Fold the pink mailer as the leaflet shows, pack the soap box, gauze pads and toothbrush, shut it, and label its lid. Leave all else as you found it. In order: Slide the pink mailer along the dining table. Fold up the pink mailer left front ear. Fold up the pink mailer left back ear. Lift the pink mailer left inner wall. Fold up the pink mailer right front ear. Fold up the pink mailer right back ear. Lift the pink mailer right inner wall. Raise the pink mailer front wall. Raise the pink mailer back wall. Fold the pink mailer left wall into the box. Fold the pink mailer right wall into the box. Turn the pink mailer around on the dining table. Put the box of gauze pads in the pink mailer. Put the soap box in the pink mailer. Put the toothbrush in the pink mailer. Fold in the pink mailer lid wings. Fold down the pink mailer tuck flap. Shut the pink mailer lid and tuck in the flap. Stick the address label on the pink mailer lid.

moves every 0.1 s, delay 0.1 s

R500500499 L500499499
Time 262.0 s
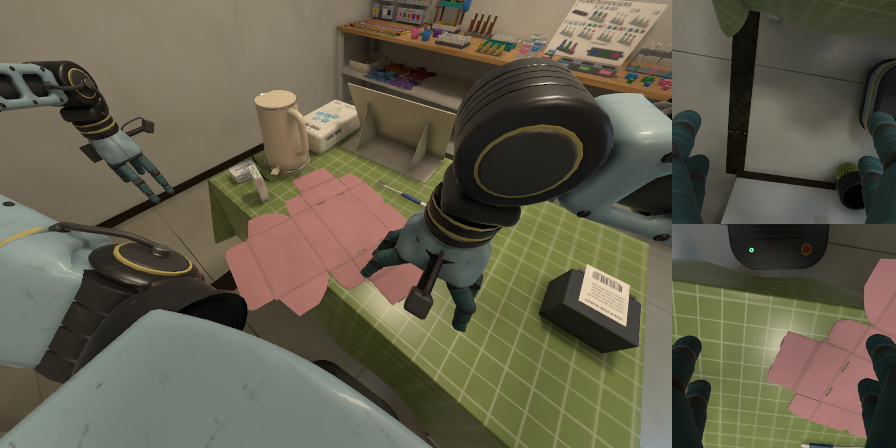C551 R526574283500600500417500555112t519434631i519566631m481566631r481434631e595530250 L381593357500600500584500445112t519566631i519434631m481434631r481566631e394519284 E533551

R500498499 L500497499
R500492499e499493501 L500492499e500493501
R500484498e500484500 L501484499e500485501
R501475498e500476500 L501475498e500477500
R501469498e499472500 L501468498e500473500
R501467498e499471500 L500466498e500472500
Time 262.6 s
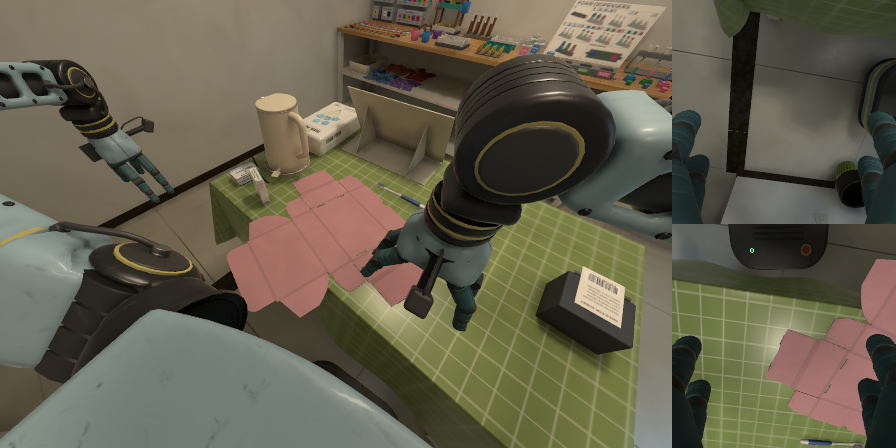C551 R526574283500600500417500555112t519434631i519566631m481566631r481434631e595530250 L381593357500600500584500445112t519566631i519434631m481434631r481566631e394519284 E533551

R500468499e499471501 L500468499e500472501
R500470499e499471501 L500469499e500472501
R500471499e499471501 L500470499e500472501
R500471498e499471500 L500470499e500472501
R500472498e499472500 L500471498e500473501
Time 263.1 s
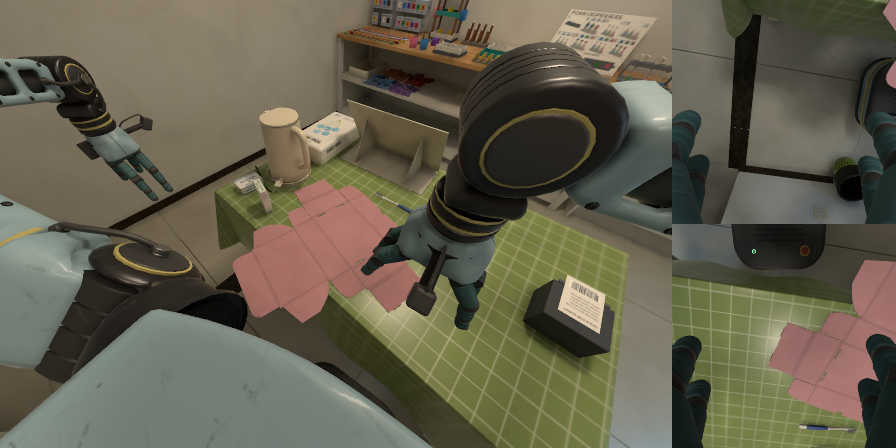C551 R526572283500600500417500555112t519434631i519566631m481566631r481434631e594528250 L381592357500600500584500445112t519566631i519434631m481434631r481566631e394518284 E533551

R500473498e499473501 L500472498e500474501
R500474499e499474501 L501473498e500474501
R501474499e500474501 L501474499e500474501
R501477499e500475501 L501477499e499474502
R501483498e501479501 L500483499e499479502
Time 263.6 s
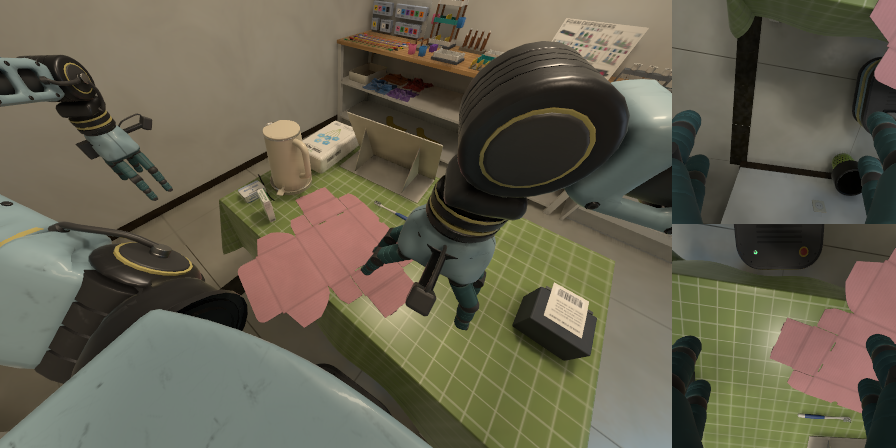C551 R526572283500600500417500555112t519434631i519566631m481566631r481434631e594529250 L381592357500600500584500445112t519566631i519434631m481434631r481566631e394519284 E533551

R500491498
hold
hold
hold
hold
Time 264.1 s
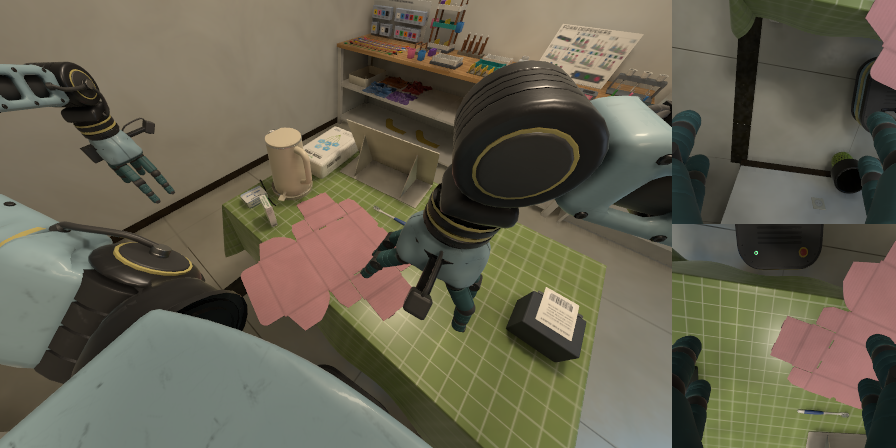C551 R526574283500600500417500555112t519434631i519566631m481566631r481434631e595530250 L381594357500600500584500445112t519566631i519434631m481434631r481566631e394519284 E533551

hold
R503501501
R512506510e503496495
R526514523501500499500e507492489
R547521538503501498500e511485480
R572525549506502496500e515481473
R600526555509502495500e518479465
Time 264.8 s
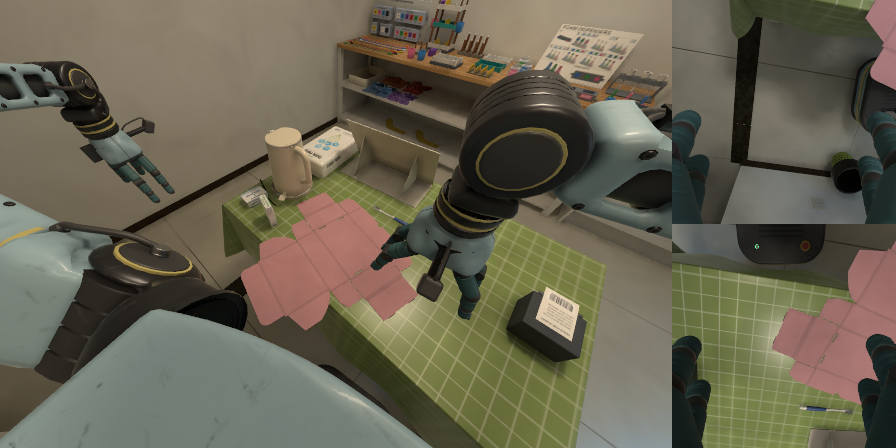C551 R533578289501600500417501555112t519434631i519566631m481566631r481434631e597528247 L381594357500600500584500445112t519566631i519434631m481434631r481566631e394519284 E533551

R627523553511502493500e519477458
R649518543513501490500e519479454 L501499498
R661510527514501487500e517482452
R659504509513500485500e515486454
R643499493511500485500e511489459
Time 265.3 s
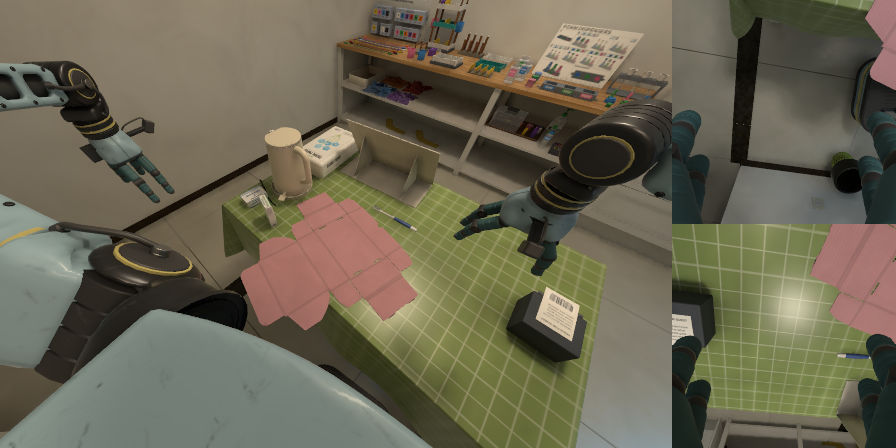C551 R581587309510599513418500557112t519434631i519566631m481566631r481434631e604521231 L381594357500600500584500445112t519566631i519434631m481434631r481566631e394519284 E533551

R614497485508500486500e508492467
R578497484505500489500e505495478
R543498489e502497488
hold
R506499498
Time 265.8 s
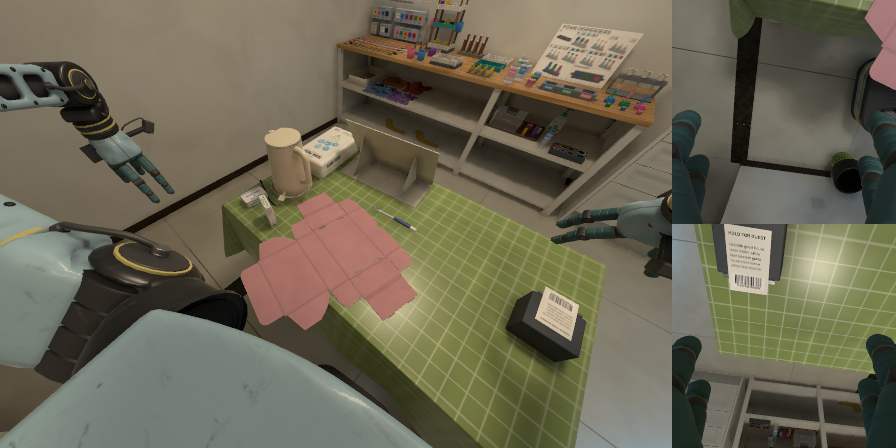C551 R625587306525594524418507557112t519434631i519566631m481566631r481434631e608518218 L381594357500600500584500445112t519566631i519434631m481434631r481566631e394519284 E533551

R502499499
hold
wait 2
R500499498
R500499497
hold
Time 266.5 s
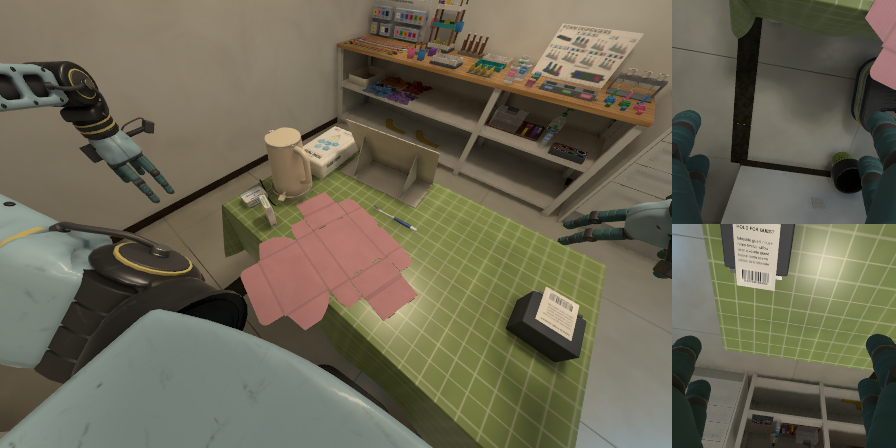C551 R626587306526594523418508557112t519434631i519566631m481566631r481434631e608518218 L381594357500600500584500445112t519566631i519434631m481434631r481566631e394519284 E533551

hold
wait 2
L501500499
L507503501501499497500
L518510506503497491500
L534519513506494483500
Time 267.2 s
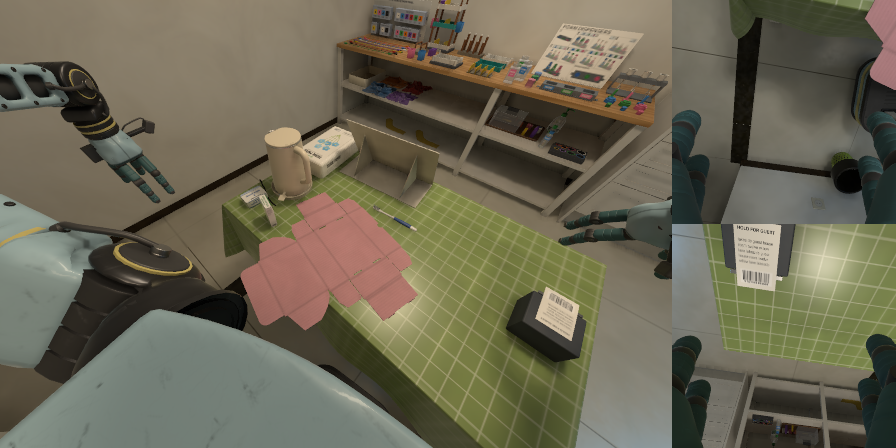C551 R626587306526594523418508557112t519434631i519566631m481566631r481434631e608518218 L381594357500600500584500445112t519566631i519434631m481434631r481566631e394520284 E533551

L553526522508491475500
L572529530509487466500e491529513
L592527538508483458500
L609520544507478450500
L624509549502474444500
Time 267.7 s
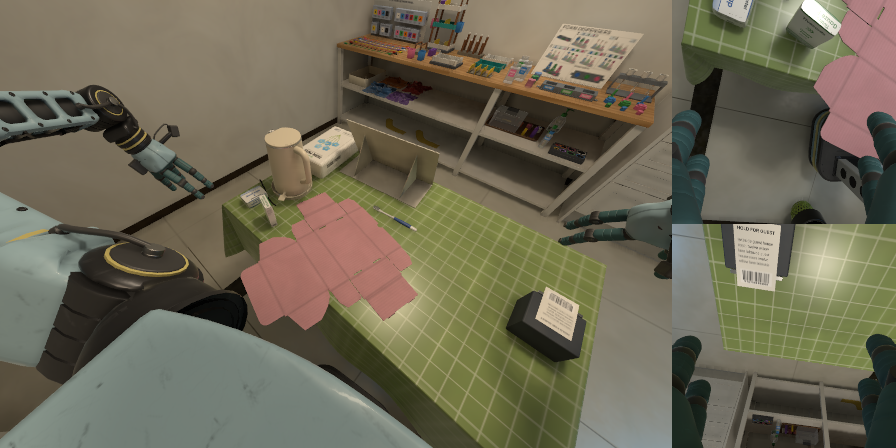C551 R626587306526594524418508557112t519434631i519566631m481566631r481434631e608518218 L403604367534593511586474455112t519566631i519434631m481434631r481566631e391529288 E533551

L635497548495472439500
L646487541485473437500
L656480527474478436500
L664475510463485439500
L667471495454490443500e544545556
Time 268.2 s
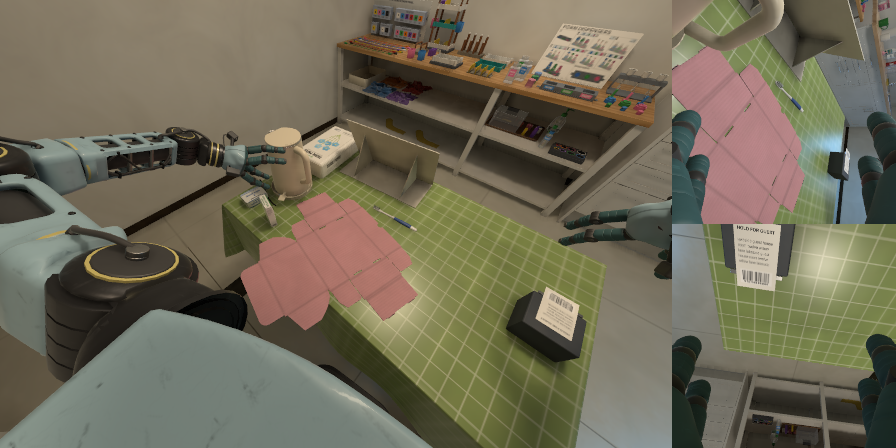C551 R626587305526594523418508557112t519434631i519566631m481566631r481434631e608517218 L465602386589538527541409494112t519566631i519434631m481434631r481566631e396552306 E533551

L662470491446491452500e556532557
L651472499440485466500e565514556
L634482508436479484500e570497551
L613494508434476501500e570482543
L592504495435476515500e569469535
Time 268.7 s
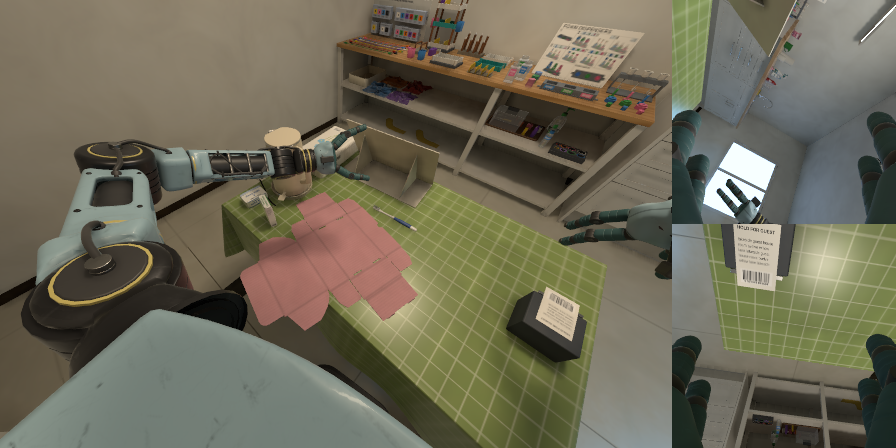C551 R626587305526594523418508557112t519434631i519566631m481566631r481434631e607517217 L521591387595506530486420559112t519566631i519434631m481434631r481566631e414560324 E533551

L571509477438478524500e567458524
L551510458443479531500e564450516
L530508443450480536500e561444507
L511502434457481539500e556440498
L493496432463482541500e550440490
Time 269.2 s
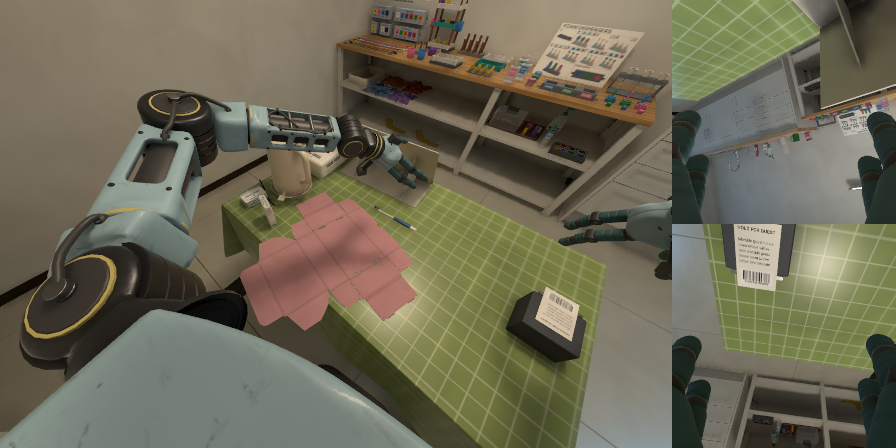C551 R625587305526594523418508557112t519434631i519566631m481566631r481434631e607517217 L550596376570565529472488595112t519566631i519434631m481434631r481566631e443539334 E533551

L480489434469483540500e545446485
L472483438475484538500e539452482
L469480445481486535500e533459480
L469478454485488531500e527465480
L473479463489490525500e522473482
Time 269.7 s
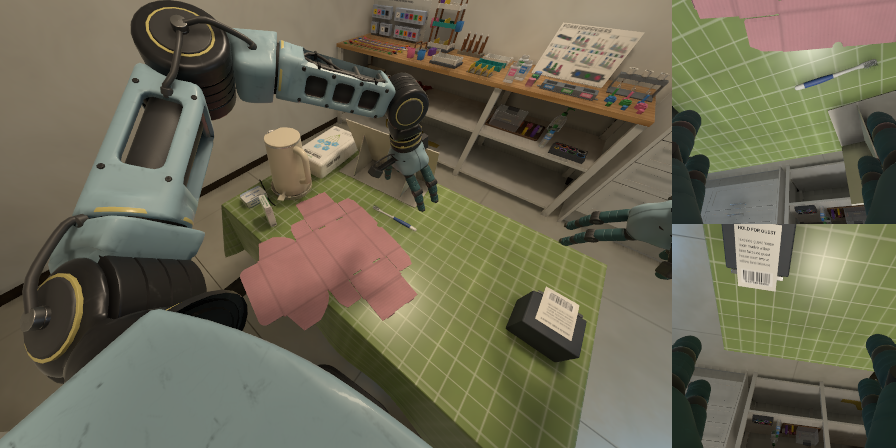C551 R625587305526594523418508557112t519434631i519566631m481566631r481434631e607517217 L541593351522597508452504587112t519566631i519434631m481434631r481566631e457519327 E533551

L479482473492492519500e517480486
L485488482495494513500e512488491
hold
hold
hold
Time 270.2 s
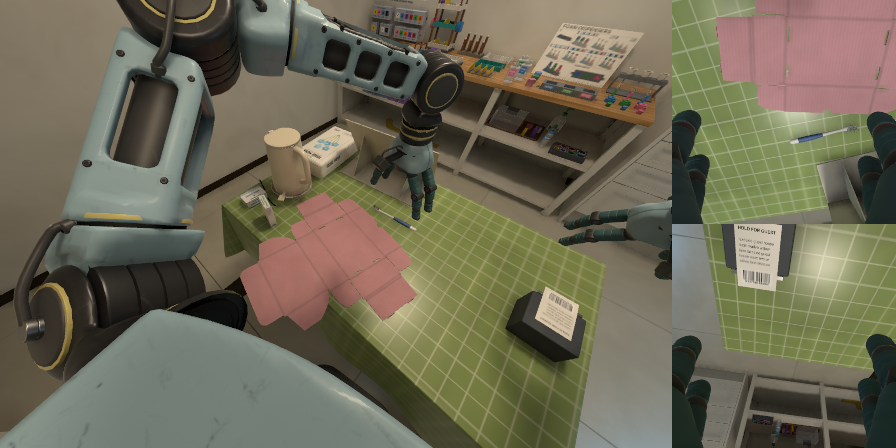C551 R625587305526594524418508557112t519434631i519566631m481566631r481434631e607517218 L534587342501600500443500582112t519566631i519434631m481434631r481566631e461514323 E533551

hold
L499499499
hold
L498498498
hold
hold
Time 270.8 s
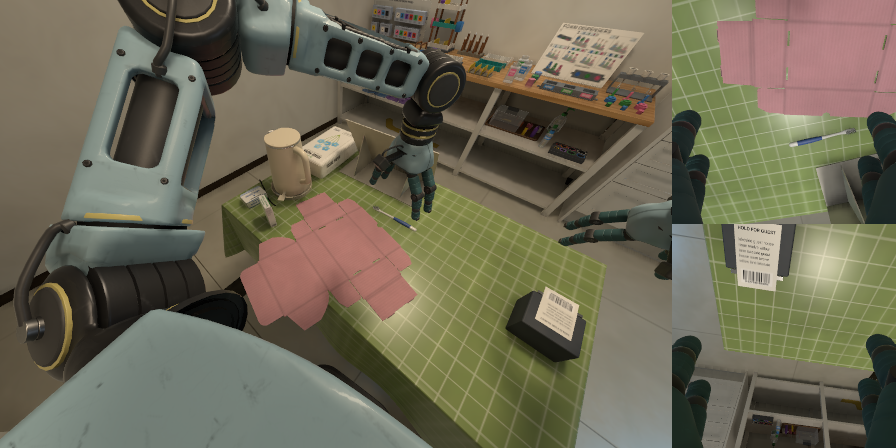C551 R625587305526594524418508557112t519434631i519566631m481566631r481434631e607517217 L533587342500600500443500582112t519566631i519434631m481434631r481566631e461514323 E533551

hold
hold
B500508499
B499522498
B499538496
B499549494
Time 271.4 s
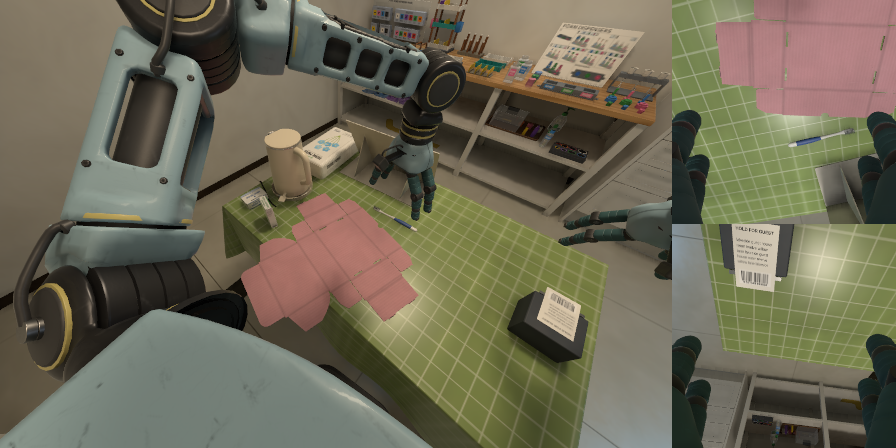C551 R625588306525594524418507557112t519434631i519566631m481566631r481434631e605517219 L533587342499600500443499582112t519566631i519434631m481434631r481566631e459514324 E533551

B499554494
B499551494
B499542495
B500528497
hold
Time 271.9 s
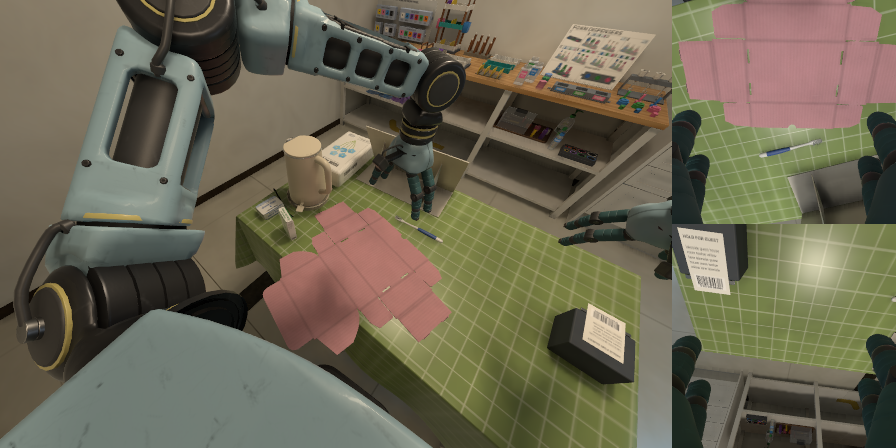C551 R626587305526594523418509557112t519434631i519566631m481566631r481434631e608517217 L534587341500600500443501582112t519566631i519434631m481434631r481566631e462514323 E533551

hold
hold
hold
hold
hold
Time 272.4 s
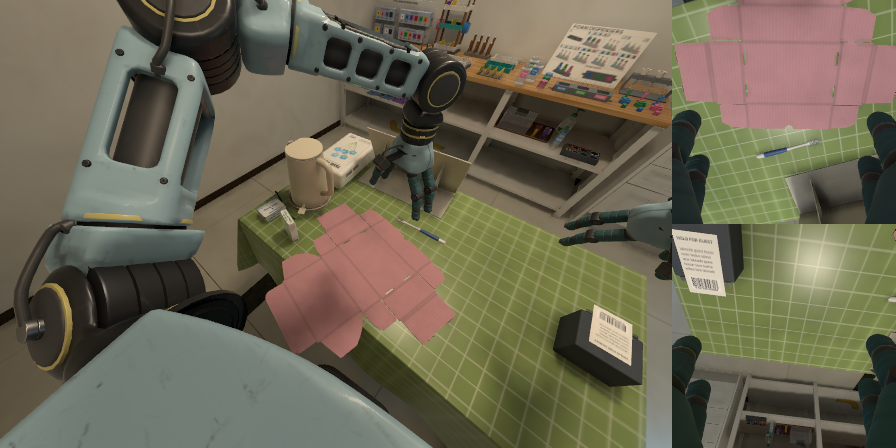C551 R625587305526594524418508557112t519434631i519566631m481566631r481434631e606517218 L533587342500600500443500582112t519566631i519434631m481434631r481566631e460514324 E533551

hold
hold
hold
E497501
E479507
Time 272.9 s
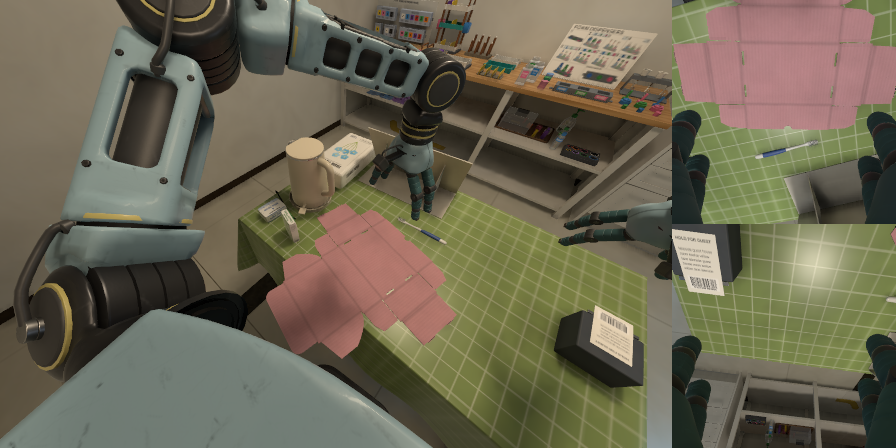C551 R625587305526594524418508557112t519434631i519566631m481566631r481434631e607517218 L533587342500600500443500582112t519566631i519434631m481434631r481566631e461514323 E533551

E448517
E415528
E394535
E392535
E412529
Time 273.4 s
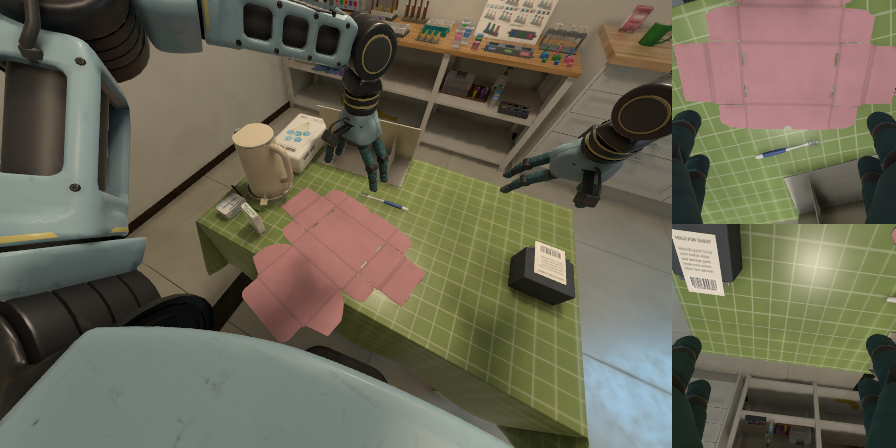C557 R601585338519594530406508533112t519434631i519566631m481566631r481434631e607516249 L502585348500600500423500563112t519566631i519434631m481434631r481566631e437512311 E517556

E445518
hold
hold
hold
hold
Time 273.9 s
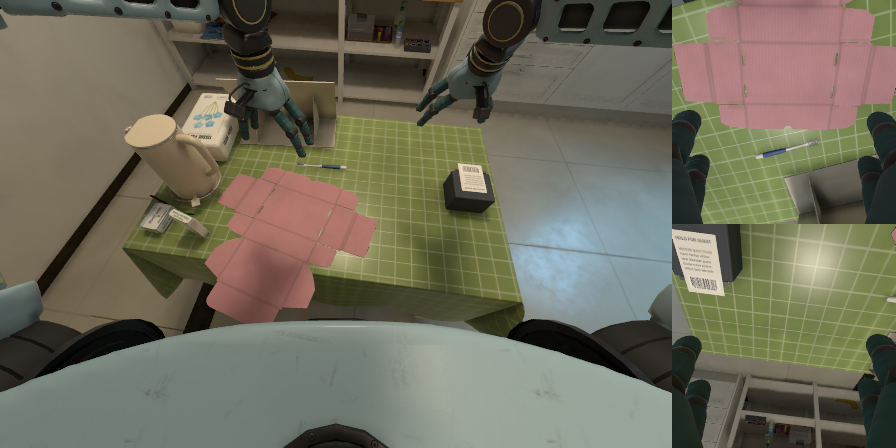C562 R564584366509594534400508503112t519434631i519566631m481566631r481434631e597514282 L467584345500600500407500537112t519566631i519434631m481434631r481566631e417510290 E500562

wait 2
R500519497496501500500e503516509 L500520499e495516509
R501539495492501500500e506531516 L500540499e492531516
R502556493489502501500e507545521 L500558499e491539519
R503562494488502501500e506550520 L500564500e493542519
R504563493488503501500e503551519 L500564499
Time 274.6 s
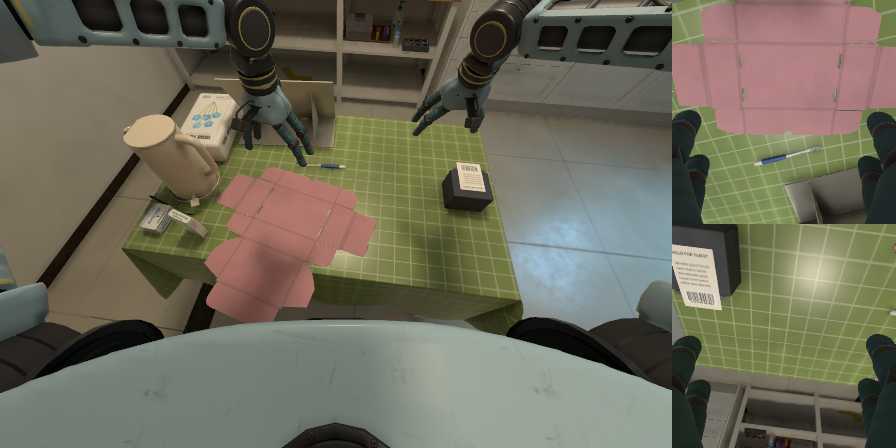C562 R564593365509596528400508503112t519434631i519566631m481566631r481434631e598521287 L467593346500600500407500537112t519566631i519434631m481434631r481566631e414517294 E500562

R504562492488503500500 L500564498
R504562491488503500500 L501563498e502539514
R503562491488502500500 L501564498e504543514
R502563492488502500500 L500565499e508541513
R502559493489502500500 L500565499e507544510
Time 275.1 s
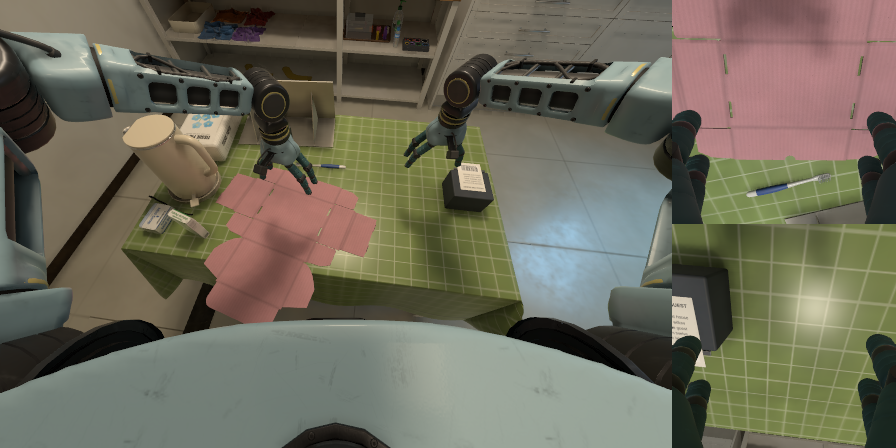C562 R565619362509599510400508505112t519434631i519566631m481566631r481434631e596538294 L467619346500600499407500537112t519566631i519434631m481434631r481566631e414533300 E500562

R501543494 L500564499501501500500e508545508
R501523496496501500500e491514505 L501561498e510543506
Re496506502 L500543498
L500524498
hold
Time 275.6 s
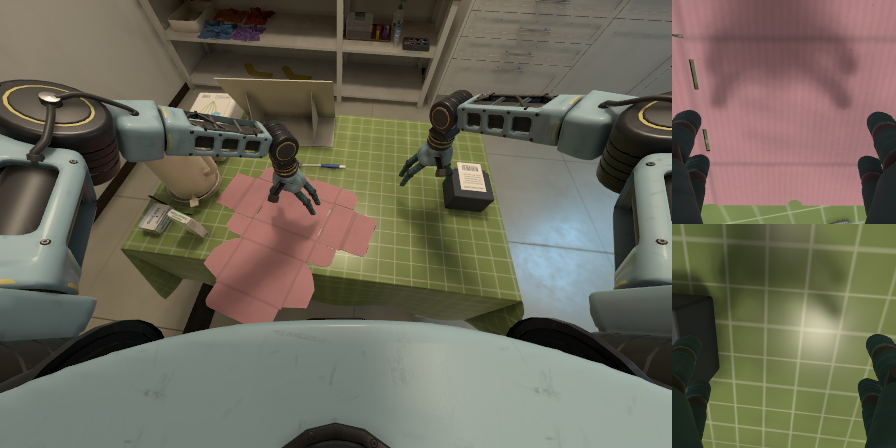C562 R566635360509600499401509506112t519434631i519566631m481566631r481434631e592547297 L467645345499600499407500538112t519566631i519434631m481434631r481566631e418549303 E500562

hold
hold
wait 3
R498498499
hold
hold
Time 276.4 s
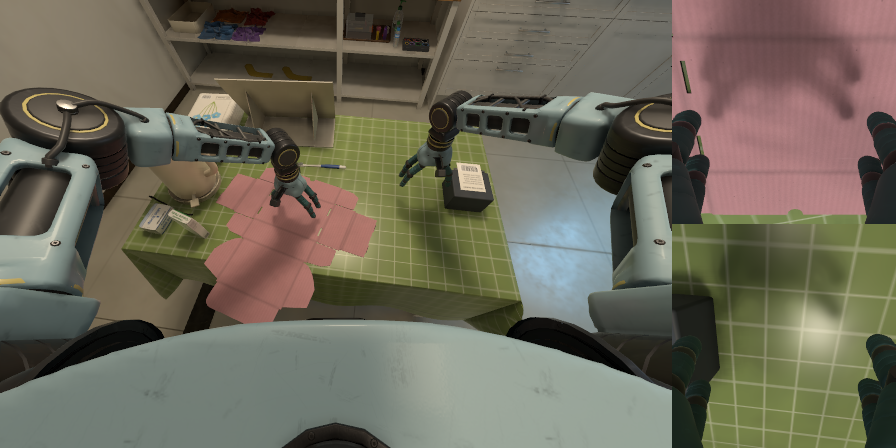C562 R566635360509600499401509506112t519434631i519566631m481566631r481434631e591547298 L467647345500600500407500538112t519566631i519434631m481434631r481566631e418550303 E500562

hold
hold
L499511499
L499523498
L499531498
L499530498
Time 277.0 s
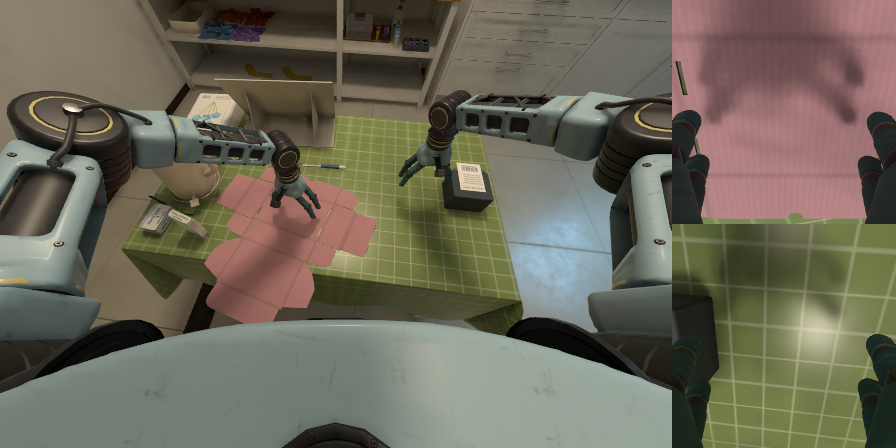C562 R566635360509600499401509506112t519434631i519566631m481566631r481434631e591547298 L467651345500600500407500538112t519566631i519434631m481434631r481566631e420554303 E500562

L499525498
L500520498
L500513498
hold
hold
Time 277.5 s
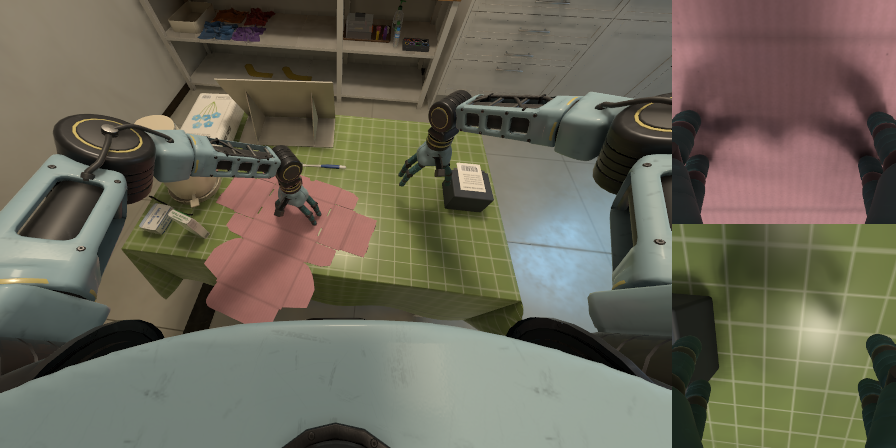C562 R566635360509600499401509506112t519434631i519566631m481566631r481434631e591547298 L467659345500600500407500538112t519567631i519434631m481434631r481567631e422559304 E500562

hold
L511505497500497500500
L522506494500494500500
L532506492500491500500r500498501
L537506491500490500500t500497501
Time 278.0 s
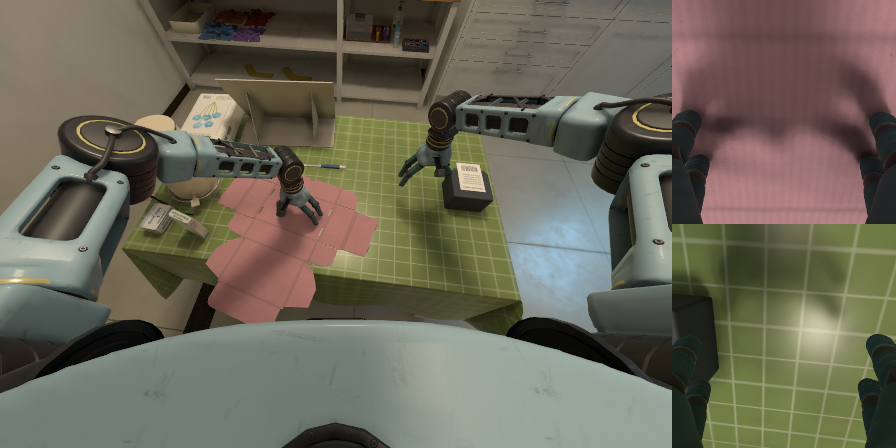C562 R566635360509600499401509506112t519434631i519566631m481566631r481434631e591547299 L471659345500600500406500535112t519568630i519434631m481434631r481568630e425560305 E500562

L538506490500490501500
L538507490500490501500t500495502r500495502
L538507490500490501500
L538507490500490500500t500495502r500494502
L538507490500490500500t500494503m500501501r500493503
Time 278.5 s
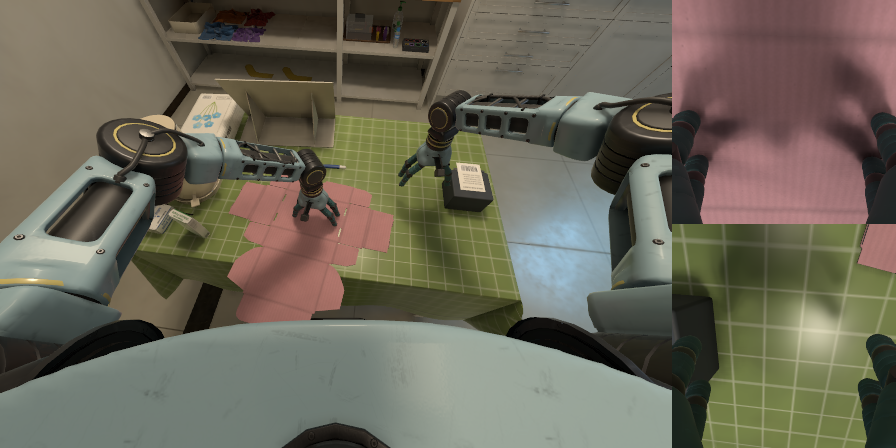C562 R566635360509600499401509506112t519434631i519566631m481566631r481434631e591547299 L485659342500600500402500522112t518568630i519433631m481433631r481569630e434562306 E500562

L538508490500490500500i500501501
L539508490500490501500t500493503m500502501r500492503
L537509490500490501500r500492503e534510496
L527510492t501492503i500502501r500491503
L516512494t501492503m500503501
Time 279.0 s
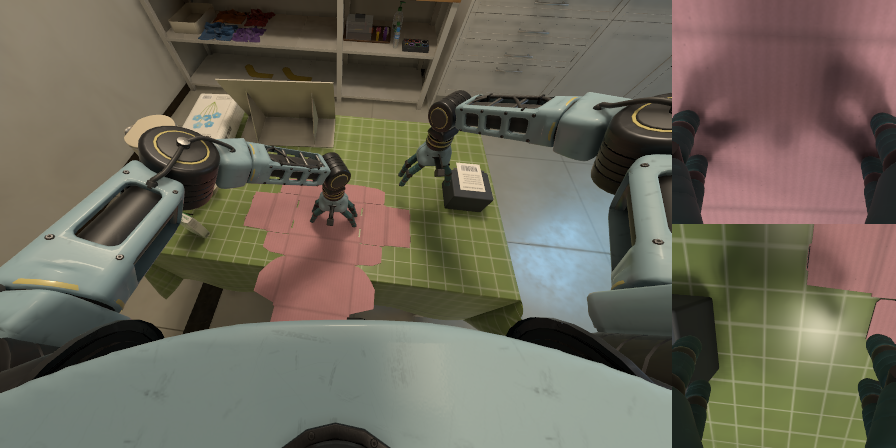C562 R566635361509600499401509506112t519434631i519566631m481566631r481434631e591547299 L500659340500600500400500509112t518568630i519433631m481432631r481568630e445564305 E500562

L507512497500498500500t501491503i500503501r500491503
L503512497m500504501
Lt501490503i500503501r500490504
Lr500489504
Lt501489503m500504502
Lt501489504i500504502r500488504
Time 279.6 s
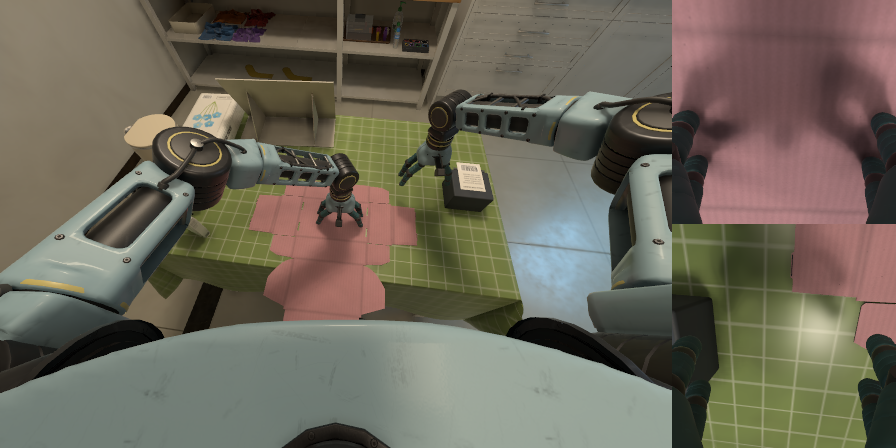C562 R566635361509600499401509506112t519434631i519566631m481566631r481434631e591547299 L502659340500600500400500508112t519568630i519433630m481433630r481569630e447564305 E500562

R500509499500501501500 Lt501488504r500487504
R500524497500502501500
R500539496500503501500 Lr500487505
R499547495500503500500 Lt501488505i500505502m500505503r500487505
R499541496501503500500 Lm500506503r500486505
R499527497 Lt500487505
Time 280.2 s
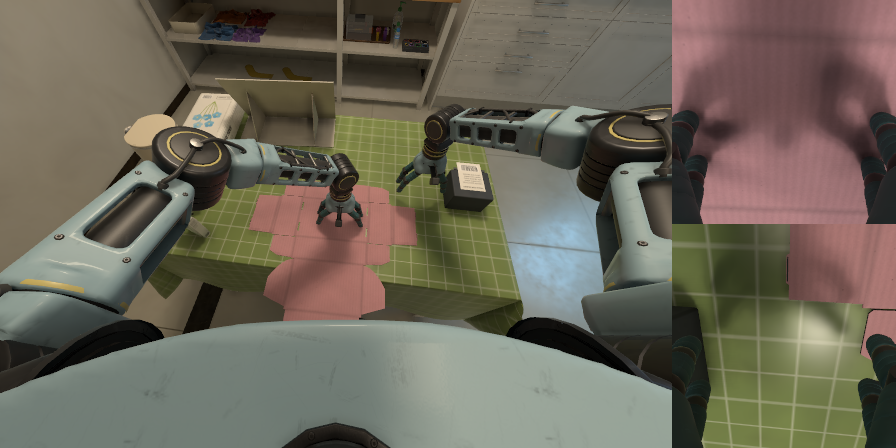C562 R565646360508600499401508509112t519434631i519566631m481566631r481434631e589555300 L502659340500600501400500508112t519568630i519433631m481433631r481568630e447564306 E500562

Li500505502
Lm500506502r500485505
Lt501486504
Li500506502m500507502r500485505
hold
Lr500484504
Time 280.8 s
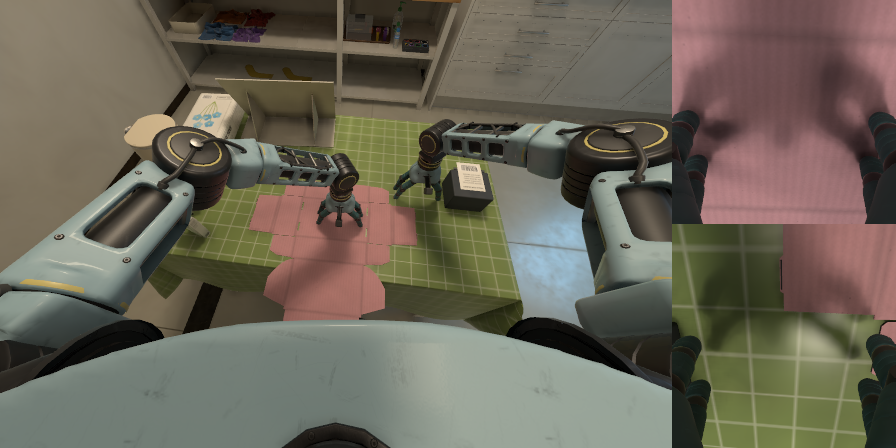C562 R565651359508600500401508511112t519434631i519566631m481566631r481434631e589556300 L502659340500600501400500507112t519567631i519433630m481433631r481567631e447564306 E500562

R501501501 Lr500484505
R502502502 Lt500486505i500507503
Lm500508503r500484505
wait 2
L507511492499492500500t501485504
L511509488499486500500m500509503
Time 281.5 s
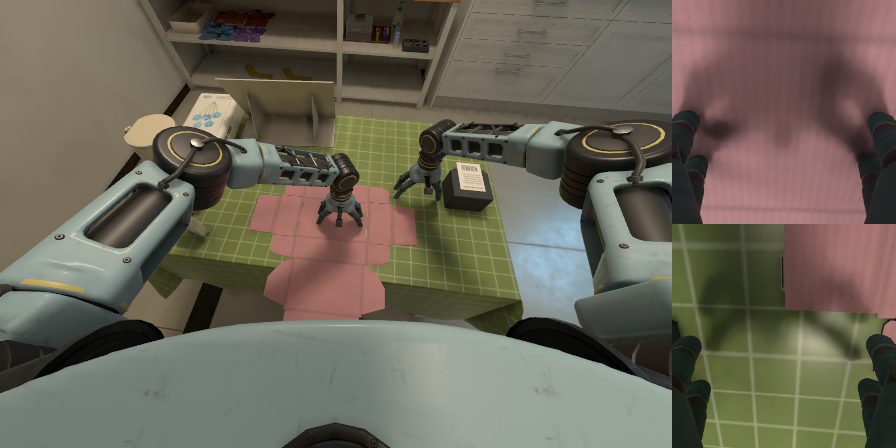C562 R565651359508600500401508511112t519434631i519566631m481566631r481434631e588557300 L502659339500600500400500506112t518566631i519434631m481433631r481566631e447564306 E500562

L511511488499486500500i500507503
L509513490t501489503
L505514494t501491502i500502501m500505502r500489503
Lt501493502i500501501m500504502r500490503
L502514496500498500500i500499500r500491502
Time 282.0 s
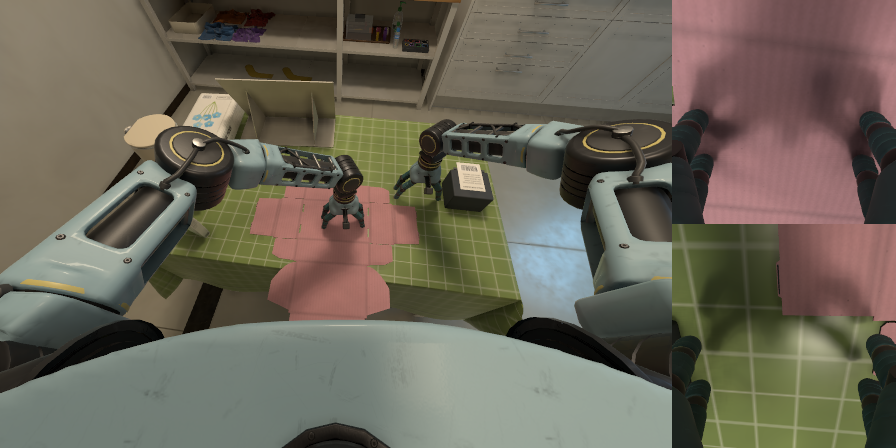C562 R565651359508600500401508511112t519434631i519566631m481566631r481434631e589557300 L504659337500600500400500496107t518561632i519438633m481437632r481562633e448564305 E500562

Lt501494502m500503501
Lt501495501i500498499r500492502
Lt501496501i500497499m500502500r500493502
R499507501499499500500e493503503 L499514498500502501500t501497501i500496498m500501500r500494502
R497520502499497500500e486511505 L493514503500509501500i500495498r500494502
R496525503499496500500 L491514505500512500500t501498501i500494498m500500501r500495502
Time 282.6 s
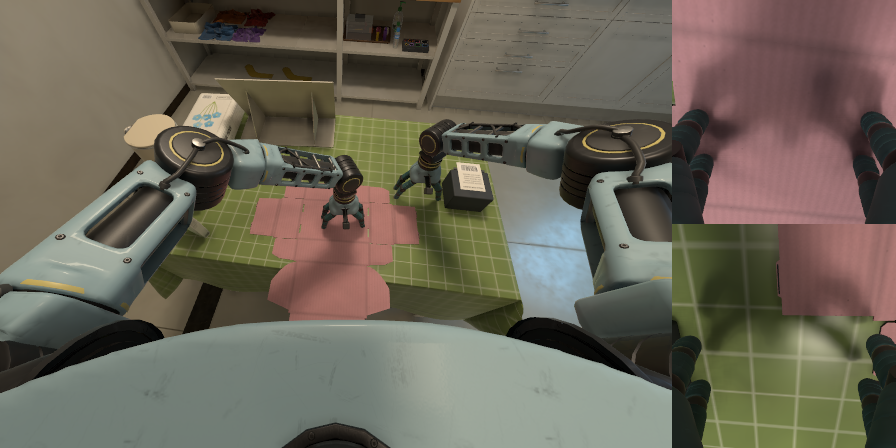C562 R565651359508600500401508511112t519434631i519566631m481566631r481434631e588557300 L504659337500600500400500496107t518562632i519438632m481437632r481563632e447564305 E500562

R495521503 L491514505t500499501i500495499m500500501r500496502
R492512503 L493514503500507499500t499501501i500496500m500501501
R488505502 L494514502t499502500i500498499r500498501
R488502502 Lt498503500r500499501
Lt498504499i500499499r500501500
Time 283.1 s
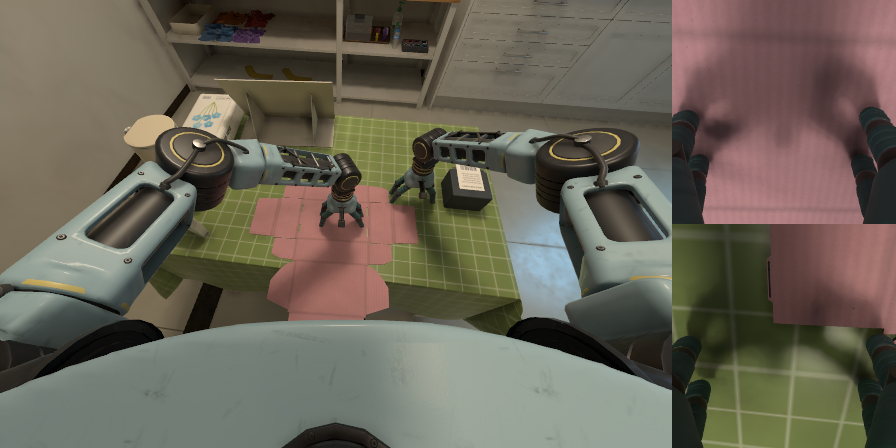C562 R562658361508600499401508507112t519434631i519565631m481565631r481434631e582561303 L502659339498600500400499504112t522561633i519432631m481433631r481561633e447564306 E500562

R494500501500500501500 Lt498505499m500503501
R496499502500500502500i500504499m500504499 Lt497505498i500500501r500501499
R497498502500500505500i500505498m500505498 Lt497505498m500503500r500502499
R498497502500500509500i500507498m500506498 Lt496505497r500503499
R497495502501500513500i500508497m500508497 L495513501t496504498i500501500r500503499
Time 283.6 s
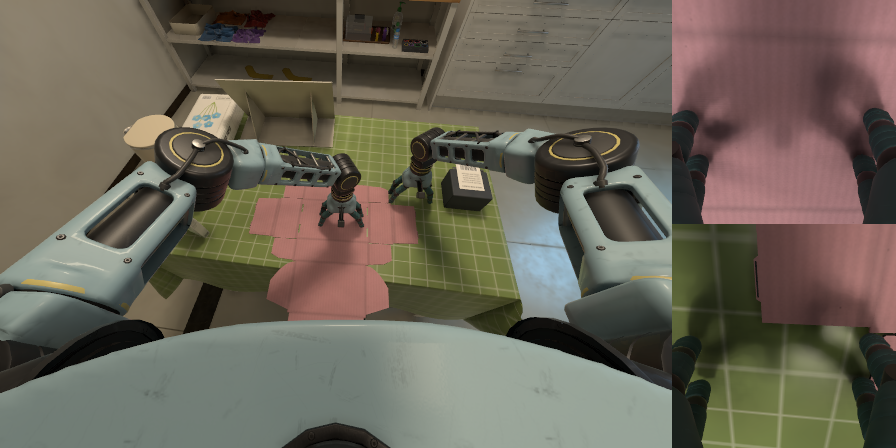C562 R561658361506600499400506507111t519434631i519561633m481561633r481434631e582561303 L502659339499600500400499505112t520564632i519432631m481433631r481563632e446564306 E500562

R497493502501500515500i500509496m500509496 Li500502500r500503499
R494490501501500515500i500510496m500510496 Lm500504502r500503499
R491487501501500514500i500510496 Li500503501r500503499
R487485502501500510500i500511496m500511496 Lt500499500i500503501
R482483502i500511495m500511495 Li500503501
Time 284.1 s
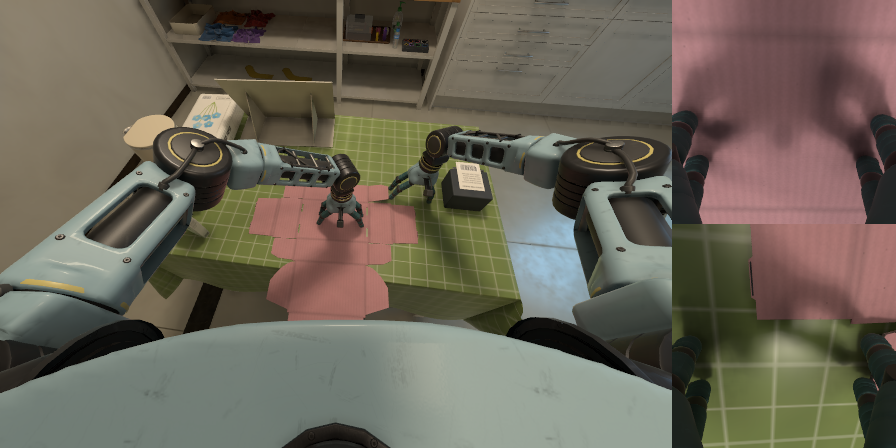C562 R560654361488599500401488507112t519434631i519563632m481563632r481434631e589561299 L502659339500600501400500506112t517569630i519432630m481434630r481565631e445564306 E500562

R477482502500500501500 Lt501498501i500504502r500503500
R471482503499500496500m500508496e489485507 Lm500503502
R465488503499500492500e478489514 Lt501497501
R458499504499500489500i500501499m500501499e465492517 Li500504502r500503499
R454508504499500487500i500498501m500498501 Lt501497502i500505502
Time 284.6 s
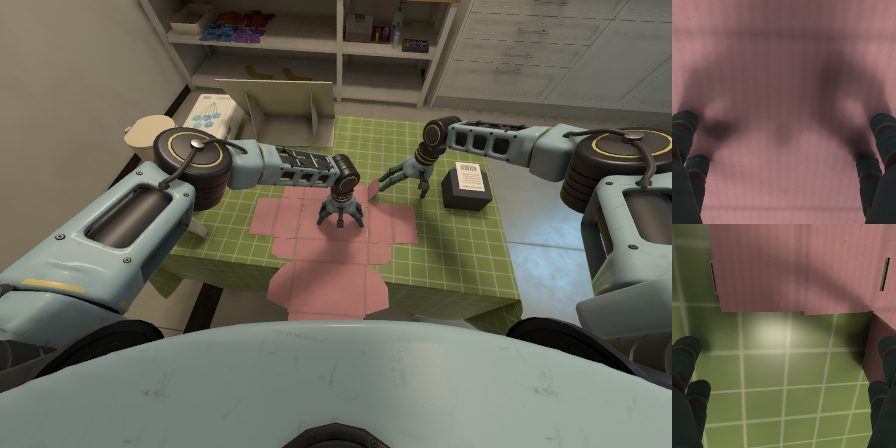C562 R552647361485599501401485507112t519434631i519573628m481574628r481434631e588558300 L502659339500600501400500506112t518568630i519432630m481434631r481565632e446564306 E500562

R452514504498500484500i500494503m500494503 Lt501497501r500504498
R457518504498500483500i500488506m500488506 Li500506502
R465522503499500484500i500485508m500485508 Lt500497501i500507502r500505498
R475524502499500488500i500482508m500482509 Lm500505502
R484525501i500481508m500481509 Lt500497502r500505498
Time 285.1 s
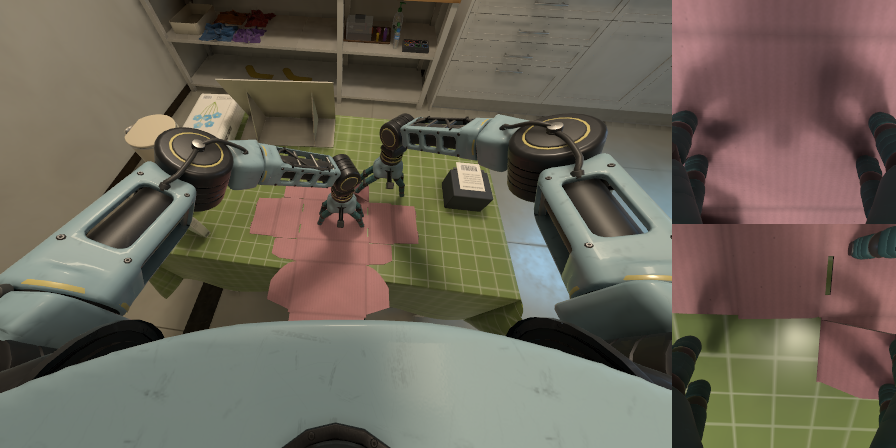C562 R535650363502600499400502507112t519434631i519578625m481578625r481434631e570560307 L502659339500600501400500506112t519567630i519432630m481433631r481565632e447564306 E500562

R493521501i500481508m500481508 Lt500496502i500508503
Ri500481508m500481508 Lr500505498
R504497501i500491504m500484505 Li500509504r500505498
R511479500
R519460500i500495501e527467503 Lt500495501
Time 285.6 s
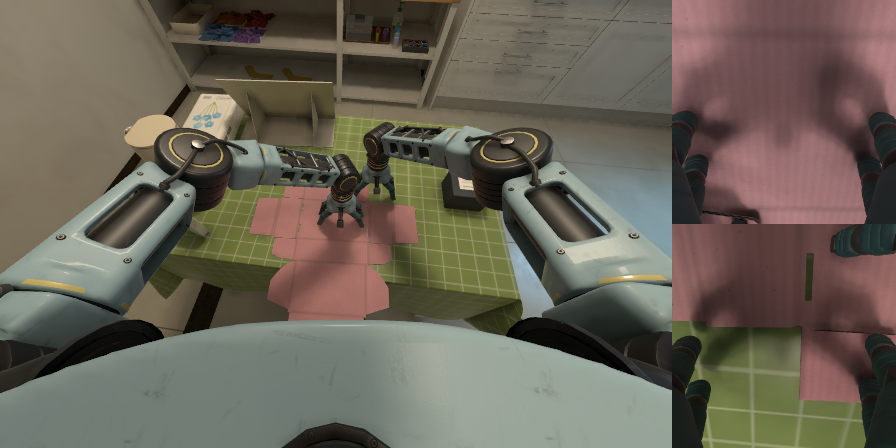C562 R531655363506600499400507507112t519434631i519562633m481561633r481434631e563564307 L502659339500600501400500506112t518567631i519432630m481433631r481566631e446564306 E500562

R524445499i500502499m500496501e536457500 Li500509503m500506501
R527446489i500505498m500507498e542456496 Li500510503
R526458474i500506498m500511497e546459489 Lt500494502
R525475459m500510497 Lm500505502
R524490448i500503499 Lt500493503i500510504
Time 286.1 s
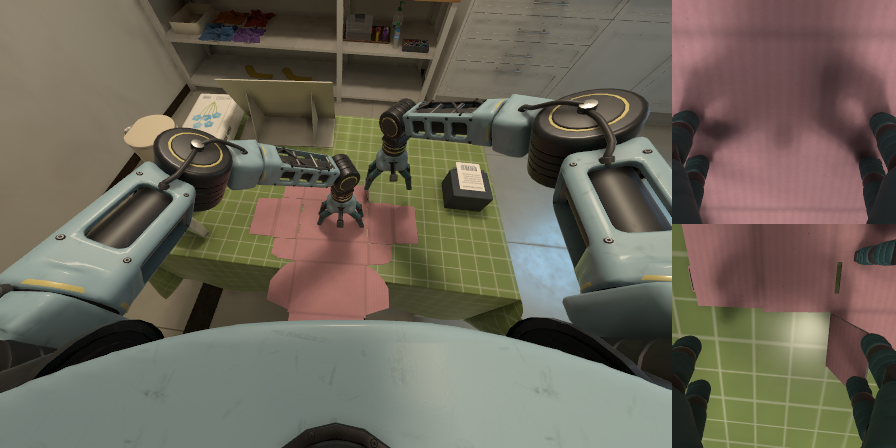C562 R539638360508600500401508507112t519434631i519563632m481560634r481434631e576550306 L502659339500600500400500507112t519568630i519433630m481434630r481567631e446564306 E500562

R524501442m500503498e550491476
R524508441m500502499e546498475 Li500511504m500505503r500503499
R524511441e545507472 Lt500493503
R524514441e542511470
R523517442e541516467 Lt500492503i500512504
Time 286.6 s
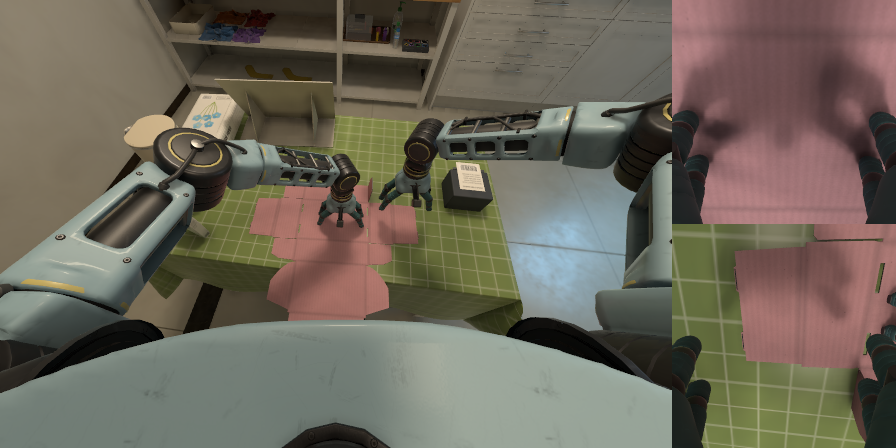C562 R549637338508600500401508507112t519434631i519566631m481566631r481434631e595545296 L502659339500600500400500507112t519567630i519433631m481434631r481567631e446564306 E500562

R523519443e538519465 Le502508498
R521524446e534523464 Lt500492503m500506502r500503499
R520530450e527525467 Li500512504
R515529461
R509520476 Li500513504
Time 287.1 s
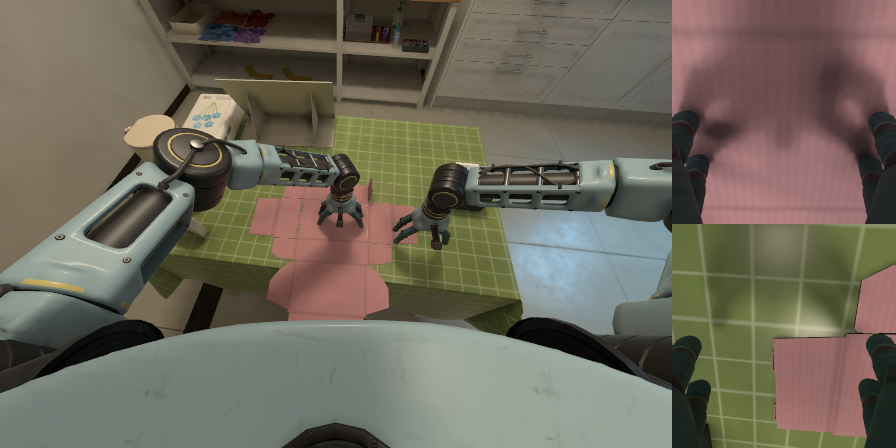C562 R560647314508600499401508507112t519434631i519566631m481566631r481434631e612554281 L502659339500600500400500507112t519567631i519433631m481434631r481567631e446564306 E500562

Lt500491503
hold
Lr500502499
Lr500502499
Lt500491504r500502500
Li500514505
R498500501 Lt499490504
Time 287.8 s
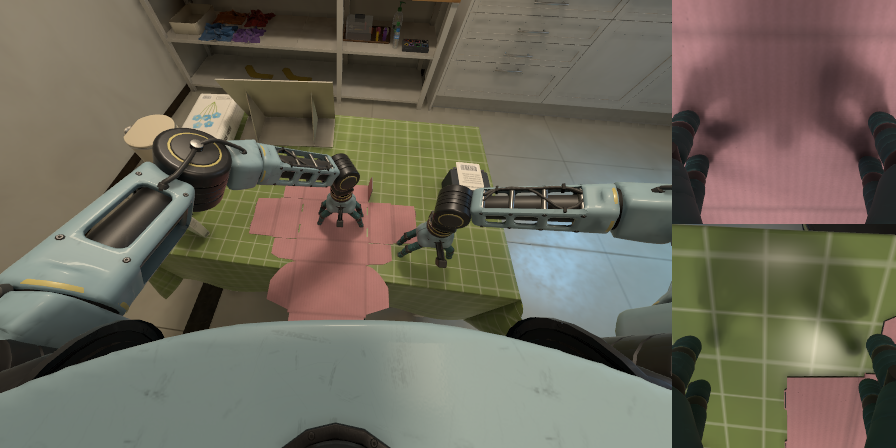C562 R561651309508600499401508507112t519434631i519566631m481566631r481434631e613555279 L502659339500600500400500507112t519567631i519433631m481434631r481567631e446564306 E500562

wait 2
Lt500490503
Lm500506502
Lt500490503i500515504r500501499
hold
R498502501
R496514502
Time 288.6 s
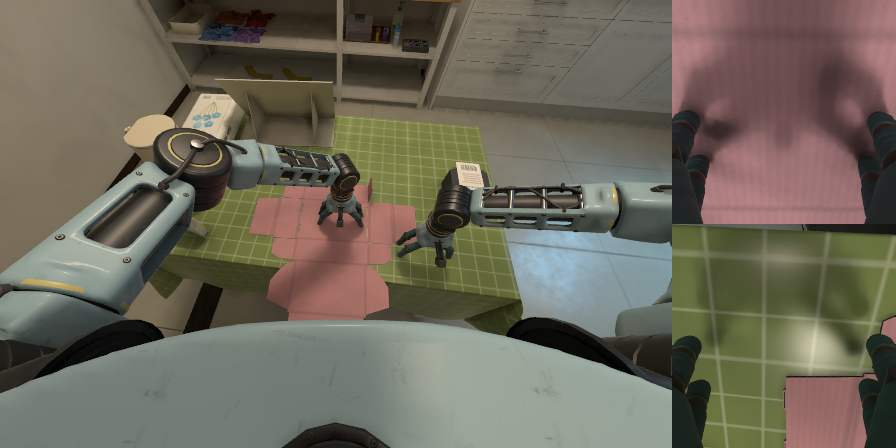C562 R561650309508600499401508507112t519434631i519566631m481566631r481434631e613555279 L502659339500600500400500507112t519566631i519433631m481434631r481566631e446564306 E500562

R494525503
R493525503
R493517502 Lt500489503i500515505
R491507501 Li500516505
R489503501
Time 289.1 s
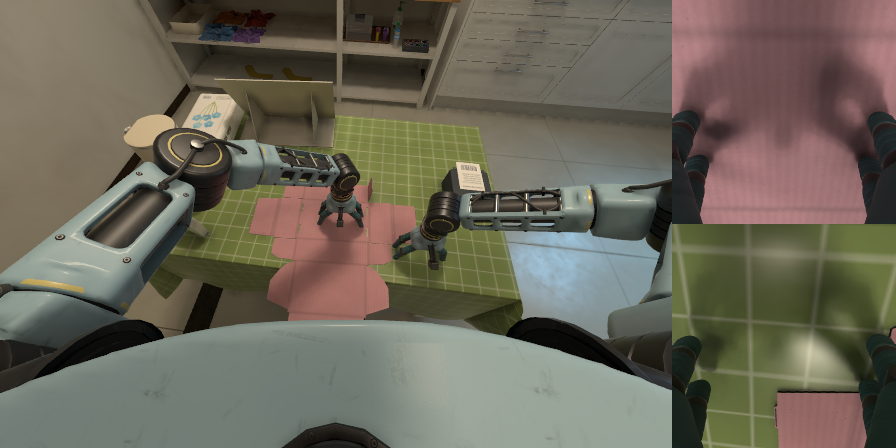C562 R559658310508600499401509507112t519434631i519566631m481566631r481434631e609559283 L502659339500600500400500507112t519566631i519433631m481434631r481566631e446564306 E500562

R490501501 Lm500507503
hold
R495499501500500502500m500504498
R496498501500500504500i500506498m500506498
R497497501501500508500i500508497m500508497
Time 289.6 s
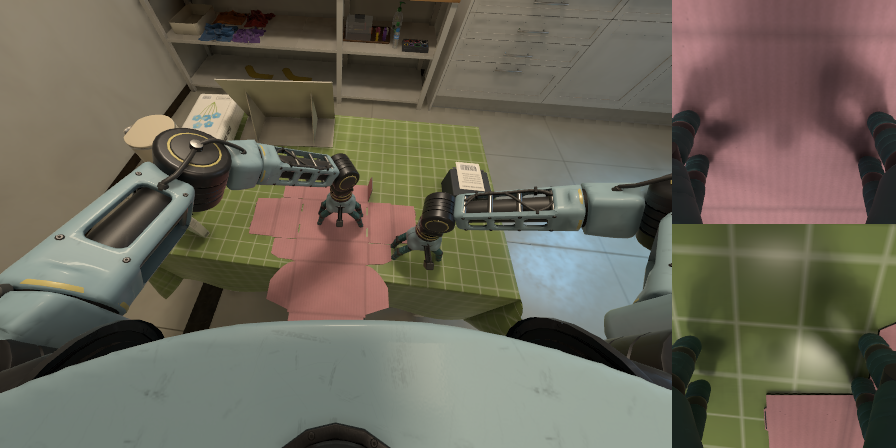C562 R557658310507600499401507507110t519434631i519560633m481561633r481434631e609559283 L502659339500600500400500507112t519566631i519433631m481434631r481566631e445564306 E500562

R497495501501500511500i500510496m500509497 Lt499489504i500517505
R497493501501500514500i500511495m500511496
R496491502501500515500i500512495m500512495
R493488502501500514500i500512495m500512495
R489486502501500512500i500512495m500513495
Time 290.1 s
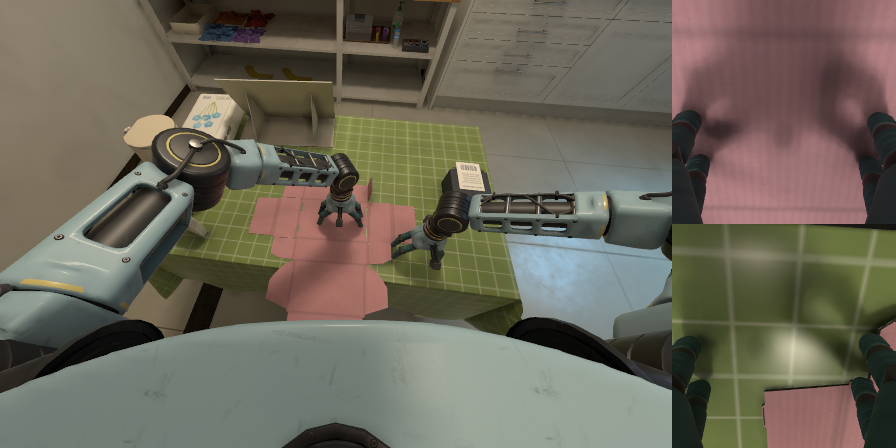C562 R556656310492600500401492507112t519434631i519562632m481562633r481434631e614558276 L501659339500600500400500507112t518566631i519434631m481434631r481567631e445564306 E500562

R484483503501500508500i500512495m500513495 Lr500500501
R480482503i500512495m500513495 Lt500489504r500499501
R474481503500500498500i500510495m500511494e491495515 Lm500506502
R470484504499500493500i500503499m500509495e483495527
R462493504499500490500i500495502m500504497e471497541 Li500515504
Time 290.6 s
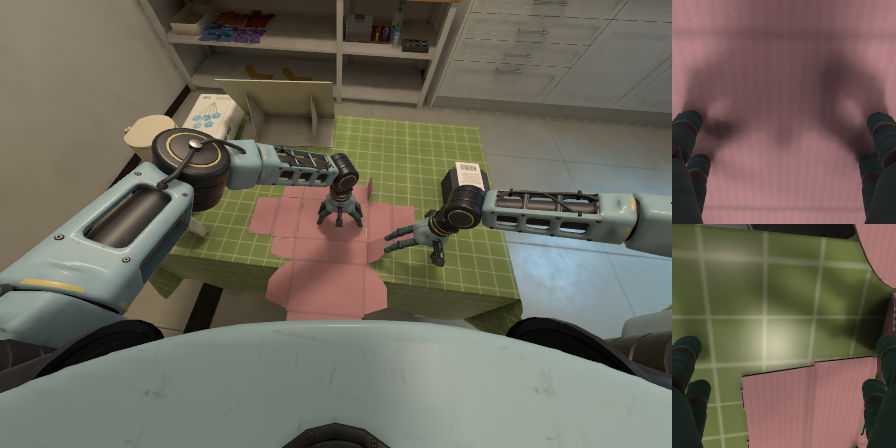C562 R551649311482598501402482507112t519434631i519573628m481571629r481434631e615556275 L501659340500600500400500507112t518566631i519435631m481435631r481567631e445565306 E500562

R456503504499500488500i500492504m500500499e459504549
R453510504499500486500i500489505m500497502 Lr500498500
R454515504498500484500i500485507m500492504 Lt501489503m500506502
R461519504498500484500i500480509m500488507 Li500515505
R469523503499500486500i500477510m500485508 Lm500506502
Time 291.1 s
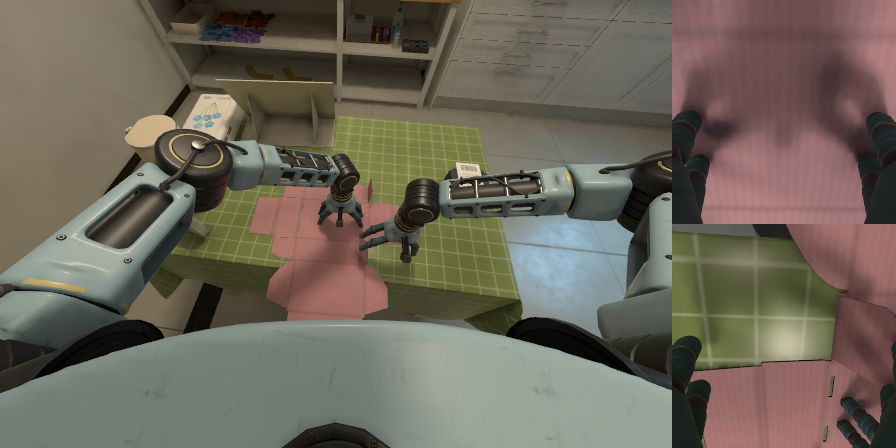C562 R535648312496600500400496507112t519434631i519580624m481580624r481434631e602557292 L502659340500600500400500507112t518566631i519434631m481434631r481566631e446565306 E500562

R479524502i500476510m500484508 Li500515505
R489523501500500494500i500475509m500483507
R497517501i500475508m500483506 Lt500491503
R502508500i500475508m500483506 Li500516505m500507503
R511487500i500475507m500483506 Lr500500501
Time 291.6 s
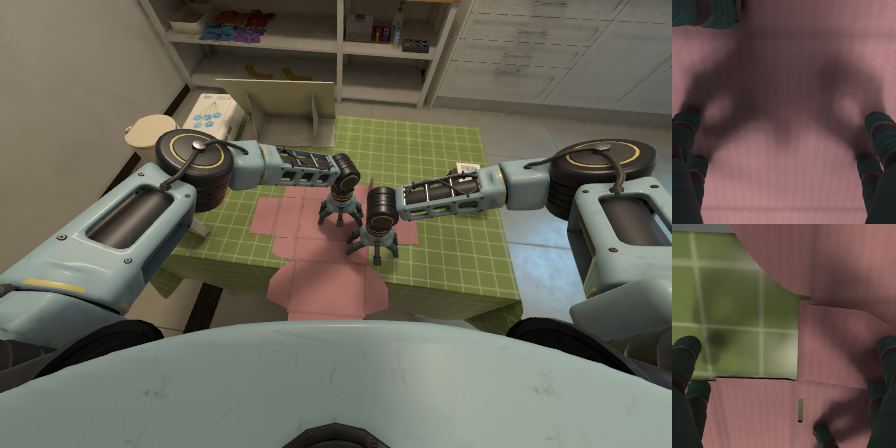C562 R526656312506600499400506508112t519434631i519571629m481571629r481434631e587564300 L502659339500600500400500507112t519565631i519433631m481433631r481565631e447565305 E500562

R519467499i500475507m500483506 Lm500508503
R528451499i500474507m500482506e529467489 Lt500492503i500517505
R533447498499502497500i500473507
R529456496499514498500i500475507m500483506
R521469493500528498500m500489503
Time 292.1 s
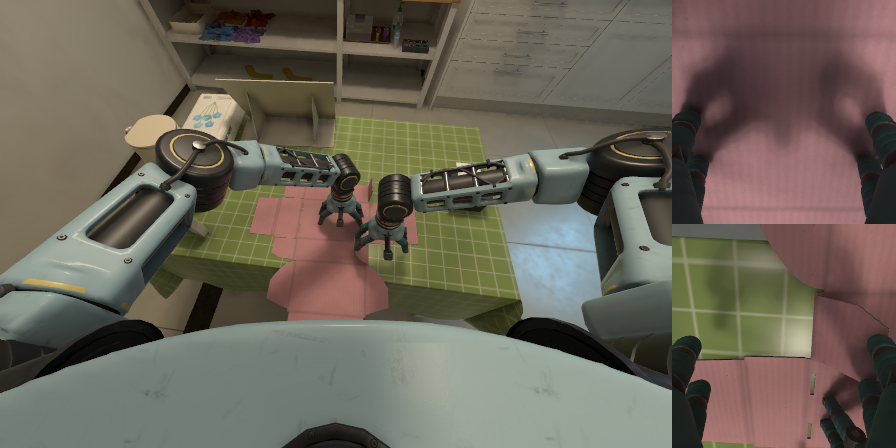C562 R533641312506600499401506508106t519434631i519556634m481559634r481434631e598553295 L502659339500600500400500507112t519566631i519434631m481434631r481567631e446565306 E500562

R514483489500540500500i500504499m500506498 Li500516504
R514495485500545500500i500517496m500512496 Lm500507502
R514504484500547501500i500519495m500512496 Li500515504
R515510484500547500500e516506484
R514513484500547500500
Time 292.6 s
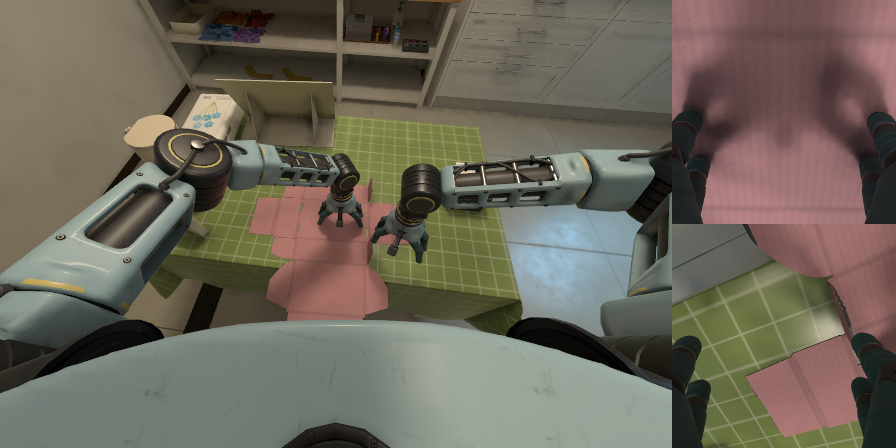C562 R539636307504600497420506559111t519434631i519562633m481564632r481434631e606554288 L502659339500600500400500507112t519566631i519435631m481435631r481567631e446565306 E500562

R513515485499547500500i500503499 Lr500497500
R512516486499547501500 Li500514504
R511518487499547500500 Lm500506503r500497501
R510519488498546500500
R509520489498546500500e508509487 Lt501491503
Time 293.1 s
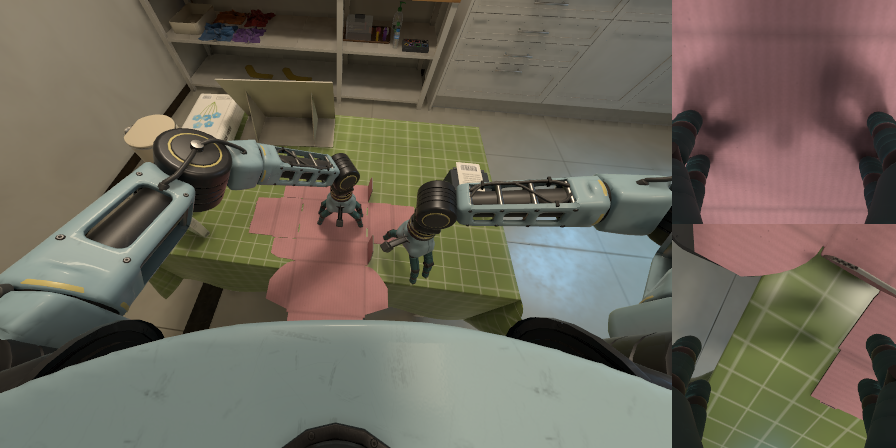C562 R544641301501600494466506594112t519434631i519566631m481566631r481434631e610557282 L502659339500600500400500507112t519566631i519435631m481434631r481567630e446565306 E500562

R508522491497547499500 Li500514504
R506522493497544499500 Lm500506502r500497501
R503516496498532499500 Lt500491503
R501509499499518500500 Li500513504
Lr500496502
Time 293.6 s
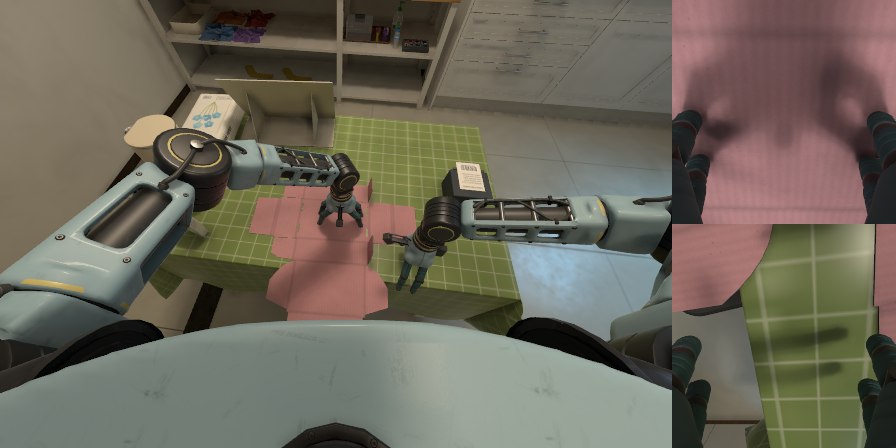C562 R548650297497600491529509595112t519434631i519566631m481566631r481434631e613561278 L502659339500600500400500507112t519566631i519435631m481434631r481567631e446565306 E500562

hold
hold
R497514502
R496525504500501500500
R497526505
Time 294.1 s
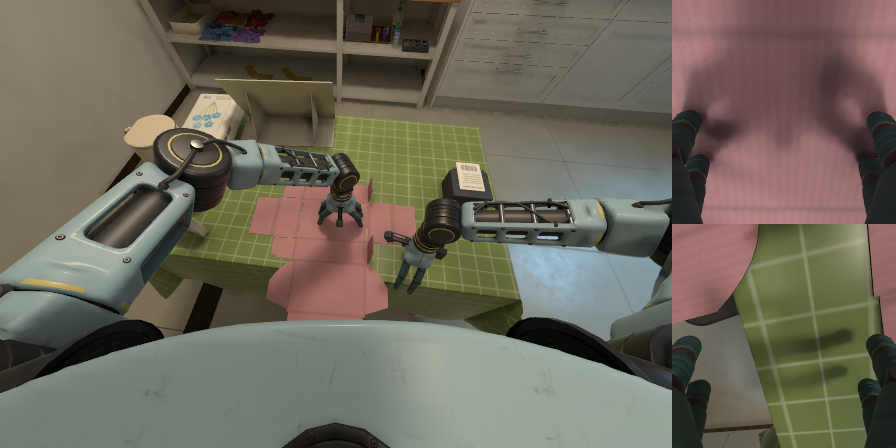C562 R547652297497600491533509594112t519434631i519566631m481566631r481434631e612563279 L502659339500600500400500507112t519566631i519434631m481434631r481567631e446565306 E500562

R498517506
R499508509
R500503513
R500501512 Li500513505
Lm500506502r500495502
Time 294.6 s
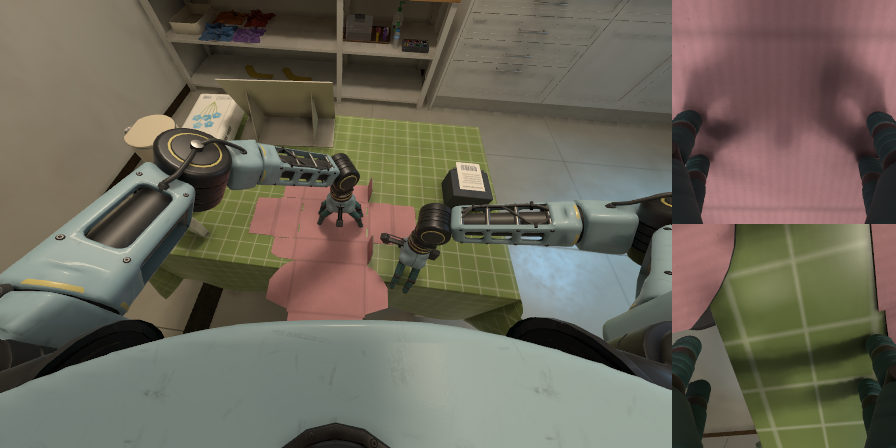C562 R547658300497600491534509594112t519434631i519565632m481566631r481434631e610565281 L502659339500600500400500507112t519566631i519434631m481434631r481567631e446565306 E500562

R500499505500499504500i500505498
R500497503501499508500i500508497 Li500513504
R501495503503497512500i500510496
R503494502506494513500i500511496
R508495501510485510500i500513495
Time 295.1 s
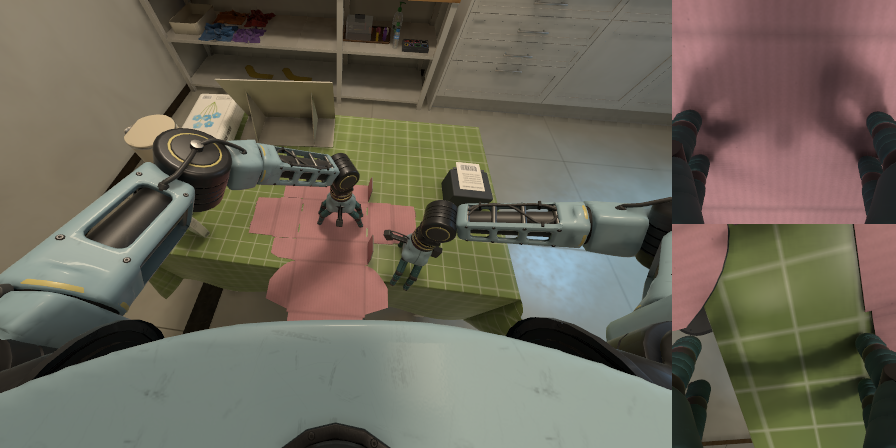C562 R548657301490599493532510594109t519434631i519559633m481566631r481434631e612564278 L502659339500600500400500507112t519566631i519434632m481434631r481566631e446565306 E500562

R512497500514476505500i500514494e515489478 Lt500492503
R516499500517468500500i500515494e512491480
R517499501520464495500i500516493
R514495503523466492500i500515493 Li500513503
R509489505524470489500i500514494
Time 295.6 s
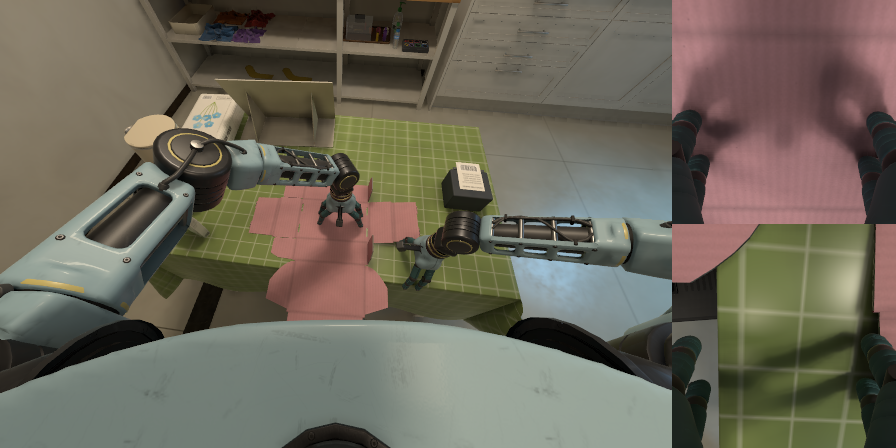C562 R553656301484598508495492600112t519434631i519564632m481564632r481434631e619560267 L502659340500600500400500507112t519566631i519434631m481434631r481566631e446565306 E500562

R499480506520479488500i500513494m500503499 Li500512503
R489472506513487488500m500504499
R478466507507495489500
R471463506503500490500i500496502 Lt500492502r500495502
R464463507501502490500i500491505m500506498 Li500512504
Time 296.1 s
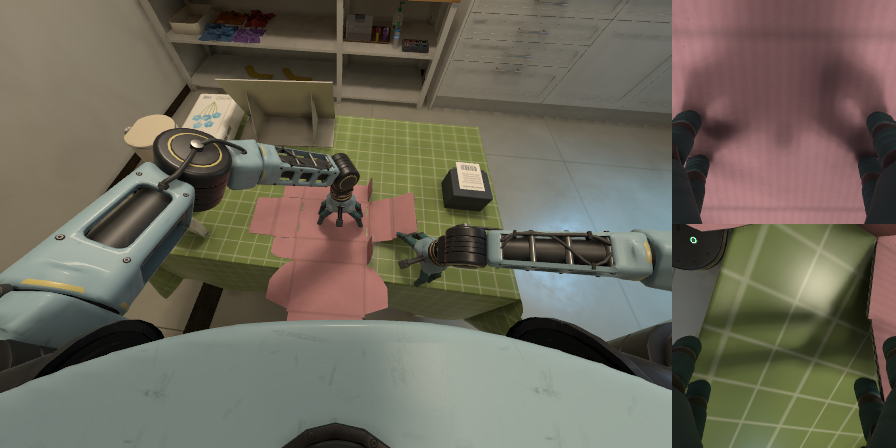C562 R551647302495597526470474592112t519434631i519576626m481562633r481434631e618560270 L502659340500600500400500507112t519566631i519434631m481434631r481566631e446565306 E500562

R459466508500502491500i500490505m500507497e466499553
R455471509m500508497e461498553
R457476505499501496500i500497501m500508497
R476478486494501499500m500506497
R497480468489500500500m500503498 Lt500493503
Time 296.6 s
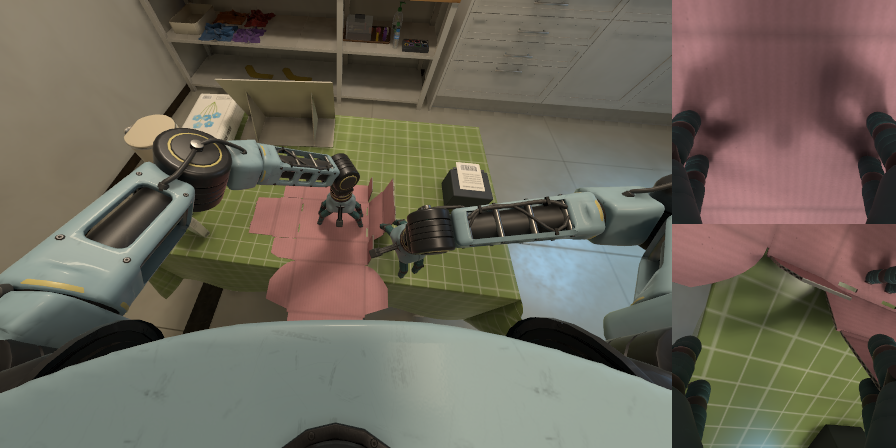C562 R537636305505596526470477592112t519434631i519567631m481568631r481434631e607560285 L502659339500600500400500507112t519566631i519434631m481434631r481566631e446564306 E500562

R508486468489500501500
Rm500500499
R503498492m500497501 Lr500494502
Rm500496502
Li500512505
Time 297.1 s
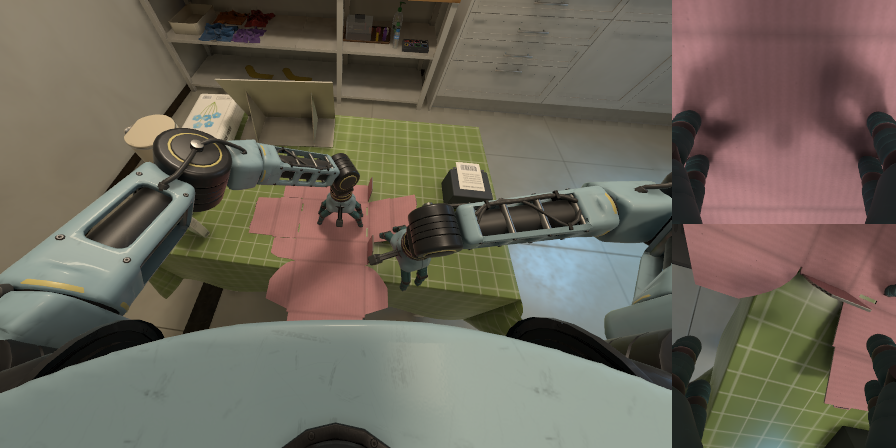C562 R537630296504599516470486594112t519434631i519566631m481570629r481434631e608558284 L502659340500600500400500507112t519566631i519434631m481434631r481566631e446565306 E500562

hold
R499500501 Lm500507503
R497499503500498499500 L497509499
R485496515498489499500 L497493499i500513504
R471494529496478498500 L494477500e491479505
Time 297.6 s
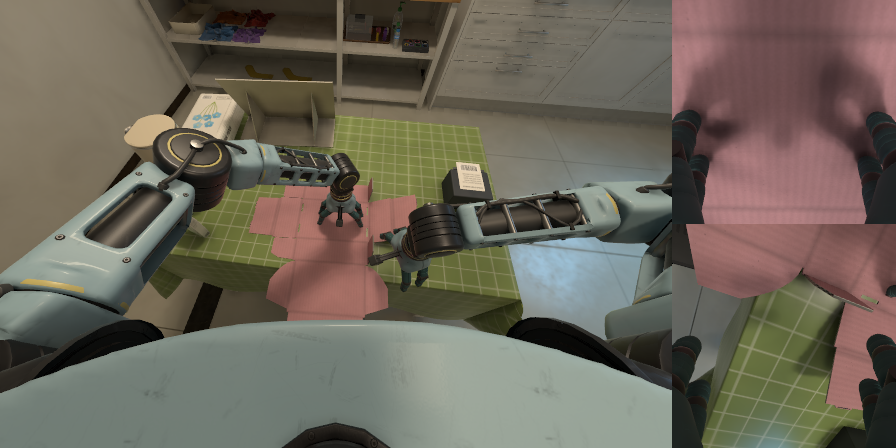C562 R537630295504599515470487594112t519434631i519566631m481566631r481434631e609558284 L502659339500600500400500507112t519566631i519434632m481434631r481566631e446564306 E500562

R458498542495470497500 L479474508503500501500i500512503e478474505
R452504546495466497500 L461478516506500501500t500502500i500501500m500499500r500501500e470474505
R450511547495465498500 L447488522508500501500t500506498i500492497m500495498r500504499
R450515548495465498500 L441494525509500501500t500506498i500490497
R450519548495465499500 L440496526509500502500t500504498i500492497r500503499
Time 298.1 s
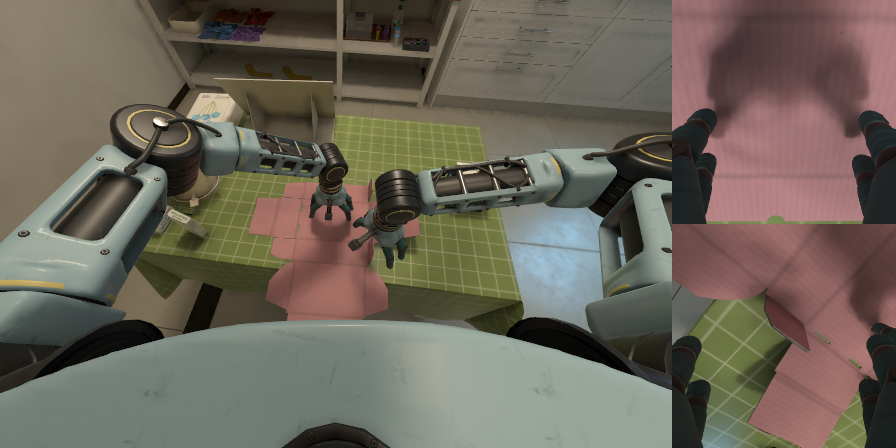C562 R523630309504599510437495577112t519434631i519566631m481566631r481434631e594557295 L492652342499600505400499507104t519562633i519442634m481438633r481563632e437556306 E500562

R451522548495464500500 L439497527509499502500i500495498m500498499r500502499e460496494
R452525547496464501500 L439497527509499502500e462500493
R453528547496464501500 L439497527509499502500
R456533544497464501500 L440497527509500502500
R461538539497466502500 L440497527509500502500e467505488
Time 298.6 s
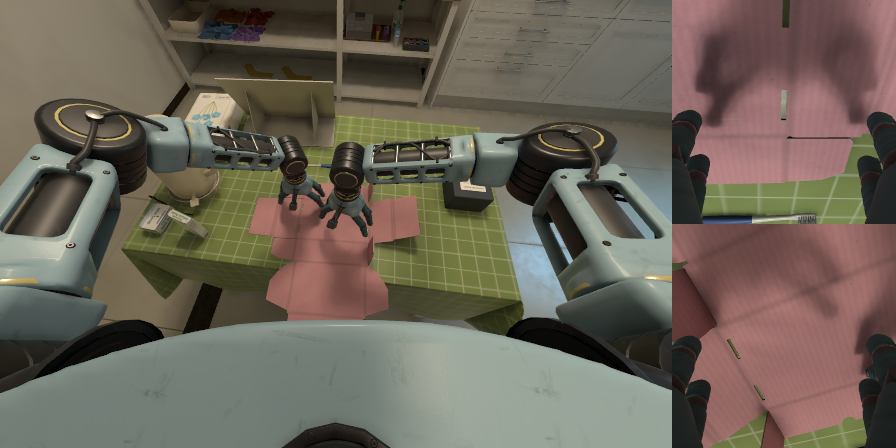C562 R502641330501600502406501534112t519434631i519566631m481566631r481434631e567563305 L466650355497598518400496506112t519566631i519434631m481434631r481566631e418553303 E500562

R474537526498476502500 L440497527509500502500e469505487
R486533514500486501500 L440497527510500502500e471507487
R496529504 L441497526510500502500e476503488
R500527500 L444497525509500502500
R502527499 L459497518507499502500
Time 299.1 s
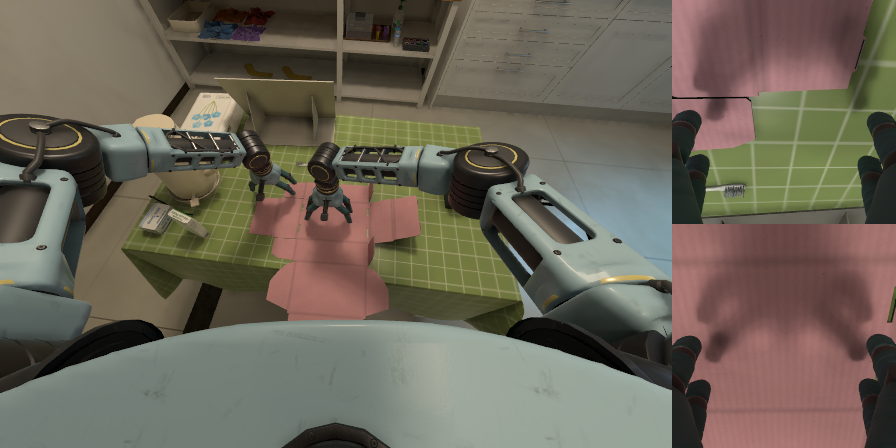C562 R493654339500600499400500508112t519434631i519566631m481566631r481434631e554571303 L442650367495595530400493506112t519566631i519434631m481434631r481566631e406555297 E500562

R501525499 L477499510
R502518499
R502512499
L501501501500500500500
Rm500499500
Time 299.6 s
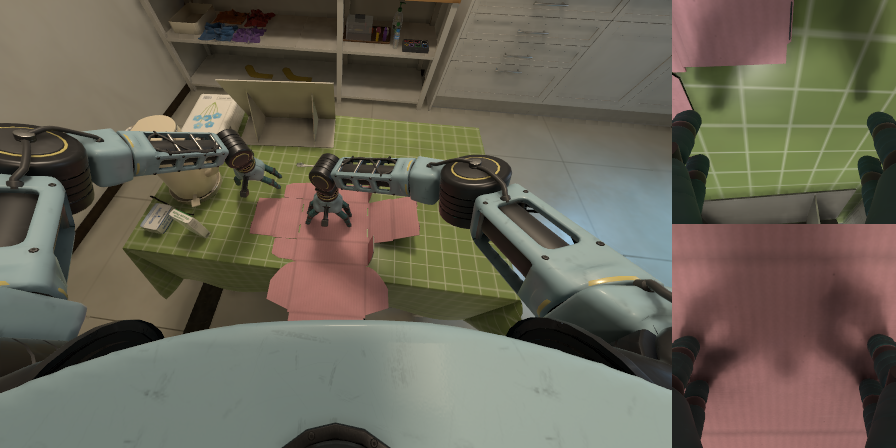C562 R493660340500600500400500507112t519433631i519567631m481567631r481433631e552574303 L434650371494593535400492505112t519566631i519434631m481434631r481566631e405556298 E500562

hold
Rt500502501i500499500r500502501 L501500500
L501507500
R500512500m500499501 L502520500
R499512500t500503501r500503501 L503526501
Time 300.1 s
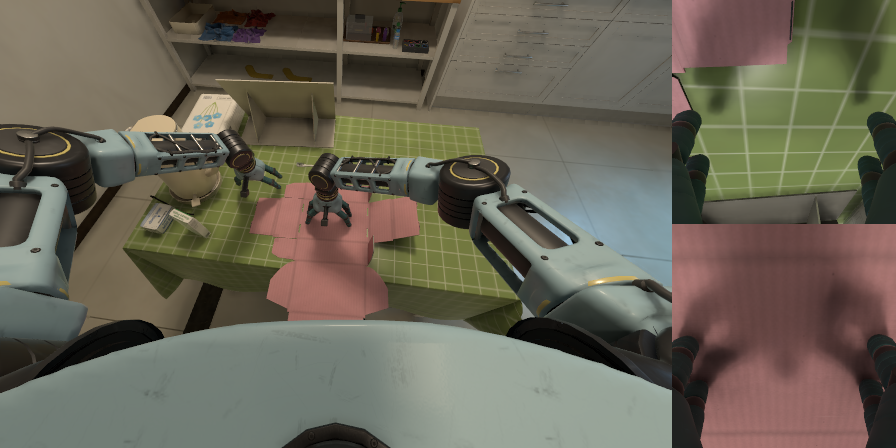C562 R493660340500600500400500507112t519433631i519566631m481566631r481433630e552574303 L434652371494594535400492505112t519566631i519434631m481434631r481566631e405557298 E500562

L504522501
Ri500500501r500504502 L507512501
Rt500504502 L511505500
Rt499505502r500505502 L511502500
L509501500
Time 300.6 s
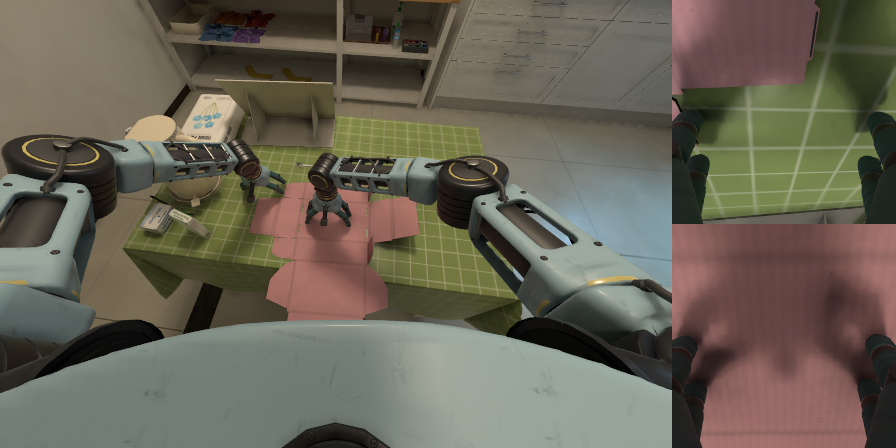C562 R492660341499600500400499507112t519432630i519565632m481565631r481432630e551574304 L436657372494594535400492505112t519566631i519438632m481434631r481566631e408561300 E500562

Rt499506502i500501500r500506502 L505501501500500499500
Rt500506503r500506503 L503500501500501498500i500492497
Rm500501500r500507503 L501499502499502495500i500490497
Rt500507503 L501497503499504491500i500488496
L501495504499504487500i500486495
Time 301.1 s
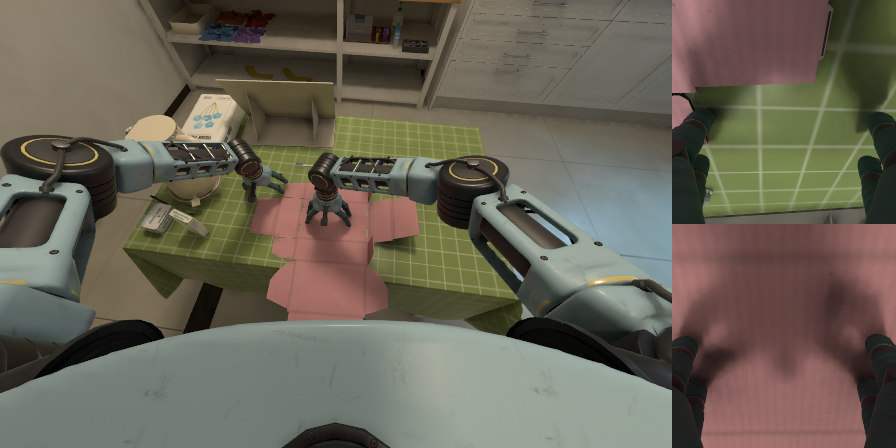C562 R492660340499600500400500507112t519432631i519565632m481565631r481432630e552574303 L437656372499594534400496507108t519566631i519442634m481434631r481566631e407561299 E500562

Ri500501499r500508503 L503493504499505485500i500485494
Rt499507502 L505491504499505486500i500483493
Rt499508502i500502499r500508503 L508488503499504487500i500482492
L512485502499503490500i500480491
Rt500508503r500509504 L516484501i500478491
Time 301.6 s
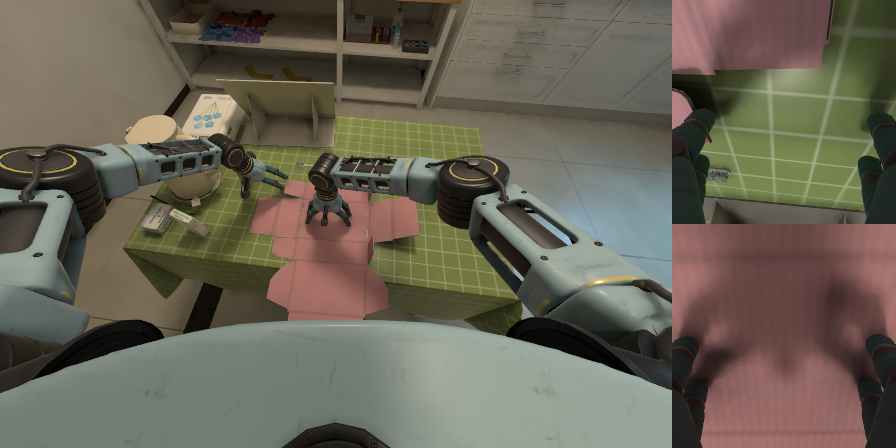C562 R493660341500600500400500507112t518433630i519566631m481566631r481432630e552574304 L439653373516593533402512513108t519566631i519442634m481434631r481566631e403562296 E500562

L522483500500500498500i500478490
L528484498500499503500i500478490e507482507
Rt499508503r500510503 L535490496501498508500i500480490
Rt499509503m500501499 L542501495501497511500
L545507495501496513500i500498499
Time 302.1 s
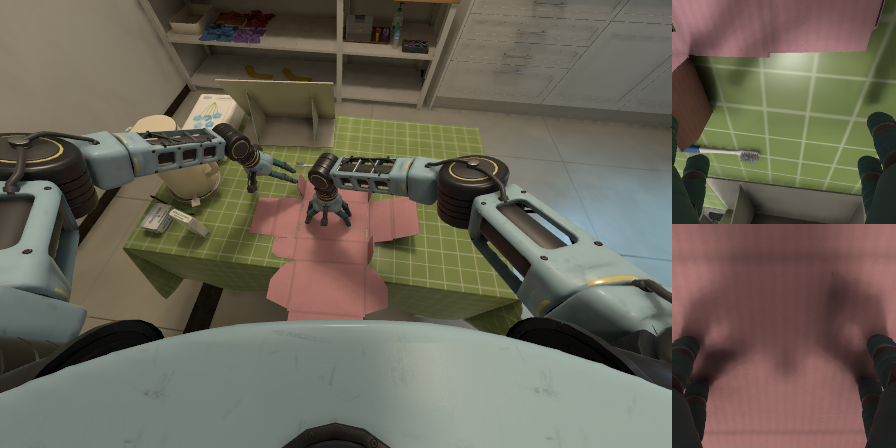C562 R492660341500600500400500507112t519433631i519566631m481566631r481433631e551574304 L448646372516593533402513512112t519566631i519419623m481434631r481566631e403558297 E500562

Ri500501500 L545511495501495514500i500505503
Rt500508503r500509503 L541514495501495514500i500510506
Rm500499501 L535518496501496513500i500514508
Ri500500501 L526522497501497509500i500516508
Rr500509503 L516523499i500516508
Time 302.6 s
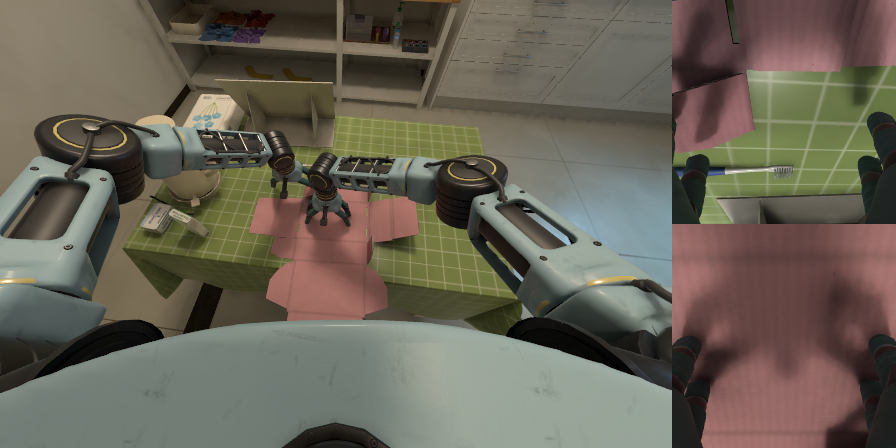C562 R492660341500600500400500507112t519434631i519567631m481567630r481434631e550574304 L465651369496594534400494505112t519566631i519423626m481434631r481566631e421559305 E500562

Ri500499501 L508520500i500516507e518510503
Rm500498501 L502513501500500501500i500517507
L495497501i500517506
Ri500498500 L487477502i500518506
L479458503i500518506
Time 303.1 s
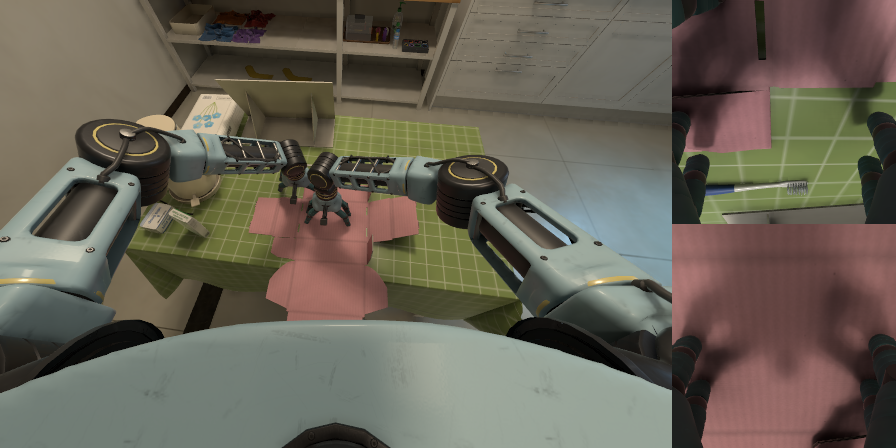C562 R492659341500600500400500507112t519434631i519568631m481568631r481434631e550574303 L467653369495594535400493505112t519566631i519428628m481434631r481566631e424559305 E500562

Rt499507503m500497501 L471445504i500520507
Ri500497501e499507497 L467449495498500501500i500521507e464465490
Rm500496502e498503498 L467464480495500501500i500519506e463470486
Ri500497501 L468483464492500501500i500507502e464478484
Ri500497501 L468498453490500501500i500492498
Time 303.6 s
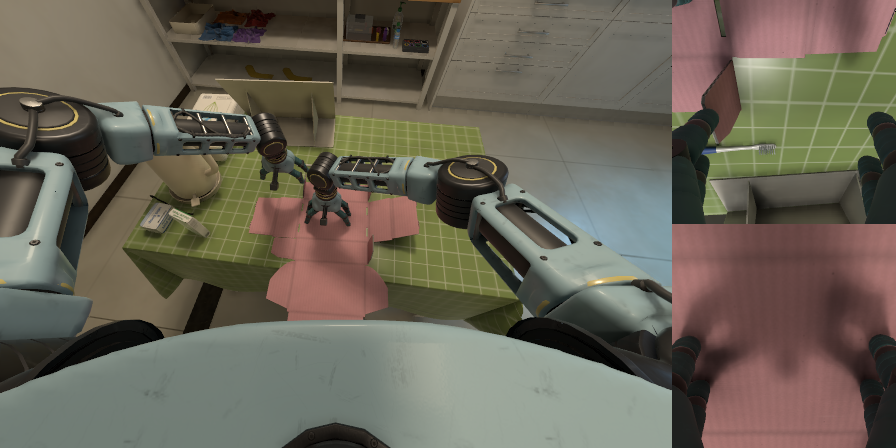C562 R492659340501600500400501507112t518434631i519567630m481567631r481434631e551574303 L457636366494594533400492505103t519566631i519447635m481434631r481566631e413549303 E500562

Ri500496502 L468509449489500501500i500488497
Rm500496502 L468514448489500501500i500489497e463505477
L468518448489500501500e465510476
L468519448488500501500
Rt500508502m500495501 L468521448488500501500i500498499e468511473
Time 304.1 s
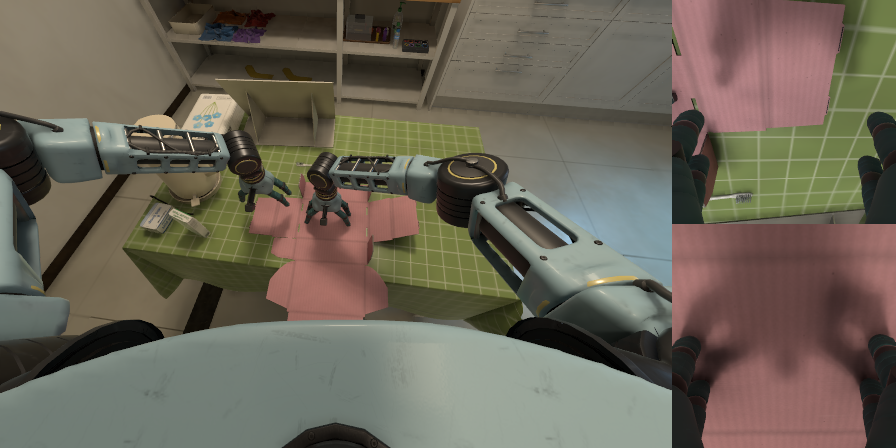C562 R492659341500600500400500507112t518434631i519567631m481567631r481434631e551573304 L444640346492598520401491506112t519566631i519435632m481434631r481566631e399547295 E500562

L468521448488500500500e470515471
Ri500495502 L469522448489500500500e472513471
Rm500495502 L469523449489500500500e473513469
L474520457490500501500e480515474
Rt500508503 L483513473
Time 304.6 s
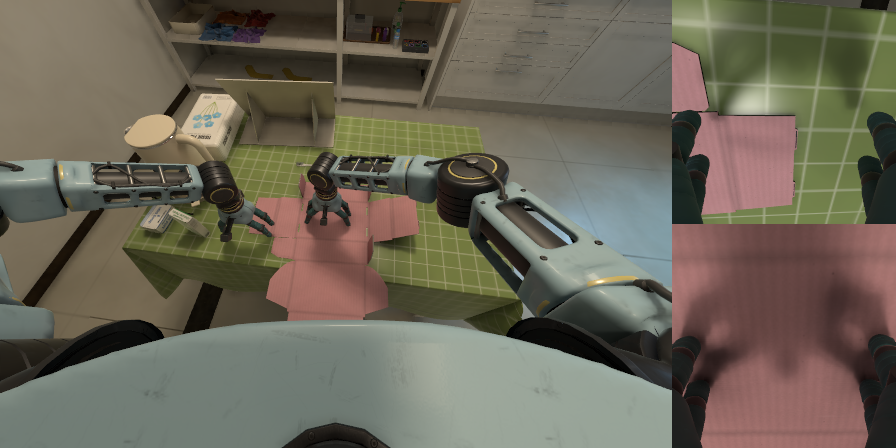C562 R492659341500600500400500507112t518434631i519567631m481567630r481434631e551573304 L431649323492600504401492508112t519566631i519434631m481434631r481566631e385553281 E500562

Ri500494502
L498502497
hold
Rm500495503r500510504
hold
Rm500494503
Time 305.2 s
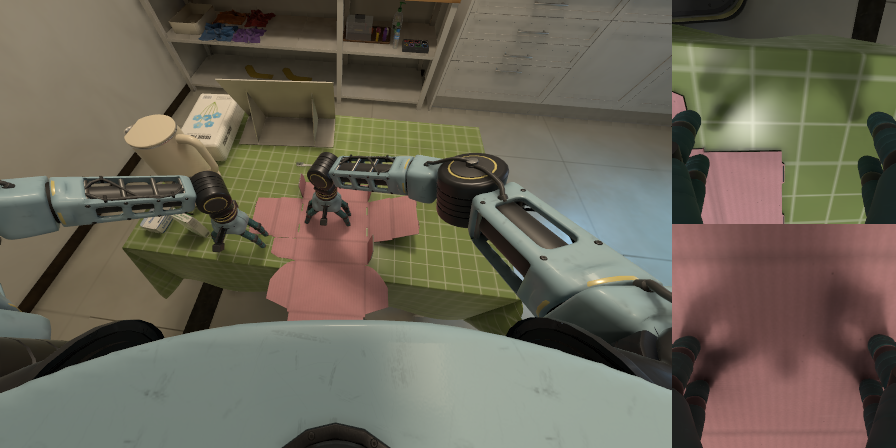C562 R492659341500600500400500507112t519434631i519567631m481567631r481433631e551573304 L429651319491600501401491508112t519566631i519434631m481434631r481566631e384555279 E500562

Ri500494503m500494502 L500501502
L500502504
Rt500509504
L501502503
hold
Rt500509503
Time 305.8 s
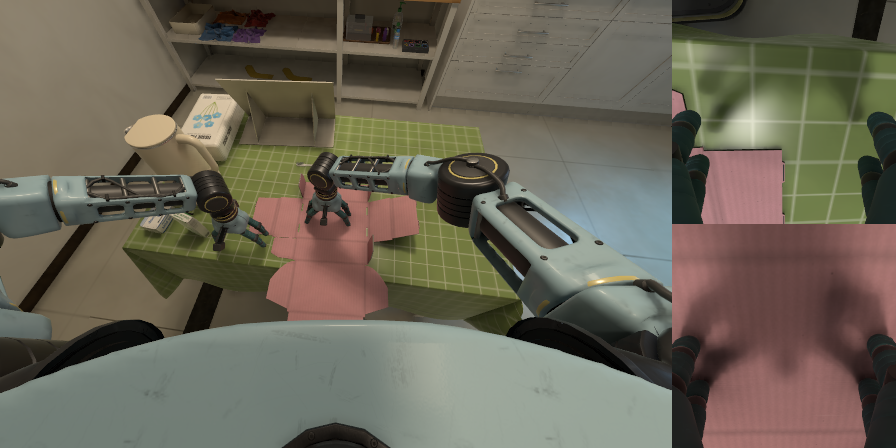C562 R492659341500600500400500507112t519433631i519566631m481566631r481433631e551573304 L429651320491600501401491508112t519566631i519434631m481434631r481566631e384555279 E500562

Rr500511504
hold
Ri500493502r500511503 L500507501
L502519500
L503526499
L505522499
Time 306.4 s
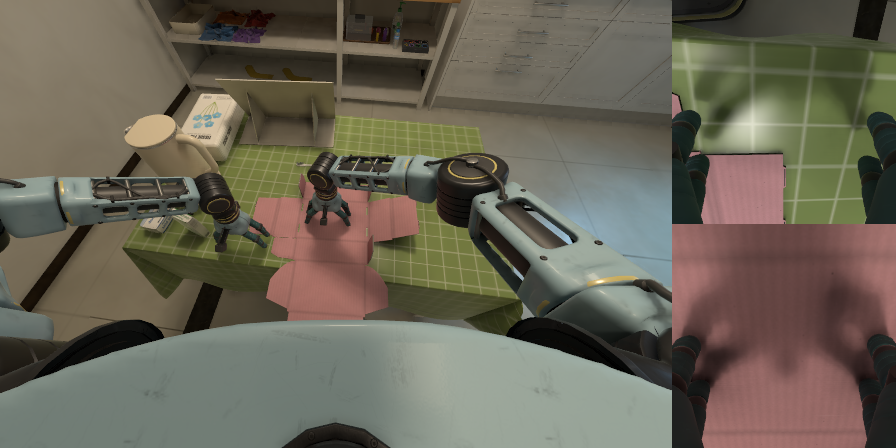C562 R492659341500600500400500507112t519434631i519566631m481566631r481434631e551573304 L429654320491600501401491508112t519566631i519434631m481434631r481566631e385556280 E500562

L506513500
Rm500494502 L509505500
L510502500
hold
Rt500510503 L505501501500500499500
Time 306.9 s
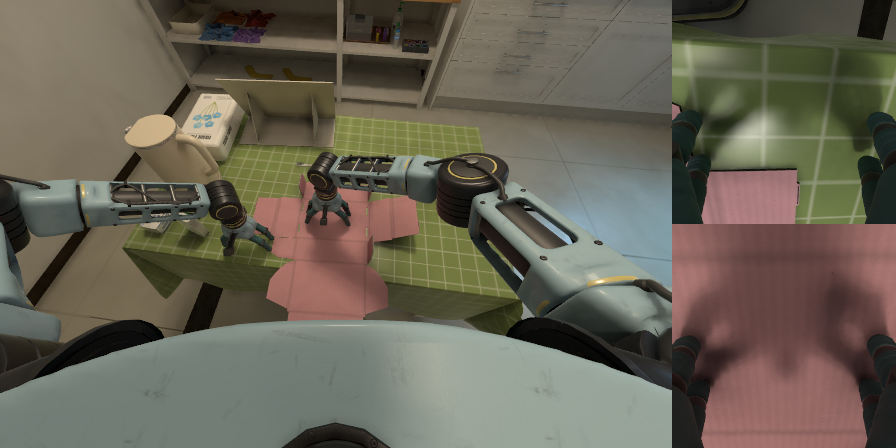C562 R492659341500600500400500507112t519434631i519566631m481566631r481434631e551573304 L432658319491600501401491508112t519566631i519436632m481436632r481566631e387559283 E500562

Rt500510502 L503500501500500497500
Rm500494502 L502498501500500494500i500496499m500496498
L502497501499500491500i500495498m500494498
Rr500512504 L502495501499500488500i500494497m500493497
L502493501499500485500i500493497m500492497
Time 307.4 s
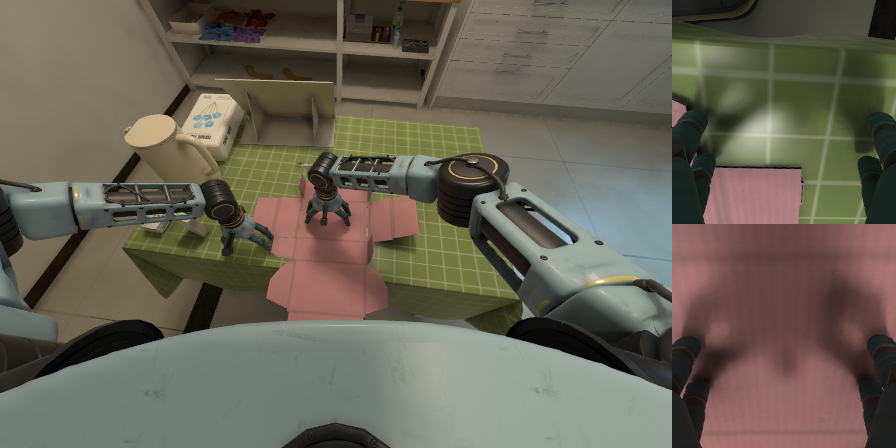C562 R492659341500600500400500507112t519434630i519566631m481566631r481433631e551573304 L433657319500600500400500508111t519566631i519439633m481439633r481566631e385558280 E500562

L504490501499500485500i500491497m500491496
Rt500509504i500492503 L507487501499500486500i500490497m500490496
L512484501499500490500i500490496m500489496
L517483500i500490496
L522482500i500491496m500490496e502492505
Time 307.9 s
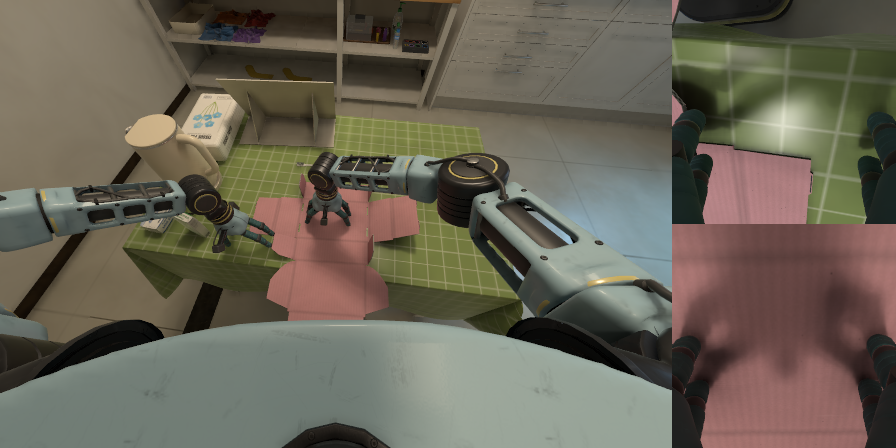C562 R493659341500600500400500507112t519434631i519566631m481566631r481433631e552573304 L435653319516599499402516508112t519566631i519436632m481436632r481566631e382557275 E500562

Rr500513505 L527482499500500503500i500492496m500491496e507491513
L534487499500500508500e515494524
L541498498500500511500m500497498
L546507498501500513500i500501500m500501500
Rm500494503 L548513497501500515500i500506503m500506503
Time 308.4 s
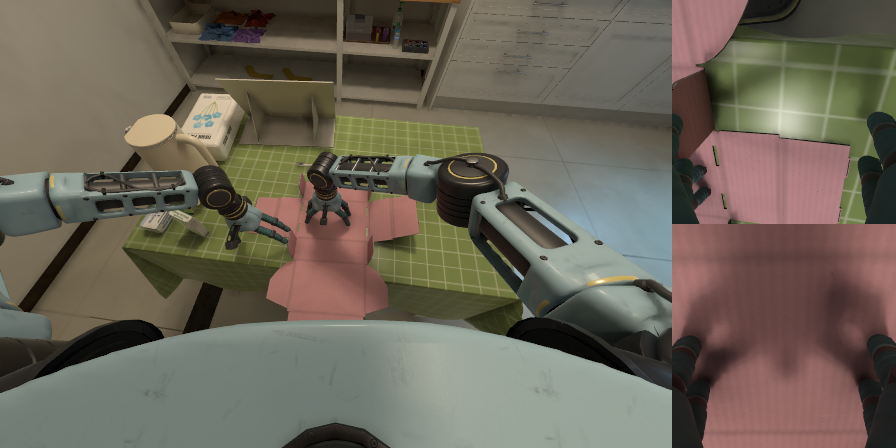C562 R492659341500600500400500507112t519434631i519566631m481566631r481434631e551573304 L448647319510599500401510508112t519566631i519420624m481420624r481566631e387555283 E500562

L544517498501500517500i500512506m500512506
L536521498501500516500i500516509m500516508
Rt499508503 L526523499501500512500i500519509m500518509
Rr500512503 L516524500500500508500i500520509m500520509
L507521500i500521509m500520509
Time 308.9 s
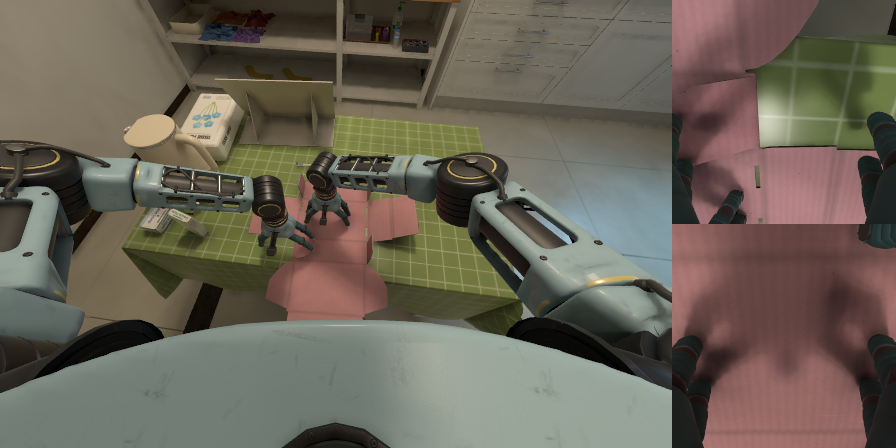C562 R492659341501600500400501507112t518435632i519567631m481567631r481435632e550573304 L462654317494600501400494507112t519566631i519425627m481425627r481566631e402560297 E500562

Rm500492502 L501515501i500521508m500520508
Rt500507502 L494500501i500521508m500521507
Ri500491503r500511503 L488481502i500517505e491485497
Rt500507502m500492503 L481462502m500514504e481473492
L476446503i500506502m500498500
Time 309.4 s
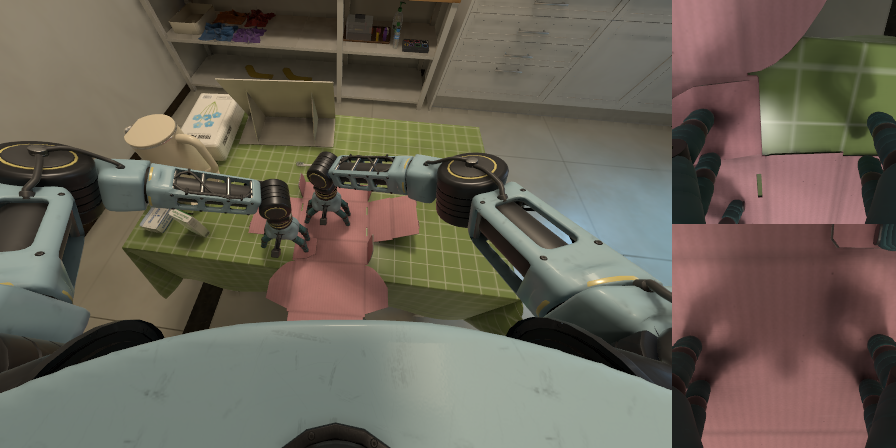C562 R492659340500600500400500507112t519434631i519566631m481566631r481434631e551573304 L461651317493600501401493507104t519566631i519446635m481446635r481566631e402559296 E500562

L474446501500493501500i500498499m500490497
L478458498500480500500i500489497m500489496
L482474494500466499500i500488496m500492497
Rr500512504 L484489490500458498500i500490497
L483499487500454498500
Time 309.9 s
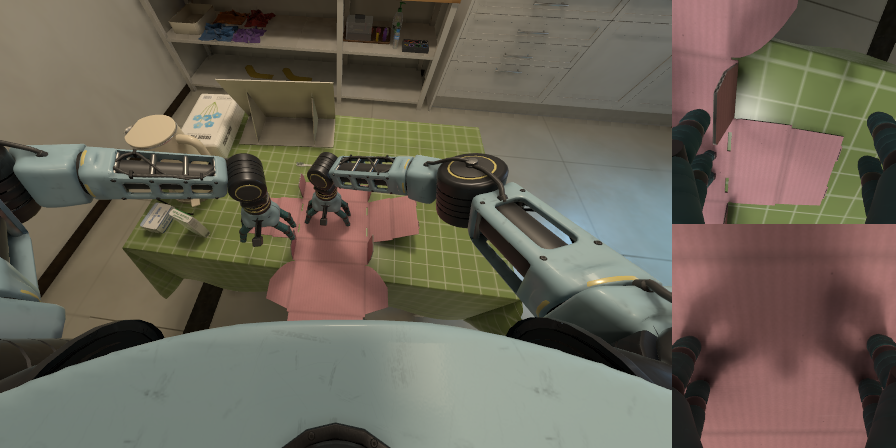C562 R492659341500600500400500507112t518434631i519566631m481566631r481434631e551573304 L453636316493600500401493485112t519566631i519438633m481435631r481566631e393551290 E500562

Ri500491503 L483507486500453499500e483504482
L483512486500453499500e486506483
L484514487500453499500e488506484
L485516488499453499500e488507484
Rr500512505 L485517489499454500500
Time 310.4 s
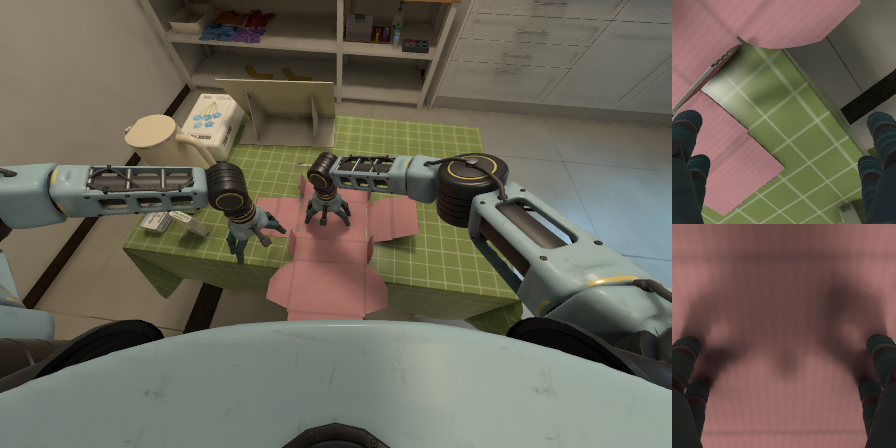C562 R492659341500600500400500507112t518434631i519566631m481566631r481434631e551573304 L445640310497600496436495423112t519566631i519434632m481434631r481566631e385554281 E500562

L486519490498454500500
L487520490498454500500
Rr500513504 L490521491498453500500
Rt500507503 L492523494498453501500
L494520496498460501500
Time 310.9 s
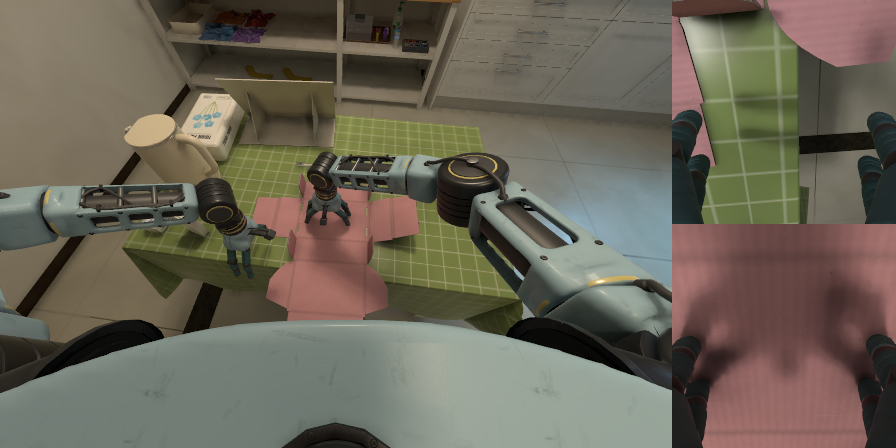C562 R492659341500600500400500507112t518434631i519566631m481566631r481433631e551573304 L441646306500600493489493401112t519566631i519434631m481434631r481566631e382557277 E500562

Ri500492504 L497514499498474501500
L499507500499487500500
Rr500513504 Le501498502
Ri500492503 L500501501
hold
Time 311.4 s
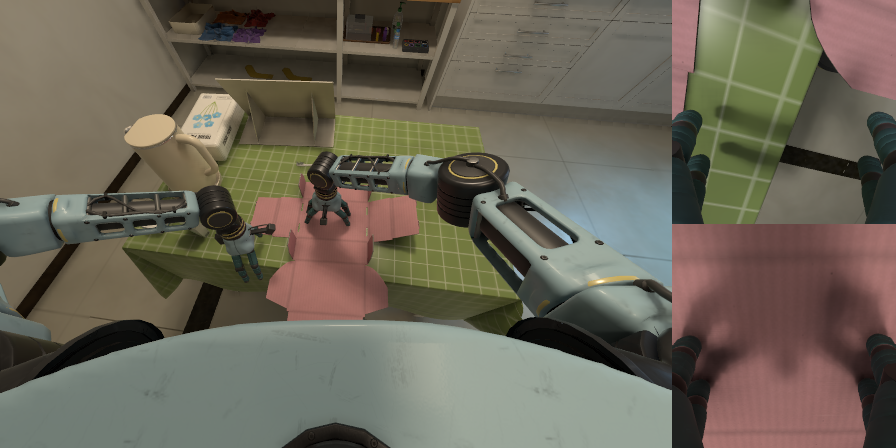C562 R492659341500600500400500507112t519434631i519566632m481566631r481434631e551573304 L440651305502600492519491402112t519566631i519434631m481434631r481566631e382559275 E500562

Rm500493503
Ri500492502
L501502501
L502513503
Rt500507502m500493502r500513503 L503524504
L503525505
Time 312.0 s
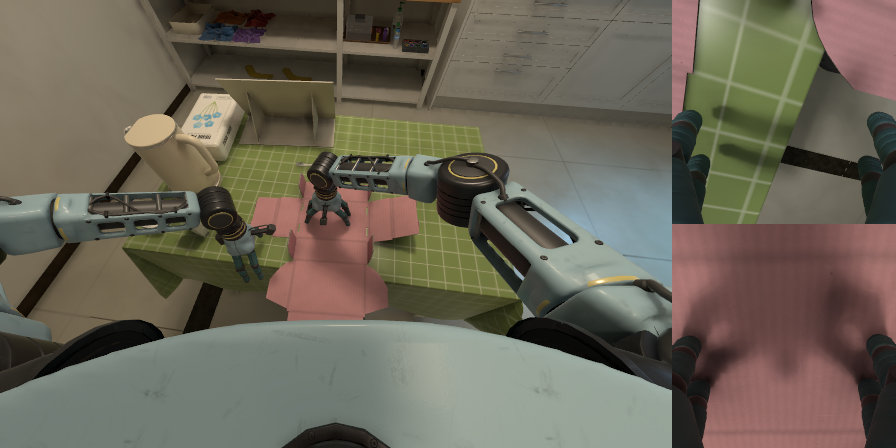C562 R492659341500600500400500507112t519434631i519566631m481566631r481434631e551573304 L440654306502600492519491402112t519566631i519434631m481434631r481566631e383560277 E500562

L502518506
L501509510
Rr500513504 L501503513
L501501512
L501501509i500498499m500499500
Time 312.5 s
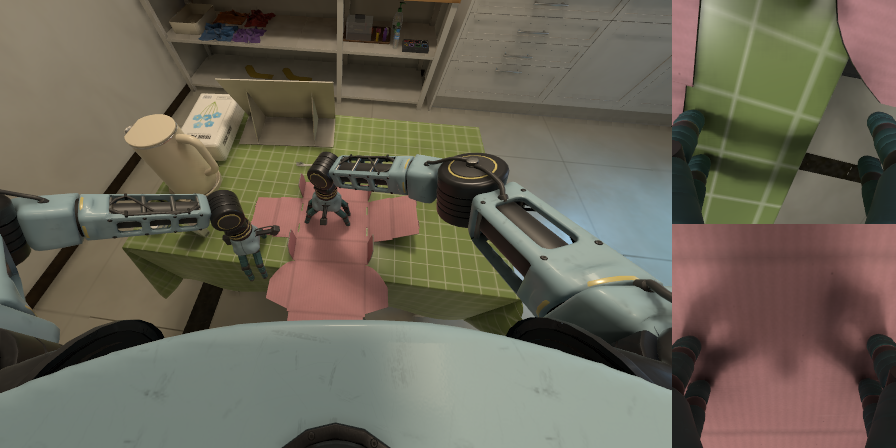C562 R492659341500600500400500507112t519434631i519566631m481566631r481434631e551573304 L440658308502600492519492402112t519566631i519437632m481435631r481566631e385562280 E500562

L501500506499500497500i500495498
Rm500494503 L500498505499501493500i500492497
L498496504500503488500i500490496
Rr500512505 L497495503503506486500i500488495
L492496502508514488500i500486495
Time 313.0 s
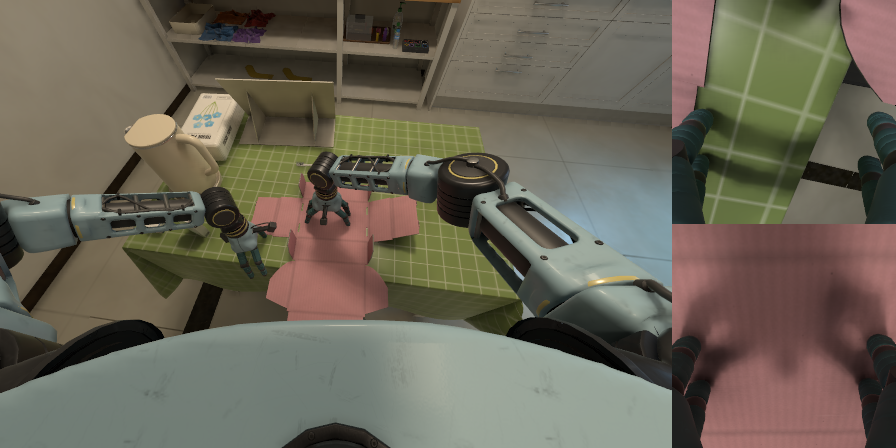C562 R492659341500600500400500507112t519434631i519566631m481566631r481434631e551573304 L440657309511599492516490402108t519566631i519442633m481434631r481566631e383561276 E500562

L488497502513523492500i500485494
L484499503517531497500i500484494
Rm500494502 L483499504520536501500i500484493
L485496505523535505500i500484493
L490490506525531507500m500498499
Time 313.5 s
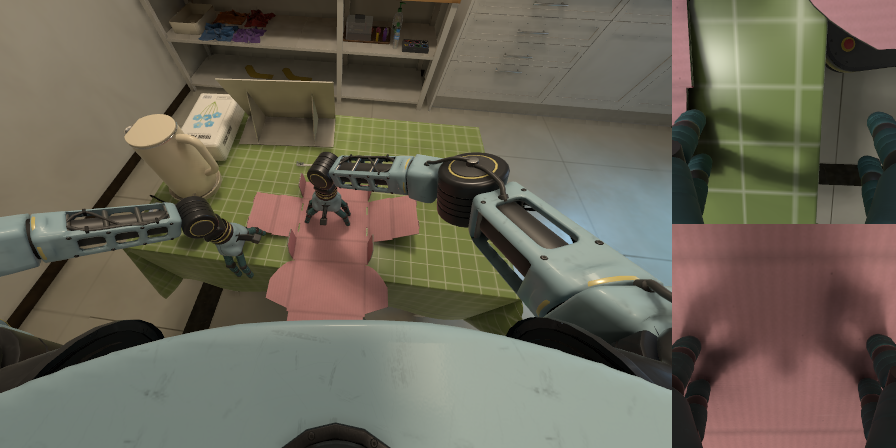C562 R492659341500600501400500508112t519434631i519566631m481566632r481434632e551573304 L435656310517598505482508402112t519566631i519436632m481436632r481566631e378560268 E500562

L500481506522522508500i500487494
Rm500494502 L510473505516513509500i500488494e497492494
Rm500494501r500513503 L521466504509506510500e502494508
L529463503505501510500e507494521
L536463503502498509500i500491496
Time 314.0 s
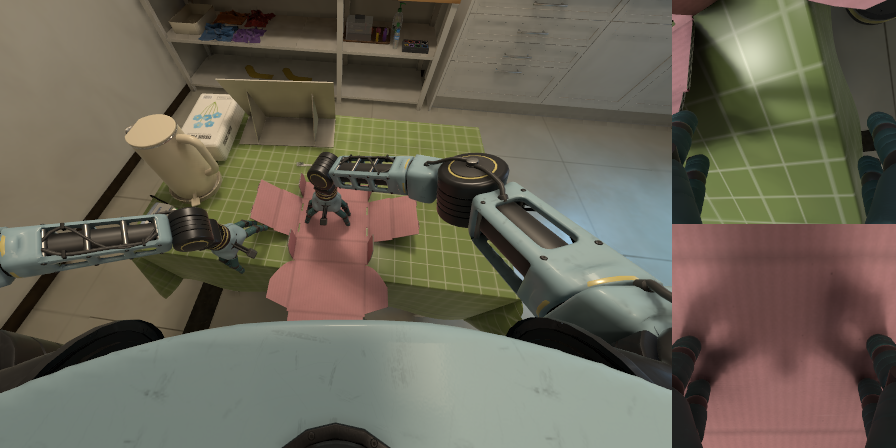C562 R492659341500600501400500508112t519434631i519566631m481566631r481434631e551573304 L438646311507596525455526414112t519566631i519432630m481434631r481566631e376557264 E500562

L542464503502497509500
Rr500512504 L545469503i500491496
L544474501500498504500
L524478486495499502500
Rt500507503m500494503r500512504 L500479470490499501500
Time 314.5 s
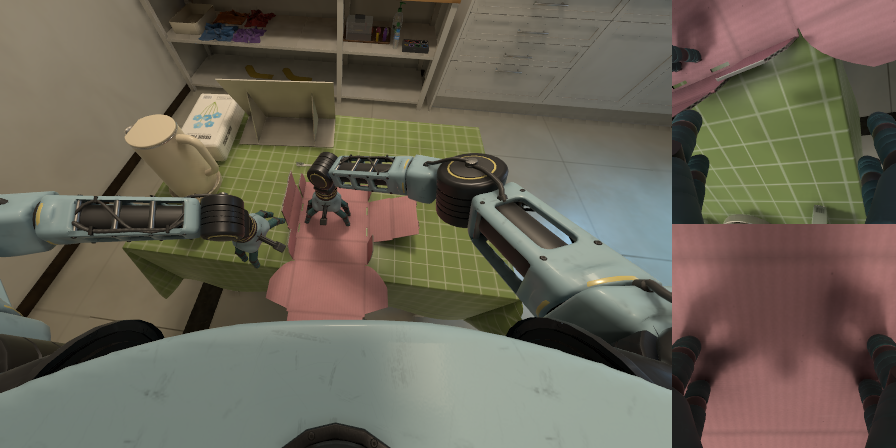C562 R492659341500600500400500508112t519434631i519566631m481566630r481434631e551573304 L452635311499597526455523413112t519566631i519434631m481434631r481566631e382557277 E500562

L488485469490499500500
L488491479i500502500
Li500508503
L499499499i500508504
Li500506503
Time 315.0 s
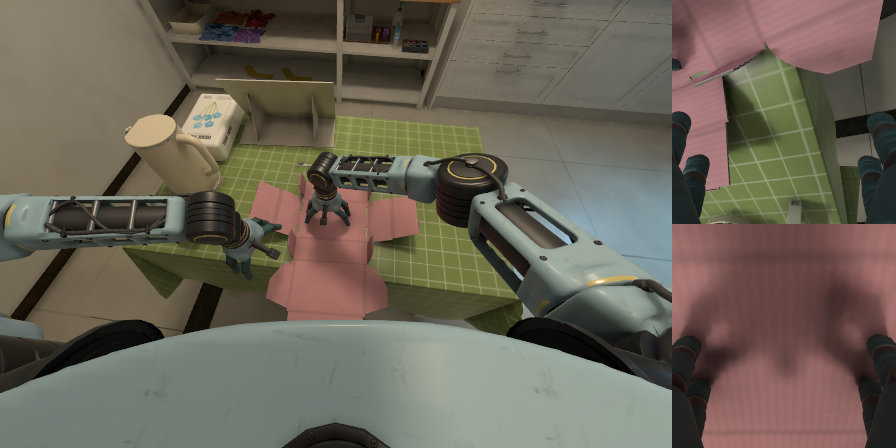C562 R492659341500600500400500508112t519434631i519566631m481566631r481434631e551573304 L450630302498599517456515411112t519566631i519431630m481434631r481566631e380555273 E500562

hold
R501504499r500511504 L501501505500497500500t500489500i500512501m500511500r500489500
R501486499 L504503513501490498500t500488500i500513500m500512500r500488500
R503474501500506501500 L507505522502483497500t500489500m500511500r500489500
R507471507502518501500t500504501 L509505526502478495500t500489499i500510499m500510499r500490499
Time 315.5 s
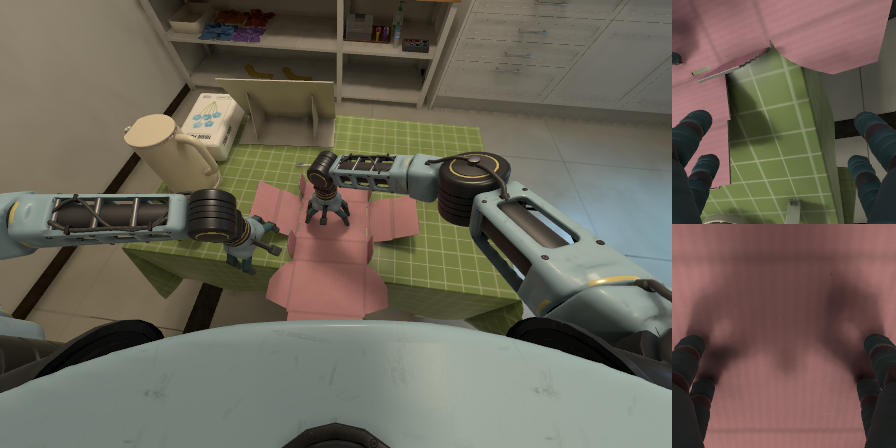C562 R492658340500600500400500508108t519438633i519562632m481563632r481440633e552573303 L450631303498599517461515409096t519556631i519443632m481443632r481557632e381555273 E500562

R511476511503529501500t500496498i500503499m500502499r500496498 L510504526503476495500t500489500i500511500m500511500r500489500e511503516
R514484514504536500500t500494498i500506498m500505498r500491497e510490503 L510504526503475495500t500488500i500512500m500511500r500489500e512502515
R515489516505539501500t500495498i500506498r500491497e508492502 L509505527503476495500t500488500i500512500m500512500r500488500e511503517
R515490517505540501500t500497499r500494498 L509506528503476494500t500488500i500511500m500511500r500489500
R515491518505540502500i500502499 L509506528503476494500t500488500i500512500m500511500r500489500
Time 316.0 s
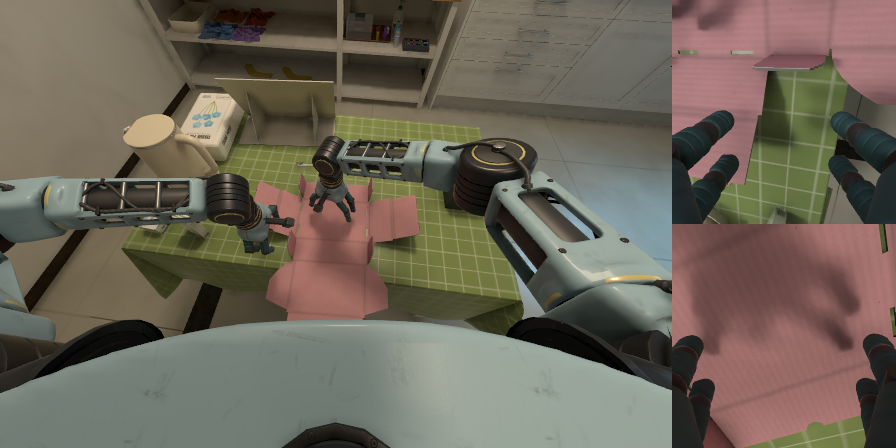C562 R496649345500600505412498547112t519435632i519564632m481565632r481436632e557568305 L454633314499598519494519402063t519538631i519459631m481459631r481541631e385557279 E500562

R515492518505540503500 L510505528503476494500t500495500i500512500m500511500r500489500
R515493518505540503500 L510505527503476494500t500495500i500505500m500505500r500495500
R515494518505540504500 L510505528503476494500i500505500m500505500r500495500
R515495518505540504500e506498500 L509505528503476494500t500493499i500509498m500509498r500491498
R515497518506539505500e506500500 L510505528503476494500t500499500i500502500m500503500r500497500
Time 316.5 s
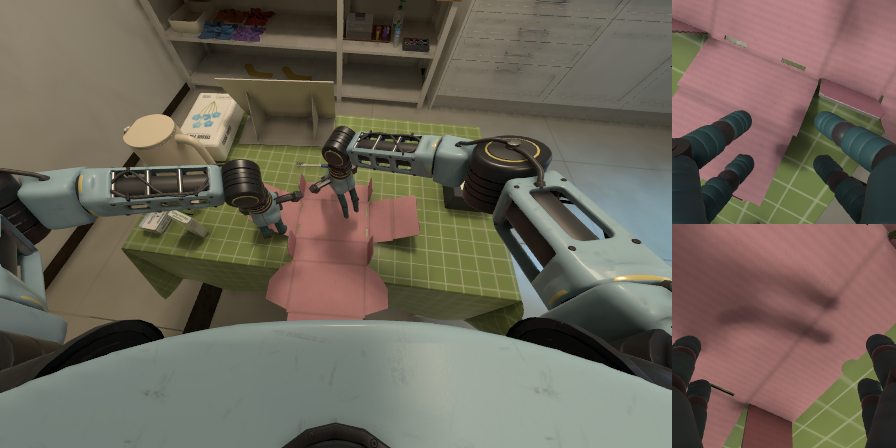C562 R503646353501599512456490589112t519434631i519566631m481565631r481434631e562567305 L458635327500597523532522408039t519527631i519472631m481471631r481529631e391560285 E500562

R514502517506539505500e503501500 L509505528503476493500
R512508514506539506500 L509505527503476493500
R509514510505534505500 L509505527503477493500i500499500m500499500r500501500e514506511
R506517505503523504500 L509505528503477493500
R503519502 L510505528503477493500
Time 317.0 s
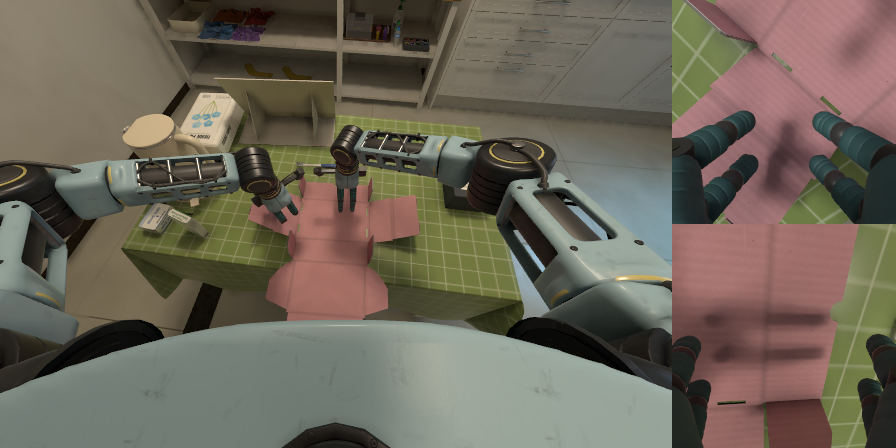C562 R507648359501598518502482598112t519434631i519566631m481566631r481434631e563567304 L461637337501597526560520422039t519528631i519472631m481472631r481528631e395563288 E500562

R501520500 L510505528503476493500
R501521501 L509505527503476492500
R501521505 L509504528503476492500
R501519506 L509505527503477492500
R501514505 L509505528503477492500
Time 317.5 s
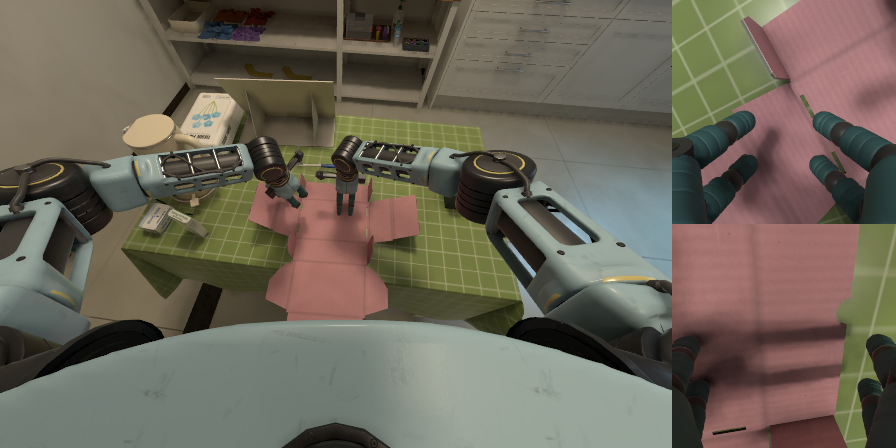C562 R507656361501598518508482598112t519432630i519566631m481566631r481432630e560572303 L464639349502596529584515447039t519528631i519472631m481472631r481528631e401566292 E500562

Rt500503501 L509506528502477492500
Rr500504502 L509506530502477492500e520507509
Rt500505502r500505502 L509506529502477491500e520506509
Rt500506503r500506503 L510505529502477491500
Rt500507503r500507503 L508504524502480492500
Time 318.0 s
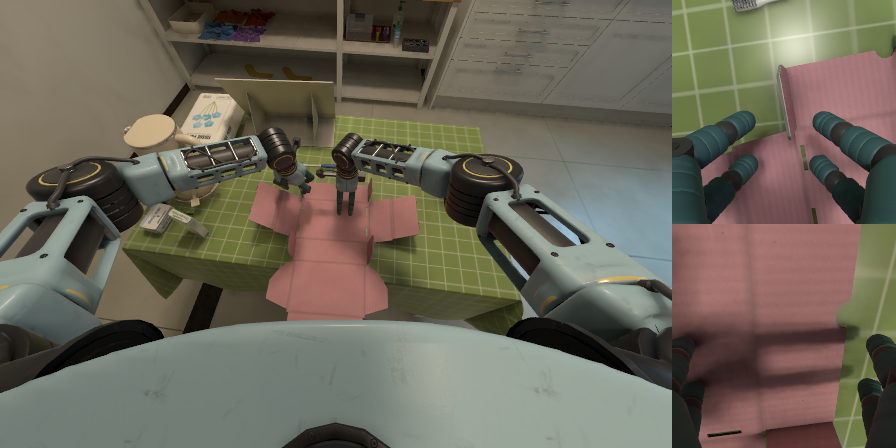C562 R507657362501599514507486599112t519430630i519566631m481566631r481430629e556574303 L468642363503595532598504480039t519528631i519472631m481472631r481528631e411570297 E500562

Rt500508503r500508503 L506503516502487495500
Rt500508503r500508503
Rt500508503r500508503 L501500502
Rt500509503r500509504
hold
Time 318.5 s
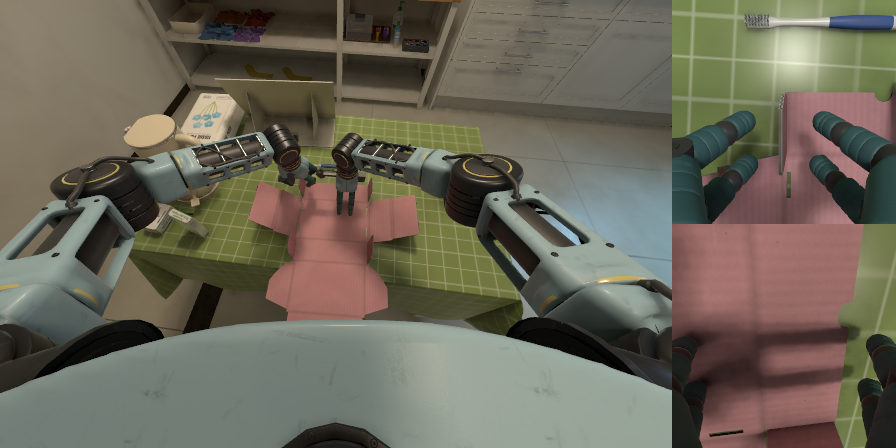C562 R507657362501599513507487599112t519432630i519566631m481566631r481432630e556574303 L470643367503594534600500492039t519528631i519472631m481472631r481528631e414572298 E500562

Rt500509503r500509504
Rt500509503r500509504
Rr500510503
hold
Rr500510504
Rt500509504r500510504
Rr500511504 L500500500
hold
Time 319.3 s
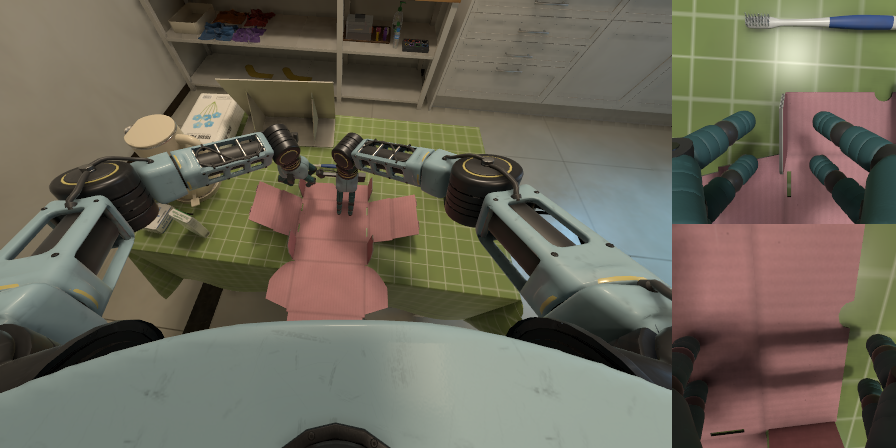C562 R507657362500599513507487599112t518433631i519566631m481566631r481432631e556574303 L469643367503594534600500492039t519528631i519472631m481472631r481528631e413572298 E500562

hold
Rr500512504 L500508501t500495500i500505500m500505500r500495500
L500516501
Rt500510503 L501524501t500495500i500505500m500505500r500495500
Rr500512504 L501525501t500495500i500505500m500505500r500495500
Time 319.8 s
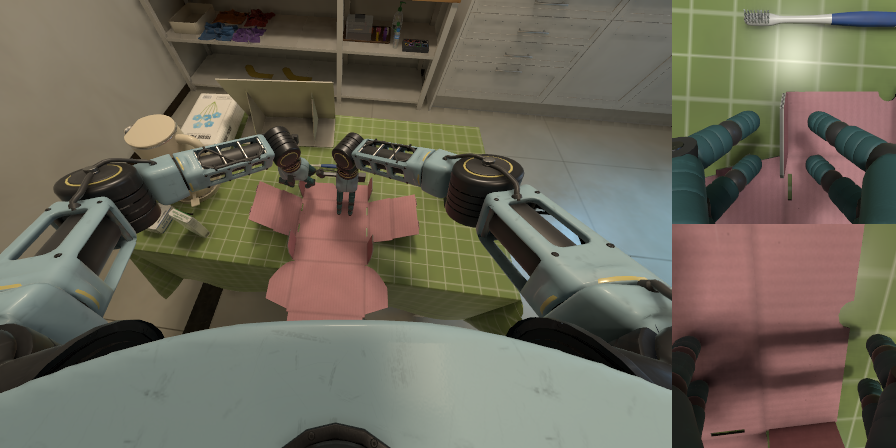C562 R507657362500599513508487599112t518434631i519566631m481566631r481433631e556574304 L469647367503594534600500492030t519523631i519477631m481476631r481523631e414573298 E500562

L501518501t500495500i500505500m500505500r500495500
Rr500512504 Lt500495500i500505500m500505500r500495500
Rt501509503 L500504501t500495500i500505500m500505500r500495500
Rr500513504 Lt500495500i500505500m500505500r500495500
Lt500495500i500505500m500505500r500495500
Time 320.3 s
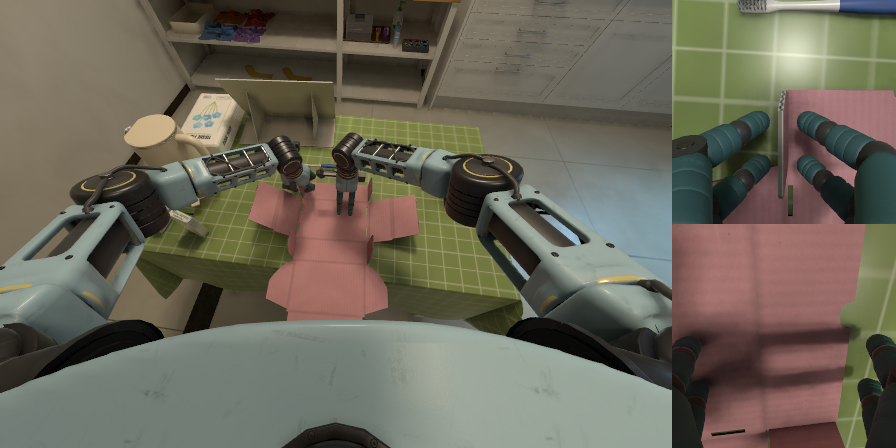C562 R507657362500599513507487599112t518434631i519566631m481566631r481433631e556574304 L469651367503594534600500492017t519516631i519483631m481483631r481517631e416575298 E500562

Lt500495500i500505500m500505500r500495500
Lt500495500i500505500m500505500r500495500
Lt500495500i500505500m500505500r500495500
Lt500495500i500505500m500505500r500495500
Rr500514504 Lt500495500i500505500m500505500r500495500
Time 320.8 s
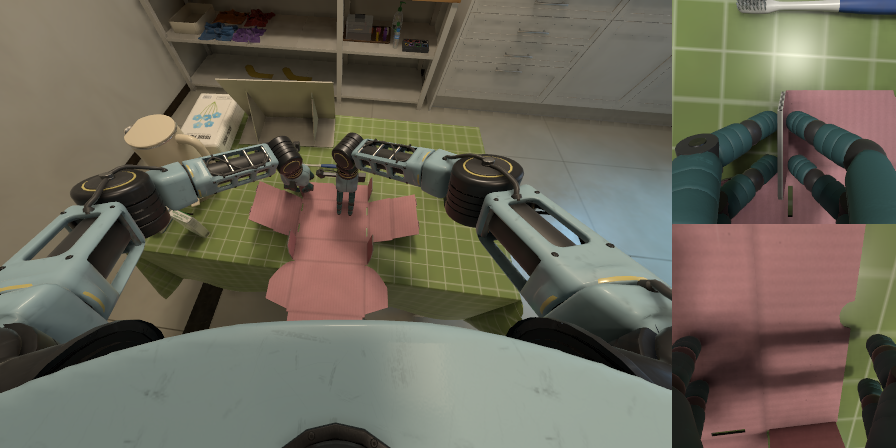C562 R507657362500599513507487599112t518434631i519566631m481566631r481433631e556574304 L469651367503594534600500492001t519508631i519490631m481491631r481510631e416575298 E500562

Lt500499500i500501500m500505500r500495500
Lt500493497i500510496m500509496r500490496
Rt501509503r500514505 Lt500481489i500528482m500527483r500473483
Lt500472480i500541467m500539467r500461467
Lt500470477i500543461m500541462r500459461
Lt500471478i500542462r500460463
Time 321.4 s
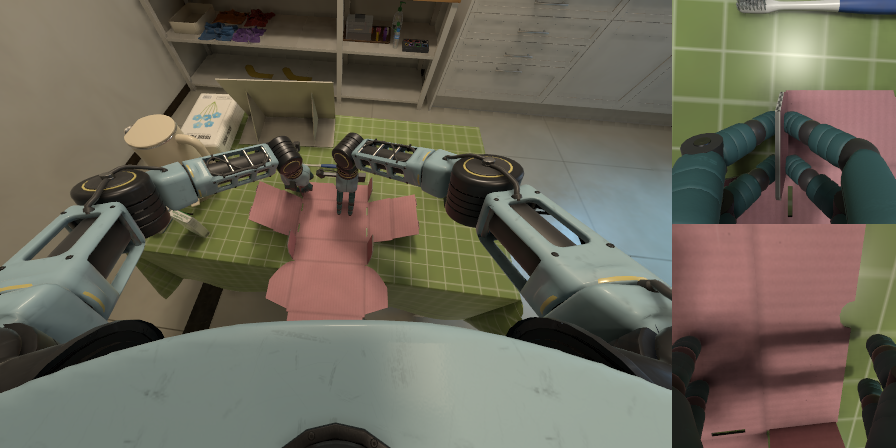C562 R507657362500599513508487599112t518434631i519566631m481566631r481433631e556574304 L469651367503594534600500492000t519505630i519492631m481494631r481506631e416575298 E500562

Lt500473481m500536471r500465472
Lt500473482m500502496r500499497
Rr500515505 Lm500492499r500508499
Lr500508499
Lm500492498r500508498
Lm500488500r500513501
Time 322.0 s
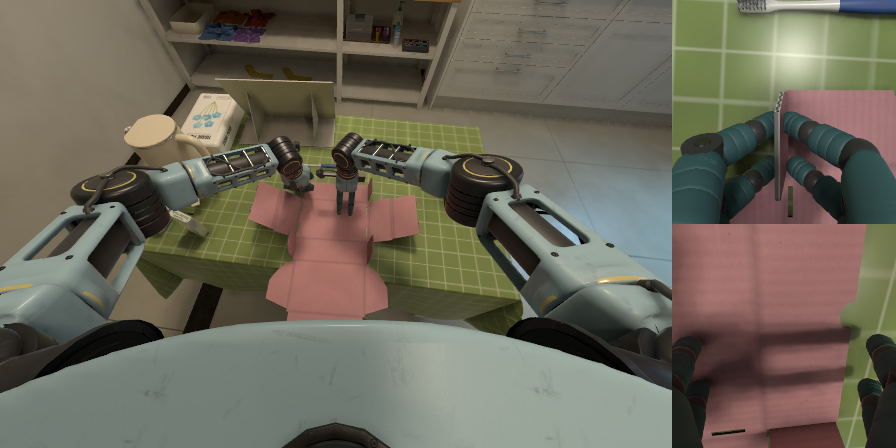C562 R507657362501599513507487599112t518434631i519566631m481566631r481433631e556574304 L469651367503594534600500492000t519504630i519492631m481488629r481512629e416575298 E500562

Lm500486501r500515502
Lm500490502
hold
hold
L501494495496499500500
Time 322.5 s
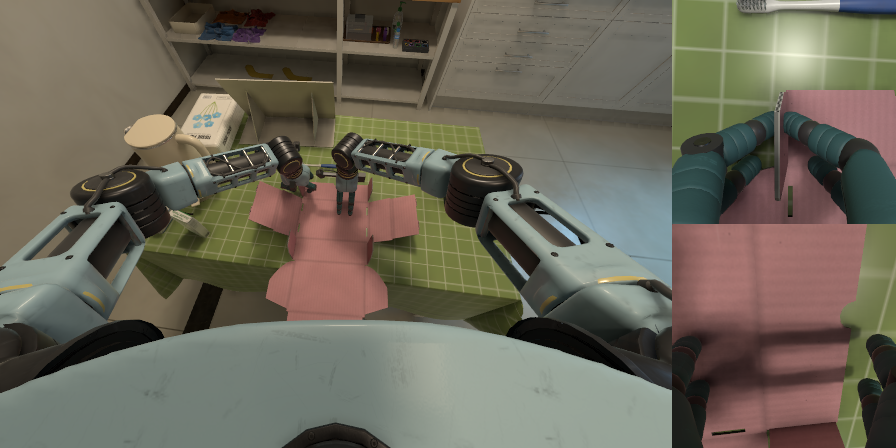C562 R507657362501599513507487599112t518434631i519566631m481566631r481433631e556574304 L469651367503594534600500492000t519504630i519492631m481474630r481528631e416575298 E500562

Rr500516504 L501489489493500501500
L502487484491500501500
L502490481490500501500
L502493478489500501500
L502495476489500501500e497494501
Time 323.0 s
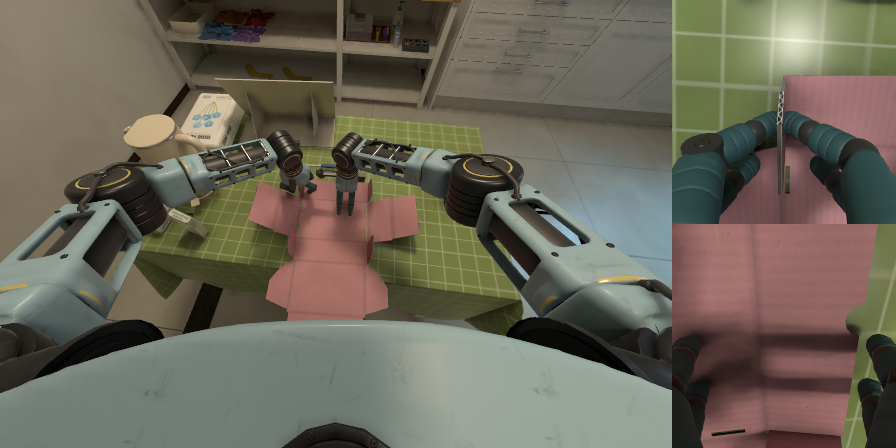C562 R507657361500599513507488599112t519433631i519566631m481566631r481433630e556574303 L470648363502596527600500492000t519504630i519492631m481474631r481528631e415574298 E500562

Rr500517505 L501496475489500501500
L501498475488500501500
Rt501511504r500518506 L501499476488500501500
Rt501512504 L501501476488500500500
Rt500512504r500519506 L501503476488500500500
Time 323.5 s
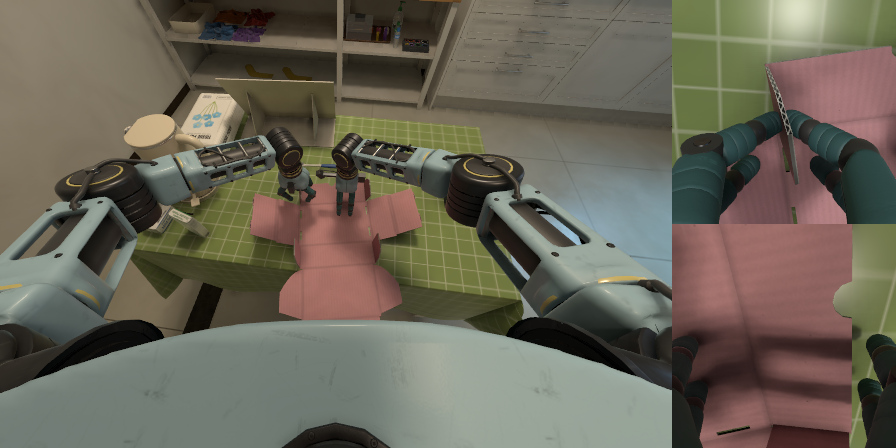C562 R507657361501599513507487599112t519432630i519566631m481566631r481432630e556574303 L469647353500599512600501493000t520505631i519493630m481474631r481528631e414572298 E500562

Rt500513504 L501506476489501500500
Rt500513504r500520506 L500510477
Rt500513504r500521506 L500512479494501500500
L501512484
hold
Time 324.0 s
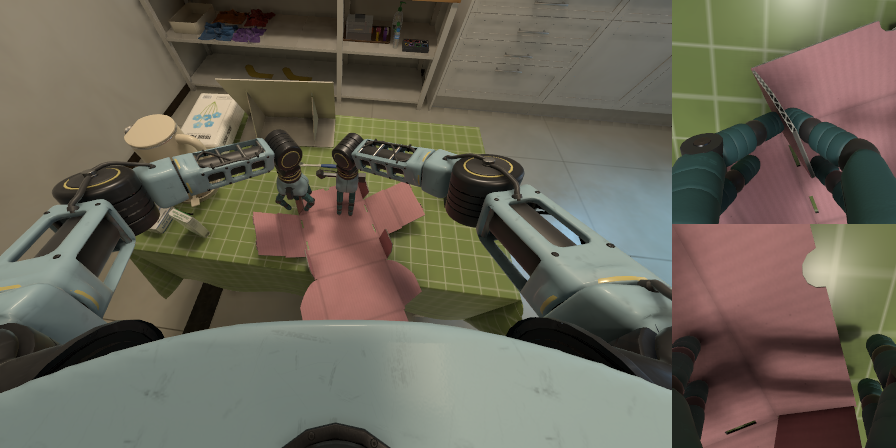C562 R507657361500599513507487599112t519434631i519566631m481566631r481433631e556574304 L469648346500600503600500493000t521505631i519493630m481474631r481528631e413573297 E500562

hold
hold
hold
Rt501509503
L502506501
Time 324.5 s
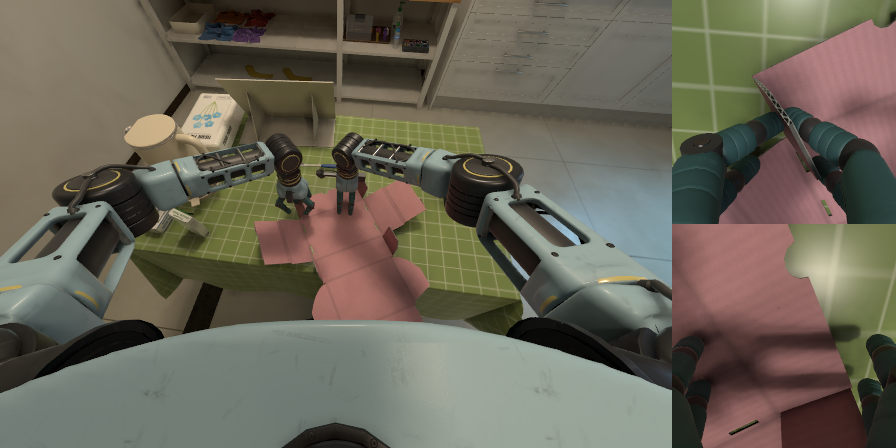C562 R507657362500599513507487599112t518436631i519566631m481566631r481435631e556574304 L469649344500600501600500493000t522505631i519493630m481474631r481528631e413574297 E500562

L501505508499500499500
Rt501508503 L500505515499499499500
L501504520
Rt501507503 L501502524500499500500
Rt501505502r500516505 L502501526501498500500
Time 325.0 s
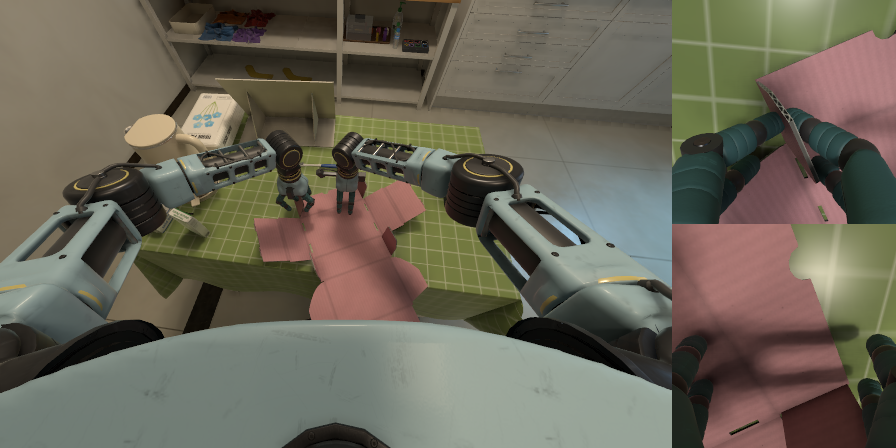C562 R507656362500599513508487599111t518438633i519566631m481566631r481437632e556574304 L469650349500600499600500495000t521506631i519494630m481474631r481528631e415574298 E500562

Rt501503501 L502500527501498500500
Rt501500500r500512504 L503500527501498500500
Rt501496499r500510503 L504499527501498500500
Rt500493498r500508502 L505499527501498500500
Rt500490497r500506501 L504500523501498500500
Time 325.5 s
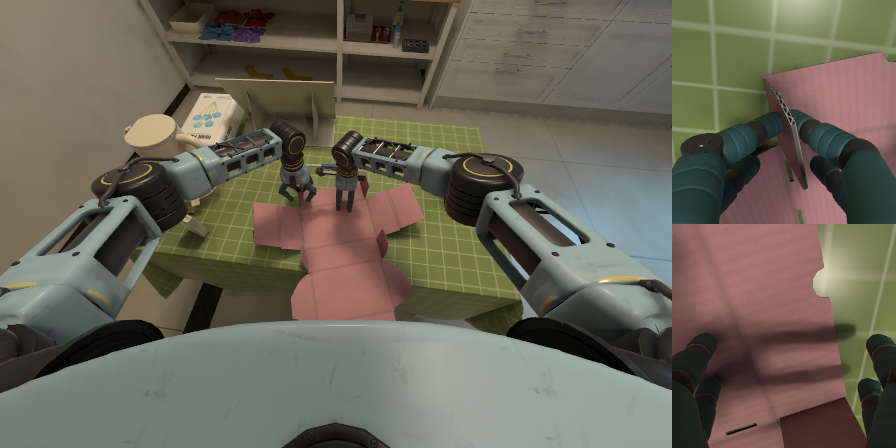C562 R507656362500599513509487599108t519442634i519566631m481566631r481442634e556573304 L470650358500600499600500498000t520506631i519494630m481474631r481528631e423574301 E500562

Rr500502500 L503500515
Rr500498500
Rr500495499
Rr500493499
Rr500490498
Rr500488497 L500501503503499500500
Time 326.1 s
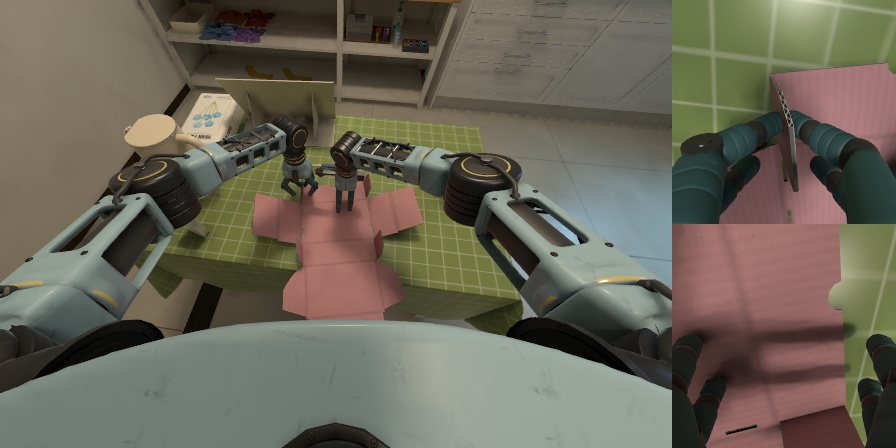C562 R507656363502599514508486599112t519435632i519566631m481566631r481445634e555573304 L470650362500600499600500499000t519506631i519494630m481474631r481528631e429574302 E500562

R503515500r500486496 L499502501514494501500e476497496
R503516501r500485495 L498504498522490501500
Rr500483495 L498502498515491501500
Rr500482494 L499500500499494499500
Rr500482494 L500498502486497498500
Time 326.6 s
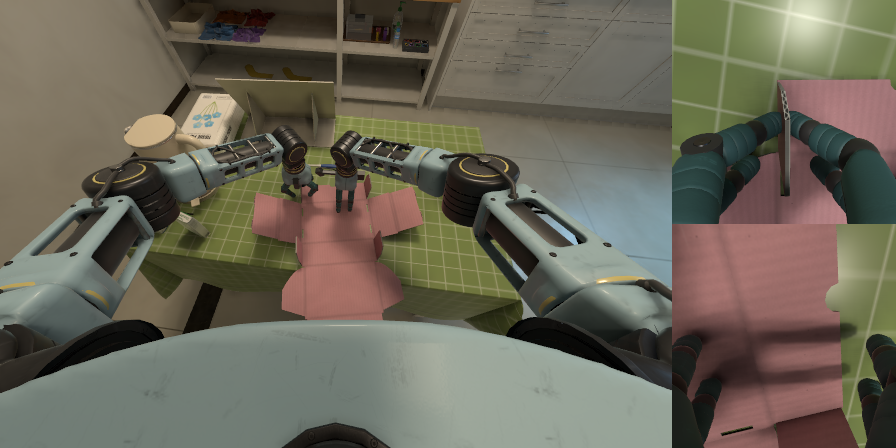C562 R507656363502599514508486599112t519434632i519566631m481566631r481442634e555573303 L470650362499599515600500508000t519505631i519493630m481474631r481528631e421574300 E500562

R503516498r500481492 L501497502481499498500
Rr500480492 L501494499488500499500
Rr500479491 L501492494498500500500
Rt499500500r500482491 L500492489512500502500
L499493485522500502500
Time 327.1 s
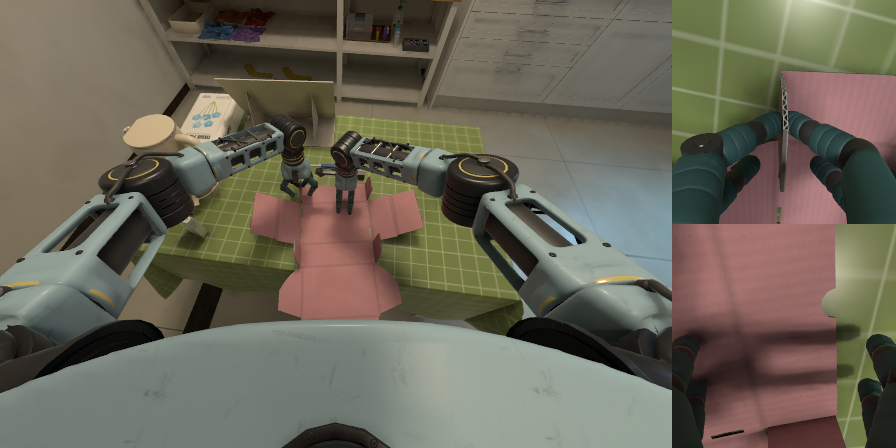C562 R507657362500599513508487599112t519433631i519566631m481566631r481424627e555574303 L470648360500600503600500508000t519505631i519493630m481474631r481528631e424573300 E500562

Rr500500499 L499495482528500502500e456496486
Rr500510505 L499498480530500502500
Rr500512506 L501500479531500502500
Rt500503501r500510505 L503499480529500502500e476524476
Rt500505502r500509504 L503498485521500501500e485527478
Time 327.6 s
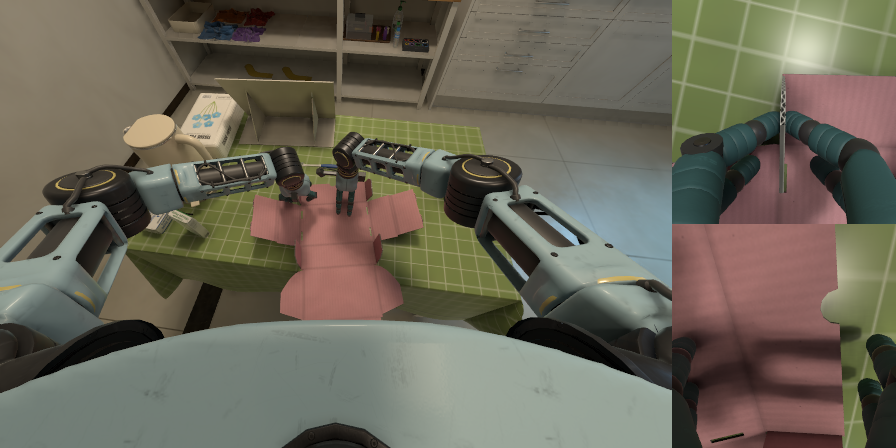C562 R507657362499599513509487599112t518430630i519566631m481566631r481427628e556574303 L469648353496591542600500508000t519505631i519493630m481474631r481528631e409574294 E500562

Rr500510504
Rt501507503r500512505 L501498497505500500500
Rt501508503r500513505
Rr500514506
Rt501509504r500515506
Rt501509504r500516506 L502499496506500501500e499515490
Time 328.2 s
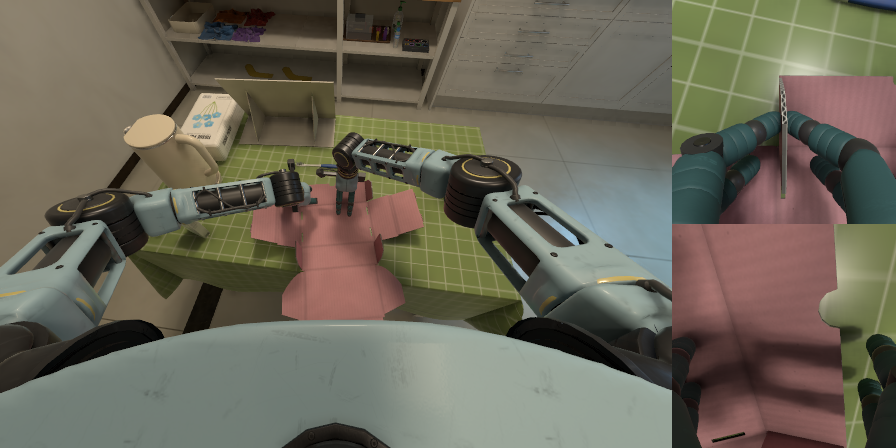C562 R507657362499599513508487599112t518431630i519566631m481566631r481428629e556574303 L470648352496586551600499508000t519505631i519493630m481474631r481528631e407580290 E500562

Rt501509504r500517506 L503503489515500502500e498537471
Rt501510504r500517506 L503505483520500502500e498550458
Rr500518506 L502507480519500502500e499547456
Rt501511504r500519506 L501507479510500501500e500534464
L501507479499500500500e501523475
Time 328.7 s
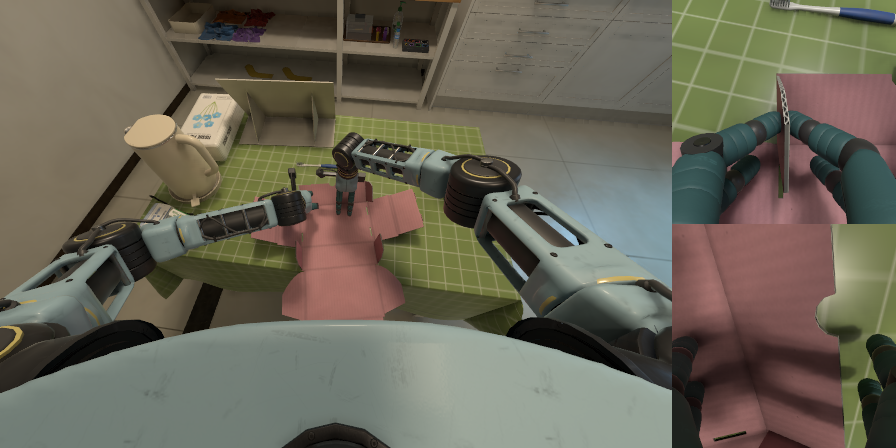C562 R507657362499599512508488599112t519432631i519566631m481566631r481431630e555574303 L470648349495575566600499508000t519505631i519493630m481474631r481528631e406594278 E500562

Rr500519506 L501507479487500500500e504516483
L501507479477500499500e508514489
Rt500510503r500519506 L501508480471500498500e513514493
Rr500520506 L502508481468500498500e516510500
Rt500510503 L502508485472500498500
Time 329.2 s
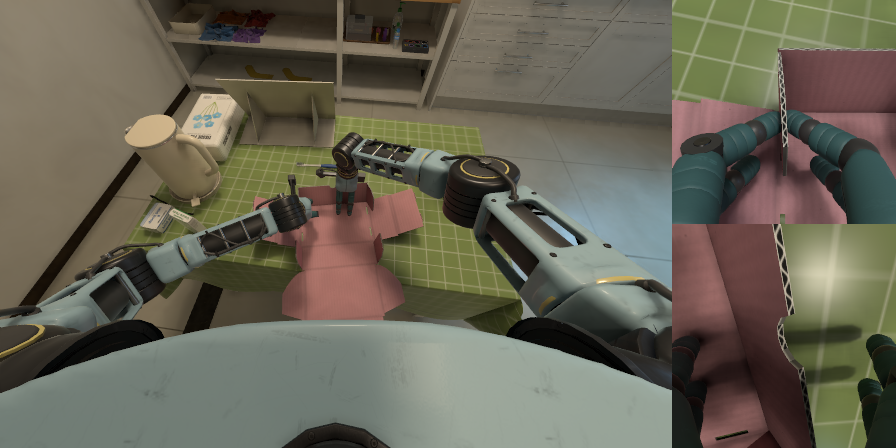C562 R507657362499599512508488599112t519433631i519566631m481566631r481432630e555574304 L471649342496584554600500508000t520505631i519493630m481474631r481528631e407599274 E500562

Rr500520506 L502507490480500499500
hold
hold
Rr500521506
hold
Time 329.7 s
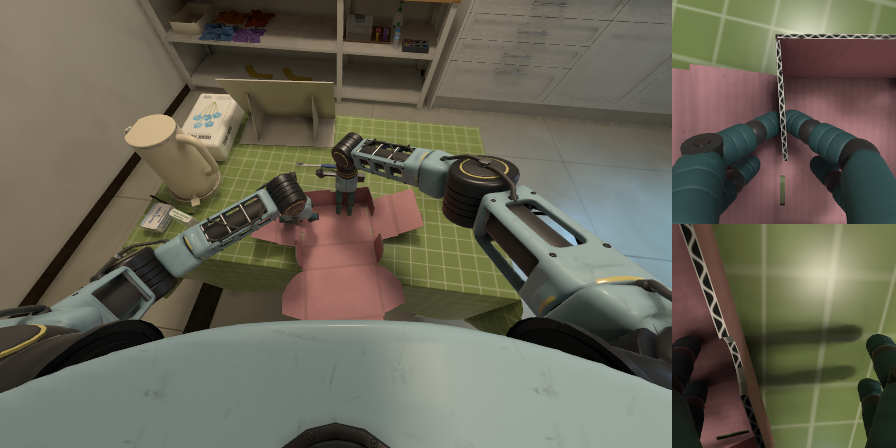C562 R507657362500599512508488599112t519434631i519566631m481566631r481432630e555574304 L471650338497594533600500509000t520505631i519493630m481474631r481528631e411600275 E500562

R503511504508498498500
R500502500508491499500t500510504r500522506
R497495494507483499500
R498495484503484499500r500521506
R501499475497489499500t500504501 L500504499498500500500
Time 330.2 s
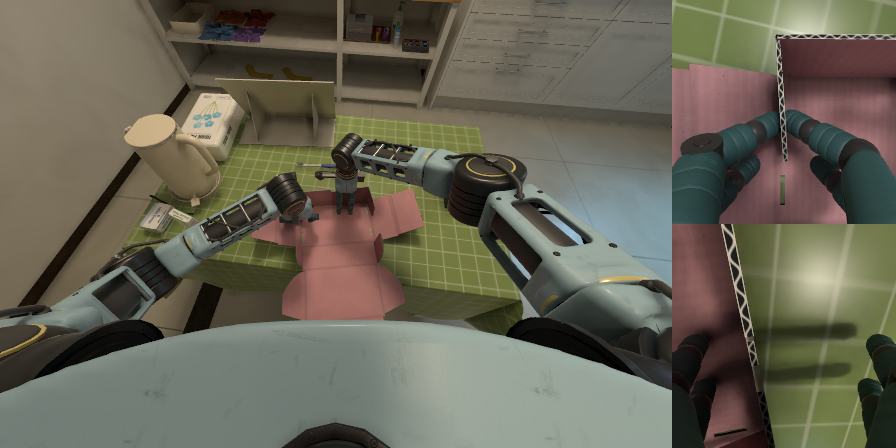C562 R506656360499599514498486599109t519441634i519566631m481566631r481441634e557573303 L471650337497595532600500509000t520505631i519493630m481474631r481528631e411600275 E500562

R502504470492495499500t500499500r500508502e511499500
R503508472490498499500t500493498r500499500e504502499
R501511481492499499500t500492497r500492499
R501514491r500486497
R500517499t500497498r500482496
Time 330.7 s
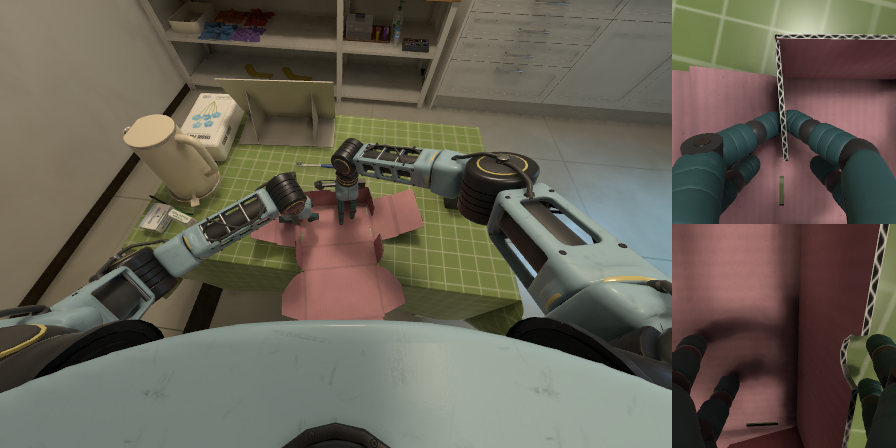C562 R506657351500600503491497600112t519436632i519566631m481566631r481457637e560573303 L471650337497595533600500509000t520505631i519493630m481474631r481528631e411600274 E500562

R500519501r500476494
R501519500t500499500r500473493 L500505498
R501518498r500471491
Rr500469489
Rr500471488
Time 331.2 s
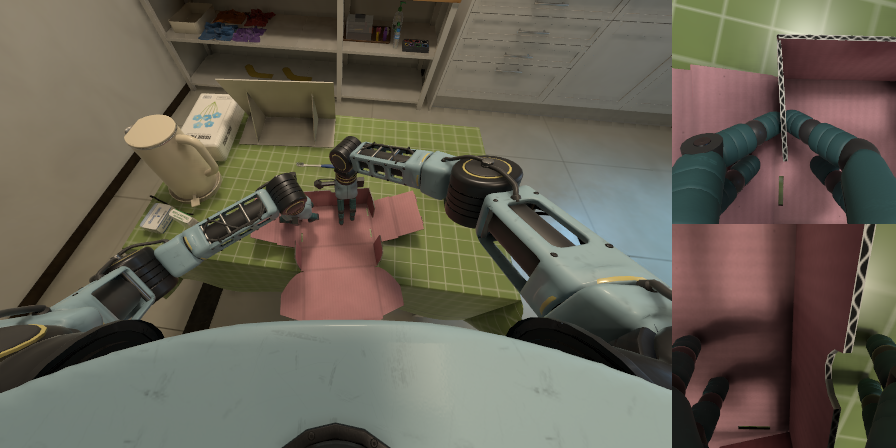C562 R506659352501600499491501600112t519434631i519566631m481566631r481441633e556574303 L471650337498595533600500509000t520505631i519493630m481474631r481528631e411600275 E500562

Rr500481491
Rr500495498
Rt500504500i500497500m500498500r500511505 L499507499t499474484i500538468
Rt500513501i500489501m500489501r500525508 Lt499488494i500520489
R501509497t500519505i500473505m500473505r500536510 Lt500501500i500499500
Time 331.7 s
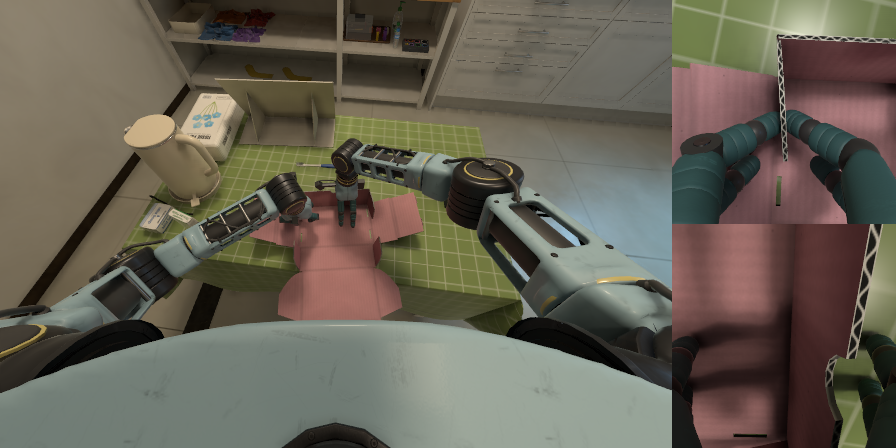C562 R506660352499600500492500600112t518433630i519565631m481566631r481426627e557575303 L471650337498594533600500508000t520505631i519493630m481474631r481528631e411600275 E500562

R501508497t500536505i500450500m500449501r500556504 Lt500504500i500497500m500497500r500503500
R501509498t500546501i500438490m500437491r500569494 Lt500505500i500495500m500495500r500505500
R502511498 Lt499521500i500482500m500487500r500513500
R502513500504500500500t500538489i500464479m500464479r500558479 Lt499520500i500481500m500490500r500509500
R502513496t500520492i500474486m500475486r500541485 L501497488498500500500t499514500i500486500m500496500r500503500
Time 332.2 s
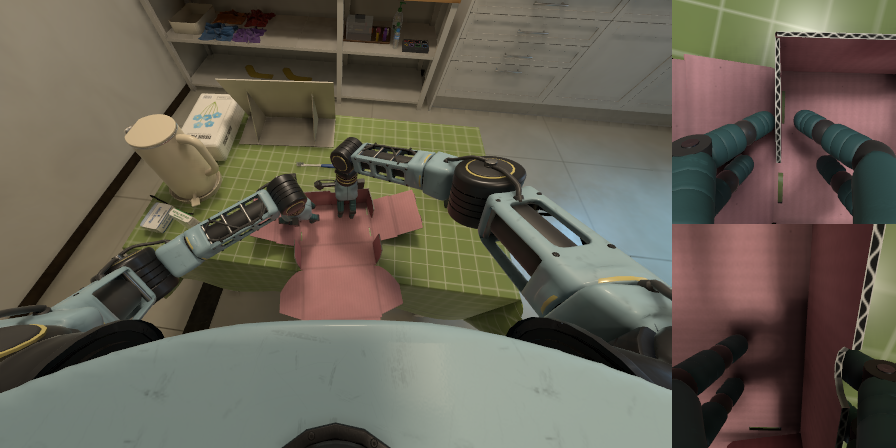C562 R506658351500600498492502600034t518473632i519524633m481523633r481463633e557574303 L471652337497595531600500509021t519519631i519482631m481466631r481536631e411600275 E500562

R502511494t500481501i500517499m500517499r500495500 L502491471496501500500i500494500m500502500r500496500
R502506493t500476506r500479506 L502490458489501499500r500493500
R502505493t500463505i500543501m500542501r500461506 L500494458481501499500m500505500r500491500
R500500500500500500500t500453499i500533499m500537498r500454501 L500501504501500500500m500506500
Rt500454496i500519499m500520499r500454497
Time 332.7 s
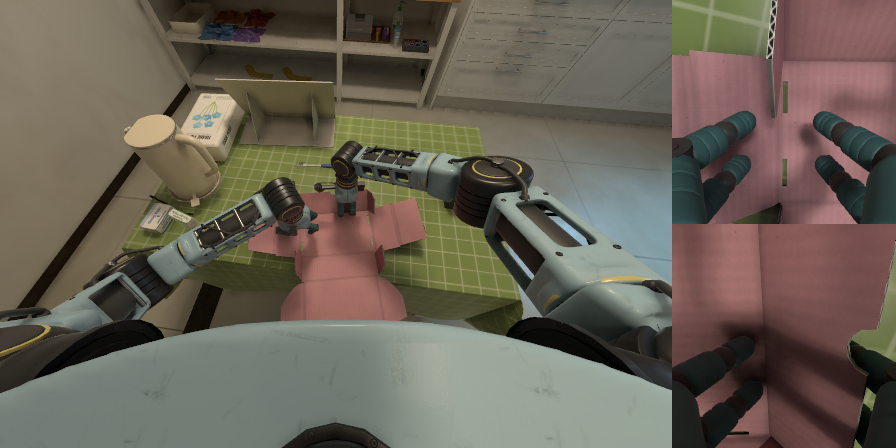C562 R506658350499600502492498600061t518466630i519544631m481543631r481472630e560574303 L471649326499598520600500508039t519528631i519473631m481468631r481531631e409601272 E500562

Rt500469494i500506500m500506500r500458494
Rt500502501i500500501m500498501r500470492
Rt500515504r500484495
Rt500516505r500506503
R501501498t500510502r500518506 L500499493497500500500
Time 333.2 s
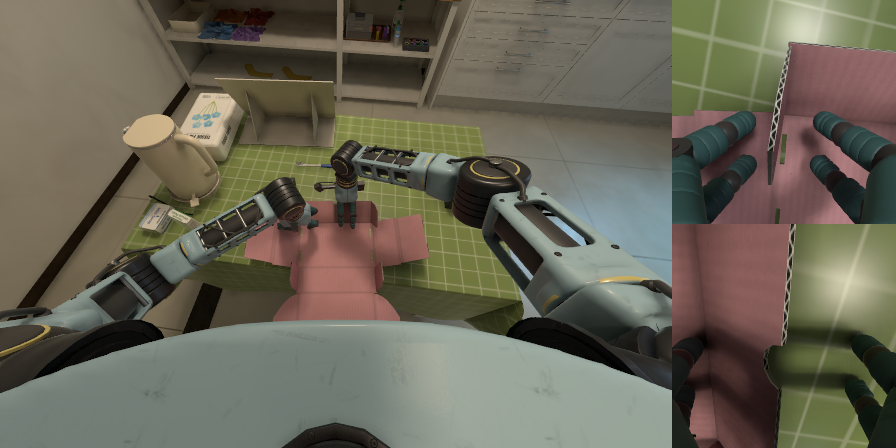C562 R506659350500600501492499600100t518439630i519555631m481555631r481424624e559574302 L471650331498596528600500508039t519528631i519473631m481471631r481528631e410601271 E500562

R503504495502500500500t500507501r500519506 L500499477486500499500e499498502
R504507491504499500500t500507501r500513503 L500498460475501498500
Rr500508501 L499498453467502498500
Rt500505502r500507501 L498500455463502498500
L498501458462502498500
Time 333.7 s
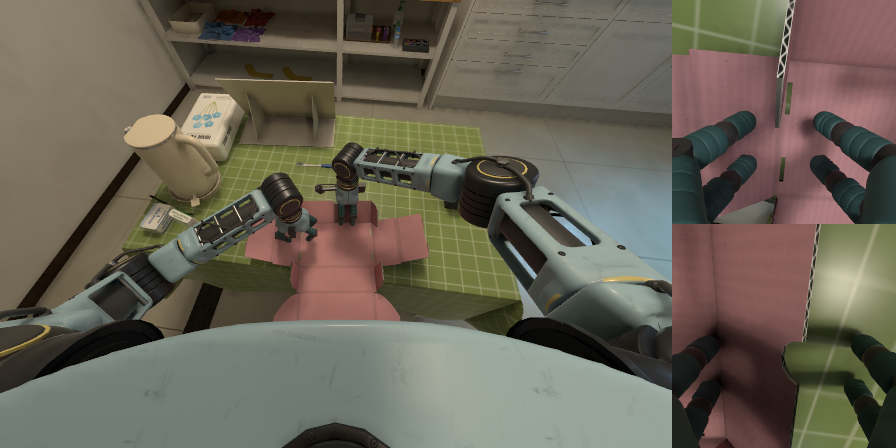C562 R506659349499600503491497600091t519448631i519555631m481555631r481444630e562574303 L471650319500600504600500507039t519528631i519473631m481471631r481528631e410601272 E500562

Rt500501501r500504501 L498502464465502498500
Rt500500501 L499501475475502498500
R503509499503500499500t500499501r500503501 L500500487486501499500
Rt500498501
hold
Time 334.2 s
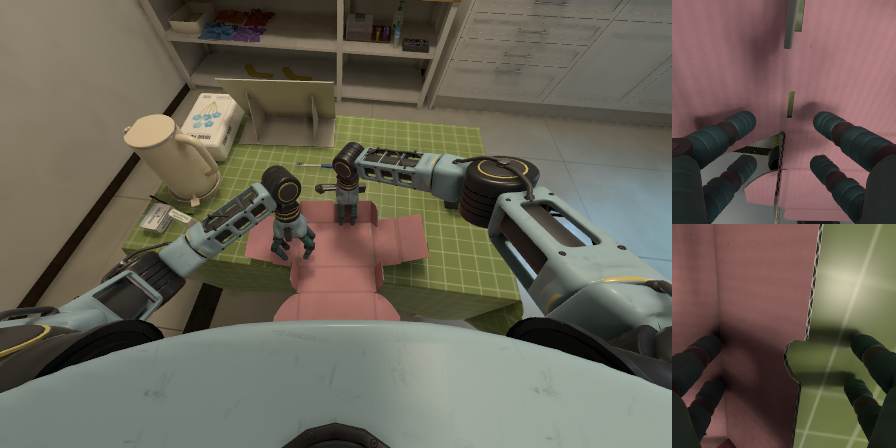C562 R506658348498600501492499600090t519448631i519555631m481555631r481445631e562574303 L470650307502594467600500505039t519528631i519473631m481471631r481528631e414602273 E500562

Rt500497500
Rt500501500i500498500m500497500r500505501
R502509497t500503499i500495500m500494500r500506500
R502508496t500504500
R502508496t500505500i500495500m500494500r500506500
R502507496t500505500i500495500m500495500r500507500
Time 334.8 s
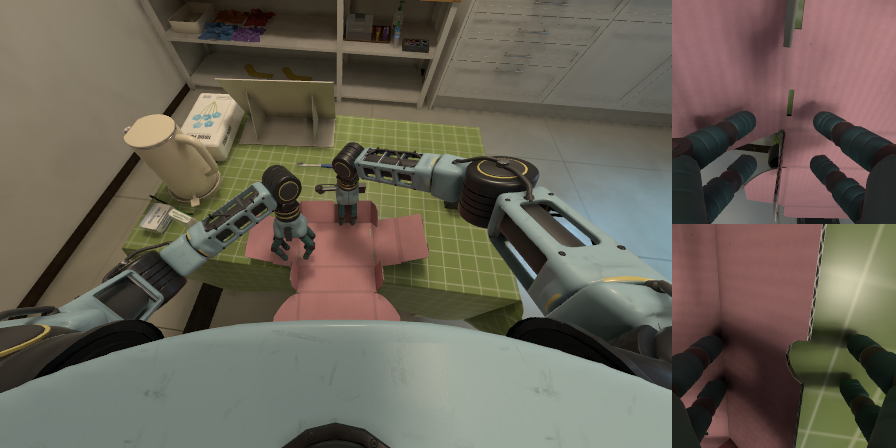C562 R506659348499600501492499600084t519451631i519551631m481550631r481448630e562574303 L470650307502594467600500505039t519528631i519473631m481471631r481528631e414602273 E500562

R502507496i500495500
R502507496t500511500i500485500m500485500r500517501
R502507496t500523499i500467496m500466496r500536497
R502507496t500525498i500465494m500465494r500539495
R502507499t500513499i500483497m500485497r500526498
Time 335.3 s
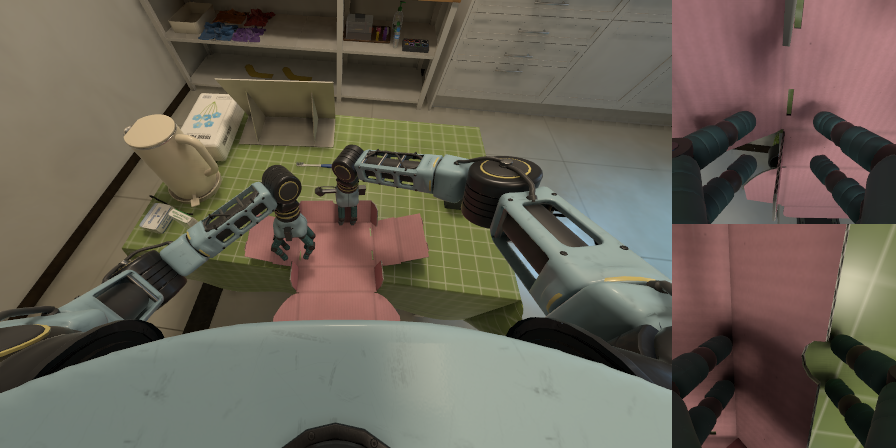C562 R506659346499600501491499600059t519460630i519535631m481534631r481456630e563574303 L470650307502594467600500505039t519528631i519473631m481471631r481528631e414602274 E500562

Rt500496501i500504501m500506501r500508500
Rt500507501i500499501m500499501r500509500
Rt500505501i500501501m500500501r500504501
Rt500504501i500500501m500499501r500503501 L500500499
Rt500502501i500503501m500503501r500500501
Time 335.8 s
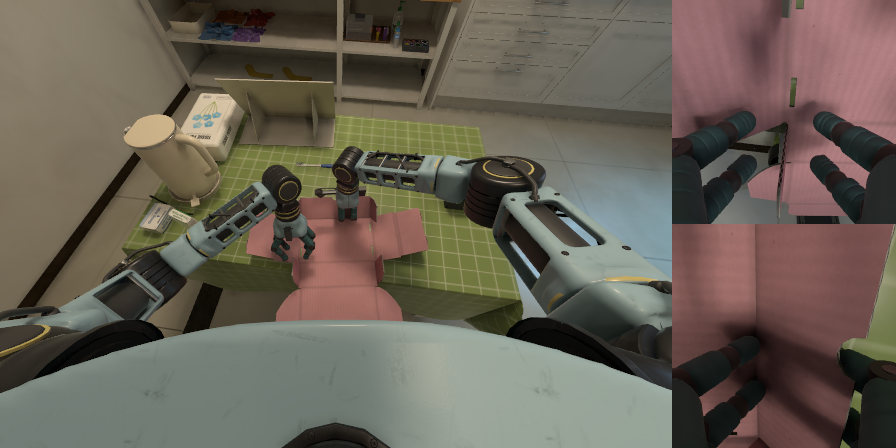C562 R506659346499600503491497600026t519477630i519520629m481518629r481479629e564574303 L470650307502594467600500505039t519528631i519473631m481471631r481528631e414602274 E500562

Rt500500501i500504501m500504501r500498501
Ri500504501m500504501r500497501 L500500494t500495500i500504500m500504500r500495500
Rt500500501r500497501 L500501473499501500500
Rt500500501i500503500m500503501r500497501 L500501458499502500500t500495500m500505500r500495500
Ri500502500r500497501 L500501463t500495500i500504500m500504500r500495500
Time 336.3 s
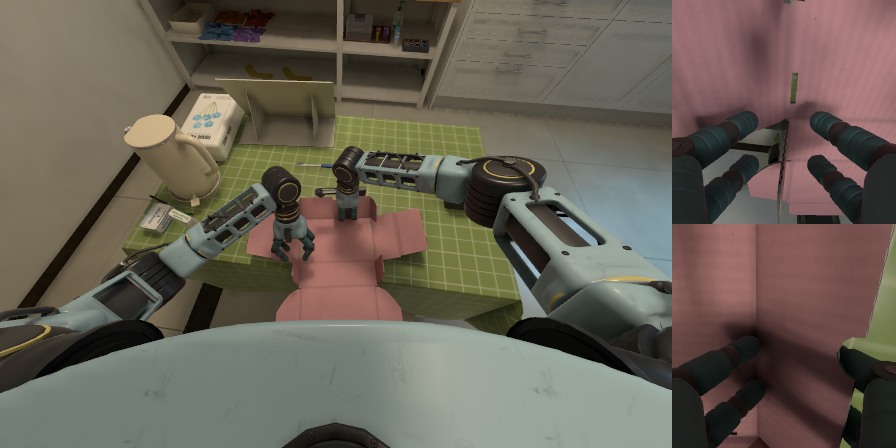C562 R506658346499600503491497600032t519476630i519524631m481522630r481478630e564574303 L470650303502594466600500505032t519524631i519476631m481474631r481524631e412603270 E500562

Rt500500501 L500500479t500495500i500504500m500504500r500495500
Lt500495500m500504500r500495500
Ri500501500m500501500r500497501 Lt500495500i500504500m500504500r500495500
Lt500495500m500504500r500495500
Lt500495500i500504501m500504501r500495500
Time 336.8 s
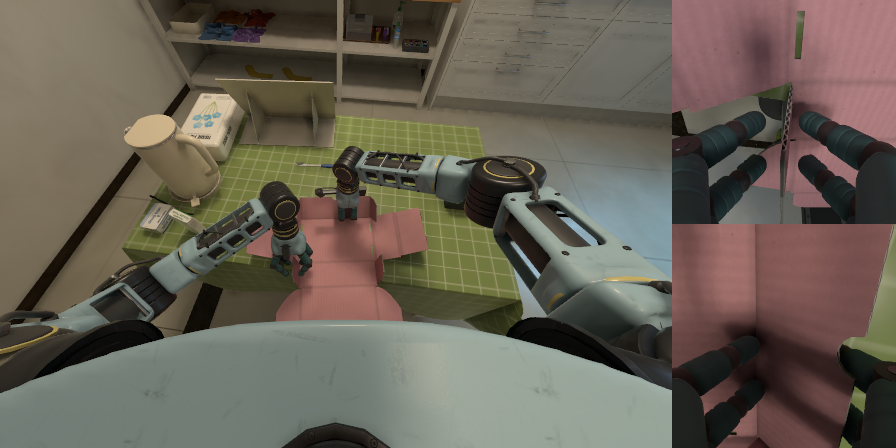C562 R506658346499600503491497600034t519476630i519526631m481524631r481477630e564574303 L470650296501594466600500503021t519517631i519480630m481479631r481518631e410604267 E500562

Lt500495500i500504501m500504501r500495500
Lt500495500i500504500m500505500r500495500
Lt500495500i500505500m500506500r500495500
Lt500495500i500505500m500506500r500495500
Lt500495500i500505500m500506500r500495500
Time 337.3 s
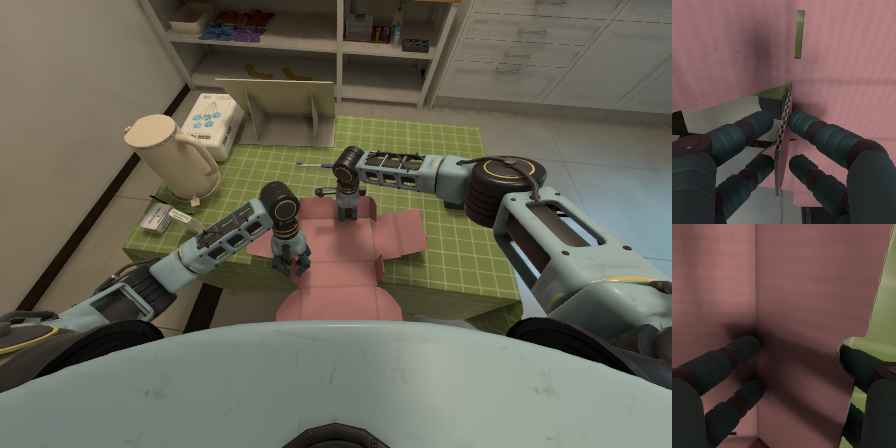C562 R506658346499600503491497600035t519476630i519527631m481525631r481477630e564574303 L470650296501594466600500503006t519509631i519486631m481487631r481510631e410604267 E500562

Lt500499500i500505500m500503500r500495500
Li500505500m500501499r500496500
Li500505500
Lt500490495i500512494m500515493r500488494
Lt500478487i500528481m500532481r500472480
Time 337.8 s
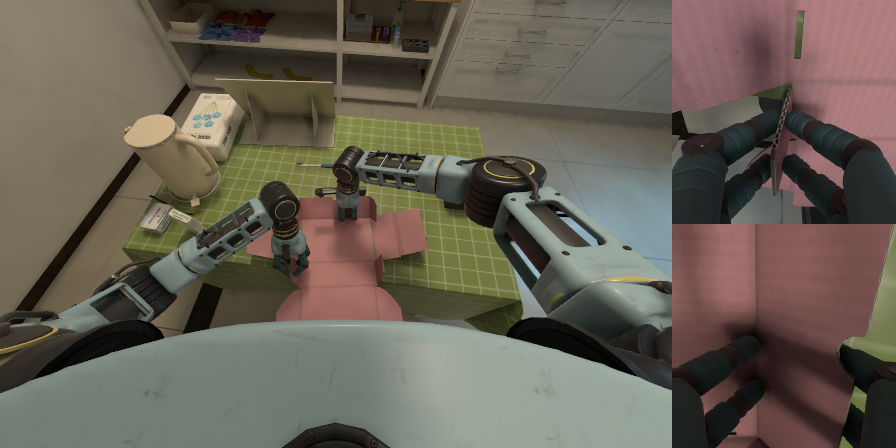C562 R506658346499600503491497600035t519476630i519527631m481525631r481477630e564574303 L470650296501594466600500503000t519508632i519491632m481488631r481506631e410604267 E500562

Lt500469478i500540465m500543466r500460464
Lt500469477i500541463m500543463r500460462
Lt500470478
Lr500461463
L500500500500500501500t500470479
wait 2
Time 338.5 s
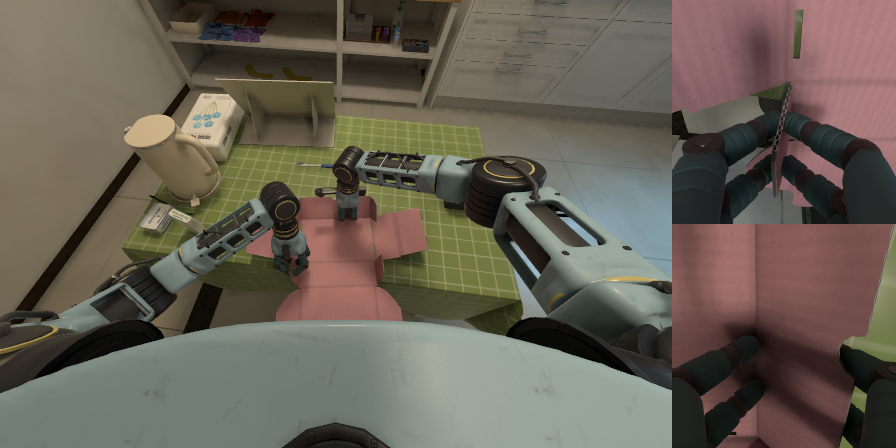C562 R506658346499600503491497600035t519476630i519527631m481525631r481477630e564574303 L470650296501594466600500503000t518505630i519493630m481491631r481503630e410604267 E500562

Lt500476484i500536471
L499499500500500500500t500505499i500502496
Lt500517500i500492499
Lt500515499
Lt500519500i500492498
Lt500514501i500489500
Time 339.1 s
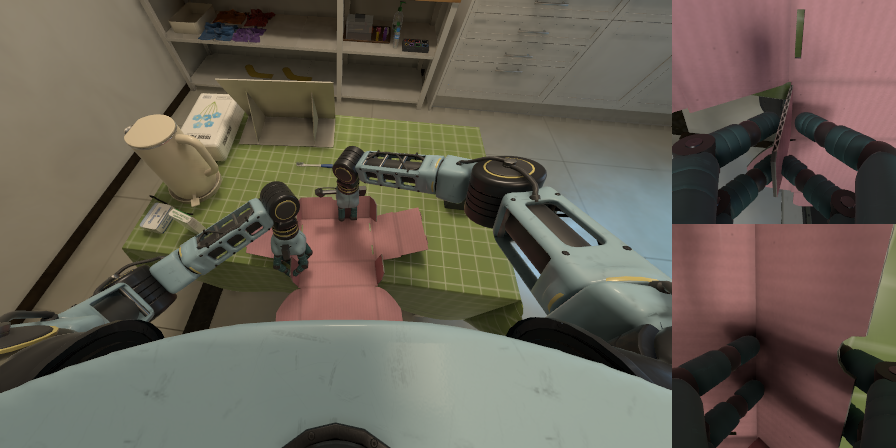C562 R506658346499600503491497600035t519476630i519527631m481525631r481477630e564574303 L470650296501594466600500503014t518518630i519488629m481491631r481504630e410604267 E500562

Lt500507501i500486501
Lt500501501i500489502
hold
hold
L502495506502500500500
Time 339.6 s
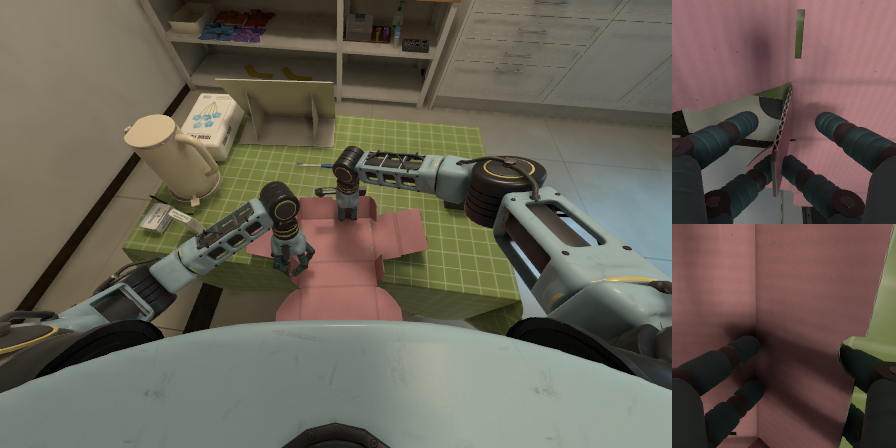C562 R506658346499600503491497600035t519476630i519527631m481525631r481477630e564574303 L470650296501594466600500503039t518529631i519474630m481491631r481504630e410604267 E500562

L503490513505500501500
L504488519507500501500
L504491522507500500500e502494513
L504494524507500500500
L504497525508500500500
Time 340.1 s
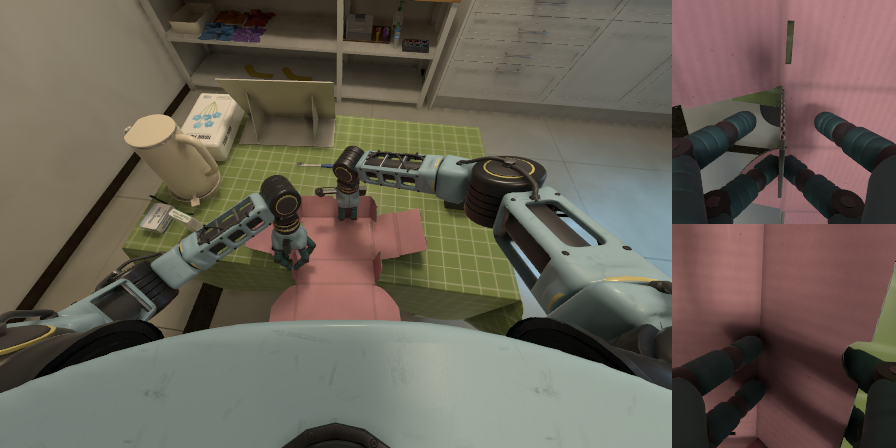C562 R507658346499600503491497600032t519479630i519527631m481525631r481478629e564574303 L471647301500596472600500503040t518529631i519473630m481492630r481504630e411603271 E500562

L503498526508500500500
L503499526509500500500
L502501526509500499500
L502503526509500499500
L502504526509499499500
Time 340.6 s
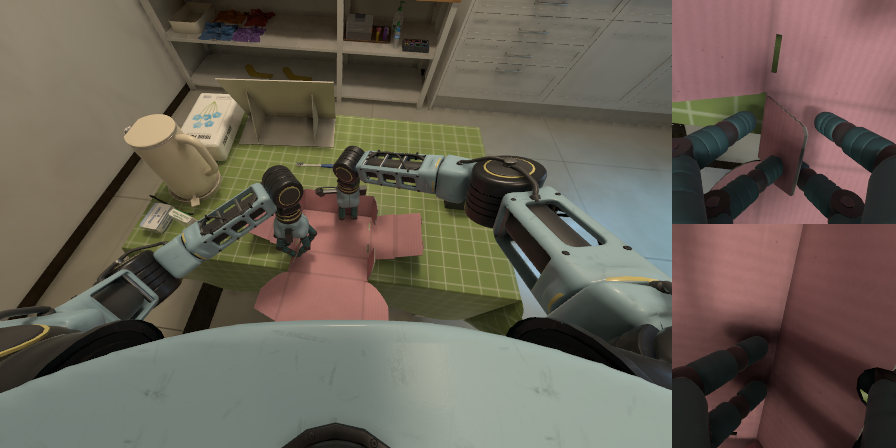C562 R507658347499600504492496600030t518481629i519528631m481525631r481479629e564574303 L471647310499598480600501502040t518529631i519473630m481493629r481505631e412601274 E500562

L503506526508499499500
L502511525
L502515524
L501515519
L501514514
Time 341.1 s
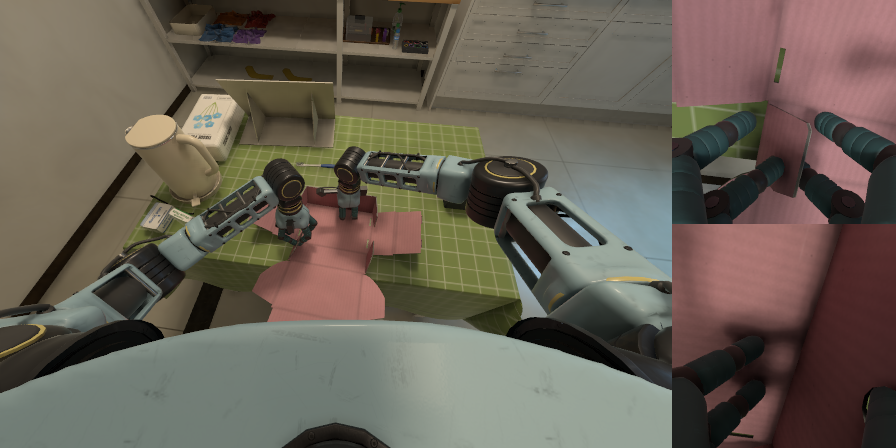C562 R507658348498600505493495600036t519479630i519531631m481526631r481478630e564574304 L471648319499599487600501502040t518529631i519473630m481493629r481506632e413600278 E500562

hold
L501512508503498498500
hold
hold
L501515511
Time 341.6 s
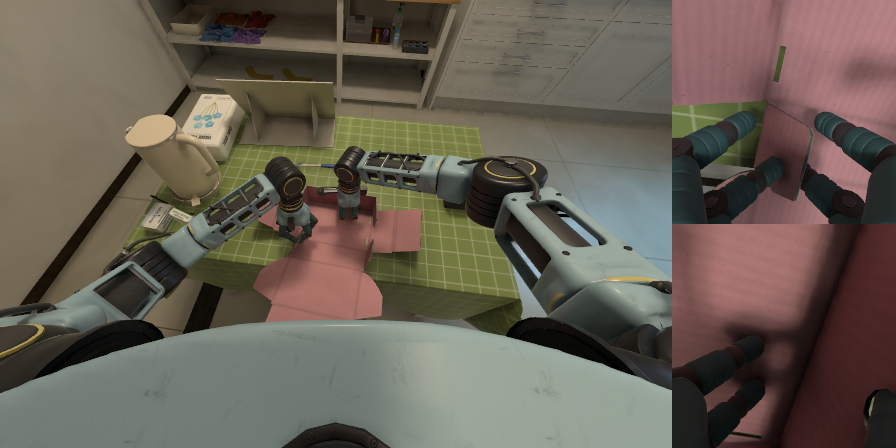C562 R507658348499600505493495600041t519479630i519536631m481527631r481478630e564574304 L471649321498599487600502501040t518529631i519473630m481493628r481506632e414600279 E500562

L500518514
L500518515
hold
hold
hold
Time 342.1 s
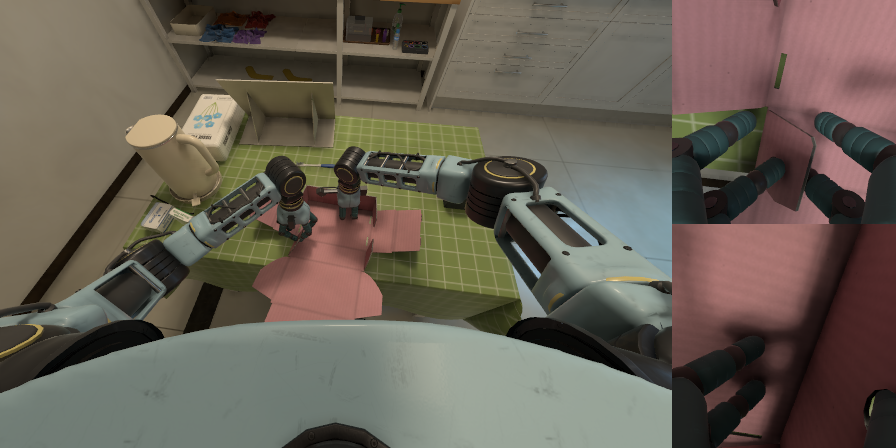C562 R507658348499600505493495600041t519479630i519537631m481527631r481478630e564574305 L470650323498599487600502501040t518529631i519473630m481494627r481507632e415600280 E500562

hold
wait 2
L501517510
L501520513
L501521514
R500502504499500500500 L500502503499500500500
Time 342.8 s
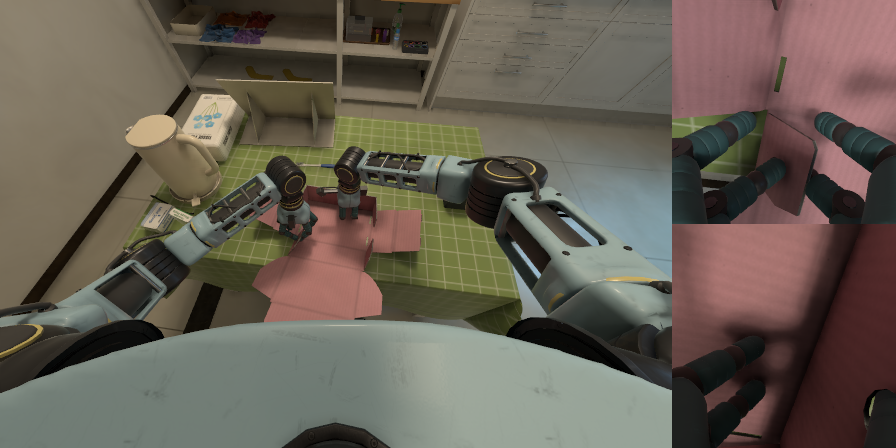C562 R507658348499600506493494600041t519479630i519537631m481527631r481478630e564574305 L470650323498599487600502501040t518529631i519473630m481494627r481507632e415600280 E500562

L500500501
L500500500
R499503499
R499503497
hold
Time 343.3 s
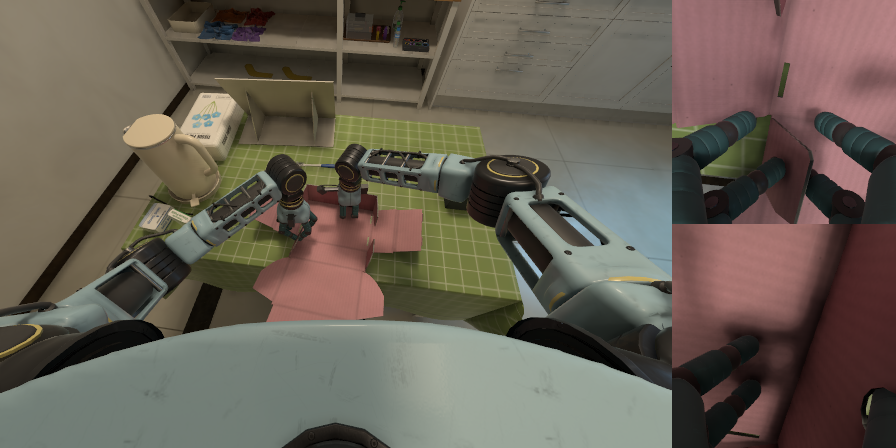C562 R508658347498600504494496600042t519475631i519534631m481526631r481474630e565573302 L470650322497599486600502499040t518529631i519473630m481495627r481506632e416600278 E500562

hold
Lm500527482r500470480
Lm500505498r500494498
Lt500502500i500498500m500498500r500502500
Lt500504500i500496500m500496500r500503499
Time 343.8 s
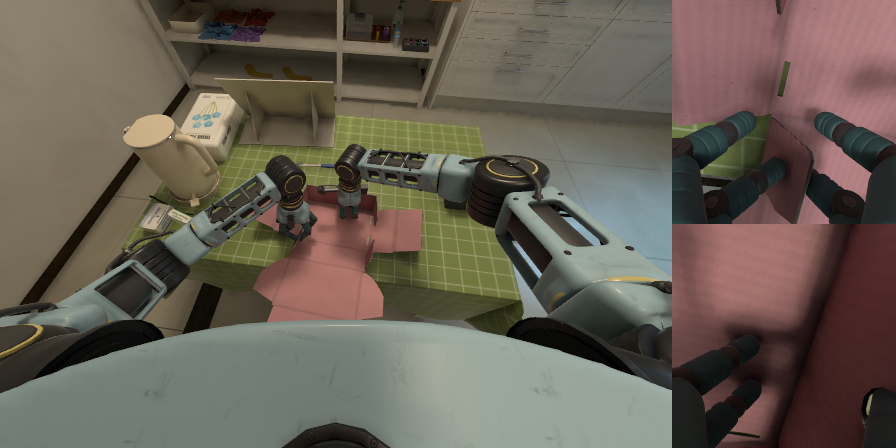C562 R508658347499600504494496600042t519476631i519534631m481526631r481475630e565574302 L470650322498599486600502500040t518529631i519473630m481494628r481508632e415600278 E500562

Lt500507500i500493500m500489501r500509499
Lt500503500i500497500m500478502r500523498
L501500499t500498500i500501500r500521499
Lm500487502r500513500
Lt500497500r500505500
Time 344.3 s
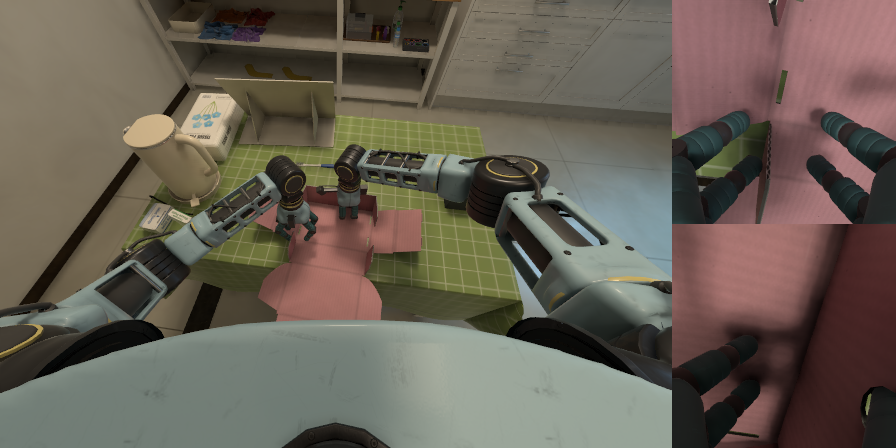C562 R507658347499600504493496600042t519474631i519533631m481525631r481474630e565574302 L470651322498599486600502501047t518532631i519469630m481474630r481528631e416600277 E500562

Lr500501500
Li500500501
hold
hold
hold
L500498500
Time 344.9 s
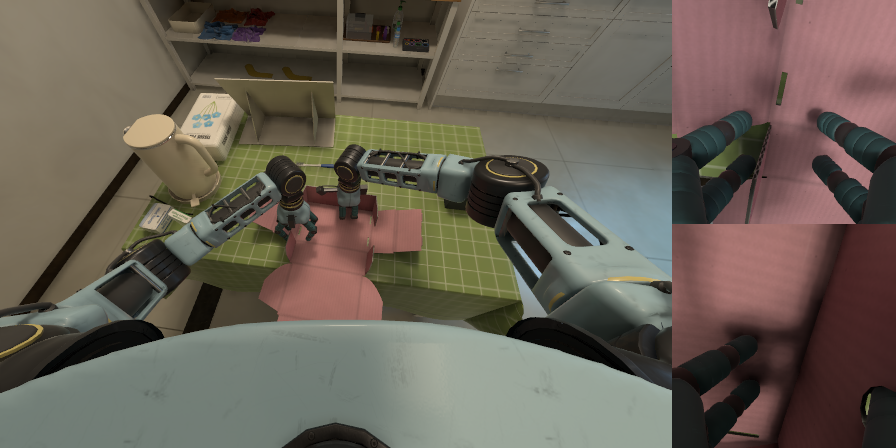C562 R507658347499600504493496600042t519474631i519532631m481525631r481474631e565574302 L470651322498599486600502501044t518531631i519470631m481470631r481530631e416600277 E500562

L500492499
L500485499
L500477499
L499471498
L496467495e492492505
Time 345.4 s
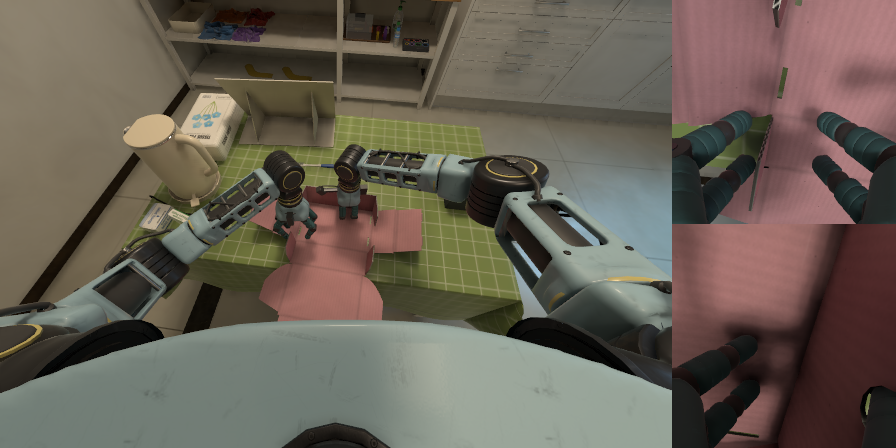C562 R507658347499600504493496600042t519474631i519532631m481525631r481473631e565574302 L470646322499599487600502501044t518531631i519470631m481470631r481530631e415599278 E500562

L493470493e488490505
L494480494e490491504
hold
hold
hold
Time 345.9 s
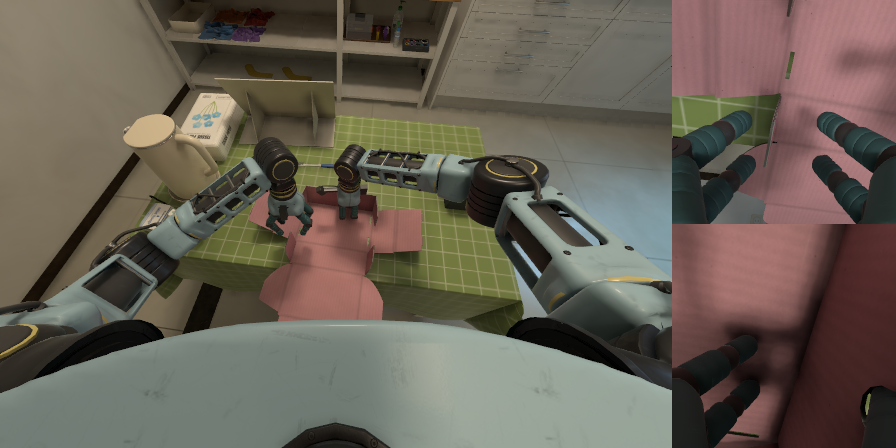C562 R507658347499600504493496600042t519474631i519532631m481525631r481473631e565574302 L469637320498599487600502501044t518531631i519470631m481470631r481530631e412596279 E500562

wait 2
R502503499503500500500
R502503500504501500500t500509498i500483497m500488497r500512498
R504503500506501500500t500521493i500466488m500471488r500529489
R504503501507502500500t500530486i500452475m500458476r500543477
R505501501508502500500t500524486i500459473m500464475r500537475
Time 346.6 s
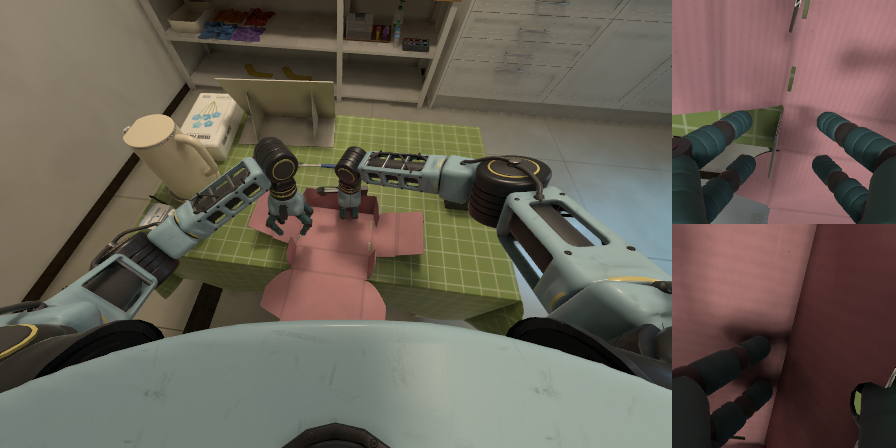C562 R508659347499600508494492600000t519494624i519510626m481505624r481489626e566574302 L469637320498599486600502501044t518531631i519470631m481470631r481530631e412596279 E500562

R505498502509502500500t500509495i500475484m500479486r500528483
R505499501509502500500t500512494i500475483m500476482r500528481
R504499501509502500500
R504500501508501500500
R504499501507501500500m500475482
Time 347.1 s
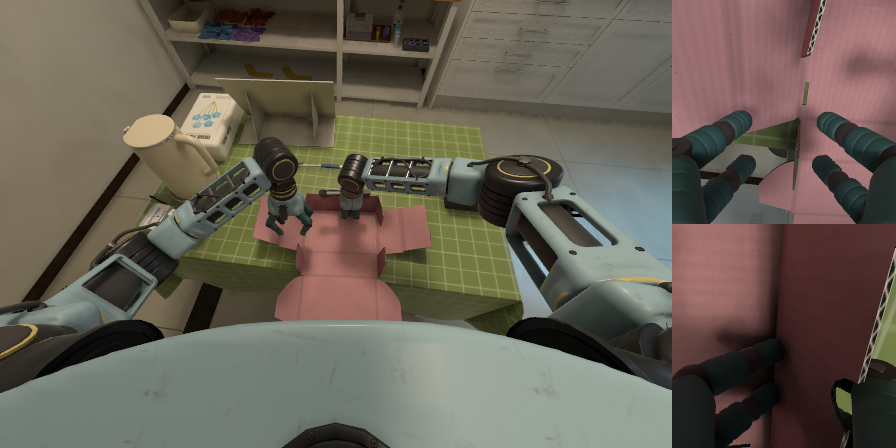C562 R510658348500598519497481598000t519494624i519507625m481505624r481490626e570573302 L469637320498599486600502501044t518531631i519470631m481470631r481530631e412596279 E500562

R504499501507501500500
R504499501506502500500
R503500500505501501500
R501500500
hold
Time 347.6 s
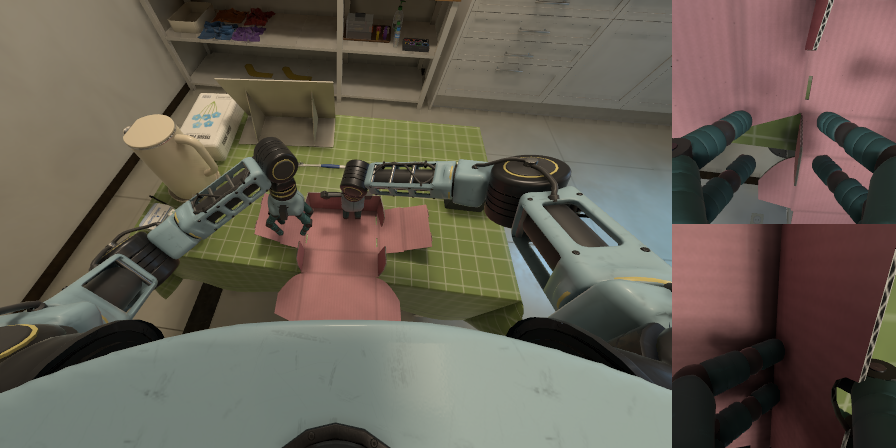C562 R511658349500597526499474597000t519494624i519508626m481505624r481490626e572573301 L469637320498599486600502501044t518531631i519470631m481470631r481530631e412596279 E500562

R500500500
R498499504
R495499509m500475481
R492500514
R491500517
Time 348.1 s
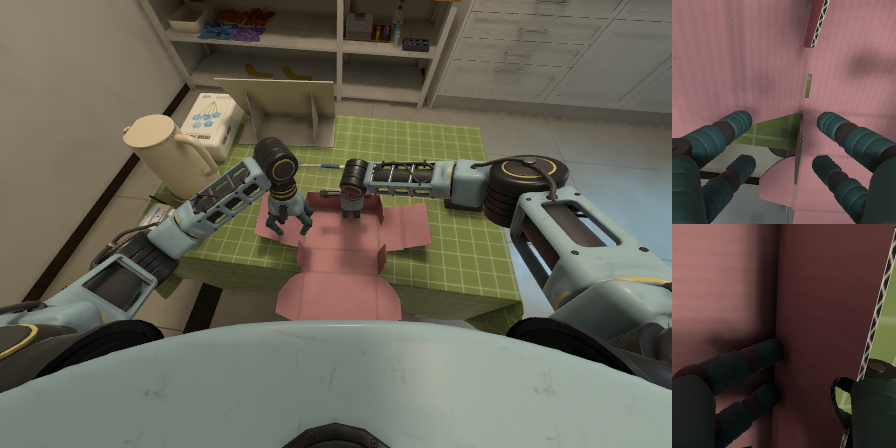C562 R510658351500597526499474597000t519494624i519507626m481505624r481491626e570573302 L469637320498599486600502501044t518531631i519470631m481470631r481530631e412596279 E500562

R491500517
R491500517501500500500
R493501511
R496502506
R499502502
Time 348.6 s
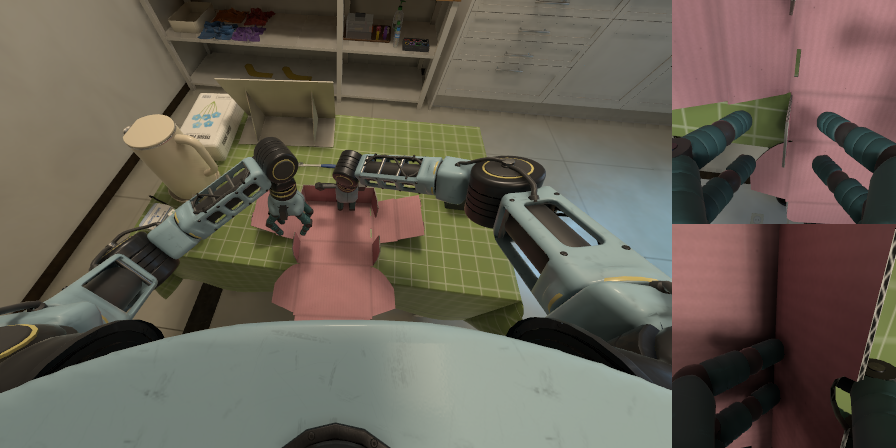C562 R506659357500597526498474597000t519494624i519507626m481505624r481491626e564574302 L469637320498599486600502501044t518531631i519470631m481470631r481530631e412596279 E500562

hold
hold
hold
R499501498502499500500 L501500493508500500500
R498502496503498500500 L501500487515500500500
R497503494504497500500e501498501 L502501481521500500500
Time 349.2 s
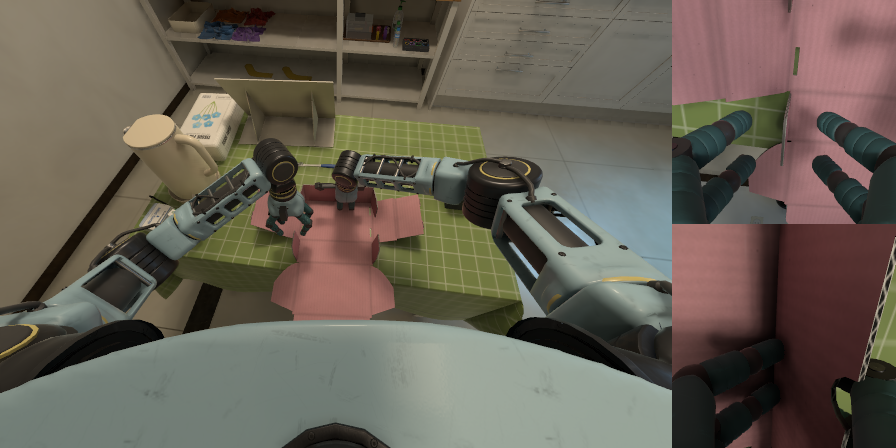C562 R506659357500596527498473596000t519494624i519507626m481505624r481491626e563574302 L469637319498599490600502501044t518531631i519470631m481470631r481530631e411596279 E500562

R495503493505497500500 L502501479522500499500
R495504493505496500500 L502501479523500499500
R495505493505496500500 L502501479523499499500
R496506494504497500500t500511494m500474480r500528482 L502501480523499500500
R497506494503497500500 L503501480521500500500
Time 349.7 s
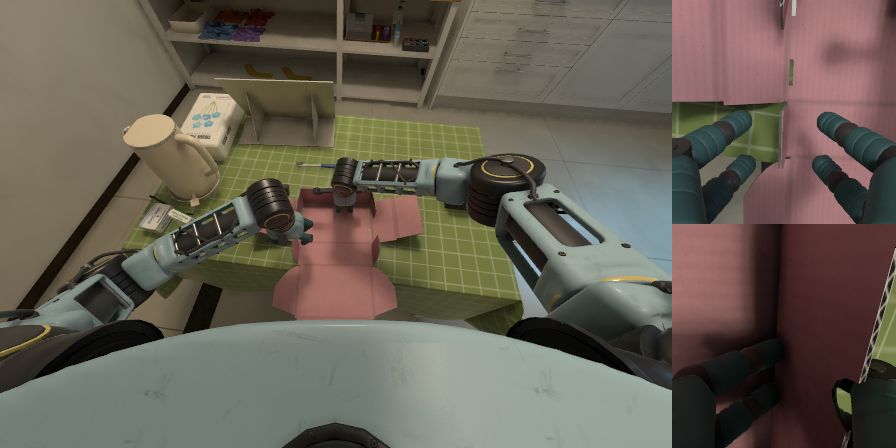C562 R504659356499594533493467594000t519494624i519507626m481505624r481491626e564573303 L469637312499597525600501502044t518530631i519470631m481470631r481530631e402598268 E500562

R498506496502498501500 L503501486515500499500
L502500492509500499500
L500500497
hold
Rr500527482
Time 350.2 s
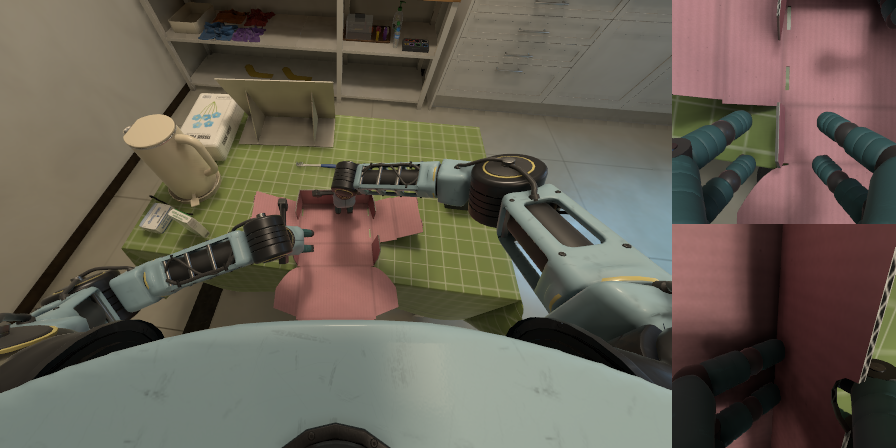C562 R504659356498594535492465593000t519494624i519508626m481505624r481491625e565573303 L470637309499592538600500502044t518530631i519470631m481470631r481530631e399599264 E500562

Rm500474479
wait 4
Re495496502 L500500499
R498506497e490485506
Rt500510495e483474510
Re479468510
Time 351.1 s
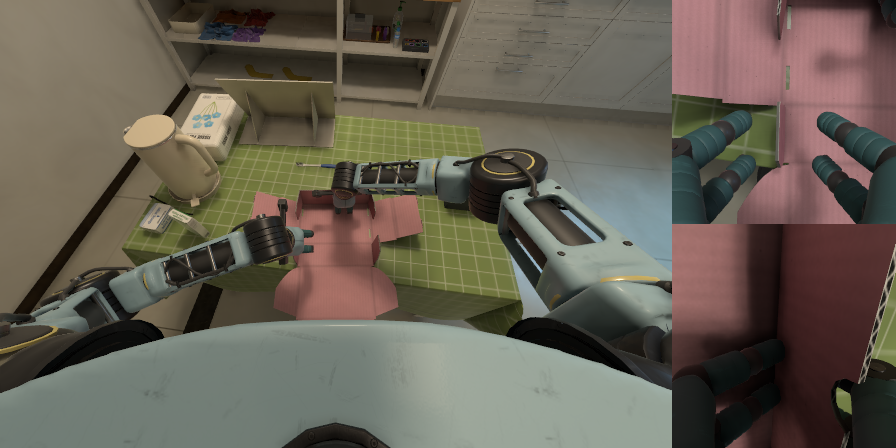C562 R504659355498594535492465593000t519494624i519508626m481505624r481491625e564572304 L470638309499592538600500502044t518530631i519470631m481470631r481530631e399599263 E500562

R499506497t500511494i500474481m500476483r500528481e475466509
Re471465506
Re465468504
R500506498e469475501
Re477487500
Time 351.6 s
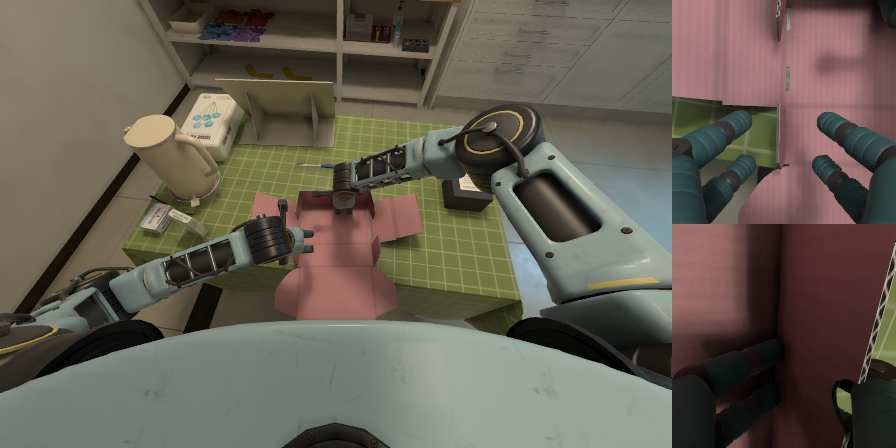C562 R504659355498594535492465593000t519494624i519508626m481505624r481491625e555557307 L470638309499592538600500502044t518530631i519470631m481470631r481530631e399599263 E500562

hold
hold
hold
hold
L499508501t500496500i500506499m500505500r500495500
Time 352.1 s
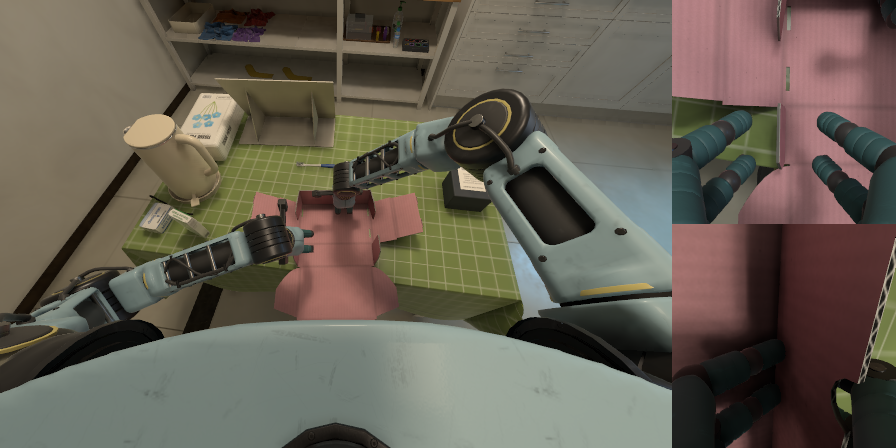C562 R504659355498594535492465593000t519494624i519508626m481505624r481491625e549552307 L470638309499593538600500502044t518530631i519470631m481470631r481530631e399599264 E500562

L499517502e502506489
L498524502499501500500t500496500i500505500m500505500r500495500e504511482
L499524502t500496500i500505500m500505500r500495500e506513480
L498518501t500496500i500504500m500505500r500495500e504509485
Lt500496500i500505500m500505500r500495500
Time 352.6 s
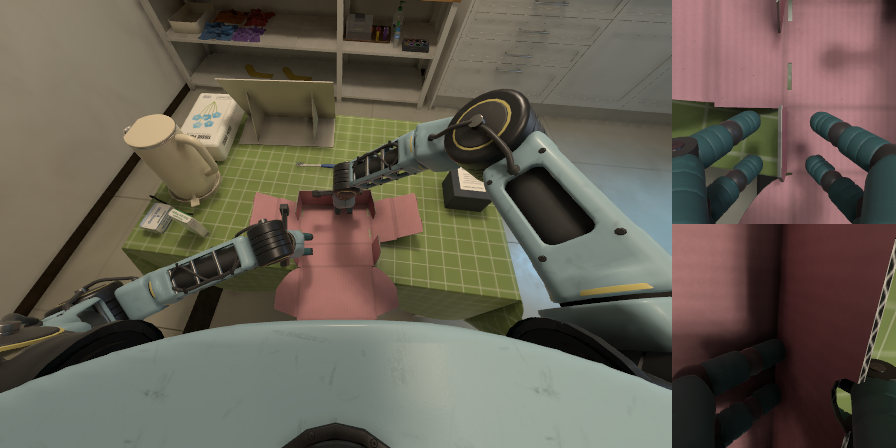C562 R504659355498594535492465593000t519494624i519508626m481505624r481491625e550552307 L469645310500593537600500501031t518524631i519477631m481477631r481523631e400602258 E500562

Lt500496500i500505500m500505500r500495500
Lt500496500i500505500m500505500r500495500
L501500500t500496500i500505500m500505500r500495500
Lt500496500i500505500m500505500r500495500
Lt500496500i500505500m500505500r500495500
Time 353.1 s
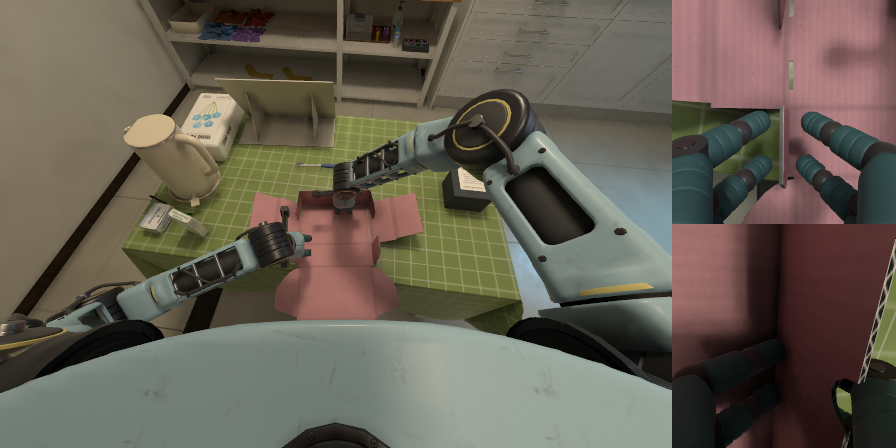C562 R504659355498594535492465593000t519494624i519508626m481505624r481491625e549552307 L469646310500593537600500501018t518518631i519484631m481485631r481516631e400602257 E500562

Lt500496500i500505500m500505500r500495500
Lt500496500i500505500m500505500r500495500
Lt500496500i500505500m500505500r500495500
Lt500496500i500505500m500505500r500495500
Lt500496500i500505500m500505500r500495500
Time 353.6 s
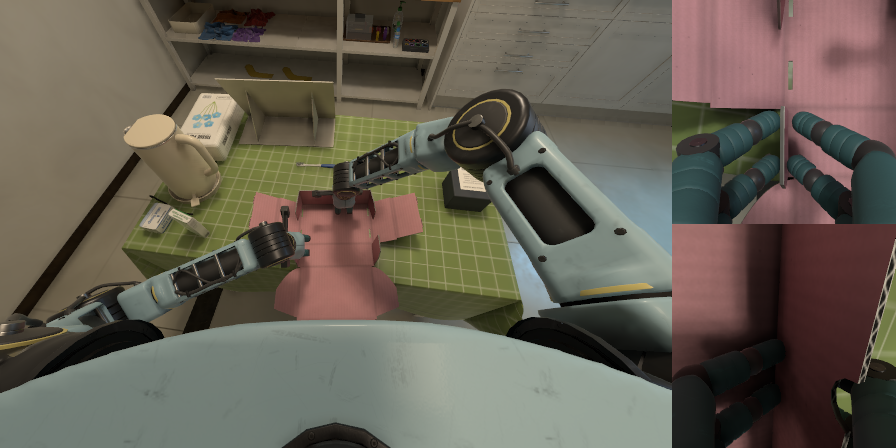C562 R504659355498594535492465593000t519494624i519508626m481505624r481491625e549552307 L469646310500593537600500501006t518513631i519490631m481491631r481510631e401602257 E500562

Lt500496500i500501500m500504500r500499500
Lt500496501i500499500m500499500
Lt500496500r500500499
Lt500495498i500512495m500512495r500487495
Lt500484490i500531481m500531481r500470482
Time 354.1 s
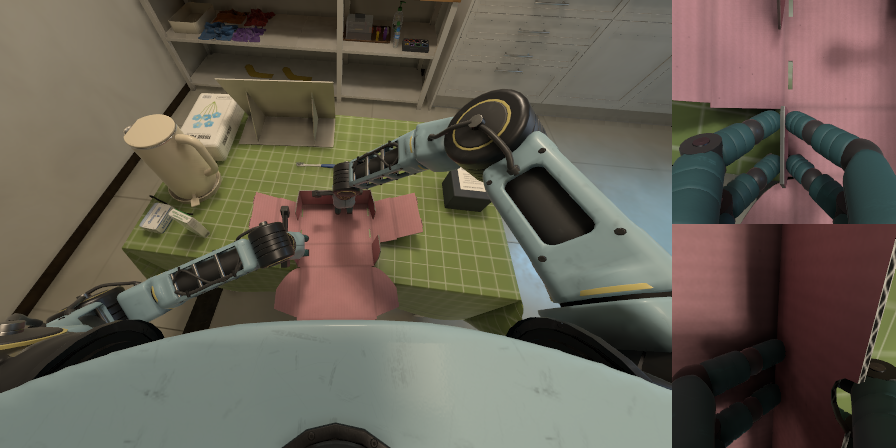C562 R504659355498594535492465593000t519494624i519508626m481505624r481491625e549552307 L469646310500593537600500501000t518507631i519491631m481492631r481508631e401602257 E500562

Lt500475482i500542465m500542465r500459467
Lt500472479i500543461m500543461r500457461
Lt500473480i500542462m500542461
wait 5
L501499500
hold
hold
Lt500490494i500528480
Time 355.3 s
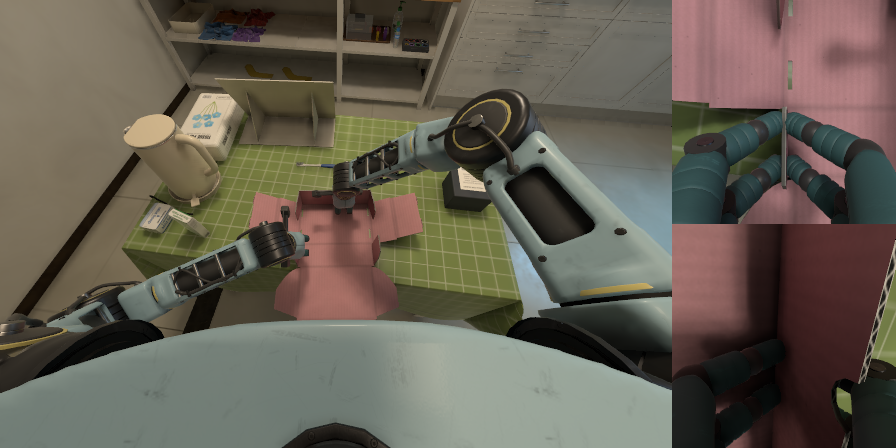C562 R504659355498594535492465593000t519494624i519508626m481505624r481491625e550552307 L469646310500593537600500501000t518506629i519494631m481495631r481507631e401603257 E500562

Lt500520501i500492499
Lt500518500
L500499500t500519500i500492499
Lt500519500i500489500
Lt500510501i500486502
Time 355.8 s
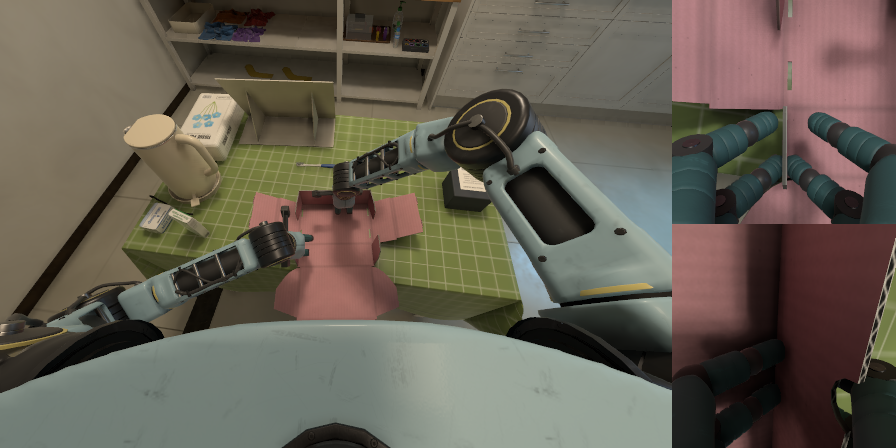C562 R504659355498594535492465593000t519494624i519508626m481505624r481491625e549552307 L469646310500593537600500501027t518529630i519486629m481495631r481507631e401603257 E500562

Lt500503501i500486502
hold
hold
L501495505499500500500
L502492510496500500500
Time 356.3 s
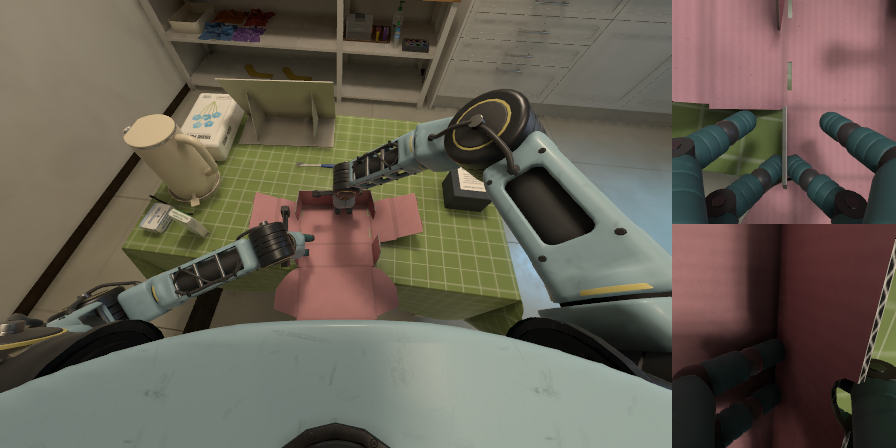C562 R504659355498594535492465593000t519494624i519508626m481505624r481491625e549552307 L469646310500593537600500501044t518532631i519472631m481495631r481507631e401603257 E500562

L502491516488500500500
L502493520480500500500
L503495523474500500500
R501506498 L503498524471500500500
L504500524470500499500
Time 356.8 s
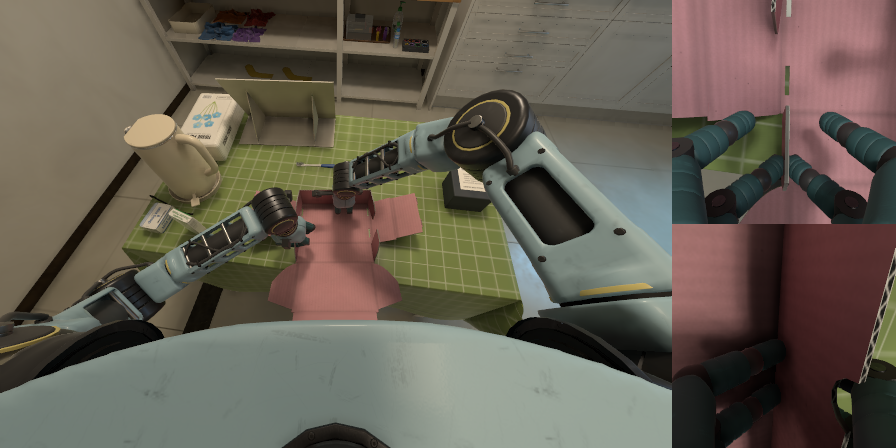C562 R504659356498594535492465593000t519495623i519508626m481505624r481491625e550552307 L470644316499599516600500501044t518532631i519472631m481495631r481507631e406603265 E500562

L504503524469500499500e533492539
L503505524469500499500e531484542
L502507523471500499500e527478543
L501507517479499499500e519481531
hold
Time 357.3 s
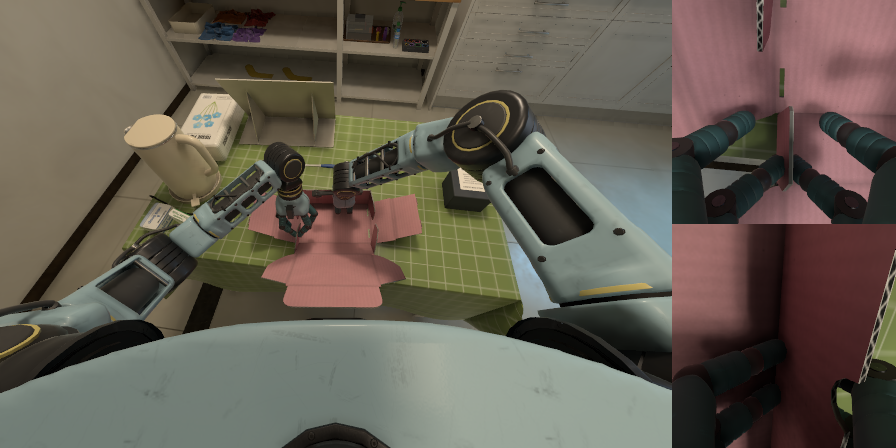C562 R504659356498594535493465593000t519495623i519508626m481505624r481491625e549553307 L471645324500596471600500500044t518532631i519472631m481495630r481507631e420598283 E500562

hold
hold
hold
hold
Ri500473480 L500505507e499495505
L499507513503500500500e499491509
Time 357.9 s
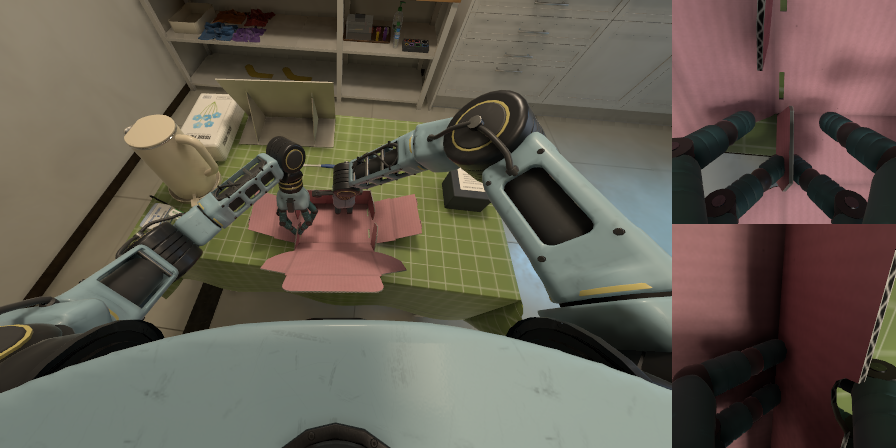C562 R504659356498594535493465593000t519495623i519508626m481505624r481491625e549553307 L471646325501594467600500501044t518532631i519472631m481495630r481507631e421596285 E500562

L499508518507500500500e497491508
L499508518511500500500
L499509517514499500500
L499510515515499501500
L500511514514499501500
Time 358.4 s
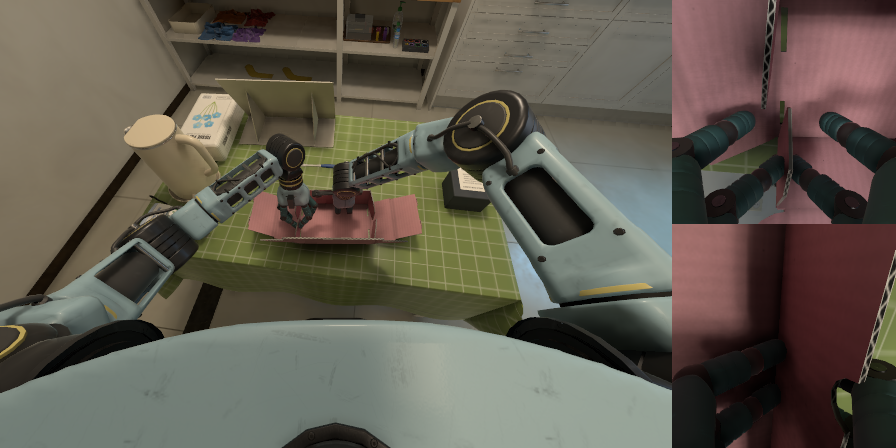C562 R504659356498594535493465593000t519495623i519508626m481505624r481491625e549553307 L470648332500598478600500501044t518532631i519472631m481496630r481507631e420594287 E500562

L500510513512500500500
L500508509
L500506505505500500500
hold
hold
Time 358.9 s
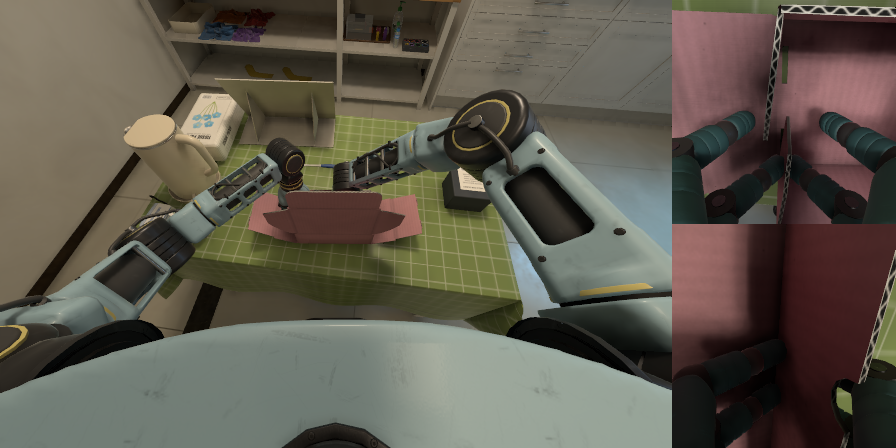C562 R504659356498594535493465593000t519495623i519508626m481505624r481491625e549552307 L470650335500599487600500501044t518532631i519472631m481496630r481507631e419594286 E500562

hold
Lt500484500i500511501
Lt500481501i500519495
Lt500481500i500519494
Rt500510495 Lt500485498i500518493
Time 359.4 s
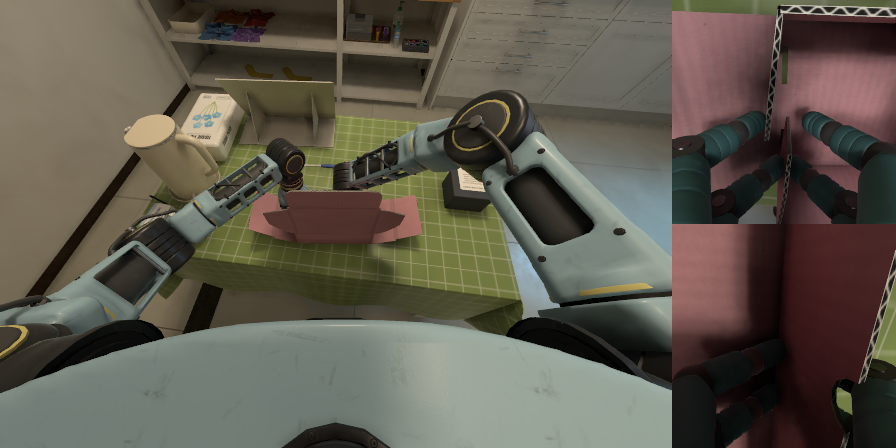C562 R504659356498594535493465593000t519495623i519508626m481505624r481491625e549553307 L470650335500599487600500501017t518517631i519484630m481496630r481507631e419594286 E500562

Li500516493
Lt500495499i500514494
Lt500494498i500515491
hold
L500502501
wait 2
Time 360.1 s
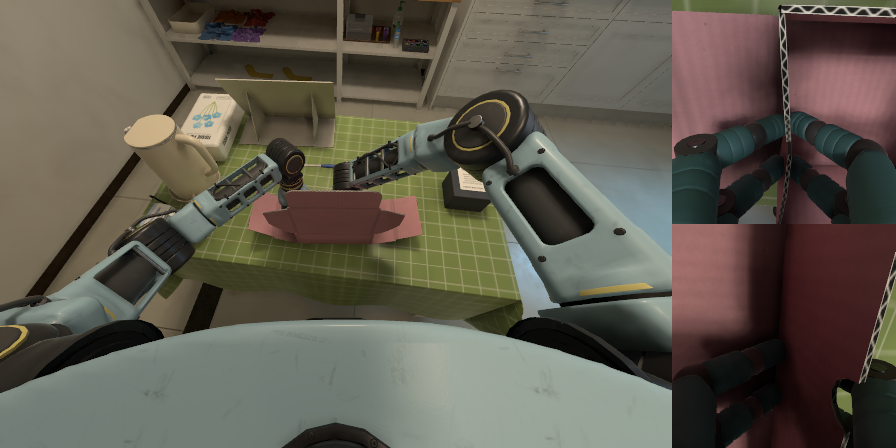C562 R504659356498594535493465593000t519495624i519508626m481505624r481491625e549552307 L470650335500599487600500501000t518510631i519495626m481496630r481507631e419594286 E500562

L499502501t500488495i500506499m500524485r500475485
L498502501t500477487i500521488m500531478r500467477
Lt500470478i500533474m500541462r500457461
Lt500472480i500535471
Lm500541461
Li500535470
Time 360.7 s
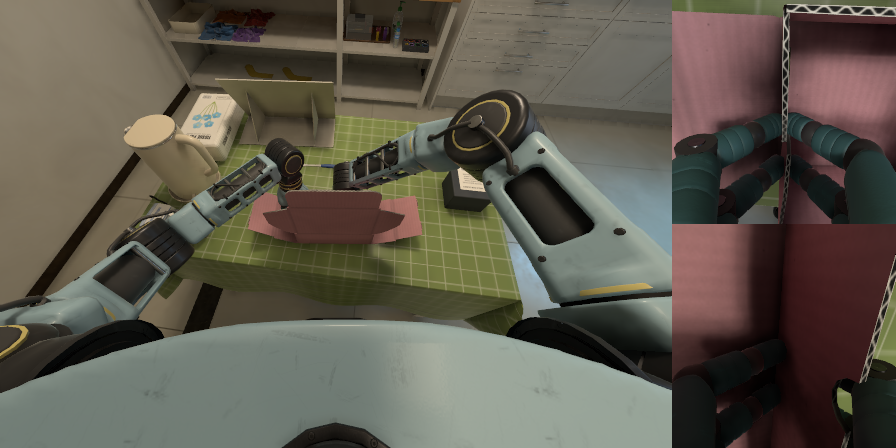C562 R504659355498594535493465593000t519495624i519508626m481505624r481491625e549552307 L470650335501599488600500501000t518506629i519494627m481496630r481507631e418594286 E500562

Lt500474482
hold
Rt500505497i500485491m500487492r500515492 L500503501
R500504498t500499500i500499500m500501500r500501500e502505500 L500504501
R500503498t500498500i500502500m500502500r500498500e506506500 L501506501
R500502498t500496501i500503500m500503500r500495501e508506500 L501507501
R500501499t500486504i500511502m500512503r500485504e508506500 L501508501
R500500499t500483506i500517503m500519505r500478506e507505500 Li500535470m500541463
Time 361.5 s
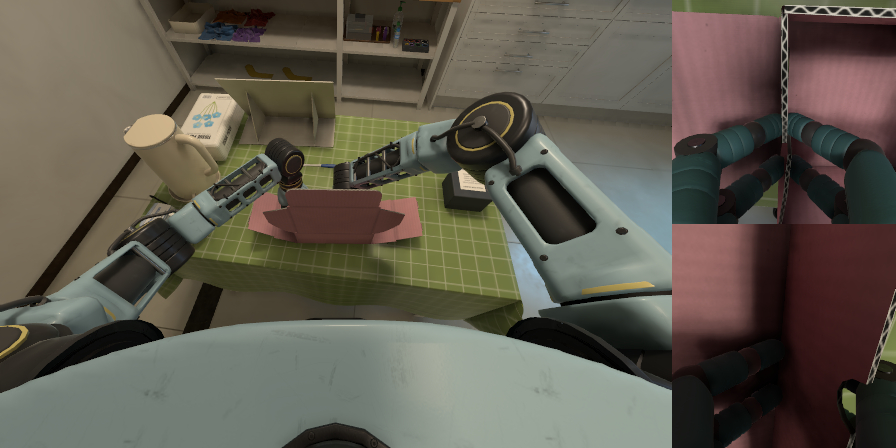C562 R504659355498594535492465593005t519492624i519513627m481510625r481491624e551553307 L470650336501599488600499501000t518506629i519494627m481496630r481507631e418594286 E500562

R500500499t500481506i500516503m500518505r500473506e508506500 Lt501473480i500534473
Rt500480505i500510502r500471505e506507500
R501498499497503500500t500478505r500471505e509508500
R502487499492509500500t500478504i500502501r500471504e514508500
R503474501487511500500t500479503m500502501r500472503e518507500
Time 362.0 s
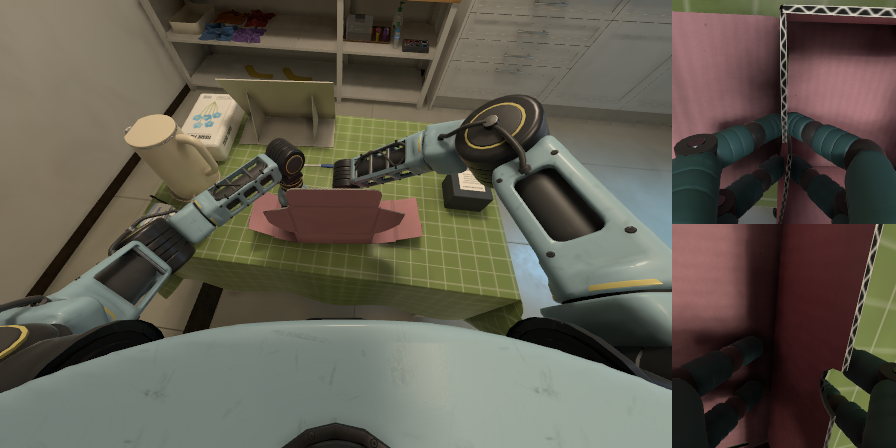C562 R504656356498594534493466594038t519475630i519529630m481528630r481474630e554555308 L470650336501599488600499501000t519506629i519494627m481496630r481507631e419594287 E500562

R504463504483509500500t500485501r500478500e516500500
R506454506480504500500t500500499r500504500e513496500
R509452505477501500500t500509499r500508499e506492500
R518456501479506503500t500510500r500510500
R532465493485518507500t500505500r500511500
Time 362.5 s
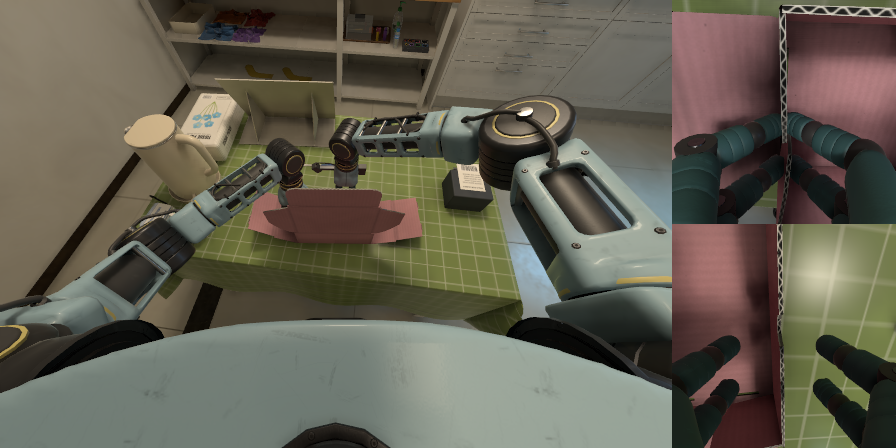C562 R507640356500600507503493600048t519466631i519530631m481530631r481459631e560554308 L470650336501599488600499501000t519506629i519494627m481496630r481507631e419594286 E500562

R547475487492530510500m500499500r500507500
R558485483495537512500t500509498i500486497m500486497r500513498e573484485
R563493481496539512500t500503500i500500501m500500499r500504500e573488477 Le501502499
R564498481495540512500t500508499i500491498m500491498r500512498e570492471
R564502480493540511500t500498500i500506501m500506501r500500501e565497466
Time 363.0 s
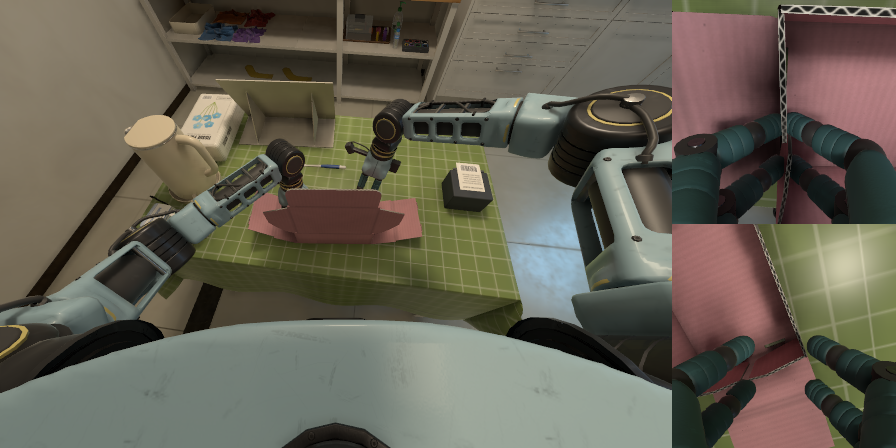C562 R528633350486599502547505588036t519472631i519525630m481525630r481471631e586548302 L470650336501599488600500501000t519506629i519494627m481495630r481507631e418594286 E500562

R564503480492540511500t500498500e560501462
R564505480491540511500r500496501e555504458
R564505481490539511500e550505456
R563506481488539512500e543506456
R563506481487538512500m500501500
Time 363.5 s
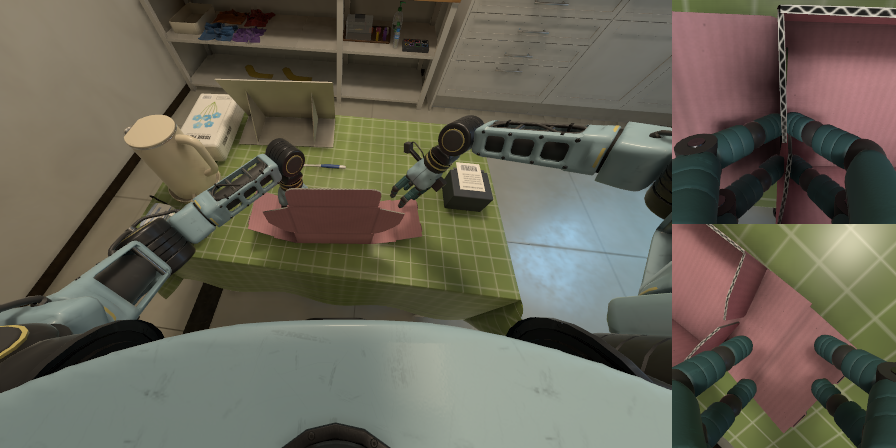C562 R551634343473596502581522554042t519471631i519529631m481529631r481471631e605549289 L470650336501599488600500501000t519506629i519494627m481495630r481507631e418594286 E500562

R563507481486537512500
R563508481485537511500
R552507484487531509500
R533504490
R514502496496509502500
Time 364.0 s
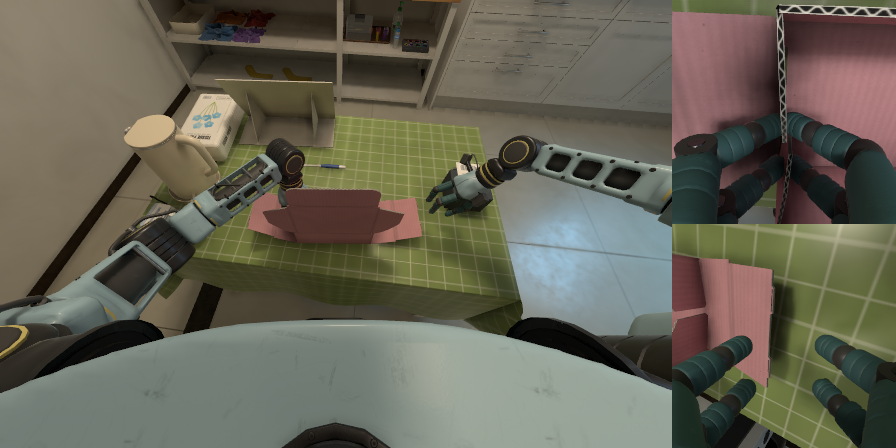C562 R575637336458591502591542501043t519471631i519529631m481530631r481470631e618552270 L470650336500599488600500501000t519506629i519494627m481495630r481507631e418594286 E500562

hold
R499500500
hold
Rt500499500i500501500
Rt500494502i500506502m500506502r500494501
Rt500483503i500517503m500517503r500483502
Rt500475502i500529501m500529501r500471501
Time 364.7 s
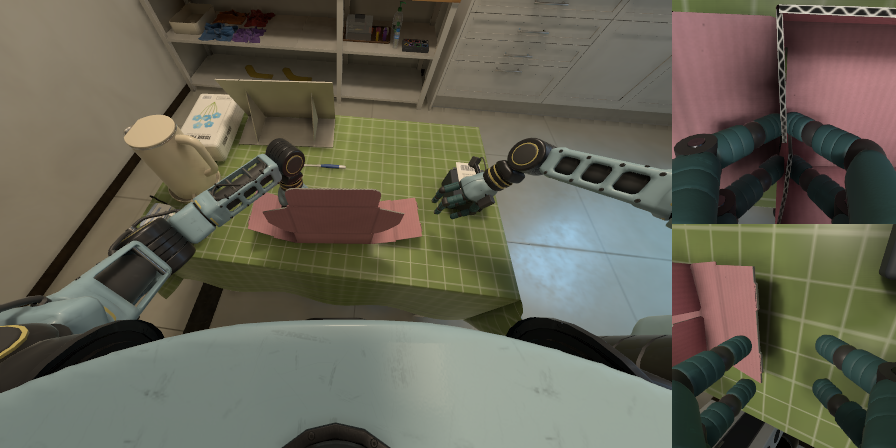C562 R577637335458591502591542498050t519467632i519533632m481533632r481467632e619552269 L470650336500599488600500501000t519506629i519494627m481495630r481507631e418594286 E500562

Rt500471499i500530499m500530499r500470499
Rt500480497i500522497m500522497
Rr500489498
Rt500496499
Rr500498499 Lm500540463r500458461
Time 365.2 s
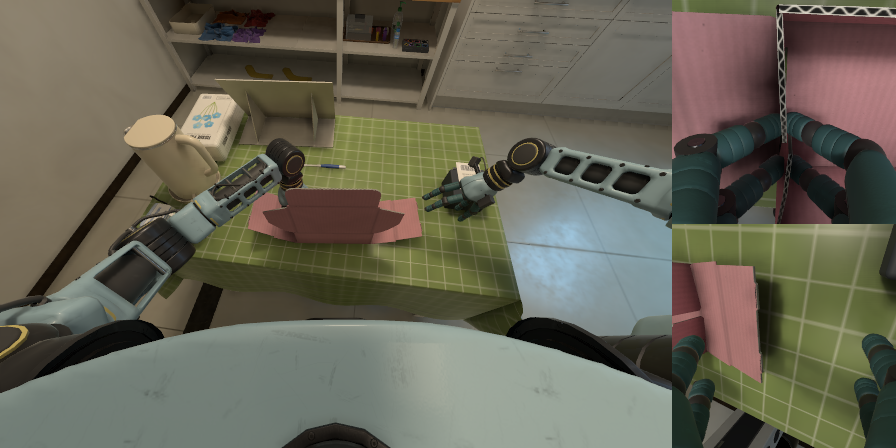C562 R577637335458591502591542498112t519435631i519565631m481565631r481436632e619552269 L470650336500599488600500501000t519506629i519494627m481495630r481507631e418594286 E500562

Rt500506500i500498499m500498499r500500498 Lm500539463r500459461
Rt500514502i500492501m500492501r500507501 Lt500473481m500541462r500457462
Rt500522503i500483504m500483504r500516504
Rt500524501i500481504m500482504r500518504
Rt500521498i500484502m500484502r500516502
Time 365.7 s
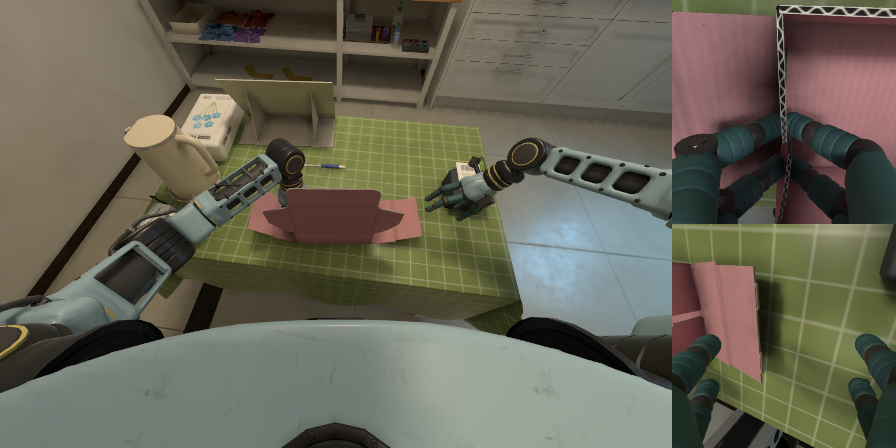C562 R577637335458591502591542498080t519456634i519552634m481552634r481447634e619552269 L470650336500599488600500501000t518506629i519494627m481495630r481507631e418594286 E500562

Rt500514497i500489500m500489500r500511500
Ri500491499m500491499r500509499
Ri500492499m500492499r500508499
Ri500492499m500492499r500508499
Ri500493498m500492498r500508498
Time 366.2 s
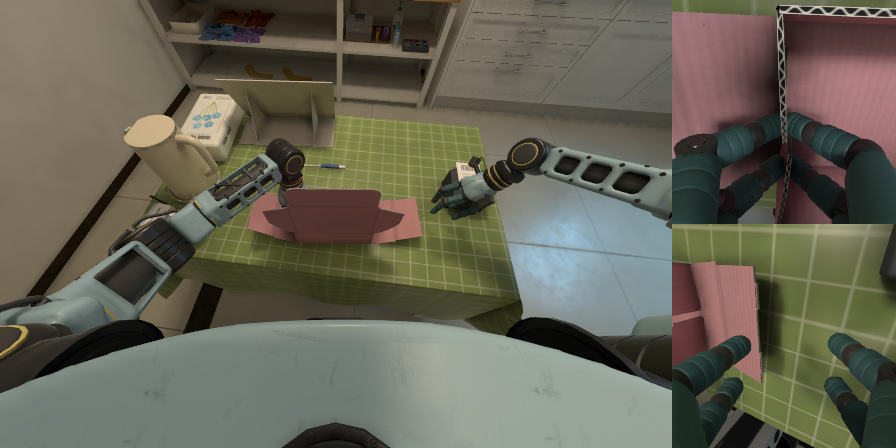C562 R577637335458591502591542498051t519470631i519537633m481537633r481462634e619552269 L470650336500599488600500501000t518506629i519494627m481495630r481507631e418594286 E500562

Ri500493498m500493498r500507498
Ri500495498m500495498r500506498
Rm500497499
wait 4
R499500500
hold
hold
R497516500500499497500
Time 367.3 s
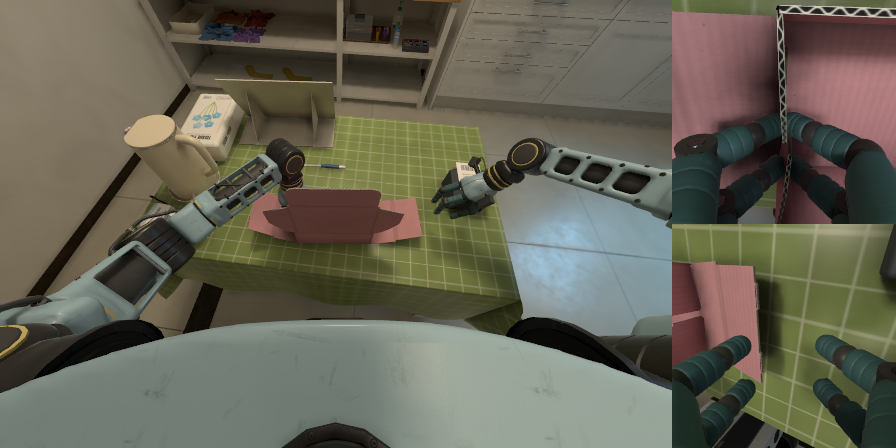C562 R577637335458591502591542498044t519470631i519530631m481530631r481470631e619552269 L470650336500599488600500501000t518506629i519494627m481495630r481507631e418594286 E500562

R496531501499499495500
R494542501499499494500e487509523
R494542502499500495500
R493537501500500496500
R493531500
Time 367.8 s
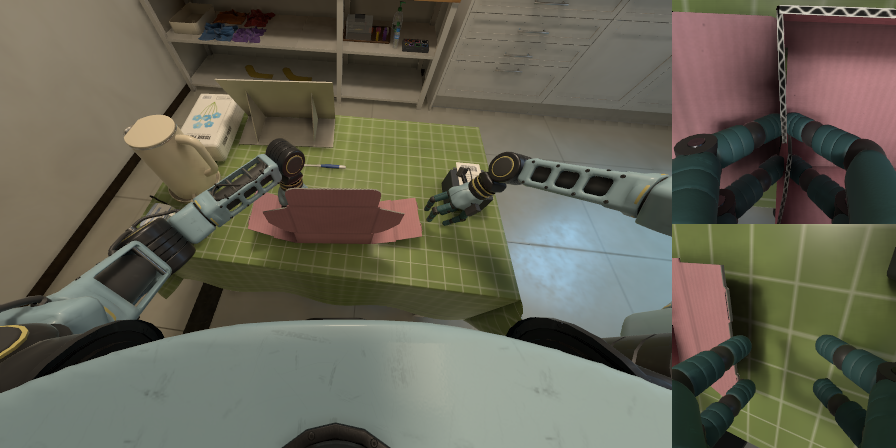C562 R575651335463593500593537499044t519470631i519530631m481530631r481470631e615556276 L470650336500599488600500501000t518506629i519494627m481495630r481507631e418594286 E500562

R491518500501500501500
R490506501501500503500
R489497500500500505500
R487492500500500506500
R481480500500500506500
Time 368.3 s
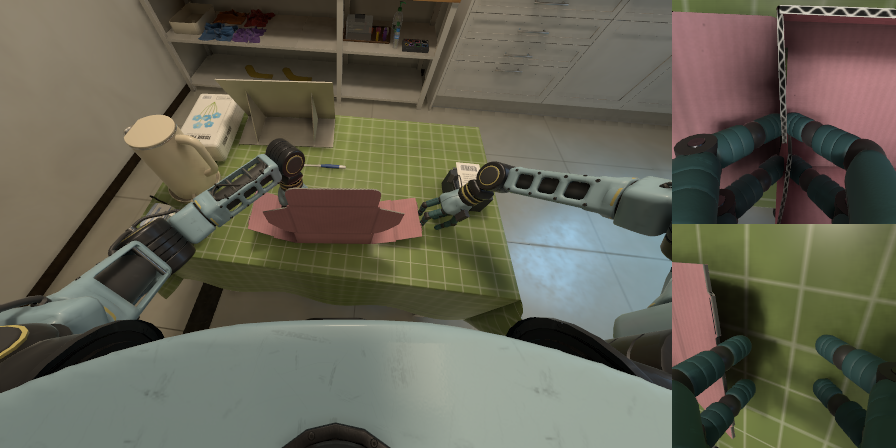C562 R571654335460592500592540499043t519470631i519530631m481530631r481471631e613558278 L470650336500599488600500501000t518506629i519494627m481495630r481507631e418594286 E500562

R472468500500500507500
R463462500500500508500t500497501r500496501
R455464500500500510500t500494502r500493501
R451471501500500511500t500492502r500491501
R451479500500499511500t500492501r500491501e495498508
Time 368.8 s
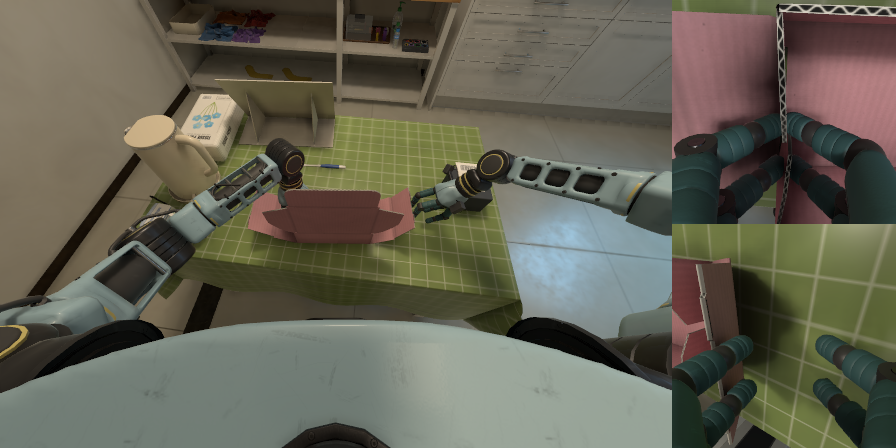C562 R558641336449586501586551499046t519468632i519530631m481530631r481468631e615555276 L470650336501599488600500501000t518506629i519494627m481495630r481507631e418594286 E500562

R464486501500500509500t500496500r500499500
R479493500t500501498r500504499
Rt500507497r500506499
Rt500511496
Rt500512497
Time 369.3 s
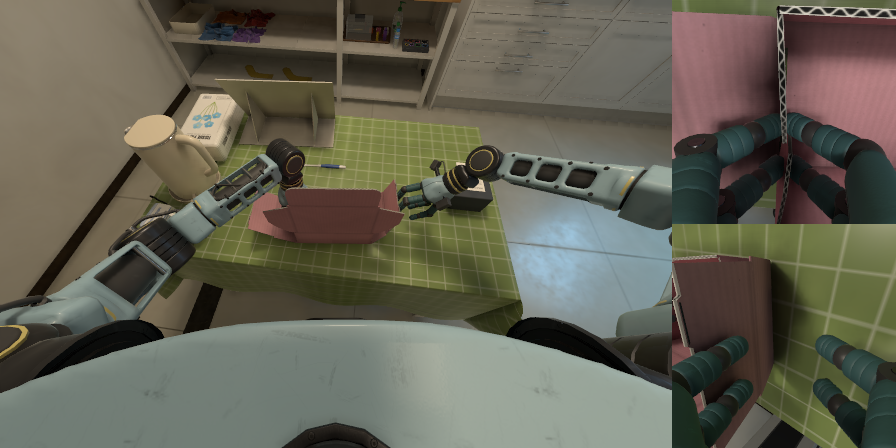C562 R549638336443582501582557499044t519469630i519530631m481530631r481469631e614555278 L470650336500599488600500501000t518506629i519494627m481495630r481507631e418594286 E500562

Rt500504500
R491499501500499502500t500497502r500501500
R476498502500499505500t500494503r500501501
R461499503500499508500t500495502r500500501
R453503502500500510500r500499501
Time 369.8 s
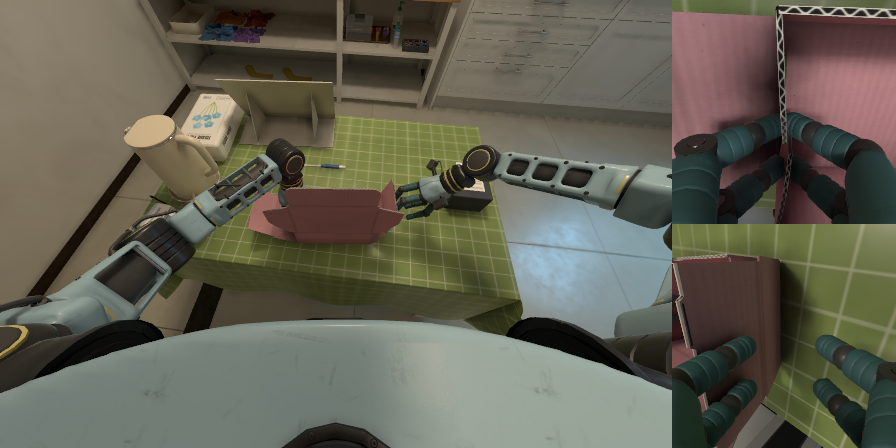C562 R545638336440580500580560500041t519472631i519530631m481530631r481471631e613556279 L470650336500599488600500501000t518506629i519494627m481495630r481507631e418594286 E500562

R455506501500500509500t500497500r500498500
R463509500t500496500
R472509500500500501500t500496500
R478508500500500498500r500499499e488500513
R481507500500500493500e485490518
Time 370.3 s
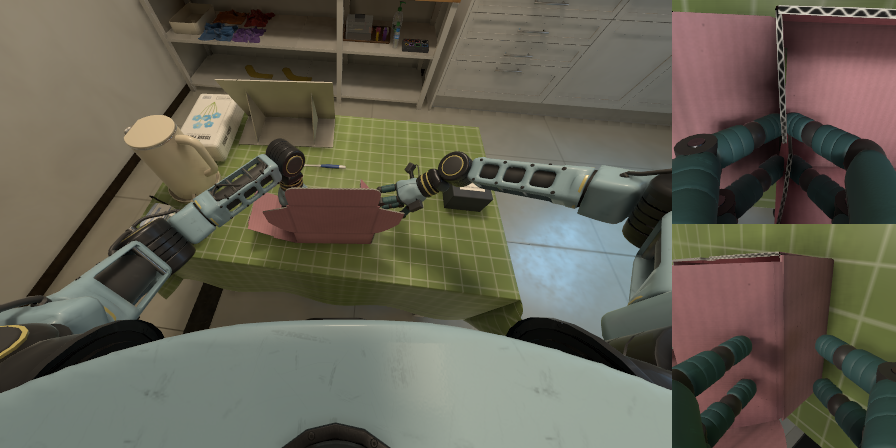C562 R530640336433575500575567500044t519470631i519530631m481530631r481471631e608560284 L470650336500599488600500501000t518506629i519494627m481495630r481507631e418594286 E500562

R483507500500500487500t500497501e481482522
R485507499500500479500t500498501e473474528
R488507500500500472500t500500501e467471530
R491507500500500468500t500502501r500501501e461473531
R493507501500500465500t500504501e456481530
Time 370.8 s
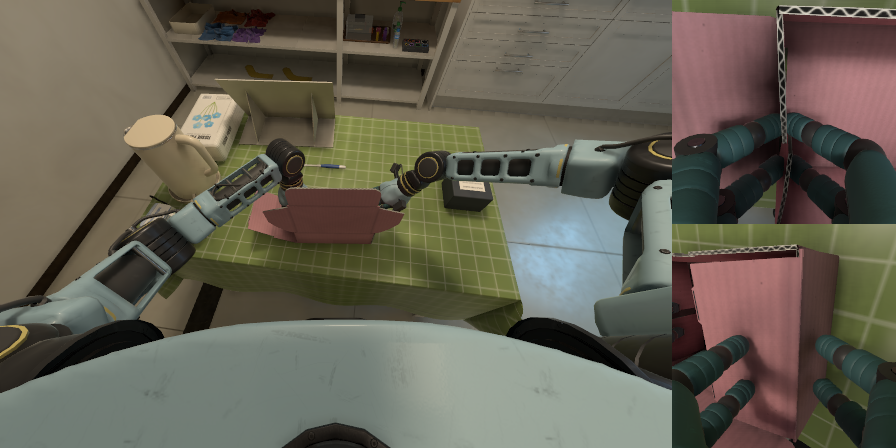C562 R524643336456590500590544499045t519469632i519530631m481530631r481470631e597551295 L470650336500599488600500501000t518506629i519494627m481495630r481507631e418594286 E500562

R494508501500500465500t500505500e451485528
R494510502500500465500t500505499 L499507500
R496514501501500468500t500503498e447499522
R499517501501500471500t500500497e451508517 Le500503499
R502521501501500477500t500495498e461515511
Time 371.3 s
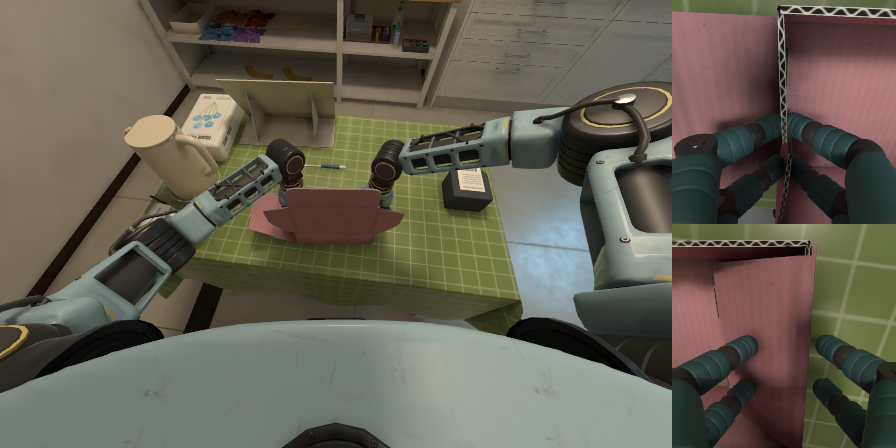C562 R523647336498600500600502500039t519475630i519530631m481530631r481470632e578549305 L470650336501599488600500501000t518506629i519494627m481495630r481507631e419594286 E500562

R505525501500500483500t500490499r500500499e473522506
R506524501500500489500t500489502e485523502
R505517500t500495502r500500499
Rt500503502
Rt500506501r500501500
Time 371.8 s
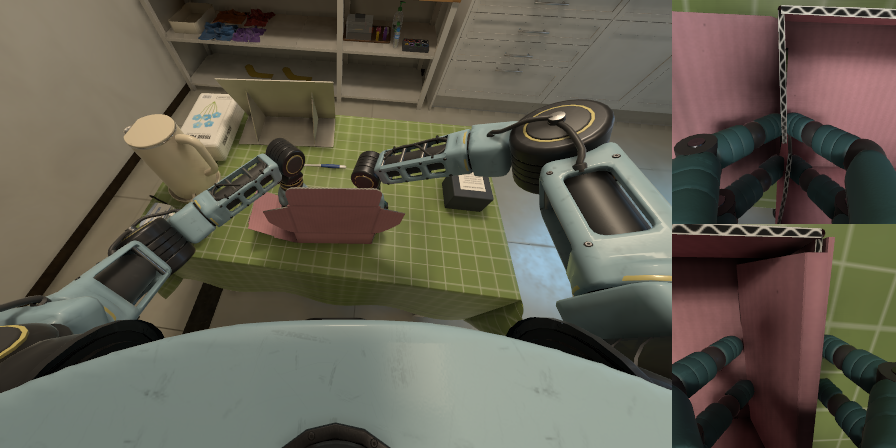C562 R525655336514599499599486500050t519464631i519530631m481530631r481469630e571555306 L470650336501599488600500501000t518506629i519494627m481495630r481507631e419594286 E500562

Rr500502501
Rr500503502
Rt500503500r500504502
Rr500504502
Rt500501500r500504501
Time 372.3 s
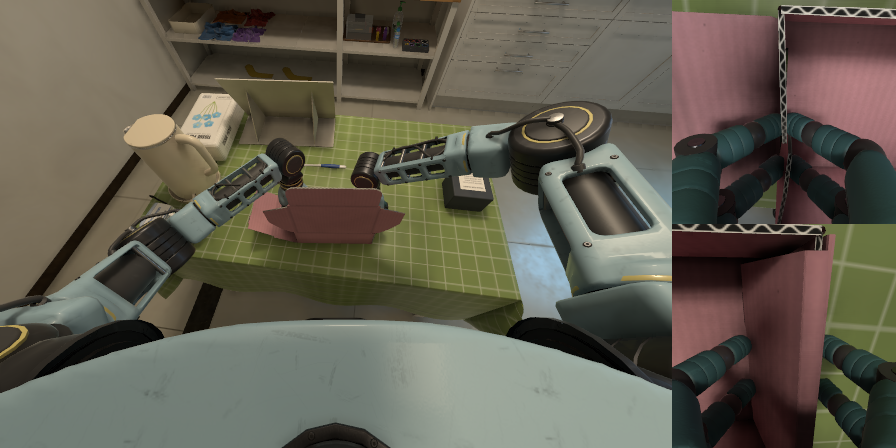C562 R525655336514599500599486500043t519471631i519530631m481530631r481471632e571556306 L470650336501599488600500501000t518506629i519494627m481495630r481507631e419594286 E500562

Rr500502499
Rr500501497
R501501500t500491492i500509490m500509490r500484498
R503501500500500501500t500490490
R504501499500500503500t500493490i500506490m500507490
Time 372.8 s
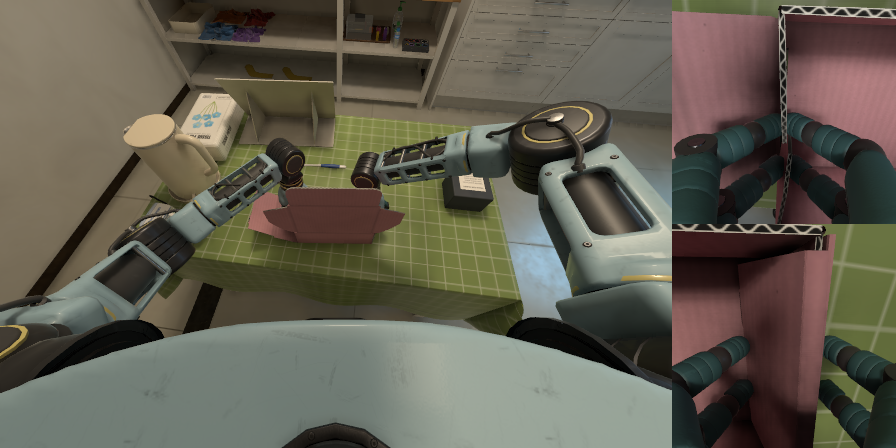C562 R525655336514599500599486500055t519464625i519535625m481535625r481461631e571556306 L470650336501599488600499501000t518506629i519494627m481495630r481507631e419594286 E500562

R503502499500500504500t500499499i500501501m500501501r500502499
R502503499500500505500t500501504i500496503m500496503r500509499
R500503500500500506500t500504500i500494499m500493499r500511494
R500503500500500506500r500509495
hold
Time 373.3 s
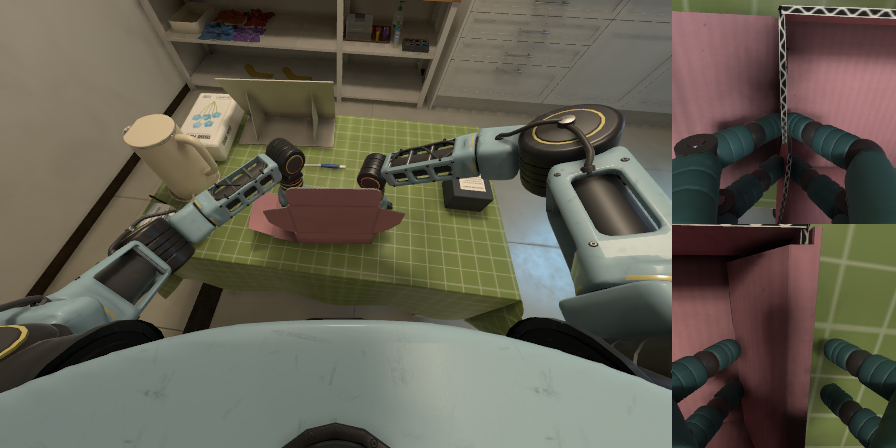C562 R525656336507600500600493500050t519466623i519532622m481532623r481464627e575556305 L470650336501599488600499501000t518506629i519494627m481495630r481507631e419594286 E500562

Rm500499499
Rm500500499
Rr500503498
Rt500500499
Ri500500499
R501500501
R502501502500501500500m500500499
R502502502i500500499r500503499
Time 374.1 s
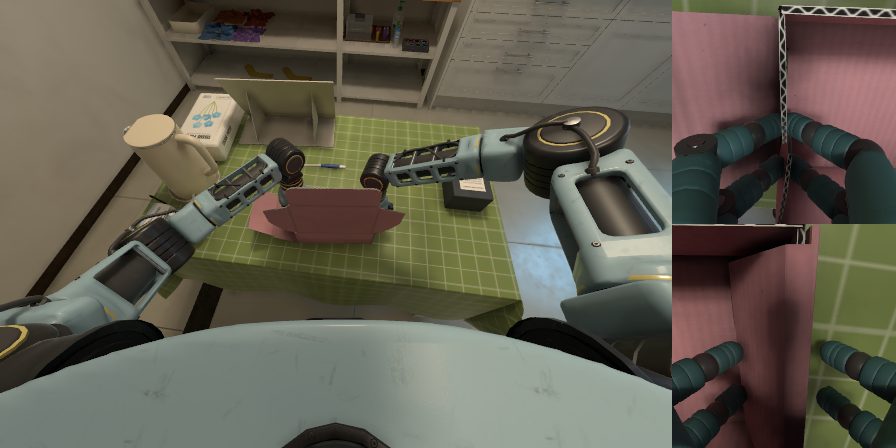C562 R525656336505600500600495500049t519466621i519531620m481531621r481465625e576556305 L470650336501599488600500501000t518506629i519494627m481495630r481507631e419594286 E500562

R501503501t500501499
R500504501
R500504500m500500499r500503499
R500504500t500500499i500499499m500499499r500503498
Rt500500499
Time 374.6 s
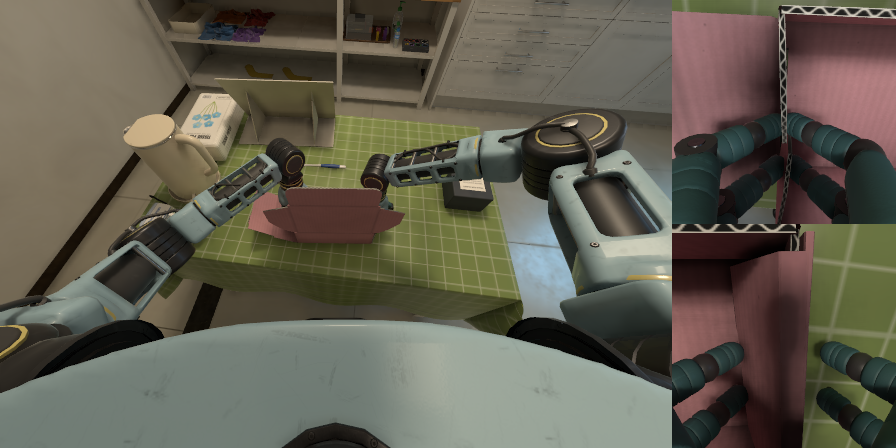C562 R526657336505600500600495499048t519467620i519531619m481531620r481466624e576557305 L470650336501599488600500501000t518506629i519494627m481495630r481507631e419594286 E500562

Ri500499499m500499499
Rt500501499i500499499m500499499r500502499
Rt500501499i500499499m500499499r500502499
Rt500501499m500499499r500502498
Rt500501499i500499499
Rm500500499r500502498
R500500500t500501499i500499499m500499499r500502498 L500500500500500500500
Rt500501499i500499499
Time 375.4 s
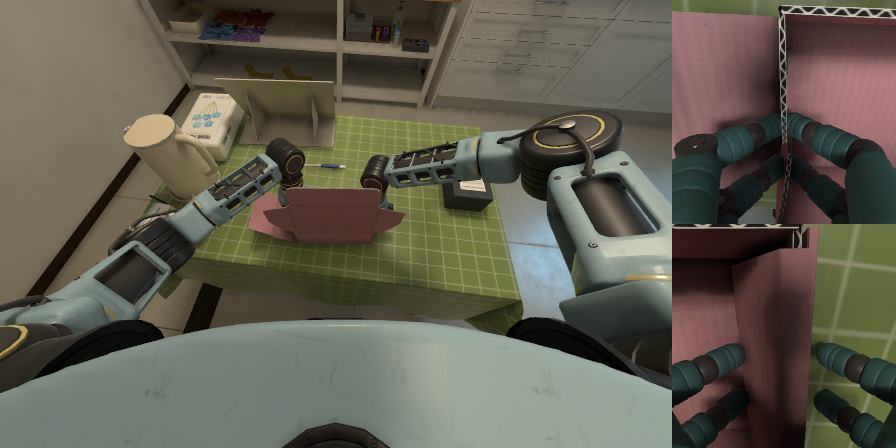C562 R526658336505600500600495499043t519469617i519528617m481529617r481468620e576557305 L470650336501599488600499501000t518506629i519494627m481495630r481507631e419594286 E500562

Ri500499499m500499499r500503498
Rt500502499i500499498m500499498
Rm500499498r500503498
Rt500502498
Ri500499499m500499499r500503498 L499504498
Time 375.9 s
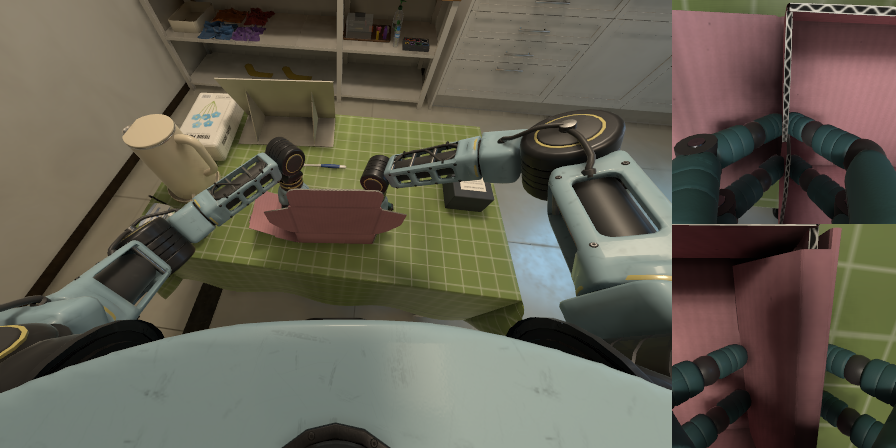C562 R526658336505600500600495499040t519471615i519527615m481527615r481469618e576557304 L470649335501599488600499500000t519506629i519494627m481495630r481507631e419594285 E500562

R501499498i500499499m500499499 L498509497502499501500
Rt500502499i500498498m500498498r500503498 L498510497
Rt500502499 L498510497
Rr500503498
Rt500502499i500499499m500499499
Ri500499499m500499499
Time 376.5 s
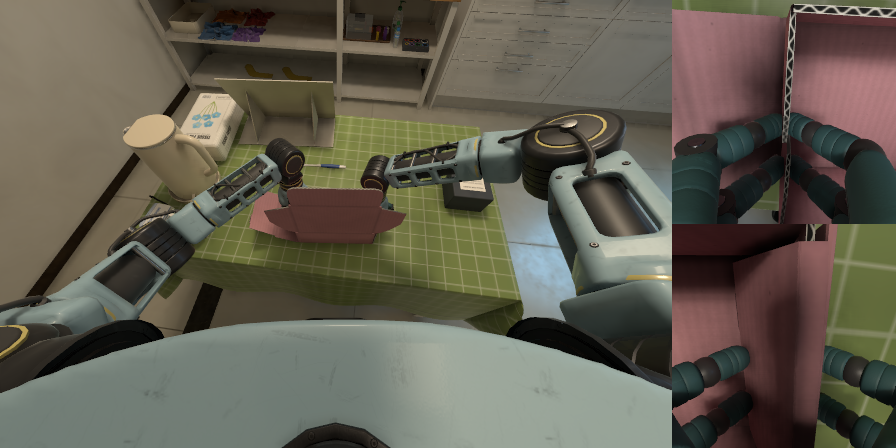C562 R526658336505600500600495499036t519472614i519525613m481525613r481471617e576557304 L470650336501599489600499501000t518506629i519494627m481496630r481507631e418594285 E500562

Rt500502499
R500500500i500499499m500499499
R500502500t500502498r500503498
R500503500i500499499m500499499
R500504500i500499499m500499499r500503498
R500503500i500499499m500499499r500503498
R500503500t500502498i500498498m500498498r500505496
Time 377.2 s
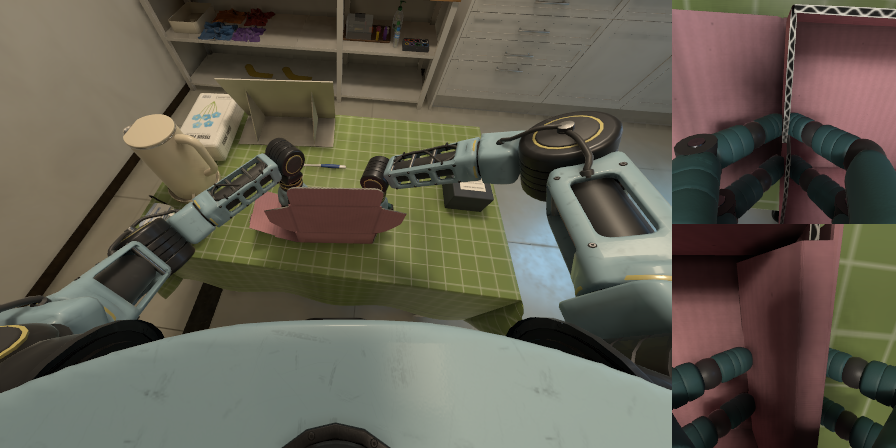C562 R526658336505600500600495499032t519474612i519523611m481523611r481473614e575558305 L470650336501599489600499501000t518506629i519494627m481496630r481507631e418594286 E500562

Rt500503497i500498497m500498497r500505495
Rm500498497
Rt500502498i500498498m500498498
R501500499t500503498i500497498m500497498r500504497
Rt500504498i500496498m500496498r500504497
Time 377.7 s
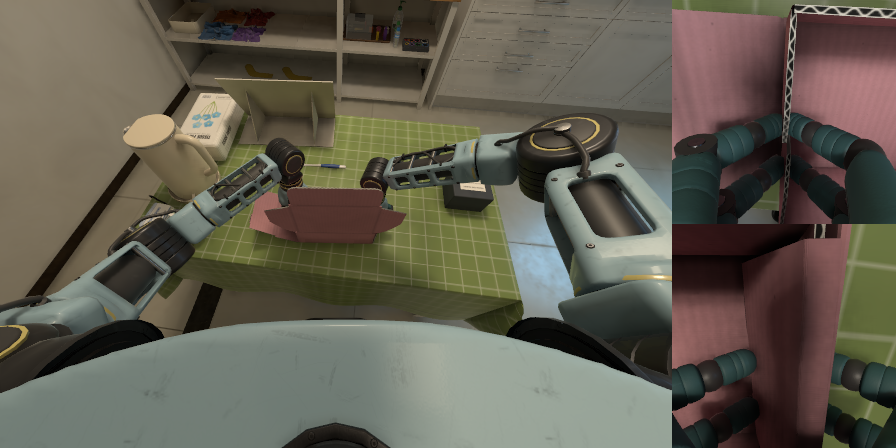C562 R526659336505600500600495499027t519477609i519521608m481521608r481476610e575558304 L470650336501599489600499501000t518506629i519494627m481496630r481507631e418594286 E500562

R502500499i500497499m500497499
R502500500t500503499r500504498
R503500500t500503499i500497498m500498499r500504499
Rt500504499i500496497m500497499
R503500500i500495497m500496498r500504499
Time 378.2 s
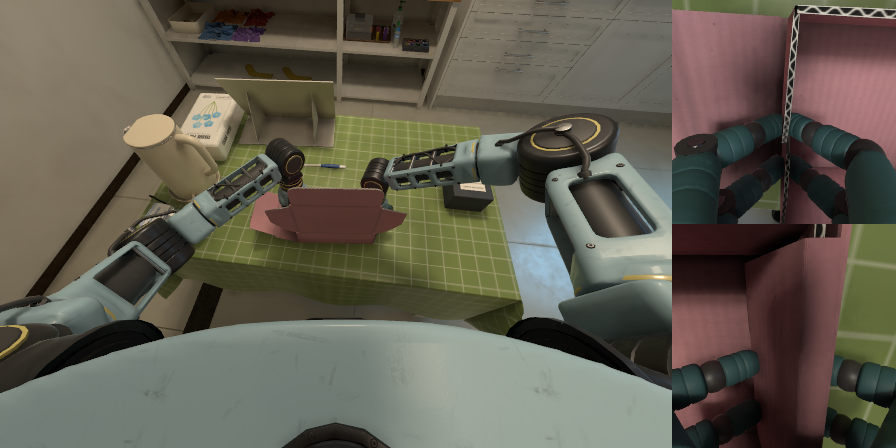C562 R526659336505600500600495499021t519479608i519517607m481517607r481478609e576558305 L470650336501599489600499501000t518506629i519494627m481496630r481507631e418594286 E500562

Rt500504499i500495496m500495497r500505499
Ri500494496m500495497r500506499
Ri500494495m500495496
hold
Rt500506499i500493494m500494495r500507498
hold
Rt500506498i500491493m500492494r500508497
hold
Rt500507497i500490491m500491492r500509497
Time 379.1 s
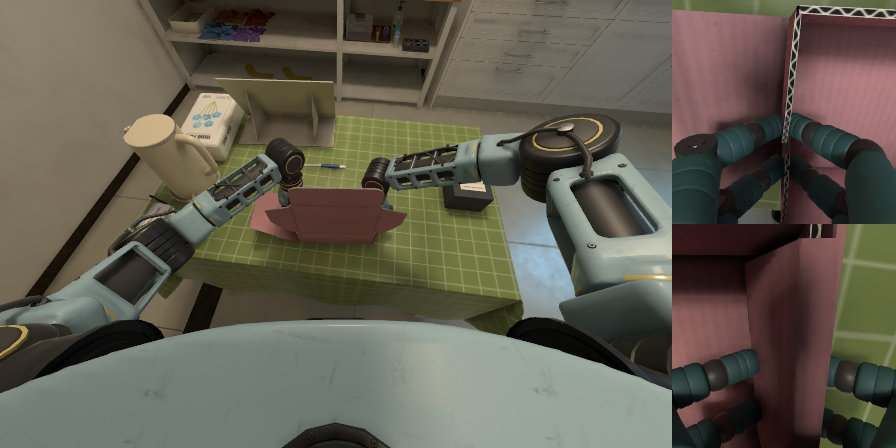C562 R526659336505600500600495499019t519480609i519515606m481515606r481479610e576558304 L470650336501599489600499501000t518506629i519494627m481496630r481507631e419594286 E500562

hold
Ri500489489m500490490r500510496
hold
Rt500507498i500489489m500489490r500510497
Ri500489488m500489489
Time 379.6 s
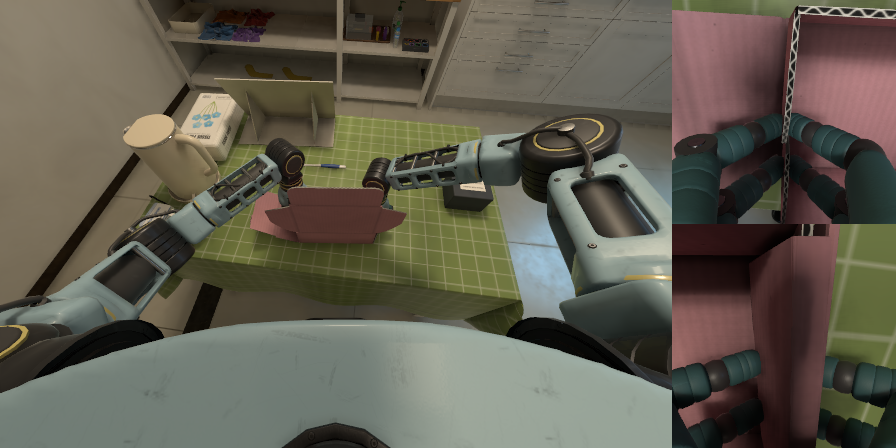C562 R527659336505600500600495499016t519481608i519514604m481513604r481481609e576558304 L470650336501599489600499501000t518506629i519494627m481496630r481507631e418594286 E500562

hold
Ri500489487m500489488
hold
hold
Rt500505498i500489487m500489487r500508498
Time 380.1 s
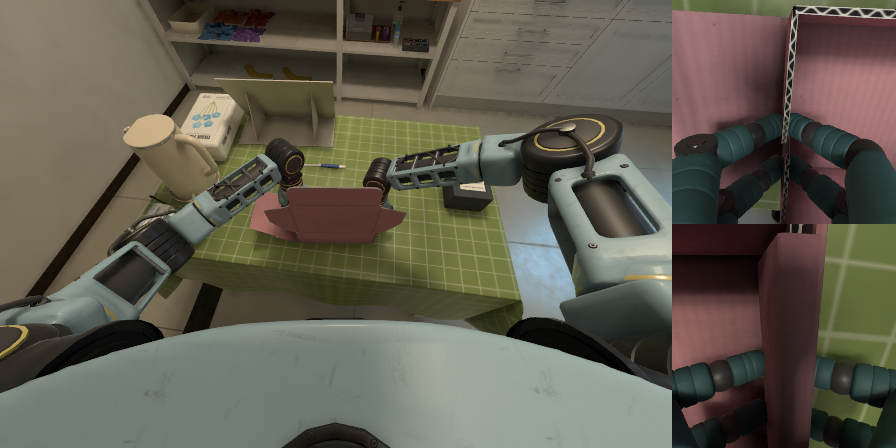C562 R527659336504600500600496499011t519484608i519512603m481511603r481484608e576558304 L470650336501599489600499501000t518506629i519494627m481496630r481507631e418594286 E500562

Rt500505499i500489487m500489487
Ri500488486m500489486
Ri500489486r500507499
R497500500i500490486m500490486r500505500
Ri500490485r500505500
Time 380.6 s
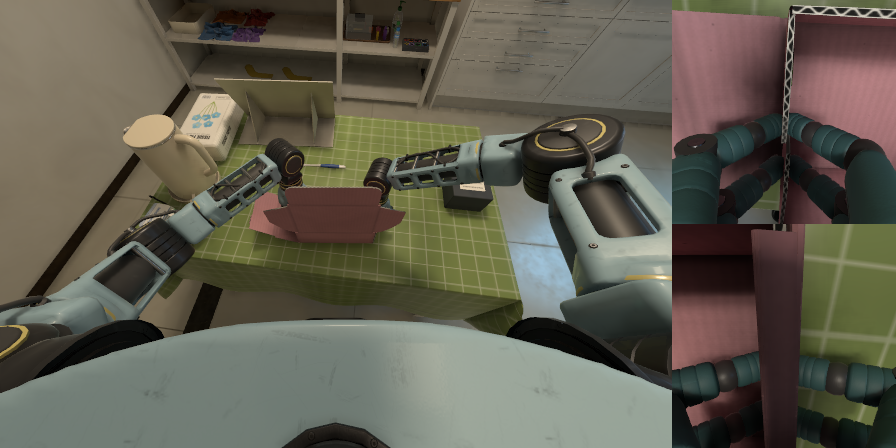C562 R527660336504600500600496499005t519487607i519508601m481508601r481487608e576558304 L470650336501599489600499501000t518506629i519494627m481495630r481507631e418594286 E500562

Rm500490485
Rt500503499i500489484r500506499
Ri500489483m500489484
Rt500504499m500490484r500507498
Rt500505498i500490483r500509496
R496501500t500502500i500492487m500492487r500506498
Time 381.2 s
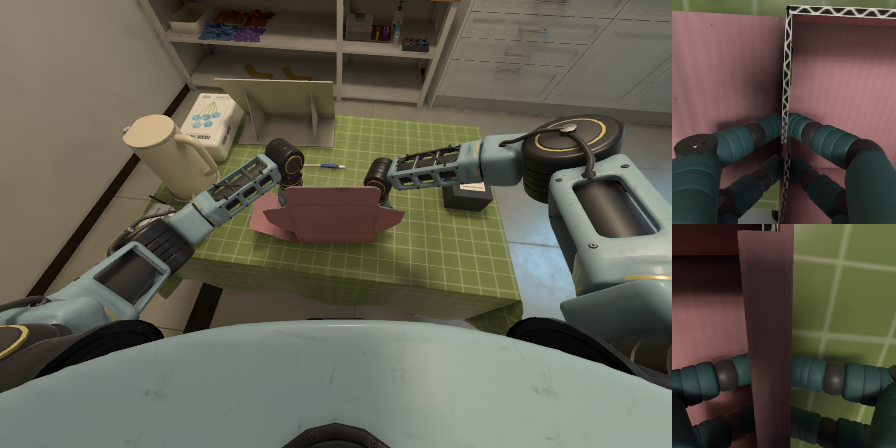C562 R527660336504600500600496498004t519487608i519507601m481507601r481487609e576558304 L470650336501599489600499501000t518506629i519494627m481495630r481507631e418594286 E500562

R495503501t500499501i500495492m500495492r500502499
R495505501501499498500t500497501i500499497m500500497r500499499
R495507500i500502500m500502500r500498499
R495507500t500497500i500503501m500503501r500497499e495510500
R496508499t500499498i500506505m500506505r500499497e497512499
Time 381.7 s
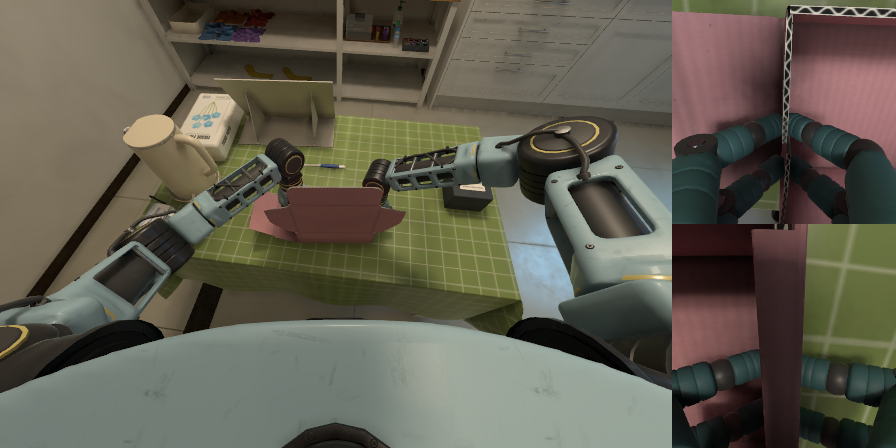C562 R527661336505600501600495499009t519484609i519509602m481509602r481485609e575559304 L470650336501599489600500501000t518506629i519494627m481496630r481507631e418594286 E500562

R497508500i500505505m500506505r500499498e499513498
R498507500t500501499i500502504m500503504r500500499
Rt500502500i500500502m500500502r500501500
Rt500501501r500500501
hold
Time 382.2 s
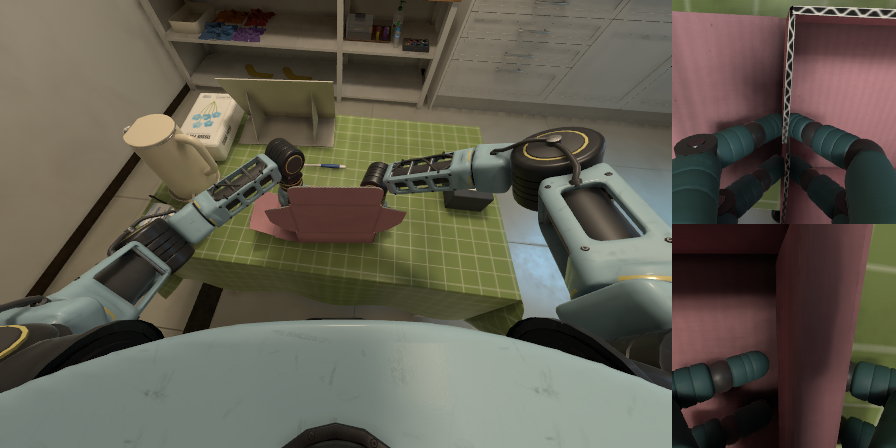C562 R526663336506600501600494499013t519485607i519514607m481514607r481484607e575563304 L470650336501599489600499501000t518506629i519494627m481496630r481507631e418594286 E500562

R500500500t500501501r500500501 L500500500500500500500
hold
Rt500501500i500499500m500499500r500501500
Rt500501500
Ri500498500m500498500r500501500
Rr500501500
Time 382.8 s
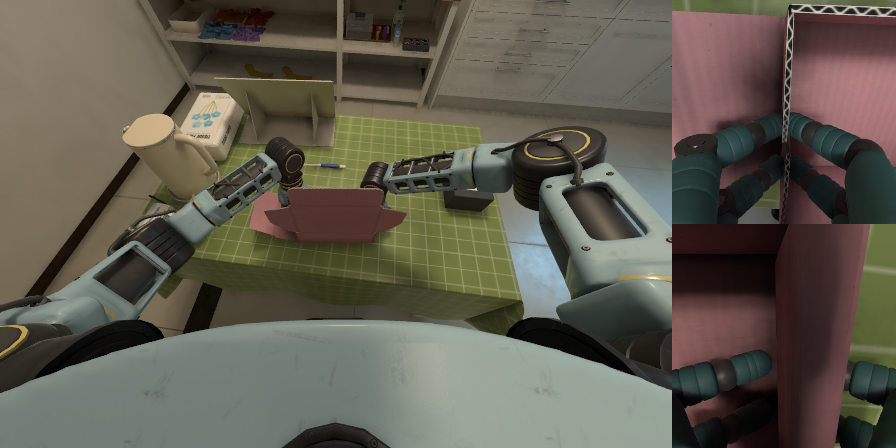C562 R527663336506600501600494499011t519486608i519513607m481513607r481485608e576562303 L470649336501599488600499501000t518506629i519494627m481495630r481507631e418594285 E500562

R500501499 L499503499t500476484i500530479m500537469r500461468
R500502498499500501500t500501500m500499500 L499507498t500481489i500523486m500531478r500467477
R500504498i500499500 L498510498501500501500t500486493i500516492m500524485r500474484
R500505498 Lt500491496i500509497m500517491r500482491
R500506498 L498510498501500501500t500494497i500505498m500513493r500485493
R500507499 Lt501495498i500503499m500511495r500488494
L499509498t501496498i500501500m500509496r500489495
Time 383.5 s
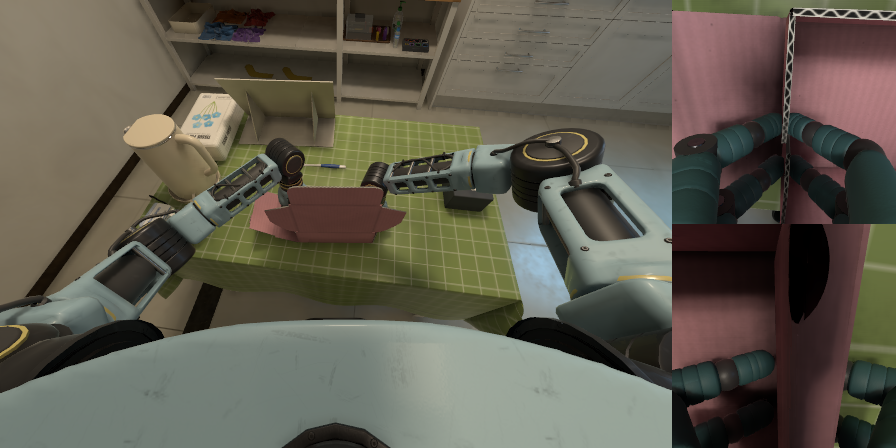C562 R526663336505600500600495499010t519487608i519513607m481513607r481486608e576563304 L470650336500599489600500501000t518507630i519492628m481495630r481508631e418595286 E500562

Lt501497499i500501500m500508497r500491496
Lt500498500i500501501m500507498r500492497
Lt500499500i500501500
Lm500506498r500493498
hold
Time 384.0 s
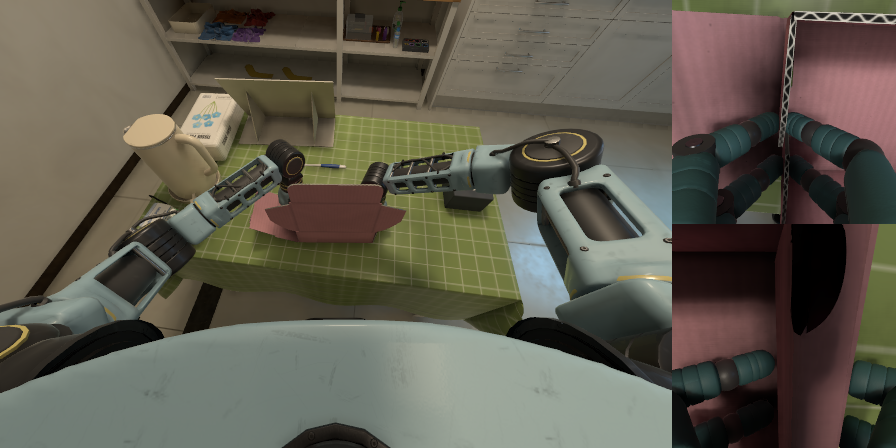C562 R526663336505600500600495499010t519487608i519513607m481513607r481486608e576563304 L470651336500599489600500501000t518506630i519490629m481494631r481508631e419595286 E500562

Lt501500500r500494498
Lm500506498
hold
Lt499500500r500494498
hold
hold
hold
Lr500495499
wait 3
Lm500505498
hold
L500500500
hold
hold
Li500501500
hold
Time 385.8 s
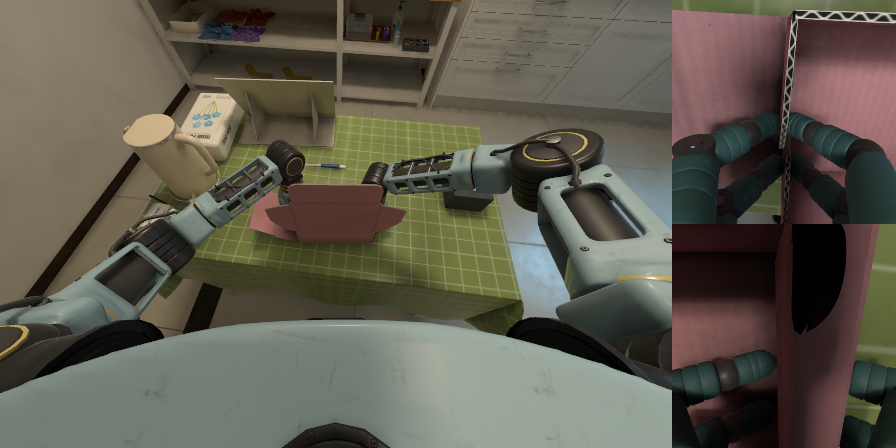C562 R527663336505600500600495499010t519487608i519513607m481513607r481486608e576563304 L470651336500599489600500501001t518507630i519490629m481494631r481509632e419595285 E500562

L500500500
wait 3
R501505499 Lm500503499r500496499
R500503499 Li500501500m500501500r500499500
Lt500502500i500498500m500498500r500502500
Lt500504500i500496500m500496500r500504500
Ri500499500m500499500 Lt500509500i500491500m500489499r500510499
L500498499t500520501i500479502m500477500r500520499
L500489498i500483502m500480500r500517499
L499478498i500490501m500487500
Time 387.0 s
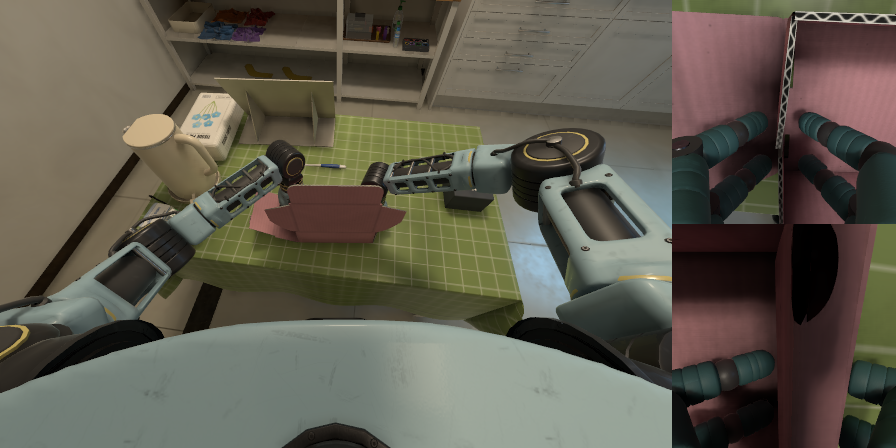C562 R526663336505600500600495499010t519487608i519513608m481513608r481486608e576563303 L470651336500599489600500501029t518522631i519477631m481479631r481523632e419595285 E500562

L499467498t500505500i500496500
L497462499500500499500r500501500
L483464500501500495500
L466469501502500491500
L449479501503500487500
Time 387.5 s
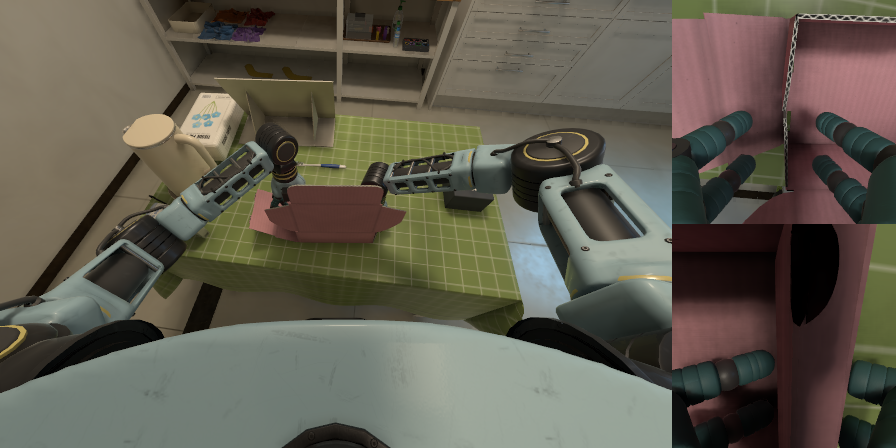C562 R526663336505600500600495499010t519487608i519513608m481513608r481486608e576563303 L466637336504599491600496501044t518530631i519470631m481470631r481530631e412592284 E500562

L440487501503500485500
L436494502503500485500e451489466
L436498502504500485500e455486466
L436501503504501485500
L436502503504500485500
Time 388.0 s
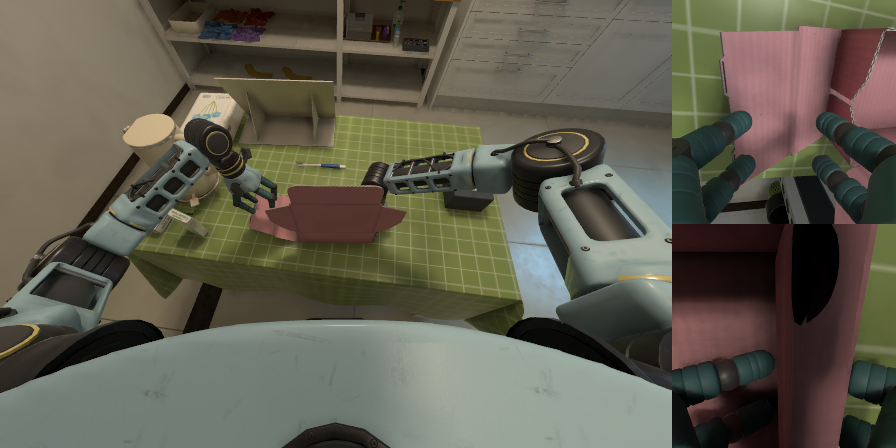C562 R527663336505600500600495499010t519487608i519513608m481513608r481486608e576563303 L442634337525597496597475500044t518530631i519470631m481470631r481530631e393588271 E500562

L436503503504500485500
L439504502504500486500
L456503501503500490500
L475502500
L492501500501500498500
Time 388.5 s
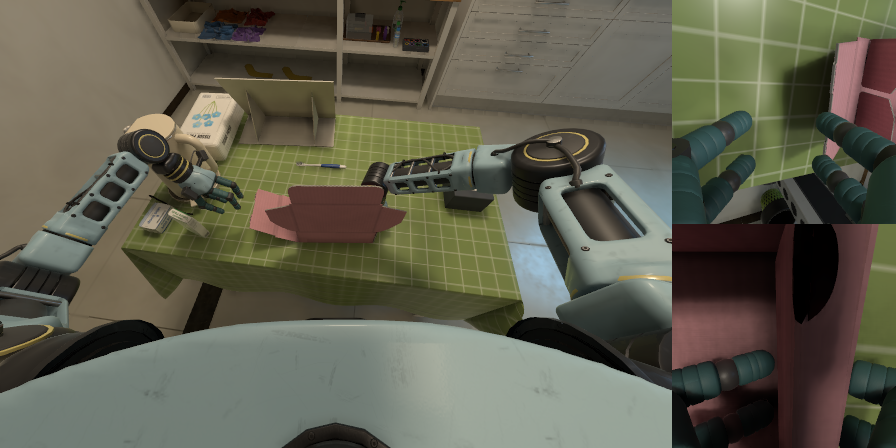C562 R527663336505600500600495499010t519487608i519513608m481513608r481486608e577563303 L421635338542591500591458499044t518530631i519470631m481470631r481530631e386584262 E500562

hold
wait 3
Lt501503501i500497501m500497501r500503501
Lt501513503i500487503m500487503r500513503
Lt500524502i500475502m500474502r500526502
Lt500527500i500469499m500469499r500531499
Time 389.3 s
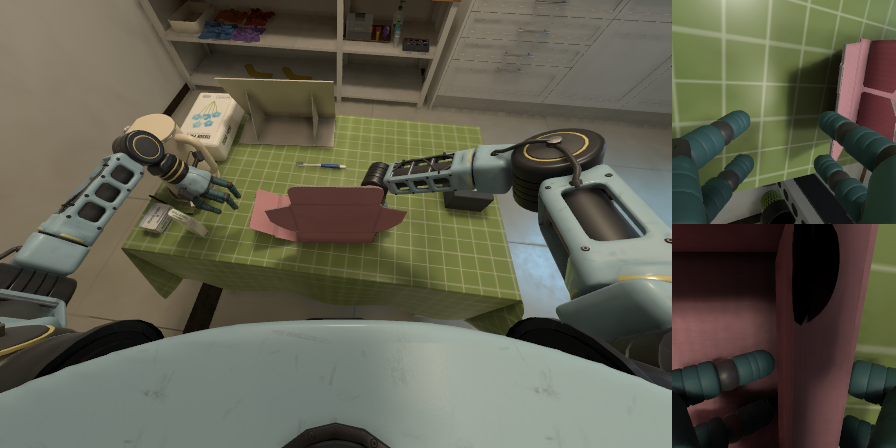C562 R527663336505600500600495499010t519487608i519513608m481513608r481486608e576563303 L420635338542591500591458498059t519538633i519463633m481463633r481537633e385584262 E500562

Lt500523497i500475497m500475497r500525497
hold
hold
hold
Li500499500
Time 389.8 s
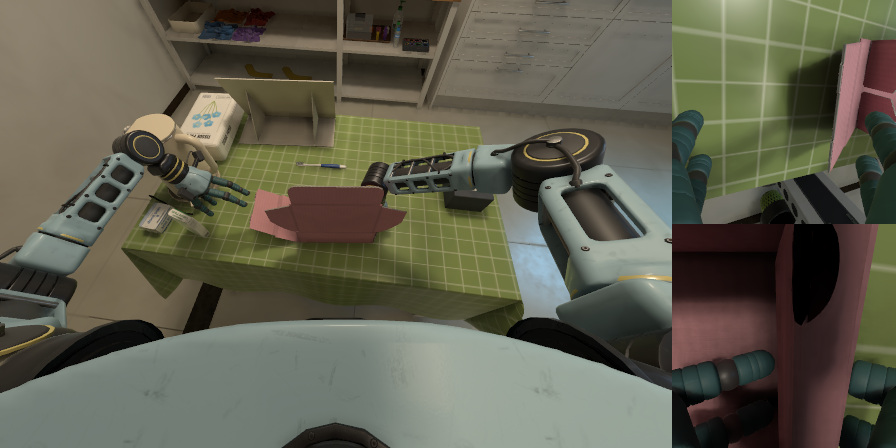C562 R527663336505600500600495499010t519487608i519513608m481513608r481486608e576563303 L421635338542591500591458498112t519566631i519434631m481434631r481566631e385584262 E500562

Lt500501499i500499499
Lt500498501i500502501m500502501r500499500
Lt500496501i500503501m500503501r500497501
hold
Lt500495501i500503501m500503501r500497501
Lt500495501i500503501m500503501r500497501
Lt500495501i500503501m500503501r500497501
Lt500495501i500503501m500503501r500497501
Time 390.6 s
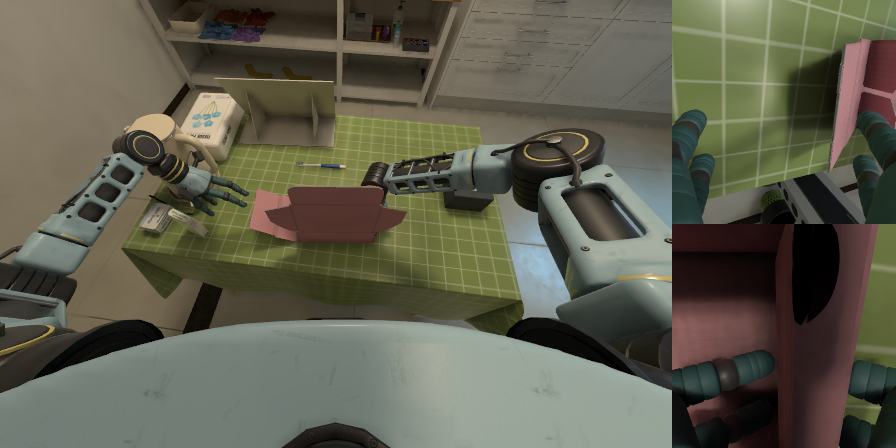C562 R527663336505600500600495499010t519487608i519513608m481513608r481486608e576563303 L421635338542591500591458498105t519559632i519438632m481438632r481562632e385584262 E500562

Lt500495501i500503501m500503501r500497501
Lt500495501i500503501m500503501r500497501
Lt500495501i500503501m500503501r500497501
Lt500495501i500503501m500503501r500497501
Lt500495501i500503501m500503501r500497501
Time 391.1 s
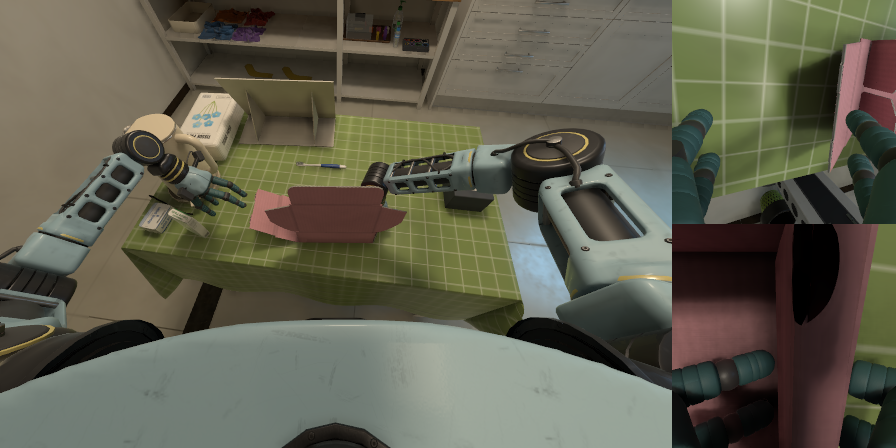C562 R527663336505600500600495499010t519487608i519513608m481513608r481486608e576563303 L421635338542591500591458498093t519551634i519442633m481442634r481558634e385584262 E500562

Lt500495501i500503501m500503501r500497501
Lt500496501i500503501m500503501r500497501
Lt500497500i500503501m500503501r500497501
Li500503501
hold
L501500499t500498500
Li500501500
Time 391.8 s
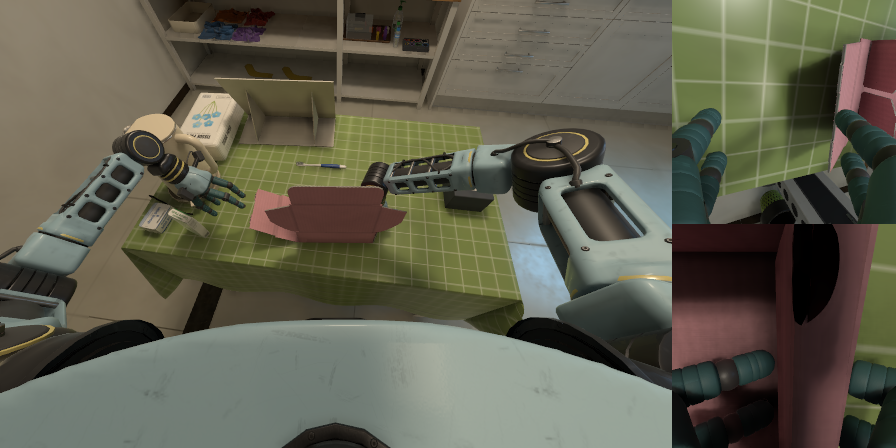C562 R527663336505600500600495499010t519487608i519513608m481513608r481486608e576563303 L421635338542591500591458498078t519542635i519448635m481447635r481554635e385584262 E500562

Lt500498500
hold
Li500501500
Lt500499500
hold
Li500501500
Lt500499500
hold
Li500501500
hold
hold
Li500501500
hold
hold
Li500501500
hold
hold
Li500501500
hold
hold
Li500501500
hold
hold
Li500501500
hold
hold
Li500501500
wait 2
Li500501500
Lt500501499i500499499m500499499r500501499
Li500501500
Lt500499500i500501500m500501500r500499500
Lt500497500i500502500m500503500r500498500
Lr500497501
hold
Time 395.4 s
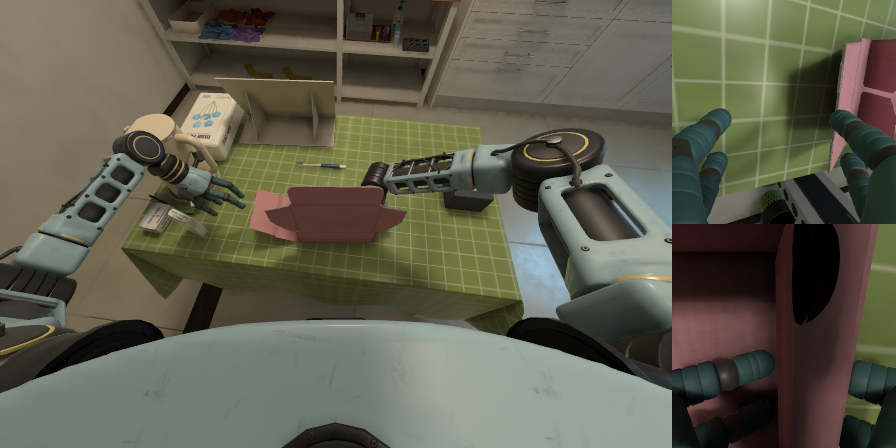C562 R527663336505600500600495499010t519487608i519513608m481513608r481486608e576563303 L421635338542591500591458498068t519539634i519455635m481449635r481552635e385584262 E500562

Lt500499499i500502500m500503500r500498500
Lt500499500r500499500
Lt500498500m500503501
Lt500498500m500503500r500499500
Li500501500m500502500
hold
Lm500501500r500499500
Lt500499500i500501500m500501500
Lr500499500
Lm500501500
Li500501500m500501500r500499500e497495502
Lt500500499e492484503
Lm500501500r500499500e488474505
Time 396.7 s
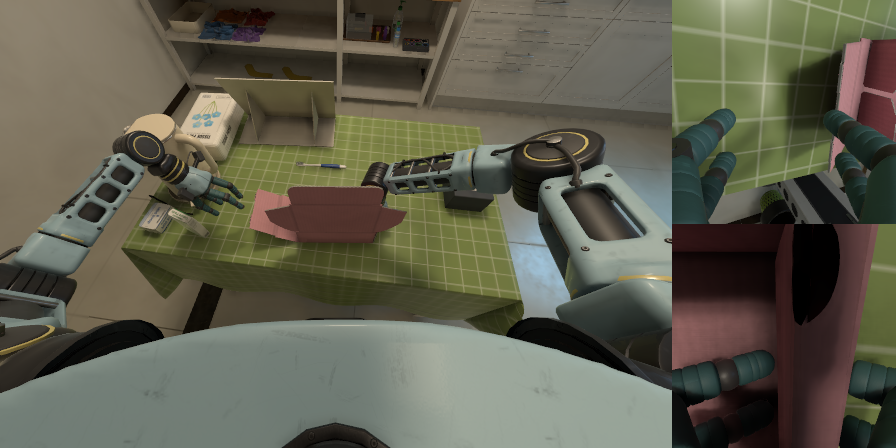C562 R527663336505600500600495499010t519487608i519513608m481513608r481486608e576563303 L421635338542591500591458498062t519536634i519457635m481454635r481549635e385584262 E500562

Lt500499500m500501500e487469506
Lt500498500r500499500e488469507
L500499499m500501500e491472508
Lm500501500r500499500e493474507
Le495474508
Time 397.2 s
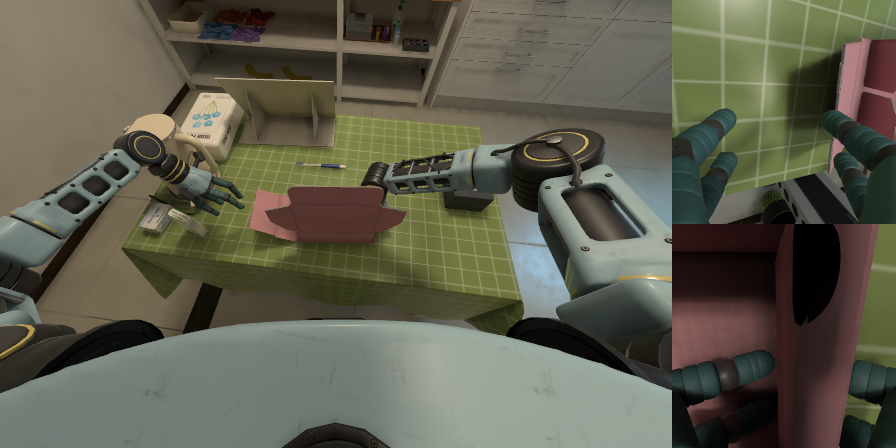C562 R527663336505600500600495499010t519487608i519513608m481513608r481486608e576563303 L421635338542591500591458498060t519534633i519458635m481455635r481548635e380570265 E500562

Lt500499499m500501500r500499500e496475508
Lm500501500e497476508
Lr500499500e499480509
Lt500498500m500501500
Lt500498500
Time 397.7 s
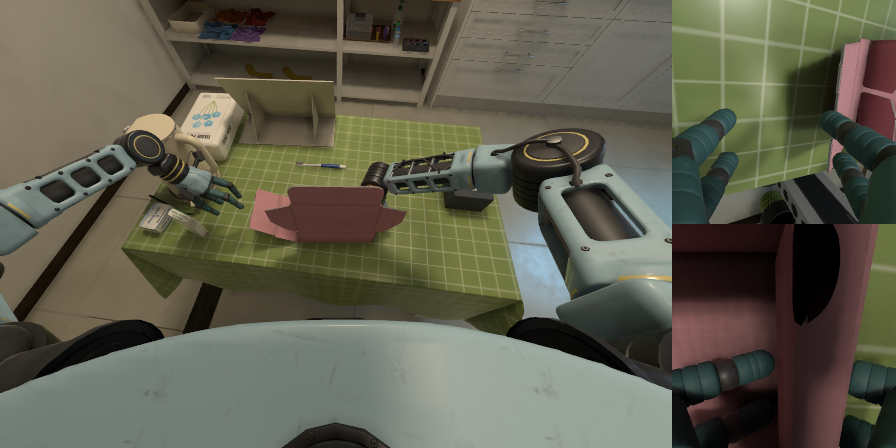C562 R527663336505600500600495499010t519487608i519513608m481513608r481486608e576563303 L421635338542591500591458498059t519533632i519458635m481456635r481547635e379562267 E500562

Lm500501500r500499500
Lt500499499
Lm500501500
Lr500499500
Lt500499500
Lm500501500
Lr500499500
hold
hold
Lr500499500
hold
hold
Lr500499500
hold
hold
hold
Lr500499500
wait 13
L504504500i500506499m500506499r500494499
L506507500499500500500
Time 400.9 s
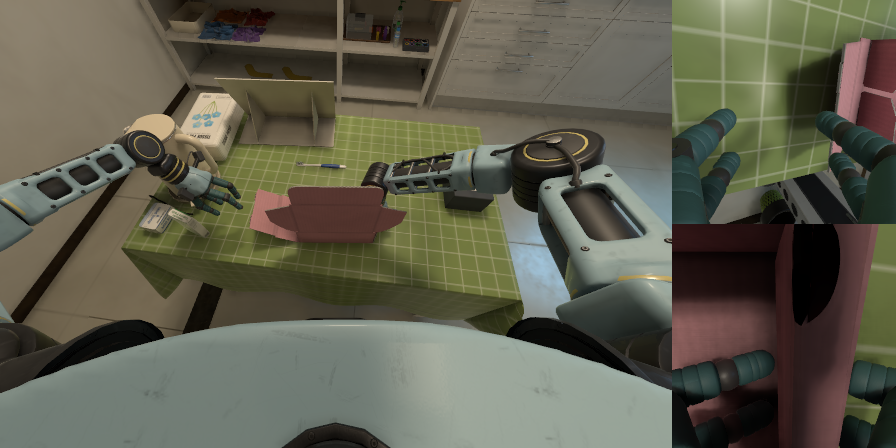C562 R527663336505600500600495499010t519487608i519513608m481513608r481486608e576563303 L421635338542591500591458498056t519530631i519458635m481457635r481544635e379561267 E500562

L507507500i500506499m500506499r500494499
L504504500i500506498m500506498r500494498
Li500506498m500506498r500494498
L501500500i500505498m500506498r500494498
Li500503498m500504498r500495498
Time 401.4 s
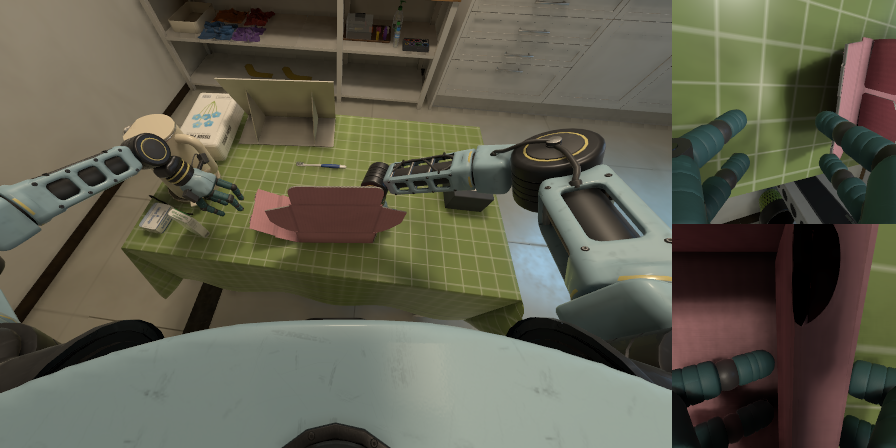C562 R527663336505600500600495499010t519487608i519513608m481513608r481486608e576563303 L422637338542591499591458499047t519530631i519467633m481466633r481535633e379562269 E500562

Li500502499
hold
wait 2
L504511500
L506523500
L509534499
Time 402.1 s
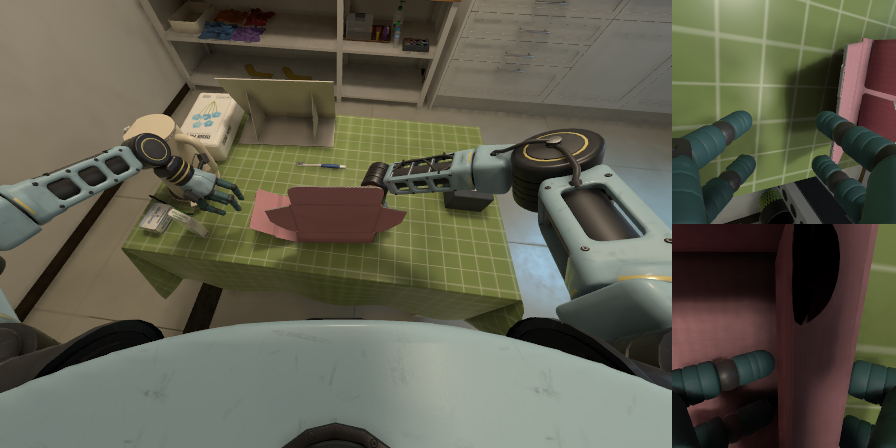C562 R527663336505600500600495499010t519487608i519513608m481513608r481486608e576563303 L422638338542591499591458499043t519530631i519470631m481470631r481530631e380562269 E500562

L511534499e509511511
L520518499500500499500
L529498499500500497500
L538481499500500493500
L542473499500500490500
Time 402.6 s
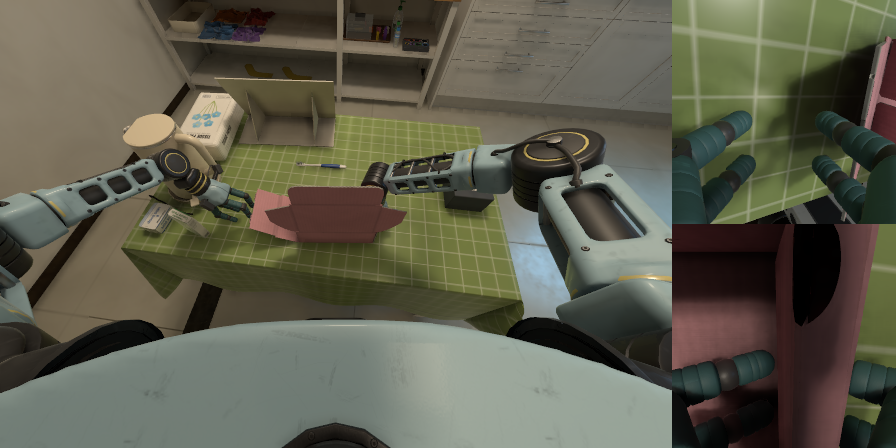C562 R527663336505600500600495499010t519487608i519513608m481513608r481486608e576563303 L428647338544590499590456499043t519530631i519470631m481470631r481530631e383566272 E500562

L549476498500500488500t500503500r500503501
L554482498500500488500t500506500r500505501
L554486499500500488500t500506500r500503501
L550490499500500488500r500501500
L548497498500500489500t500501500r500499500
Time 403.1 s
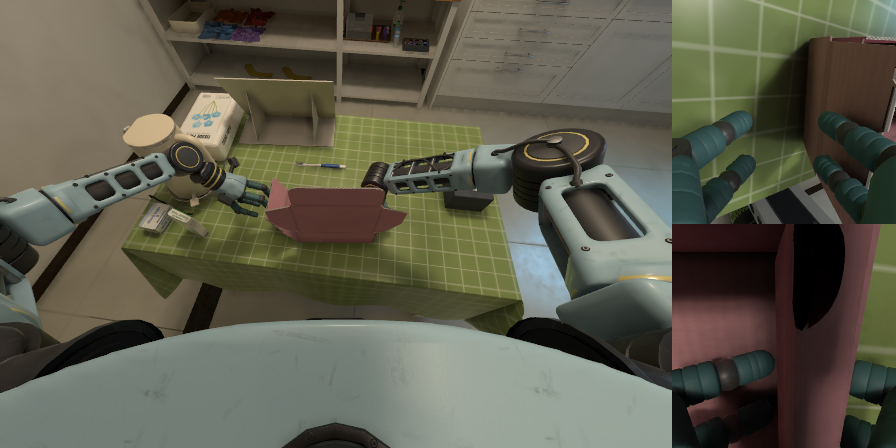C562 R526663336505600500600495499010t519487608i519514608m481513608r481486608e576563303 L447638338557582499582443499046t519532631i519470631m481470631r481531631e383566274 E500562

L547503499500500490500t500497500e514511514
L541507499500500493500t499494500
L533509499t499492500
L525508499500500500500t500493500
L520508499500500504500t500499500r500501500
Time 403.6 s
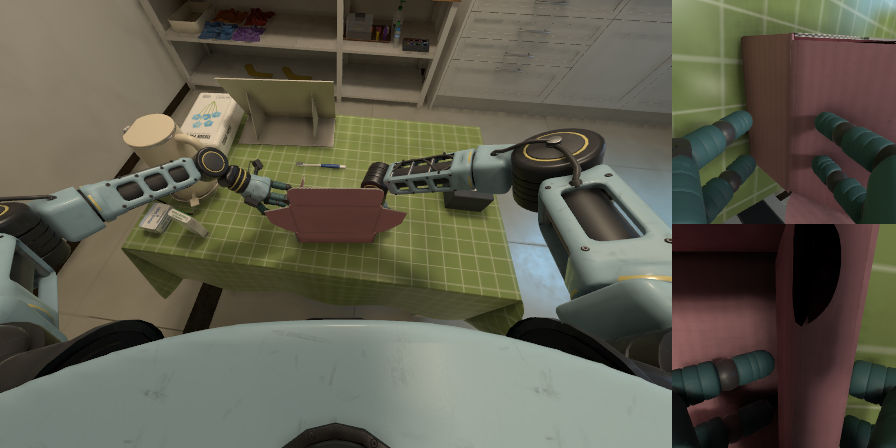C562 R527663336505600500600495499010t519487608i519514608m481513608r481486608e576563303 L465639338567575499575433499040t518527631i519470631m481470631r481529631e389571279 E500562

L517508499500500511500t501504500r500503500
L515508499500500517500t501510500
L513507499500500524500t501515500r500501500
L511506499500500530500t501514500
L509506499501500534500t500504501r500499501
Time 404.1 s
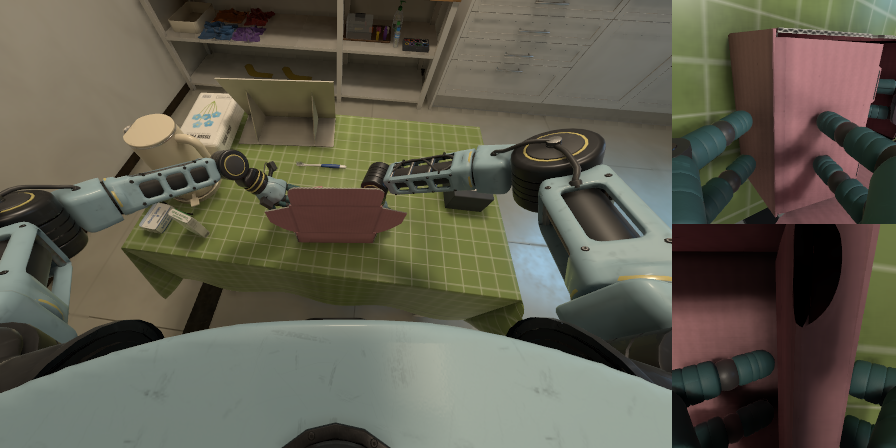C562 R527663336505600500600495499010t519487608i519514608m481513608r481486608e576563303 L471642337552585498585448499050t519536631i519470631m481470631r481530631e395568287 E500562

L507507500501500535500t500494501
L506509501502500535500t499491500r500499501e544486534
L505512501502500534500t499493500
L502514501502500531500r500501501
L500517501501500527500r500503500
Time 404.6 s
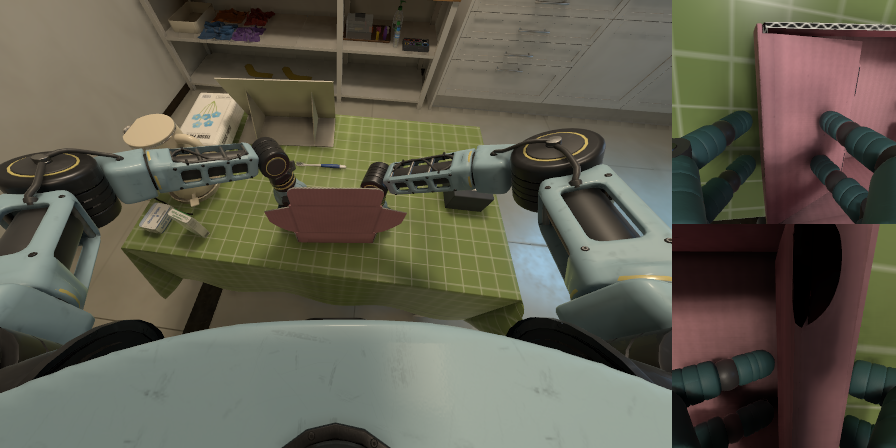C562 R526663336505600500600495499010t519487608i519514608m481513608r481486608e576563303 L473646337509600499600491498045t518531631i519470631m481470631r481528631e411564299 E500562

L496523500501500520500t500499500r500504500
L494525500501500514500t501499499r500504499
L494520500t501498499
Lr500500499
L498505500r500498500
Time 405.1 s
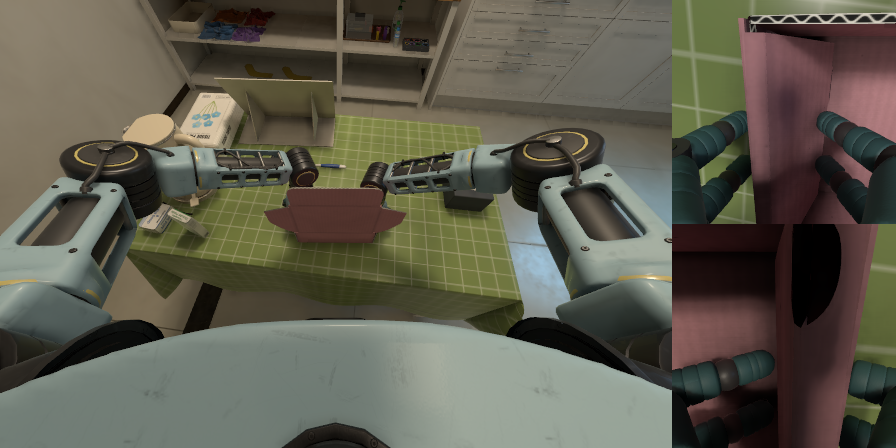C562 R526663336505600500600495499010t519487608i519514608m481513608r481486608e576563303 L471654337486599500599514498043t519529630i519470631m481470631r481533631e420567302 E500562

Lt500499501r500497500
Lt499500501
Lt498500502
Lt498500501
Lr500499501
Lr500498501
Lt501499498
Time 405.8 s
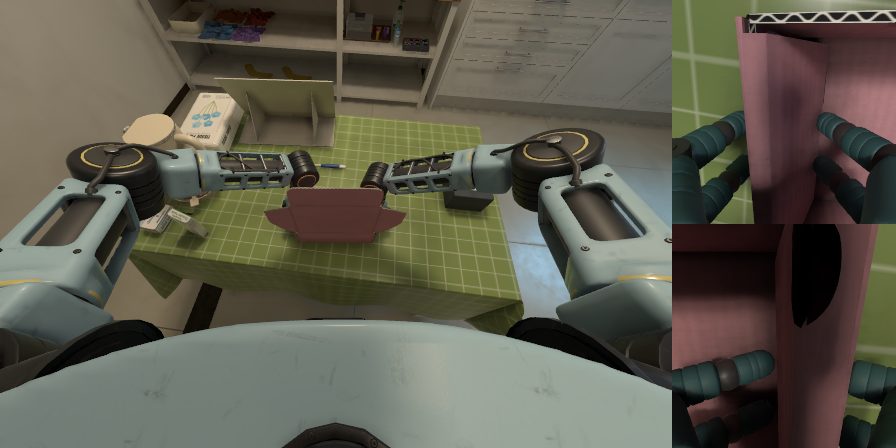C562 R526663336505600500600495499010t519487608i519514608m481513608r481486608e576563303 L471655337486599500599514498044t517530632i519470631m481470631r481530631e420567302 E500562

Lt502499497r500498501
Lt503498497r500498500
Lt501510500i500494498m500494498r500511500
L498500499t499514501i500491490m500491490r500514499
L497500498500500498500
L497501498500500497500i500497491m500497491
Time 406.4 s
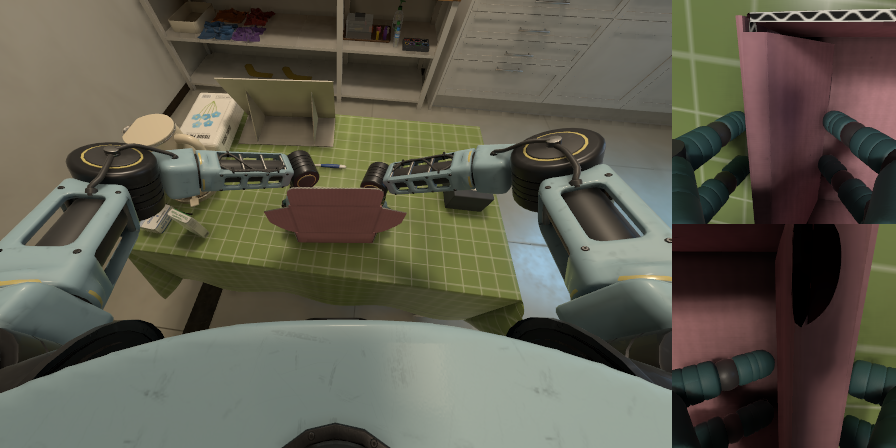C562 R526663336505600500600495499010t519487608i519514608m481513608r481486608e576563303 L471655337486599500599514498059t519540631i519465626m481465626r481540631e419567301 E500562

L498502499500500495500t500496499i500503502m500503502r500493500
L499503499500500495500
L500503499500500494500t500494498i500504503m500504503r500491498
Li500503500m500503500
hold
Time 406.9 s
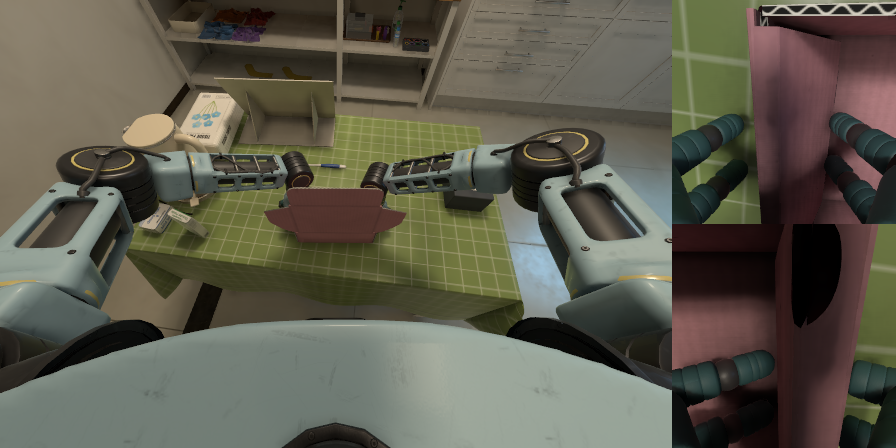C562 R526663336505600500600495499010t519487608i519514608m481513608r481486608e576563303 L471656337492600500600508498056t518538629i519466626m481466625r481538631e417567300 E500562

L500500500500500499500
Lt500500499
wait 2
Li500500499m500500499r500497499
L499499500
L498500500500500499500
Lt500499499r500497499
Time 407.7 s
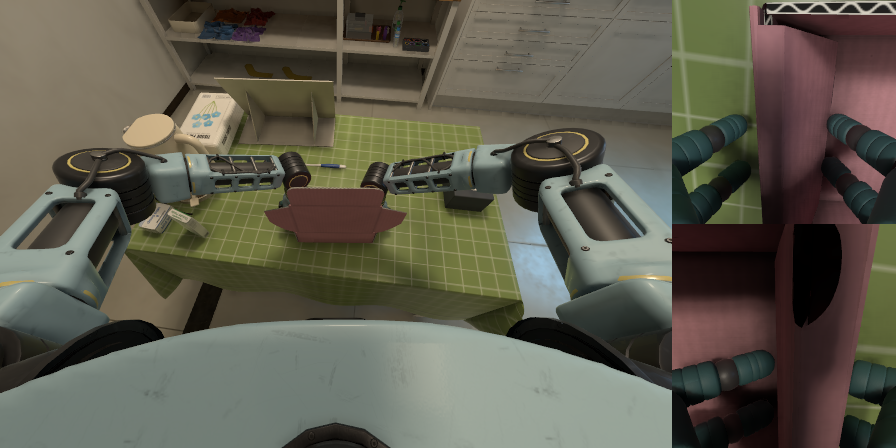C562 R526663336505600500600495499010t519487608i519513608m481513608r481486608e576563303 L471656337494600500600506499053t518537628i519468624m481468624r481536629e416568300 E500562

L498502500
L499503499
L499504499i500500499m500500499r500497499
hold
hold
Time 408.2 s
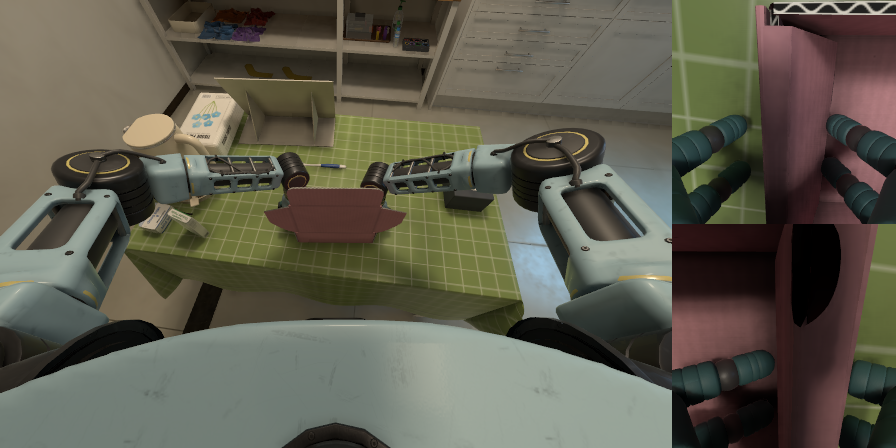C562 R526663336505600500600495499010t519487608i519513608m481513608r481486608e576563303 L470657337495600500600505499052t518536627i519468624m481468623r481536628e415568300 E500562

Lt500500499r500498499
L500500500
Li500501499
Lm500501499r500498499
hold
L500498499500500502500
L500493499500500506500m500500499
L500491500500500507500t500499499
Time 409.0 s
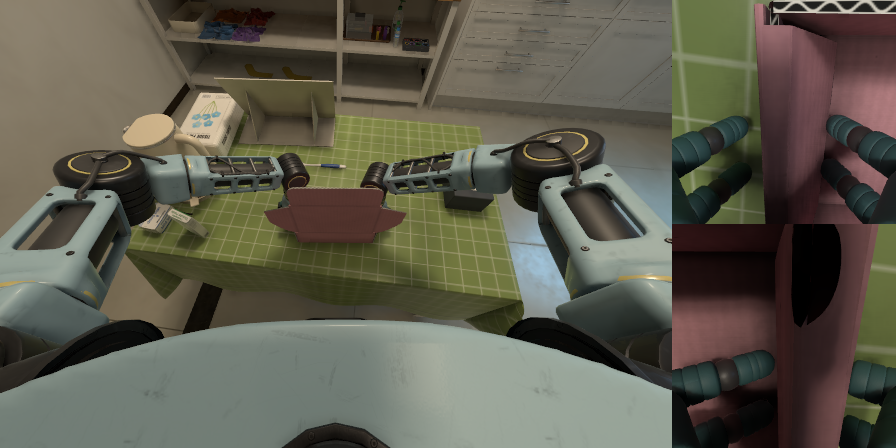C562 R526663336505600500600495499010t519487608i519513608m481513608r481486608e576563303 L470657337494600500600506499051t518536626i519469622m481469622r481535627e416568300 E500562

L500494500500500503500r500497499e506494504
L499498500500500499500i500500499
Ri500498500m500498500r500501500 L499501499500500495500
L499502499500500495500
Lt500500499m500500499r500497499
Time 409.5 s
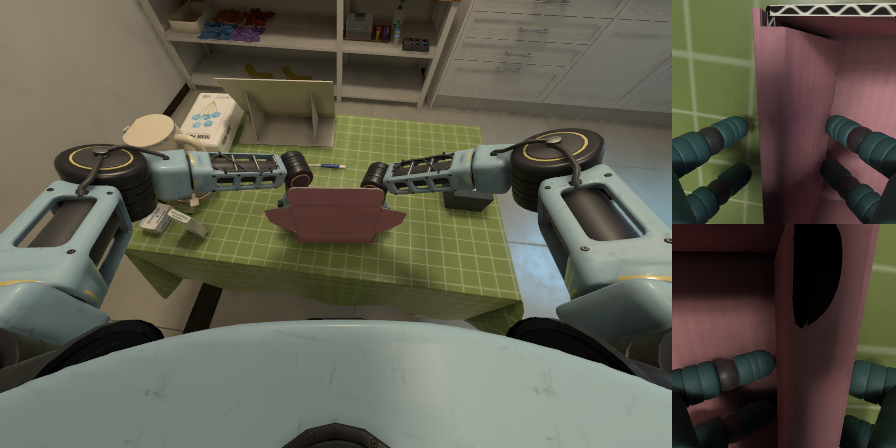C562 R526663336505600500600495499010t519487608i519513608m481513608r481486608e576563303 L470655337492600500600508499050t518535625i519469621m481469621r481535626e416567300 E500562

hold
L500500500i500500499
hold
Lr500498498
Li500500499m500500499
Lt500499499
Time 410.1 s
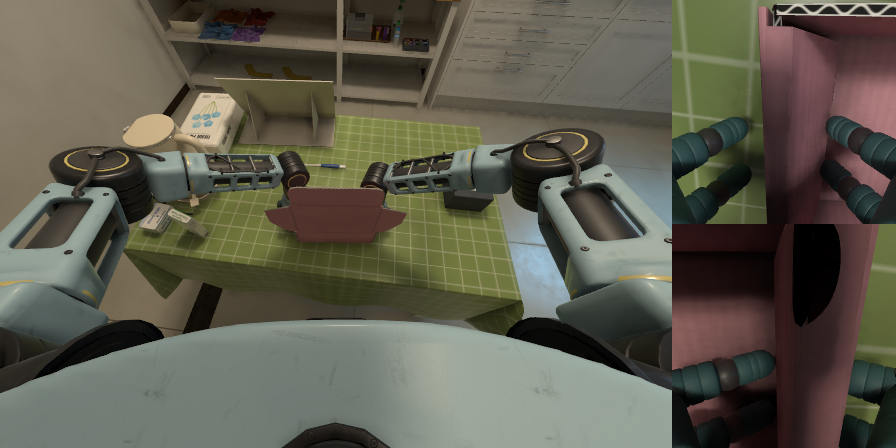C562 R526663336505600500600495499010t519487608i519513608m481513608r481487607e576563303 L470656337495600500600505499050t518535624i519469620m481469620r481535625e415567300 E500562

Lr500497499
Li500500499
Lt500501499i500499499m500499499r500499499
Lt500502499i500497500m500498500r500501499
Lm500497500
Lt500498499i500502499m500502499r500496498
L500500499
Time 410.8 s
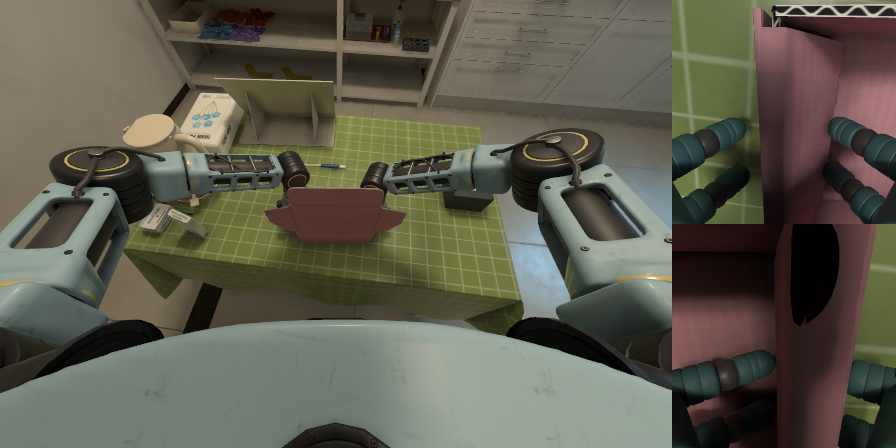C562 R526663336505600500600495499010t519487608i519513608m481513608r481487607e576563303 L470656337495600500600505499053t518536622i519467619m481468619r481537624e415567300 E500562

L500501499
L500502499t500498499m500502499
L500503499i500501499r500497499
L500503500
L500503500t500499498i500501499m500501499r500497498
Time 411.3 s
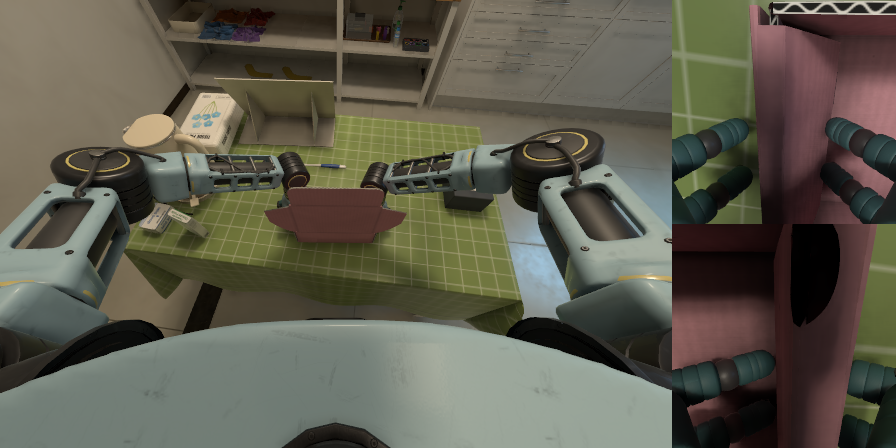C562 R526663336505600500600495499009t519487608i519513608m481513608r481487607e576563303 L470657337495600500600505499047t518534621i519470618m481470618r481534622e416567300 E500562

hold
hold
L499501499t500499499i500501499m500501499r500497498
Lt500499499r500497498
Li500501499m500501499r500497498
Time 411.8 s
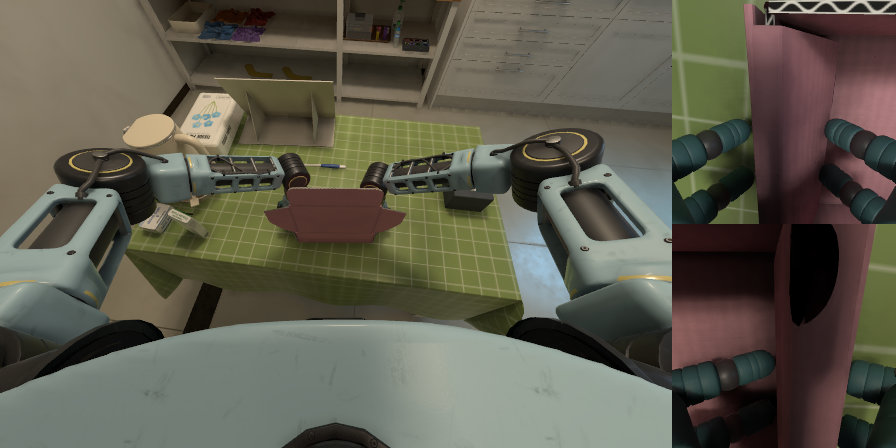C562 R526663336506600500600494499009t519487608i519513608m481513608r481487607e576563303 L470657337495600500600505499045t518533619i519472617m481472616r481533620e416568300 E500562

Lt500499499i500501499m500501499r500497498
Li500501499m500501499
Li500501498m500501498r500497498
L500499500t500499498
Lt500498498i500501498m500501498r500497498
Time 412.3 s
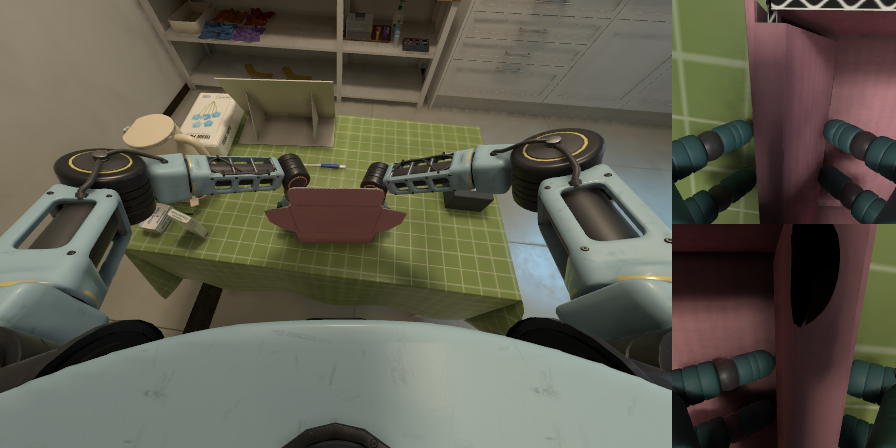C562 R526663336505600500600495499009t519487608i519513608m481512608r481487607e576563303 L470657337495600500600505499043t518532618i519473615m481473615r481532619e416568300 E500562

Li500501499m500501499
Lt500498499i500502499m500502499r500496498
Lt500498499i500502499m500502499r500496498
Lt500498499i500502498m500502498
Lt500498499
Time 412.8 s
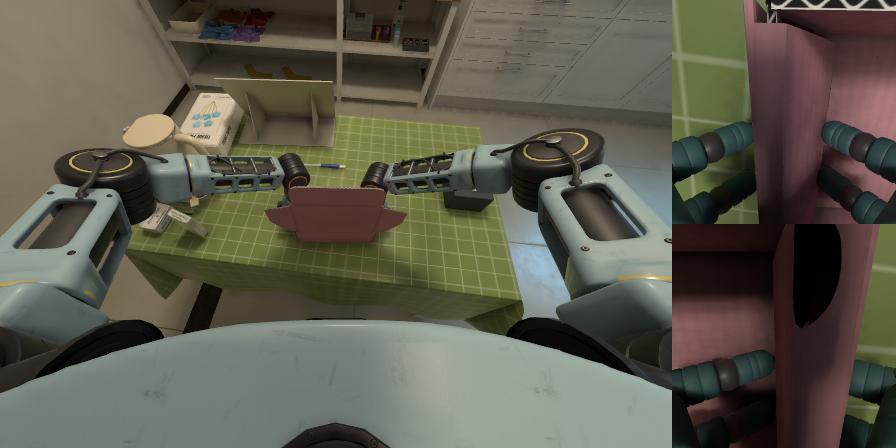C562 R526663336505600500600495499009t519487608i519513608m481512608r481487607e576563303 L470657337495600500600505499038t518530616i519475613m481476613r481530617e416568300 E500562

Lt500498499r500496498
Lt500497499i500501499m500501499
Lt500497498i500501499r500496497
Lm500501499
Lt500497497i500502498m500501498r500495496
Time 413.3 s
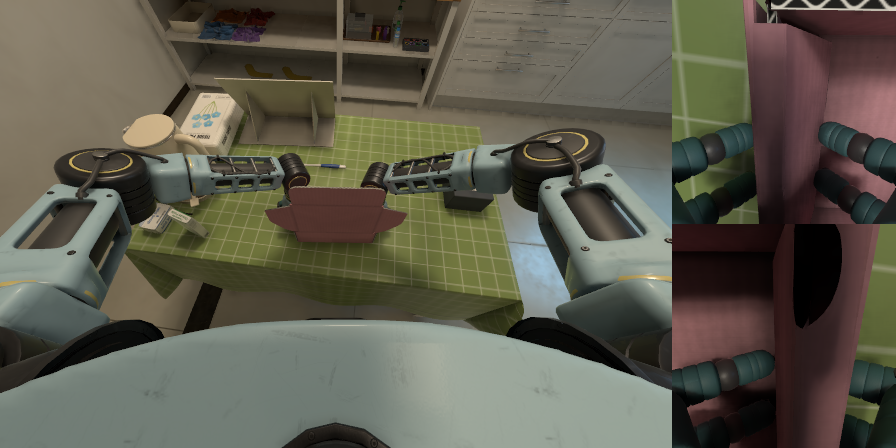C562 R526663336505600500600495499009t519487608i519513608m481512608r481487607e576563303 L470657337495600500600505499034t519528614i519477611m481477611r481528615e416568300 E500562

Lt500496496i500502497m500502497r500494495
hold
Lt500497497i500502497m500502497r500495496
Lt500497498i500503498m500503498r500495497
Lt500497498i500504498m500504498r500495497
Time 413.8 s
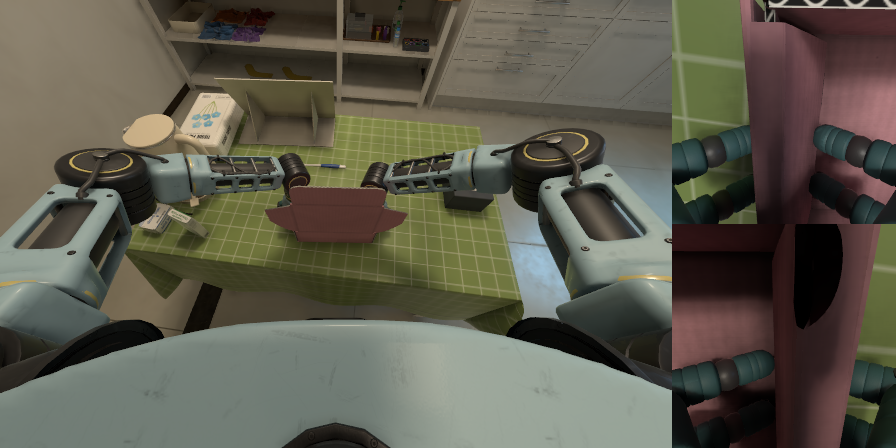C562 R526663336505600500600495499009t519487608i519512608m481512608r481487607e576563303 L470657337495600500600505499028t519524610i519479608m481480608r481524611e416568300 E500562

Rt500501500 L499500500t500497498r500494496
L499501500500501500500t500494497i500506498m500506498r500492495
Ri500499499r500501500 Li500506498m500506498r500492496
Ri500498499 L499501500t500495498i500506497m500506497r500492496
L499501499t500495499i500506497m500507497r500492497
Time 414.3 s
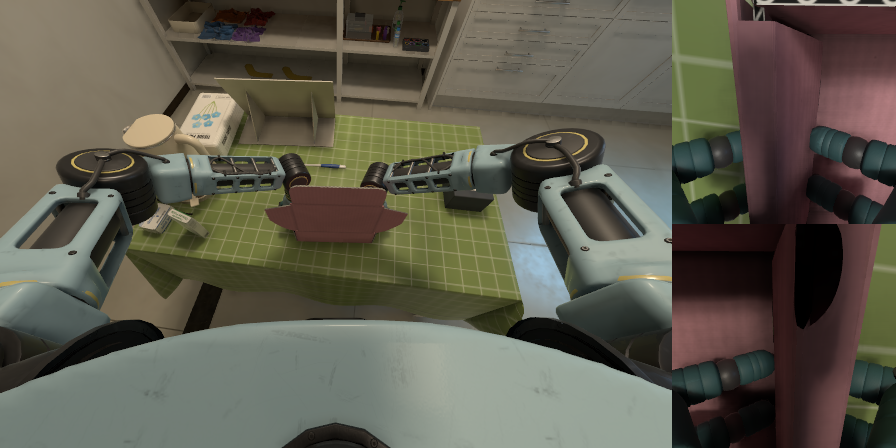C562 R526663336505600500600495499008t519488608i519512608m481512608r481487607e576563303 L470658337495600500600505498020t519521608i519484606m481484606r481521609e416568300 E500562

Rt500501500m500499500 L499502499i500507496m500507496
Ri500499500 Li500508495m500508495r500491497
Lt500495498i500508493m500508493
Li500509492m500509492r500490496
L499500499
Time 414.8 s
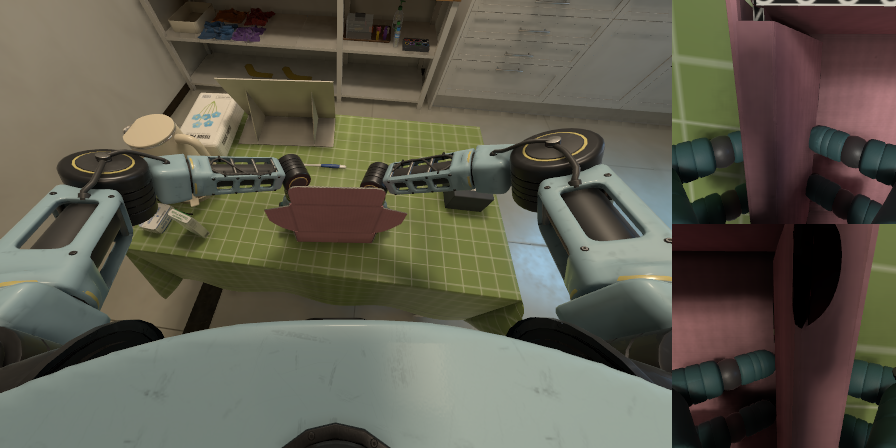C562 R526663336505600500600495499008t519488608i519512608m481512608r481487607e576563303 L470658337495600500600505498019t519520609i519485606m481485606r481521609e416568300 E500562

L498500499t500494498i500510491m500510491
hold
L497500500i500511489m500511489r500489496
L497500500
Lt500494499i500511489m500511489
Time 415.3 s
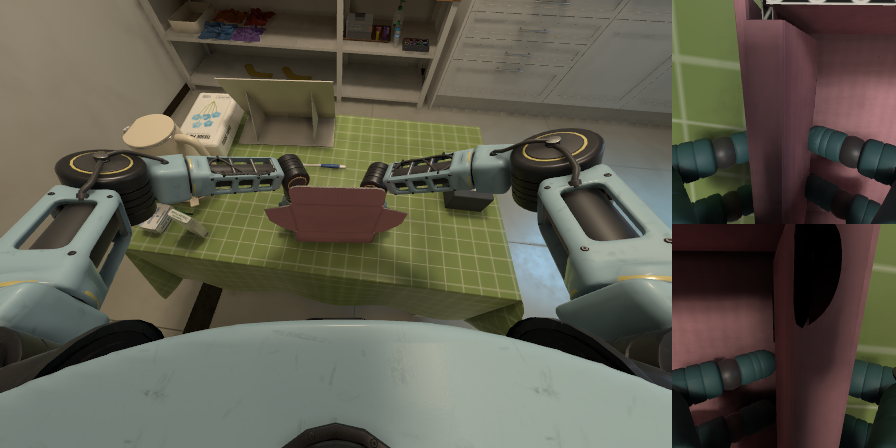C562 R526663336505600500600495499007t519488608i519512608m481512608r481487607e576563303 L470658337495600500600505498016t519519608i519487605m481487604r481519609e416568300 E500562

Li500511488m500511488r500490497
Rm500499499
Li500511487m500511487r500490497
hold
Li500512486m500512486
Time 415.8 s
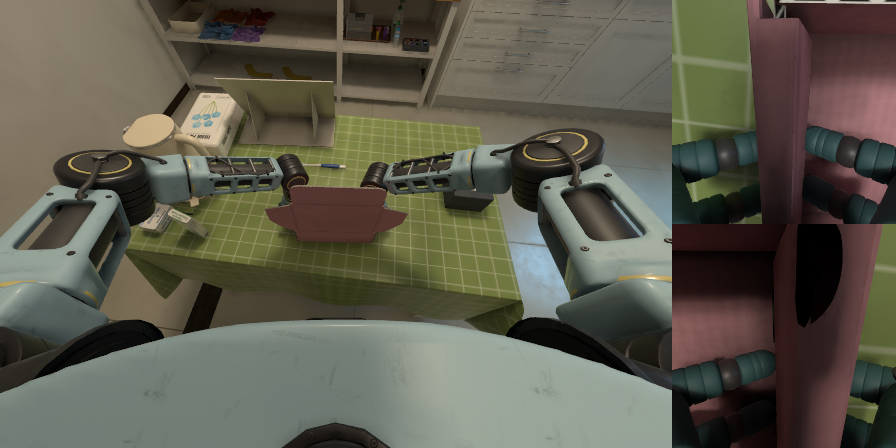C562 R526663336505600500600495499007t519488608i519512608m481512608r481487607e576563303 L470658337496600500600504498012t519517608i519489603m481489603r481517608e415568300 E500562

L499500499i500512486m500512486r500490498
Lt500496500i500512485m500512485
Li500511485m500511485
Lt500497500m500510485
Li500509485m500510485r500493499
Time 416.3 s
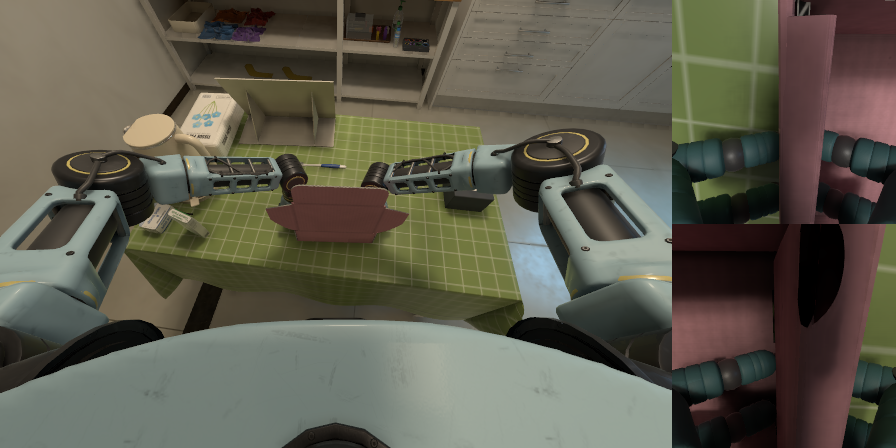C562 R527663336505600500600495499007t519488608i519512608m481512608r481487607e576563303 L469658337496600500600504498005t519514608i519493601m481493601r481513608e415568299 E500562

Lt500497500i500510485
Lt500497499i500509485m500509485r500492498
Lt500496498m500509484r500491496
Li500509484r500490496
Ri500498499 Lt500495497i500509483m500510483
Lm500510482r500489495
Rm500499500 Li500510482
hold
Ri500499500 Lt500496499i500508487m500508487r500491497
R500501499 L501499499500500500500t500499500i500503496m500503496r500497499
R500500499t500499500i500501500m500501500r500499500 L500499499t500501500i500499500m500499500r500501500
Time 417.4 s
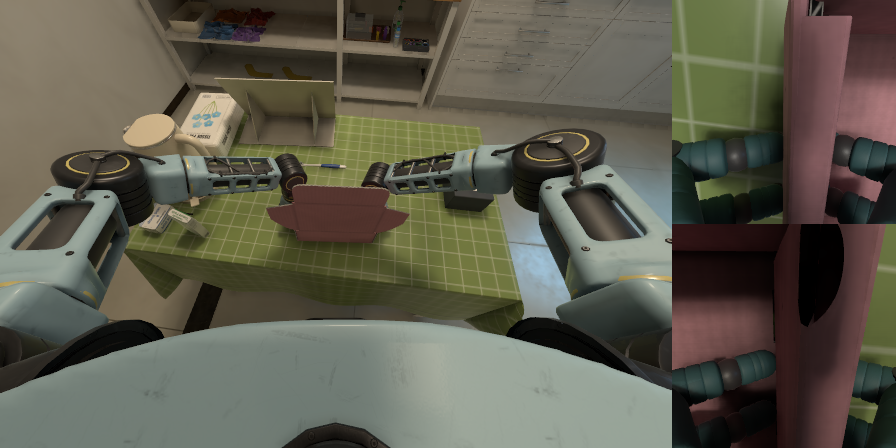C562 R527663336505600500600495499007t519488608i519512608m481512608r481487607e577563303 L469658337496600500600504498004t519514609i519494600m481495600r481514609e415568299 E500562

R500498499t500497500i500503500m500503500r500497500 L500498499t500503499i500497500m500497500r500503499
R499495499t500494500i500506500m500506500r500494500 L500494499t500505499i500496500m500496500r500505499
R500480499t500490500i500510500m500510500r500491501 L500476499t500509500i500487505m500487505r500509500
R500464499 L500455500t500506501i500487506m500487506r500508500
R500450499r500495501 L500439499r500504500e485470500
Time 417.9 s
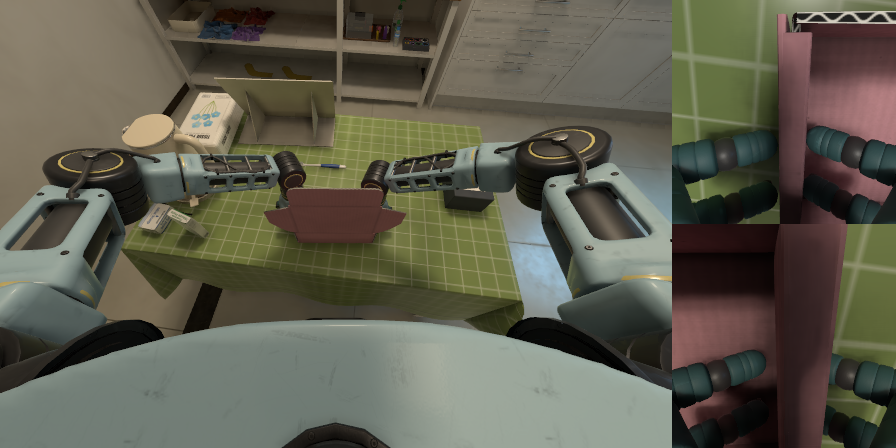C562 R526660335505600500600495499023t519480608i519519609m481519608r481481608e577562303 L469654337496600500600504498020t519522609i519486604m481486604r481521609e414567299 E500562

R500444499t500498501m500503501 L500436499i500494504m500494504e487470500
R500443499 L499453499e493477501
R500446499 L500473499
R500461499 Li500499501
R500478499
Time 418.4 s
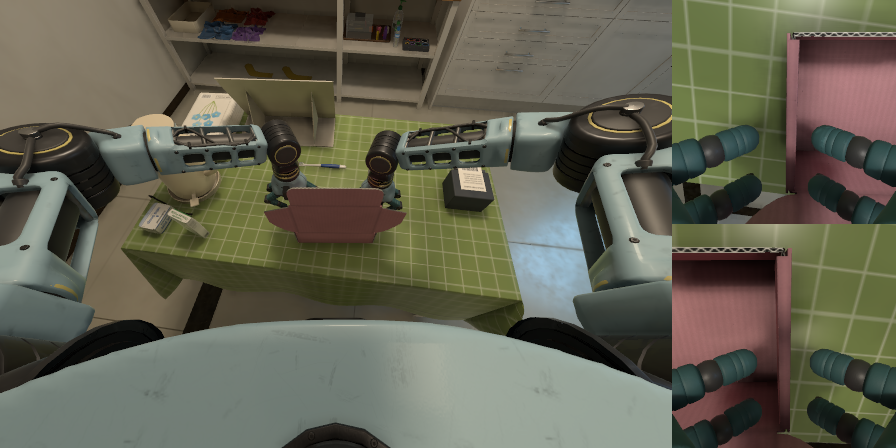C562 R526639336505600500600495499030t519477609i519523609m481523609r481477609e583551302 L469635337496600500600504498030t519524609i519478609m481478609r481524609e409557299 E500562

hold
hold
R500499499
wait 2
Re497497501
R501499498
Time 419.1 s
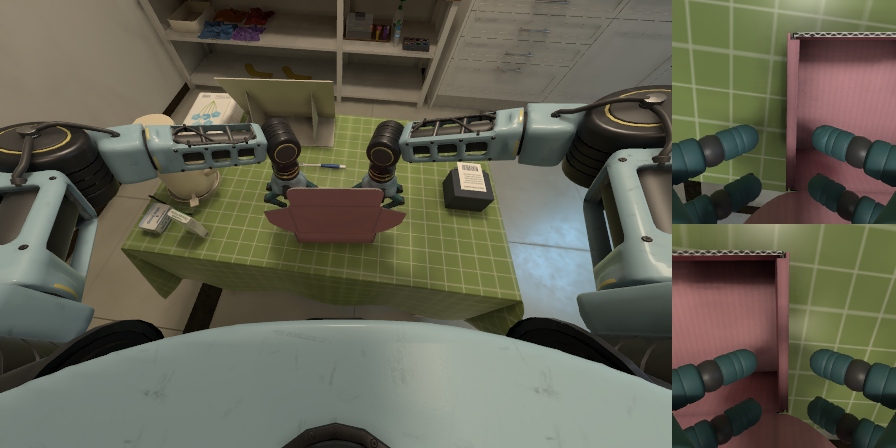C562 R526635336505600500600495499030t519477609i519523609m481523609r481477609e584548302 L469635337496600499600504498030t519524609i519477609m481478609r481524609e409557299 E500562

hold
L499499499
hold
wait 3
Lt500505507i500494507m500494507r500504507
Lt500517517i500481518m500481518r500518518
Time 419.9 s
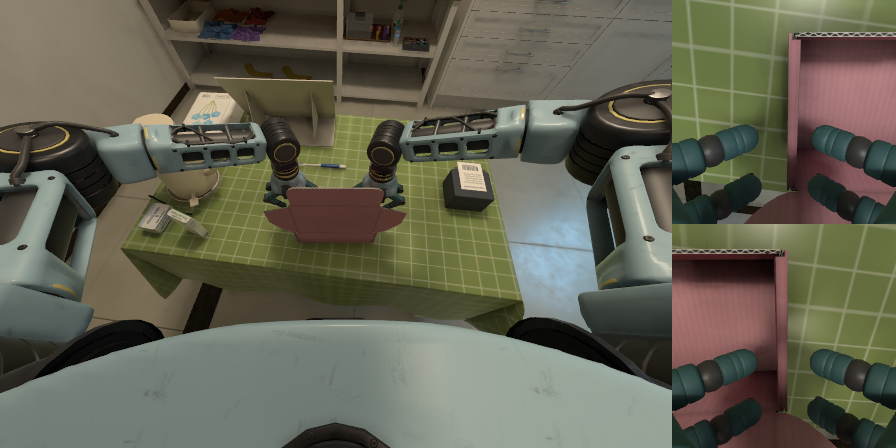C562 R526635335505600500600495499030t519477609i519523609m481523609r481477609e584547302 L468635337496600499600504498030t519524609i519477609m481478609r481524609e409557299 E500562

Lt500531520i500467521m500466521r500533521
Lt500534514i500467515m500467515r500533515
Lt500522506i500473506m500473506r500527506
Lt500512500
hold
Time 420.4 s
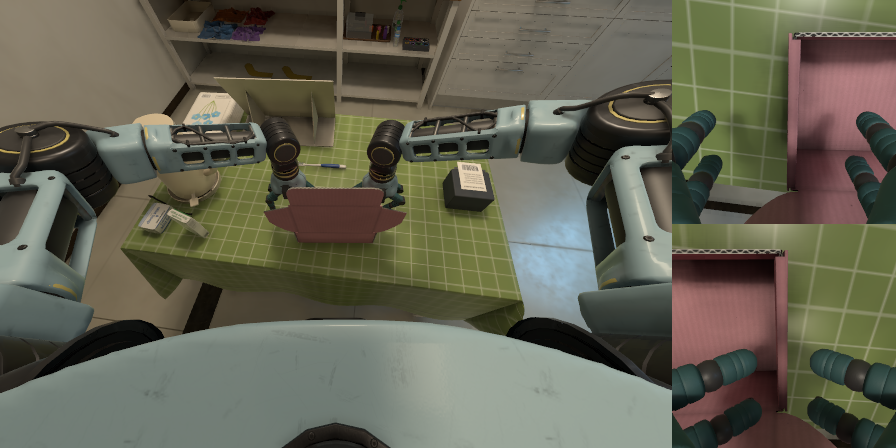C562 R526635335505600500600495499030t519477609i519523609m481523609r481477609e584547302 L468635337496600499600504498109t518563632i519438632m481438631r481562631e409557299 E500562

hold
Ri500501501r500499501 Lt500501500
Rt500495507i500505508m500505507r500494508
Rt500483517i500518518m500518517r500481518
Rt500469520i500533521m500533521r500467521
Rt500466514i500533515m500533515r500467515
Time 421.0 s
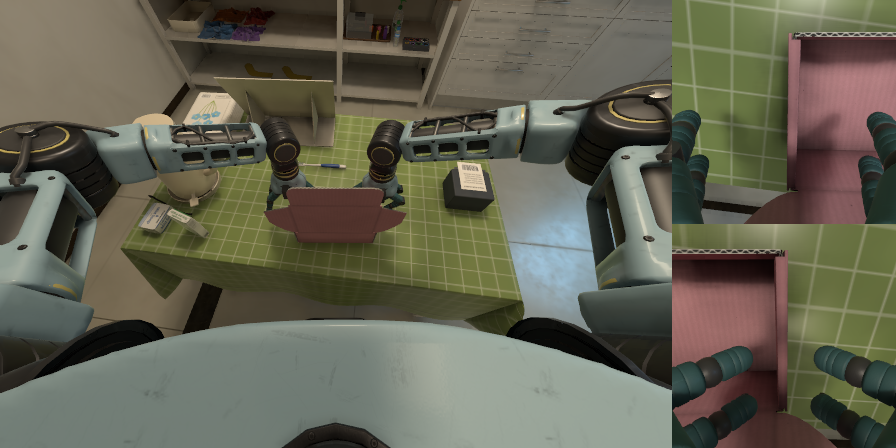C562 R526635335505600500600495499042t519470618i519529617m481529617r481471617e584547302 L468635337496600499600504498112t518566631i519433631m481434631r481567631e409557299 E500562

Ri500527506m500527506r500474506
Rt500487501
hold
hold
R504482504500486501500t500506500i500494500m500494500r500505500 L502500501499515500500t500494500i500506500m500506500r500494500
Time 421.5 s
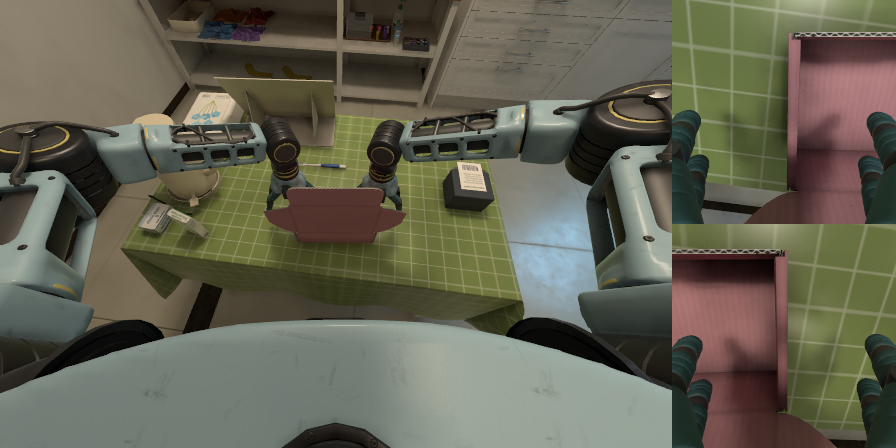C562 R526635335505600500600495499112t519434632i519566631m481565631r481435631e584547302 L468635337496600499600504498112t518566631i519433631m481434631r481567631e409557299 E500562

R508464508499472501500t500512500i500488500m500488500r500511500 L504500503499529499500t500488500i500512500m500512500r500487500
R516449508499461501500t500511499m500488500r500511500 L505500504499541499500t500488500m500512500
R522446503498457501500t500509499i500490499m500489499r500510499 L506500505499545499500t500489500i500510500m500511500r500490500e508499504
R528447496498456501500t500510499i500490499m500489499r500510499 L506500505499546499500t500489500i500510500m500511500r500490500e508498504
R532449491498456501500t500511500i500489500m500489500r500511500 L506500505498547499500t500489500i500511500m500511500r500489500e509499504
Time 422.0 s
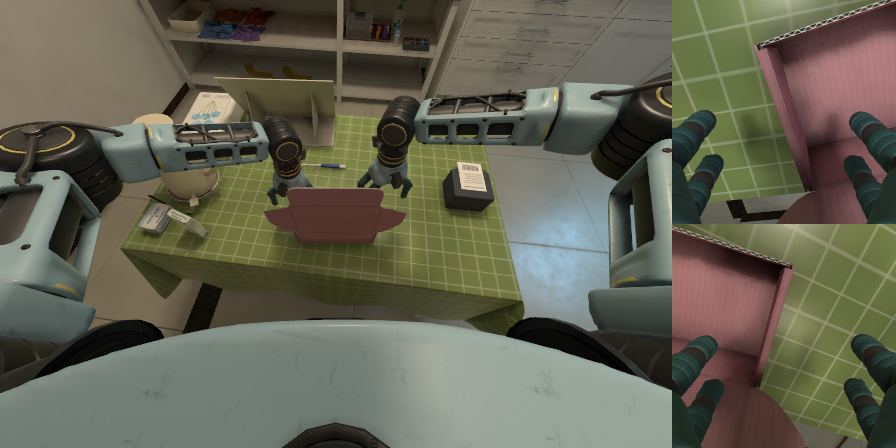C562 R530622338504600500594496534091t519447631i519554631m481553631r481446632e590542298 L470635338496600499593503462091t518552631i519445632m481446631r481554632e410557299 E500562

R535451487498456500500t500512500i500488500m500488500r500512500 L505500505498547500500t500489500i500510500m500511500r500490500e509499504
R537454483498456500500t500504500i500493500m500493500r500506500 L505500505499547500500t500489500i500510500m500511500r500490500e509500504
R539457480498455500500t500515498i500476497m500475497r500524497 L505500505499547499500t500489500i500510500m500511500r500490500e507500503
R540458478498455500500t500503500i500496500m500496500r500504500 L506499505499547499500t500488500i500510500m500511500r500489500e509500504
R541460476498456500500t500517498i500477496m500478496r500523496 L506500506499547499500t500493500i500511500m500512500r500489500
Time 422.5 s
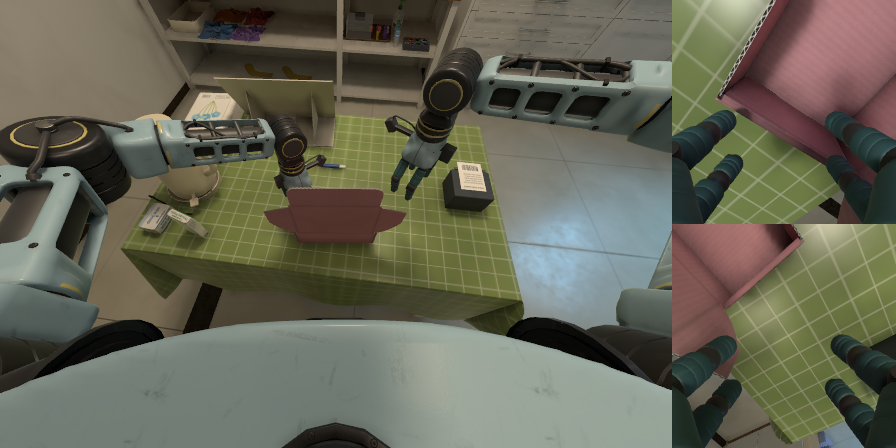C562 R545601332502600501552498585051t519465630i519533631m481531630r481467631e606535284 L472635341497600499545501411055t518533631i519462632m481464631r481538632e413556301 E500562

R541462474498456500500t500496501i500507501m500508501r500493501 L506500506499547499500t500494500i500512500m500506500r500489500
R541464472499456500500m500509501 L505500506499546499500i500506499m500506499r500494499
R541465470499455500500r500488501 L505500505499546499500i500506499r500495499
R542467468499455500500 L505500505499547499500t500494498i500508498m500509498r500492498e510500504
R542469466498456500500 L505500505499547499500t500499500i500501500m500501500r500499500
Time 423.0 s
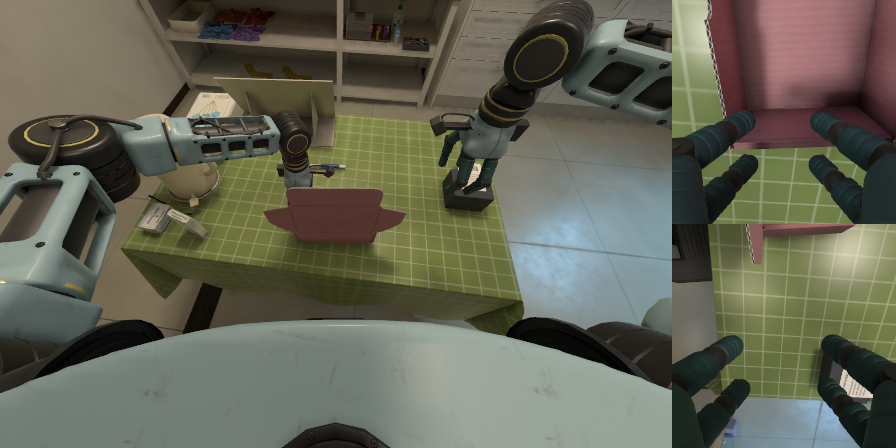C562 R562586322501600501493499600057t519463631i519536631m481536631r481464631e618537267 L474635344498600499482499402036t519525631i519474631m481474631r481526631e416557302 E500562

R541471464498456500500 L505500505499547499500i500500501m500500501r500500501
R540474461499456500500 L505500505499547499500i500498501m500498501r500502501
R536480457499456500500 L505500505500547499500t500501500
R531487455499458500500 L504500506500547499500e509500503
R520493465499469499500 L504500506500547500500
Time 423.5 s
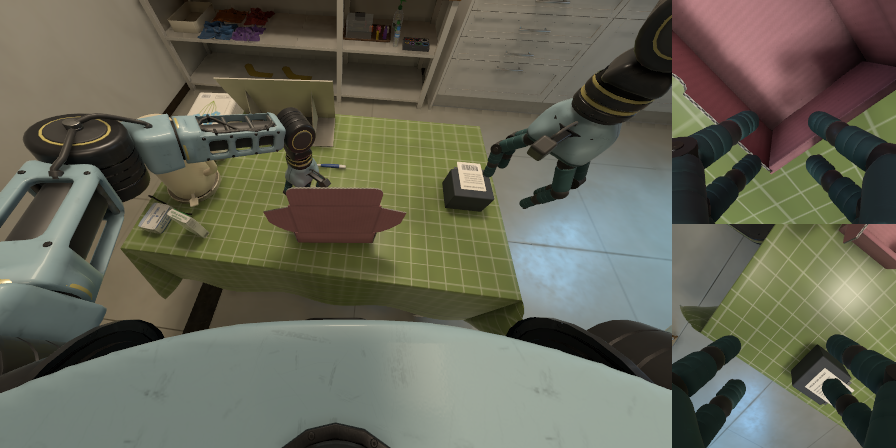C562 R578575307499600501436499577059t519462631i519538631m481537631r481462631e625544248 L477636346498600499425498433034t519525631i519475631m481475631r481525631e419557303 E500562

R510497479 L504500506500547500500
L505500506500547500500
L504501506499547499500
L505500506499547499500
L505500505500547499500e510500503
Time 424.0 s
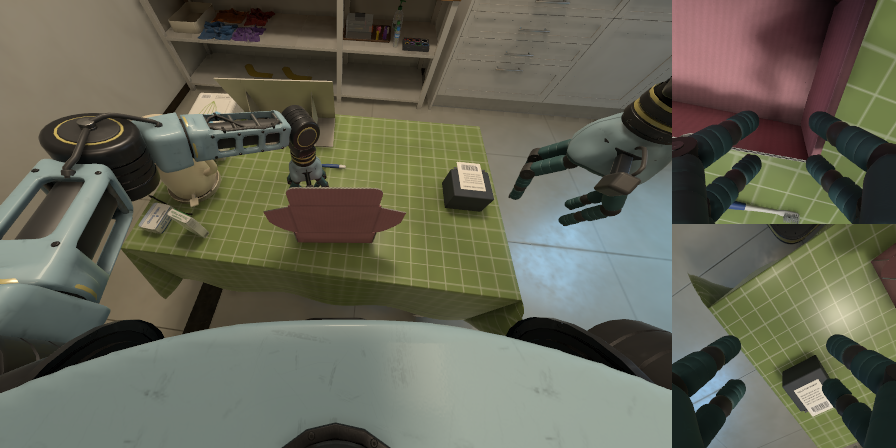C562 R582575301500600500422500562059t519462631i519538631m481537631r481462631e625547244 L479636349498600500401498486034t519525631i519475631m481475631r481525631e422558304 E500562

L505500504500547499500
L505500505500546499500
L505500505500546499500
L505500506500547500500
L504500505500547500500
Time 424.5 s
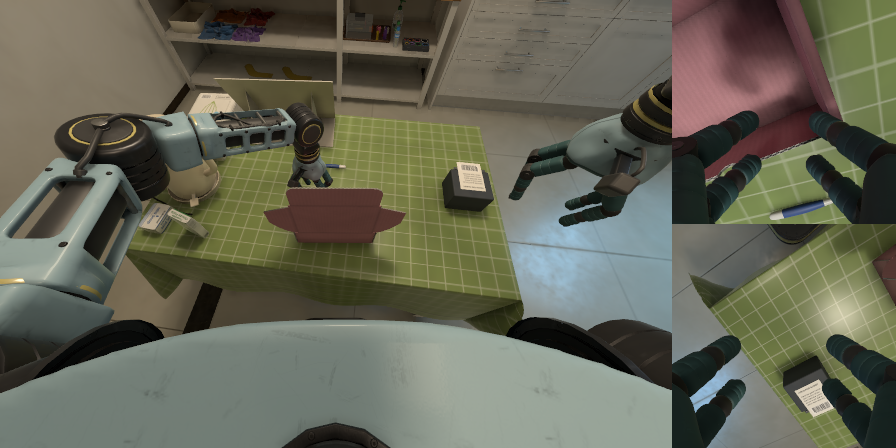C562 R582575301500600500422500562059t519462631i519538631m481537631r481462631e625547244 L481636352500600499416500554034t519525631i519475631m481475631r481525631e426559305 E500562

L504500505500547500500e509500501
L505500505500547499500e509500501
L505500506501547499500e510500502
R499499499 L505500505500547499500e510501501
L504500505500544499500
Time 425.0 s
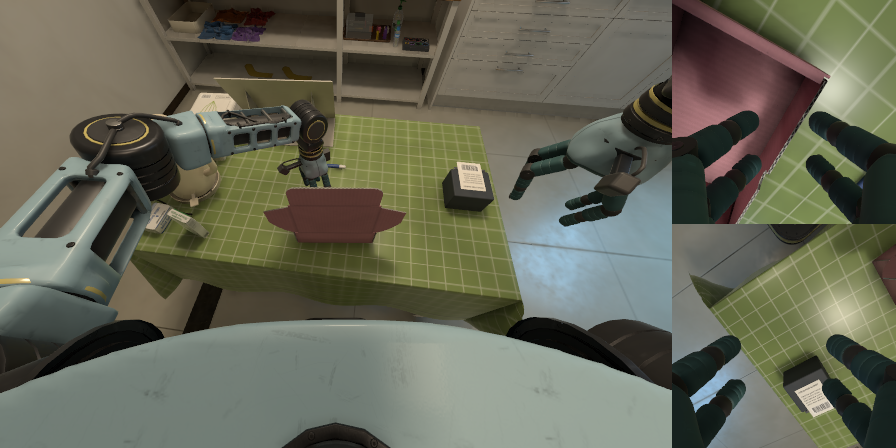C562 R582575301500600500422500562059t519462631i519538631m481537631r481462631e625547244 L483637354500600500461500592034t519525631i519475631m481475631r481525631e429559305 E500562

L503500503500532499500
hold
L500499500501507500500
hold
hold
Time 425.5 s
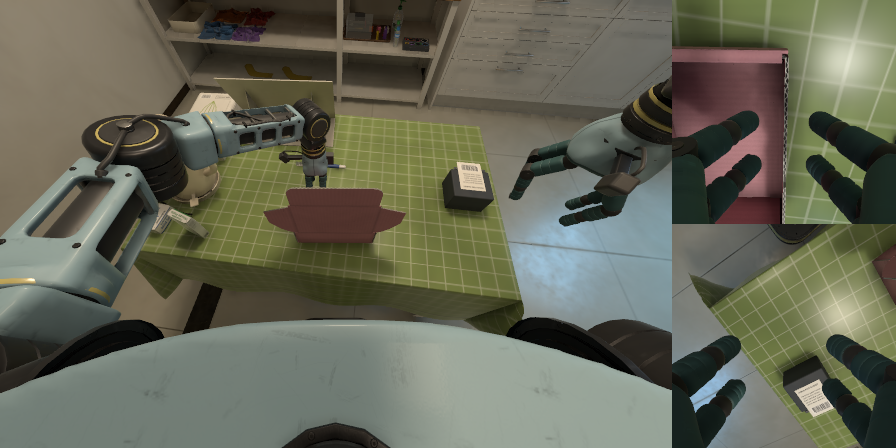C562 R582575301500600500422500562059t519462631i519538631m481537631r481462631e625547244 L485637356500600500501500600034t519525631i519475631m481475631r481525631e431559305 E500562

hold
hold
hold
R498499499 L498499499
hold
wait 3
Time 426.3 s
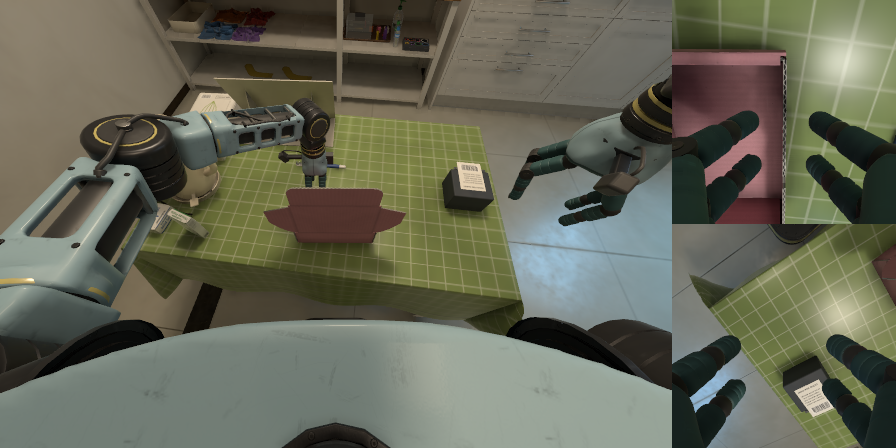C562 R582575301500600500422500562059t519462631i519538631m481537631r481462631e625546244 L484637356500600500501500600034t519525631i519475631m481475631r481525631e431559305 E500562

L499508499
L500516500
L500524500
L500526501
L500526501
L499525501
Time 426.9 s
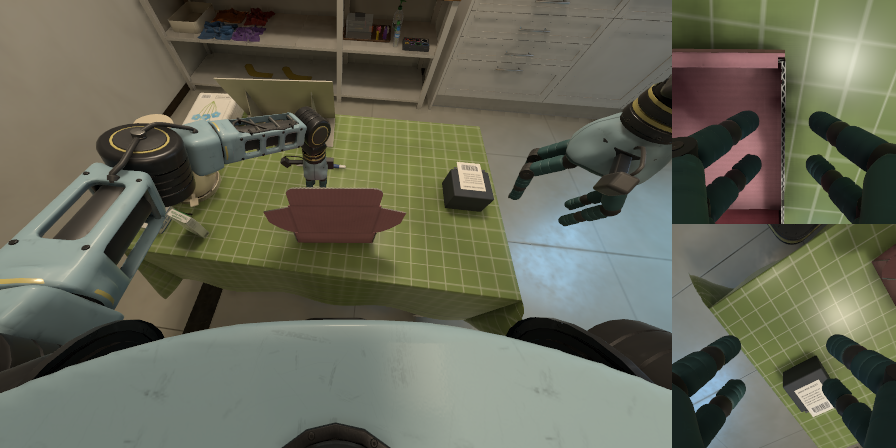C562 R582575301500600500422500562059t519462631i519538631m481537631r481462631e625546244 L485643356500600500501500600034t519525631i519475631m481475631r481525631e433563305 E500562

R499499498 L499517500
L499510499
hold
hold
hold
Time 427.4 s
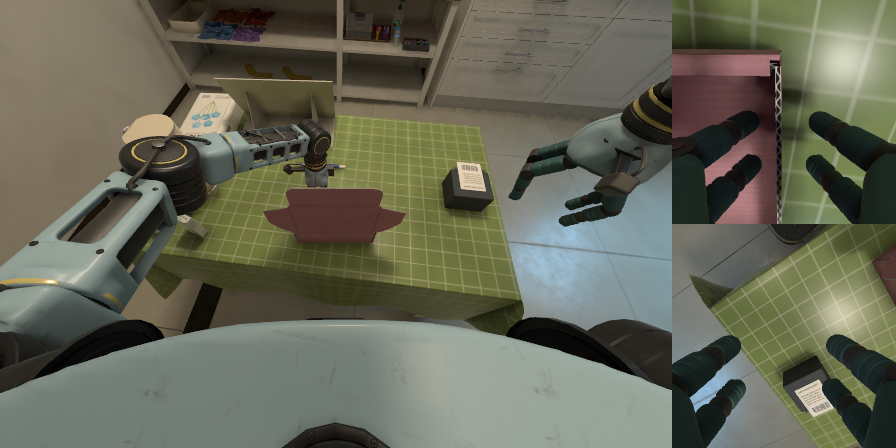C562 R582575300500600500422500562059t519462631i519538631m481537631r481462631e625547244 L485650356500600500501500600034t519525631i519475631m481475631r481525631e436567304 E500562

Lt500495500i500506500m500505500r500494500
hold
Lt500495500i500506500m500505500r500494500
Lt500495500i500506500m500505500r500494500
Lt500495500i500506500m500505500r500494500
Lt500495500i500506500m500505500r500494500
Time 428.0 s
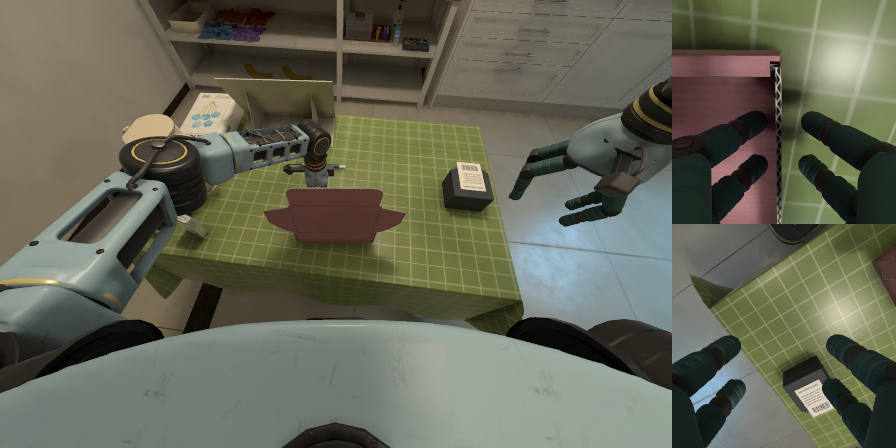C562 R582575300500600500422500562059t519462631i519538631m481537631r481462631e625547244 L485650356500600500501500600019t519518631i519482631m481481631r481517631e435567304 E500562

Lt500495500i500506500m500505500r500494500
Lt500495500i500506500m500505500r500494500
Lt500495500i500506500m500505500r500494500
Lt500495500i500506500m500505500r500494500
Lt500495500i500506500m500505500r500494500
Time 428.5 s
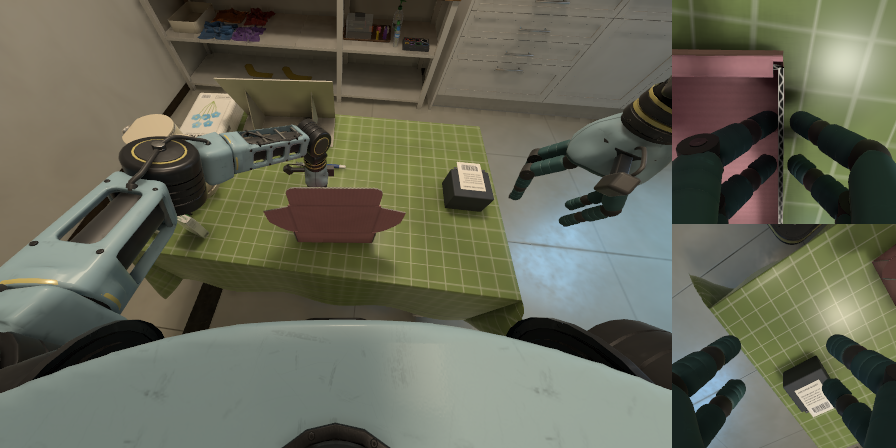C562 R582575300500600500422500562059t519462631i519538631m481537631r481462631e625547244 L485650356500600500501500600004t518510631i519490632m481488631r481509631e435567304 E500562

Lt500495500i500501500m500505500r500499500
Lt500499500i500501499m500505500
Lt500494497i500512495m500509496r500489495
Lt500488493i500522489m500518490r500479489
Lt500483490i500528483m500525484r500473483
Li500527484
Lm500523486r500474484
Li500526484
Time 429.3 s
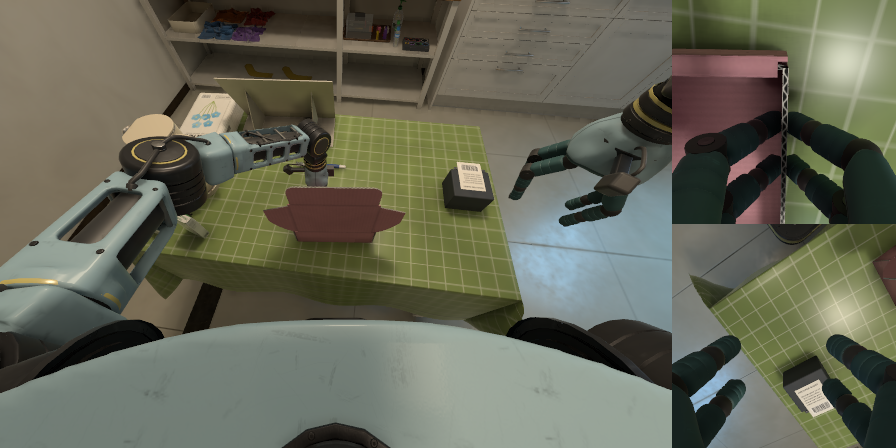C562 R582575300500600500422500562059t519462631i519538631m481537631r481462631e625547244 L485650356500600500501500600000t518506630i519493631m481493631r481506631e435567304 E500562

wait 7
L500499488500488500500
L500499477500475500500e484494500
L502499467500465500500e480493500
L503499464500461500500e481493499
L505499464499460500500e484496498
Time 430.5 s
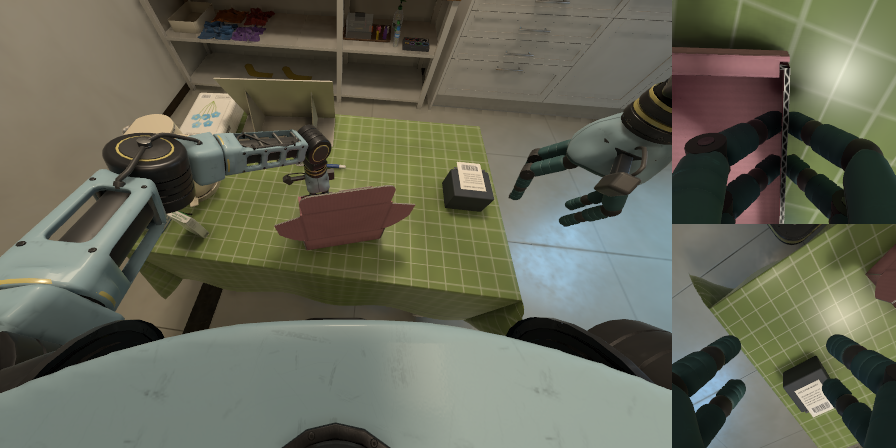C562 R582574300500600500422500562059t519462631i519538631m481537631r481462631e625547244 L485650350500600500476500597000t518506630i519493631m481493631r481506631e431565304 E500562

L507499465499460500500e488499498
L509499466499460500500e492499499
L511499467500460500500e495500499
L512499469500459500500e499500500
L514500470500459500500
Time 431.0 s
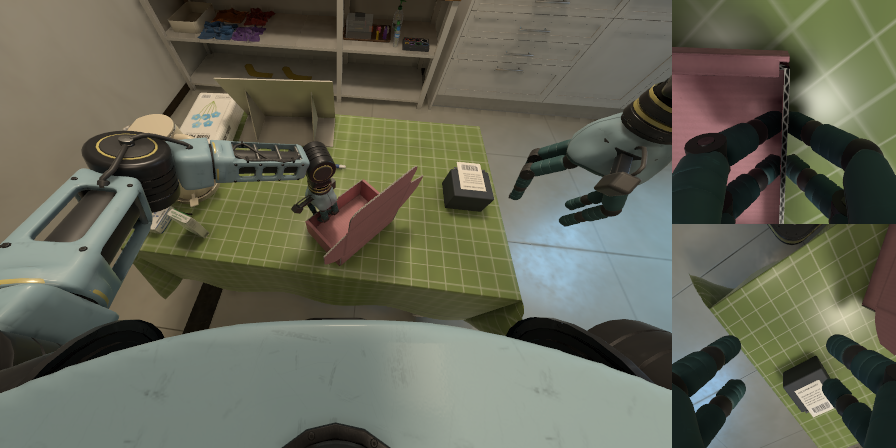C562 R582575301500600500422500562059t519462631i519538631m481537631r481462631e625547244 L489649337500600500428500570000t518506630i519493631m481493631r481506631e426564304 E500562

L515500472499459500500
L516500474499460499500
L517499476499460499500t500485492m500524485r500475485
L517499478500460500500
L517499480500459500500e510505500
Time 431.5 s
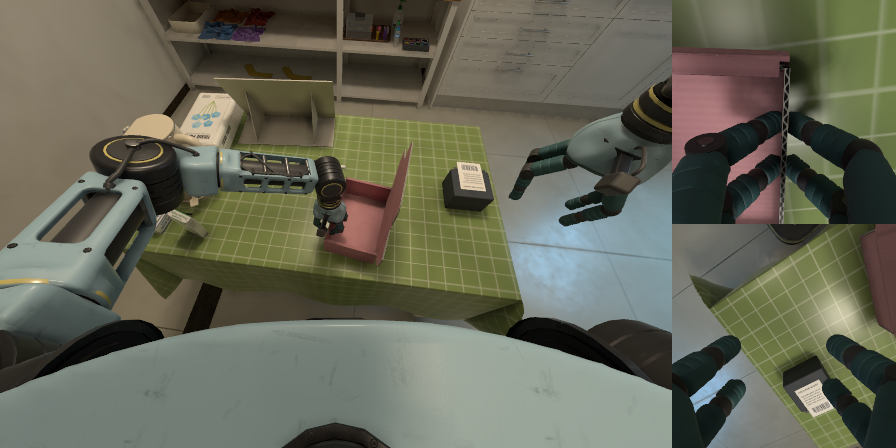C562 R582575301500600500422500562059t519462631i519538631m481537631r481462631e625546244 L495650326500600500402500521000t518506630i519493631m481493631r481506631e427566304 E500562

L518499483500459500500e514504501
L518500485500459500500
L517500487500460500500
L516500489500460499500
L515499490500460499500
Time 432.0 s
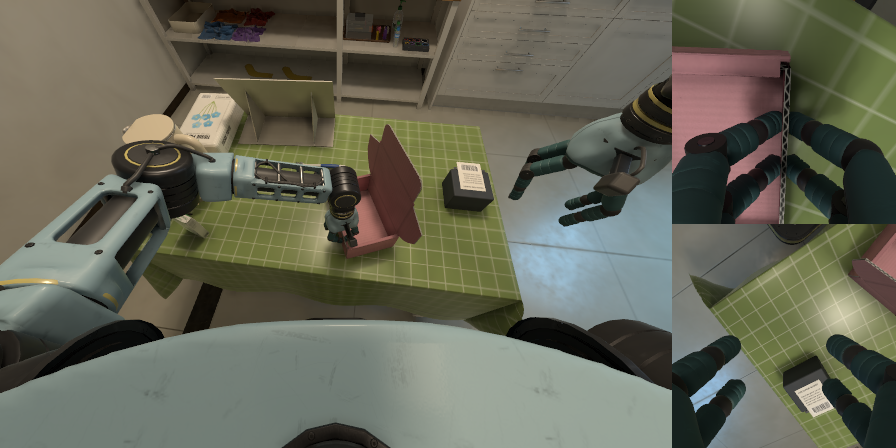C562 R582575301500600500422500562059t519462631i519538631m481537631r481462631e625546244 L503650319500600500408500460000t518507630i519494631m481493631r481506631e433569304 E500562

L515499492500459499500
L514499494500459500500
L512499496500460500500e512506499
L511499497500460500500e511504499
L509500498500460500500
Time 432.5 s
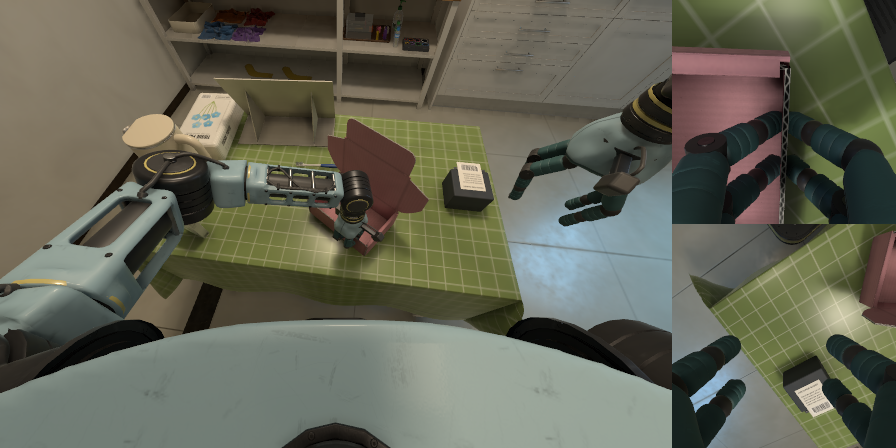C562 R582575301500600500422500562059t519462631i519538631m481537631r481462631e625546244 L508649318500600500439500421000t518507630i519494631m481493631r481506631e436572303 E500562

L507500499500460500500
L504500500500460500500
L503500501500462499500
L501502500500472499500
L500504500
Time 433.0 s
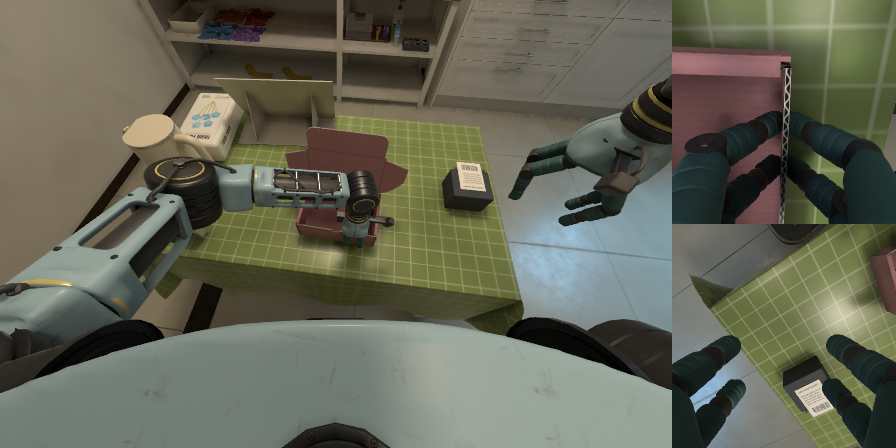C562 R582575301500600500422500562059t519462631i519538631m481537631r481462631e625546244 L511650318500600500493500400000t518507630i519494631m481493631r481506631e439575302 E500562

L499504499
Li500524486r500476486
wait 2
L499502499t500492496i500513494m500514493r500488494
L499501499t501500500i500500499m500500501r500500499
L499500499t500502500i500498500m500498500r500502500
L499496499t500504500i500496500m500496500r500504500
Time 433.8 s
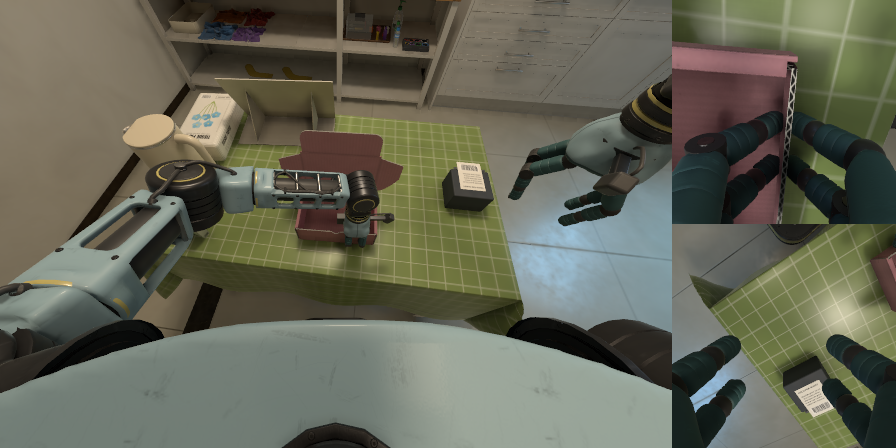C562 R582575301500600500422500562059t519462631i519538631m481537631r481462631e625546244 L511650318500600500499500400000t519508631i519493631m481490631r481506631e439575302 E500562

L499483499t500510500i500489500m500490499r500512500
L499468499t500523500i500476499m500477499r500525500e495484506
L498456499t500531500i500468500m500469500r500533500e492479507
L495454499t500535500i500463500m500464500r500537500e491477507
L481466497t500526500i500471500m500472500r500529500
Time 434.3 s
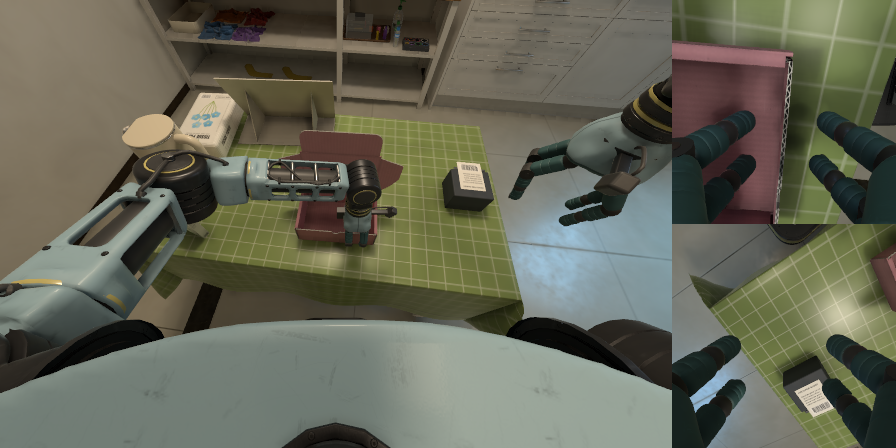C562 R582574301500600500422500562059t519462631i519538631m481537631r481462631e625546244 L511638318501600500498500400064t518542632i519461632m481460632r481539632e436570304 E500562

L463481494r500519499
L448493492r500509499
L441498491
L440500491
L440500491500499500500e446492482
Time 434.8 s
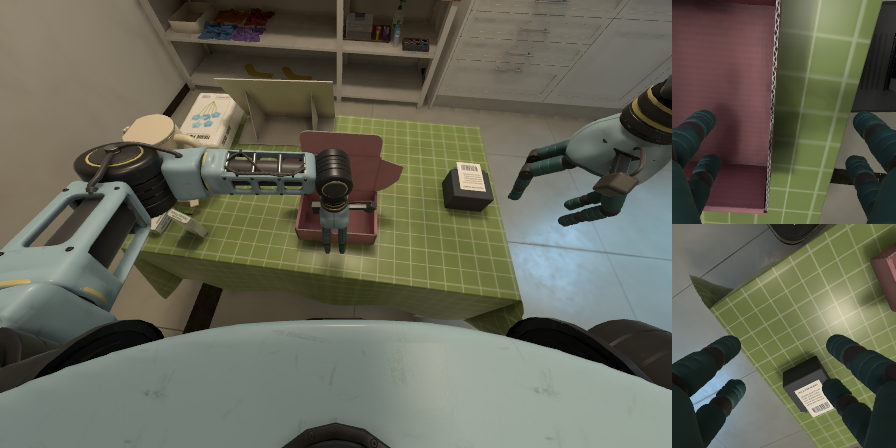C562 R582575301500600500422500562059t519462631i519538631m481537631r481462631e626547244 L493634315501600500498500400097t518556631i519444632m481443631r481557631e418567301 E500562

L440501491502497499500
L439501491505494497500
L439501490509489495500
L439501490513485492500
L439501490515482490500
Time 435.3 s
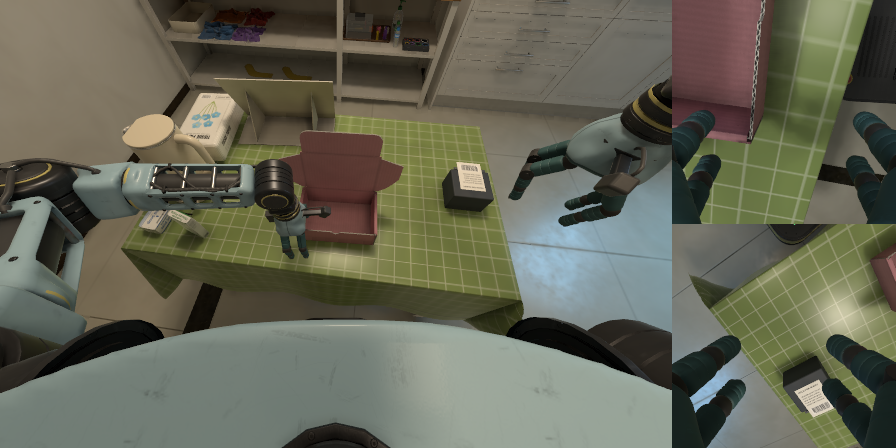C562 R582575301500600500422500562059t519462631i519538631m481537631r481462631e626547244 L472634313505600507506507400097t518557631i519444632m481443631r481557631e399564292 E500562

L439501490516482488500
L440501490515482487500
L440501491515482487500
L440501491514482486500
L439501492514482485500
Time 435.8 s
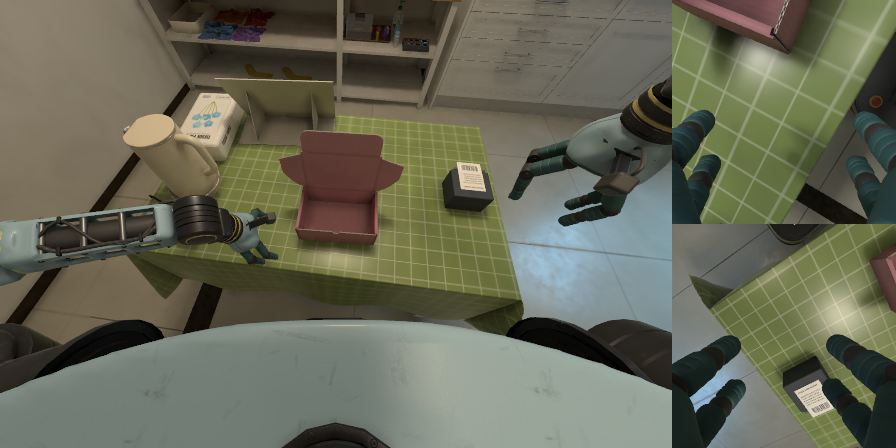C562 R582575301500600500422500562059t519462631i519538631m481537631r481462631e626547244 L448634310517594531533524409097t518557631i519444631m481443631r481557631e376560262 E500562

L439502492514483484500
L439502492514484483500e497470427
L439502493513484482500e504474437
L440502493513485481500
L440503494512485480500
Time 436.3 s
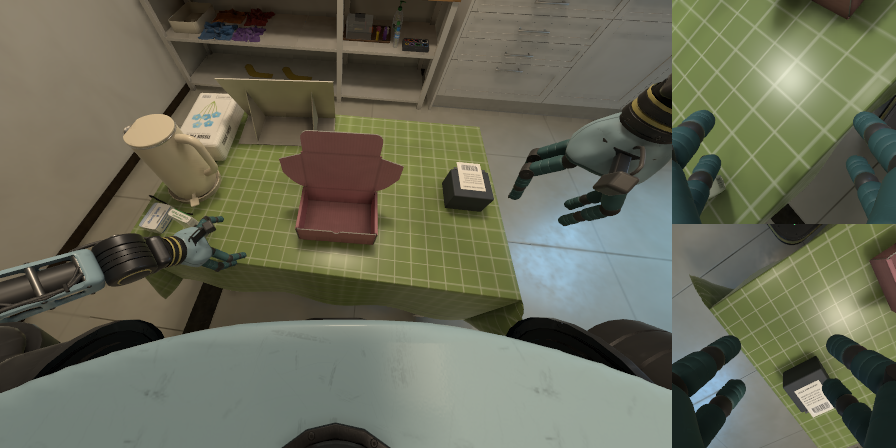C562 R582574301500600500422500562059t519462631i519538631m481537631r481462631e626546245 L424635308528580552559528425097t518557631i519444631m481443631r481557631e371548231 E500562

L440503495513486480500
L439503497512487479500
L439503498512487478500
L439505499512488478500e497504512
L441506502512489477500
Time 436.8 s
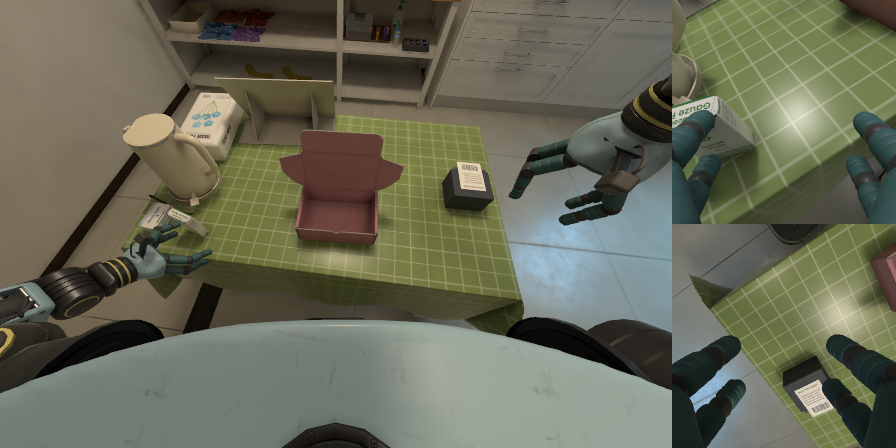C562 R582574301500600500422500562059t519462631i519538631m481537631r481462631e626546245 L398636307538558572581517444097t518557631i519444631m481443631r481557631e372540225 E500562

L446509509511490477500
L455512515510492478500
L470510515507494484500
hold
hold
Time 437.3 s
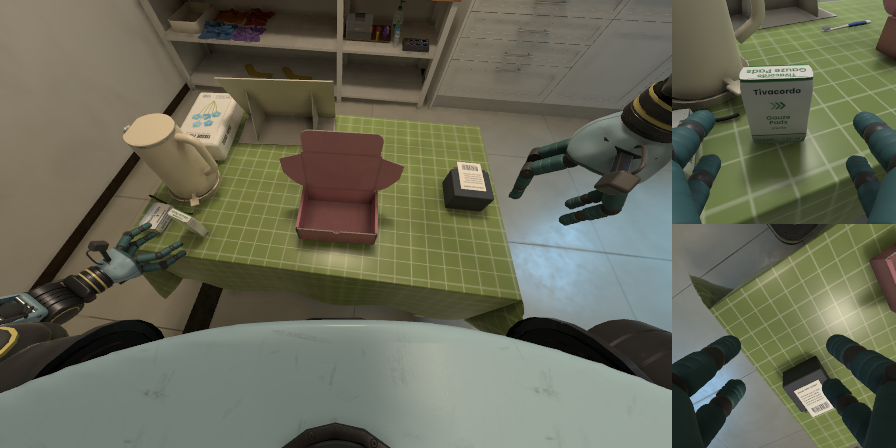C562 R582574301500600500422500562059t519462631i519538631m481537631r481462631e626546244 L381640311543538582588500453097t518557631i519443631m481443631r481557631e371550235 E500562

hold
hold
hold
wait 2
L502500500
hold
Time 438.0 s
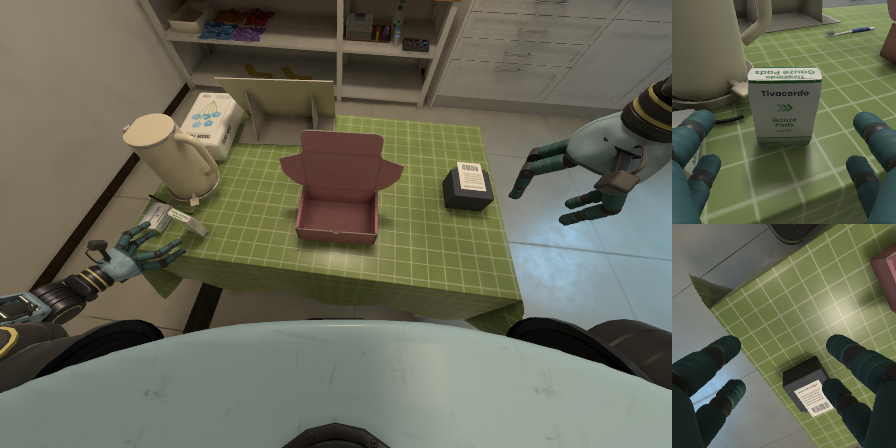C562 R582574301500600500422500562059t519462631i519538631m481537631r481462631e626546245 L381640312543538582589500454097t518557631i519444631m481443631r481557631e371550235 E500562

hold
hold
hold
L507505511
L512510522
L517514530
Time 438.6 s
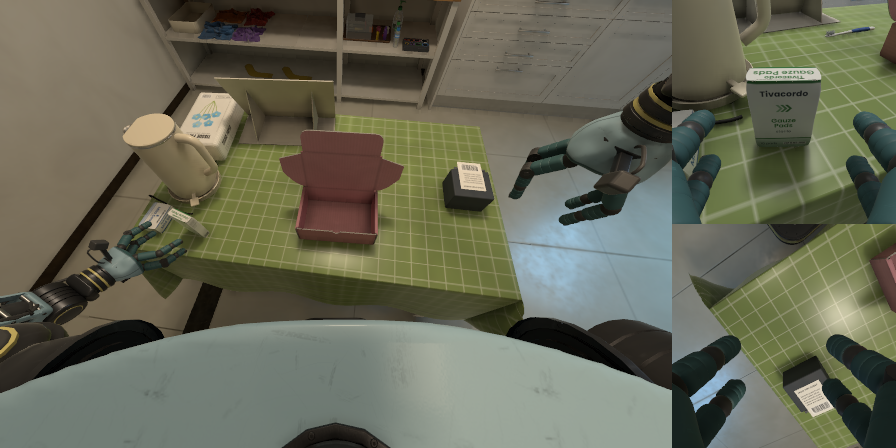C562 R582574301500600500422500562059t519462631i519538631m481537631r481462631e626546245 L381640313543538582589500454097t518557631i519443631m481443631r481557631e371551236 E500562

L517514531
L515512527
L512510522
L508506514
hold
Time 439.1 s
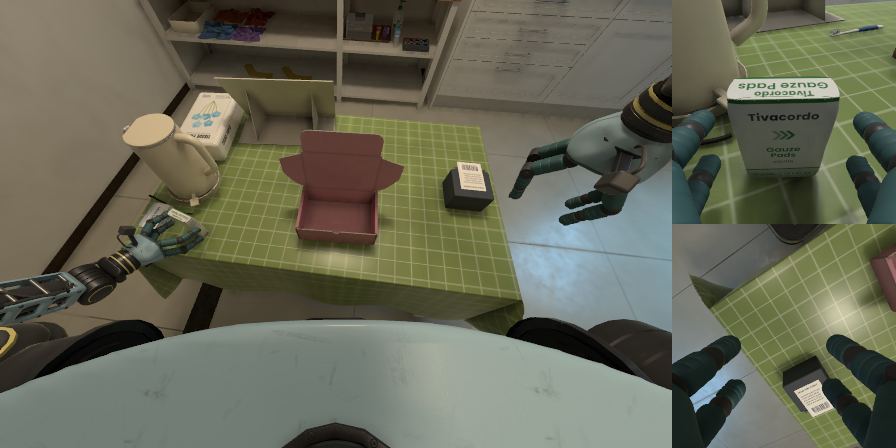C562 R582574301500600500422500562059t519462631i519538631m481537631r481462631e626546245 L388646324543538582589500454097t518557631i519444631m481443631r481557631e371557244 E500562

hold
hold
hold
Lt500496500i500504500m500504500r500496500
hold
Lt500496500m500504500r500496500
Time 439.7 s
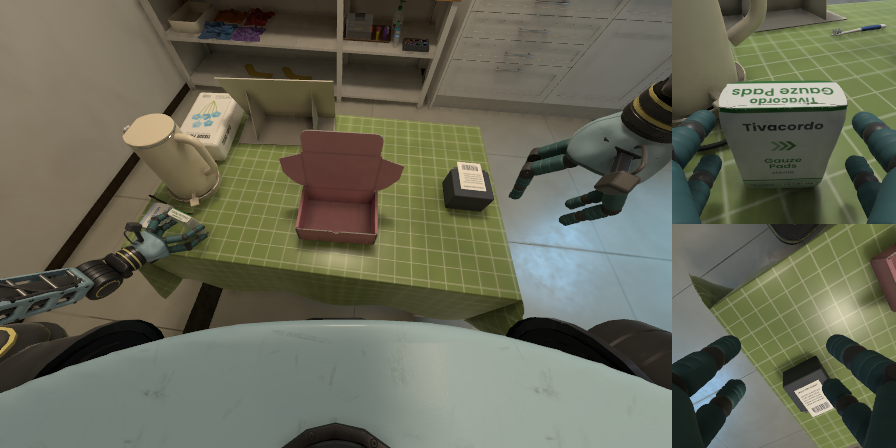C562 R582574301500600500422500562059t519462631i519538631m481537631r481462631e626546245 L389647326543538582589500454093t518555631i519445632m481445631r481555631e372558245 E500562

Lt500496500i500504500m500504500r500496500
Lt500496500i500504500m500504500r500496500
Lt500496500m500504500r500496500
Lt500496500i500504500m500504500r500495500
Lt500496500i500504500m500504500r500495500
Lt500496500i500504500m500504500r500495500
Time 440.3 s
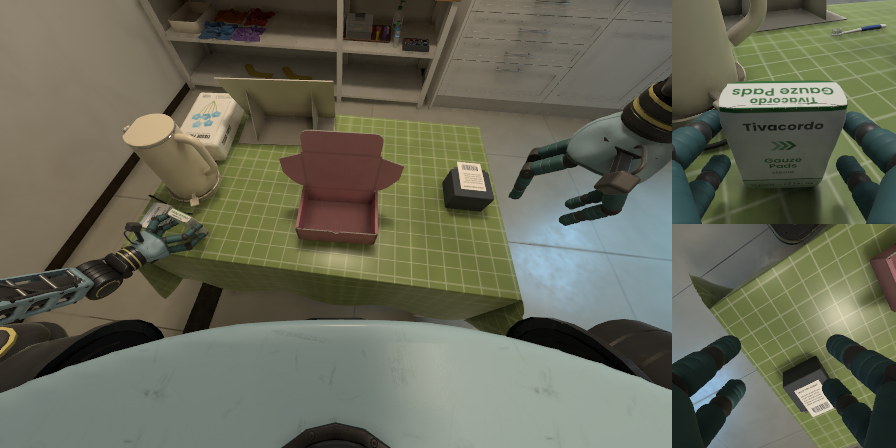C562 R582574301500600500422500562059t519462631i519538631m481537631r481462631e626546245 L389647326543538582589500454079t518547631i519452631m481452631r481547631e372558245 E500562

Lt500496500i500504500m500505500r500495500
Lt500496500i500504500m500505500r500495500
Lt500496500i500504500m500505500r500495500
Lt500496500i500504500m500505500r500495500
Lt500499500i500501500m500501500r500499500
Lt500497500i500506500m500507500r500493500
Lt500494500i500511500m500511500r500489500
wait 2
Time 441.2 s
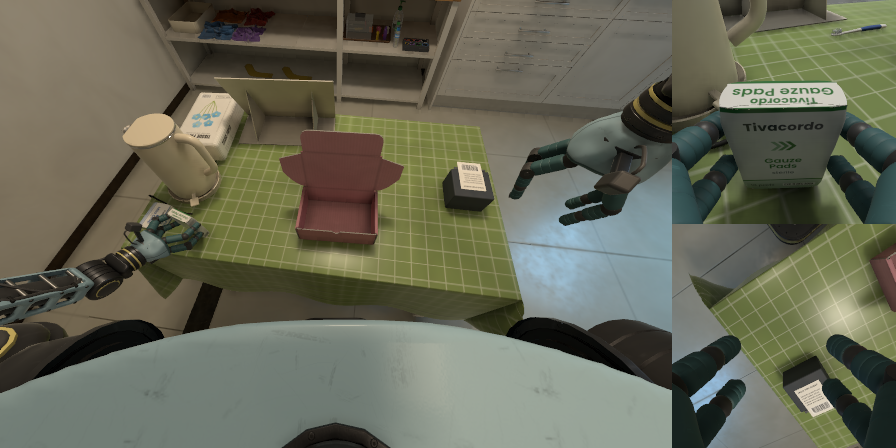C562 R582574301500600500422500562059t519462631i519538631m481537631r481462631e626546245 L389647326543538582589500454067t518541631i519457631m481458631r481541631e372558245 E500562

L500491499
L500481499
L500468499r500490499
L500461500501500500500
L501468499
L501480499
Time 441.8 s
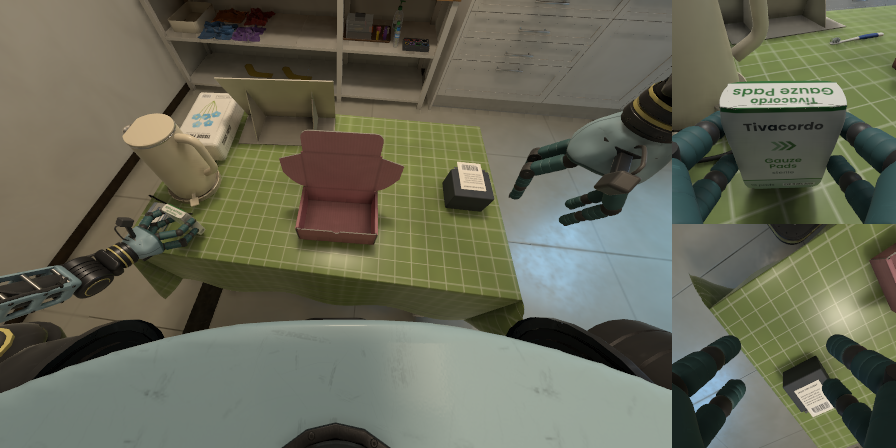C562 R582574301500600500422500562059t519462631i519538631m481537631r481462631e626546245 L389639326542538582589500454067t518541631i519457631m481458631r481541631e371553240 E500562

hold
L500497500
hold
hold
hold
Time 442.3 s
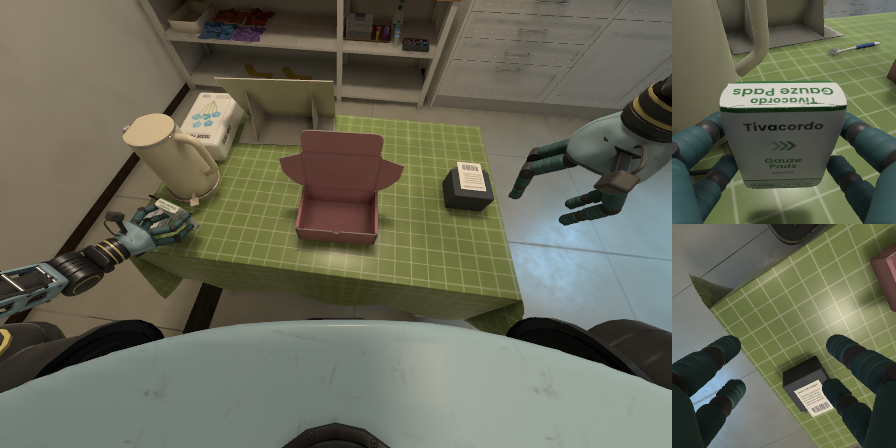C562 R582574301500600500422500562059t519462631i519538631m481537631r481462631e626546245 L389634326543538582589500454067t518541631i519457631m481458631r481541631e371551237 E500562

hold
Re500499500 Le500504496
hold
Re499499500 Le501506492
hold
L502499499500500501500e501506491
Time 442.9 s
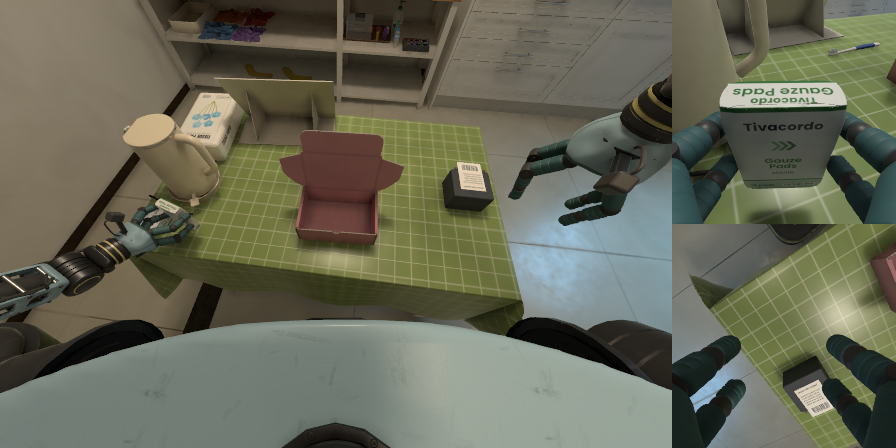C562 R582574301500600500422500562059t519462631i519538631m481537631r481462631e626546245 L389634326543537582589500454067t518541631i519457631m481458631r481541631e371553235 E500562

L517496496502504511500
L535492494504509524500
L552489494506514534500e502494479
L559489497506516538500e503500483
L552492499505515532500e503507488
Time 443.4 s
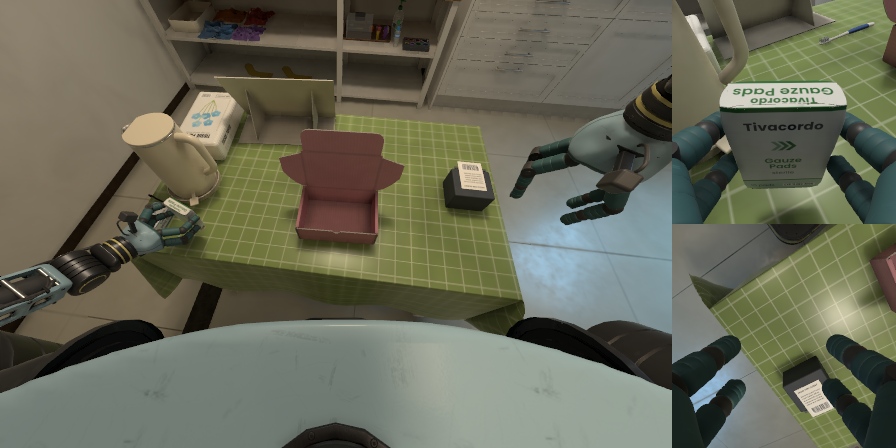C562 R582574301500600500422500562059t519462631i519538631m481537631r481462631e626546245 L397632325540543581584519448067t518541631i519457631m481458631r481541631e372552229 E500562

L541495501503513524500e503514489
L531497500502511518500
L526498501501509515500
L525498500501509514500e502513498
L531498501502510517500e498503513
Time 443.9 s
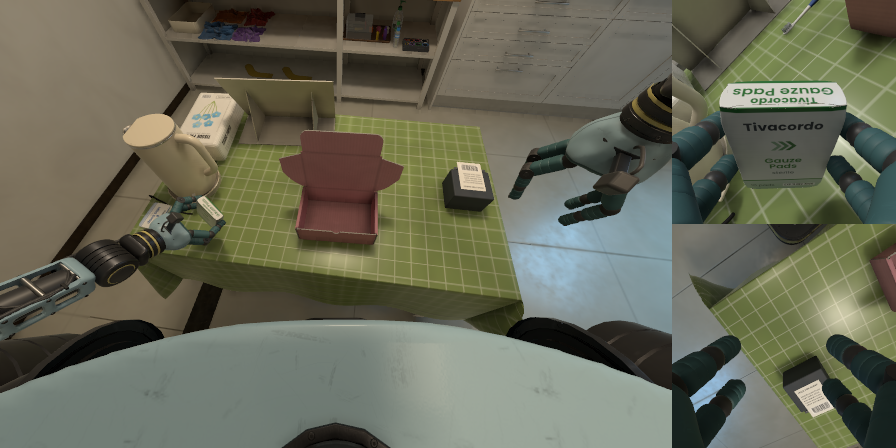C562 R582574301500600500422500562059t519462631i519538631m481537631r481462631e626546245 L413631325537553577561548437067t518541631i519457631m481458631r481541631e373557224 E500562

L542497503503514524500e494492533
L553495506504519531500
L561492509505523535500
Re500500501 L564493508504525536500e503483582
L565495507503526535500e512488585
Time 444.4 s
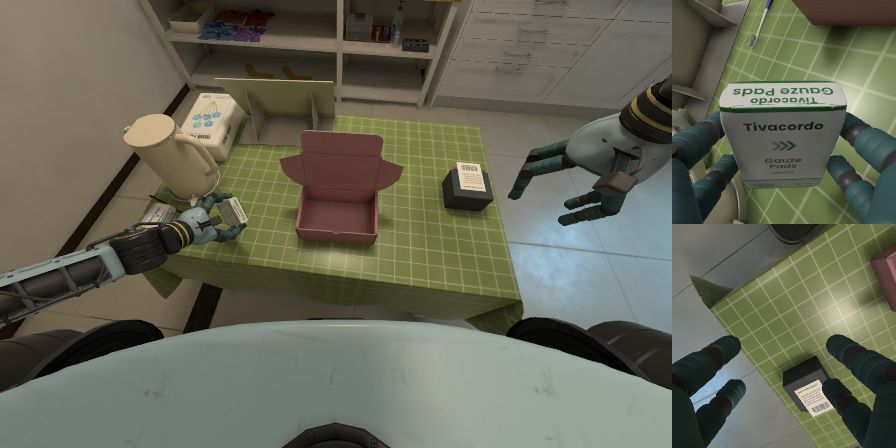C562 R582575301500600500422500562059t519462631i519538631m481537631r481462631e626546245 L432630327531564570522567429067t518541631i519457631m481458631r481541631e371553245 E500562

L566496506502527534500e521495584
L566496506501528533500e530502581
L566496506500529533500e539501580
L566497506499530532500e551497579
L566498506499531531500e561486577
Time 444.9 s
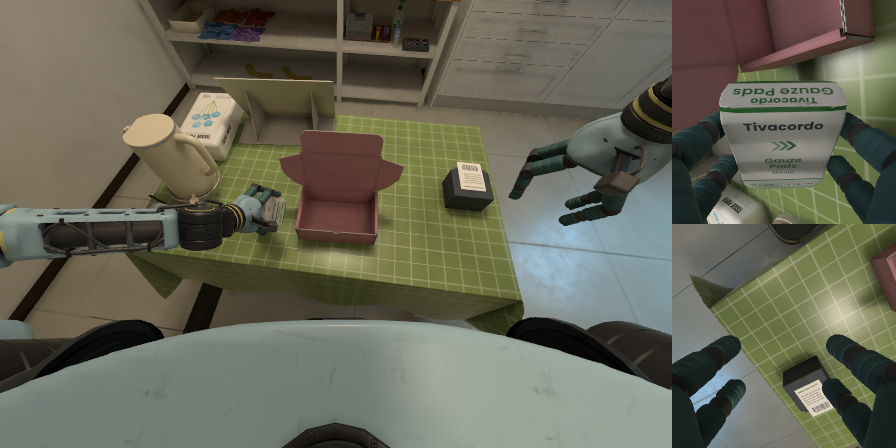C562 R582574301500600500422500562059t519462631i519538631m481537631r481462631e626546244 L458629330523575561463565434067t518541631i519457631m481458631r481541631e383552278 E500562

L566498507498532530500
L565498507497533530500
L565498507497533529500
L565499507496534528500
L564501507495535526500
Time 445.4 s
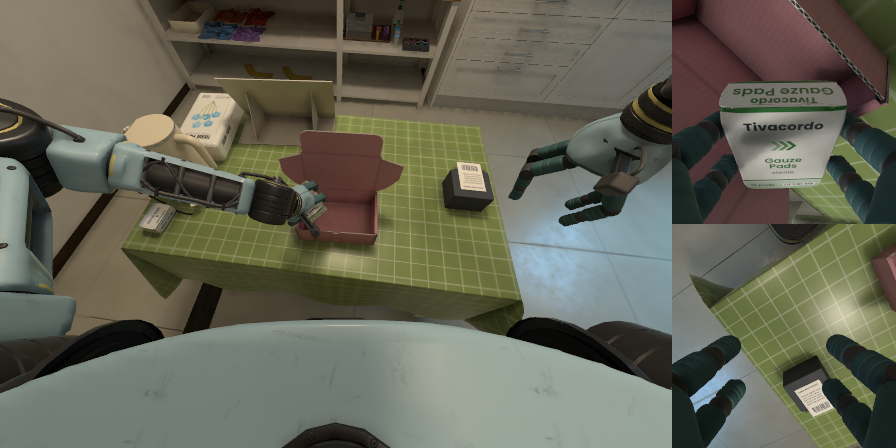C562 R582575301500600500422500562059t519462631i519538631m481537631r481462631e626546244 L484629333513585550416537460067t518541631i519457631m481458631r481541631e413544301 E500562

L563504507494536525500e581490519
L562509507493536524500
L552511506494531520500
L534508502496521512500
hold
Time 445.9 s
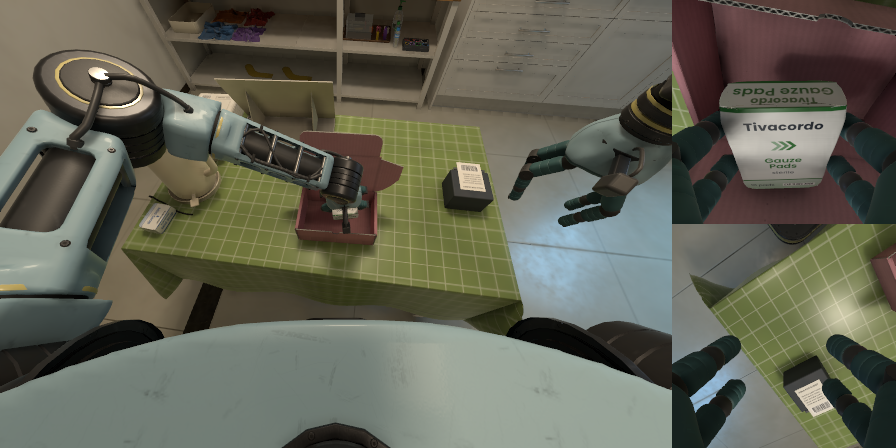C562 R582575301500600500422500562059t519462631i519538631m481537631r481462631e625546244 L508632337504592538400503503067t518541631i519457631m481458631r481541631e441544306 E500562

L503501499499504501500
L499500499
hold
hold
hold
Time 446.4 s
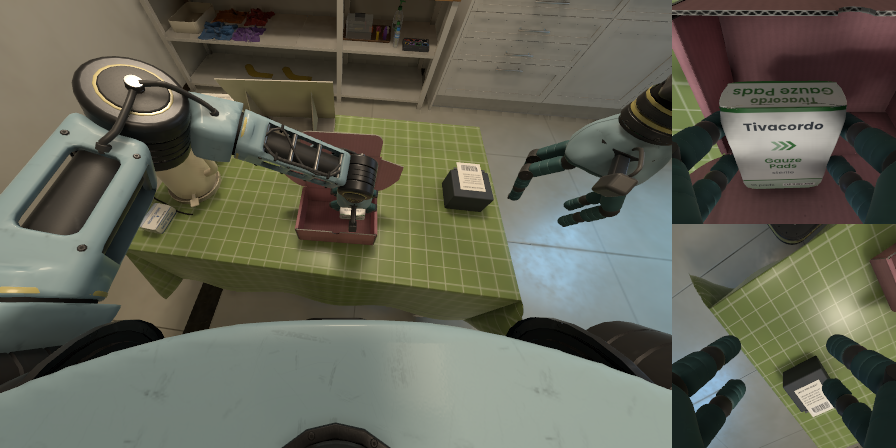C562 R582575301500600500422500562059t519462631i519538631m481537631r481462631e626546244 L510633337504593537400500509067t518541631i519457631m481458631r481541631e442544307 E500562

hold
L498499499
L497499499
hold
hold
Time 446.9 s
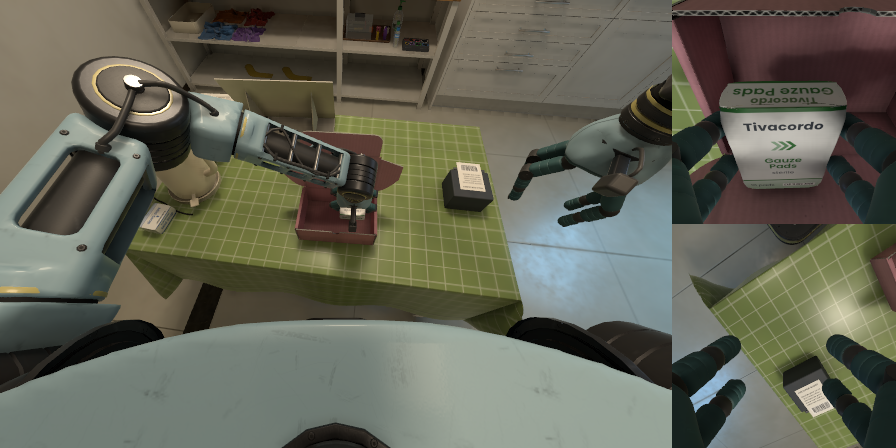C562 R582575301500600500422500562059t519462631i519538631m481537631r481462631e625546244 L510633337504593537400500509067t518541631i519457631m481458631r481541631e442544306 E500562

hold
L498512498
L497526498
L497537497
L497541498
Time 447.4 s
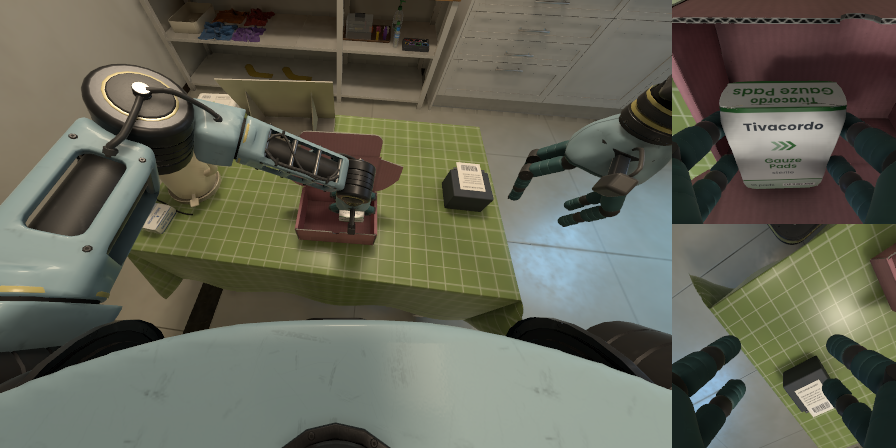C562 R582575301500600500422500562059t519462631i519538631m481537631r481462631e625546244 L509638336504593537400500509067t518541631i519457631m481458631r481541631e442546307 E500562

L499540498
L499539499e510524497
L499533498e510520497
L499525499
L499515499
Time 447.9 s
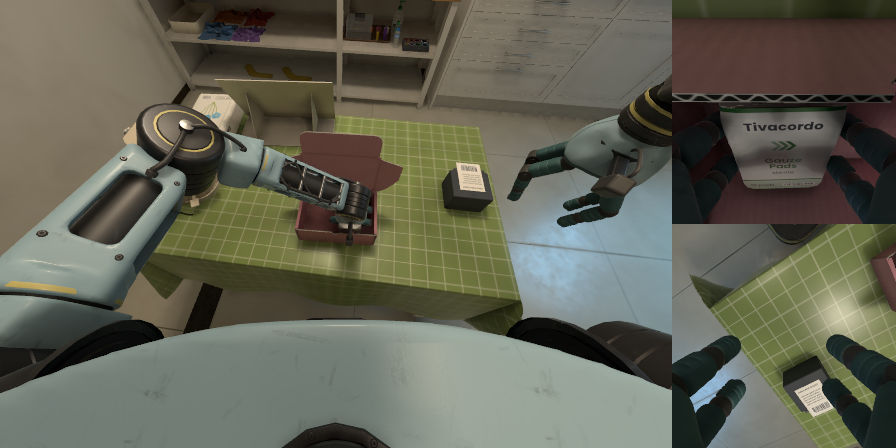C562 R582575301500600500422500562059t519462631i519538631m481537631r481462631e625547244 L509655336504593537400500509067t518541631i519457631m481458631r481541631e446558306 E500562

L499507499
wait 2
L498500499t500496500i500507500m500507500r500493500
L497500499t500499500i500502500m500502500r500498500
Lt500501500i500499500m500499500r500501500
Lt500503500i500497500m500497500r500503500
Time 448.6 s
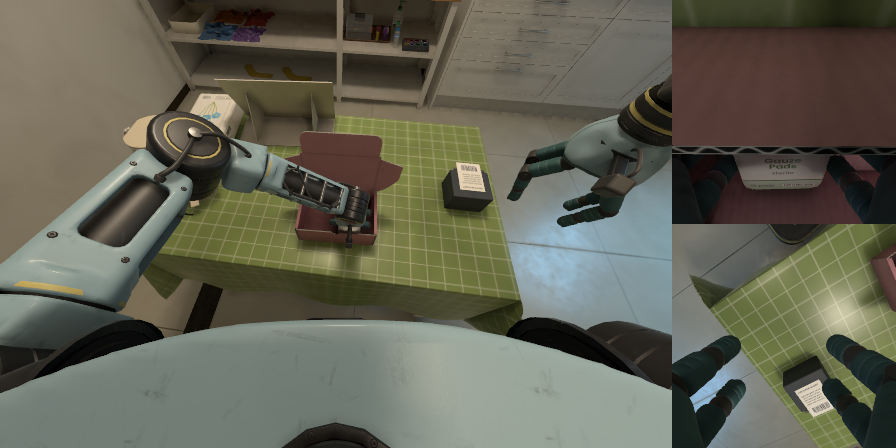C562 R582575301500600500422500562059t519462631i519538631m481537631r481462631e625547244 L509656336504593537400500509068t518541631i519457631m481457631r481541631e447559306 E500562

Lt500504500i500497500m500497500r500504500
hold
Lt500503500i500499500m500499500r500503500
hold
R499499499500507500500t500512500i500488500m500488500r500512500 L499489499t500507500i500494500m500494500r500507500
R499499499500521500500 L499472499
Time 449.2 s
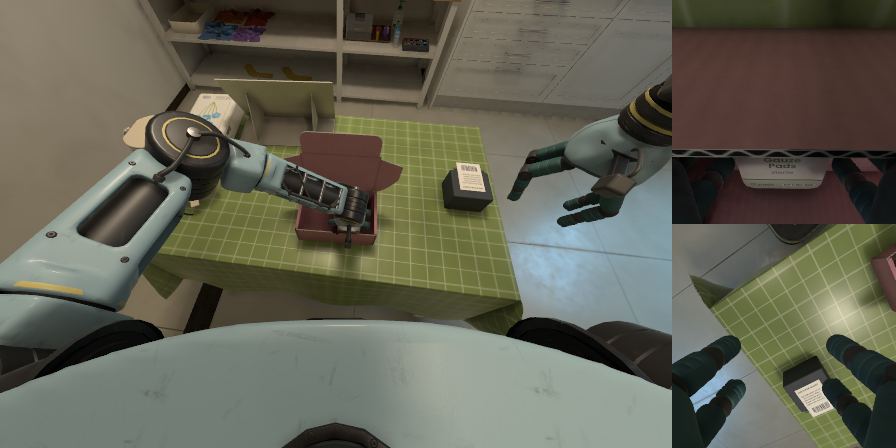C562 R582575301500600500422500562059t519463631i519537631m481537631r481462631e625547244 L509656336504593537400500509077t518546631i519454631m481454631r481546631e446559306 E500562

R499499499500534500500t500511500i500488500m500488500r500512500 L499455500
R499499499500542500500t500509498i500486497m500486497r500514497e500501500 L499445500e488464503
R499499499500545500500t500503500i500497500m500497500r500503500 L489444497500502500500
R499499499500546500500 L472448492499506501500
R499499499500546500500i500503501m500503501r500497501 L456452487498509501500
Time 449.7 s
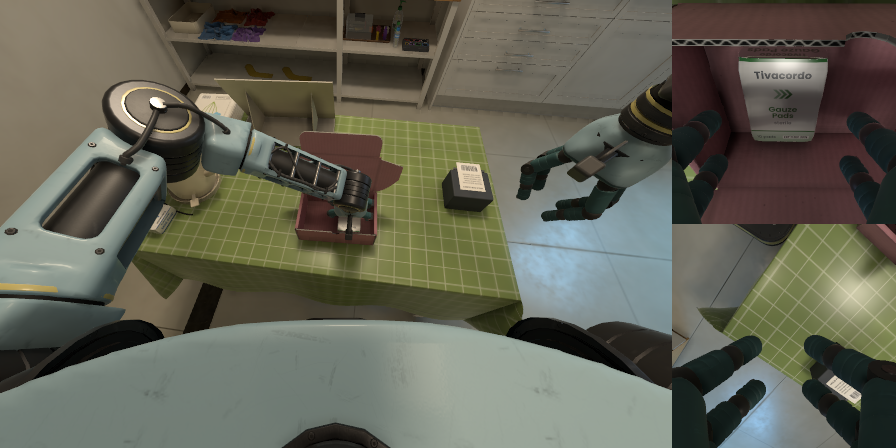C562 R582575301500600500454500589027t519478631i519521630m481521630r481479630e625546244 L508641336504593537400501510088t518552631i519448632m481448631r481552631e442548307 E500562

R498499499500546500500t500499500 L445455484498511501500
R498499498500546500500 L442456483498511501500e435463481
R499499498500546499500 L441457482498512501500e434464473
R500499498500546499500 L442457482497512501500
R500499499500545499500 L441457482497512501500
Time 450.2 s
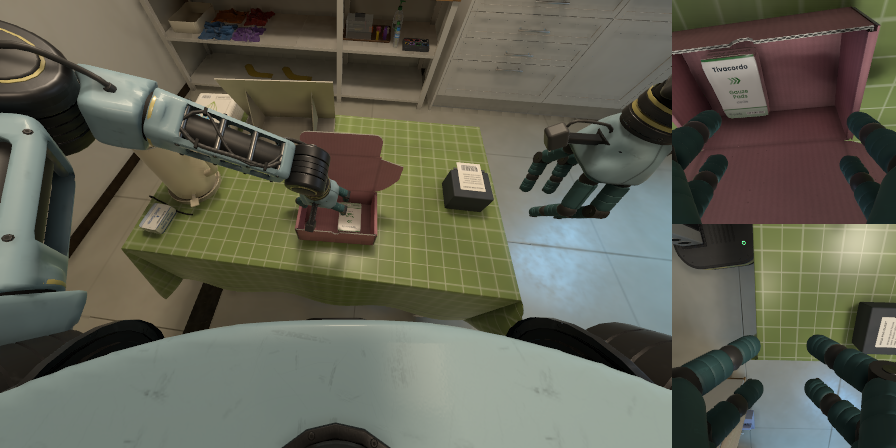C562 R582575301500600500523500597032t519476631i519524631m481524631r481476631e626546244 L487620330509594534403500525088t518552631i519448632m481448631r481552631e413530299 E500562

R499499499500538500500 L442457482497512501500
R498499499501524500500 L441457482498512501500
L442457482498512500500e437507440
L442457482498512500500e440517435
R499499499500501500500 L442457482498512500500
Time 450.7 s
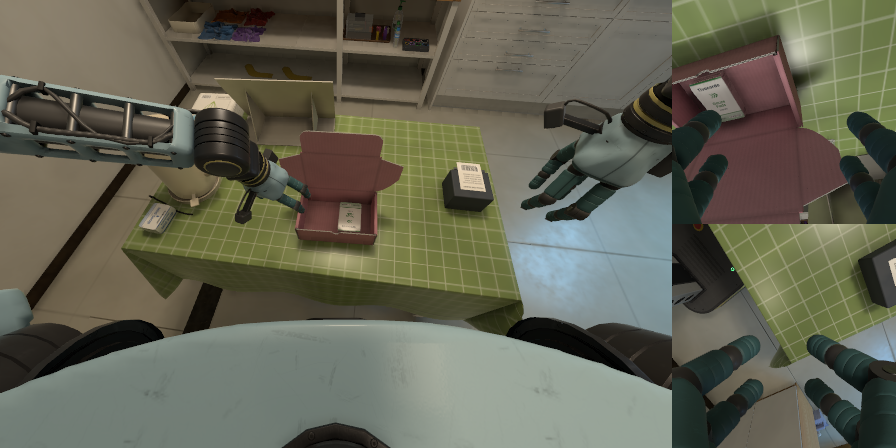C562 R582575301500600500559500581032t519476631i519524631m481524631r481476631e626546244 L466605324513594530408500540088t518552631i519448632m481448631r481552631e391526282 E500562

L441458482498512501500
R500500499 L442458482498512500500
L442458482498512500500
L442457482498512500500
L442457482499512500500
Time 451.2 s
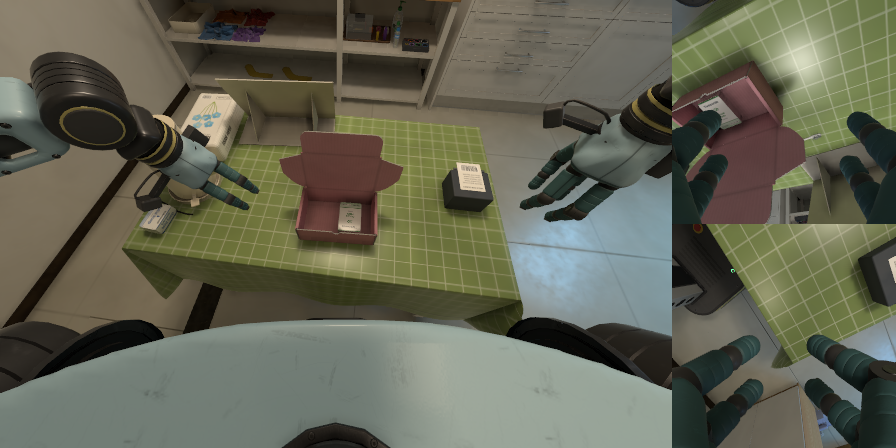C562 R582575301499600500560500580032t519476631i519524631m481524631r481476631e626546244 L443588317519595526416502554088t518552631i519448632m481448631r481552631e373539255 E500562

L452465485499510500500
L469478490
hold
L495496498499501501500
L499499499
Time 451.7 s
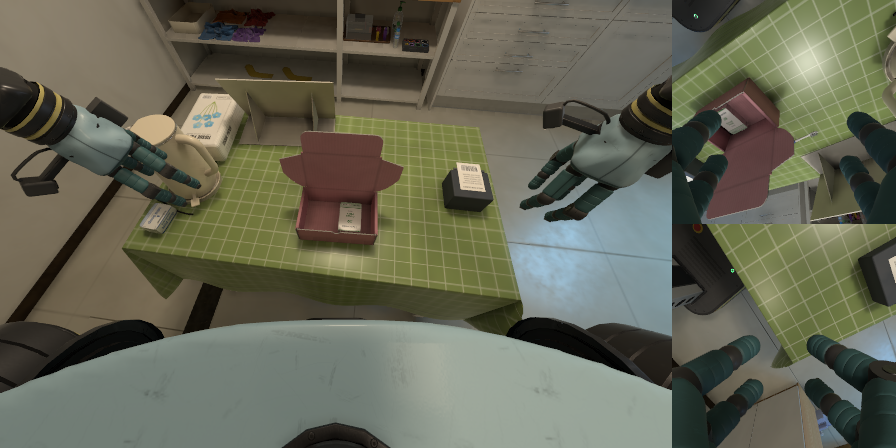C562 R582575301500600500559500580032t519476631i519524631m481524631r481476631e626546244 L427575313522595523423503564088t518552631i519448632m481448631r481552631e371548243 E500562

hold
hold
hold
hold
R501500499
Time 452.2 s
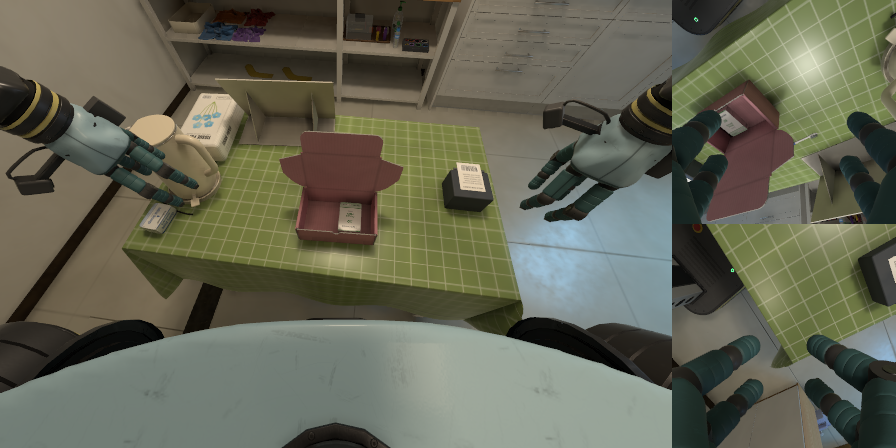C562 R582575301500600500559500580032t519476631i519524631m481524631r481476631e626546244 L426575312522595522423503564088t518552631i519448632m481448631r481552631e371548243 E500562

hold
hold
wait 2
B501500503
B504500513
B509500528
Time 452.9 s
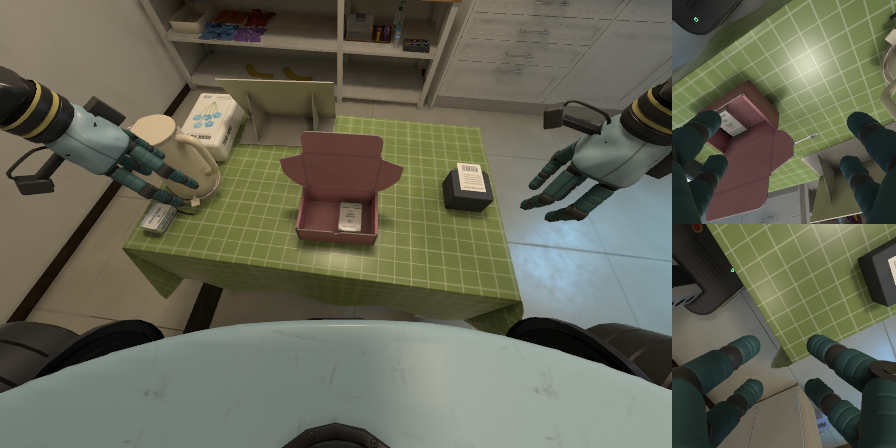C562 R582575301500600500559500580032t519476631i519524631m481524631r481476631e626547243 L426575312522595522423503564088t518552631i519448632m481448631r481552631e371548243 E500562

B514500543
B518501556
B521501566
B524501573
B525501577
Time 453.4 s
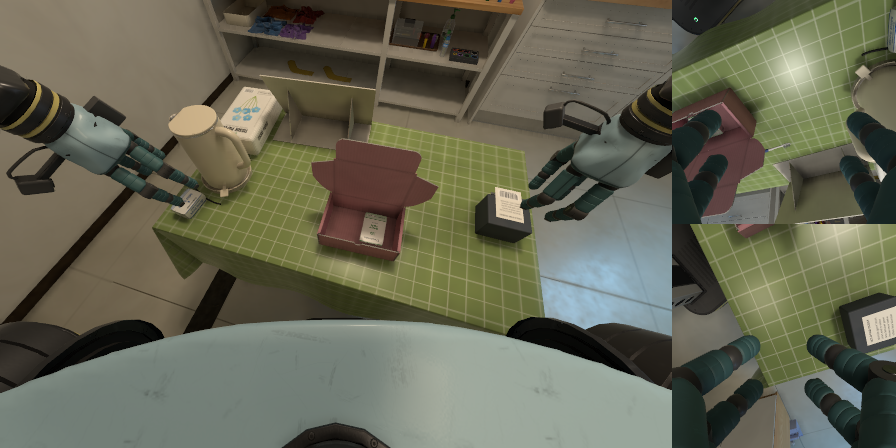C562 R582575301500600500559500580032t519476631i519524631m481524631r481476631e626547239 L426575313522595522423503564088t518552631i519448632m481448631r481552631e371548245 E500562

B525501578
B524501575
B522501569
B519501560
B516501549
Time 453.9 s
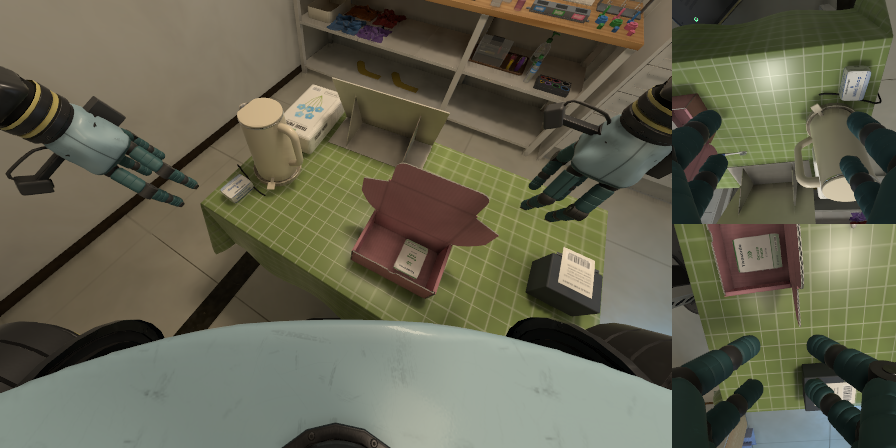C562 R582575301500600500559500580032t519476631i519524631m481524631r481476631e626547240 L426575312522595522423503564088t518552631i519448632m481448631r481552631e371548244 E500562

B512500536
B507500520
hold
hold
hold
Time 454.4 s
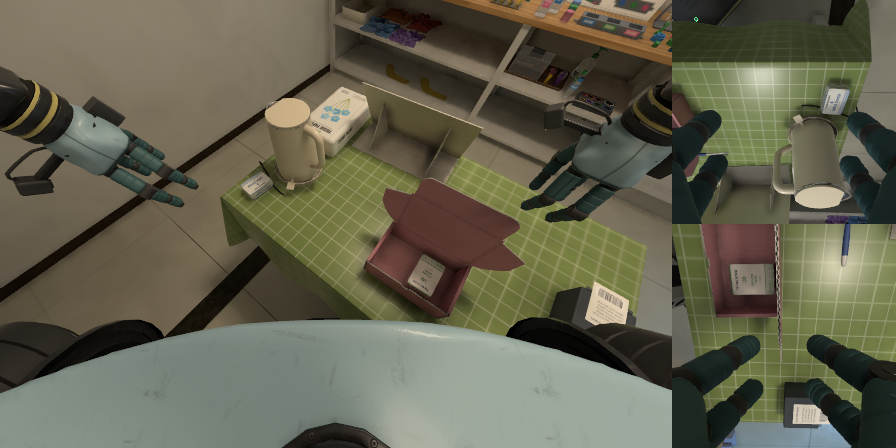C562 R582575300500600500559500580032t519476631i519524631m481524631r481476631e626547243 L426575312522595522423503564088t518552631i519448632m481448631r481552631e371548242 E500562

hold
hold
R493509518 L500518516500501500500
R486519535 L500535530
R480532549 L499551542500502501500
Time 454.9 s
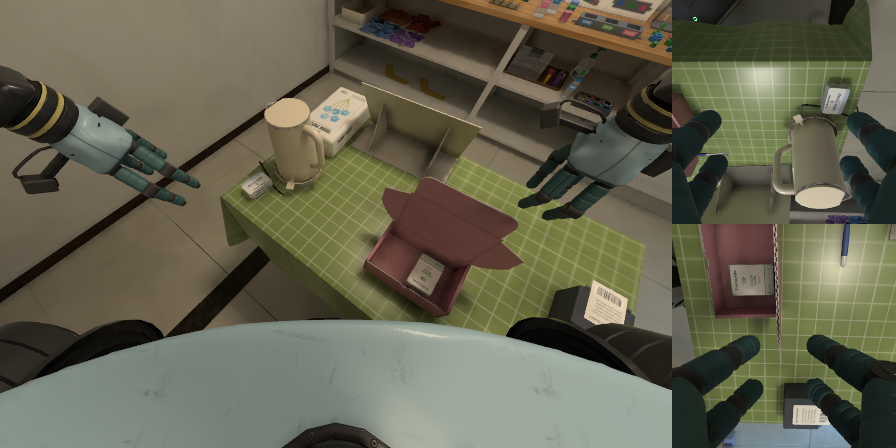C562 R581576303500600500559500580032t519476631i519524631m481524631r481476631e626546245 L426577315522595522423503564088t518552631i519448632m481448631r481552631e371548243 E500562

R478541554 L498556548501502501500
R478547554 L498558549
R479550551 L499557548502502501500
R479551549 L499557547502502500500
R480552549e478506545 L500558548502502500500
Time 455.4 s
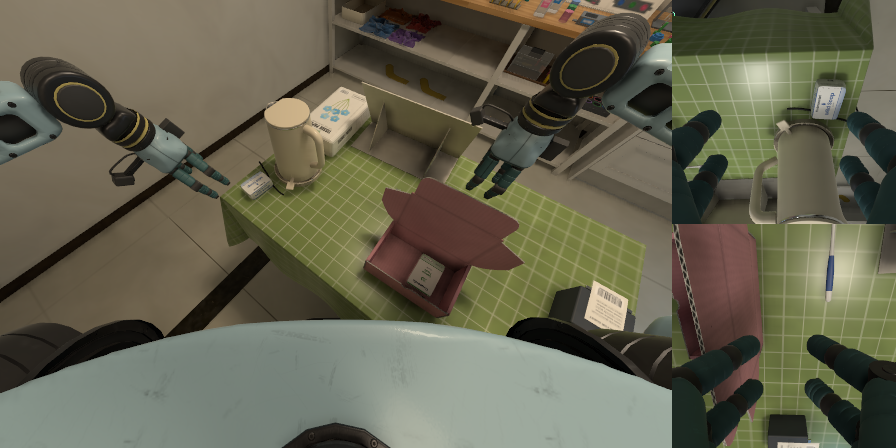C562 R572595326500600499559501580032t519476631i519524631m481524631r481476631e620545267 L426602335522595521426502567088t518552631i519448632m481448631r481552631e374542259 E500562

R480552550e474507546 L500558549502502500500
R480553550502499500500 L500558549502502501500
R480554549 L499557549502502501500
R480555547 L499557548502502501500
R481555546 L499557548502502501500
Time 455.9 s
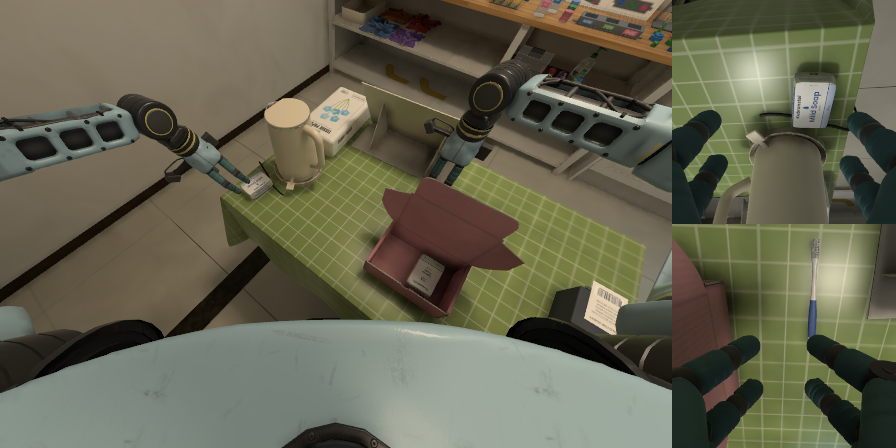C562 R565614344500600499559501581032t519476631i519524631m481524631r481476631e611548281 L426623353522595521428502569088t518552631i519448632m481448631r481552631e382543275 E500562

R482556545 L500554546502502501500
R483559543 L500539533
R485558538e451529529 L501522518
R489543525e463521519
hold
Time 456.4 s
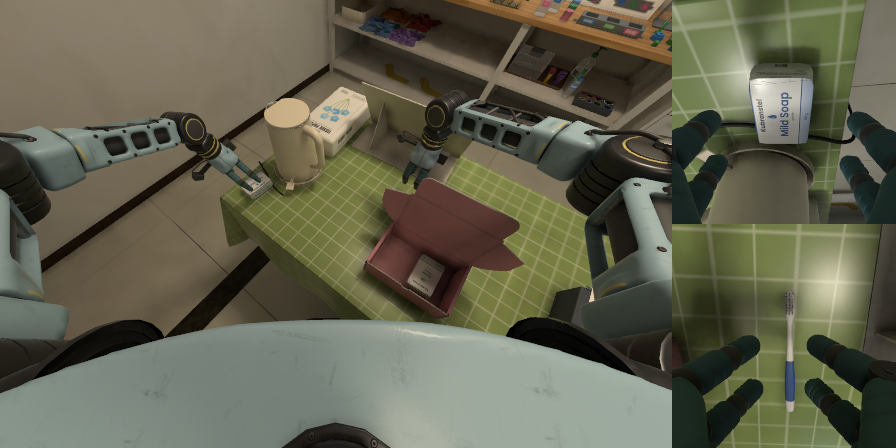C562 R558639362500600499559501581032t519476631i519524631m481524631r481476631e591560297 L425640367522595521429501571088t518552631i519448632m481448631r481552631e394553289 E500562

hold
R500501500501500500500
hold
hold
hold
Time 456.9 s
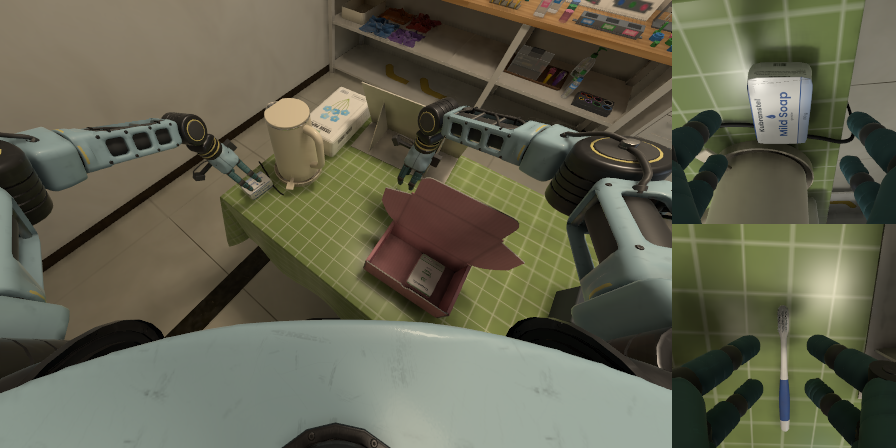C562 R557641364500600500559500581032t519476631i519524631m481524631r481476631e589561298 L425640368522595522429500570088t518552631i519448632m481448631r481552631e394553289 E500562

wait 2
L501499498
L502499499
hold
L501499499
hold
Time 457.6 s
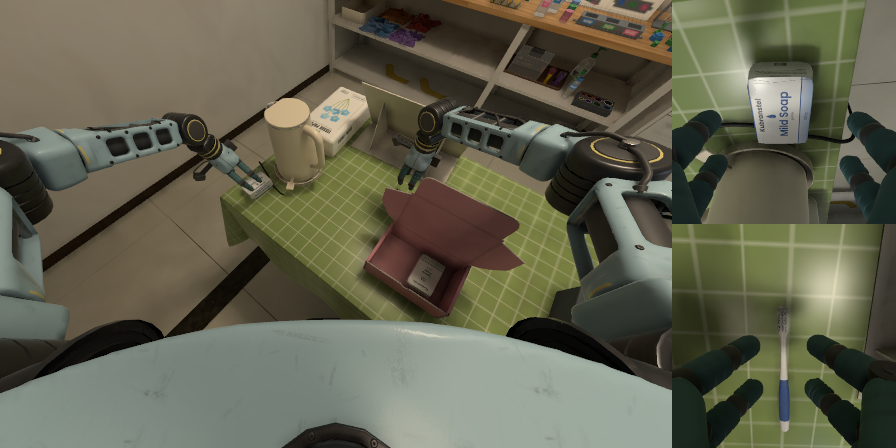C562 R557641364500600500559500581032t519476631i519524631m481524631r481476631e589561298 L426640368522595522429500570088t518552631i519448632m481448631r481552631e394553289 E500562

hold
R499515499 L502513500500499500500
R498529500 L504527502e514514509
R498539500 L506537503500499500500e519521512
R499539500 L507537505e521522512
R500534499 L507532505501499500500
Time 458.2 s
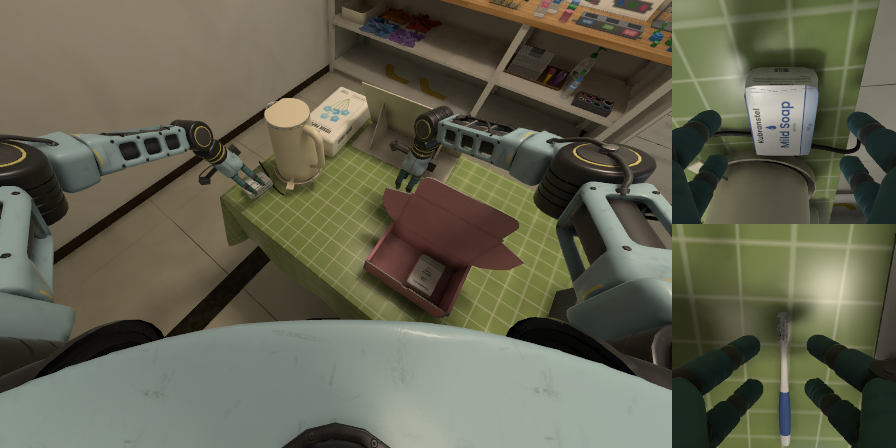C562 R557650364500600499559500581032t519476631i519524631m481524631r481476631e584566299 L427648369522595522428500570088t518552631i519448632m481448631r481552631e399559292 E500562

R500529498 L506526505
R500519498 L504516503
hold
hold
hold
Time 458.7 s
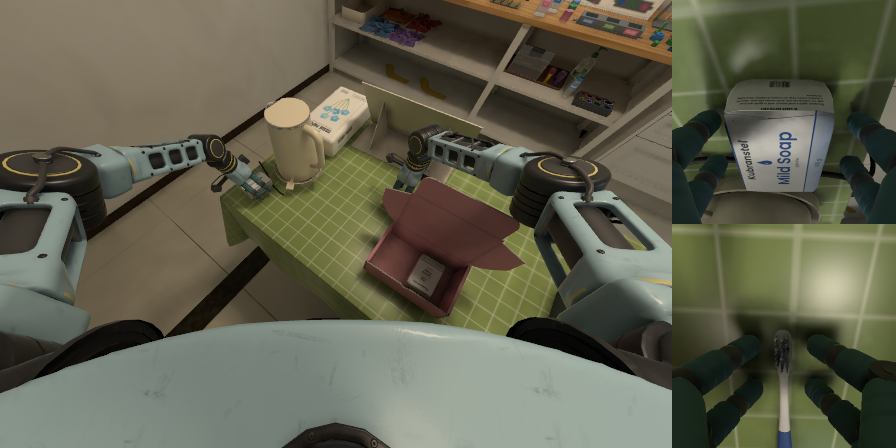C562 R557659364500600500559500581031t519476631i519524631m481523631r481476631e581571299 L429657370522595522428500569088t518552631i519448632m481448631r481552631e403563294 E500562

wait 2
Rm500501500 Lt500496500i500504500m500504500r500495500
hold
Ri500501500 Lt500496500m500504500r500495500
Lt500496500i500504500m500504500r500495500
Lt500496500m500504500r500495500
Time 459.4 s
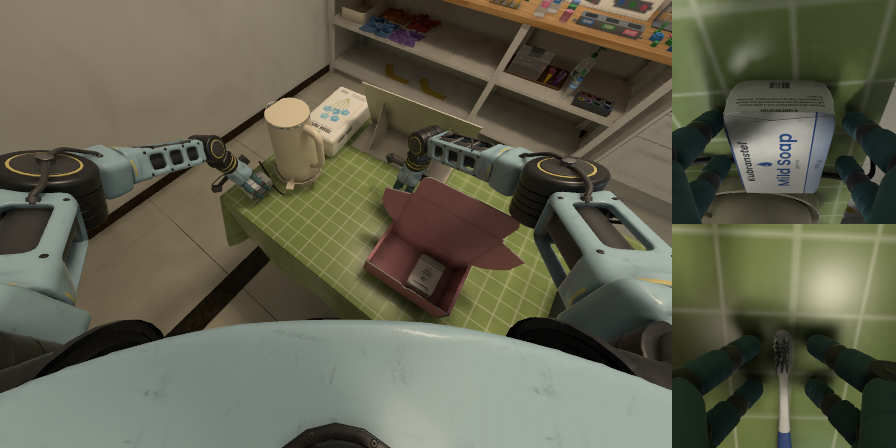C562 R557659364500600500559500581032t519476631i519524631m481524631r481476631e581571299 L429657371521595523428500569081t518548631i519451631m481452631r481548631e403564294 E500562

Lt500496500i500504500m500504500r500495500
Rm500501500 Lt500496500i500504500m500504500r500495500
Lt500496500i500504500m500504500r500495500
Lt500496500i500504500m500504500r500495500
Lt500496500i500504500m500505500r500495500
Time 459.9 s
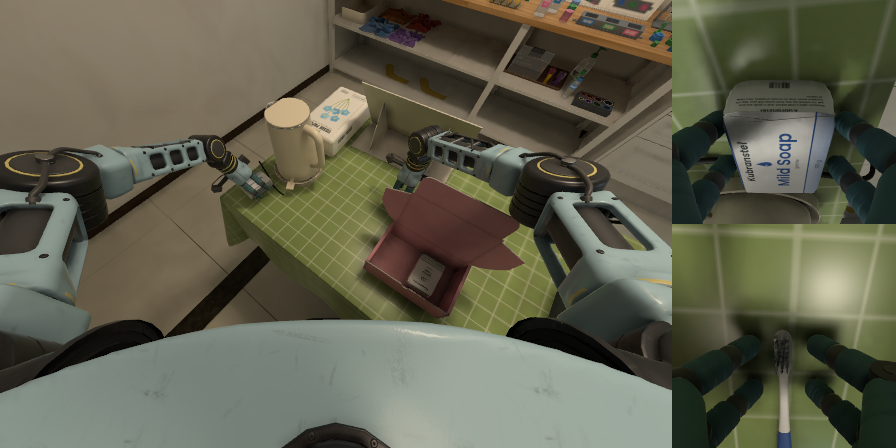C562 R557659364500600500559500581032t519476631i519524631m481524631r481476631e581571299 L429657371521595523428500569070t518542631i519456631m481457631r481541631e403563294 E500562

Ri500501500 Lt500496500i500504500m500505500r500495500
Lt500496500i500504500m500505500r500495500
Lt500495500i500504500m500499500r500499500
Lt500495500i500500499m500499500
Lt500499500i500502500m500502500r500498500
Lt500497499i500508499m500510499r500492499
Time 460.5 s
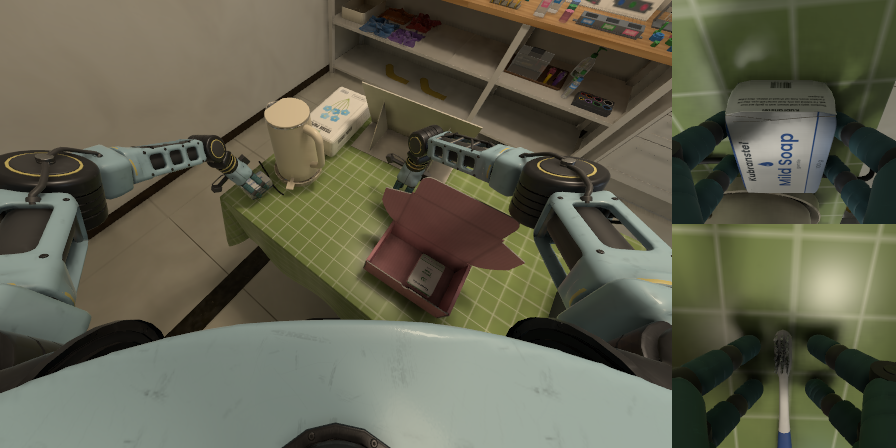C562 R557659364500600500559500581032t519476631i519524631m481524631r481476631e581571299 L429657371521595523428500569059t518536631i519460631m481461631r481536631e403563294 E500562

Lt500495499i500513499m500514499r500489499
Lt500494499m500512499
Li500510499r500489499
Lm500510499
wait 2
Rt500505500i500496500m500496500r500505500
hold
Rt500505500i500495500m500495500
Rt500505500i500495500m500495500r500505500
Rt500505500i500495500r500505500
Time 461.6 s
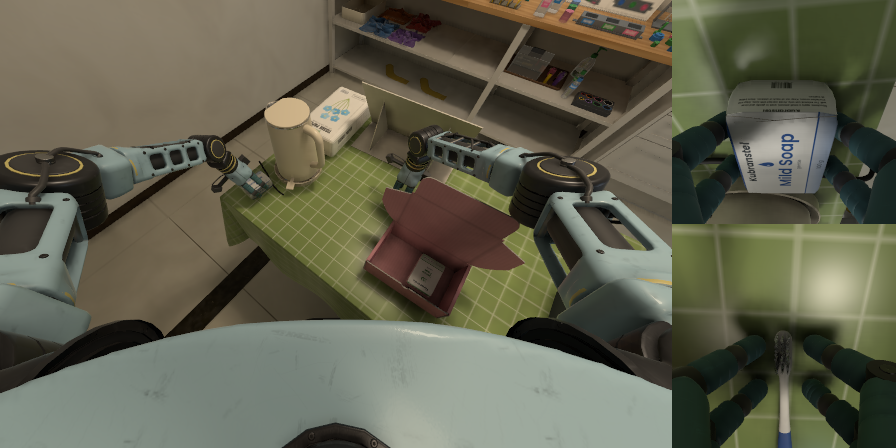C562 R557659364500600500559500581023t519481631i519520631m481520631r481480631e581571299 L429657371522595523428500569057t518535631i519462631m481462631r481536631e403563294 E500562

Rt500505500i500495500m500495500r500505500
R501500499t500505500i500495500m500496500r500505500
Rt500505500i500495500m500496500r500505500
Rt500505500i500495500m500496500r500505500
Rt500505500i500495500m500496500r500505500
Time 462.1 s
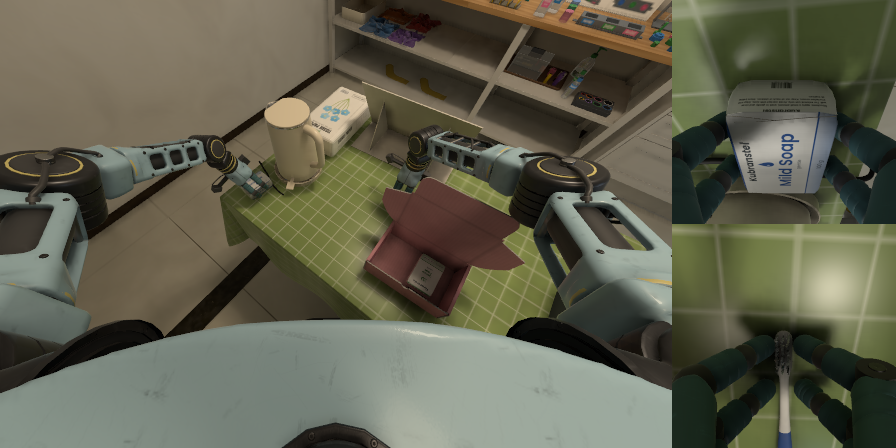C562 R557659364500600500559500581009t519488631i519513631m481514631r481487631e581571299 L429657371522595523428500569057t518535631i519462631m481462631r481536631e403564294 E500562

Rt500501500i500501500m500496500r500505500
Ri500501500m500496500r500505500
Rm500496500r500505500
Rm500495500r500502500
Rt500503499i500496499m500497499r500504499
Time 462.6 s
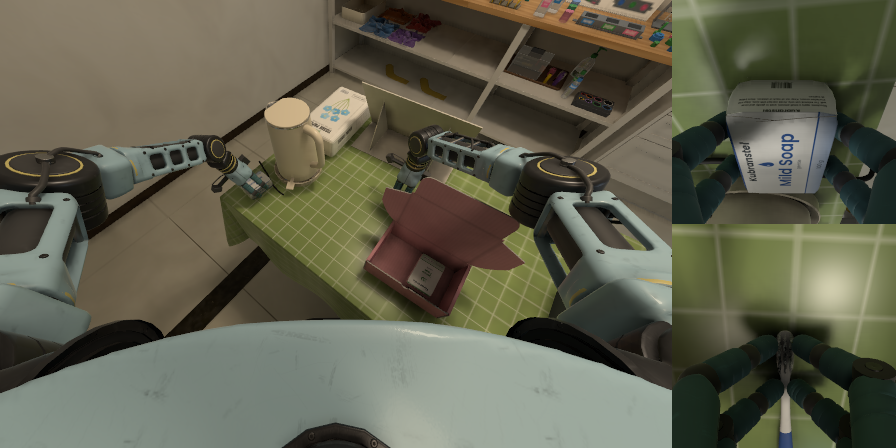C562 R557659364500600500559500581008t519489631i519513631m481509631r481493631e581571299 L429657371522595523428500569057t518535631i519462631m481462631r481536631e403564294 E500562

Rt500506497i500490496m500493496r500508496
hold
Rt500505498r500508496
hold
Rt500506498i500490496m500496499r500508496
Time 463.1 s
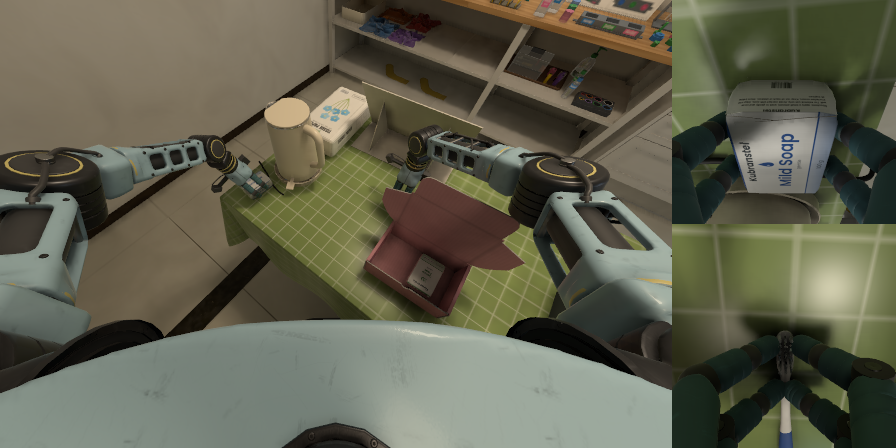C562 R557659364500600500559500581006t519490630i519512631m481506629r481494630e581571299 L429657371522595523428500569057t518535631i519462631m481462631r481536631e403563294 E500562

Ri500488496m500495499r500509496
Rt500507497i500487495m500494498r500511495
R501499499t500508497i500486494m500492497r500512494 L501498499
R501491499i500485493m500489495r500514493 L501490499
R501482499t500509496i500484492m500488494r500515492 L501481499
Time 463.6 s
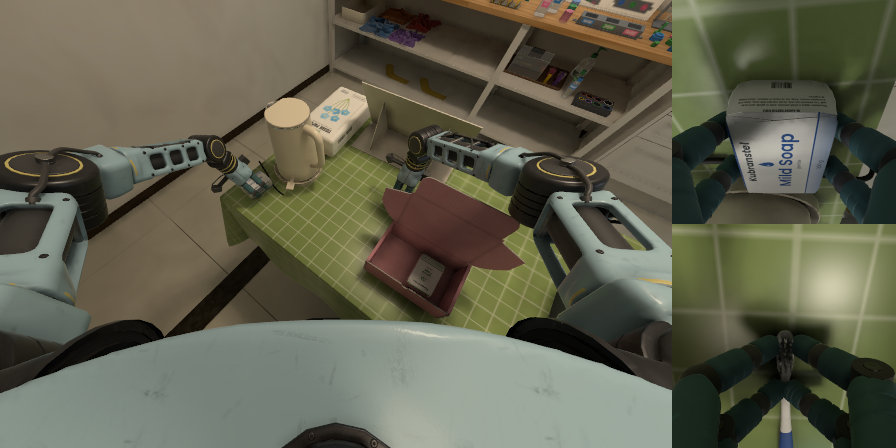C562 R557659364500600500559500581005t519490630i519512631m481506629r481494630e581571299 L429657371522595523428500569057t518535631i519462631m481462631r481536631e403563294 E500562

R501468499t500510496i500482492m500487494r500516492 L500467499
R500461498t500511495i500482491m500486493r500517491 L501460498
R500467498t500512494i500481490m500485492r500518490 L500467498
Ri500480490m500484491
Rt500513494i500478489m500482491r500520489
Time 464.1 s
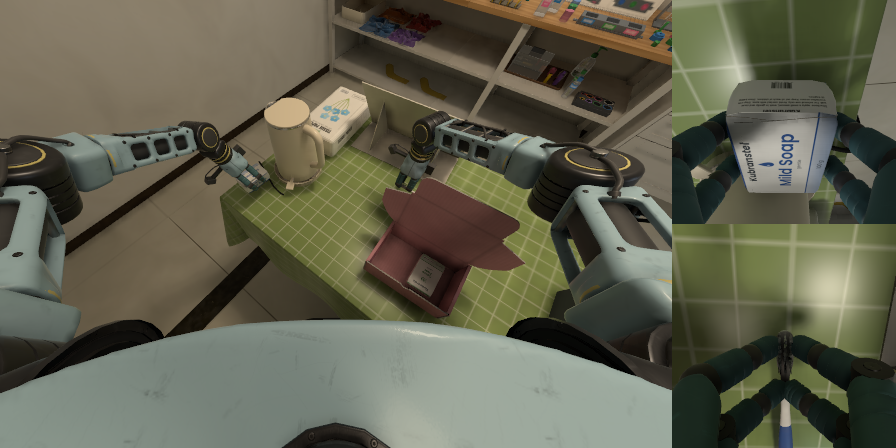C562 R557648364500600500559500581004t519491630i519511631m481506629r481495630e586565298 L429646371521595523428499569057t518535631i519462631m481462631r481536631e399557292 E500562

R501498499
L500498499
hold
hold
hold
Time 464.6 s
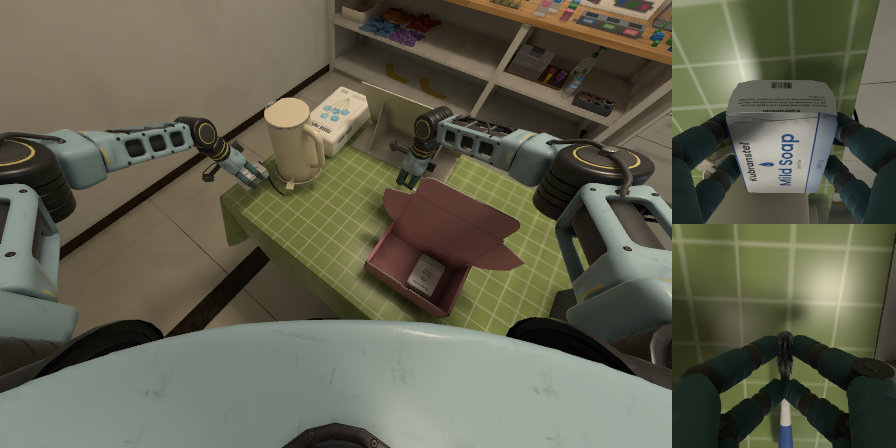C562 R557647364500600500559500581004t519491630i519511631m481506630r481495630e587564298 L429644370521595523428500569057t518535631i519462631m481462631r481536631e398556292 E500562

R505483486500498500500e516487495 L497482486499495500500e490484493
R510467473500495500500e534477485 L495466473499491500500e475469483
R515452461500493500500e546470477 L492451461499487500500e465464469
R517447455500492500500e546471472 L492446455499486500500e462471460
R517446454499492500500 L492445455499485501500
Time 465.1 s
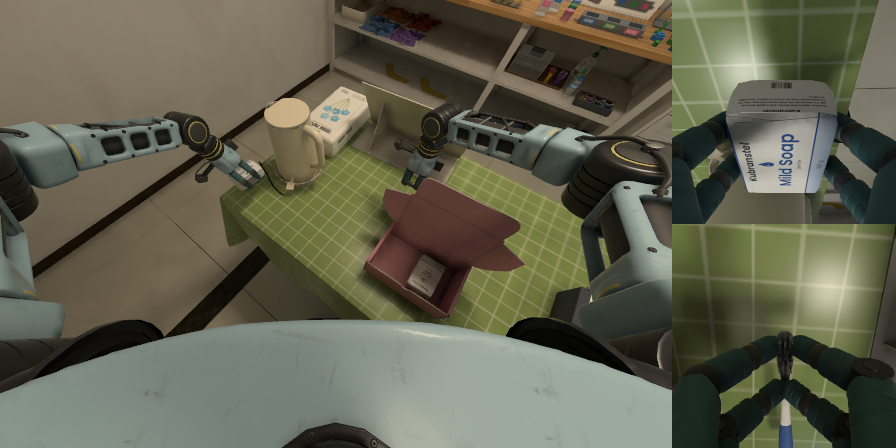C562 R560637356500600501555499584004t519491630i519511631m481506630r481495630e599557292 L427634363519595524422500562057t518535631i519462631m481462631r481536631e388546283 E500562

R517447456499491500500 L491445457499485501500
R517448457499491500500 L491446457499485500500
R517448456499491500500 L491446457499485500500
R517448455499491500500 L491445456499485500500
R517447455499491500500 L491445456499485500500
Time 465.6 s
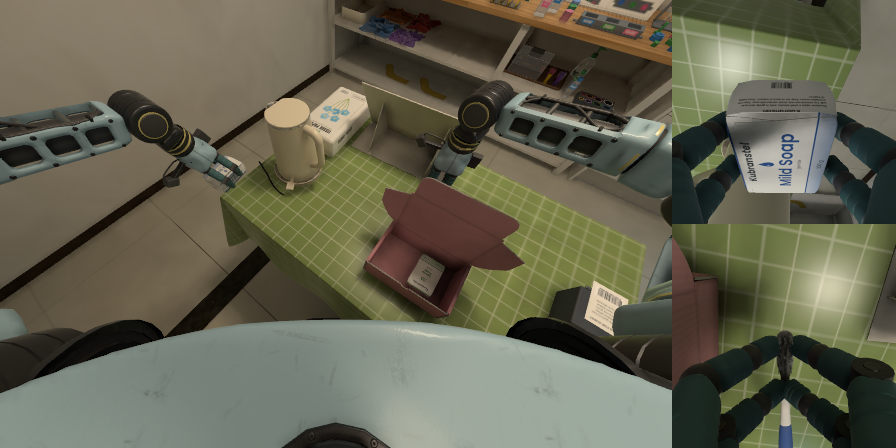C562 R566616339500600501544499590004t519491630i519511631m481506630r481495630e614549277 L423613346513595527410500544057t518535631i519462631m481462631r481536631e377542265 E500562

R517448455499491500500 L491445456499485500500
R518448456499492500500 L491446456499485500500
R518449455499492500500 L491446457500485500500
R518449454498492499500 L491446457500485500500
R518450454498491499500 L491446457500485500500
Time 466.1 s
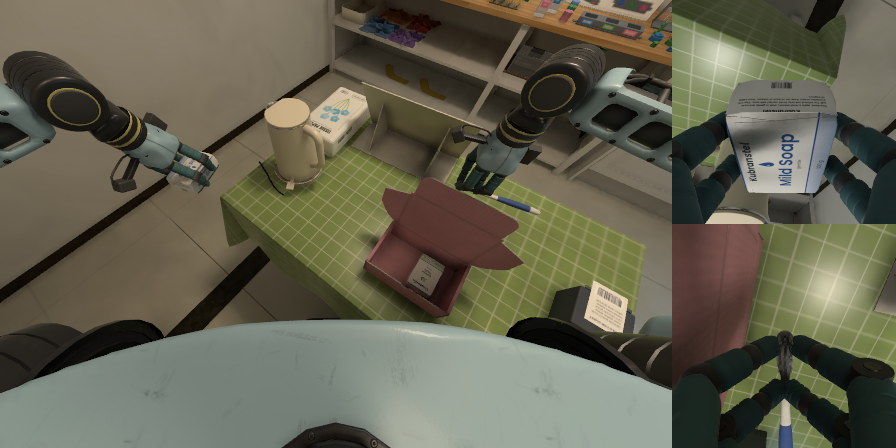C562 R573595322499600501533499594004t519491630i519511631m481506630r481495630e622545261 L419591329507595530403500525057t518535631i519462631m481462631r481536631e372545249 E500562

R518451453498491499500 L491448458500486500500
R518455452499491500500 L493463469500490500500
R518461453499492500500 L496479482500494500500
R513474465499494500500
R508486480
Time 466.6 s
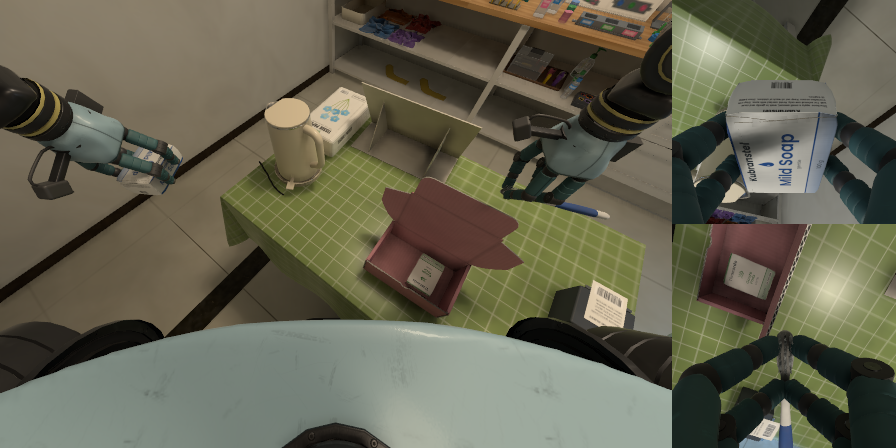C562 R579578306500600501523499597004t519491630i519511631m481506630r481495630e625546248 L416576318503595531401500510057t518535631i519462631m481462631r481536631e371548243 E500562

hold
hold
hold
hold
B499500497
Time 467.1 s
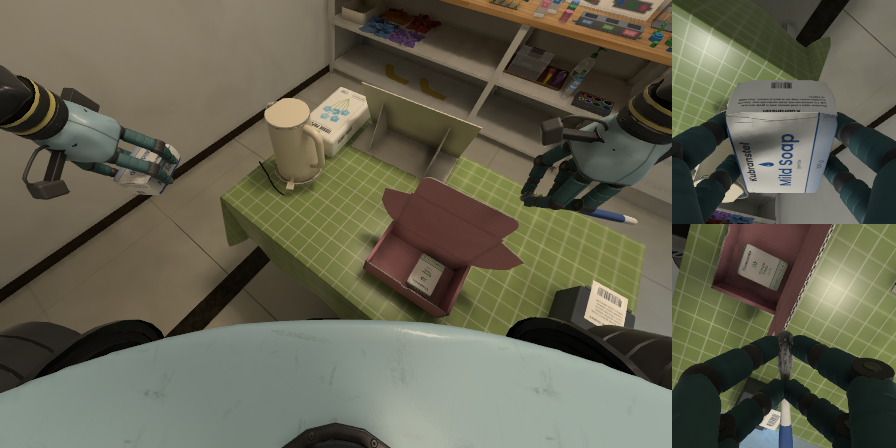C562 R581575301500600500520500598004t519491630i519511631m481506630r481495630e626546244 L416575317503595531400500509057t518535631i519462631m481462631r481536631e371548242 E500562

B496500487
B491500472
B486501457
B482501444
B479501434
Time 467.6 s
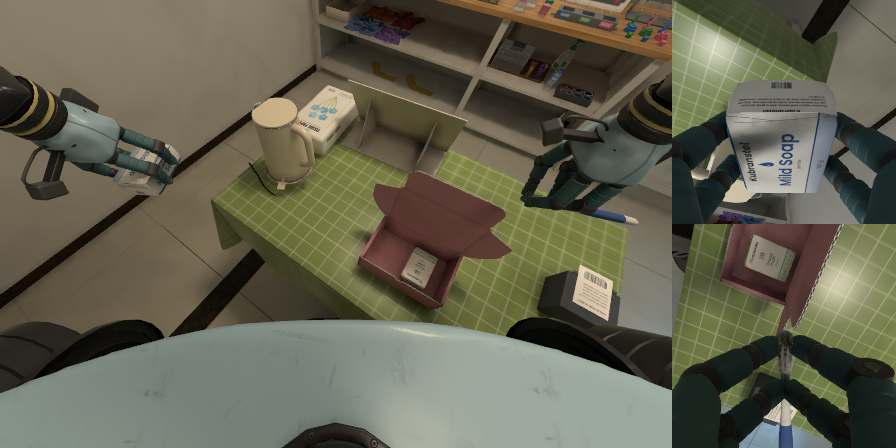C562 R581575301500600500520500598004t519491630i519511631m481506630r481495630e626546244 L416575317503595531400500509057t518535631i519462631m481462631r481536631e371548241 E500562

B476501427
B475502424
B475502423
B476502425
B478501431
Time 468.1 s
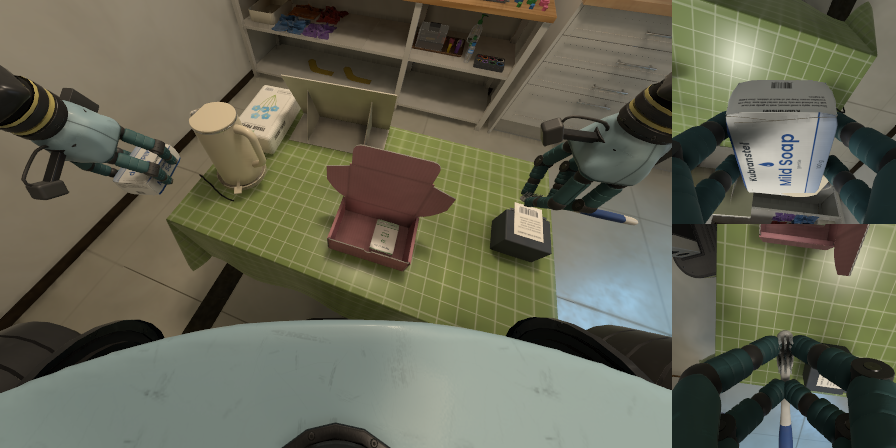C562 R581575301500600500520500598004t519491630i519511631m481506630r481495630e626546245 L416575317503595531400500509057t518535631i519462631m481462631r481536631e370548242 E500562

B481501440
B485501451
B489501464
B493500480
hold
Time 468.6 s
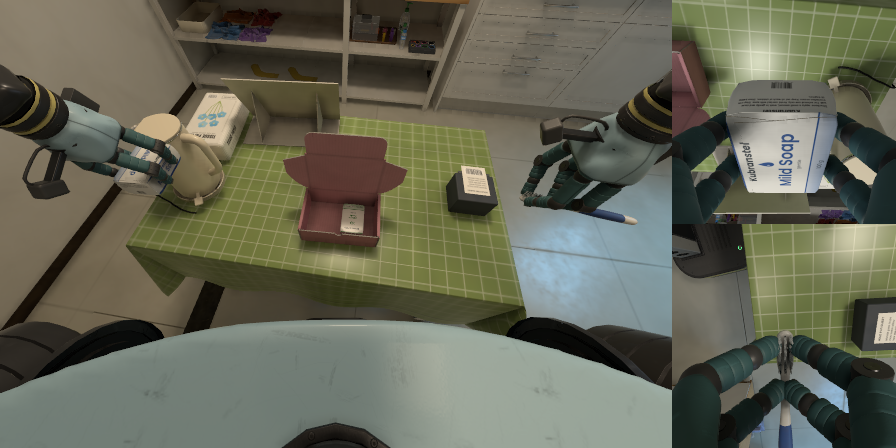C562 R581575301500600500520500598004t519491630i519511631m481506630r481495630e625546245 L416575317503595531400500509057t518535631i519462631m481462631r481536631e370548243 E500562

hold
Ri500478488m500482490r500520488
hold
hold
hold
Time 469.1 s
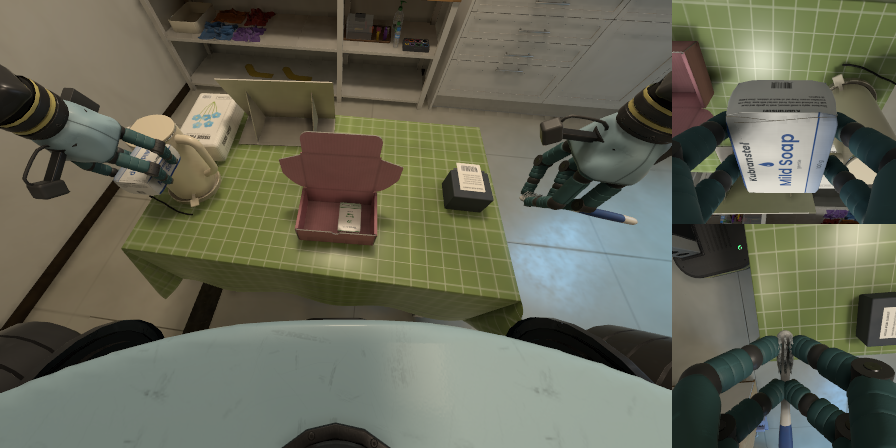C562 R581575301500600500520500598004t519491630i519511631m481506630r481495630e626546244 L416575317503595531400500509057t518535631i519462631m481462631r481536631e371548242 E500562

L518513504
L535527511
L550539515
L556543517
L557544516
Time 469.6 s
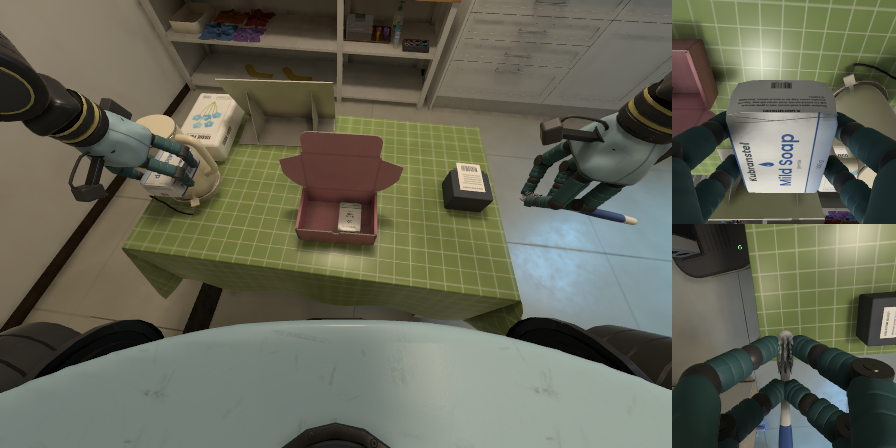C562 R581575301500600500520500598004t519491630i519511631m481506630r481495630e626546245 L424582320502595531400500509057t518535631i519462631m481462631r481536631e372544249 E500562

L557544515e522480557
L557544515
L557544516
L557544516
L558544516
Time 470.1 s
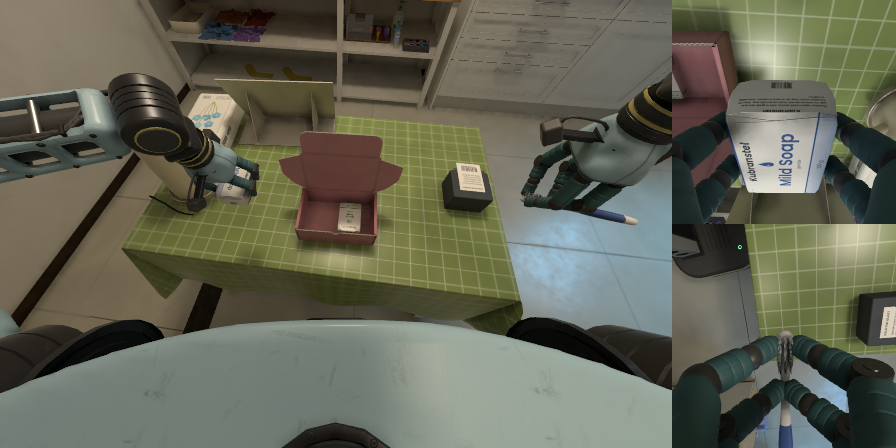C562 R581575301500600500520500598004t519491630i519511631m481506630r481495630e626546244 L446600327502595531400499509057t518535631i519462631m481462631r481536631e380537271 E500562

L558544516
L558544516e553510551
L557543516
L557543516
L557544516
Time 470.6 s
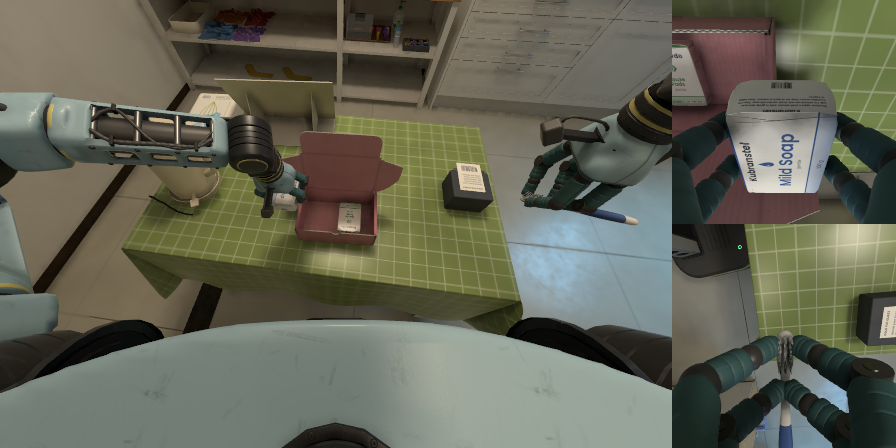C562 R581575301500600500520500598004t519491630i519511631m481506630r481495630e626546244 L471619335502595530400499509057t518535631i519462631m481462631r481536631e405541297 E500562

L554542515
L539530511
L522516505
hold
hold
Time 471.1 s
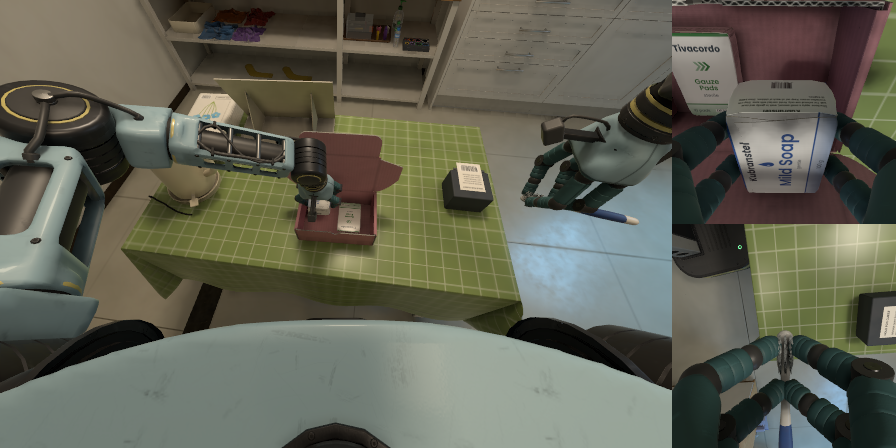C562 R581575301500600500520500598004t519491630i519511631m481506630r481495630e625546244 L488632340502595530400499509057t518535631i519462631m481462631r481536631e419548304 E500562

hold
hold
hold
hold
L498500500
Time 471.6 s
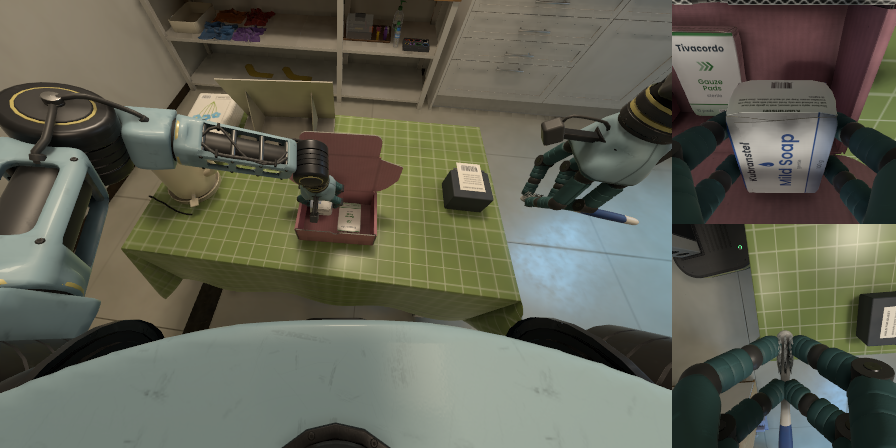C562 R581575301500600500520500598004t519491630i519511631m481506630r481495630e625546244 L488632340503595531400500509057t518535631i519462631m481462631r481536631e419549304 E500562

hold
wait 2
L499499500
hold
hold
L498512499
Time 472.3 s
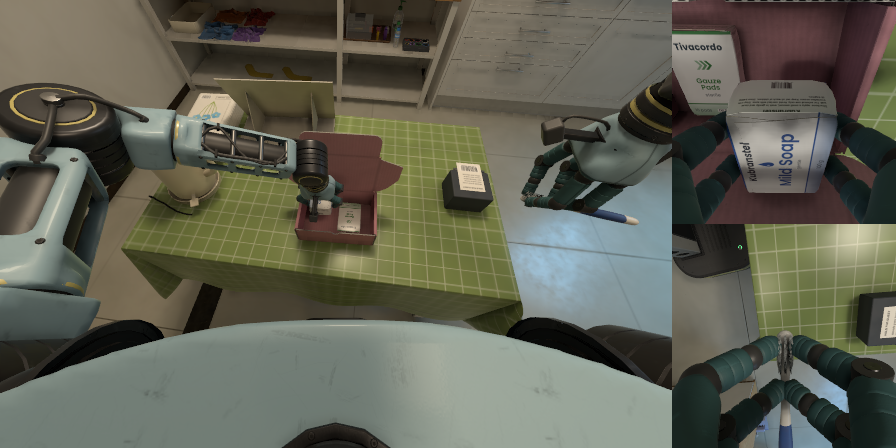C562 R581575301500600500520500598004t519491630i519511631m481506630r481495630e625546244 L488632340503595531400500509057t518535631i519462631m481462631r481536631e419549304 E500562

L498526498
L498537498e510520502
L498540498e509520501
L499540499e511520501
L499539498
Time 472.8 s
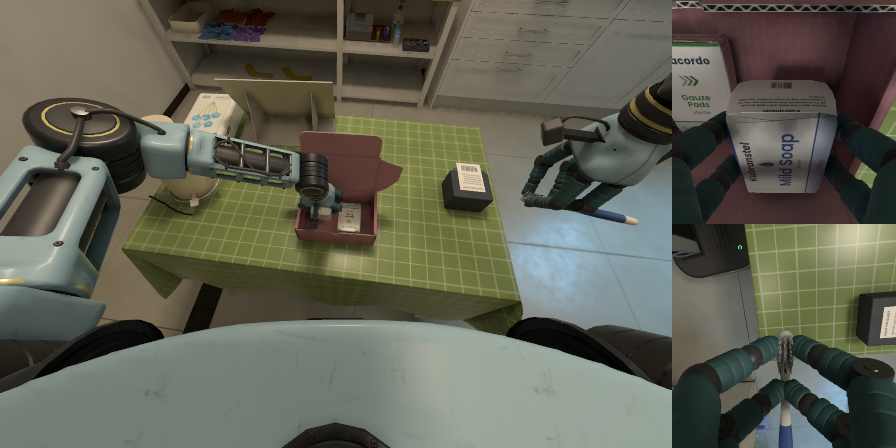C562 R581575301500600500520500598004t519491630i519511631m481506630r481495630e625546244 L488642340503595531400500509057t518535631i519462631m481462631r481536631e421554304 E500562

L499533499
L499525498
Rt500512495i500477487 L499515499
hold
hold
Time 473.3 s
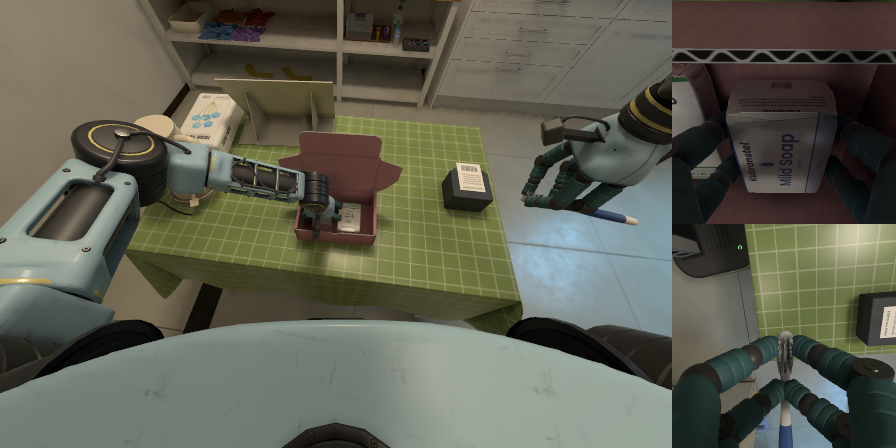C562 R581575301500600500520500598004t519491630i519511630m481506630r481495630e625546244 L488655340503595531400500509057t518535631i519462631m481462631r481536631e425561304 E500562

hold
L500500499t500496500i500507500m500508499r500492499
L501500499t500499500i500502500m500503500r500497500
Lt500501500i500499500m500499500r500501500
L501499499t500503500i500497500m500497500r500503500
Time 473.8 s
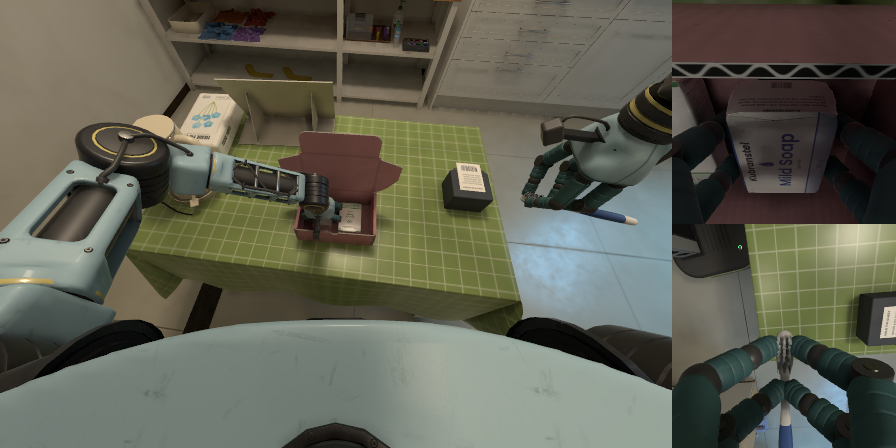C562 R581575301500600500520500598004t519490631i519511630m481506630r481495630e625546244 L488656340503595531400500509059t518536631i519461631m481462631r481536631e425562304 E500562

Lt500504500i500496500m500496500r500504500
hold
Lm500499500
Lt500501500
Lt500502500r500502500
R487505504 L499488499i500501500
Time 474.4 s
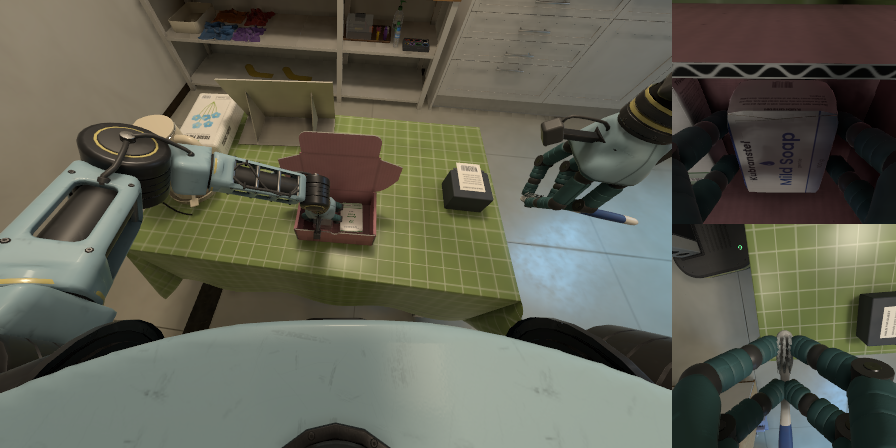C562 R581575301500600500520500598004t519490631i519511630m481506630r481495630e625546244 L488656340503595531400500509067t518541631i519457631m481458631r481540631e425562304 E500562

R469514511 L499471499t500501500
R451523517 L499455499
R441528521 L499447499e487470500
R438530522 L494448489498497499500e483468498
R438530522 L487452474496491498500
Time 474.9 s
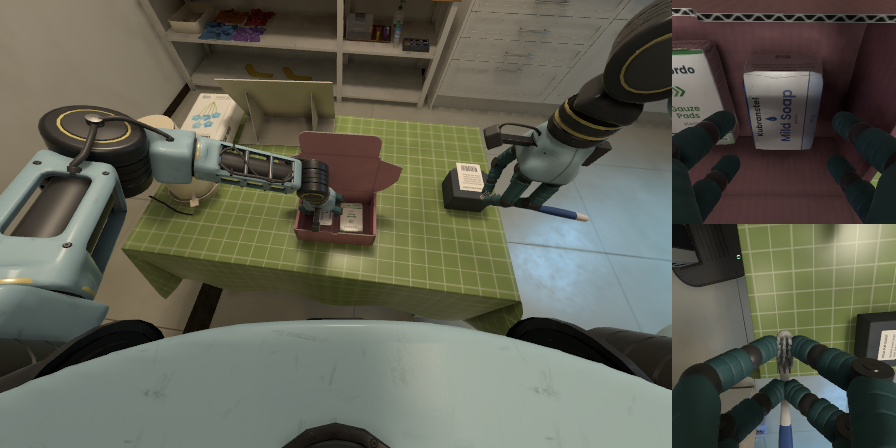C562 R567582307501600499520500598004t519490631i519511630m481506630r481495630e623544255 L488643340503595531400500509067t518542631i519458631m481458631r481541631e422556304 E500562

R438531522e472497559 L478458460493486497500
R437530521 L469460455492482496500
R437530522t500513494i500478488 L462460457491481496500
R437530522 L457461460491480496500
R437530523 L455461463490480497500
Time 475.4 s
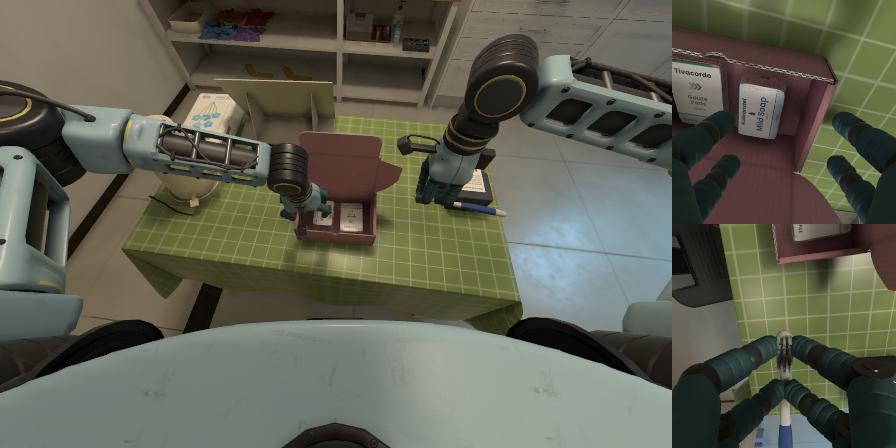C562 R543594316501600499520501598004t519490631i519511630m481506630r481495630e612543279 L478625326502597524401505489067t518542631i519458631m481458631r481542631e409545299 E500562

R437531522 L454461464490480498500
R438531522e446511541 L453461466491480498500
R438531522 L452460467491480499500
R438530522 L451460468491480499500
R438530522 L450460470491480499500
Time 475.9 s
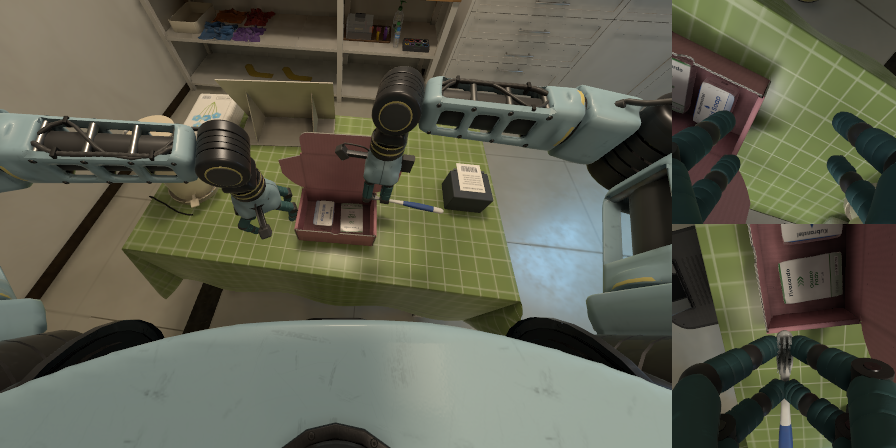C562 R516609326501600499520501598004t519490631i519511630m481506630r481495630e587548300 L458608311501599512409506459067t518542631i519458631m481458631r481542631e386539280 E500562

R438530523e437515521 L450461471491481500500
R439531523e435515516 L449461473491481500500
R439531523e431517511 L449461474492485501500
R440531522e430518505 L448460476494489501500
R451524518 L448459479
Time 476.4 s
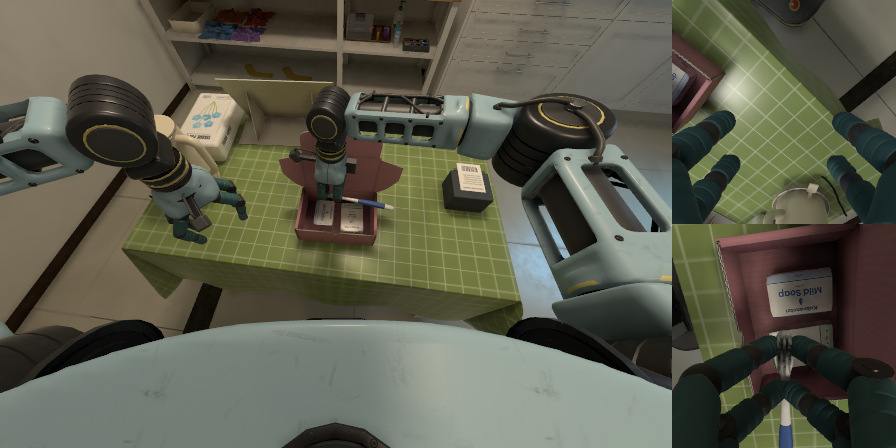C562 R492621336501600499520501598004t519490631i519511630m481506630r481495630e561554307 L437592300501600502421502439067t518542631i519458631m481458631r481542631e374542257 E500562

R470515510 L447459482
L449461492
R498501501 L452463504
L463471511
L477482510
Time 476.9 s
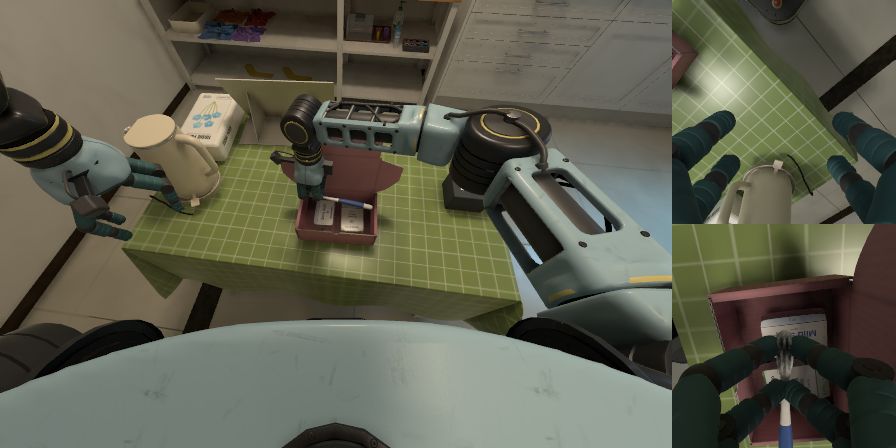C562 R484624339500600500520500598004t519490631i519511630m481506630r481495630e552557307 L418577299501600500422501437067t518542631i519458631m481458631r481542631e371547243 E500562

hold
hold
hold
hold
hold
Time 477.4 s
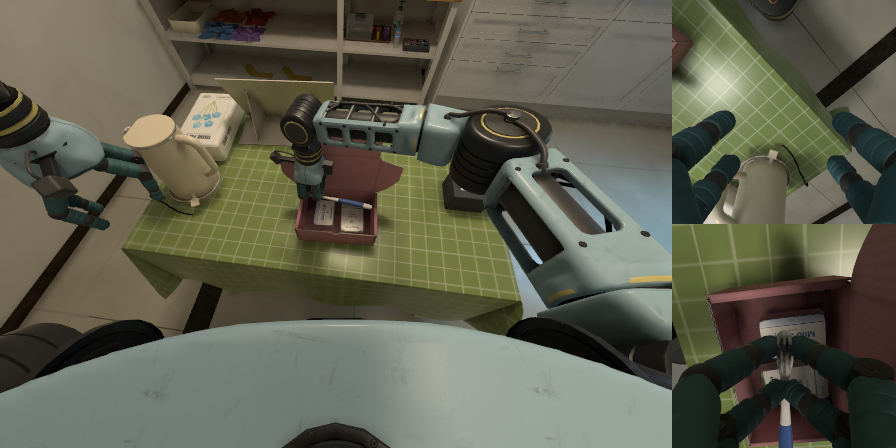C562 R484624339500600500520500598004t519490631i519511630m481506630r481495630e553557307 L415575300500600500422500437067t518542631i519458631m481458631r481542631e371547243 E500562

hold
R501500500 L502500499
R502500500
hold
L502499499
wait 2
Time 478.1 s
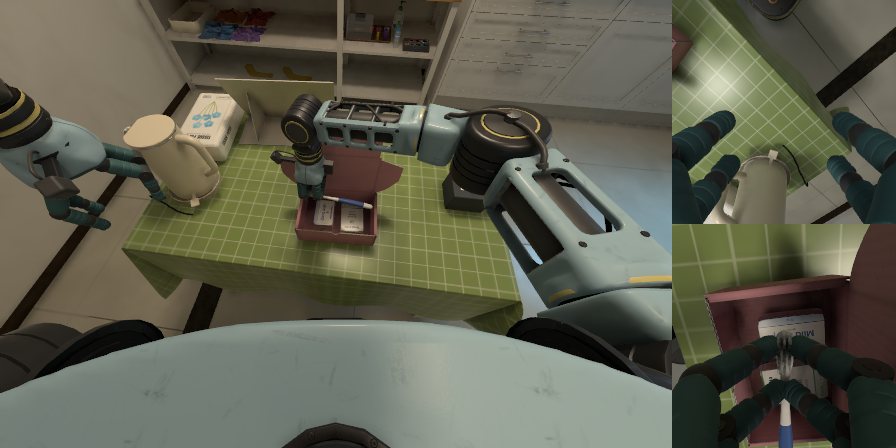C562 R484625339500600500520500598004t519490631i519511630m481506630r481495630e553557307 L415575300500600500422500437067t518542631i519458631m481458631r481542631e371546243 E500562

R501501499
R502513497
R502527495i500479489
R502538495
R501543496
R501543498
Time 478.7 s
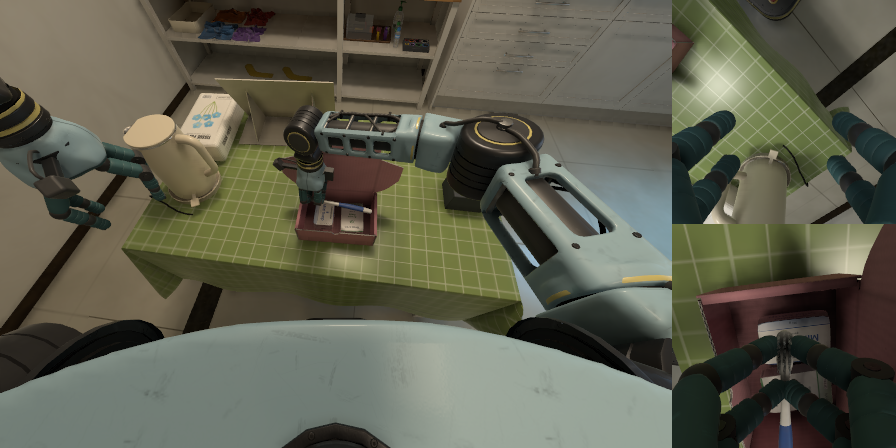C562 R484633338500600500520500598004t519490631i519511630m481506630r481495630e552562306 L415575300500600500422500437067t518542631i519458631m481458631r481542631e371546243 E500562

R501542499
R501535499
R502528499e491511496
R502517499e494506498
hold
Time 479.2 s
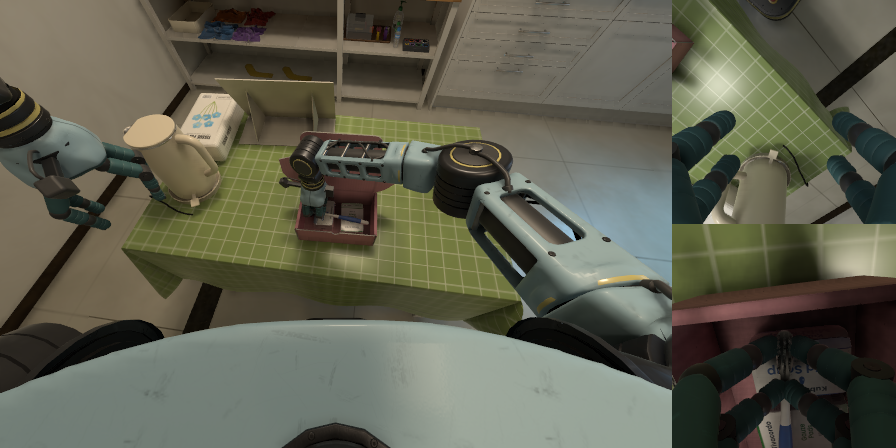C562 R485647338500600500520500598004t519490631i519511630m481506630r481495630e549568304 L415575300500600500422500437067t518542631i519458631m481458631r481542631e371546243 E500562

hold
hold
Rt500510496i500484493m500487493r500515492
Rt500504499i500494498m500495498r500505498
Rt500499500i500501500m500501500r500499500
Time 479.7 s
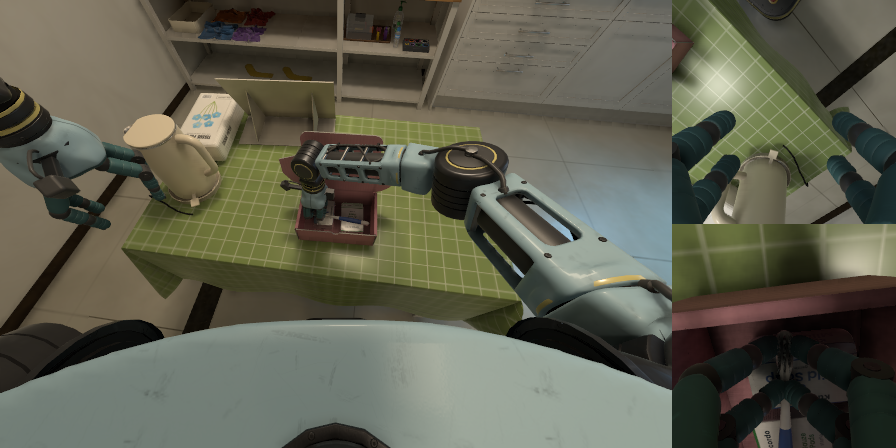C562 R485649338500600500520500598005t519490631i519511630m481506630r481495630e548569304 L415575300500600500422500437067t518542631i519458631m481458631r481542631e371546243 E500562

Rt500497500i500503500m500503500r500497500
Rt500495500i500505500m500505500r500495500
Rt500490500i500510500m500511501r500488500
Rt500493500i500507500m500511501r500489500
Ri500503500r500491500
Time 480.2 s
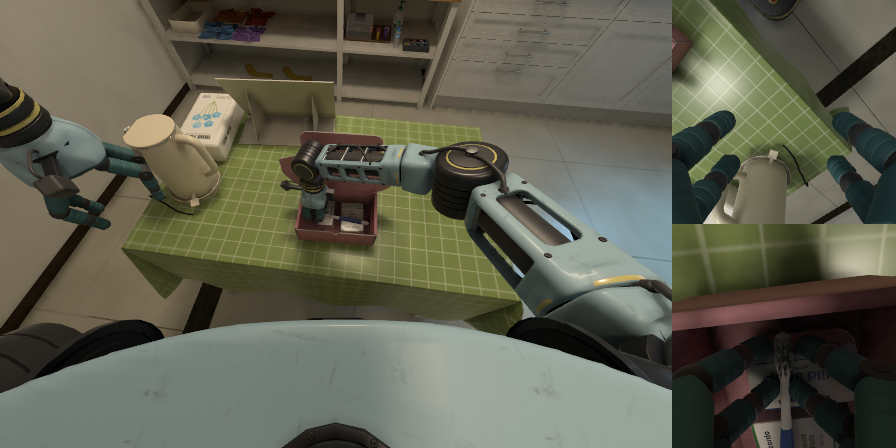C562 R485649338500600500520500598020t519482631i519519631m481513630r481487631e548569304 L415575300500600500422500437067t518542631i519458631m481458631r481542631e371546243 E500562

hold
hold
Rm500501500
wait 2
R501478497t500493500i500507500m500508500r500493500 L510504510500513498500t500488500i500512500m500512500r500488500
R500457493 L519510522500526497500
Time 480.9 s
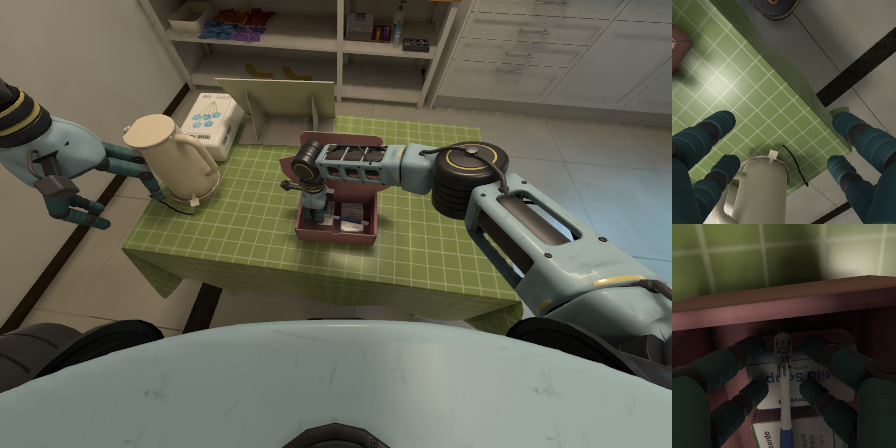C562 R485649338500600500520500598024t519480631i519520631m481520631r481480631e548569304 L415575300500600500422500437066t518541631i519459631m481459631r481541631e371546243 E500562

R499443481 L527514532501537496500t500488500i500512500m500512500r500489500
R500445470500498500500 L530516536502541495500t500497499i500504499m500504499r500496499e508483534
R509454474500486501500m500501500 L531516536502542494500t500494498i500510498m500510498r500490498
R520463486500472503500e530479504 L530516536503542494500t500498500i500503500m500503500r500497500
R529470499501462504500 L530516536504542494500t500495500i500507499m500507499r500493499
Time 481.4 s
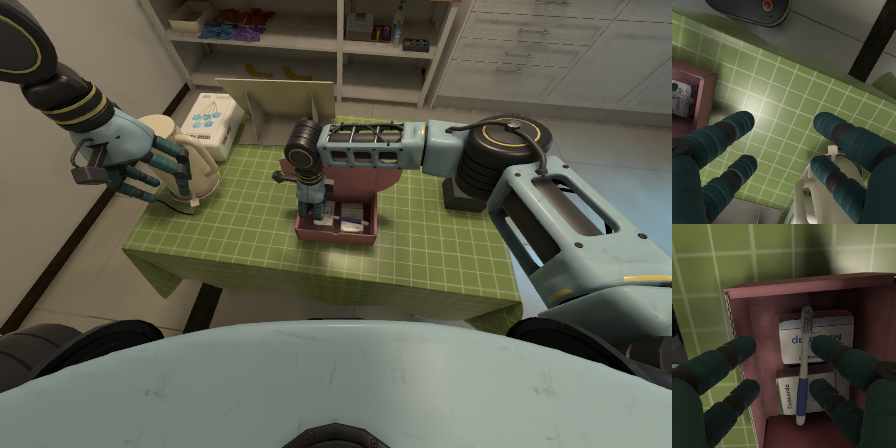C562 R486629331498600501509499600037t519473631i519527631m481527631r481473631e559559307 L426582314507600498401506488036t518526630i519474630m481474630r481526630e375540257 E500562

R533473506501457505500 L531517537504542495500t500501501i500499501m500499501r500501501
R534474508502455505500 L531516537505542495500
R534474508503455505500 L531516536505542494500i500497501m500497501
R534475508504455505500 L530516536506542494500m500498500e520497535
R533475508505456505500 L530516536507542494500r500501500e522499535
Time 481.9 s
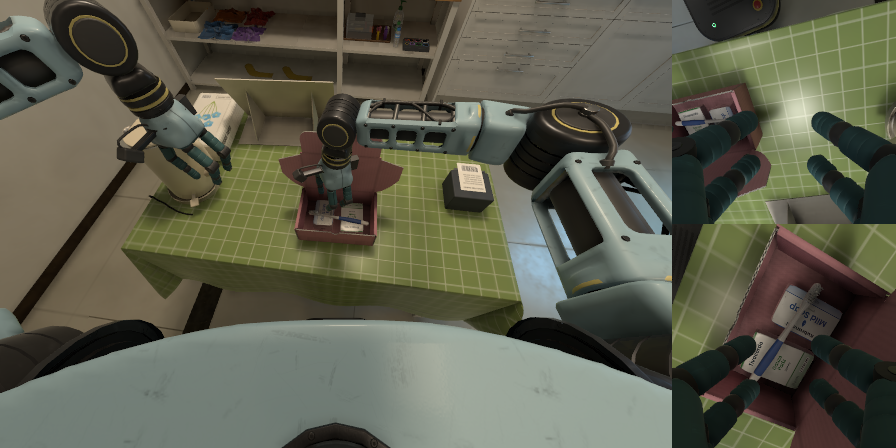C562 R499618334491600501450494587038t519473631i519527631m481527631r481473631e575553305 L438589329513599497412513545037t518527631i519474631m481473631r481526631e381538272 E500562

R534476509505456505500 L530516536508542494500e524502535
R534475509506456505500 L531516537508542494500e525503533
R534475509507456504500 L531516537508542494500
R534476509508455504500e530492486 L531517537509541494500
R534477509509456504500e528492486 L530516536510541493500
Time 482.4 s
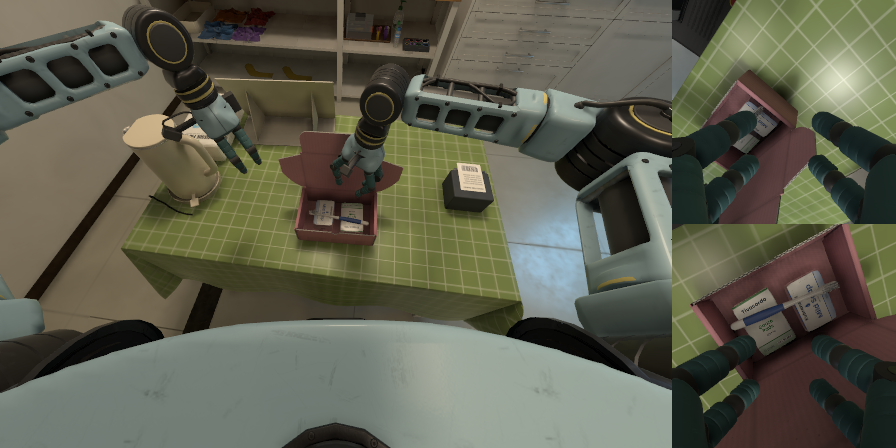C562 R510609337483599502413484547038t519473631i519527631m481527631r481473631e586551301 L449595343519598497447513584038t518527631i519473631m481473631r481527631e389538283 E500562

R534477510509456504500 L530516536510541493500
R535477510510456505500 L530516536511541493500
R535478510510456505500 L529516535511539494500
R536479510511456504500 L521512525508528495500
R535480510512457504500
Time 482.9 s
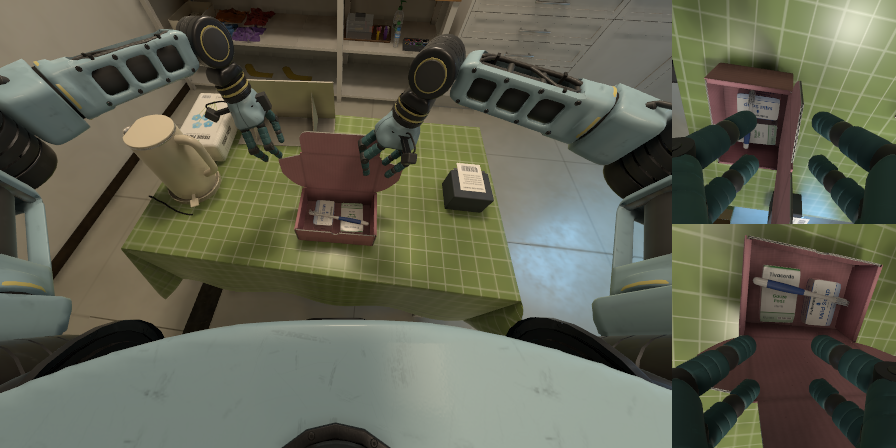C562 R524600341475597502404476486038t519473631i519527631m481527631r481473631e597549294 L460601357526596496501504600038t518527631i519473631m481473631r481527631e402543295 E500562

R535480511513457504500 L504502504503506499500
R535482511514457504500e516499487
R536486512514457504500e514500487
R536491514515457504500e512500489
R531504515516458504500
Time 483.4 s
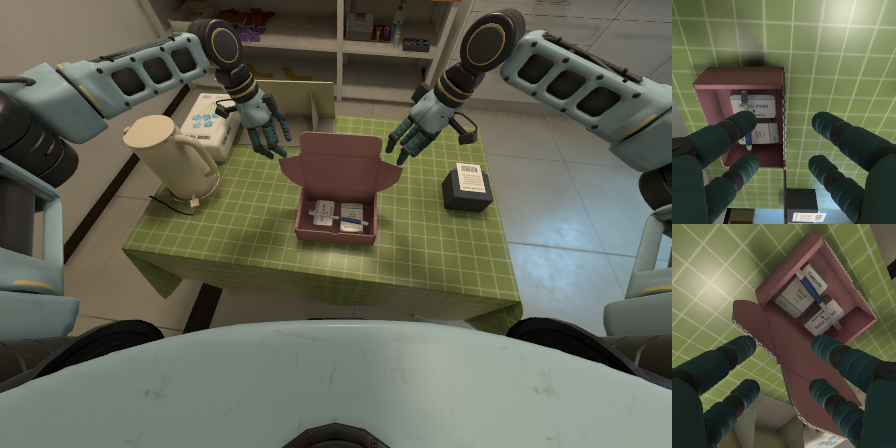C562 R540593347467594503436480426038t519473631i519527631m481527631r481473631e606549287 L462603360527596497510500599038t518527631i519473631m481473631r481527631e405545297 E500562

R523516515517458504500
R509528511518458504500
R499532507517461503500
R495525502513472502500
R496514500
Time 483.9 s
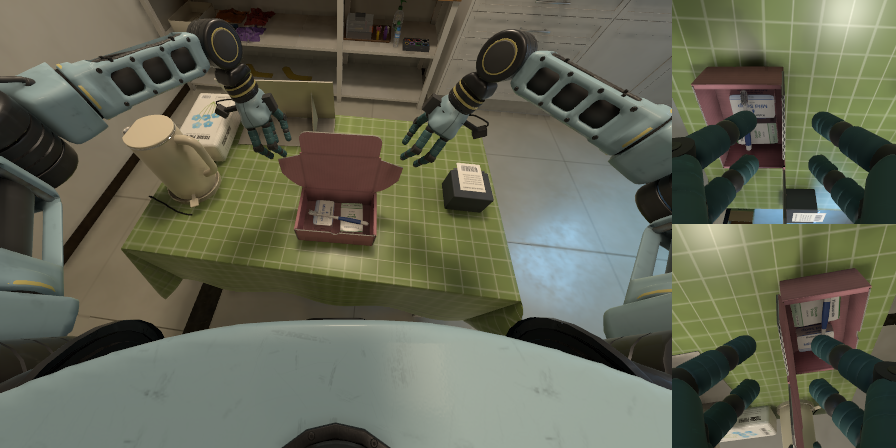C562 R544602352460592503485497401038t519473631i519527631m481527631r481473631e607554285 L462603360527596497510500599038t518527631i519473631m481473631r481527631e405545297 E500562

R498504499503494501500
hold
hold
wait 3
R498499498 L499499498
L498499498
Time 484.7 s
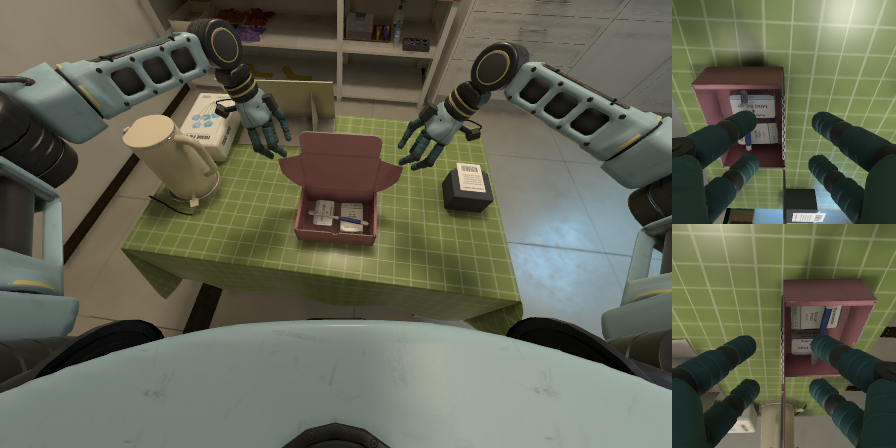C562 R543603352459591503490499400038t519473631i519527631m481527631r481473631e607555285 L462603360527596497510500599038t518527631i519473631m481473631r481527631e405545297 E500562

hold
L499499499
hold
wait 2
R495509500t500505500i500495500m500495500r500505500 L502509498t500495500i500505500m500505500r500495500
R491518500 L504519498
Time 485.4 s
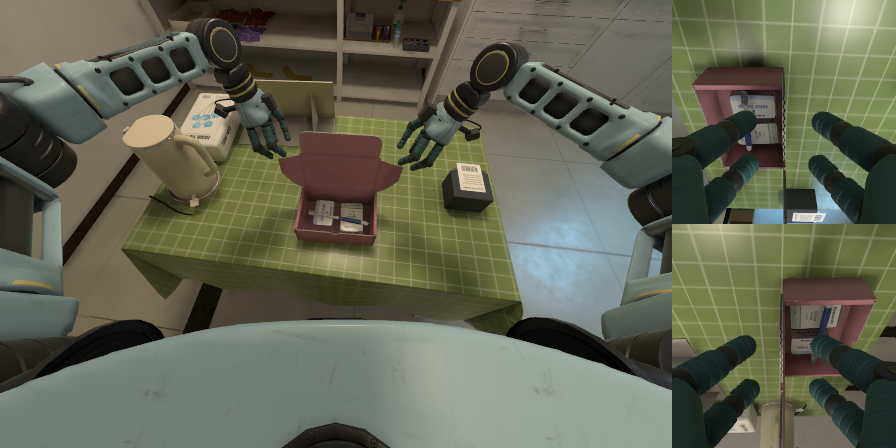C562 R543603352459591503490499400037t519473631i519527631m481527631r481473631e607555285 L462602360527596497510500599037t518527631i519473631m481473631r481527631e405545297 E500562

R487526501t500505500i500495500r500505500 L506527498500499500500t500495500i500506500m500505500r500495500e507510505
R486528502t500505500i500495500m500496500r500505500 L507530499t500495500i500506500m500505500r500495500e507511505
R486528502500499500500t500505500i500495500m500496500r500505500 L507530499500499500500t500495500i500505500m500505500r500495500e508511504
R486527501t500505500i500495500m500496500r500505500 L507528498t500495500i500505500m500505500r500495500e508512504
R490519500t500505500i500495500m500496500r500505500 L505520498t500495500i500505500m500505500r500495500
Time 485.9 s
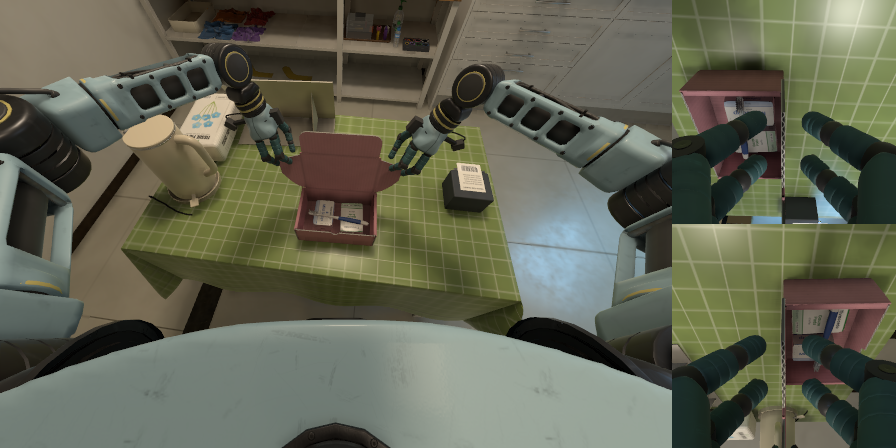C562 R538613353459591503491499400021t519482631i519519631m481520631r481481631e603559288 L464613359527596497509501600021t518518631i519482631m481481631r481519631e407550298 E500562

Rt500505500i500495500m500496500r500505500 L502511498t500495500i500505500m500505500r500495500
Rt500505500i500495500m500496500r500505500 L500504499500500500500t500495500i500505500m500505500r500495500
Rt500505500i500495500m500496500r500505500 Lt500495500i500505500m500505500r500495500
Rt500505500i500495500m500496500r500505500 Lt500495500i500505500m500505500r500495500
R500500499t500505500i500495500m500496500r500505500 L500499499t500495500i500505500m500505500r500495500
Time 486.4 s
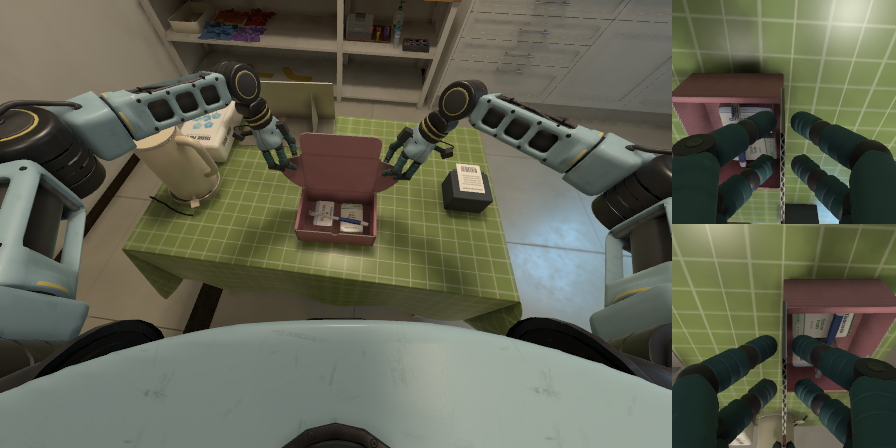C562 R536618353459591503492499400008t519489631i519513631m481515631r481487631e603561288 L465618359527596497509501600007t518511631i519488631m481487631r481513631e408552299 E500562

Rt500505500i500495500m500496500r500505500 Lt500495500i500506500m500505500r500495500
Rt500504500i500495500m500496500r500505500 Lt500496500i500501500m500505500r500495500
Rt500500499i500501500m500496500r500502500 Lt500496498i500507497m500505498r500495498
R499500498500502500500t500504498i500494498m500496499r500505498 L500500498500498500500t500489494i500519490m500517491r500484491
R499501495500509499500t500512494i500482491m500485493r500516491 L500501495501491500500t500482489i500529482m500527483r500474483
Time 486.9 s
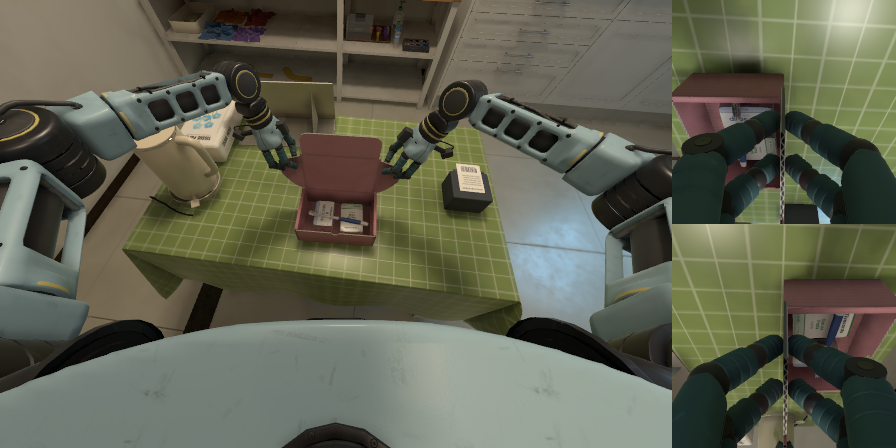C562 R536618353459591503491499400000t519493632i519509632m481510631r481492632e603561289 L465618359527596497509501600000t518507632i519491632m481491632r481507632e408552299 E500562

R498501491501518498500t500519490i500471483m500476486r500526484 L499501491502482500500t500480488i500530479m500529480r500472481
R497501485502530498500t500521488i500469480m500473483r500529481 L500501485503470499500i500530480r500474482
R494501481503539498500r500528482 L501501481504461499500t500481489e476491486
R492502479503546498500r500527482 L504501479504454498500i500529481m500528482r500474483e479489486
R489502479503550499500e505496496 L506502479504450497500e484488489
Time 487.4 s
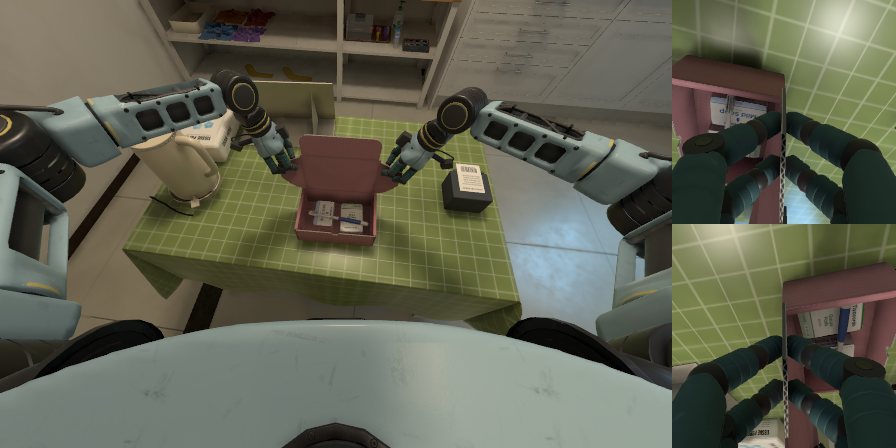C562 R536618350464592515465502406000t518494631i519507631m481508630r481495630e607560285 L465619356527596507482498598000t518506630i519493631m481492630r481505630e402550295 E500562

R486502481502552500500 L509502479504448496500
R484503482502553501500 L511502481504447495500
R482503485501553502500 L513503482504447495500
R480503487501554503500 L515503484504447494500
R479504490501554504500 L517503487504447493500
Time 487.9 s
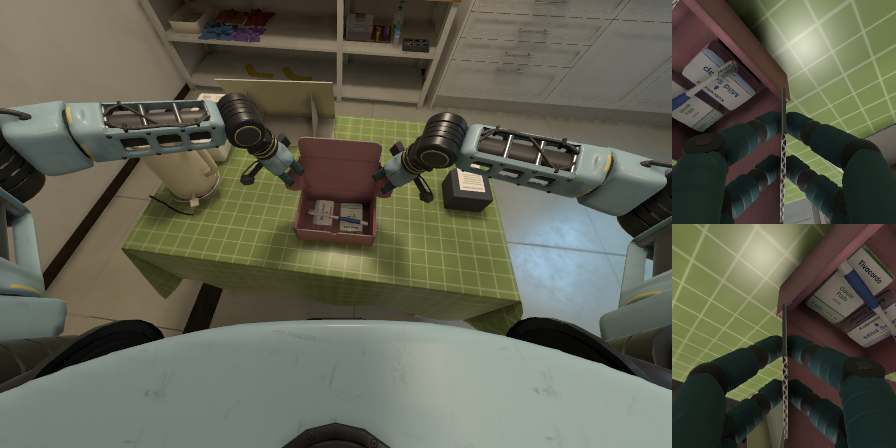C562 R531618344484591538412504452000t518494631i519507631m481507630r481495630e606559286 L468618349518594529423495563000t518506630i519493631m481493630r481505630e397546293 E500562

R479504493501553505500 L518503489505447493500e523504516
R479503495501551506500 L518503492505448492500e528507518
R480503498501548506500 L517503495504451493500e531507518
R483503499500542506500i500470480m500476485 L515503497504458493500
R486503500500534506500 L511502499503466494500
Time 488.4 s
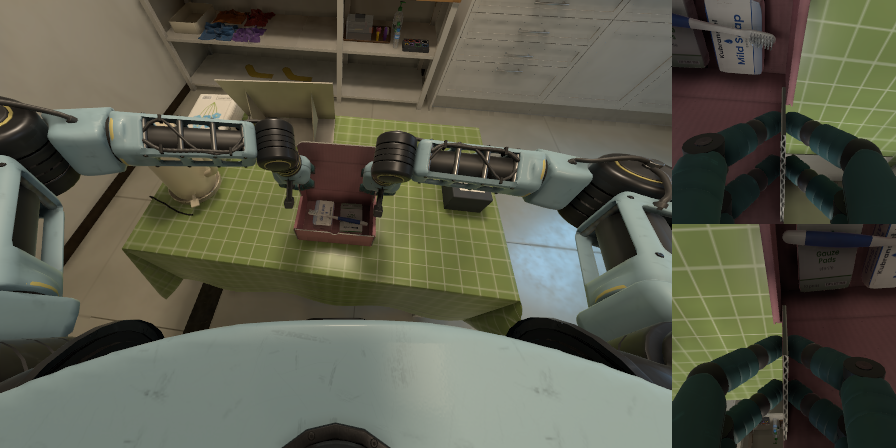C562 R524619341510589544404497528000t518494631i519507631m481507629r481494630e590567296 L475620345498591541401503490000t518506630i519493631m481493630r481506630e408548299 E500562

R490502500499521505500 L507502500503478496500
R494502500499509503500 L503502500501490498500
R500502497498490499500 L497502499501509502500
R505502496497474496500e520491492 L491502498501526505500
R510502495497460493500e530486487 L486502498501540507500
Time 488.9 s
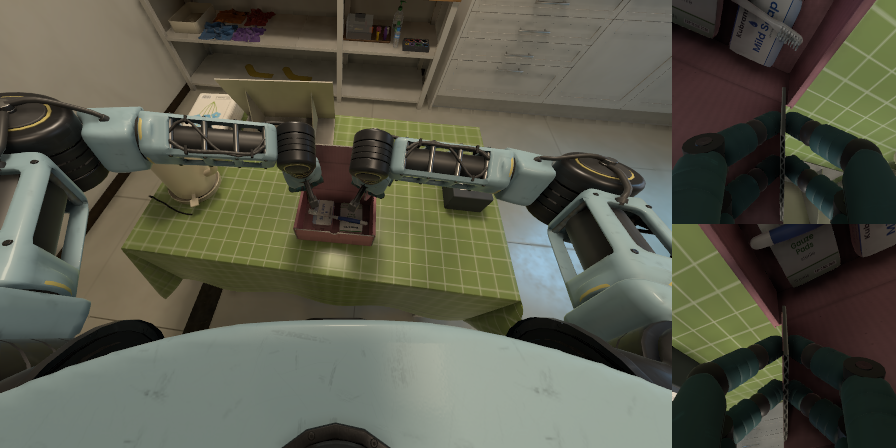C562 R522619341516589543413493549000t518494631i519507631m481507629r481494630e587568298 L477619345493590542405507468000t518506630i519493631m481493630r481506630e410549301 E500562

R513502495496452492500 L483502499501547508500
R515502497497450492500 L482502501501549509500
R515501499497452492500 L483501503502547509500e476491483
R511500501497462493500i500469479m500477486 L487500504502537507500
R507499501497473495500 L491499503501526505500
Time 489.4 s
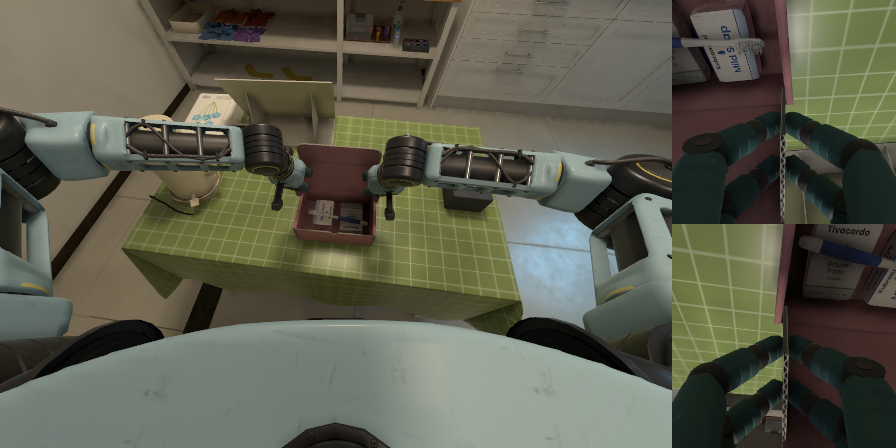C562 R528619340497589546401504486000t518495631i519507631m481507629r481494630e602562290 L471619345511590542405496532000t518506630i519493631m481493630r481506630e398545293 E500562

L495499502501515503500
R501500500
R500500499498497499500
hold
hold
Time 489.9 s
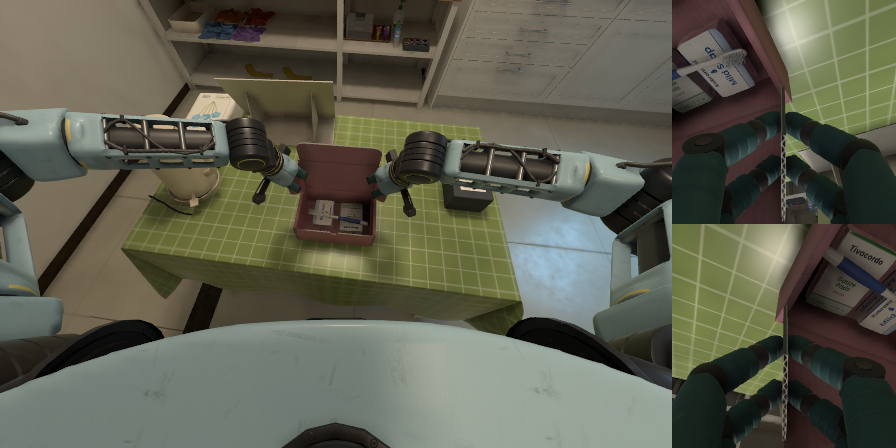C562 R529619340492589544405507469000t519495631i519507631m481507629r481494630e604560287 L470619346515590540413493548000t518506630i519493631m481493630r481506630e396544291 E500562

R499500499
Rt500511495i500483491m500488494r500514493 Lt500490495i500516492m500515492r500486493
R499500499499500499500t500499500i500499500m500499500r500500499 Lt500501500i500501500m500500501r500501500
R499499500t500498500i500502500m500502500r500498500 Lt500502500i500498500m500498500r500502500
R500499500500500500500t500496500i500504500m500504500r500496500 L499500499500500500500t500504500i500496500m500496500r500503500
R501493497t500489499i500511499m500512500r500490500 L498494497t500510500i500490500m500489500r500510500
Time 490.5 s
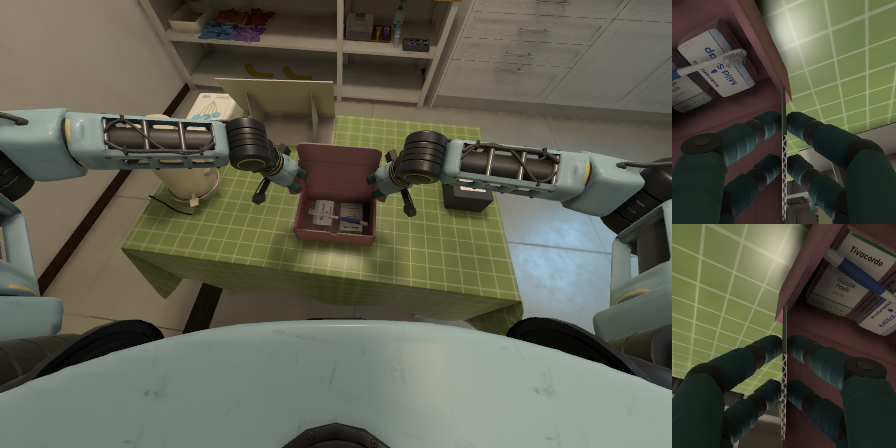C562 R529618340492590544405507469002t519491631i519510632m481509629r481491630e604560288 L470619346515590541413493548002t518509631i519491631m481491631r481509631e397544292 E500562

R502483491t500479499i500518499m500521501r500479500 L497483492t500521500i500480500m500481500r500520500
R503473486t500484500m500515502r500482501 L496472487t500516500i500484500m500485500r500516500
R503467482i500509500r500490501 L495467483t500509500i500490500
R502466482499506503500 L496467478496496498500
R502466485495518509500e505487497 L499471471488489496500
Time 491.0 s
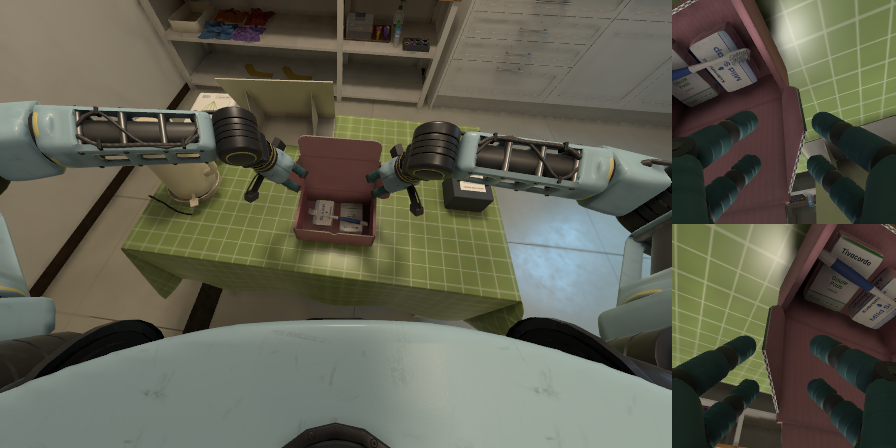C562 R530610336492589544405507469037t519473631i519526631m481526631r481473631e606558286 L468611342515590541413493548037t518527631i519473631m481474631r481526631e394541289 E500562

R499467487492529515500 L502488468480482494500
R497467490490536518500 L504516472475478494500
R493467493489539519500 L505541480474476495500e514513515
R488468497489540518500 L504557487476477496500
R483470502488541517500 L503563493481482497500
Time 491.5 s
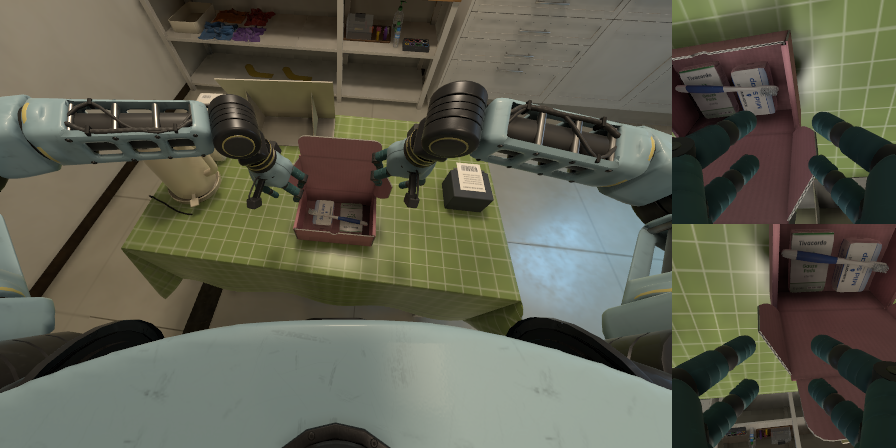C562 R529597332490592538402485510038t519473631i519527631m481526631r481472631e607554286 L469614331514597518403509524038t518527631i519473631m481473631r481527631e393541289 E500562

R479474506488541517500 L502565495489489498500
R476477510488541516500 L500554496
R474481513488541515500e474495521 L500535497499498500500
R473484516488541514500
R473487517488542514500
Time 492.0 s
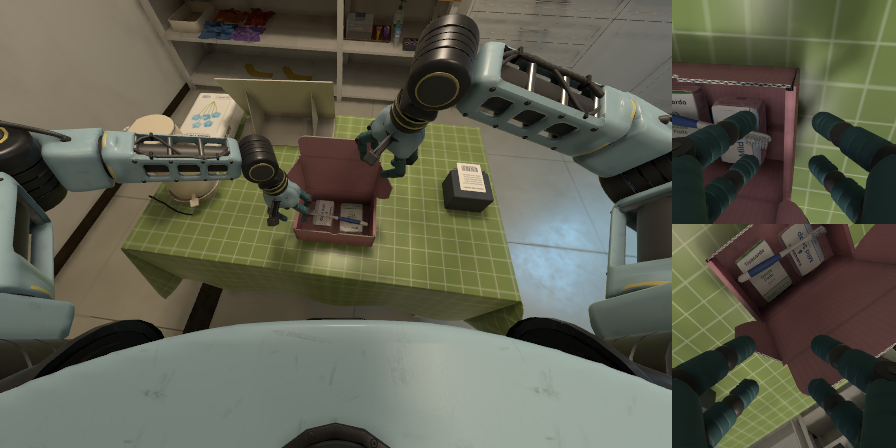C562 R519587336488595527433472569038t519473631i519527631m481526631r481472631e596552295 L470635329514599507401513510038t518527631i519473631m481473631r481527631e399552293 E500562

R473490519488542513500
R473493520488542512500
R473495521488542511500
R473496521488542510500
R478498517490536508500
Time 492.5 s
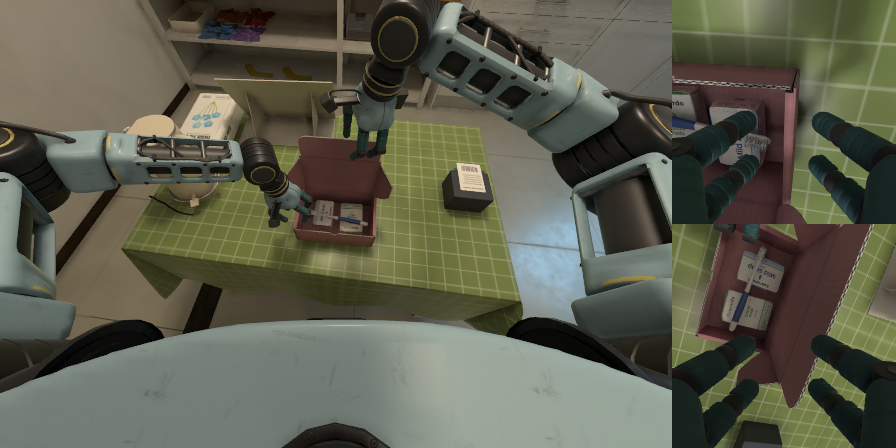C562 R508584344485597517488481597038t519473631i519527631m481526631r481473631e583552302 L470636329514599507401513509038t518527631i519473631m481473631r481527631e399552293 E500562

R486499511494523505500
R494499504
hold
hold
hold
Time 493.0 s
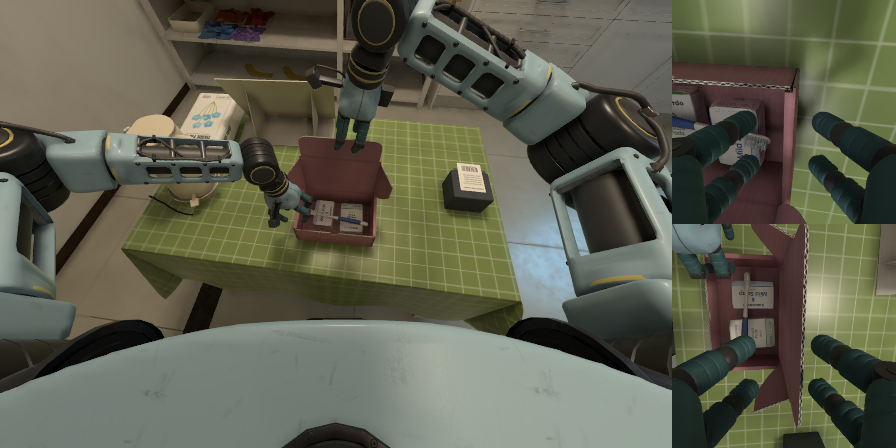C562 R505584347484598515509486599038t519473631i519527631m481526631r481473631e578552304 L470636329514599507401513510038t518527631i519473631m481473631r481527631e399552293 E500562

hold
hold
R501500499
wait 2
R500507502499501500500t500505500i500495500m500495500r500505500 L500506499500501500500t500496500i500505500m500505500r500495500
R499514506497501501500 L499513499
R497520508496501501500t500505500i500495500m500495500r500505500 L499519499t500496500i500506500m500505500r500495500
R497521509495501501500t500505500i500495500m500495500r500505500 L499521499500501500500t500496500i500506500m500505500r500495500
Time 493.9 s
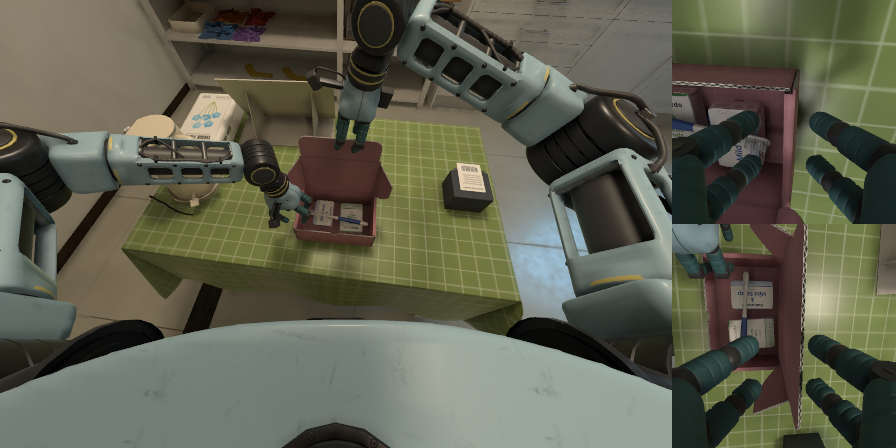C562 R505587348484598514509488599030t519477631i519523631m481523631r481476631e577553304 L470638330514599507401514510031t518524631i519477631m481477631r481523631e400553294 E500562

R497521509495501500500t500505500i500495500m500495500r500505500e491505502 L499521498t500496500i500505500m500505500r500495500e506508503
R497520508496501500500t500505500i500495500m500495500r500505500 L499519498500501500500t500496500i500505500m500505500r500495500
R498515506497501500500t500505500i500495500m500495500r500505500 L500514498t500496500i500505500m500505500r500495500
Rt500505500i500495500m500495500r500505500 Lt500496500i500505500m500505500r500495500
Rt500505500i500495500m500495500r500505500 Lt500496500i500505500m500505500r500495500
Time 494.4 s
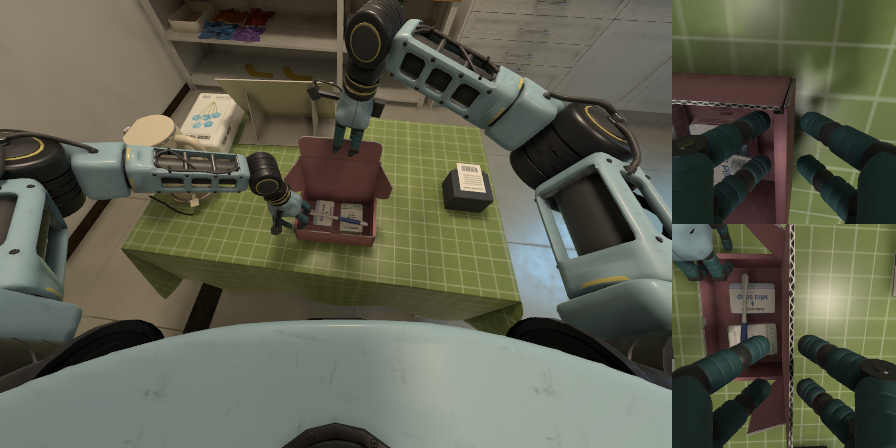C562 R503595352484598508511494599016t519484631i519516631m481516631r481483631e574555305 L469646329514599506402514511017t518518631i519484631m481484631r481516631e401556294 E500562

Rt500505500i500495500m500495500r500505500 Lt500496500i500505500m500505500r500495500
Rt500505500i500495500m500495500r500505500 Lt500496500i500506500m500505500r500495500
Rt500505500i500495500m500495500r500505500 Lt500496500i500500499m500499500r500495500
Rt500505500i500495500m500495500r500505500 Lt500496500i500499499m500499500r500499500
Rt500505500i500495500m500494500r500505500 Lt500499500i500502499m500502499r500498499
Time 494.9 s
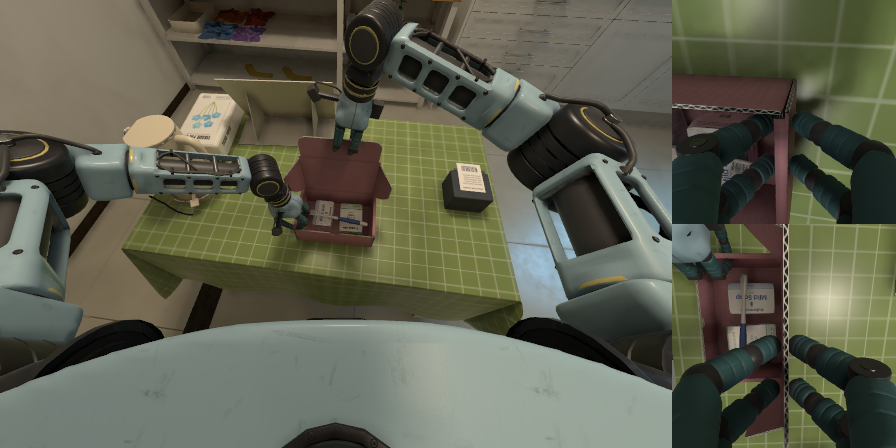C562 R503595352484598508511494599001t519492631i519509631m481509631r481490631e574555305 L469646329514599506402514511008t518512631i519487632m481487631r481511632e401556294 E500562

Rt500501500i500499500m500498500r500503500 L500500499t500489495i500522490m500522490r500481490
R501500498502500500500t500512493i500481489m500481489r500518490 L500501499t500478487i500538476m500537476r500465477
R500502494513500499500t500524485i500465475m500465474r500533476 L500502499t500471480i500545463m500544463r500457463
R500503490526500497500t500530477i500457461m500457460r500542462 Li500543463
R500503486536500496500m500458462r500540463 L500502499r500458464
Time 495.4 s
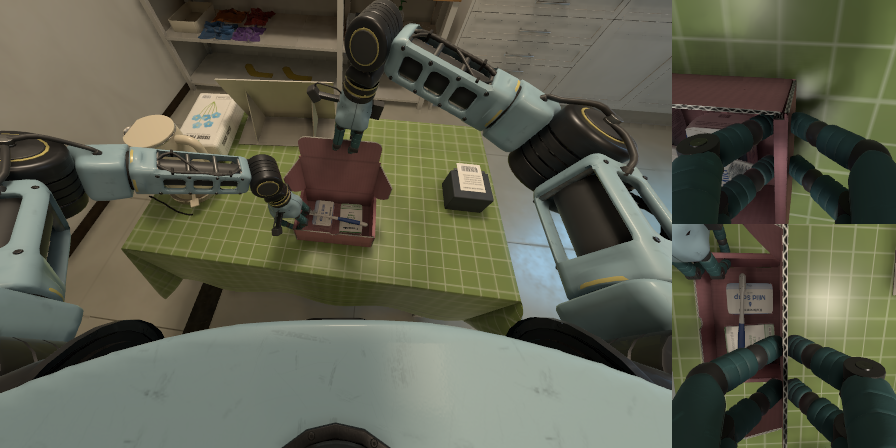C562 R503595352484598511511491599000t519494630i519507631m481507631r481494631e575556304 L469647329514599506402514511003t518509630i519490631m481490631r481509630e401556294 E500562

R500505485539500496500t500528480r500540464
R499507483539499496500
R499509482538499496500m500458461
R499512481537499496500e505509497 L500502499
R499515481536499497500
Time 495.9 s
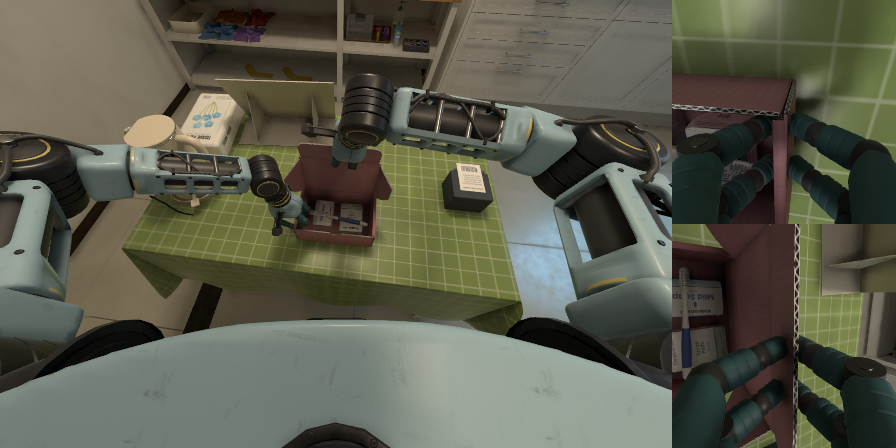C562 R503597348490581558509443582000t519497629i519508631m481506631r481495630e583557302 L469647330514599507402514511002t518509629i519490631m481490631r481509630e402557295 E500562

R499518482534499497500t500525482i500456460
R500522484532499497500
R500525487531499496500t500524483r500538467
R500529490531499496500t500525481i500456461r500538466e482523501
R501530494531499496500e479523500
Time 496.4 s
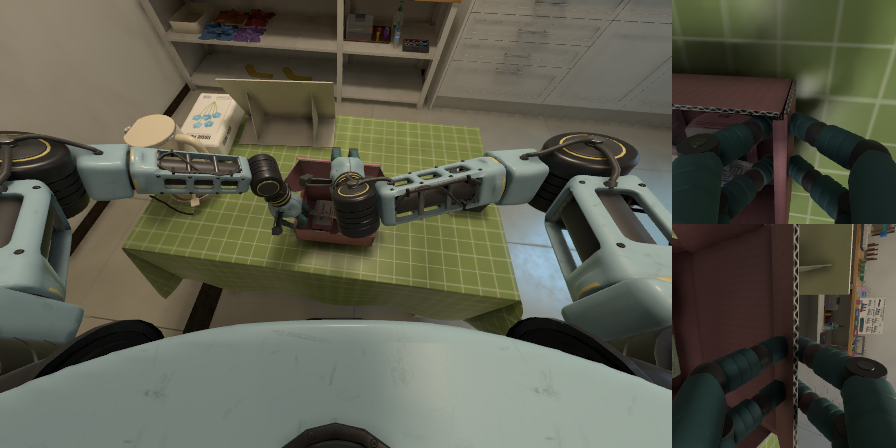C562 R502601342493546589505412546000t519497629i519508631m481507631r481496629e581564302 L469646330514599507402514511002t518509629i519490631m481490631r481509630e402557296 E500562

R501530497531499497500
R501529500530499497500t500528480i500458464m500458462e480532494
R502528502529500497500e484540488
R502525504527500497500i500460465r500539465e489540485
R502522505523500498500e491536484
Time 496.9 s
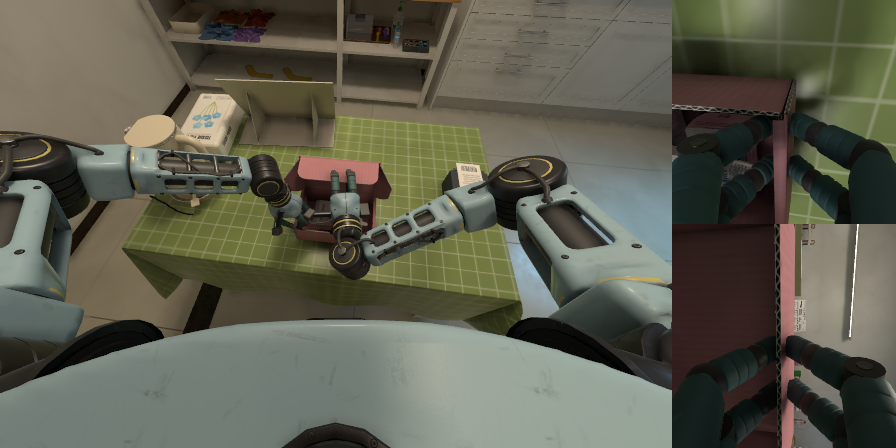C562 R502610341494504600500400504000t519494630i519506630m481507631r481495630e572575301 L469647330514599507402514511002t518509629i519490631m481490631r481509630e402557295 E500562

R502516503515499499500t500530478i500461466m500458463e495524488
R502509501505499500500e501513492
R501498497490499501500i500461467e513502496
R501488495476500503500
R501480494465500504500
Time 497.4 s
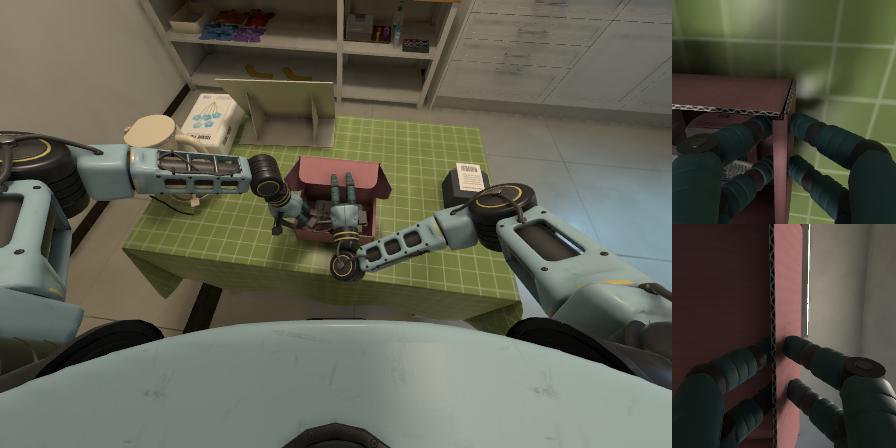C562 R502614342494484599497401484000t518493630i519506630m481508630r481495630e571584297 L469647330514599507402514511002t518509629i519490631m481490631r481509630e402557295 E500562

R501476496459500505500e528478503 Lt500473483m500543463r500459465
R501475498460499505500t500531477i500462468m500458464r500539463e525475504
R501477500465499505500
R501482500474499504500
R501489500483499503500t500531476m500459465
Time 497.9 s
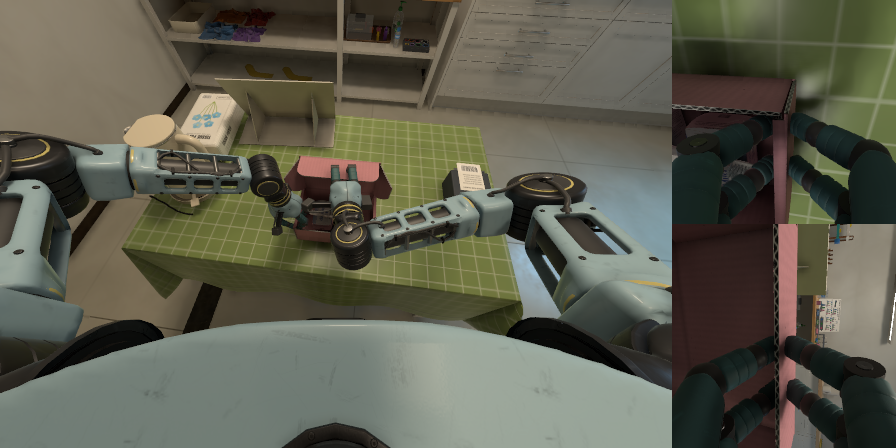C562 R502606340493536593503407537000t518494630i519506630m481507630r481495630e581575298 L469646330514599507402514511002t518509629i519490631m481490631r481509630e402556295 E500562

R501494500
hold
hold
hold
R501500499500500500500
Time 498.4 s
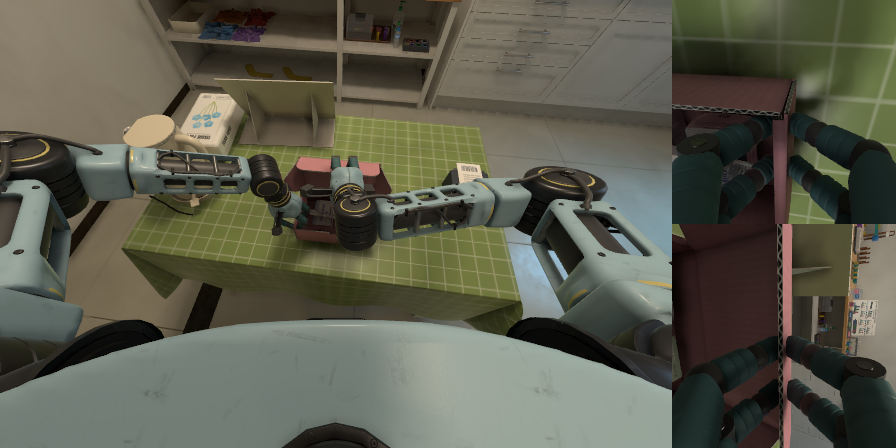C562 R502604340492546588505412546000t518494630i519506630m481507630r481495630e582574298 L469646330514599507402514511002t518509629i519490631m481490631r481509630e402556295 E500562

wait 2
Rt500517490i500478487m500476486r500524484 Lt500486493i500526485m500526485r500476486
Rt500499500i500499500m500500499r500501500 L500501499t500501500i500501500m500501500r500501500
Rt500498500i500502500m500502500r500498500 L500500499t500502500i500498500m500498500r500502500
R501498497t500496500i500503500m500504500r500496500 L499497499t500503500i500496500m500496500r500504500
R502493487t500490500i500510500m500510500r500488500 L499482499t500510501i500489500m500489500r500511500
R503485475499499499500t500476501i500525499m500524500r500475500 L499465499t500525501i500474499m500475499r500525500
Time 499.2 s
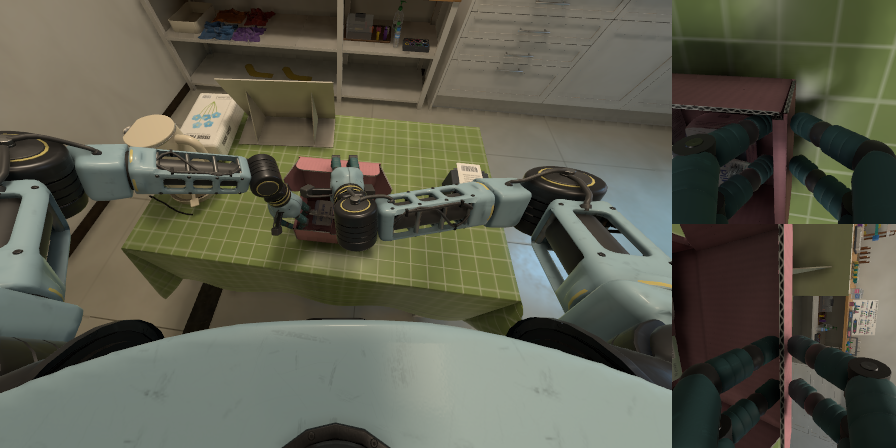C562 R502603340492546588505412547003t518491630i519510631m481511631r481491630e582574297 L469646329514599506402514511010t518513630i519486631m481486631r481512630e401556294 E500562

R507478469494496496500t500473501i500527500m500526500r500472500 L492451500t500523501i500475499m500476499r500524500
R512473472488492492500i500520500m500519500e515481501 L485447501i500484499m500484499r500517500e481475486
R519471485483488490500i500510500r500489500 L478447504500499499500i500494500m500493500
R524471498480486489500 L476447508499496499500
R527473510480484489500i500501500 L476448514497491497500t500501500
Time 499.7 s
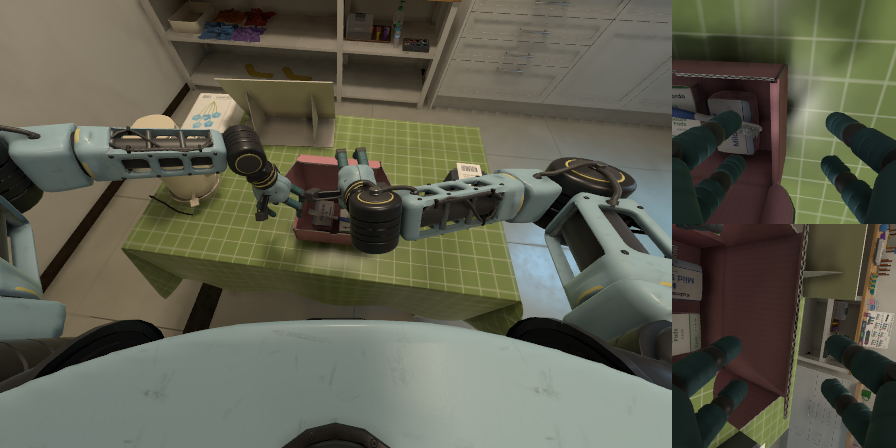C562 R506595331488558581493418558059t518463631i519537631m481537631r481463631e586570297 L464627331515599507402514511058t518537631i519462631m481462631r481537631e395549290 E500562

R529475517480483490500 L477449519495486496500
R530478523480482491500 L480452526494483494500e495485493
R530482526480482492500 L484455532493481494500
R529487529481482494500 L492460540493480494500
R528492530481481495500 L501467546493480494500
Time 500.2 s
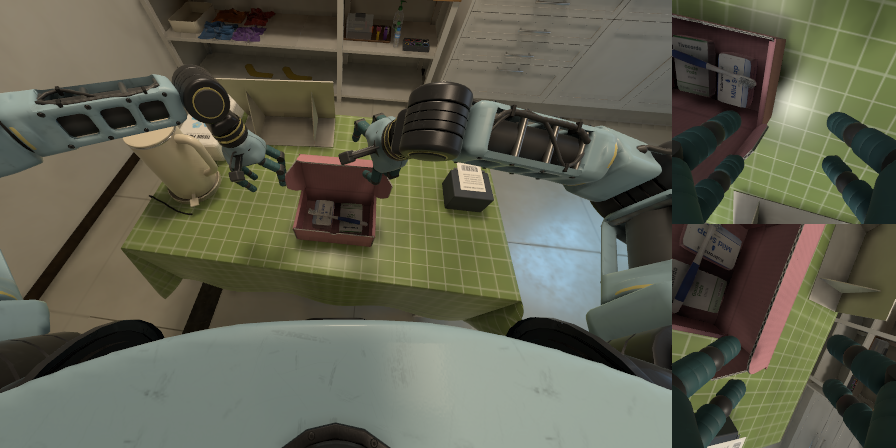C562 R519586339481582555465442574059t518462631i519538631m481538631r481462631e601557291 L456606342521598503403521486059t518538631i519462631m481461631r481538631e391541286 E500562

R527499531482480496500 L514476548493480494500
R527506531482479497500 L526484545493481494500
R524515528483479498500 L539491536492481494500
R520523524483479499500 L545495526493482494500e542501527
R514531517483478500500 L537498514495486496500
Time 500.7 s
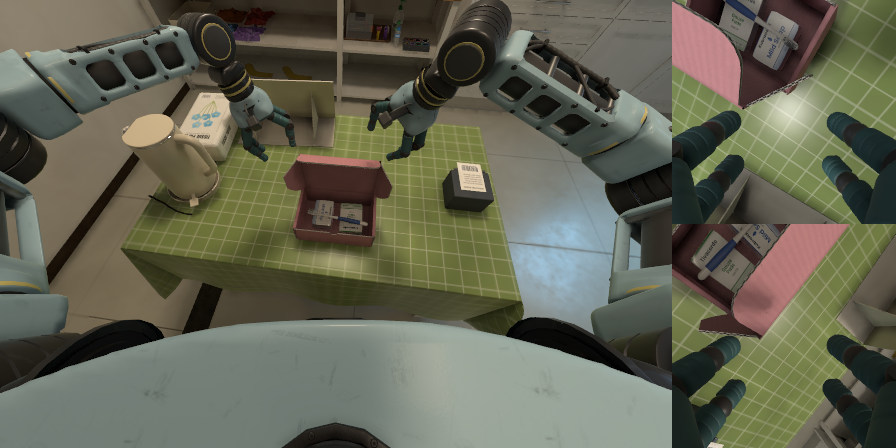C562 R528589351473593525442463573059t518462631i519538631m481538631r481462631e601556290 L466599358529596498413526459059t518538631i519462631m481461631r481538631e405541297 E500562

R509534511484479500500
R504526505489485501500
R501515501
hold
hold
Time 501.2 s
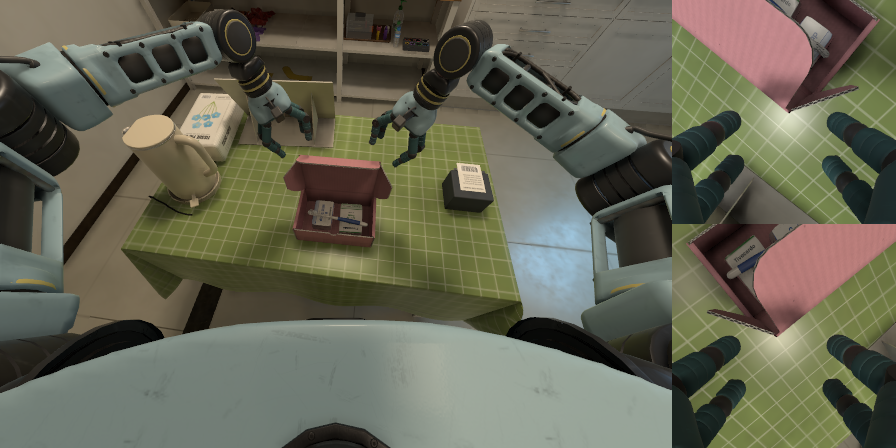C562 R531599353469595505429473565059t518462631i519538631m481538631r481462631e597560293 L471599360531595499416526452059t518538631i519462631m481461631r481538631e409541299 E500562

hold
hold
R500509499500500499500 L500510499
R500519499 L499520499
R500528499 L499528499
R500531499 L499531500500501500500
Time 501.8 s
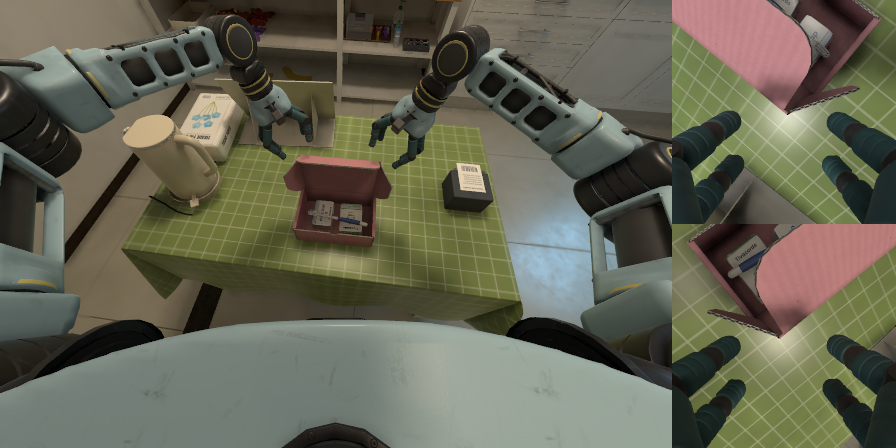C562 R531602353470595506429474565059t518462631i519538631m481538631r481462631e597561293 L471602360531595499416526452059t518538631i519462631m481461631r481538631e409542299 E500562

R501532499 L499531500
R500530498500501500500e499510498 L499530499
R497521496e499505499 L502521495500500500500
R493511493 L505512492500499500500
R490504491498505501500 L507505489498494500500
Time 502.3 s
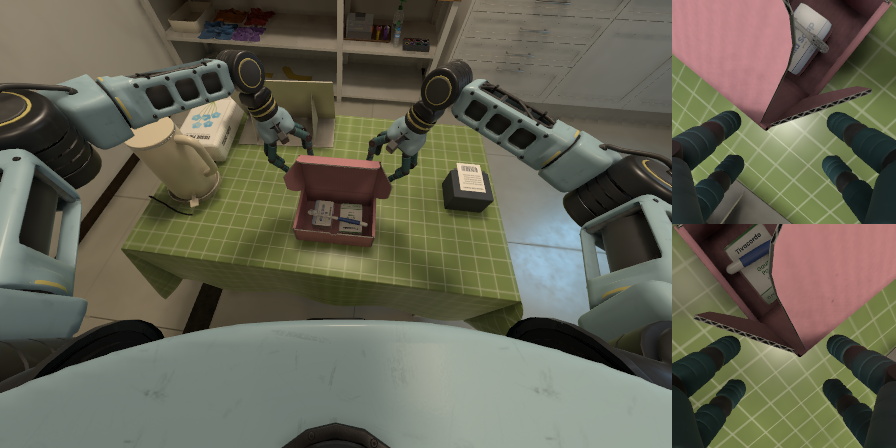C562 R531614353470595505429474566059t518462631i519538631m481538631r481462631e597565292 L471614360531595498416526453059t518538631i519462631m481461631r481538631e410548299 E500562

R489502490496510501500 L509502488496489500500
R488502491495514501500 L509501489495487500500
R488501492496513501500e496503502 L510501489496487500500e502496501
R489502492499509500500e498502501 L509501489t501500500
R490503489501505500500 L507503487501495500500
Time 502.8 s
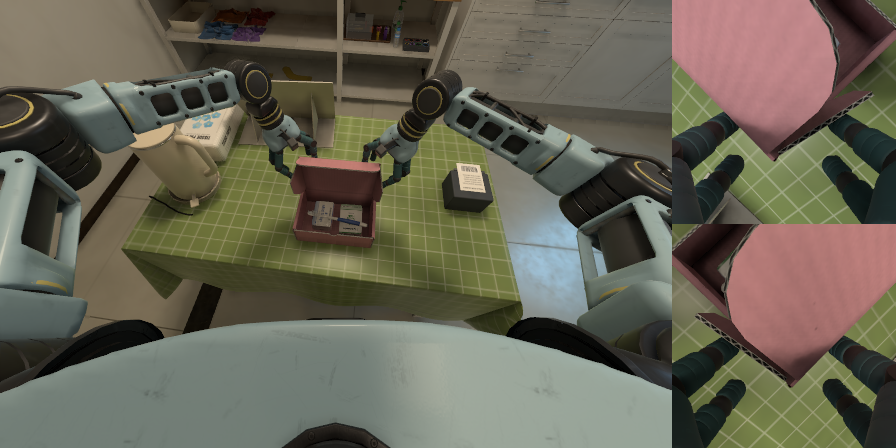C562 R527616350470595505438476575060t518461631i519538631m481538631r481462631e596566292 L474616356531595498422524442060t518538631i519462631m481461631r481538631e409548299 E500562

R492509480506502499500 L503508479506498499500
R493515470510501499500 L499515470511499499500
R494520465513500499500 L498520465513500498500t500499500
R495522467513500499500t500501500 L497522466513500498500
R496523472512500499500 L498523472512500498500e481502487
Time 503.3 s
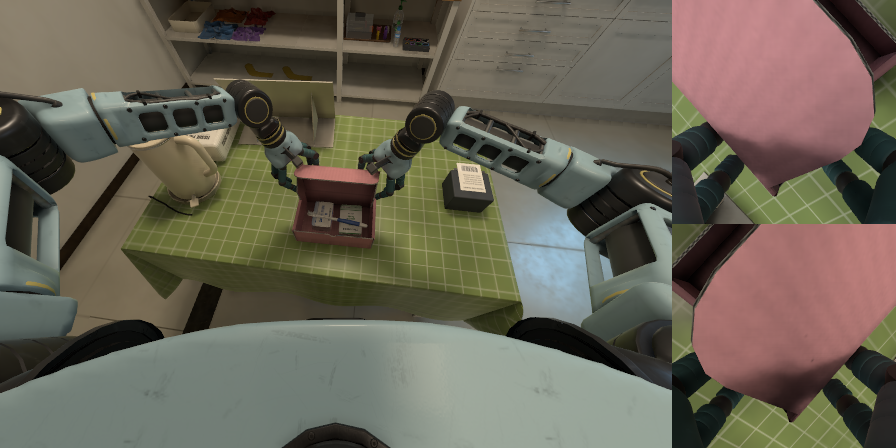C562 R523619343471595514441471575061t518461631i519538631m481538631r481462631e600567288 L475620348531595508425529441060t519539631i519462631m481461631r481538631e402546295 E500562

R497525478512500499500t501502501 L498525477511500498500t500499500
R499524482511500499500 L498525482511500498500
R499523486510500499500 L498523485510501499500t500498500
R500519489508500499500 L498519489508501499500
R500514493506500499500t500501500 L498514493506500499500
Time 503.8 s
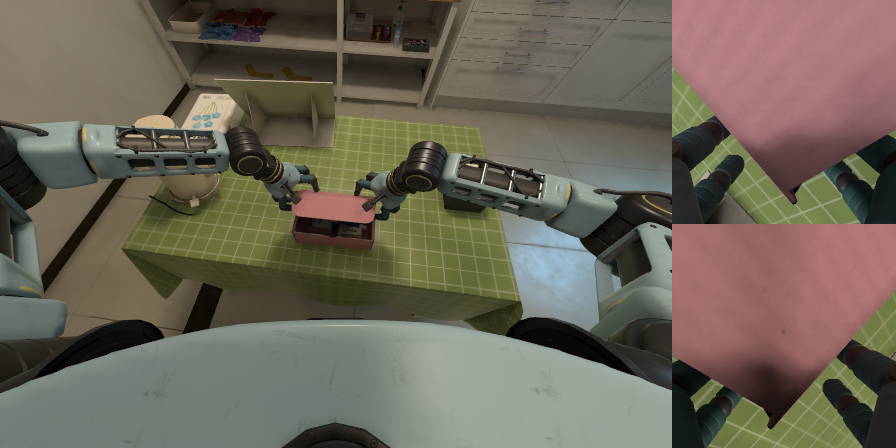C562 R523629334473591530440460569061t519462632i519539631m481538631r481462631e605572283 L475629340534591523426541446061t519538631i519461631m481461631r481538631e396548291 E500562

R500508496504499500500i500498500 L499509496i500502500
R500504498t499501499 L499505498502500500500i500503500
L500502499
Ri500497500 Li500504500
hold
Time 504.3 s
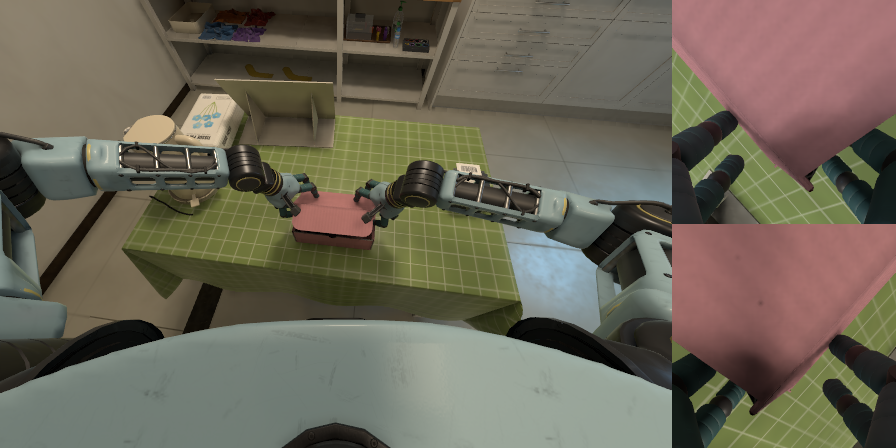C562 R523633333472590535440456566061t518462631i519539631m481538631r481462631e606573281 L474633339535590528426544449062t519538631i519460631m481461631r481538631e394550290 E500562

Li500505500
R502491499 L499500500
R505475499i500497500 L496500500i500505500
R507459499i500496500 L494500500t499499501i500506500
R508449498i500499500
R505448494495506499500i500501500
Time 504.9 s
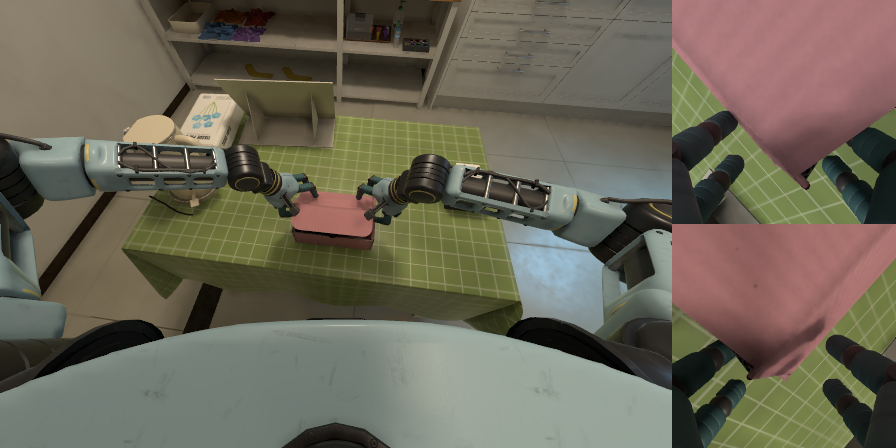C562 R524627333473590535440456566058t518462631i519537631m481538631r481462631e607571280 L473633339535590528426544449062t519538631i519460631m481461631r481538631e394550289 E500562

R500452488485516499500t501500500i500502500e493481516 Lt500499500i500507500
R489463484477526498500t500499500e478487529 Li500508500
R474478483472533497500e461495540
R462494484471535495500e447503544 Li500508500
R455506487472537493500e439507542 Lt501499499i500509500
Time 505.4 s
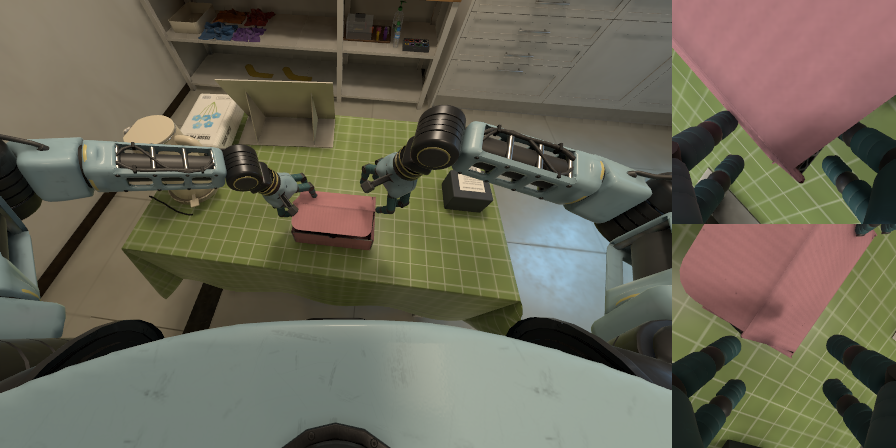C562 R521610328482596519461475589059t518462631i519538631m481538631r481462631e599565291 L473633339535590528426544449061t518538632i519460631m481461631r481538631e393550289 E500562

R453514490474537490500
R454518492476537488500 Li500509500
R462520493482531489500 Li500509500
R476521494491520493500
R489522494499509496500 Li500509500
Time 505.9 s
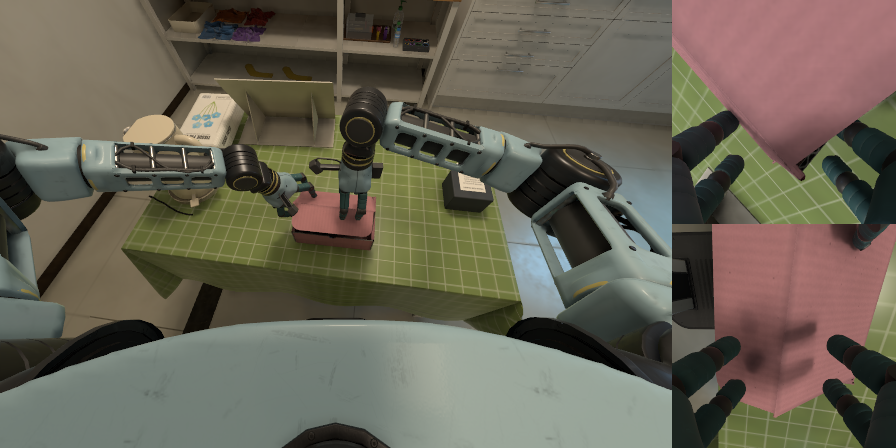C562 R505615324497600492504508600060t518462631i519538631m481538631r481462631e578568301 L473633339535590528426544449061t519538631i519461631m481461631r481538631e394550289 E500562

R497522495504503499500
R500518496505500500500 Li500509500
Lt500499500
R501505499
hold
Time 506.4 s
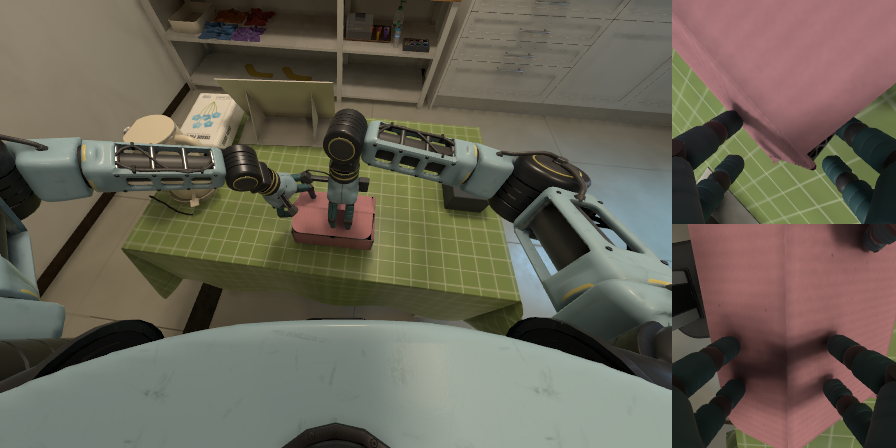C562 R503623323499600493513507599060t518462631i519538631m481538631r481462631e575571301 L473633339535590528426544449058t519538631i519464632m481461631r481538631e394550289 E500562

hold
Li500505499
Rt501500501 L500497500t500505500i500498499m500495500r500506500
L496483502t500519500i500484500m500483500r500518500
Re500500500 L493470508500501501500t500523500i500477500m500481500r500519500e496484497
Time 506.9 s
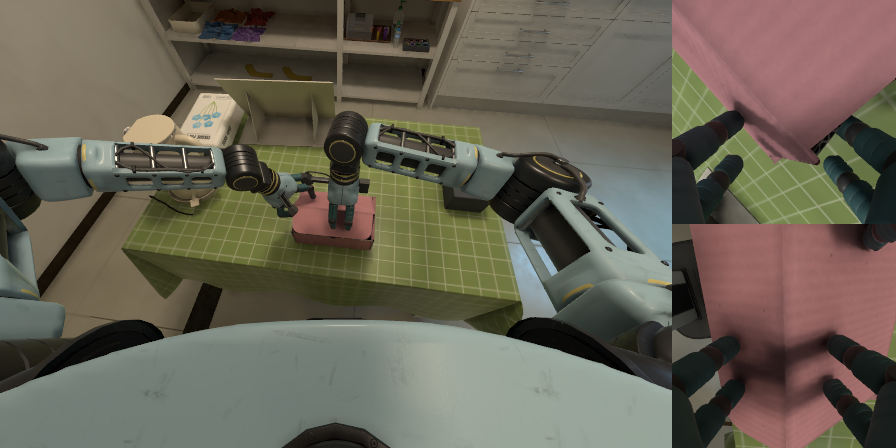C562 R503623323499600493512507599060t519462631i519538631m481538631r481462631e575571301 L473633339535590528426544449061t519541631i519464631m481459631r481541631e394550289 E500562

Rt500501500 L498474524502509508500t500514500
L507488540503518515500i500489499
L520502551504525520500t500499500
L529506554503528522500
L537507552503530522500
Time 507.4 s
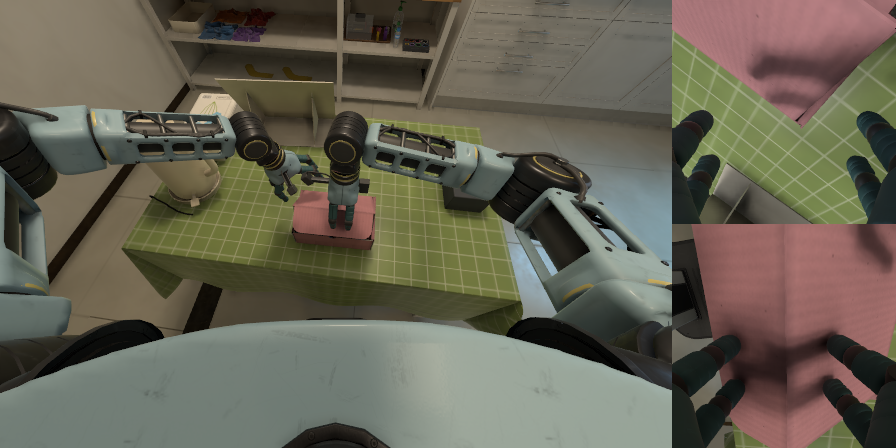C562 R503624323499600493512507599060t519462631i519538631m481538631r481462631e575571301 L475627354524594524410530469100t519558631i519442631m481442631r481557631e406546298 E500562

L541507545502531522500
L544511528500531522500
L542517510499530520500
Rt499500499 L531524498499522515500e555516506
L517529494
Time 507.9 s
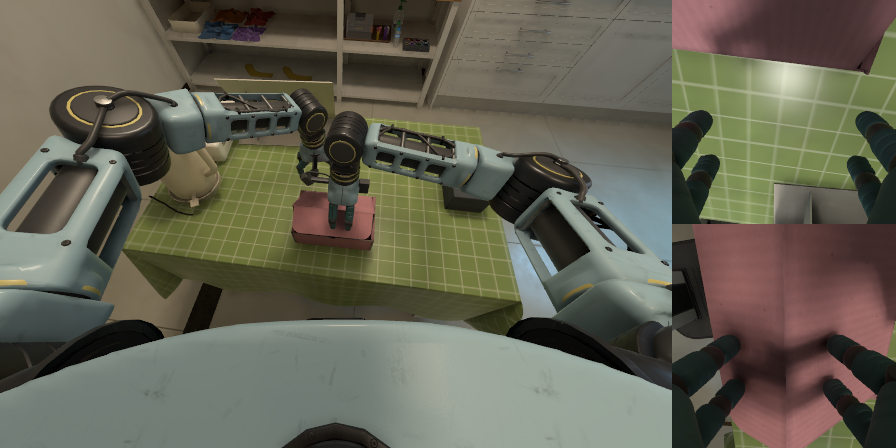C562 R503623323499600493512507599060t519462631i519538631m481538631r481462631e575571301 L490633365504599517400503509100t519558631i519442631m481442631r481557631e435552306 E500562

L506533494
L500532494
L498526493
Rt501500501 L499517492
L499509493
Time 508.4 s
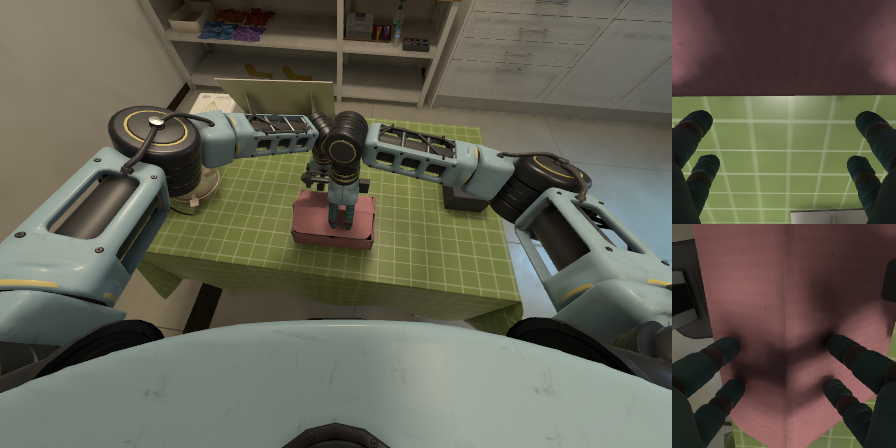C562 R503623323499600493512507599060t518462631i519538631m481538631r481462631e575571301 L491644362502599517401500513100t519558631i519442631m481442631r481557631e439558306 E500562

hold
Rr500501500
hold
hold
R500505500509500499500
R501510501517499498500
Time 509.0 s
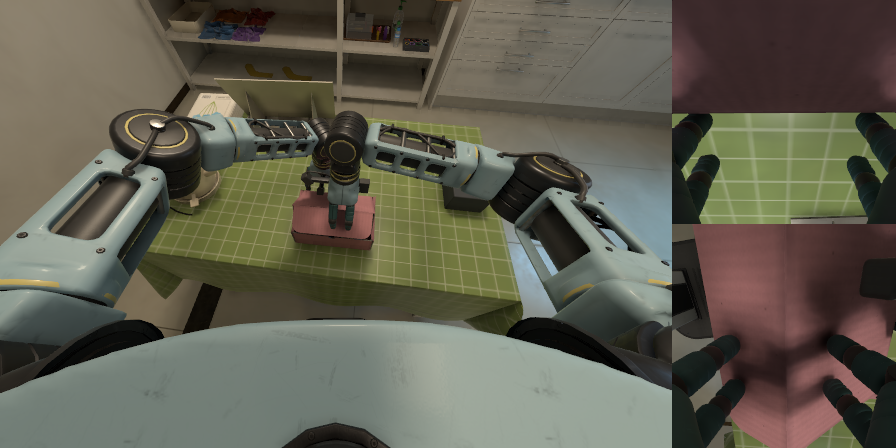C562 R503623323499600493512507599060t519462631i519538631m481538631r481462631e575571301 L491646362502598517401500513100t519558631i519442631m481442631r481557631e438558306 E500562

R501514502520499498500
R501514504517499498500
R501513506511500499500t499501499
R501512508506500499500
R501511508
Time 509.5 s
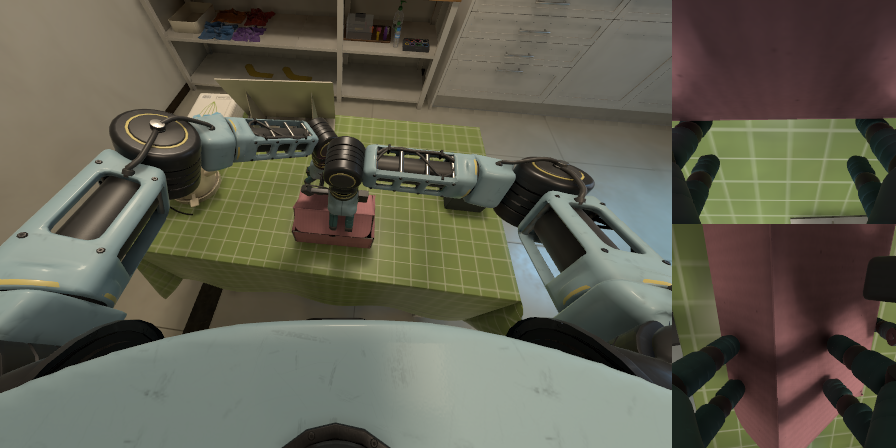C562 R503629325502599515511485598060t518462631i519538631m481538631r481462631e576573300 L491645362502598517401500513100t519558631i519442631m481442631r481557631e438558306 E500562

R501511508t500501500
R501511506502500500500
R501510503504500500500
R500510500507500499500
R500510497510500499500r500502500
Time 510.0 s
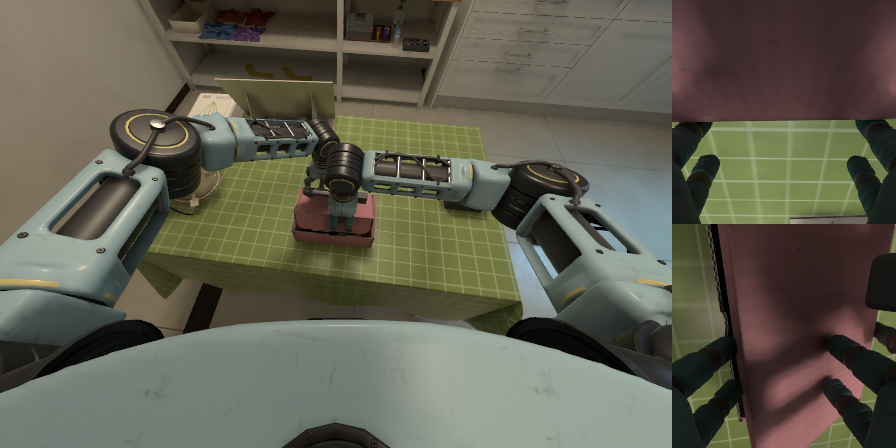C562 R503633327502598519511481598061t518461631i519538631m481538631r481461631e576574299 L491645362502598517401500513100t519558631i519442631m481442631r481557631e439558306 E500562

R499511493513500499500t500503501e500502499
R499512491514500499500r500503500
R499509493
R499505496506500499500
hold
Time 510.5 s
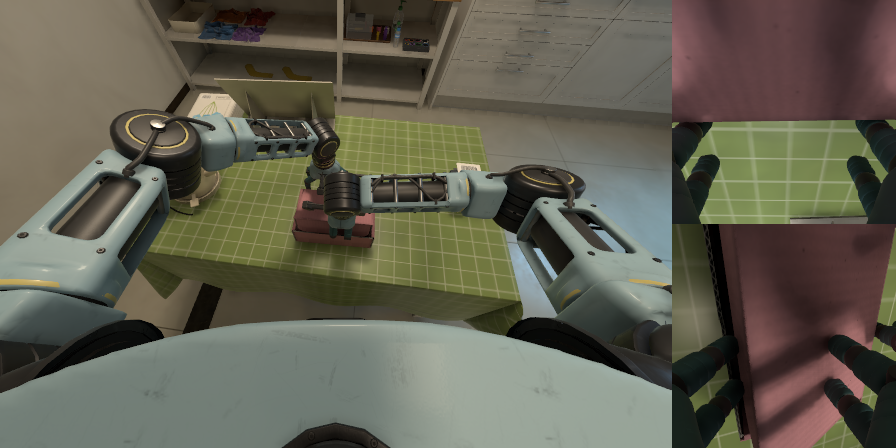C562 R503636326504594533511467594061t518462631i519539631m481539631r481462631e576575299 L491645362502599517401500513100t519558631i519442631m481442631r481557631e439558306 E500562

R500501499
Ri500499500
Rm500499500
R499500498498500500500t501490500i500511500m500511500r500490501
R498499496495500501500t501488500i500513500m500513500r500488501
R498500494491499501500t501488499m500511500r500487500
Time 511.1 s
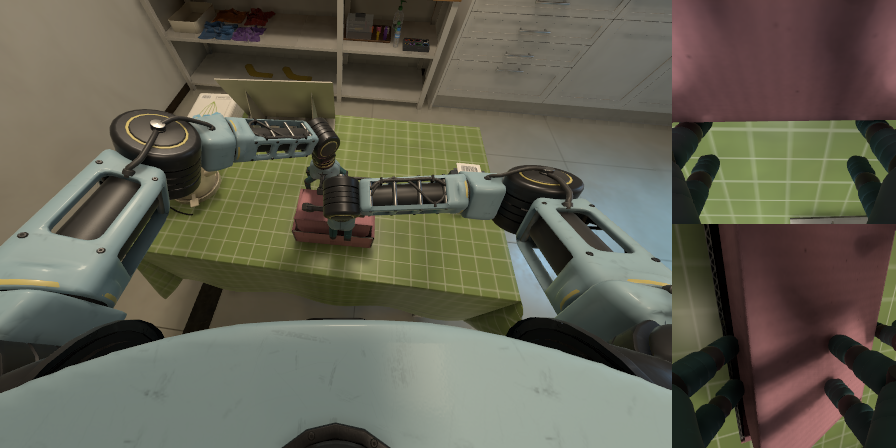C562 R503637325504594532511467594070t519457632i519543631m481543631r481457632e576575299 L491646362502599517401500513100t519558631i519442631m481442631r481557631e439558306 E500562

R498500492487499502500t500495499i500504500m500504500r500494499
R498502491484500502500t499500500r500499499
R498503491483500502500i500499500m500499500
R499506490484500502500
R499508489487500501500i500496500m500496500
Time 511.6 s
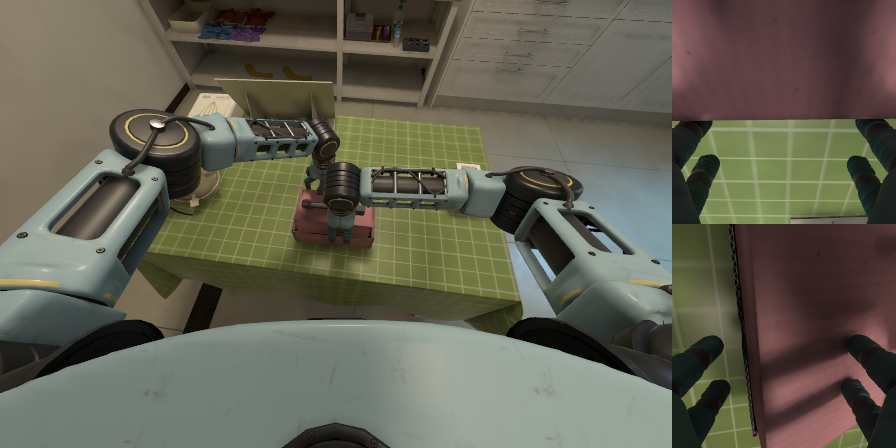C562 R502637322502599515511485598086t518451631i519552631m481552631r481450631e576576299 L491646362502599517401500513100t519558631i519442631m481442631r481557631e438558306 E500562

R499509490489500501500m500495501
R499508492491500501500i500495501
R499507494493500501500i500495501m500496501
R499506496m500495501
R499505497i500495501
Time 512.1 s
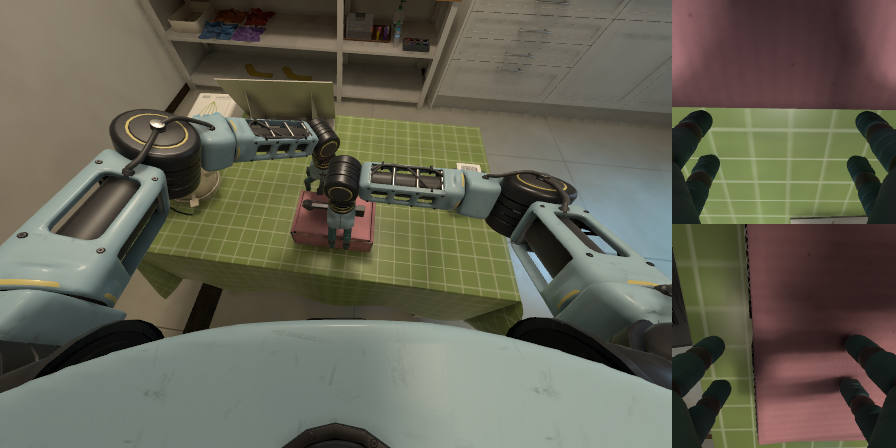C562 R502640319500600501511499599083t518451631i519550631m481551631r481451631e575578298 L491646362502599517401500513100t519558631i519442631m481442631r481557631e438558306 E500562

Rm500495500
Rm500495500
R500502498m500495500
hold
hold
R500484498t500511500i500487500m500487500r500512500 L501487503t500489500i500512500m500512500r500488500
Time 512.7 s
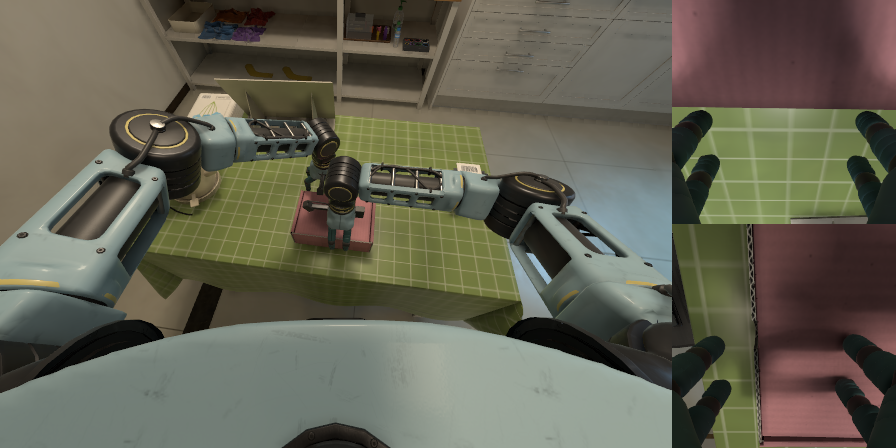C562 R502641319500600501511499599082t518451631i519549631m481547631r481451631e575578298 L491646362502598517401500513100t519558631i519442631m481442631r481557631e438558306 E500562

R503468498i500488500 L501474507t500488500
R517456495500503500500t500511500i500489500m500488500r500512500e519481502 L501461508t500489500i500512500m500511500r500488500
R534456491500507500500t500511500i500489500m500495500r500512500 L498457504500499500500t500489500i500512500m500511500r500489500e493476501
R548458488500510499500t500505500i500495500m500495500r500505500e529486493 L485458490499496499500t500489500i500512500m500512500r500488500e476470500
R554459487499512499500t500505500i500495500m500496500r500505500e549481483 L471460476498491499500t500489500i500512500m500511500r500488500
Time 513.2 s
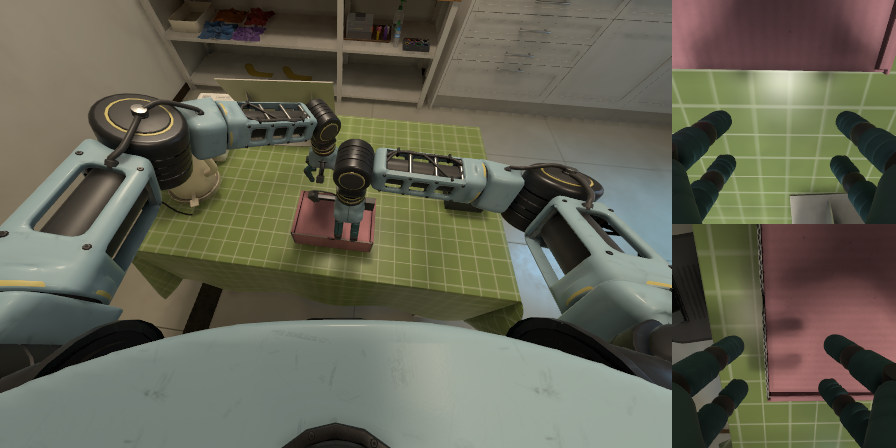C562 R510626317500600501517499599050t518467632i519533631m481534631r481467631e584572297 L491632363502598517401500512064t519540631i519459631m481459631r481540631e436551306 E500562

R556460487499512499500t500504499i500494499m500493499r500506499e551479478 L459463465497488498500t500489500i500512500m500512500r500488500
R556460487500512500500t500513497i500481496m500481496r500519496e550475474 L452464460497486498500t500488500i500512500m500512500r500488500
R555460486500512499500t500505499i500493499m500494499r500506499e548478470 L451465458496486498500t500488500i500512500m500512500r500488500
R555460486500512499500t500497501i500503501m500504501r500497501e545477467 L451465458496485499500t500498500i500505500m500505500r500496500
R556460487499512499500e541476464 L451465458495485499500t500490497i500515496m500515496r500485496
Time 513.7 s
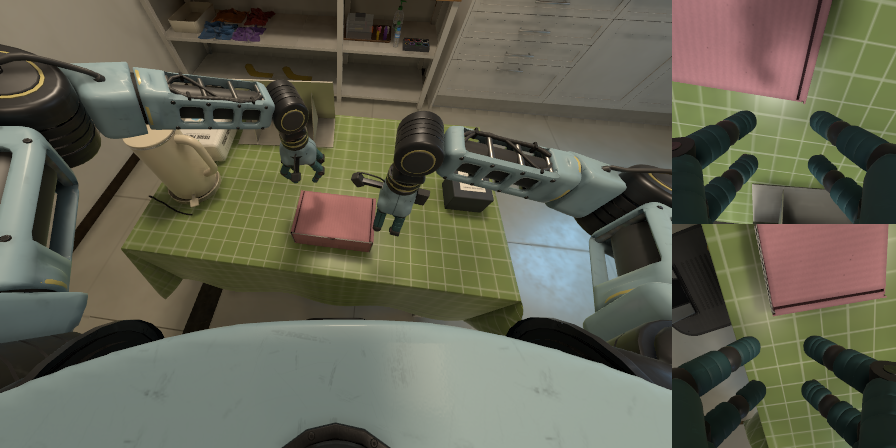C562 R532610312499600501533499595033t518474630i519523630m481523630r481476630e604564286 L473618349502599515400503494033t519524631i519475631m481474631r481525631e413537300 E500562

R556460487499512499500t500496501e541475459 L451465458495485499500t500496500i500505500m500505500r500495500
R556460487499512499500i500503500 L451465458495485499500t500489497i500515495m500515495r500485495
R556460486499512499500 L451465458495486499500t500480492i500528486m500529486r500472486
R555460486499512499500r500499500 L451465458495486500500t500502501i500497501m500497501r500504501
R555460486499512499500 L451465458496485500500
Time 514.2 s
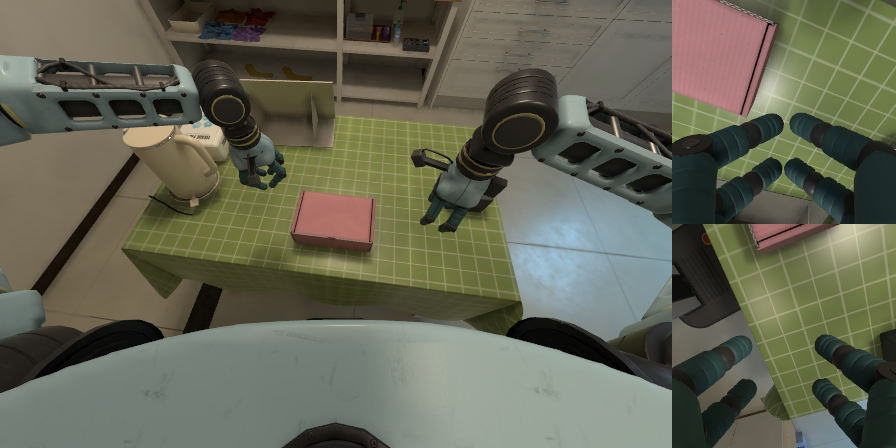C562 R554595307499600501548500588043t518470631i519530631m481530631r481471631e619554268 L454604333502599510403505474000t519509627i519495625m481493626r481506626e392531284 E500562

R556460487500512499500 L451465458496485500500
R556460487500513499500 L451465458496485500500
R556460487500513499500 L451465458495485500500
R553462487499512500500 L452465459495485500500
R539472490 L451466459495485501500
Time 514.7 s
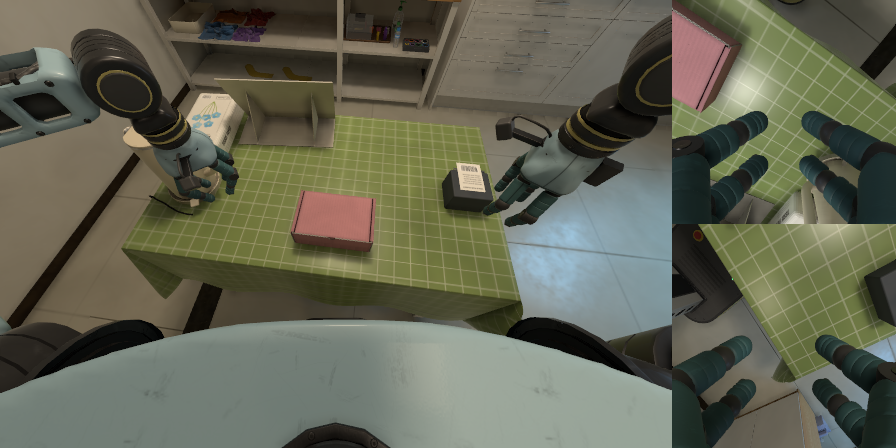C562 R576579302500600501562500579043t518470631i519530631m481530631r481470631e625547248 L434589317502600506411504455023t519520631i519481631m481480631r481520631e377535263 E500562

R522484494 L451466459496486501500
R508494497500502499500 L451466459496486501500
R502498499 L454467461496486501500
L466476471
L481487482497494501500
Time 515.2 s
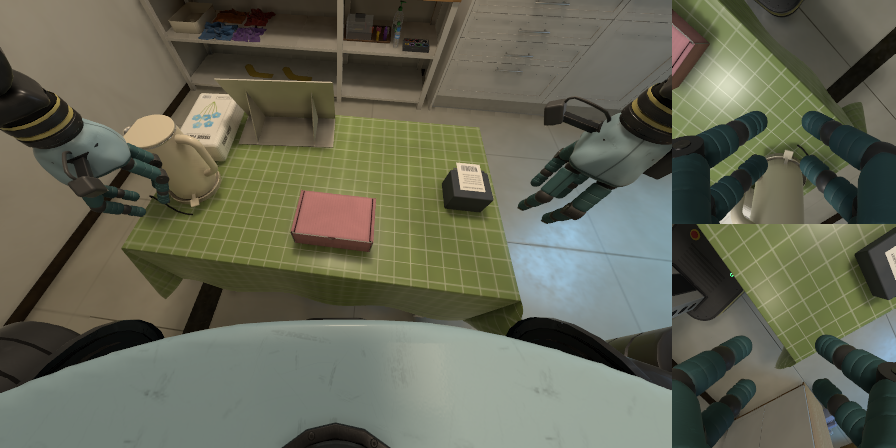C562 R582575301500600500565500576043t518470631i519530631m481530631r481470631e626546244 L417577303501600502420502440023t519520631i519481631m481480631r481520631e371544247 E500562

hold
hold
hold
hold
B500498503
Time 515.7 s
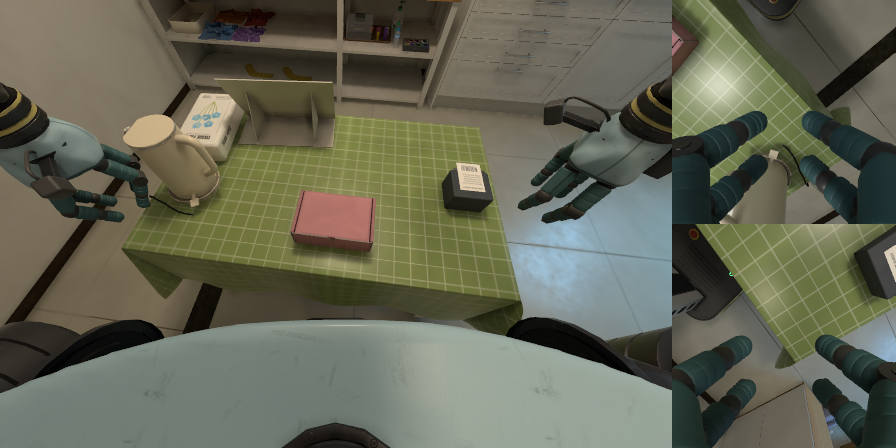C562 R582575301500600500565500576043t518470631i519530631m481530631r481470631e626546244 L414575300500600500422500437023t519520631i519481631m481480631r481520631e371547243 E500562

B501491513
B501482528
B502472543
B503463555
B505456565
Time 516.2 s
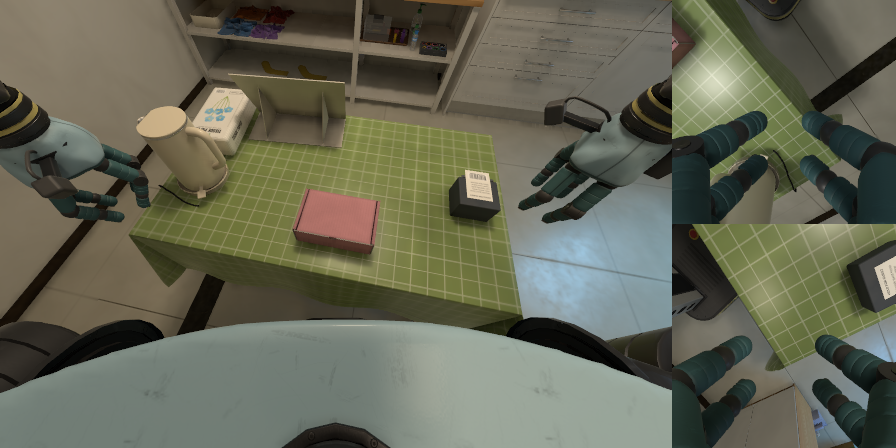C562 R583575301500600500565500576043t518470631i519530631m481530631r481470631e627546244 L415575300500600500422500437023t519520631i519481631m481480631r481520631e372547244 E500562

B506452573
B506449577
B506449578
B506451575
B505454570
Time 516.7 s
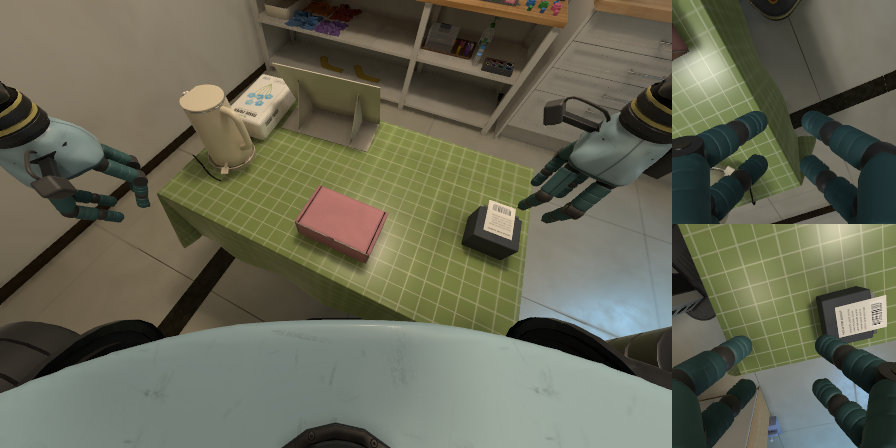C562 R582575301500600500565500576043t518470631i519530631m481530631r481470631e625546244 L414575300500600500422500437023t519520631i519481631m481480631r481520631e370547244 E500562

L499500500 B504460561
B503467550
B502476536
B501486522
hold
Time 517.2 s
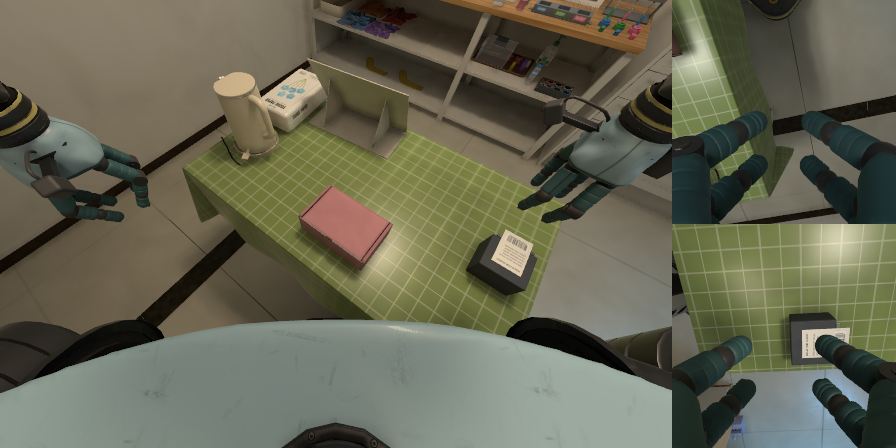C562 R582575301500600500565500576043t518470631i519530631m481530631r481470631e624546243 L414575300500600500422500437023t519520631i519481631m481480631r481520631e369547244 E500562

hold
hold
hold
hold
hold
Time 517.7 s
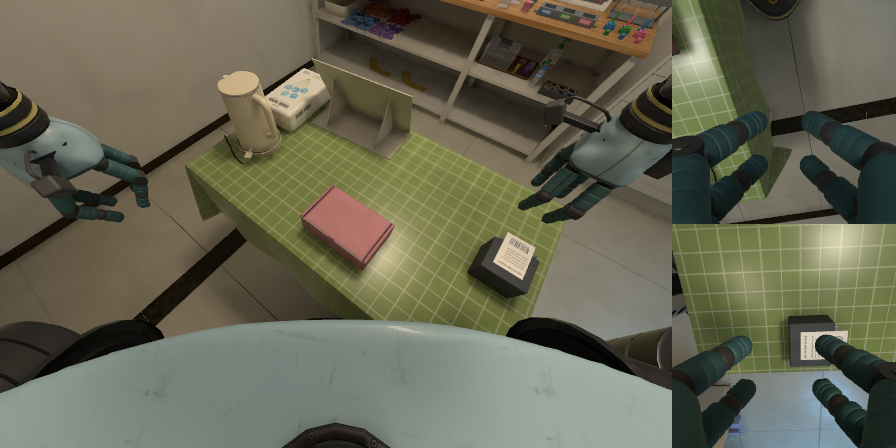C562 R582575301500600500565500576043t518470631i519530631m481530631r481470631e626546244 L414575300500600500422500437023t519520631i519481631m481480631r481520631e371547243 E500562

E488498
E463495
E430490
E396486
E369482
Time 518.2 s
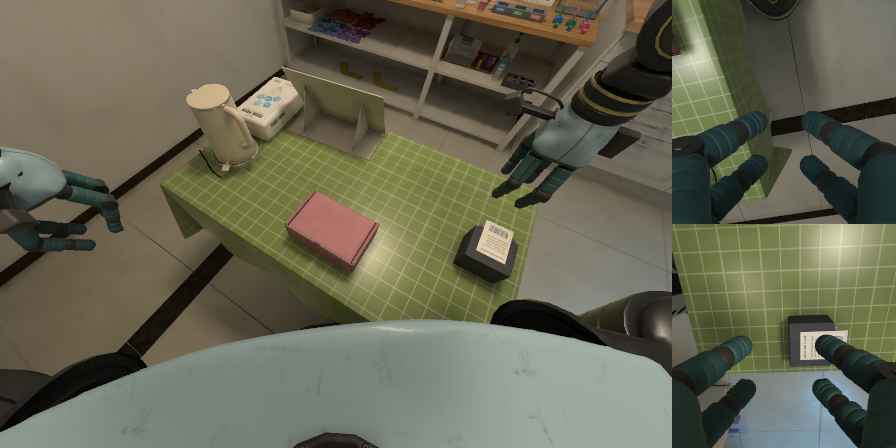C561 R570575314500600500552500586043t518470631i519530631m481530631r481470631e623546264 L405576285500600500433500425023t519520631i519481631m481480631r481520631e371547222 E490561

E352480
E348480
E358481
E380484
E412488
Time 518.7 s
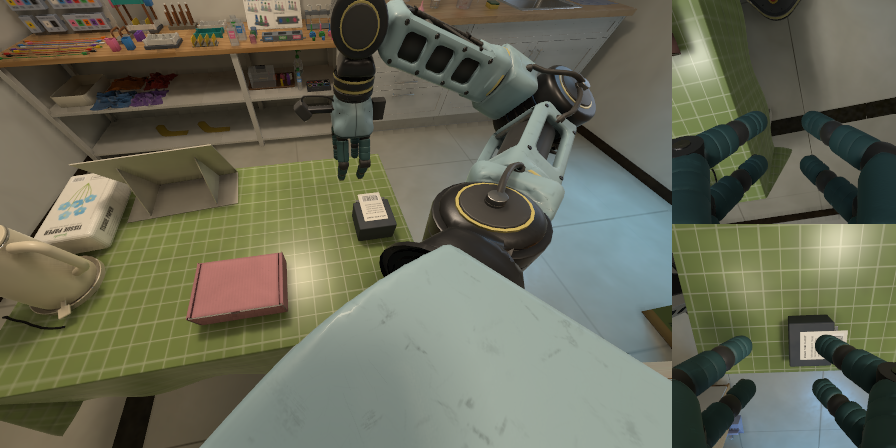C555 R498577339500600500481500598043t518470631i519530631m481530631r481470631e570548338 L394577207500600500501500400023t519520631i519481631m481480631r481520631e412549138 E448555

hold
hold
hold
hold
hold
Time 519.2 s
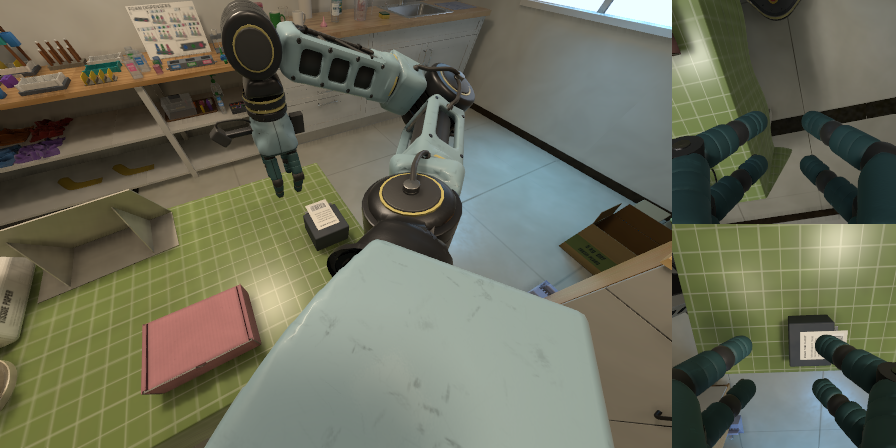C553 R472577336500600500458500591043t518470631i519530631m481530631r481470631e543548352 L403578183500600500524500403023t519520631i519481631m481480631r481520631e437550120 E434553

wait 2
R504517515496500498500
R506534530492500496500
R509549544488499494500
R510554549487499494500
R510556551488499494500
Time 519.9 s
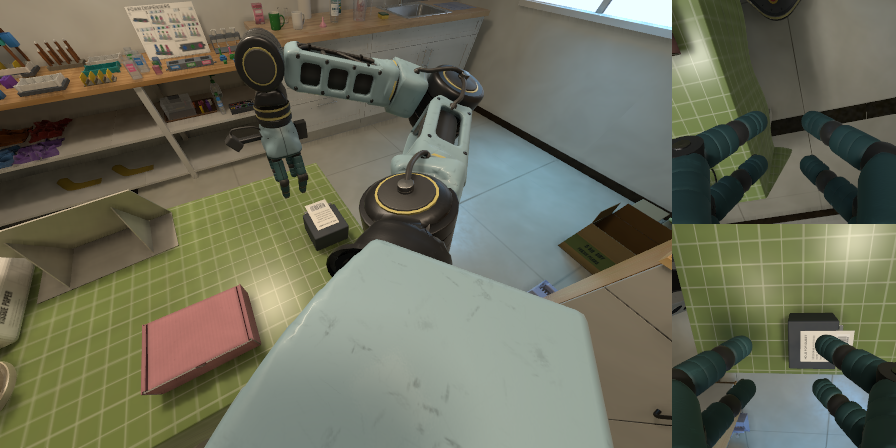C553 R474590347505599489458512590043t518470631i519530631m481530631r481470631e546548350 L403578183500600500524500403023t519520631i519481631m481480631r481520631e437550120 E434553

R510556550488500494500
R510556549488500494500
R510556549488499494500
R510556550488499494500
R510557550488499494500
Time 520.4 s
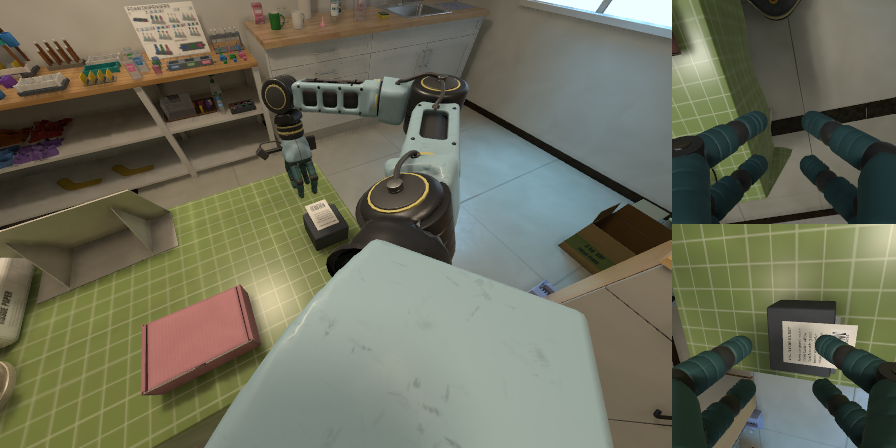C553 R478612366514595471459532585043t518470631i519530631m481530631r481470631e540552353 L403578183500600500524500403023t519520631i519481631m481480631r481520631e437550120 E434553

R510557550488499494500
R509554547489499495500
R507539533493499496500
R505522517497500498500
hold
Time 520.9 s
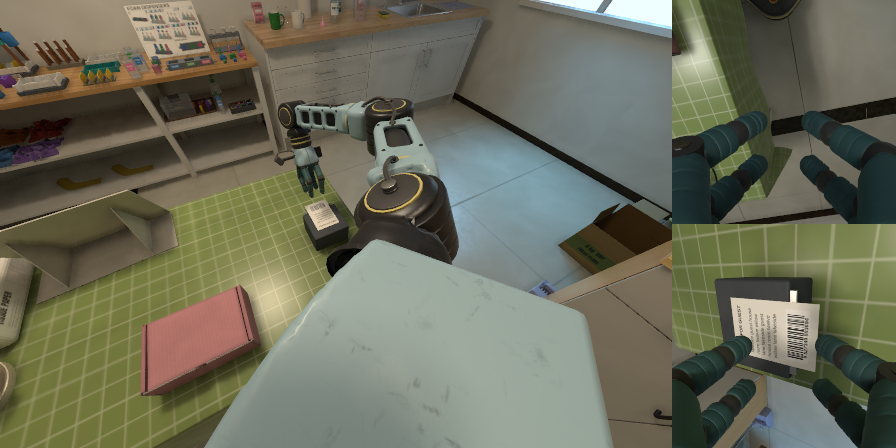C553 R481630382520588457461547579043t518470631i519530631m481530631r481470631e526562354 L403578183500600500524500403023t519520631i519481631m481480631r481520631e437550119 E434553

hold
hold
hold
hold
hold
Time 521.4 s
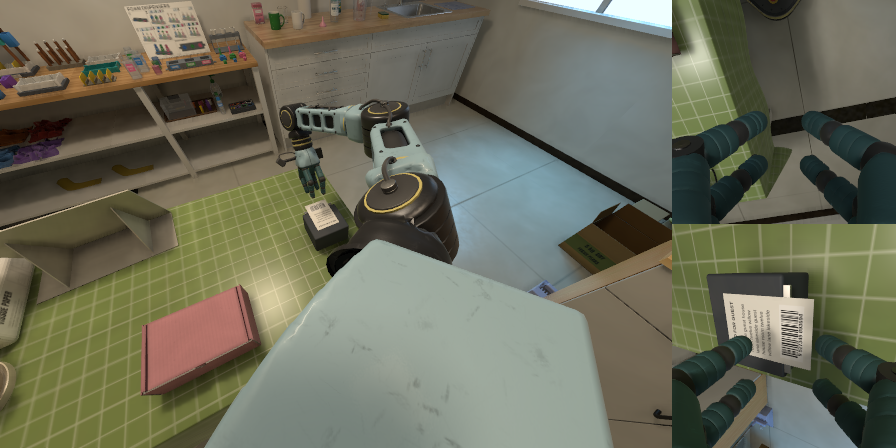C553 R481631383520588458461547579043t518470631i519530631m481530631r481470631e524563355 L403578183500600500524500403023t519520631i519481631m481480631r481520631e437550119 E434553

R499499499
L501500499
hold
R500499499
hold
hold
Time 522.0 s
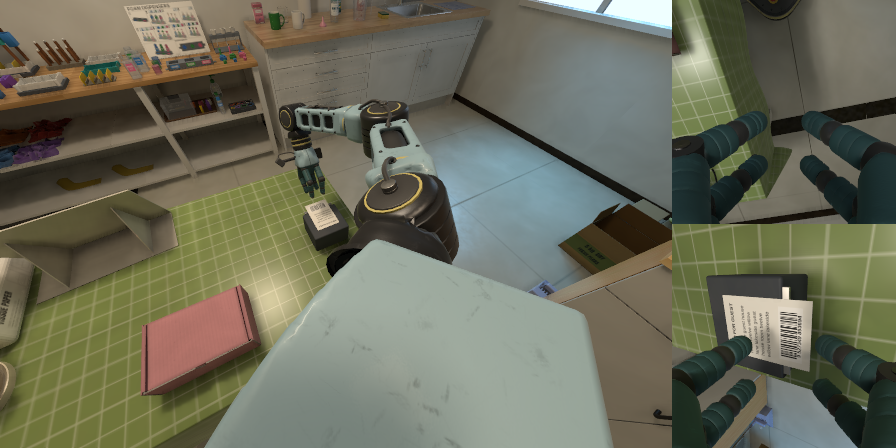C553 R481631383520588458461547579043t518470631i519530631m481530631r481470631e523563355 L403578183500600500524500403023t519520631i519481631m481480631r481520631e437550119 E434553

R501510497t500505500i500495500m500495500r500505500
R502520495
R502529493500499500500t500505500i500495500m500495500r500505500
R502530493t500506500i500495500m500495500r500505500
R503527492t500506500i500495500m500495500r500505500
R503522491500500500500t500506500i500495500m500495500r500505500e497504500
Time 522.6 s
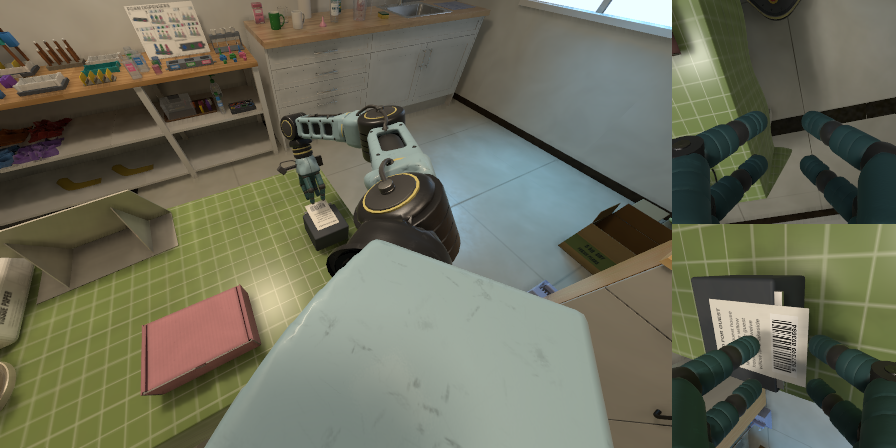C553 R481640381521588458461547579030t518478631i519523631m481524631r481476631e522566354 L403578183500600500524500403023t519520631i519481631m481480631r481520631e437550119 E434553

R503514493t500506500i500495500m500495500r500505500
R503506495t500506500i500499500m500499500r500505500
Rt500506500i500501500m500501500r500505500
R501498499t500506500r500505500
R501497499t500506500r500505500
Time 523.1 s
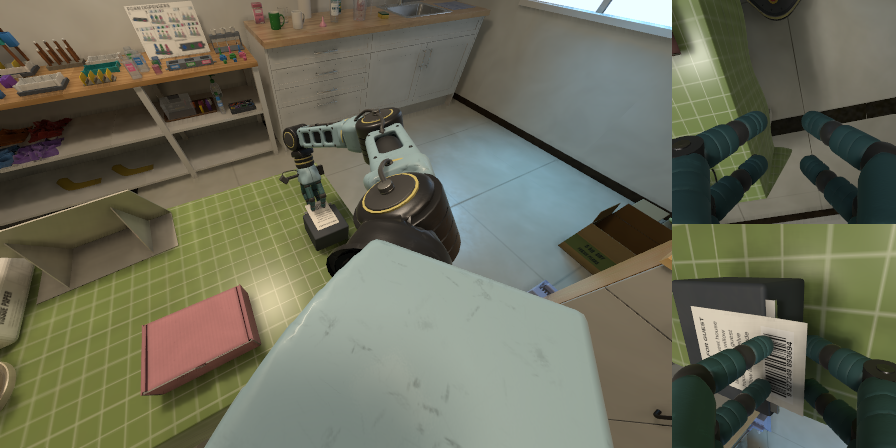C553 R482645379521588458461547579018t518487631i519520631m481520631r481483631e523566354 L403578183500600500524500403023t519520631i519481631m481480631r481520631e437550119 E434553

R501497499t500501500r500505500
R501497499r500505500
R500496500r500505500
R500496500r500505500
R501496499r500505500
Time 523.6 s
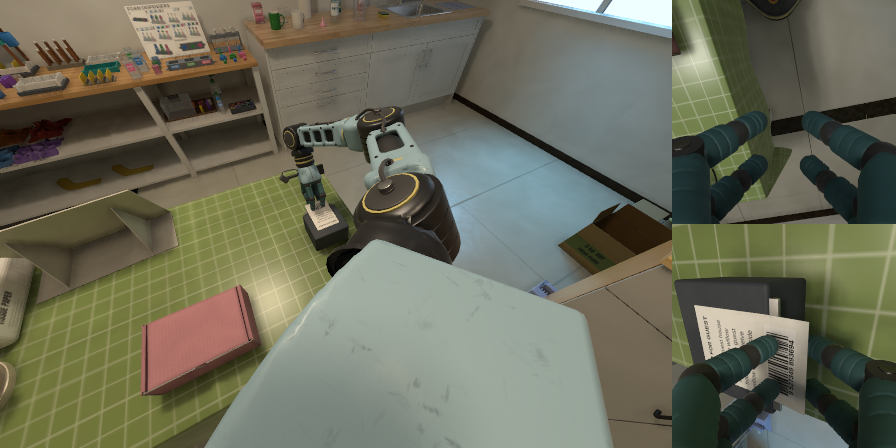C553 R482644379521588458461547579017t518488632i519521631m481521631r481491631e523566354 L403578183500600500524500403023t519520631i519481631m481480631r481520631e437550119 E434553

Rt500505498i500494498m500495498r500505498
Rt500513495i500482494m500482494r500515492
Rt500505500i500495500m500496500r500502500
Rt500498501i500502501m500502501r500499501
Rt500503498i500492497m500493497r500511494
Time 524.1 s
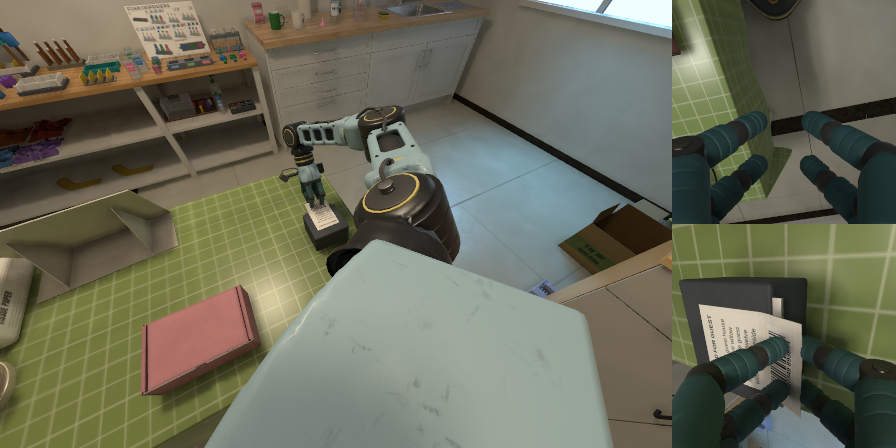C553 R482643379521588458461547579004t518495630i519515630m481515630r481496630e523565354 L403578183500600500524500403023t519520631i519481631m481480631r481520631e437550120 E434553

Rt500512493i500479490m500479490r500521487
Rt500517490i500472485m500472485r500527482
Rt500513492i500476487m500476488r500528481
R500500500i500479489m500480490
R501495499r500526482
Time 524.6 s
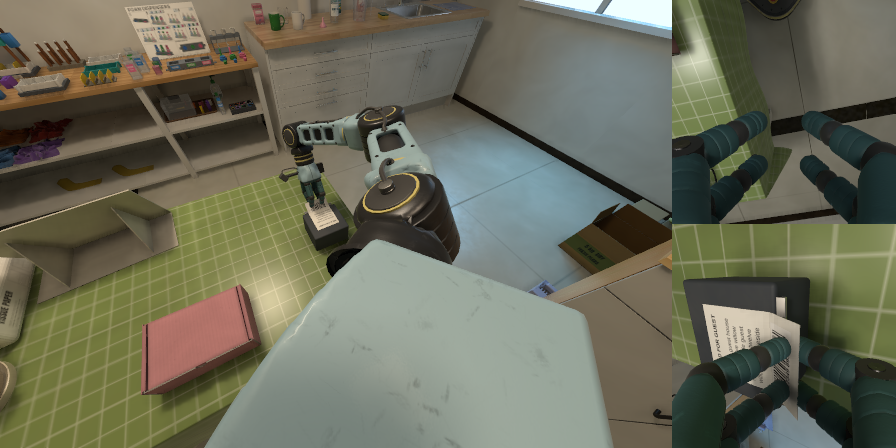C553 R482642379521588457461548579000t518498628i519510628m481511628r481497629e523565355 L403578183500600500524500403023t519520631i519481631m481480631r481520631e437550120 E434553

R502488497r500526481
R503482495r500527481
R504477494
R505474492
R506471489
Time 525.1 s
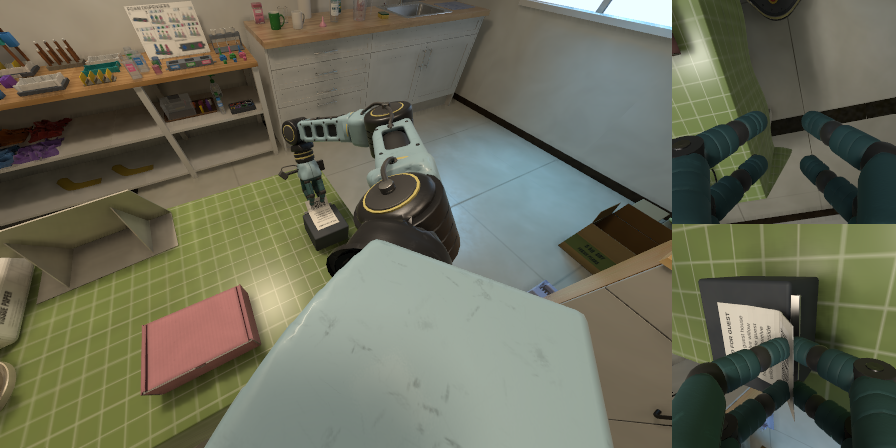C553 R483638377521588458461547579000t518498628i519509628m481510628r481499629e527563355 L403578183500600500524500403023t519520631i519481631m481480631r481520631e437550120 E434553

R507470487i500482490
R507467487
R506464488
R505459491 L500500499
R502454496
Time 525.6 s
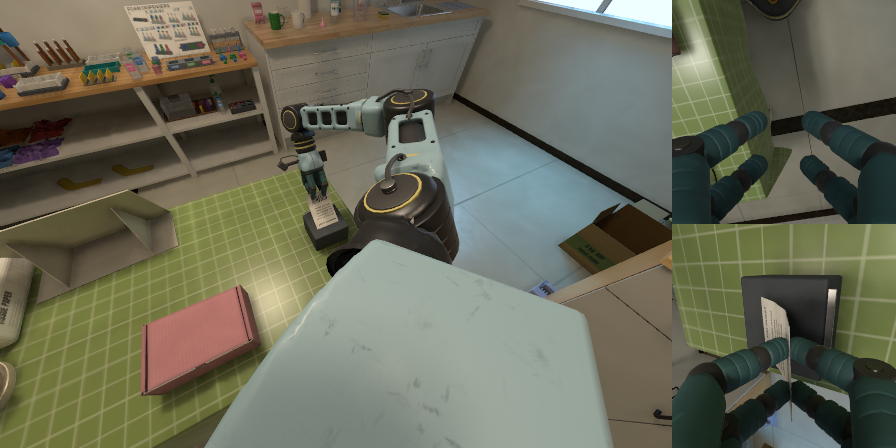C553 R485624372521588458461547579000t518498628i519508628m481510628r481499629e536556354 L403578183500600500524500403023t519520631i519481631m481480631r481520631e437550119 E434553

R501458499
R500472500
hold
R500496500
hold
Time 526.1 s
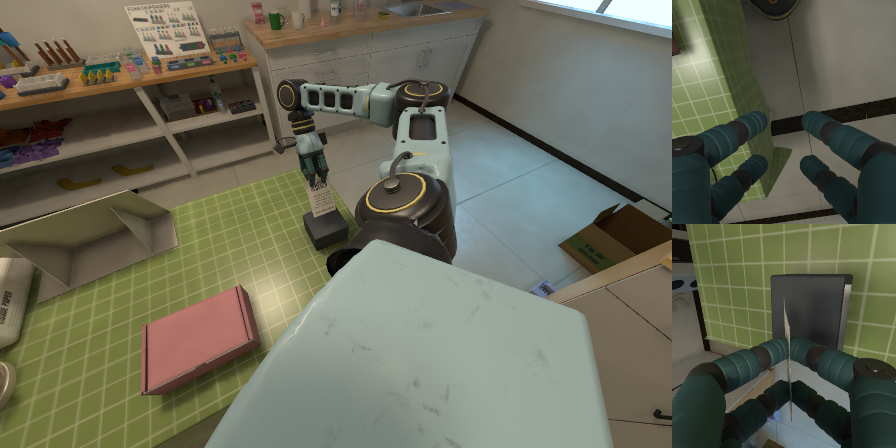C553 R485612372521588458461547579000t518498628i519508628m481510628r481499629e538554353 L403578183500600500524500403023t519520631i519481631m481480631r481520631e437550120 E434553

hold
R493494497501490509500
R486489494503480518500
R480485491505471526500i500483491r500526480
R478484490506468528500
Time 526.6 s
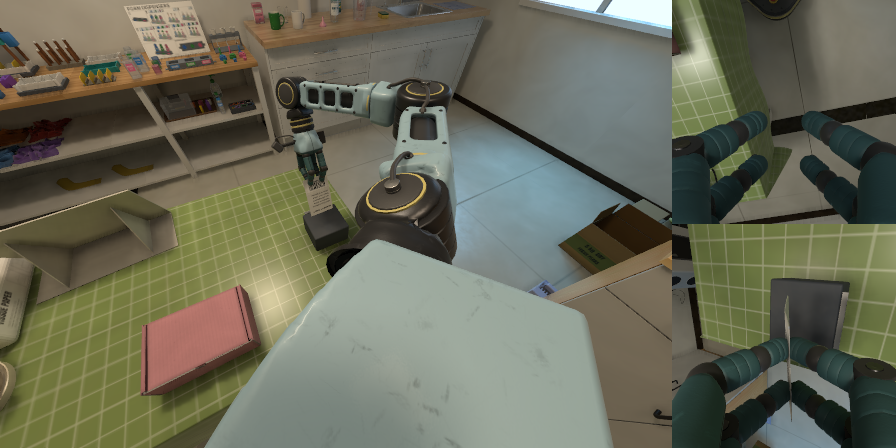C553 R484611372518590460451543576000t518498628i519508628m481510628r481499629e538553353 L403578183500600500524500403023t519520631i519481631m481480631r481520631e437550119 E434553

R477484490508467528500
R477484491509467526500
R477484491511466525500
R478484491512466524500
R478484490514465523500
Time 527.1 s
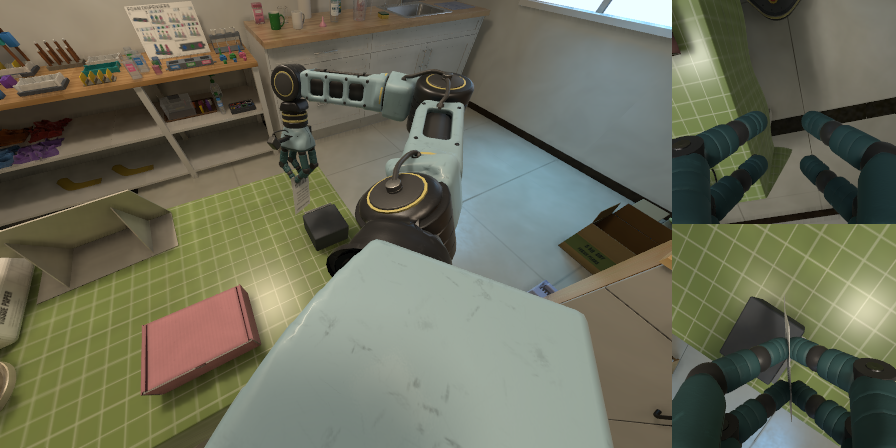C553 R474605369498597474412510546000t518498628i519509628m481510628r481499629e544550351 L403578183500600500524500403023t519520631i519481631m481480631r481520631e437550120 E434553

R477484490515465522500
R477484490517465521500
R477484491518466520500
R478485491520466519500e511500495
R477485491521467518500e510500495
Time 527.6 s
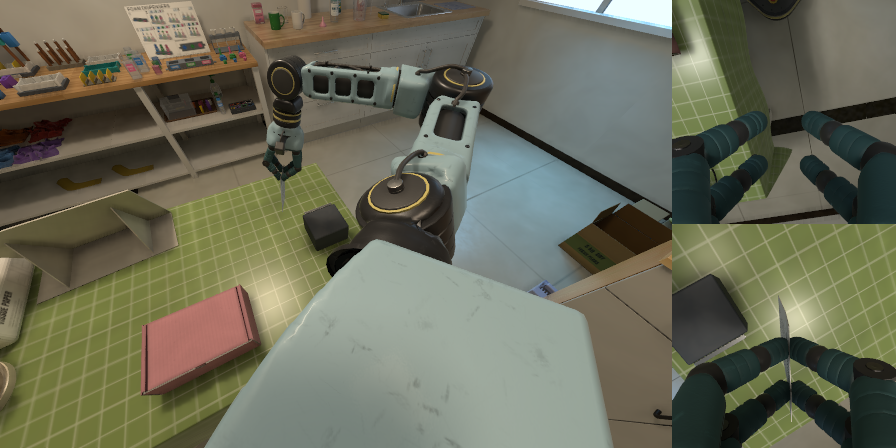C553 R464598365477597489403477498000t518498628i519509628m481510628r481499629e549547349 L403578183500600500524500403023t519520631i519481631m481480631r481520631e437550120 E434553

R477485490523467517500
R477485490524467515500
R477484490526468514500t500511494m500482491r500527479
R478485491528469513500
R478485491529470512500
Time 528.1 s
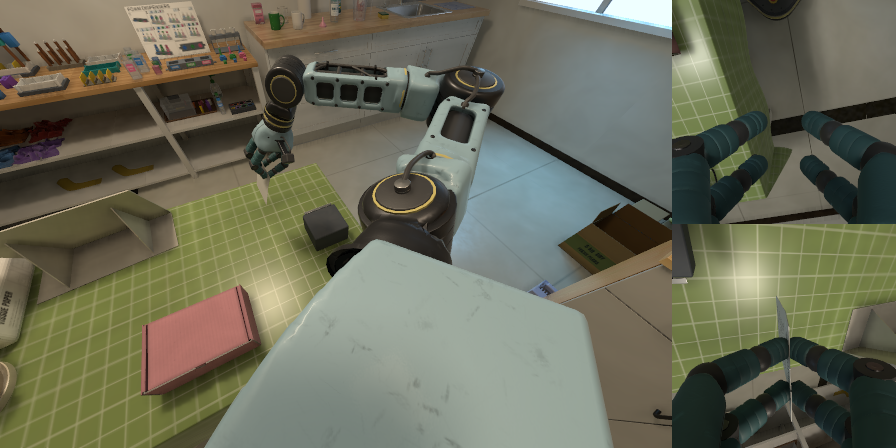C553 R452592362455589506426467442000t518498628i519508628m481510628r481499629e553547347 L403578183500600500524500403023t519520631i519481631m481480631r481520631e437550120 E434553

R478485490530470511500
R477485490531471510500
R477485490533472509500
R477485490534473508500
R477485491535475507500
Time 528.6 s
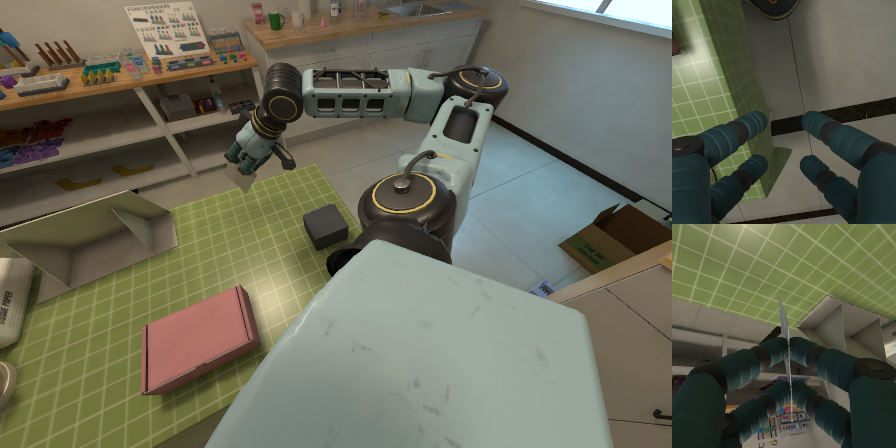C553 R443586359438576520461492408000t518497628i519508628m481510628r481500629e553546347 L403578183500600500524500403023t519520631i519481631m481480631r481520631e437550120 E434553

R477485491536476506500
R477486491537478505500
R477486490538479504500i500484492r500527478
R478486491537481503500
R485489493527487503500
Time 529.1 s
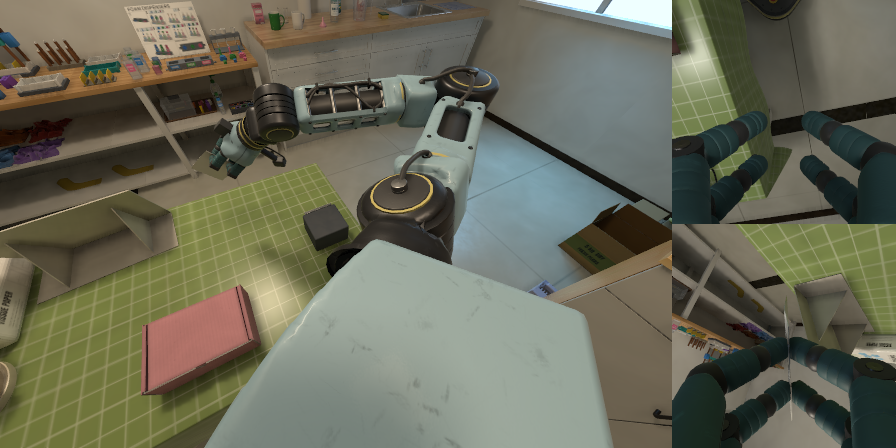C553 R433581356426560531489534407000t518497628i519508628m481510628r481500628e550547348 L403578183500600500524500403023t519520631i519481631m481480631r481520631e437550120 E434553

R492494496516493502500
hold
hold
hold
hold
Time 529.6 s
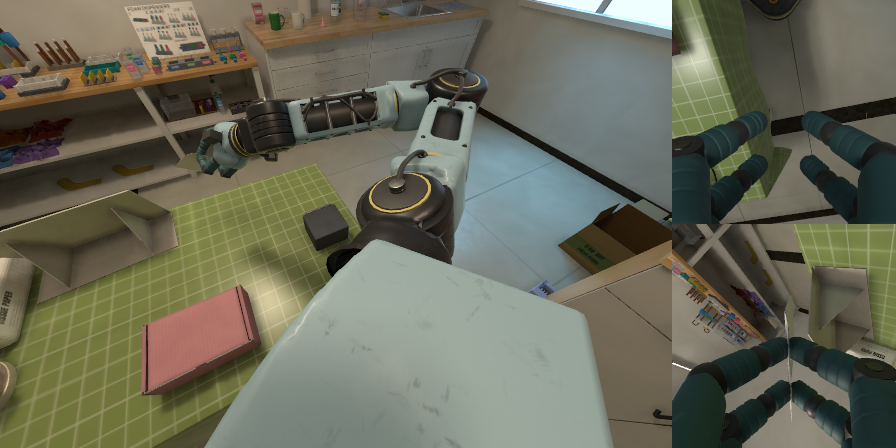C553 R429578355421550536498556417000t518497628i519508628m481510628r481500628e548548349 L403578183500600500524500403023t519520631i519481631m481480631r481520631e437550120 E434553

hold
hold
R502499500
hold
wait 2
R501500500 B500501499
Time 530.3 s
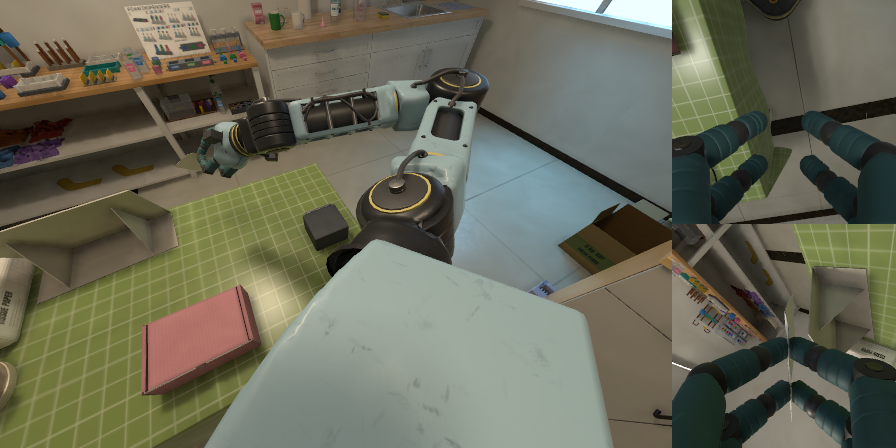C553 R429578355421550536498556417000t518497628i519508628m481510628r481500628e548548349 L403578183500600500524500403023t519520631i519481631m481480631r481520631e437550120 E434553

B499504493
B496510482
Rr500527477 B494518468
B492526456
B490533444
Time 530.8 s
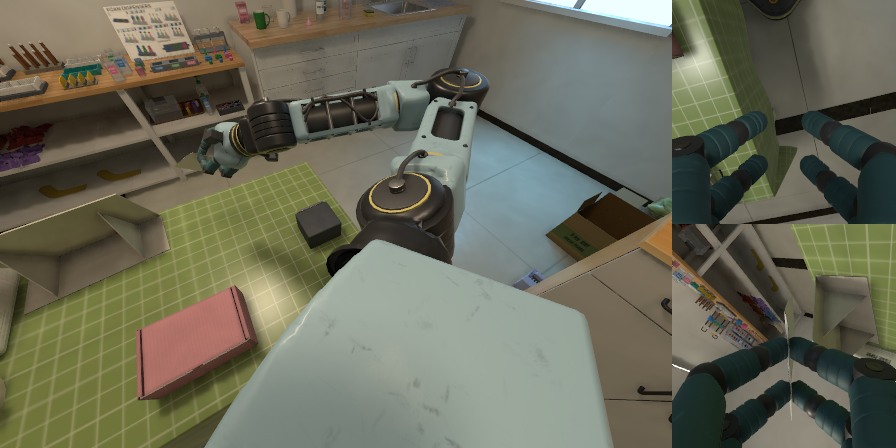C554 R430578355421550535498555417000t518497628i519508628m481510628r481500628e546548350 L403578183500600500524500403023t519520631i519481631m481480631r481520631e439550119 E434553

B488539435
B487543427
B487546423
B487547420
B487547420
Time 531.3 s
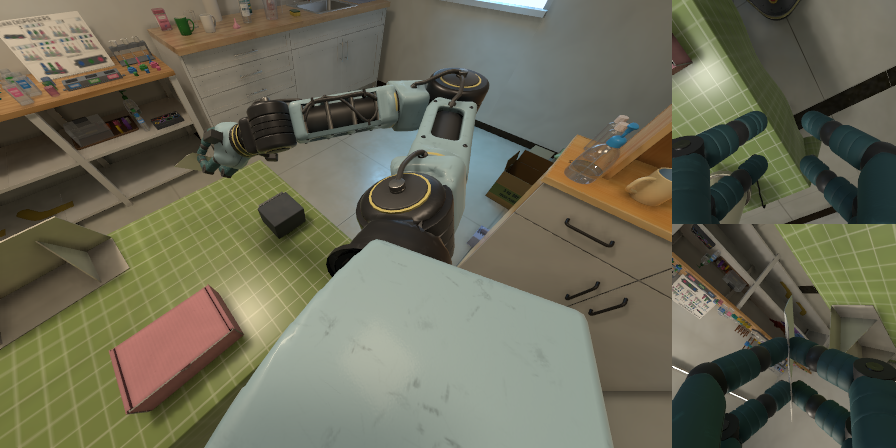C553 R429578355421550536498556417000t518497628i519508628m481510628r481500628e548548349 L403578183500600500524500403023t519520631i519481631m481480631r481520631e436550120 E434553

B487545422
B488542428
Ri500485493r500528477 B489538435
B490533444
B492526454
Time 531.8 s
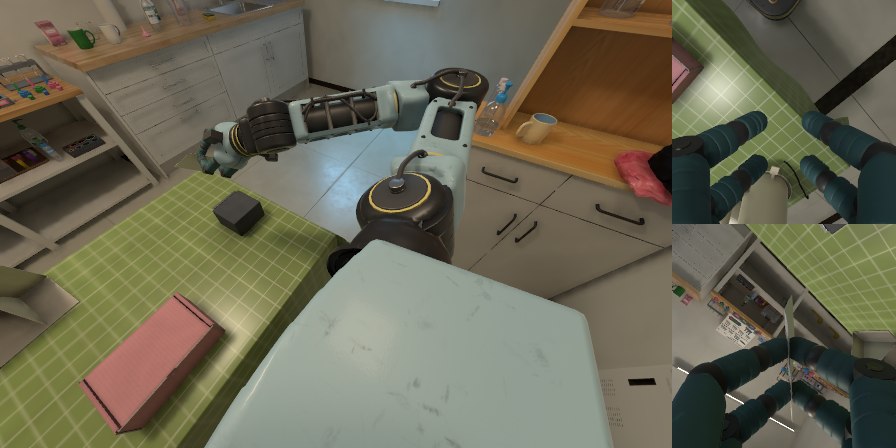C553 R429578355421550536498556417000t518498628i519509628m481510628r481500628e548548350 L403578183500600500524500403023t519520631i519481631m481480631r481520631e437550120 E434553

B494519467
B497511481
hold
hold
hold
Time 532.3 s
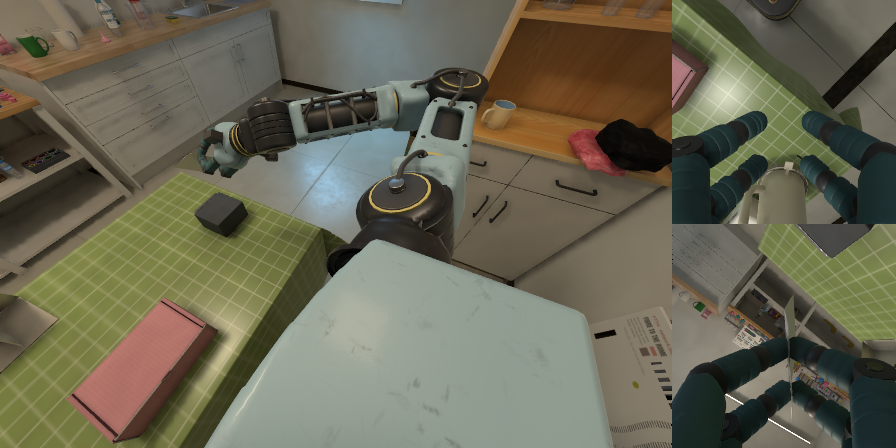C553 R429578355421550536498556417000t518498628i519509628m481510628r481500628e548548350 L403578183500600500524500403023t519520631i519481631m481480631r481520631e437550120 E434553

hold
hold
hold
hold
hold
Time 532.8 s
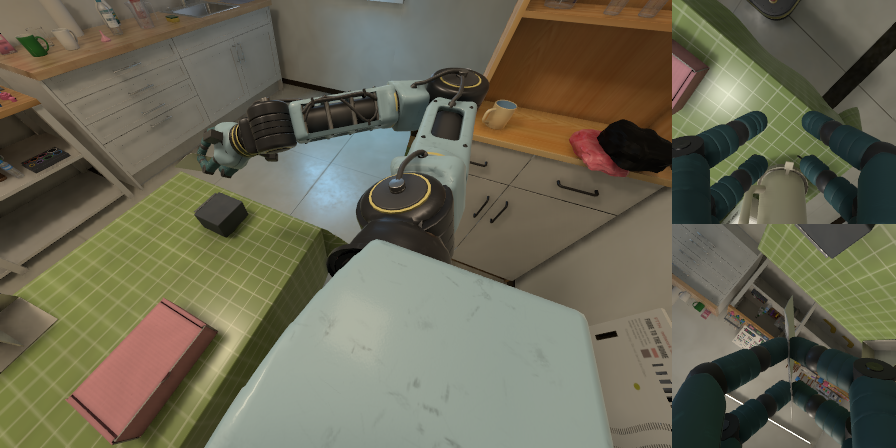C553 R429578355421550536498556417000t518498628i519509628m481510628r481500628e548548349 L403578183500600500524500403023t519520631i519481631m481480631r481520631e437550120 E434553

hold
Rr500528476 E511501
E534501
E566502
E600503
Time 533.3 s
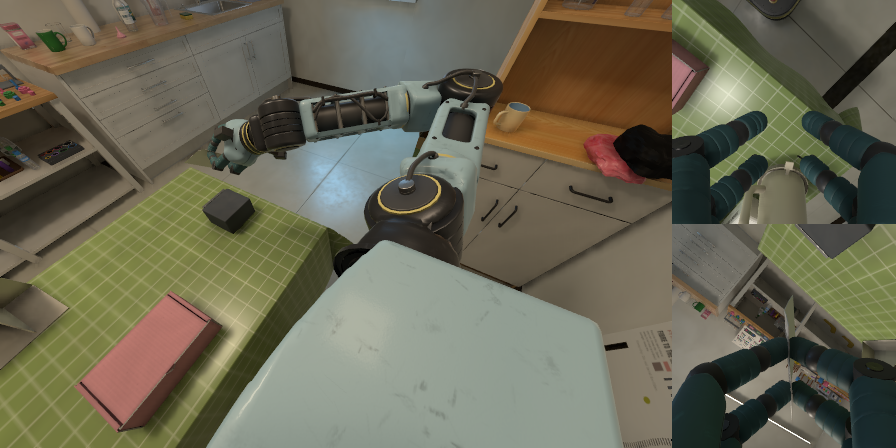C554 R438578359424550541492556417000t518498628i519509628m481510628r481500628e556548346 L400578189500600500518500402023t519520631i519481631m481480631r481520631e429550124 E438553

E628504
Rm500482491 E648504
Rt500510494i500486493m500483491r500527476 E657504
Rr500526475 E654504
Ri500487493m500483491 E641504
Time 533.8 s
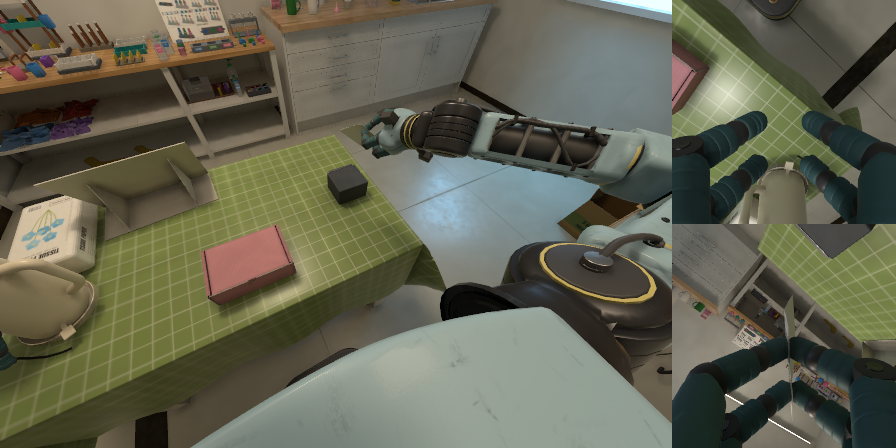C555 R532578369467550580442556441000t518497628i519509628m481511628r481500628e615548284 L395578262500600500452500413023t519520631i519481631m481480631r481520631e377549192 E477555

Rt500509494m500483491r500525476 E617504
Rm500484491r500523477 E585503
Rt500508494i500488493r500522478
Ri500489494m500484492
Rm500485492r500521480
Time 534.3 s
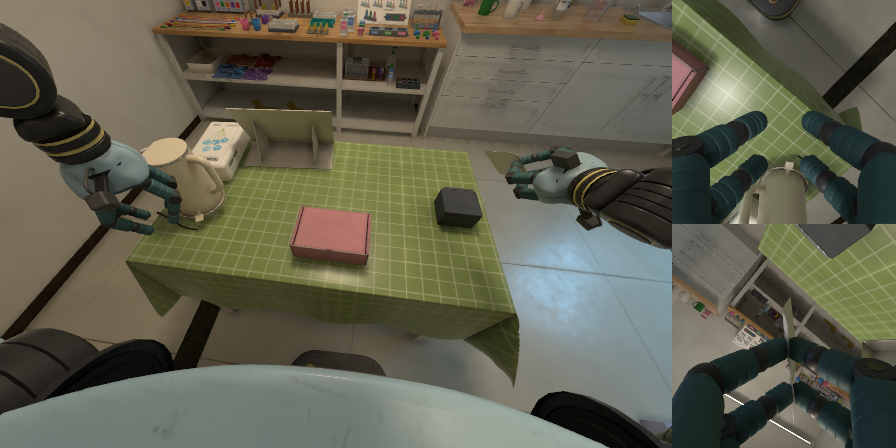C556 R595577335510550586420556477000t518497627i519508627m481512627r481501625e626547220 L423578309500600500415500447023t519520631i519481631m481480631r481520631e373549257 E507555

Rt500508495i500490495m500486493r500520481
Rt500507495
Rm500486493r500519482
Ri500491495m500487493r500518483
R495502501500499499500i500490495m500485493 L503502502500496500500
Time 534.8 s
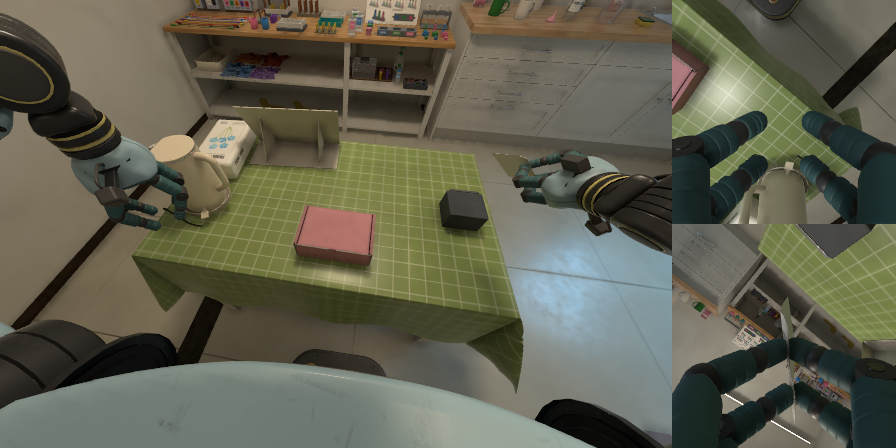C556 R597577334511550586420556478000t518497626i519508626m481512626r481501624e625547218 L424577310500600500414500449023t519520631i519481631m481480631r481520631e373549259 E508555

R479508507499497495500t501509496i500489495m500484493r500519484 L513508511500484500500
R463516514499495491500r500520485 L523514521500471500500
R450521519498494488500t500510496i500488495m500483494r500521485 L531519529501462500500
R446523520499494487500t500510495m500482493 L533521532501458500500
R444523518499493487500t500511495i500486494r500522484 L534522532502456499500
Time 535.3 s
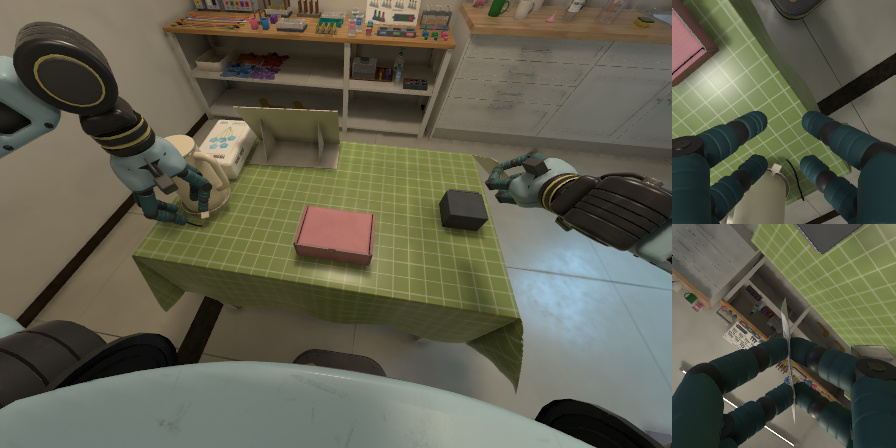C556 R586582338512550586427563473000t518497627i519509627m481512627r481501625e626552228 L431582316499600500433499426023t519520631i519481631m481480631r481520631e375544265 E508555

R443522514499493487500m500481492 L534521531502456499500e520479536
R442522510498493487500 L534521530502456499500e523479536
R442522507498493487500i500485493m500480491r500523483 L535521531502456499500
R442523504498493487500t500511494 L535522532502456499500
R442523500498493487500i500484493e468523550 L535522532502456498500
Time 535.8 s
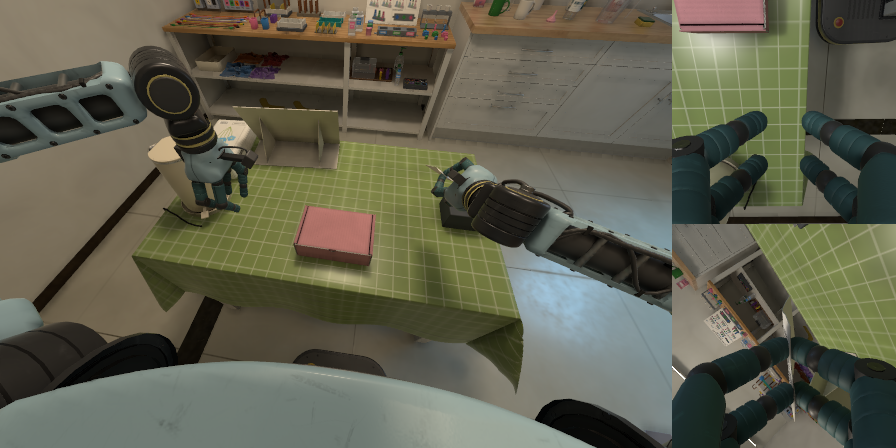C556 R563592344513550585442574465000t518498627i519509627m481512628r481501626e620565252 L445591329499600500488500401023t519520631i519481631m481480631r481520631e384536280 E508555

R441523497498493487500m500479491 L535521532502456498500
R441523493498492487500 L534521531502456498500
R440523490498492487500 L535521531501456499500e538495533
R440523489498492487500 L535521532501456499500e540496531
R441523489498493487500 L535521532502457499500
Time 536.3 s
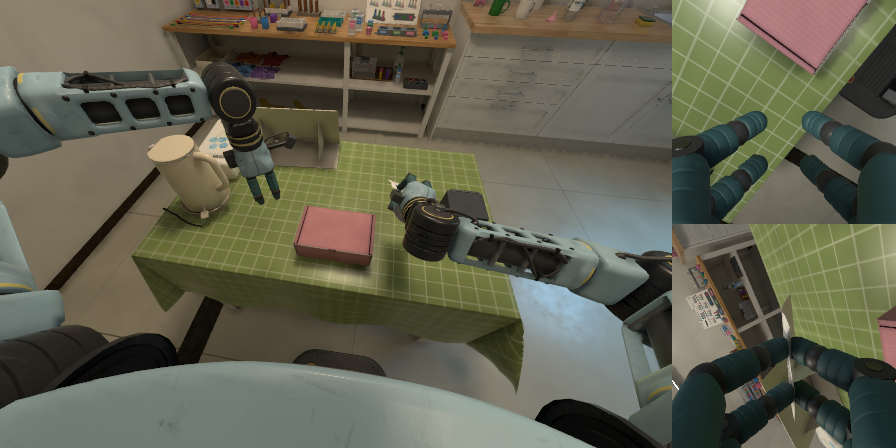C556 R539601342514550585461582458000t518498628i519509628m481512628r481501626e606574271 L459600342500600501547501412023t519520631i519481631m481480631r481520631e397532294 E508555

R441523491498493487500 L535521532502457499500
R442523494498493487500t500512493i500484492m500479489 L535521532502456498500
R442523499498493487500 L535521532502456498500
R442523501498492487500 L535521532502456498500e546511521
R448520502498493488500 L532519529502460499500
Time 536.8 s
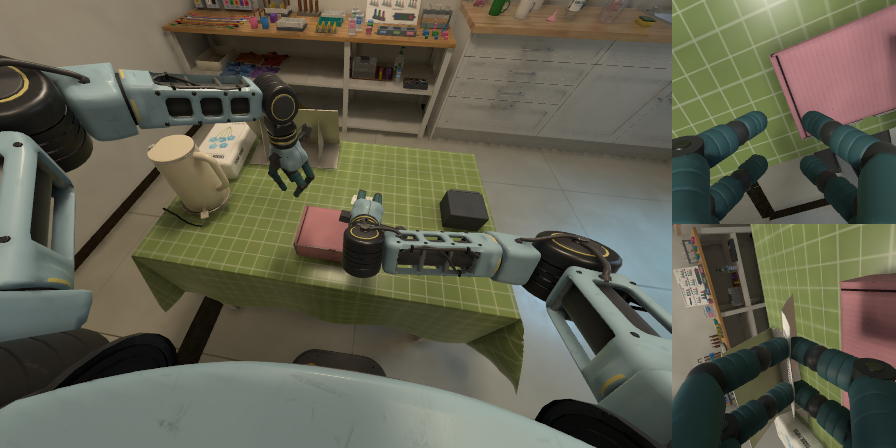C556 R513612340515550585483586453000t518498628i519509628m481512628r481501626e580582285 L474609356500600502591501459023t519520631i519481631m481480631r481520631e418535307 E508555

R464514501498495492500 L523513519502472499500
hold
L505501502
R499500498500499500500m500478489r500523483
hold
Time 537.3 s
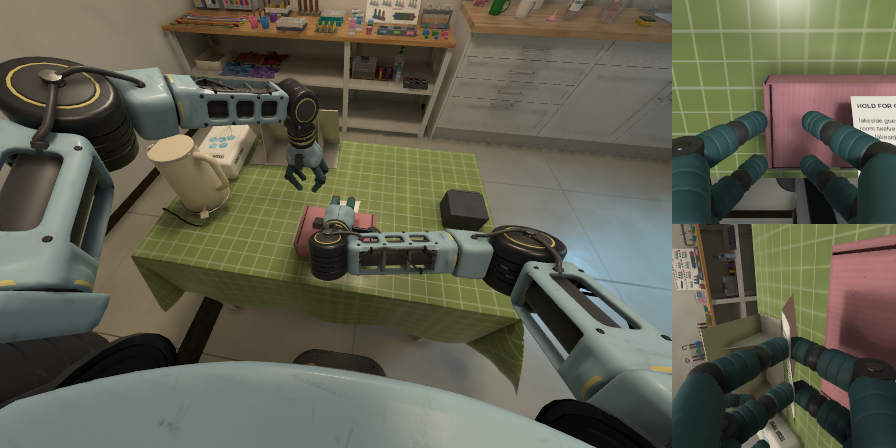C556 R504615341516550585491587451000t518498628i519509628m481512628r481501626e571583288 L480612361500600503598500482023t519520631i519481631m481480631r481520631e425537309 E508555

hold
R501499500
hold
R502499500 L501499498
hold
R501499500
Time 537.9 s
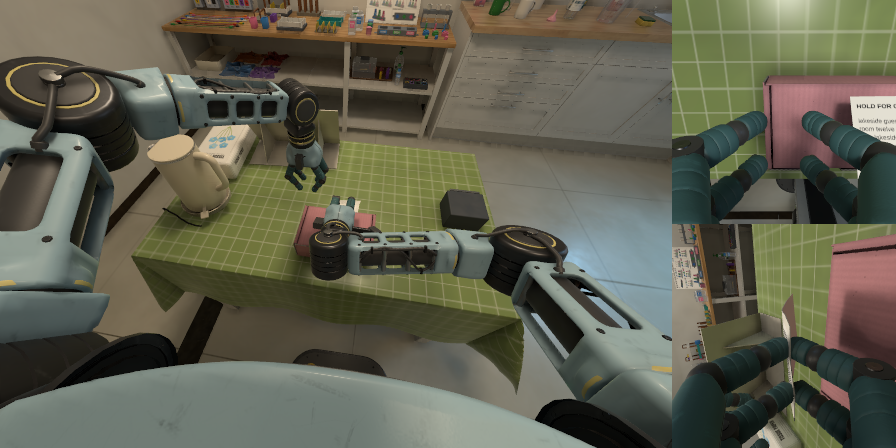C556 R504615341515550585491587451000t518498628i519509628m481512628r481501627e572582288 L480612362500600503598500482023t519520631i519481631m481480631r481520631e425536309 E508555

L501499499
hold
hold
R501511501
R502523502
R502531502r500522484
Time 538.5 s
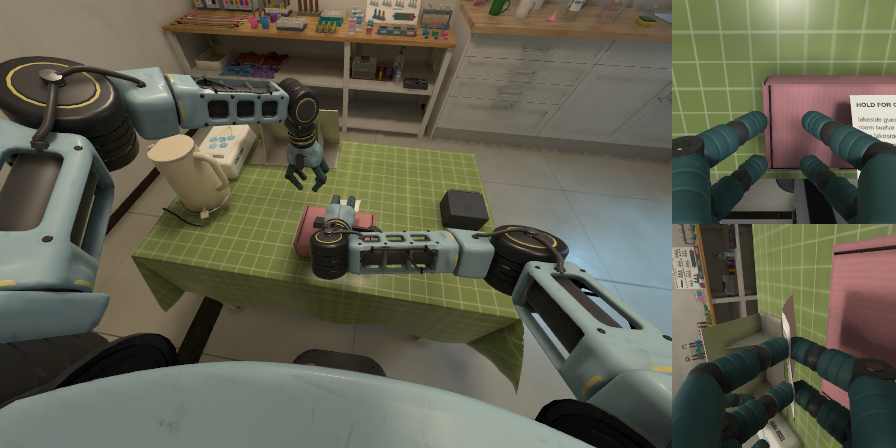C556 R504617342515550585491587451000t518498628i519509628m481512628r481501627e571583287 L480612362500600503598500482023t519520631i519481631m481480631r481520631e425536310 E508555

R501532499500499500500 L503501498
R500528494 L516507492
R500525490 L532514486
R499522487 L545520481
R499520486 L550523479e536512507
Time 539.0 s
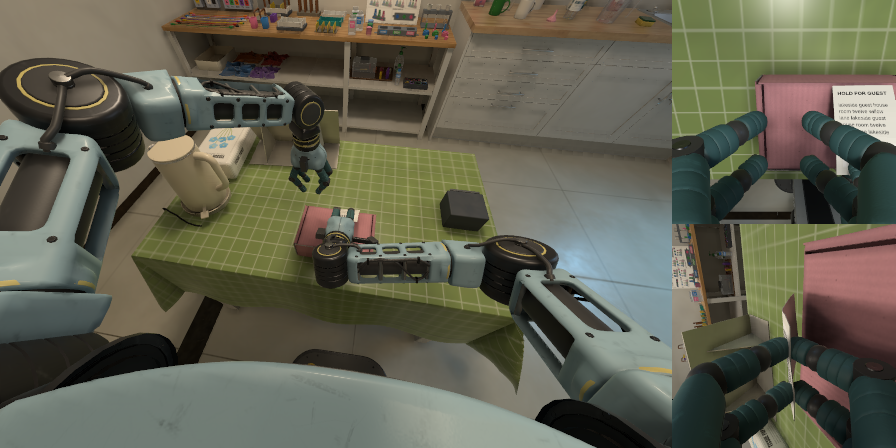C556 R504629341515550585492587451000t518498628i519509628m481512628r481501627e571588285 L486615359500600503598500482023t519520631i519481631m481480631r481520631e430538311 E508555

R499519487 L551524478e538511505
R498519488 L548525479500499499500
R498519489 L538527483
R499517491 L525531488
R499512493 L513534493
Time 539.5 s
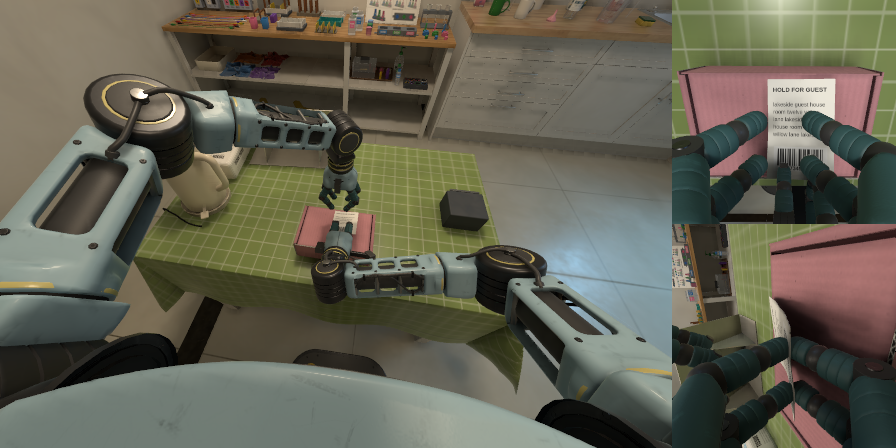C556 R503637336515550585492587451000t518498628i519509628m481512628r481501627e569591282 L504626352500600503599500483023t519520631i519481631m481480631r481520631e443544312 E508555

R499506496 L505535497
L501526498
hold
hold
hold
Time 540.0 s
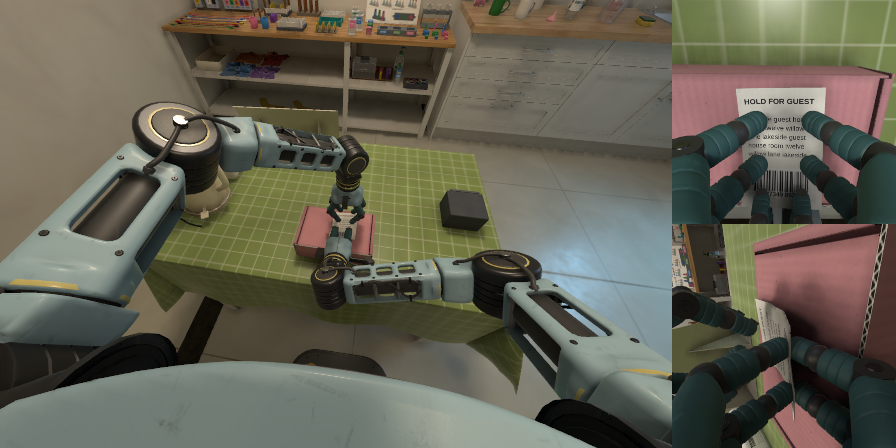C556 R503639335515550585492587451000t518498628i519509628m481512628r481501627e569592282 L506636351501600503599500483023t519520631i519481631m481480631r481520631e446550313 E508555

Rm500478488
hold
hold
hold
R500500499
hold
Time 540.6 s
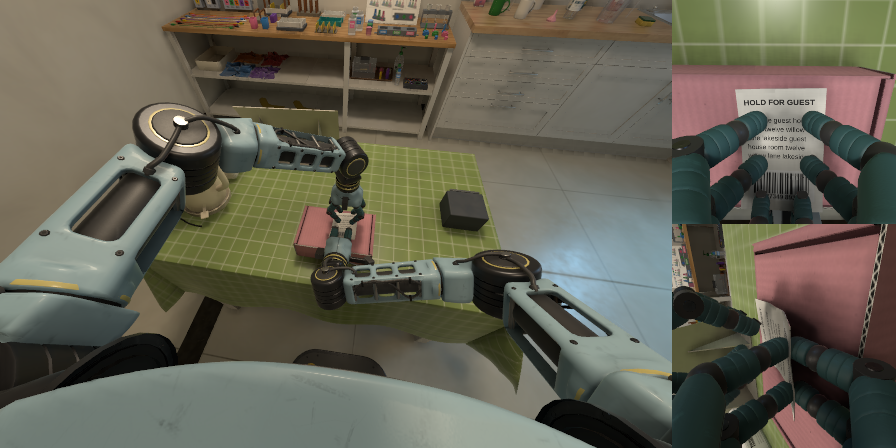C556 R503639335515550585492587451000t518498628i519509628m481512628r481501627e569592282 L506636351501600503599500483023t519520631i519481631m481480631r481520631e446550313 E508555

hold
L499507500
L498514501
Rm500477488r500521485 L498518501
L499516500e506508499
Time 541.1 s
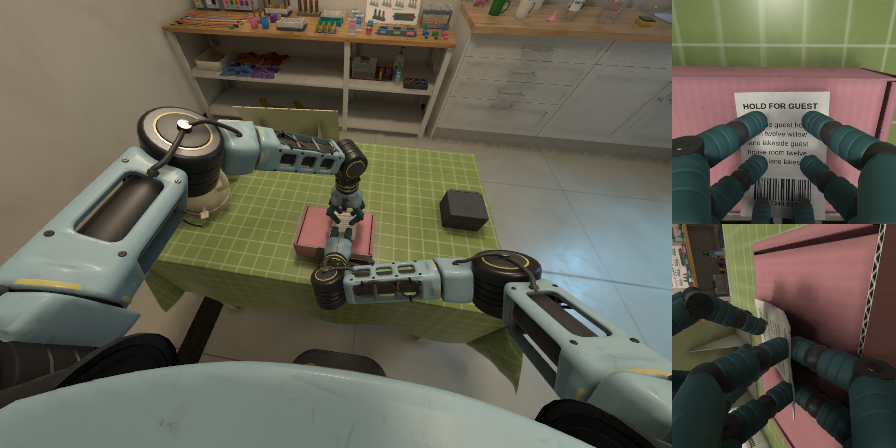C556 R503640335515550585492587451000t518498628i519509628m481512628r481501627e569592282 L506639351501600503599500483023t519520631i519481631m481480631r481520631e446551313 E508555

L499513499
L500510499
Rt500511494i500483491r500522484 L499509499
R499498498 L499508499
L499508499m500500501r500501502
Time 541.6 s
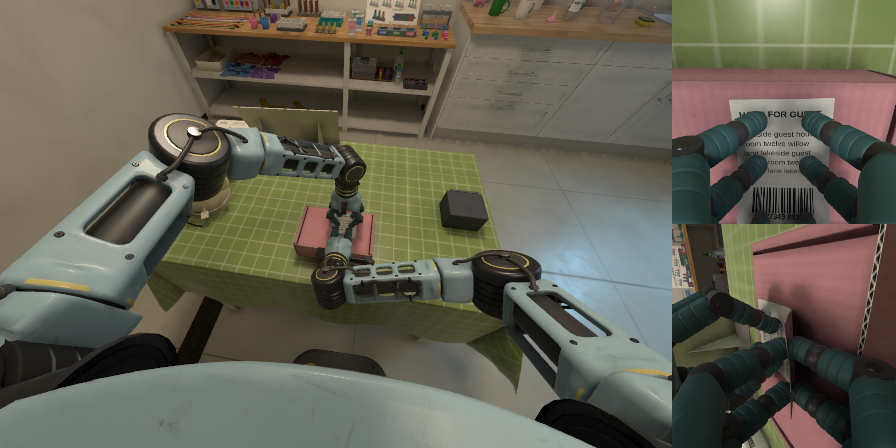C556 R503640336515550585492587451000t518498628i519509628m481511628r481500628e569592282 L506642352501600503599499483023t519520631i519481631m481480630r481520630e448553313 E508555

hold
hold
R500499499 Lm500501501
hold
hold
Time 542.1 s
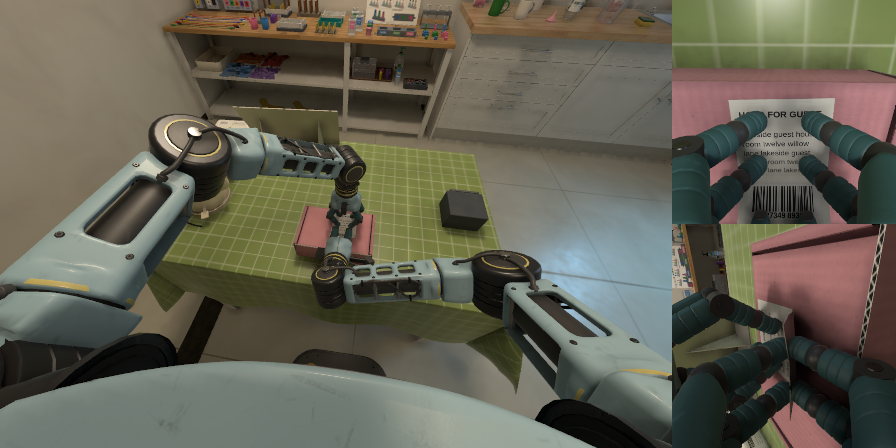C556 R503640336514550585492587451000t518498628i519509628m481511628r481500628e569592282 L506642352501600503599499483023t519520631i519481631m481480631r481519631e448553313 E508555

hold
R500500500i500482490
Lt499501500
Lm500501501r500502501
Rt500510494i500483490m500479488r500521484 Lr500502502
Rt500507495i500488493m500486492r500515489
Rt500501499i500498498m500497498r500503497 Lt500500501
Rt500497500i500503500m500504500r500496500 Lm500500501
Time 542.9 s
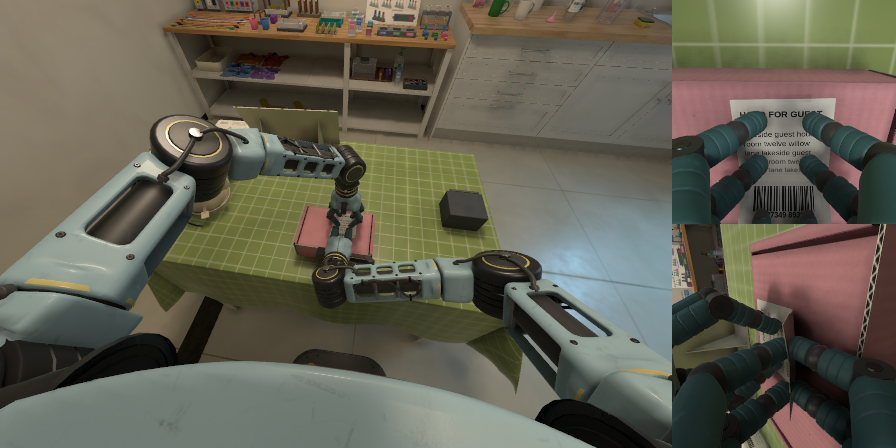C556 R503640336514551585491586450000t518498628i519509628m481511628r481500628e569592283 L506642352501600502599499483024t518520631i519481631m481480631r481520631e448553313 E508555

Rt500495500i500505500m500506500r500494500
Rt500495500i500506501m500507501r500494501
Rt500497500m500505501 Lt501501500
Rm500503501r500499500 Lr500503501
hold
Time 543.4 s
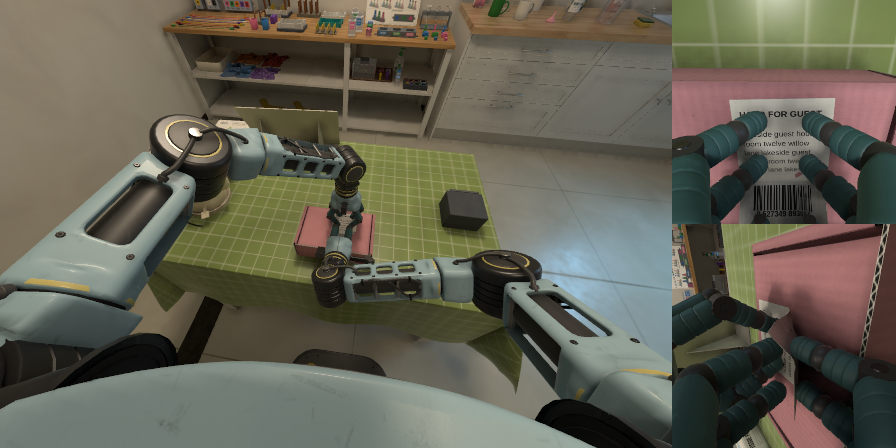C556 R504640336515550585492586450005t518492628i519512628m481516628r481493628e569592283 L506643352501600503599499483023t518520631i519481631m481480631r481520632e448553313 E508555

R500501499t500501500
R499500497m500501501
R498499495i500504501r500501500
R498499494
R498499493i500503500m500498500r500501500 Lt500499500
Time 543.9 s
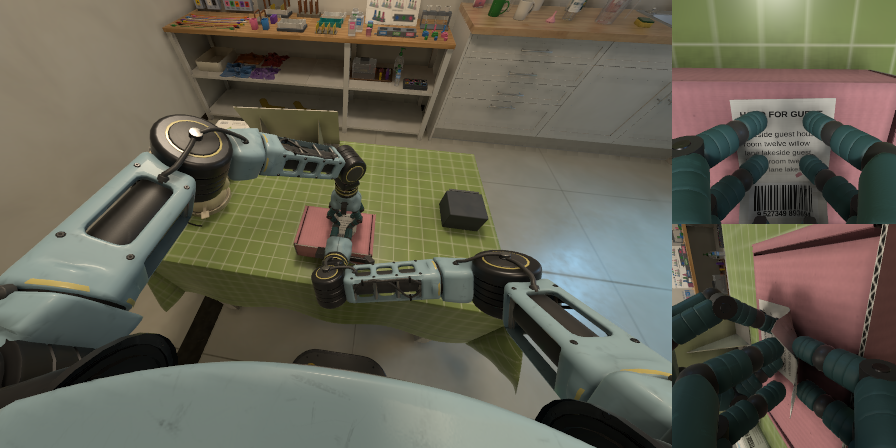C556 R503640336515550585492587451006t518492628i519515629m481517629r481494628e569592283 L506642352501600503599499483024t519521631i519481631m481480631r481520631e448553313 E508555

R498499491 Lr500503500
R497499490i500501499
R497500488
R497500486i500499498m500498499
R496500484i500499497
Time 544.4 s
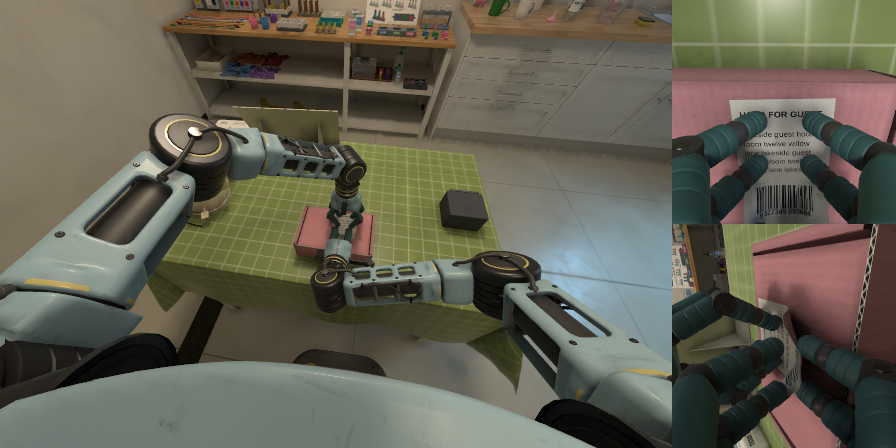C556 R503640333515550586492587451008t518493628i519517630m481516629r481495628e569593282 L506642352501600503599500483024t519520631i519481631m481480631r481521631e448553313 E508555

R496499482i500499497 Lm500499500
R496499481i500498497 Lm500499501r500501501
R496499479i500498496 L499507501i500499501m500498501
R495498476 Lt500501501m500497501r500500501
R496496479t500496502i500499501m500500501r500494502 Li500498501
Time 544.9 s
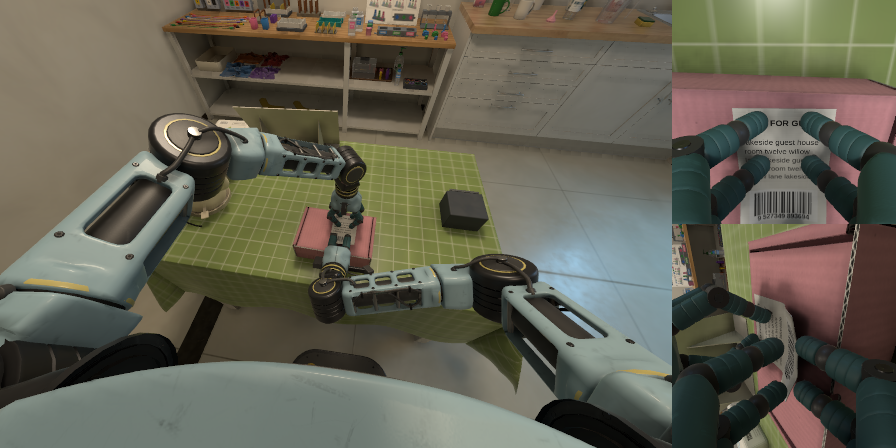C556 R502639327514550586492587451006t518493628i519515627m481515628r481495628e568595281 L506643352501600503599499483022t518519631i519481631m481482631r481521631e448553313 E508555

R496493479t500494502i500500503m500499502r500492502 Lt500502501
R497491480t500493502m500500502r500491502 Li500498501m500496502
R498493485i500501503m500501502r500494502 Lr500500501
R499496492 Li500497501
Ri500501501r500498501
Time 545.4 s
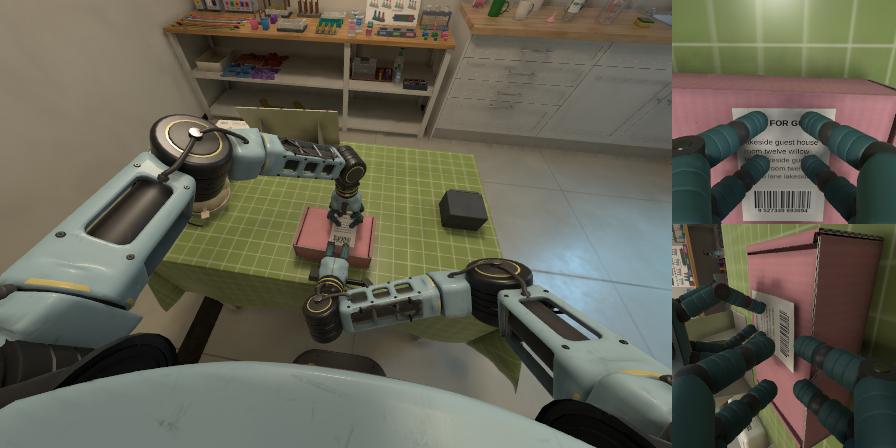C555 R500637320514550585492587451013t518486630i519515630m481515630r481486630e567596281 L506642352501600503599499483022t518519631i519481631m481482631r481521631e448553314 E508555

Lt501503500m500495501
Rt501499501r500499500 Lr500499500
hold
Li500497501m500495501
Lt500502501m500494502
R499501501 Li500496502
Lt499502501
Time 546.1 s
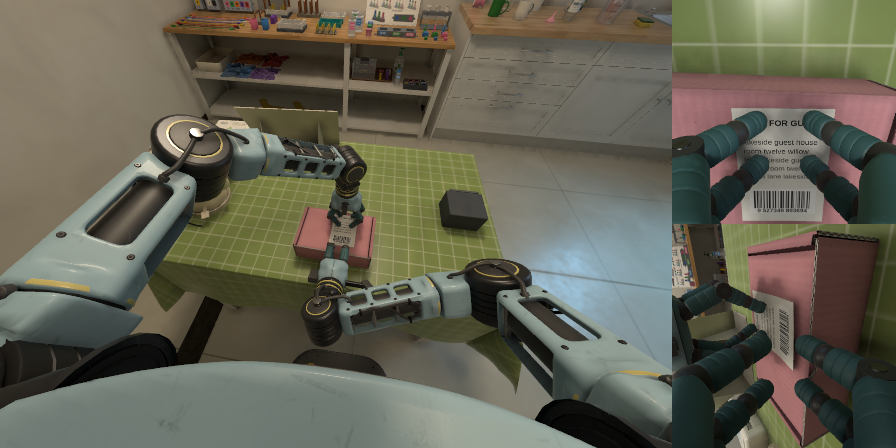C555 R500637319515550585492587451015t519484631i519516631m481516631r481484631e567596281 L506643352501600503599499483024t519520631i519480631m481481631r481520631e448553314 E508555

L498507500500501501500r500499501
hold
Lm500494502
Lt500501500
hold
L498504500r500499500
L498499500500502500500
L498496495i500496501
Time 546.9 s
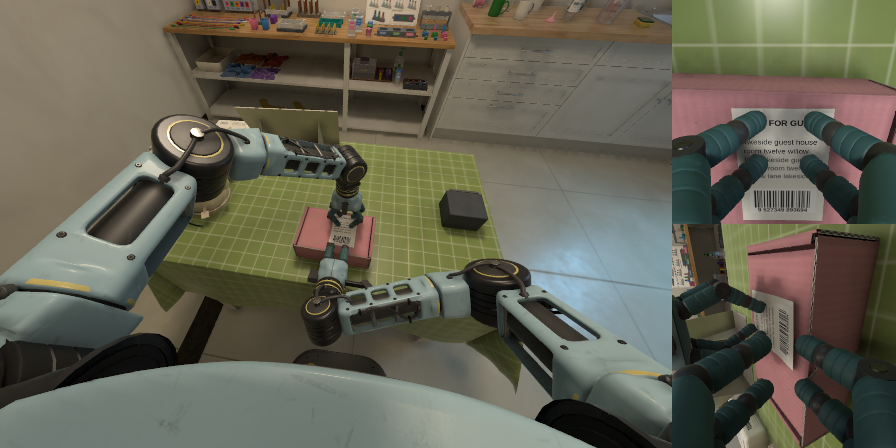C556 R500637319515550585492587451015t519484631i519516631m481516631r481484631e566596280 L506642352500600503598500483025t518521631i519480631m481480631r481520631e448553313 E508555

R500500500 L496494487t500499500m500495501
L495495479
L495499474500501500500i500502499m500502499
L496504478t500499500m500504499r500501500
L498509486i500503499
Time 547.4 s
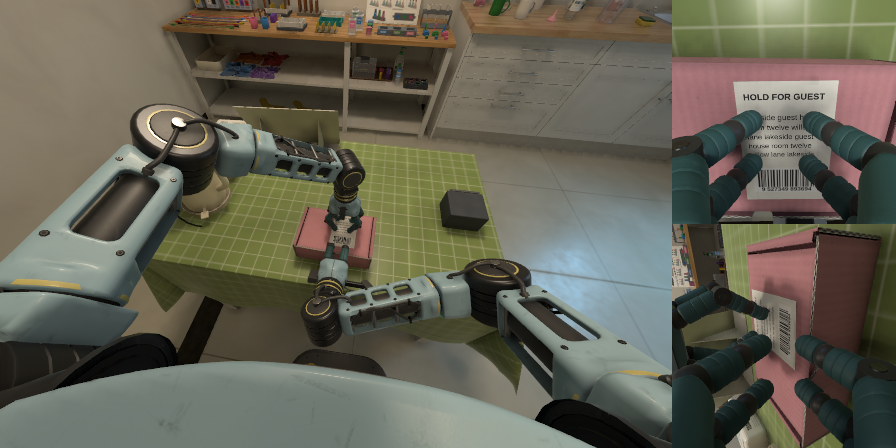C556 R500637319515550585492587451015t519484631i519516631m481516631r481484631e567596280 L505641346501600503598500481027t518521631i519478632m481476632r481519631e445550313 E508555

L499509494m500503499
hold
L500503498
L500498498m500502500
L499495494
L498493488i500501500e497490500
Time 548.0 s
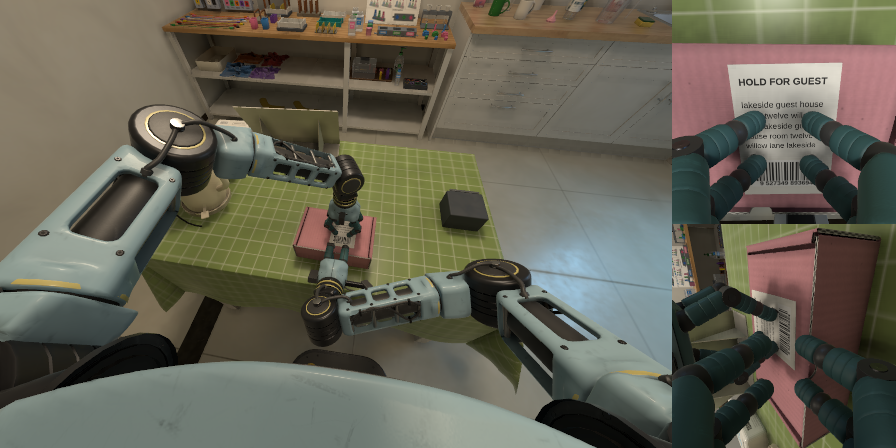C556 R500637319515550585492587451015t519484631i519516631m481516631r481484631e567596280 L504643343501600503598500480024t519520631i519480631m481480631r481520631e443550313 E508555

L497495482
L496499479
L497504482m500499500
L498508489
L499509495
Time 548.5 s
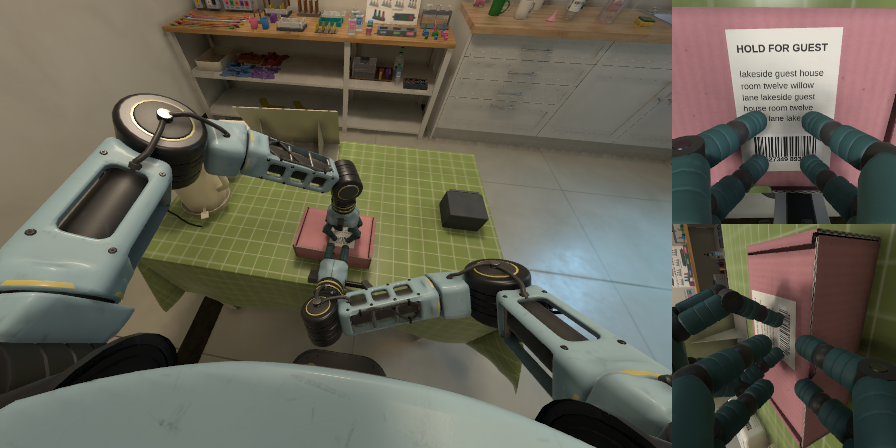C556 R500637319515550585492587451015t519484631i519516631m481516631r481484631e567596280 L503642337501600503598500480023t519520631i519480631m481480631r481520631e441547313 E508555

hold
hold
L499505499
hold
Li500499500
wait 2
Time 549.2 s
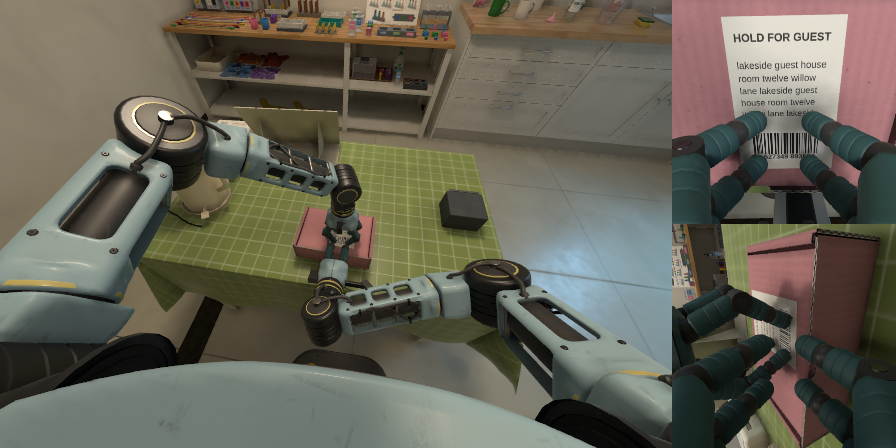C556 R500637319515550585492587451015t519484631i519516631m481516631r481484631e567596280 L503643337501600503598500480023t519520631i519480631m481480631r481520631e441548313 E508555

L499481499t500501500m500501500
L499462499
L500459499
L500472498
Lt500499500
Lm500499500
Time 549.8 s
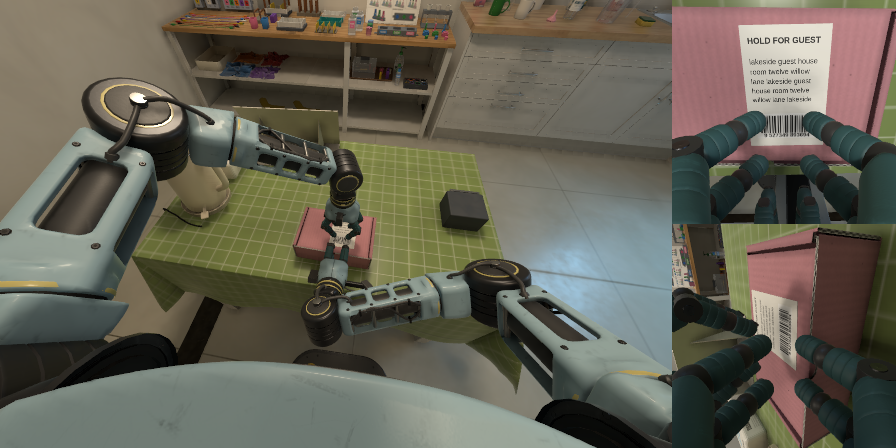C556 R500637319515550585492587451015t519484631i519516631m481516631r481484631e567596280 L503633337501600503598500481025t519521631i519480631m481480631r481521631e438542312 E508555

hold
L501500499
hold
hold
hold
hold
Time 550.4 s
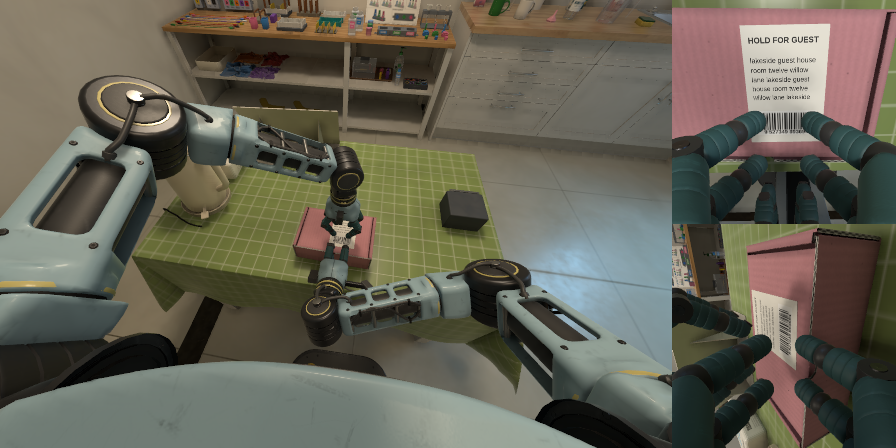C556 R500637319515550585492587451015t519484631i519516631m481516631r481484631e567596280 L503632337501600503598500480024t519520631i519480631m481480631r481521631e438542312 E508555

Rt500489500i500512500m500512500r500488500 L501481499t500512500i500488500m500488500r500512500e499488498
Rt500477500i500524500m500524500r500476500 L498463498500502500500t500523500i500477500m500477500r500522500e493478496
Rt500475500i500525500m500525500r500475500 L485457493500513500500t500521500
R500496499 L470465487500526501500
R499480499 L458474483500537502500
R502464501499501502500 L452479482499541502500i500498500m500498500
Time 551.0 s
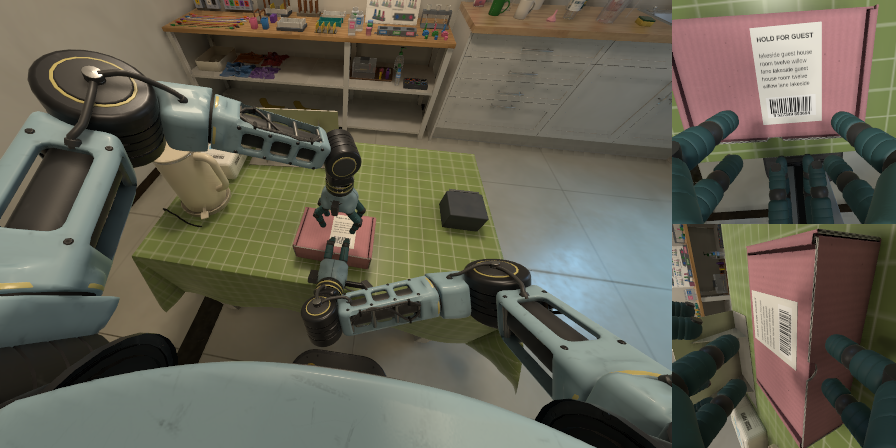C556 R500637319515550585492587451064t519459632i519539632m481539632r481461631e566596280 L499621335501600503595500470067t519542631i519459631m481459631r481540632e432535311 E508555

R515460511496507511500 L451479482499543502500
R533466521493514522500 L451480482499543502500e449492479
R556472526489522530500r500490501 L446484476498546504500r500487501e450494476
R502500501500501501500t500501500i500499500m500499500r500485502 L503500500500498500500r500474503e502500501
Rr500484502 Lr500466504
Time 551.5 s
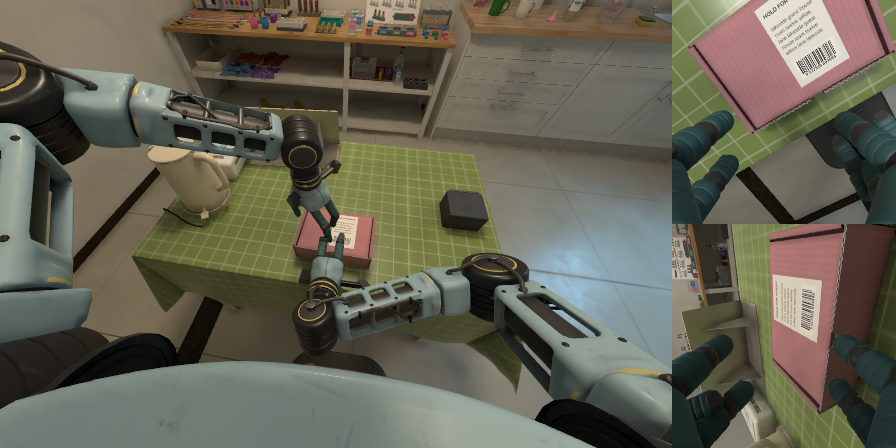C556 R496626315512548587494587452069t519457631i519542631m481542631r481468629e564594282 L485613332502600505573502432070t519543631i519457631m481457631r481567627e416531305 E508555

R511503508497503505500r500484502 L513504504499495499500r500463503
R510502507r500483502 L512504504r500459502
Rr500483501 Lr500458500
L502502500r500462498
L500501498r500463497
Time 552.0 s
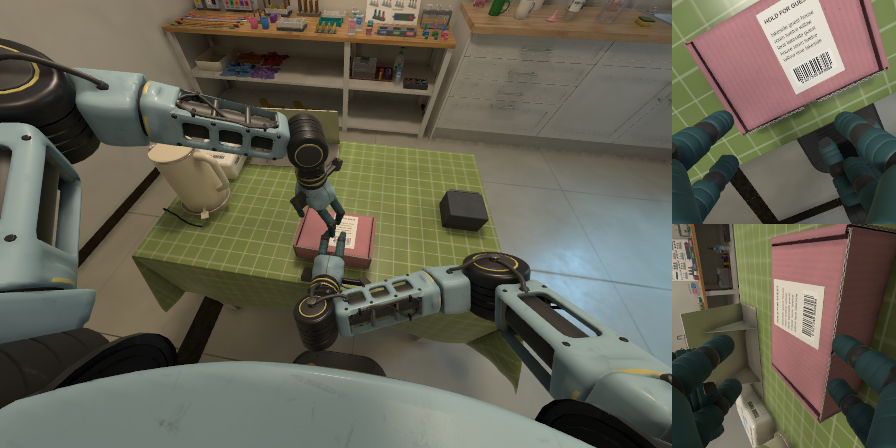C556 R497627317513550586493586450068t519458631i519542631m481542631r481457632e565594281 L489613332504600504579499439070t519543631i519457631m481457631r481552629e418531306 E508555

L502498497r500463497
Rr500491498 L503494497501503502500r500463496
Rr500493498 L504489498r500464496
Rr500495498 L502482499
Rr500499499 L500474501
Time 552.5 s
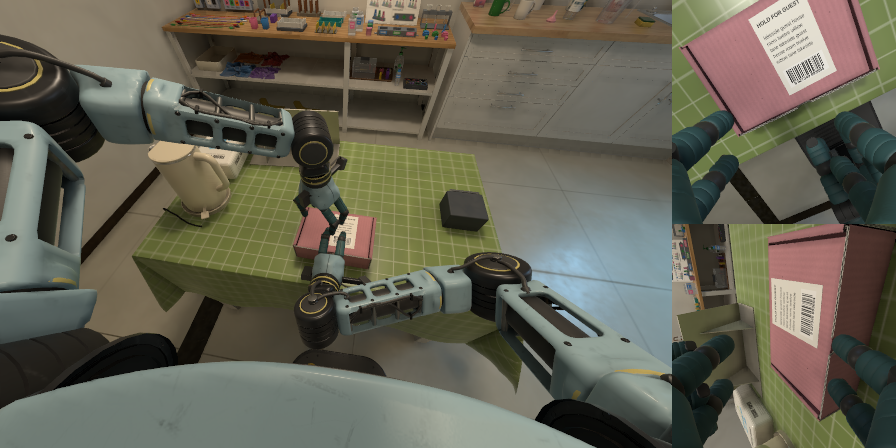C556 R497627317512551585492586449068t519458631i519542631m481542631r481451632e566594282 L491611331504600504578500437070t519543631i519457631m481457631r481543631e420531307 E508555

Rr500502499 L495467504
Rr500505500 L493462506r500502501
Rr500507501 L490461507r500522504
Rr500506501 L489465507r500526504e491489492
L492476504r500519501e495491494
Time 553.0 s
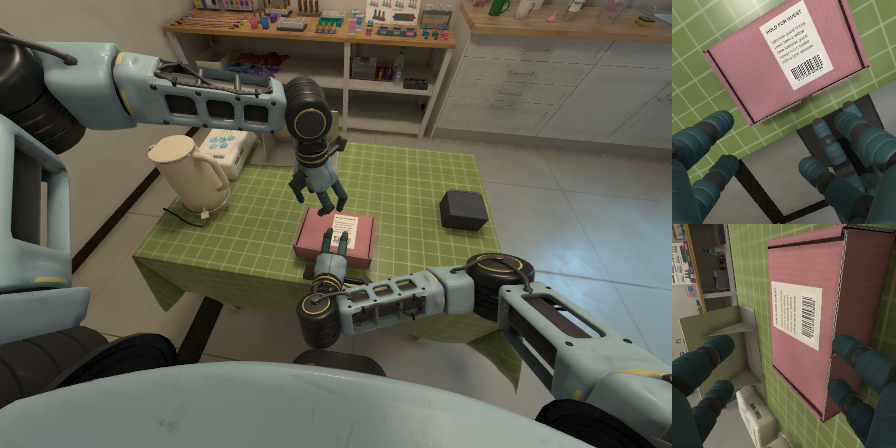C556 R498627317512551585490586450068t519458631i519542631m481542631r481455631e567594281 L488597334503600505577501436070t519543631i519457631m481457631r481528631e416526304 E508555

Rr500502500
L499496500
hold
hold
R516494511496507511500 L485499493500513501500r500501500
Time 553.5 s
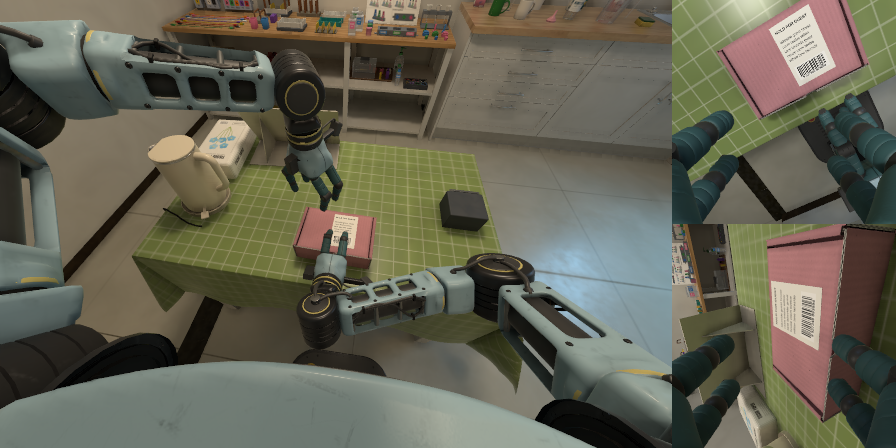C556 R498627317512551585490586450068t519458631i519542631m481542631r481458631e567594281 L487592335503600504577501436070t519543631i519457631m481457631r481542631e416524303 E508555

R533488521491514522500 L470498486500527501500
R551480522488520530500 L457497481500538502500
R559476513487523532500 L453497479500542502500e456508476
R564473502487526532500 L453498479500542503500e457510474
R566473495487527531500 L452498478500543503500e459512471
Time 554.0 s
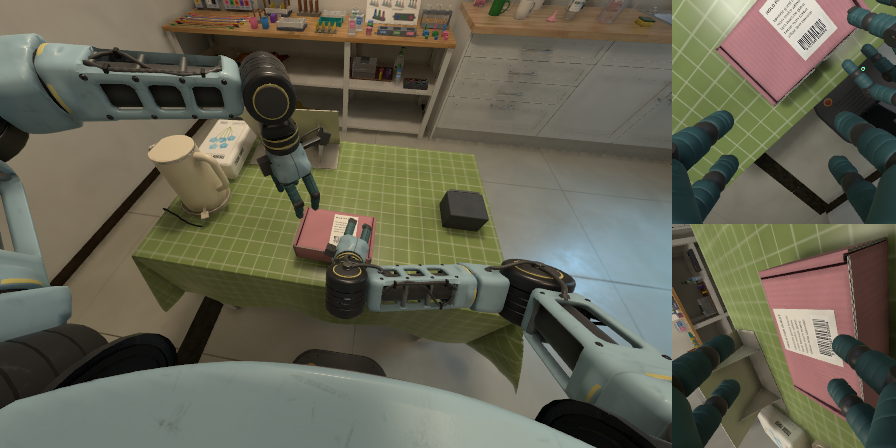C556 R514622323511566575453570445068t519458631i519542631m481542631r481458631e586593275 L474592330503600504546502411070t519543631i519457631m481457631r481543631e401527295 E508555

R566473491487529529500 L452498478500543503500
R565473488486530527500 L452498478499543503500
R564473485485532525500 L452498479499543503500
R564474482485533524500 L452498479499543503500
R564474480485534522500 L451498479499543502500
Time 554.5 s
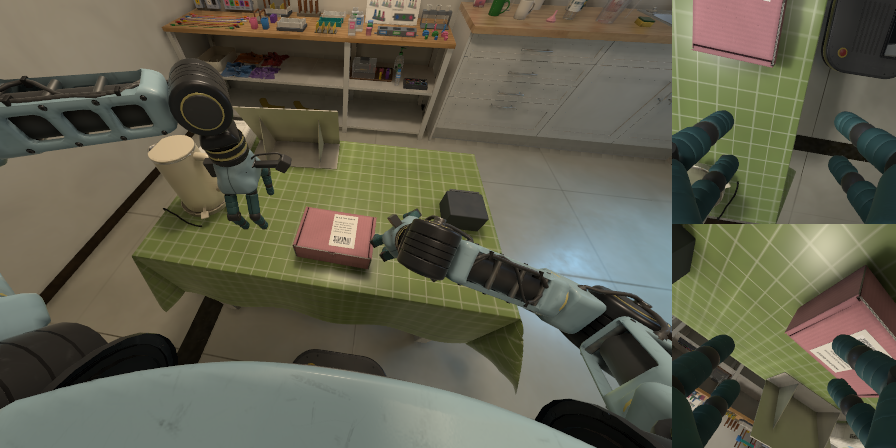C556 R539611319507582556413532463068t519458631i519542631m481542631r481458631e605589261 L454591322502600503488503401070t519543631i519457631m481457631r481543631e385535281 E508555

R563475478484535520500e538469466 L451498479499543502500
R562475477484536518500e539457467 L452497478499542502500
R562475475483537517500e538449463 L452497479499542502500
R561475473483538515500e533451459 L452498479499543503500
R560475469482539514500e526450456 L454498480499541502500
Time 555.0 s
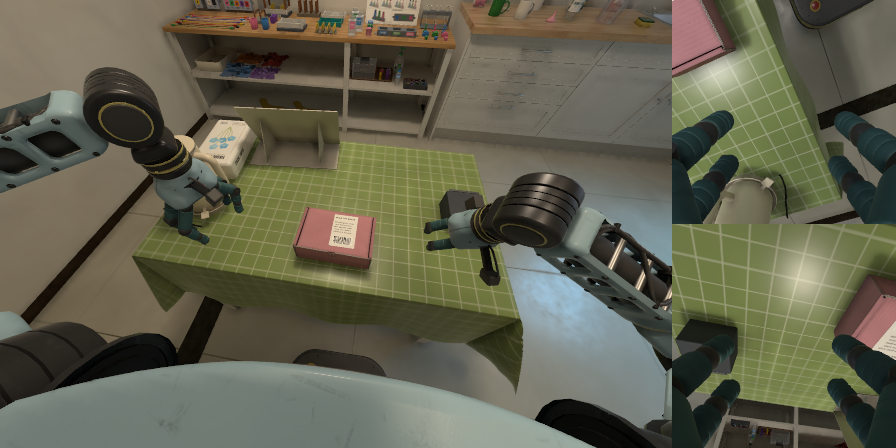C556 R564601310504594534400502507068t519458631i519542631m481542631r481458631e620573245 L435590314502600502435502424070t519543631i519457631m481457631r481543631e375547263 E508555

R558476466482539512500 L466499484499530502500
R555477462482540510500
R547479455482540507500
R538482452482538505500e495411446
R524487462487528504500e490434460
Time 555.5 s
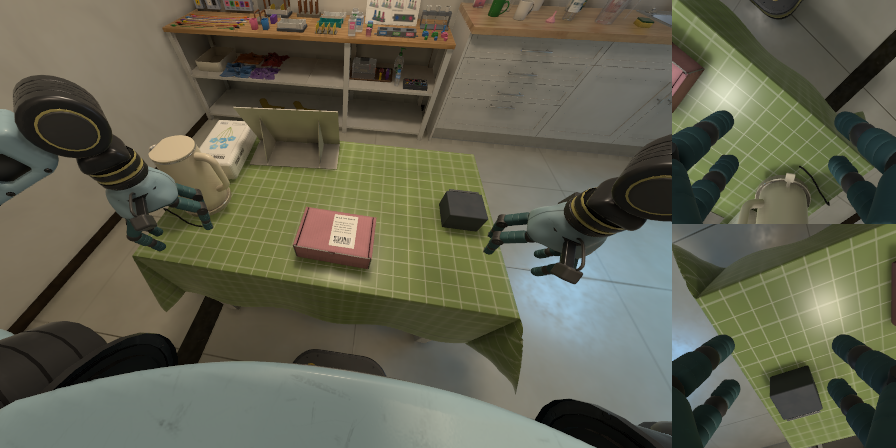C556 R586593295502600509418496557068t519458631i519542631m481542631r481458631e626545224 L424590310501600500414501449070t519543631i519457631m481457631r481543631e373553256 E508555

hold
R505497490497507501500
R502500497
R501501499499501500500
R500500499 L500499499
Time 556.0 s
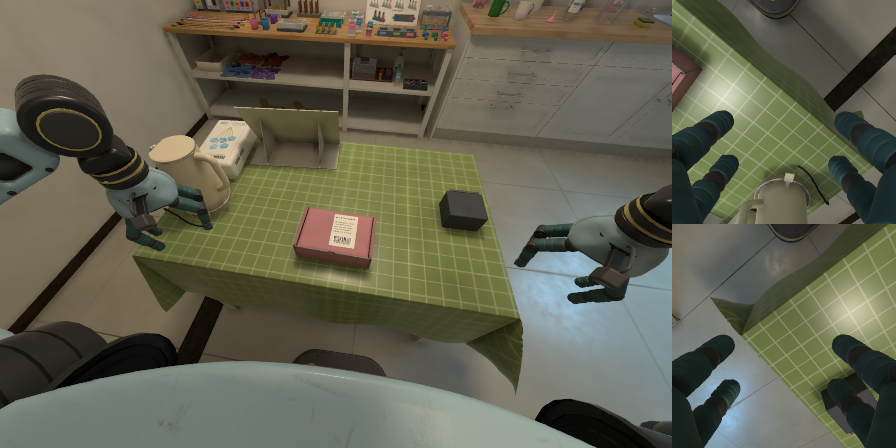C556 R590590287500600500431500572068t519458631i519542631m481542631r481458631e624536218 L424590310500600500414500449070t519543631i519457631m481457631r481543631e373553256 E508555

hold
hold
hold
R501500497 L499499500
hold
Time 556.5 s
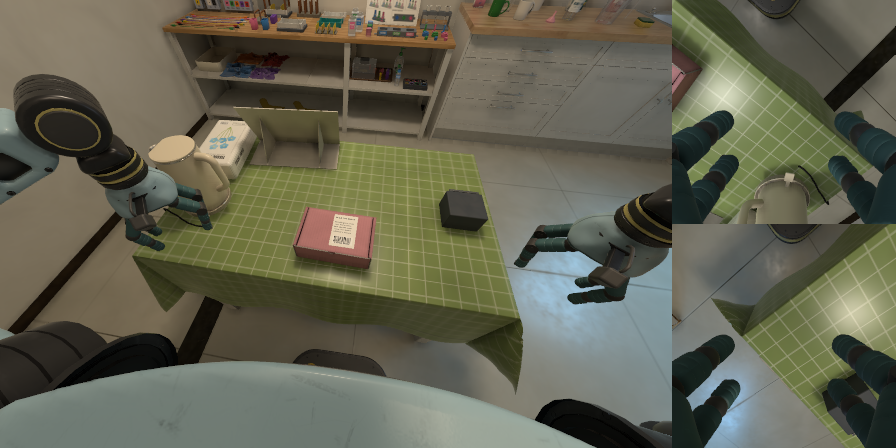C556 R590590287500600500431500573068t519458631i519542631m481542631r481458631e624536218 L424590310500600500414500449070t519543631i519457631m481457631r481543631e373553256 E508555

hold
R499499498
hold
hold
hold
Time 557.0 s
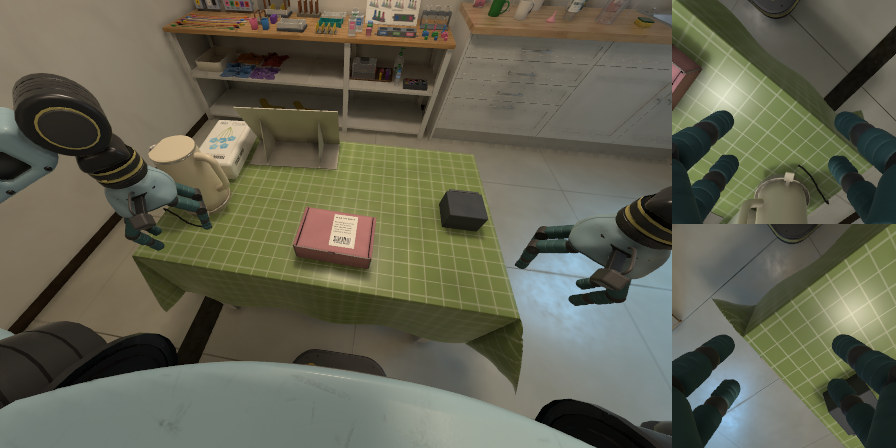C556 R590590287500600500431500573068t519458631i519542631m481542631r481458631e623535218 L424590310500600500414500449070t519543631i519457631m481457631r481543631e373553256 E508555

hold
hold
hold
hold
hold
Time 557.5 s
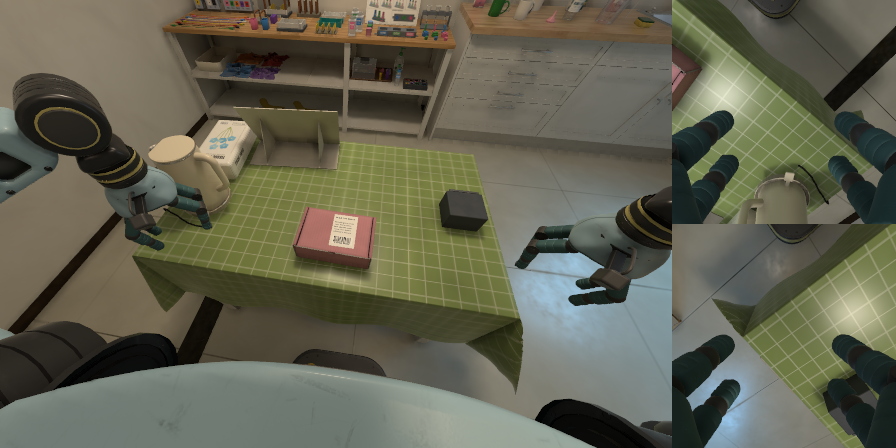C556 R590590287500600500431500573068t519458631i519542631m481542631r481458631e623535218 L424590310500600500414500449070t519543631i519457631m481457631r481543631e373553256 E508555

done
